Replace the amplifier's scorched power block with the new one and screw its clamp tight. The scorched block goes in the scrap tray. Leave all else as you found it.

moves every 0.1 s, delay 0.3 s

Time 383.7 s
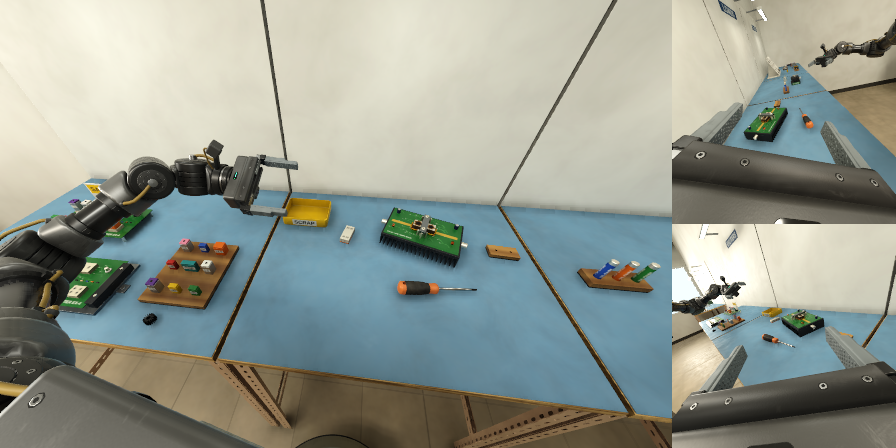C542 R633587289432507573574502568110e649587178 L478573359599507490488542410110e374582310

hold
R500498500 L500498500
R500492500e500492500 L500492500e500492500
R500484500e500483500 L500484500e500484500
R500476500e500477500 L500476499e500477500
R500472499e500477500 L500472499e500476501
R500473500e500478500 L500473500e500476501
R500478500e500479500 L500478500e500478500
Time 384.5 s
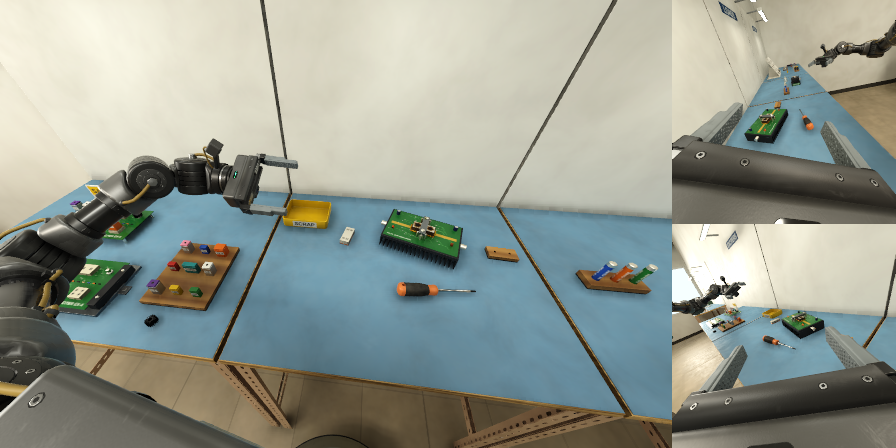C542 R633587289432507573574502568110e649587178 L478573359599507490488542410110e374582310

R500479500e500479500 L500479500e500479500
R500479500e500479500 L500479500e500479500
R499479500e500479500 L500479500e500479500
R500480500e500479500 L500480500e500479500
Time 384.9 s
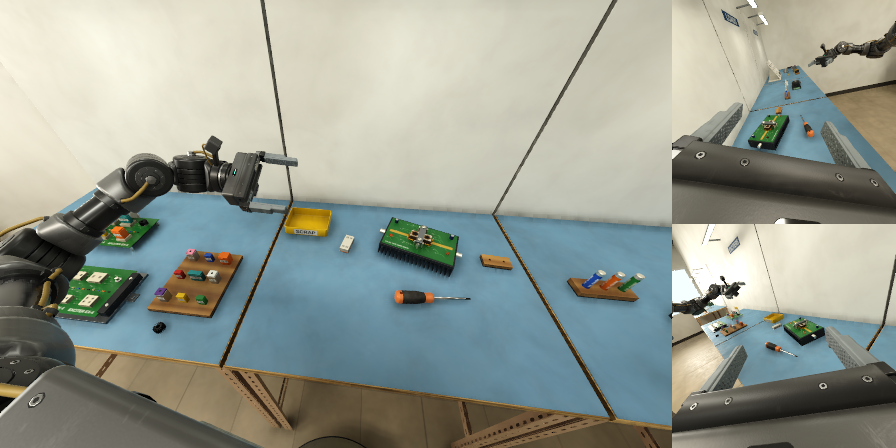C542 R633585289433507573574502568110e649587178 L478571359599507490488542410110e374581311

R500480500e500479500 L500480500e500479500
R500483500e499479499 L500483500e500480499
R500489500e499483499 L500489500e500484498
Le500492499
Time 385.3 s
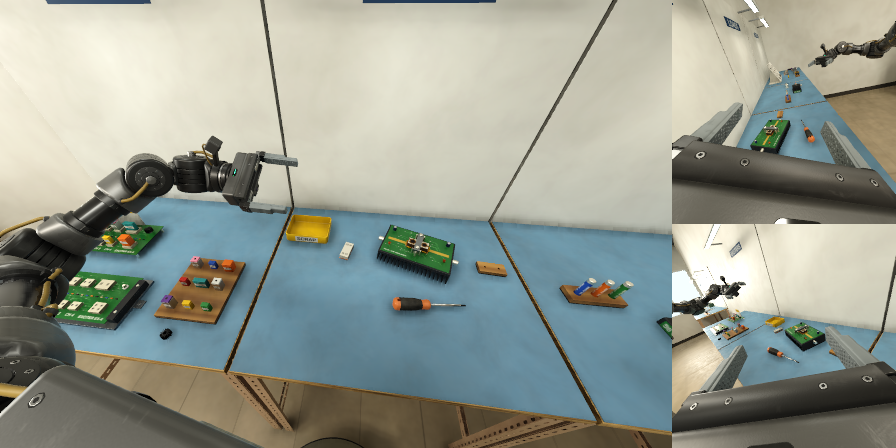C542 R633585289432507573574502568110e649587178 L478571359599507490488542410110e374581311

hold
hold
hold
hold
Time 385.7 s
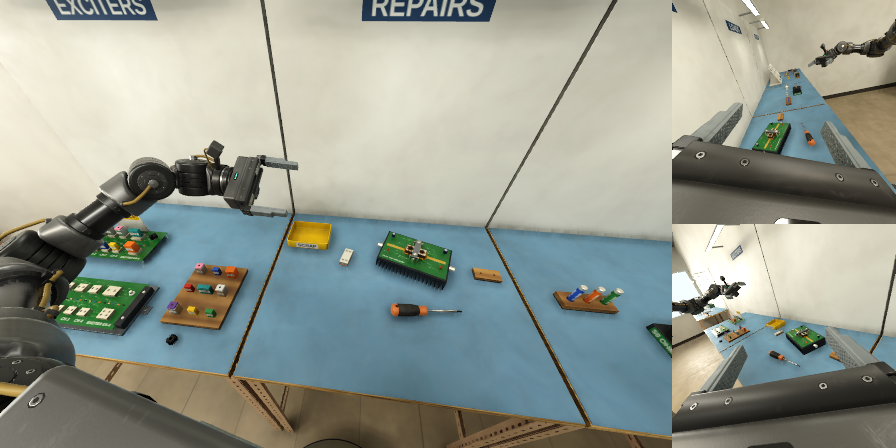C542 R633587289433507573574502568110e649588178 L478574359599507490488542410110e374582311

hold
B500500492
B500500478
R500500499 B500500460
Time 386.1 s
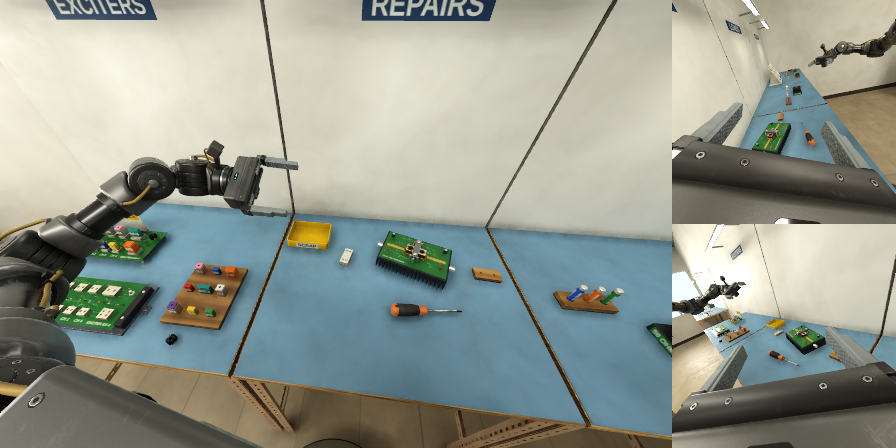C542 R633587289432507573574502568110e649587178 L478574359599507490488542410110e374582310

R502500498 L502499499 B500500445
L503499499 B500500434
R502500498 B500500428
B500500428
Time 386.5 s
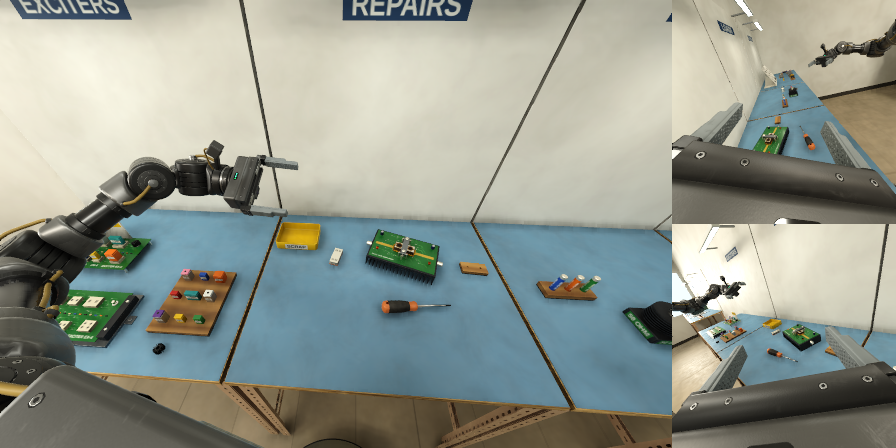C542 R633587289432507573574502568110e650587181 L478574359599507490488542410110e372582308

B500500432
B500500442
B500500454
R499499501 B500500469
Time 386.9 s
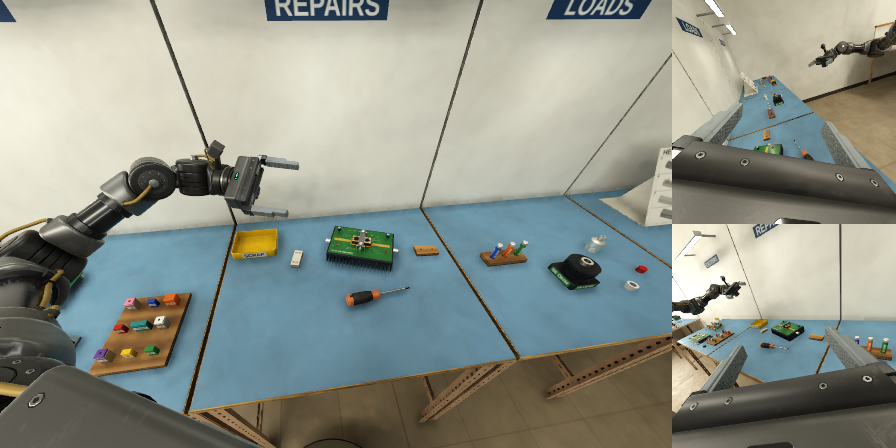C542 R633587289432507573574502568110e649588181 L479574359599507490488542410110e371582308

L498500500
R498499502 L497500500 B504500507
B510500526
R498500503 B516501543
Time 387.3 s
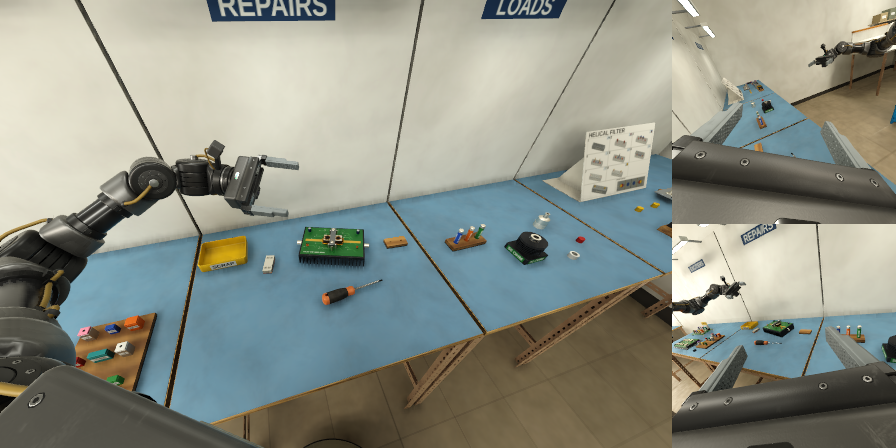C542 R633587289433507573574502567110e648588179 L479574359599507490488542410110e373582310

R499501505 L498502504 B522501556
B526502565
R499500502 B529502571
B528502572
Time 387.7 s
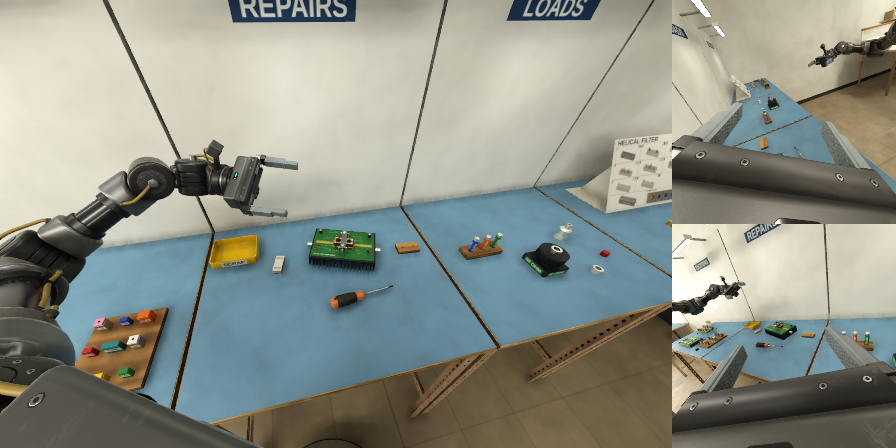C542 R633587290433507574574502567110e647588174 L478573359599507490488542410110e375582313

B527502566
R499499499 B523501558
B518501544
B512501529
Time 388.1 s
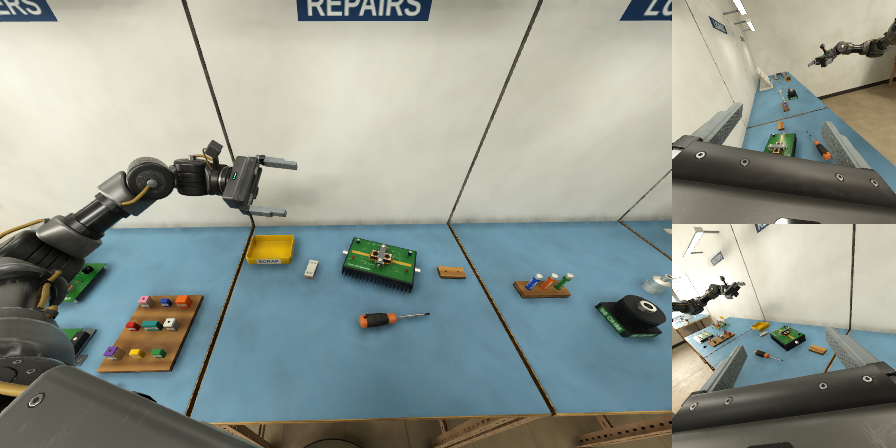C542 R633587290432507573574502568110e647587173 L478574359599507490488542410110e375582312

R501499496 L501498497
L502498497
R501500496
hold
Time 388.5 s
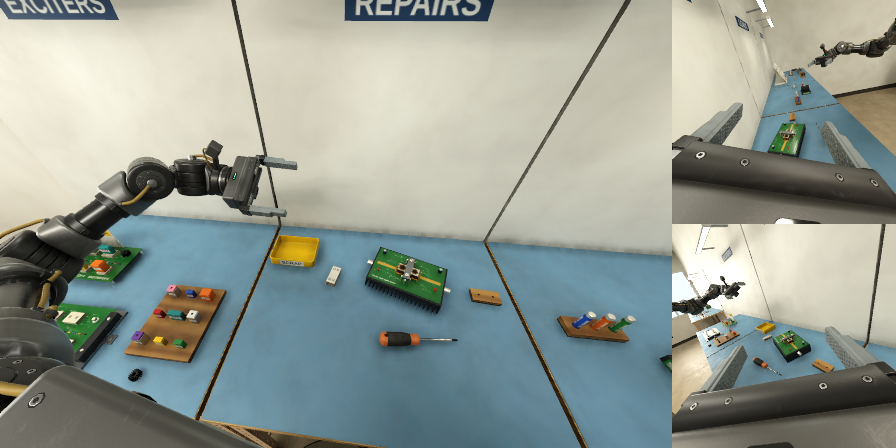C542 R633587290432507573574502568110e649587176 L478574359599507490488542410110e374582310

hold
hold
hold
hold
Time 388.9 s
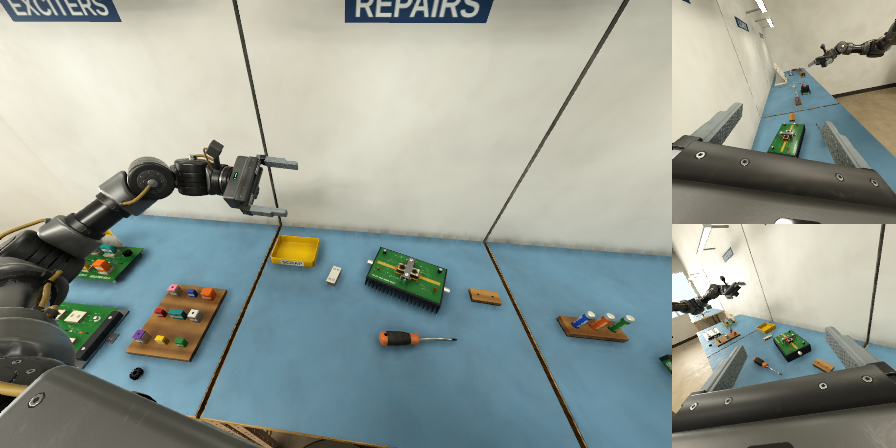C542 R633587289432507573574502568110e648588178 L478573359599507490488542410110e373582311

hold
hold
R499500501500500500460 L501501500500500500460
R496499504499500501460 L504504498499500502460
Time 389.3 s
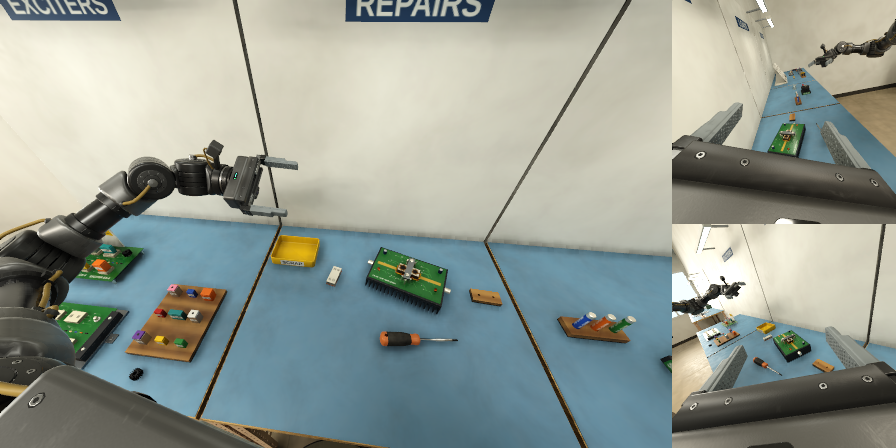C542 R633587289432507573574502568110e649588178 L478573359599507490488542410110e374582310

R492497509497499502460 L509509493498500505460
R485494516494498504460 L518517487497499509469
R478492524491498506471 L526526482496498513500
R471490530488498508500 L534534477495497517500
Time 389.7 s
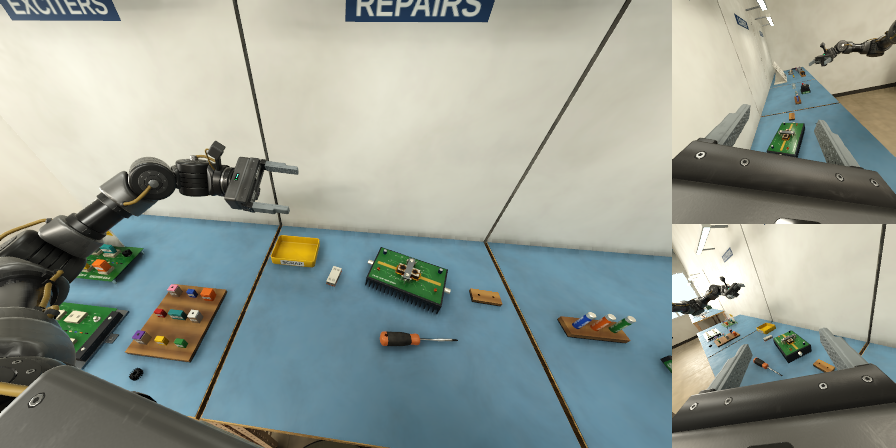C542 R632587290432507573574504568088e649588178 L479574358599509490487541410083e374582311

R467489533486498509500 L537538475494497519500
R468489530486499508500 L535535476494497518500
R471490526486501507500e513476525 L531531478495496516500
R472490522486502506500e511478526 L529529479495496515500
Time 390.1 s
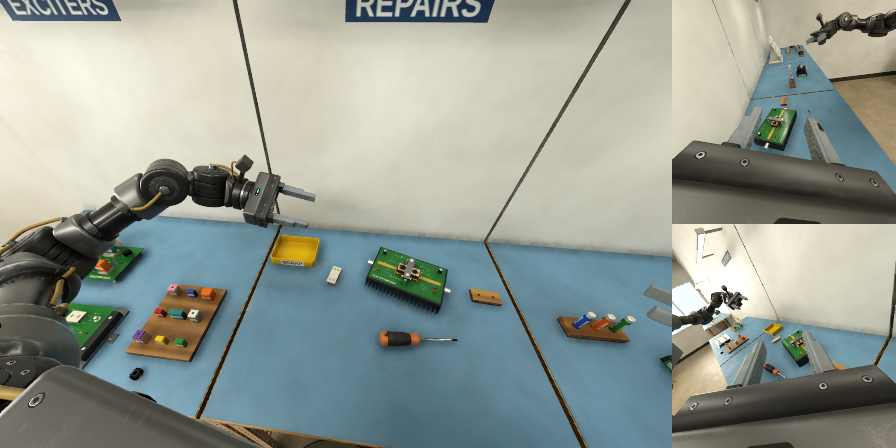C542 R622584300429511570570519568052e653584186 L491586350596527492483533407059e377583314

R472490520486503506500e507491527 L528528479496496514500
R472490520486504505500 L528528480496496514500
R469490521484506506500 L530531478496496516500
R465489522481508506500 L534534476495495518500
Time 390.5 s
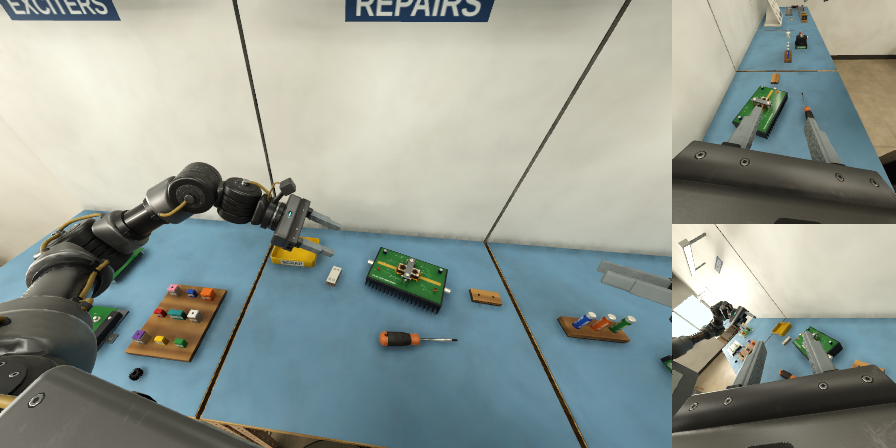C542 R610580310428518567568539562052e658575197 L504599342588547493482521404059e387585322

R460487522478511506500 L538537473495493519500
R457486521476514506500 L539539471496492520500e572489528
R456485517475518506500 L538539471496492520500e576474526
R456485513476521505500 L537538472497492520500e579465522
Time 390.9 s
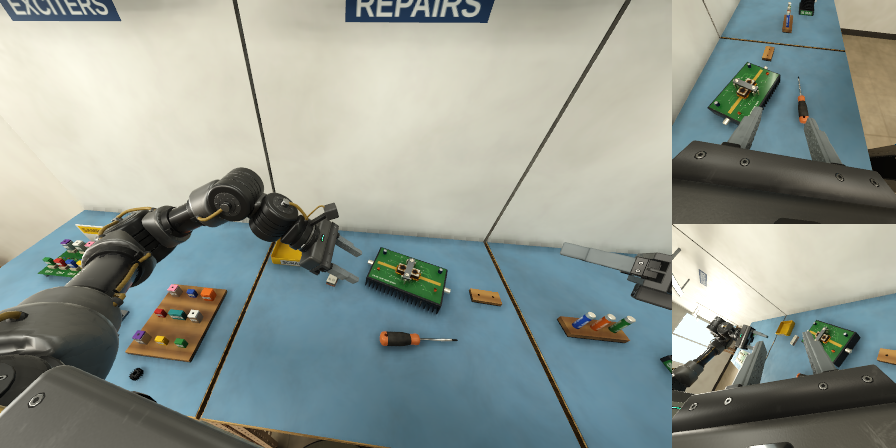C542 R597576319433529568569558544052e659580212 L517612333576565495484511402059e404587331

R460485510478523504500 L533535475497493518500e575465514
R465486506481523504500 L526530481498494514500e562476505
R471488504484522504500e477430552 L519526487499495510500e547493498
R471489502485521503500e476413535 L517524489499496507500
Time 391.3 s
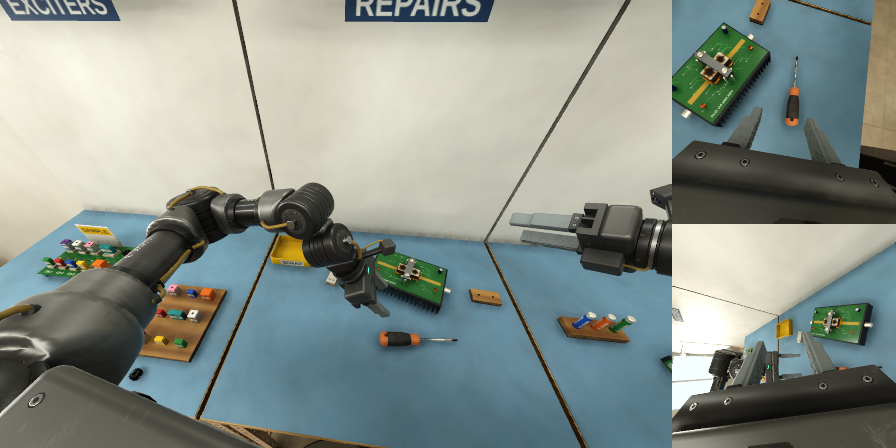C542 R578570326448548571570571503052e655574243 L533628321555583499494503400059e434579342

R472489500486523503500e468403527 L516524491499497505500
R474489498487523502500e459406522 L514522493500498503500
R481492498490519502500e462429513 L509518496500499502500
R488495499493513501500e472455507 L505512499
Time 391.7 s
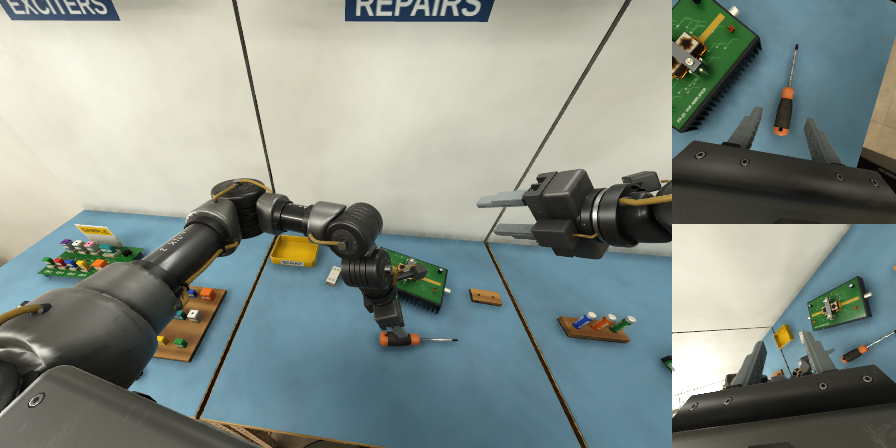C542 R566566327467562571562571466052e645547267 L542639316543590500500500400059e456574342

R495498499496507501500e485479503 L503506500
L502502500
hold
hold
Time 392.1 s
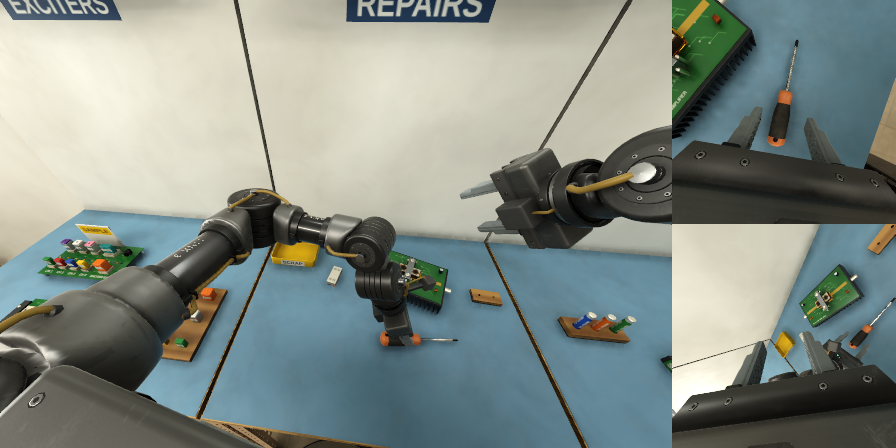C542 R560563327483570569550567445052e632518273 L545645315541591500502500400059e463578340

hold
hold
hold
R499500500 L499500500
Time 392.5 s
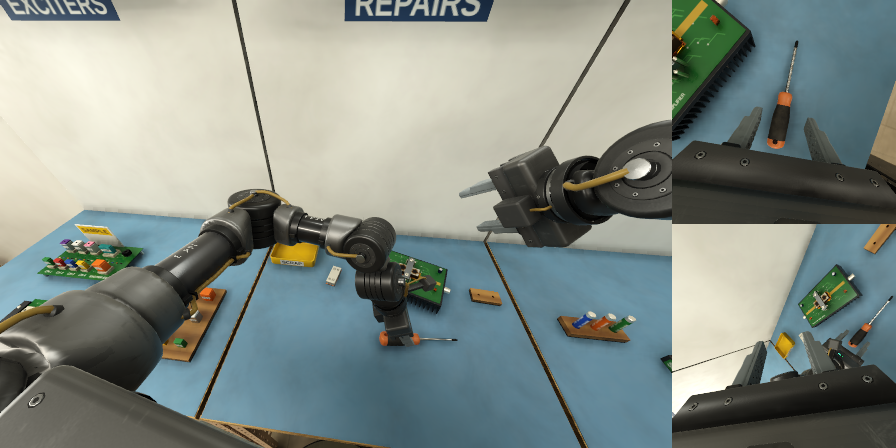C542 R559563327483571569549567444052e630516273 L545645315541591500501500400059e462579340

hold
R499499500
R499499500
hold
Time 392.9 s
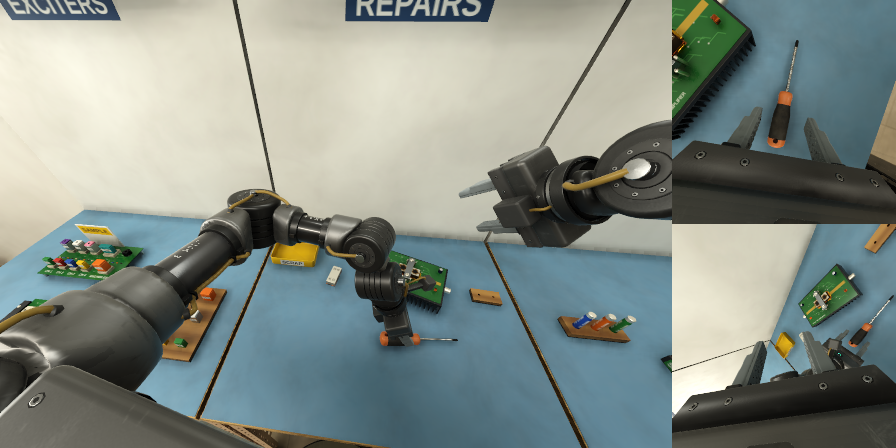C542 R559563327483571569549567444052e630516273 L545645315541591500501500400059e462579340

L500499500
hold
hold
hold
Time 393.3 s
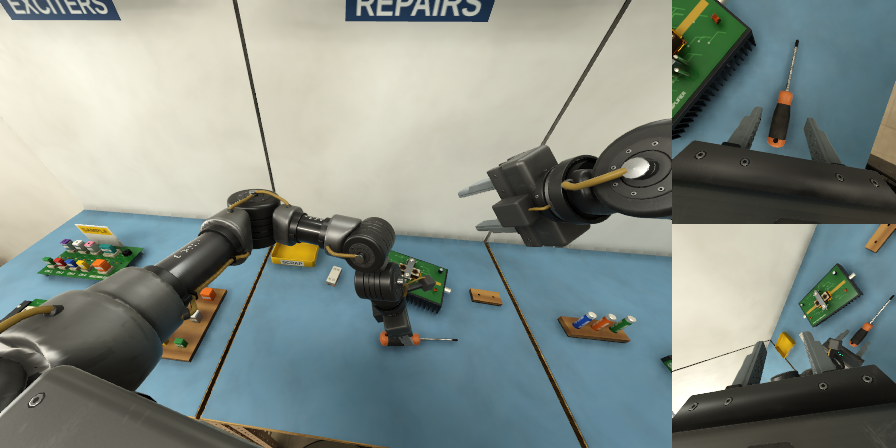C542 R559563327483571569549567444052e630516274 L545645315541591500501500400059e462579340

hold
hold
hold
R501500500 L501500499
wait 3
L500501500
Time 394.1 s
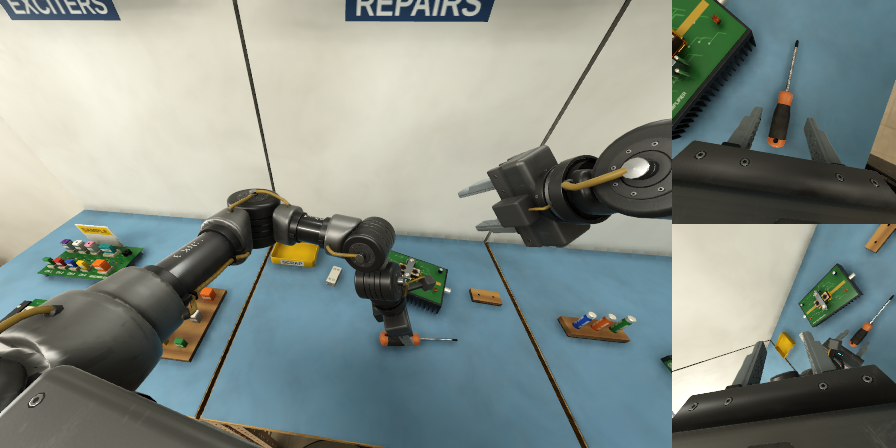C542 R559563327483571569549566444052e630516274 L545645315541591500501500400059e462579340

L501503500
L503507500
L506512500
L509518500
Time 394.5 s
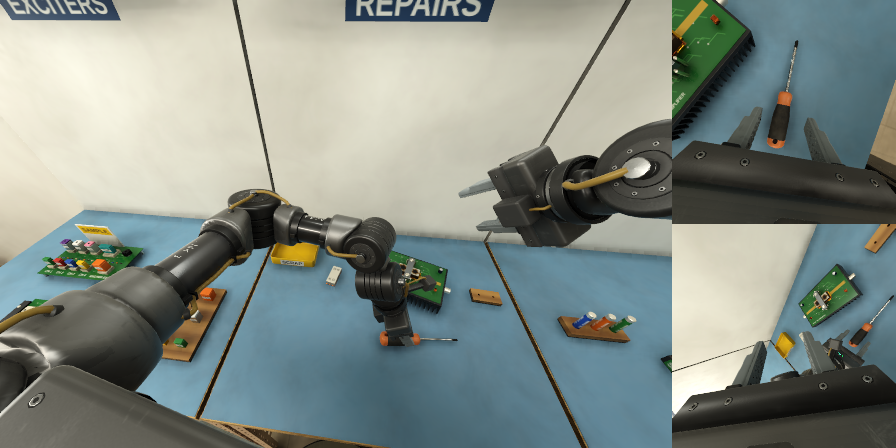C542 R559563327483571569549567444052e630516273 L545645315541591500501500400059e462579340

L511522500
L511525500
L510522500
L508518500
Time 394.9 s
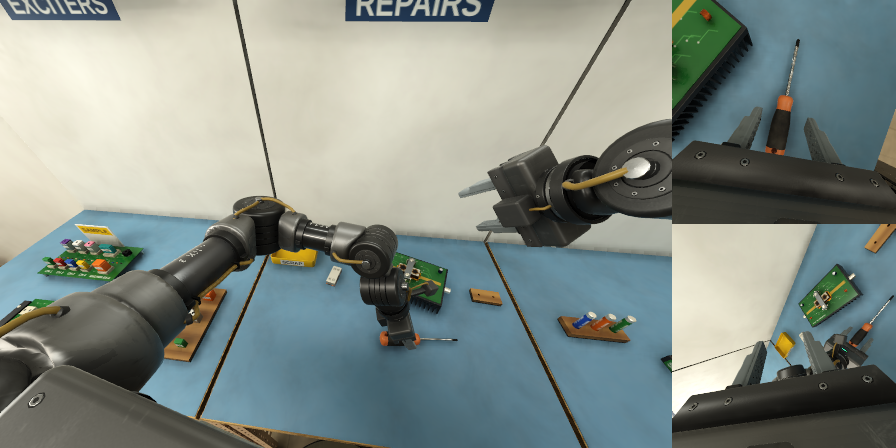C542 R559563327483571569549567444052e630516273 L548651315541591500501500400059e464582339

L506512500
L504508500
hold
L500501500
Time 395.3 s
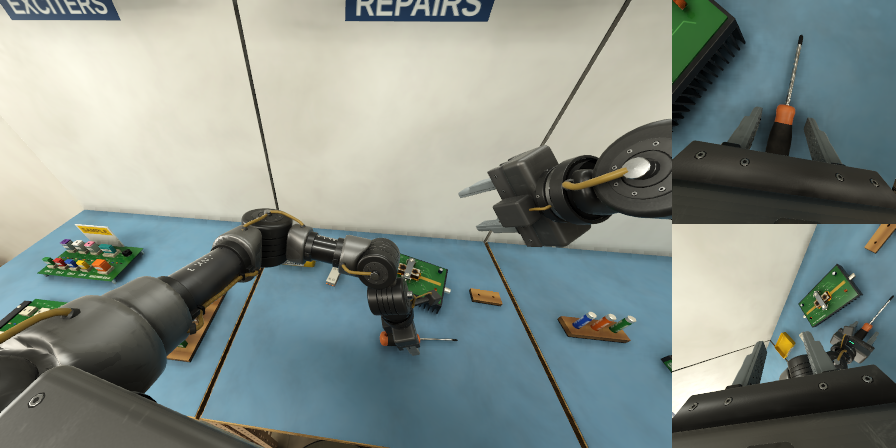C542 R559563327483571569549567444052e630516273 L552660315541591500501500400059e467588336

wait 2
L500500499500501500460
L500500500500501500460
L500500500500500500460
L500500500500500500460
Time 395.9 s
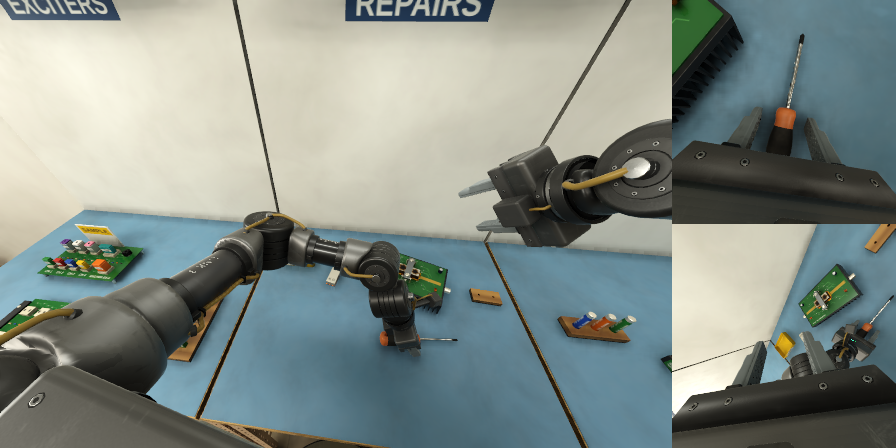C542 R559563327483571569549567444052e630516273 L553661315541591500501500400059e467589335

L500500499500500500460
L500500500500500500471
hold
hold
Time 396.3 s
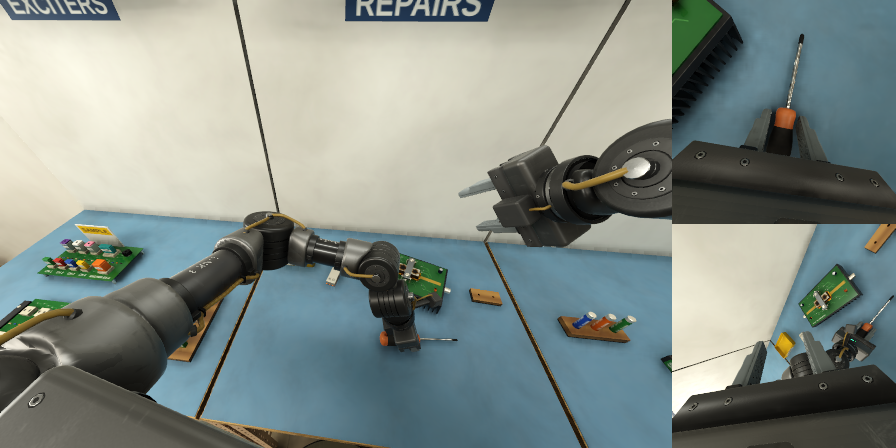C542 R559563327483571569549567444052e630516273 L553661315541591500501500400029e467589335

L500498500
L500496500
L500489500
L499479500
L499467501500499500500
L498457502498496500500
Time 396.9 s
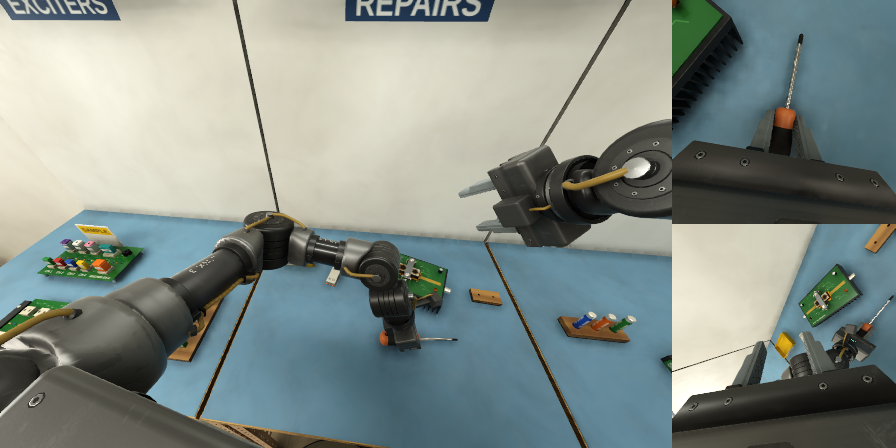C542 R559563327483571569549567444052e630516273 L553661315541591500501500400027e467589335

L494451507495490500500
L488450514490482501500e490455513
L482452523485473502500e482447514
L477454530480464503500e472451513
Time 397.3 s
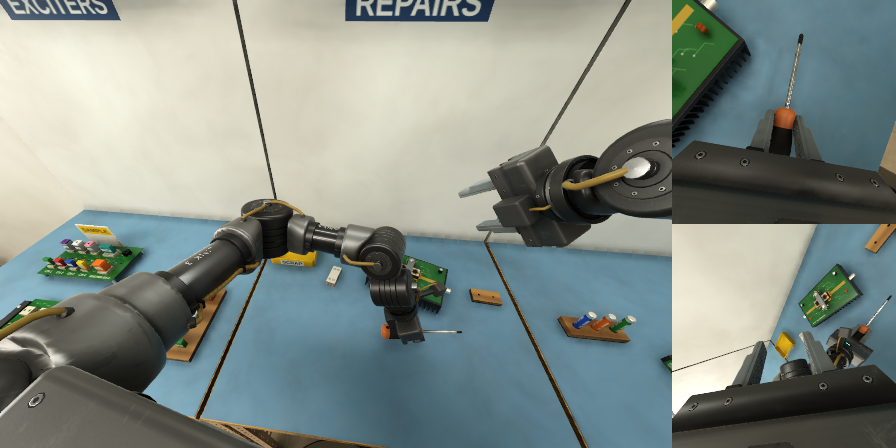C542 R559563327483571569549567444052e630516273 L552649315541591500503499400027e468581338

L474458533477458503500e468458510
Re501500500 L472460535476455504500e467463507
R496500500 L472460535476455505500e469461503
R491502501e492489501 L472460535476455506500e471462501
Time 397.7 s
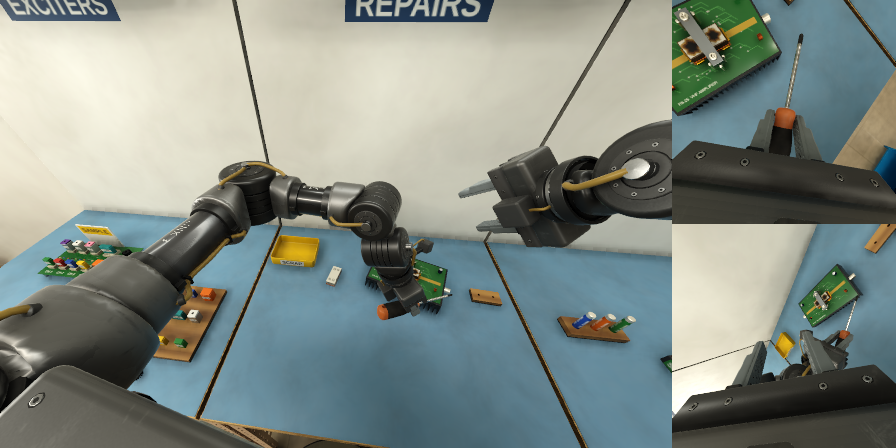C542 R559563327483571569549567444052e630516274 L546629323540592497538481409027e461563343

R481503504e482480504 L473459535477455507500e474463498
R469505507e470473509 L471460535477454508500e478463496
R456507509e456469515 L473462533479457508500e482466495
R447509512e444465516 L476466530482462507500e487469494
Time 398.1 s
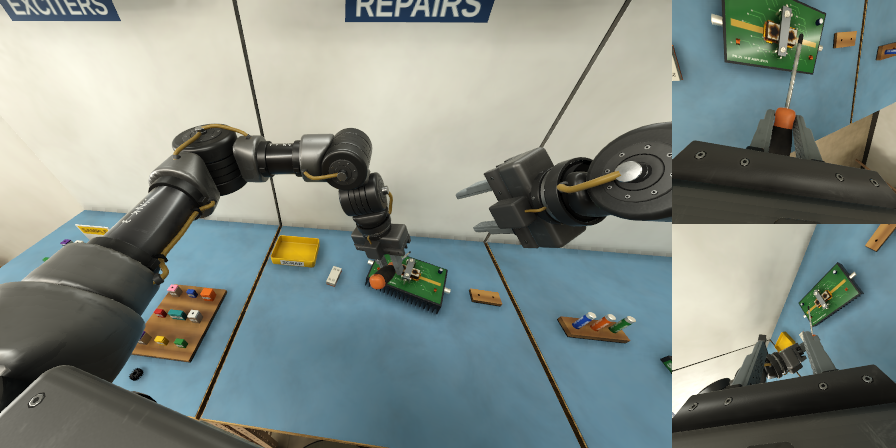C542 R558563327483571569549566444052e628515274 L534613337538592490583462460027e447548345

R446510512e440467514 L481474523486471506500e492475494
R452509511e445478514 L487482516490480504500e496479494
R463506508e459492513 L494490508494488503500e498486496
R475504505e473499511
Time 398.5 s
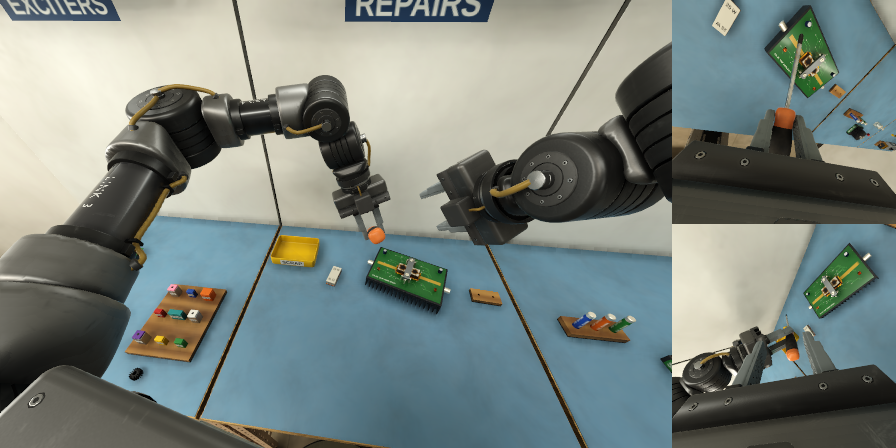C542 R542566331483571569549566443052e611502279 L524598351536592485591469525027e440534343

R487502503e486500506
hold
hold
R500500499
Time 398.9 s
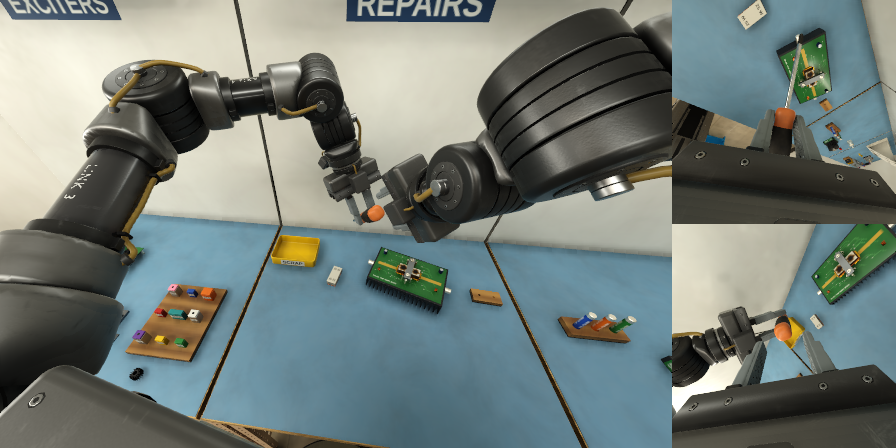C542 R526569334484571569549566443052e594497284 L520592355535592482585476546027e439528341

hold
R500501500
R500504503
R499508507
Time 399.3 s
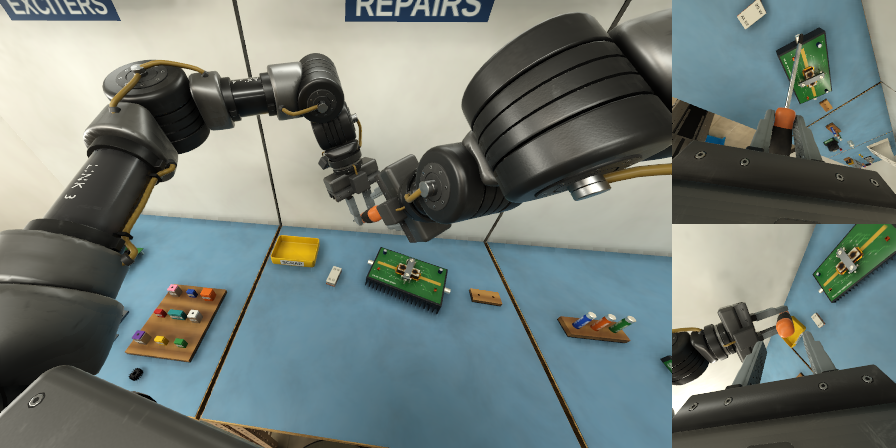C542 R524569335483571569549567444052e592497284 L520593355535592483585476546027e439528341

R497514513501499501500
R496519519
R495524523
R495526525
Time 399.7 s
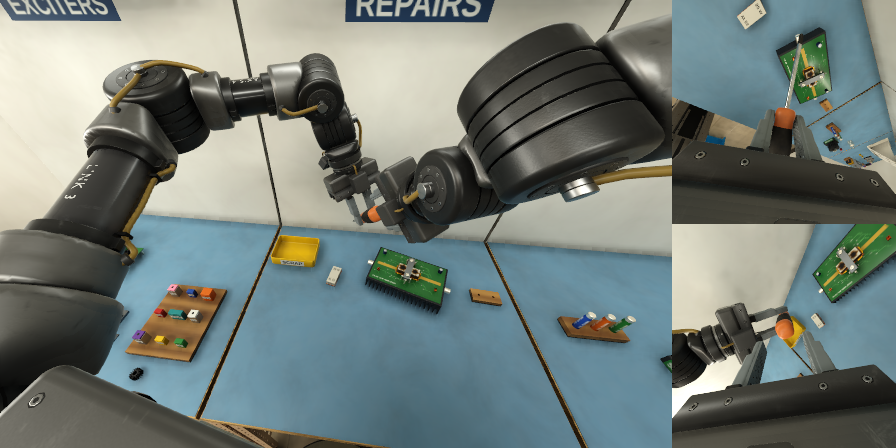C542 R524571336483571569549567444052e591498286 L520593355535592483585476546027e439528341

R495523522501500501500
R495518518
R497511511
R498507507
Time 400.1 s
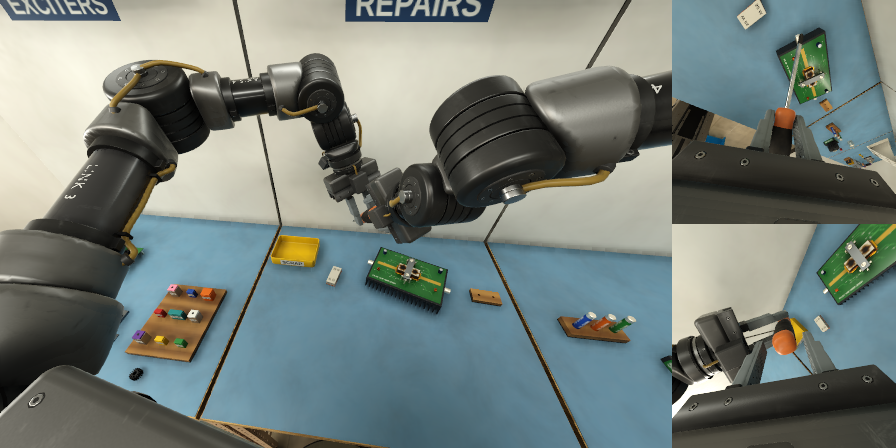C542 R522580345482570569549567444052e591508293 L520593355535592483585476546027e439528341

R499503503
hold
hold
R500500499500500500460
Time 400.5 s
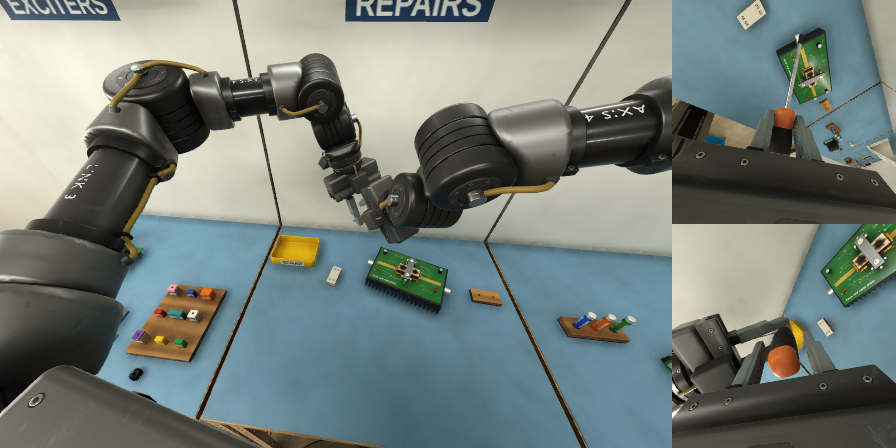C542 R521586350481569570548568445052e590514296 L520593355535592483585476546027e439528341

R500500499500500500460
R500500500500500500460
R500500500500500500460
R500499500500500500471
hold
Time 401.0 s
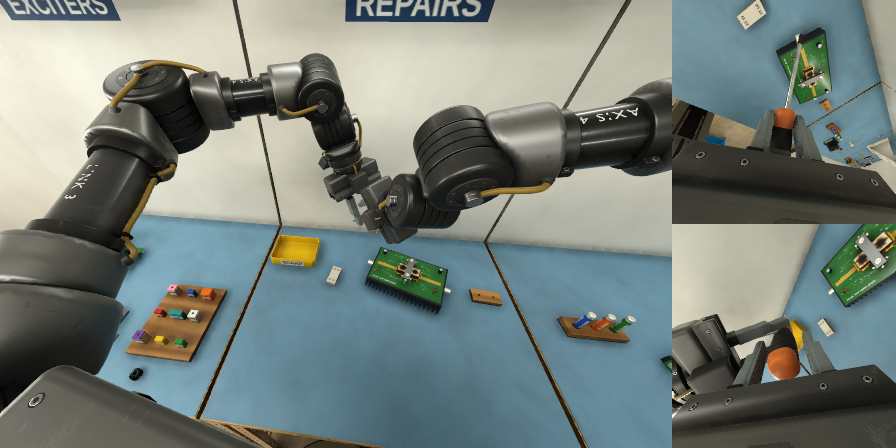C542 R521586351481569570548568445042e590514297 L520593355535592483585476546027e439528341

hold
hold
L500500500500500500533
hold
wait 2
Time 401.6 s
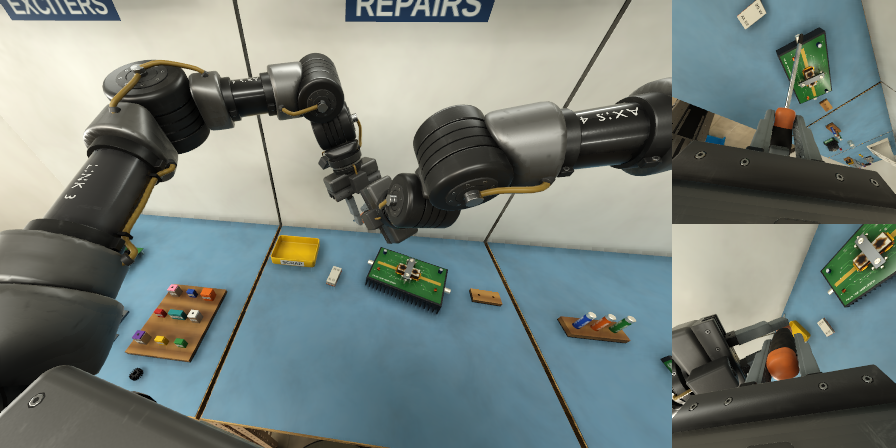C542 R521586351482570569548568445029e590514297 L520593355535592482585476546027e439528341

hold
hold
hold
hold
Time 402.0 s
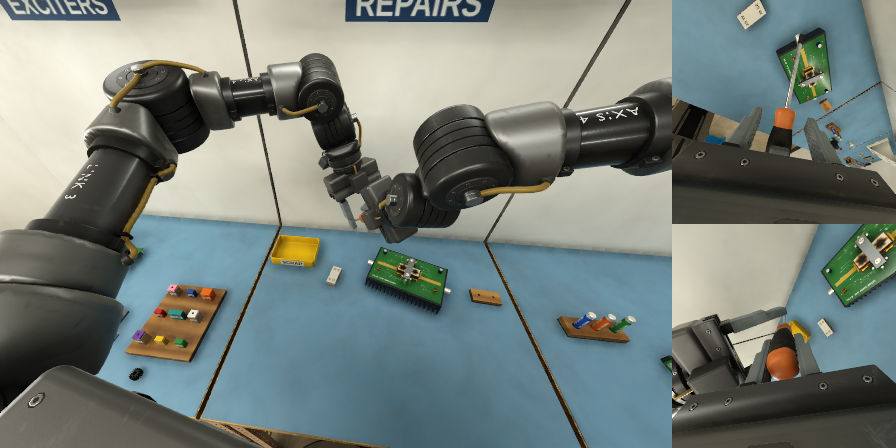C542 R521586351481569569548568445029e590514297 L520593355535592482585476546060e439528341

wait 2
R501500500499502502500 L499498500
R504501500496506505500 L497494501
R509503501491514511500 L495487502
R515504502485524517500e508502499 L493479504501502499500
R520505502481533523500e510504499 L494479505503507497500e493483494
R524507502478541526500e511508500 L497486507505514494500e493488495
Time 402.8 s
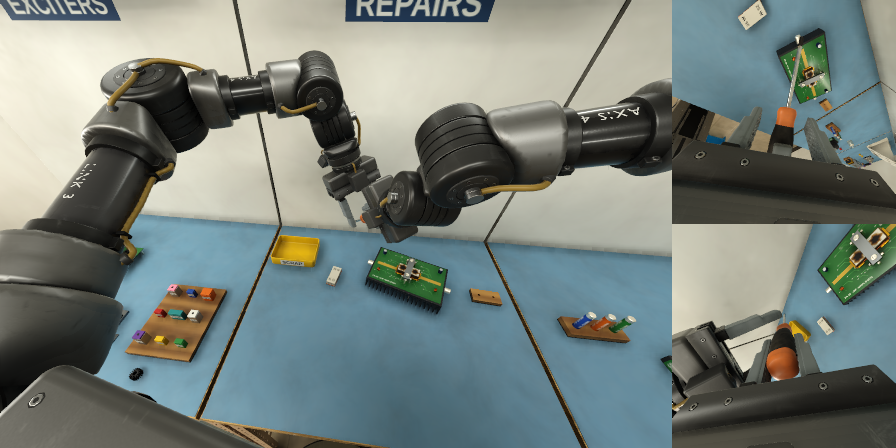C542 R522586351482571568542568440029e590515297 L520591355535592482585476546060e439527341

R525508502477546526500e510511502 L504501507508524489500e495500499
R527508503476550524500e505507501 L512517508512534485500
R526508503477551521500e499497499 L518530508516541481500
R526508503478553518500e493491498 L522538507519545478500
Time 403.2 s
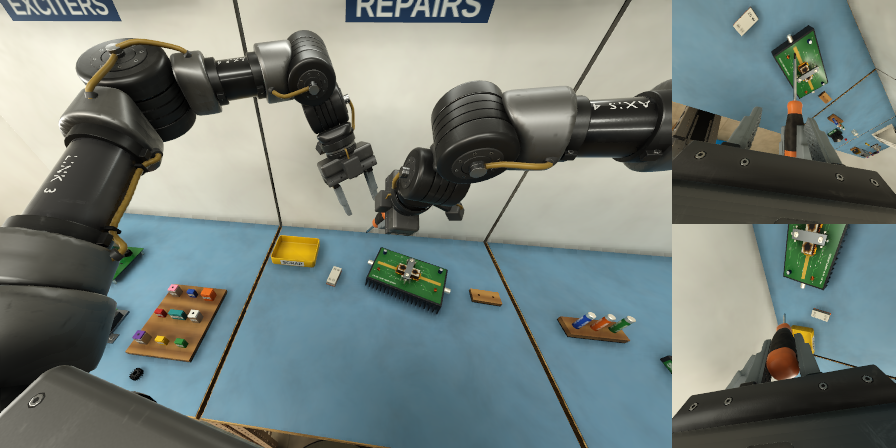C542 R530589352487584553485552416029e595517297 L518585358538591482589469533060e437522339

R525506503480554514500e488488499 L523540507522546476500
R526505502480556511500e484491501 L524542506524546475500
R526505501481554507500e482497504 L523540506526543474500
R525507501483552504500e479501506 L524542506527542473500
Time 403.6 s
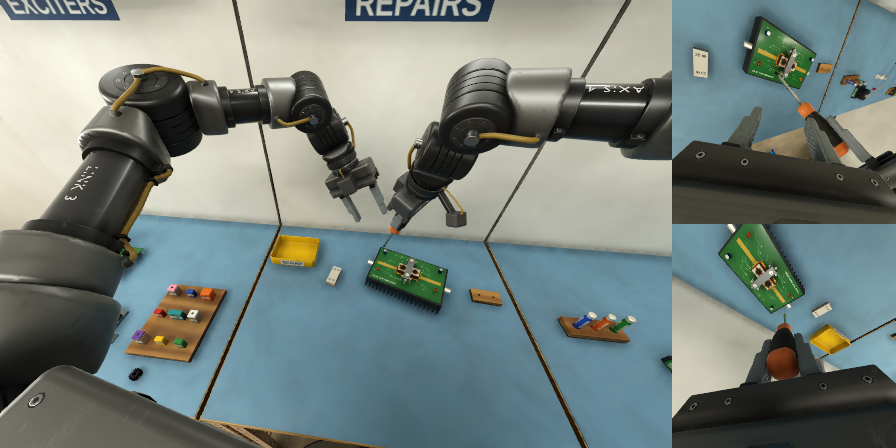C542 R541592353493595531420513442029e595517296 L525597361550583476578445471060e436529341

R520510502486544502500e482506507 L524541507529540472500
R515513502490534501500e486511509 L524541507530538472500
R510516500493522500500 L522539506530535473500
R505517499497510499500 L519534505527530476500
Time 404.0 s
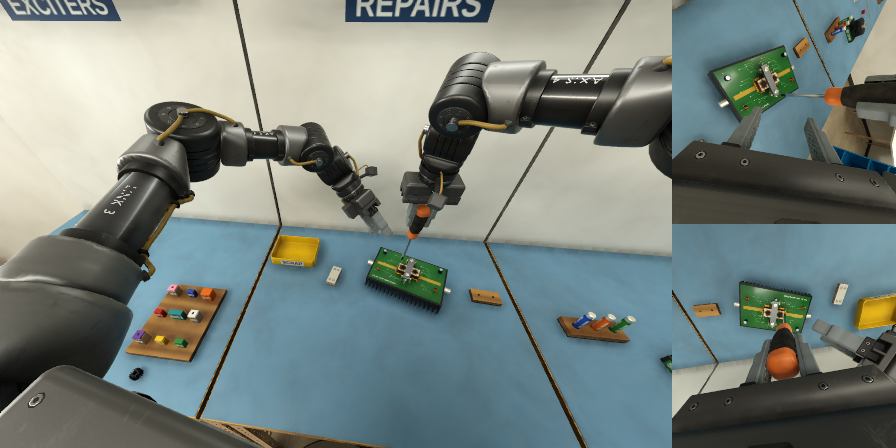C542 R551595354499600508401498512029e588515298 L535614364562573470522448418060e440542344

R501516499 L515526504522523480500
R500511499500500500500 L511517503515515486500
R499506499 L506510501509508492500
hold
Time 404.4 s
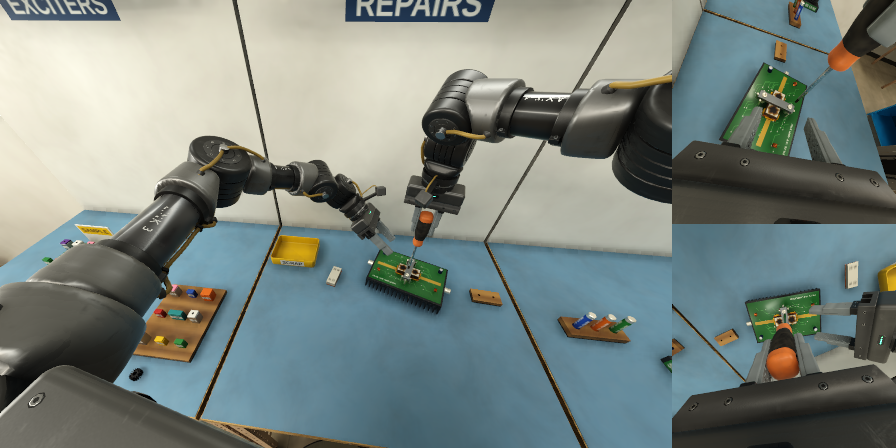C542 R554602354500600500408500538029e584520300 L543628366571562466467486407060e448556345

hold
R500499500 L500499500500500500500
hold
L500500500
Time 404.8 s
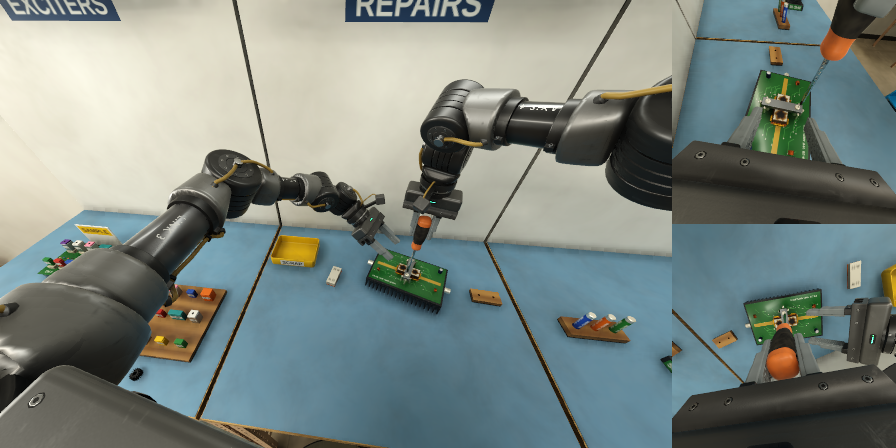C542 R554604354500600500408500538029e584523301 L545632367573558465456500410060e452562344

hold
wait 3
R501504499
R502508499
R502511500
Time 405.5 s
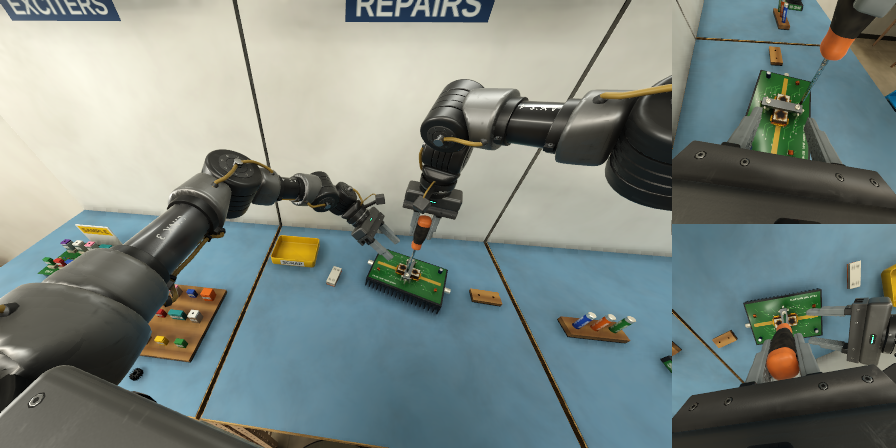C542 R554604354500600500408500538029e584523301 L545632367573558464456500410060e452562344

R501510500500496500500
R500506500500477500500
R499503500500456500500
R499502500500443500500e494487496
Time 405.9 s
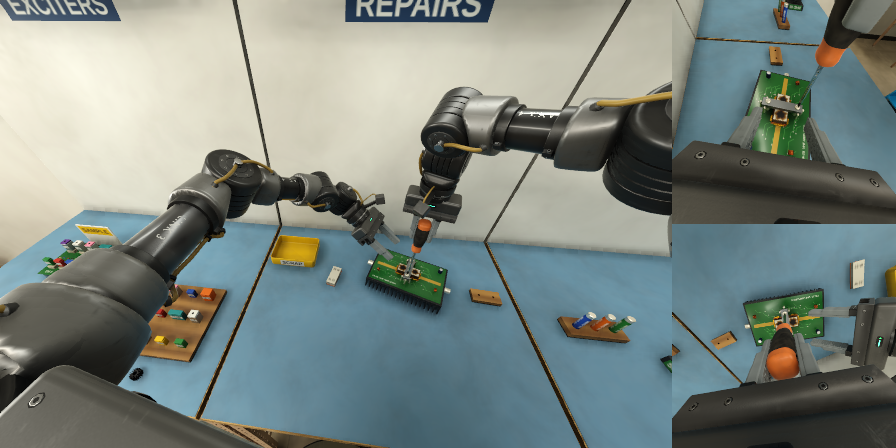C542 R555607354500600500407500538029e585524302 L545632367573558465456500410060e452562344

R500502500500440500500
R500502500500439500500
R500502500500440499500
R500502500500440499500
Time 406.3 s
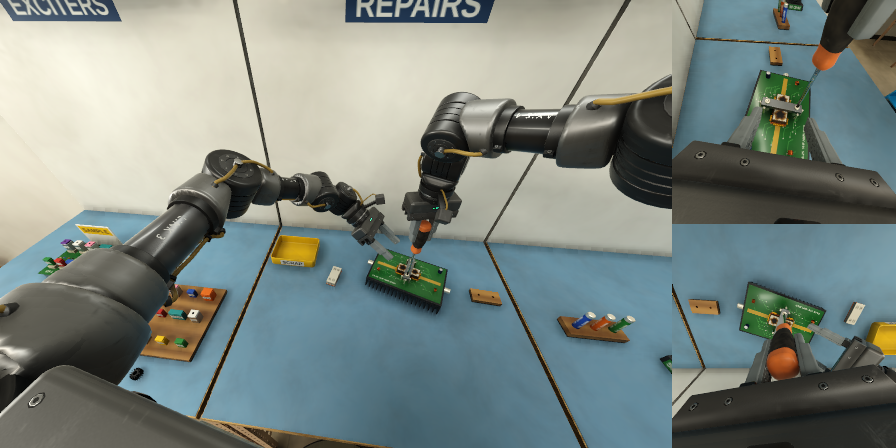C542 R555608355500600500402500478029e584522302 L545632367573558465456500410060e452562345

R500502500500440499500
R500501500500440499500e496497499
R500501500500440499500e499502501
R500501500500440499500e501504502
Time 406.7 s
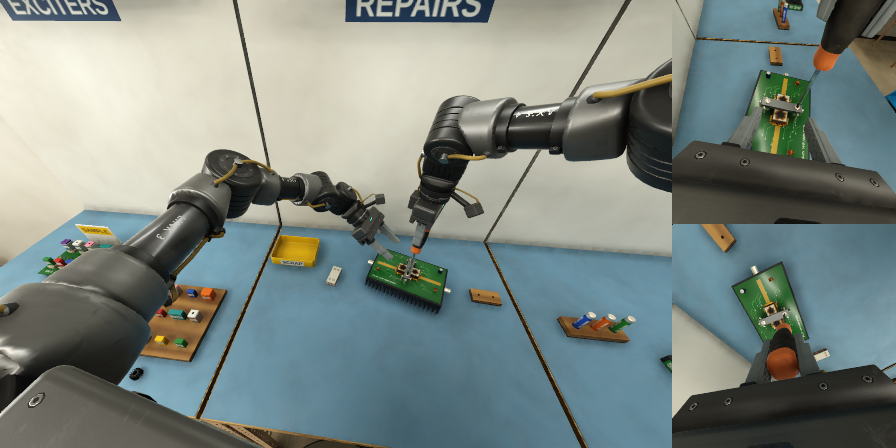C542 R555608354499600500451500413029e582517300 L545632367573558465456500410060e452562345

R501501500500440500500e501502501
R501501500500441500500e500500500
R501501500500445500500e500500500
R500501500501463499500
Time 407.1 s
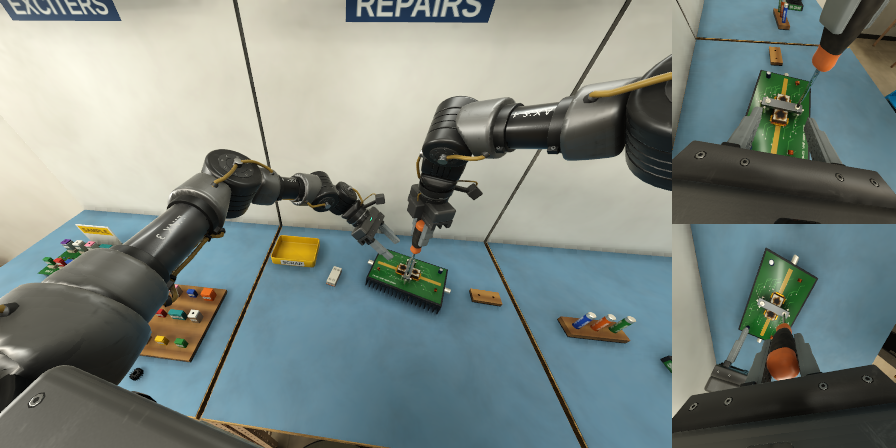C542 R554608354500600500533500406029e581517300 L545632367573558465456500410060e452562345

hold
hold
R501501501500500500500
hold
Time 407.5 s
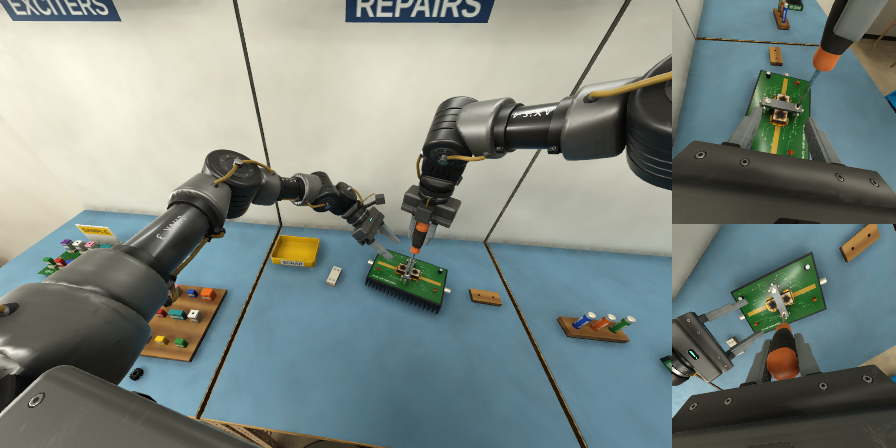C542 R554608354500600500582500443029e581517300 L545632367573558465456500410060e452562345

hold
hold
R500502499501479500500e501500500
R500502499501457500500e501500500
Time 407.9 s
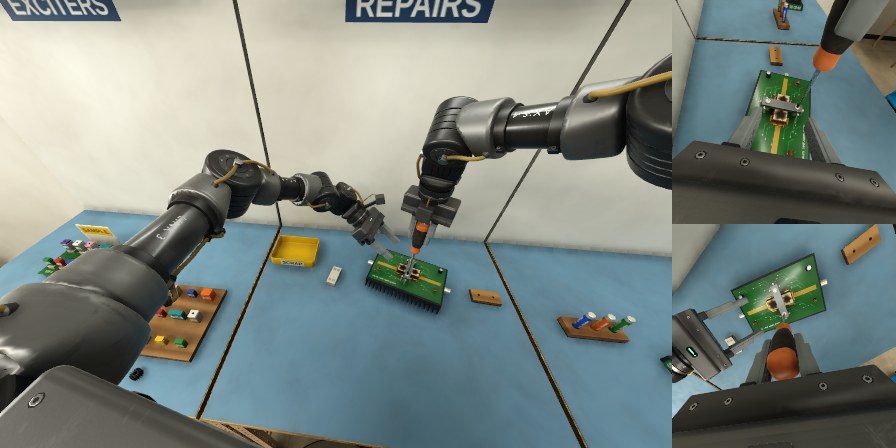C542 R554608354500600500583500444029e581517300 L545632367573558465456500410060e452562345

R500502499500446500500e501501500
R500502499500444500500e501502501
R500502499500444500500e502501500
R501502499500444500500e501500500
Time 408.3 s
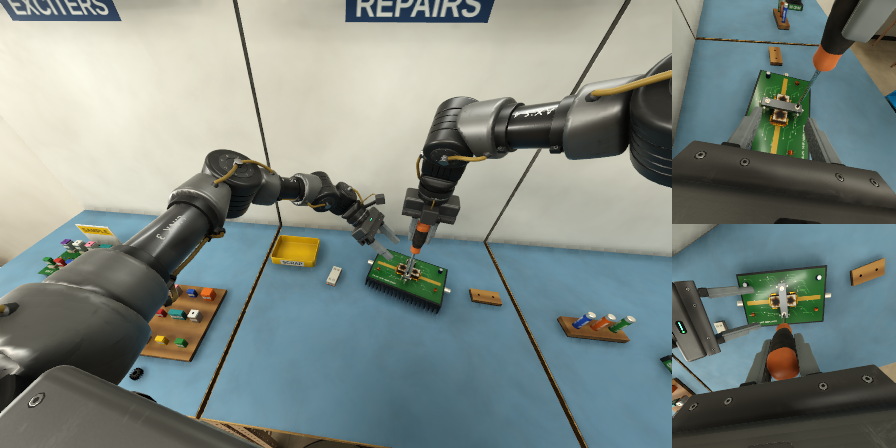C542 R554608354500600500598500479029e581516300 L545632367573558465456500410060e452562345

R501502500500444500500e501500500
R501502500500444500500e501501500
R501502500500445500500e501501500
R501502500500445500500e501501500
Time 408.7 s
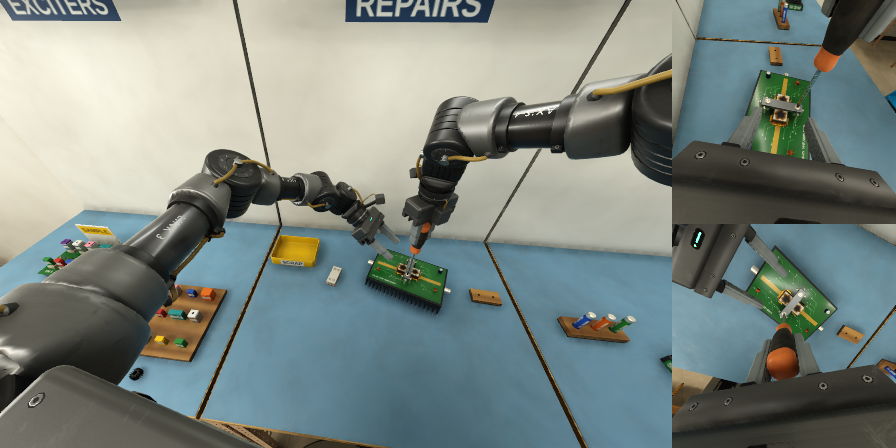C542 R554608354500600500584500554029e581516299 L545632367573558465456500410060e452562345

R501502500500444500500e501501501
R501502501500443500500e501503502
R500502501499444500500
R500502501500445500500e495496499
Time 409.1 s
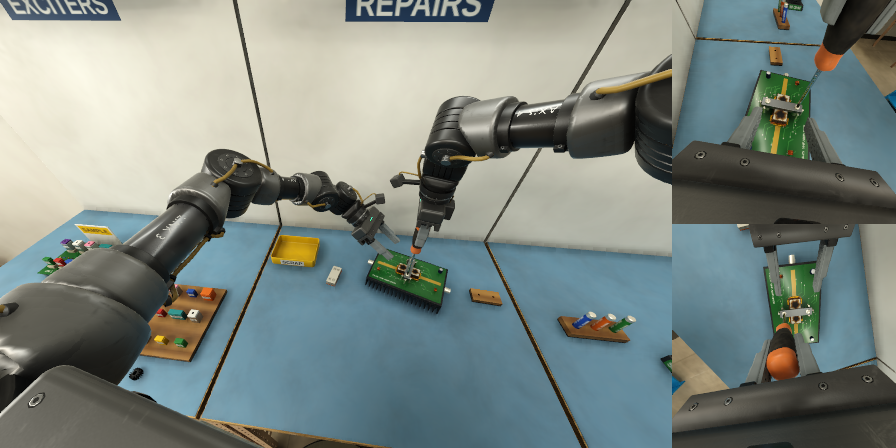C542 R555608354500600501522499598029e582515299 L545632367573558465456500410060e452562345

R500502500500444500500
R500502500500448500500
R500502500500466500500
R500502500500485500500
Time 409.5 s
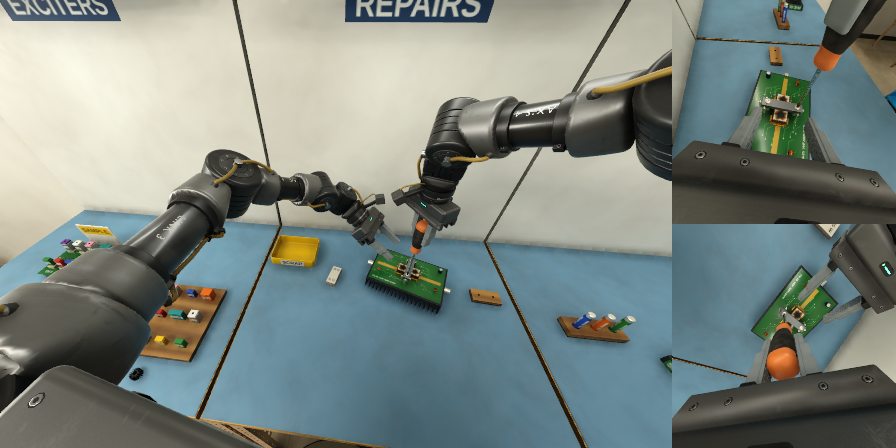C542 R555608354500600500446500584029e580515299 L545632367573558465456500410060e452562345

hold
hold
R500498500
R499494501499505500500
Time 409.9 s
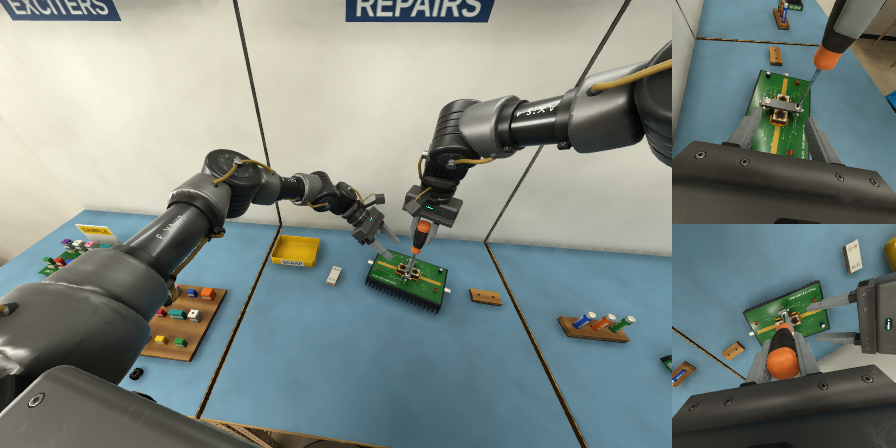C542 R555608354500600501417499556029e579512298 L545632367573558465456500410060e452562345

R499493500499525500500
R499496499500547500500
R500499499500560500500
R500499500500561500500
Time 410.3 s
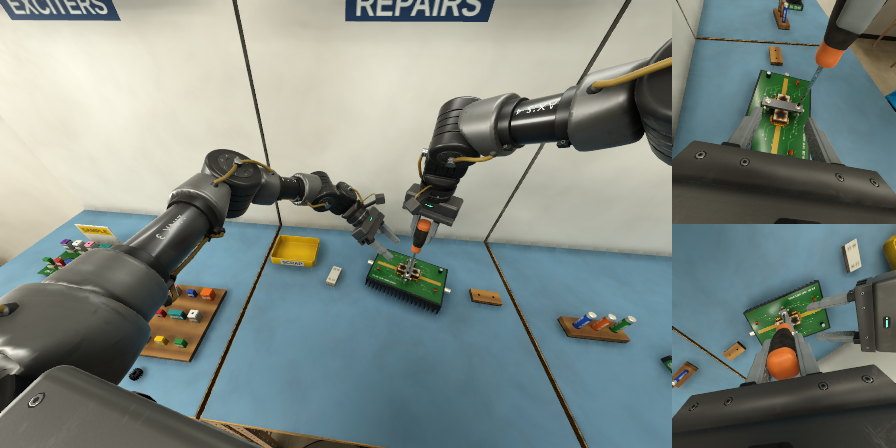C542 R555606354500600500420500560029e578512297 L545632367573558464456500410060e452562344

R500499500500562500500
R500499499500562500500
R499500499500562500500
R499499499500561500500
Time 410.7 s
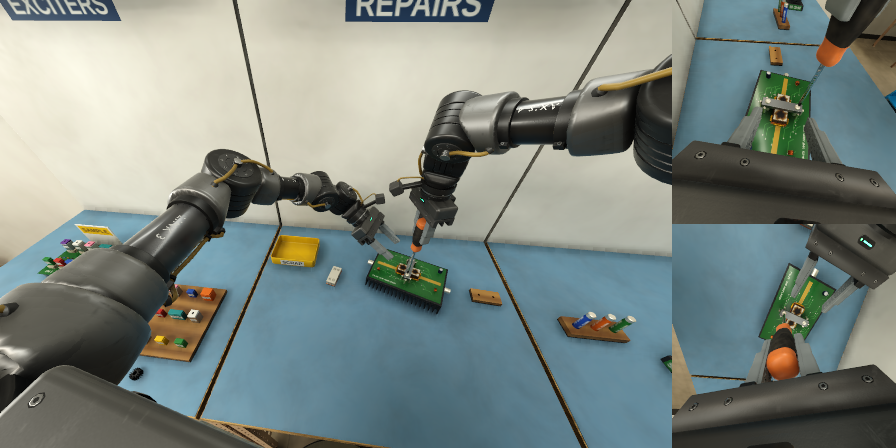C542 R554606354500600500489500599029e581515299 L545632367573558465456500410060e452562345

R499499500500562500500e502508503
R500499500500562500500e500502501
R499500500500562500500e499500500
R499499500500562500500e499500500
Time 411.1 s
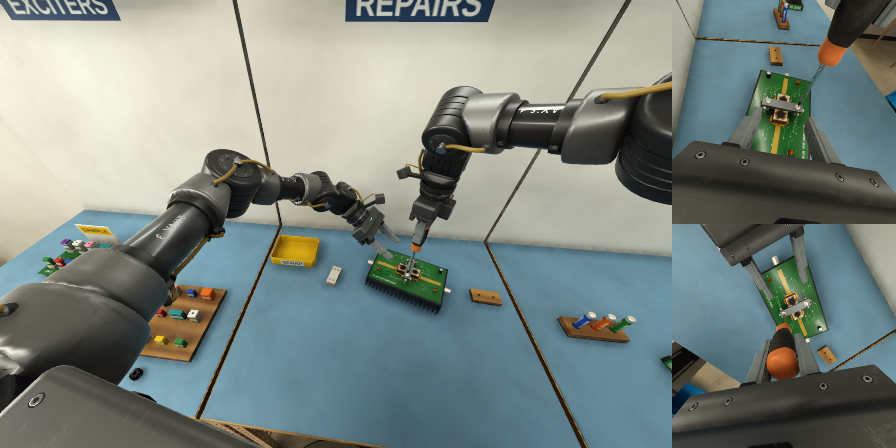C542 R554606354500600500569500572029e585521301 L545632367573558465456500410060e452562344

R499499500500562500500e498499500
R500499500500562500500e499500500
R500499500500562500500e499500500
R500499501500562500500e499499500
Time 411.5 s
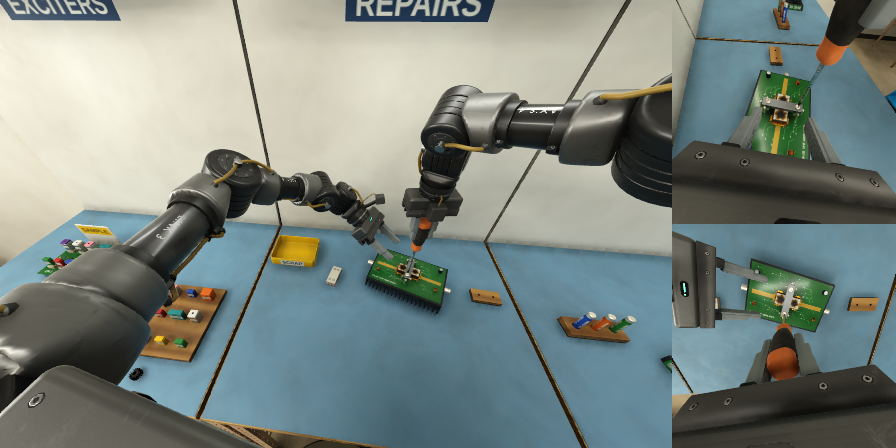C542 R554606354500600500600500494029e585522301 L545632367573558464456500410060e452562344

R500499501500563500500e498498500
R500500500500562500500e500500500
R500500500500562500500e501501499
R501499500500562501500e500500500
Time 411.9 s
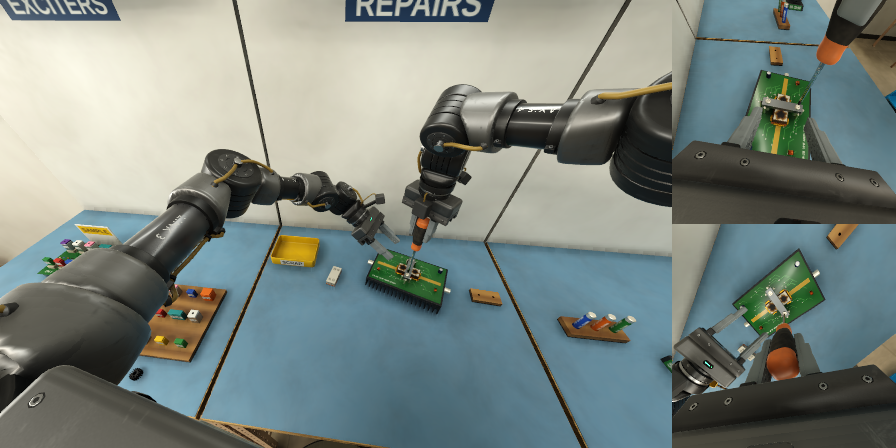C542 R554606354500600500559500419029e584522301 L545632367573558465456500410060e452562344

R501499500500563500500e500499499
R501499500500558500500e501500500
R500499500500538500500
hold
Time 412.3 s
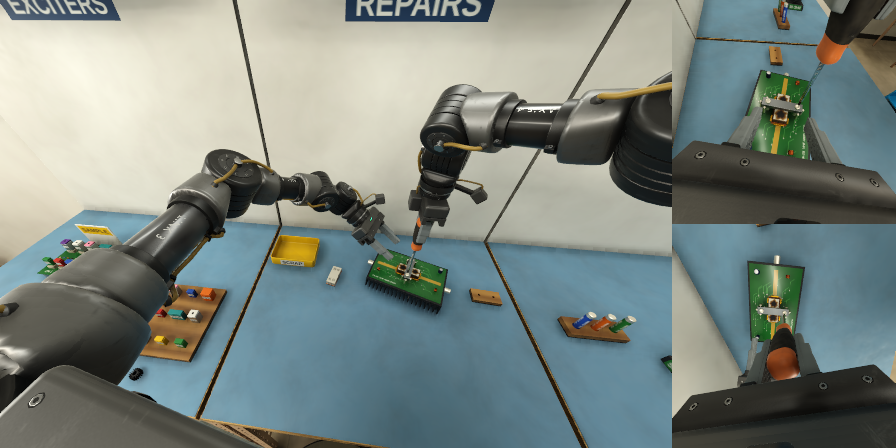C542 R554605354500600500476500403029e584521301 L545632367573558464456500410060e452562344

hold
hold
hold
hold
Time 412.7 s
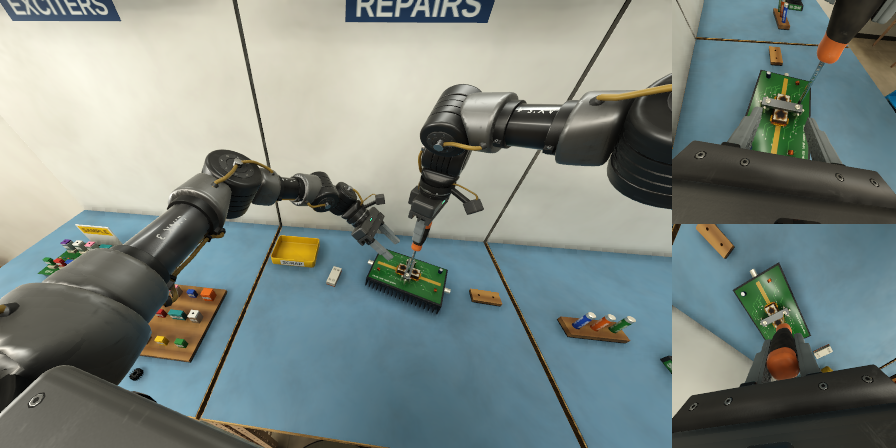C542 R554606354500600500437500423029e584522301 L545632367573558464456500410060e452562344

hold
R500506499
R499511499500496500500
R499509499500476500500
R499503499500454500500
R499502499500441500500e494487496
R499502499500438500500
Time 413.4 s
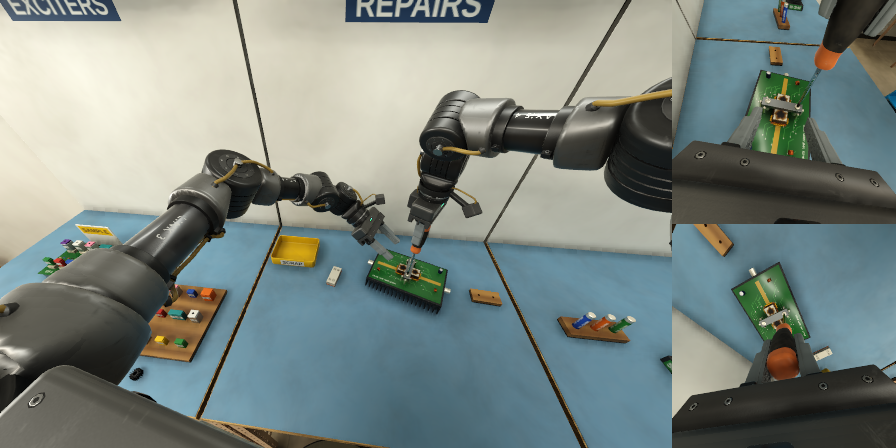C542 R554608354500600500441500419029e584523302 L545632367573558465456500410060e452562344

R500502500500438500500
R500502500500437500500
R500502500500437499500e496496499
R500502500500438499500e499501500
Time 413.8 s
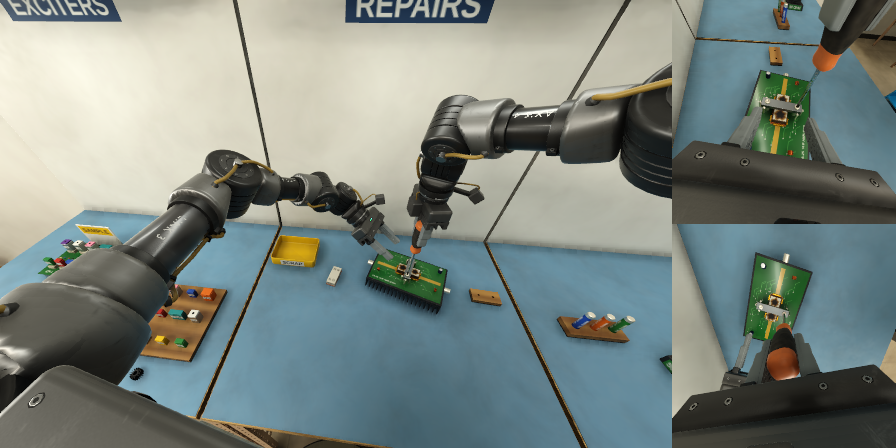C542 R554608354500600500517500401029e583519301 L545632367573558465456500410060e452562345

R500502500500439500500e500501500
R500502500500437500500e502500499
R500502499500437500500e502501500
R500502500500438500500e503502500
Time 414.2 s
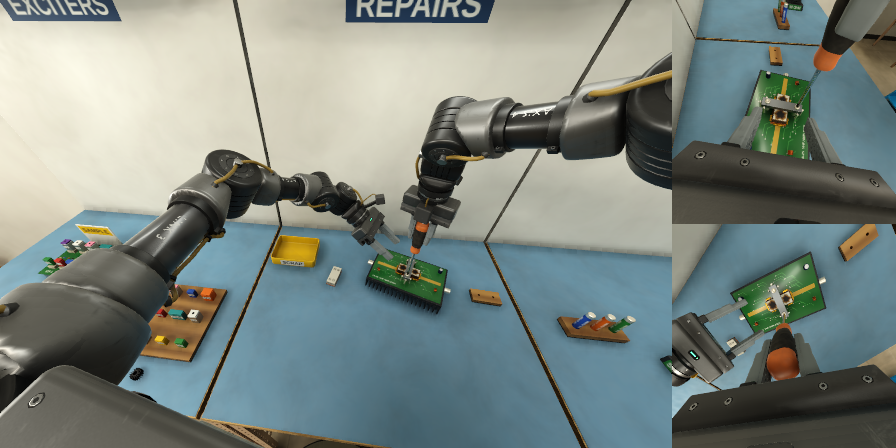C542 R554608354500600500587500450029e581516300 L545632367573558465456500410060e452562345

R501502500500438501500e503501500
R501502500500438501500e502499499
R500502500500437501500e502500500
R500502500500438500500e502502501
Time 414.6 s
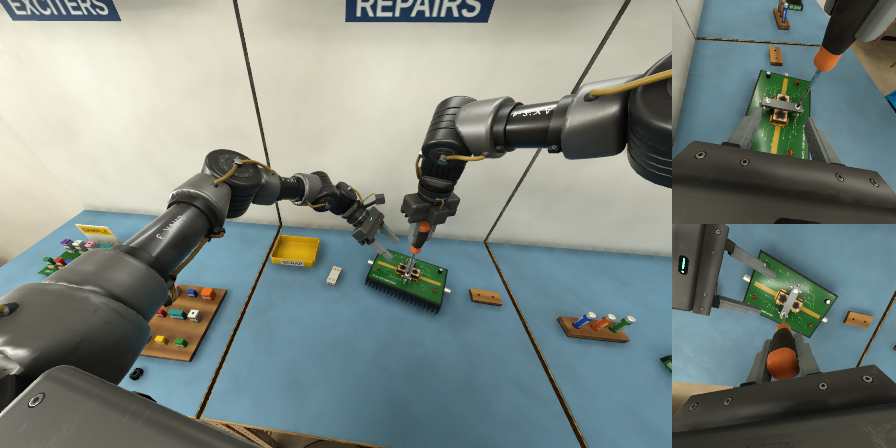C542 R554608354501600500594499534029e581516300 L545632367573558465456500410060e452562345

R500502500500438500500e502503501
R500502500500438501500e502501500
R500502500500438501500e500499500
R500502500499437500500
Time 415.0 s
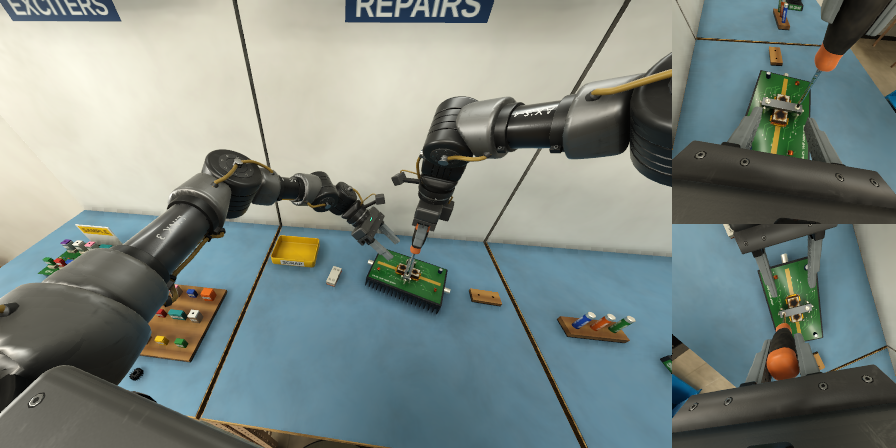C542 R554608354501600500534500594029e581516299 L545632367573558465456500410060e452562345

R500502501499437500500
R500502500499441500500
R499502500500462500500
hold
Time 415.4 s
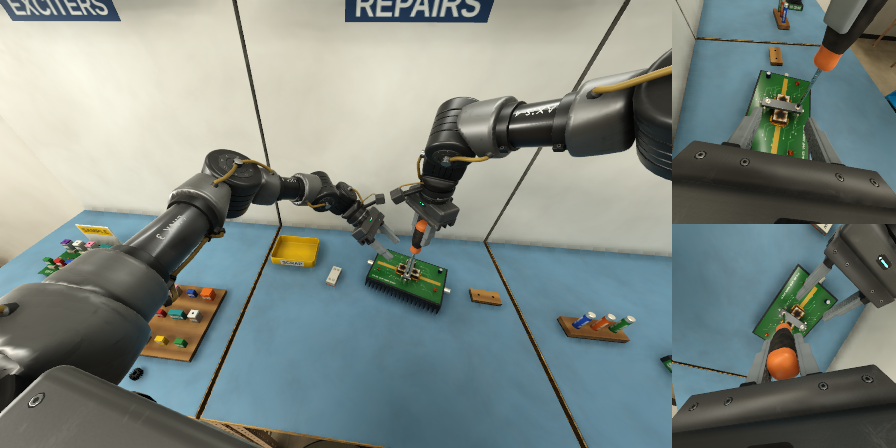C542 R555608354500600501450500587029e580514299 L545632367573558465456500410060e452562345

hold
hold
R500498500
R500494500499504500500
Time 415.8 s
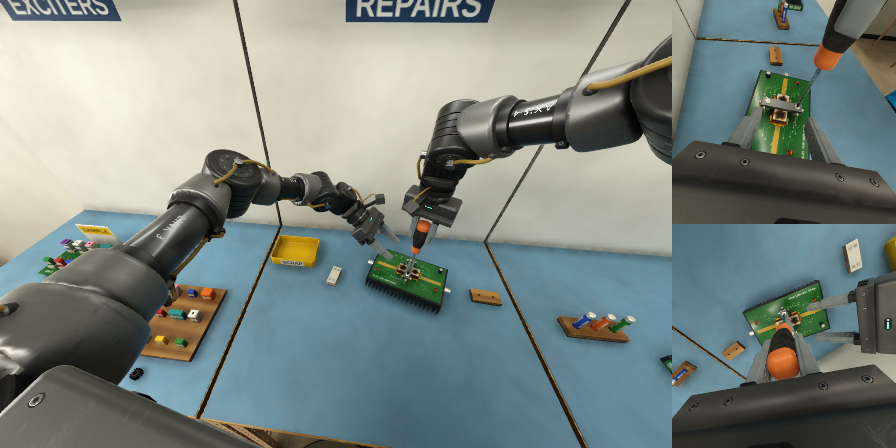C542 R555608354500600501417500556029e578511298 L545632367573558465456500410060e452562345

R500493500499524500500
R500496500500546500500
R500499499501559500500
R500500499500562500500
R500500499500563500500
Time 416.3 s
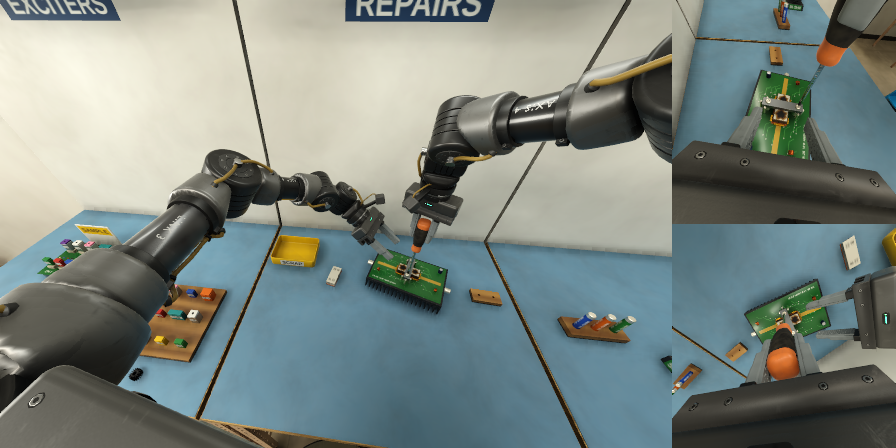C542 R555606354500600500425500566029e578511297 L545632367573558464456500410060e452562344

R500500499500563500500
R499499499500562500500
R499500499500561500500
R499500499500562500500e505510503
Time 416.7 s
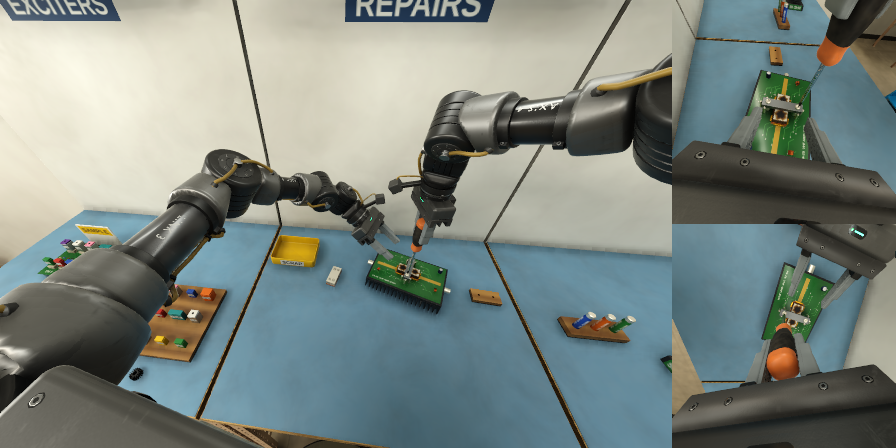C542 R555606354500600500499500600029e582516299 L545632367573558465456500410060e452562344

R499500500500563500500e502506502
R499500500500562500500e500502501
R499500500500562500500e499500500
R499499500500562500500e499499499
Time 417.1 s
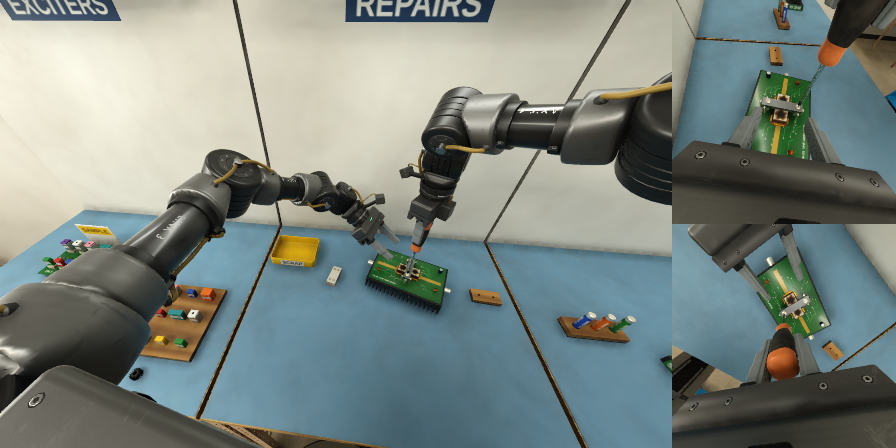C542 R554606354500600500576500565029e585521301 L545632367573558465456500410060e452562344

R499499500500563500500e499500500
R500499500500562500500e499499500
R500500500500562500500e500500500
R500500500500562500500e500501500
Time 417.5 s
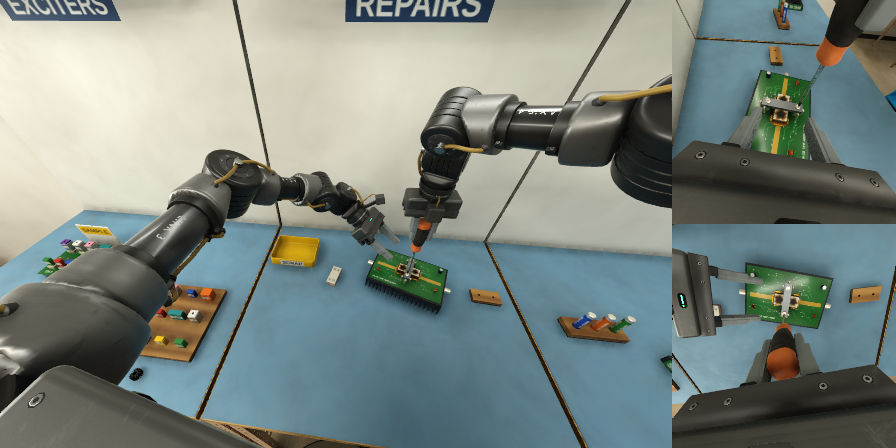C542 R554606354500600500598500482029e585522301 L545632367573558464456500410060e452562344

R500499501500563500500e499502501
R500499501500562500500e499500500
R500500500500561500500e498498500
R500500500500562500500e500499499
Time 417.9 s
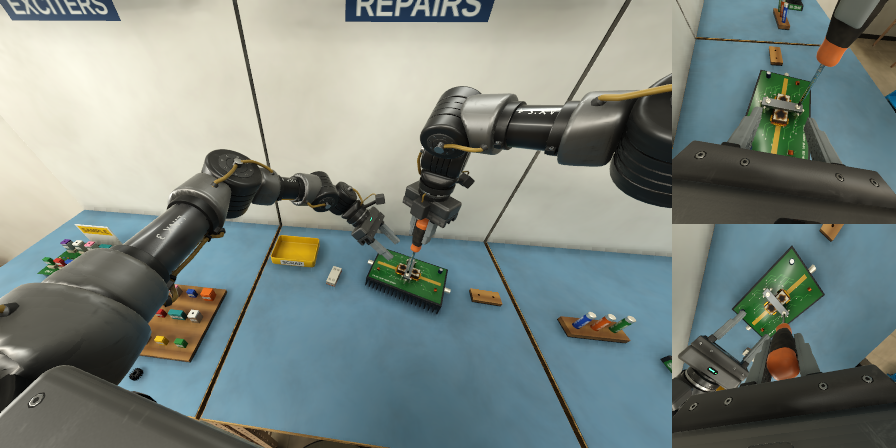C542 R554606354500600500550500413029e584522301 L545632367573558464456500410060e452562344

R501500500500558500500e499499500
R501504500500539500500
R500507500500512500500
R500506500500478501500
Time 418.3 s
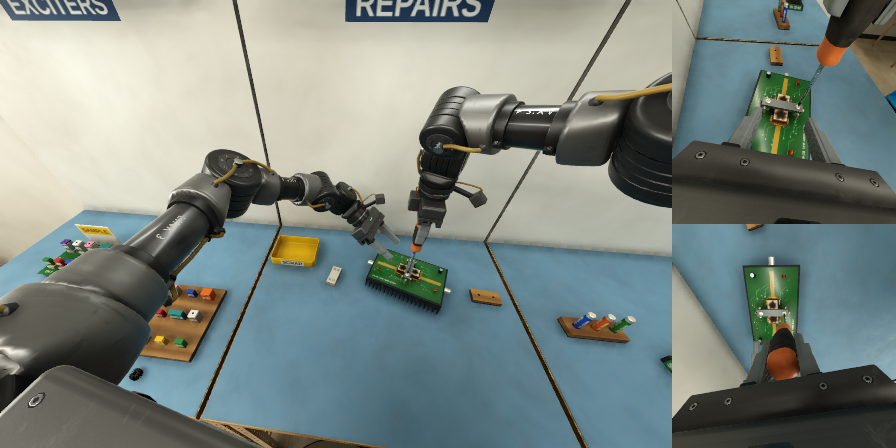C542 R554606354500600500466500406029e584522301 L545632367573558465456500410060e452562344

R500502500500453500500
R499502499500440500500
R499502499500438500500
R499502499500437500500
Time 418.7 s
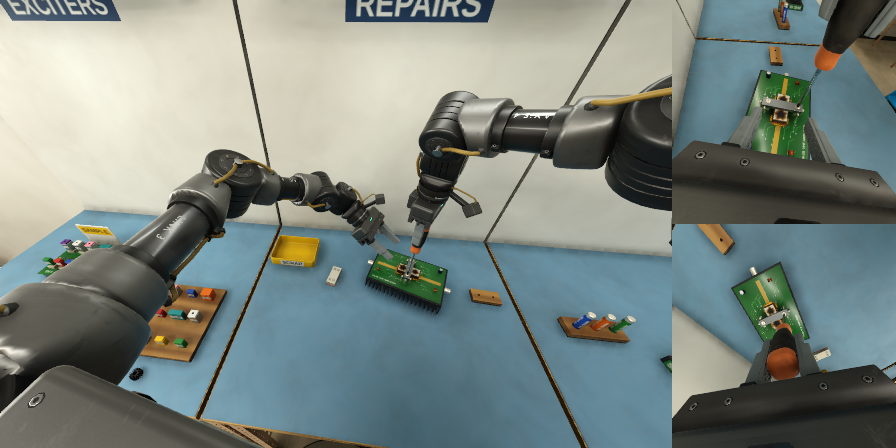C542 R554608354500600500446500416029e584522302 L545632367573558465456500410060e452562344

R499502499500437500500
R499502499500437500500e497495498
R500502499500436500500
R500502500500437500500e501500500
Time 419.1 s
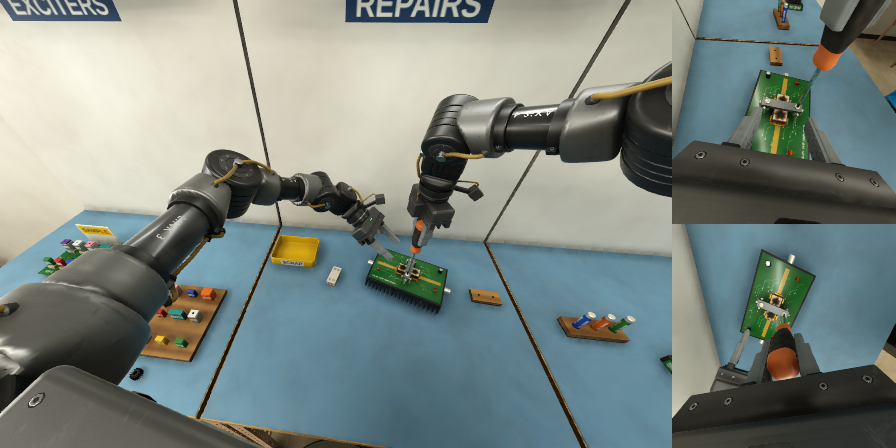C542 R554608354500600500527500404029e582518300 L545632367573558465456500410060e452562345

R500502500500436500500e503502500
R500502500500437500500e502503501
R501502500500437501500e503501500
R501502500500437501500e503501500
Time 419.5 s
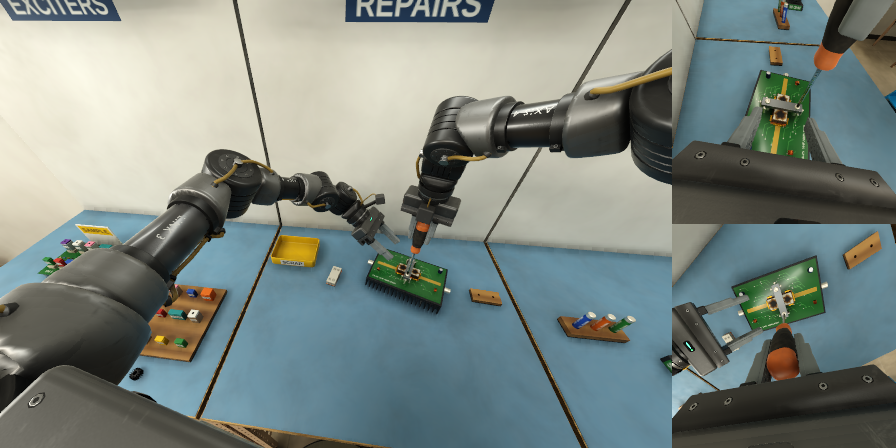C542 R554608354500600500591500459029e580516299 L545632367573558465456500410060e452562345

R500502500500437501500e503501500
R500502500500437500500e502501500
R500502500500436500500e502501500
R500502500500437500500e502501500
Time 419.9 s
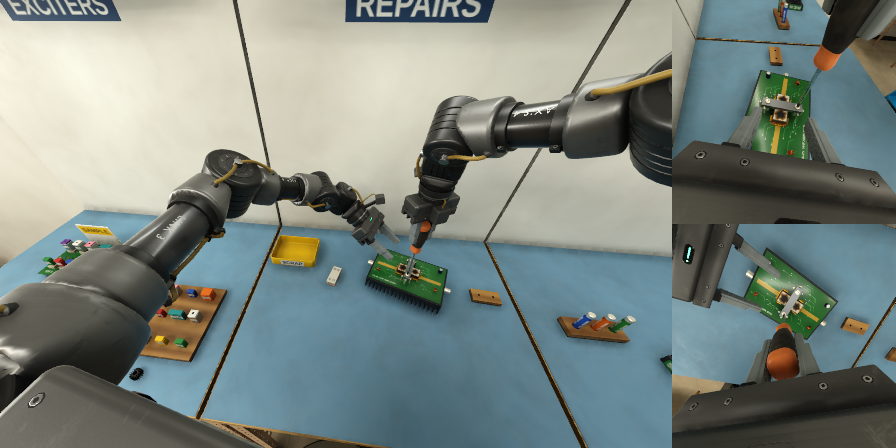C542 R554608354500600500590500544029e581516299 L545632367573558465456500410060e452562345

R500502500500437500500e502501500
R500502500500437501500
R500502501500436501500
R500502501500437500500
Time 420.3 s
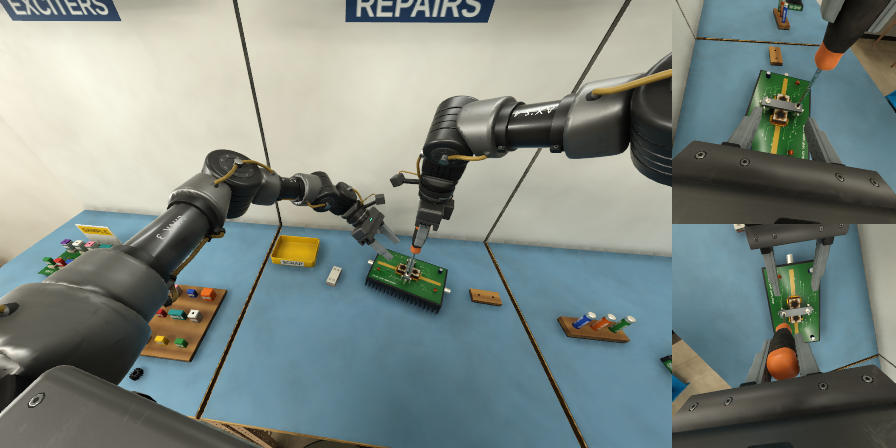C542 R555608354501600500525500597029e581516299 L545632367573558465456500410060e452562345

R499502500500441500500
R499502500500461499500
R500502500500483499500
hold
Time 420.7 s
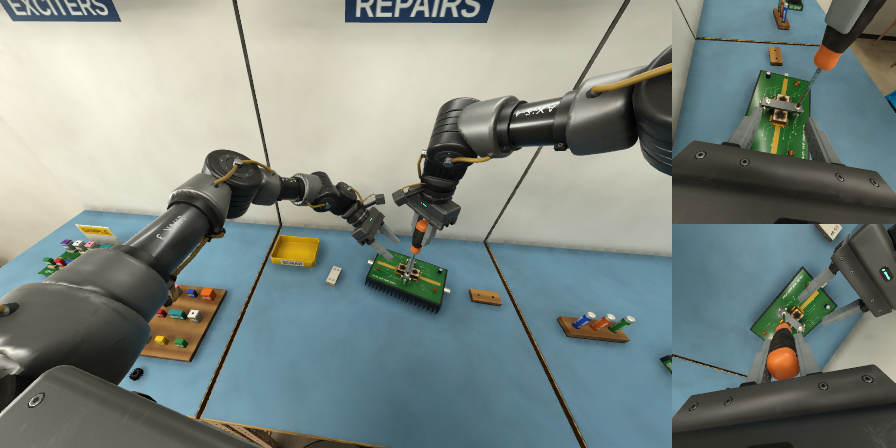C542 R555608354499600500442499581029e579513298 L545632367573558465456500410060e452562345

hold
R500498500
R500494500500504500500
R500493500500524500500
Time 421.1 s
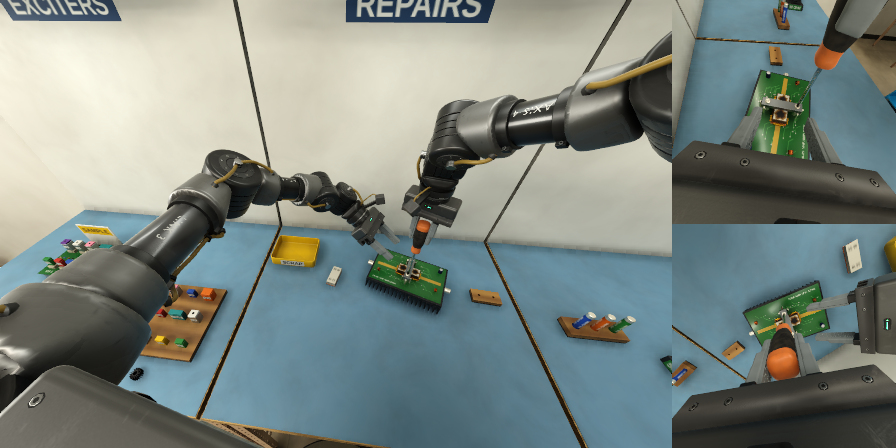C542 R555608354500600500417500556029e577511297 L545632367573558465456500410060e452562345

R500496500500547500500
R500499499500559500500
R500500499500562501500
R500500499500562501500
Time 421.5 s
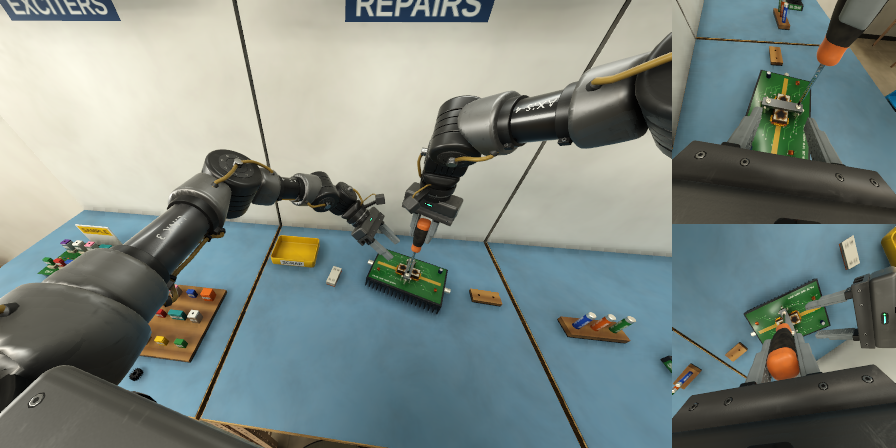C542 R555606354500600500425500566029e577510297 L545632367573558464456500410060e452562344

R500500499500561500500
R499500499500561500500
R499500499500562500500
R499499500500562500500
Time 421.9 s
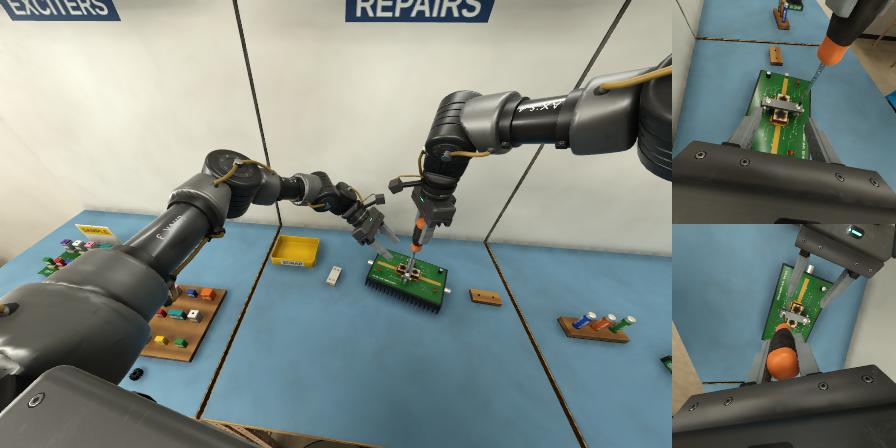C542 R555606354500600500501500600029e582515299 L545632367573558465456500410060e452562344

R499500500500562500500e501508503
R499500500500562500500e500502500
R500500500500562500500e498499500
R499499500500562500500e499500500
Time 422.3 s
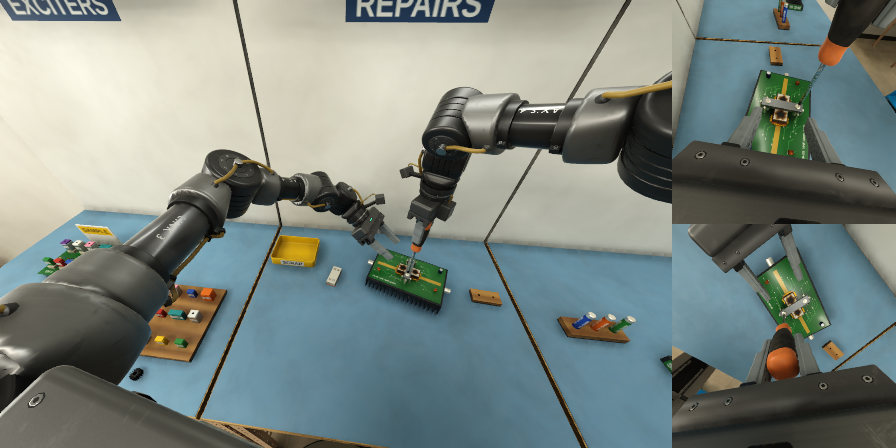C542 R554606354500600500577500564029e585521301 L545632367573558465456500410060e452562344

R499499500500561500500e500501500
R500500500500562501500e500500500
R501500500500562500500e500500500
R501499500500562500500e500500500
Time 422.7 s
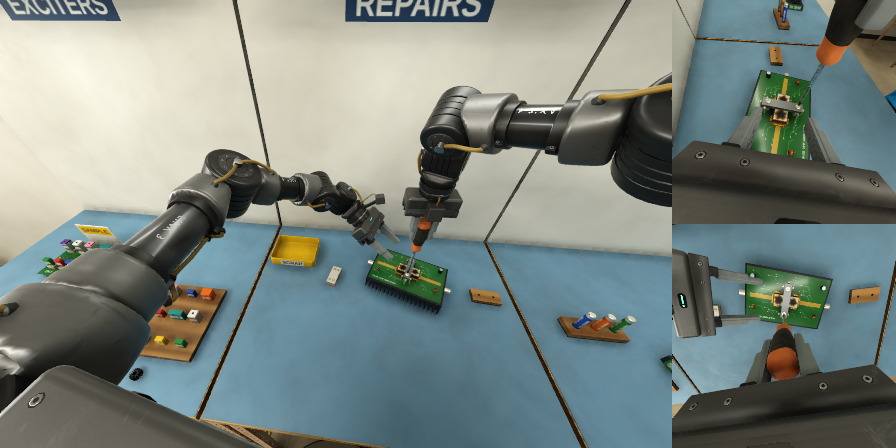C542 R554606354500600500599500483029e584522301 L545632367573558464456500410060e452562344

R499499500500562500500e499500500
R500500500500562500500e499498499
R500499500500562500500e499499500
R501499500500563500500e501500500
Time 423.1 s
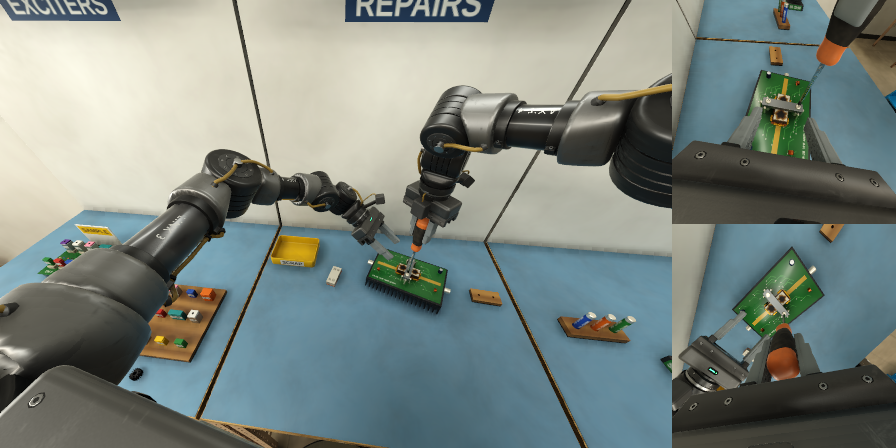C542 R554606354500600500550500414029e584522301 L545632367573558465456500410060e452562344

R500501500500559501500
R501505500500538500500
R500508500500512500500
R499506500500478500500
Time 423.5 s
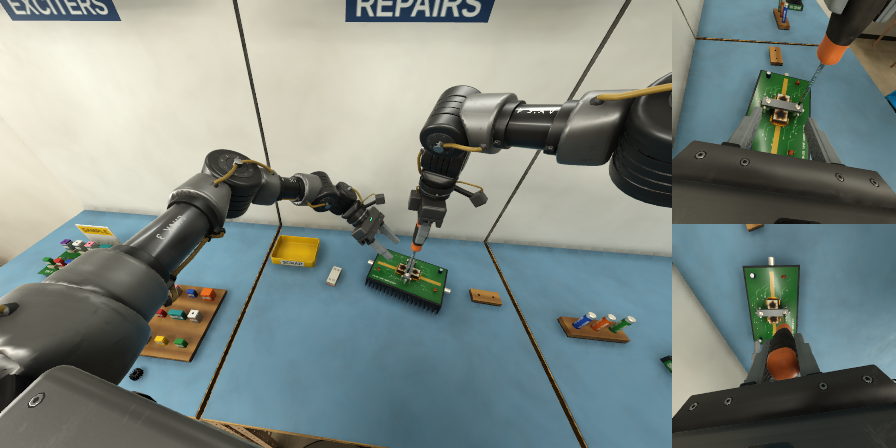C542 R554606354500600500466500406029e584522301 L545632367573558465456500410060e452562344

R499502500500453500500
R499502499500440500500
R499502499500437500500
R500502500500436500500
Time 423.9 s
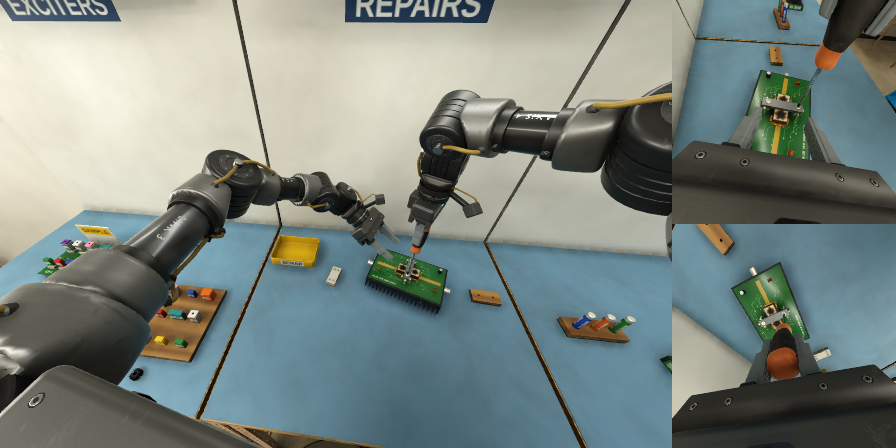C542 R554608354500600500446500416029e585524302 L545632367573558465456500410060e452562344

R500502500500437500500
R500502500500437500500
R499502499500437500500e495492497
R499502499500436500500e498496498
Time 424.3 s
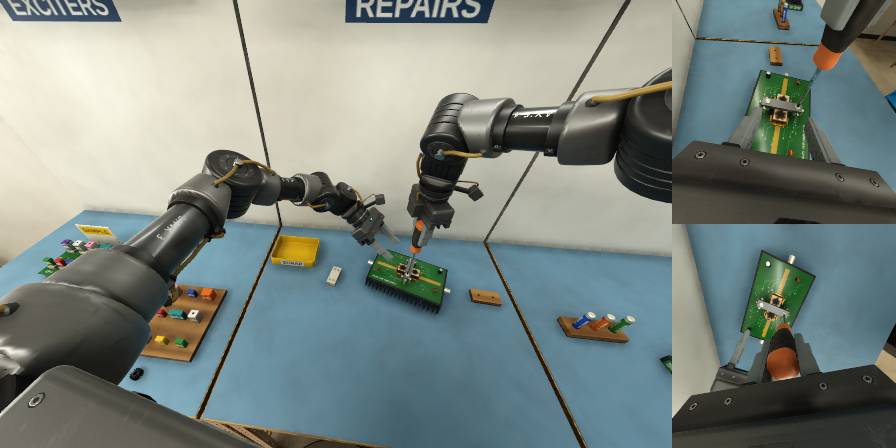C542 R554608354500600500527500404029e583520301 L545632367573558465456500410060e452562345

R500502500500437500500e500499499
R500502500500437500500e502501500
R500502500500437500500e502500499
R500502500500436500500e502500499
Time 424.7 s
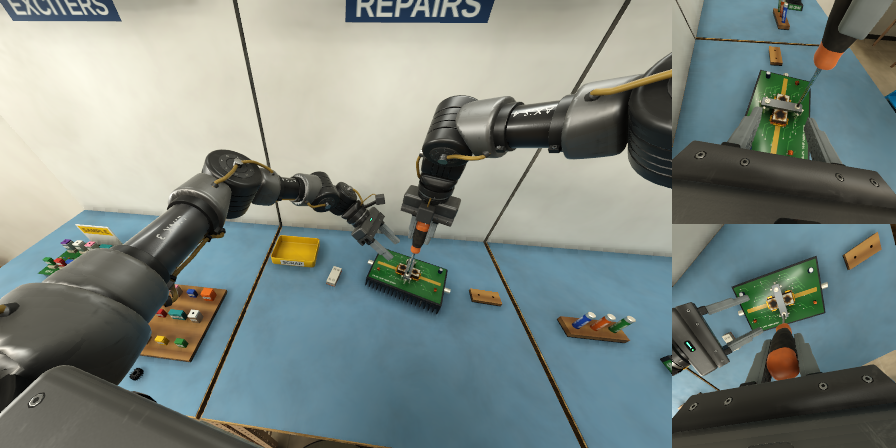C542 R554608354500600500591500460029e581516300 L545632367573558465456500410060e452562345

R501502500500437501500e502501500
R501502500500437501500e503502501
R500502500500438500500e503501500
R500502500500437500500e501500500
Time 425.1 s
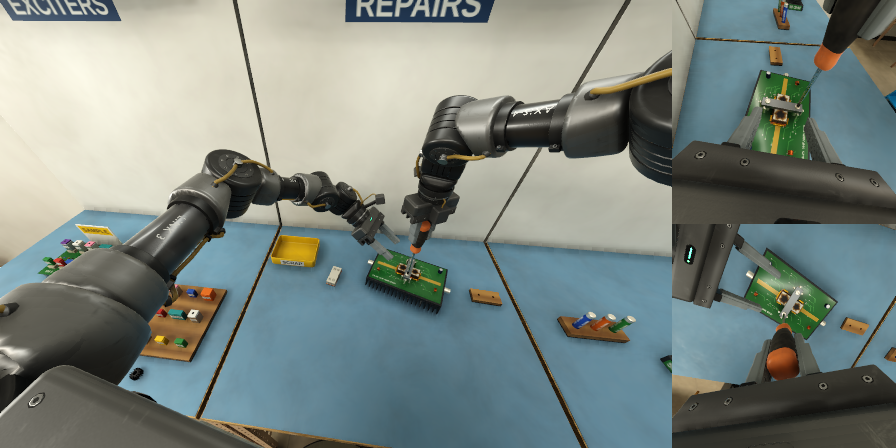C542 R554607354501600500590499544029e580516299 L545632367573558465456500410060e452562345

R500502500500437500500e502502501
R500502500500436500500
R500502501499437500500
R500502501499436500500
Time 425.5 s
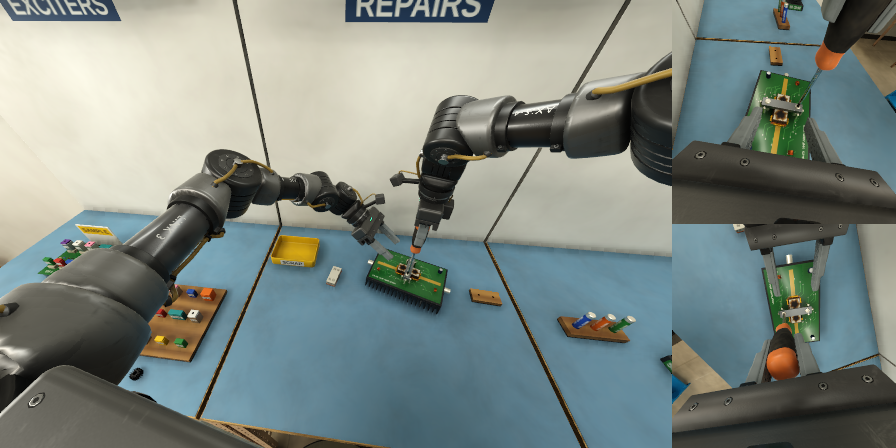C542 R554607354501600500525500597029e581516299 L545632367573558465456500410060e452562345

R500502500500441500500
R500502500500461500500
R500502500
hold
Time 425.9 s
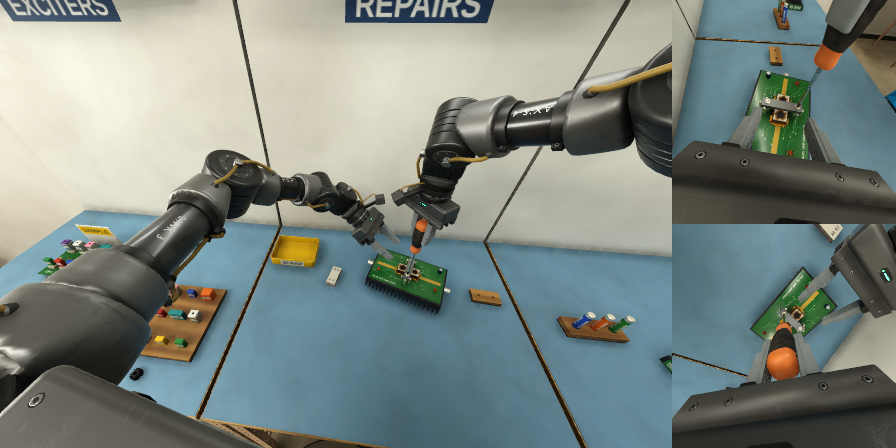C542 R555608354500600500441500581029e578513298 L545632367573558465456500410060e452562345

hold
R500498500
R500494499500503500500
R500493499500523500500
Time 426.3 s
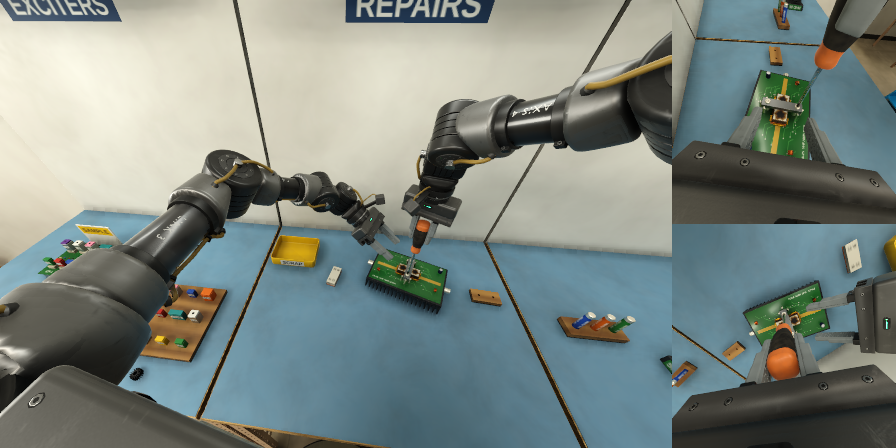C542 R555608354500600500418500557029e577511298 L545632367573558465456500410060e452562345

R500496499500546500500
R500499499500560500500
R500500500500562500500
R500500500500563500500
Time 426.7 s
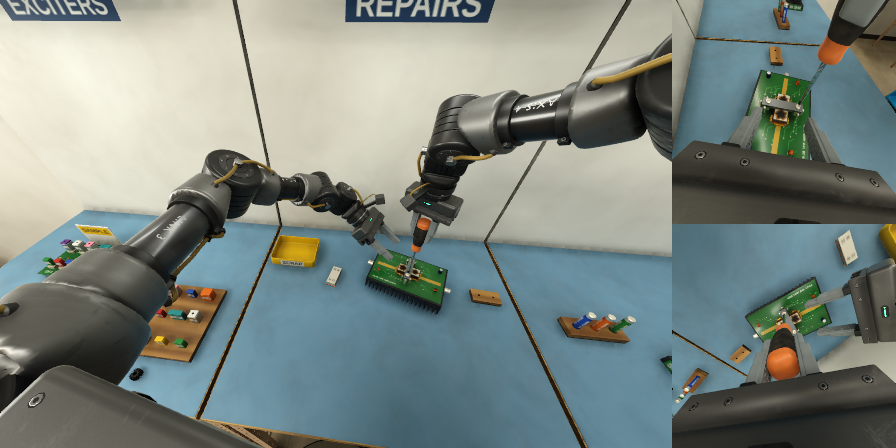C542 R554606354500600500431500572029e578511297 L545632367573558464456500410060e452562344

R500500500500562500500
R500500500500561500500
R499500499500562500500
R499500499500562500500
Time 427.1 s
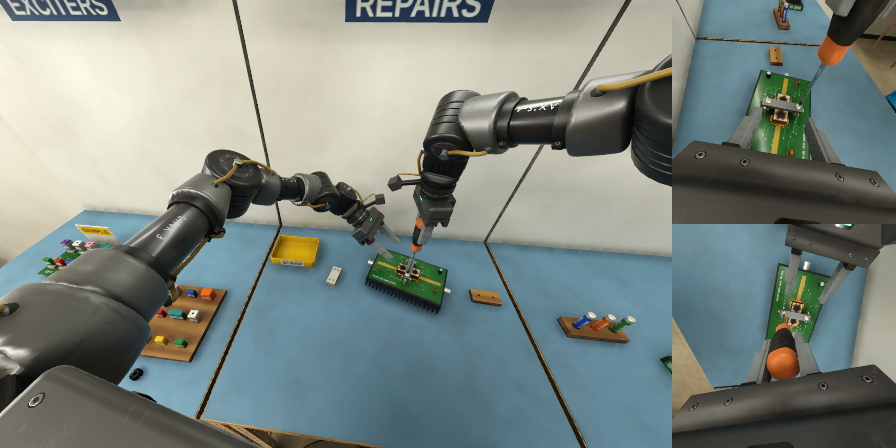C542 R554606354500600500511500599029e581516299 L545632367573558465456500410060e452562344

R499499500500562500500e503507502
R500500500500562500500e500501500
R499499500500563500500e498497499
R499499499500562500500e500500500
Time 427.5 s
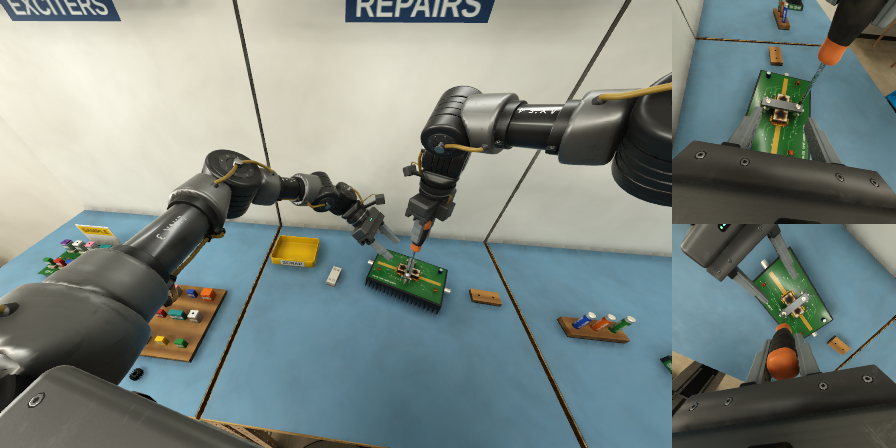C542 R554606354500600500583500556029e584521301 L545632367573558465456500410060e452562344

R499499500500562500500e500500500
R500500500500562500500e500500500
R501500500500562500500e499500500
R501500500500562500500e500500500
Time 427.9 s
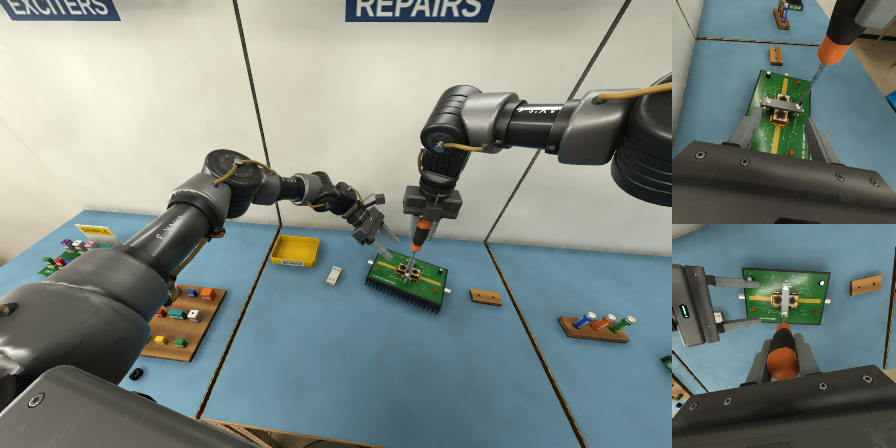C542 R554606354500600500596500472029e584521301 L545632367573558465456500410060e452562345

R500500500500563500500e499500500
R500499500500562500500e500500500
R500499500500563500500e499501501
R500499500500562500500e500500500
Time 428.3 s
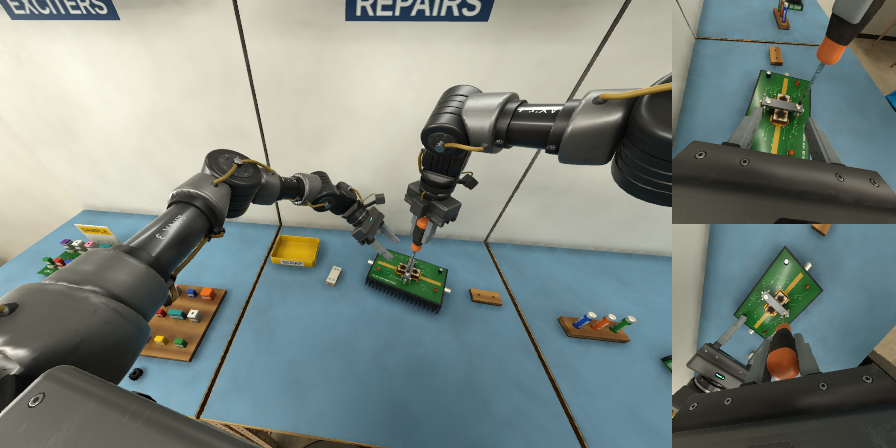C542 R554606354500600500541500409029e584522301 L545632367573558464456500410060e452562344

R500501500500558500500
R500504500500538500500
R500508500500512500500
R500507499500479500500
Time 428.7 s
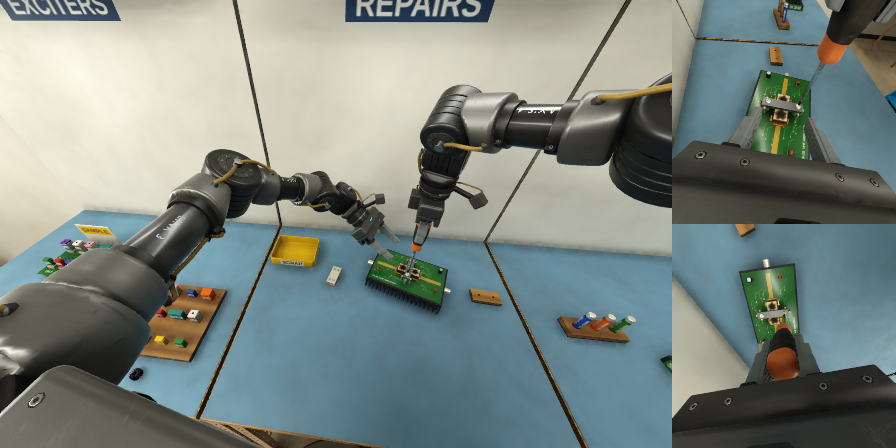C542 R554606354500600500456500410029e584522301 L545632367573558465456500410060e452562344

R500503499500453500500
R500502499500440500500
R500502500500436500500
R500502500500437500500
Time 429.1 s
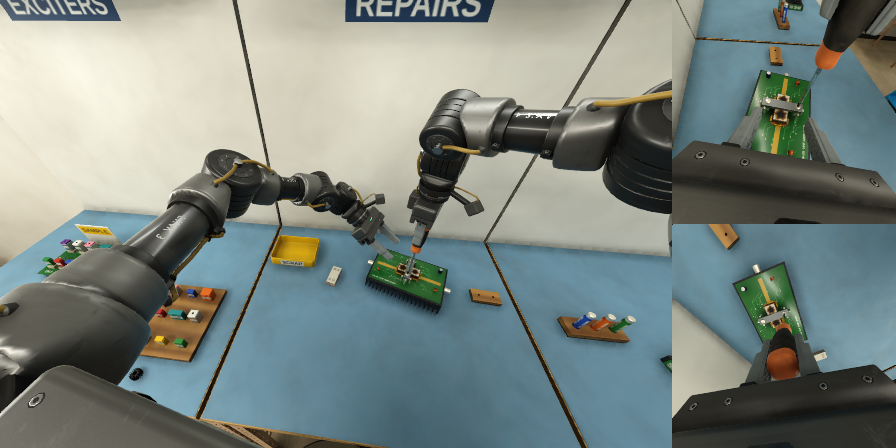C542 R554607354500600500453500411029e585524302 L545632367573558465456500410060e452562345

R499502500500437499500e490486496
R499502500500437499500
R499502500500437499500e495494498
R500502500500437500500e500499500
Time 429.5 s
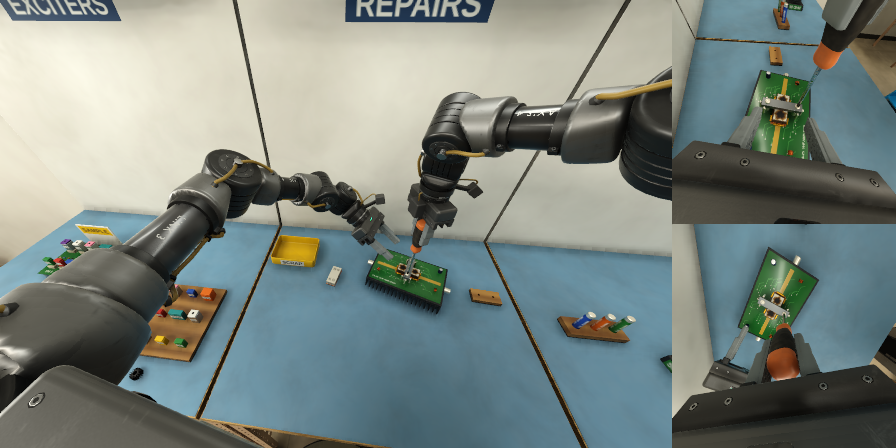C542 R554607354499600500538500407029e583520301 L545632367573558465456500410060e452562345

R501502500500436500500e502500500
R501502500500437501500e502500499
R501502500500437500500e502502500
R500502500500437500500
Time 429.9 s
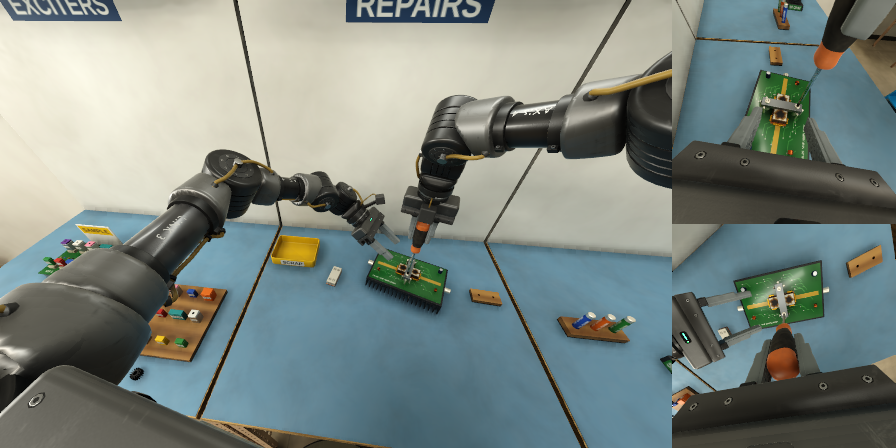C542 R554608354500600500595500469029e581516300 L545632367573558465456500410060e452562345

R500502500500436500500e501500500
R500502500500436500500e503502500
R500502500500437501500e504503501
R501502500500437501500e502500500
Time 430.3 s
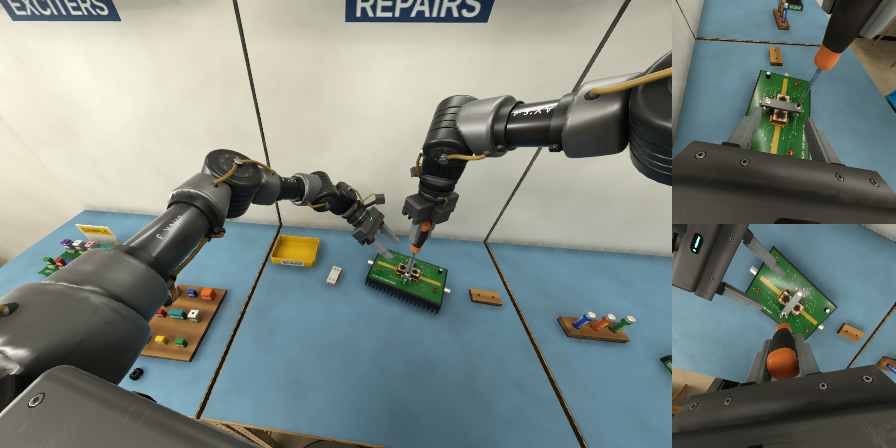C542 R554607354500600500585500553029e580516299 L545632367573558465456500410060e452562345

R500502500500437501500e502501500
R500502500500437500500
R499502501500437500500
R500502500500436500500
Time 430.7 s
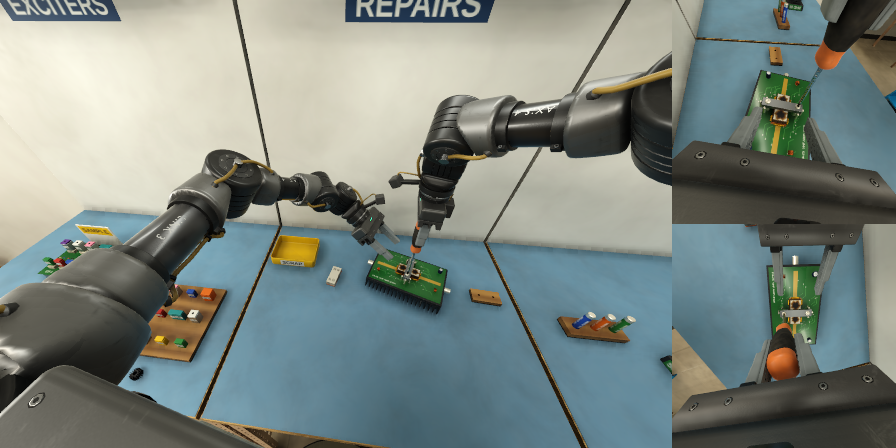C542 R554607354500600500514500599029e581515299 L545632367573558465456500410060e452562345

R499502500500440500500
R500502500500461500500
hold
R500502500499496500500
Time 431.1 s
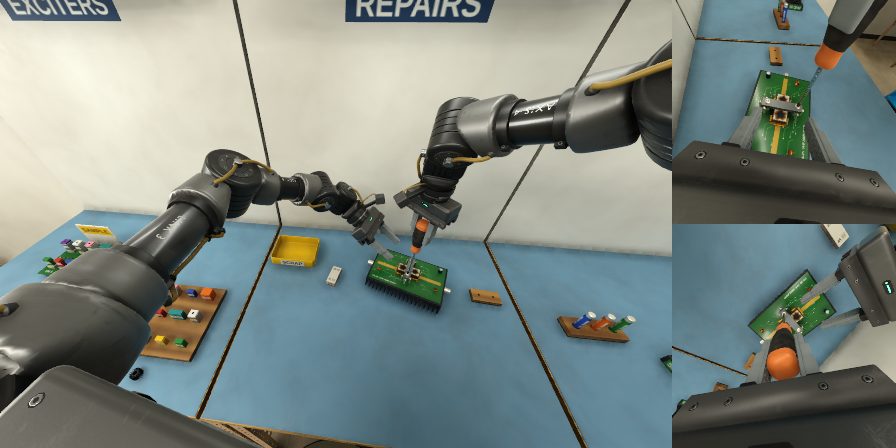C542 R555607354500600501433500574029e579512298 L545632367573558465456500410060e452562345

hold
hold
hold
R500498500
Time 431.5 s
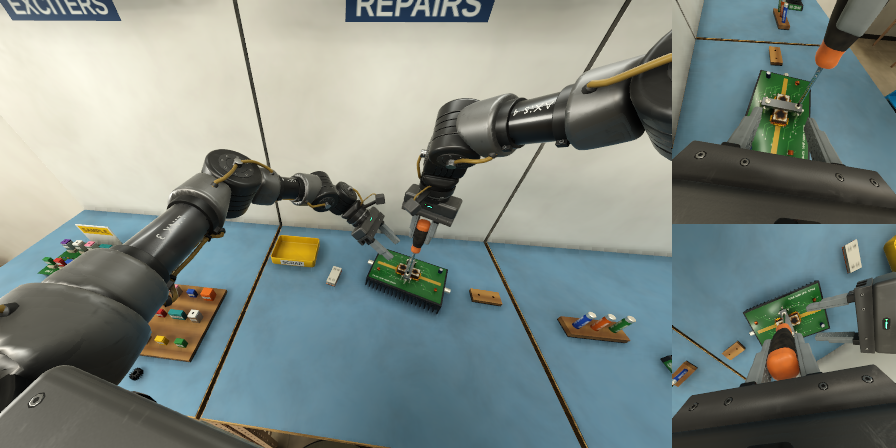C542 R555607354500600500417500556029e577510297 L545632367573558465456500410060e452562345

R500494500500504500500
R500493500500524500500
R500496499500546500500
R500499498500559501500
R500500499500562500500
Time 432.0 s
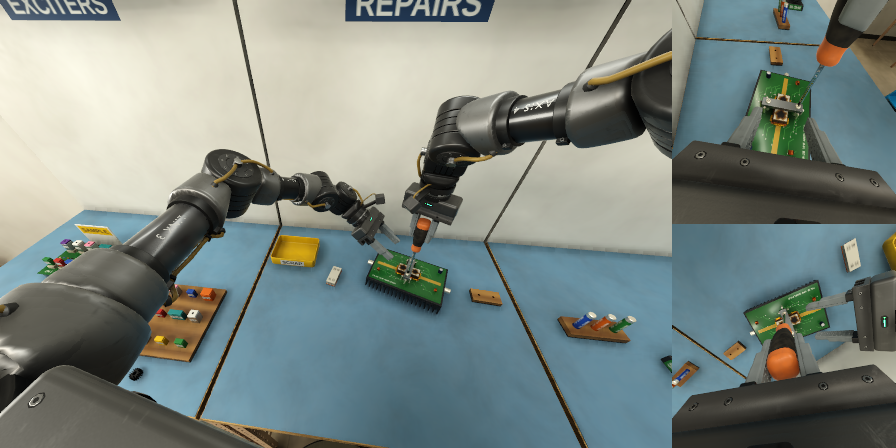C542 R554606354500600500420500561029e576510297 L545632367573558464456500410060e452562344

R500500500500563500500
R500500500500562500500
R499500499500562500500
R499500499500562500500
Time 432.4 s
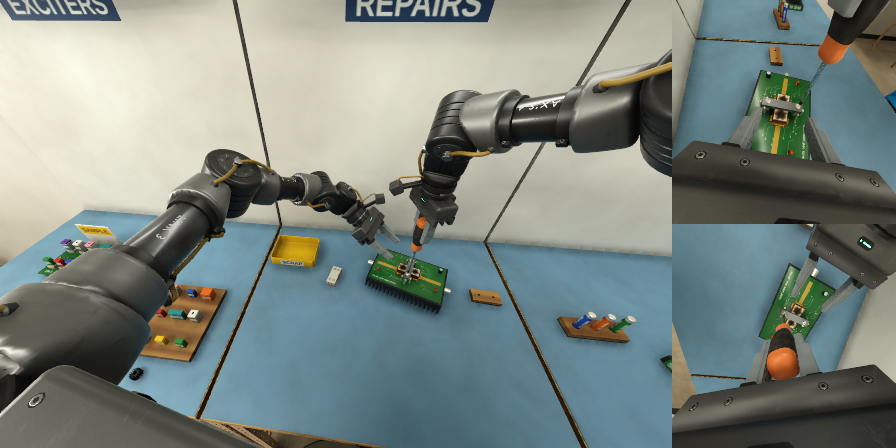C542 R554605354500600500489500599029e580514298 L545632367573558465456500410060e452562345

R499499499500562500500
R500499500500562500500e504508502
R500500500500561500500e500502501
R499500500500561500500e498498500
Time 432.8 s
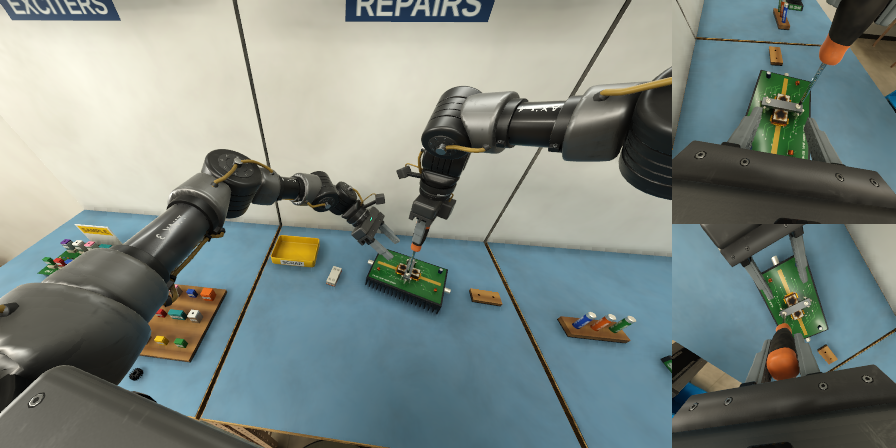C542 R554606354500600500569500572029e584519300 L545632367573558465456500410060e452562344

R499499500500562500500e499499500
R499499500500563500500e499500500
R500500500500562500500e499500500
R500500500500562500500e500500500
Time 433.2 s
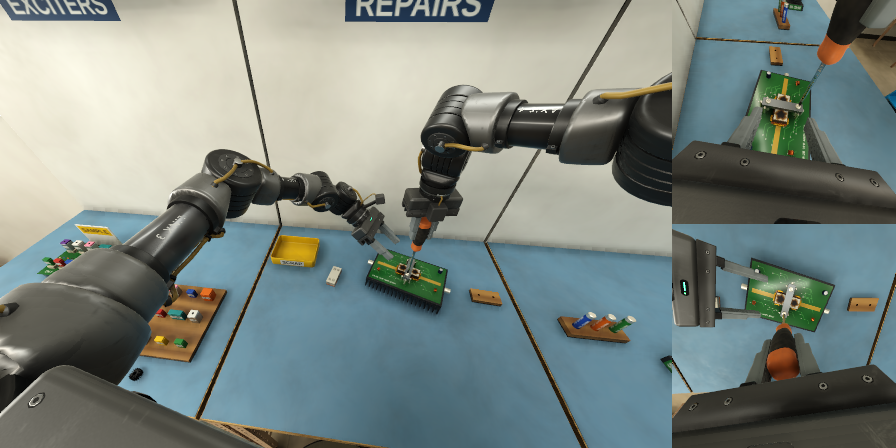C542 R554606354500600500600500494029e584521301 L545632367573558464456500410060e452562344

R500500500500563500500e500500500
R500500500500562500500e500500500
R500499500500562500500e499500500
R500499500500561500500e500501500
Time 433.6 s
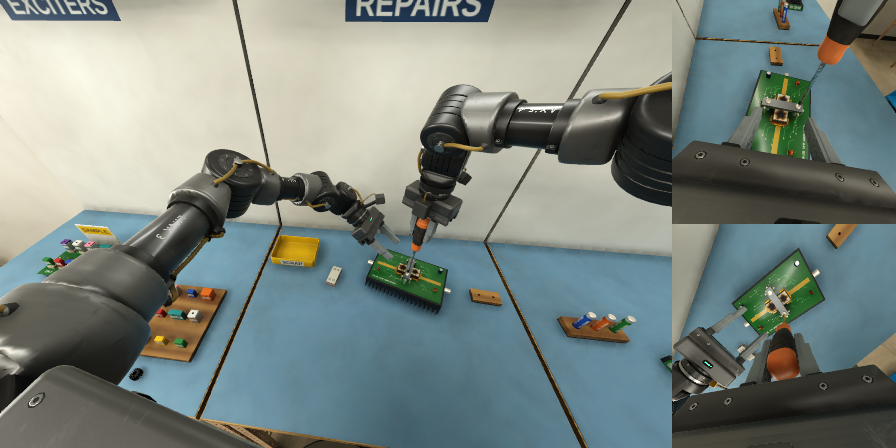C542 R554606354500600500559500419029e584521301 L545632367573558465456500410060e452562344

R501500500500562500500e500500500
R501501500500558500500
R501504500500538500500
R500507500500512500500
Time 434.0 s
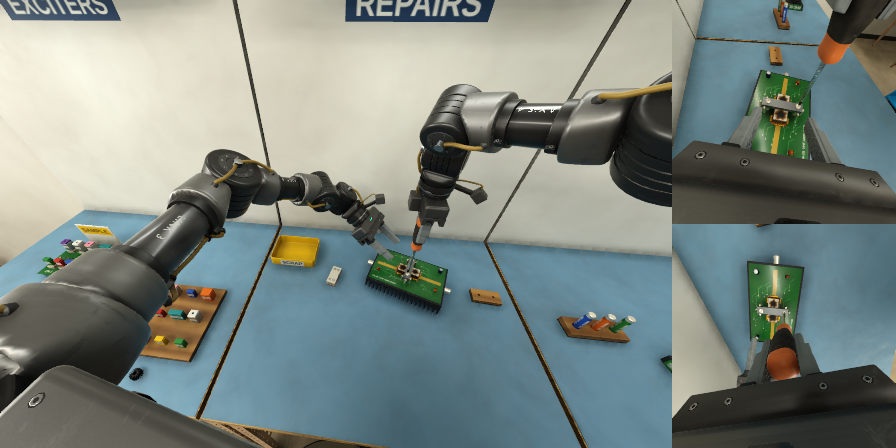C542 R554605354500600500477500403029e584521301 L545632367573558464456500410060e452562344

R500506500500481500500
R500503499500457500500
R499502499500445500500
R499502500500441500500
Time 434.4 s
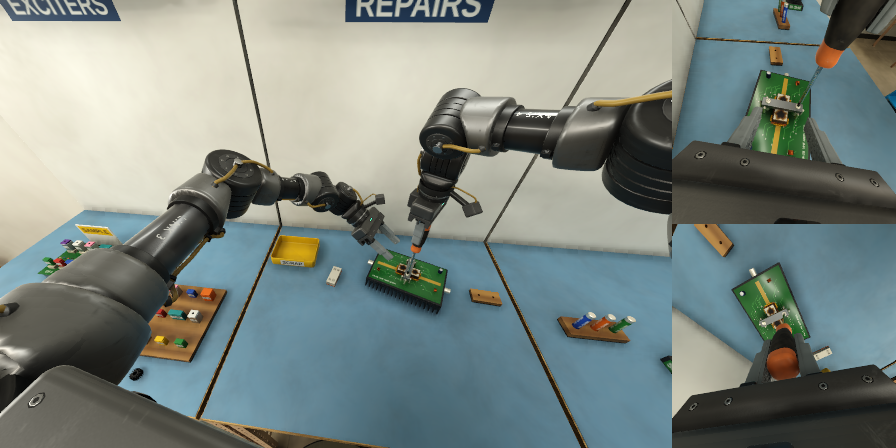C542 R554607354500600500440500420029e585524302 L545632367573558465456500410060e452562344

R499502500500441500500
R500502500500441500500
R499502500500441500500e492486495
R500502500500441500500e494491497
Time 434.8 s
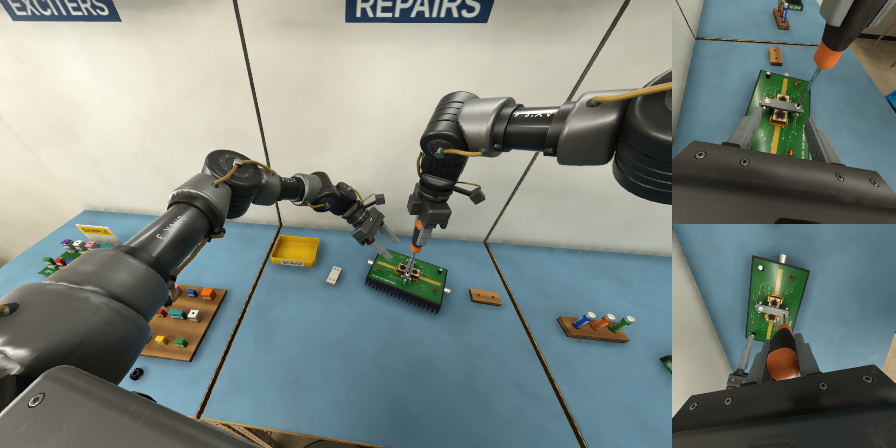C542 R554607354500600500510500400029e583521301 L545632367573558465456500410060e452562345

R499502499501442500500e499497499
R500502500500442500500e501500499
R500502500500442500500e500500500
R501502500500442500500e501501500
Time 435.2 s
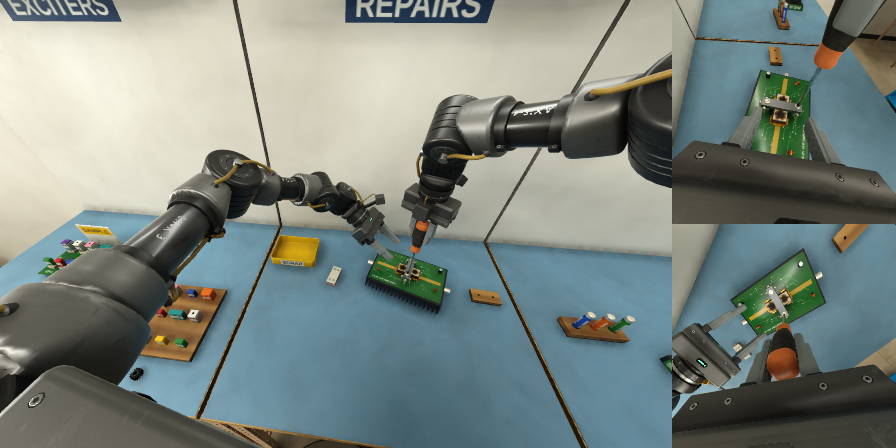C542 R554607354500600500579500439029e581516300 L545632367573558465456500410060e452562345

R500502500500442500500e502501500
R500502500500445500500
R500502500500464500500
R500502500500485500500
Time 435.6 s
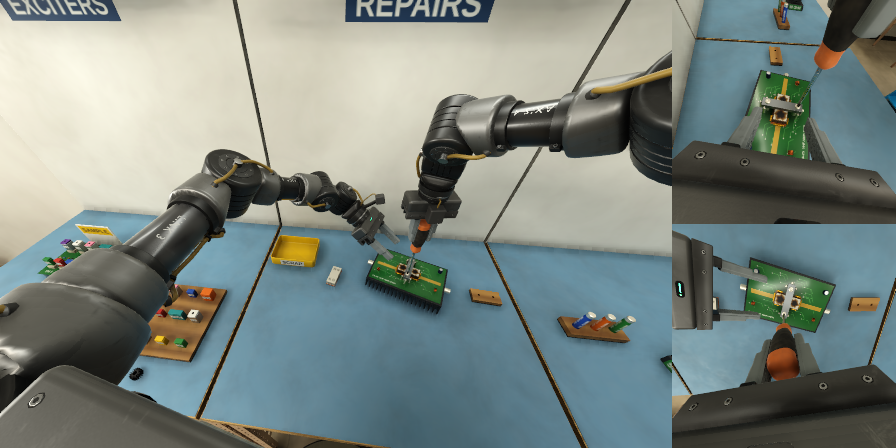C542 R554607354500600500599500514029e581516299 L545632367573558465456500410060e452562345

hold
hold
R500495500
R500489500500503501500
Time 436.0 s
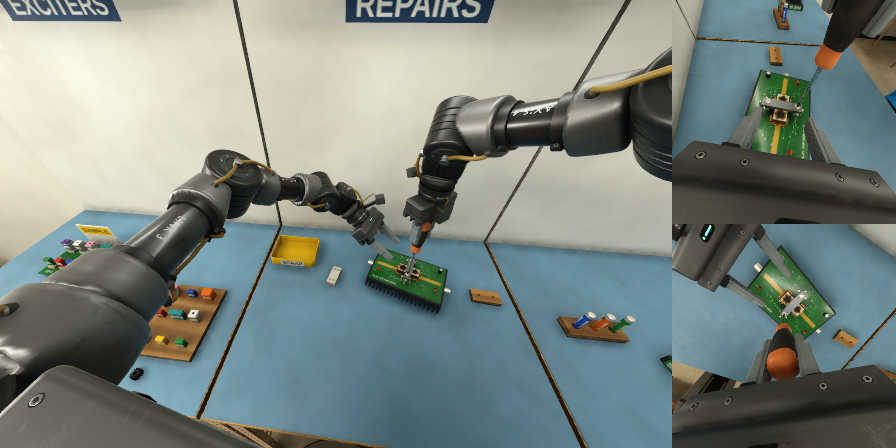C542 R554607354500600500585500553029e580515299 L545632367573558465456500410060e452562345

R501487501500522501500
R501491501500543500500
R502495503500555500500
R502496506500558500500
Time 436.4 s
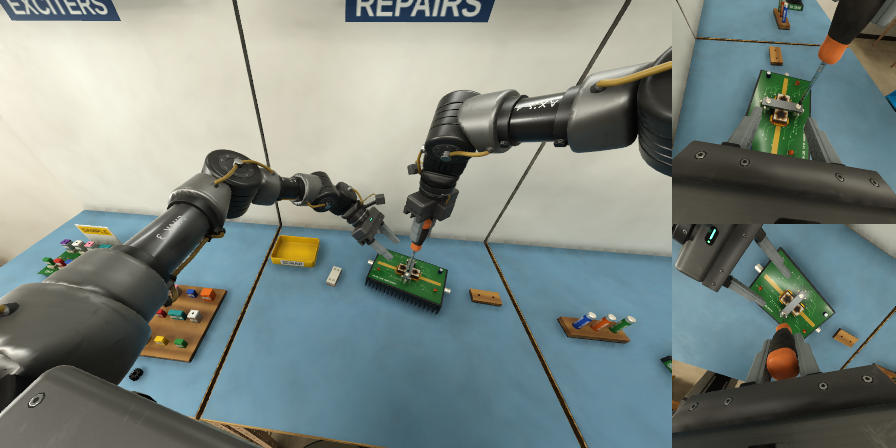C542 R554605354500600500587500550029e580513298 L545632367573558464456500410060e452562344

R503497508500557500500
R503498509500557500500
R504498510500558500500e493510505
R505498511500557500500e489505504
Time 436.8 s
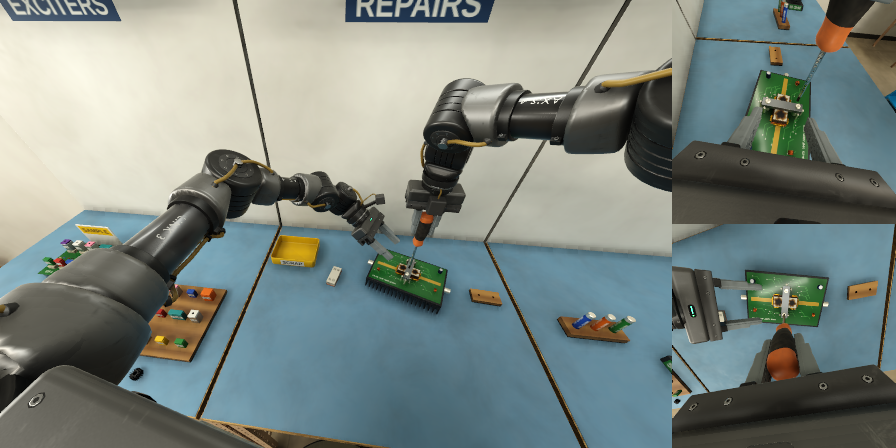C542 R555603356499600500597501477029e582517300 L545632367573558465456500410060e452562344

R506498511500557500500e489505504
R506499511500558500500e489507505
R506501511500557500500e487507505
R506501511500557500500e488507504
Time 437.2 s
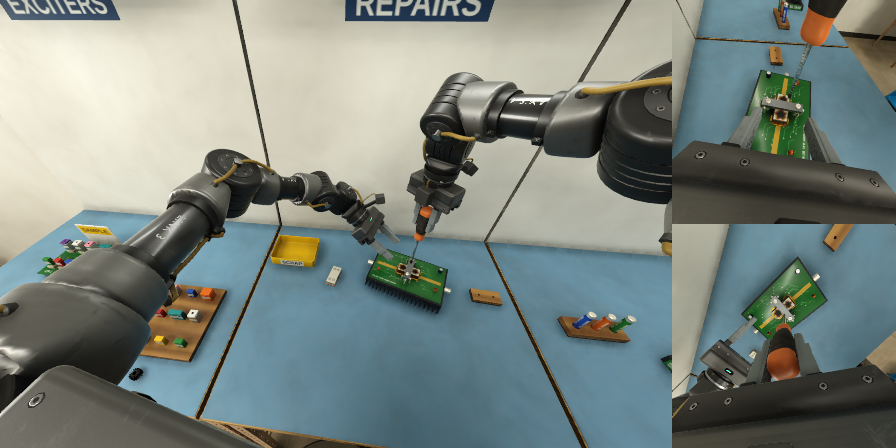C542 R557602360500600500550500414029e580521302 L545632367573558465456500410060e452562344

R505501510500557500500e488507504
R505501508500557500500e489508504
R504502507500557500500e491508503
R503503505500557500500e492507503
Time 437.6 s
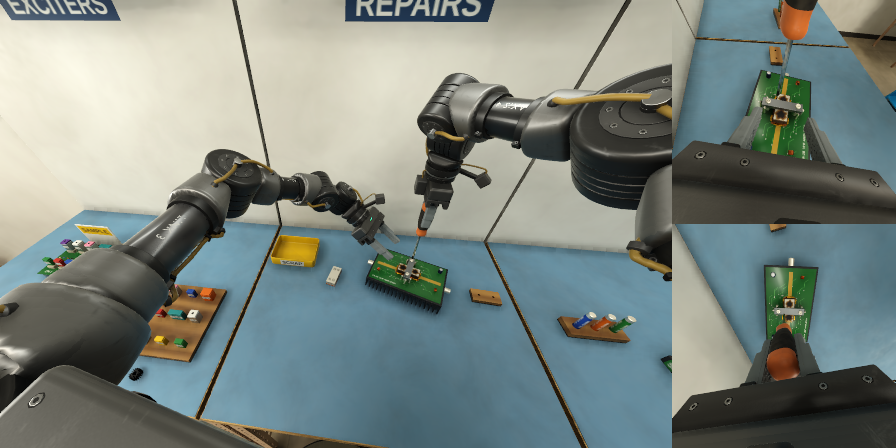C542 R559602365500600500472500404029e575524303 L545632367573558465456500410060e452562344

R502504504500558500500e495505502
R502504502500558500500e499503501
R501504500500558500500e501503501
R501503499500554500500e501503501
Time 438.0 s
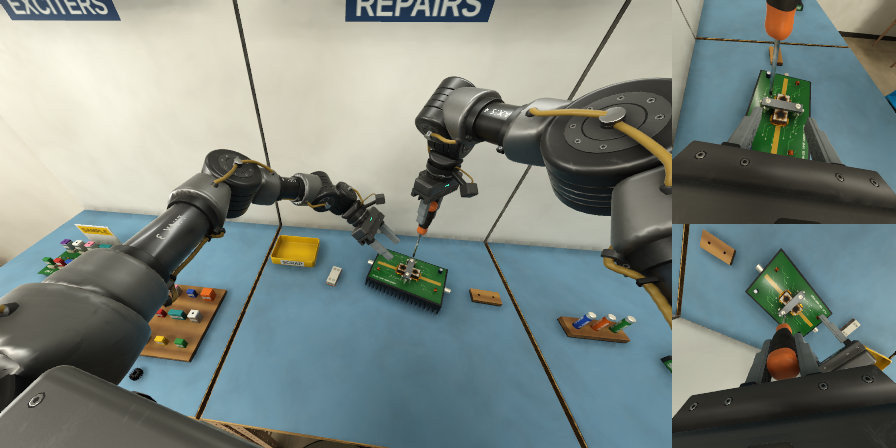C542 R561603367500600500411500454029e571527305 L545632367573558464456500410060e452562344

R500502499500535500500
R500501500500515500500
hold
hold
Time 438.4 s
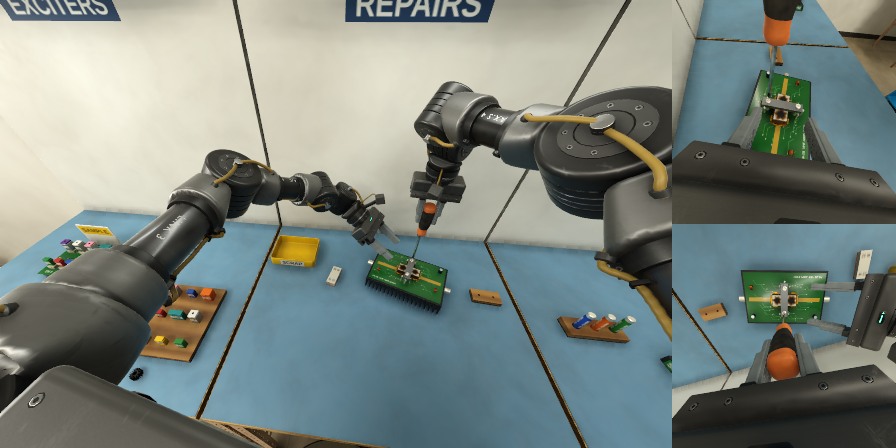C542 R561605368500600500404500528029e571529305 L545632367573558465456500410060e452562344

R500499499
hold
hold
hold
hold
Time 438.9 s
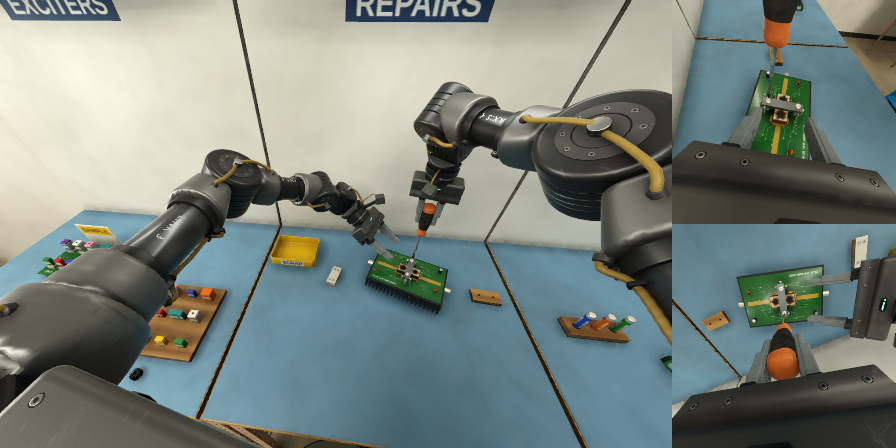C542 R561605368500600500406500534029e571530305 L545632367573558464456500410060e452562344

R500503500
R500506500
R500509500
R500509500500496500500
R500506500500477500500
R500503500500456500500
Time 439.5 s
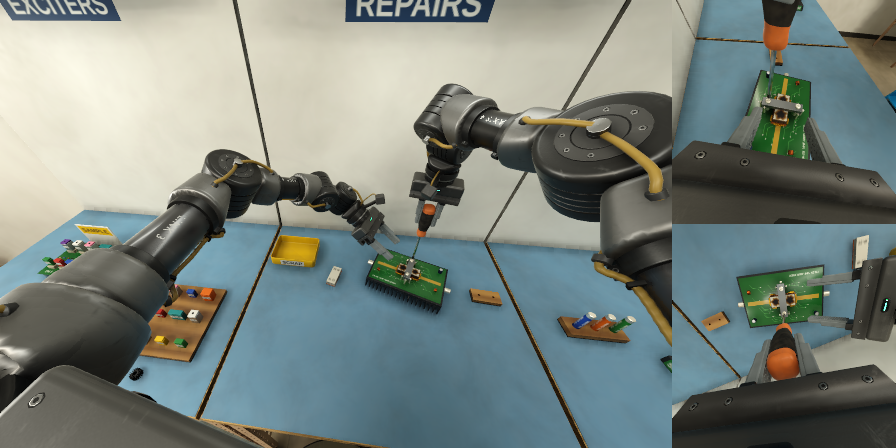C542 R561606368500600500406500534029e571530306 L545632367573558465456500410060e452562344

R500503500500443500500
R499503500500440500500e502493498
R499503500500441500500e500499500
R499503500500441500500
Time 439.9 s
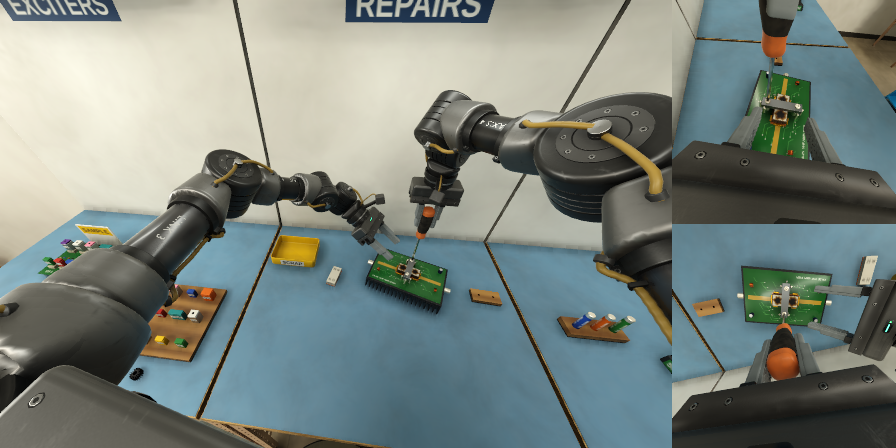C542 R561608368500600500400500505029e572530306 L545632367573558465456500410060e452562345

R499503500500440500500e501501500
R499503500500440500500e500502501
R499502500500441500500e499502501
R499502500500440500500e500500500
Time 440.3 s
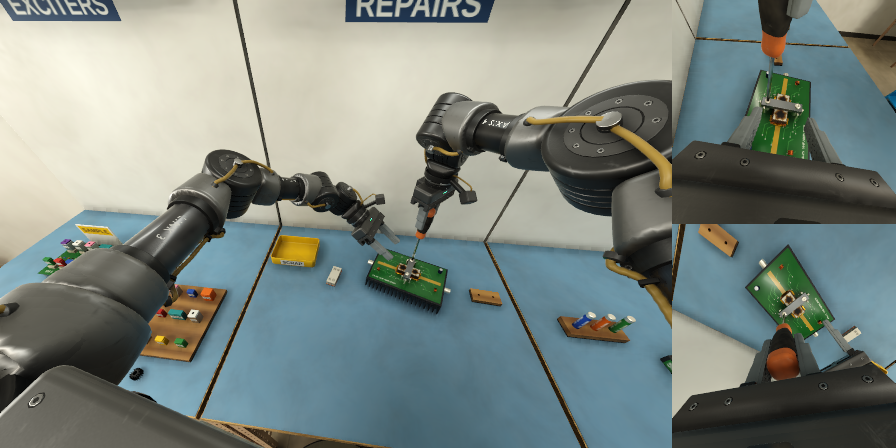C542 R561608368500600500429500430029e573527305 L545632367573558465456500410060e452562345

R499502499500440500500e501500500
R500502499500440500500e501500500
R500502500500440500500e501500500
R500502500500440500500e501500500
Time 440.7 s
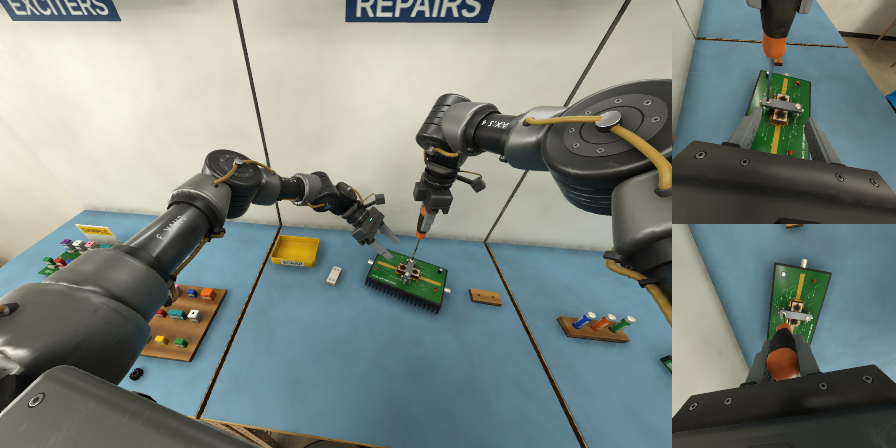C542 R561608368500600500504500400029e572527305 L545632367573558465456500410060e452562345

R500502500500441500500e501501500
R500502500500440500500e501502500
R500502500500441500500e502502500
R500502500500441500500e502501500
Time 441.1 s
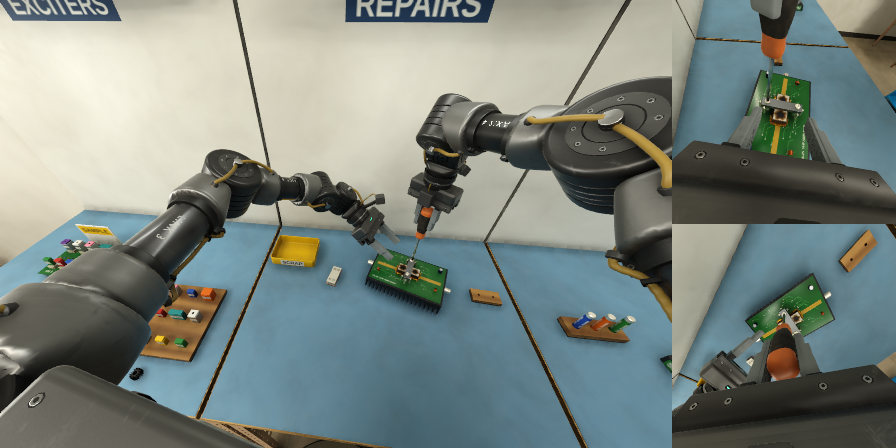C542 R561608368500600500576500435029e572527305 L545632367573558465456500410060e452562345

R500502500500441500500e502501500
R500502500500440500500e502501500
R500502500500440500500e502500500
R501502500500440500500e502500500
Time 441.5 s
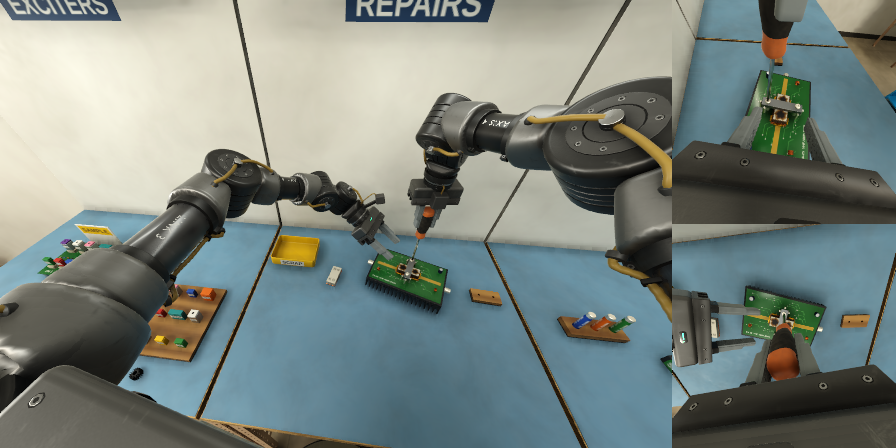C542 R561608367500600500599500512029e573527305 L545632367573558465456500410060e452562345

R501502500500441500500e501501501
R501502501500441501500
R500502501500441500500e499495499
R500502500500440500500
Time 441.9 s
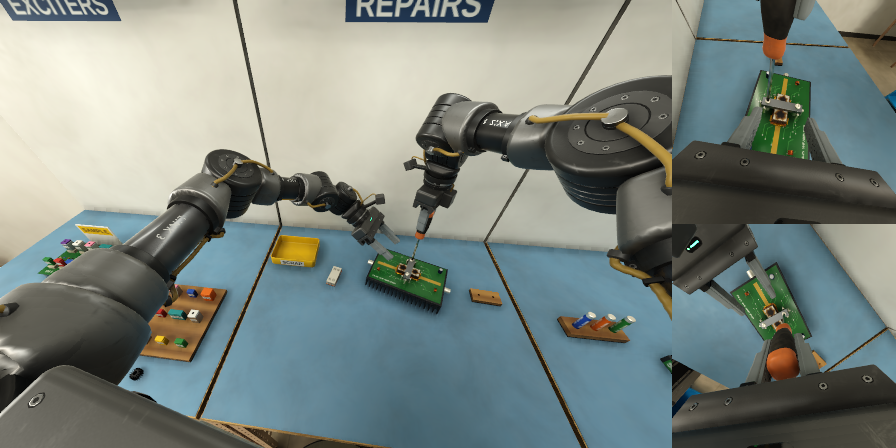C542 R561608367501600500557499582029e573527305 L545632367573558465456500410060e452562345

R500502500500441500500
R500502501499444500500
R500502500499464500500
R499502500500485500500
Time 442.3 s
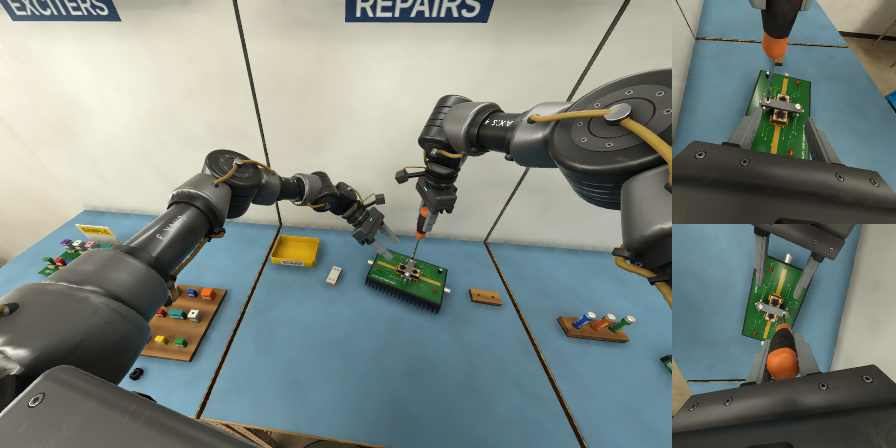C542 R561608368500600501479500598029e573525304 L545632367573558465456500410060e452562345

hold
hold
R500502500
R500500500
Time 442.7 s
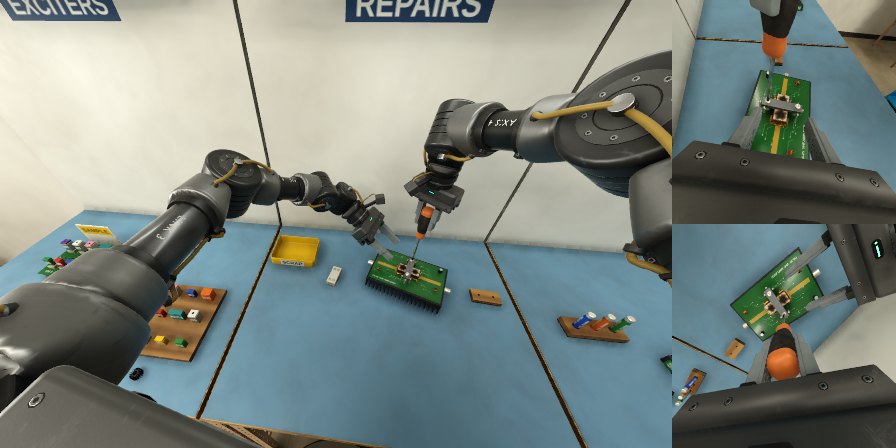C542 R561608368500600500433500574029e572521303 L545632367573558465456500410060e452562345

R500495500
R499493500500513500500
R499494500500536500500
R500498499500555500500
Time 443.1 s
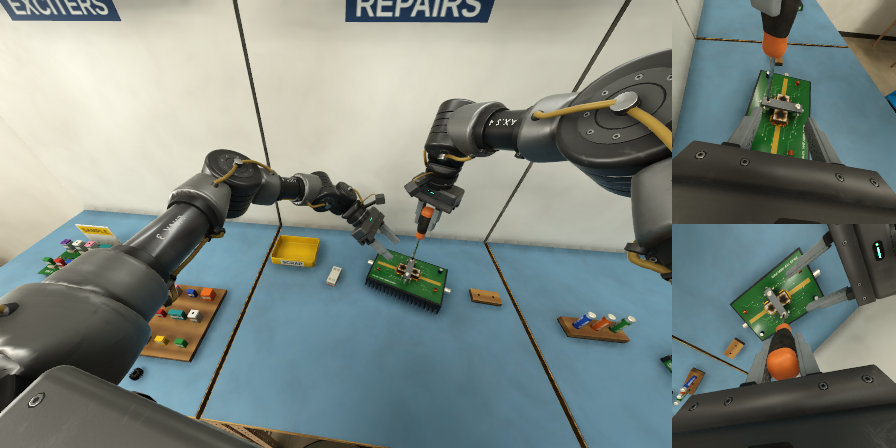C542 R561608367500600500432500574029e572521302 L545632367573558465456500410060e452562345

R500499499500561500500
R500499500500562500500
R500500500499562500500
R500500499499562500500
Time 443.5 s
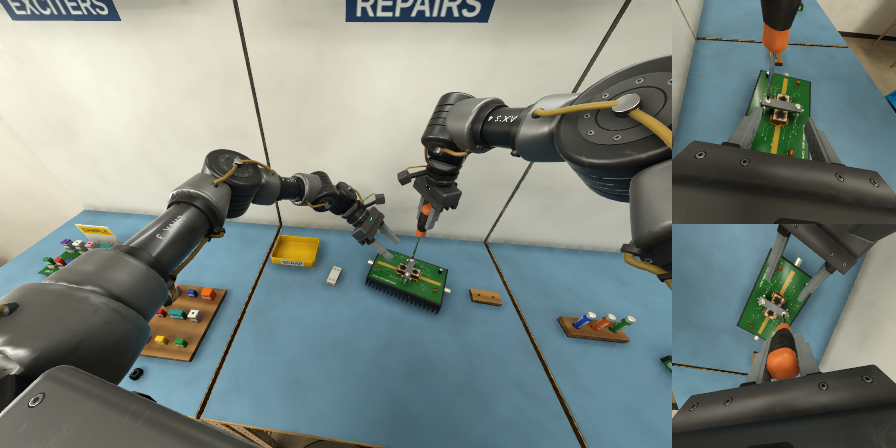C542 R561606367500600500479499598029e573522303 L545632367573558465456500410060e452562345

R499499499500562500500
R499499499500561500500e500503501
R500499499500562500500e501497499
R500499500500561500500e500497499
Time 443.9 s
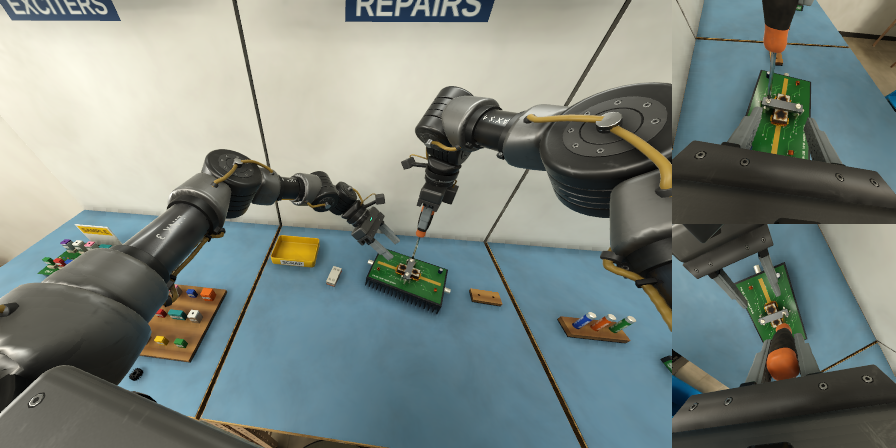C542 R561606367500600500562500579029e572528305 L545632367573558465456500410060e452562344

R500499500500562500500e500501500
R499500500500562500500e500501500
R500499500500562500500e500499500
R500499501500562500500e498500500
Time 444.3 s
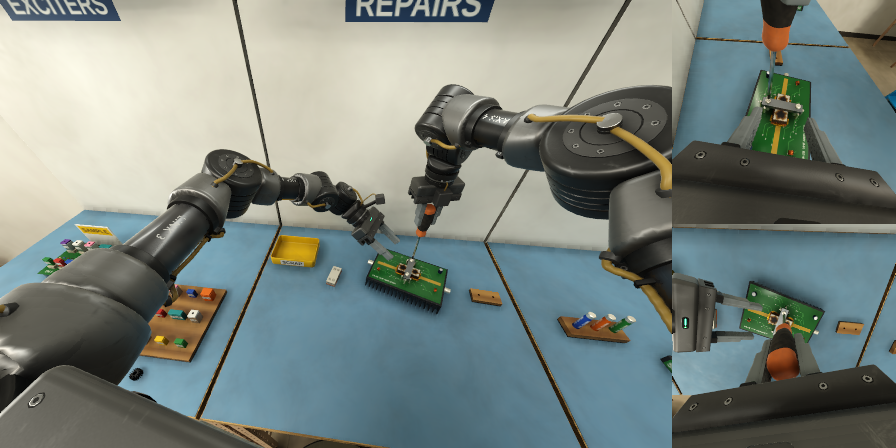C542 R561606367500600500600500503029e572529305 L545632367573558465456500410060e452562345

R500499500500562500500e497501501
R500499500500561500500e497501501
R500499500500562500500e499499500
R500500500500563500500e498498500
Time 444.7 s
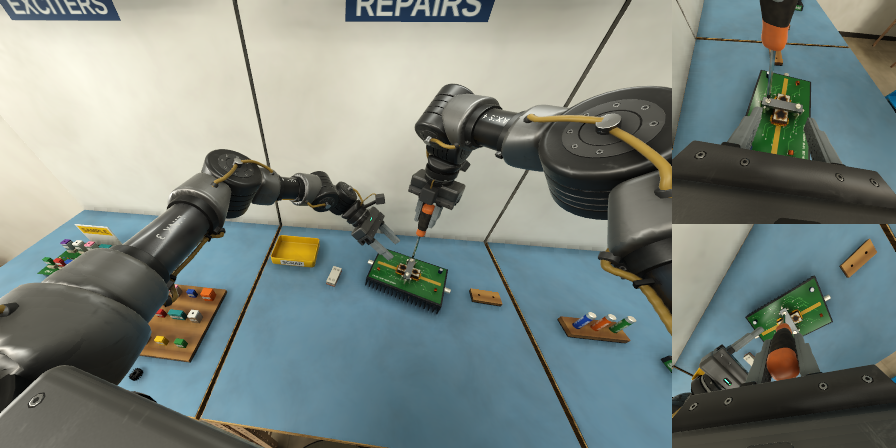C542 R561606368500600500566500425029e572529305 L545632367573558464456500410060e452562344

R500499500500562500500e499500500
R500499500500562500500e500500500
R500499499500563500500e500500500
R501499499500550500500
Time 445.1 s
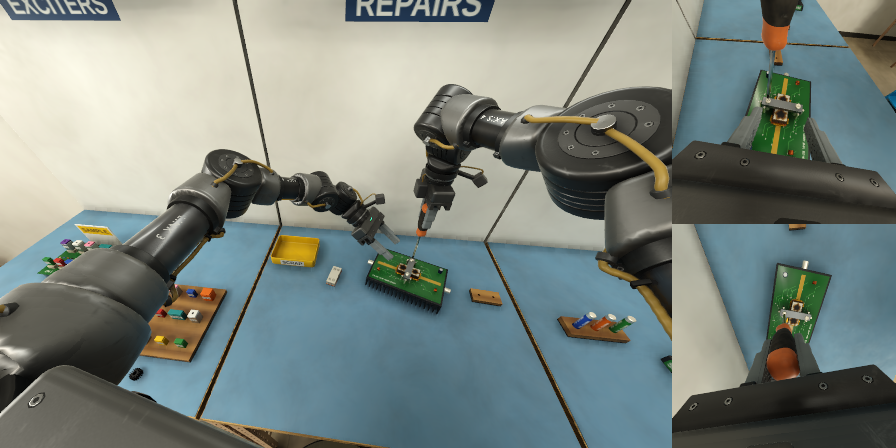C542 R561606368500600500486500401029e571529305 L545632367573558464456500410060e452562344

R500499500500526500500
R501500500
hold
hold
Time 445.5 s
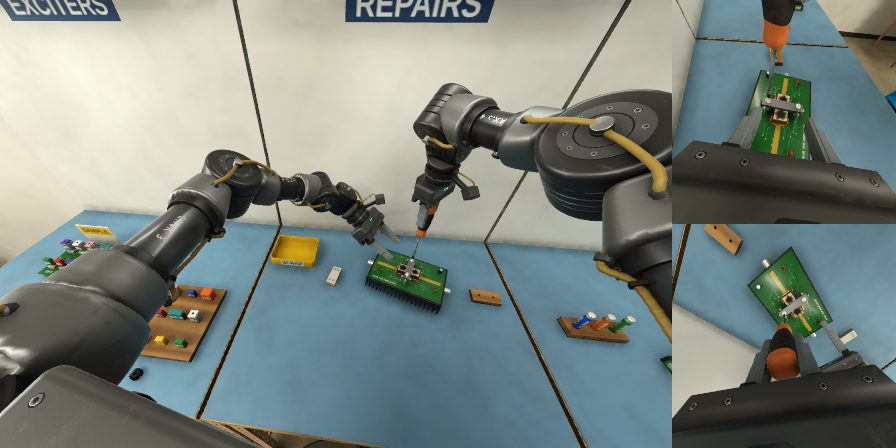C542 R561606368500600500422500437029e571530305 L545632367573558465456500410060e452562344

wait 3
R499505500
R499510500500496500500
R499509500500476500500e505496498
R500504500500454500500
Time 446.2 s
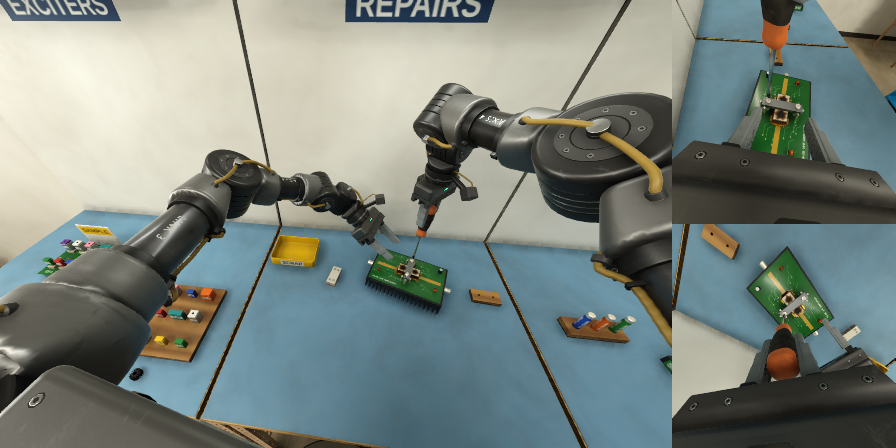C542 R561606368500600500421500439029e571530305 L545632367573558464456500410060e452562344

R500502499500440500500
R500502499500437500500e501495499
R500502500500437500500e500501501
R500502500500438500500e499503502
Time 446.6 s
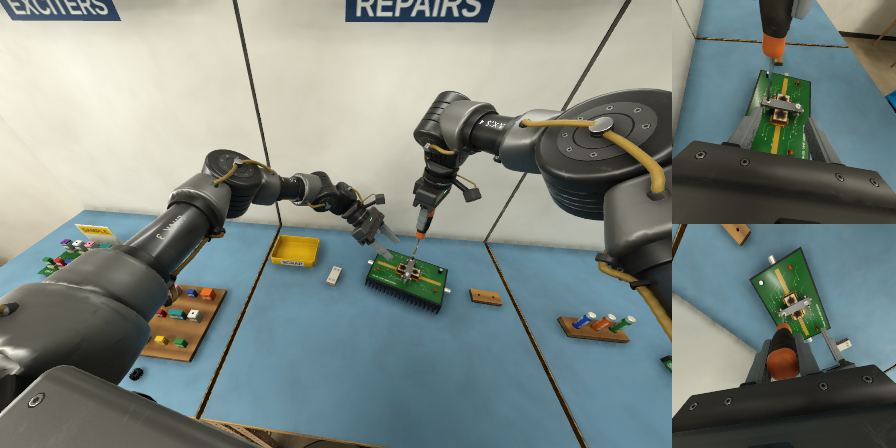C542 R561608368500600500443500418029e572529305 L545632367573558465456500410060e452562345

R499502500500438500500e500500500
R500502500500438500500e502500499
R500502500500438500500e501501500
R500502500500438500500e502502500
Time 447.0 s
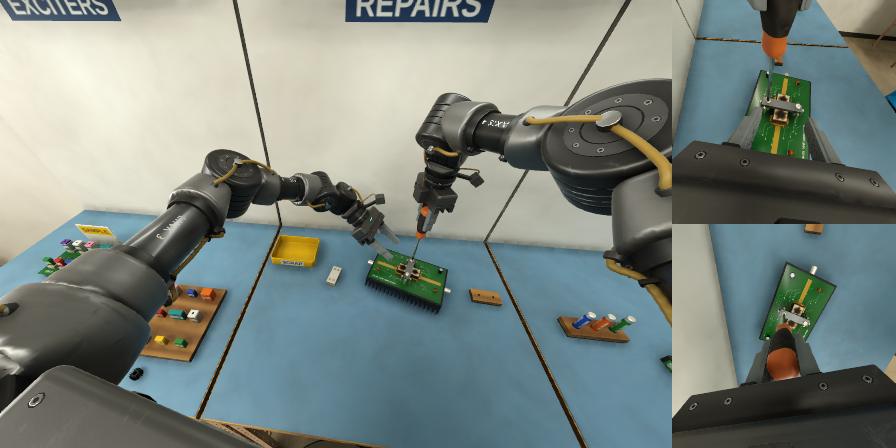C542 R561608368500600500527500404029e572527305 L545632367573558465456500410060e452562344

R500502500500438500500e502500500
R500502500500438500500e504500499
R500502500500438500500e502501500
R500502500500438500500e502502500
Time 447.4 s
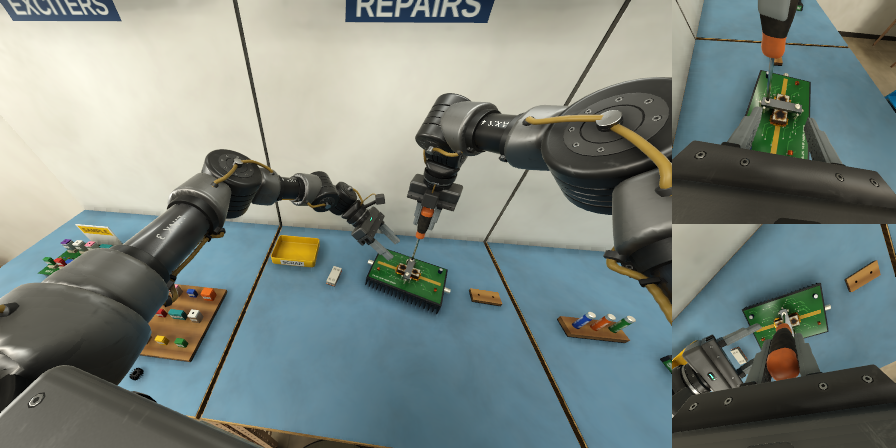C542 R561608368500600500591500459029e572527305 L545632367573558465456500410060e452562345

R500502500500438501500e503500500
R500502501500437501500e502500500
R500502501500438501500e501501501
R500502500500437500500e501501501
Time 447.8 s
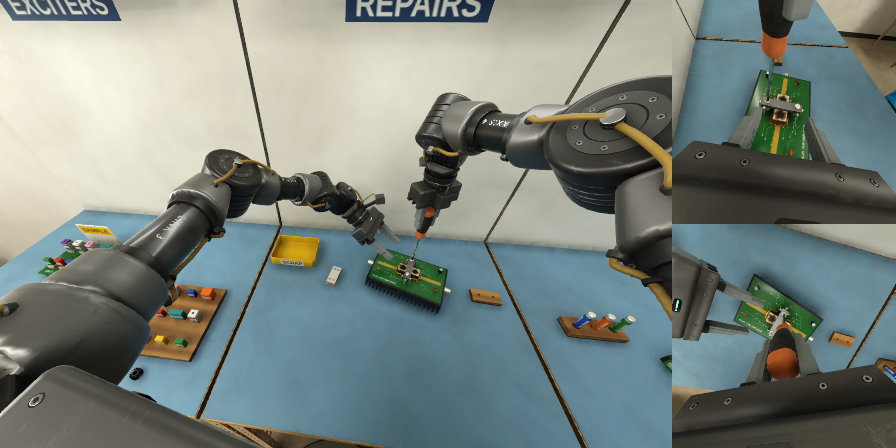C542 R561608367501600500590499543029e573527305 L545632367573558465456500410060e452562345

R499502500500438500500
R500502500500438500500
R500502501499438501500
R500502501499441500500
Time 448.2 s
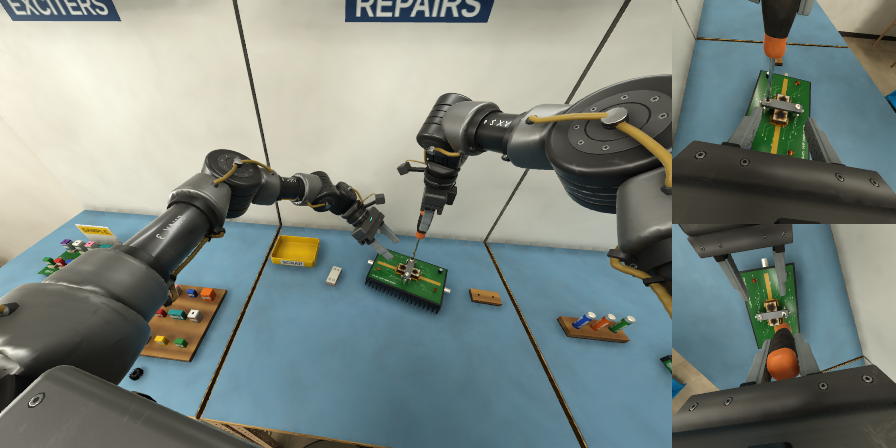C542 R561608367501600500525500597029e573527304 L545632367573558465456500410060e452562345

R499502500499462500500
R499502500500484500500
hold
hold
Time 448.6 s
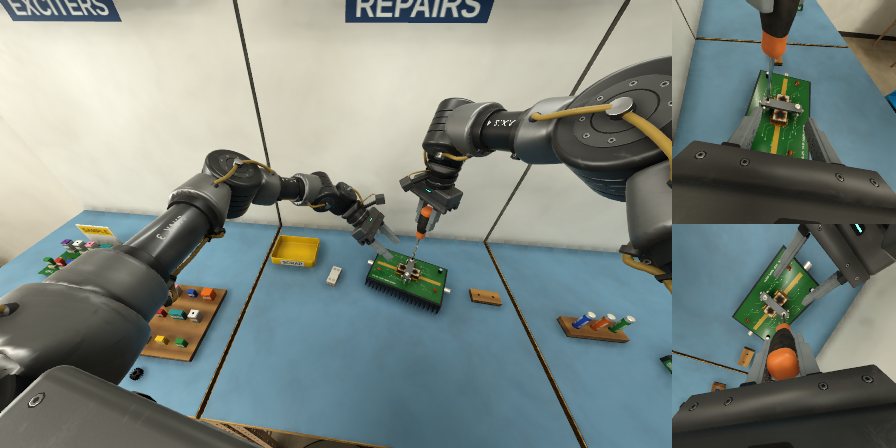C542 R561608368500600500443500582029e572522303 L545632367573558465456500410060e452562345

R500498500
R500494500500505500500
R500493500500525500500
R499496500500547500500
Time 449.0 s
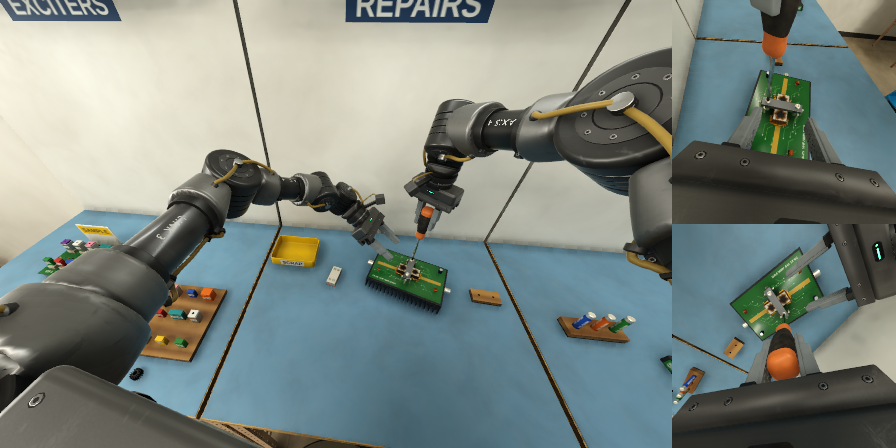C542 R561608368500600500432500573029e572521303 L545632367573558465456500410060e452562345

R499499499500560500500
R500500499500562500500
R500499500500562500500e501517505
R500500500500561500500
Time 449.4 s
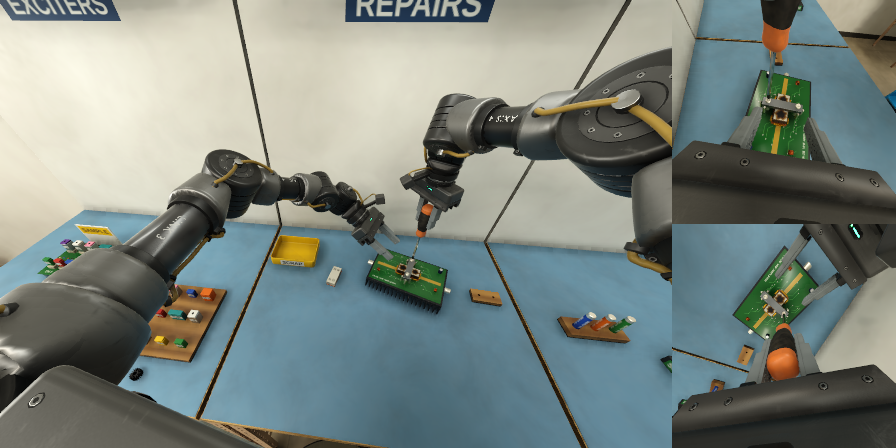C542 R561606368500600500459500591029e572522303 L545632367573558464456500410060e452562344

R499500499500562500500
R499500499500562500500e498506502
R499500499500562500500e499499500
R500499499500562500500e500496499
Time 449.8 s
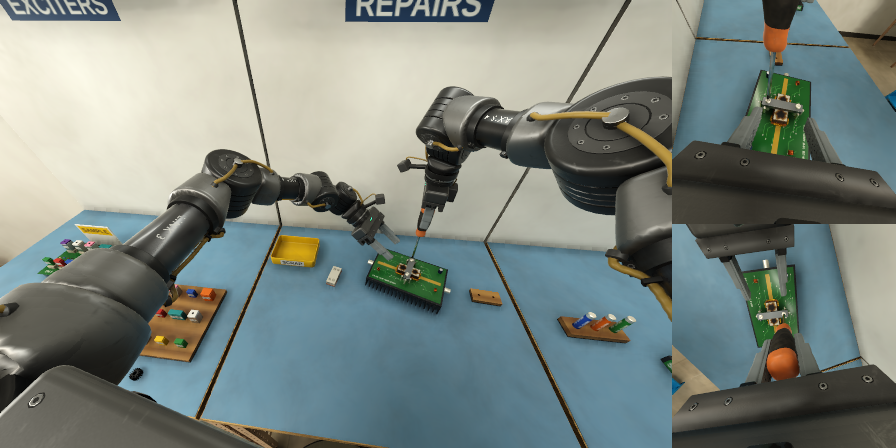C542 R561606367500600500543500590029e572528305 L545632367573558465456500410060e452562344

R499499500500562500500e500499499
R500499500500563500500e499500500
R500500500500562500500e500501500
R500500500500561500500e500501500
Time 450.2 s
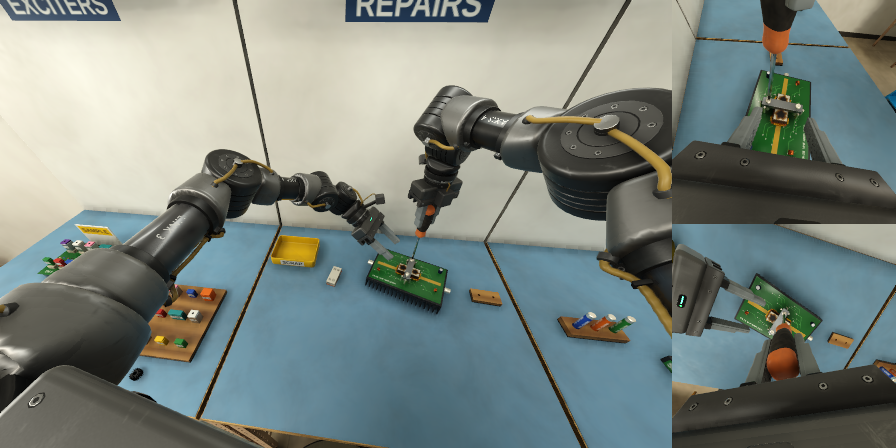C542 R560606367500600500597500525029e572529305 L545632367573558465456500410060e452562344

R500500500500562500500e499501500
R500499500500563500500e499499500
R500499500500561500500e499499500
R500499500500561500500e499501500
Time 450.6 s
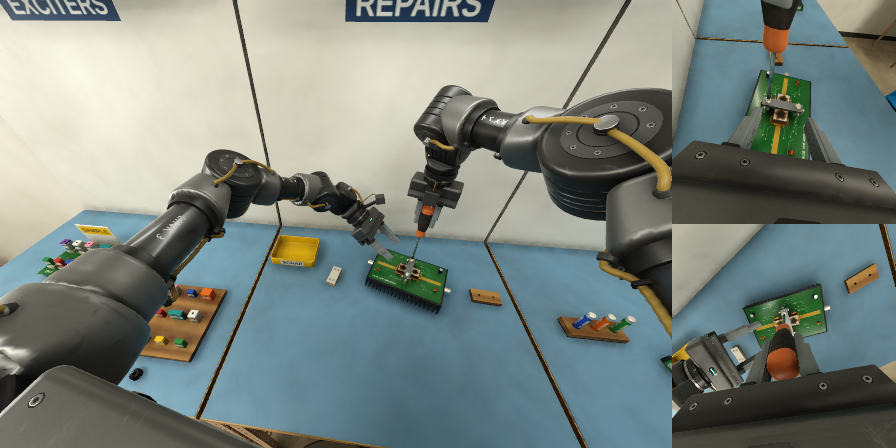C542 R561606367500600500582500442029e572529305 L545632367573558464456500410060e452562344

R500499500500562500500e499501500
R500500500500563500500e499500500
R500500500500562500500e500500500
R500500500500558500500e500501500
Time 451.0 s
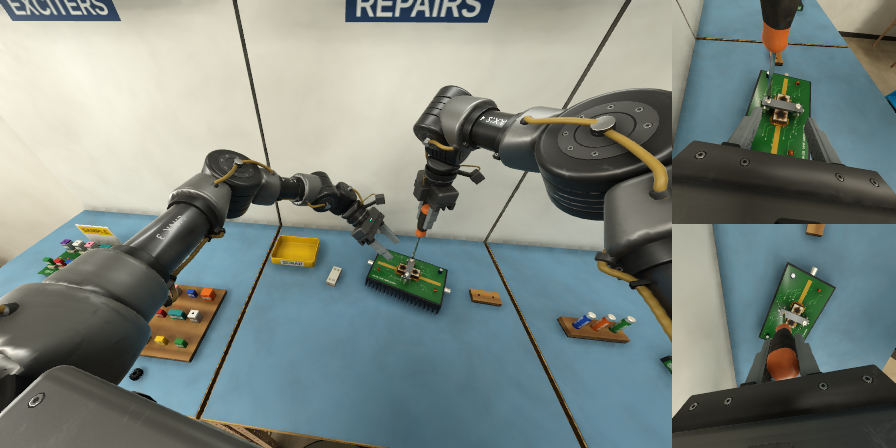C542 R561606368500600500508500400029e571529305 L545632367573558464456500410060e452562344

R500503500500538500500
R500507500500512500500
R500507500500479500500
R500503500500453500500
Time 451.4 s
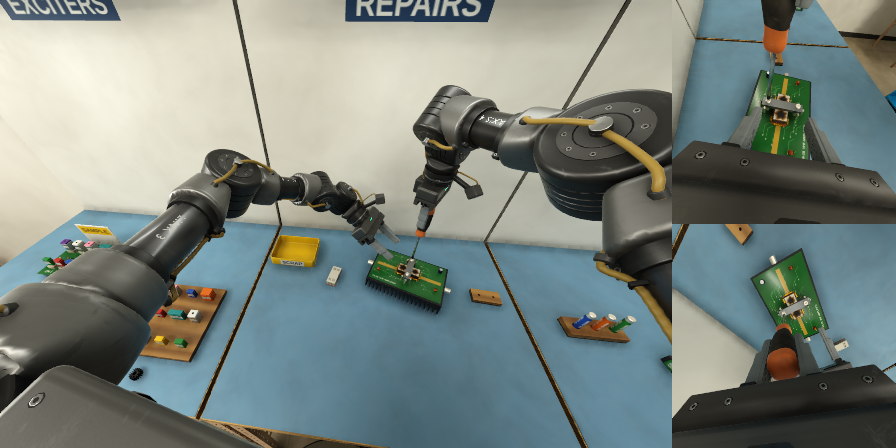C542 R560606368500600500430500429029e571530305 L545632367573558465456500410060e452562344

R500502499500439500500
R500502500500438500500e503494498
R500502500500437500500e501499500
R500502500500437500500e500502501
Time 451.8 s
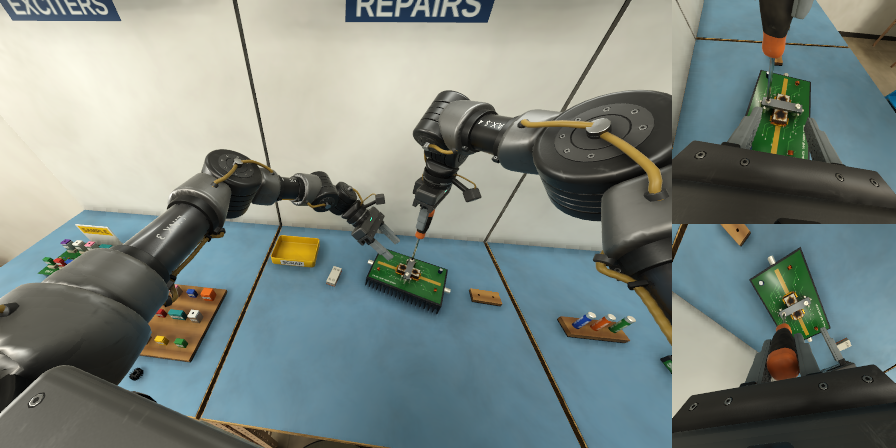C542 R561608368500600500443500418029e572529305 L545632367573558465456500410060e452562345

R500502500500438500500e501500500
R500502500500437500500e501500500
R500502500500437500500e503500499
R500502500500437500500e501501500
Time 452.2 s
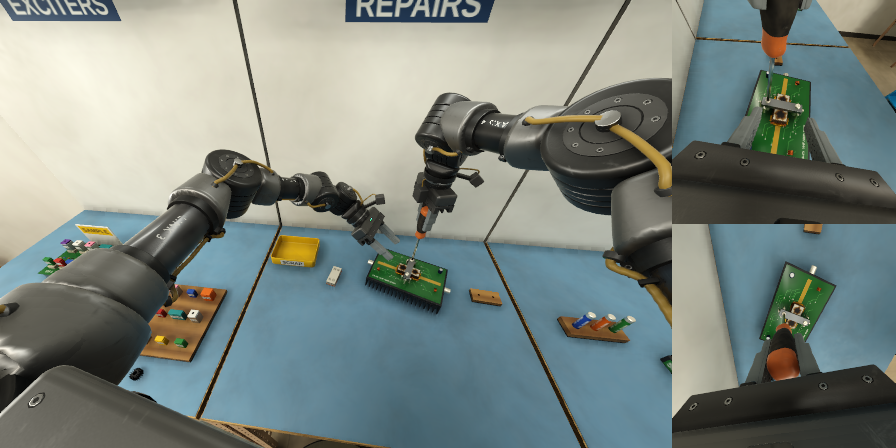C542 R561608368500600500526500404029e572527305 L545632367573558464456500410060e452562345

R500502500500438500500e502500500
R500502500500438500500e502501500
R500502500500438500500e503501500
R500502500500437501500e502500500
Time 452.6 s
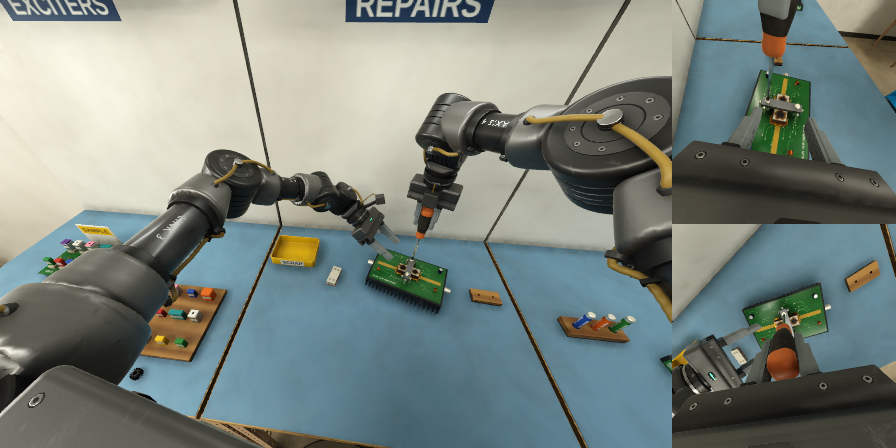C542 R561608368500600500591500459029e572527305 L545632367573558465456500410060e452562345

R500502501500436501500e502500500
R500502500500437501500e502503501
R500502500500438500500
R500502500500437500500e501499500
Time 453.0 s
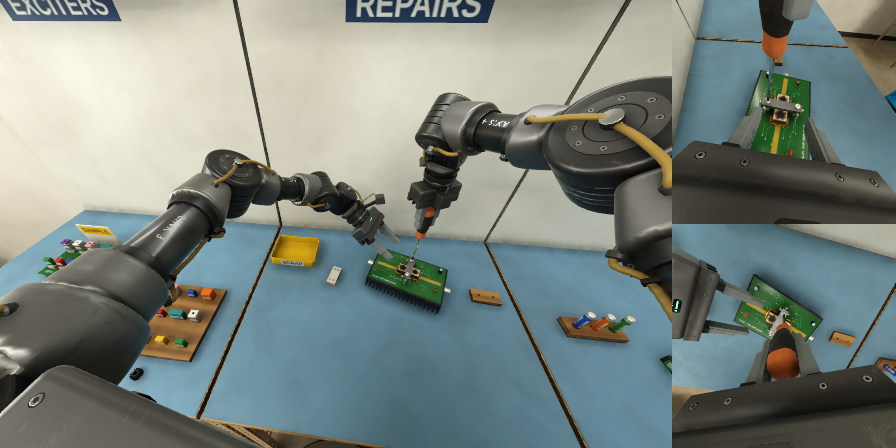C542 R561608367501600500590499543029e572527305 L545632367573558465456500410060e452562345

R500502500500437501500e501501501
R500502501499437500500
R499502501499438500500
R499502500500442500500
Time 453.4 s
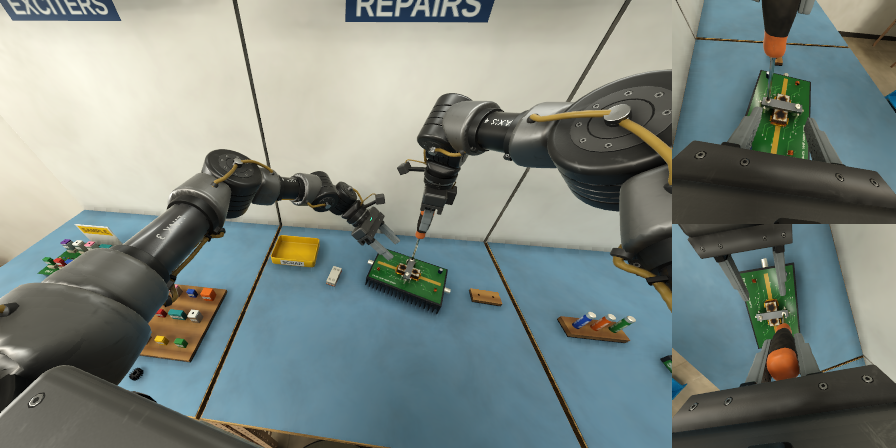C542 R561608367501600500525499597029e573526304 L545632367573558465456500410060e452562345

R499502499500461500500
R500502500
hold
R500502500
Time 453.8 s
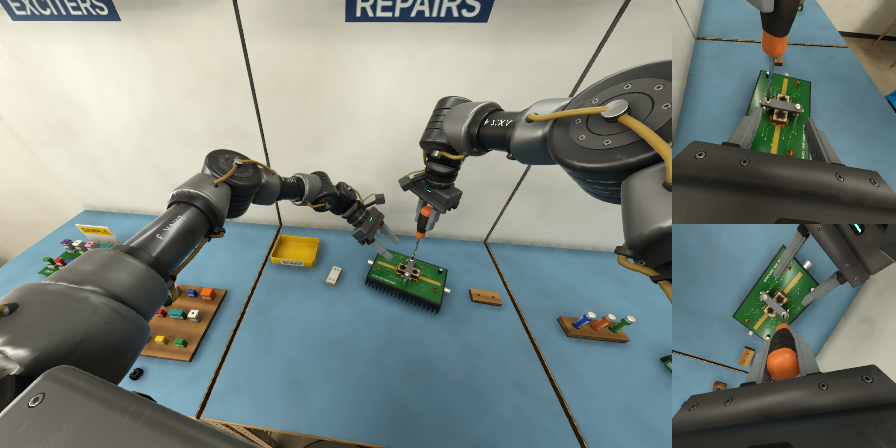C542 R561608368500600500443500582029e572523303 L545632367573558465456500410060e452562345

hold
R500500499
R500495500
R500493500499513501500
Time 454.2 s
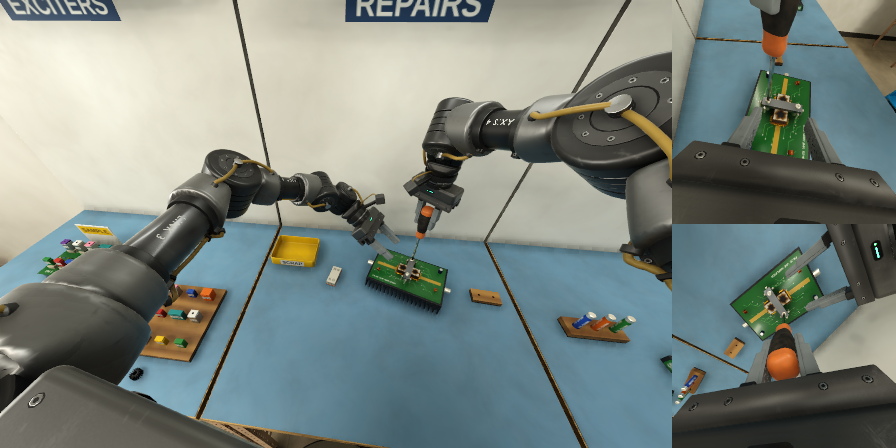C542 R561608368500600500432500574029e572522303 L545632367573558464456500410060e452562344

R500495500500536500500
R500498499500554500500
R500499499500560500500
R500499499500561500500e502517505
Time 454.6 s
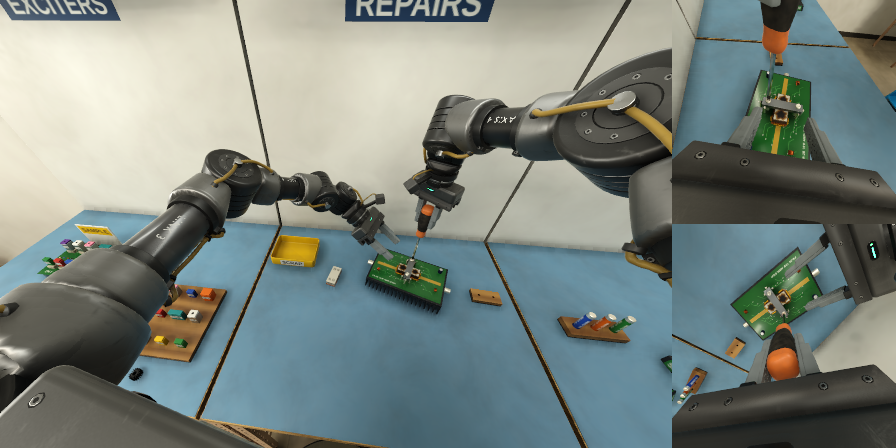C542 R561606368500600500437500577029e571521302 L545632367573558464456500410060e452562344

R499500499500562500500
R499500499500563500500e499511503
R499500499500562500500e499502501
R499500499500562500500e500500500
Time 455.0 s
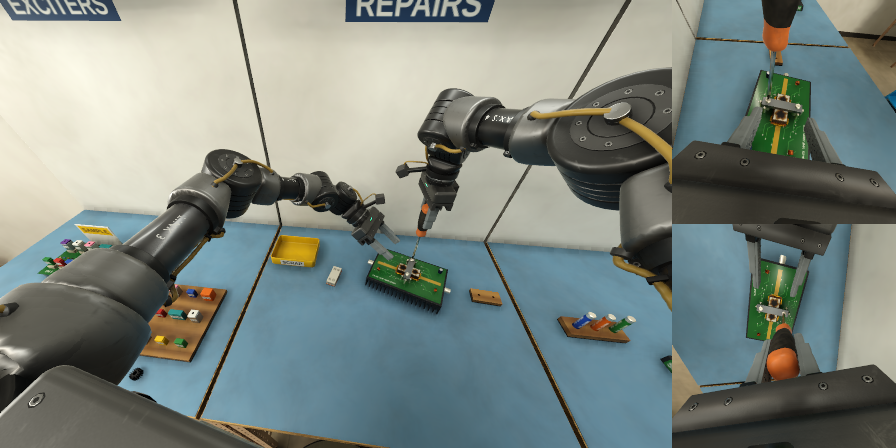C542 R561606368500600500511500599029e572526304 L545632367573558465456500410060e452562345

R499499499500562500500e499499500
R500500500500562500500e499500500
R500499501500562500500e498499500
R499500500500562500500e499500500
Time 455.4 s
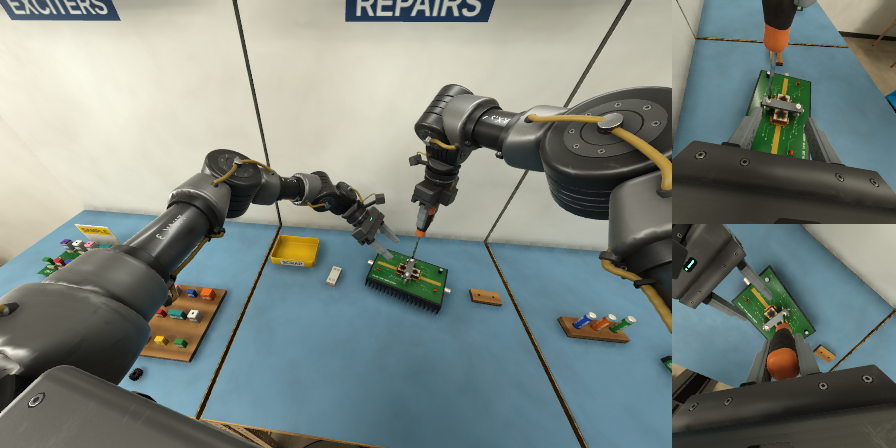C542 R561606367500600500584500555029e572529305 L545632367573558465456500410060e452562344

R499499500500563500500e499500500
R500499500500562500500e500500500
R500499500500562500500e499500500
R500500500500562500500e499501500
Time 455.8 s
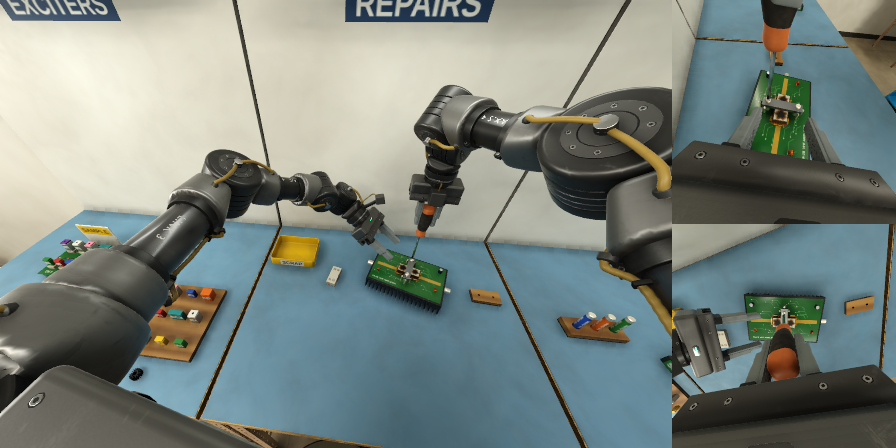C542 R560606367500600500596500471029e572529305 L545632367573558464456500410060e452562344

R500500500500562500500e499500500
R500499501500562500500e499500500
R500499500500562500500e498501501
R500500500500562500500e498502501
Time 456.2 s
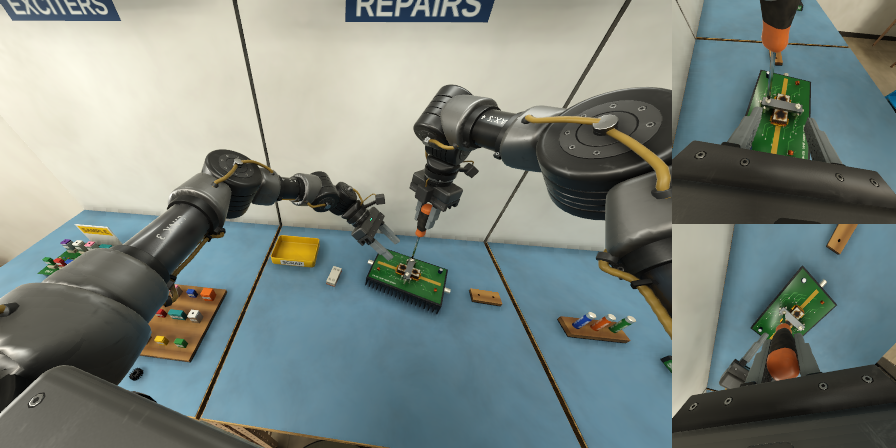C542 R560606368500600500540500408029e571529305 L545632367573558464456500410060e452562345

R500500500500562500500e499500500
R501502500500548500500
R501506500500526500500e503502500
R500507500500495500500
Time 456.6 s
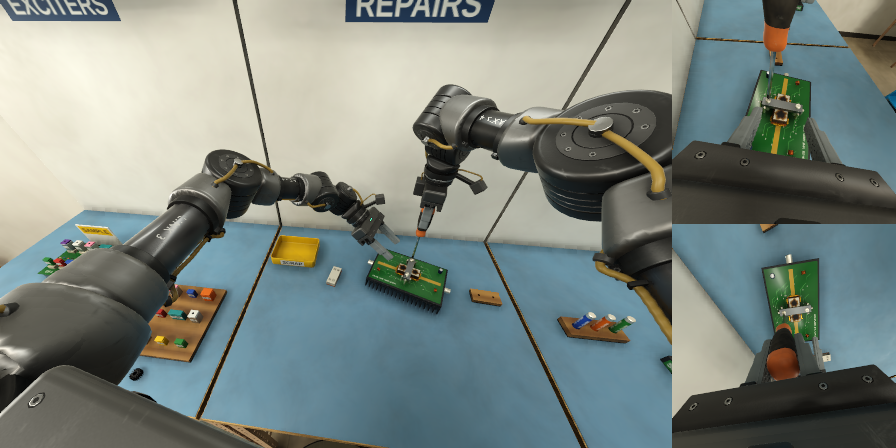C542 R560606368500600500454500411029e571530305 L545632367573558465456500410060e452562344

R500504499500465500500
R499502499500445500500
R500502499500438500500e503494498
R500502500500437500500e500499500
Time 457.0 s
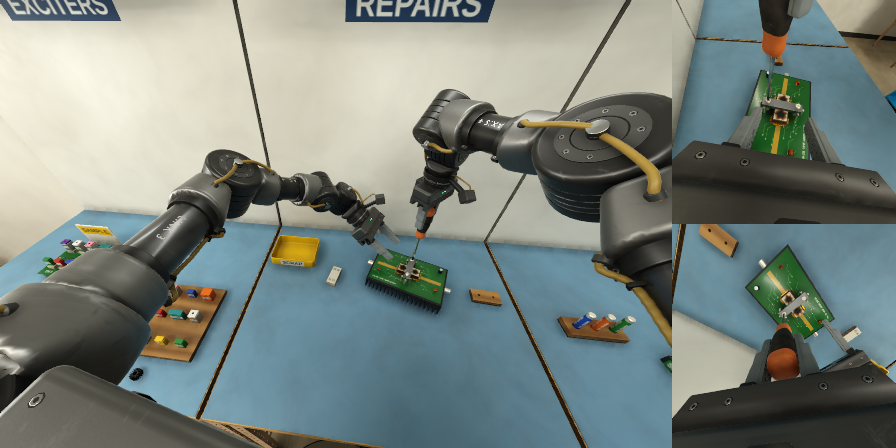C542 R561608368500600500424500435029e571530305 L545632367573558464456500410060e452562344

R500502500500438500500e500501501
R500502500500437500500e501500500
R500502499500438500500e501501500
R500502500500438500500e502500499
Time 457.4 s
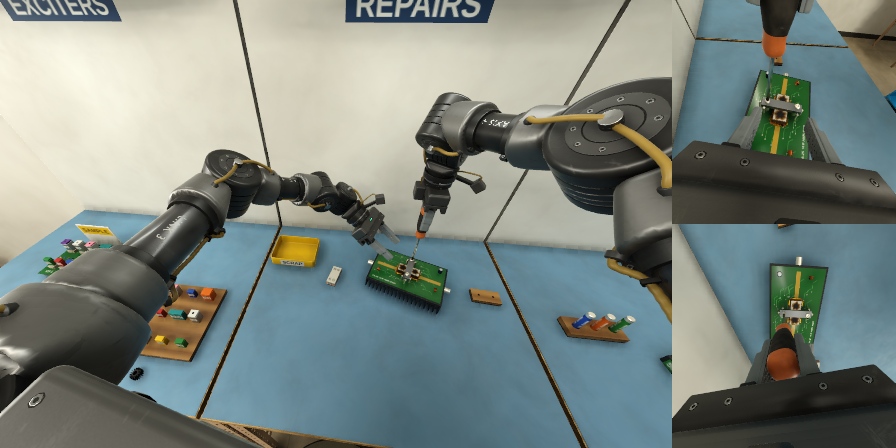C542 R561608368500600500494500400029e572527305 L545632367573558465456500410060e452562345

R500502500500438500500e503500499
R500502500500437500500e502501500
R500502500500437500500e502502500
R500502500500437500500e502501500
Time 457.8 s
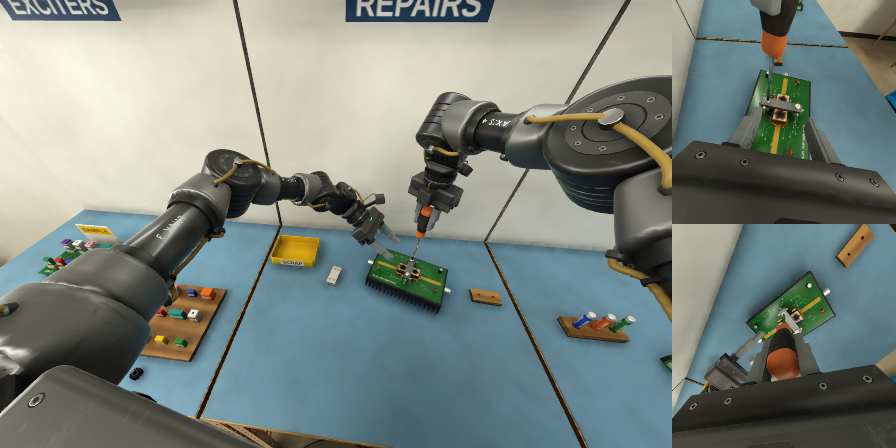C542 R561608368500600500572500431029e572527305 L545632367573558465456500410060e452562345

R500502500500437500500e502501500
R500502501500437500500e503500499
R500502501500437501500e502500500
R500502501500437501500e502501500
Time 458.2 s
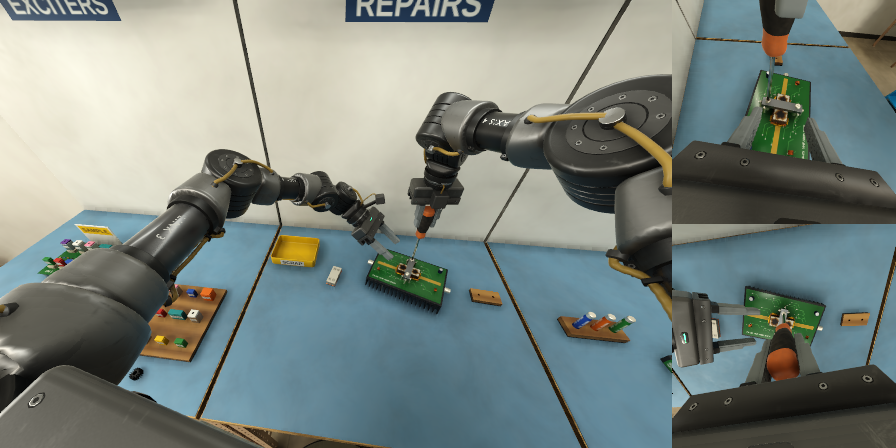C542 R561608367500600500599500511029e572526304 L545632367573558465456500410060e452562345

R500502501500437501500e501503501
R499502501500437500500e501501500
R499502501500437500500
R499502501500437500500
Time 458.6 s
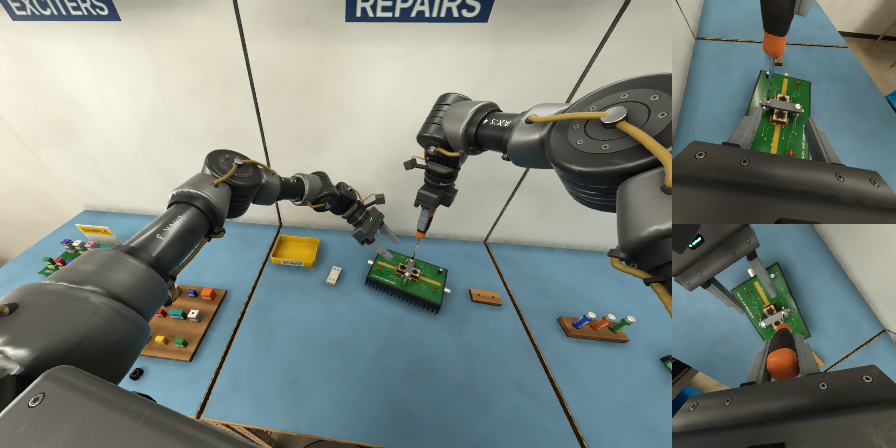C542 R561608367500600500555500584029e572526304 L545632367573558465456500410060e452562345

R499502500500437501500
R499502500500450500500
R499502500499473500500
R499502500499492500500
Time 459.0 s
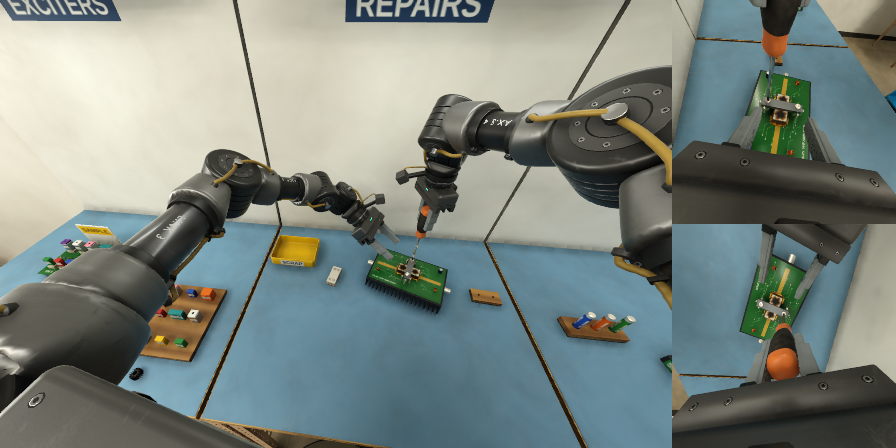C542 R561608368500600500472500596029e572524304 L545632367573558465456500410060e452562345

hold
hold
R500498500
R501494500500504501500
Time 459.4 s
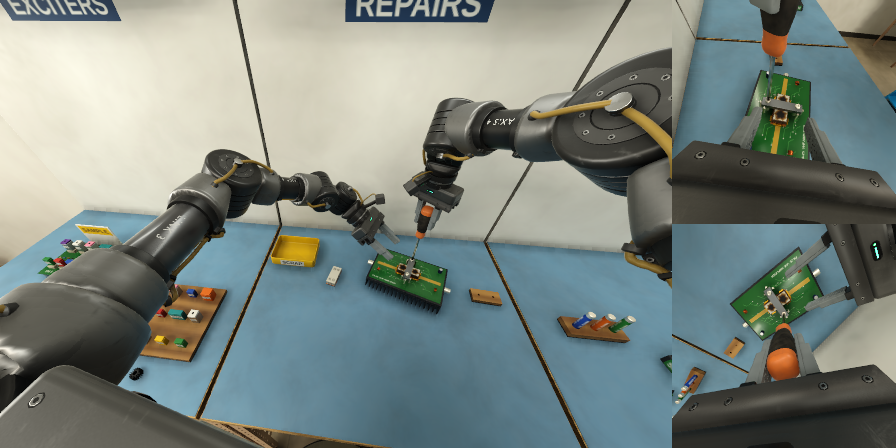C542 R561608368501600500432500574029e571521302 L545632367573558465456500410060e452562345

R501493500500524501500
R500496500500547500500
R499499499500560500500
R499500499500562500500
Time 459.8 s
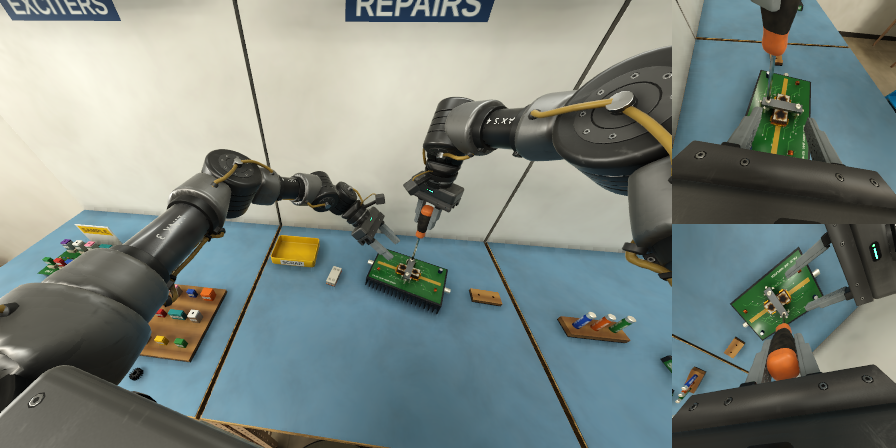C542 R561607368500600500433500574029e571521302 L545632367573558464456500410060e452562344

R500499499500562500500
R500500499500562500500
R500500499500562500500
R499500499500562500500e499507502
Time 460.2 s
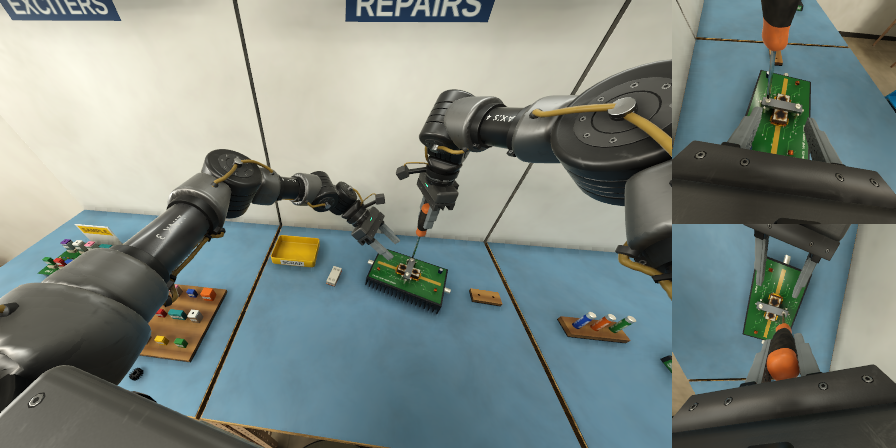C542 R561606368500600500501500600029e573524304 L545632367573558465456500410060e452562344

R498499499500562500500e498503501
R499499499500562500500e499499500
R499500499500562500500e499499500
R499500500500562500500e500498499
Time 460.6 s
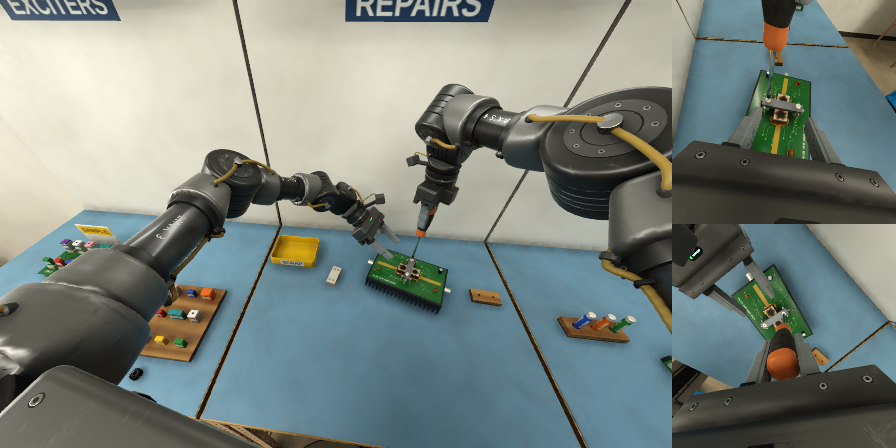C542 R561606367500600500577500563029e572529305 L545632367573558465456500410060e452562344

R499499501500562500500e500500499
R500499500500562500500e500500500
R499499500500562500500e499500500
R500500500500562500500e500501500
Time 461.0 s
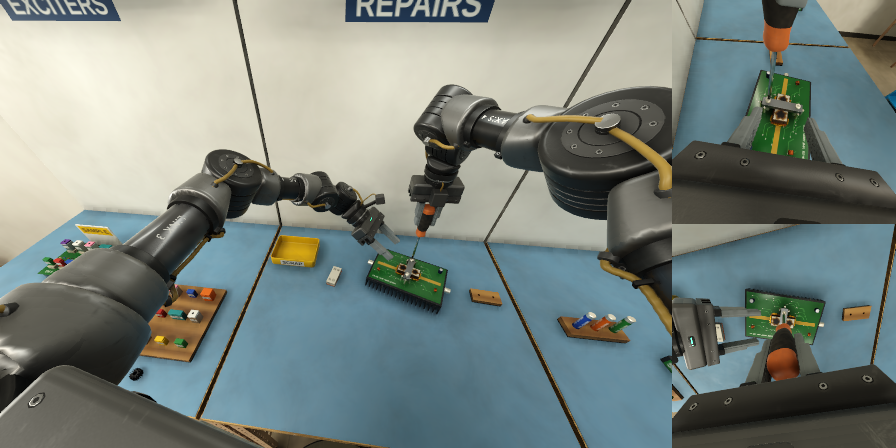C542 R560606367500600500598500482029e572529305 L545632367573558465456500410060e452562344

R500500501500562500500e498502500
R500500501500563500500e498501500
R500499500500563500500e499499500
R500499500500563500500e499500500
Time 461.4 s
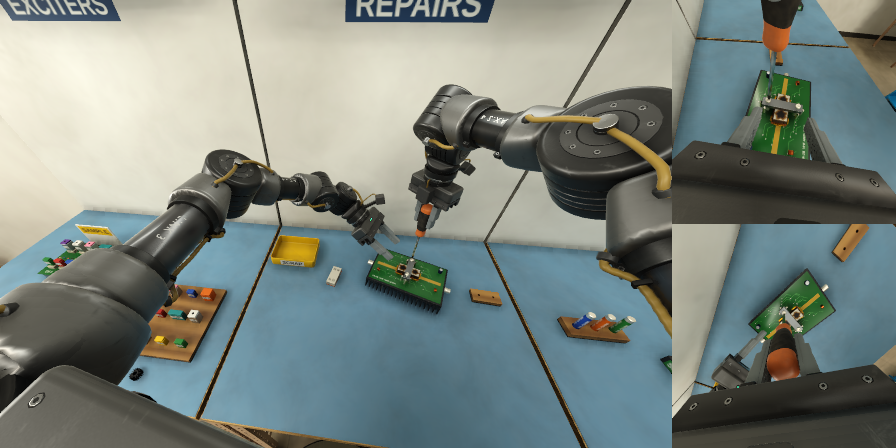C542 R560606367500600500550500413029e571529305 L545632367573558464456500410060e452562344

R501499500500563500500e498502501
R500501500500558500500e498503501
R500504500500538500500
R500508500500512500500
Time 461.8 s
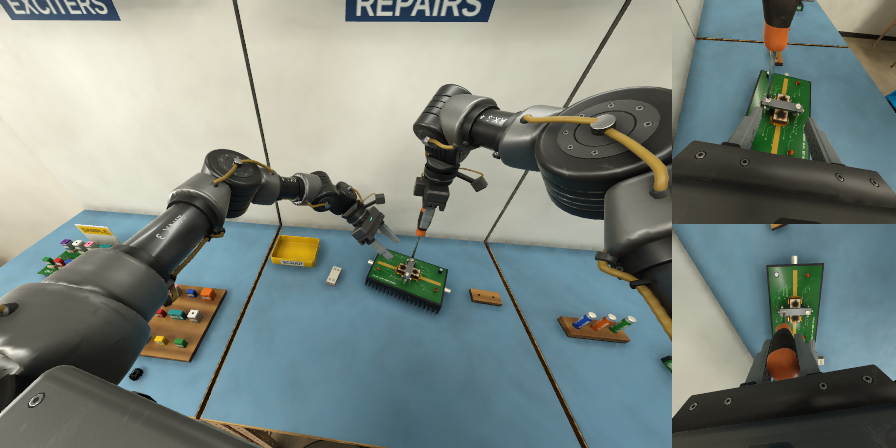C542 R560606368500600500465500406029e571529305 L545632367573558465456500410060e452562344

R500506500500478500500
R500503499500453501500
R500502499500440500500
R500502499500437500500e502492498
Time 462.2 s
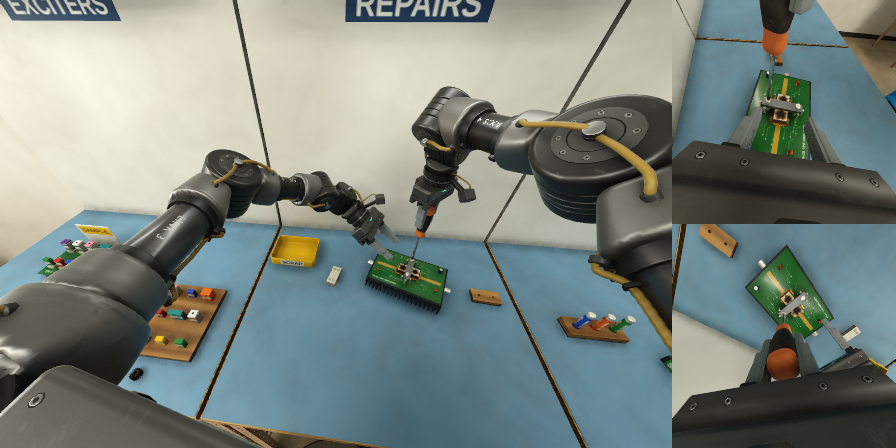C542 R560607368500600500422500438029e570531306 L545632367573558465456500410060e452562344

R500502500500437500500e502498499
R500502500500437500500e502501500
R500502500500438500500e501501500
R500502500500438500500e502499499
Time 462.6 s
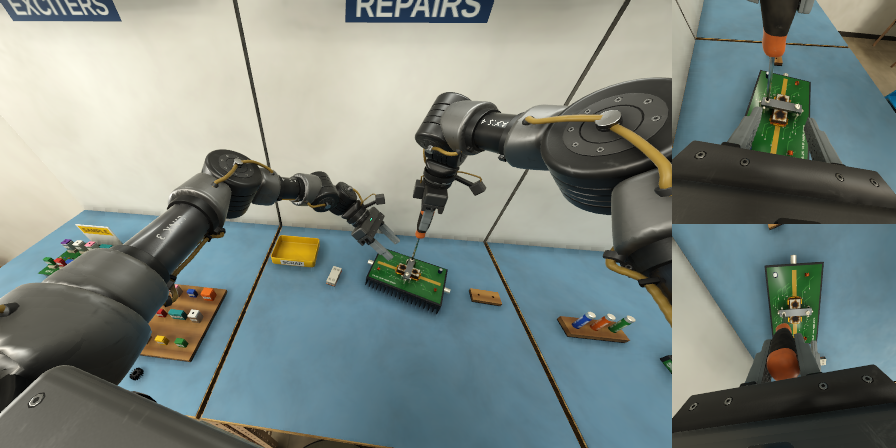C542 R560608368500600500483500401029e572527305 L545632367573558465456500410060e452562345

R500502500500437500500e501500500
R500502500500437500500e502501500
R500502500500436500500e503501500
R500502500500437500500e504500499
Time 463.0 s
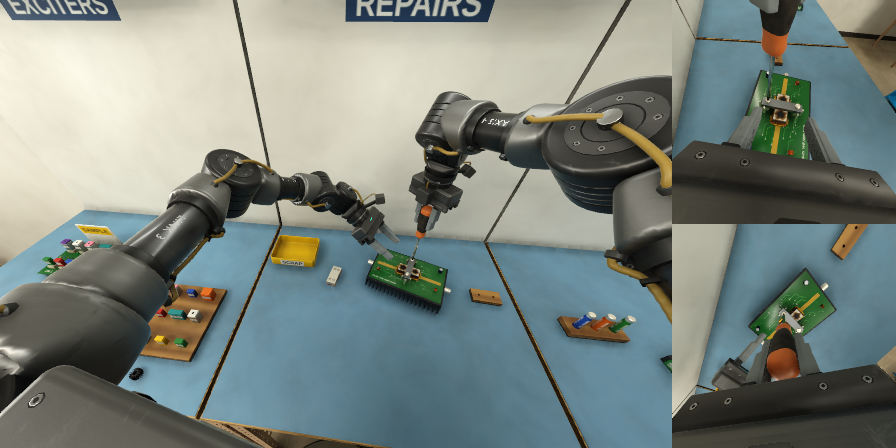C542 R561607367500600500565500424029e572527305 L545632367573558465456500410060e452562345

R500502500500437501500e503500500
R501502501500437501500e503501500
R500502501500438501500e502501500
R500502501500438500500e501501500
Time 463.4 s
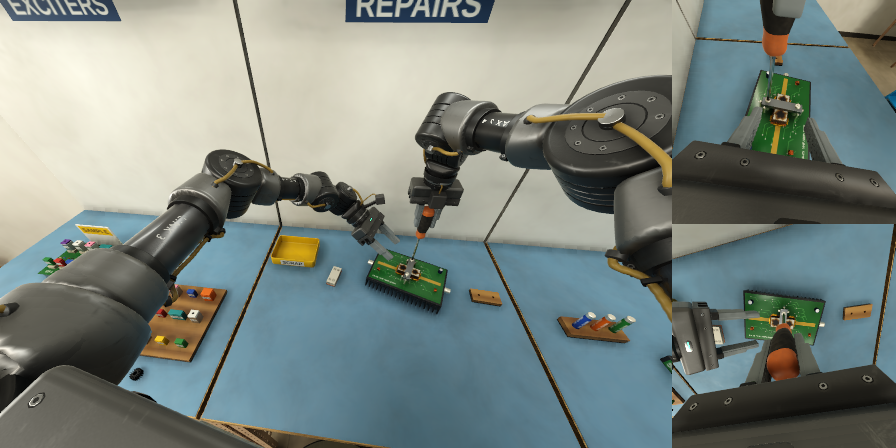C542 R561608367501600500600499501029e572527304 L545632367573558465456500410060e452562345

R499502501500436500500e501501500
R500502501500437501500e502500500
R500502501500438501500
R499502501500437501500
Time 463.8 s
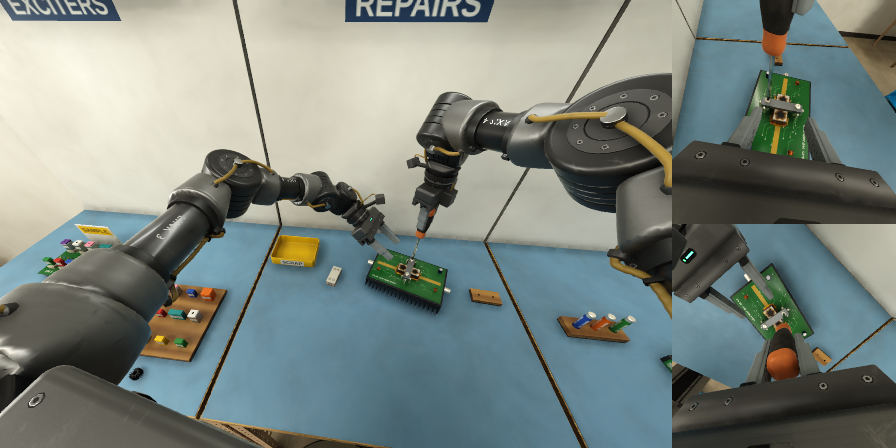C542 R561607367501600500564500577029e572526304 L545632367573558465456500410060e452562345

R499502500500436500500e499490497
R499502500500441500500
R499502500500462500500
R499502500499484500500
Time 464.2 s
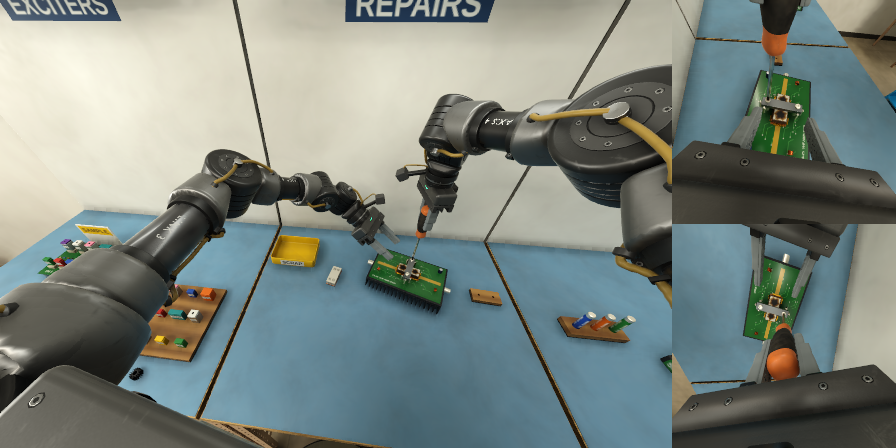C542 R561607368500600500482500598029e572524304 L545632367573558465456500410060e452562345

hold
hold
hold
R500498500500500501500
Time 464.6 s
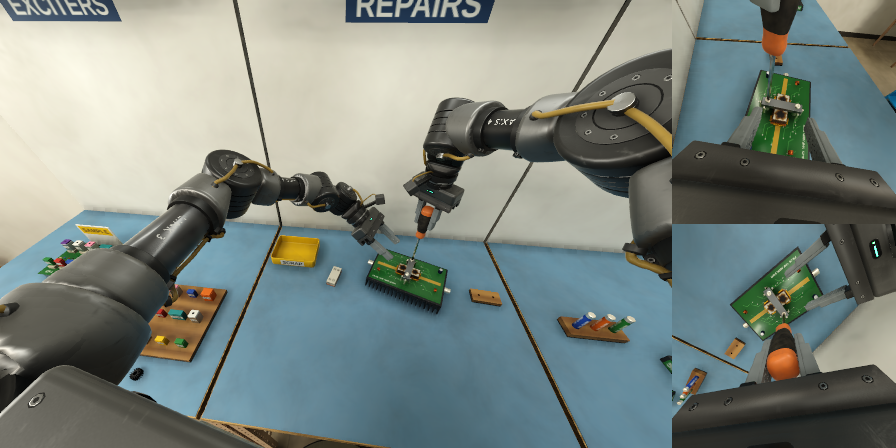C542 R561608368500600500433500574029e572521303 L545632367573558465456500410060e452562345

R500494500500504501500
R500493500500524501500
R500496499500546500500
R500499499500559500500
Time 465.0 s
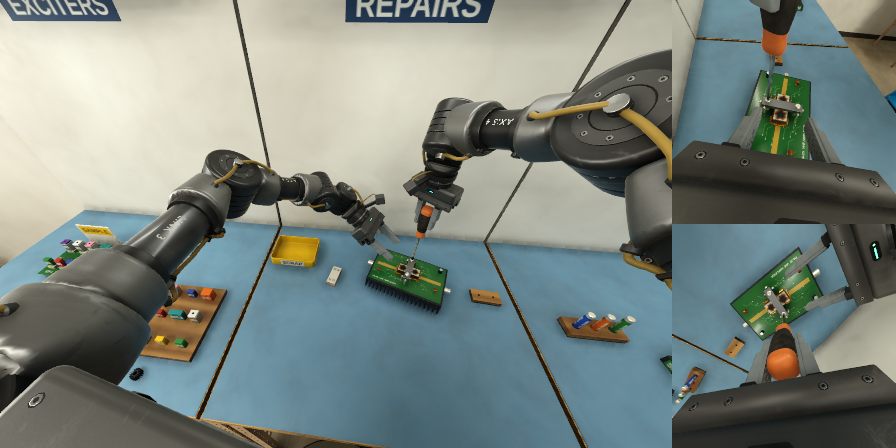C542 R561607368500600500433500574029e571521303 L545632367573558465456500410060e452562344

R500500499500562500500
R500500499500562500500
R500500499500561500500
R500500499500562500500
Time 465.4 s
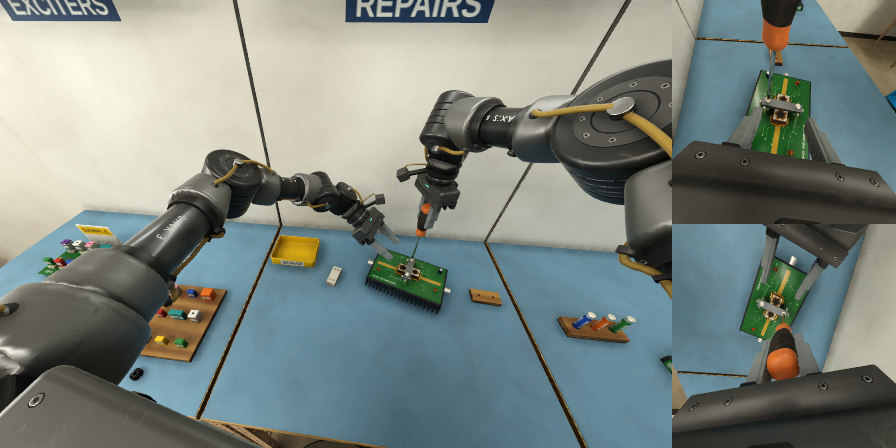C542 R561606368500600500490500600029e572523303 L545632367573558465456500410060e452562345

R499499499500562500500e498507502
R499500499500562500500e499500500
R499499499500561500500e498498500
R499499499500562500500e499500500
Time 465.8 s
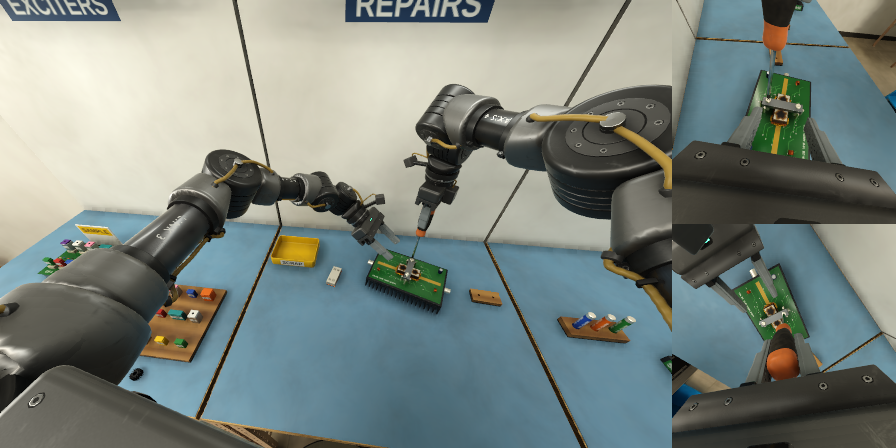C542 R561606367500600500570500571029e572529305 L545632367573558465456500410060e452562344

R499500500500562500500e498501500
R499500501500562500500e498501500
R499499500500562500500e499499500
R500499500500563500500e500500500
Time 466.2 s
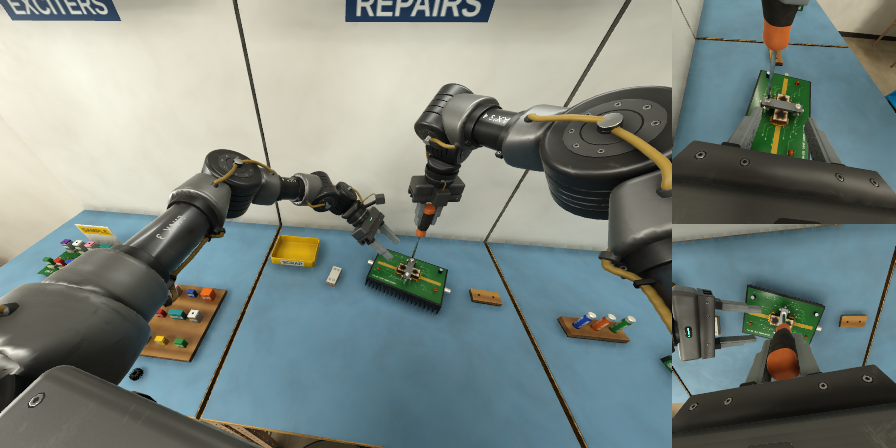C542 R561606367500600500600500492029e572529305 L545632367573558465456500410060e452562344

R500499500500562500500e499500500
R500500500500562500500e499501500
R500500500500562500500e499500500
R500500500500563500500e499500500
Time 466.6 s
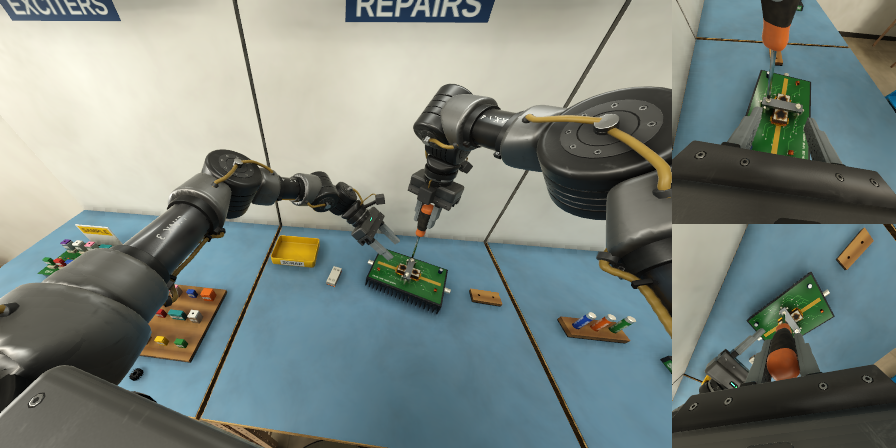C542 R560606367500600500558500419029e572529305 L545632367573558465456500410060e452562344

R500499501500562500500e499501500
R500499500500562500500e499500500
R501500500500558500500e500501500
R501504500500538500500
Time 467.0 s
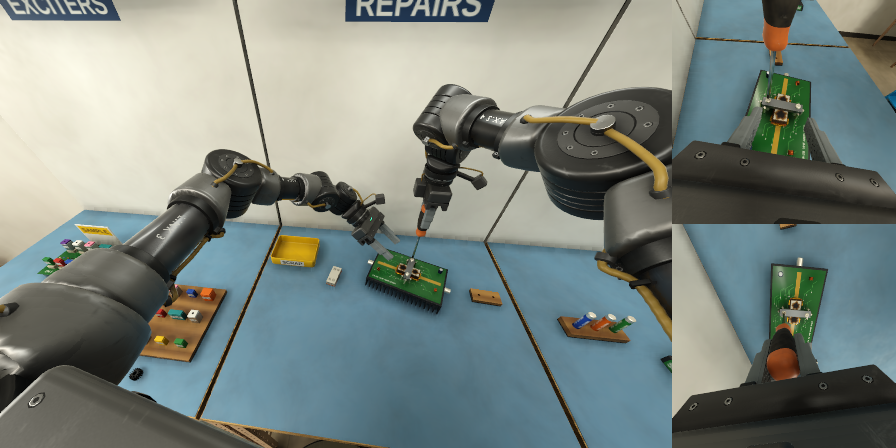C542 R560606368500600500475500403029e571529305 L545632367573558464456500410060e452562344

R500507500500512500500
R500506500500481500500
R500503500500459500500
R500502499500447500500
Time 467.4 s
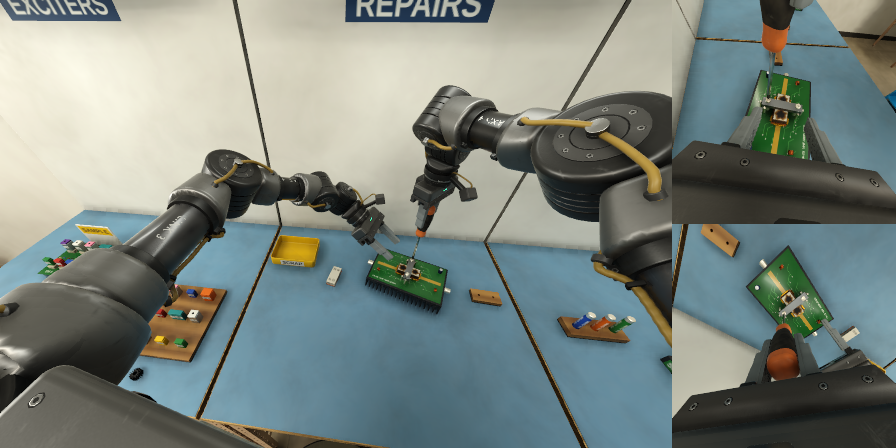C542 R560607368500600500421500438029e571530305 L545632367573558465456500410060e452562345

R500502499500444500500e504492497
R500502500500443500500e502497499
R500502500500443500500e501500500
R500502500500444500500e501501500
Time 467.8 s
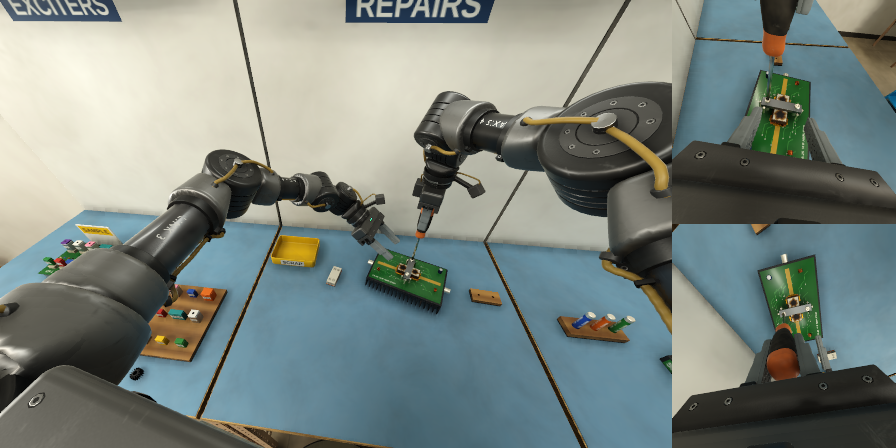C542 R561608368500600500465500406029e572528305 L545632367573558465456500410060e452562345

R500502500500444500500e502501500
R500502500500443500500e501501500
R500502500500444500500e502500500
R500502500500444500500e502499499
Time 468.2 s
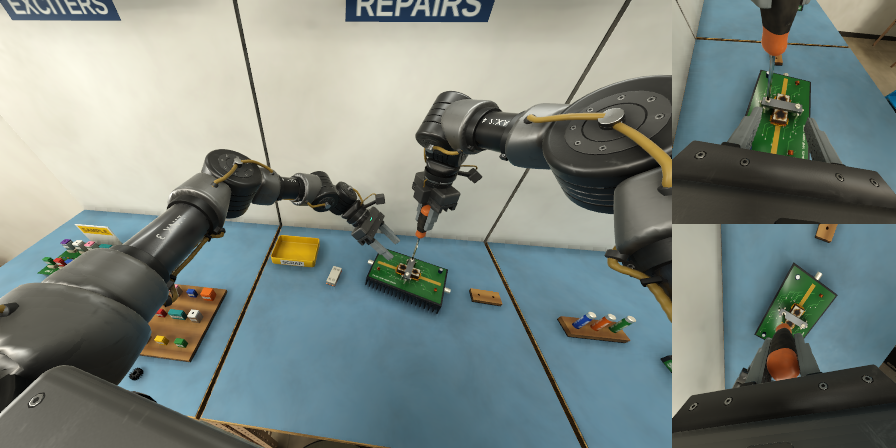C542 R561607368500600500541500409029e572527305 L545632367573558465456500410060e452562345

R500502500500444500500e502500500
R500502500500444500500e502501500
R500502500500444500500e502501500
R500502501500444501500e502501500
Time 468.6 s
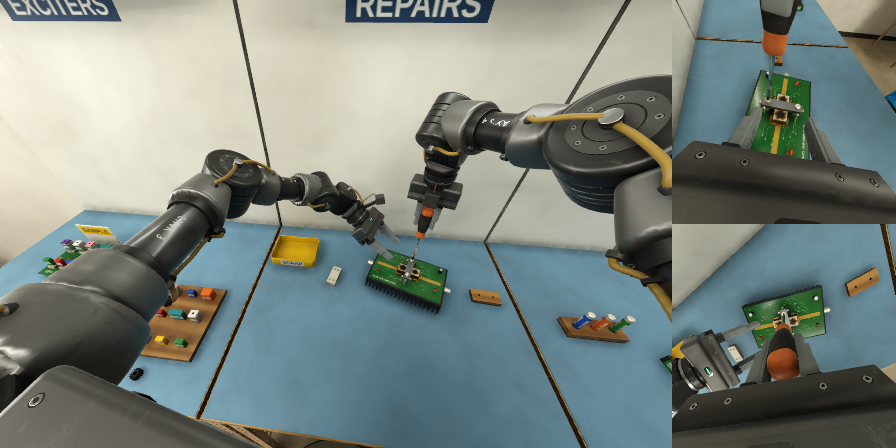C542 R561607367500600500593500464029e572526305 L545632367573558465456500410060e452562345

R500502501500447501500e502501500
R500502501500466501500
R499502500500486500500
hold
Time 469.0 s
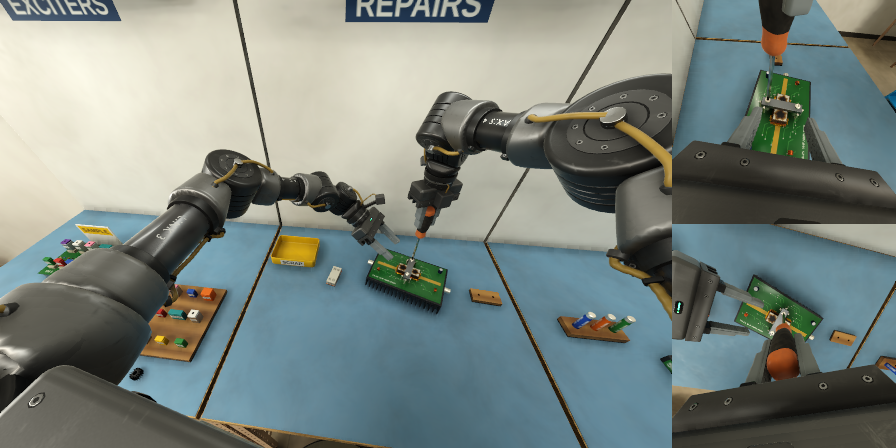C542 R561607367500600500592500540029e572526304 L545632367573558465456500410060e452562345

hold
hold
R500500500500499501500 L500500500500500500478
R500497500
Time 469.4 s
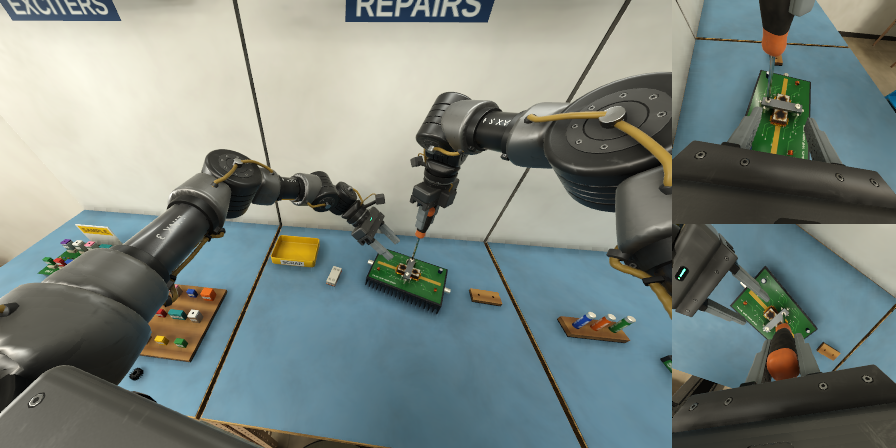C542 R561607367501600500582499558029e572526304 L545632367573558465456500410060e452562345

R501490500
R503482499501501500500 L501500500500499500500
R511475495504503500500 L501500498499496503500
R521472490507504499500 L503501496498491507500
R536473486510507499500 L507502494497483512500
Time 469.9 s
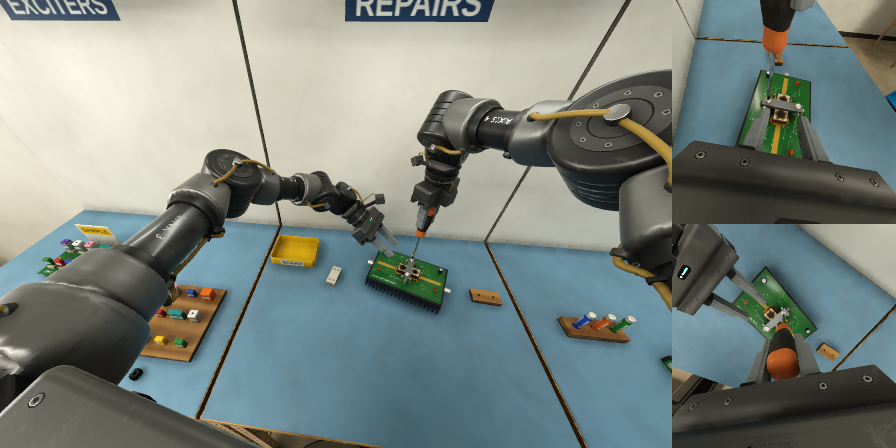C542 R561606367500600500581500558029e572525304 L545632367573558464456500410038e451562344

R546477482513509499500 L510503493496475517500
R552481479515510499500 L511503491495467521500
R553483479516510499500 L512504490495460522500
R549485480515510499500 L511504489496456521500
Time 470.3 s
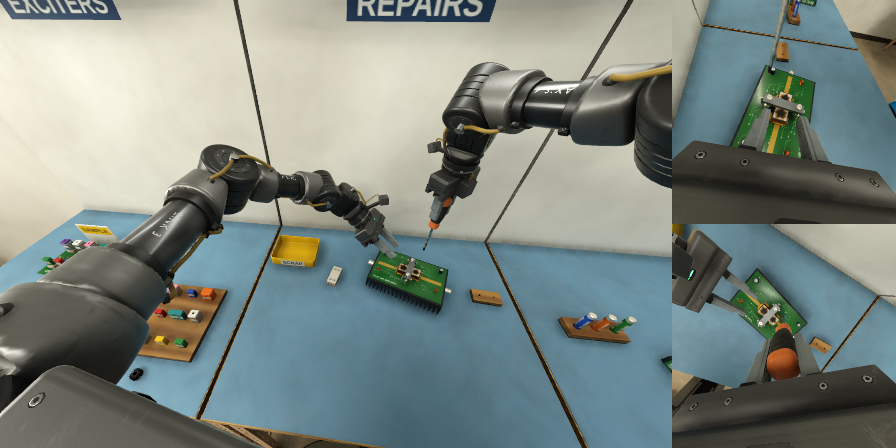C542 R569596364502600509585494553029e587515298 L547633366572564472468494405038e451559344

R542488483513508499500 L510504490498454518500
R530491488509506499500 L510503490500452515500e551484487
R519495493505504499500 L509503491503453511500e557491483
R509498497 L509505494504459508500e556498480
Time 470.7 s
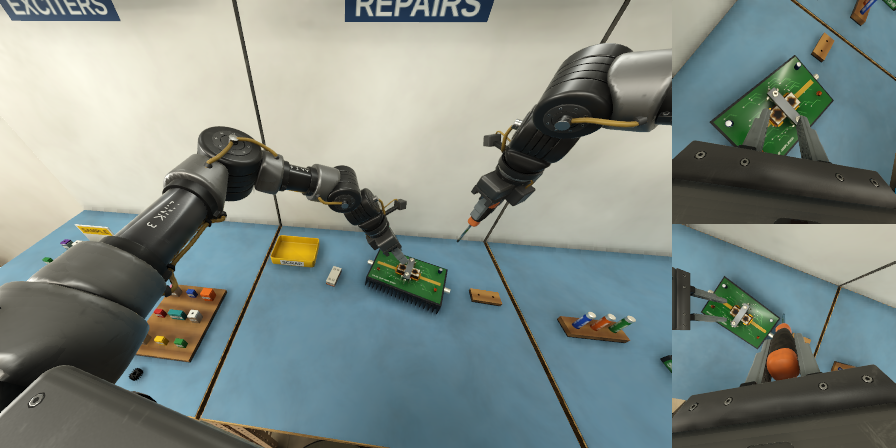C542 R590589357506595530591483538029e613509283 L551635362557582501523485404038e456551344

L508509497504467506500
R499499500500500500500 L506513501504477504500
L505517505503486502500
L504518507
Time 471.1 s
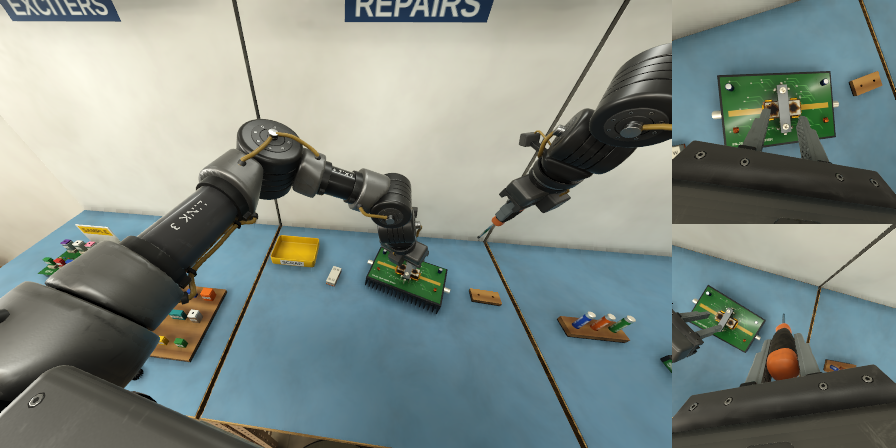C542 R599587353509592538593479530029e622508275 L554636359532589532577495437038e476547339

L504516507500498500500
L502512505
L501508504
hold
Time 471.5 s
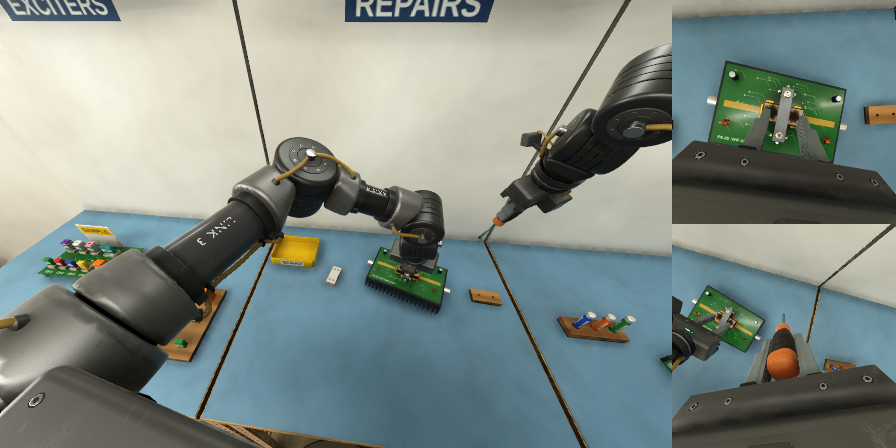C542 R599586353509592538593479530029e623508275 L557642360520589541590500456038e488553333

L500501500
hold
L500500500
hold
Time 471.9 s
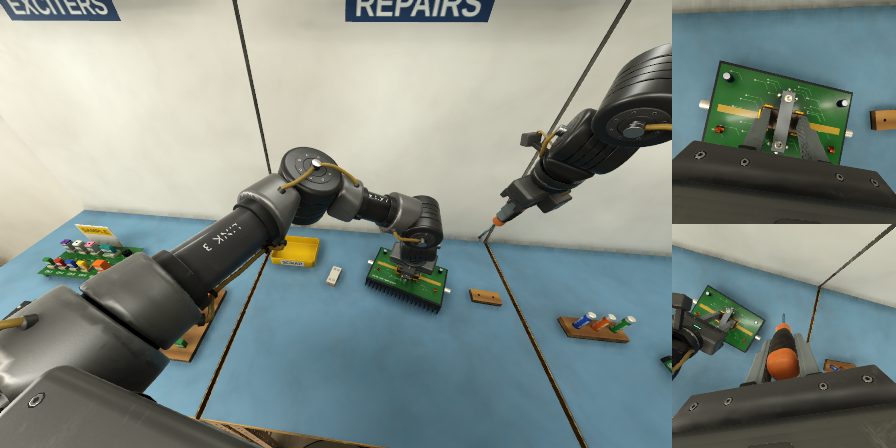C542 R599586353509592538593479530029e623508275 L558646362520589541590500456038e490556332

L500500500500500500462
hold
hold
hold
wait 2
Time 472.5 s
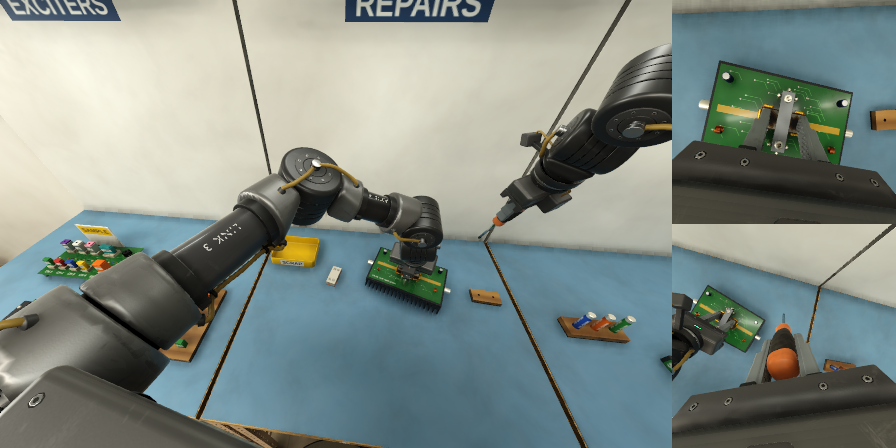C542 R599586353509592538593479530029e623508275 L558646362520589541590500456031e490556332

L500499499
L500497499
L500494500
L500492500
L500492500
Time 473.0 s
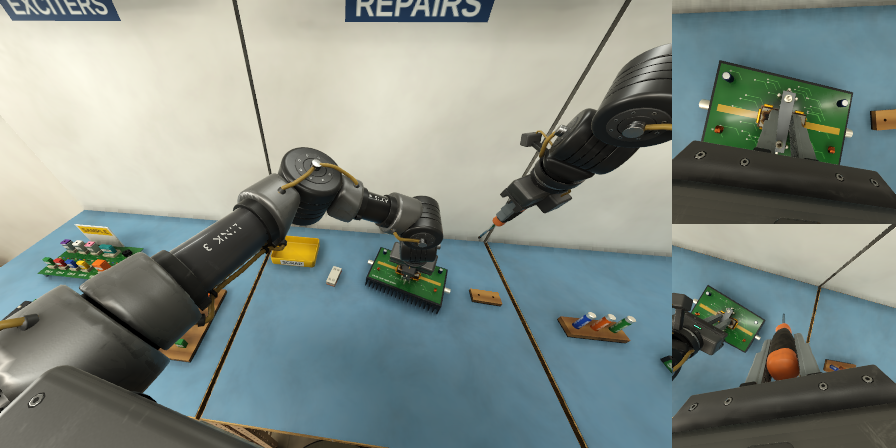C542 R599586353509592538593479530029e623508275 L558646362520589541590500456017e490556332

L499493500
L499495500
L500497500
hold
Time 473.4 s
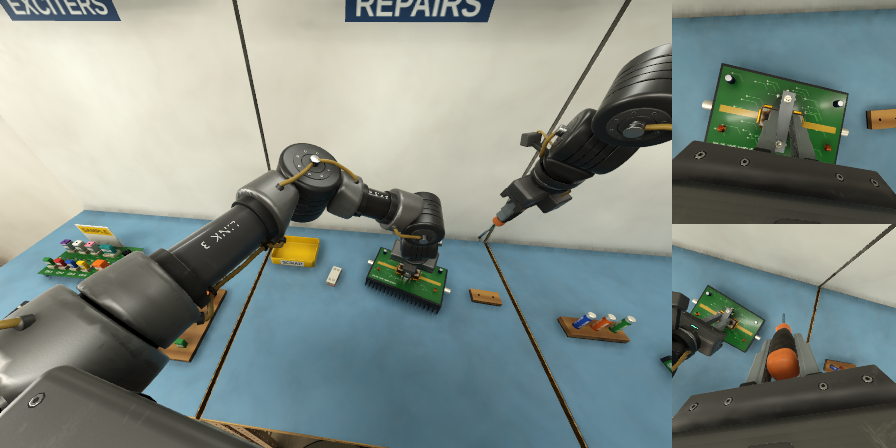C542 R599586353509592538593479530029e623508275 L558643362520589541590500456017e489554332

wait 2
L499496500
L498492501
L493489505
L486489510
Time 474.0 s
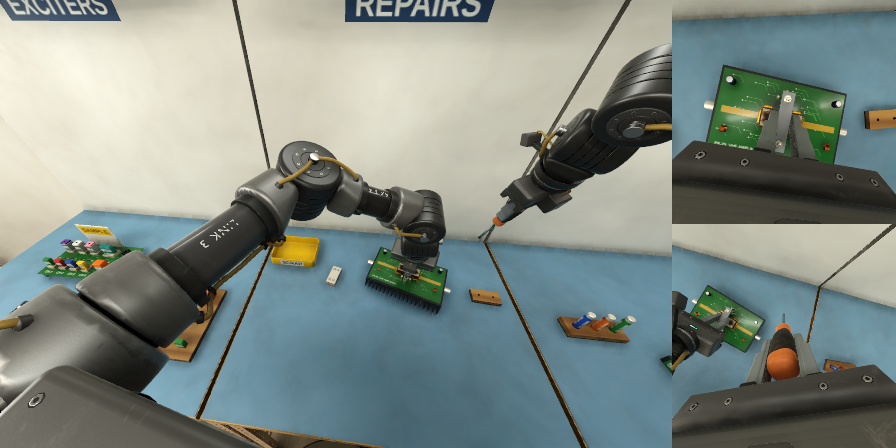C542 R599586353509592538593479530029e623508275 L558642362520589541590500456017e489553332

L475491518
L465495526
L457500532
L453503535
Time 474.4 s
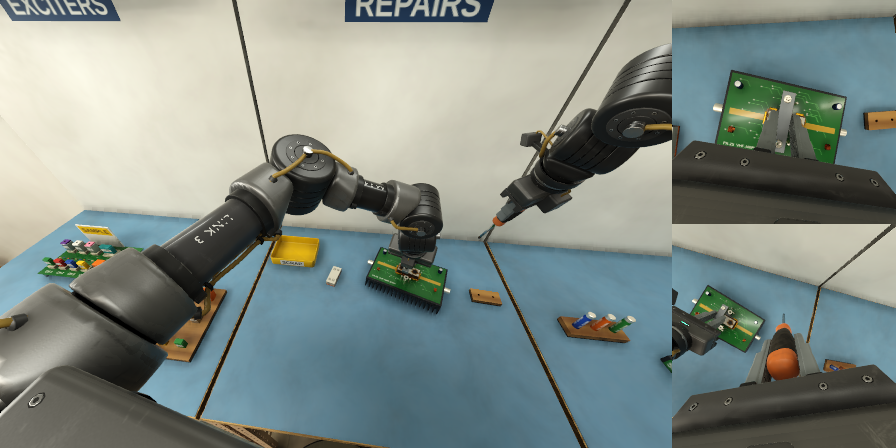C542 R599586353509592538593479530029e622508275 L555639364520589541590500456017e486551334

L451505537e457499514
L451506536e459498511
L457511532
L464518528
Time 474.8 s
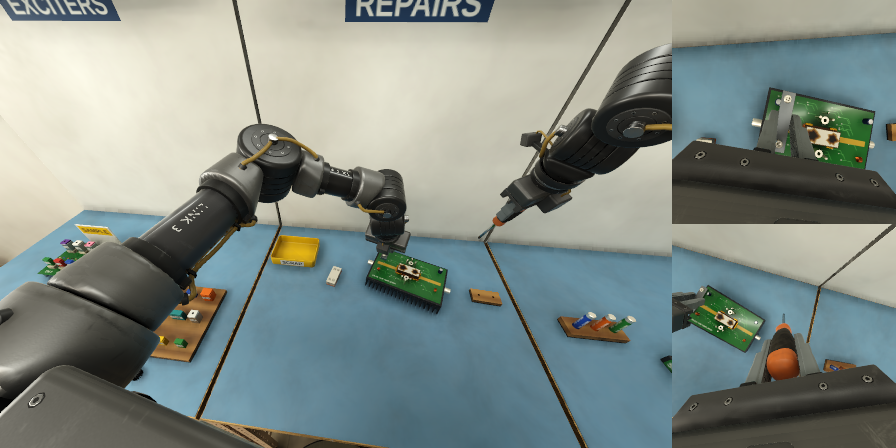C542 R599586353509592538593479530029e623508275 L540638376520589541590500456017e471549340

L474528519
L484534512
L492536506
L498532502
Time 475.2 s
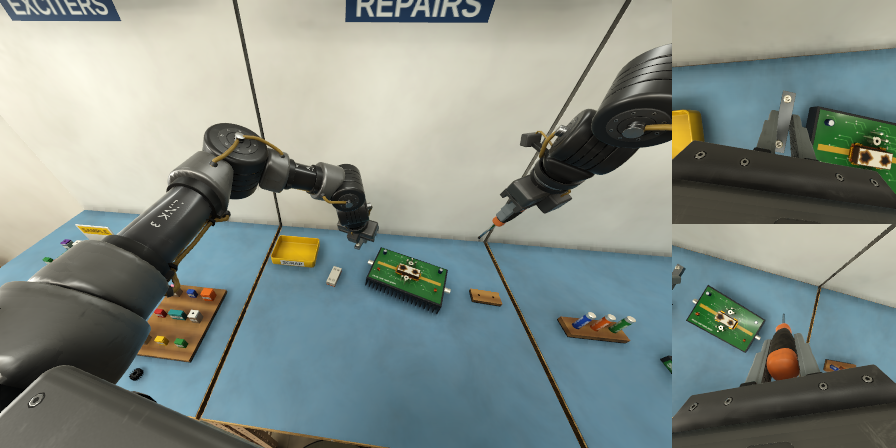C542 R599587353509592538593479530029e623508275 L522643389520589541590500456017e457551344

L500523499
L500513499
L499506499
L500503499
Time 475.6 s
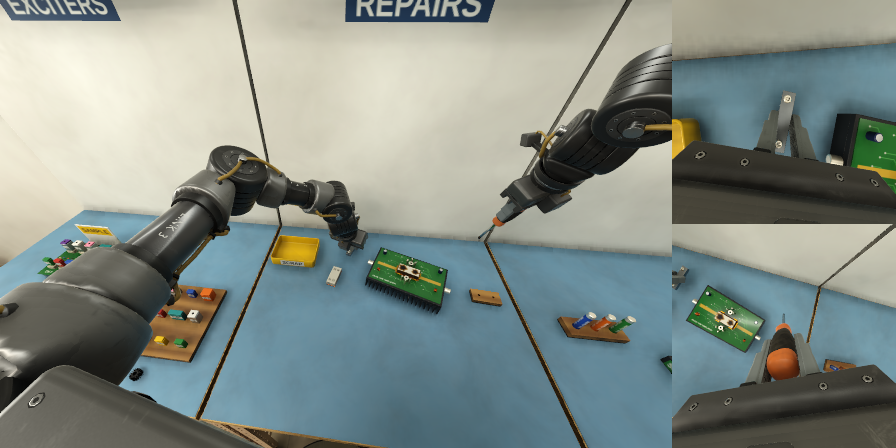C542 R599587353509592538593479530029e623508274 L517657392520589541590500456017e455561344

hold
L500500500
hold
hold
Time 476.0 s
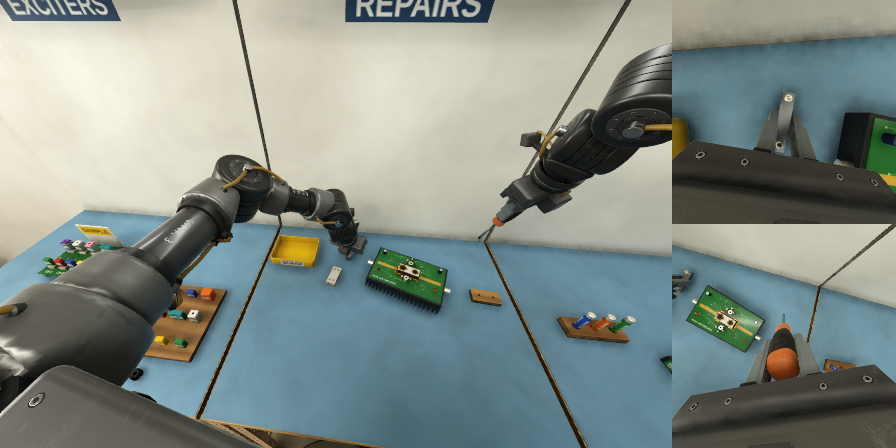C542 R599587353509592538593479530029e623508275 L517661392520589541590500456017e456564344

hold
L500500500500500500540
L500500500500500500540
L500500500500500500540
L500500499500500500540
L500500500500500500540
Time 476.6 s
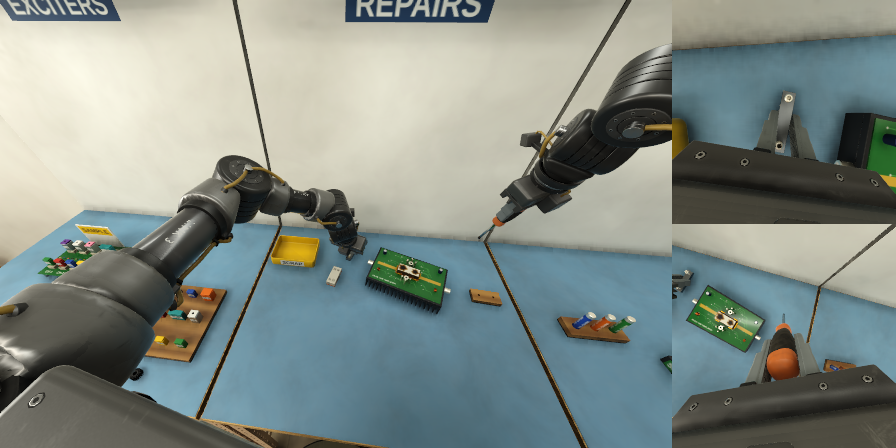C542 R599587353509592538593479530029e623508275 L517661392520589541590500456019e456565344

L500500500500500500527
hold
hold
L499496499
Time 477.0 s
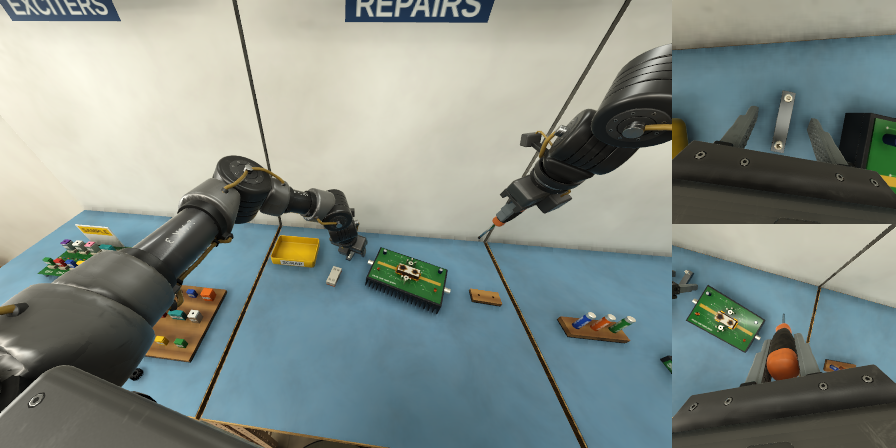C542 R599587353509592538593479530029e623508275 L517661392520589541590500456077e456565344

L499491499
L500481500
L500471500
L503463498
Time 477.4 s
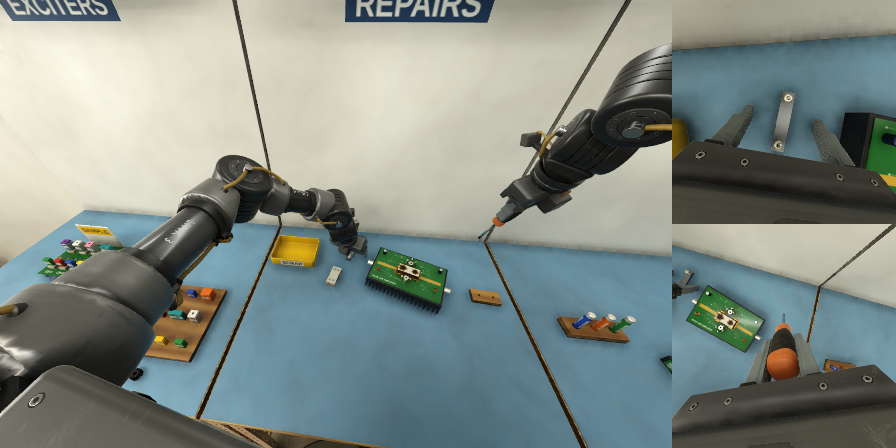C542 R599587353509592538593479530029e623508275 L517661392520589541590500456082e456564344

L508461492e502469500
L517467484e510474498
L527475475
L536486466
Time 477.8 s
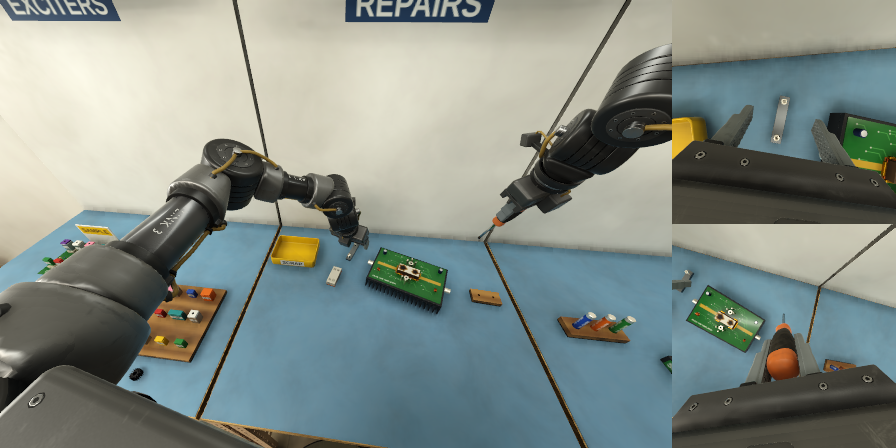C542 R599587353509592538593479530029e623508275 L518649392520589541590500456082e454557344

L543492460
L546497456499500501500
L547498456
L545499459
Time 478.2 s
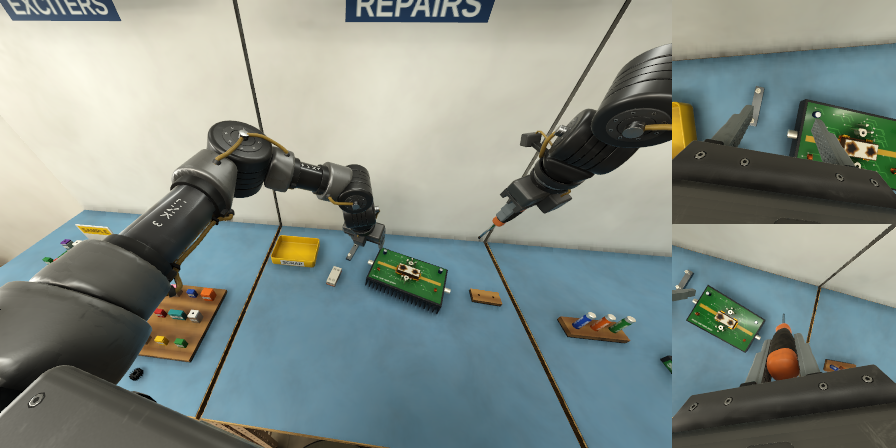C542 R599586353509592538593479530029e623508275 L530640381520589541590500456082e460549343

L540502465e542504483
L532507476e535505484
L523513487
L514517498
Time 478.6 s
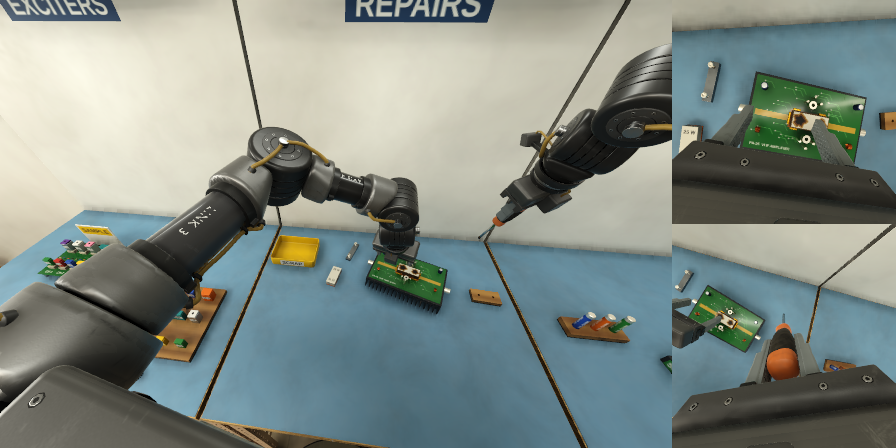C542 R599587353509592538593479530029e623508275 L548639364519589540590500456082e478550338

L507518505
L504516506
L502511505
L501506502
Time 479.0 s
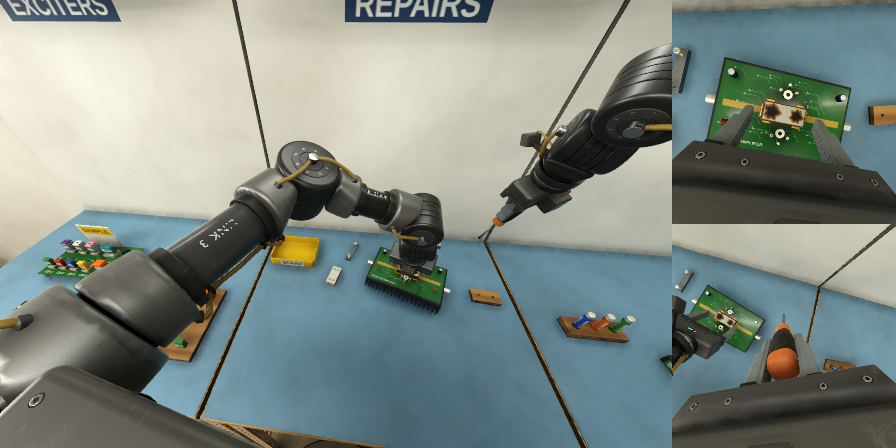C542 R599587353509592538593479530029e623508275 L557645360519590540590500456082e489553333

hold
hold
hold
L500499501500500500460
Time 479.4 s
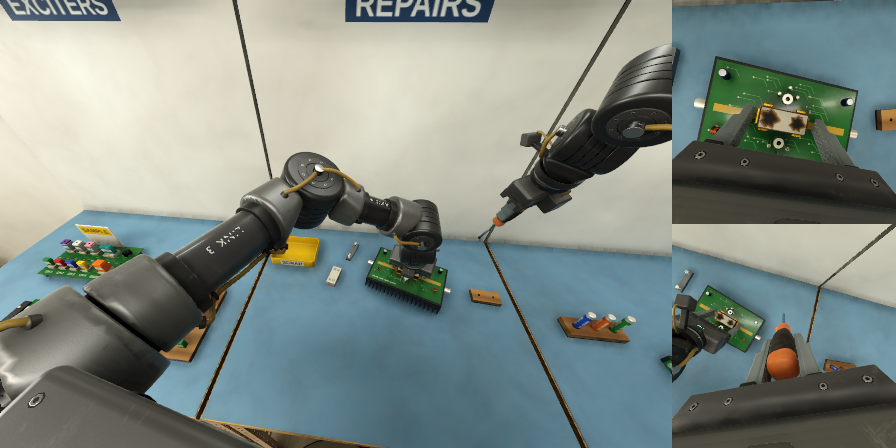C542 R599587353509592538593479530029e623508275 L558649361519589540590500456082e490557332

L500499501500500500460
L500500500500500500460
L500500499500500500460
L500500499500500500490
L500500499500500500490
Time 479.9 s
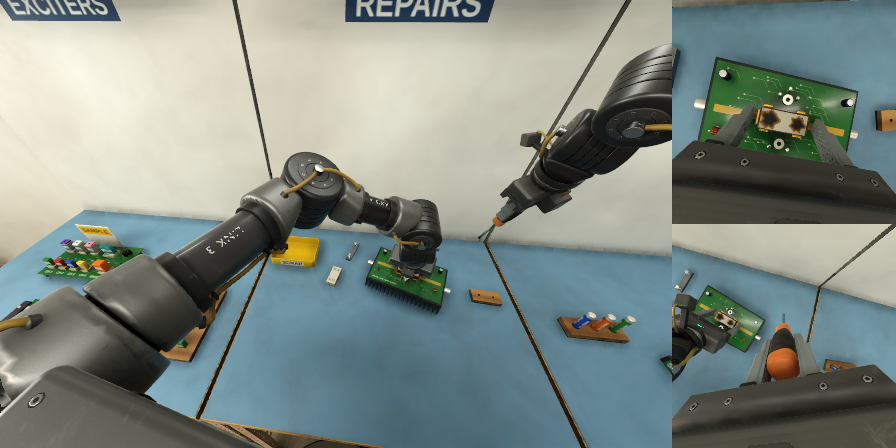C542 R599587353509592538593479530029e623508275 L558649362519589540590500456074e490557332

L500500499500500500490
L500499499
L500497500
L500492500
L499486500
L494481501500499500500
L488480503
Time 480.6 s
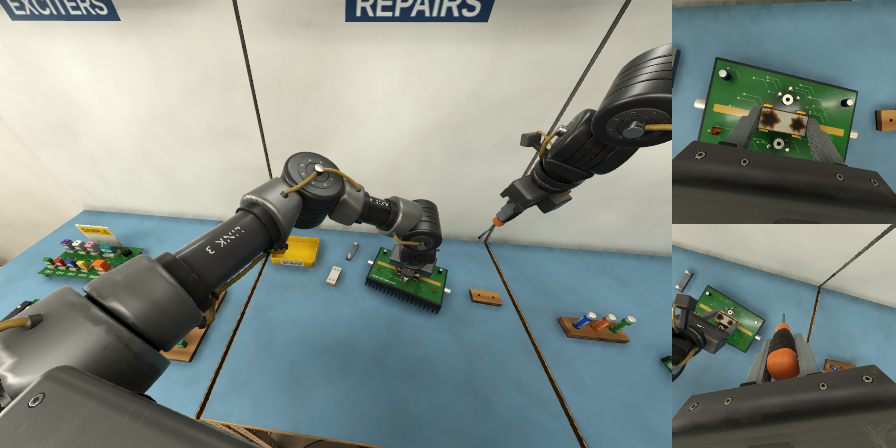C542 R599587353509592538593479530029e623508275 L558648362519589540590500456064e490557332

L476483507500498500500
L466488511500497500500
L454494515500496500500
L446498517499495500500
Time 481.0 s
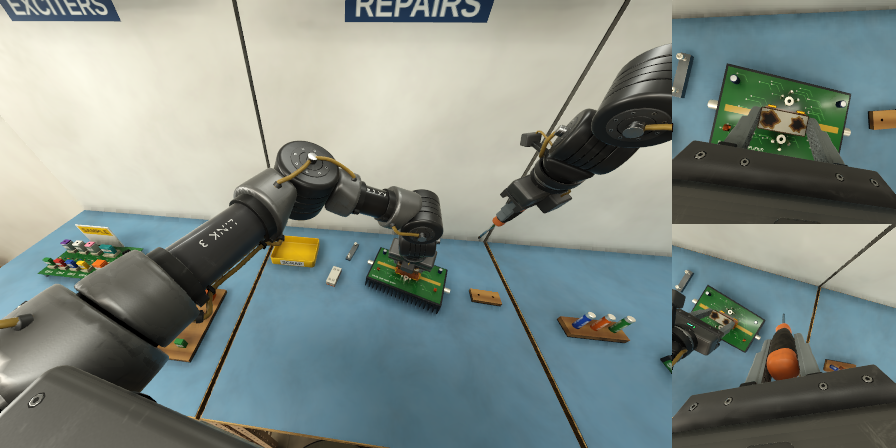C542 R599587353509592538593479530029e623508275 L556642362519589541590500457064e488552333

L442502518499495500500e451494516
L441502518500495500500
L442502518500495500500
L441502518500494500500
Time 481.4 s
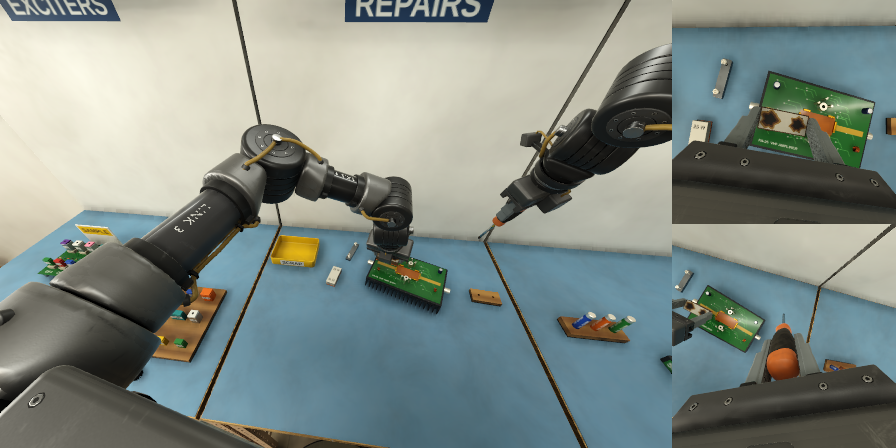C542 R599587353509592538593479530029e623508275 L539639368517589541592500462064e472549340

L442502518500494500500
L441502518500495500500e450497502
L442502518500495500500
L442502518500495501500
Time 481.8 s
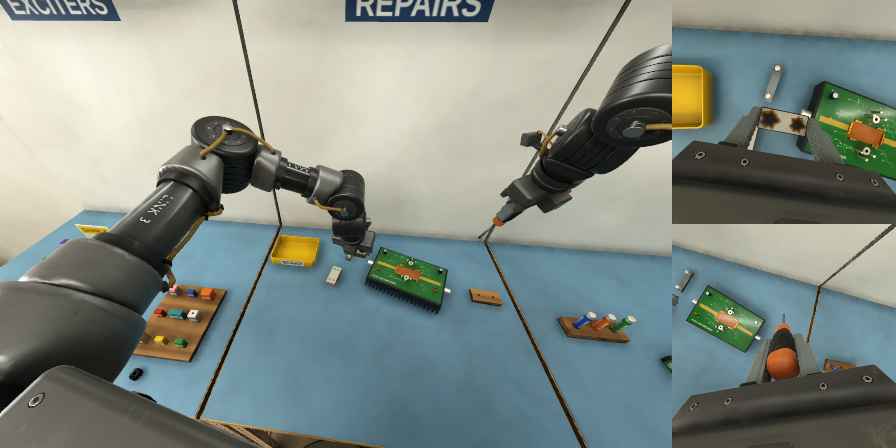C542 R599586353509592538593479530029e623508275 L515640375514590542595500469064e452547344

L442502518500495501500
L444501517500495500500
L449501515500495500500e460498491
L457501513500496500500
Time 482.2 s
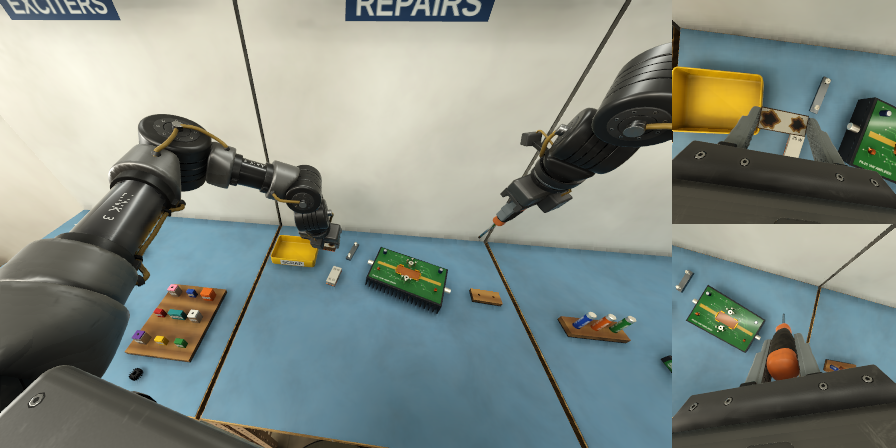C542 R599586353509592538593479530029e623508275 L491640382511590543597500476064e431547344

L469500510500497500500
L481500506500498500500
L491500502
hold
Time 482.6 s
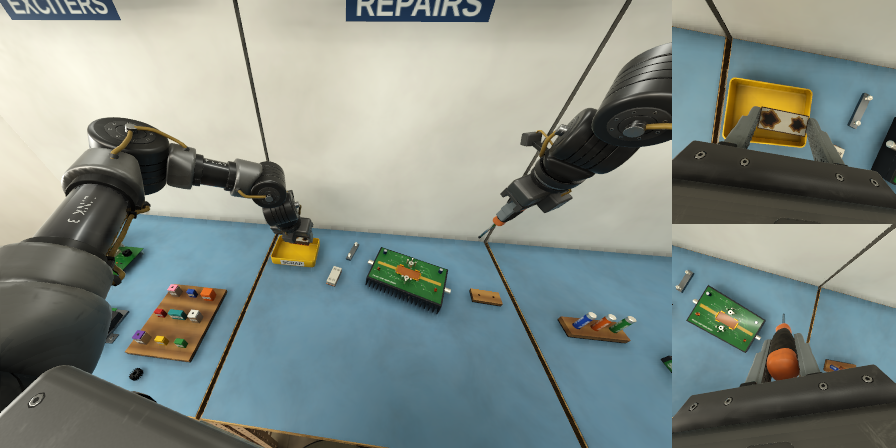C542 R599586353509592538593479530029e623508275 L471641388508590544598500482064e415547341

hold
hold
hold
L499503499
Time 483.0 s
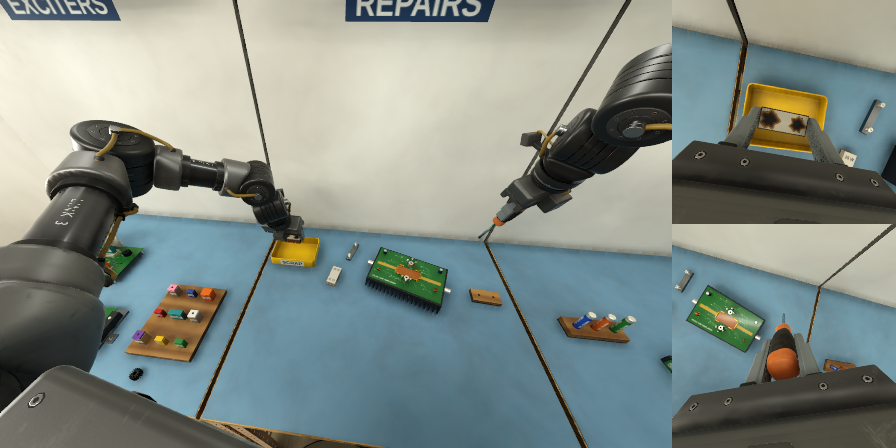C542 R599586353509592538593479530029e623508275 L465641390507590544599500484064e411547339

L498508498
L496515498500499500500
L496522497
L496527497
L497528498
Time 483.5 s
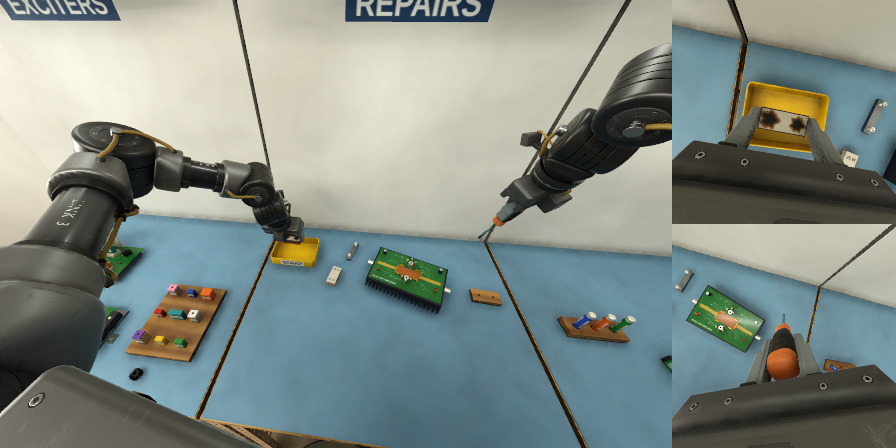C542 R599586353509592538593479530029e623508275 L465643390507590544599500484064e411548340

L499524499
L500518499
L500511499
L500505499
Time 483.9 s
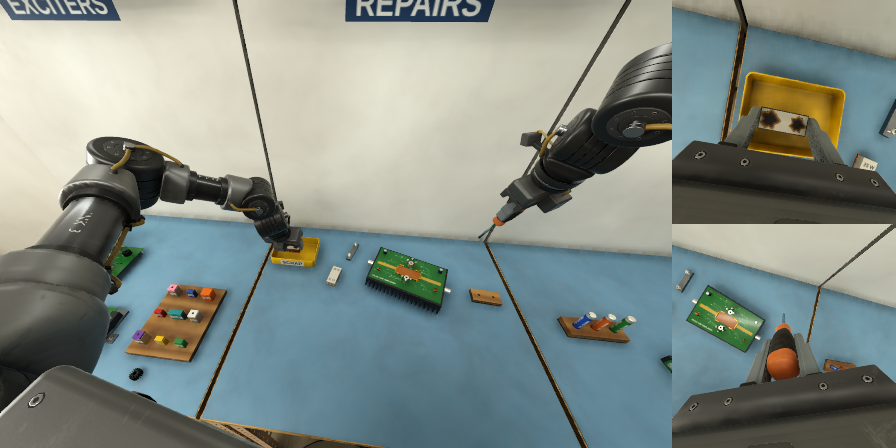C542 R599586353509592538593479530029e623508275 L463653389507590543599500485064e411555340

L500502500
hold
hold
hold
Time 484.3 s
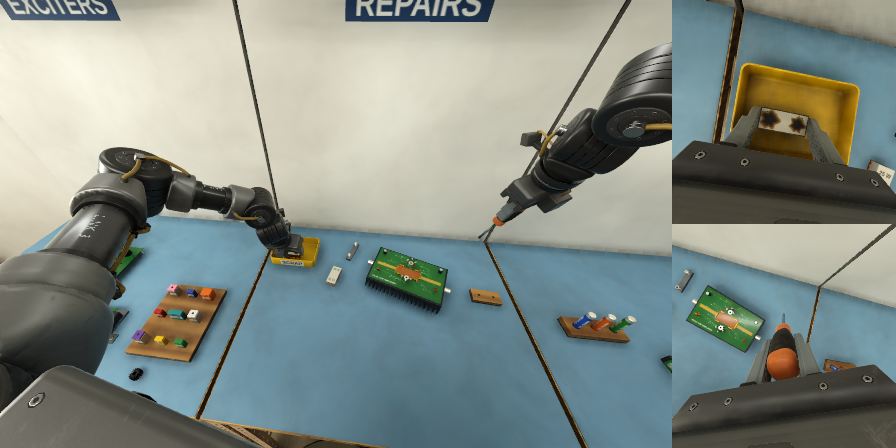C542 R599586353509592538593479530029e623508275 L463659389507590544599500485064e412559340

L500500499500500500513
hold
hold
hold
L500498500
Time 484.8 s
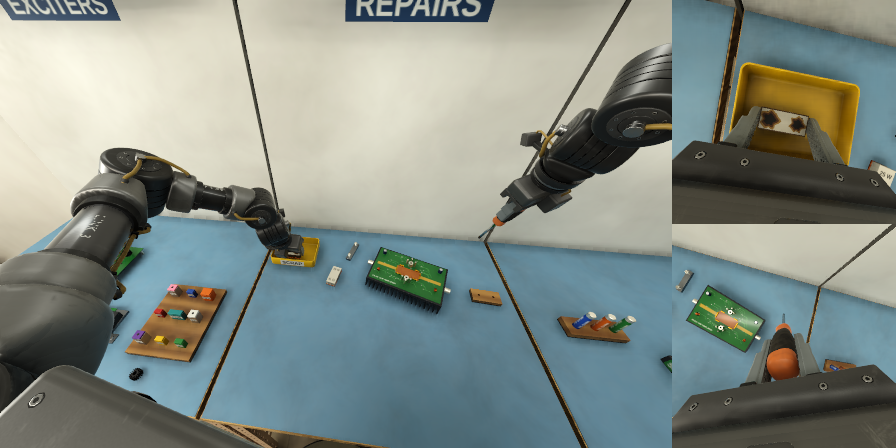C542 R599586353509592538593479530029e623508275 L463659388507590544599500485067e412559340

L500494500e500493501
L500488500
L501481500500501500500
L503477497499505501500
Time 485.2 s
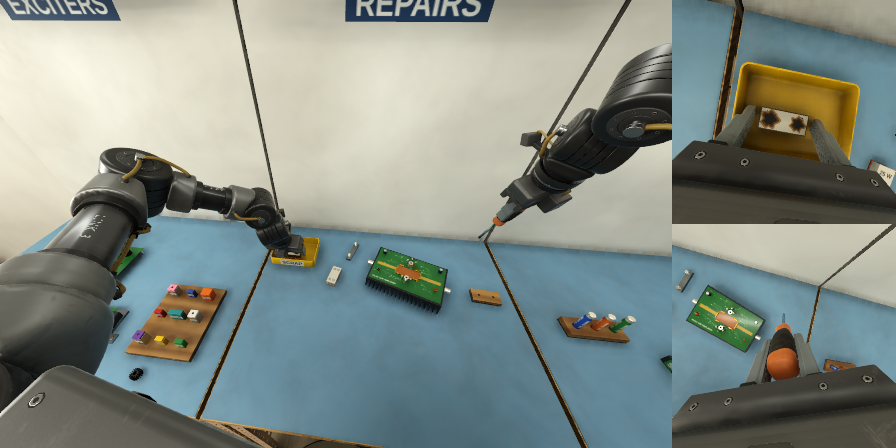C542 R599586353509592538593479530029e623508275 L463659388507590544599500485077e412559340

L508476494497512502500
L514480490495522504500
L521487487494531505500
L526495483494539504500e503498501
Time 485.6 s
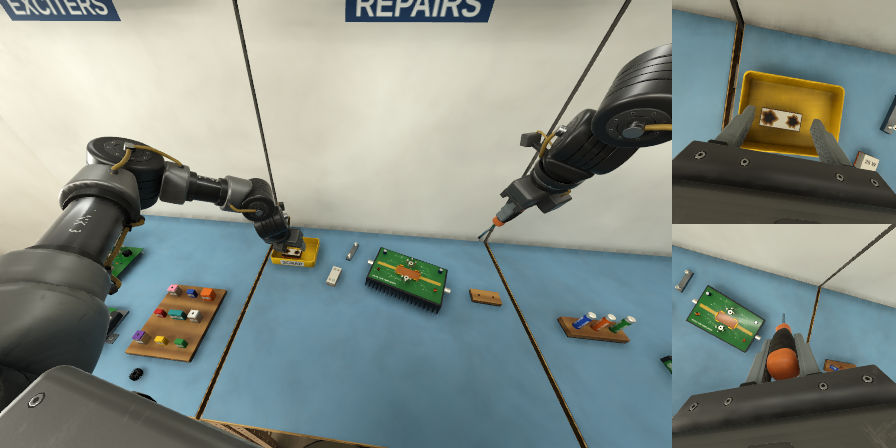C542 R599587353509592538593479530029e623508275 L464651388508590543598501480077e411554340

L529499481493544503500
L529501479494547502500
L530500479496548500500
L530500479498548497500
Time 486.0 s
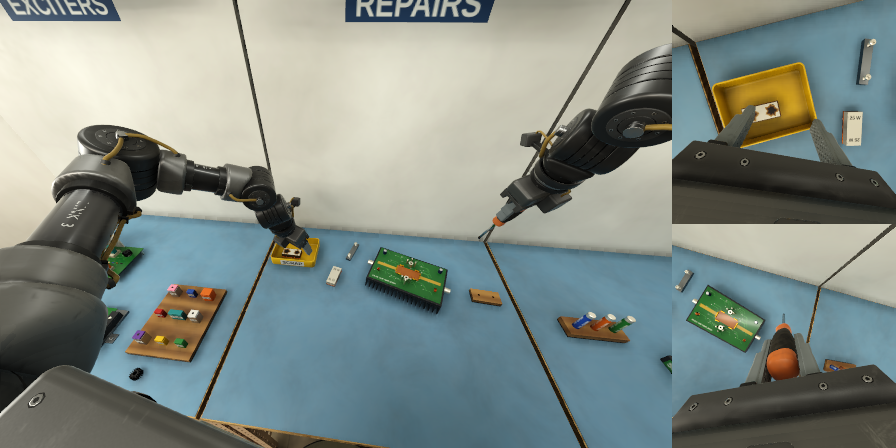C542 R599586353509592538593479530029e623508275 L473647382519594529578503438077e411549340

L530499479499548494500
L527500480500544492500
L523500483500538492500
L518500487500529493500
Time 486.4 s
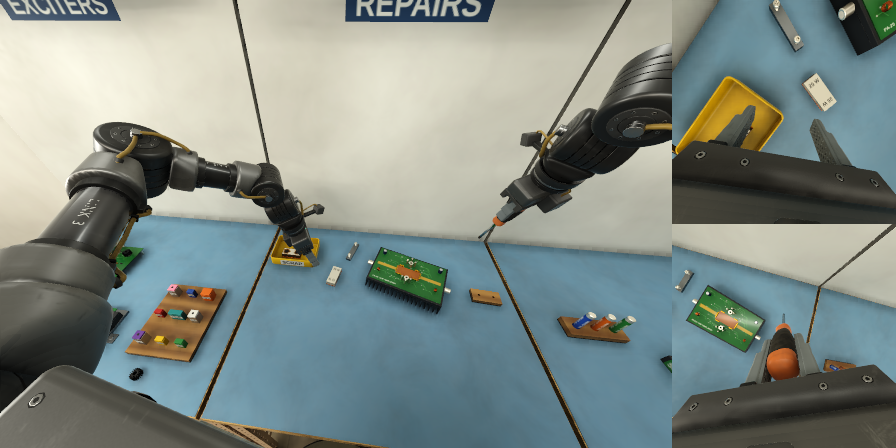C542 R599586353509592538593479530029e623508275 L485647374532594506523499403077e416549341

L512499491501520495500e507504502
L507499495501511497500e503504501
L503499497500505499500e501502501
hold
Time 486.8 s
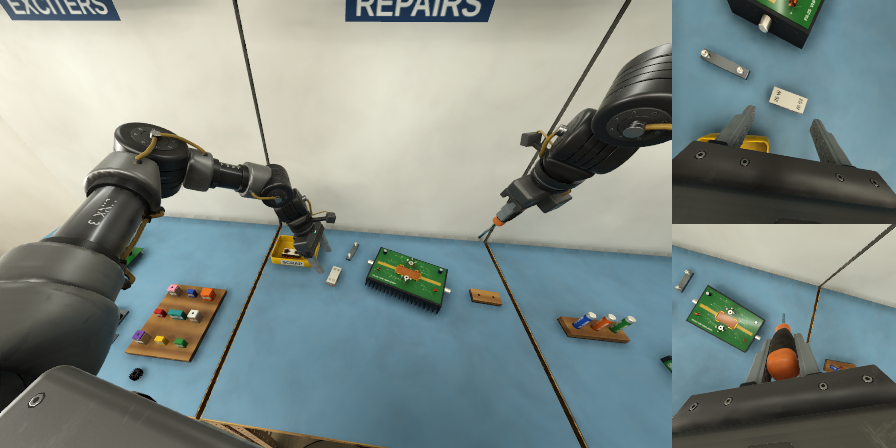C542 R599586353509592538593479530029e623508275 L494647368540591488474499404077e422550343

L499500500
hold
L500501500500499500505
L502504499500500500500
L504509497500501500500
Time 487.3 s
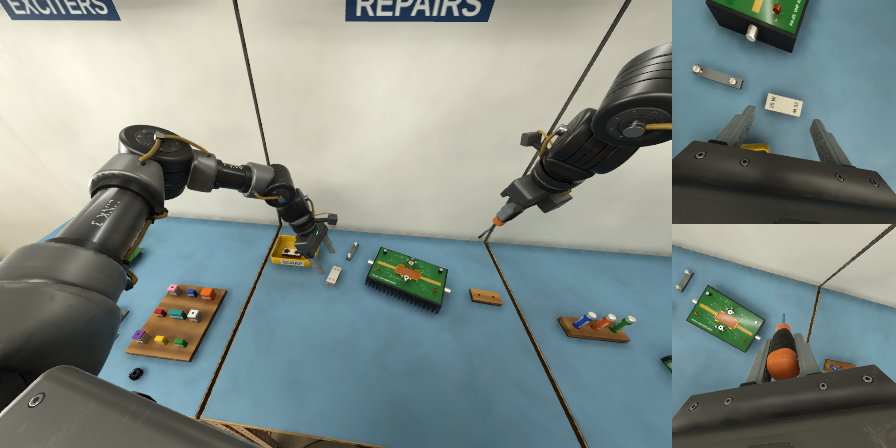C542 R599586353509592538593479530029e623508275 L496646367541590485467500406077e424551343

L507516496500502500500
L510522495500502500500
L511523495500502500500
L510523495
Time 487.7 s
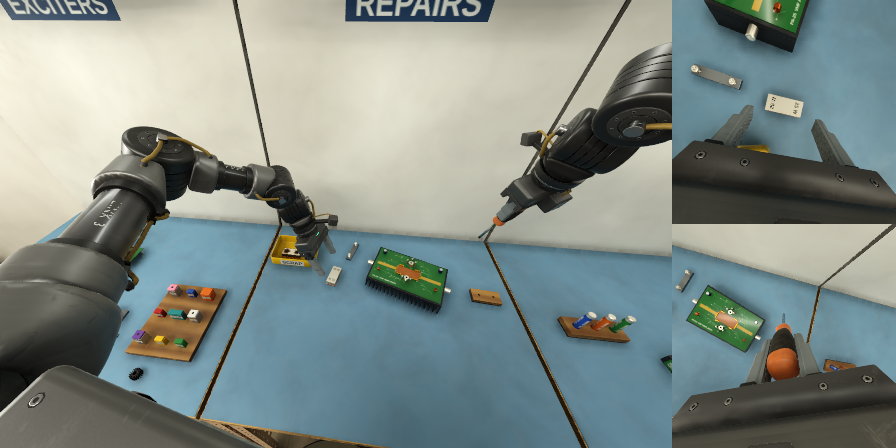C542 R599586353509592538593479530029e623508275 L496648366541590485466500406082e424552343

L507517496
L504510498
L502504499
L501501499
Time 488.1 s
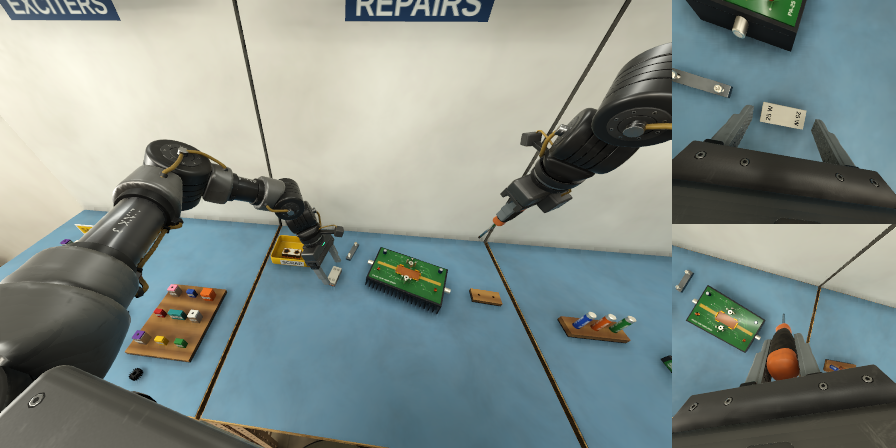C542 R599586353509592538593479530029e623508275 L500657364540590484464499407082e429558344

hold
hold
hold
L500500500500500500460
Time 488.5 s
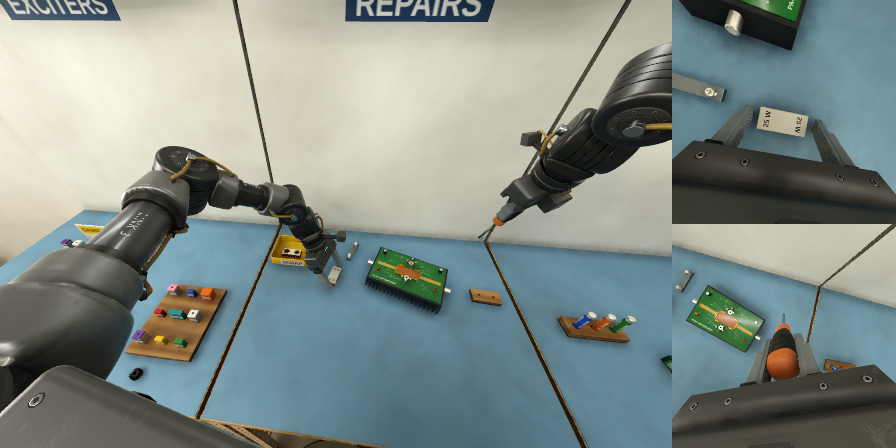C542 R599586353509592538593479530029e623508275 L502660364540590484464500407082e431560344

L500500500500500500460
L500500499500500500460
L500500500500500500460
L499500500500500500490
L500500500500500500490
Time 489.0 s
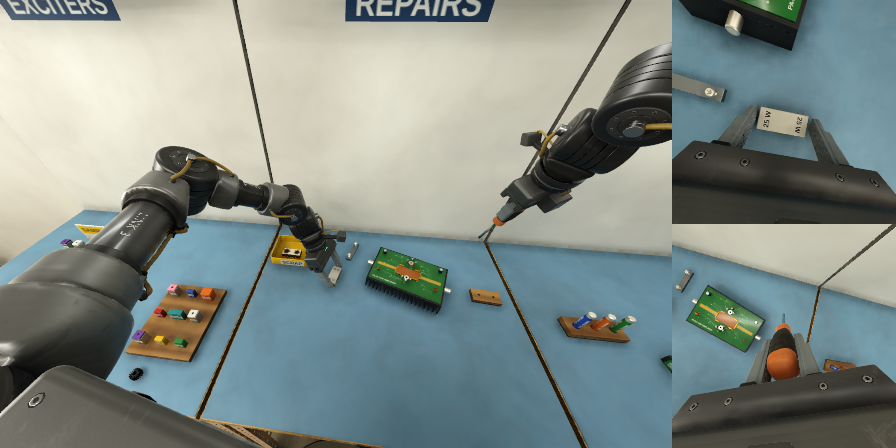C542 R599586353509592538593479530029e623508275 L502660364540590484464500407066e431560344

L500499500500500500490
L500498500
L500493500
L500485499
L500475499
L501467499500499500500
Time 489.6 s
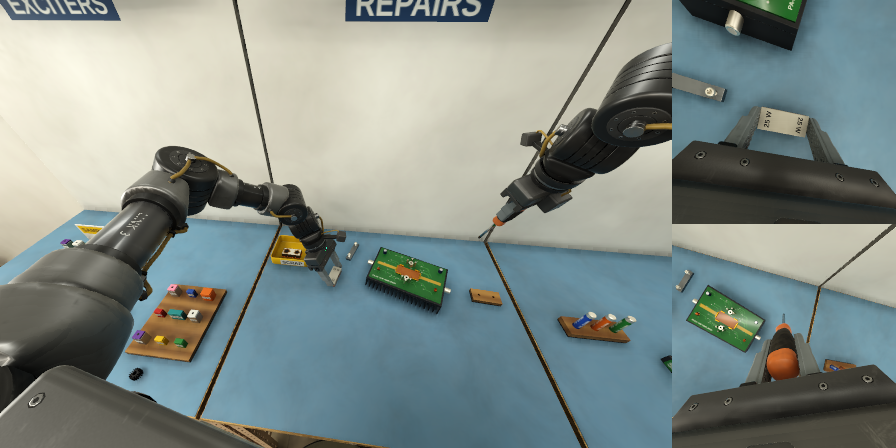C542 R599586353509592538593479530029e623508275 L502660364540590484464500407064e431560344

L507462500500495501500
L516465499500488502500
L529473498501479502500
L542482498501470502500
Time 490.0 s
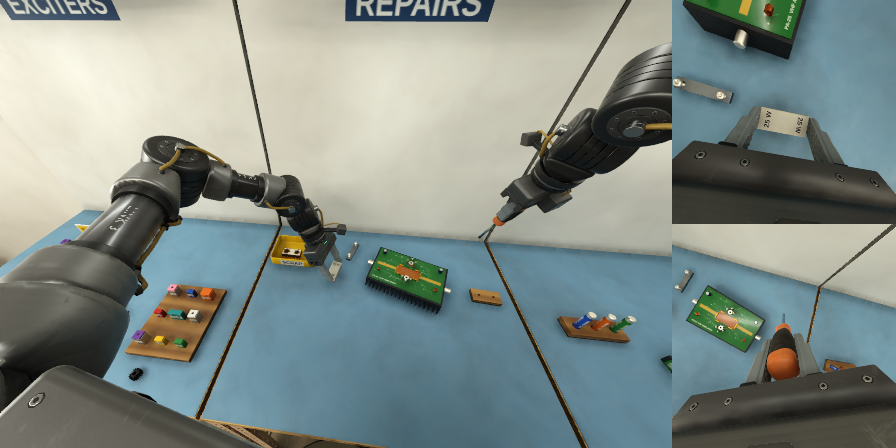C542 R599586353509592538593479530029e623508275 L502651364540590485465500406064e428554344

L551490498501463502500
L557495498501458500500
L559497497502456498500e555505499
L559498497503455495500
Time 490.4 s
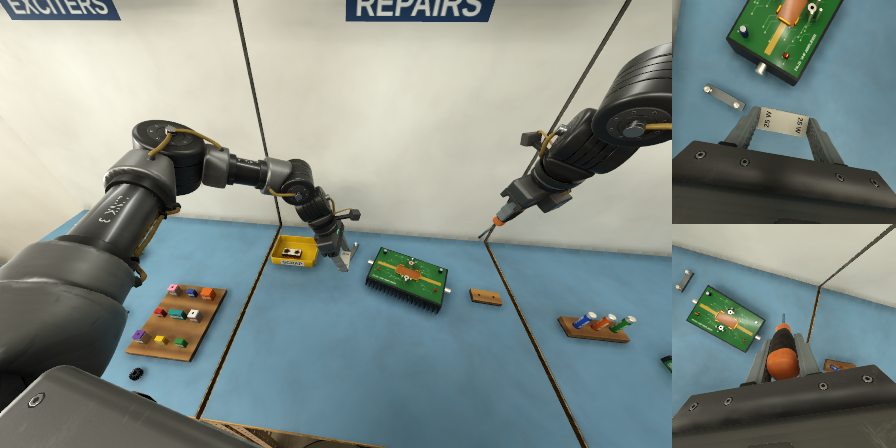C542 R599586353509592538593479530029e623508275 L512640364541591496491500400064e432549344

L558497497503456493500
L556497497503458491500
L547501497504464490500
L537506497504472490500
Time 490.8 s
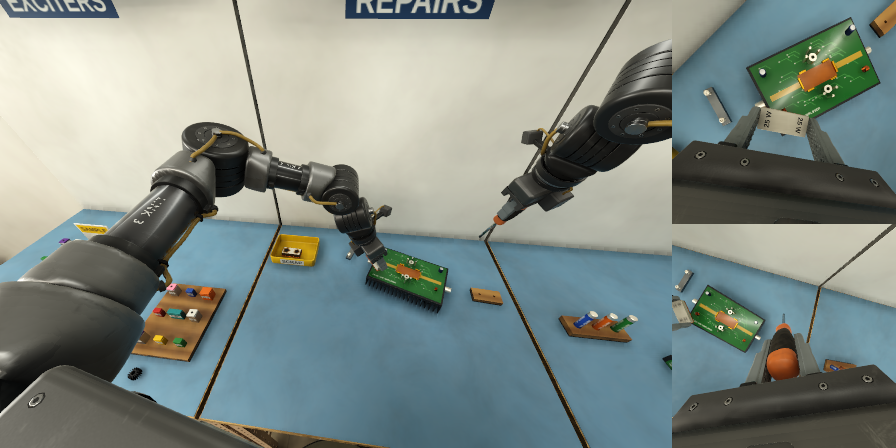C542 R599585353509592538593479530029e622507274 L535637363537590522549501413064e453550344

L523510498503481492500
L512512499502490495500
L504512500502496497500
L500509501
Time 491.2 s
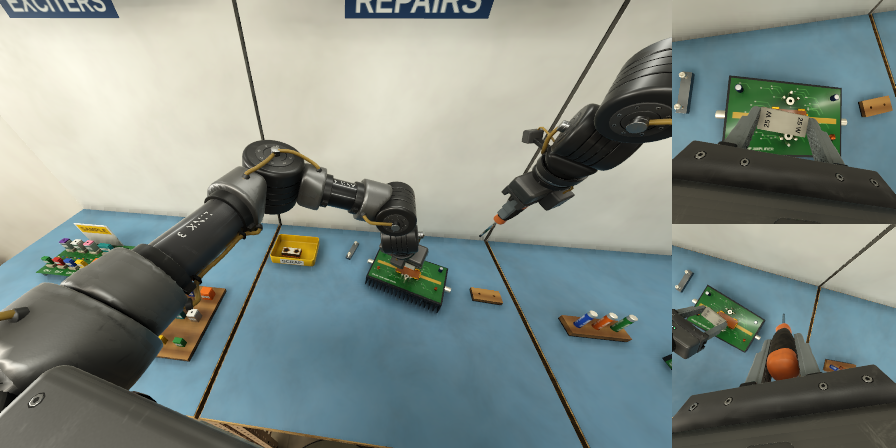C542 R599585353509592538593479530029e622507274 L555637362531584544585495448064e476556339

L499506499
hold
hold
L500499500
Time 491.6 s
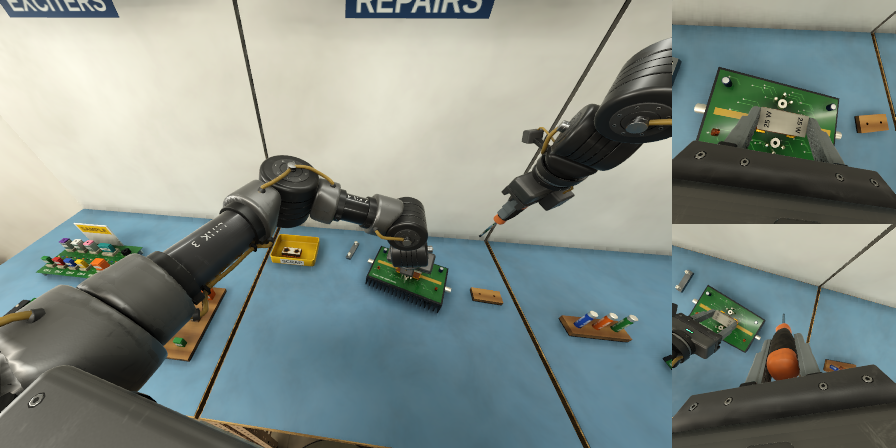C542 R599585353509592538593479530029e623507274 L559642362531582549589492456064e481561337

hold
hold
hold
hold
hold
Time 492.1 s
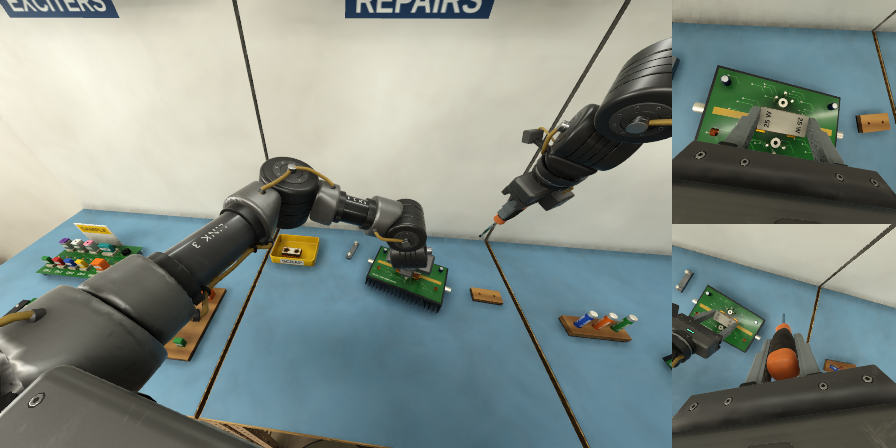C542 R599585353509592538593479530029e622507274 L559643362531582549589492456064e480562337

L500503500
L499506501
L499508501
L499506500
L498504499
L496501498
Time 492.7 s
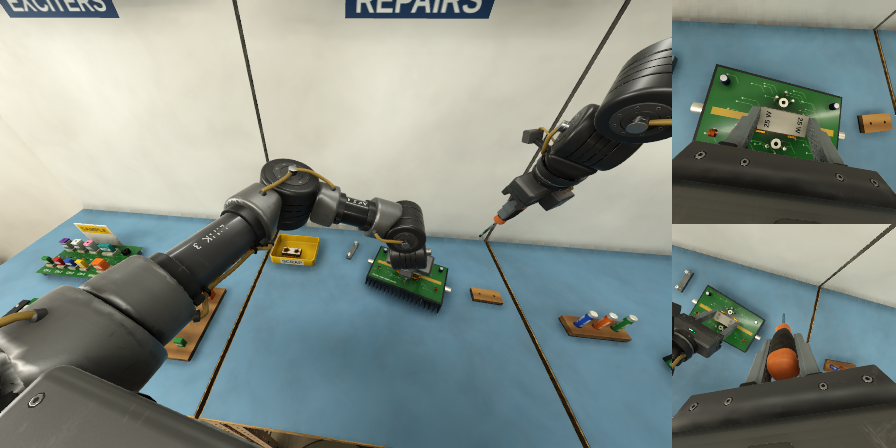C542 R599585353509592538593479530029e622507274 L559644362531581549589492456064e480562337

L495500498
L496499498
L497500499499500501500
L498501499498499503500
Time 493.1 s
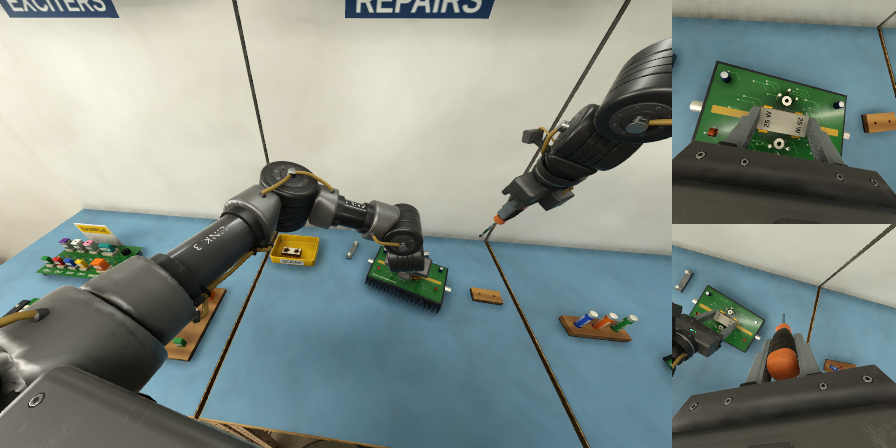C542 R599585353509592538593479530029e622507274 L557646362531581549589492456064e480564337

L498502500496499506500
L499503500493500508500
L500504500492500509500
L501504500493500508500
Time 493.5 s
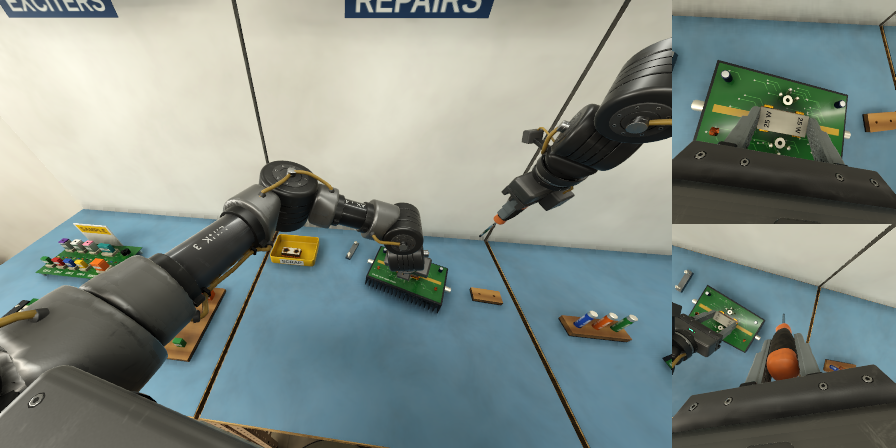C542 R599585353509592538593479530029e622507274 L557646362530583548590493456064e480563337

L501502500496500505500
hold
hold
L500500500500500500513
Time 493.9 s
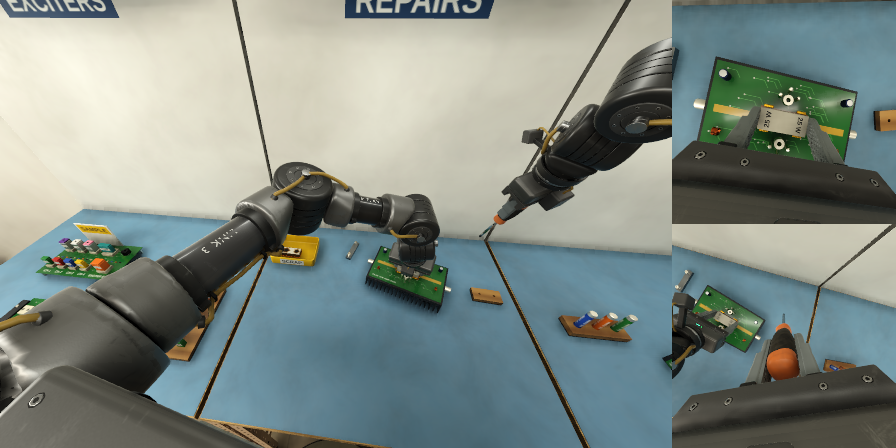C542 R599585353509592538593479530029e622507274 L558647362520590539590499457064e486563334

hold
hold
hold
hold
L499496500
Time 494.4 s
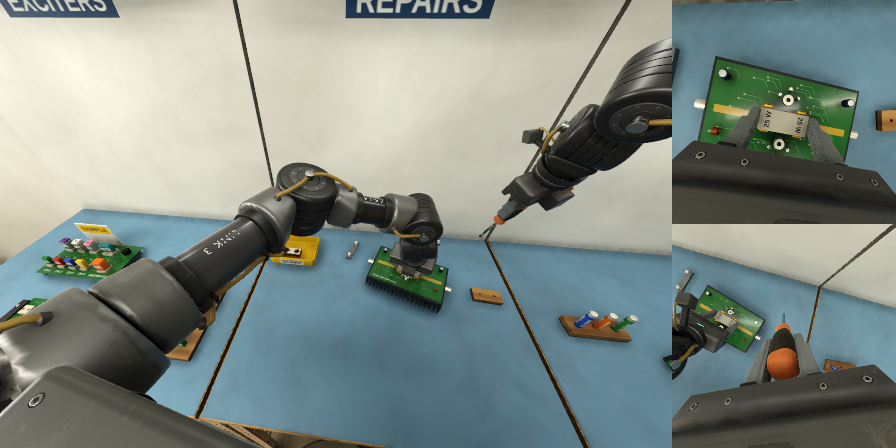C542 R599585353509592538593479530029e622507274 L558647362519590539590500456072e488562333

L499492500
L496487502
L490484506
L480484512
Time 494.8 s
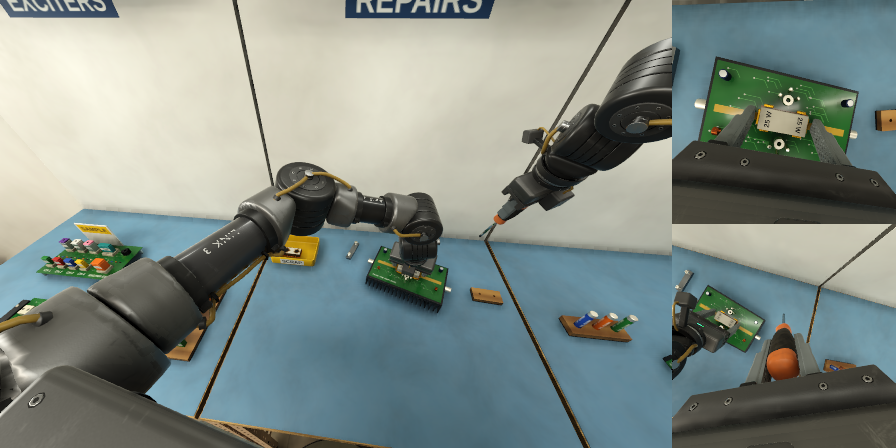C542 R599585353509592538593479530029e622507274 L558646362519590539590500456077e488562333

L470487516501500500500
L460493522
L454498526
L450501528
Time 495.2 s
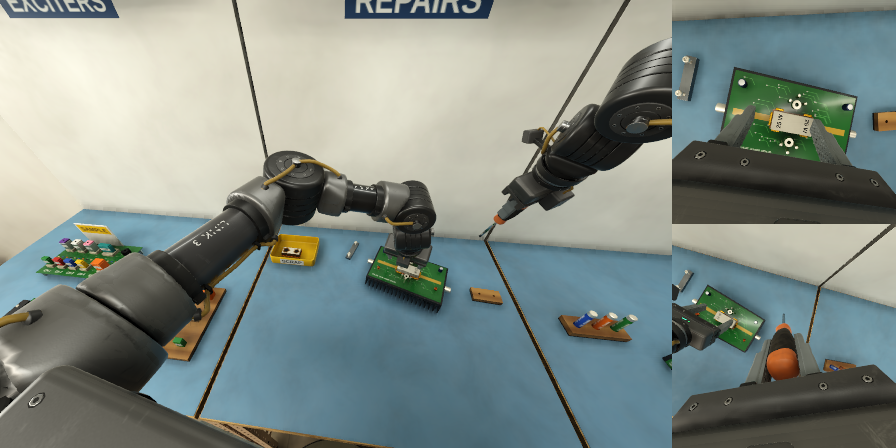C542 R599585353509592538593479530029e622507274 L552641365519590539590500456077e483558336

L449501528501500500500
L452504526e455498509
L456507524e460500507
L465510520e468504505
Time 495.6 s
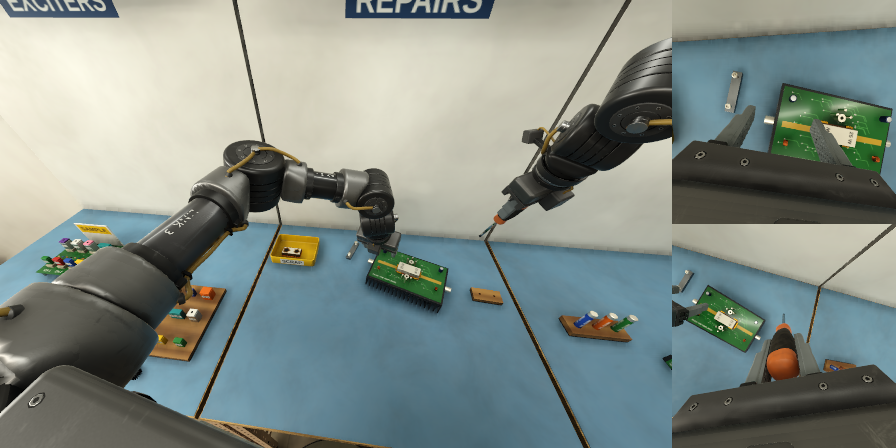C542 R599585353509592538593479530029e623507274 L534640375519590540590500457077e466556342

L474513515500500499500e476509501
L485513508e485507501
L493511503
L498506501
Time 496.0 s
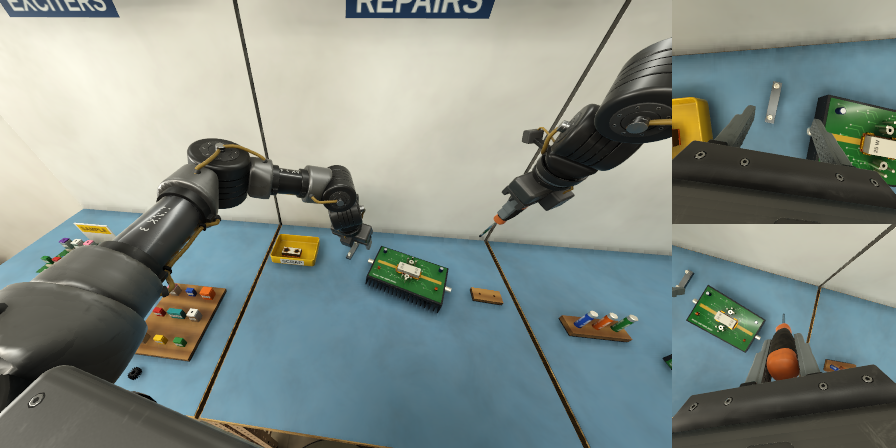C542 R599585353509592538593479530029e623507274 L517643385520589540590500456077e449556345

L500502500
hold
hold
hold
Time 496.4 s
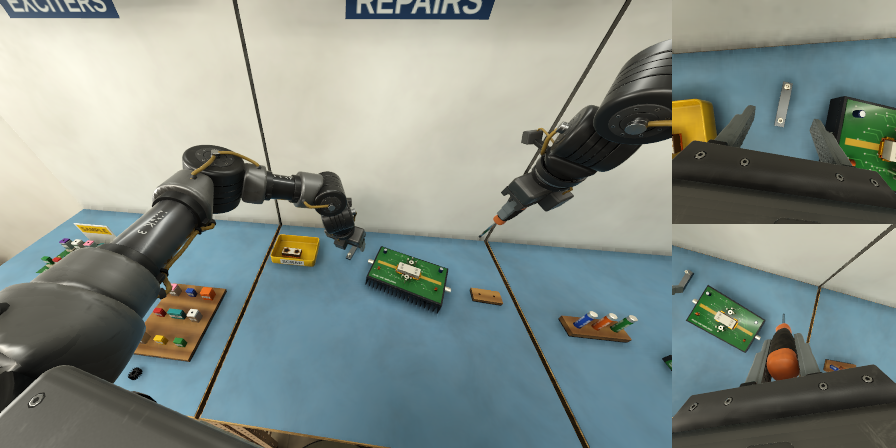C542 R599585353509592538593479530029e623508274 L514647386520589541590499456077e445560345

L501504502500500500461
L502509504
L503516507
L504521509
L505524511
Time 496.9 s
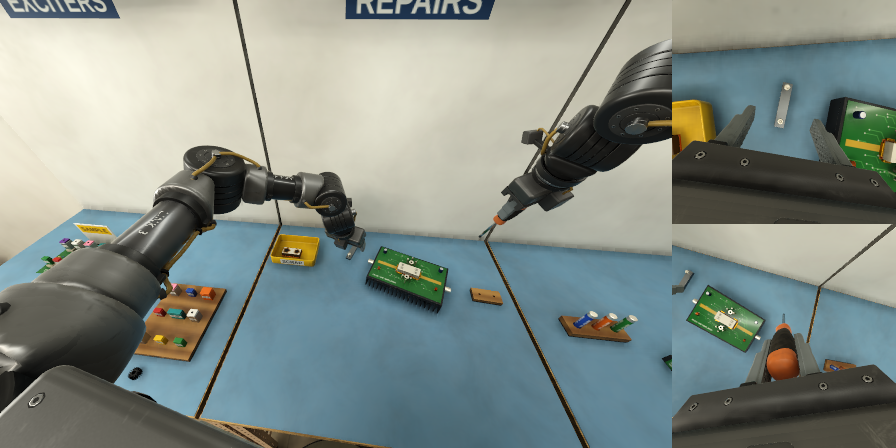C542 R599585353509592538593479530029e623508274 L515648387520589541590499456077e446560345

L505522510
L504516507501500500500
L502510504
L501504502
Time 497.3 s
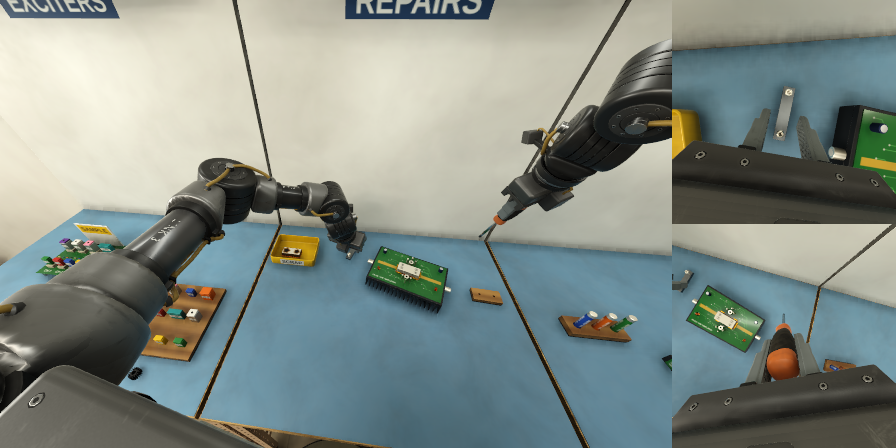C542 R599585353509592538593479530029e623508274 L516656391520589540590500456038e449566344

hold
hold
hold
L499500500500500500462
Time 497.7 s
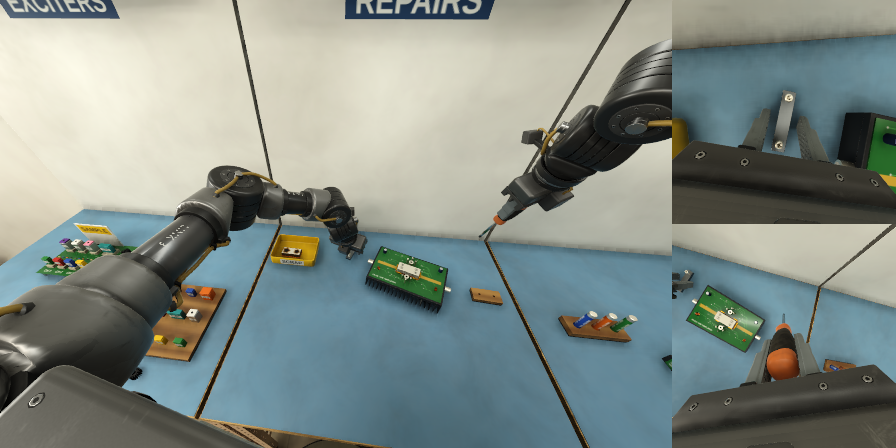C542 R599585353509592538593479530029e622508274 L517660392520589541590500456038e452569344

hold
hold
hold
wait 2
L500499500
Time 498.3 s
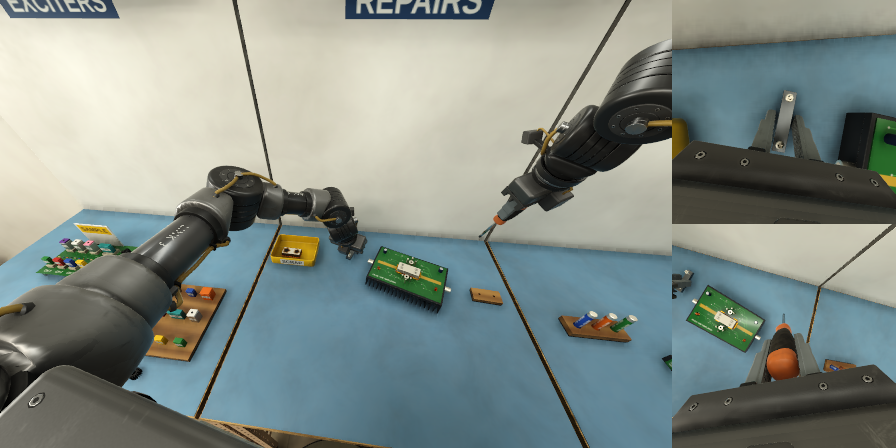C542 R599585353509592538593479530029e623508274 L517660392520589541590500456017e452569344

L500498500
L500492500
L500484499
L500473499
L501462499
L505458496
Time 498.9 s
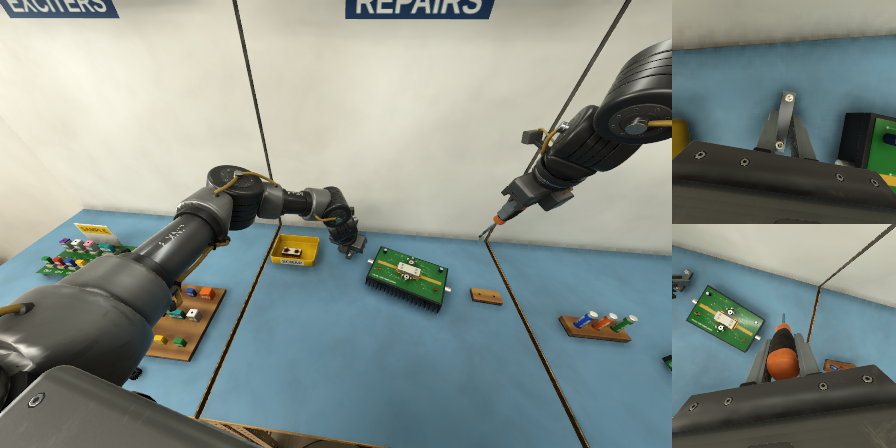C542 R599585353509592538593479530029e622508274 L517659392520589541590500456017e452569344

L512461491
L522469483
L533479475
L542489468
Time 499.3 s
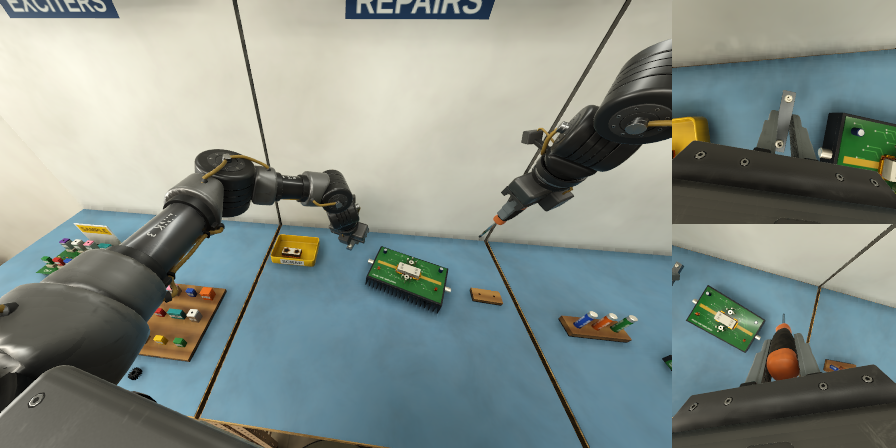C542 R599585353509592538593479530029e623508274 L518646392520589541590500456017e450560345

L548495463e545495491
L549498462
L549498462
L543500465
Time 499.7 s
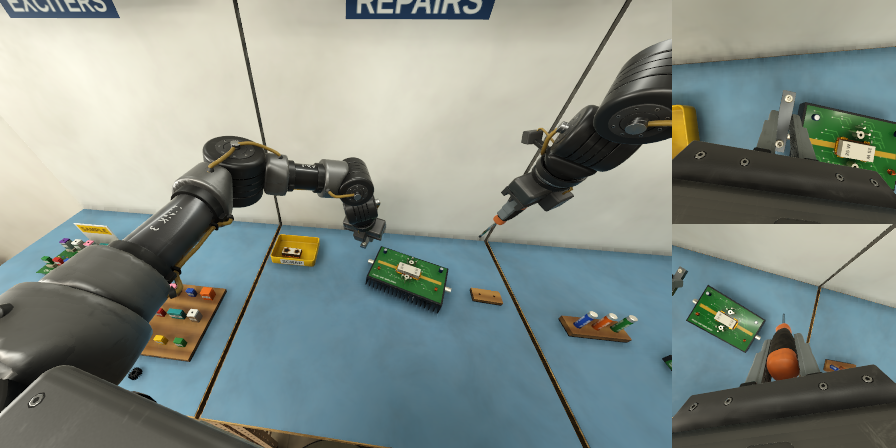C542 R599585353509592538593479530029e623508274 L530637383520589541590500456017e459555344

L537504470
L527508479
L516511487
L507511494
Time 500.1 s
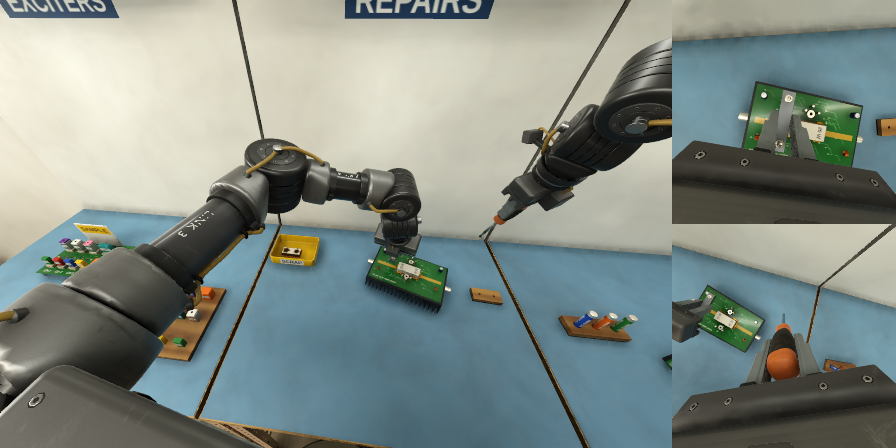C542 R599585353509592538593479530029e622507274 L549636368520589541590500456017e478555338

L502509498
L500505500
hold
hold
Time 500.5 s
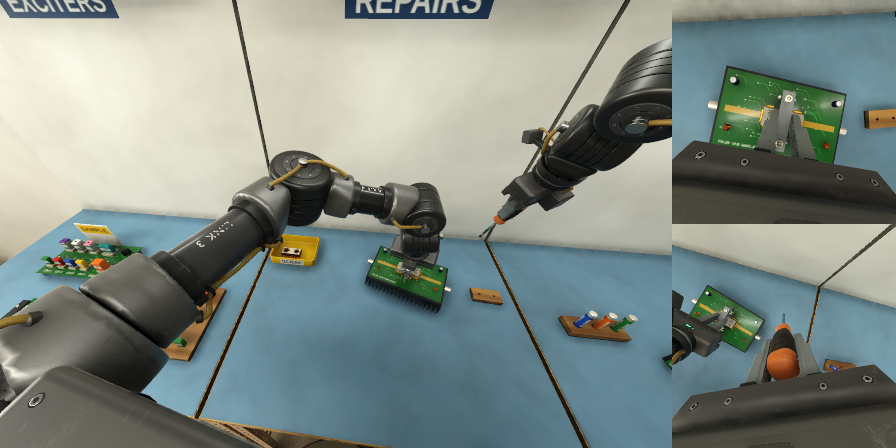C542 R599585353509592538593479530029e622507274 L557640361520589541590500456017e486558334

hold
hold
hold
hold
L500501500
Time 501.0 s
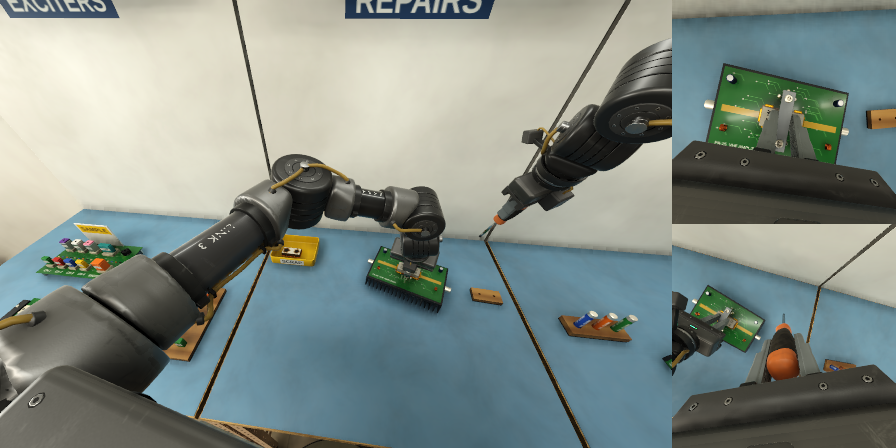C542 R599585353509592538593479530029e622507274 L558642361520589541590500456017e487559334

L500502500500499500500
L500503499
L500503499
L500503500
L500503500
L499503500
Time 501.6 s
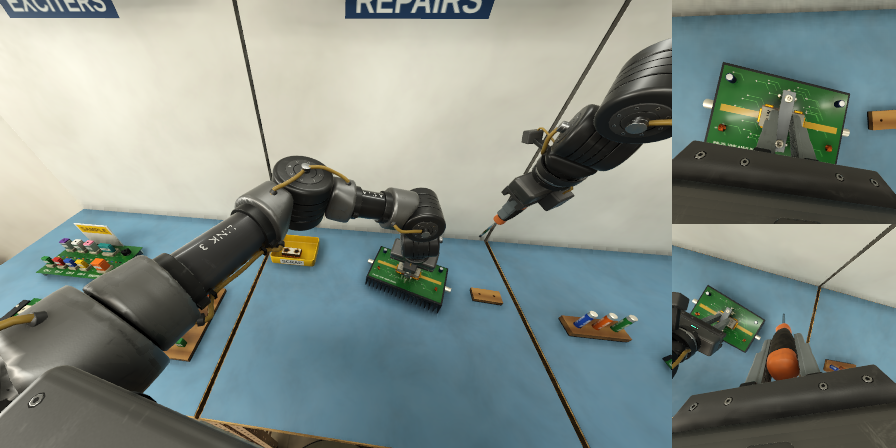C542 R599585353509592538593479530029e622507274 L558643361520589541590500457017e487560334

hold
hold
L500500500
hold
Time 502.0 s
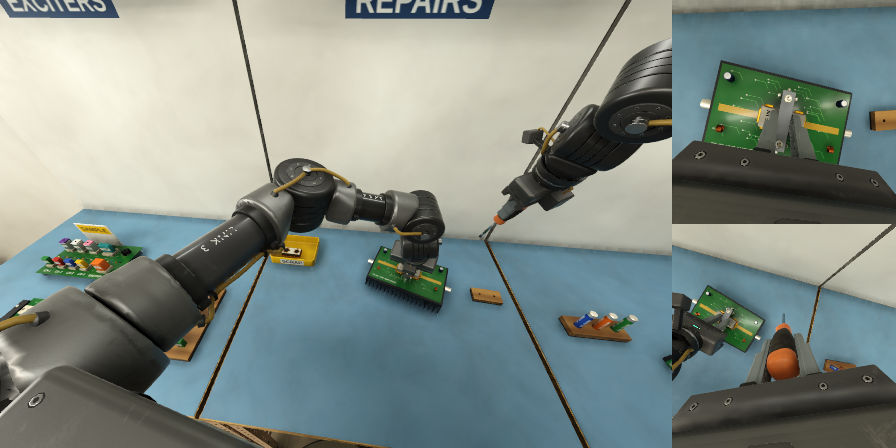C542 R599585353509592538593479530029e622507274 L558644362520589541590500457017e487561333

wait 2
L500499499500500500540
L500499499500500500540
L500499499500500500540
L500500500500500500540
L499500500500500500528
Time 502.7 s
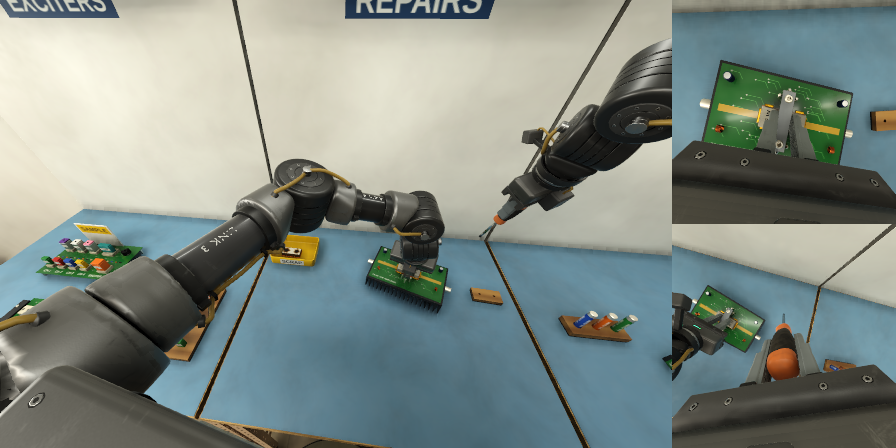C542 R599585353509592538593479530029e622507274 L558644362519589541590500457017e487561333

hold
hold
hold
L500498499
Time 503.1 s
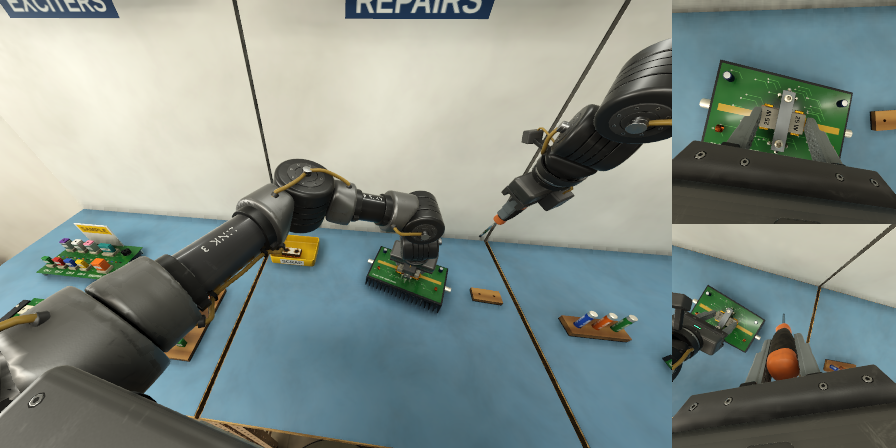C542 R599585353509592538593479530029e622507274 L558644362519589541590500457060e487561334

L499495497
L497490496500503500500
L495486496498509499500
L493484498497520497500
L490485501496532495500
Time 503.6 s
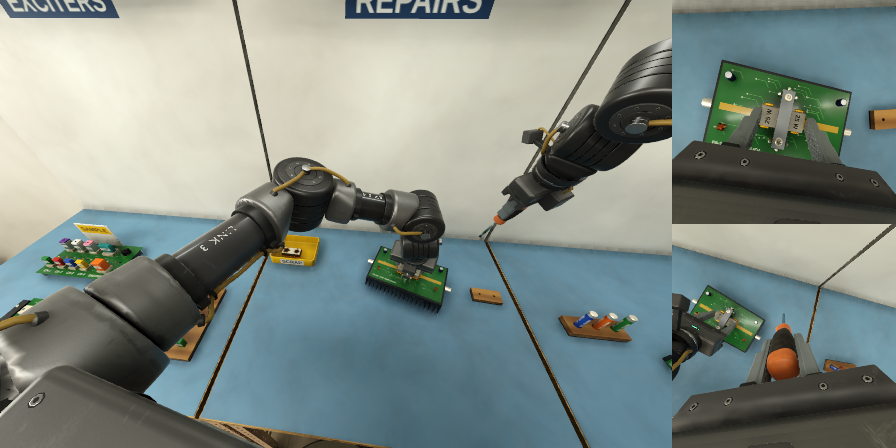C542 R599585353509592538593479530029e622507274 L557643361520589541590500457060e487560334

R496500501499497499500 L488488505496543492500
R492501501498492497500 L487491508496551488500
R485503501495482494500 L486491510499555483500
R477504501492471491500 L486491510502555478500
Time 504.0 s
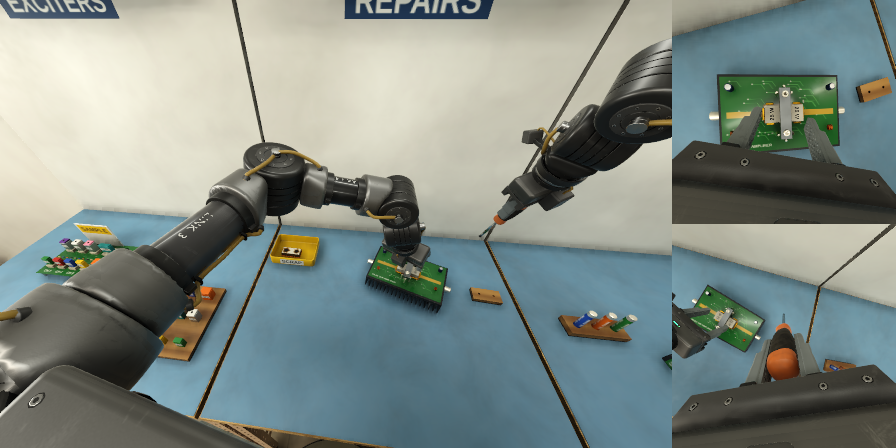C542 R599585353508592538593479530029e622508275 L554637361535589529572494431060e475556339

R469506501490461489500 L486491510505551475500
R462507501488452488500 L486491509506544474500
R458508501487447488500 L488492507506533477500
R457508501487445489500e454492520 L492495505504522483500
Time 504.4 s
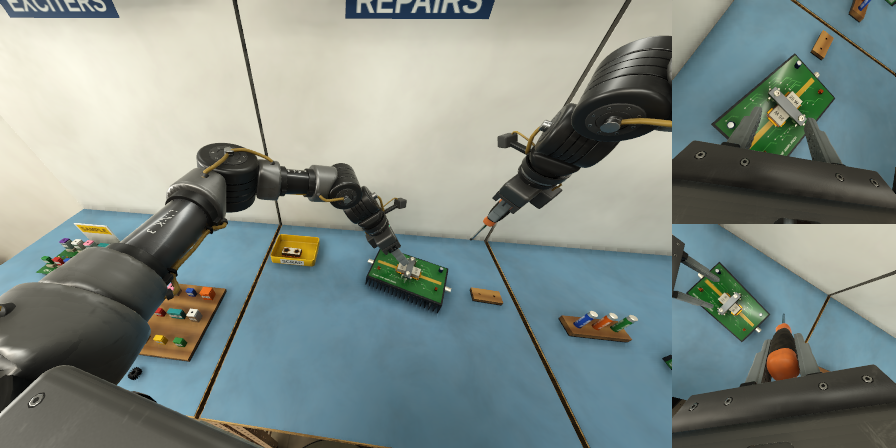C542 R592587353507594532577474559029e618506277 L549634364563577490502486401060e453558345

R458508501488444491500e456496519 L496497502502512491500
R458507501489443493500e459503519 L499499500501505496500
R460508501489445496500 L500499499
R463509501490448497500 L500500499500500500500
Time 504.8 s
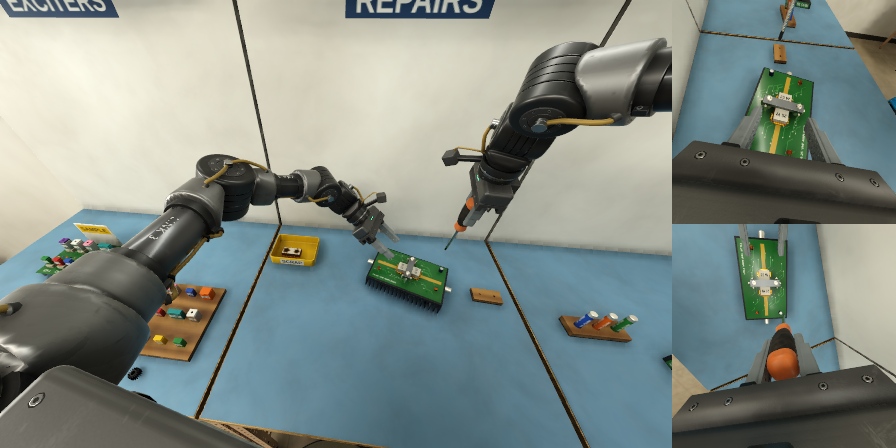C542 R575590354503598518512481598029e602504285 L545631367573559466459499409060e449564344

R468512501492456499500 L500499500
R476515500494468500500
R486517500497480500500
R495517500499490500500
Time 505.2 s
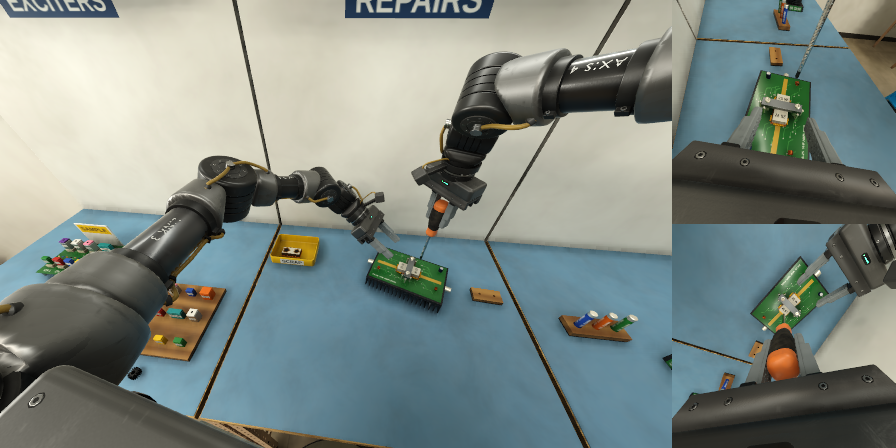C542 R559594354500600505440497580029e585505292 L545630367573558465457500410060e450565344

R500515499
R501510499
R500506500
R499502500
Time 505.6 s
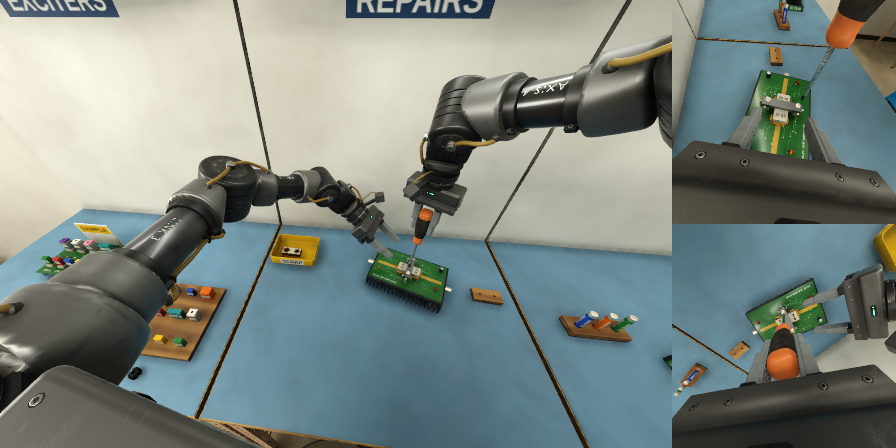C542 R554600354500600500422500563029e578509296 L545630367573558465457500410060e450565344

hold
hold
hold
hold
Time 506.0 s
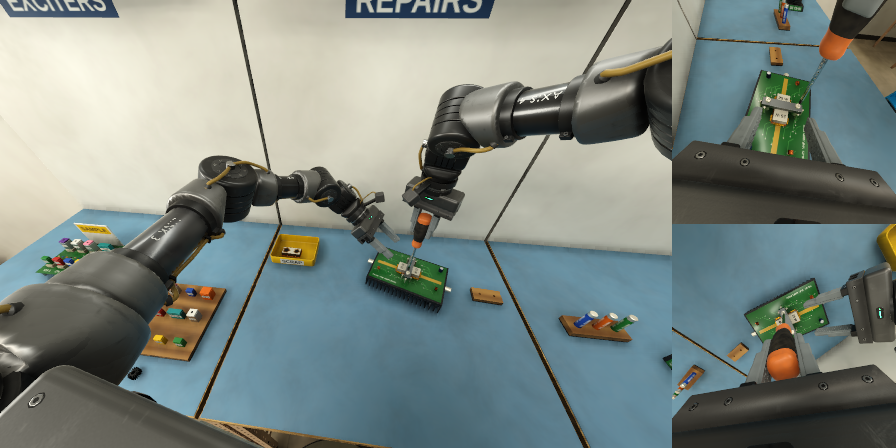C542 R554603354500600500422500563029e578510297 L545630367573558465457500410060e450565344

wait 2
R501502499
R502506499
R502509499
R501509499500504500500
R500506499500524500500
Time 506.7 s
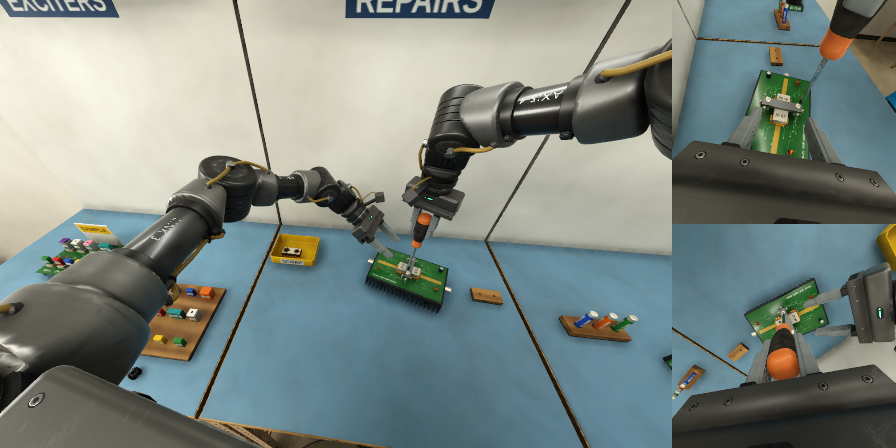C542 R554603354500600500422500563029e578510297 L545630367573558465457500410060e450565344

R500503499500546500500
R500502500499558500500
R500502500499561501500
R500502499500562501500
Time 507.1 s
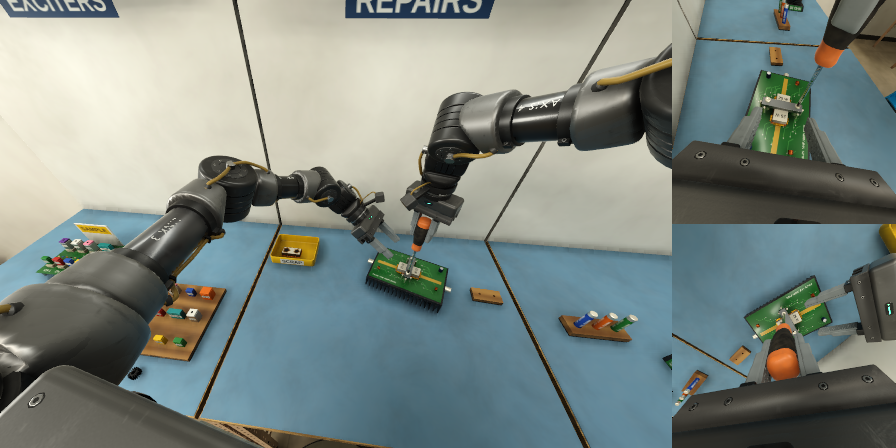C542 R555606354500600501431499572029e580513298 L545630367573558465457500410060e450565345

R500502499500562501500
R500502499500561501500
R500502500500562501500e506511503
R500502500500563501500e504507502
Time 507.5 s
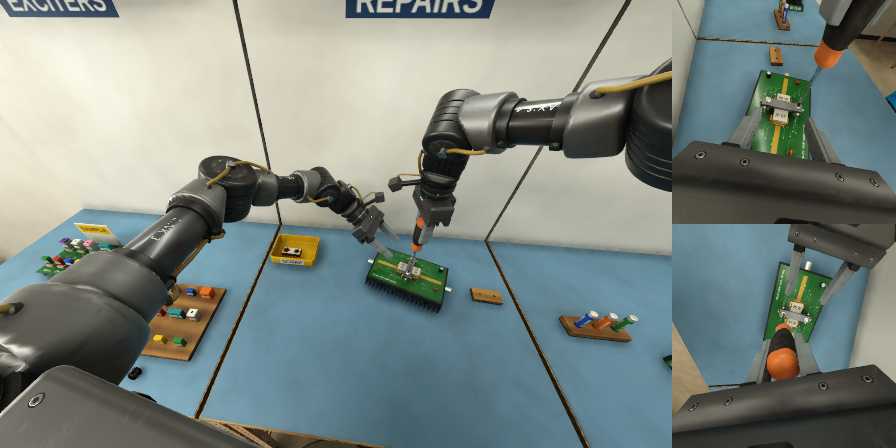C542 R555606354501600500507500600029e583518300 L545630367573558465457500410060e450565344

R499502500500562500500e501503501
R499502500500562500500e501501500
R499502500500561500500e501501500
R499502500500562500500e501502500
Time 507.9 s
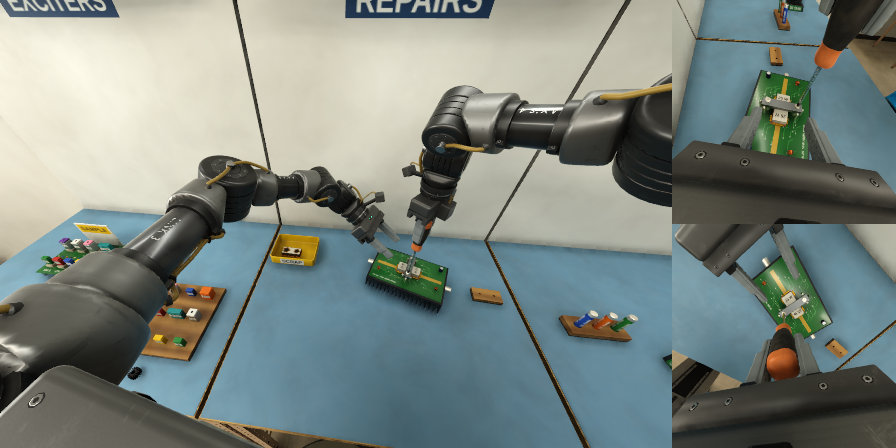C542 R555606354500600500580500560029e585522301 L545630367573558465457500410060e450565345

R500502501500563500500e500500500
R500502501500563500500e499499500
R500502501500562500500e500500500
R500502501500561500500e500501500
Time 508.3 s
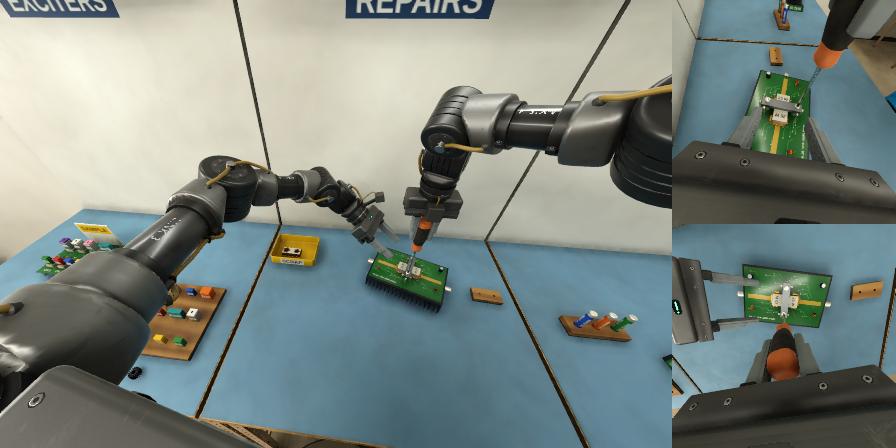C542 R554606354500600500598500478029e585522301 L545630367573558465457500410060e450565345

R500502501500561500500e499500500
R500502501500562500500e499501501
R500502501500563499500e500503501
R501502501500563500500e500502501
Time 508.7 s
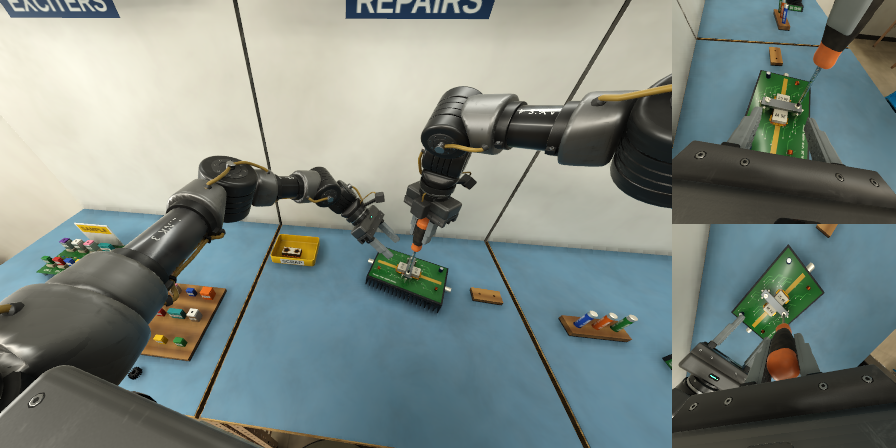C542 R554606354499600500546500411029e585522301 L545630367573558465457500410060e450565345

R501502500500561500500e500500500
R501502500500562500500e501501500
R501502500500562500500e500501501
R501502500499562500500e499501501
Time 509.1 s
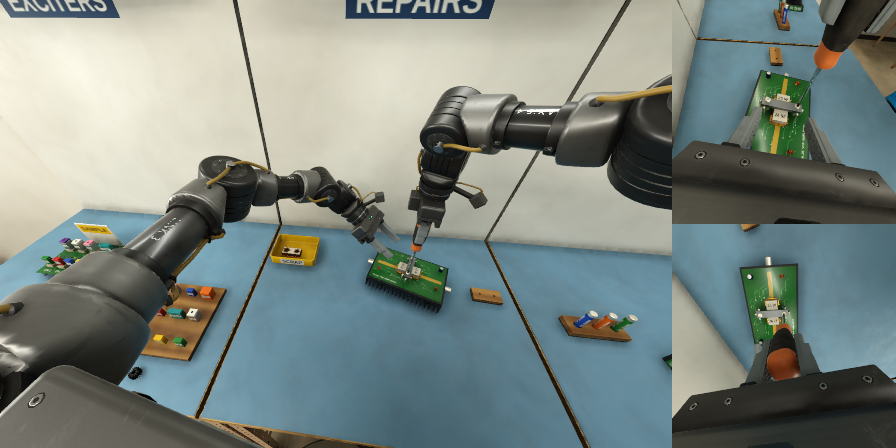C542 R554606354500600500462500407029e584522301 L545630367573558465457500410060e450565345

R501502500499562500500e500503501
R501502500500563500500
R501502499500558500500e502506502
R501502499500538500500
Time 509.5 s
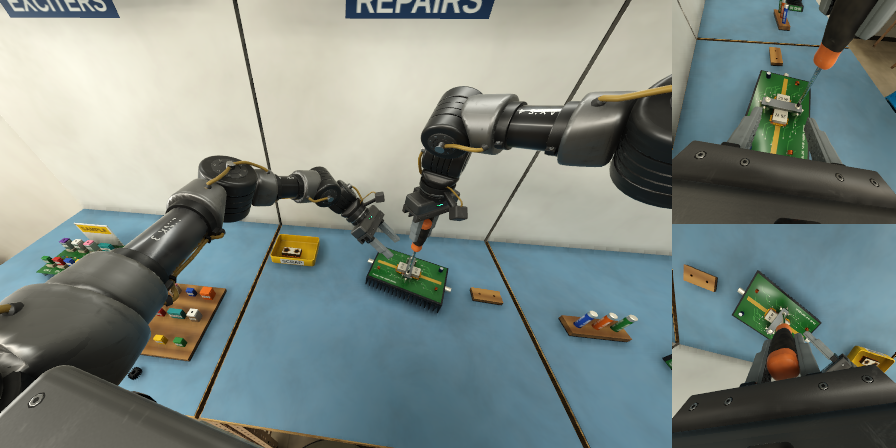C542 R554606354500600500405500468029e585522301 L545630367573558465457500410060e450565345

hold
hold
R500502500499500500500
hold
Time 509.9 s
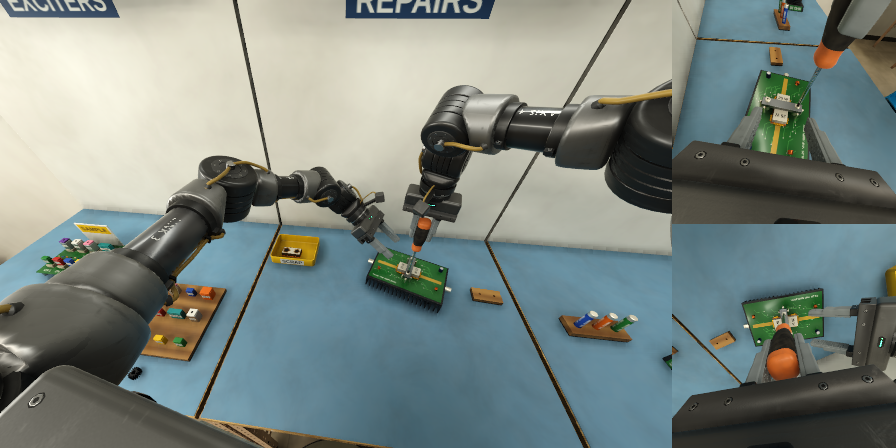C542 R555606354500600500409500541029e585524302 L545630367573558465457500410060e450565345

hold
hold
R500497500
R500494500500496500500
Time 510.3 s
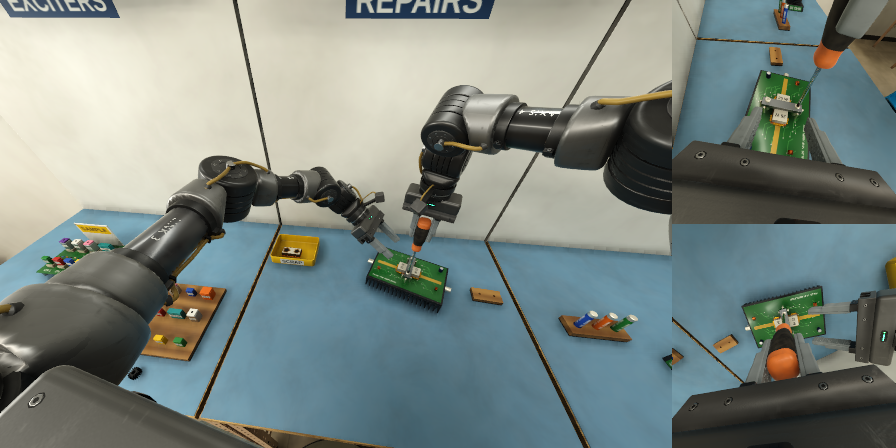C542 R555606354500600500410500544029e585524302 L545630367573558465457500410060e450565345

R499493500500476500500e495488497
R499496499500453500500e494485496
R499498499500441500500e493485495
R499499499500438500500
R500499500500438500500
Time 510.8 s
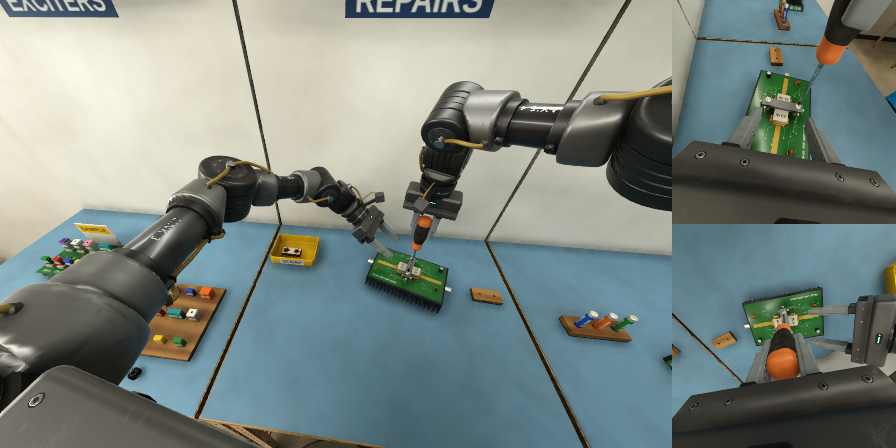C542 R554605354500600500405500533029e584522301 L545631367573558465457500410060e450565344

R500499500500437500500
R500499500500438500500
R500499499501439500500e498495499
R500499499501438500500e501498499
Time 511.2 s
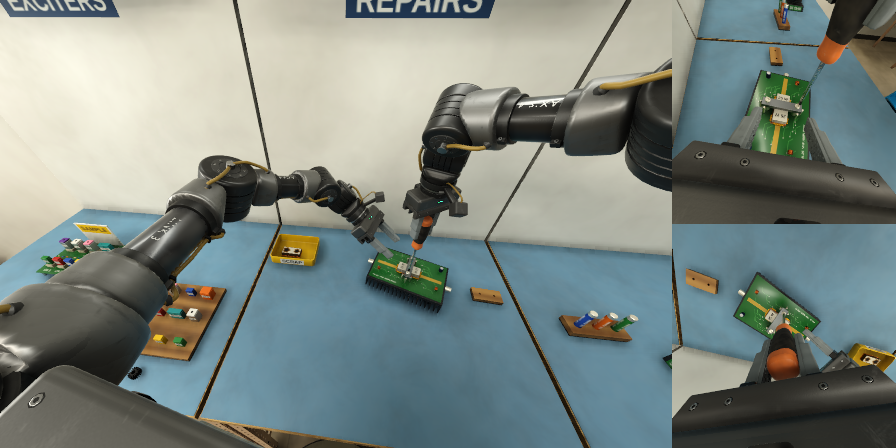C542 R554604354500600500413500451029e582516299 L545630367573558465457500410060e450564344

R500500499500438500500e501500500
R500500499500438500500e499499500
R500499499500438500500e500499500
R500499499501438500500e501499499
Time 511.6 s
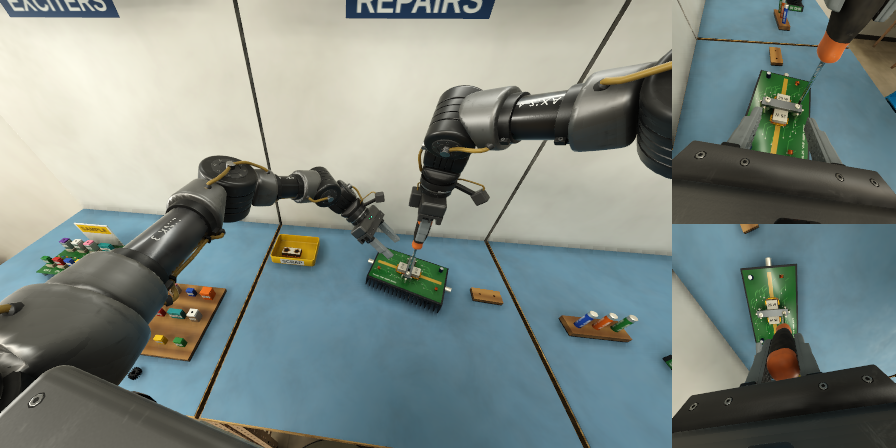C542 R554604354500600500482500402029e581514298 L545630367573558465457500410060e450565344

R500499499501438500500e501500500
R501499499501438500500e501498499
R501499499500437500500e499498500
R501499500500438499500e499500500
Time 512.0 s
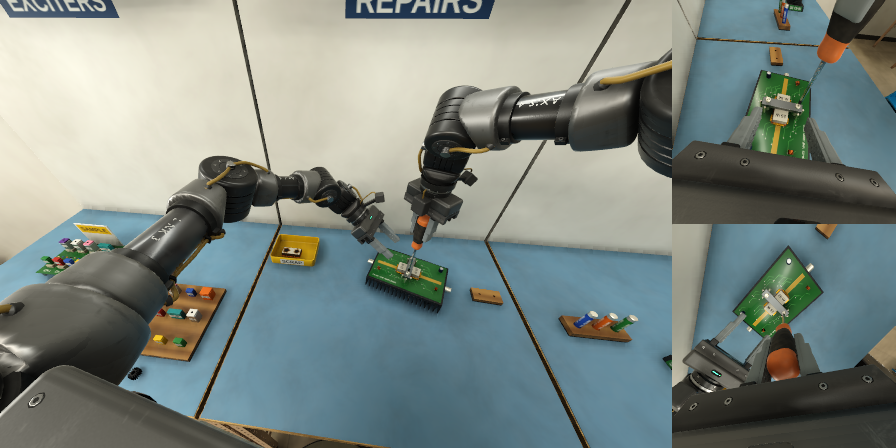C542 R554604354500600500564500423029e580514298 L545631367573558465457500410060e450565344

R500500500500439499500e500502501
R500499500500438500500e501500500
R501499500500438500500e501499499
R501499500500438500500e500499499
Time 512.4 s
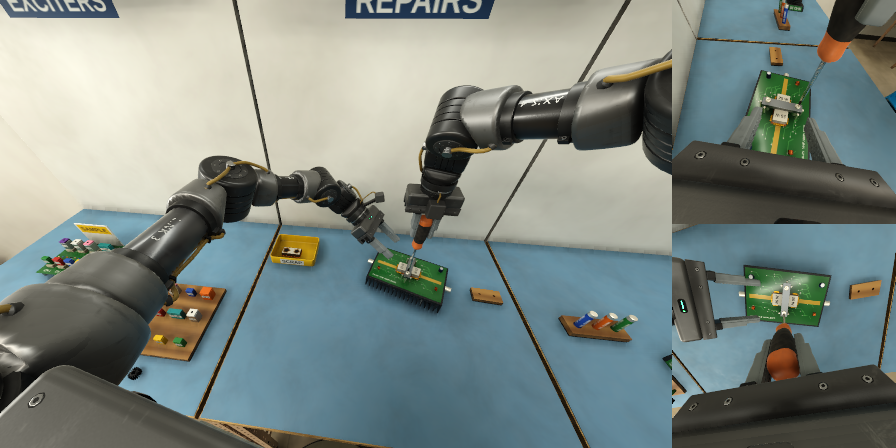C542 R554604354500600500600500499029e580513298 L545630367573558465457500410060e450565344

R501499500500442500500e500501500
R500499500500462500500
R500500500500484500500
hold
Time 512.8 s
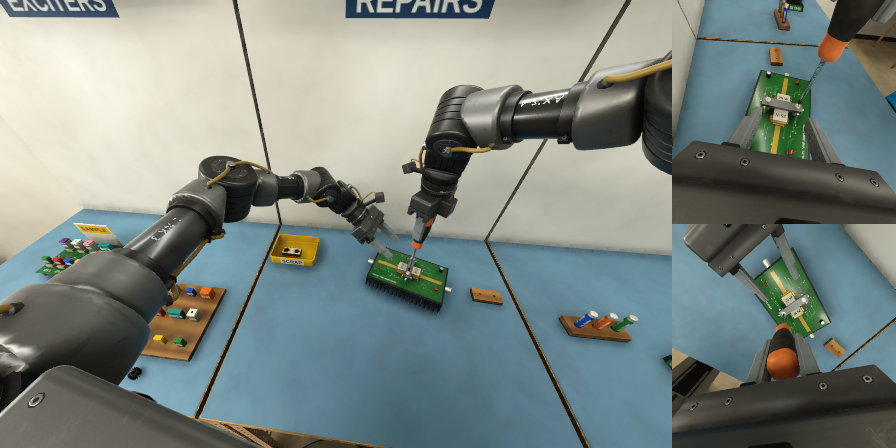C542 R555604354500600500565500576029e581513298 L545630367573558465457500410060e450565344

hold
R500499500500500500500
hold
hold
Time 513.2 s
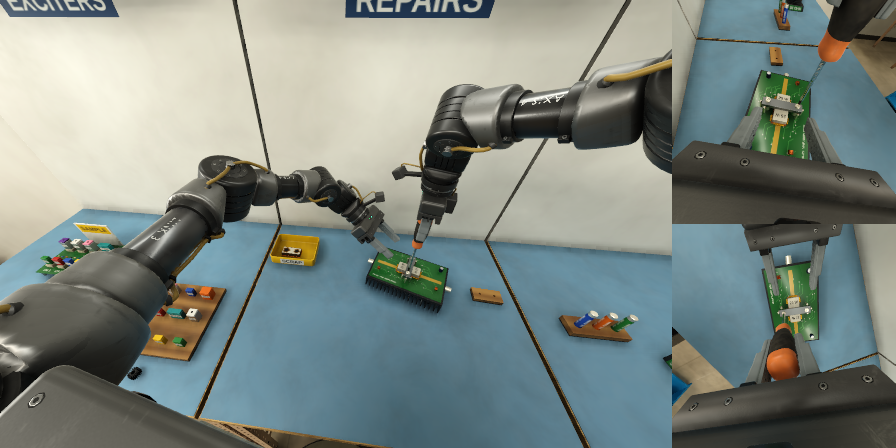C542 R555603354500600500536500593029e580513298 L545630367573558465457500410060e450564344

R500500499
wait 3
R500505500
R500510500500504500500
R500509500500524500500
R500504499500546500500
R500502499500559500500
R500502499500562501500
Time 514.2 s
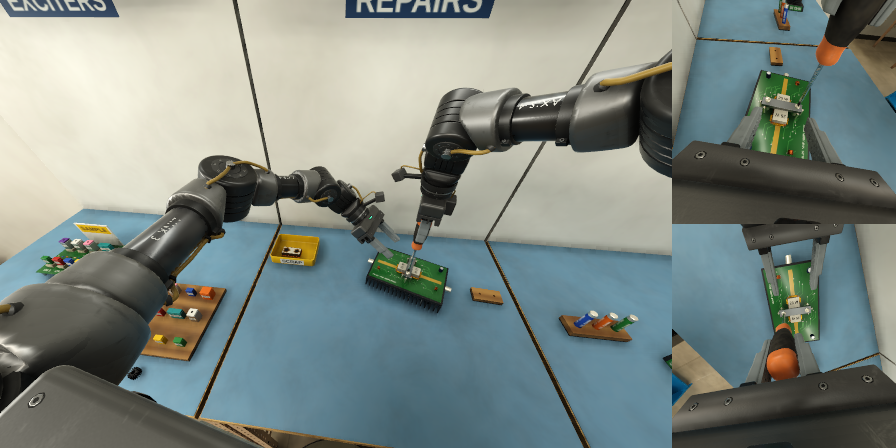C542 R555605354500600500538500593029e581514299 L545630367573558465457500410060e450564345

R499502500500562501500
R499502500500563501500e504509503
R499502500500563500500e501505502
R499502500500563500500e501503501
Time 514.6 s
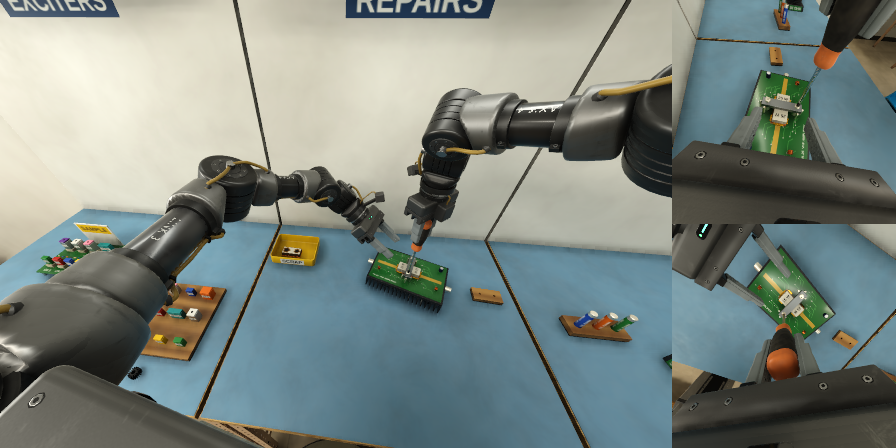C542 R555606354500600500589500545029e584519300 L545630367573558465457500410060e450564345

R499502500500563500500e500501501
R499502501500562500500e499500500
R499502501500562500500e500502500
R500502501500563500500e500502500
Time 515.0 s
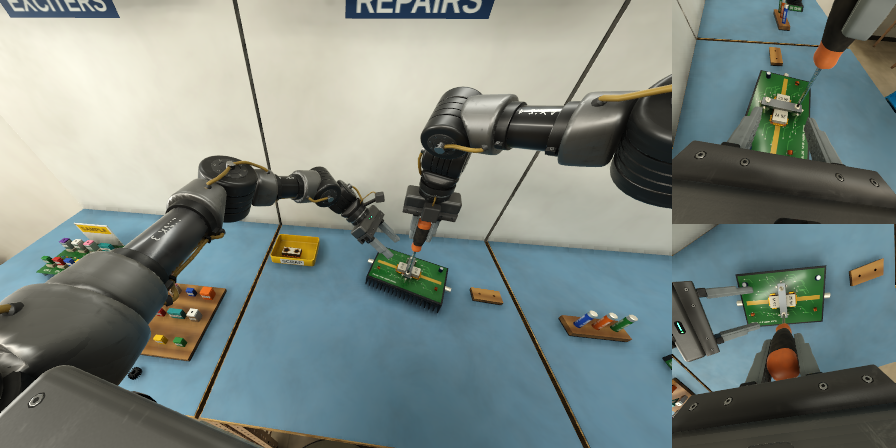C542 R554606354500600500591500459029e585522301 L545630367573558465457500410060e450565345

R500502501500563500500e500501500
R500502501500562500500e501501500
R500502501500563500500e501502500
R501502501500563500500e501501500
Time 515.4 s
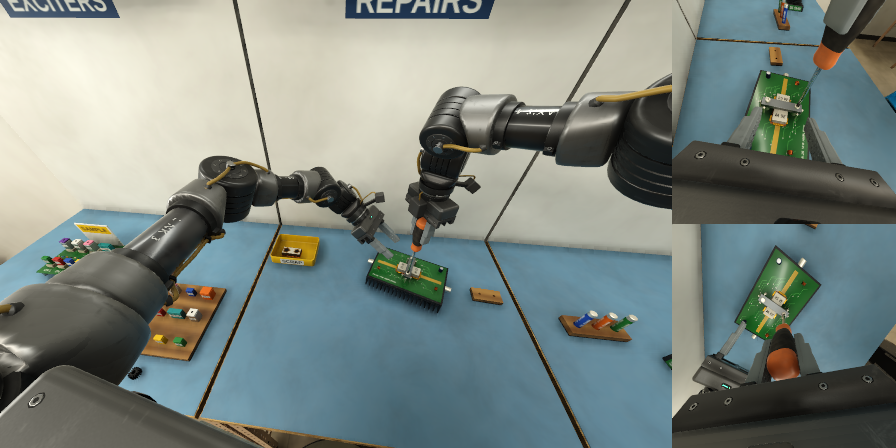C542 R554606354500600500528500404029e584522302 L545630367573558465457500410060e450565345

R501502501500562500500e501501500
R501502500500563500500e502502500
R501502500500562500500e501501500
R501502500500562500500
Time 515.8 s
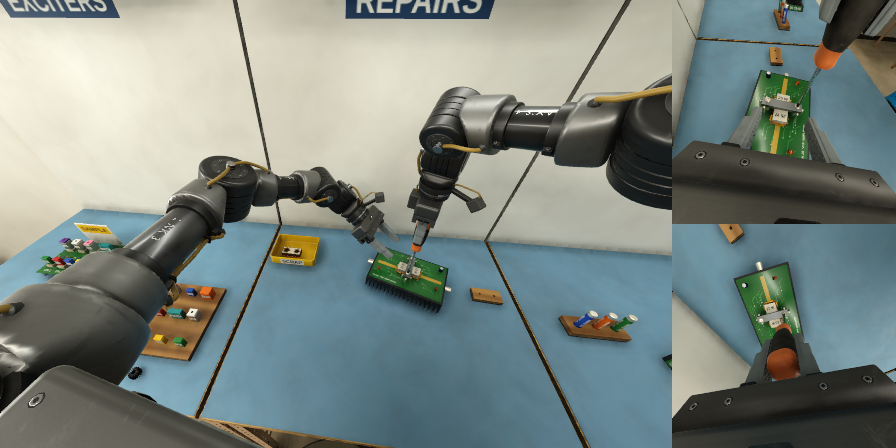C542 R554606354500600500444500417029e584522302 L545630367573558465457500410060e450565345

R501502500500562500500e502504501
R501502500500559500500
R500502500500538500500
R500502500500516500500
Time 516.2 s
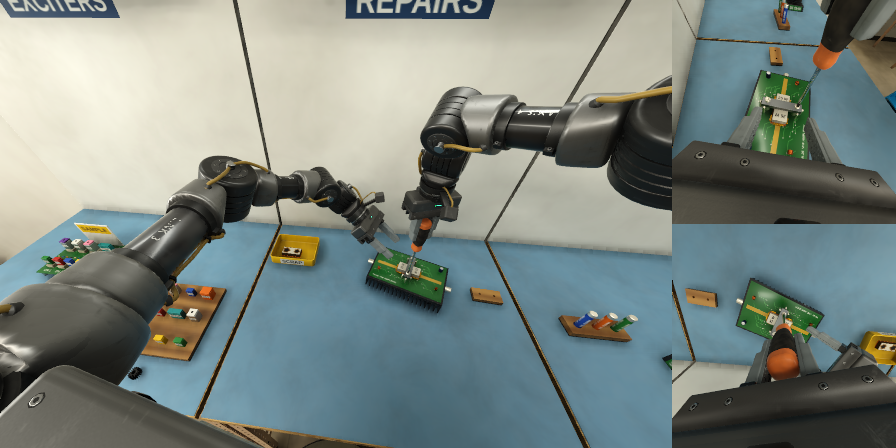C542 R554606354500600500401500489029e585523302 L545630367573558465457500410060e450565345

hold
hold
hold
R500497500e498495499
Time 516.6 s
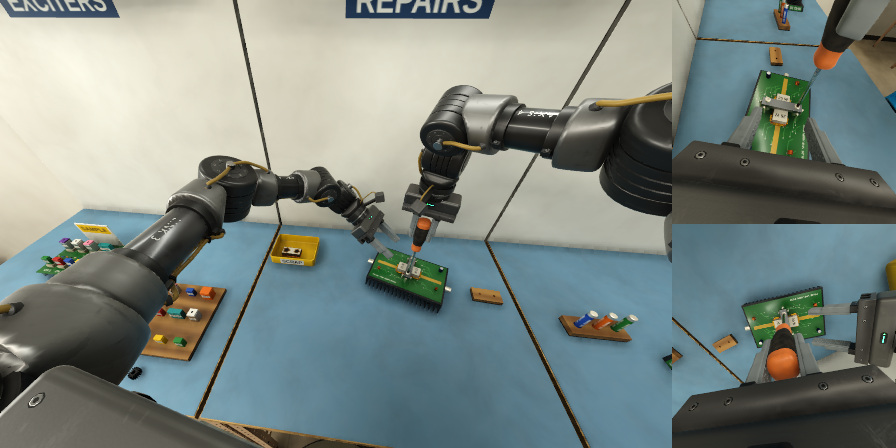C542 R555606354500600500410500543029e585525302 L545630367573558465457500410060e450565345

R500494500500496500500e497492498
R499493500500476500500e496489497
R499497499500453500500e495488497
R499498499500441500500
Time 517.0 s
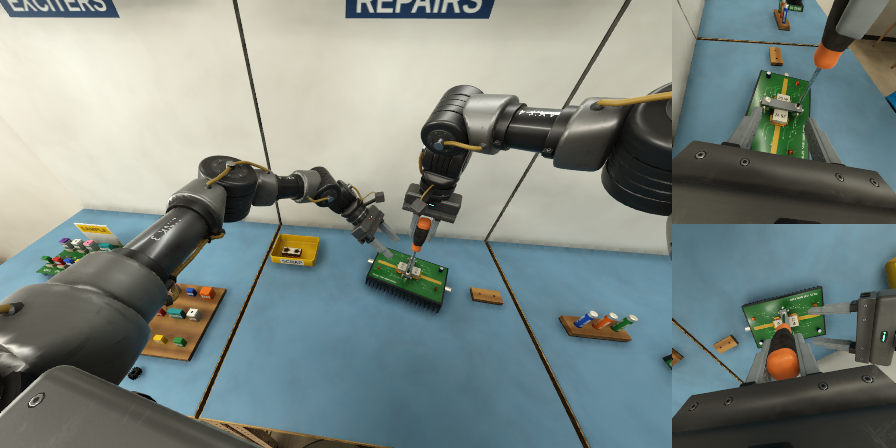C542 R555606354500600500410500544029e585525302 L545630367573558465457500410060e450565344

R499499499500438500500
R500499500500438500500
R500500500501438500500e492485495
R500500499501438500500
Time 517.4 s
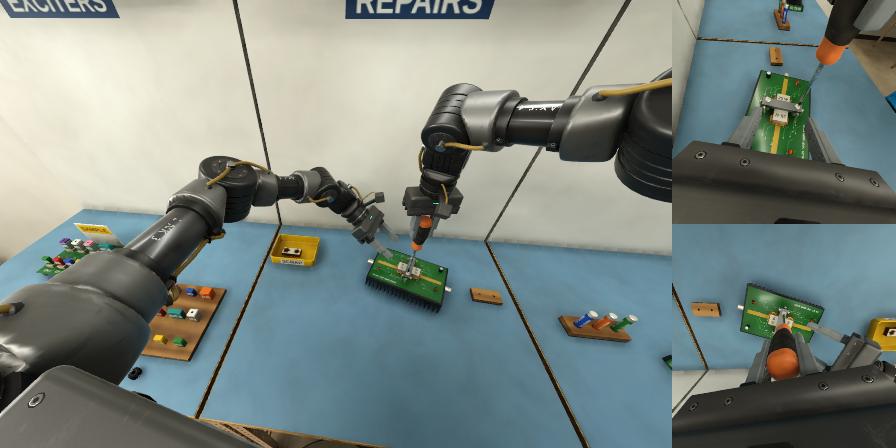C542 R554605354500600500402500481029e584520301 L545631367573558465457500410060e450565345

R500499499500439499500e495493497
R500499499500438499500e499500500
R500500499500437500500e500501501
R500500500500438500500e501499499
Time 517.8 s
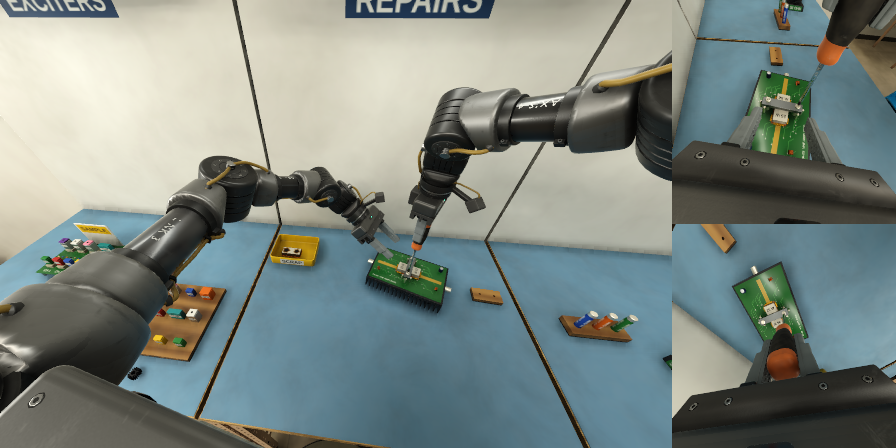C542 R554605354500600500451500413029e581514299 L545631367573558465457500410060e450565344

R500499500500438500500e501499499
R500499499500438500500e501500500
R500499499500438500500e500499499
R500500499500438500500e500499499
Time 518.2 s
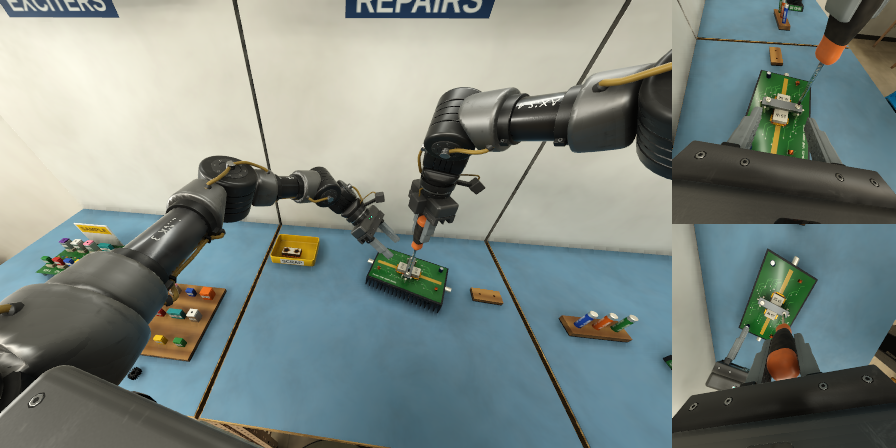C542 R554605354500600500536500407029e580514298 L545631367573558465457500410060e450565344

R500500500500438500500e501500500
R501500500500439500500e502501500
R501500500500439500500e500500500
R501500499500438500500e500499499
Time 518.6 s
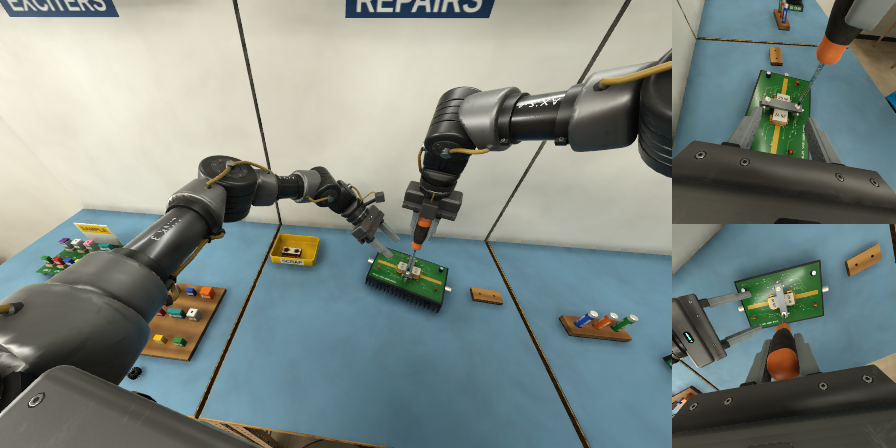C542 R554604354500600500595500468029e580514298 L545630367573558465457500410060e450565344

R500499500500437500500e500499500
R500499500500438500500e501501500
R500500500500442500500
R501504500500462500500e502503501
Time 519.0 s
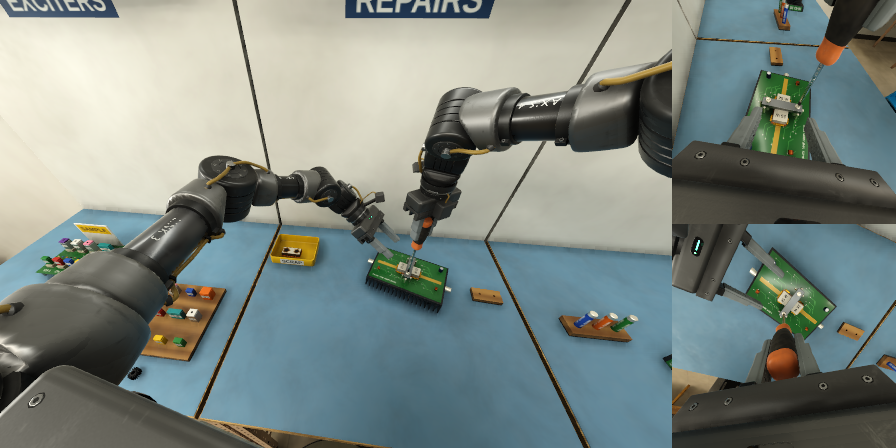C542 R555605354500600500586500551029e580514298 L545630367573558465457500410060e450565344

R500507500500488500500e505509503
R500507500500521500500
R500503500500546500500
R500502500500560500500
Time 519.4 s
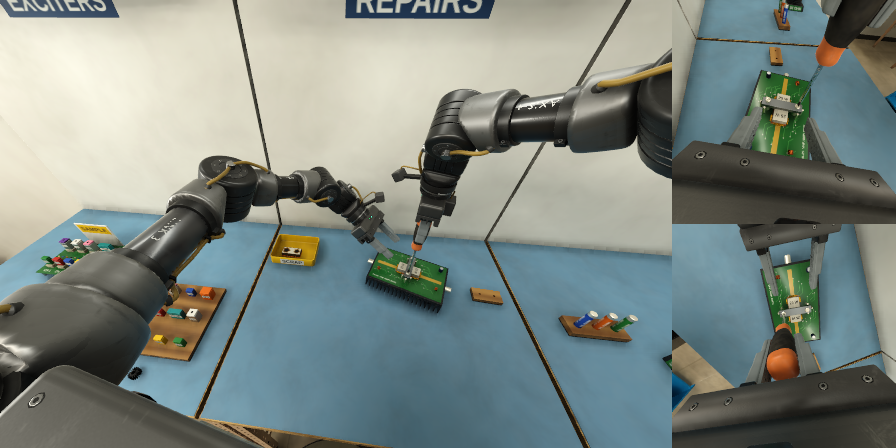C542 R555606354500600500537500593029e580514298 L545630367573558465457500410060e450565344

R500502499500563500500e508513504
R500502500500564500500
R500502500500563500500e503507502
R499502500500563500500e501504501
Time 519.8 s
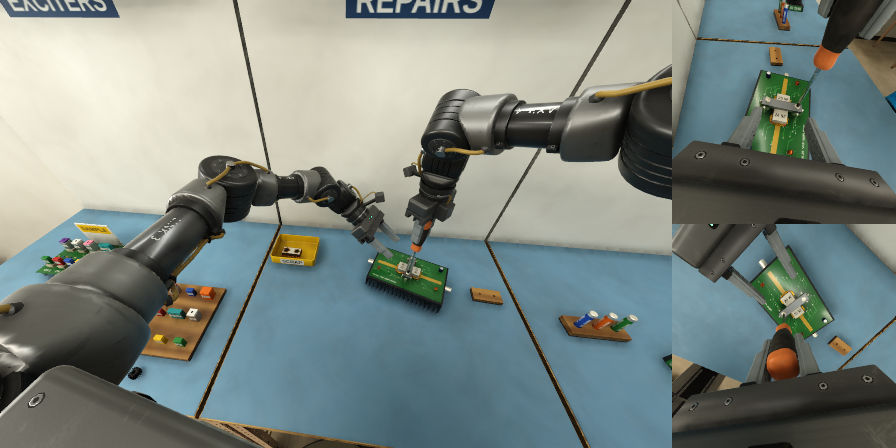C542 R555606354500600500584500554029e583519300 L545630367573558465457500410060e450565345

R499502500501563500500e502501500
R499502500500563500500e501501500
R500502500500563501500e502501500
R500502501500563500500e501502500
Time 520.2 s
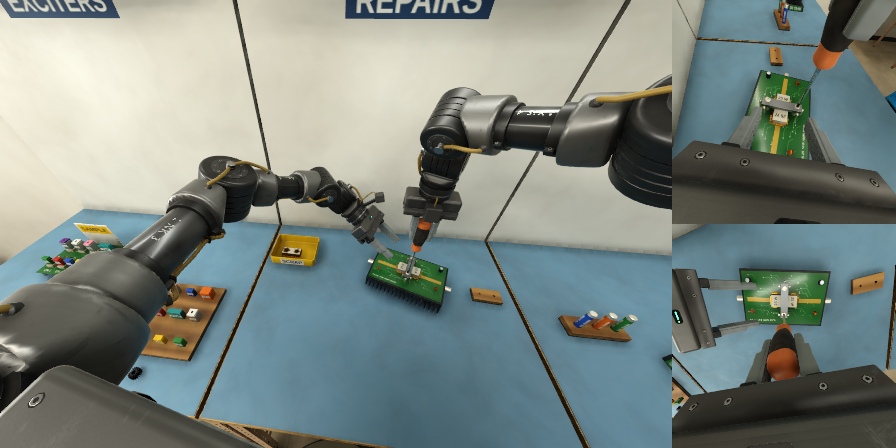C542 R554607354500600500595500470029e584522302 L545630367573558465457500410060e450565345

R500502501500563500500e500501500
R500502501500563500500e500501500
R500502500500564500500e501502500
R500502500500564500500e500501500
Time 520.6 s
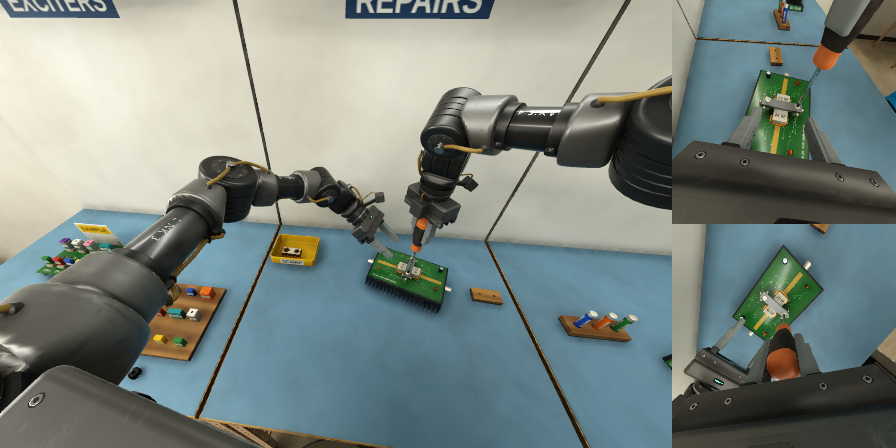C542 R554607354500600500539500408029e585522301 L545630367573558465457500410060e450565345

R500502501500564500500e500500500
R500502501500563500500e500501500
R500502500500563500500e500501500
R501502500500563501500e501500500
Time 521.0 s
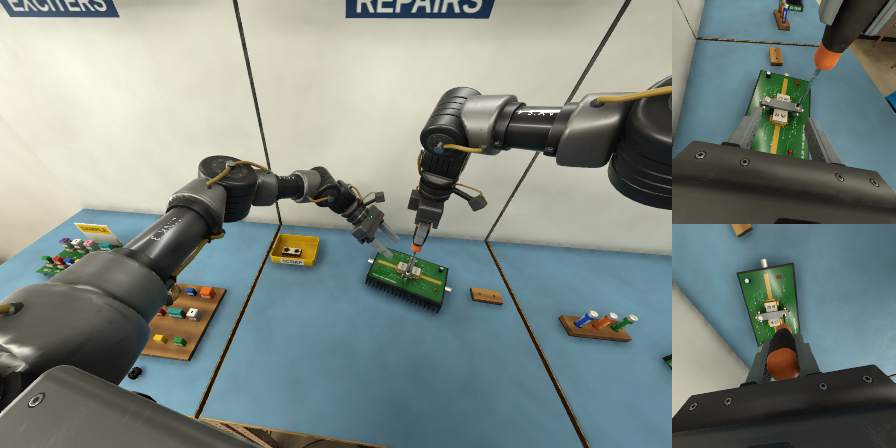C542 R554606354500600500454500411029e585522301 L545630367573558465457500410060e450565345

R501502500500564501500
R501502500500563501500e504508503
R500502500500559500500e501505502
R500502500500539500500
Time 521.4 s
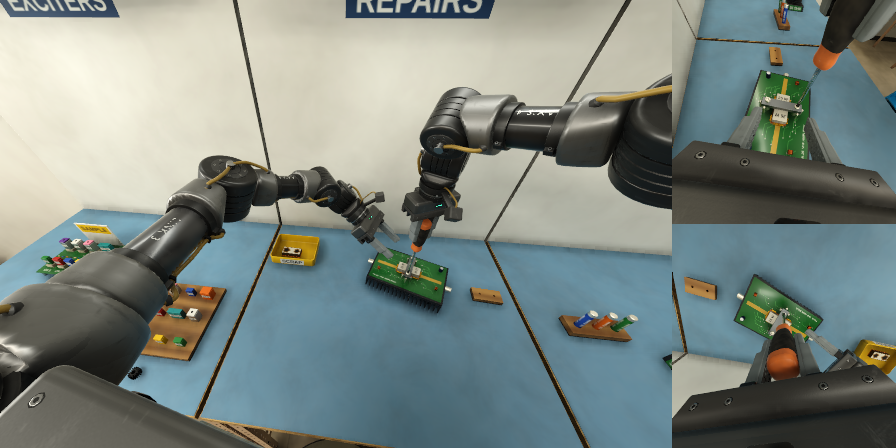C542 R554606354500600500402500478029e584522301 L545630367573558465457500410060e450565345

R500502500500517500500
R500502500
hold
hold
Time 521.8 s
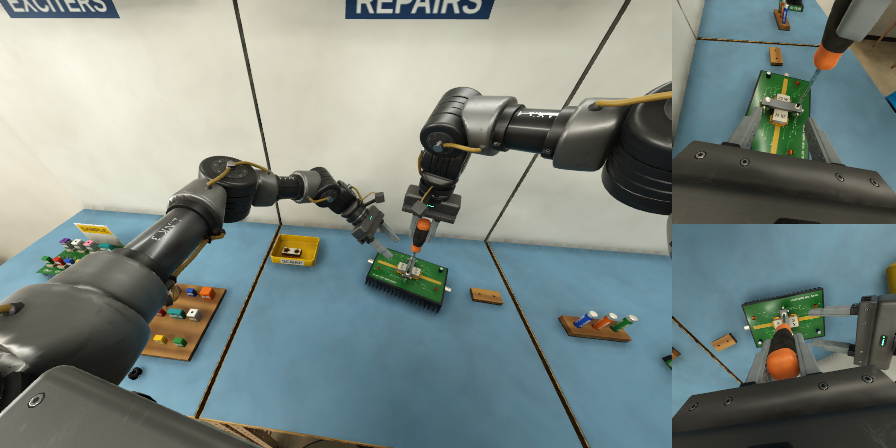C542 R555607354500600500409500543029e585524302 L545631367573558465457500410060e450565345

R500497500500501500500
R500494500500497500500
R500493500500476500500
R499496500500453500500e493486496
R498499499500441500500e492484495
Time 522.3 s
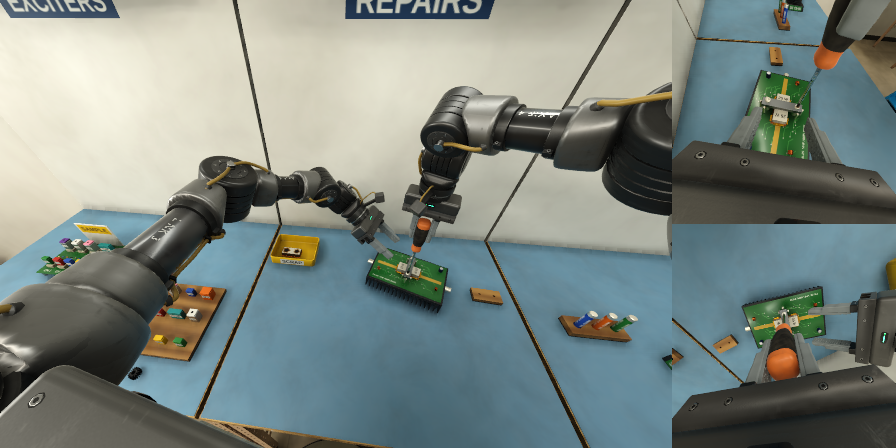C542 R554606354500600500410500544029e585524302 L545631367573558465457500410060e450565344

R499499499500438500500
R500499500500438500500
R500500500500438500500
R500500500501439500500
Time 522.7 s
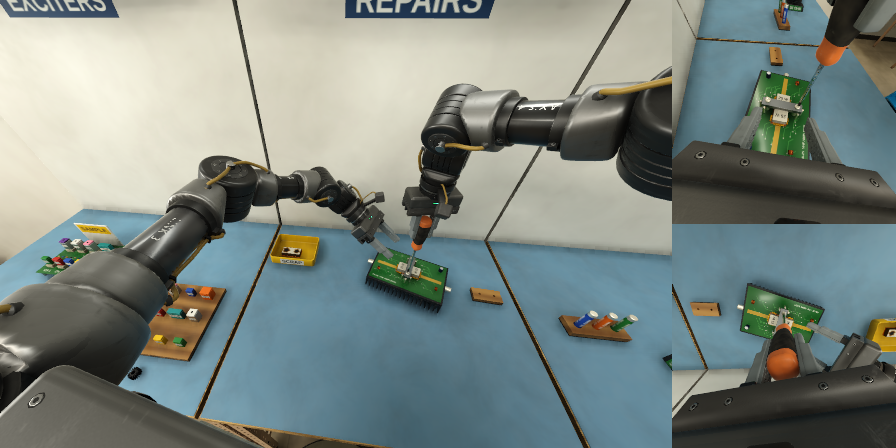C542 R554605354500600500402500481029e583520300 L545630367573558465457500410060e450565344

R500500499501439500500e497494498
R500499499500438499500e499498499
R500499499500437499500
R500499500500438500500e500499500
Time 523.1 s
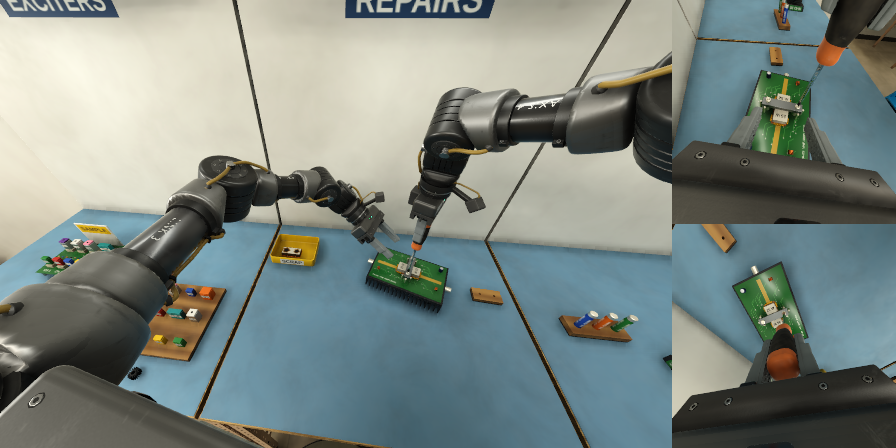C542 R554605354500600500451500413029e581515299 L545630367573558465457500410060e450565344

R500500499500438500500e502501500
R500500499500438500500e502501500
R500500499500437500500e500499499
R500499500500438500500e500500500
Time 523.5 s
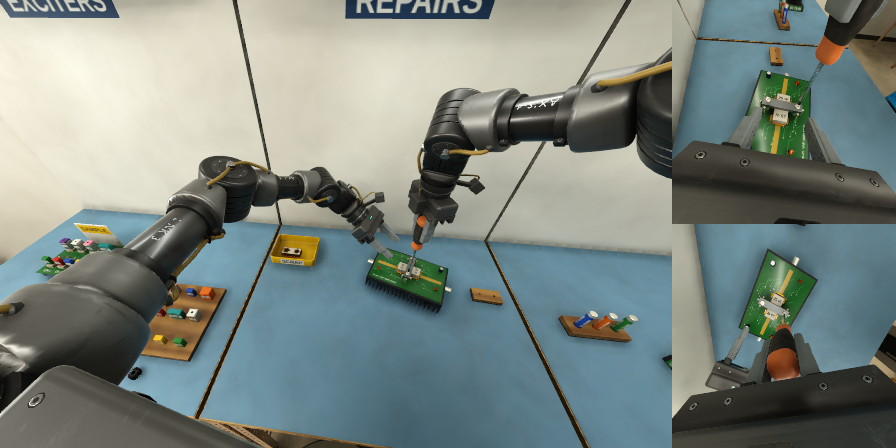C542 R554605354500600500535500406029e580514298 L545631367573558465457500410060e450565344

R500500500500438500500e501501500
R501499500500438500500e501500500
R501500500500437500500e501500500
R501499500500438500500e501500500
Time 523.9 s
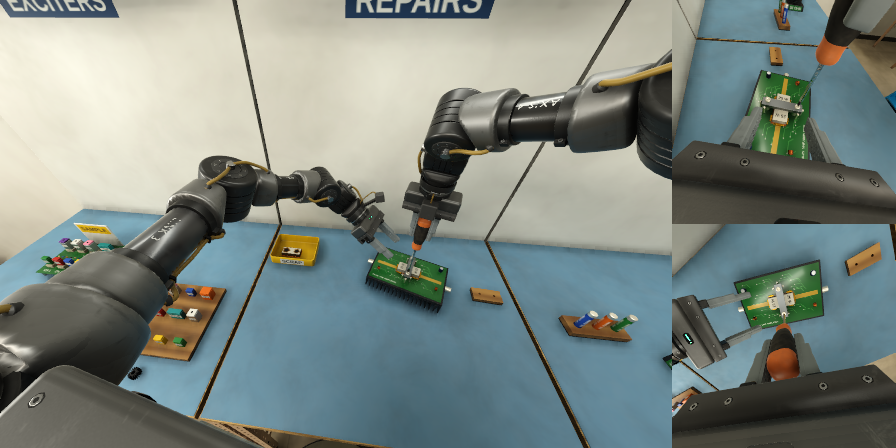C542 R554605354500600500594500467029e581514298 L545630367573558465457500410060e450565344

R500500500500438500500e500499499
R500499500500438500500e500499499
R500500499500441500500e501501500
R500504500500461500500
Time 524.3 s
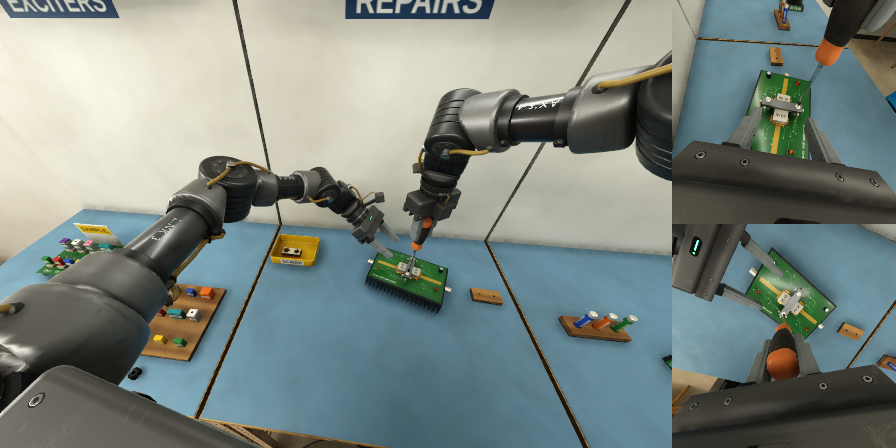C542 R555605354500600500586500551029e581514299 L545631367573558465457500410060e450565344

R500508500500488500500
R500506500500522500500
R500502499500547500500
R500502499500559500500
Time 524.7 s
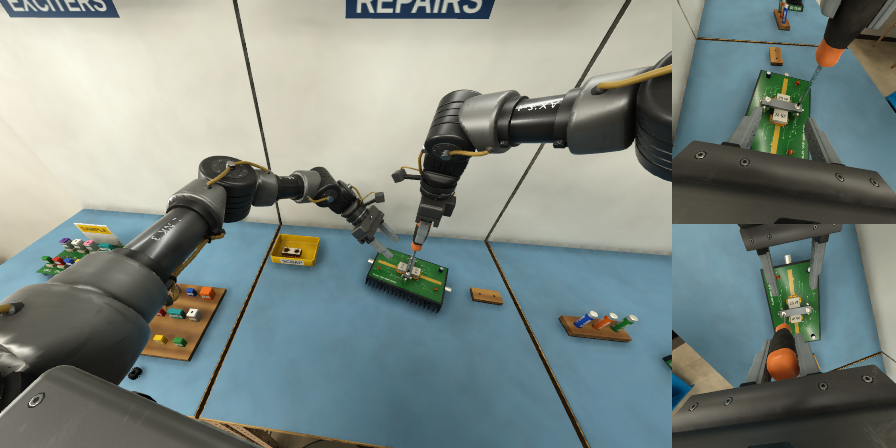C542 R555606354500600500536500593029e581515299 L545630367573558465457500410060e450565344

R500502500500562500500
R500502500500563501500
R500502500500563501500e506510503
R500502500500563500500e503505501
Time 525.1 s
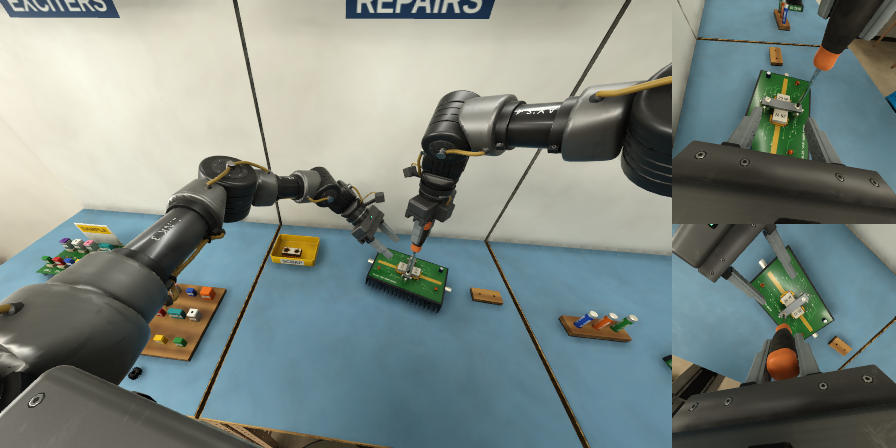C542 R555607354500600500584500554029e583519300 L545630367573558465457500410060e450565344

R499502500500564500500e500501500
R499502500500563500500e500501500
R499502500500562500500e501502500
R500502500500562500500e500500500
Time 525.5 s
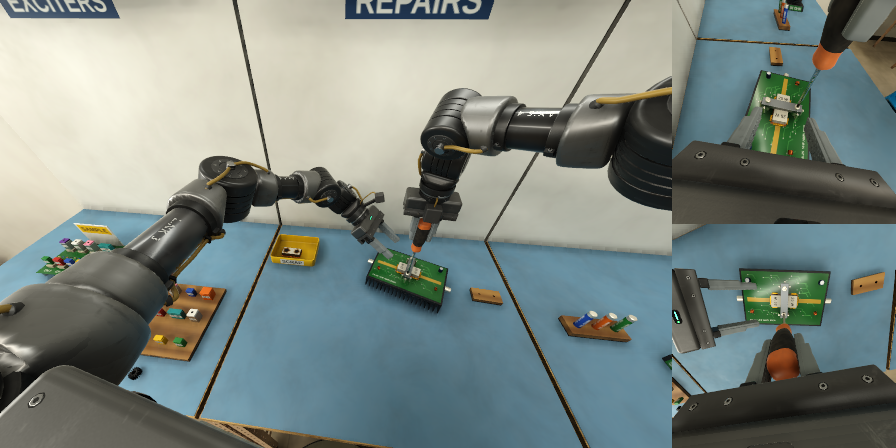C542 R554607354500600500595500470029e585523302 L545631367573558465457500410060e450565345

R500502501500563500500e500501500
R500502501500564500500e499502501
R500502501500563500500e500503501
R500502500500562500500e500500500
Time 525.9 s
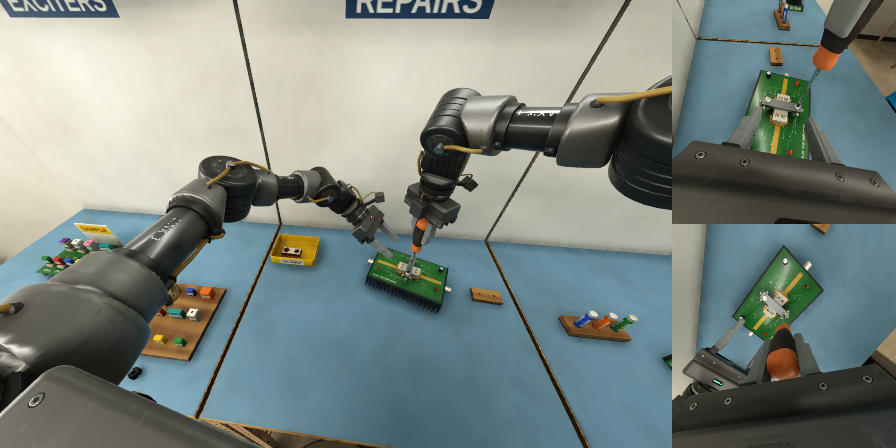C542 R554607354500600500539500408029e585522301 L545630367573558465457500410060e450565345

R500502500500563500500e501501500
R500502500500563500500e501501500
R500502500500564500500e501500499
R501502500500564501500e500499500
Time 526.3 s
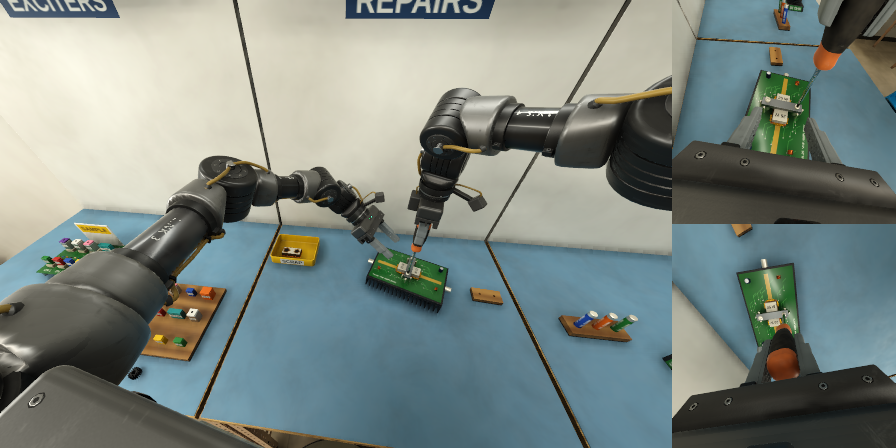C542 R554607354500600500454500411029e584523302 L545630367573558465457500410060e450565345

R500502500500563500500
R500502500500562500500e503509503
R500502500500559500500e503508502
R501502500500539501500
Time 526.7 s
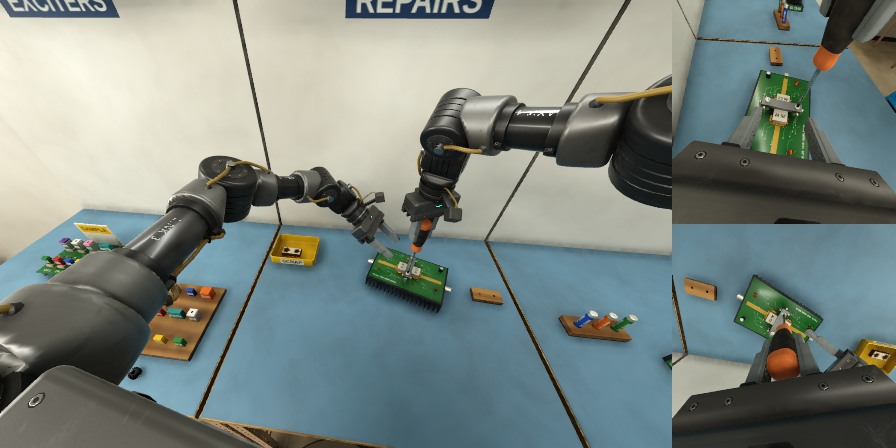C542 R554607354500600500402500478029e584522302 L545630367573558465457500410060e450565345

hold
hold
R500502500500501500500
hold
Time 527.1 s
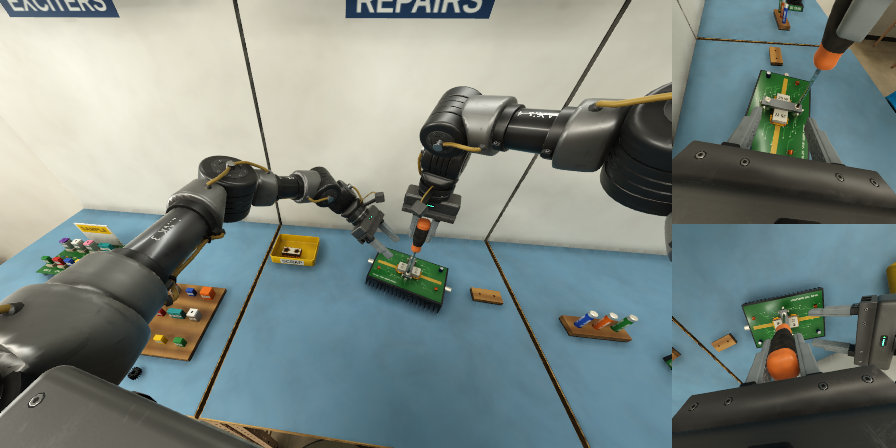C542 R555607354500600500410500543029e585525302 L545630367573558465457500410060e450565345

hold
R500497500
R500494500500496500500
R500493500500476500500
R499496500500453500500e494486496
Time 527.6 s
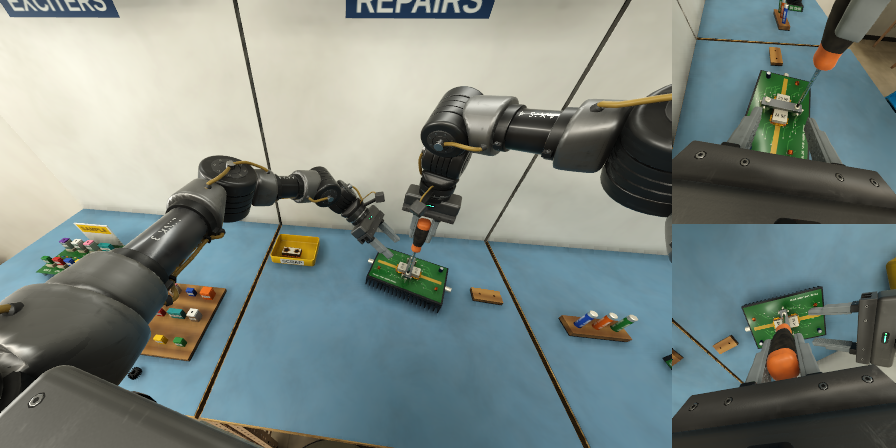C542 R555607354500600500410500544029e586525302 L545630367573558465457500410060e450565345

R499499499500440500500e493484496
R499500499500438499500
R500500500500438500500
R501499500500439500500
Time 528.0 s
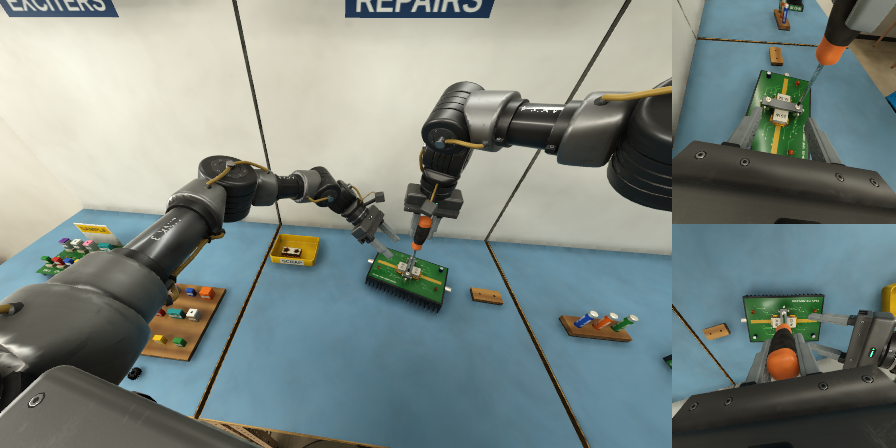C542 R554605354500600500401500514029e584522301 L545630367573558465457500410060e450565344

R501499500500438500500
R500499500501438500500
R499500499501438500500e497495498
R500499499500439500500e500500500
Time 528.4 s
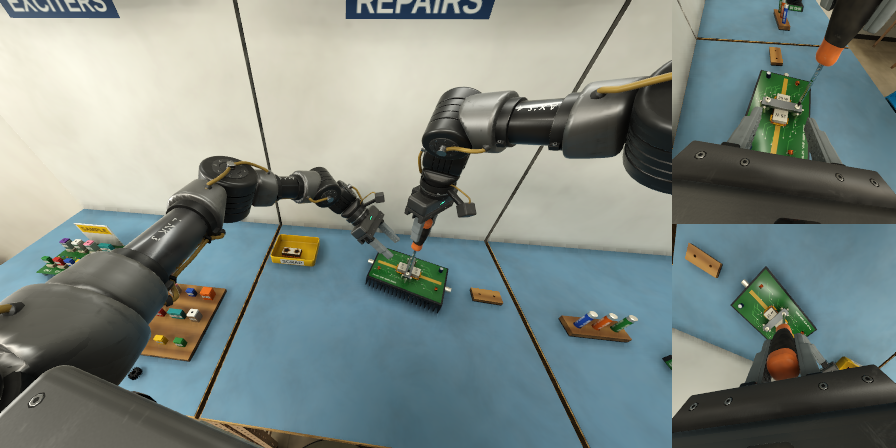C542 R554605354500600500426500433029e582517300 L545631367573558465457500410060e450565344

R500500499500438500500e500500500
R501500500500438500500e500500500
R500500500500437500500e500500500
R500499500500438500500e500500500
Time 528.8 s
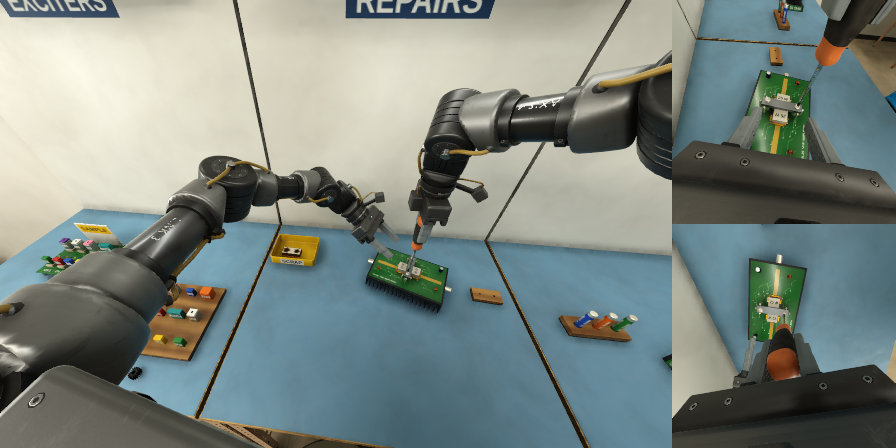C542 R554605354500600500503500400029e581514299 L545630367573558465457500410060e450565345

R500499499501438500500e500499500
R500500499501438500500e501500500
R500499500501437500500e501500500
R500500500500437500500e499500500
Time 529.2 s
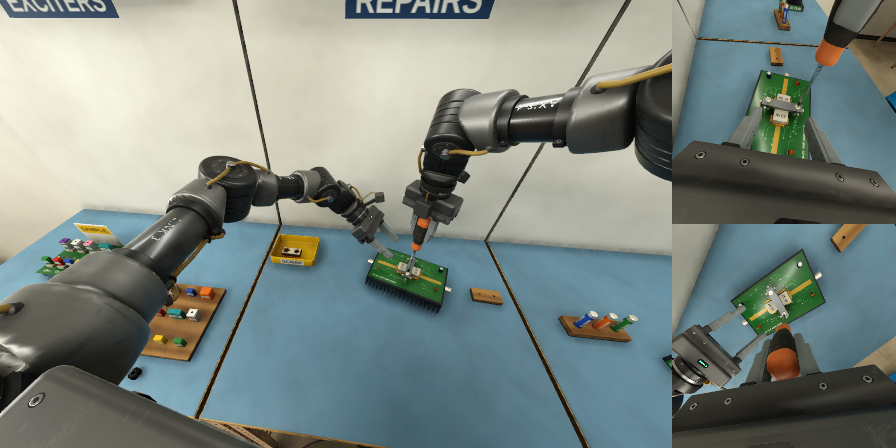C542 R554605354500600500579500438029e580515299 L545631367573558465457500410060e450565344

R500500500500438500500e499500500
R500499500500438500500e500500500
R500499500500438500500e501502501
R501500499500442500500
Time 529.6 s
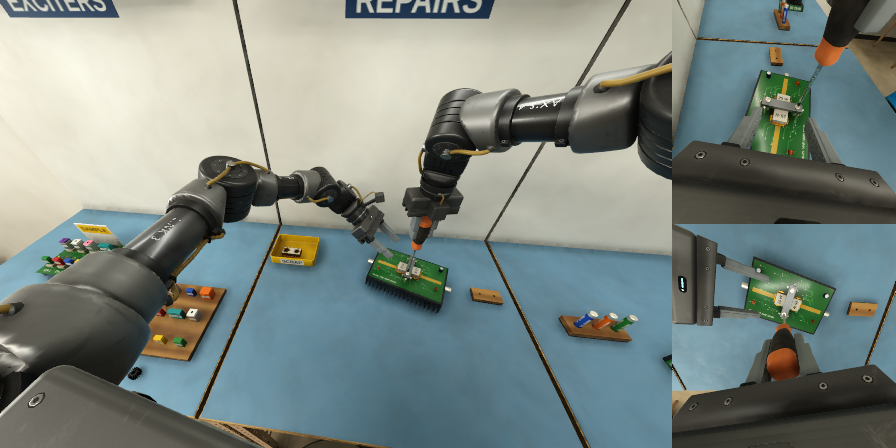C542 R554605354500600500598500521029e581514298 L545630367573558465457500410060e450565344

R500505499500462500500
R500507500500489500500
R499506500500522500500
R500502500500546500500
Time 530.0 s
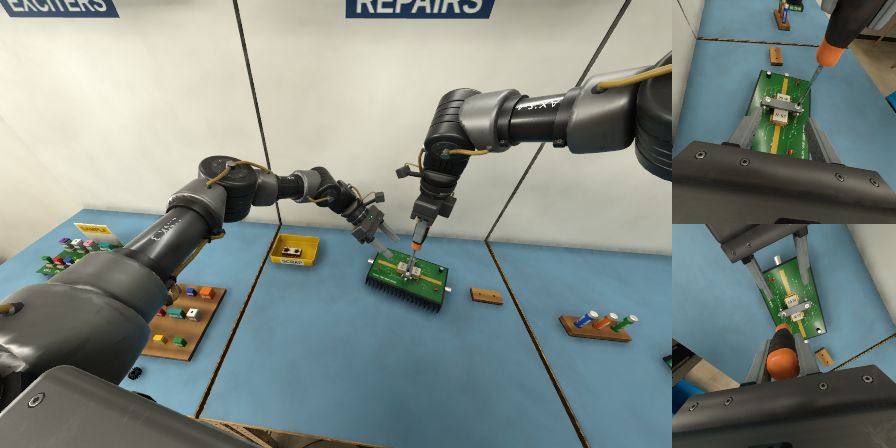C542 R554605354500600500548500588029e581514298 L545630367573558465457500410060e450565344

R500502500500559500500
R500502500500563501500
R500502500501563501500
R500502500501563500500e508512503
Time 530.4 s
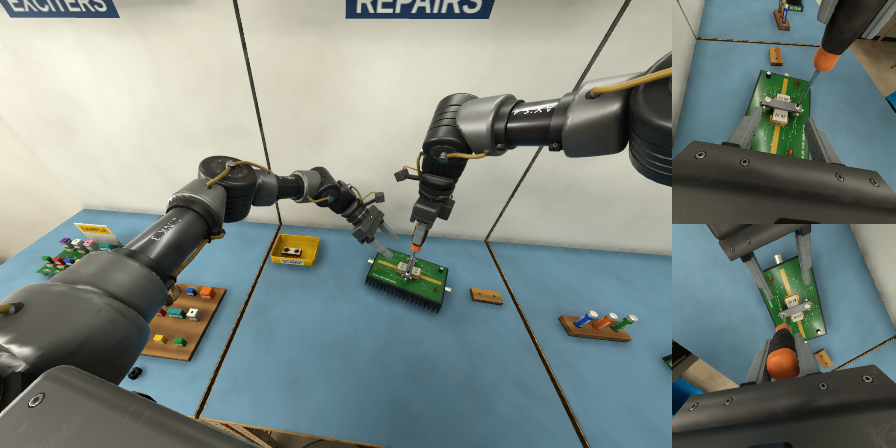C542 R554607354500600500563500578029e581516300 L545630367573558465457500410060e450565345

R500502500500563501500e504507502
R500502500500564501500e503504501
R500502500500564500500e501503501
R499502500500564500500e499501501
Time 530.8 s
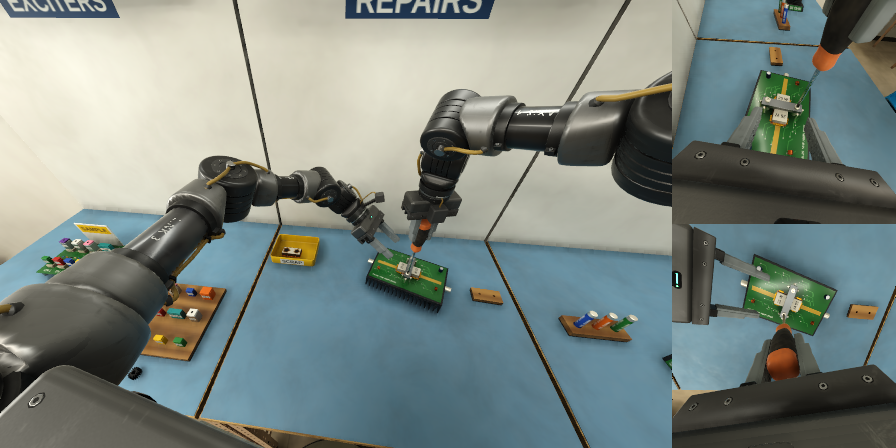C542 R554607354500600500600500503029e584522301 L545630367573558465457500410060e450565345

R500502500500563500500e499501501
R500502500500563500500e500502501
R500502501500563501500e500502501
R500502501500564501500e500501500
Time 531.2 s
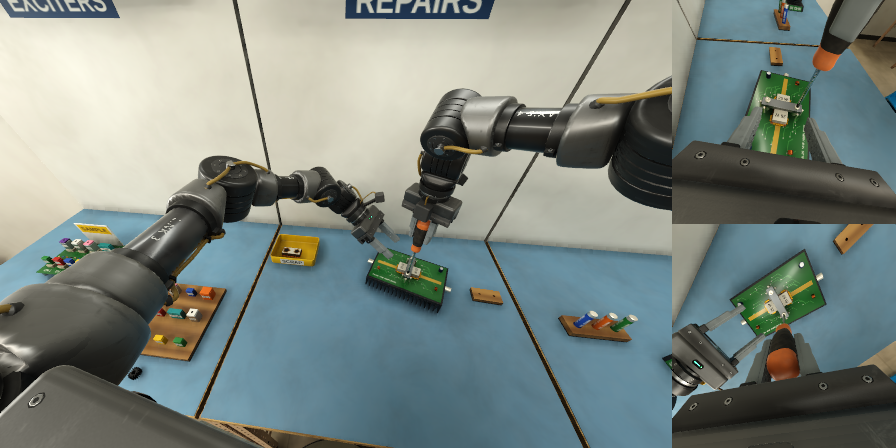C542 R554607354500600500566500425029e585523301 L545630367573558465457500410060e450565345

R500502500500563500500e500502501
R500502500500563500500e501502501
R500502500500563501500e501501501
R501502500500563501500e501501500
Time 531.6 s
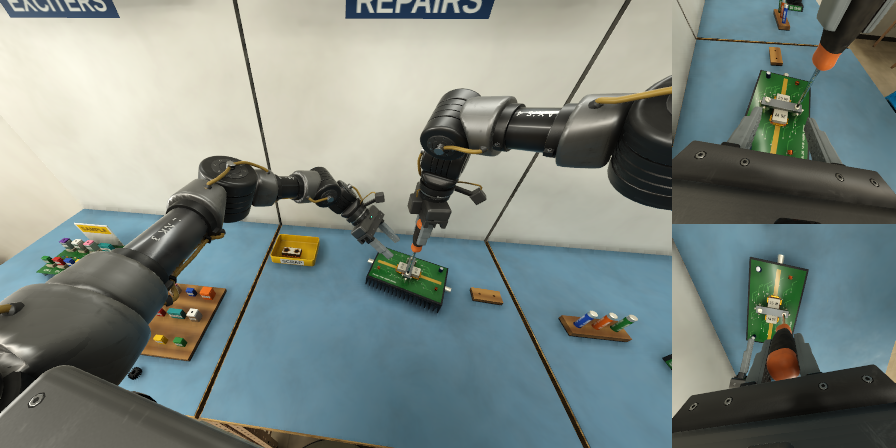C542 R554607354500600500485500401029e584522302 L545630367573558465457500410060e450565345

R500502500500563501500e502502500
R500502500500563501500e502505502
R500502500500563500500e501505502
R500502500500560500500
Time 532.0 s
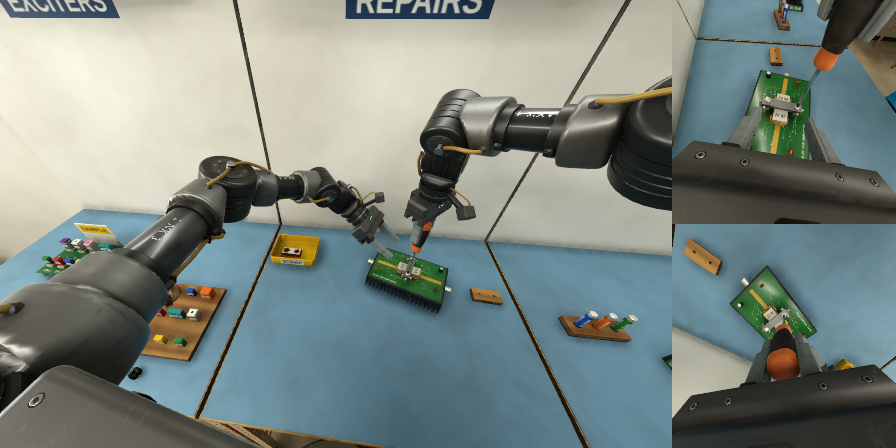C542 R554607354500600500415500448029e585523302 L545630367573558465457500410060e450565345

R500502500500539501500
R500502500500517501500
hold
hold
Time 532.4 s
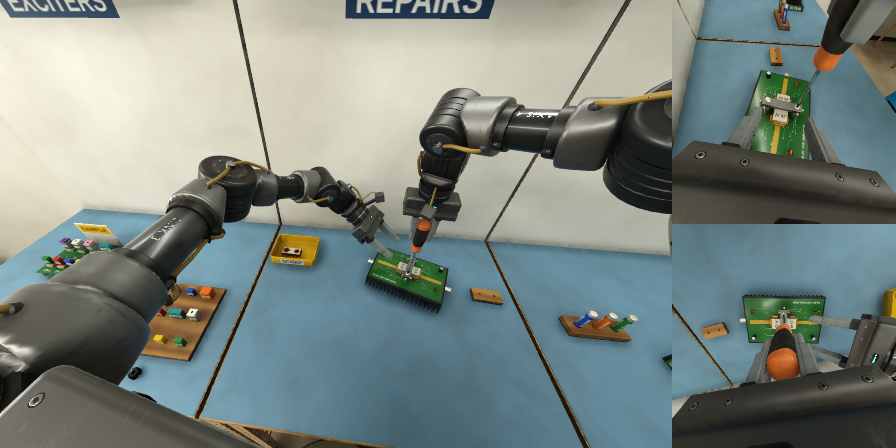C542 R554607354500600500405500530029e585524302 L545630367573558465457500410060e450565345

hold
R500495500
R500489500500496500500
R500487501500476500500e494485496
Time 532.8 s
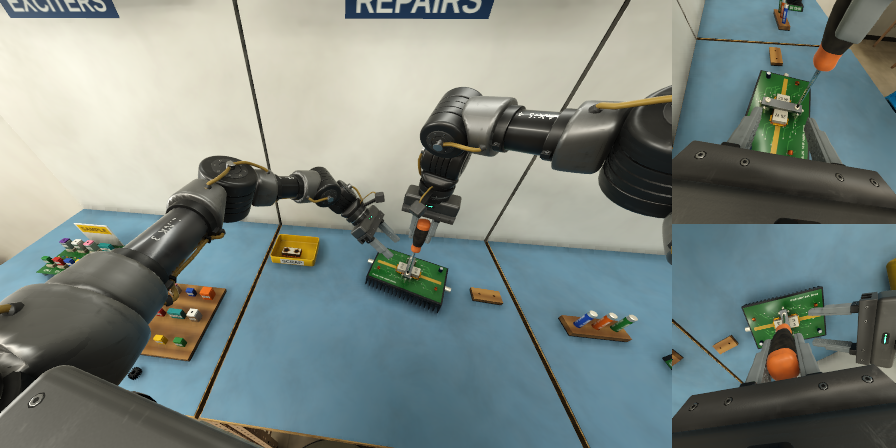C542 R554607354500600500410500544029e586526302 L545630367573558465457500410060e450565345

R500492501500454500500e492483495
R500495501500441500500e492484495
R501496502500439500500e492485495
R502496504500439500500
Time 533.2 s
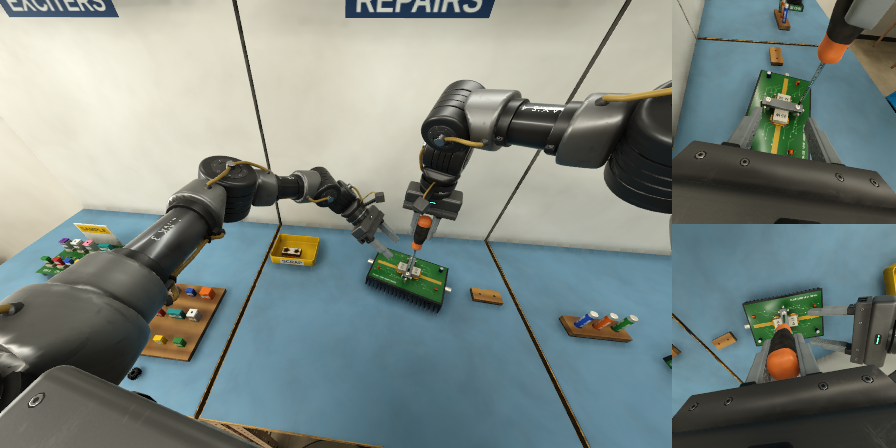C542 R554604354500600500405500533029e585523301 L545631367573558465457500410060e450565344

R503496505500439500500
R503496506501438500500
R503496506501439499500e494496499
R503497506501439499500e495502502
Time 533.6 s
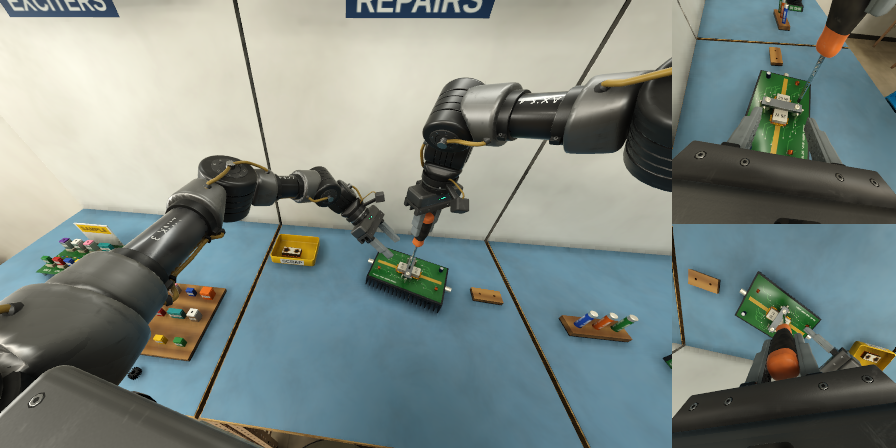C542 R555602355500600500412499452029e581516299 L545630367573558465457500410060e450564344

R504498507500439500500e496505503
R505498508500439500500e495504503
R505498508500438500500e495504503
R504498508500438499500e494506503
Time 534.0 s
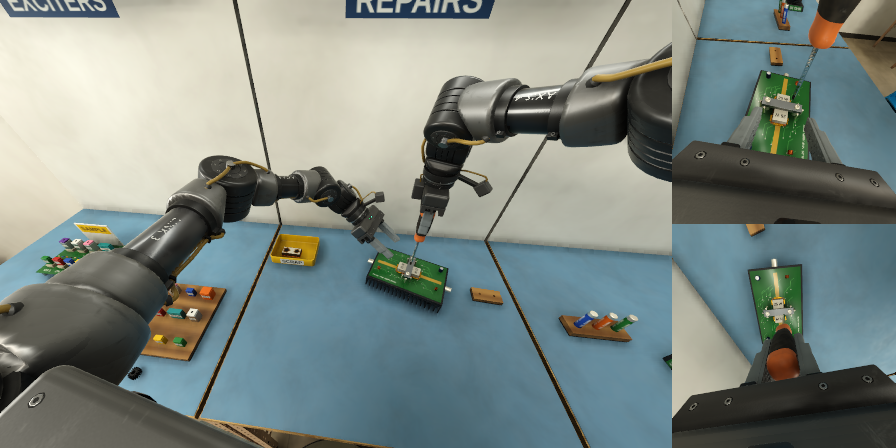C542 R556601358500600500480500402029e579515299 L545630367573558465457500410060e450565345

R503498507500439499500e495507503
R503499507500439500500e494506503
R504499507500438500500e495505503
R504500508500438500500e495506502
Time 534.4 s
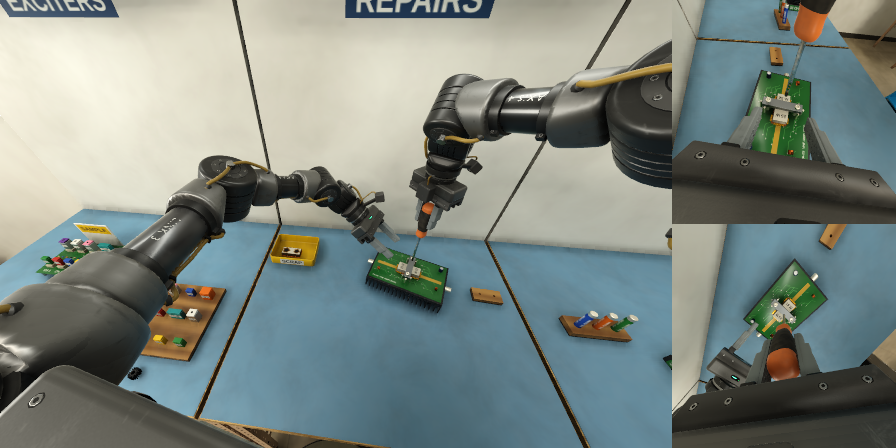C542 R558600361500600500561500421029e576517300 L545630367573558465457500410060e450565344

R503500507501438500500e496506503
R503501506500439500500e494506503
R503500505500438500500e494505503
R502501504500439500500e495504502
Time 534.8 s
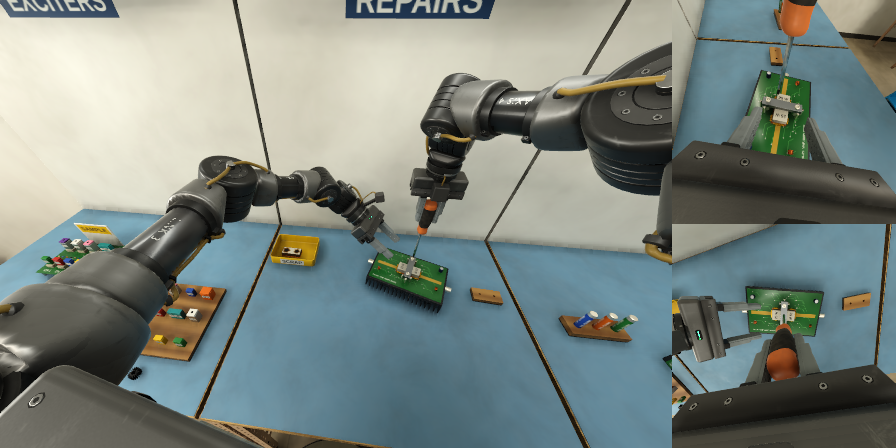C542 R559600364500600500600500495029e574519301 L545630367573558465457500410060e450565344

R502501504500439500500e497503501
R502502503500439500500e497502501
R501502502500438500500e498502501
R500503501500438500500
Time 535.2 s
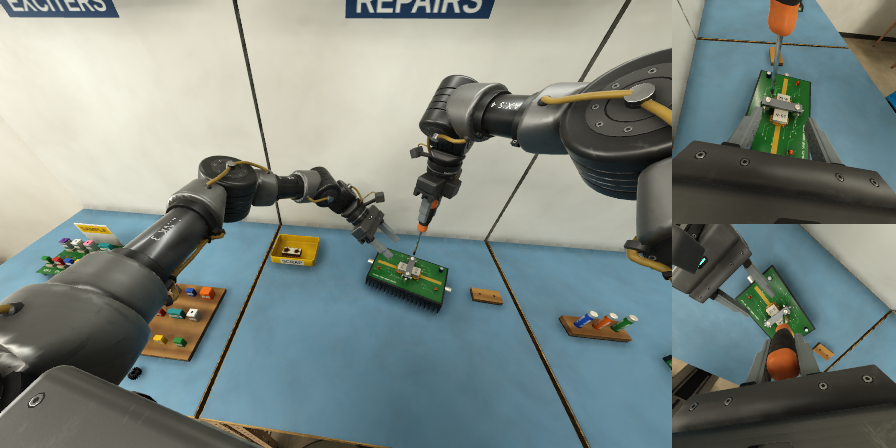C542 R560600366500600500568500573029e572521302 L545630367573558465457500410060e450565344

R500502500500438500500
R500502499500439500500
R500502499500443500500
R500501500501463500500
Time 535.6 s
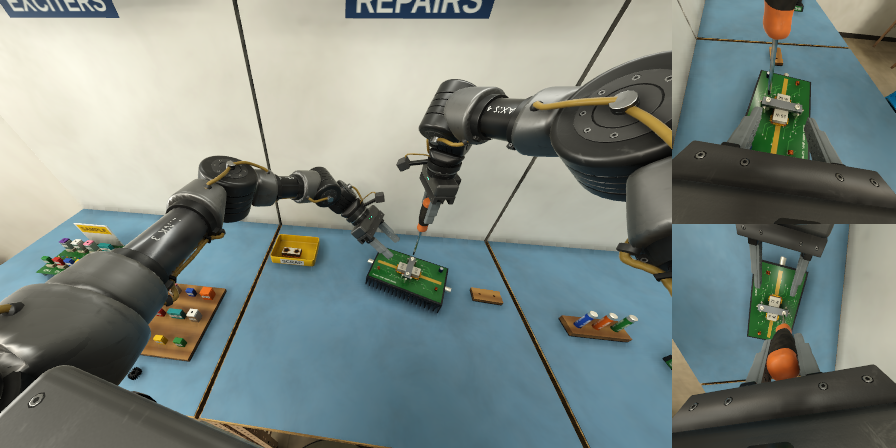C542 R561602368500600500489500599029e571522303 L545631367573558465457500410060e450565344

hold
hold
hold
R500500499499500500500
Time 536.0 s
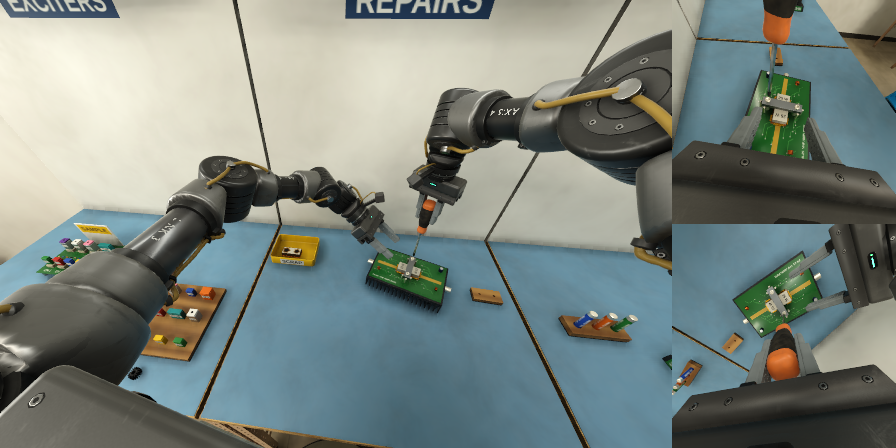C542 R561603368500600500425500566029e570517301 L545631367573558465457500410060e450565344

hold
R500500499500500500500
R500499500
hold
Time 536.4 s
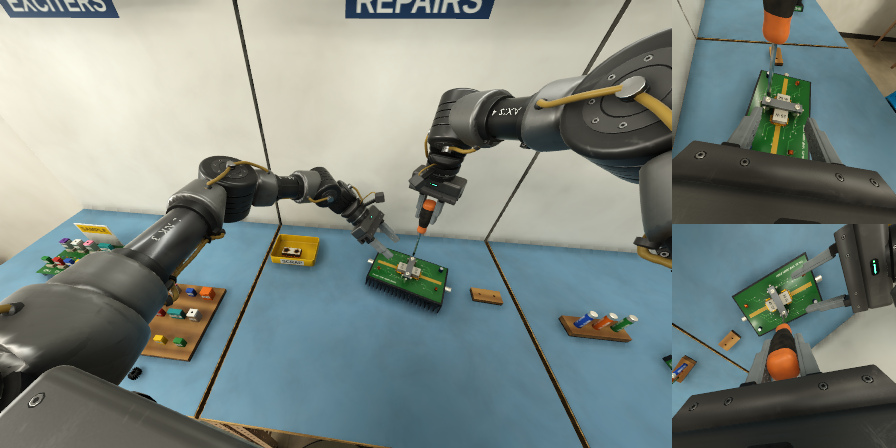C542 R561603368500600500423500564029e570517301 L545631367573558465457500410060e450565344

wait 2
R501503500
R501507500
R501509500
R500509500500504500500
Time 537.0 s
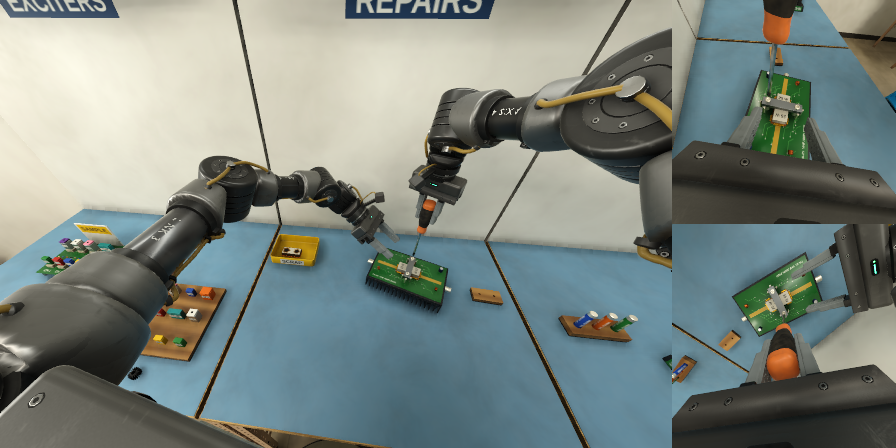C542 R561603368500600500423500564029e570517301 L545631367573558465457500410060e450565344

R500506499500523500500
R500503499500545500500e505514505
R500503500500558500500
R500502500500561501500
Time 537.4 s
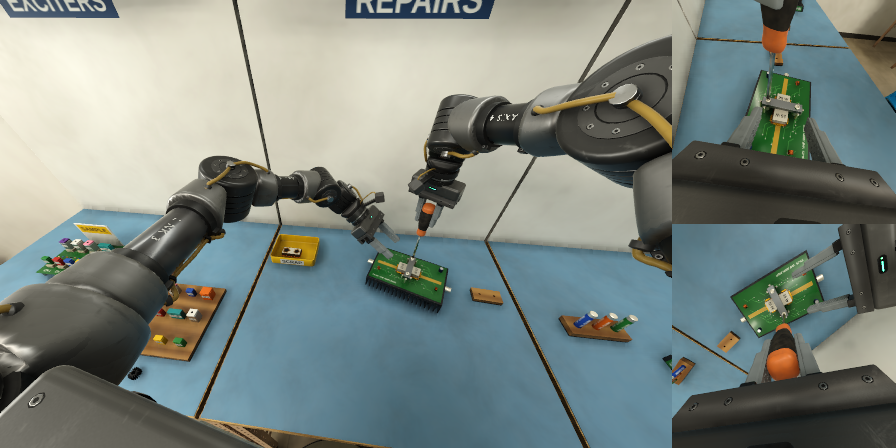C542 R561606368500600500424500566029e571519302 L545631367573558465457500410060e450565344

R500502500500562501500
R500502500500562501500
R500502500500561500500
R500502500500562500500
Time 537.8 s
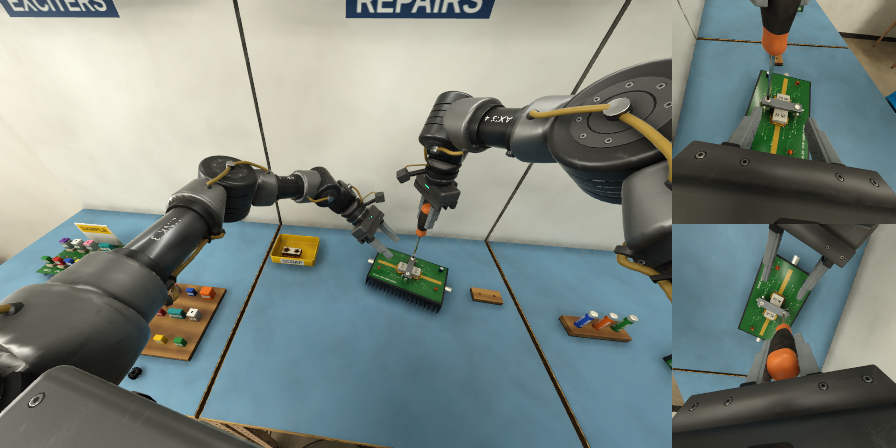C542 R561606368500600500486500599029e572524303 L545630367573558465457500410060e450565344

R500502500500562500500e500507502
R500502500500561500500e504500499
R500502500500562500500e503499499
R500502500500561500500e501501500
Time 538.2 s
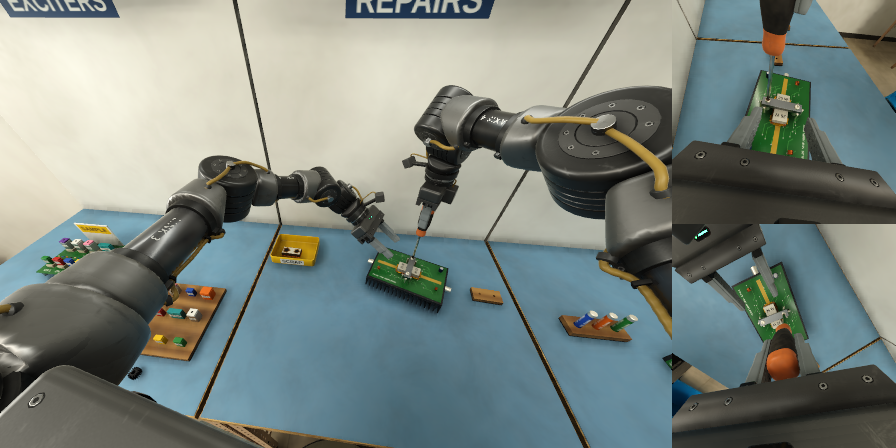C542 R561606368500600500566500575029e571530305 L545630367573558465457500410060e450565345

R499502501500562500500e500501500
R499502501500561500500e498501501
R499502501500561500500e498501501
R500502500500561500500e501500500
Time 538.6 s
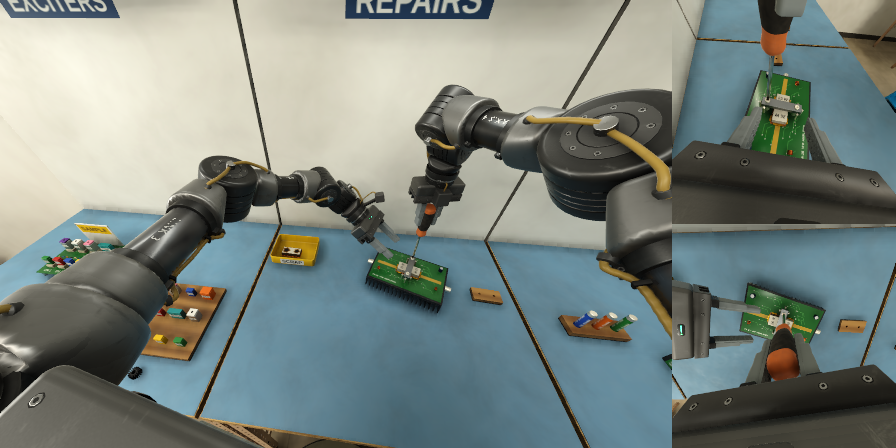C542 R561606368500600500600500499029e572530306 L545630367573558465457500410060e450565345

R500502500500561500500e501499500
R500502500500562500500e501501500
R500502501500562500500e498502501
R500502501500562500500e499501500
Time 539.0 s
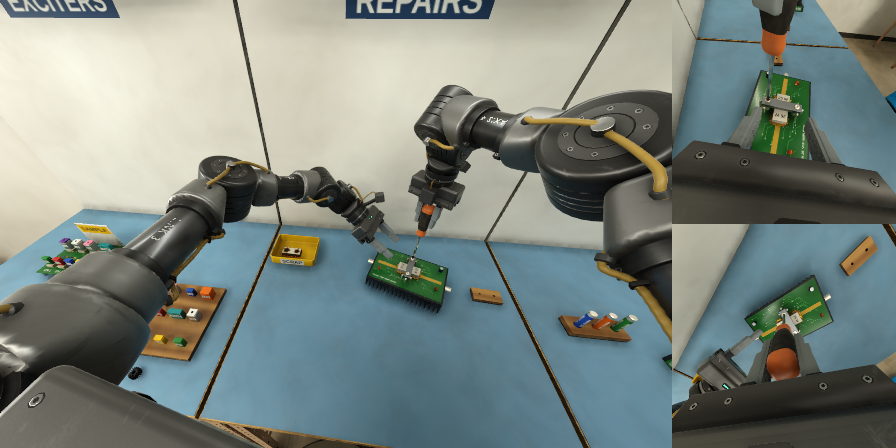C542 R561606368500600500565500424029e572530305 L545630367573558465457500410060e450565345

R500502500500561500500e499501501
R500502500500561500500e501500500
R501502500500561500500e499501501
R500502500500562500500e499502501
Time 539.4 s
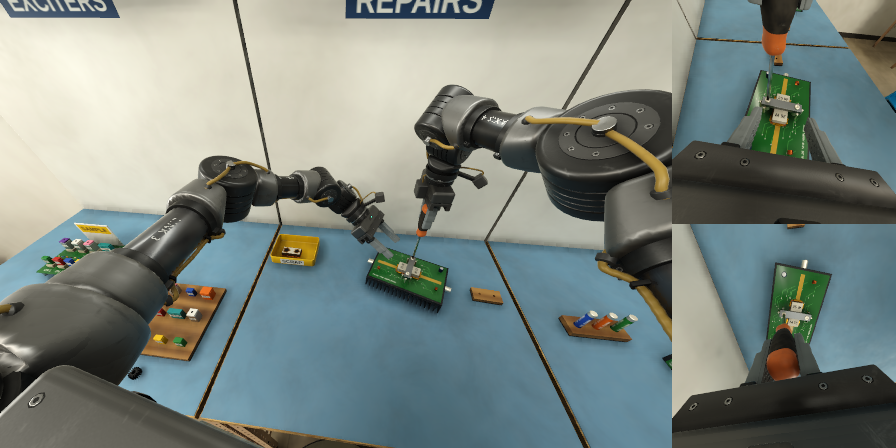C542 R561606368500600500484500401029e572530305 L545630367573558465457500410060e450565345

R500502500500562500500e498501501
R500502500500561500500e500501500
R500502500500562500500e500501500
R500502500500562500500
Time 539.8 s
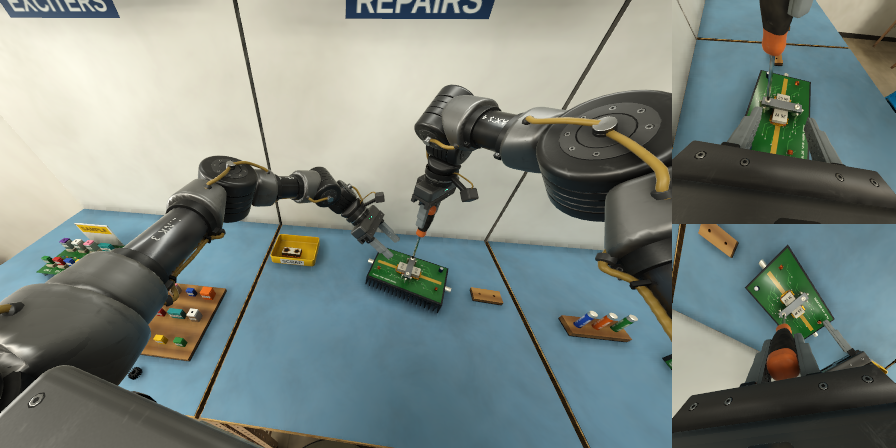C542 R561606368500600500415500447029e572530306 L545630367573558465457500410060e450565345

R500502500500561501500e497507503
R500502500500558500500
R500502500500538500500
R500502500500516500500
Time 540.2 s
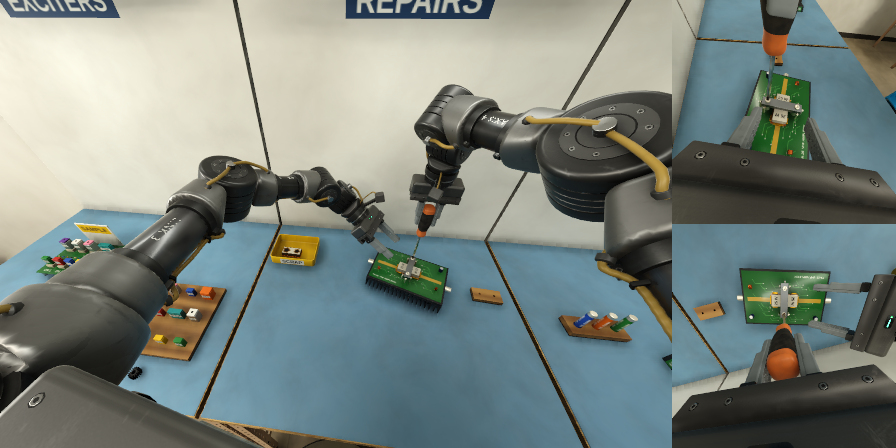C542 R561606368500600500404500529029e571531306 L545630367573558465457500410060e450565345

hold
hold
R500498500
R500494500500496500500
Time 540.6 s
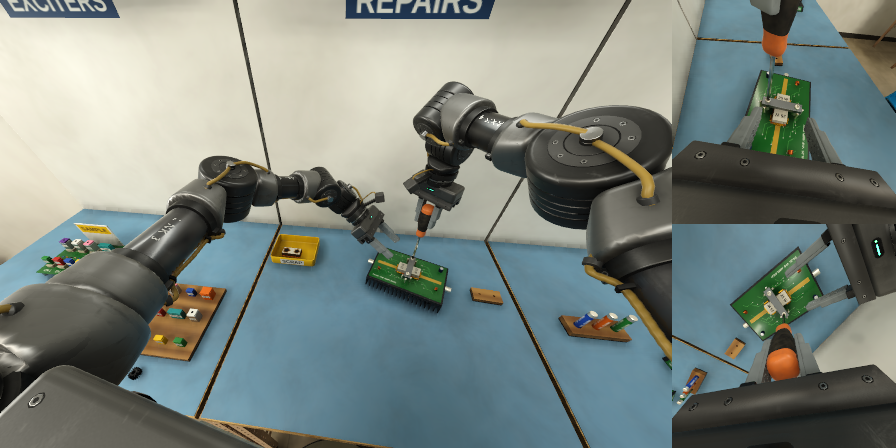C542 R561606368500600500434500575029e570533306 L545630367573558465457500410060e450565345

R500493500500475500500
R500496500500453500500e504485496
R500498499500441500500e504483495
R500499499500439500500
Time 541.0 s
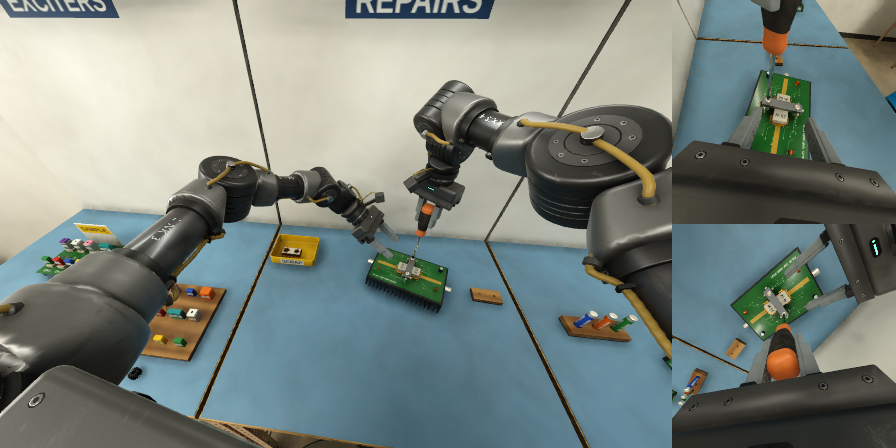C542 R561606368500600500433500574029e570533306 L545631367573558465457500410060e450565344

R500499500500439500500
R500499500500439500500e501493498
R499499499500438500500
R499499500500438500500e500499500
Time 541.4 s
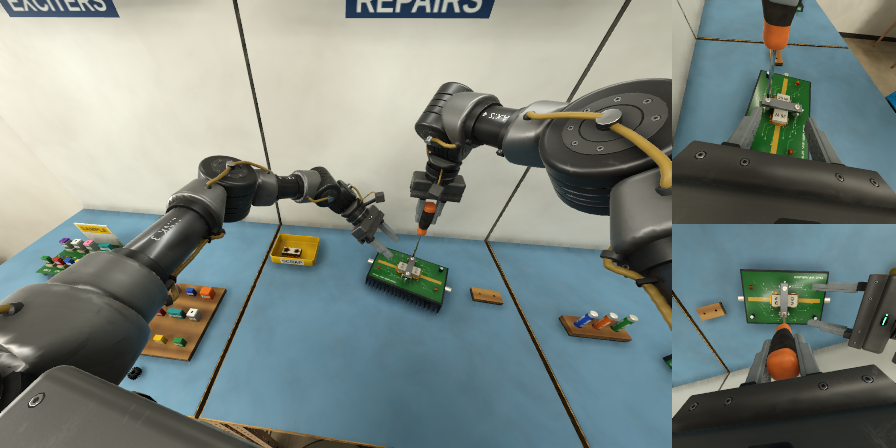C542 R561604368500600500400500509029e571527305 L545630367573558465457500410060e450564345

R500499500500438500500e500501500
R500500499500438500500e500503501
R501499499500438499500e500499499
R500499500500438499500e498500500
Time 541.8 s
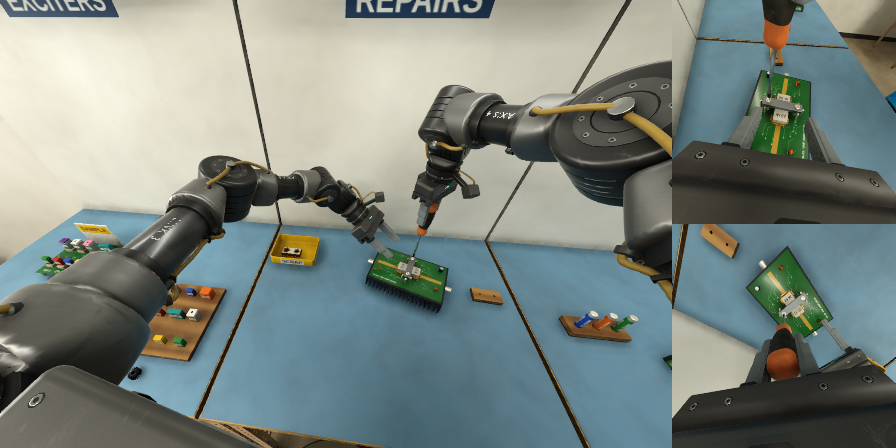C542 R561604368500600500428500430029e572524303 L545630367573558465457500410060e450565344

R499499500500437500500e499499500
R499499499500438500500e501500500
R501499499500438500500e503500499
R501500500500438500500e500501500
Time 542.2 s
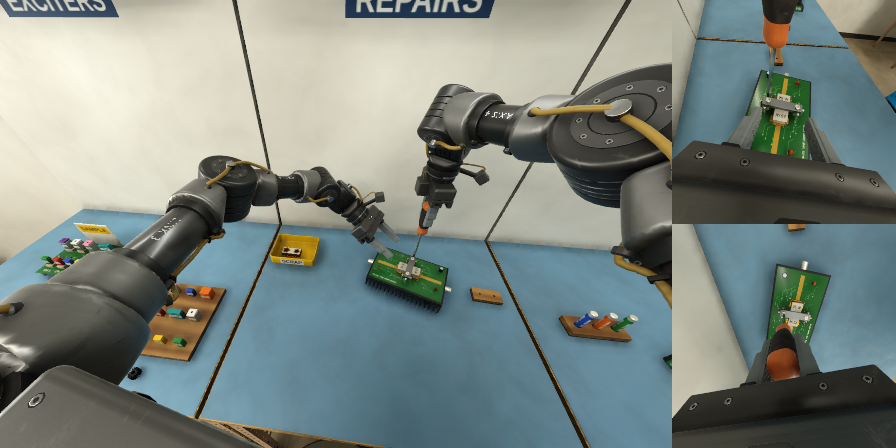C542 R561604368500600500507500400029e571524304 L545630367573558465457500410060e450565344

R500499500500438500500e500498499
R499499500500438500500e500498499
R500499499500438500500e501499500
R500499500500438500500e500500500
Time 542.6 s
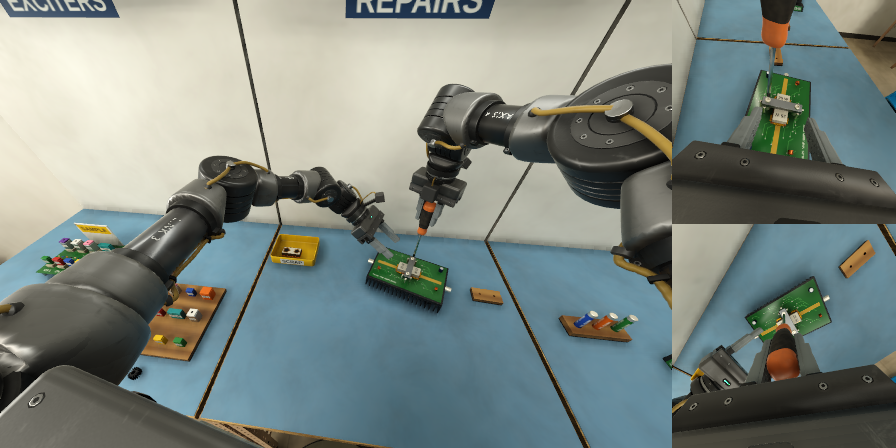C542 R561604367500600500581500442029e572525304 L545630367573558465457500410060e450565344

R501499500500438500500e501499499
R501499500500441500500e500499499
R500499500500462500500
R499499500500484500500
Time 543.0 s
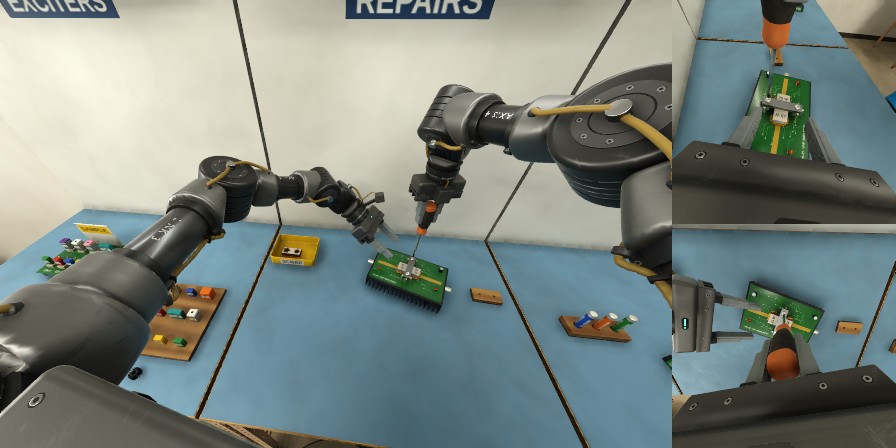C542 R561604367500600500597500524029e572524304 L545631367573558465457500410060e450565344

hold
R500500499
hold
hold
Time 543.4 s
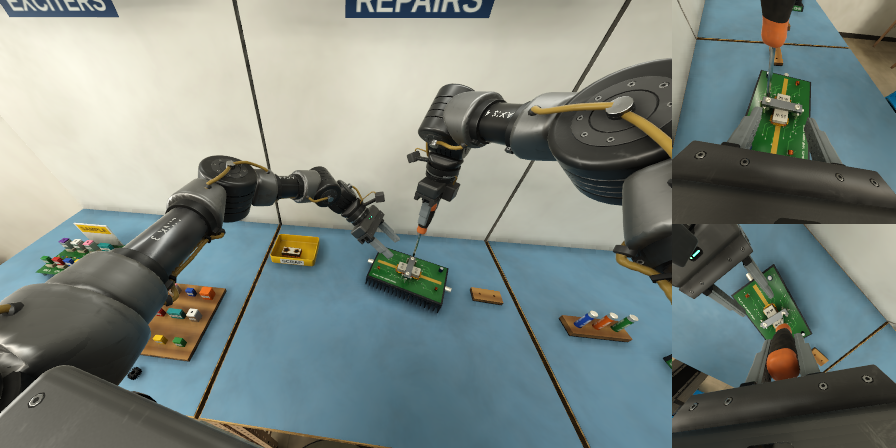C542 R561604368500600500569500572029e571523303 L545630367573558465457500410060e450564344

hold
hold
hold
R499505500
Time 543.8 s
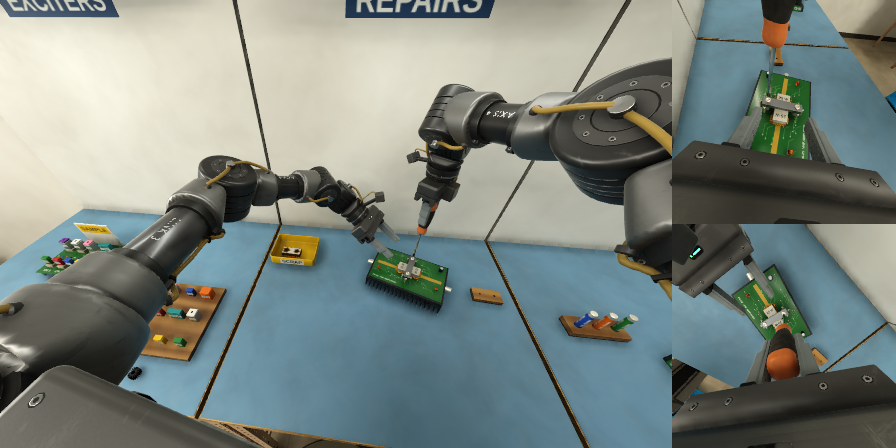C542 R561604367500600500569500572029e572523303 L545630367573558465457500410060e450564344

R500510500500504500500
R500509500500524500500
R500503500500546500500e501517505
R500502500500560500500
R500502500500562500500e501508502
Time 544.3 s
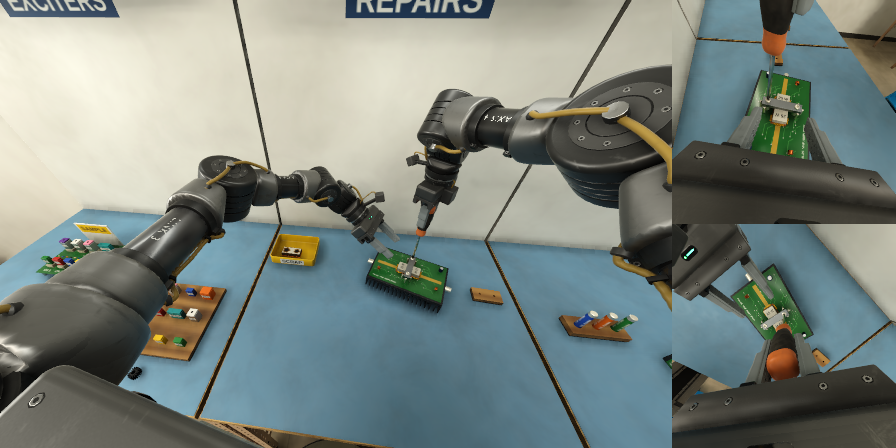C542 R561606368500600500572500569029e572525304 L545630367573558465457500410060e450565344

R500502500500562500500e504501499
R500502500501563500500e503501500
R500502500500563500500e501502500
R501502500500562501500e502498500
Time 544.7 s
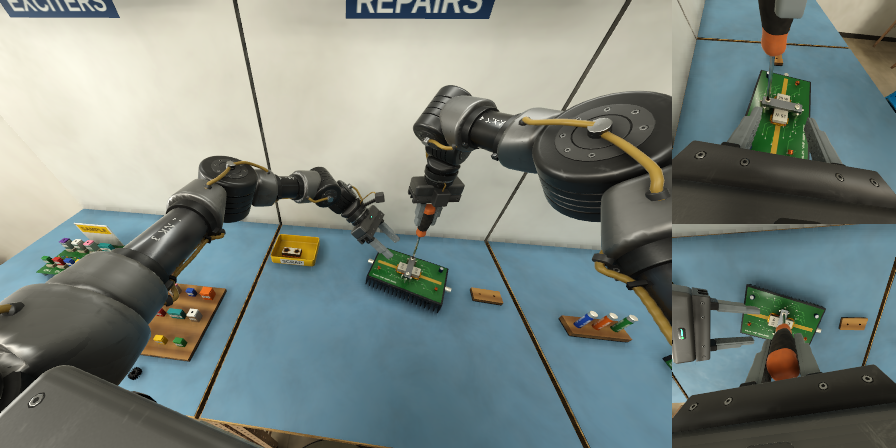C542 R561606367500600500600500495029e571530305 L545631367573558465457500410060e450565344

R500502500500563500500e501500500
R500502500500563500500e499502501
R500502500500563500500e498502501
R500502500500562500500e500501500
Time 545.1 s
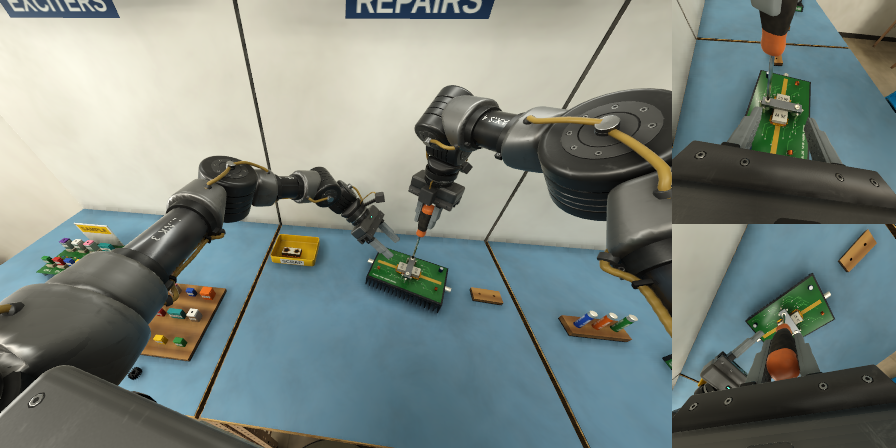C542 R561606368500600500561500421029e572529305 L545630367573558465457500410060e450565345

R500502500500562500500e500501500
R501502500500563501500e500501501
R501502501500562501500e499501501
R500502500500563501500e499500501
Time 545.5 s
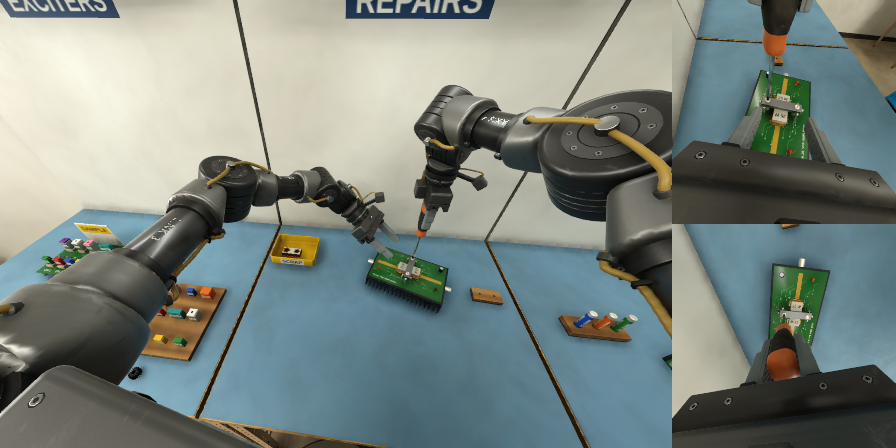C542 R561606368500600501478501402029e572530305 L545630367573558465457500410060e450565345

R500502500500562500500e498501501
R500502500500562500500e500500500
R500502500500563501500e498503502
R500502500500562500500e499505501
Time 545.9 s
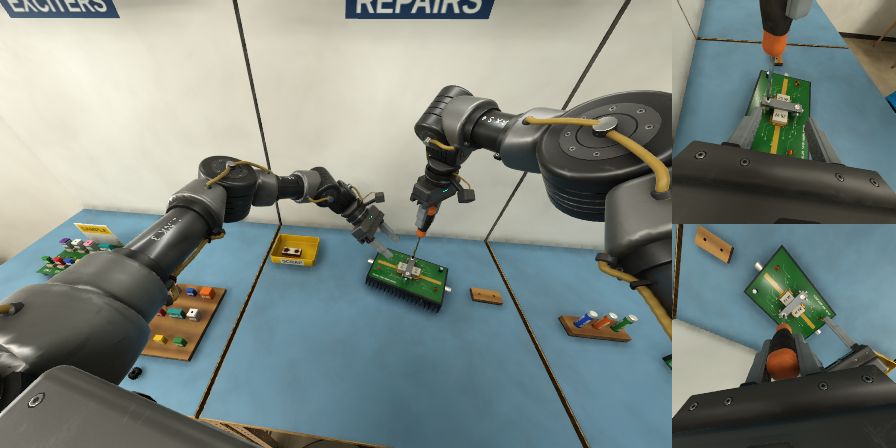C542 R561606368500600500411500454029e572530306 L545630367573558465457500410060e450565345

R500502500500563501500
R500502500500559501500e498510503
R500502500500539501500
R500502500500516500500
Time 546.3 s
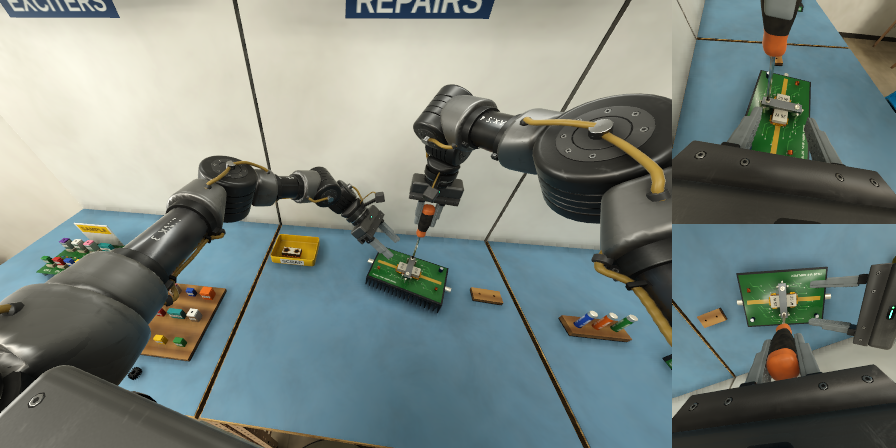C542 R561606368500600500408500538029e571530306 L545630367573558465457500410060e450564345

hold
hold
R500497500
R500494500500496501500e499493499
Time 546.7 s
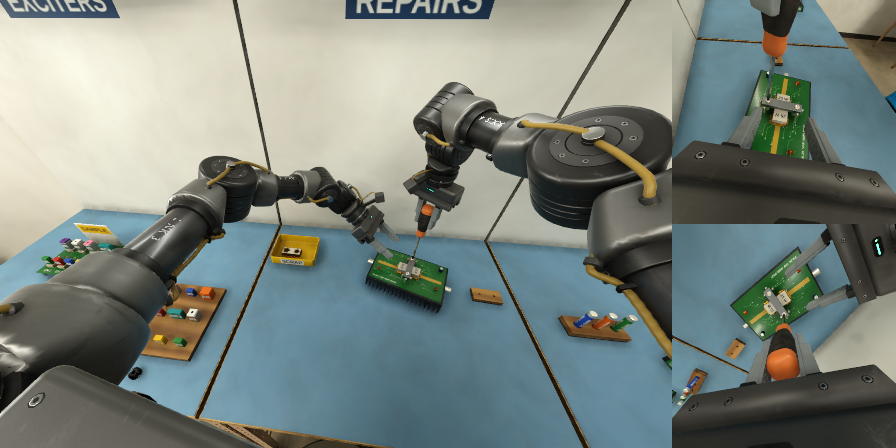C542 R561607368500600500434500575029e571533306 L545631367573558465457500410060e450565345

R500493500500476501500e502488497
R500496500500453500500e505485495
R500498499500441500500e504484495
R500499499500439500500
R500500500500439500500
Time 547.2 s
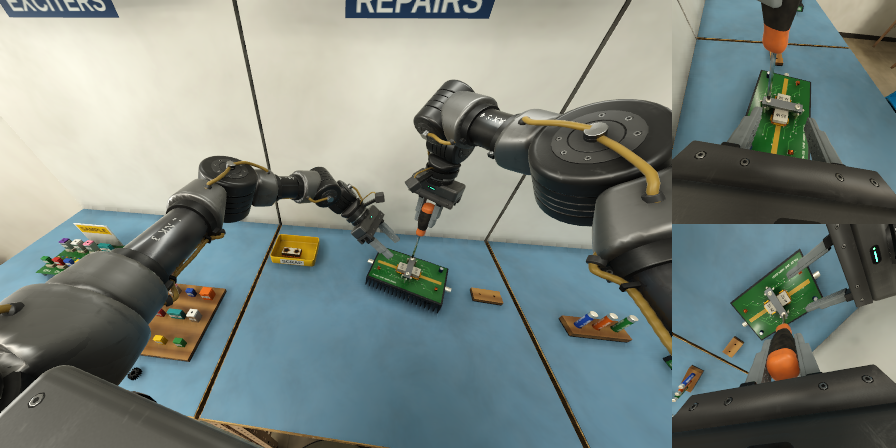C542 R561605368500600500425500566029e571531305 L545631367573558465457500410060e450565344

R500500500500438500500e501495498
R500500500500439500500e500501500
R500499500501438500500e500501501
R500499500501438499500e500500500
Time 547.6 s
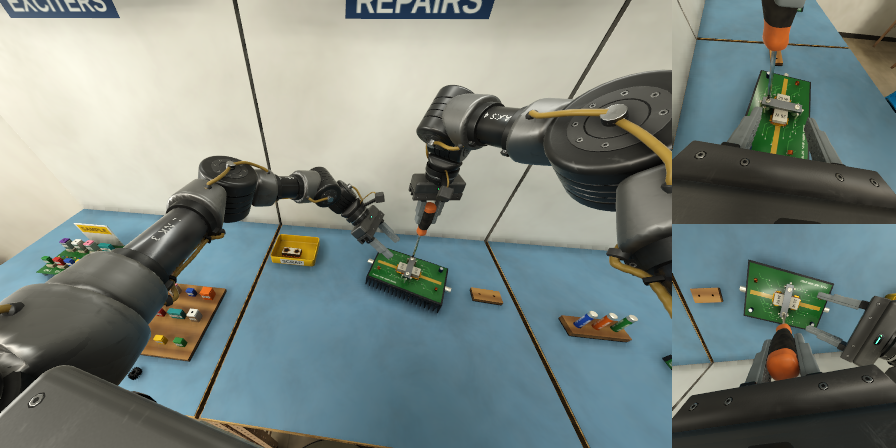C542 R561605368500600500401500488029e572525304 L545631367573558465457500410060e450565344

R500499499500438499500e500499499
R499500499500437500500e499500500
R499500500500438500500e500500500
R500500500500439500500e501501500
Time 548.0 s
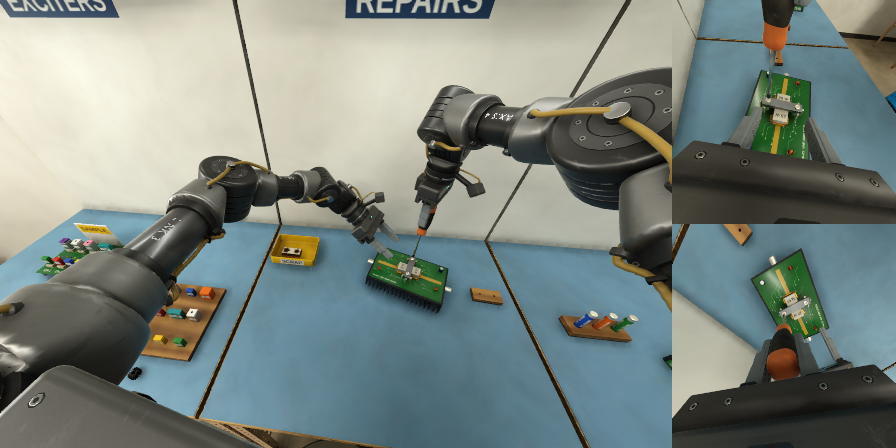C542 R561605368500600500445500417029e572525304 L545631367573558465457500410060e450565344

R500499500500438500500e500499500
R500499499500438500500e500499500
R500499499500438500500e500499500
R500500499500438500500e500500500
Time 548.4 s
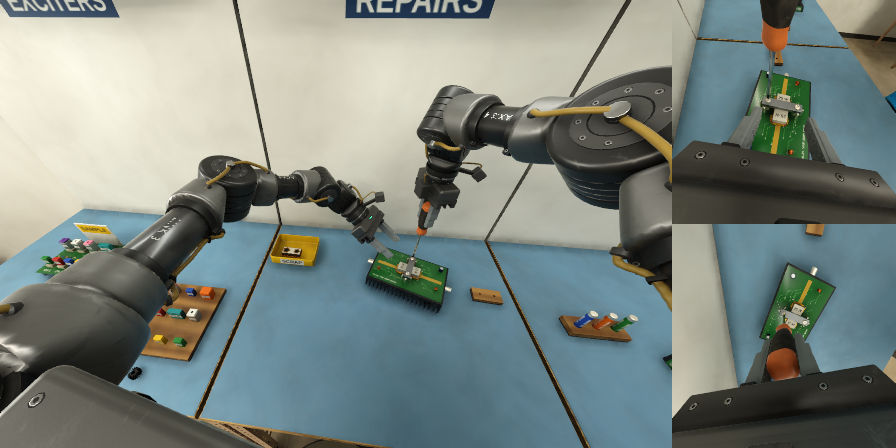C542 R561605368500600500529500404029e572525304 L545630367573558465457500410060e450564344

R500500500500437500500e499500500
R500500500500438500500e500499499
R501499500501438500500e501498500
R501499500501438500500e501501501
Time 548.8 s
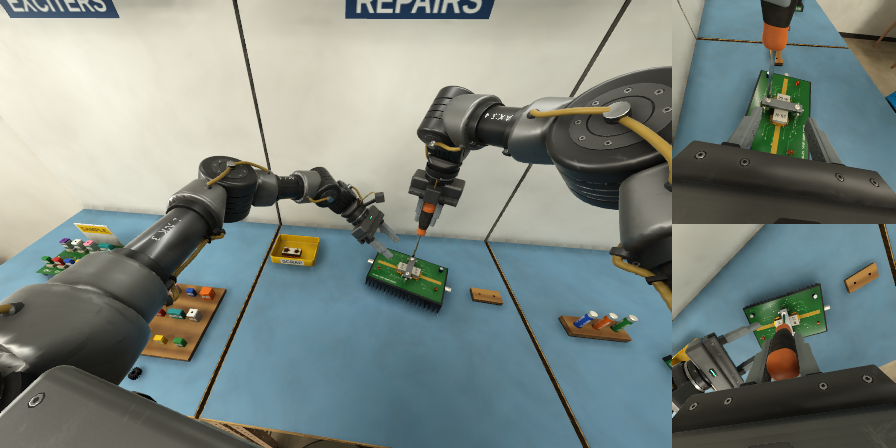C542 R561605367500600500592500460029e572525304 L545631367573558465457500410060e450565344

R500500500500441500500
R500504499500461500500e500502501
R500507499500488500500
R500506500500522500500
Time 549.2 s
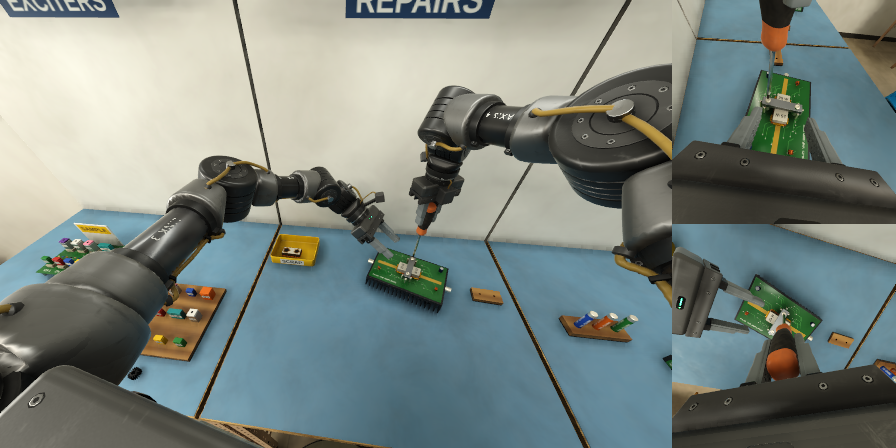C542 R561605368500600500590500544029e572525304 L545630367573558465457500410060e450565344

R500503500500547500500
R500502500500559500500
R500502500500562500500e501508502
R500502500500563500500e501501500
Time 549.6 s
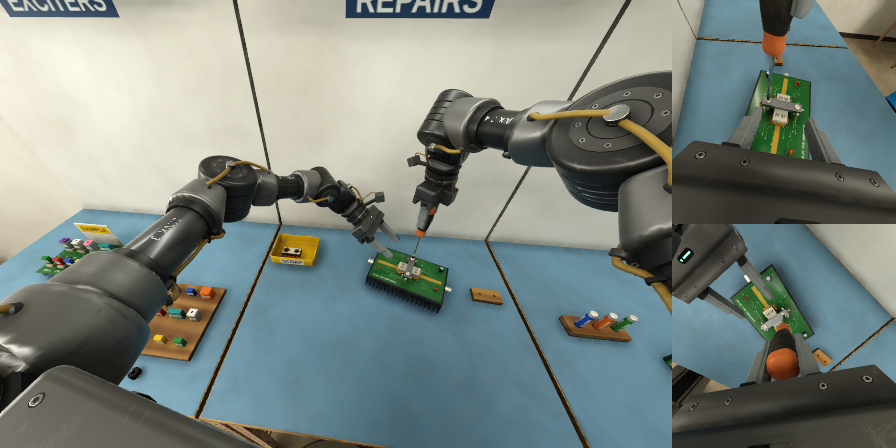C542 R561606367500600500578500563029e572526304 L545630367573558465457500410060e450565344

R500502500500563500500e501501500
R500502500500563500500e501502500
R500502500500563500500e501501500
R500502500500563500500e500500500
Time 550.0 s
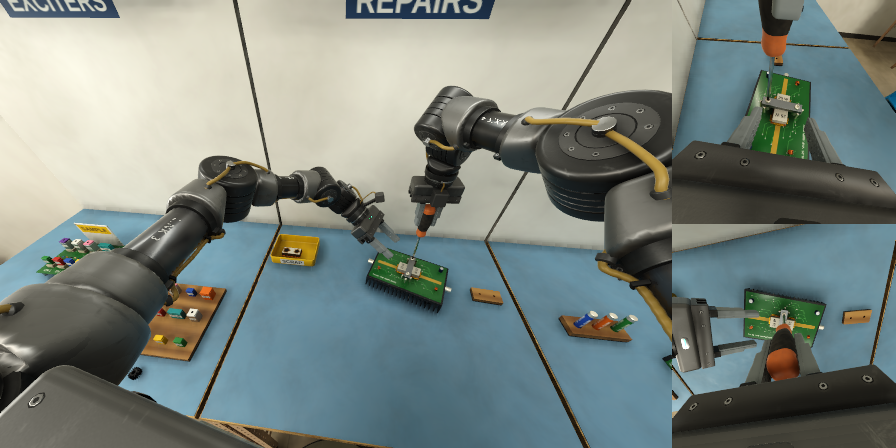C542 R561607368500600500599500485029e572530305 L545630367573558465457500410060e450565345

R500502500500564500500e499503501
R500502500500563500500e499502501
R500502500500563500500e500500500
R500502500500563501500e500502501
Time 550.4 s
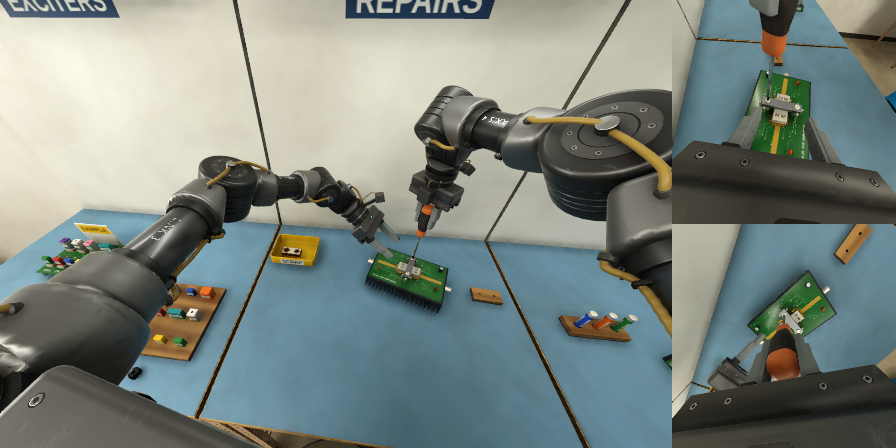C542 R561606368500600500551500414029e572529305 L545630367573558465457500410060e450565345

R501502500500563501500e500502501
R500502500500563501500e500501501
R500502500500562500500e500499500
R500502500500562500500e500500500
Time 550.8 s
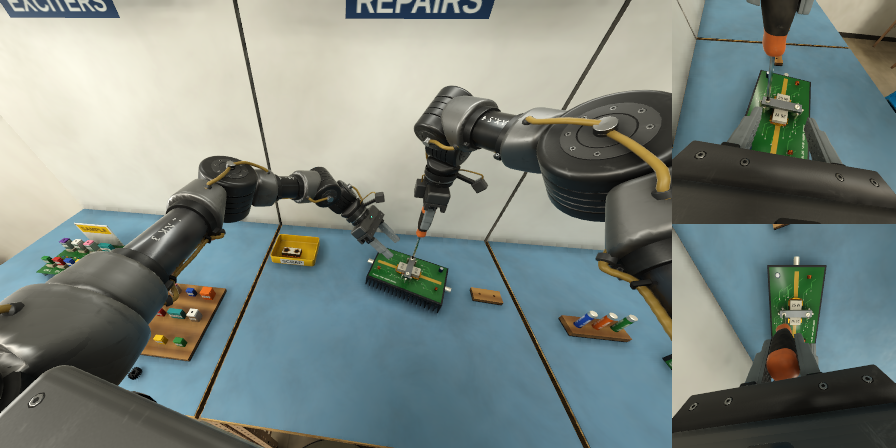C542 R561607368500600500467501406029e572530306 L545630367573558465457500410060e450565345

R500502500500563500500e500501500
R500502500500563501500e500502501
R500502500500563501500
R500502500500564501500e497507503
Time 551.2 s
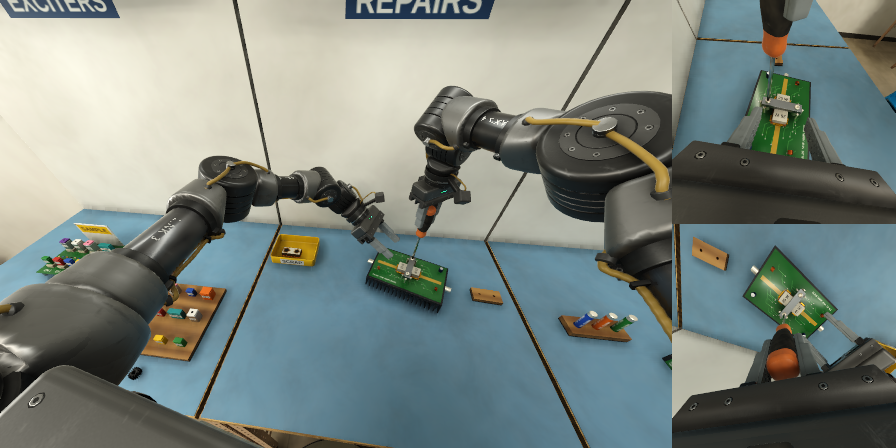C542 R561607368500600500407500464029e572530306 L545630367573558465457500410060e450565345

R500502500500560500500
R500502500500539500500
R500502500500516500500
hold
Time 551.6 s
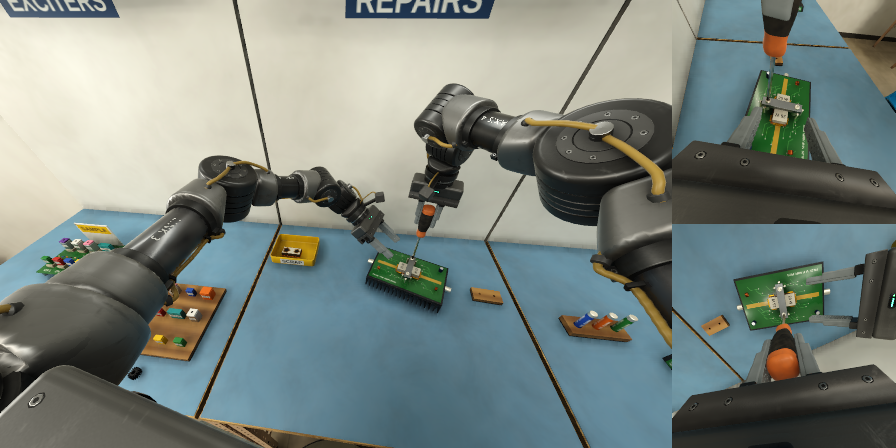C542 R561607368500600500413500549029e571532306 L545630367573558465457500410060e450565344

hold
R500498500
R500494500500496500500
R500493500500476500500e501488497
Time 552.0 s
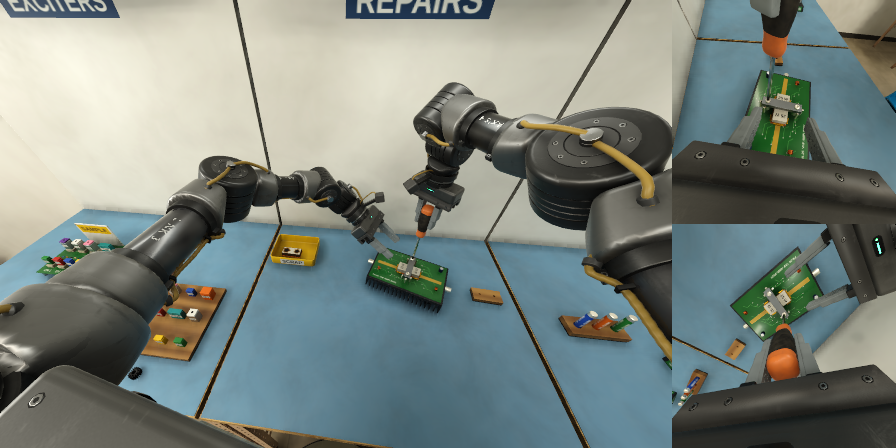C542 R561607368500600500434500575029e570534307 L545631367573558465457500410060e450565345

R500496500500454500500e505484495
R500498499500441500500
R500499499500439500500
R500500500500438500500
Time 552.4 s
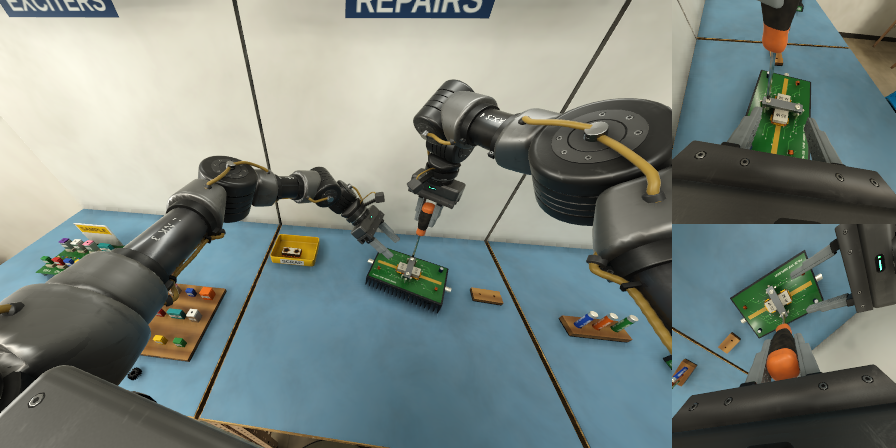C542 R561605368500600500419500559029e570531306 L545631367573558465457500410060e450565344

R500500500500439500500e501494498
R500500500500439500500e500499500
R500499500500438500500e500500500
R500499499500438500500e499499500
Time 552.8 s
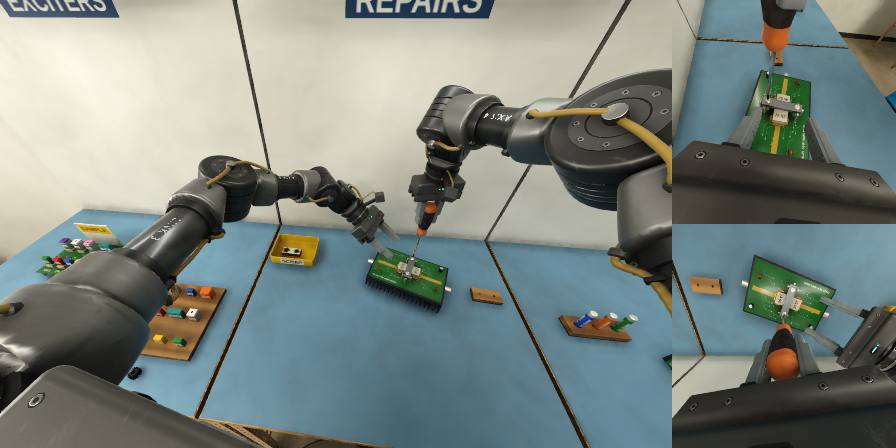C542 R561605368500600500403500477029e572525304 L545630367573558465457500410060e450565344

R499500499500438500500e500500500
R500500499500437500500e500501500
R500499500500438500500e500501500
R500499500500438500500e500499499
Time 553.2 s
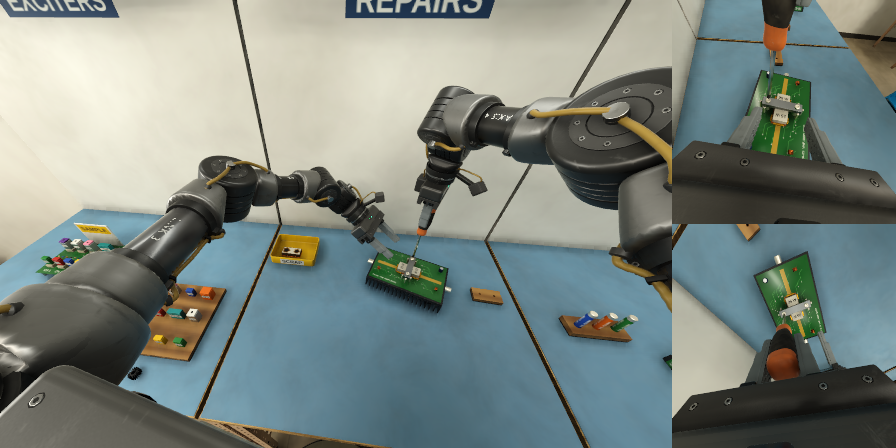C542 R561605367500600500454500411029e572525304 L545630367573558465457500410060e450565344

R499499500501438500500e500498500
R500500500501438499500e501500500
R500500500501437500500e502500500
R500500499500438500500e501500500
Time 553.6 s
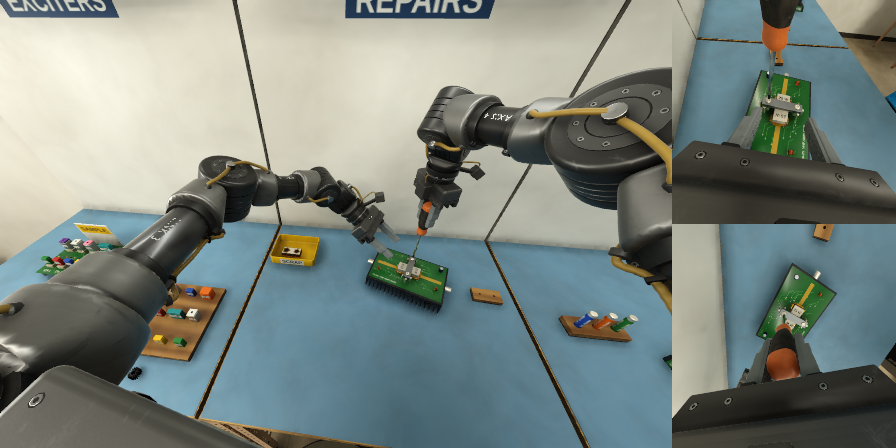C542 R561605367500600500539500408029e572525304 L545630367573558465457500410060e450565344

R500500499500438500500e499499500
R500499500500438500500e499499500
R500499500500437500500e499500500
R500499500500438500500e499499500
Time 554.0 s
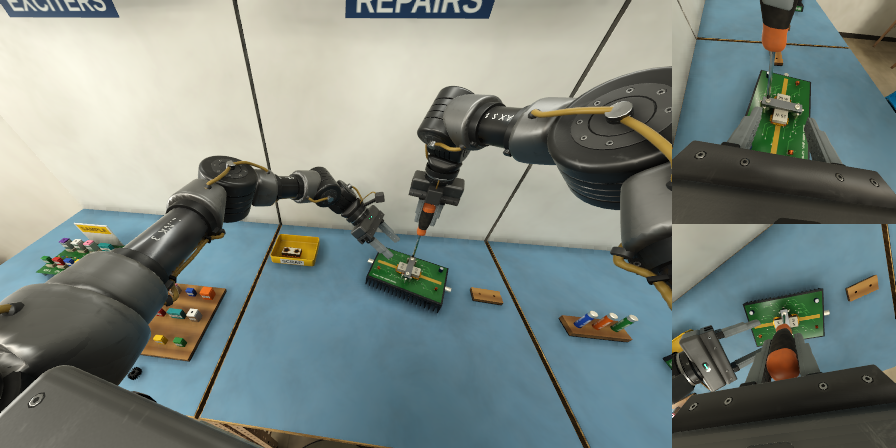C542 R561605367500600500595500470029e572525304 L545630367573558465457500410060e450565344

R500501499500442500500e500499500
R500504500500461500500
R500507500500488500500
R500506500500521500500e502512503
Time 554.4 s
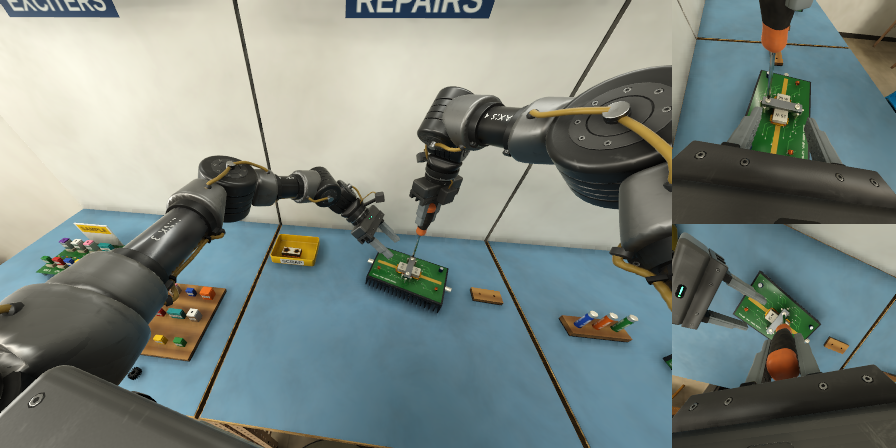C542 R561605367500600500584500554029e572525304 L545630367573558465457500410060e450565344

R500502500501546500500e501516505
R500502500500560500500e500515504
R501502500500563501500e502507502
R500502500500563501500e501502501
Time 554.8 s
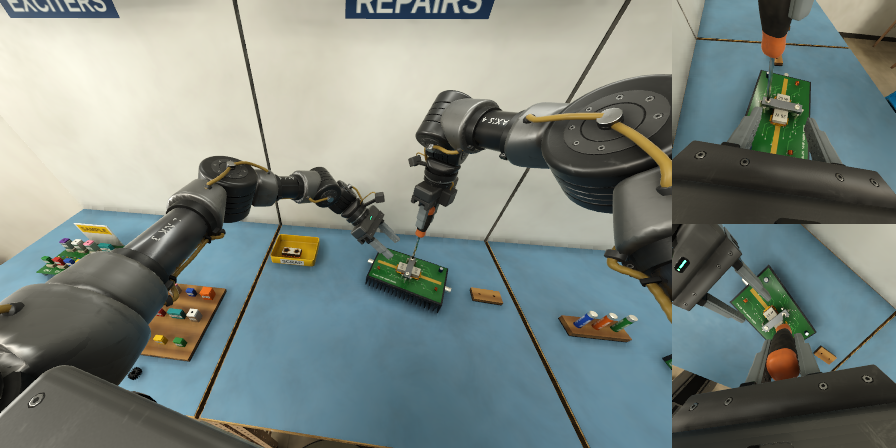C542 R561607368500600500582500557029e572526304 L545630367573558465457500410060e450565345

R500502500500563500500e501501500
R500502500500563500500e501500500
R500502500500562500500e501501500
R500502500500563500500e501500500
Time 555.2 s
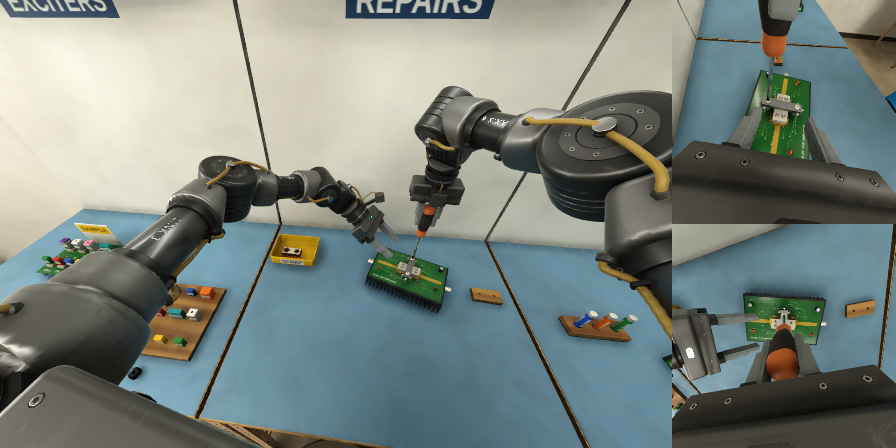C542 R561607368500600500596500474029e572530306 L545630367573558465457500410060e450565345

R500502500500563500500e499502501
R500502500500563500500e499502501
R500502500500563500500e500501500
R500502500500563500500e500500500
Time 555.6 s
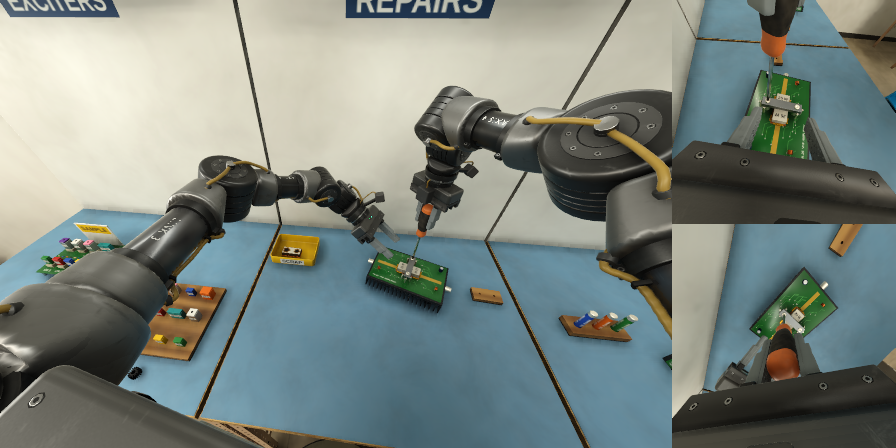C542 R561607368500600500542500409029e572530305 L545630367573558465457500410060e450565345

R500502500500563501500e500501501
R501502500500563501500e500501501
R500502500500563501500e500502501
R500502500500563500500e500500500
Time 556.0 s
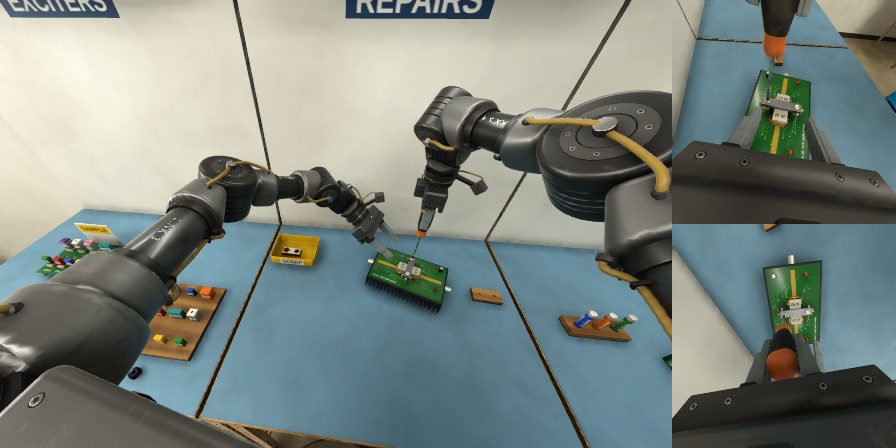C542 R561607368500600500458500409029e572530306 L545630367573558465457500410060e450565345

R500502500500563500500e500500500
R500502500500563500500e501501500
R500502500500563500500
R500502500500562501500e498509503
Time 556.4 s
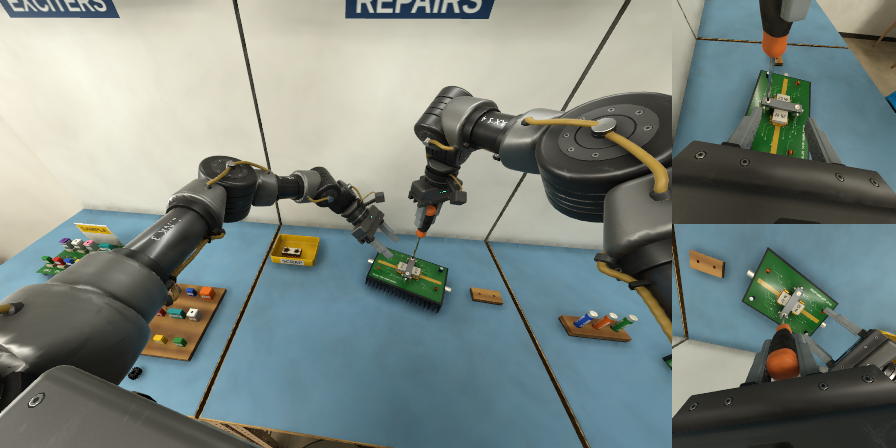C542 R561607368500600500403500474029e572530306 L545630367573558465457500410060e450565345

R500502500500559501500e499506502
R500502500500539501500
R500502500500517500500
hold
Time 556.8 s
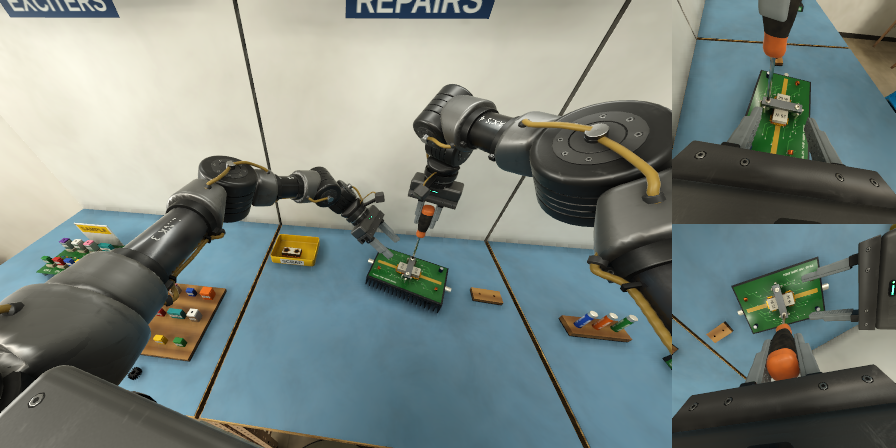C542 R561607368500600500418500557029e571532306 L545630367573558465457500410060e450565344

hold
R500497500
R500494500500496500500
R500494500500476500500
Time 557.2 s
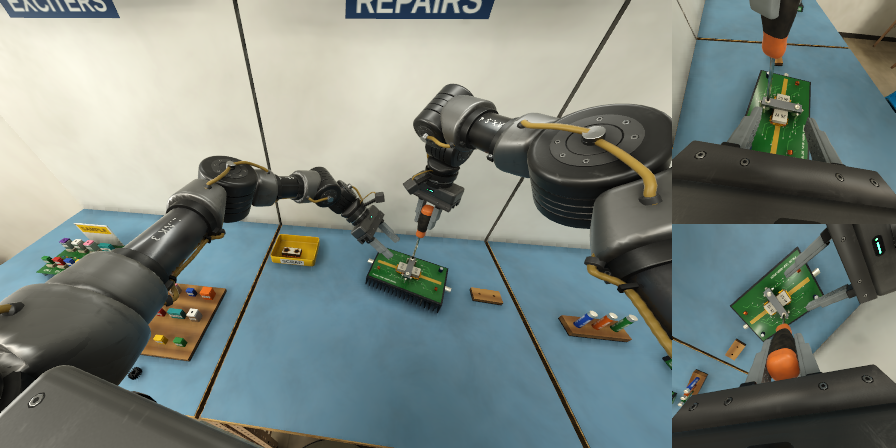C542 R561607368500600500434500575029e571533306 L545630367573558465457500410060e450565345

R500496500500453500500
R500498499500441500500
R500499499500439500500e506483494
R500500499500438500500
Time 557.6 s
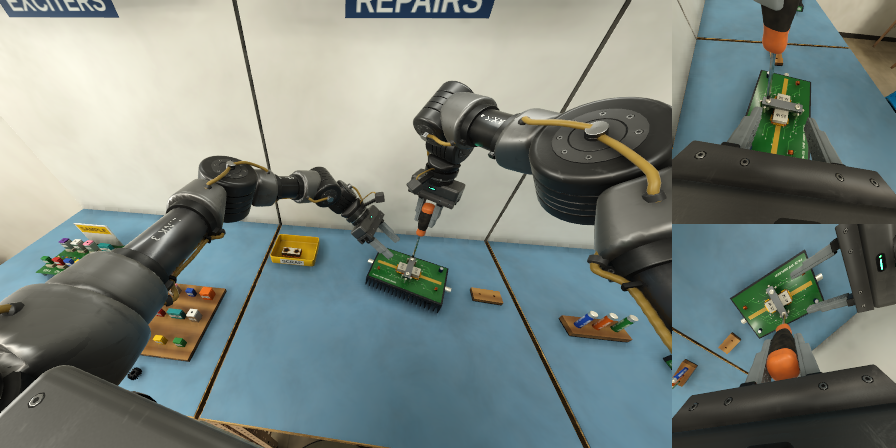C542 R561605368500600500420500559029e570531306 L545631367573558465457500410060e450565344

R500500499500438500500e501494498
R500500500500438500500e500500500
R500499501500438500500e500501500
R500499500500438500500e500500500
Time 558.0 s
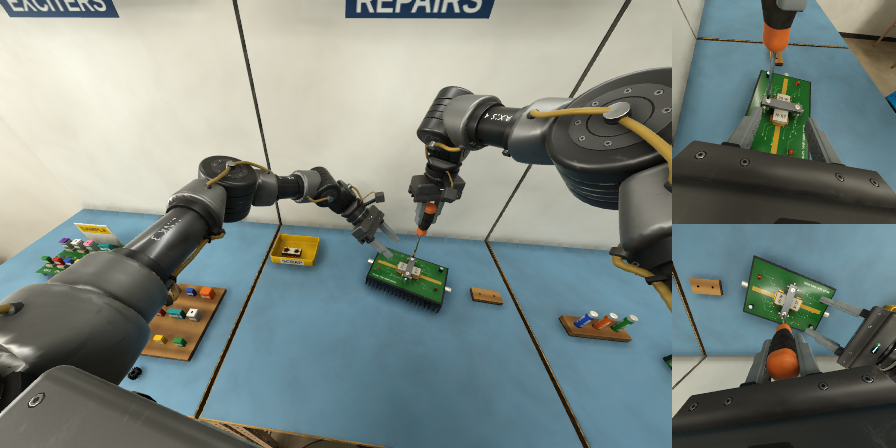C542 R561605367500600500403500477029e572525304 L545630367573558465457500410060e450565344

R500499500500438500500e500501500
R500500499500438500500e499502501
R499500499500438499500
R499500500500438500500e500498499
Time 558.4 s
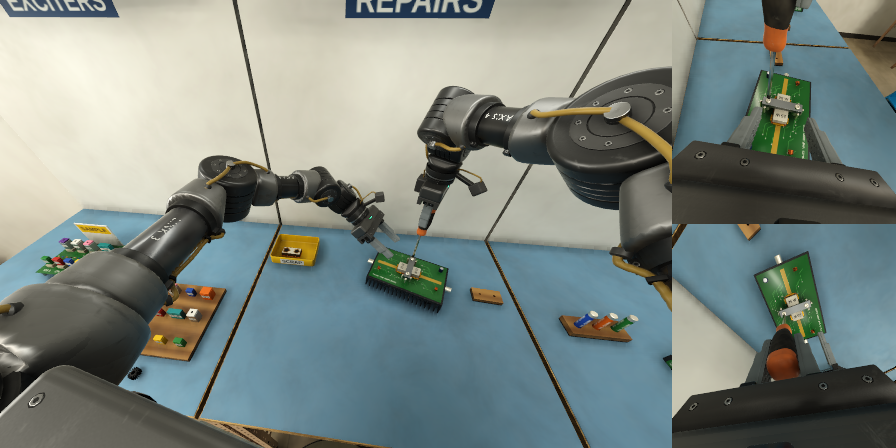C542 R561605368500600500454500411029e572525304 L545630367573558465457500410060e450564344

R500499500500438500500e500501500
R500499500500438500500e502503500
R501500500501438500500e500500501
R500500500500437500500e501499499
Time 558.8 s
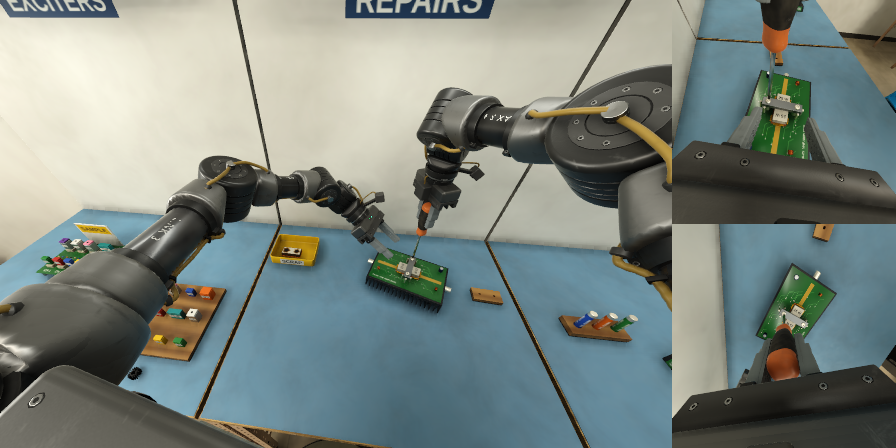C542 R561605368500600500539500408029e572525304 L545630367573558465457500410060e450565344

R500500499500438500500e500499500
R499499499500438500500e500500500
R500499500500437500500e501501500
R500499500500437500500e499500500
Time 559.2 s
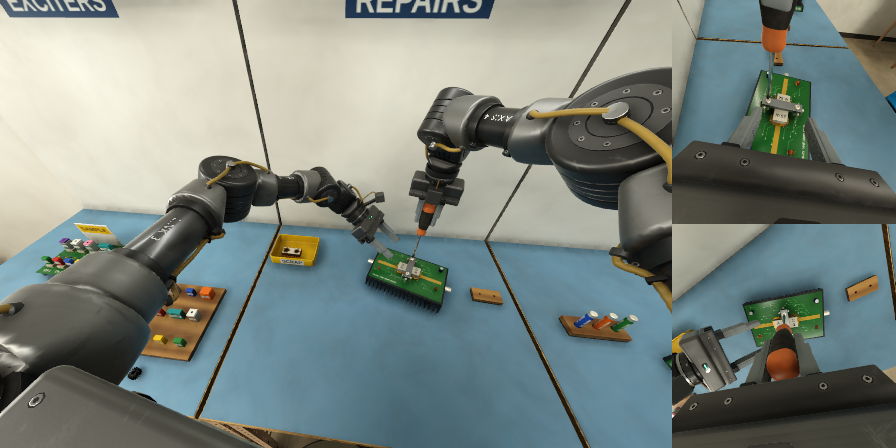C542 R561605368500600500596500471029e572525304 L545630367573558465457500410060e450565344

R500500500500443500500e501499499
R500504499500462500500
R500507499500488500500e503507502
R500506500500521500500
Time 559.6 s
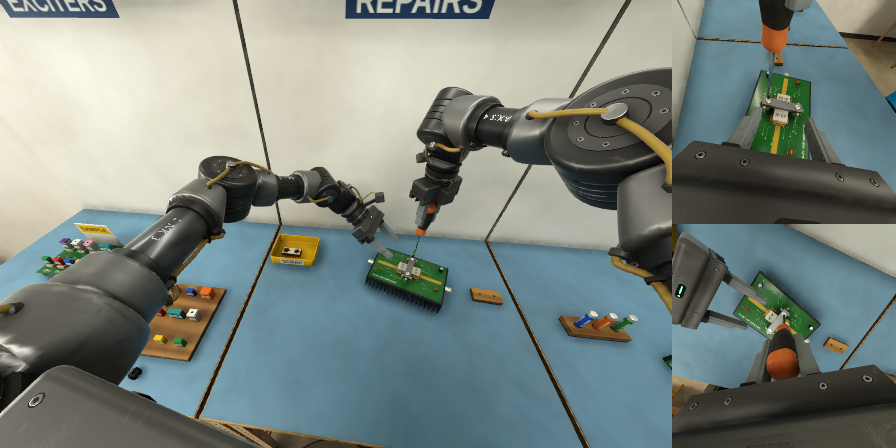C542 R561605368500600500584500554029e572525304 L545631367573558465457500410060e450565344

R500503500500547500500
R500502500500560500500e500511503
R500502500500563500500e502507501
R501502500500563500500e501502500
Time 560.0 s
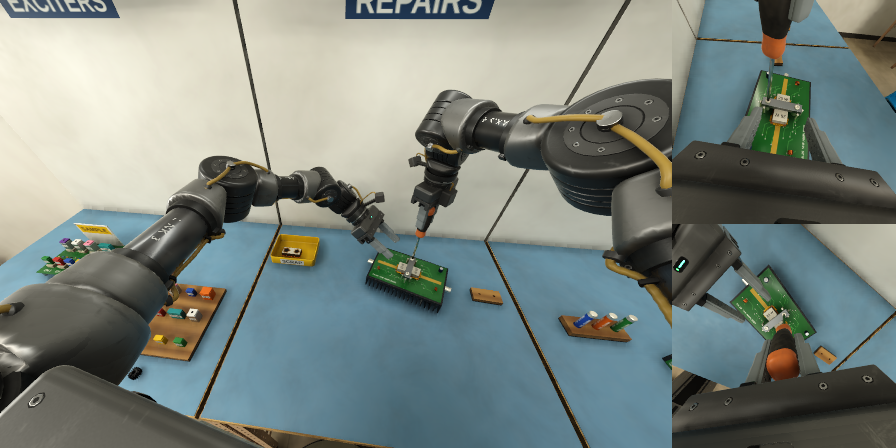C542 R561607368500600500583500556029e572527305 L545631367573558465457500410060e450565345

R500502500500563500500e500501500
R500502500500564500500e501501500
R500502500500563500500e499502501
R500502500500563500500e501501500
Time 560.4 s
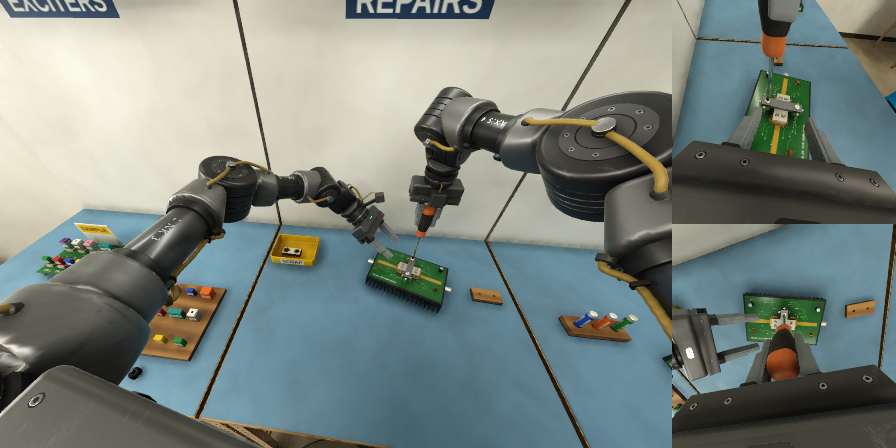C542 R561607368500600500597500474029e572530306 L545630367573558465457500410060e450565345

R500502500500563500500e500501500
R501502500500563500500e500501500
R501502500500563501500e501502501
R500502500500563500500e501501500
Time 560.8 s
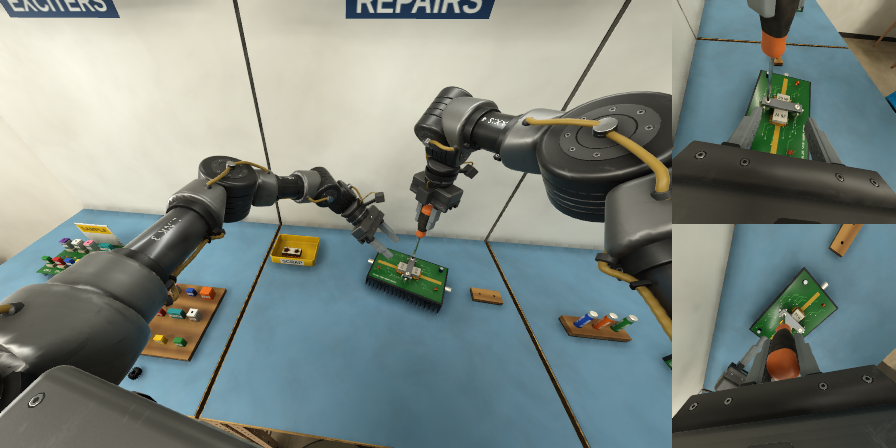C542 R561607368500600500542500409029e572530306 L545630367573558465457500410060e450565345

R500502500499564500500e499501500
R500502500499563500500e499501500
R500502500500563500500e500501500
R500502500500563500500e501500500
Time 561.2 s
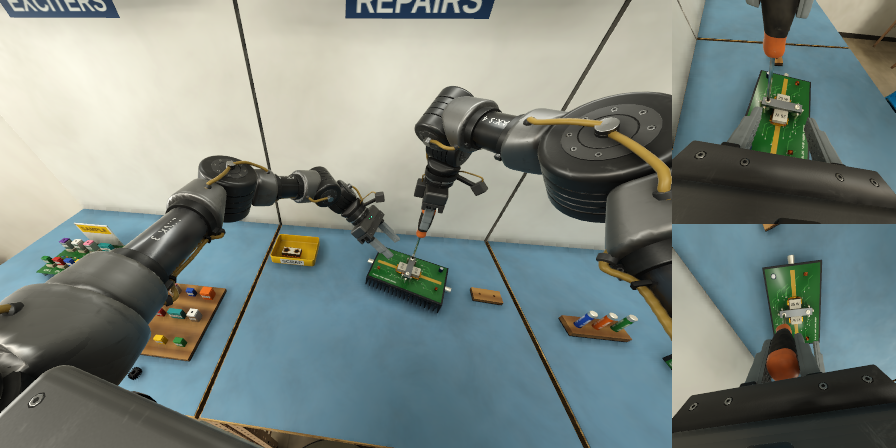C542 R561607368500600500458500409029e572530306 L545630367573558465457500410060e450565345

R500502500500563500500e501502500
R500502500500564501500e501502501
R500502500500564500500e500505501
R500502500500563500500
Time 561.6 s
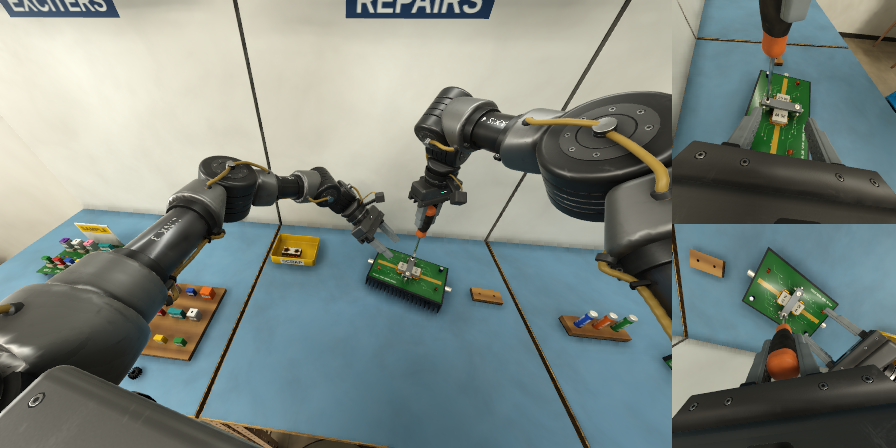C542 R561607368500600500403500474029e572530306 L545630367573558465457500410060e450565345

R500502500500558500500
R500502500500538500500
R500502500500517501500
hold
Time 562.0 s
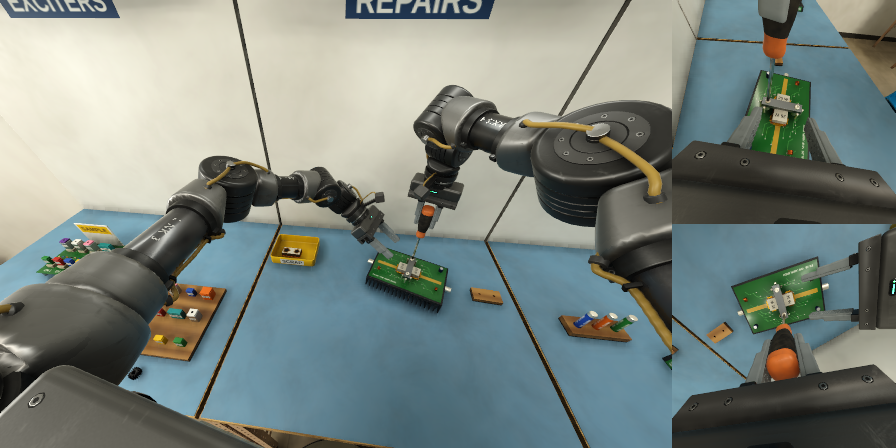C542 R561607368500600500418500558029e571532306 L545630367573558465457500410060e450565345

hold
hold
R500498500e500494499
R500494500500496500500e502488497
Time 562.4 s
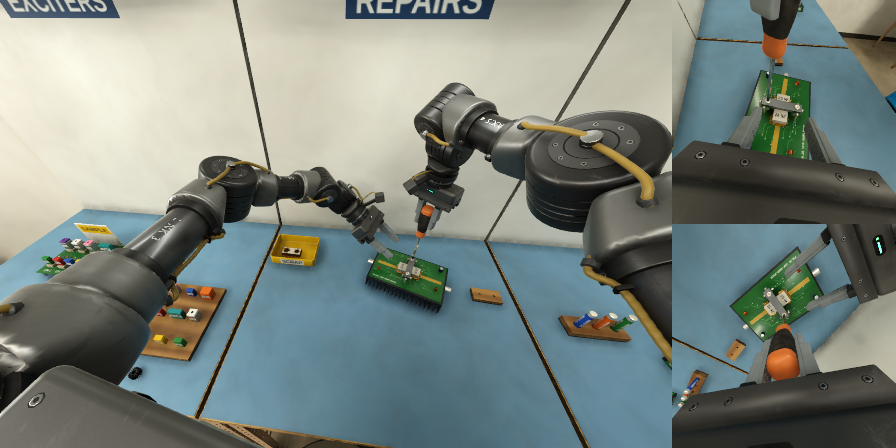C542 R561607368500600500434500575029e570534307 L545630367573558465457500410060e450565345

R500493500500477500500e503485496
R500496499500457500500
R500498499500446500500
R500499500500443500500
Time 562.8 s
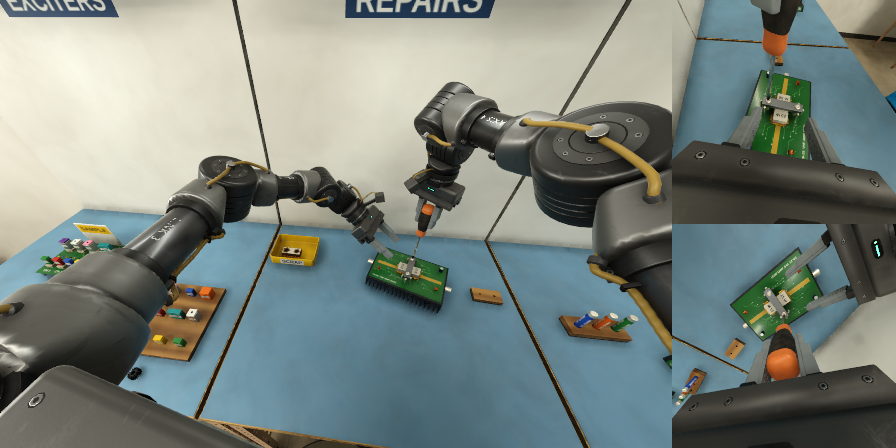C542 R561606367500600500431500572029e571532306 L545631367573558465457500410060e450565344

R500499500500442500500
R500500500500442500500e502493497
R500499500500443500500e500498499
R499500499500444500500e500500500
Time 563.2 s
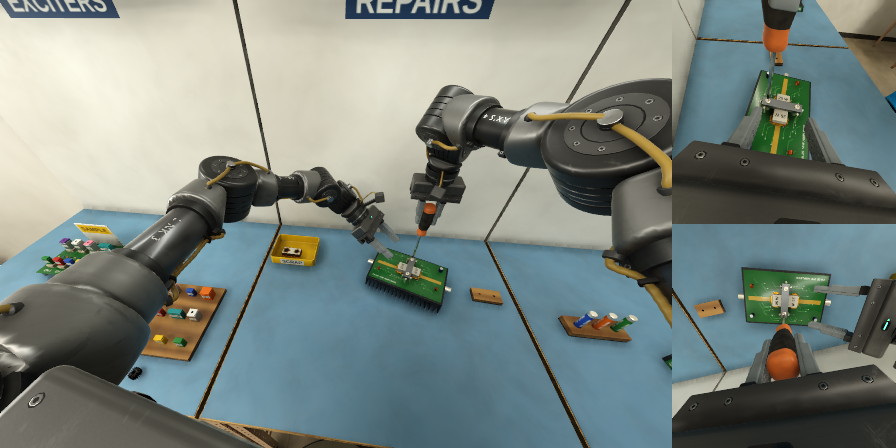C542 R561606368500600500400500505029e572527305 L545631367573558465457500410060e450565344

R500500500500444500500e500500500
R500500500500443500500e500500500
R500499500500443500500e501500499
R500500500500442500500e500499499
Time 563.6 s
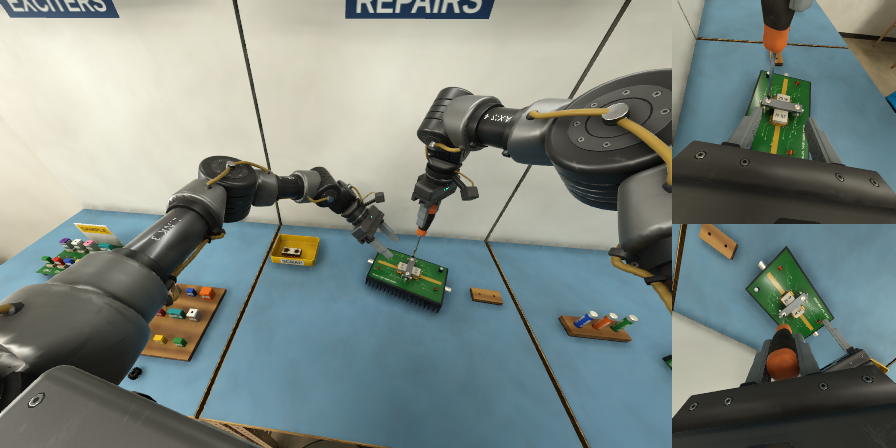C542 R561606367500600500427500432029e572525304 L545631367573558465457500410060e450565344

R500499500500443500500e500499499
R500499500501443500500e499500501
R499499500501442500500e501500500
R500501500500446500500e501501500
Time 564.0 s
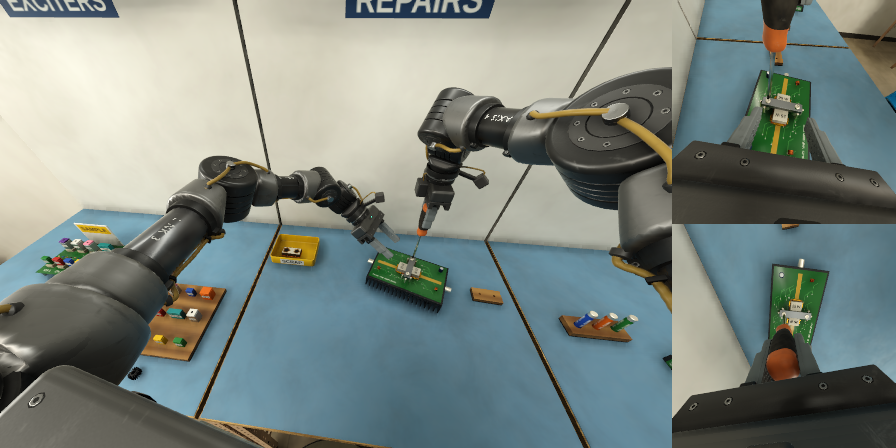C542 R561606368500600499499499400029e572525304 L545631367573558465457500410060e450565344

R500504499500464500500
R500507500500489500500
R500506500500517500500
R500503500500538500500
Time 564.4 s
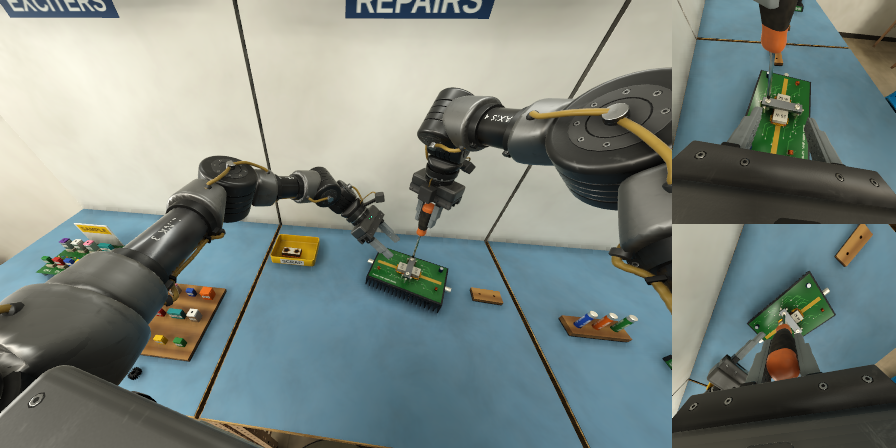C542 R561606368500600500568500427029e572525304 L545631367573558465457500410060e450565344

R500502500500549500500
R500502500500552500500
R501502500500552500500e501506501
R501502500500548500500e501502500
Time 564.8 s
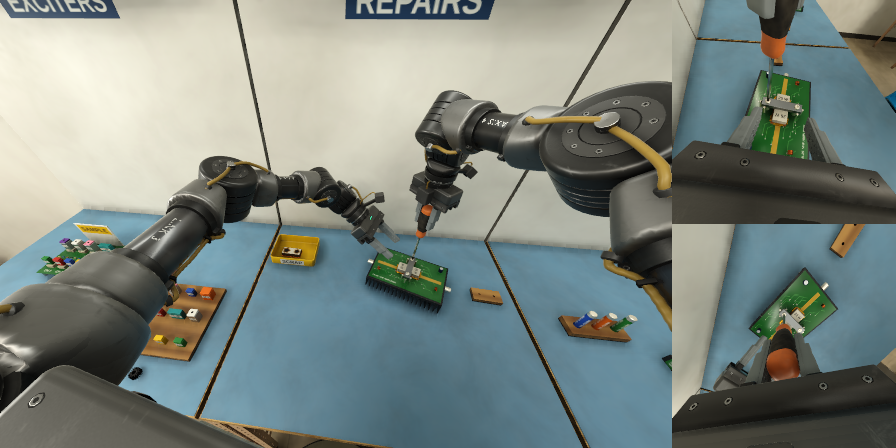C542 R561607368500600500545500411029e572528305 L545631367573558465457500410060e450565345

R501502499500532500500
R500502500500514500500
R500502500500504500500
hold
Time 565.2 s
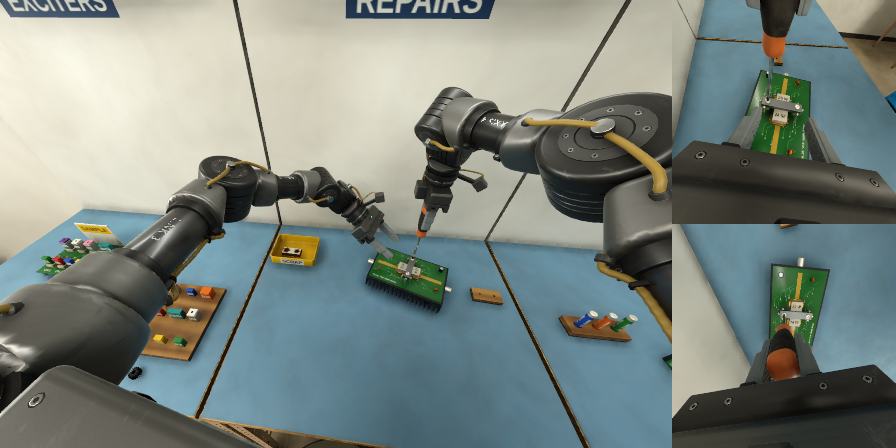C542 R561607368500600500480500402029e572530306 L545630367573558465457500410060e450565345

hold
R500502500500519500500e501501500
R500502500500537500500e498501501
R500502500500546500500e500500500
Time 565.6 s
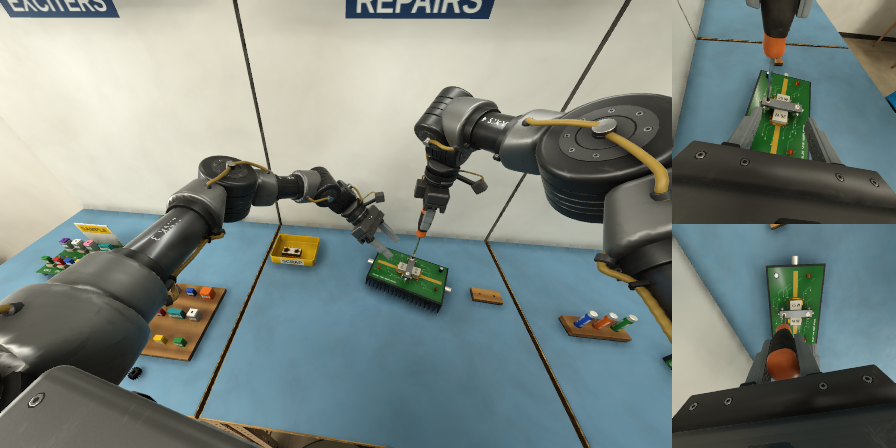C542 R561607368500600500475500403029e572530306 L545630367573558465457500410060e450565345

R500502500500544500500e500501500
R500502500500530501500
hold
hold
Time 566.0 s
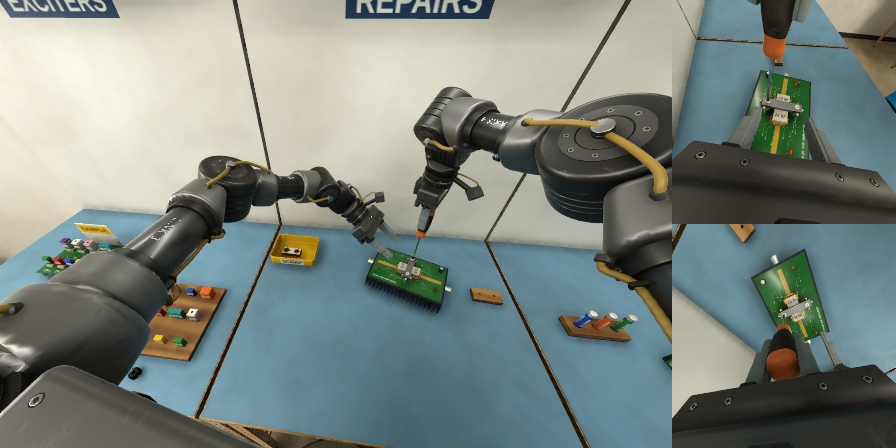C542 R561607368500600500434501425029e572530306 L545630367573558465457500410060e450565345

R500502500500502500500
hold
hold
R500502500500521500500e500499500
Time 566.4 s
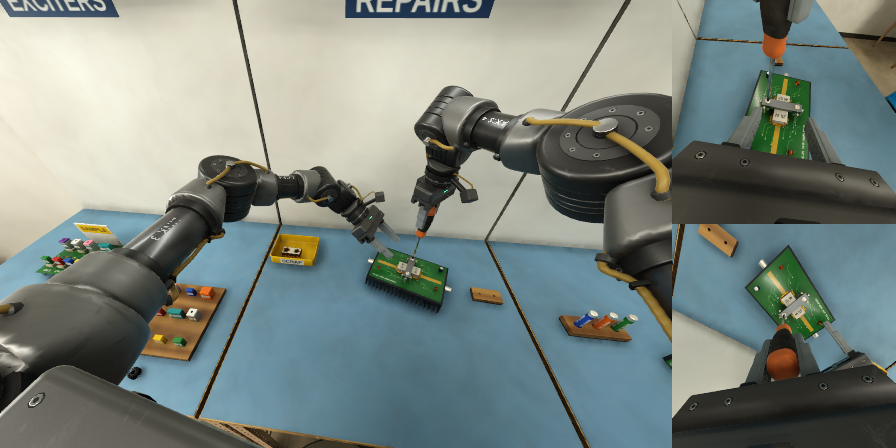C542 R561607368500600500422500438029e572530306 L545630367573558465457500410060e450564345

R500502500500538501500e499499501
R501502500500532501500
R500502500500515500500
hold
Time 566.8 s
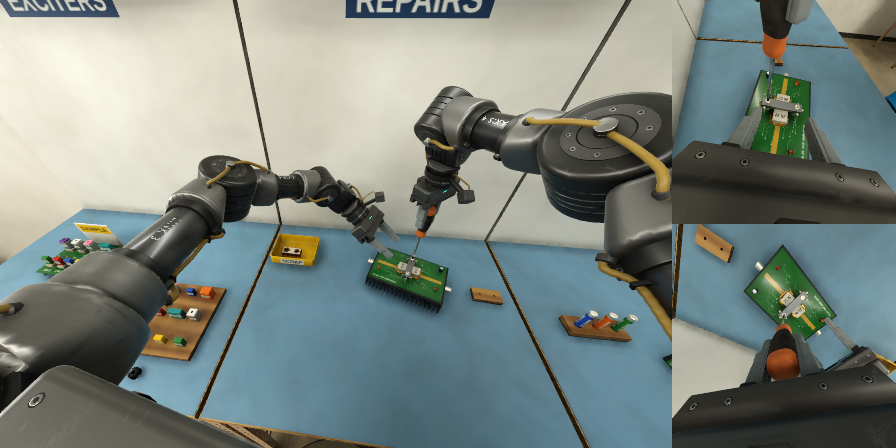C542 R561607368500600500413501451029e572530306 L545630367573558465457500410060e450565345

hold
hold
R501501500500498501500
R501500501500494501500
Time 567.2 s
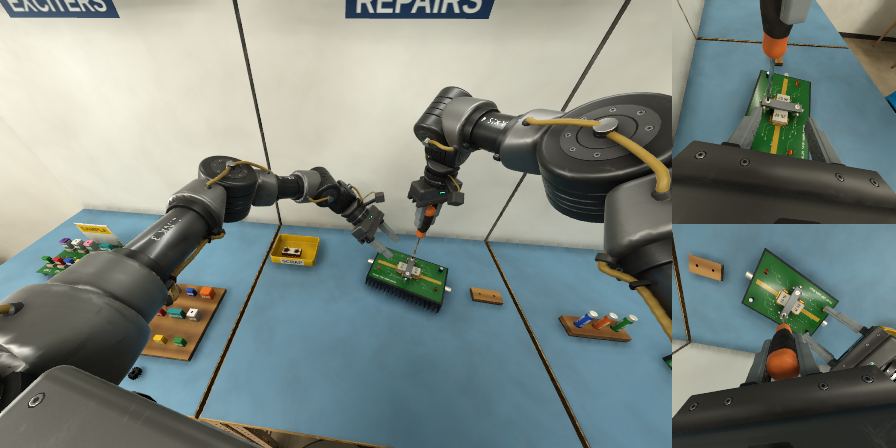C542 R561607368500600501405501468029e572530306 L545630367573558465457500410060e450565345

R500494501499494500500
R499488500500493500500
R498486497501477499500
R497489494500458500500
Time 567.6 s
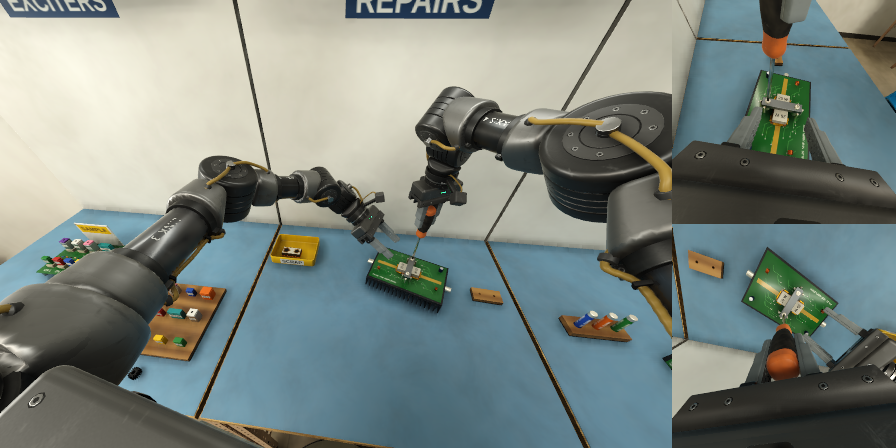C542 R561607368499600500407500464029e572530305 L545630367573558465457500410060e450565345

R496493489500446500500
R494494486500444500500
R492495483500444500500
R491496481500443500500e511482492
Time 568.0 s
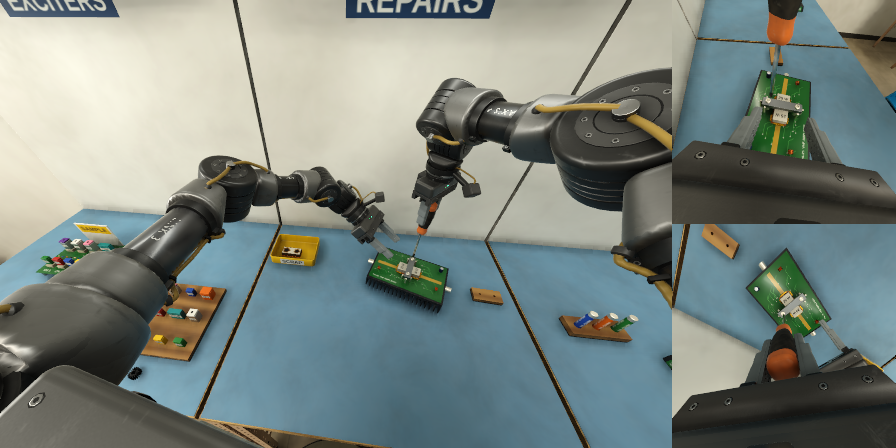C542 R560603366500600500429500430029e572525304 L545630367573558465457500410060e450565344

R491498482500444500500
R491500483500443500500e508488493
R494502486500444500500e505491495
R495504489500444500500e505495497
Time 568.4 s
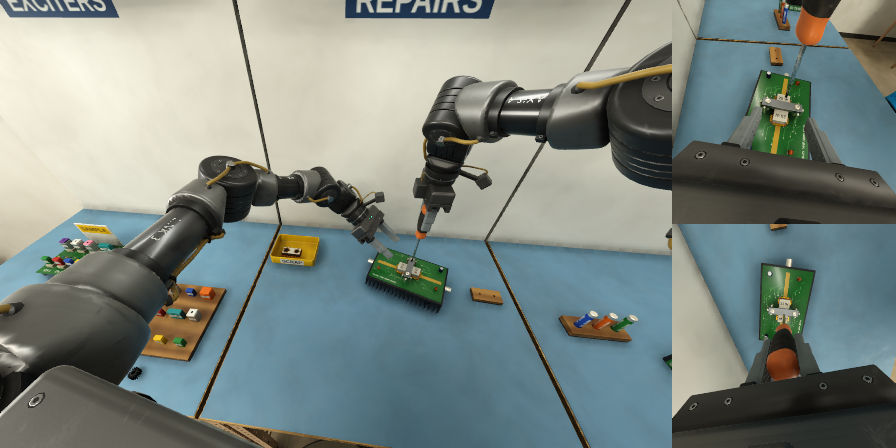C542 R557601359500600500500500400029e577517300 L545630367573558465457500410060e450565344

R497505494500444500500e503499500
R499506498500447500500e500501501
R500504500500466500500
R500502500500486500500
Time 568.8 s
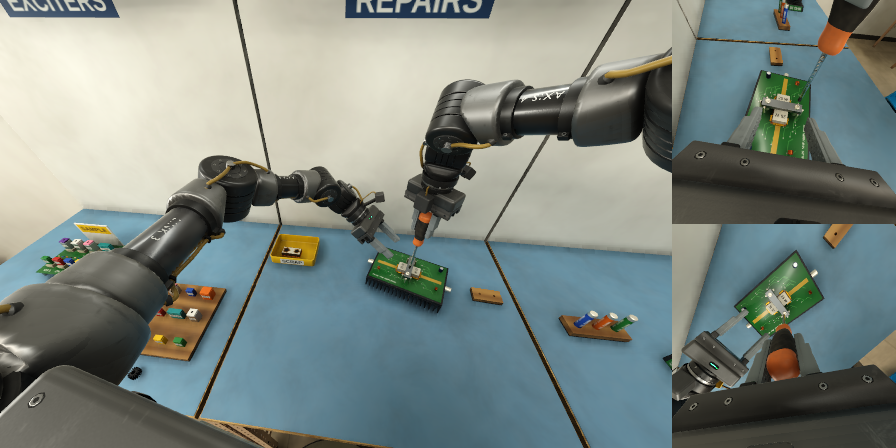C542 R554602354500600500571500430029e580513298 L545630367573558465457500410060e450565344

hold
hold
R500499499
hold
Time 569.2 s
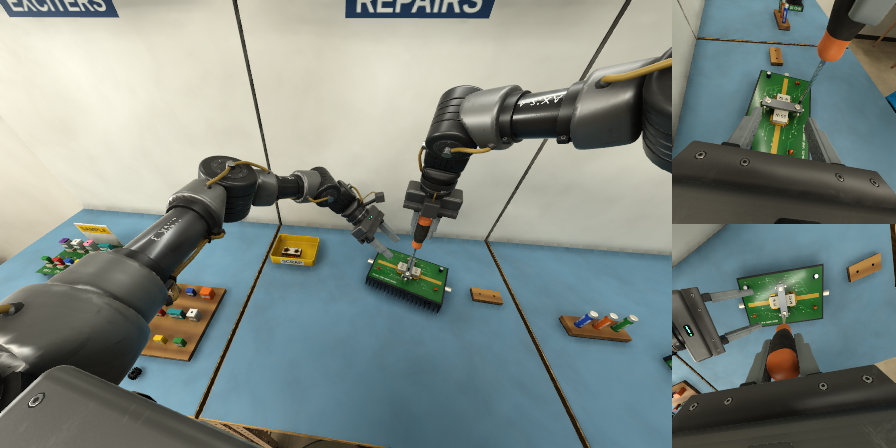C542 R554604354500600500593500464029e580513298 L545630367573558465457500410060e450565344

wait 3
R501503500
R501507500e504508503
R501509500e505510504
R500509500500503500500e505511504
R500506500500521500500
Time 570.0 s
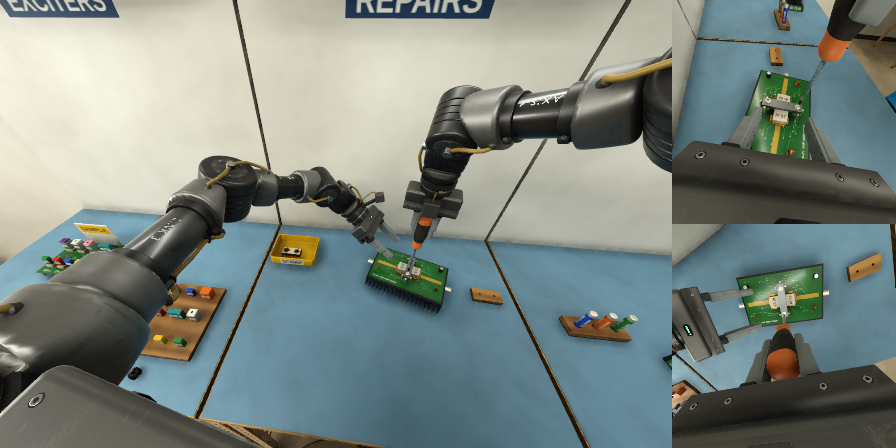C542 R554604354500600500593500464029e580513298 L545630367573558465457500410060e450565344

R500503500500540500500
R500502500500550500500
R500502500500553500500e505511504
R500502500500555500500
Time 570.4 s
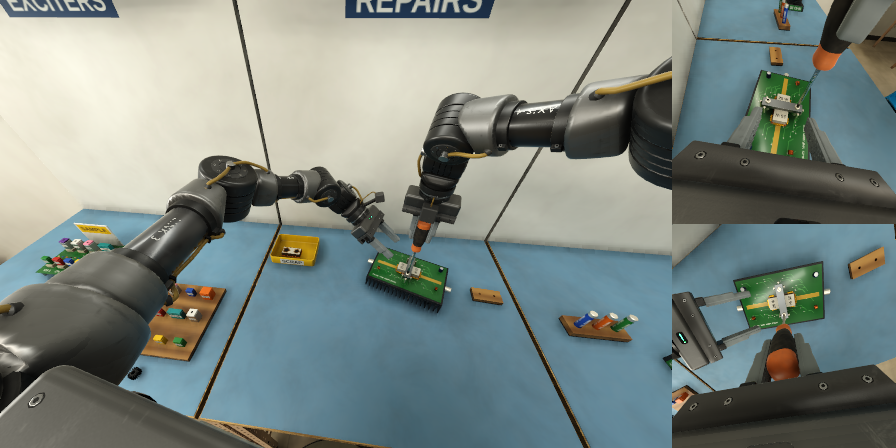C542 R554607354500600500589500455029e582517300 L545630367573558465457500410060e450565344

R500502500500555500500e503509503
R500502500500555501500
R500502500500551501500e502502500
R500502500500534501500
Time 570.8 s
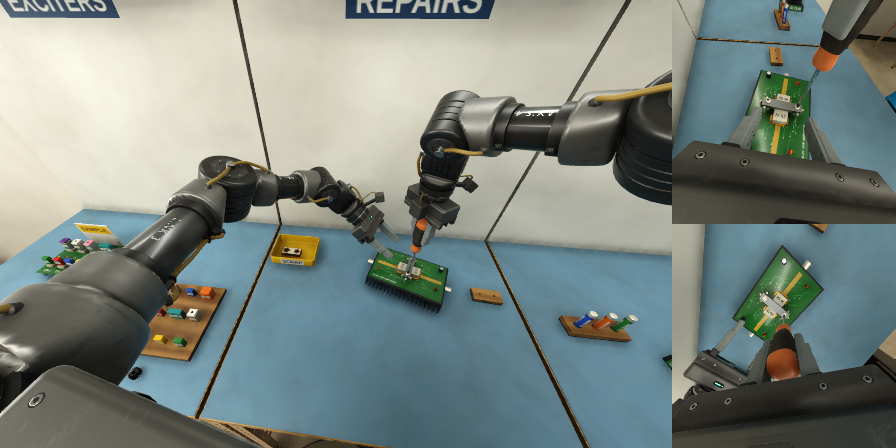C542 R554607354500600500538500408029e584522301 L545631367573558465457500410060e450565344

R500502500500514500500
hold
hold
hold
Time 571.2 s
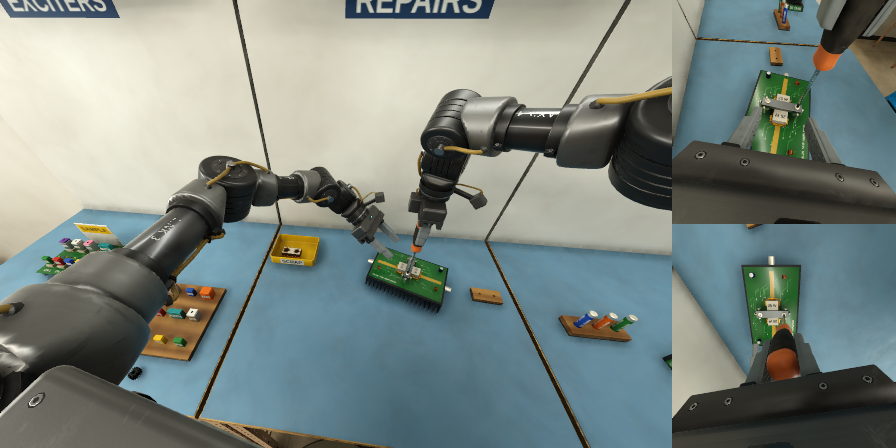C542 R554607354500600500475500403029e585523302 L545630367573558465457500410060e450565345

hold
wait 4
L498496500497497503500
L496491499493493506500
L491483498487487511500
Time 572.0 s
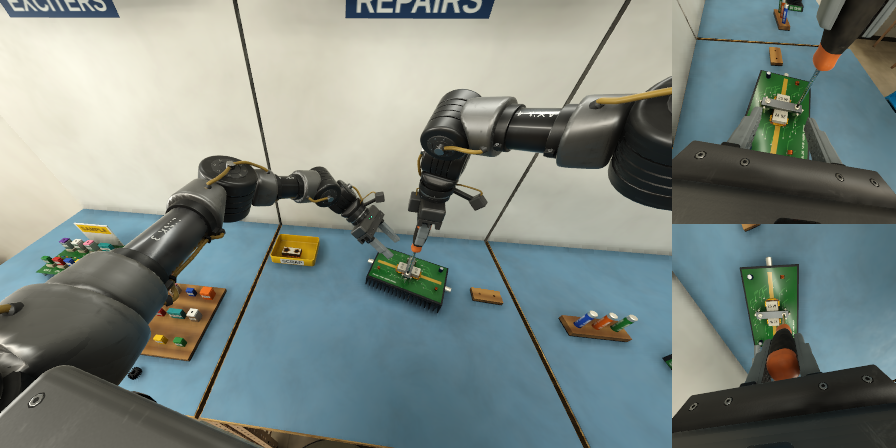C542 R554607354500600500473500404029e585523302 L545630367573558465457500410060e450565345

L487477495482481516500
R500500500500500500500 L483468496477475521500
R500497500500498500500 L480463494473470524500e483467500
R499490500500496500500 L478461494472467525500
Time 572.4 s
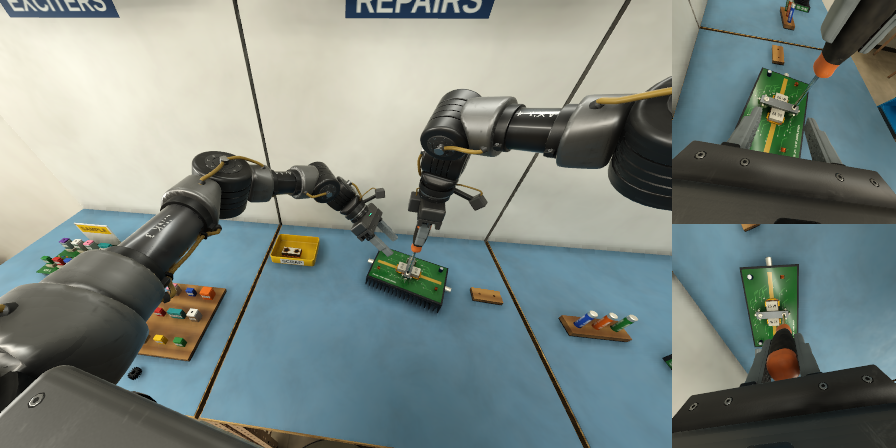C542 R554607354500600500473500404029e585523301 L543627366572561466466488407060e447562345

R497481499502494500500 L478461493474465524500
R490474498507490499500e502477490 L478461493475464524500
R482473498513486498500e506473487 L478460493476463524500
R470475497521480496500 L479460493477462523500
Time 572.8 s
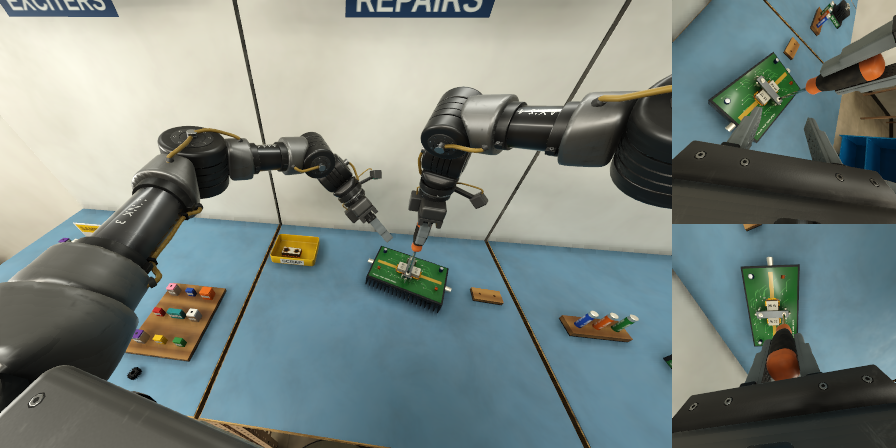C542 R554606354500600500476500403029e584521301 L535613364564571470513452413060e440549345

R462479496527475496500 L479461493479461522500
R455481496532470496500 L478461493480459521500
R453483495532469496500 L479461494481459520500e499462490
R455485495530471496500 L481465494483460519500e500455486
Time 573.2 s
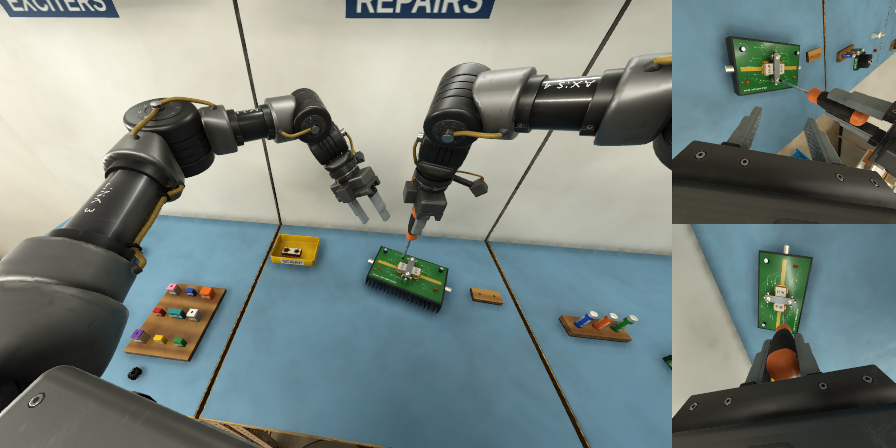C542 R548596354502598517495517402029e586512296 L526597362554581475567442454060e436539343

R461486495526476496500 L485473493486464517500e503459486
R472490496519482497500 L491487493490472513500e504477491
R482493498513488498500 L498501494493481509500e504490496
R492498500 L505517495496490505500e505501500
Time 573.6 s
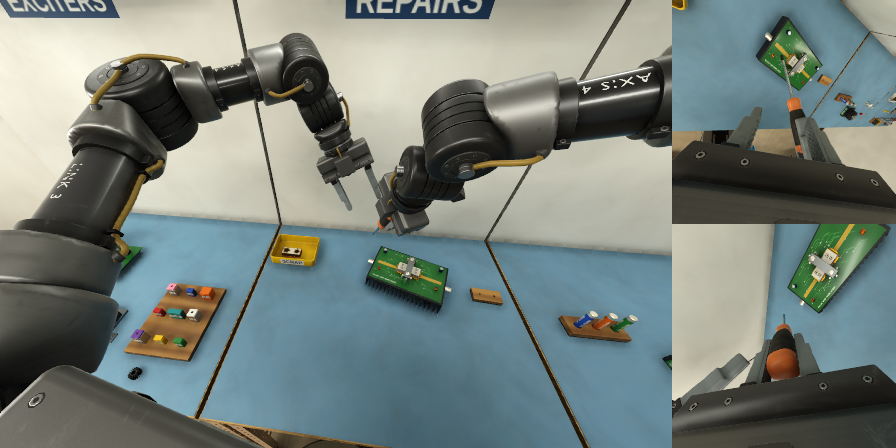C542 R529589352491582557534556425029e587506293 L518582359542588481590460515060e435524340

R497500501502498500500 L510526495e505509504
L510529495e505515506
L509523495
L507517496
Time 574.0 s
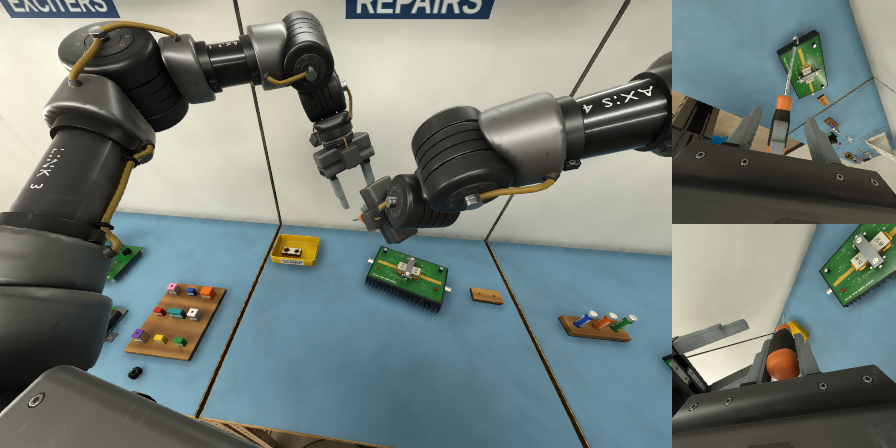C542 R521586350482569570549568445029e585505293 L516581357536592483586475545060e436518338

L504510497
L502505498
hold
hold
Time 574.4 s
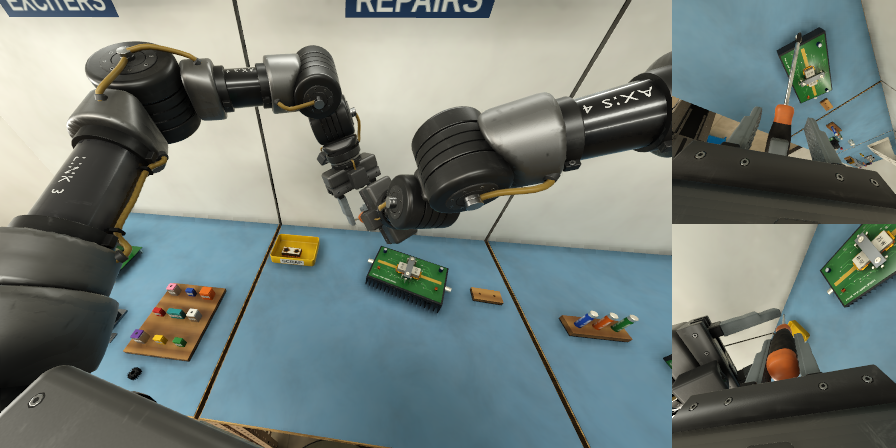C542 R520586350481569570549568445029e585505293 L520590355535592482586476546060e438523339

hold
L500500500500500500460
L500500500500500500460
L500500500500500500460
L500500500500500500460
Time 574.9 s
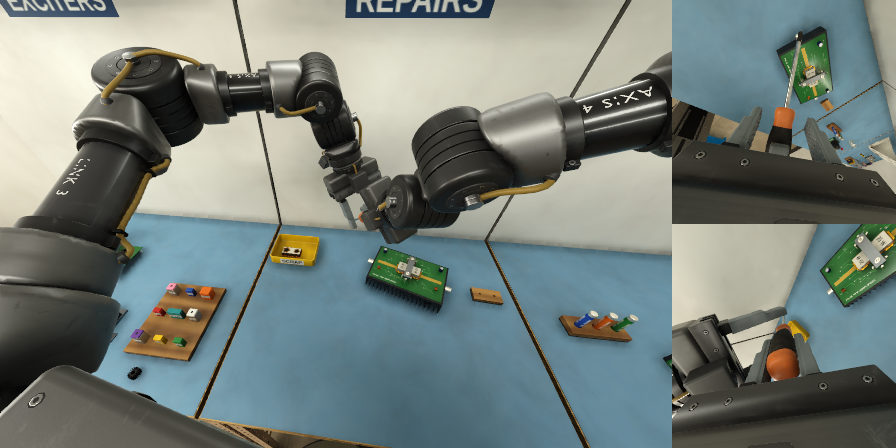C542 R520586350481569570549568445029e585505293 L520592354535592482586476546060e439524340

hold
hold
R500499499
hold
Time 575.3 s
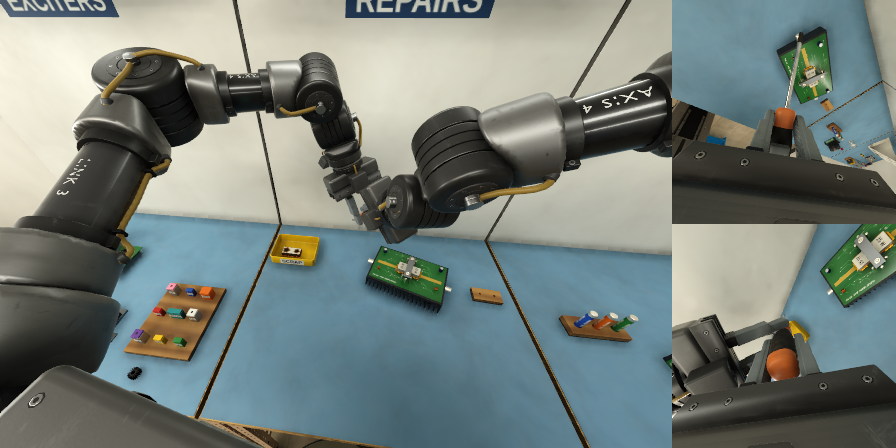C542 R521586351482569570549568445029e585505293 L520592354535592482586476546027e439524340

hold
R500500499500500500523
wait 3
R500499500
hold
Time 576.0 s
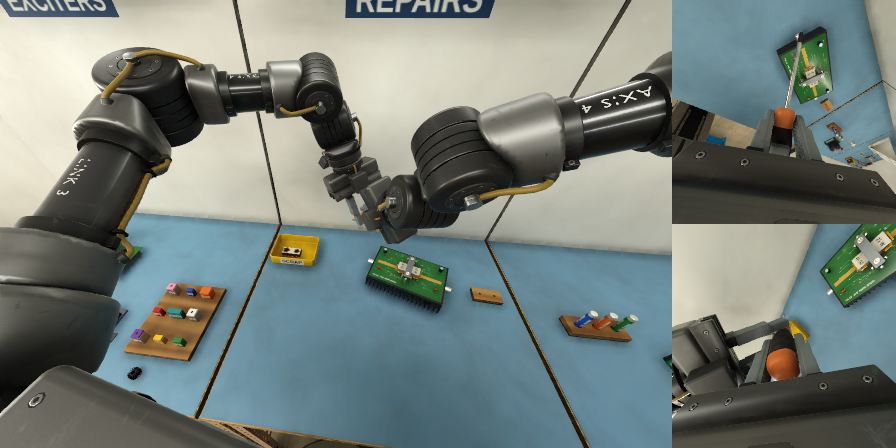C542 R521586350482569570549568445037e585505293 L520592355535592482586476546027e439524340

R501498498
R502495494
R503488488 L500499499
R504481481
R509475474e509475479 L501501497502502499500
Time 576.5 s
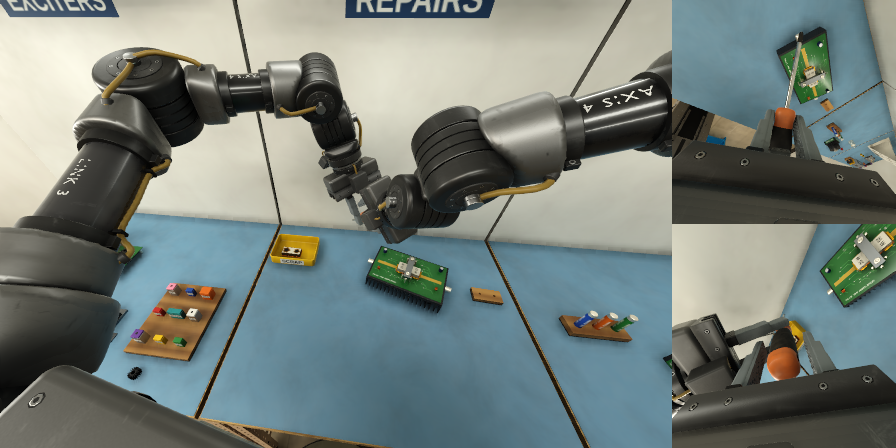C542 R521586350482569570549568445052e585505292 L520592355535592482586476546027e439524340

R516472470e516472474 L504505494504506499500
R526472470e527475470 L509511488507514497500
R537475473e539482467 L515519482511523496500
R548479477e550490464 L521528476515532495500
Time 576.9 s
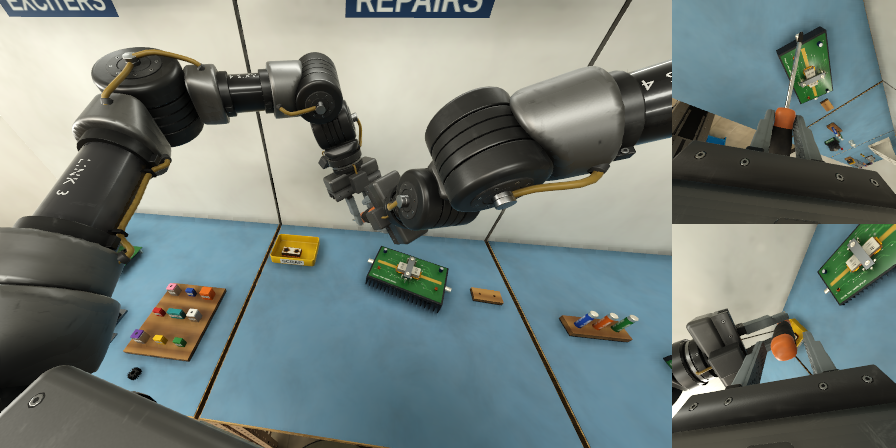C542 R523579343482569570549568445052e588499287 L520592354536592483586475545027e439524340

R555482479e559498460 L525534470519539494500
R556484480e560504458 L527536467521543493500
R551486482e554508459 L528537465522545493500
R539489486e541508466 L527536465521544494500
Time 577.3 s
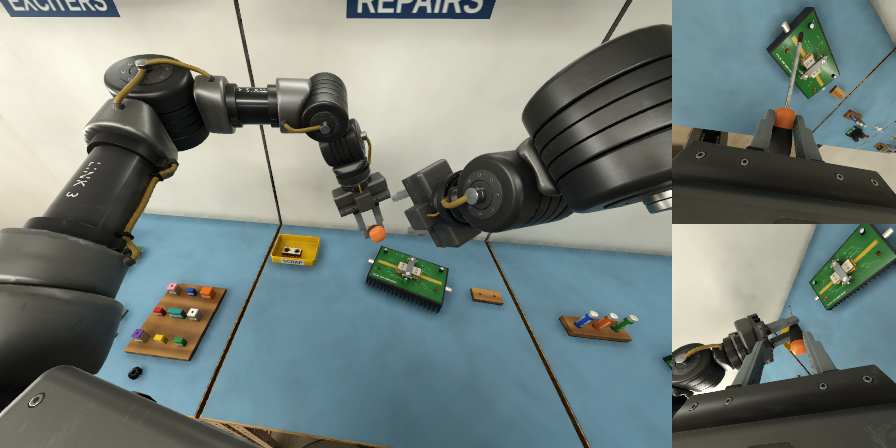C542 R537569333482569570549568445052e603491274 L526600348535592486593466513027e442527341

R526493491 L526537466522544495500
R514496495 L525538466522545496500
L525538467522544497500
R500499500500500500500 L524540469520541498500
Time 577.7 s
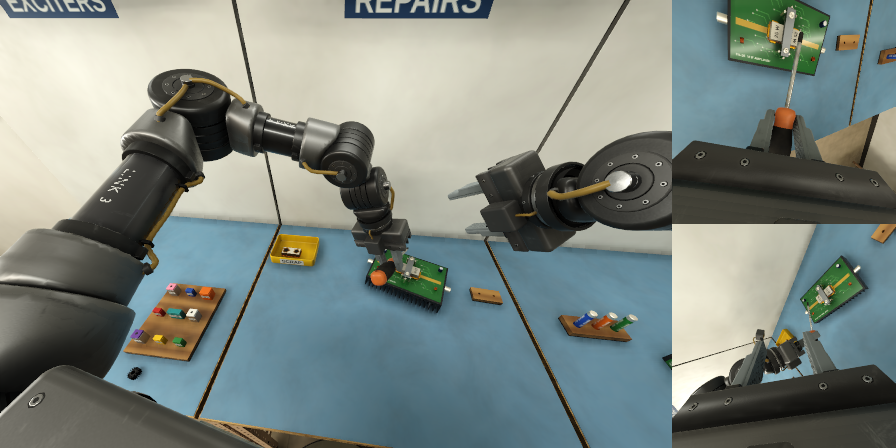C542 R556563326481569570549568445052e623493259 L537615335536593491578465448027e452531342

L522541473518536498500e540520491
L516544480514527498500e532523492
L510547486509518499500e525532494
L504545493505509500500e514533497
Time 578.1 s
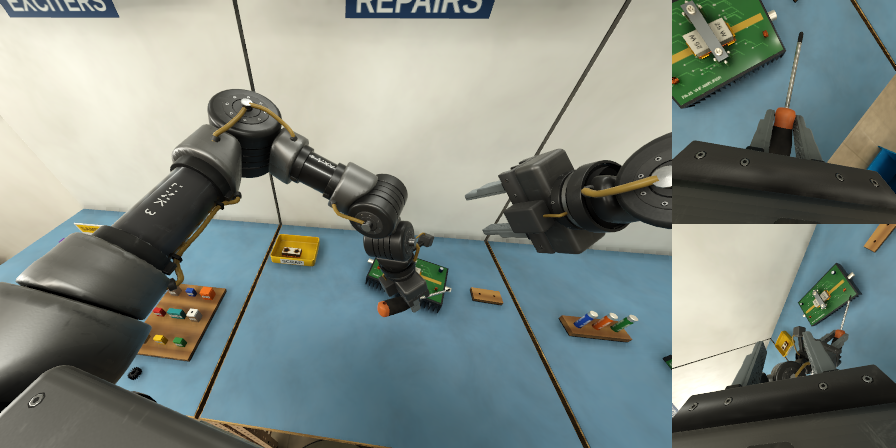C542 R560562324481569570549568445052e628495255 L548631321537593497529486405027e470538339

R499500501 L501539498
L500530500500501499500
L499519501
L499510500
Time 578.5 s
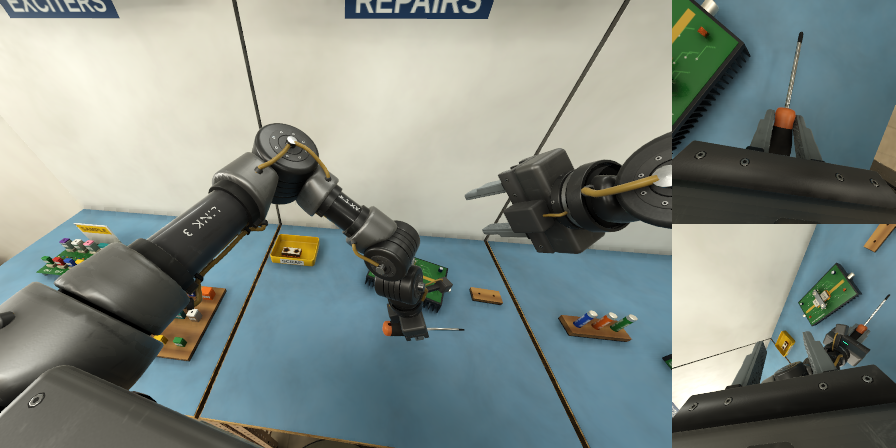C542 R560562324481569570549568445052e627495255 L553649315537593500501500400027e480550337

L500505500
L500502500
hold
hold
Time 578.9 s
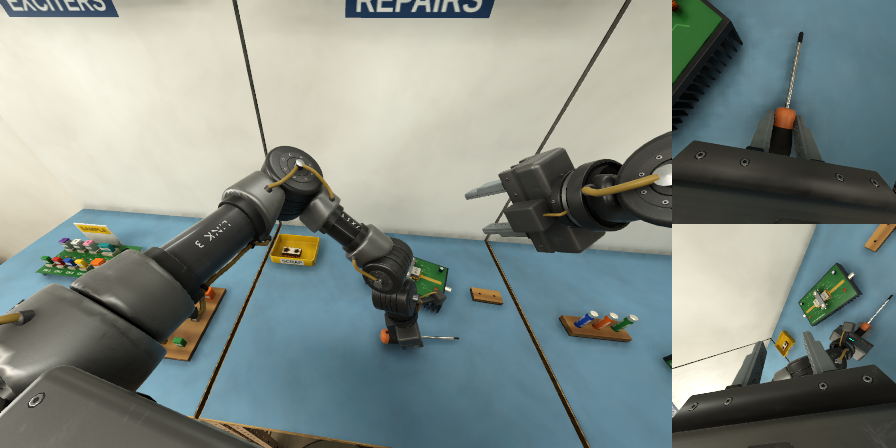C542 R560562324481569570549568445052e628495255 L553659314538593500500500400027e481557337

L500500500500500500533
hold
hold
hold
hold
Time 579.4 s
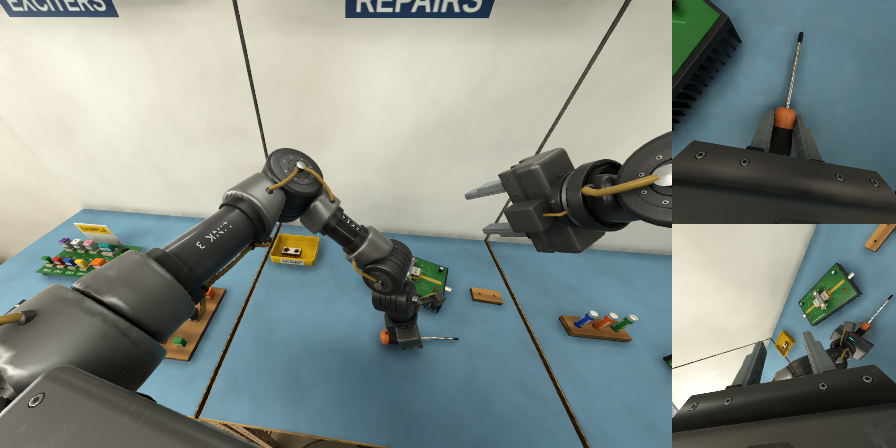C542 R560562324481569570549568445052e628495255 L553659315538593500500500400027e481558337

hold
L499499500
L498497500
L497493500
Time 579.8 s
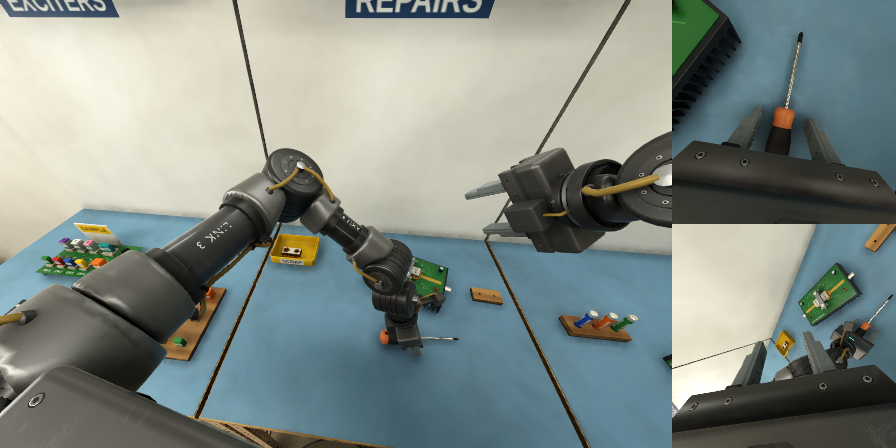C542 R560562324481569570549568445052e628495255 L553659315538593500500500400060e481558337

L495486500
L493479500
L489469500
L487461500
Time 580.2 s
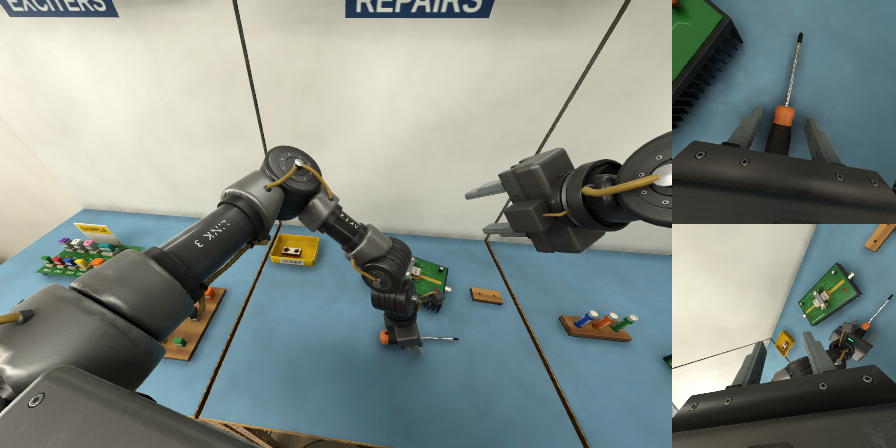C542 R560562324481569570549568445052e628495255 L552657315538593500500500400060e481557337

L485454500e484459502
L485452499e484456499
L487455500
L489463500
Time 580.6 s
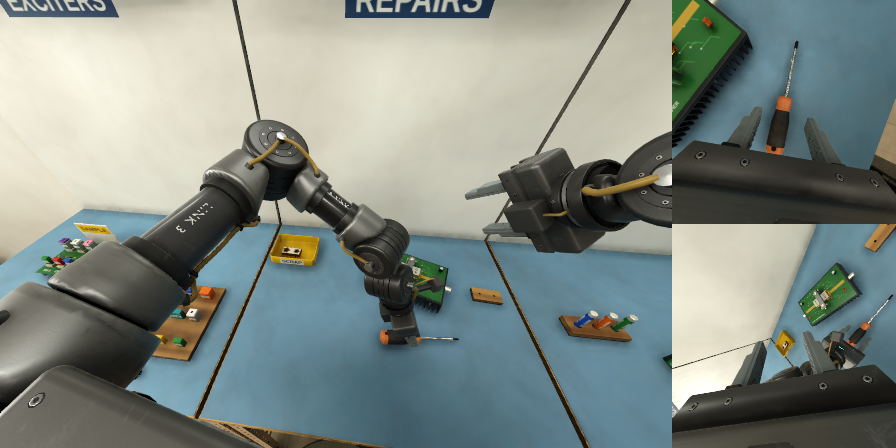C542 R560562324481569570549568445052e628495255 L548644315538593500500500400060e476547339

L492473500
L495484500
L498493500
hold
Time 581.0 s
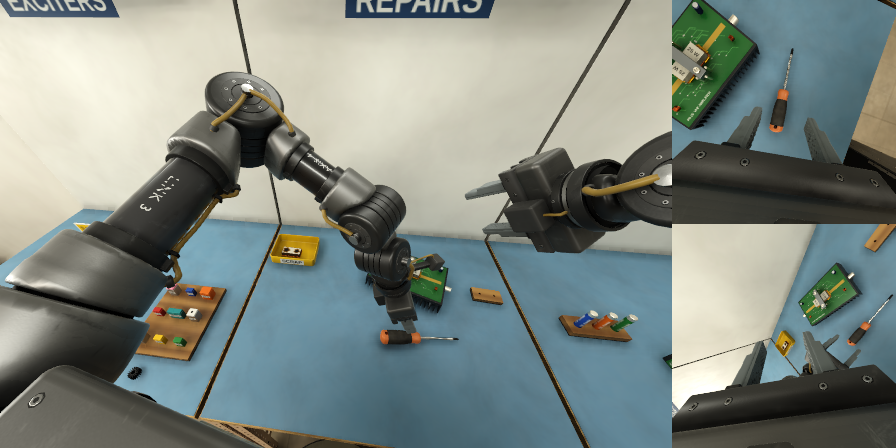C542 R560562324481569570549568445052e628495255 L542627315538593500500500400060e469531338

hold
L500500500
hold
hold
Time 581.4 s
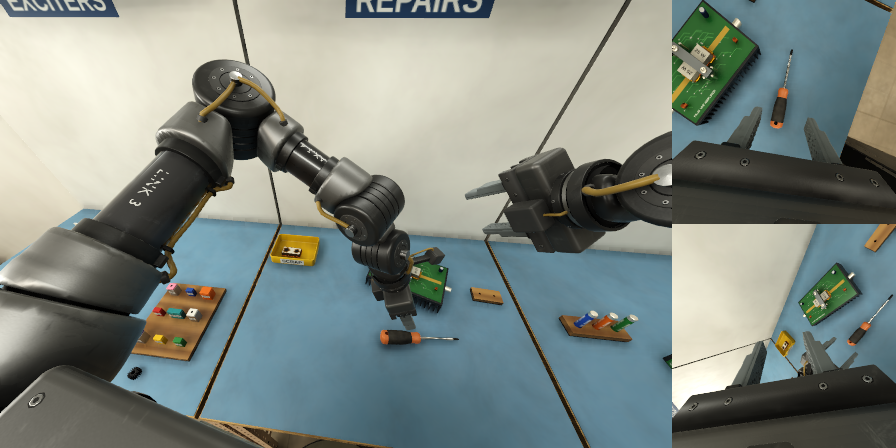C542 R560562324481569570549568445052e628495255 L542624315538593500500500400060e467528338

hold
hold
hold
hold
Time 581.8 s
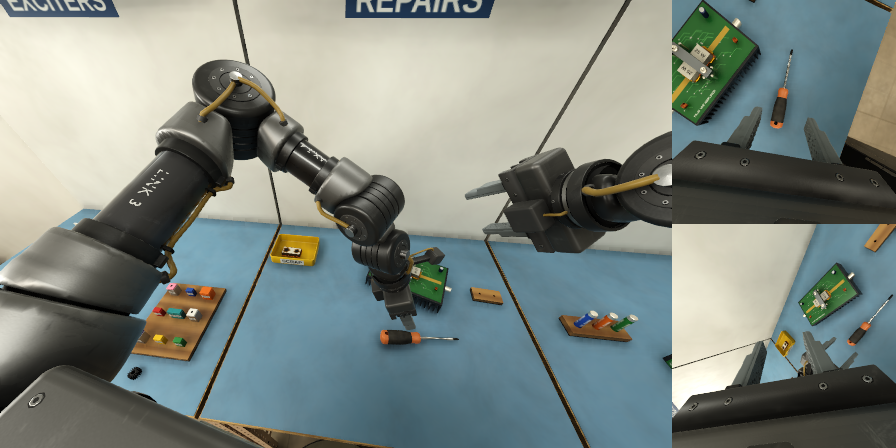C542 R560562324481569570549568445052e628495255 L542624315538593500500500400060e467528338

hold
hold
hold
hold
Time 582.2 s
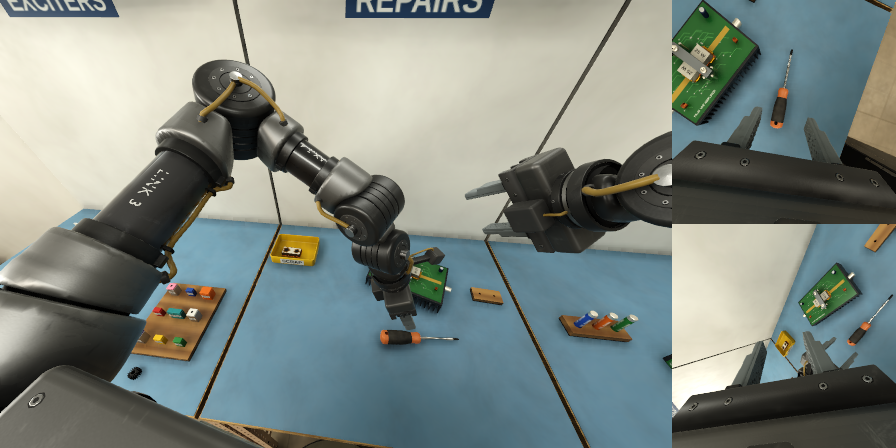C542 R560562324481569570549568445052e628495255 L542624315538593500500500400060e467528338

done
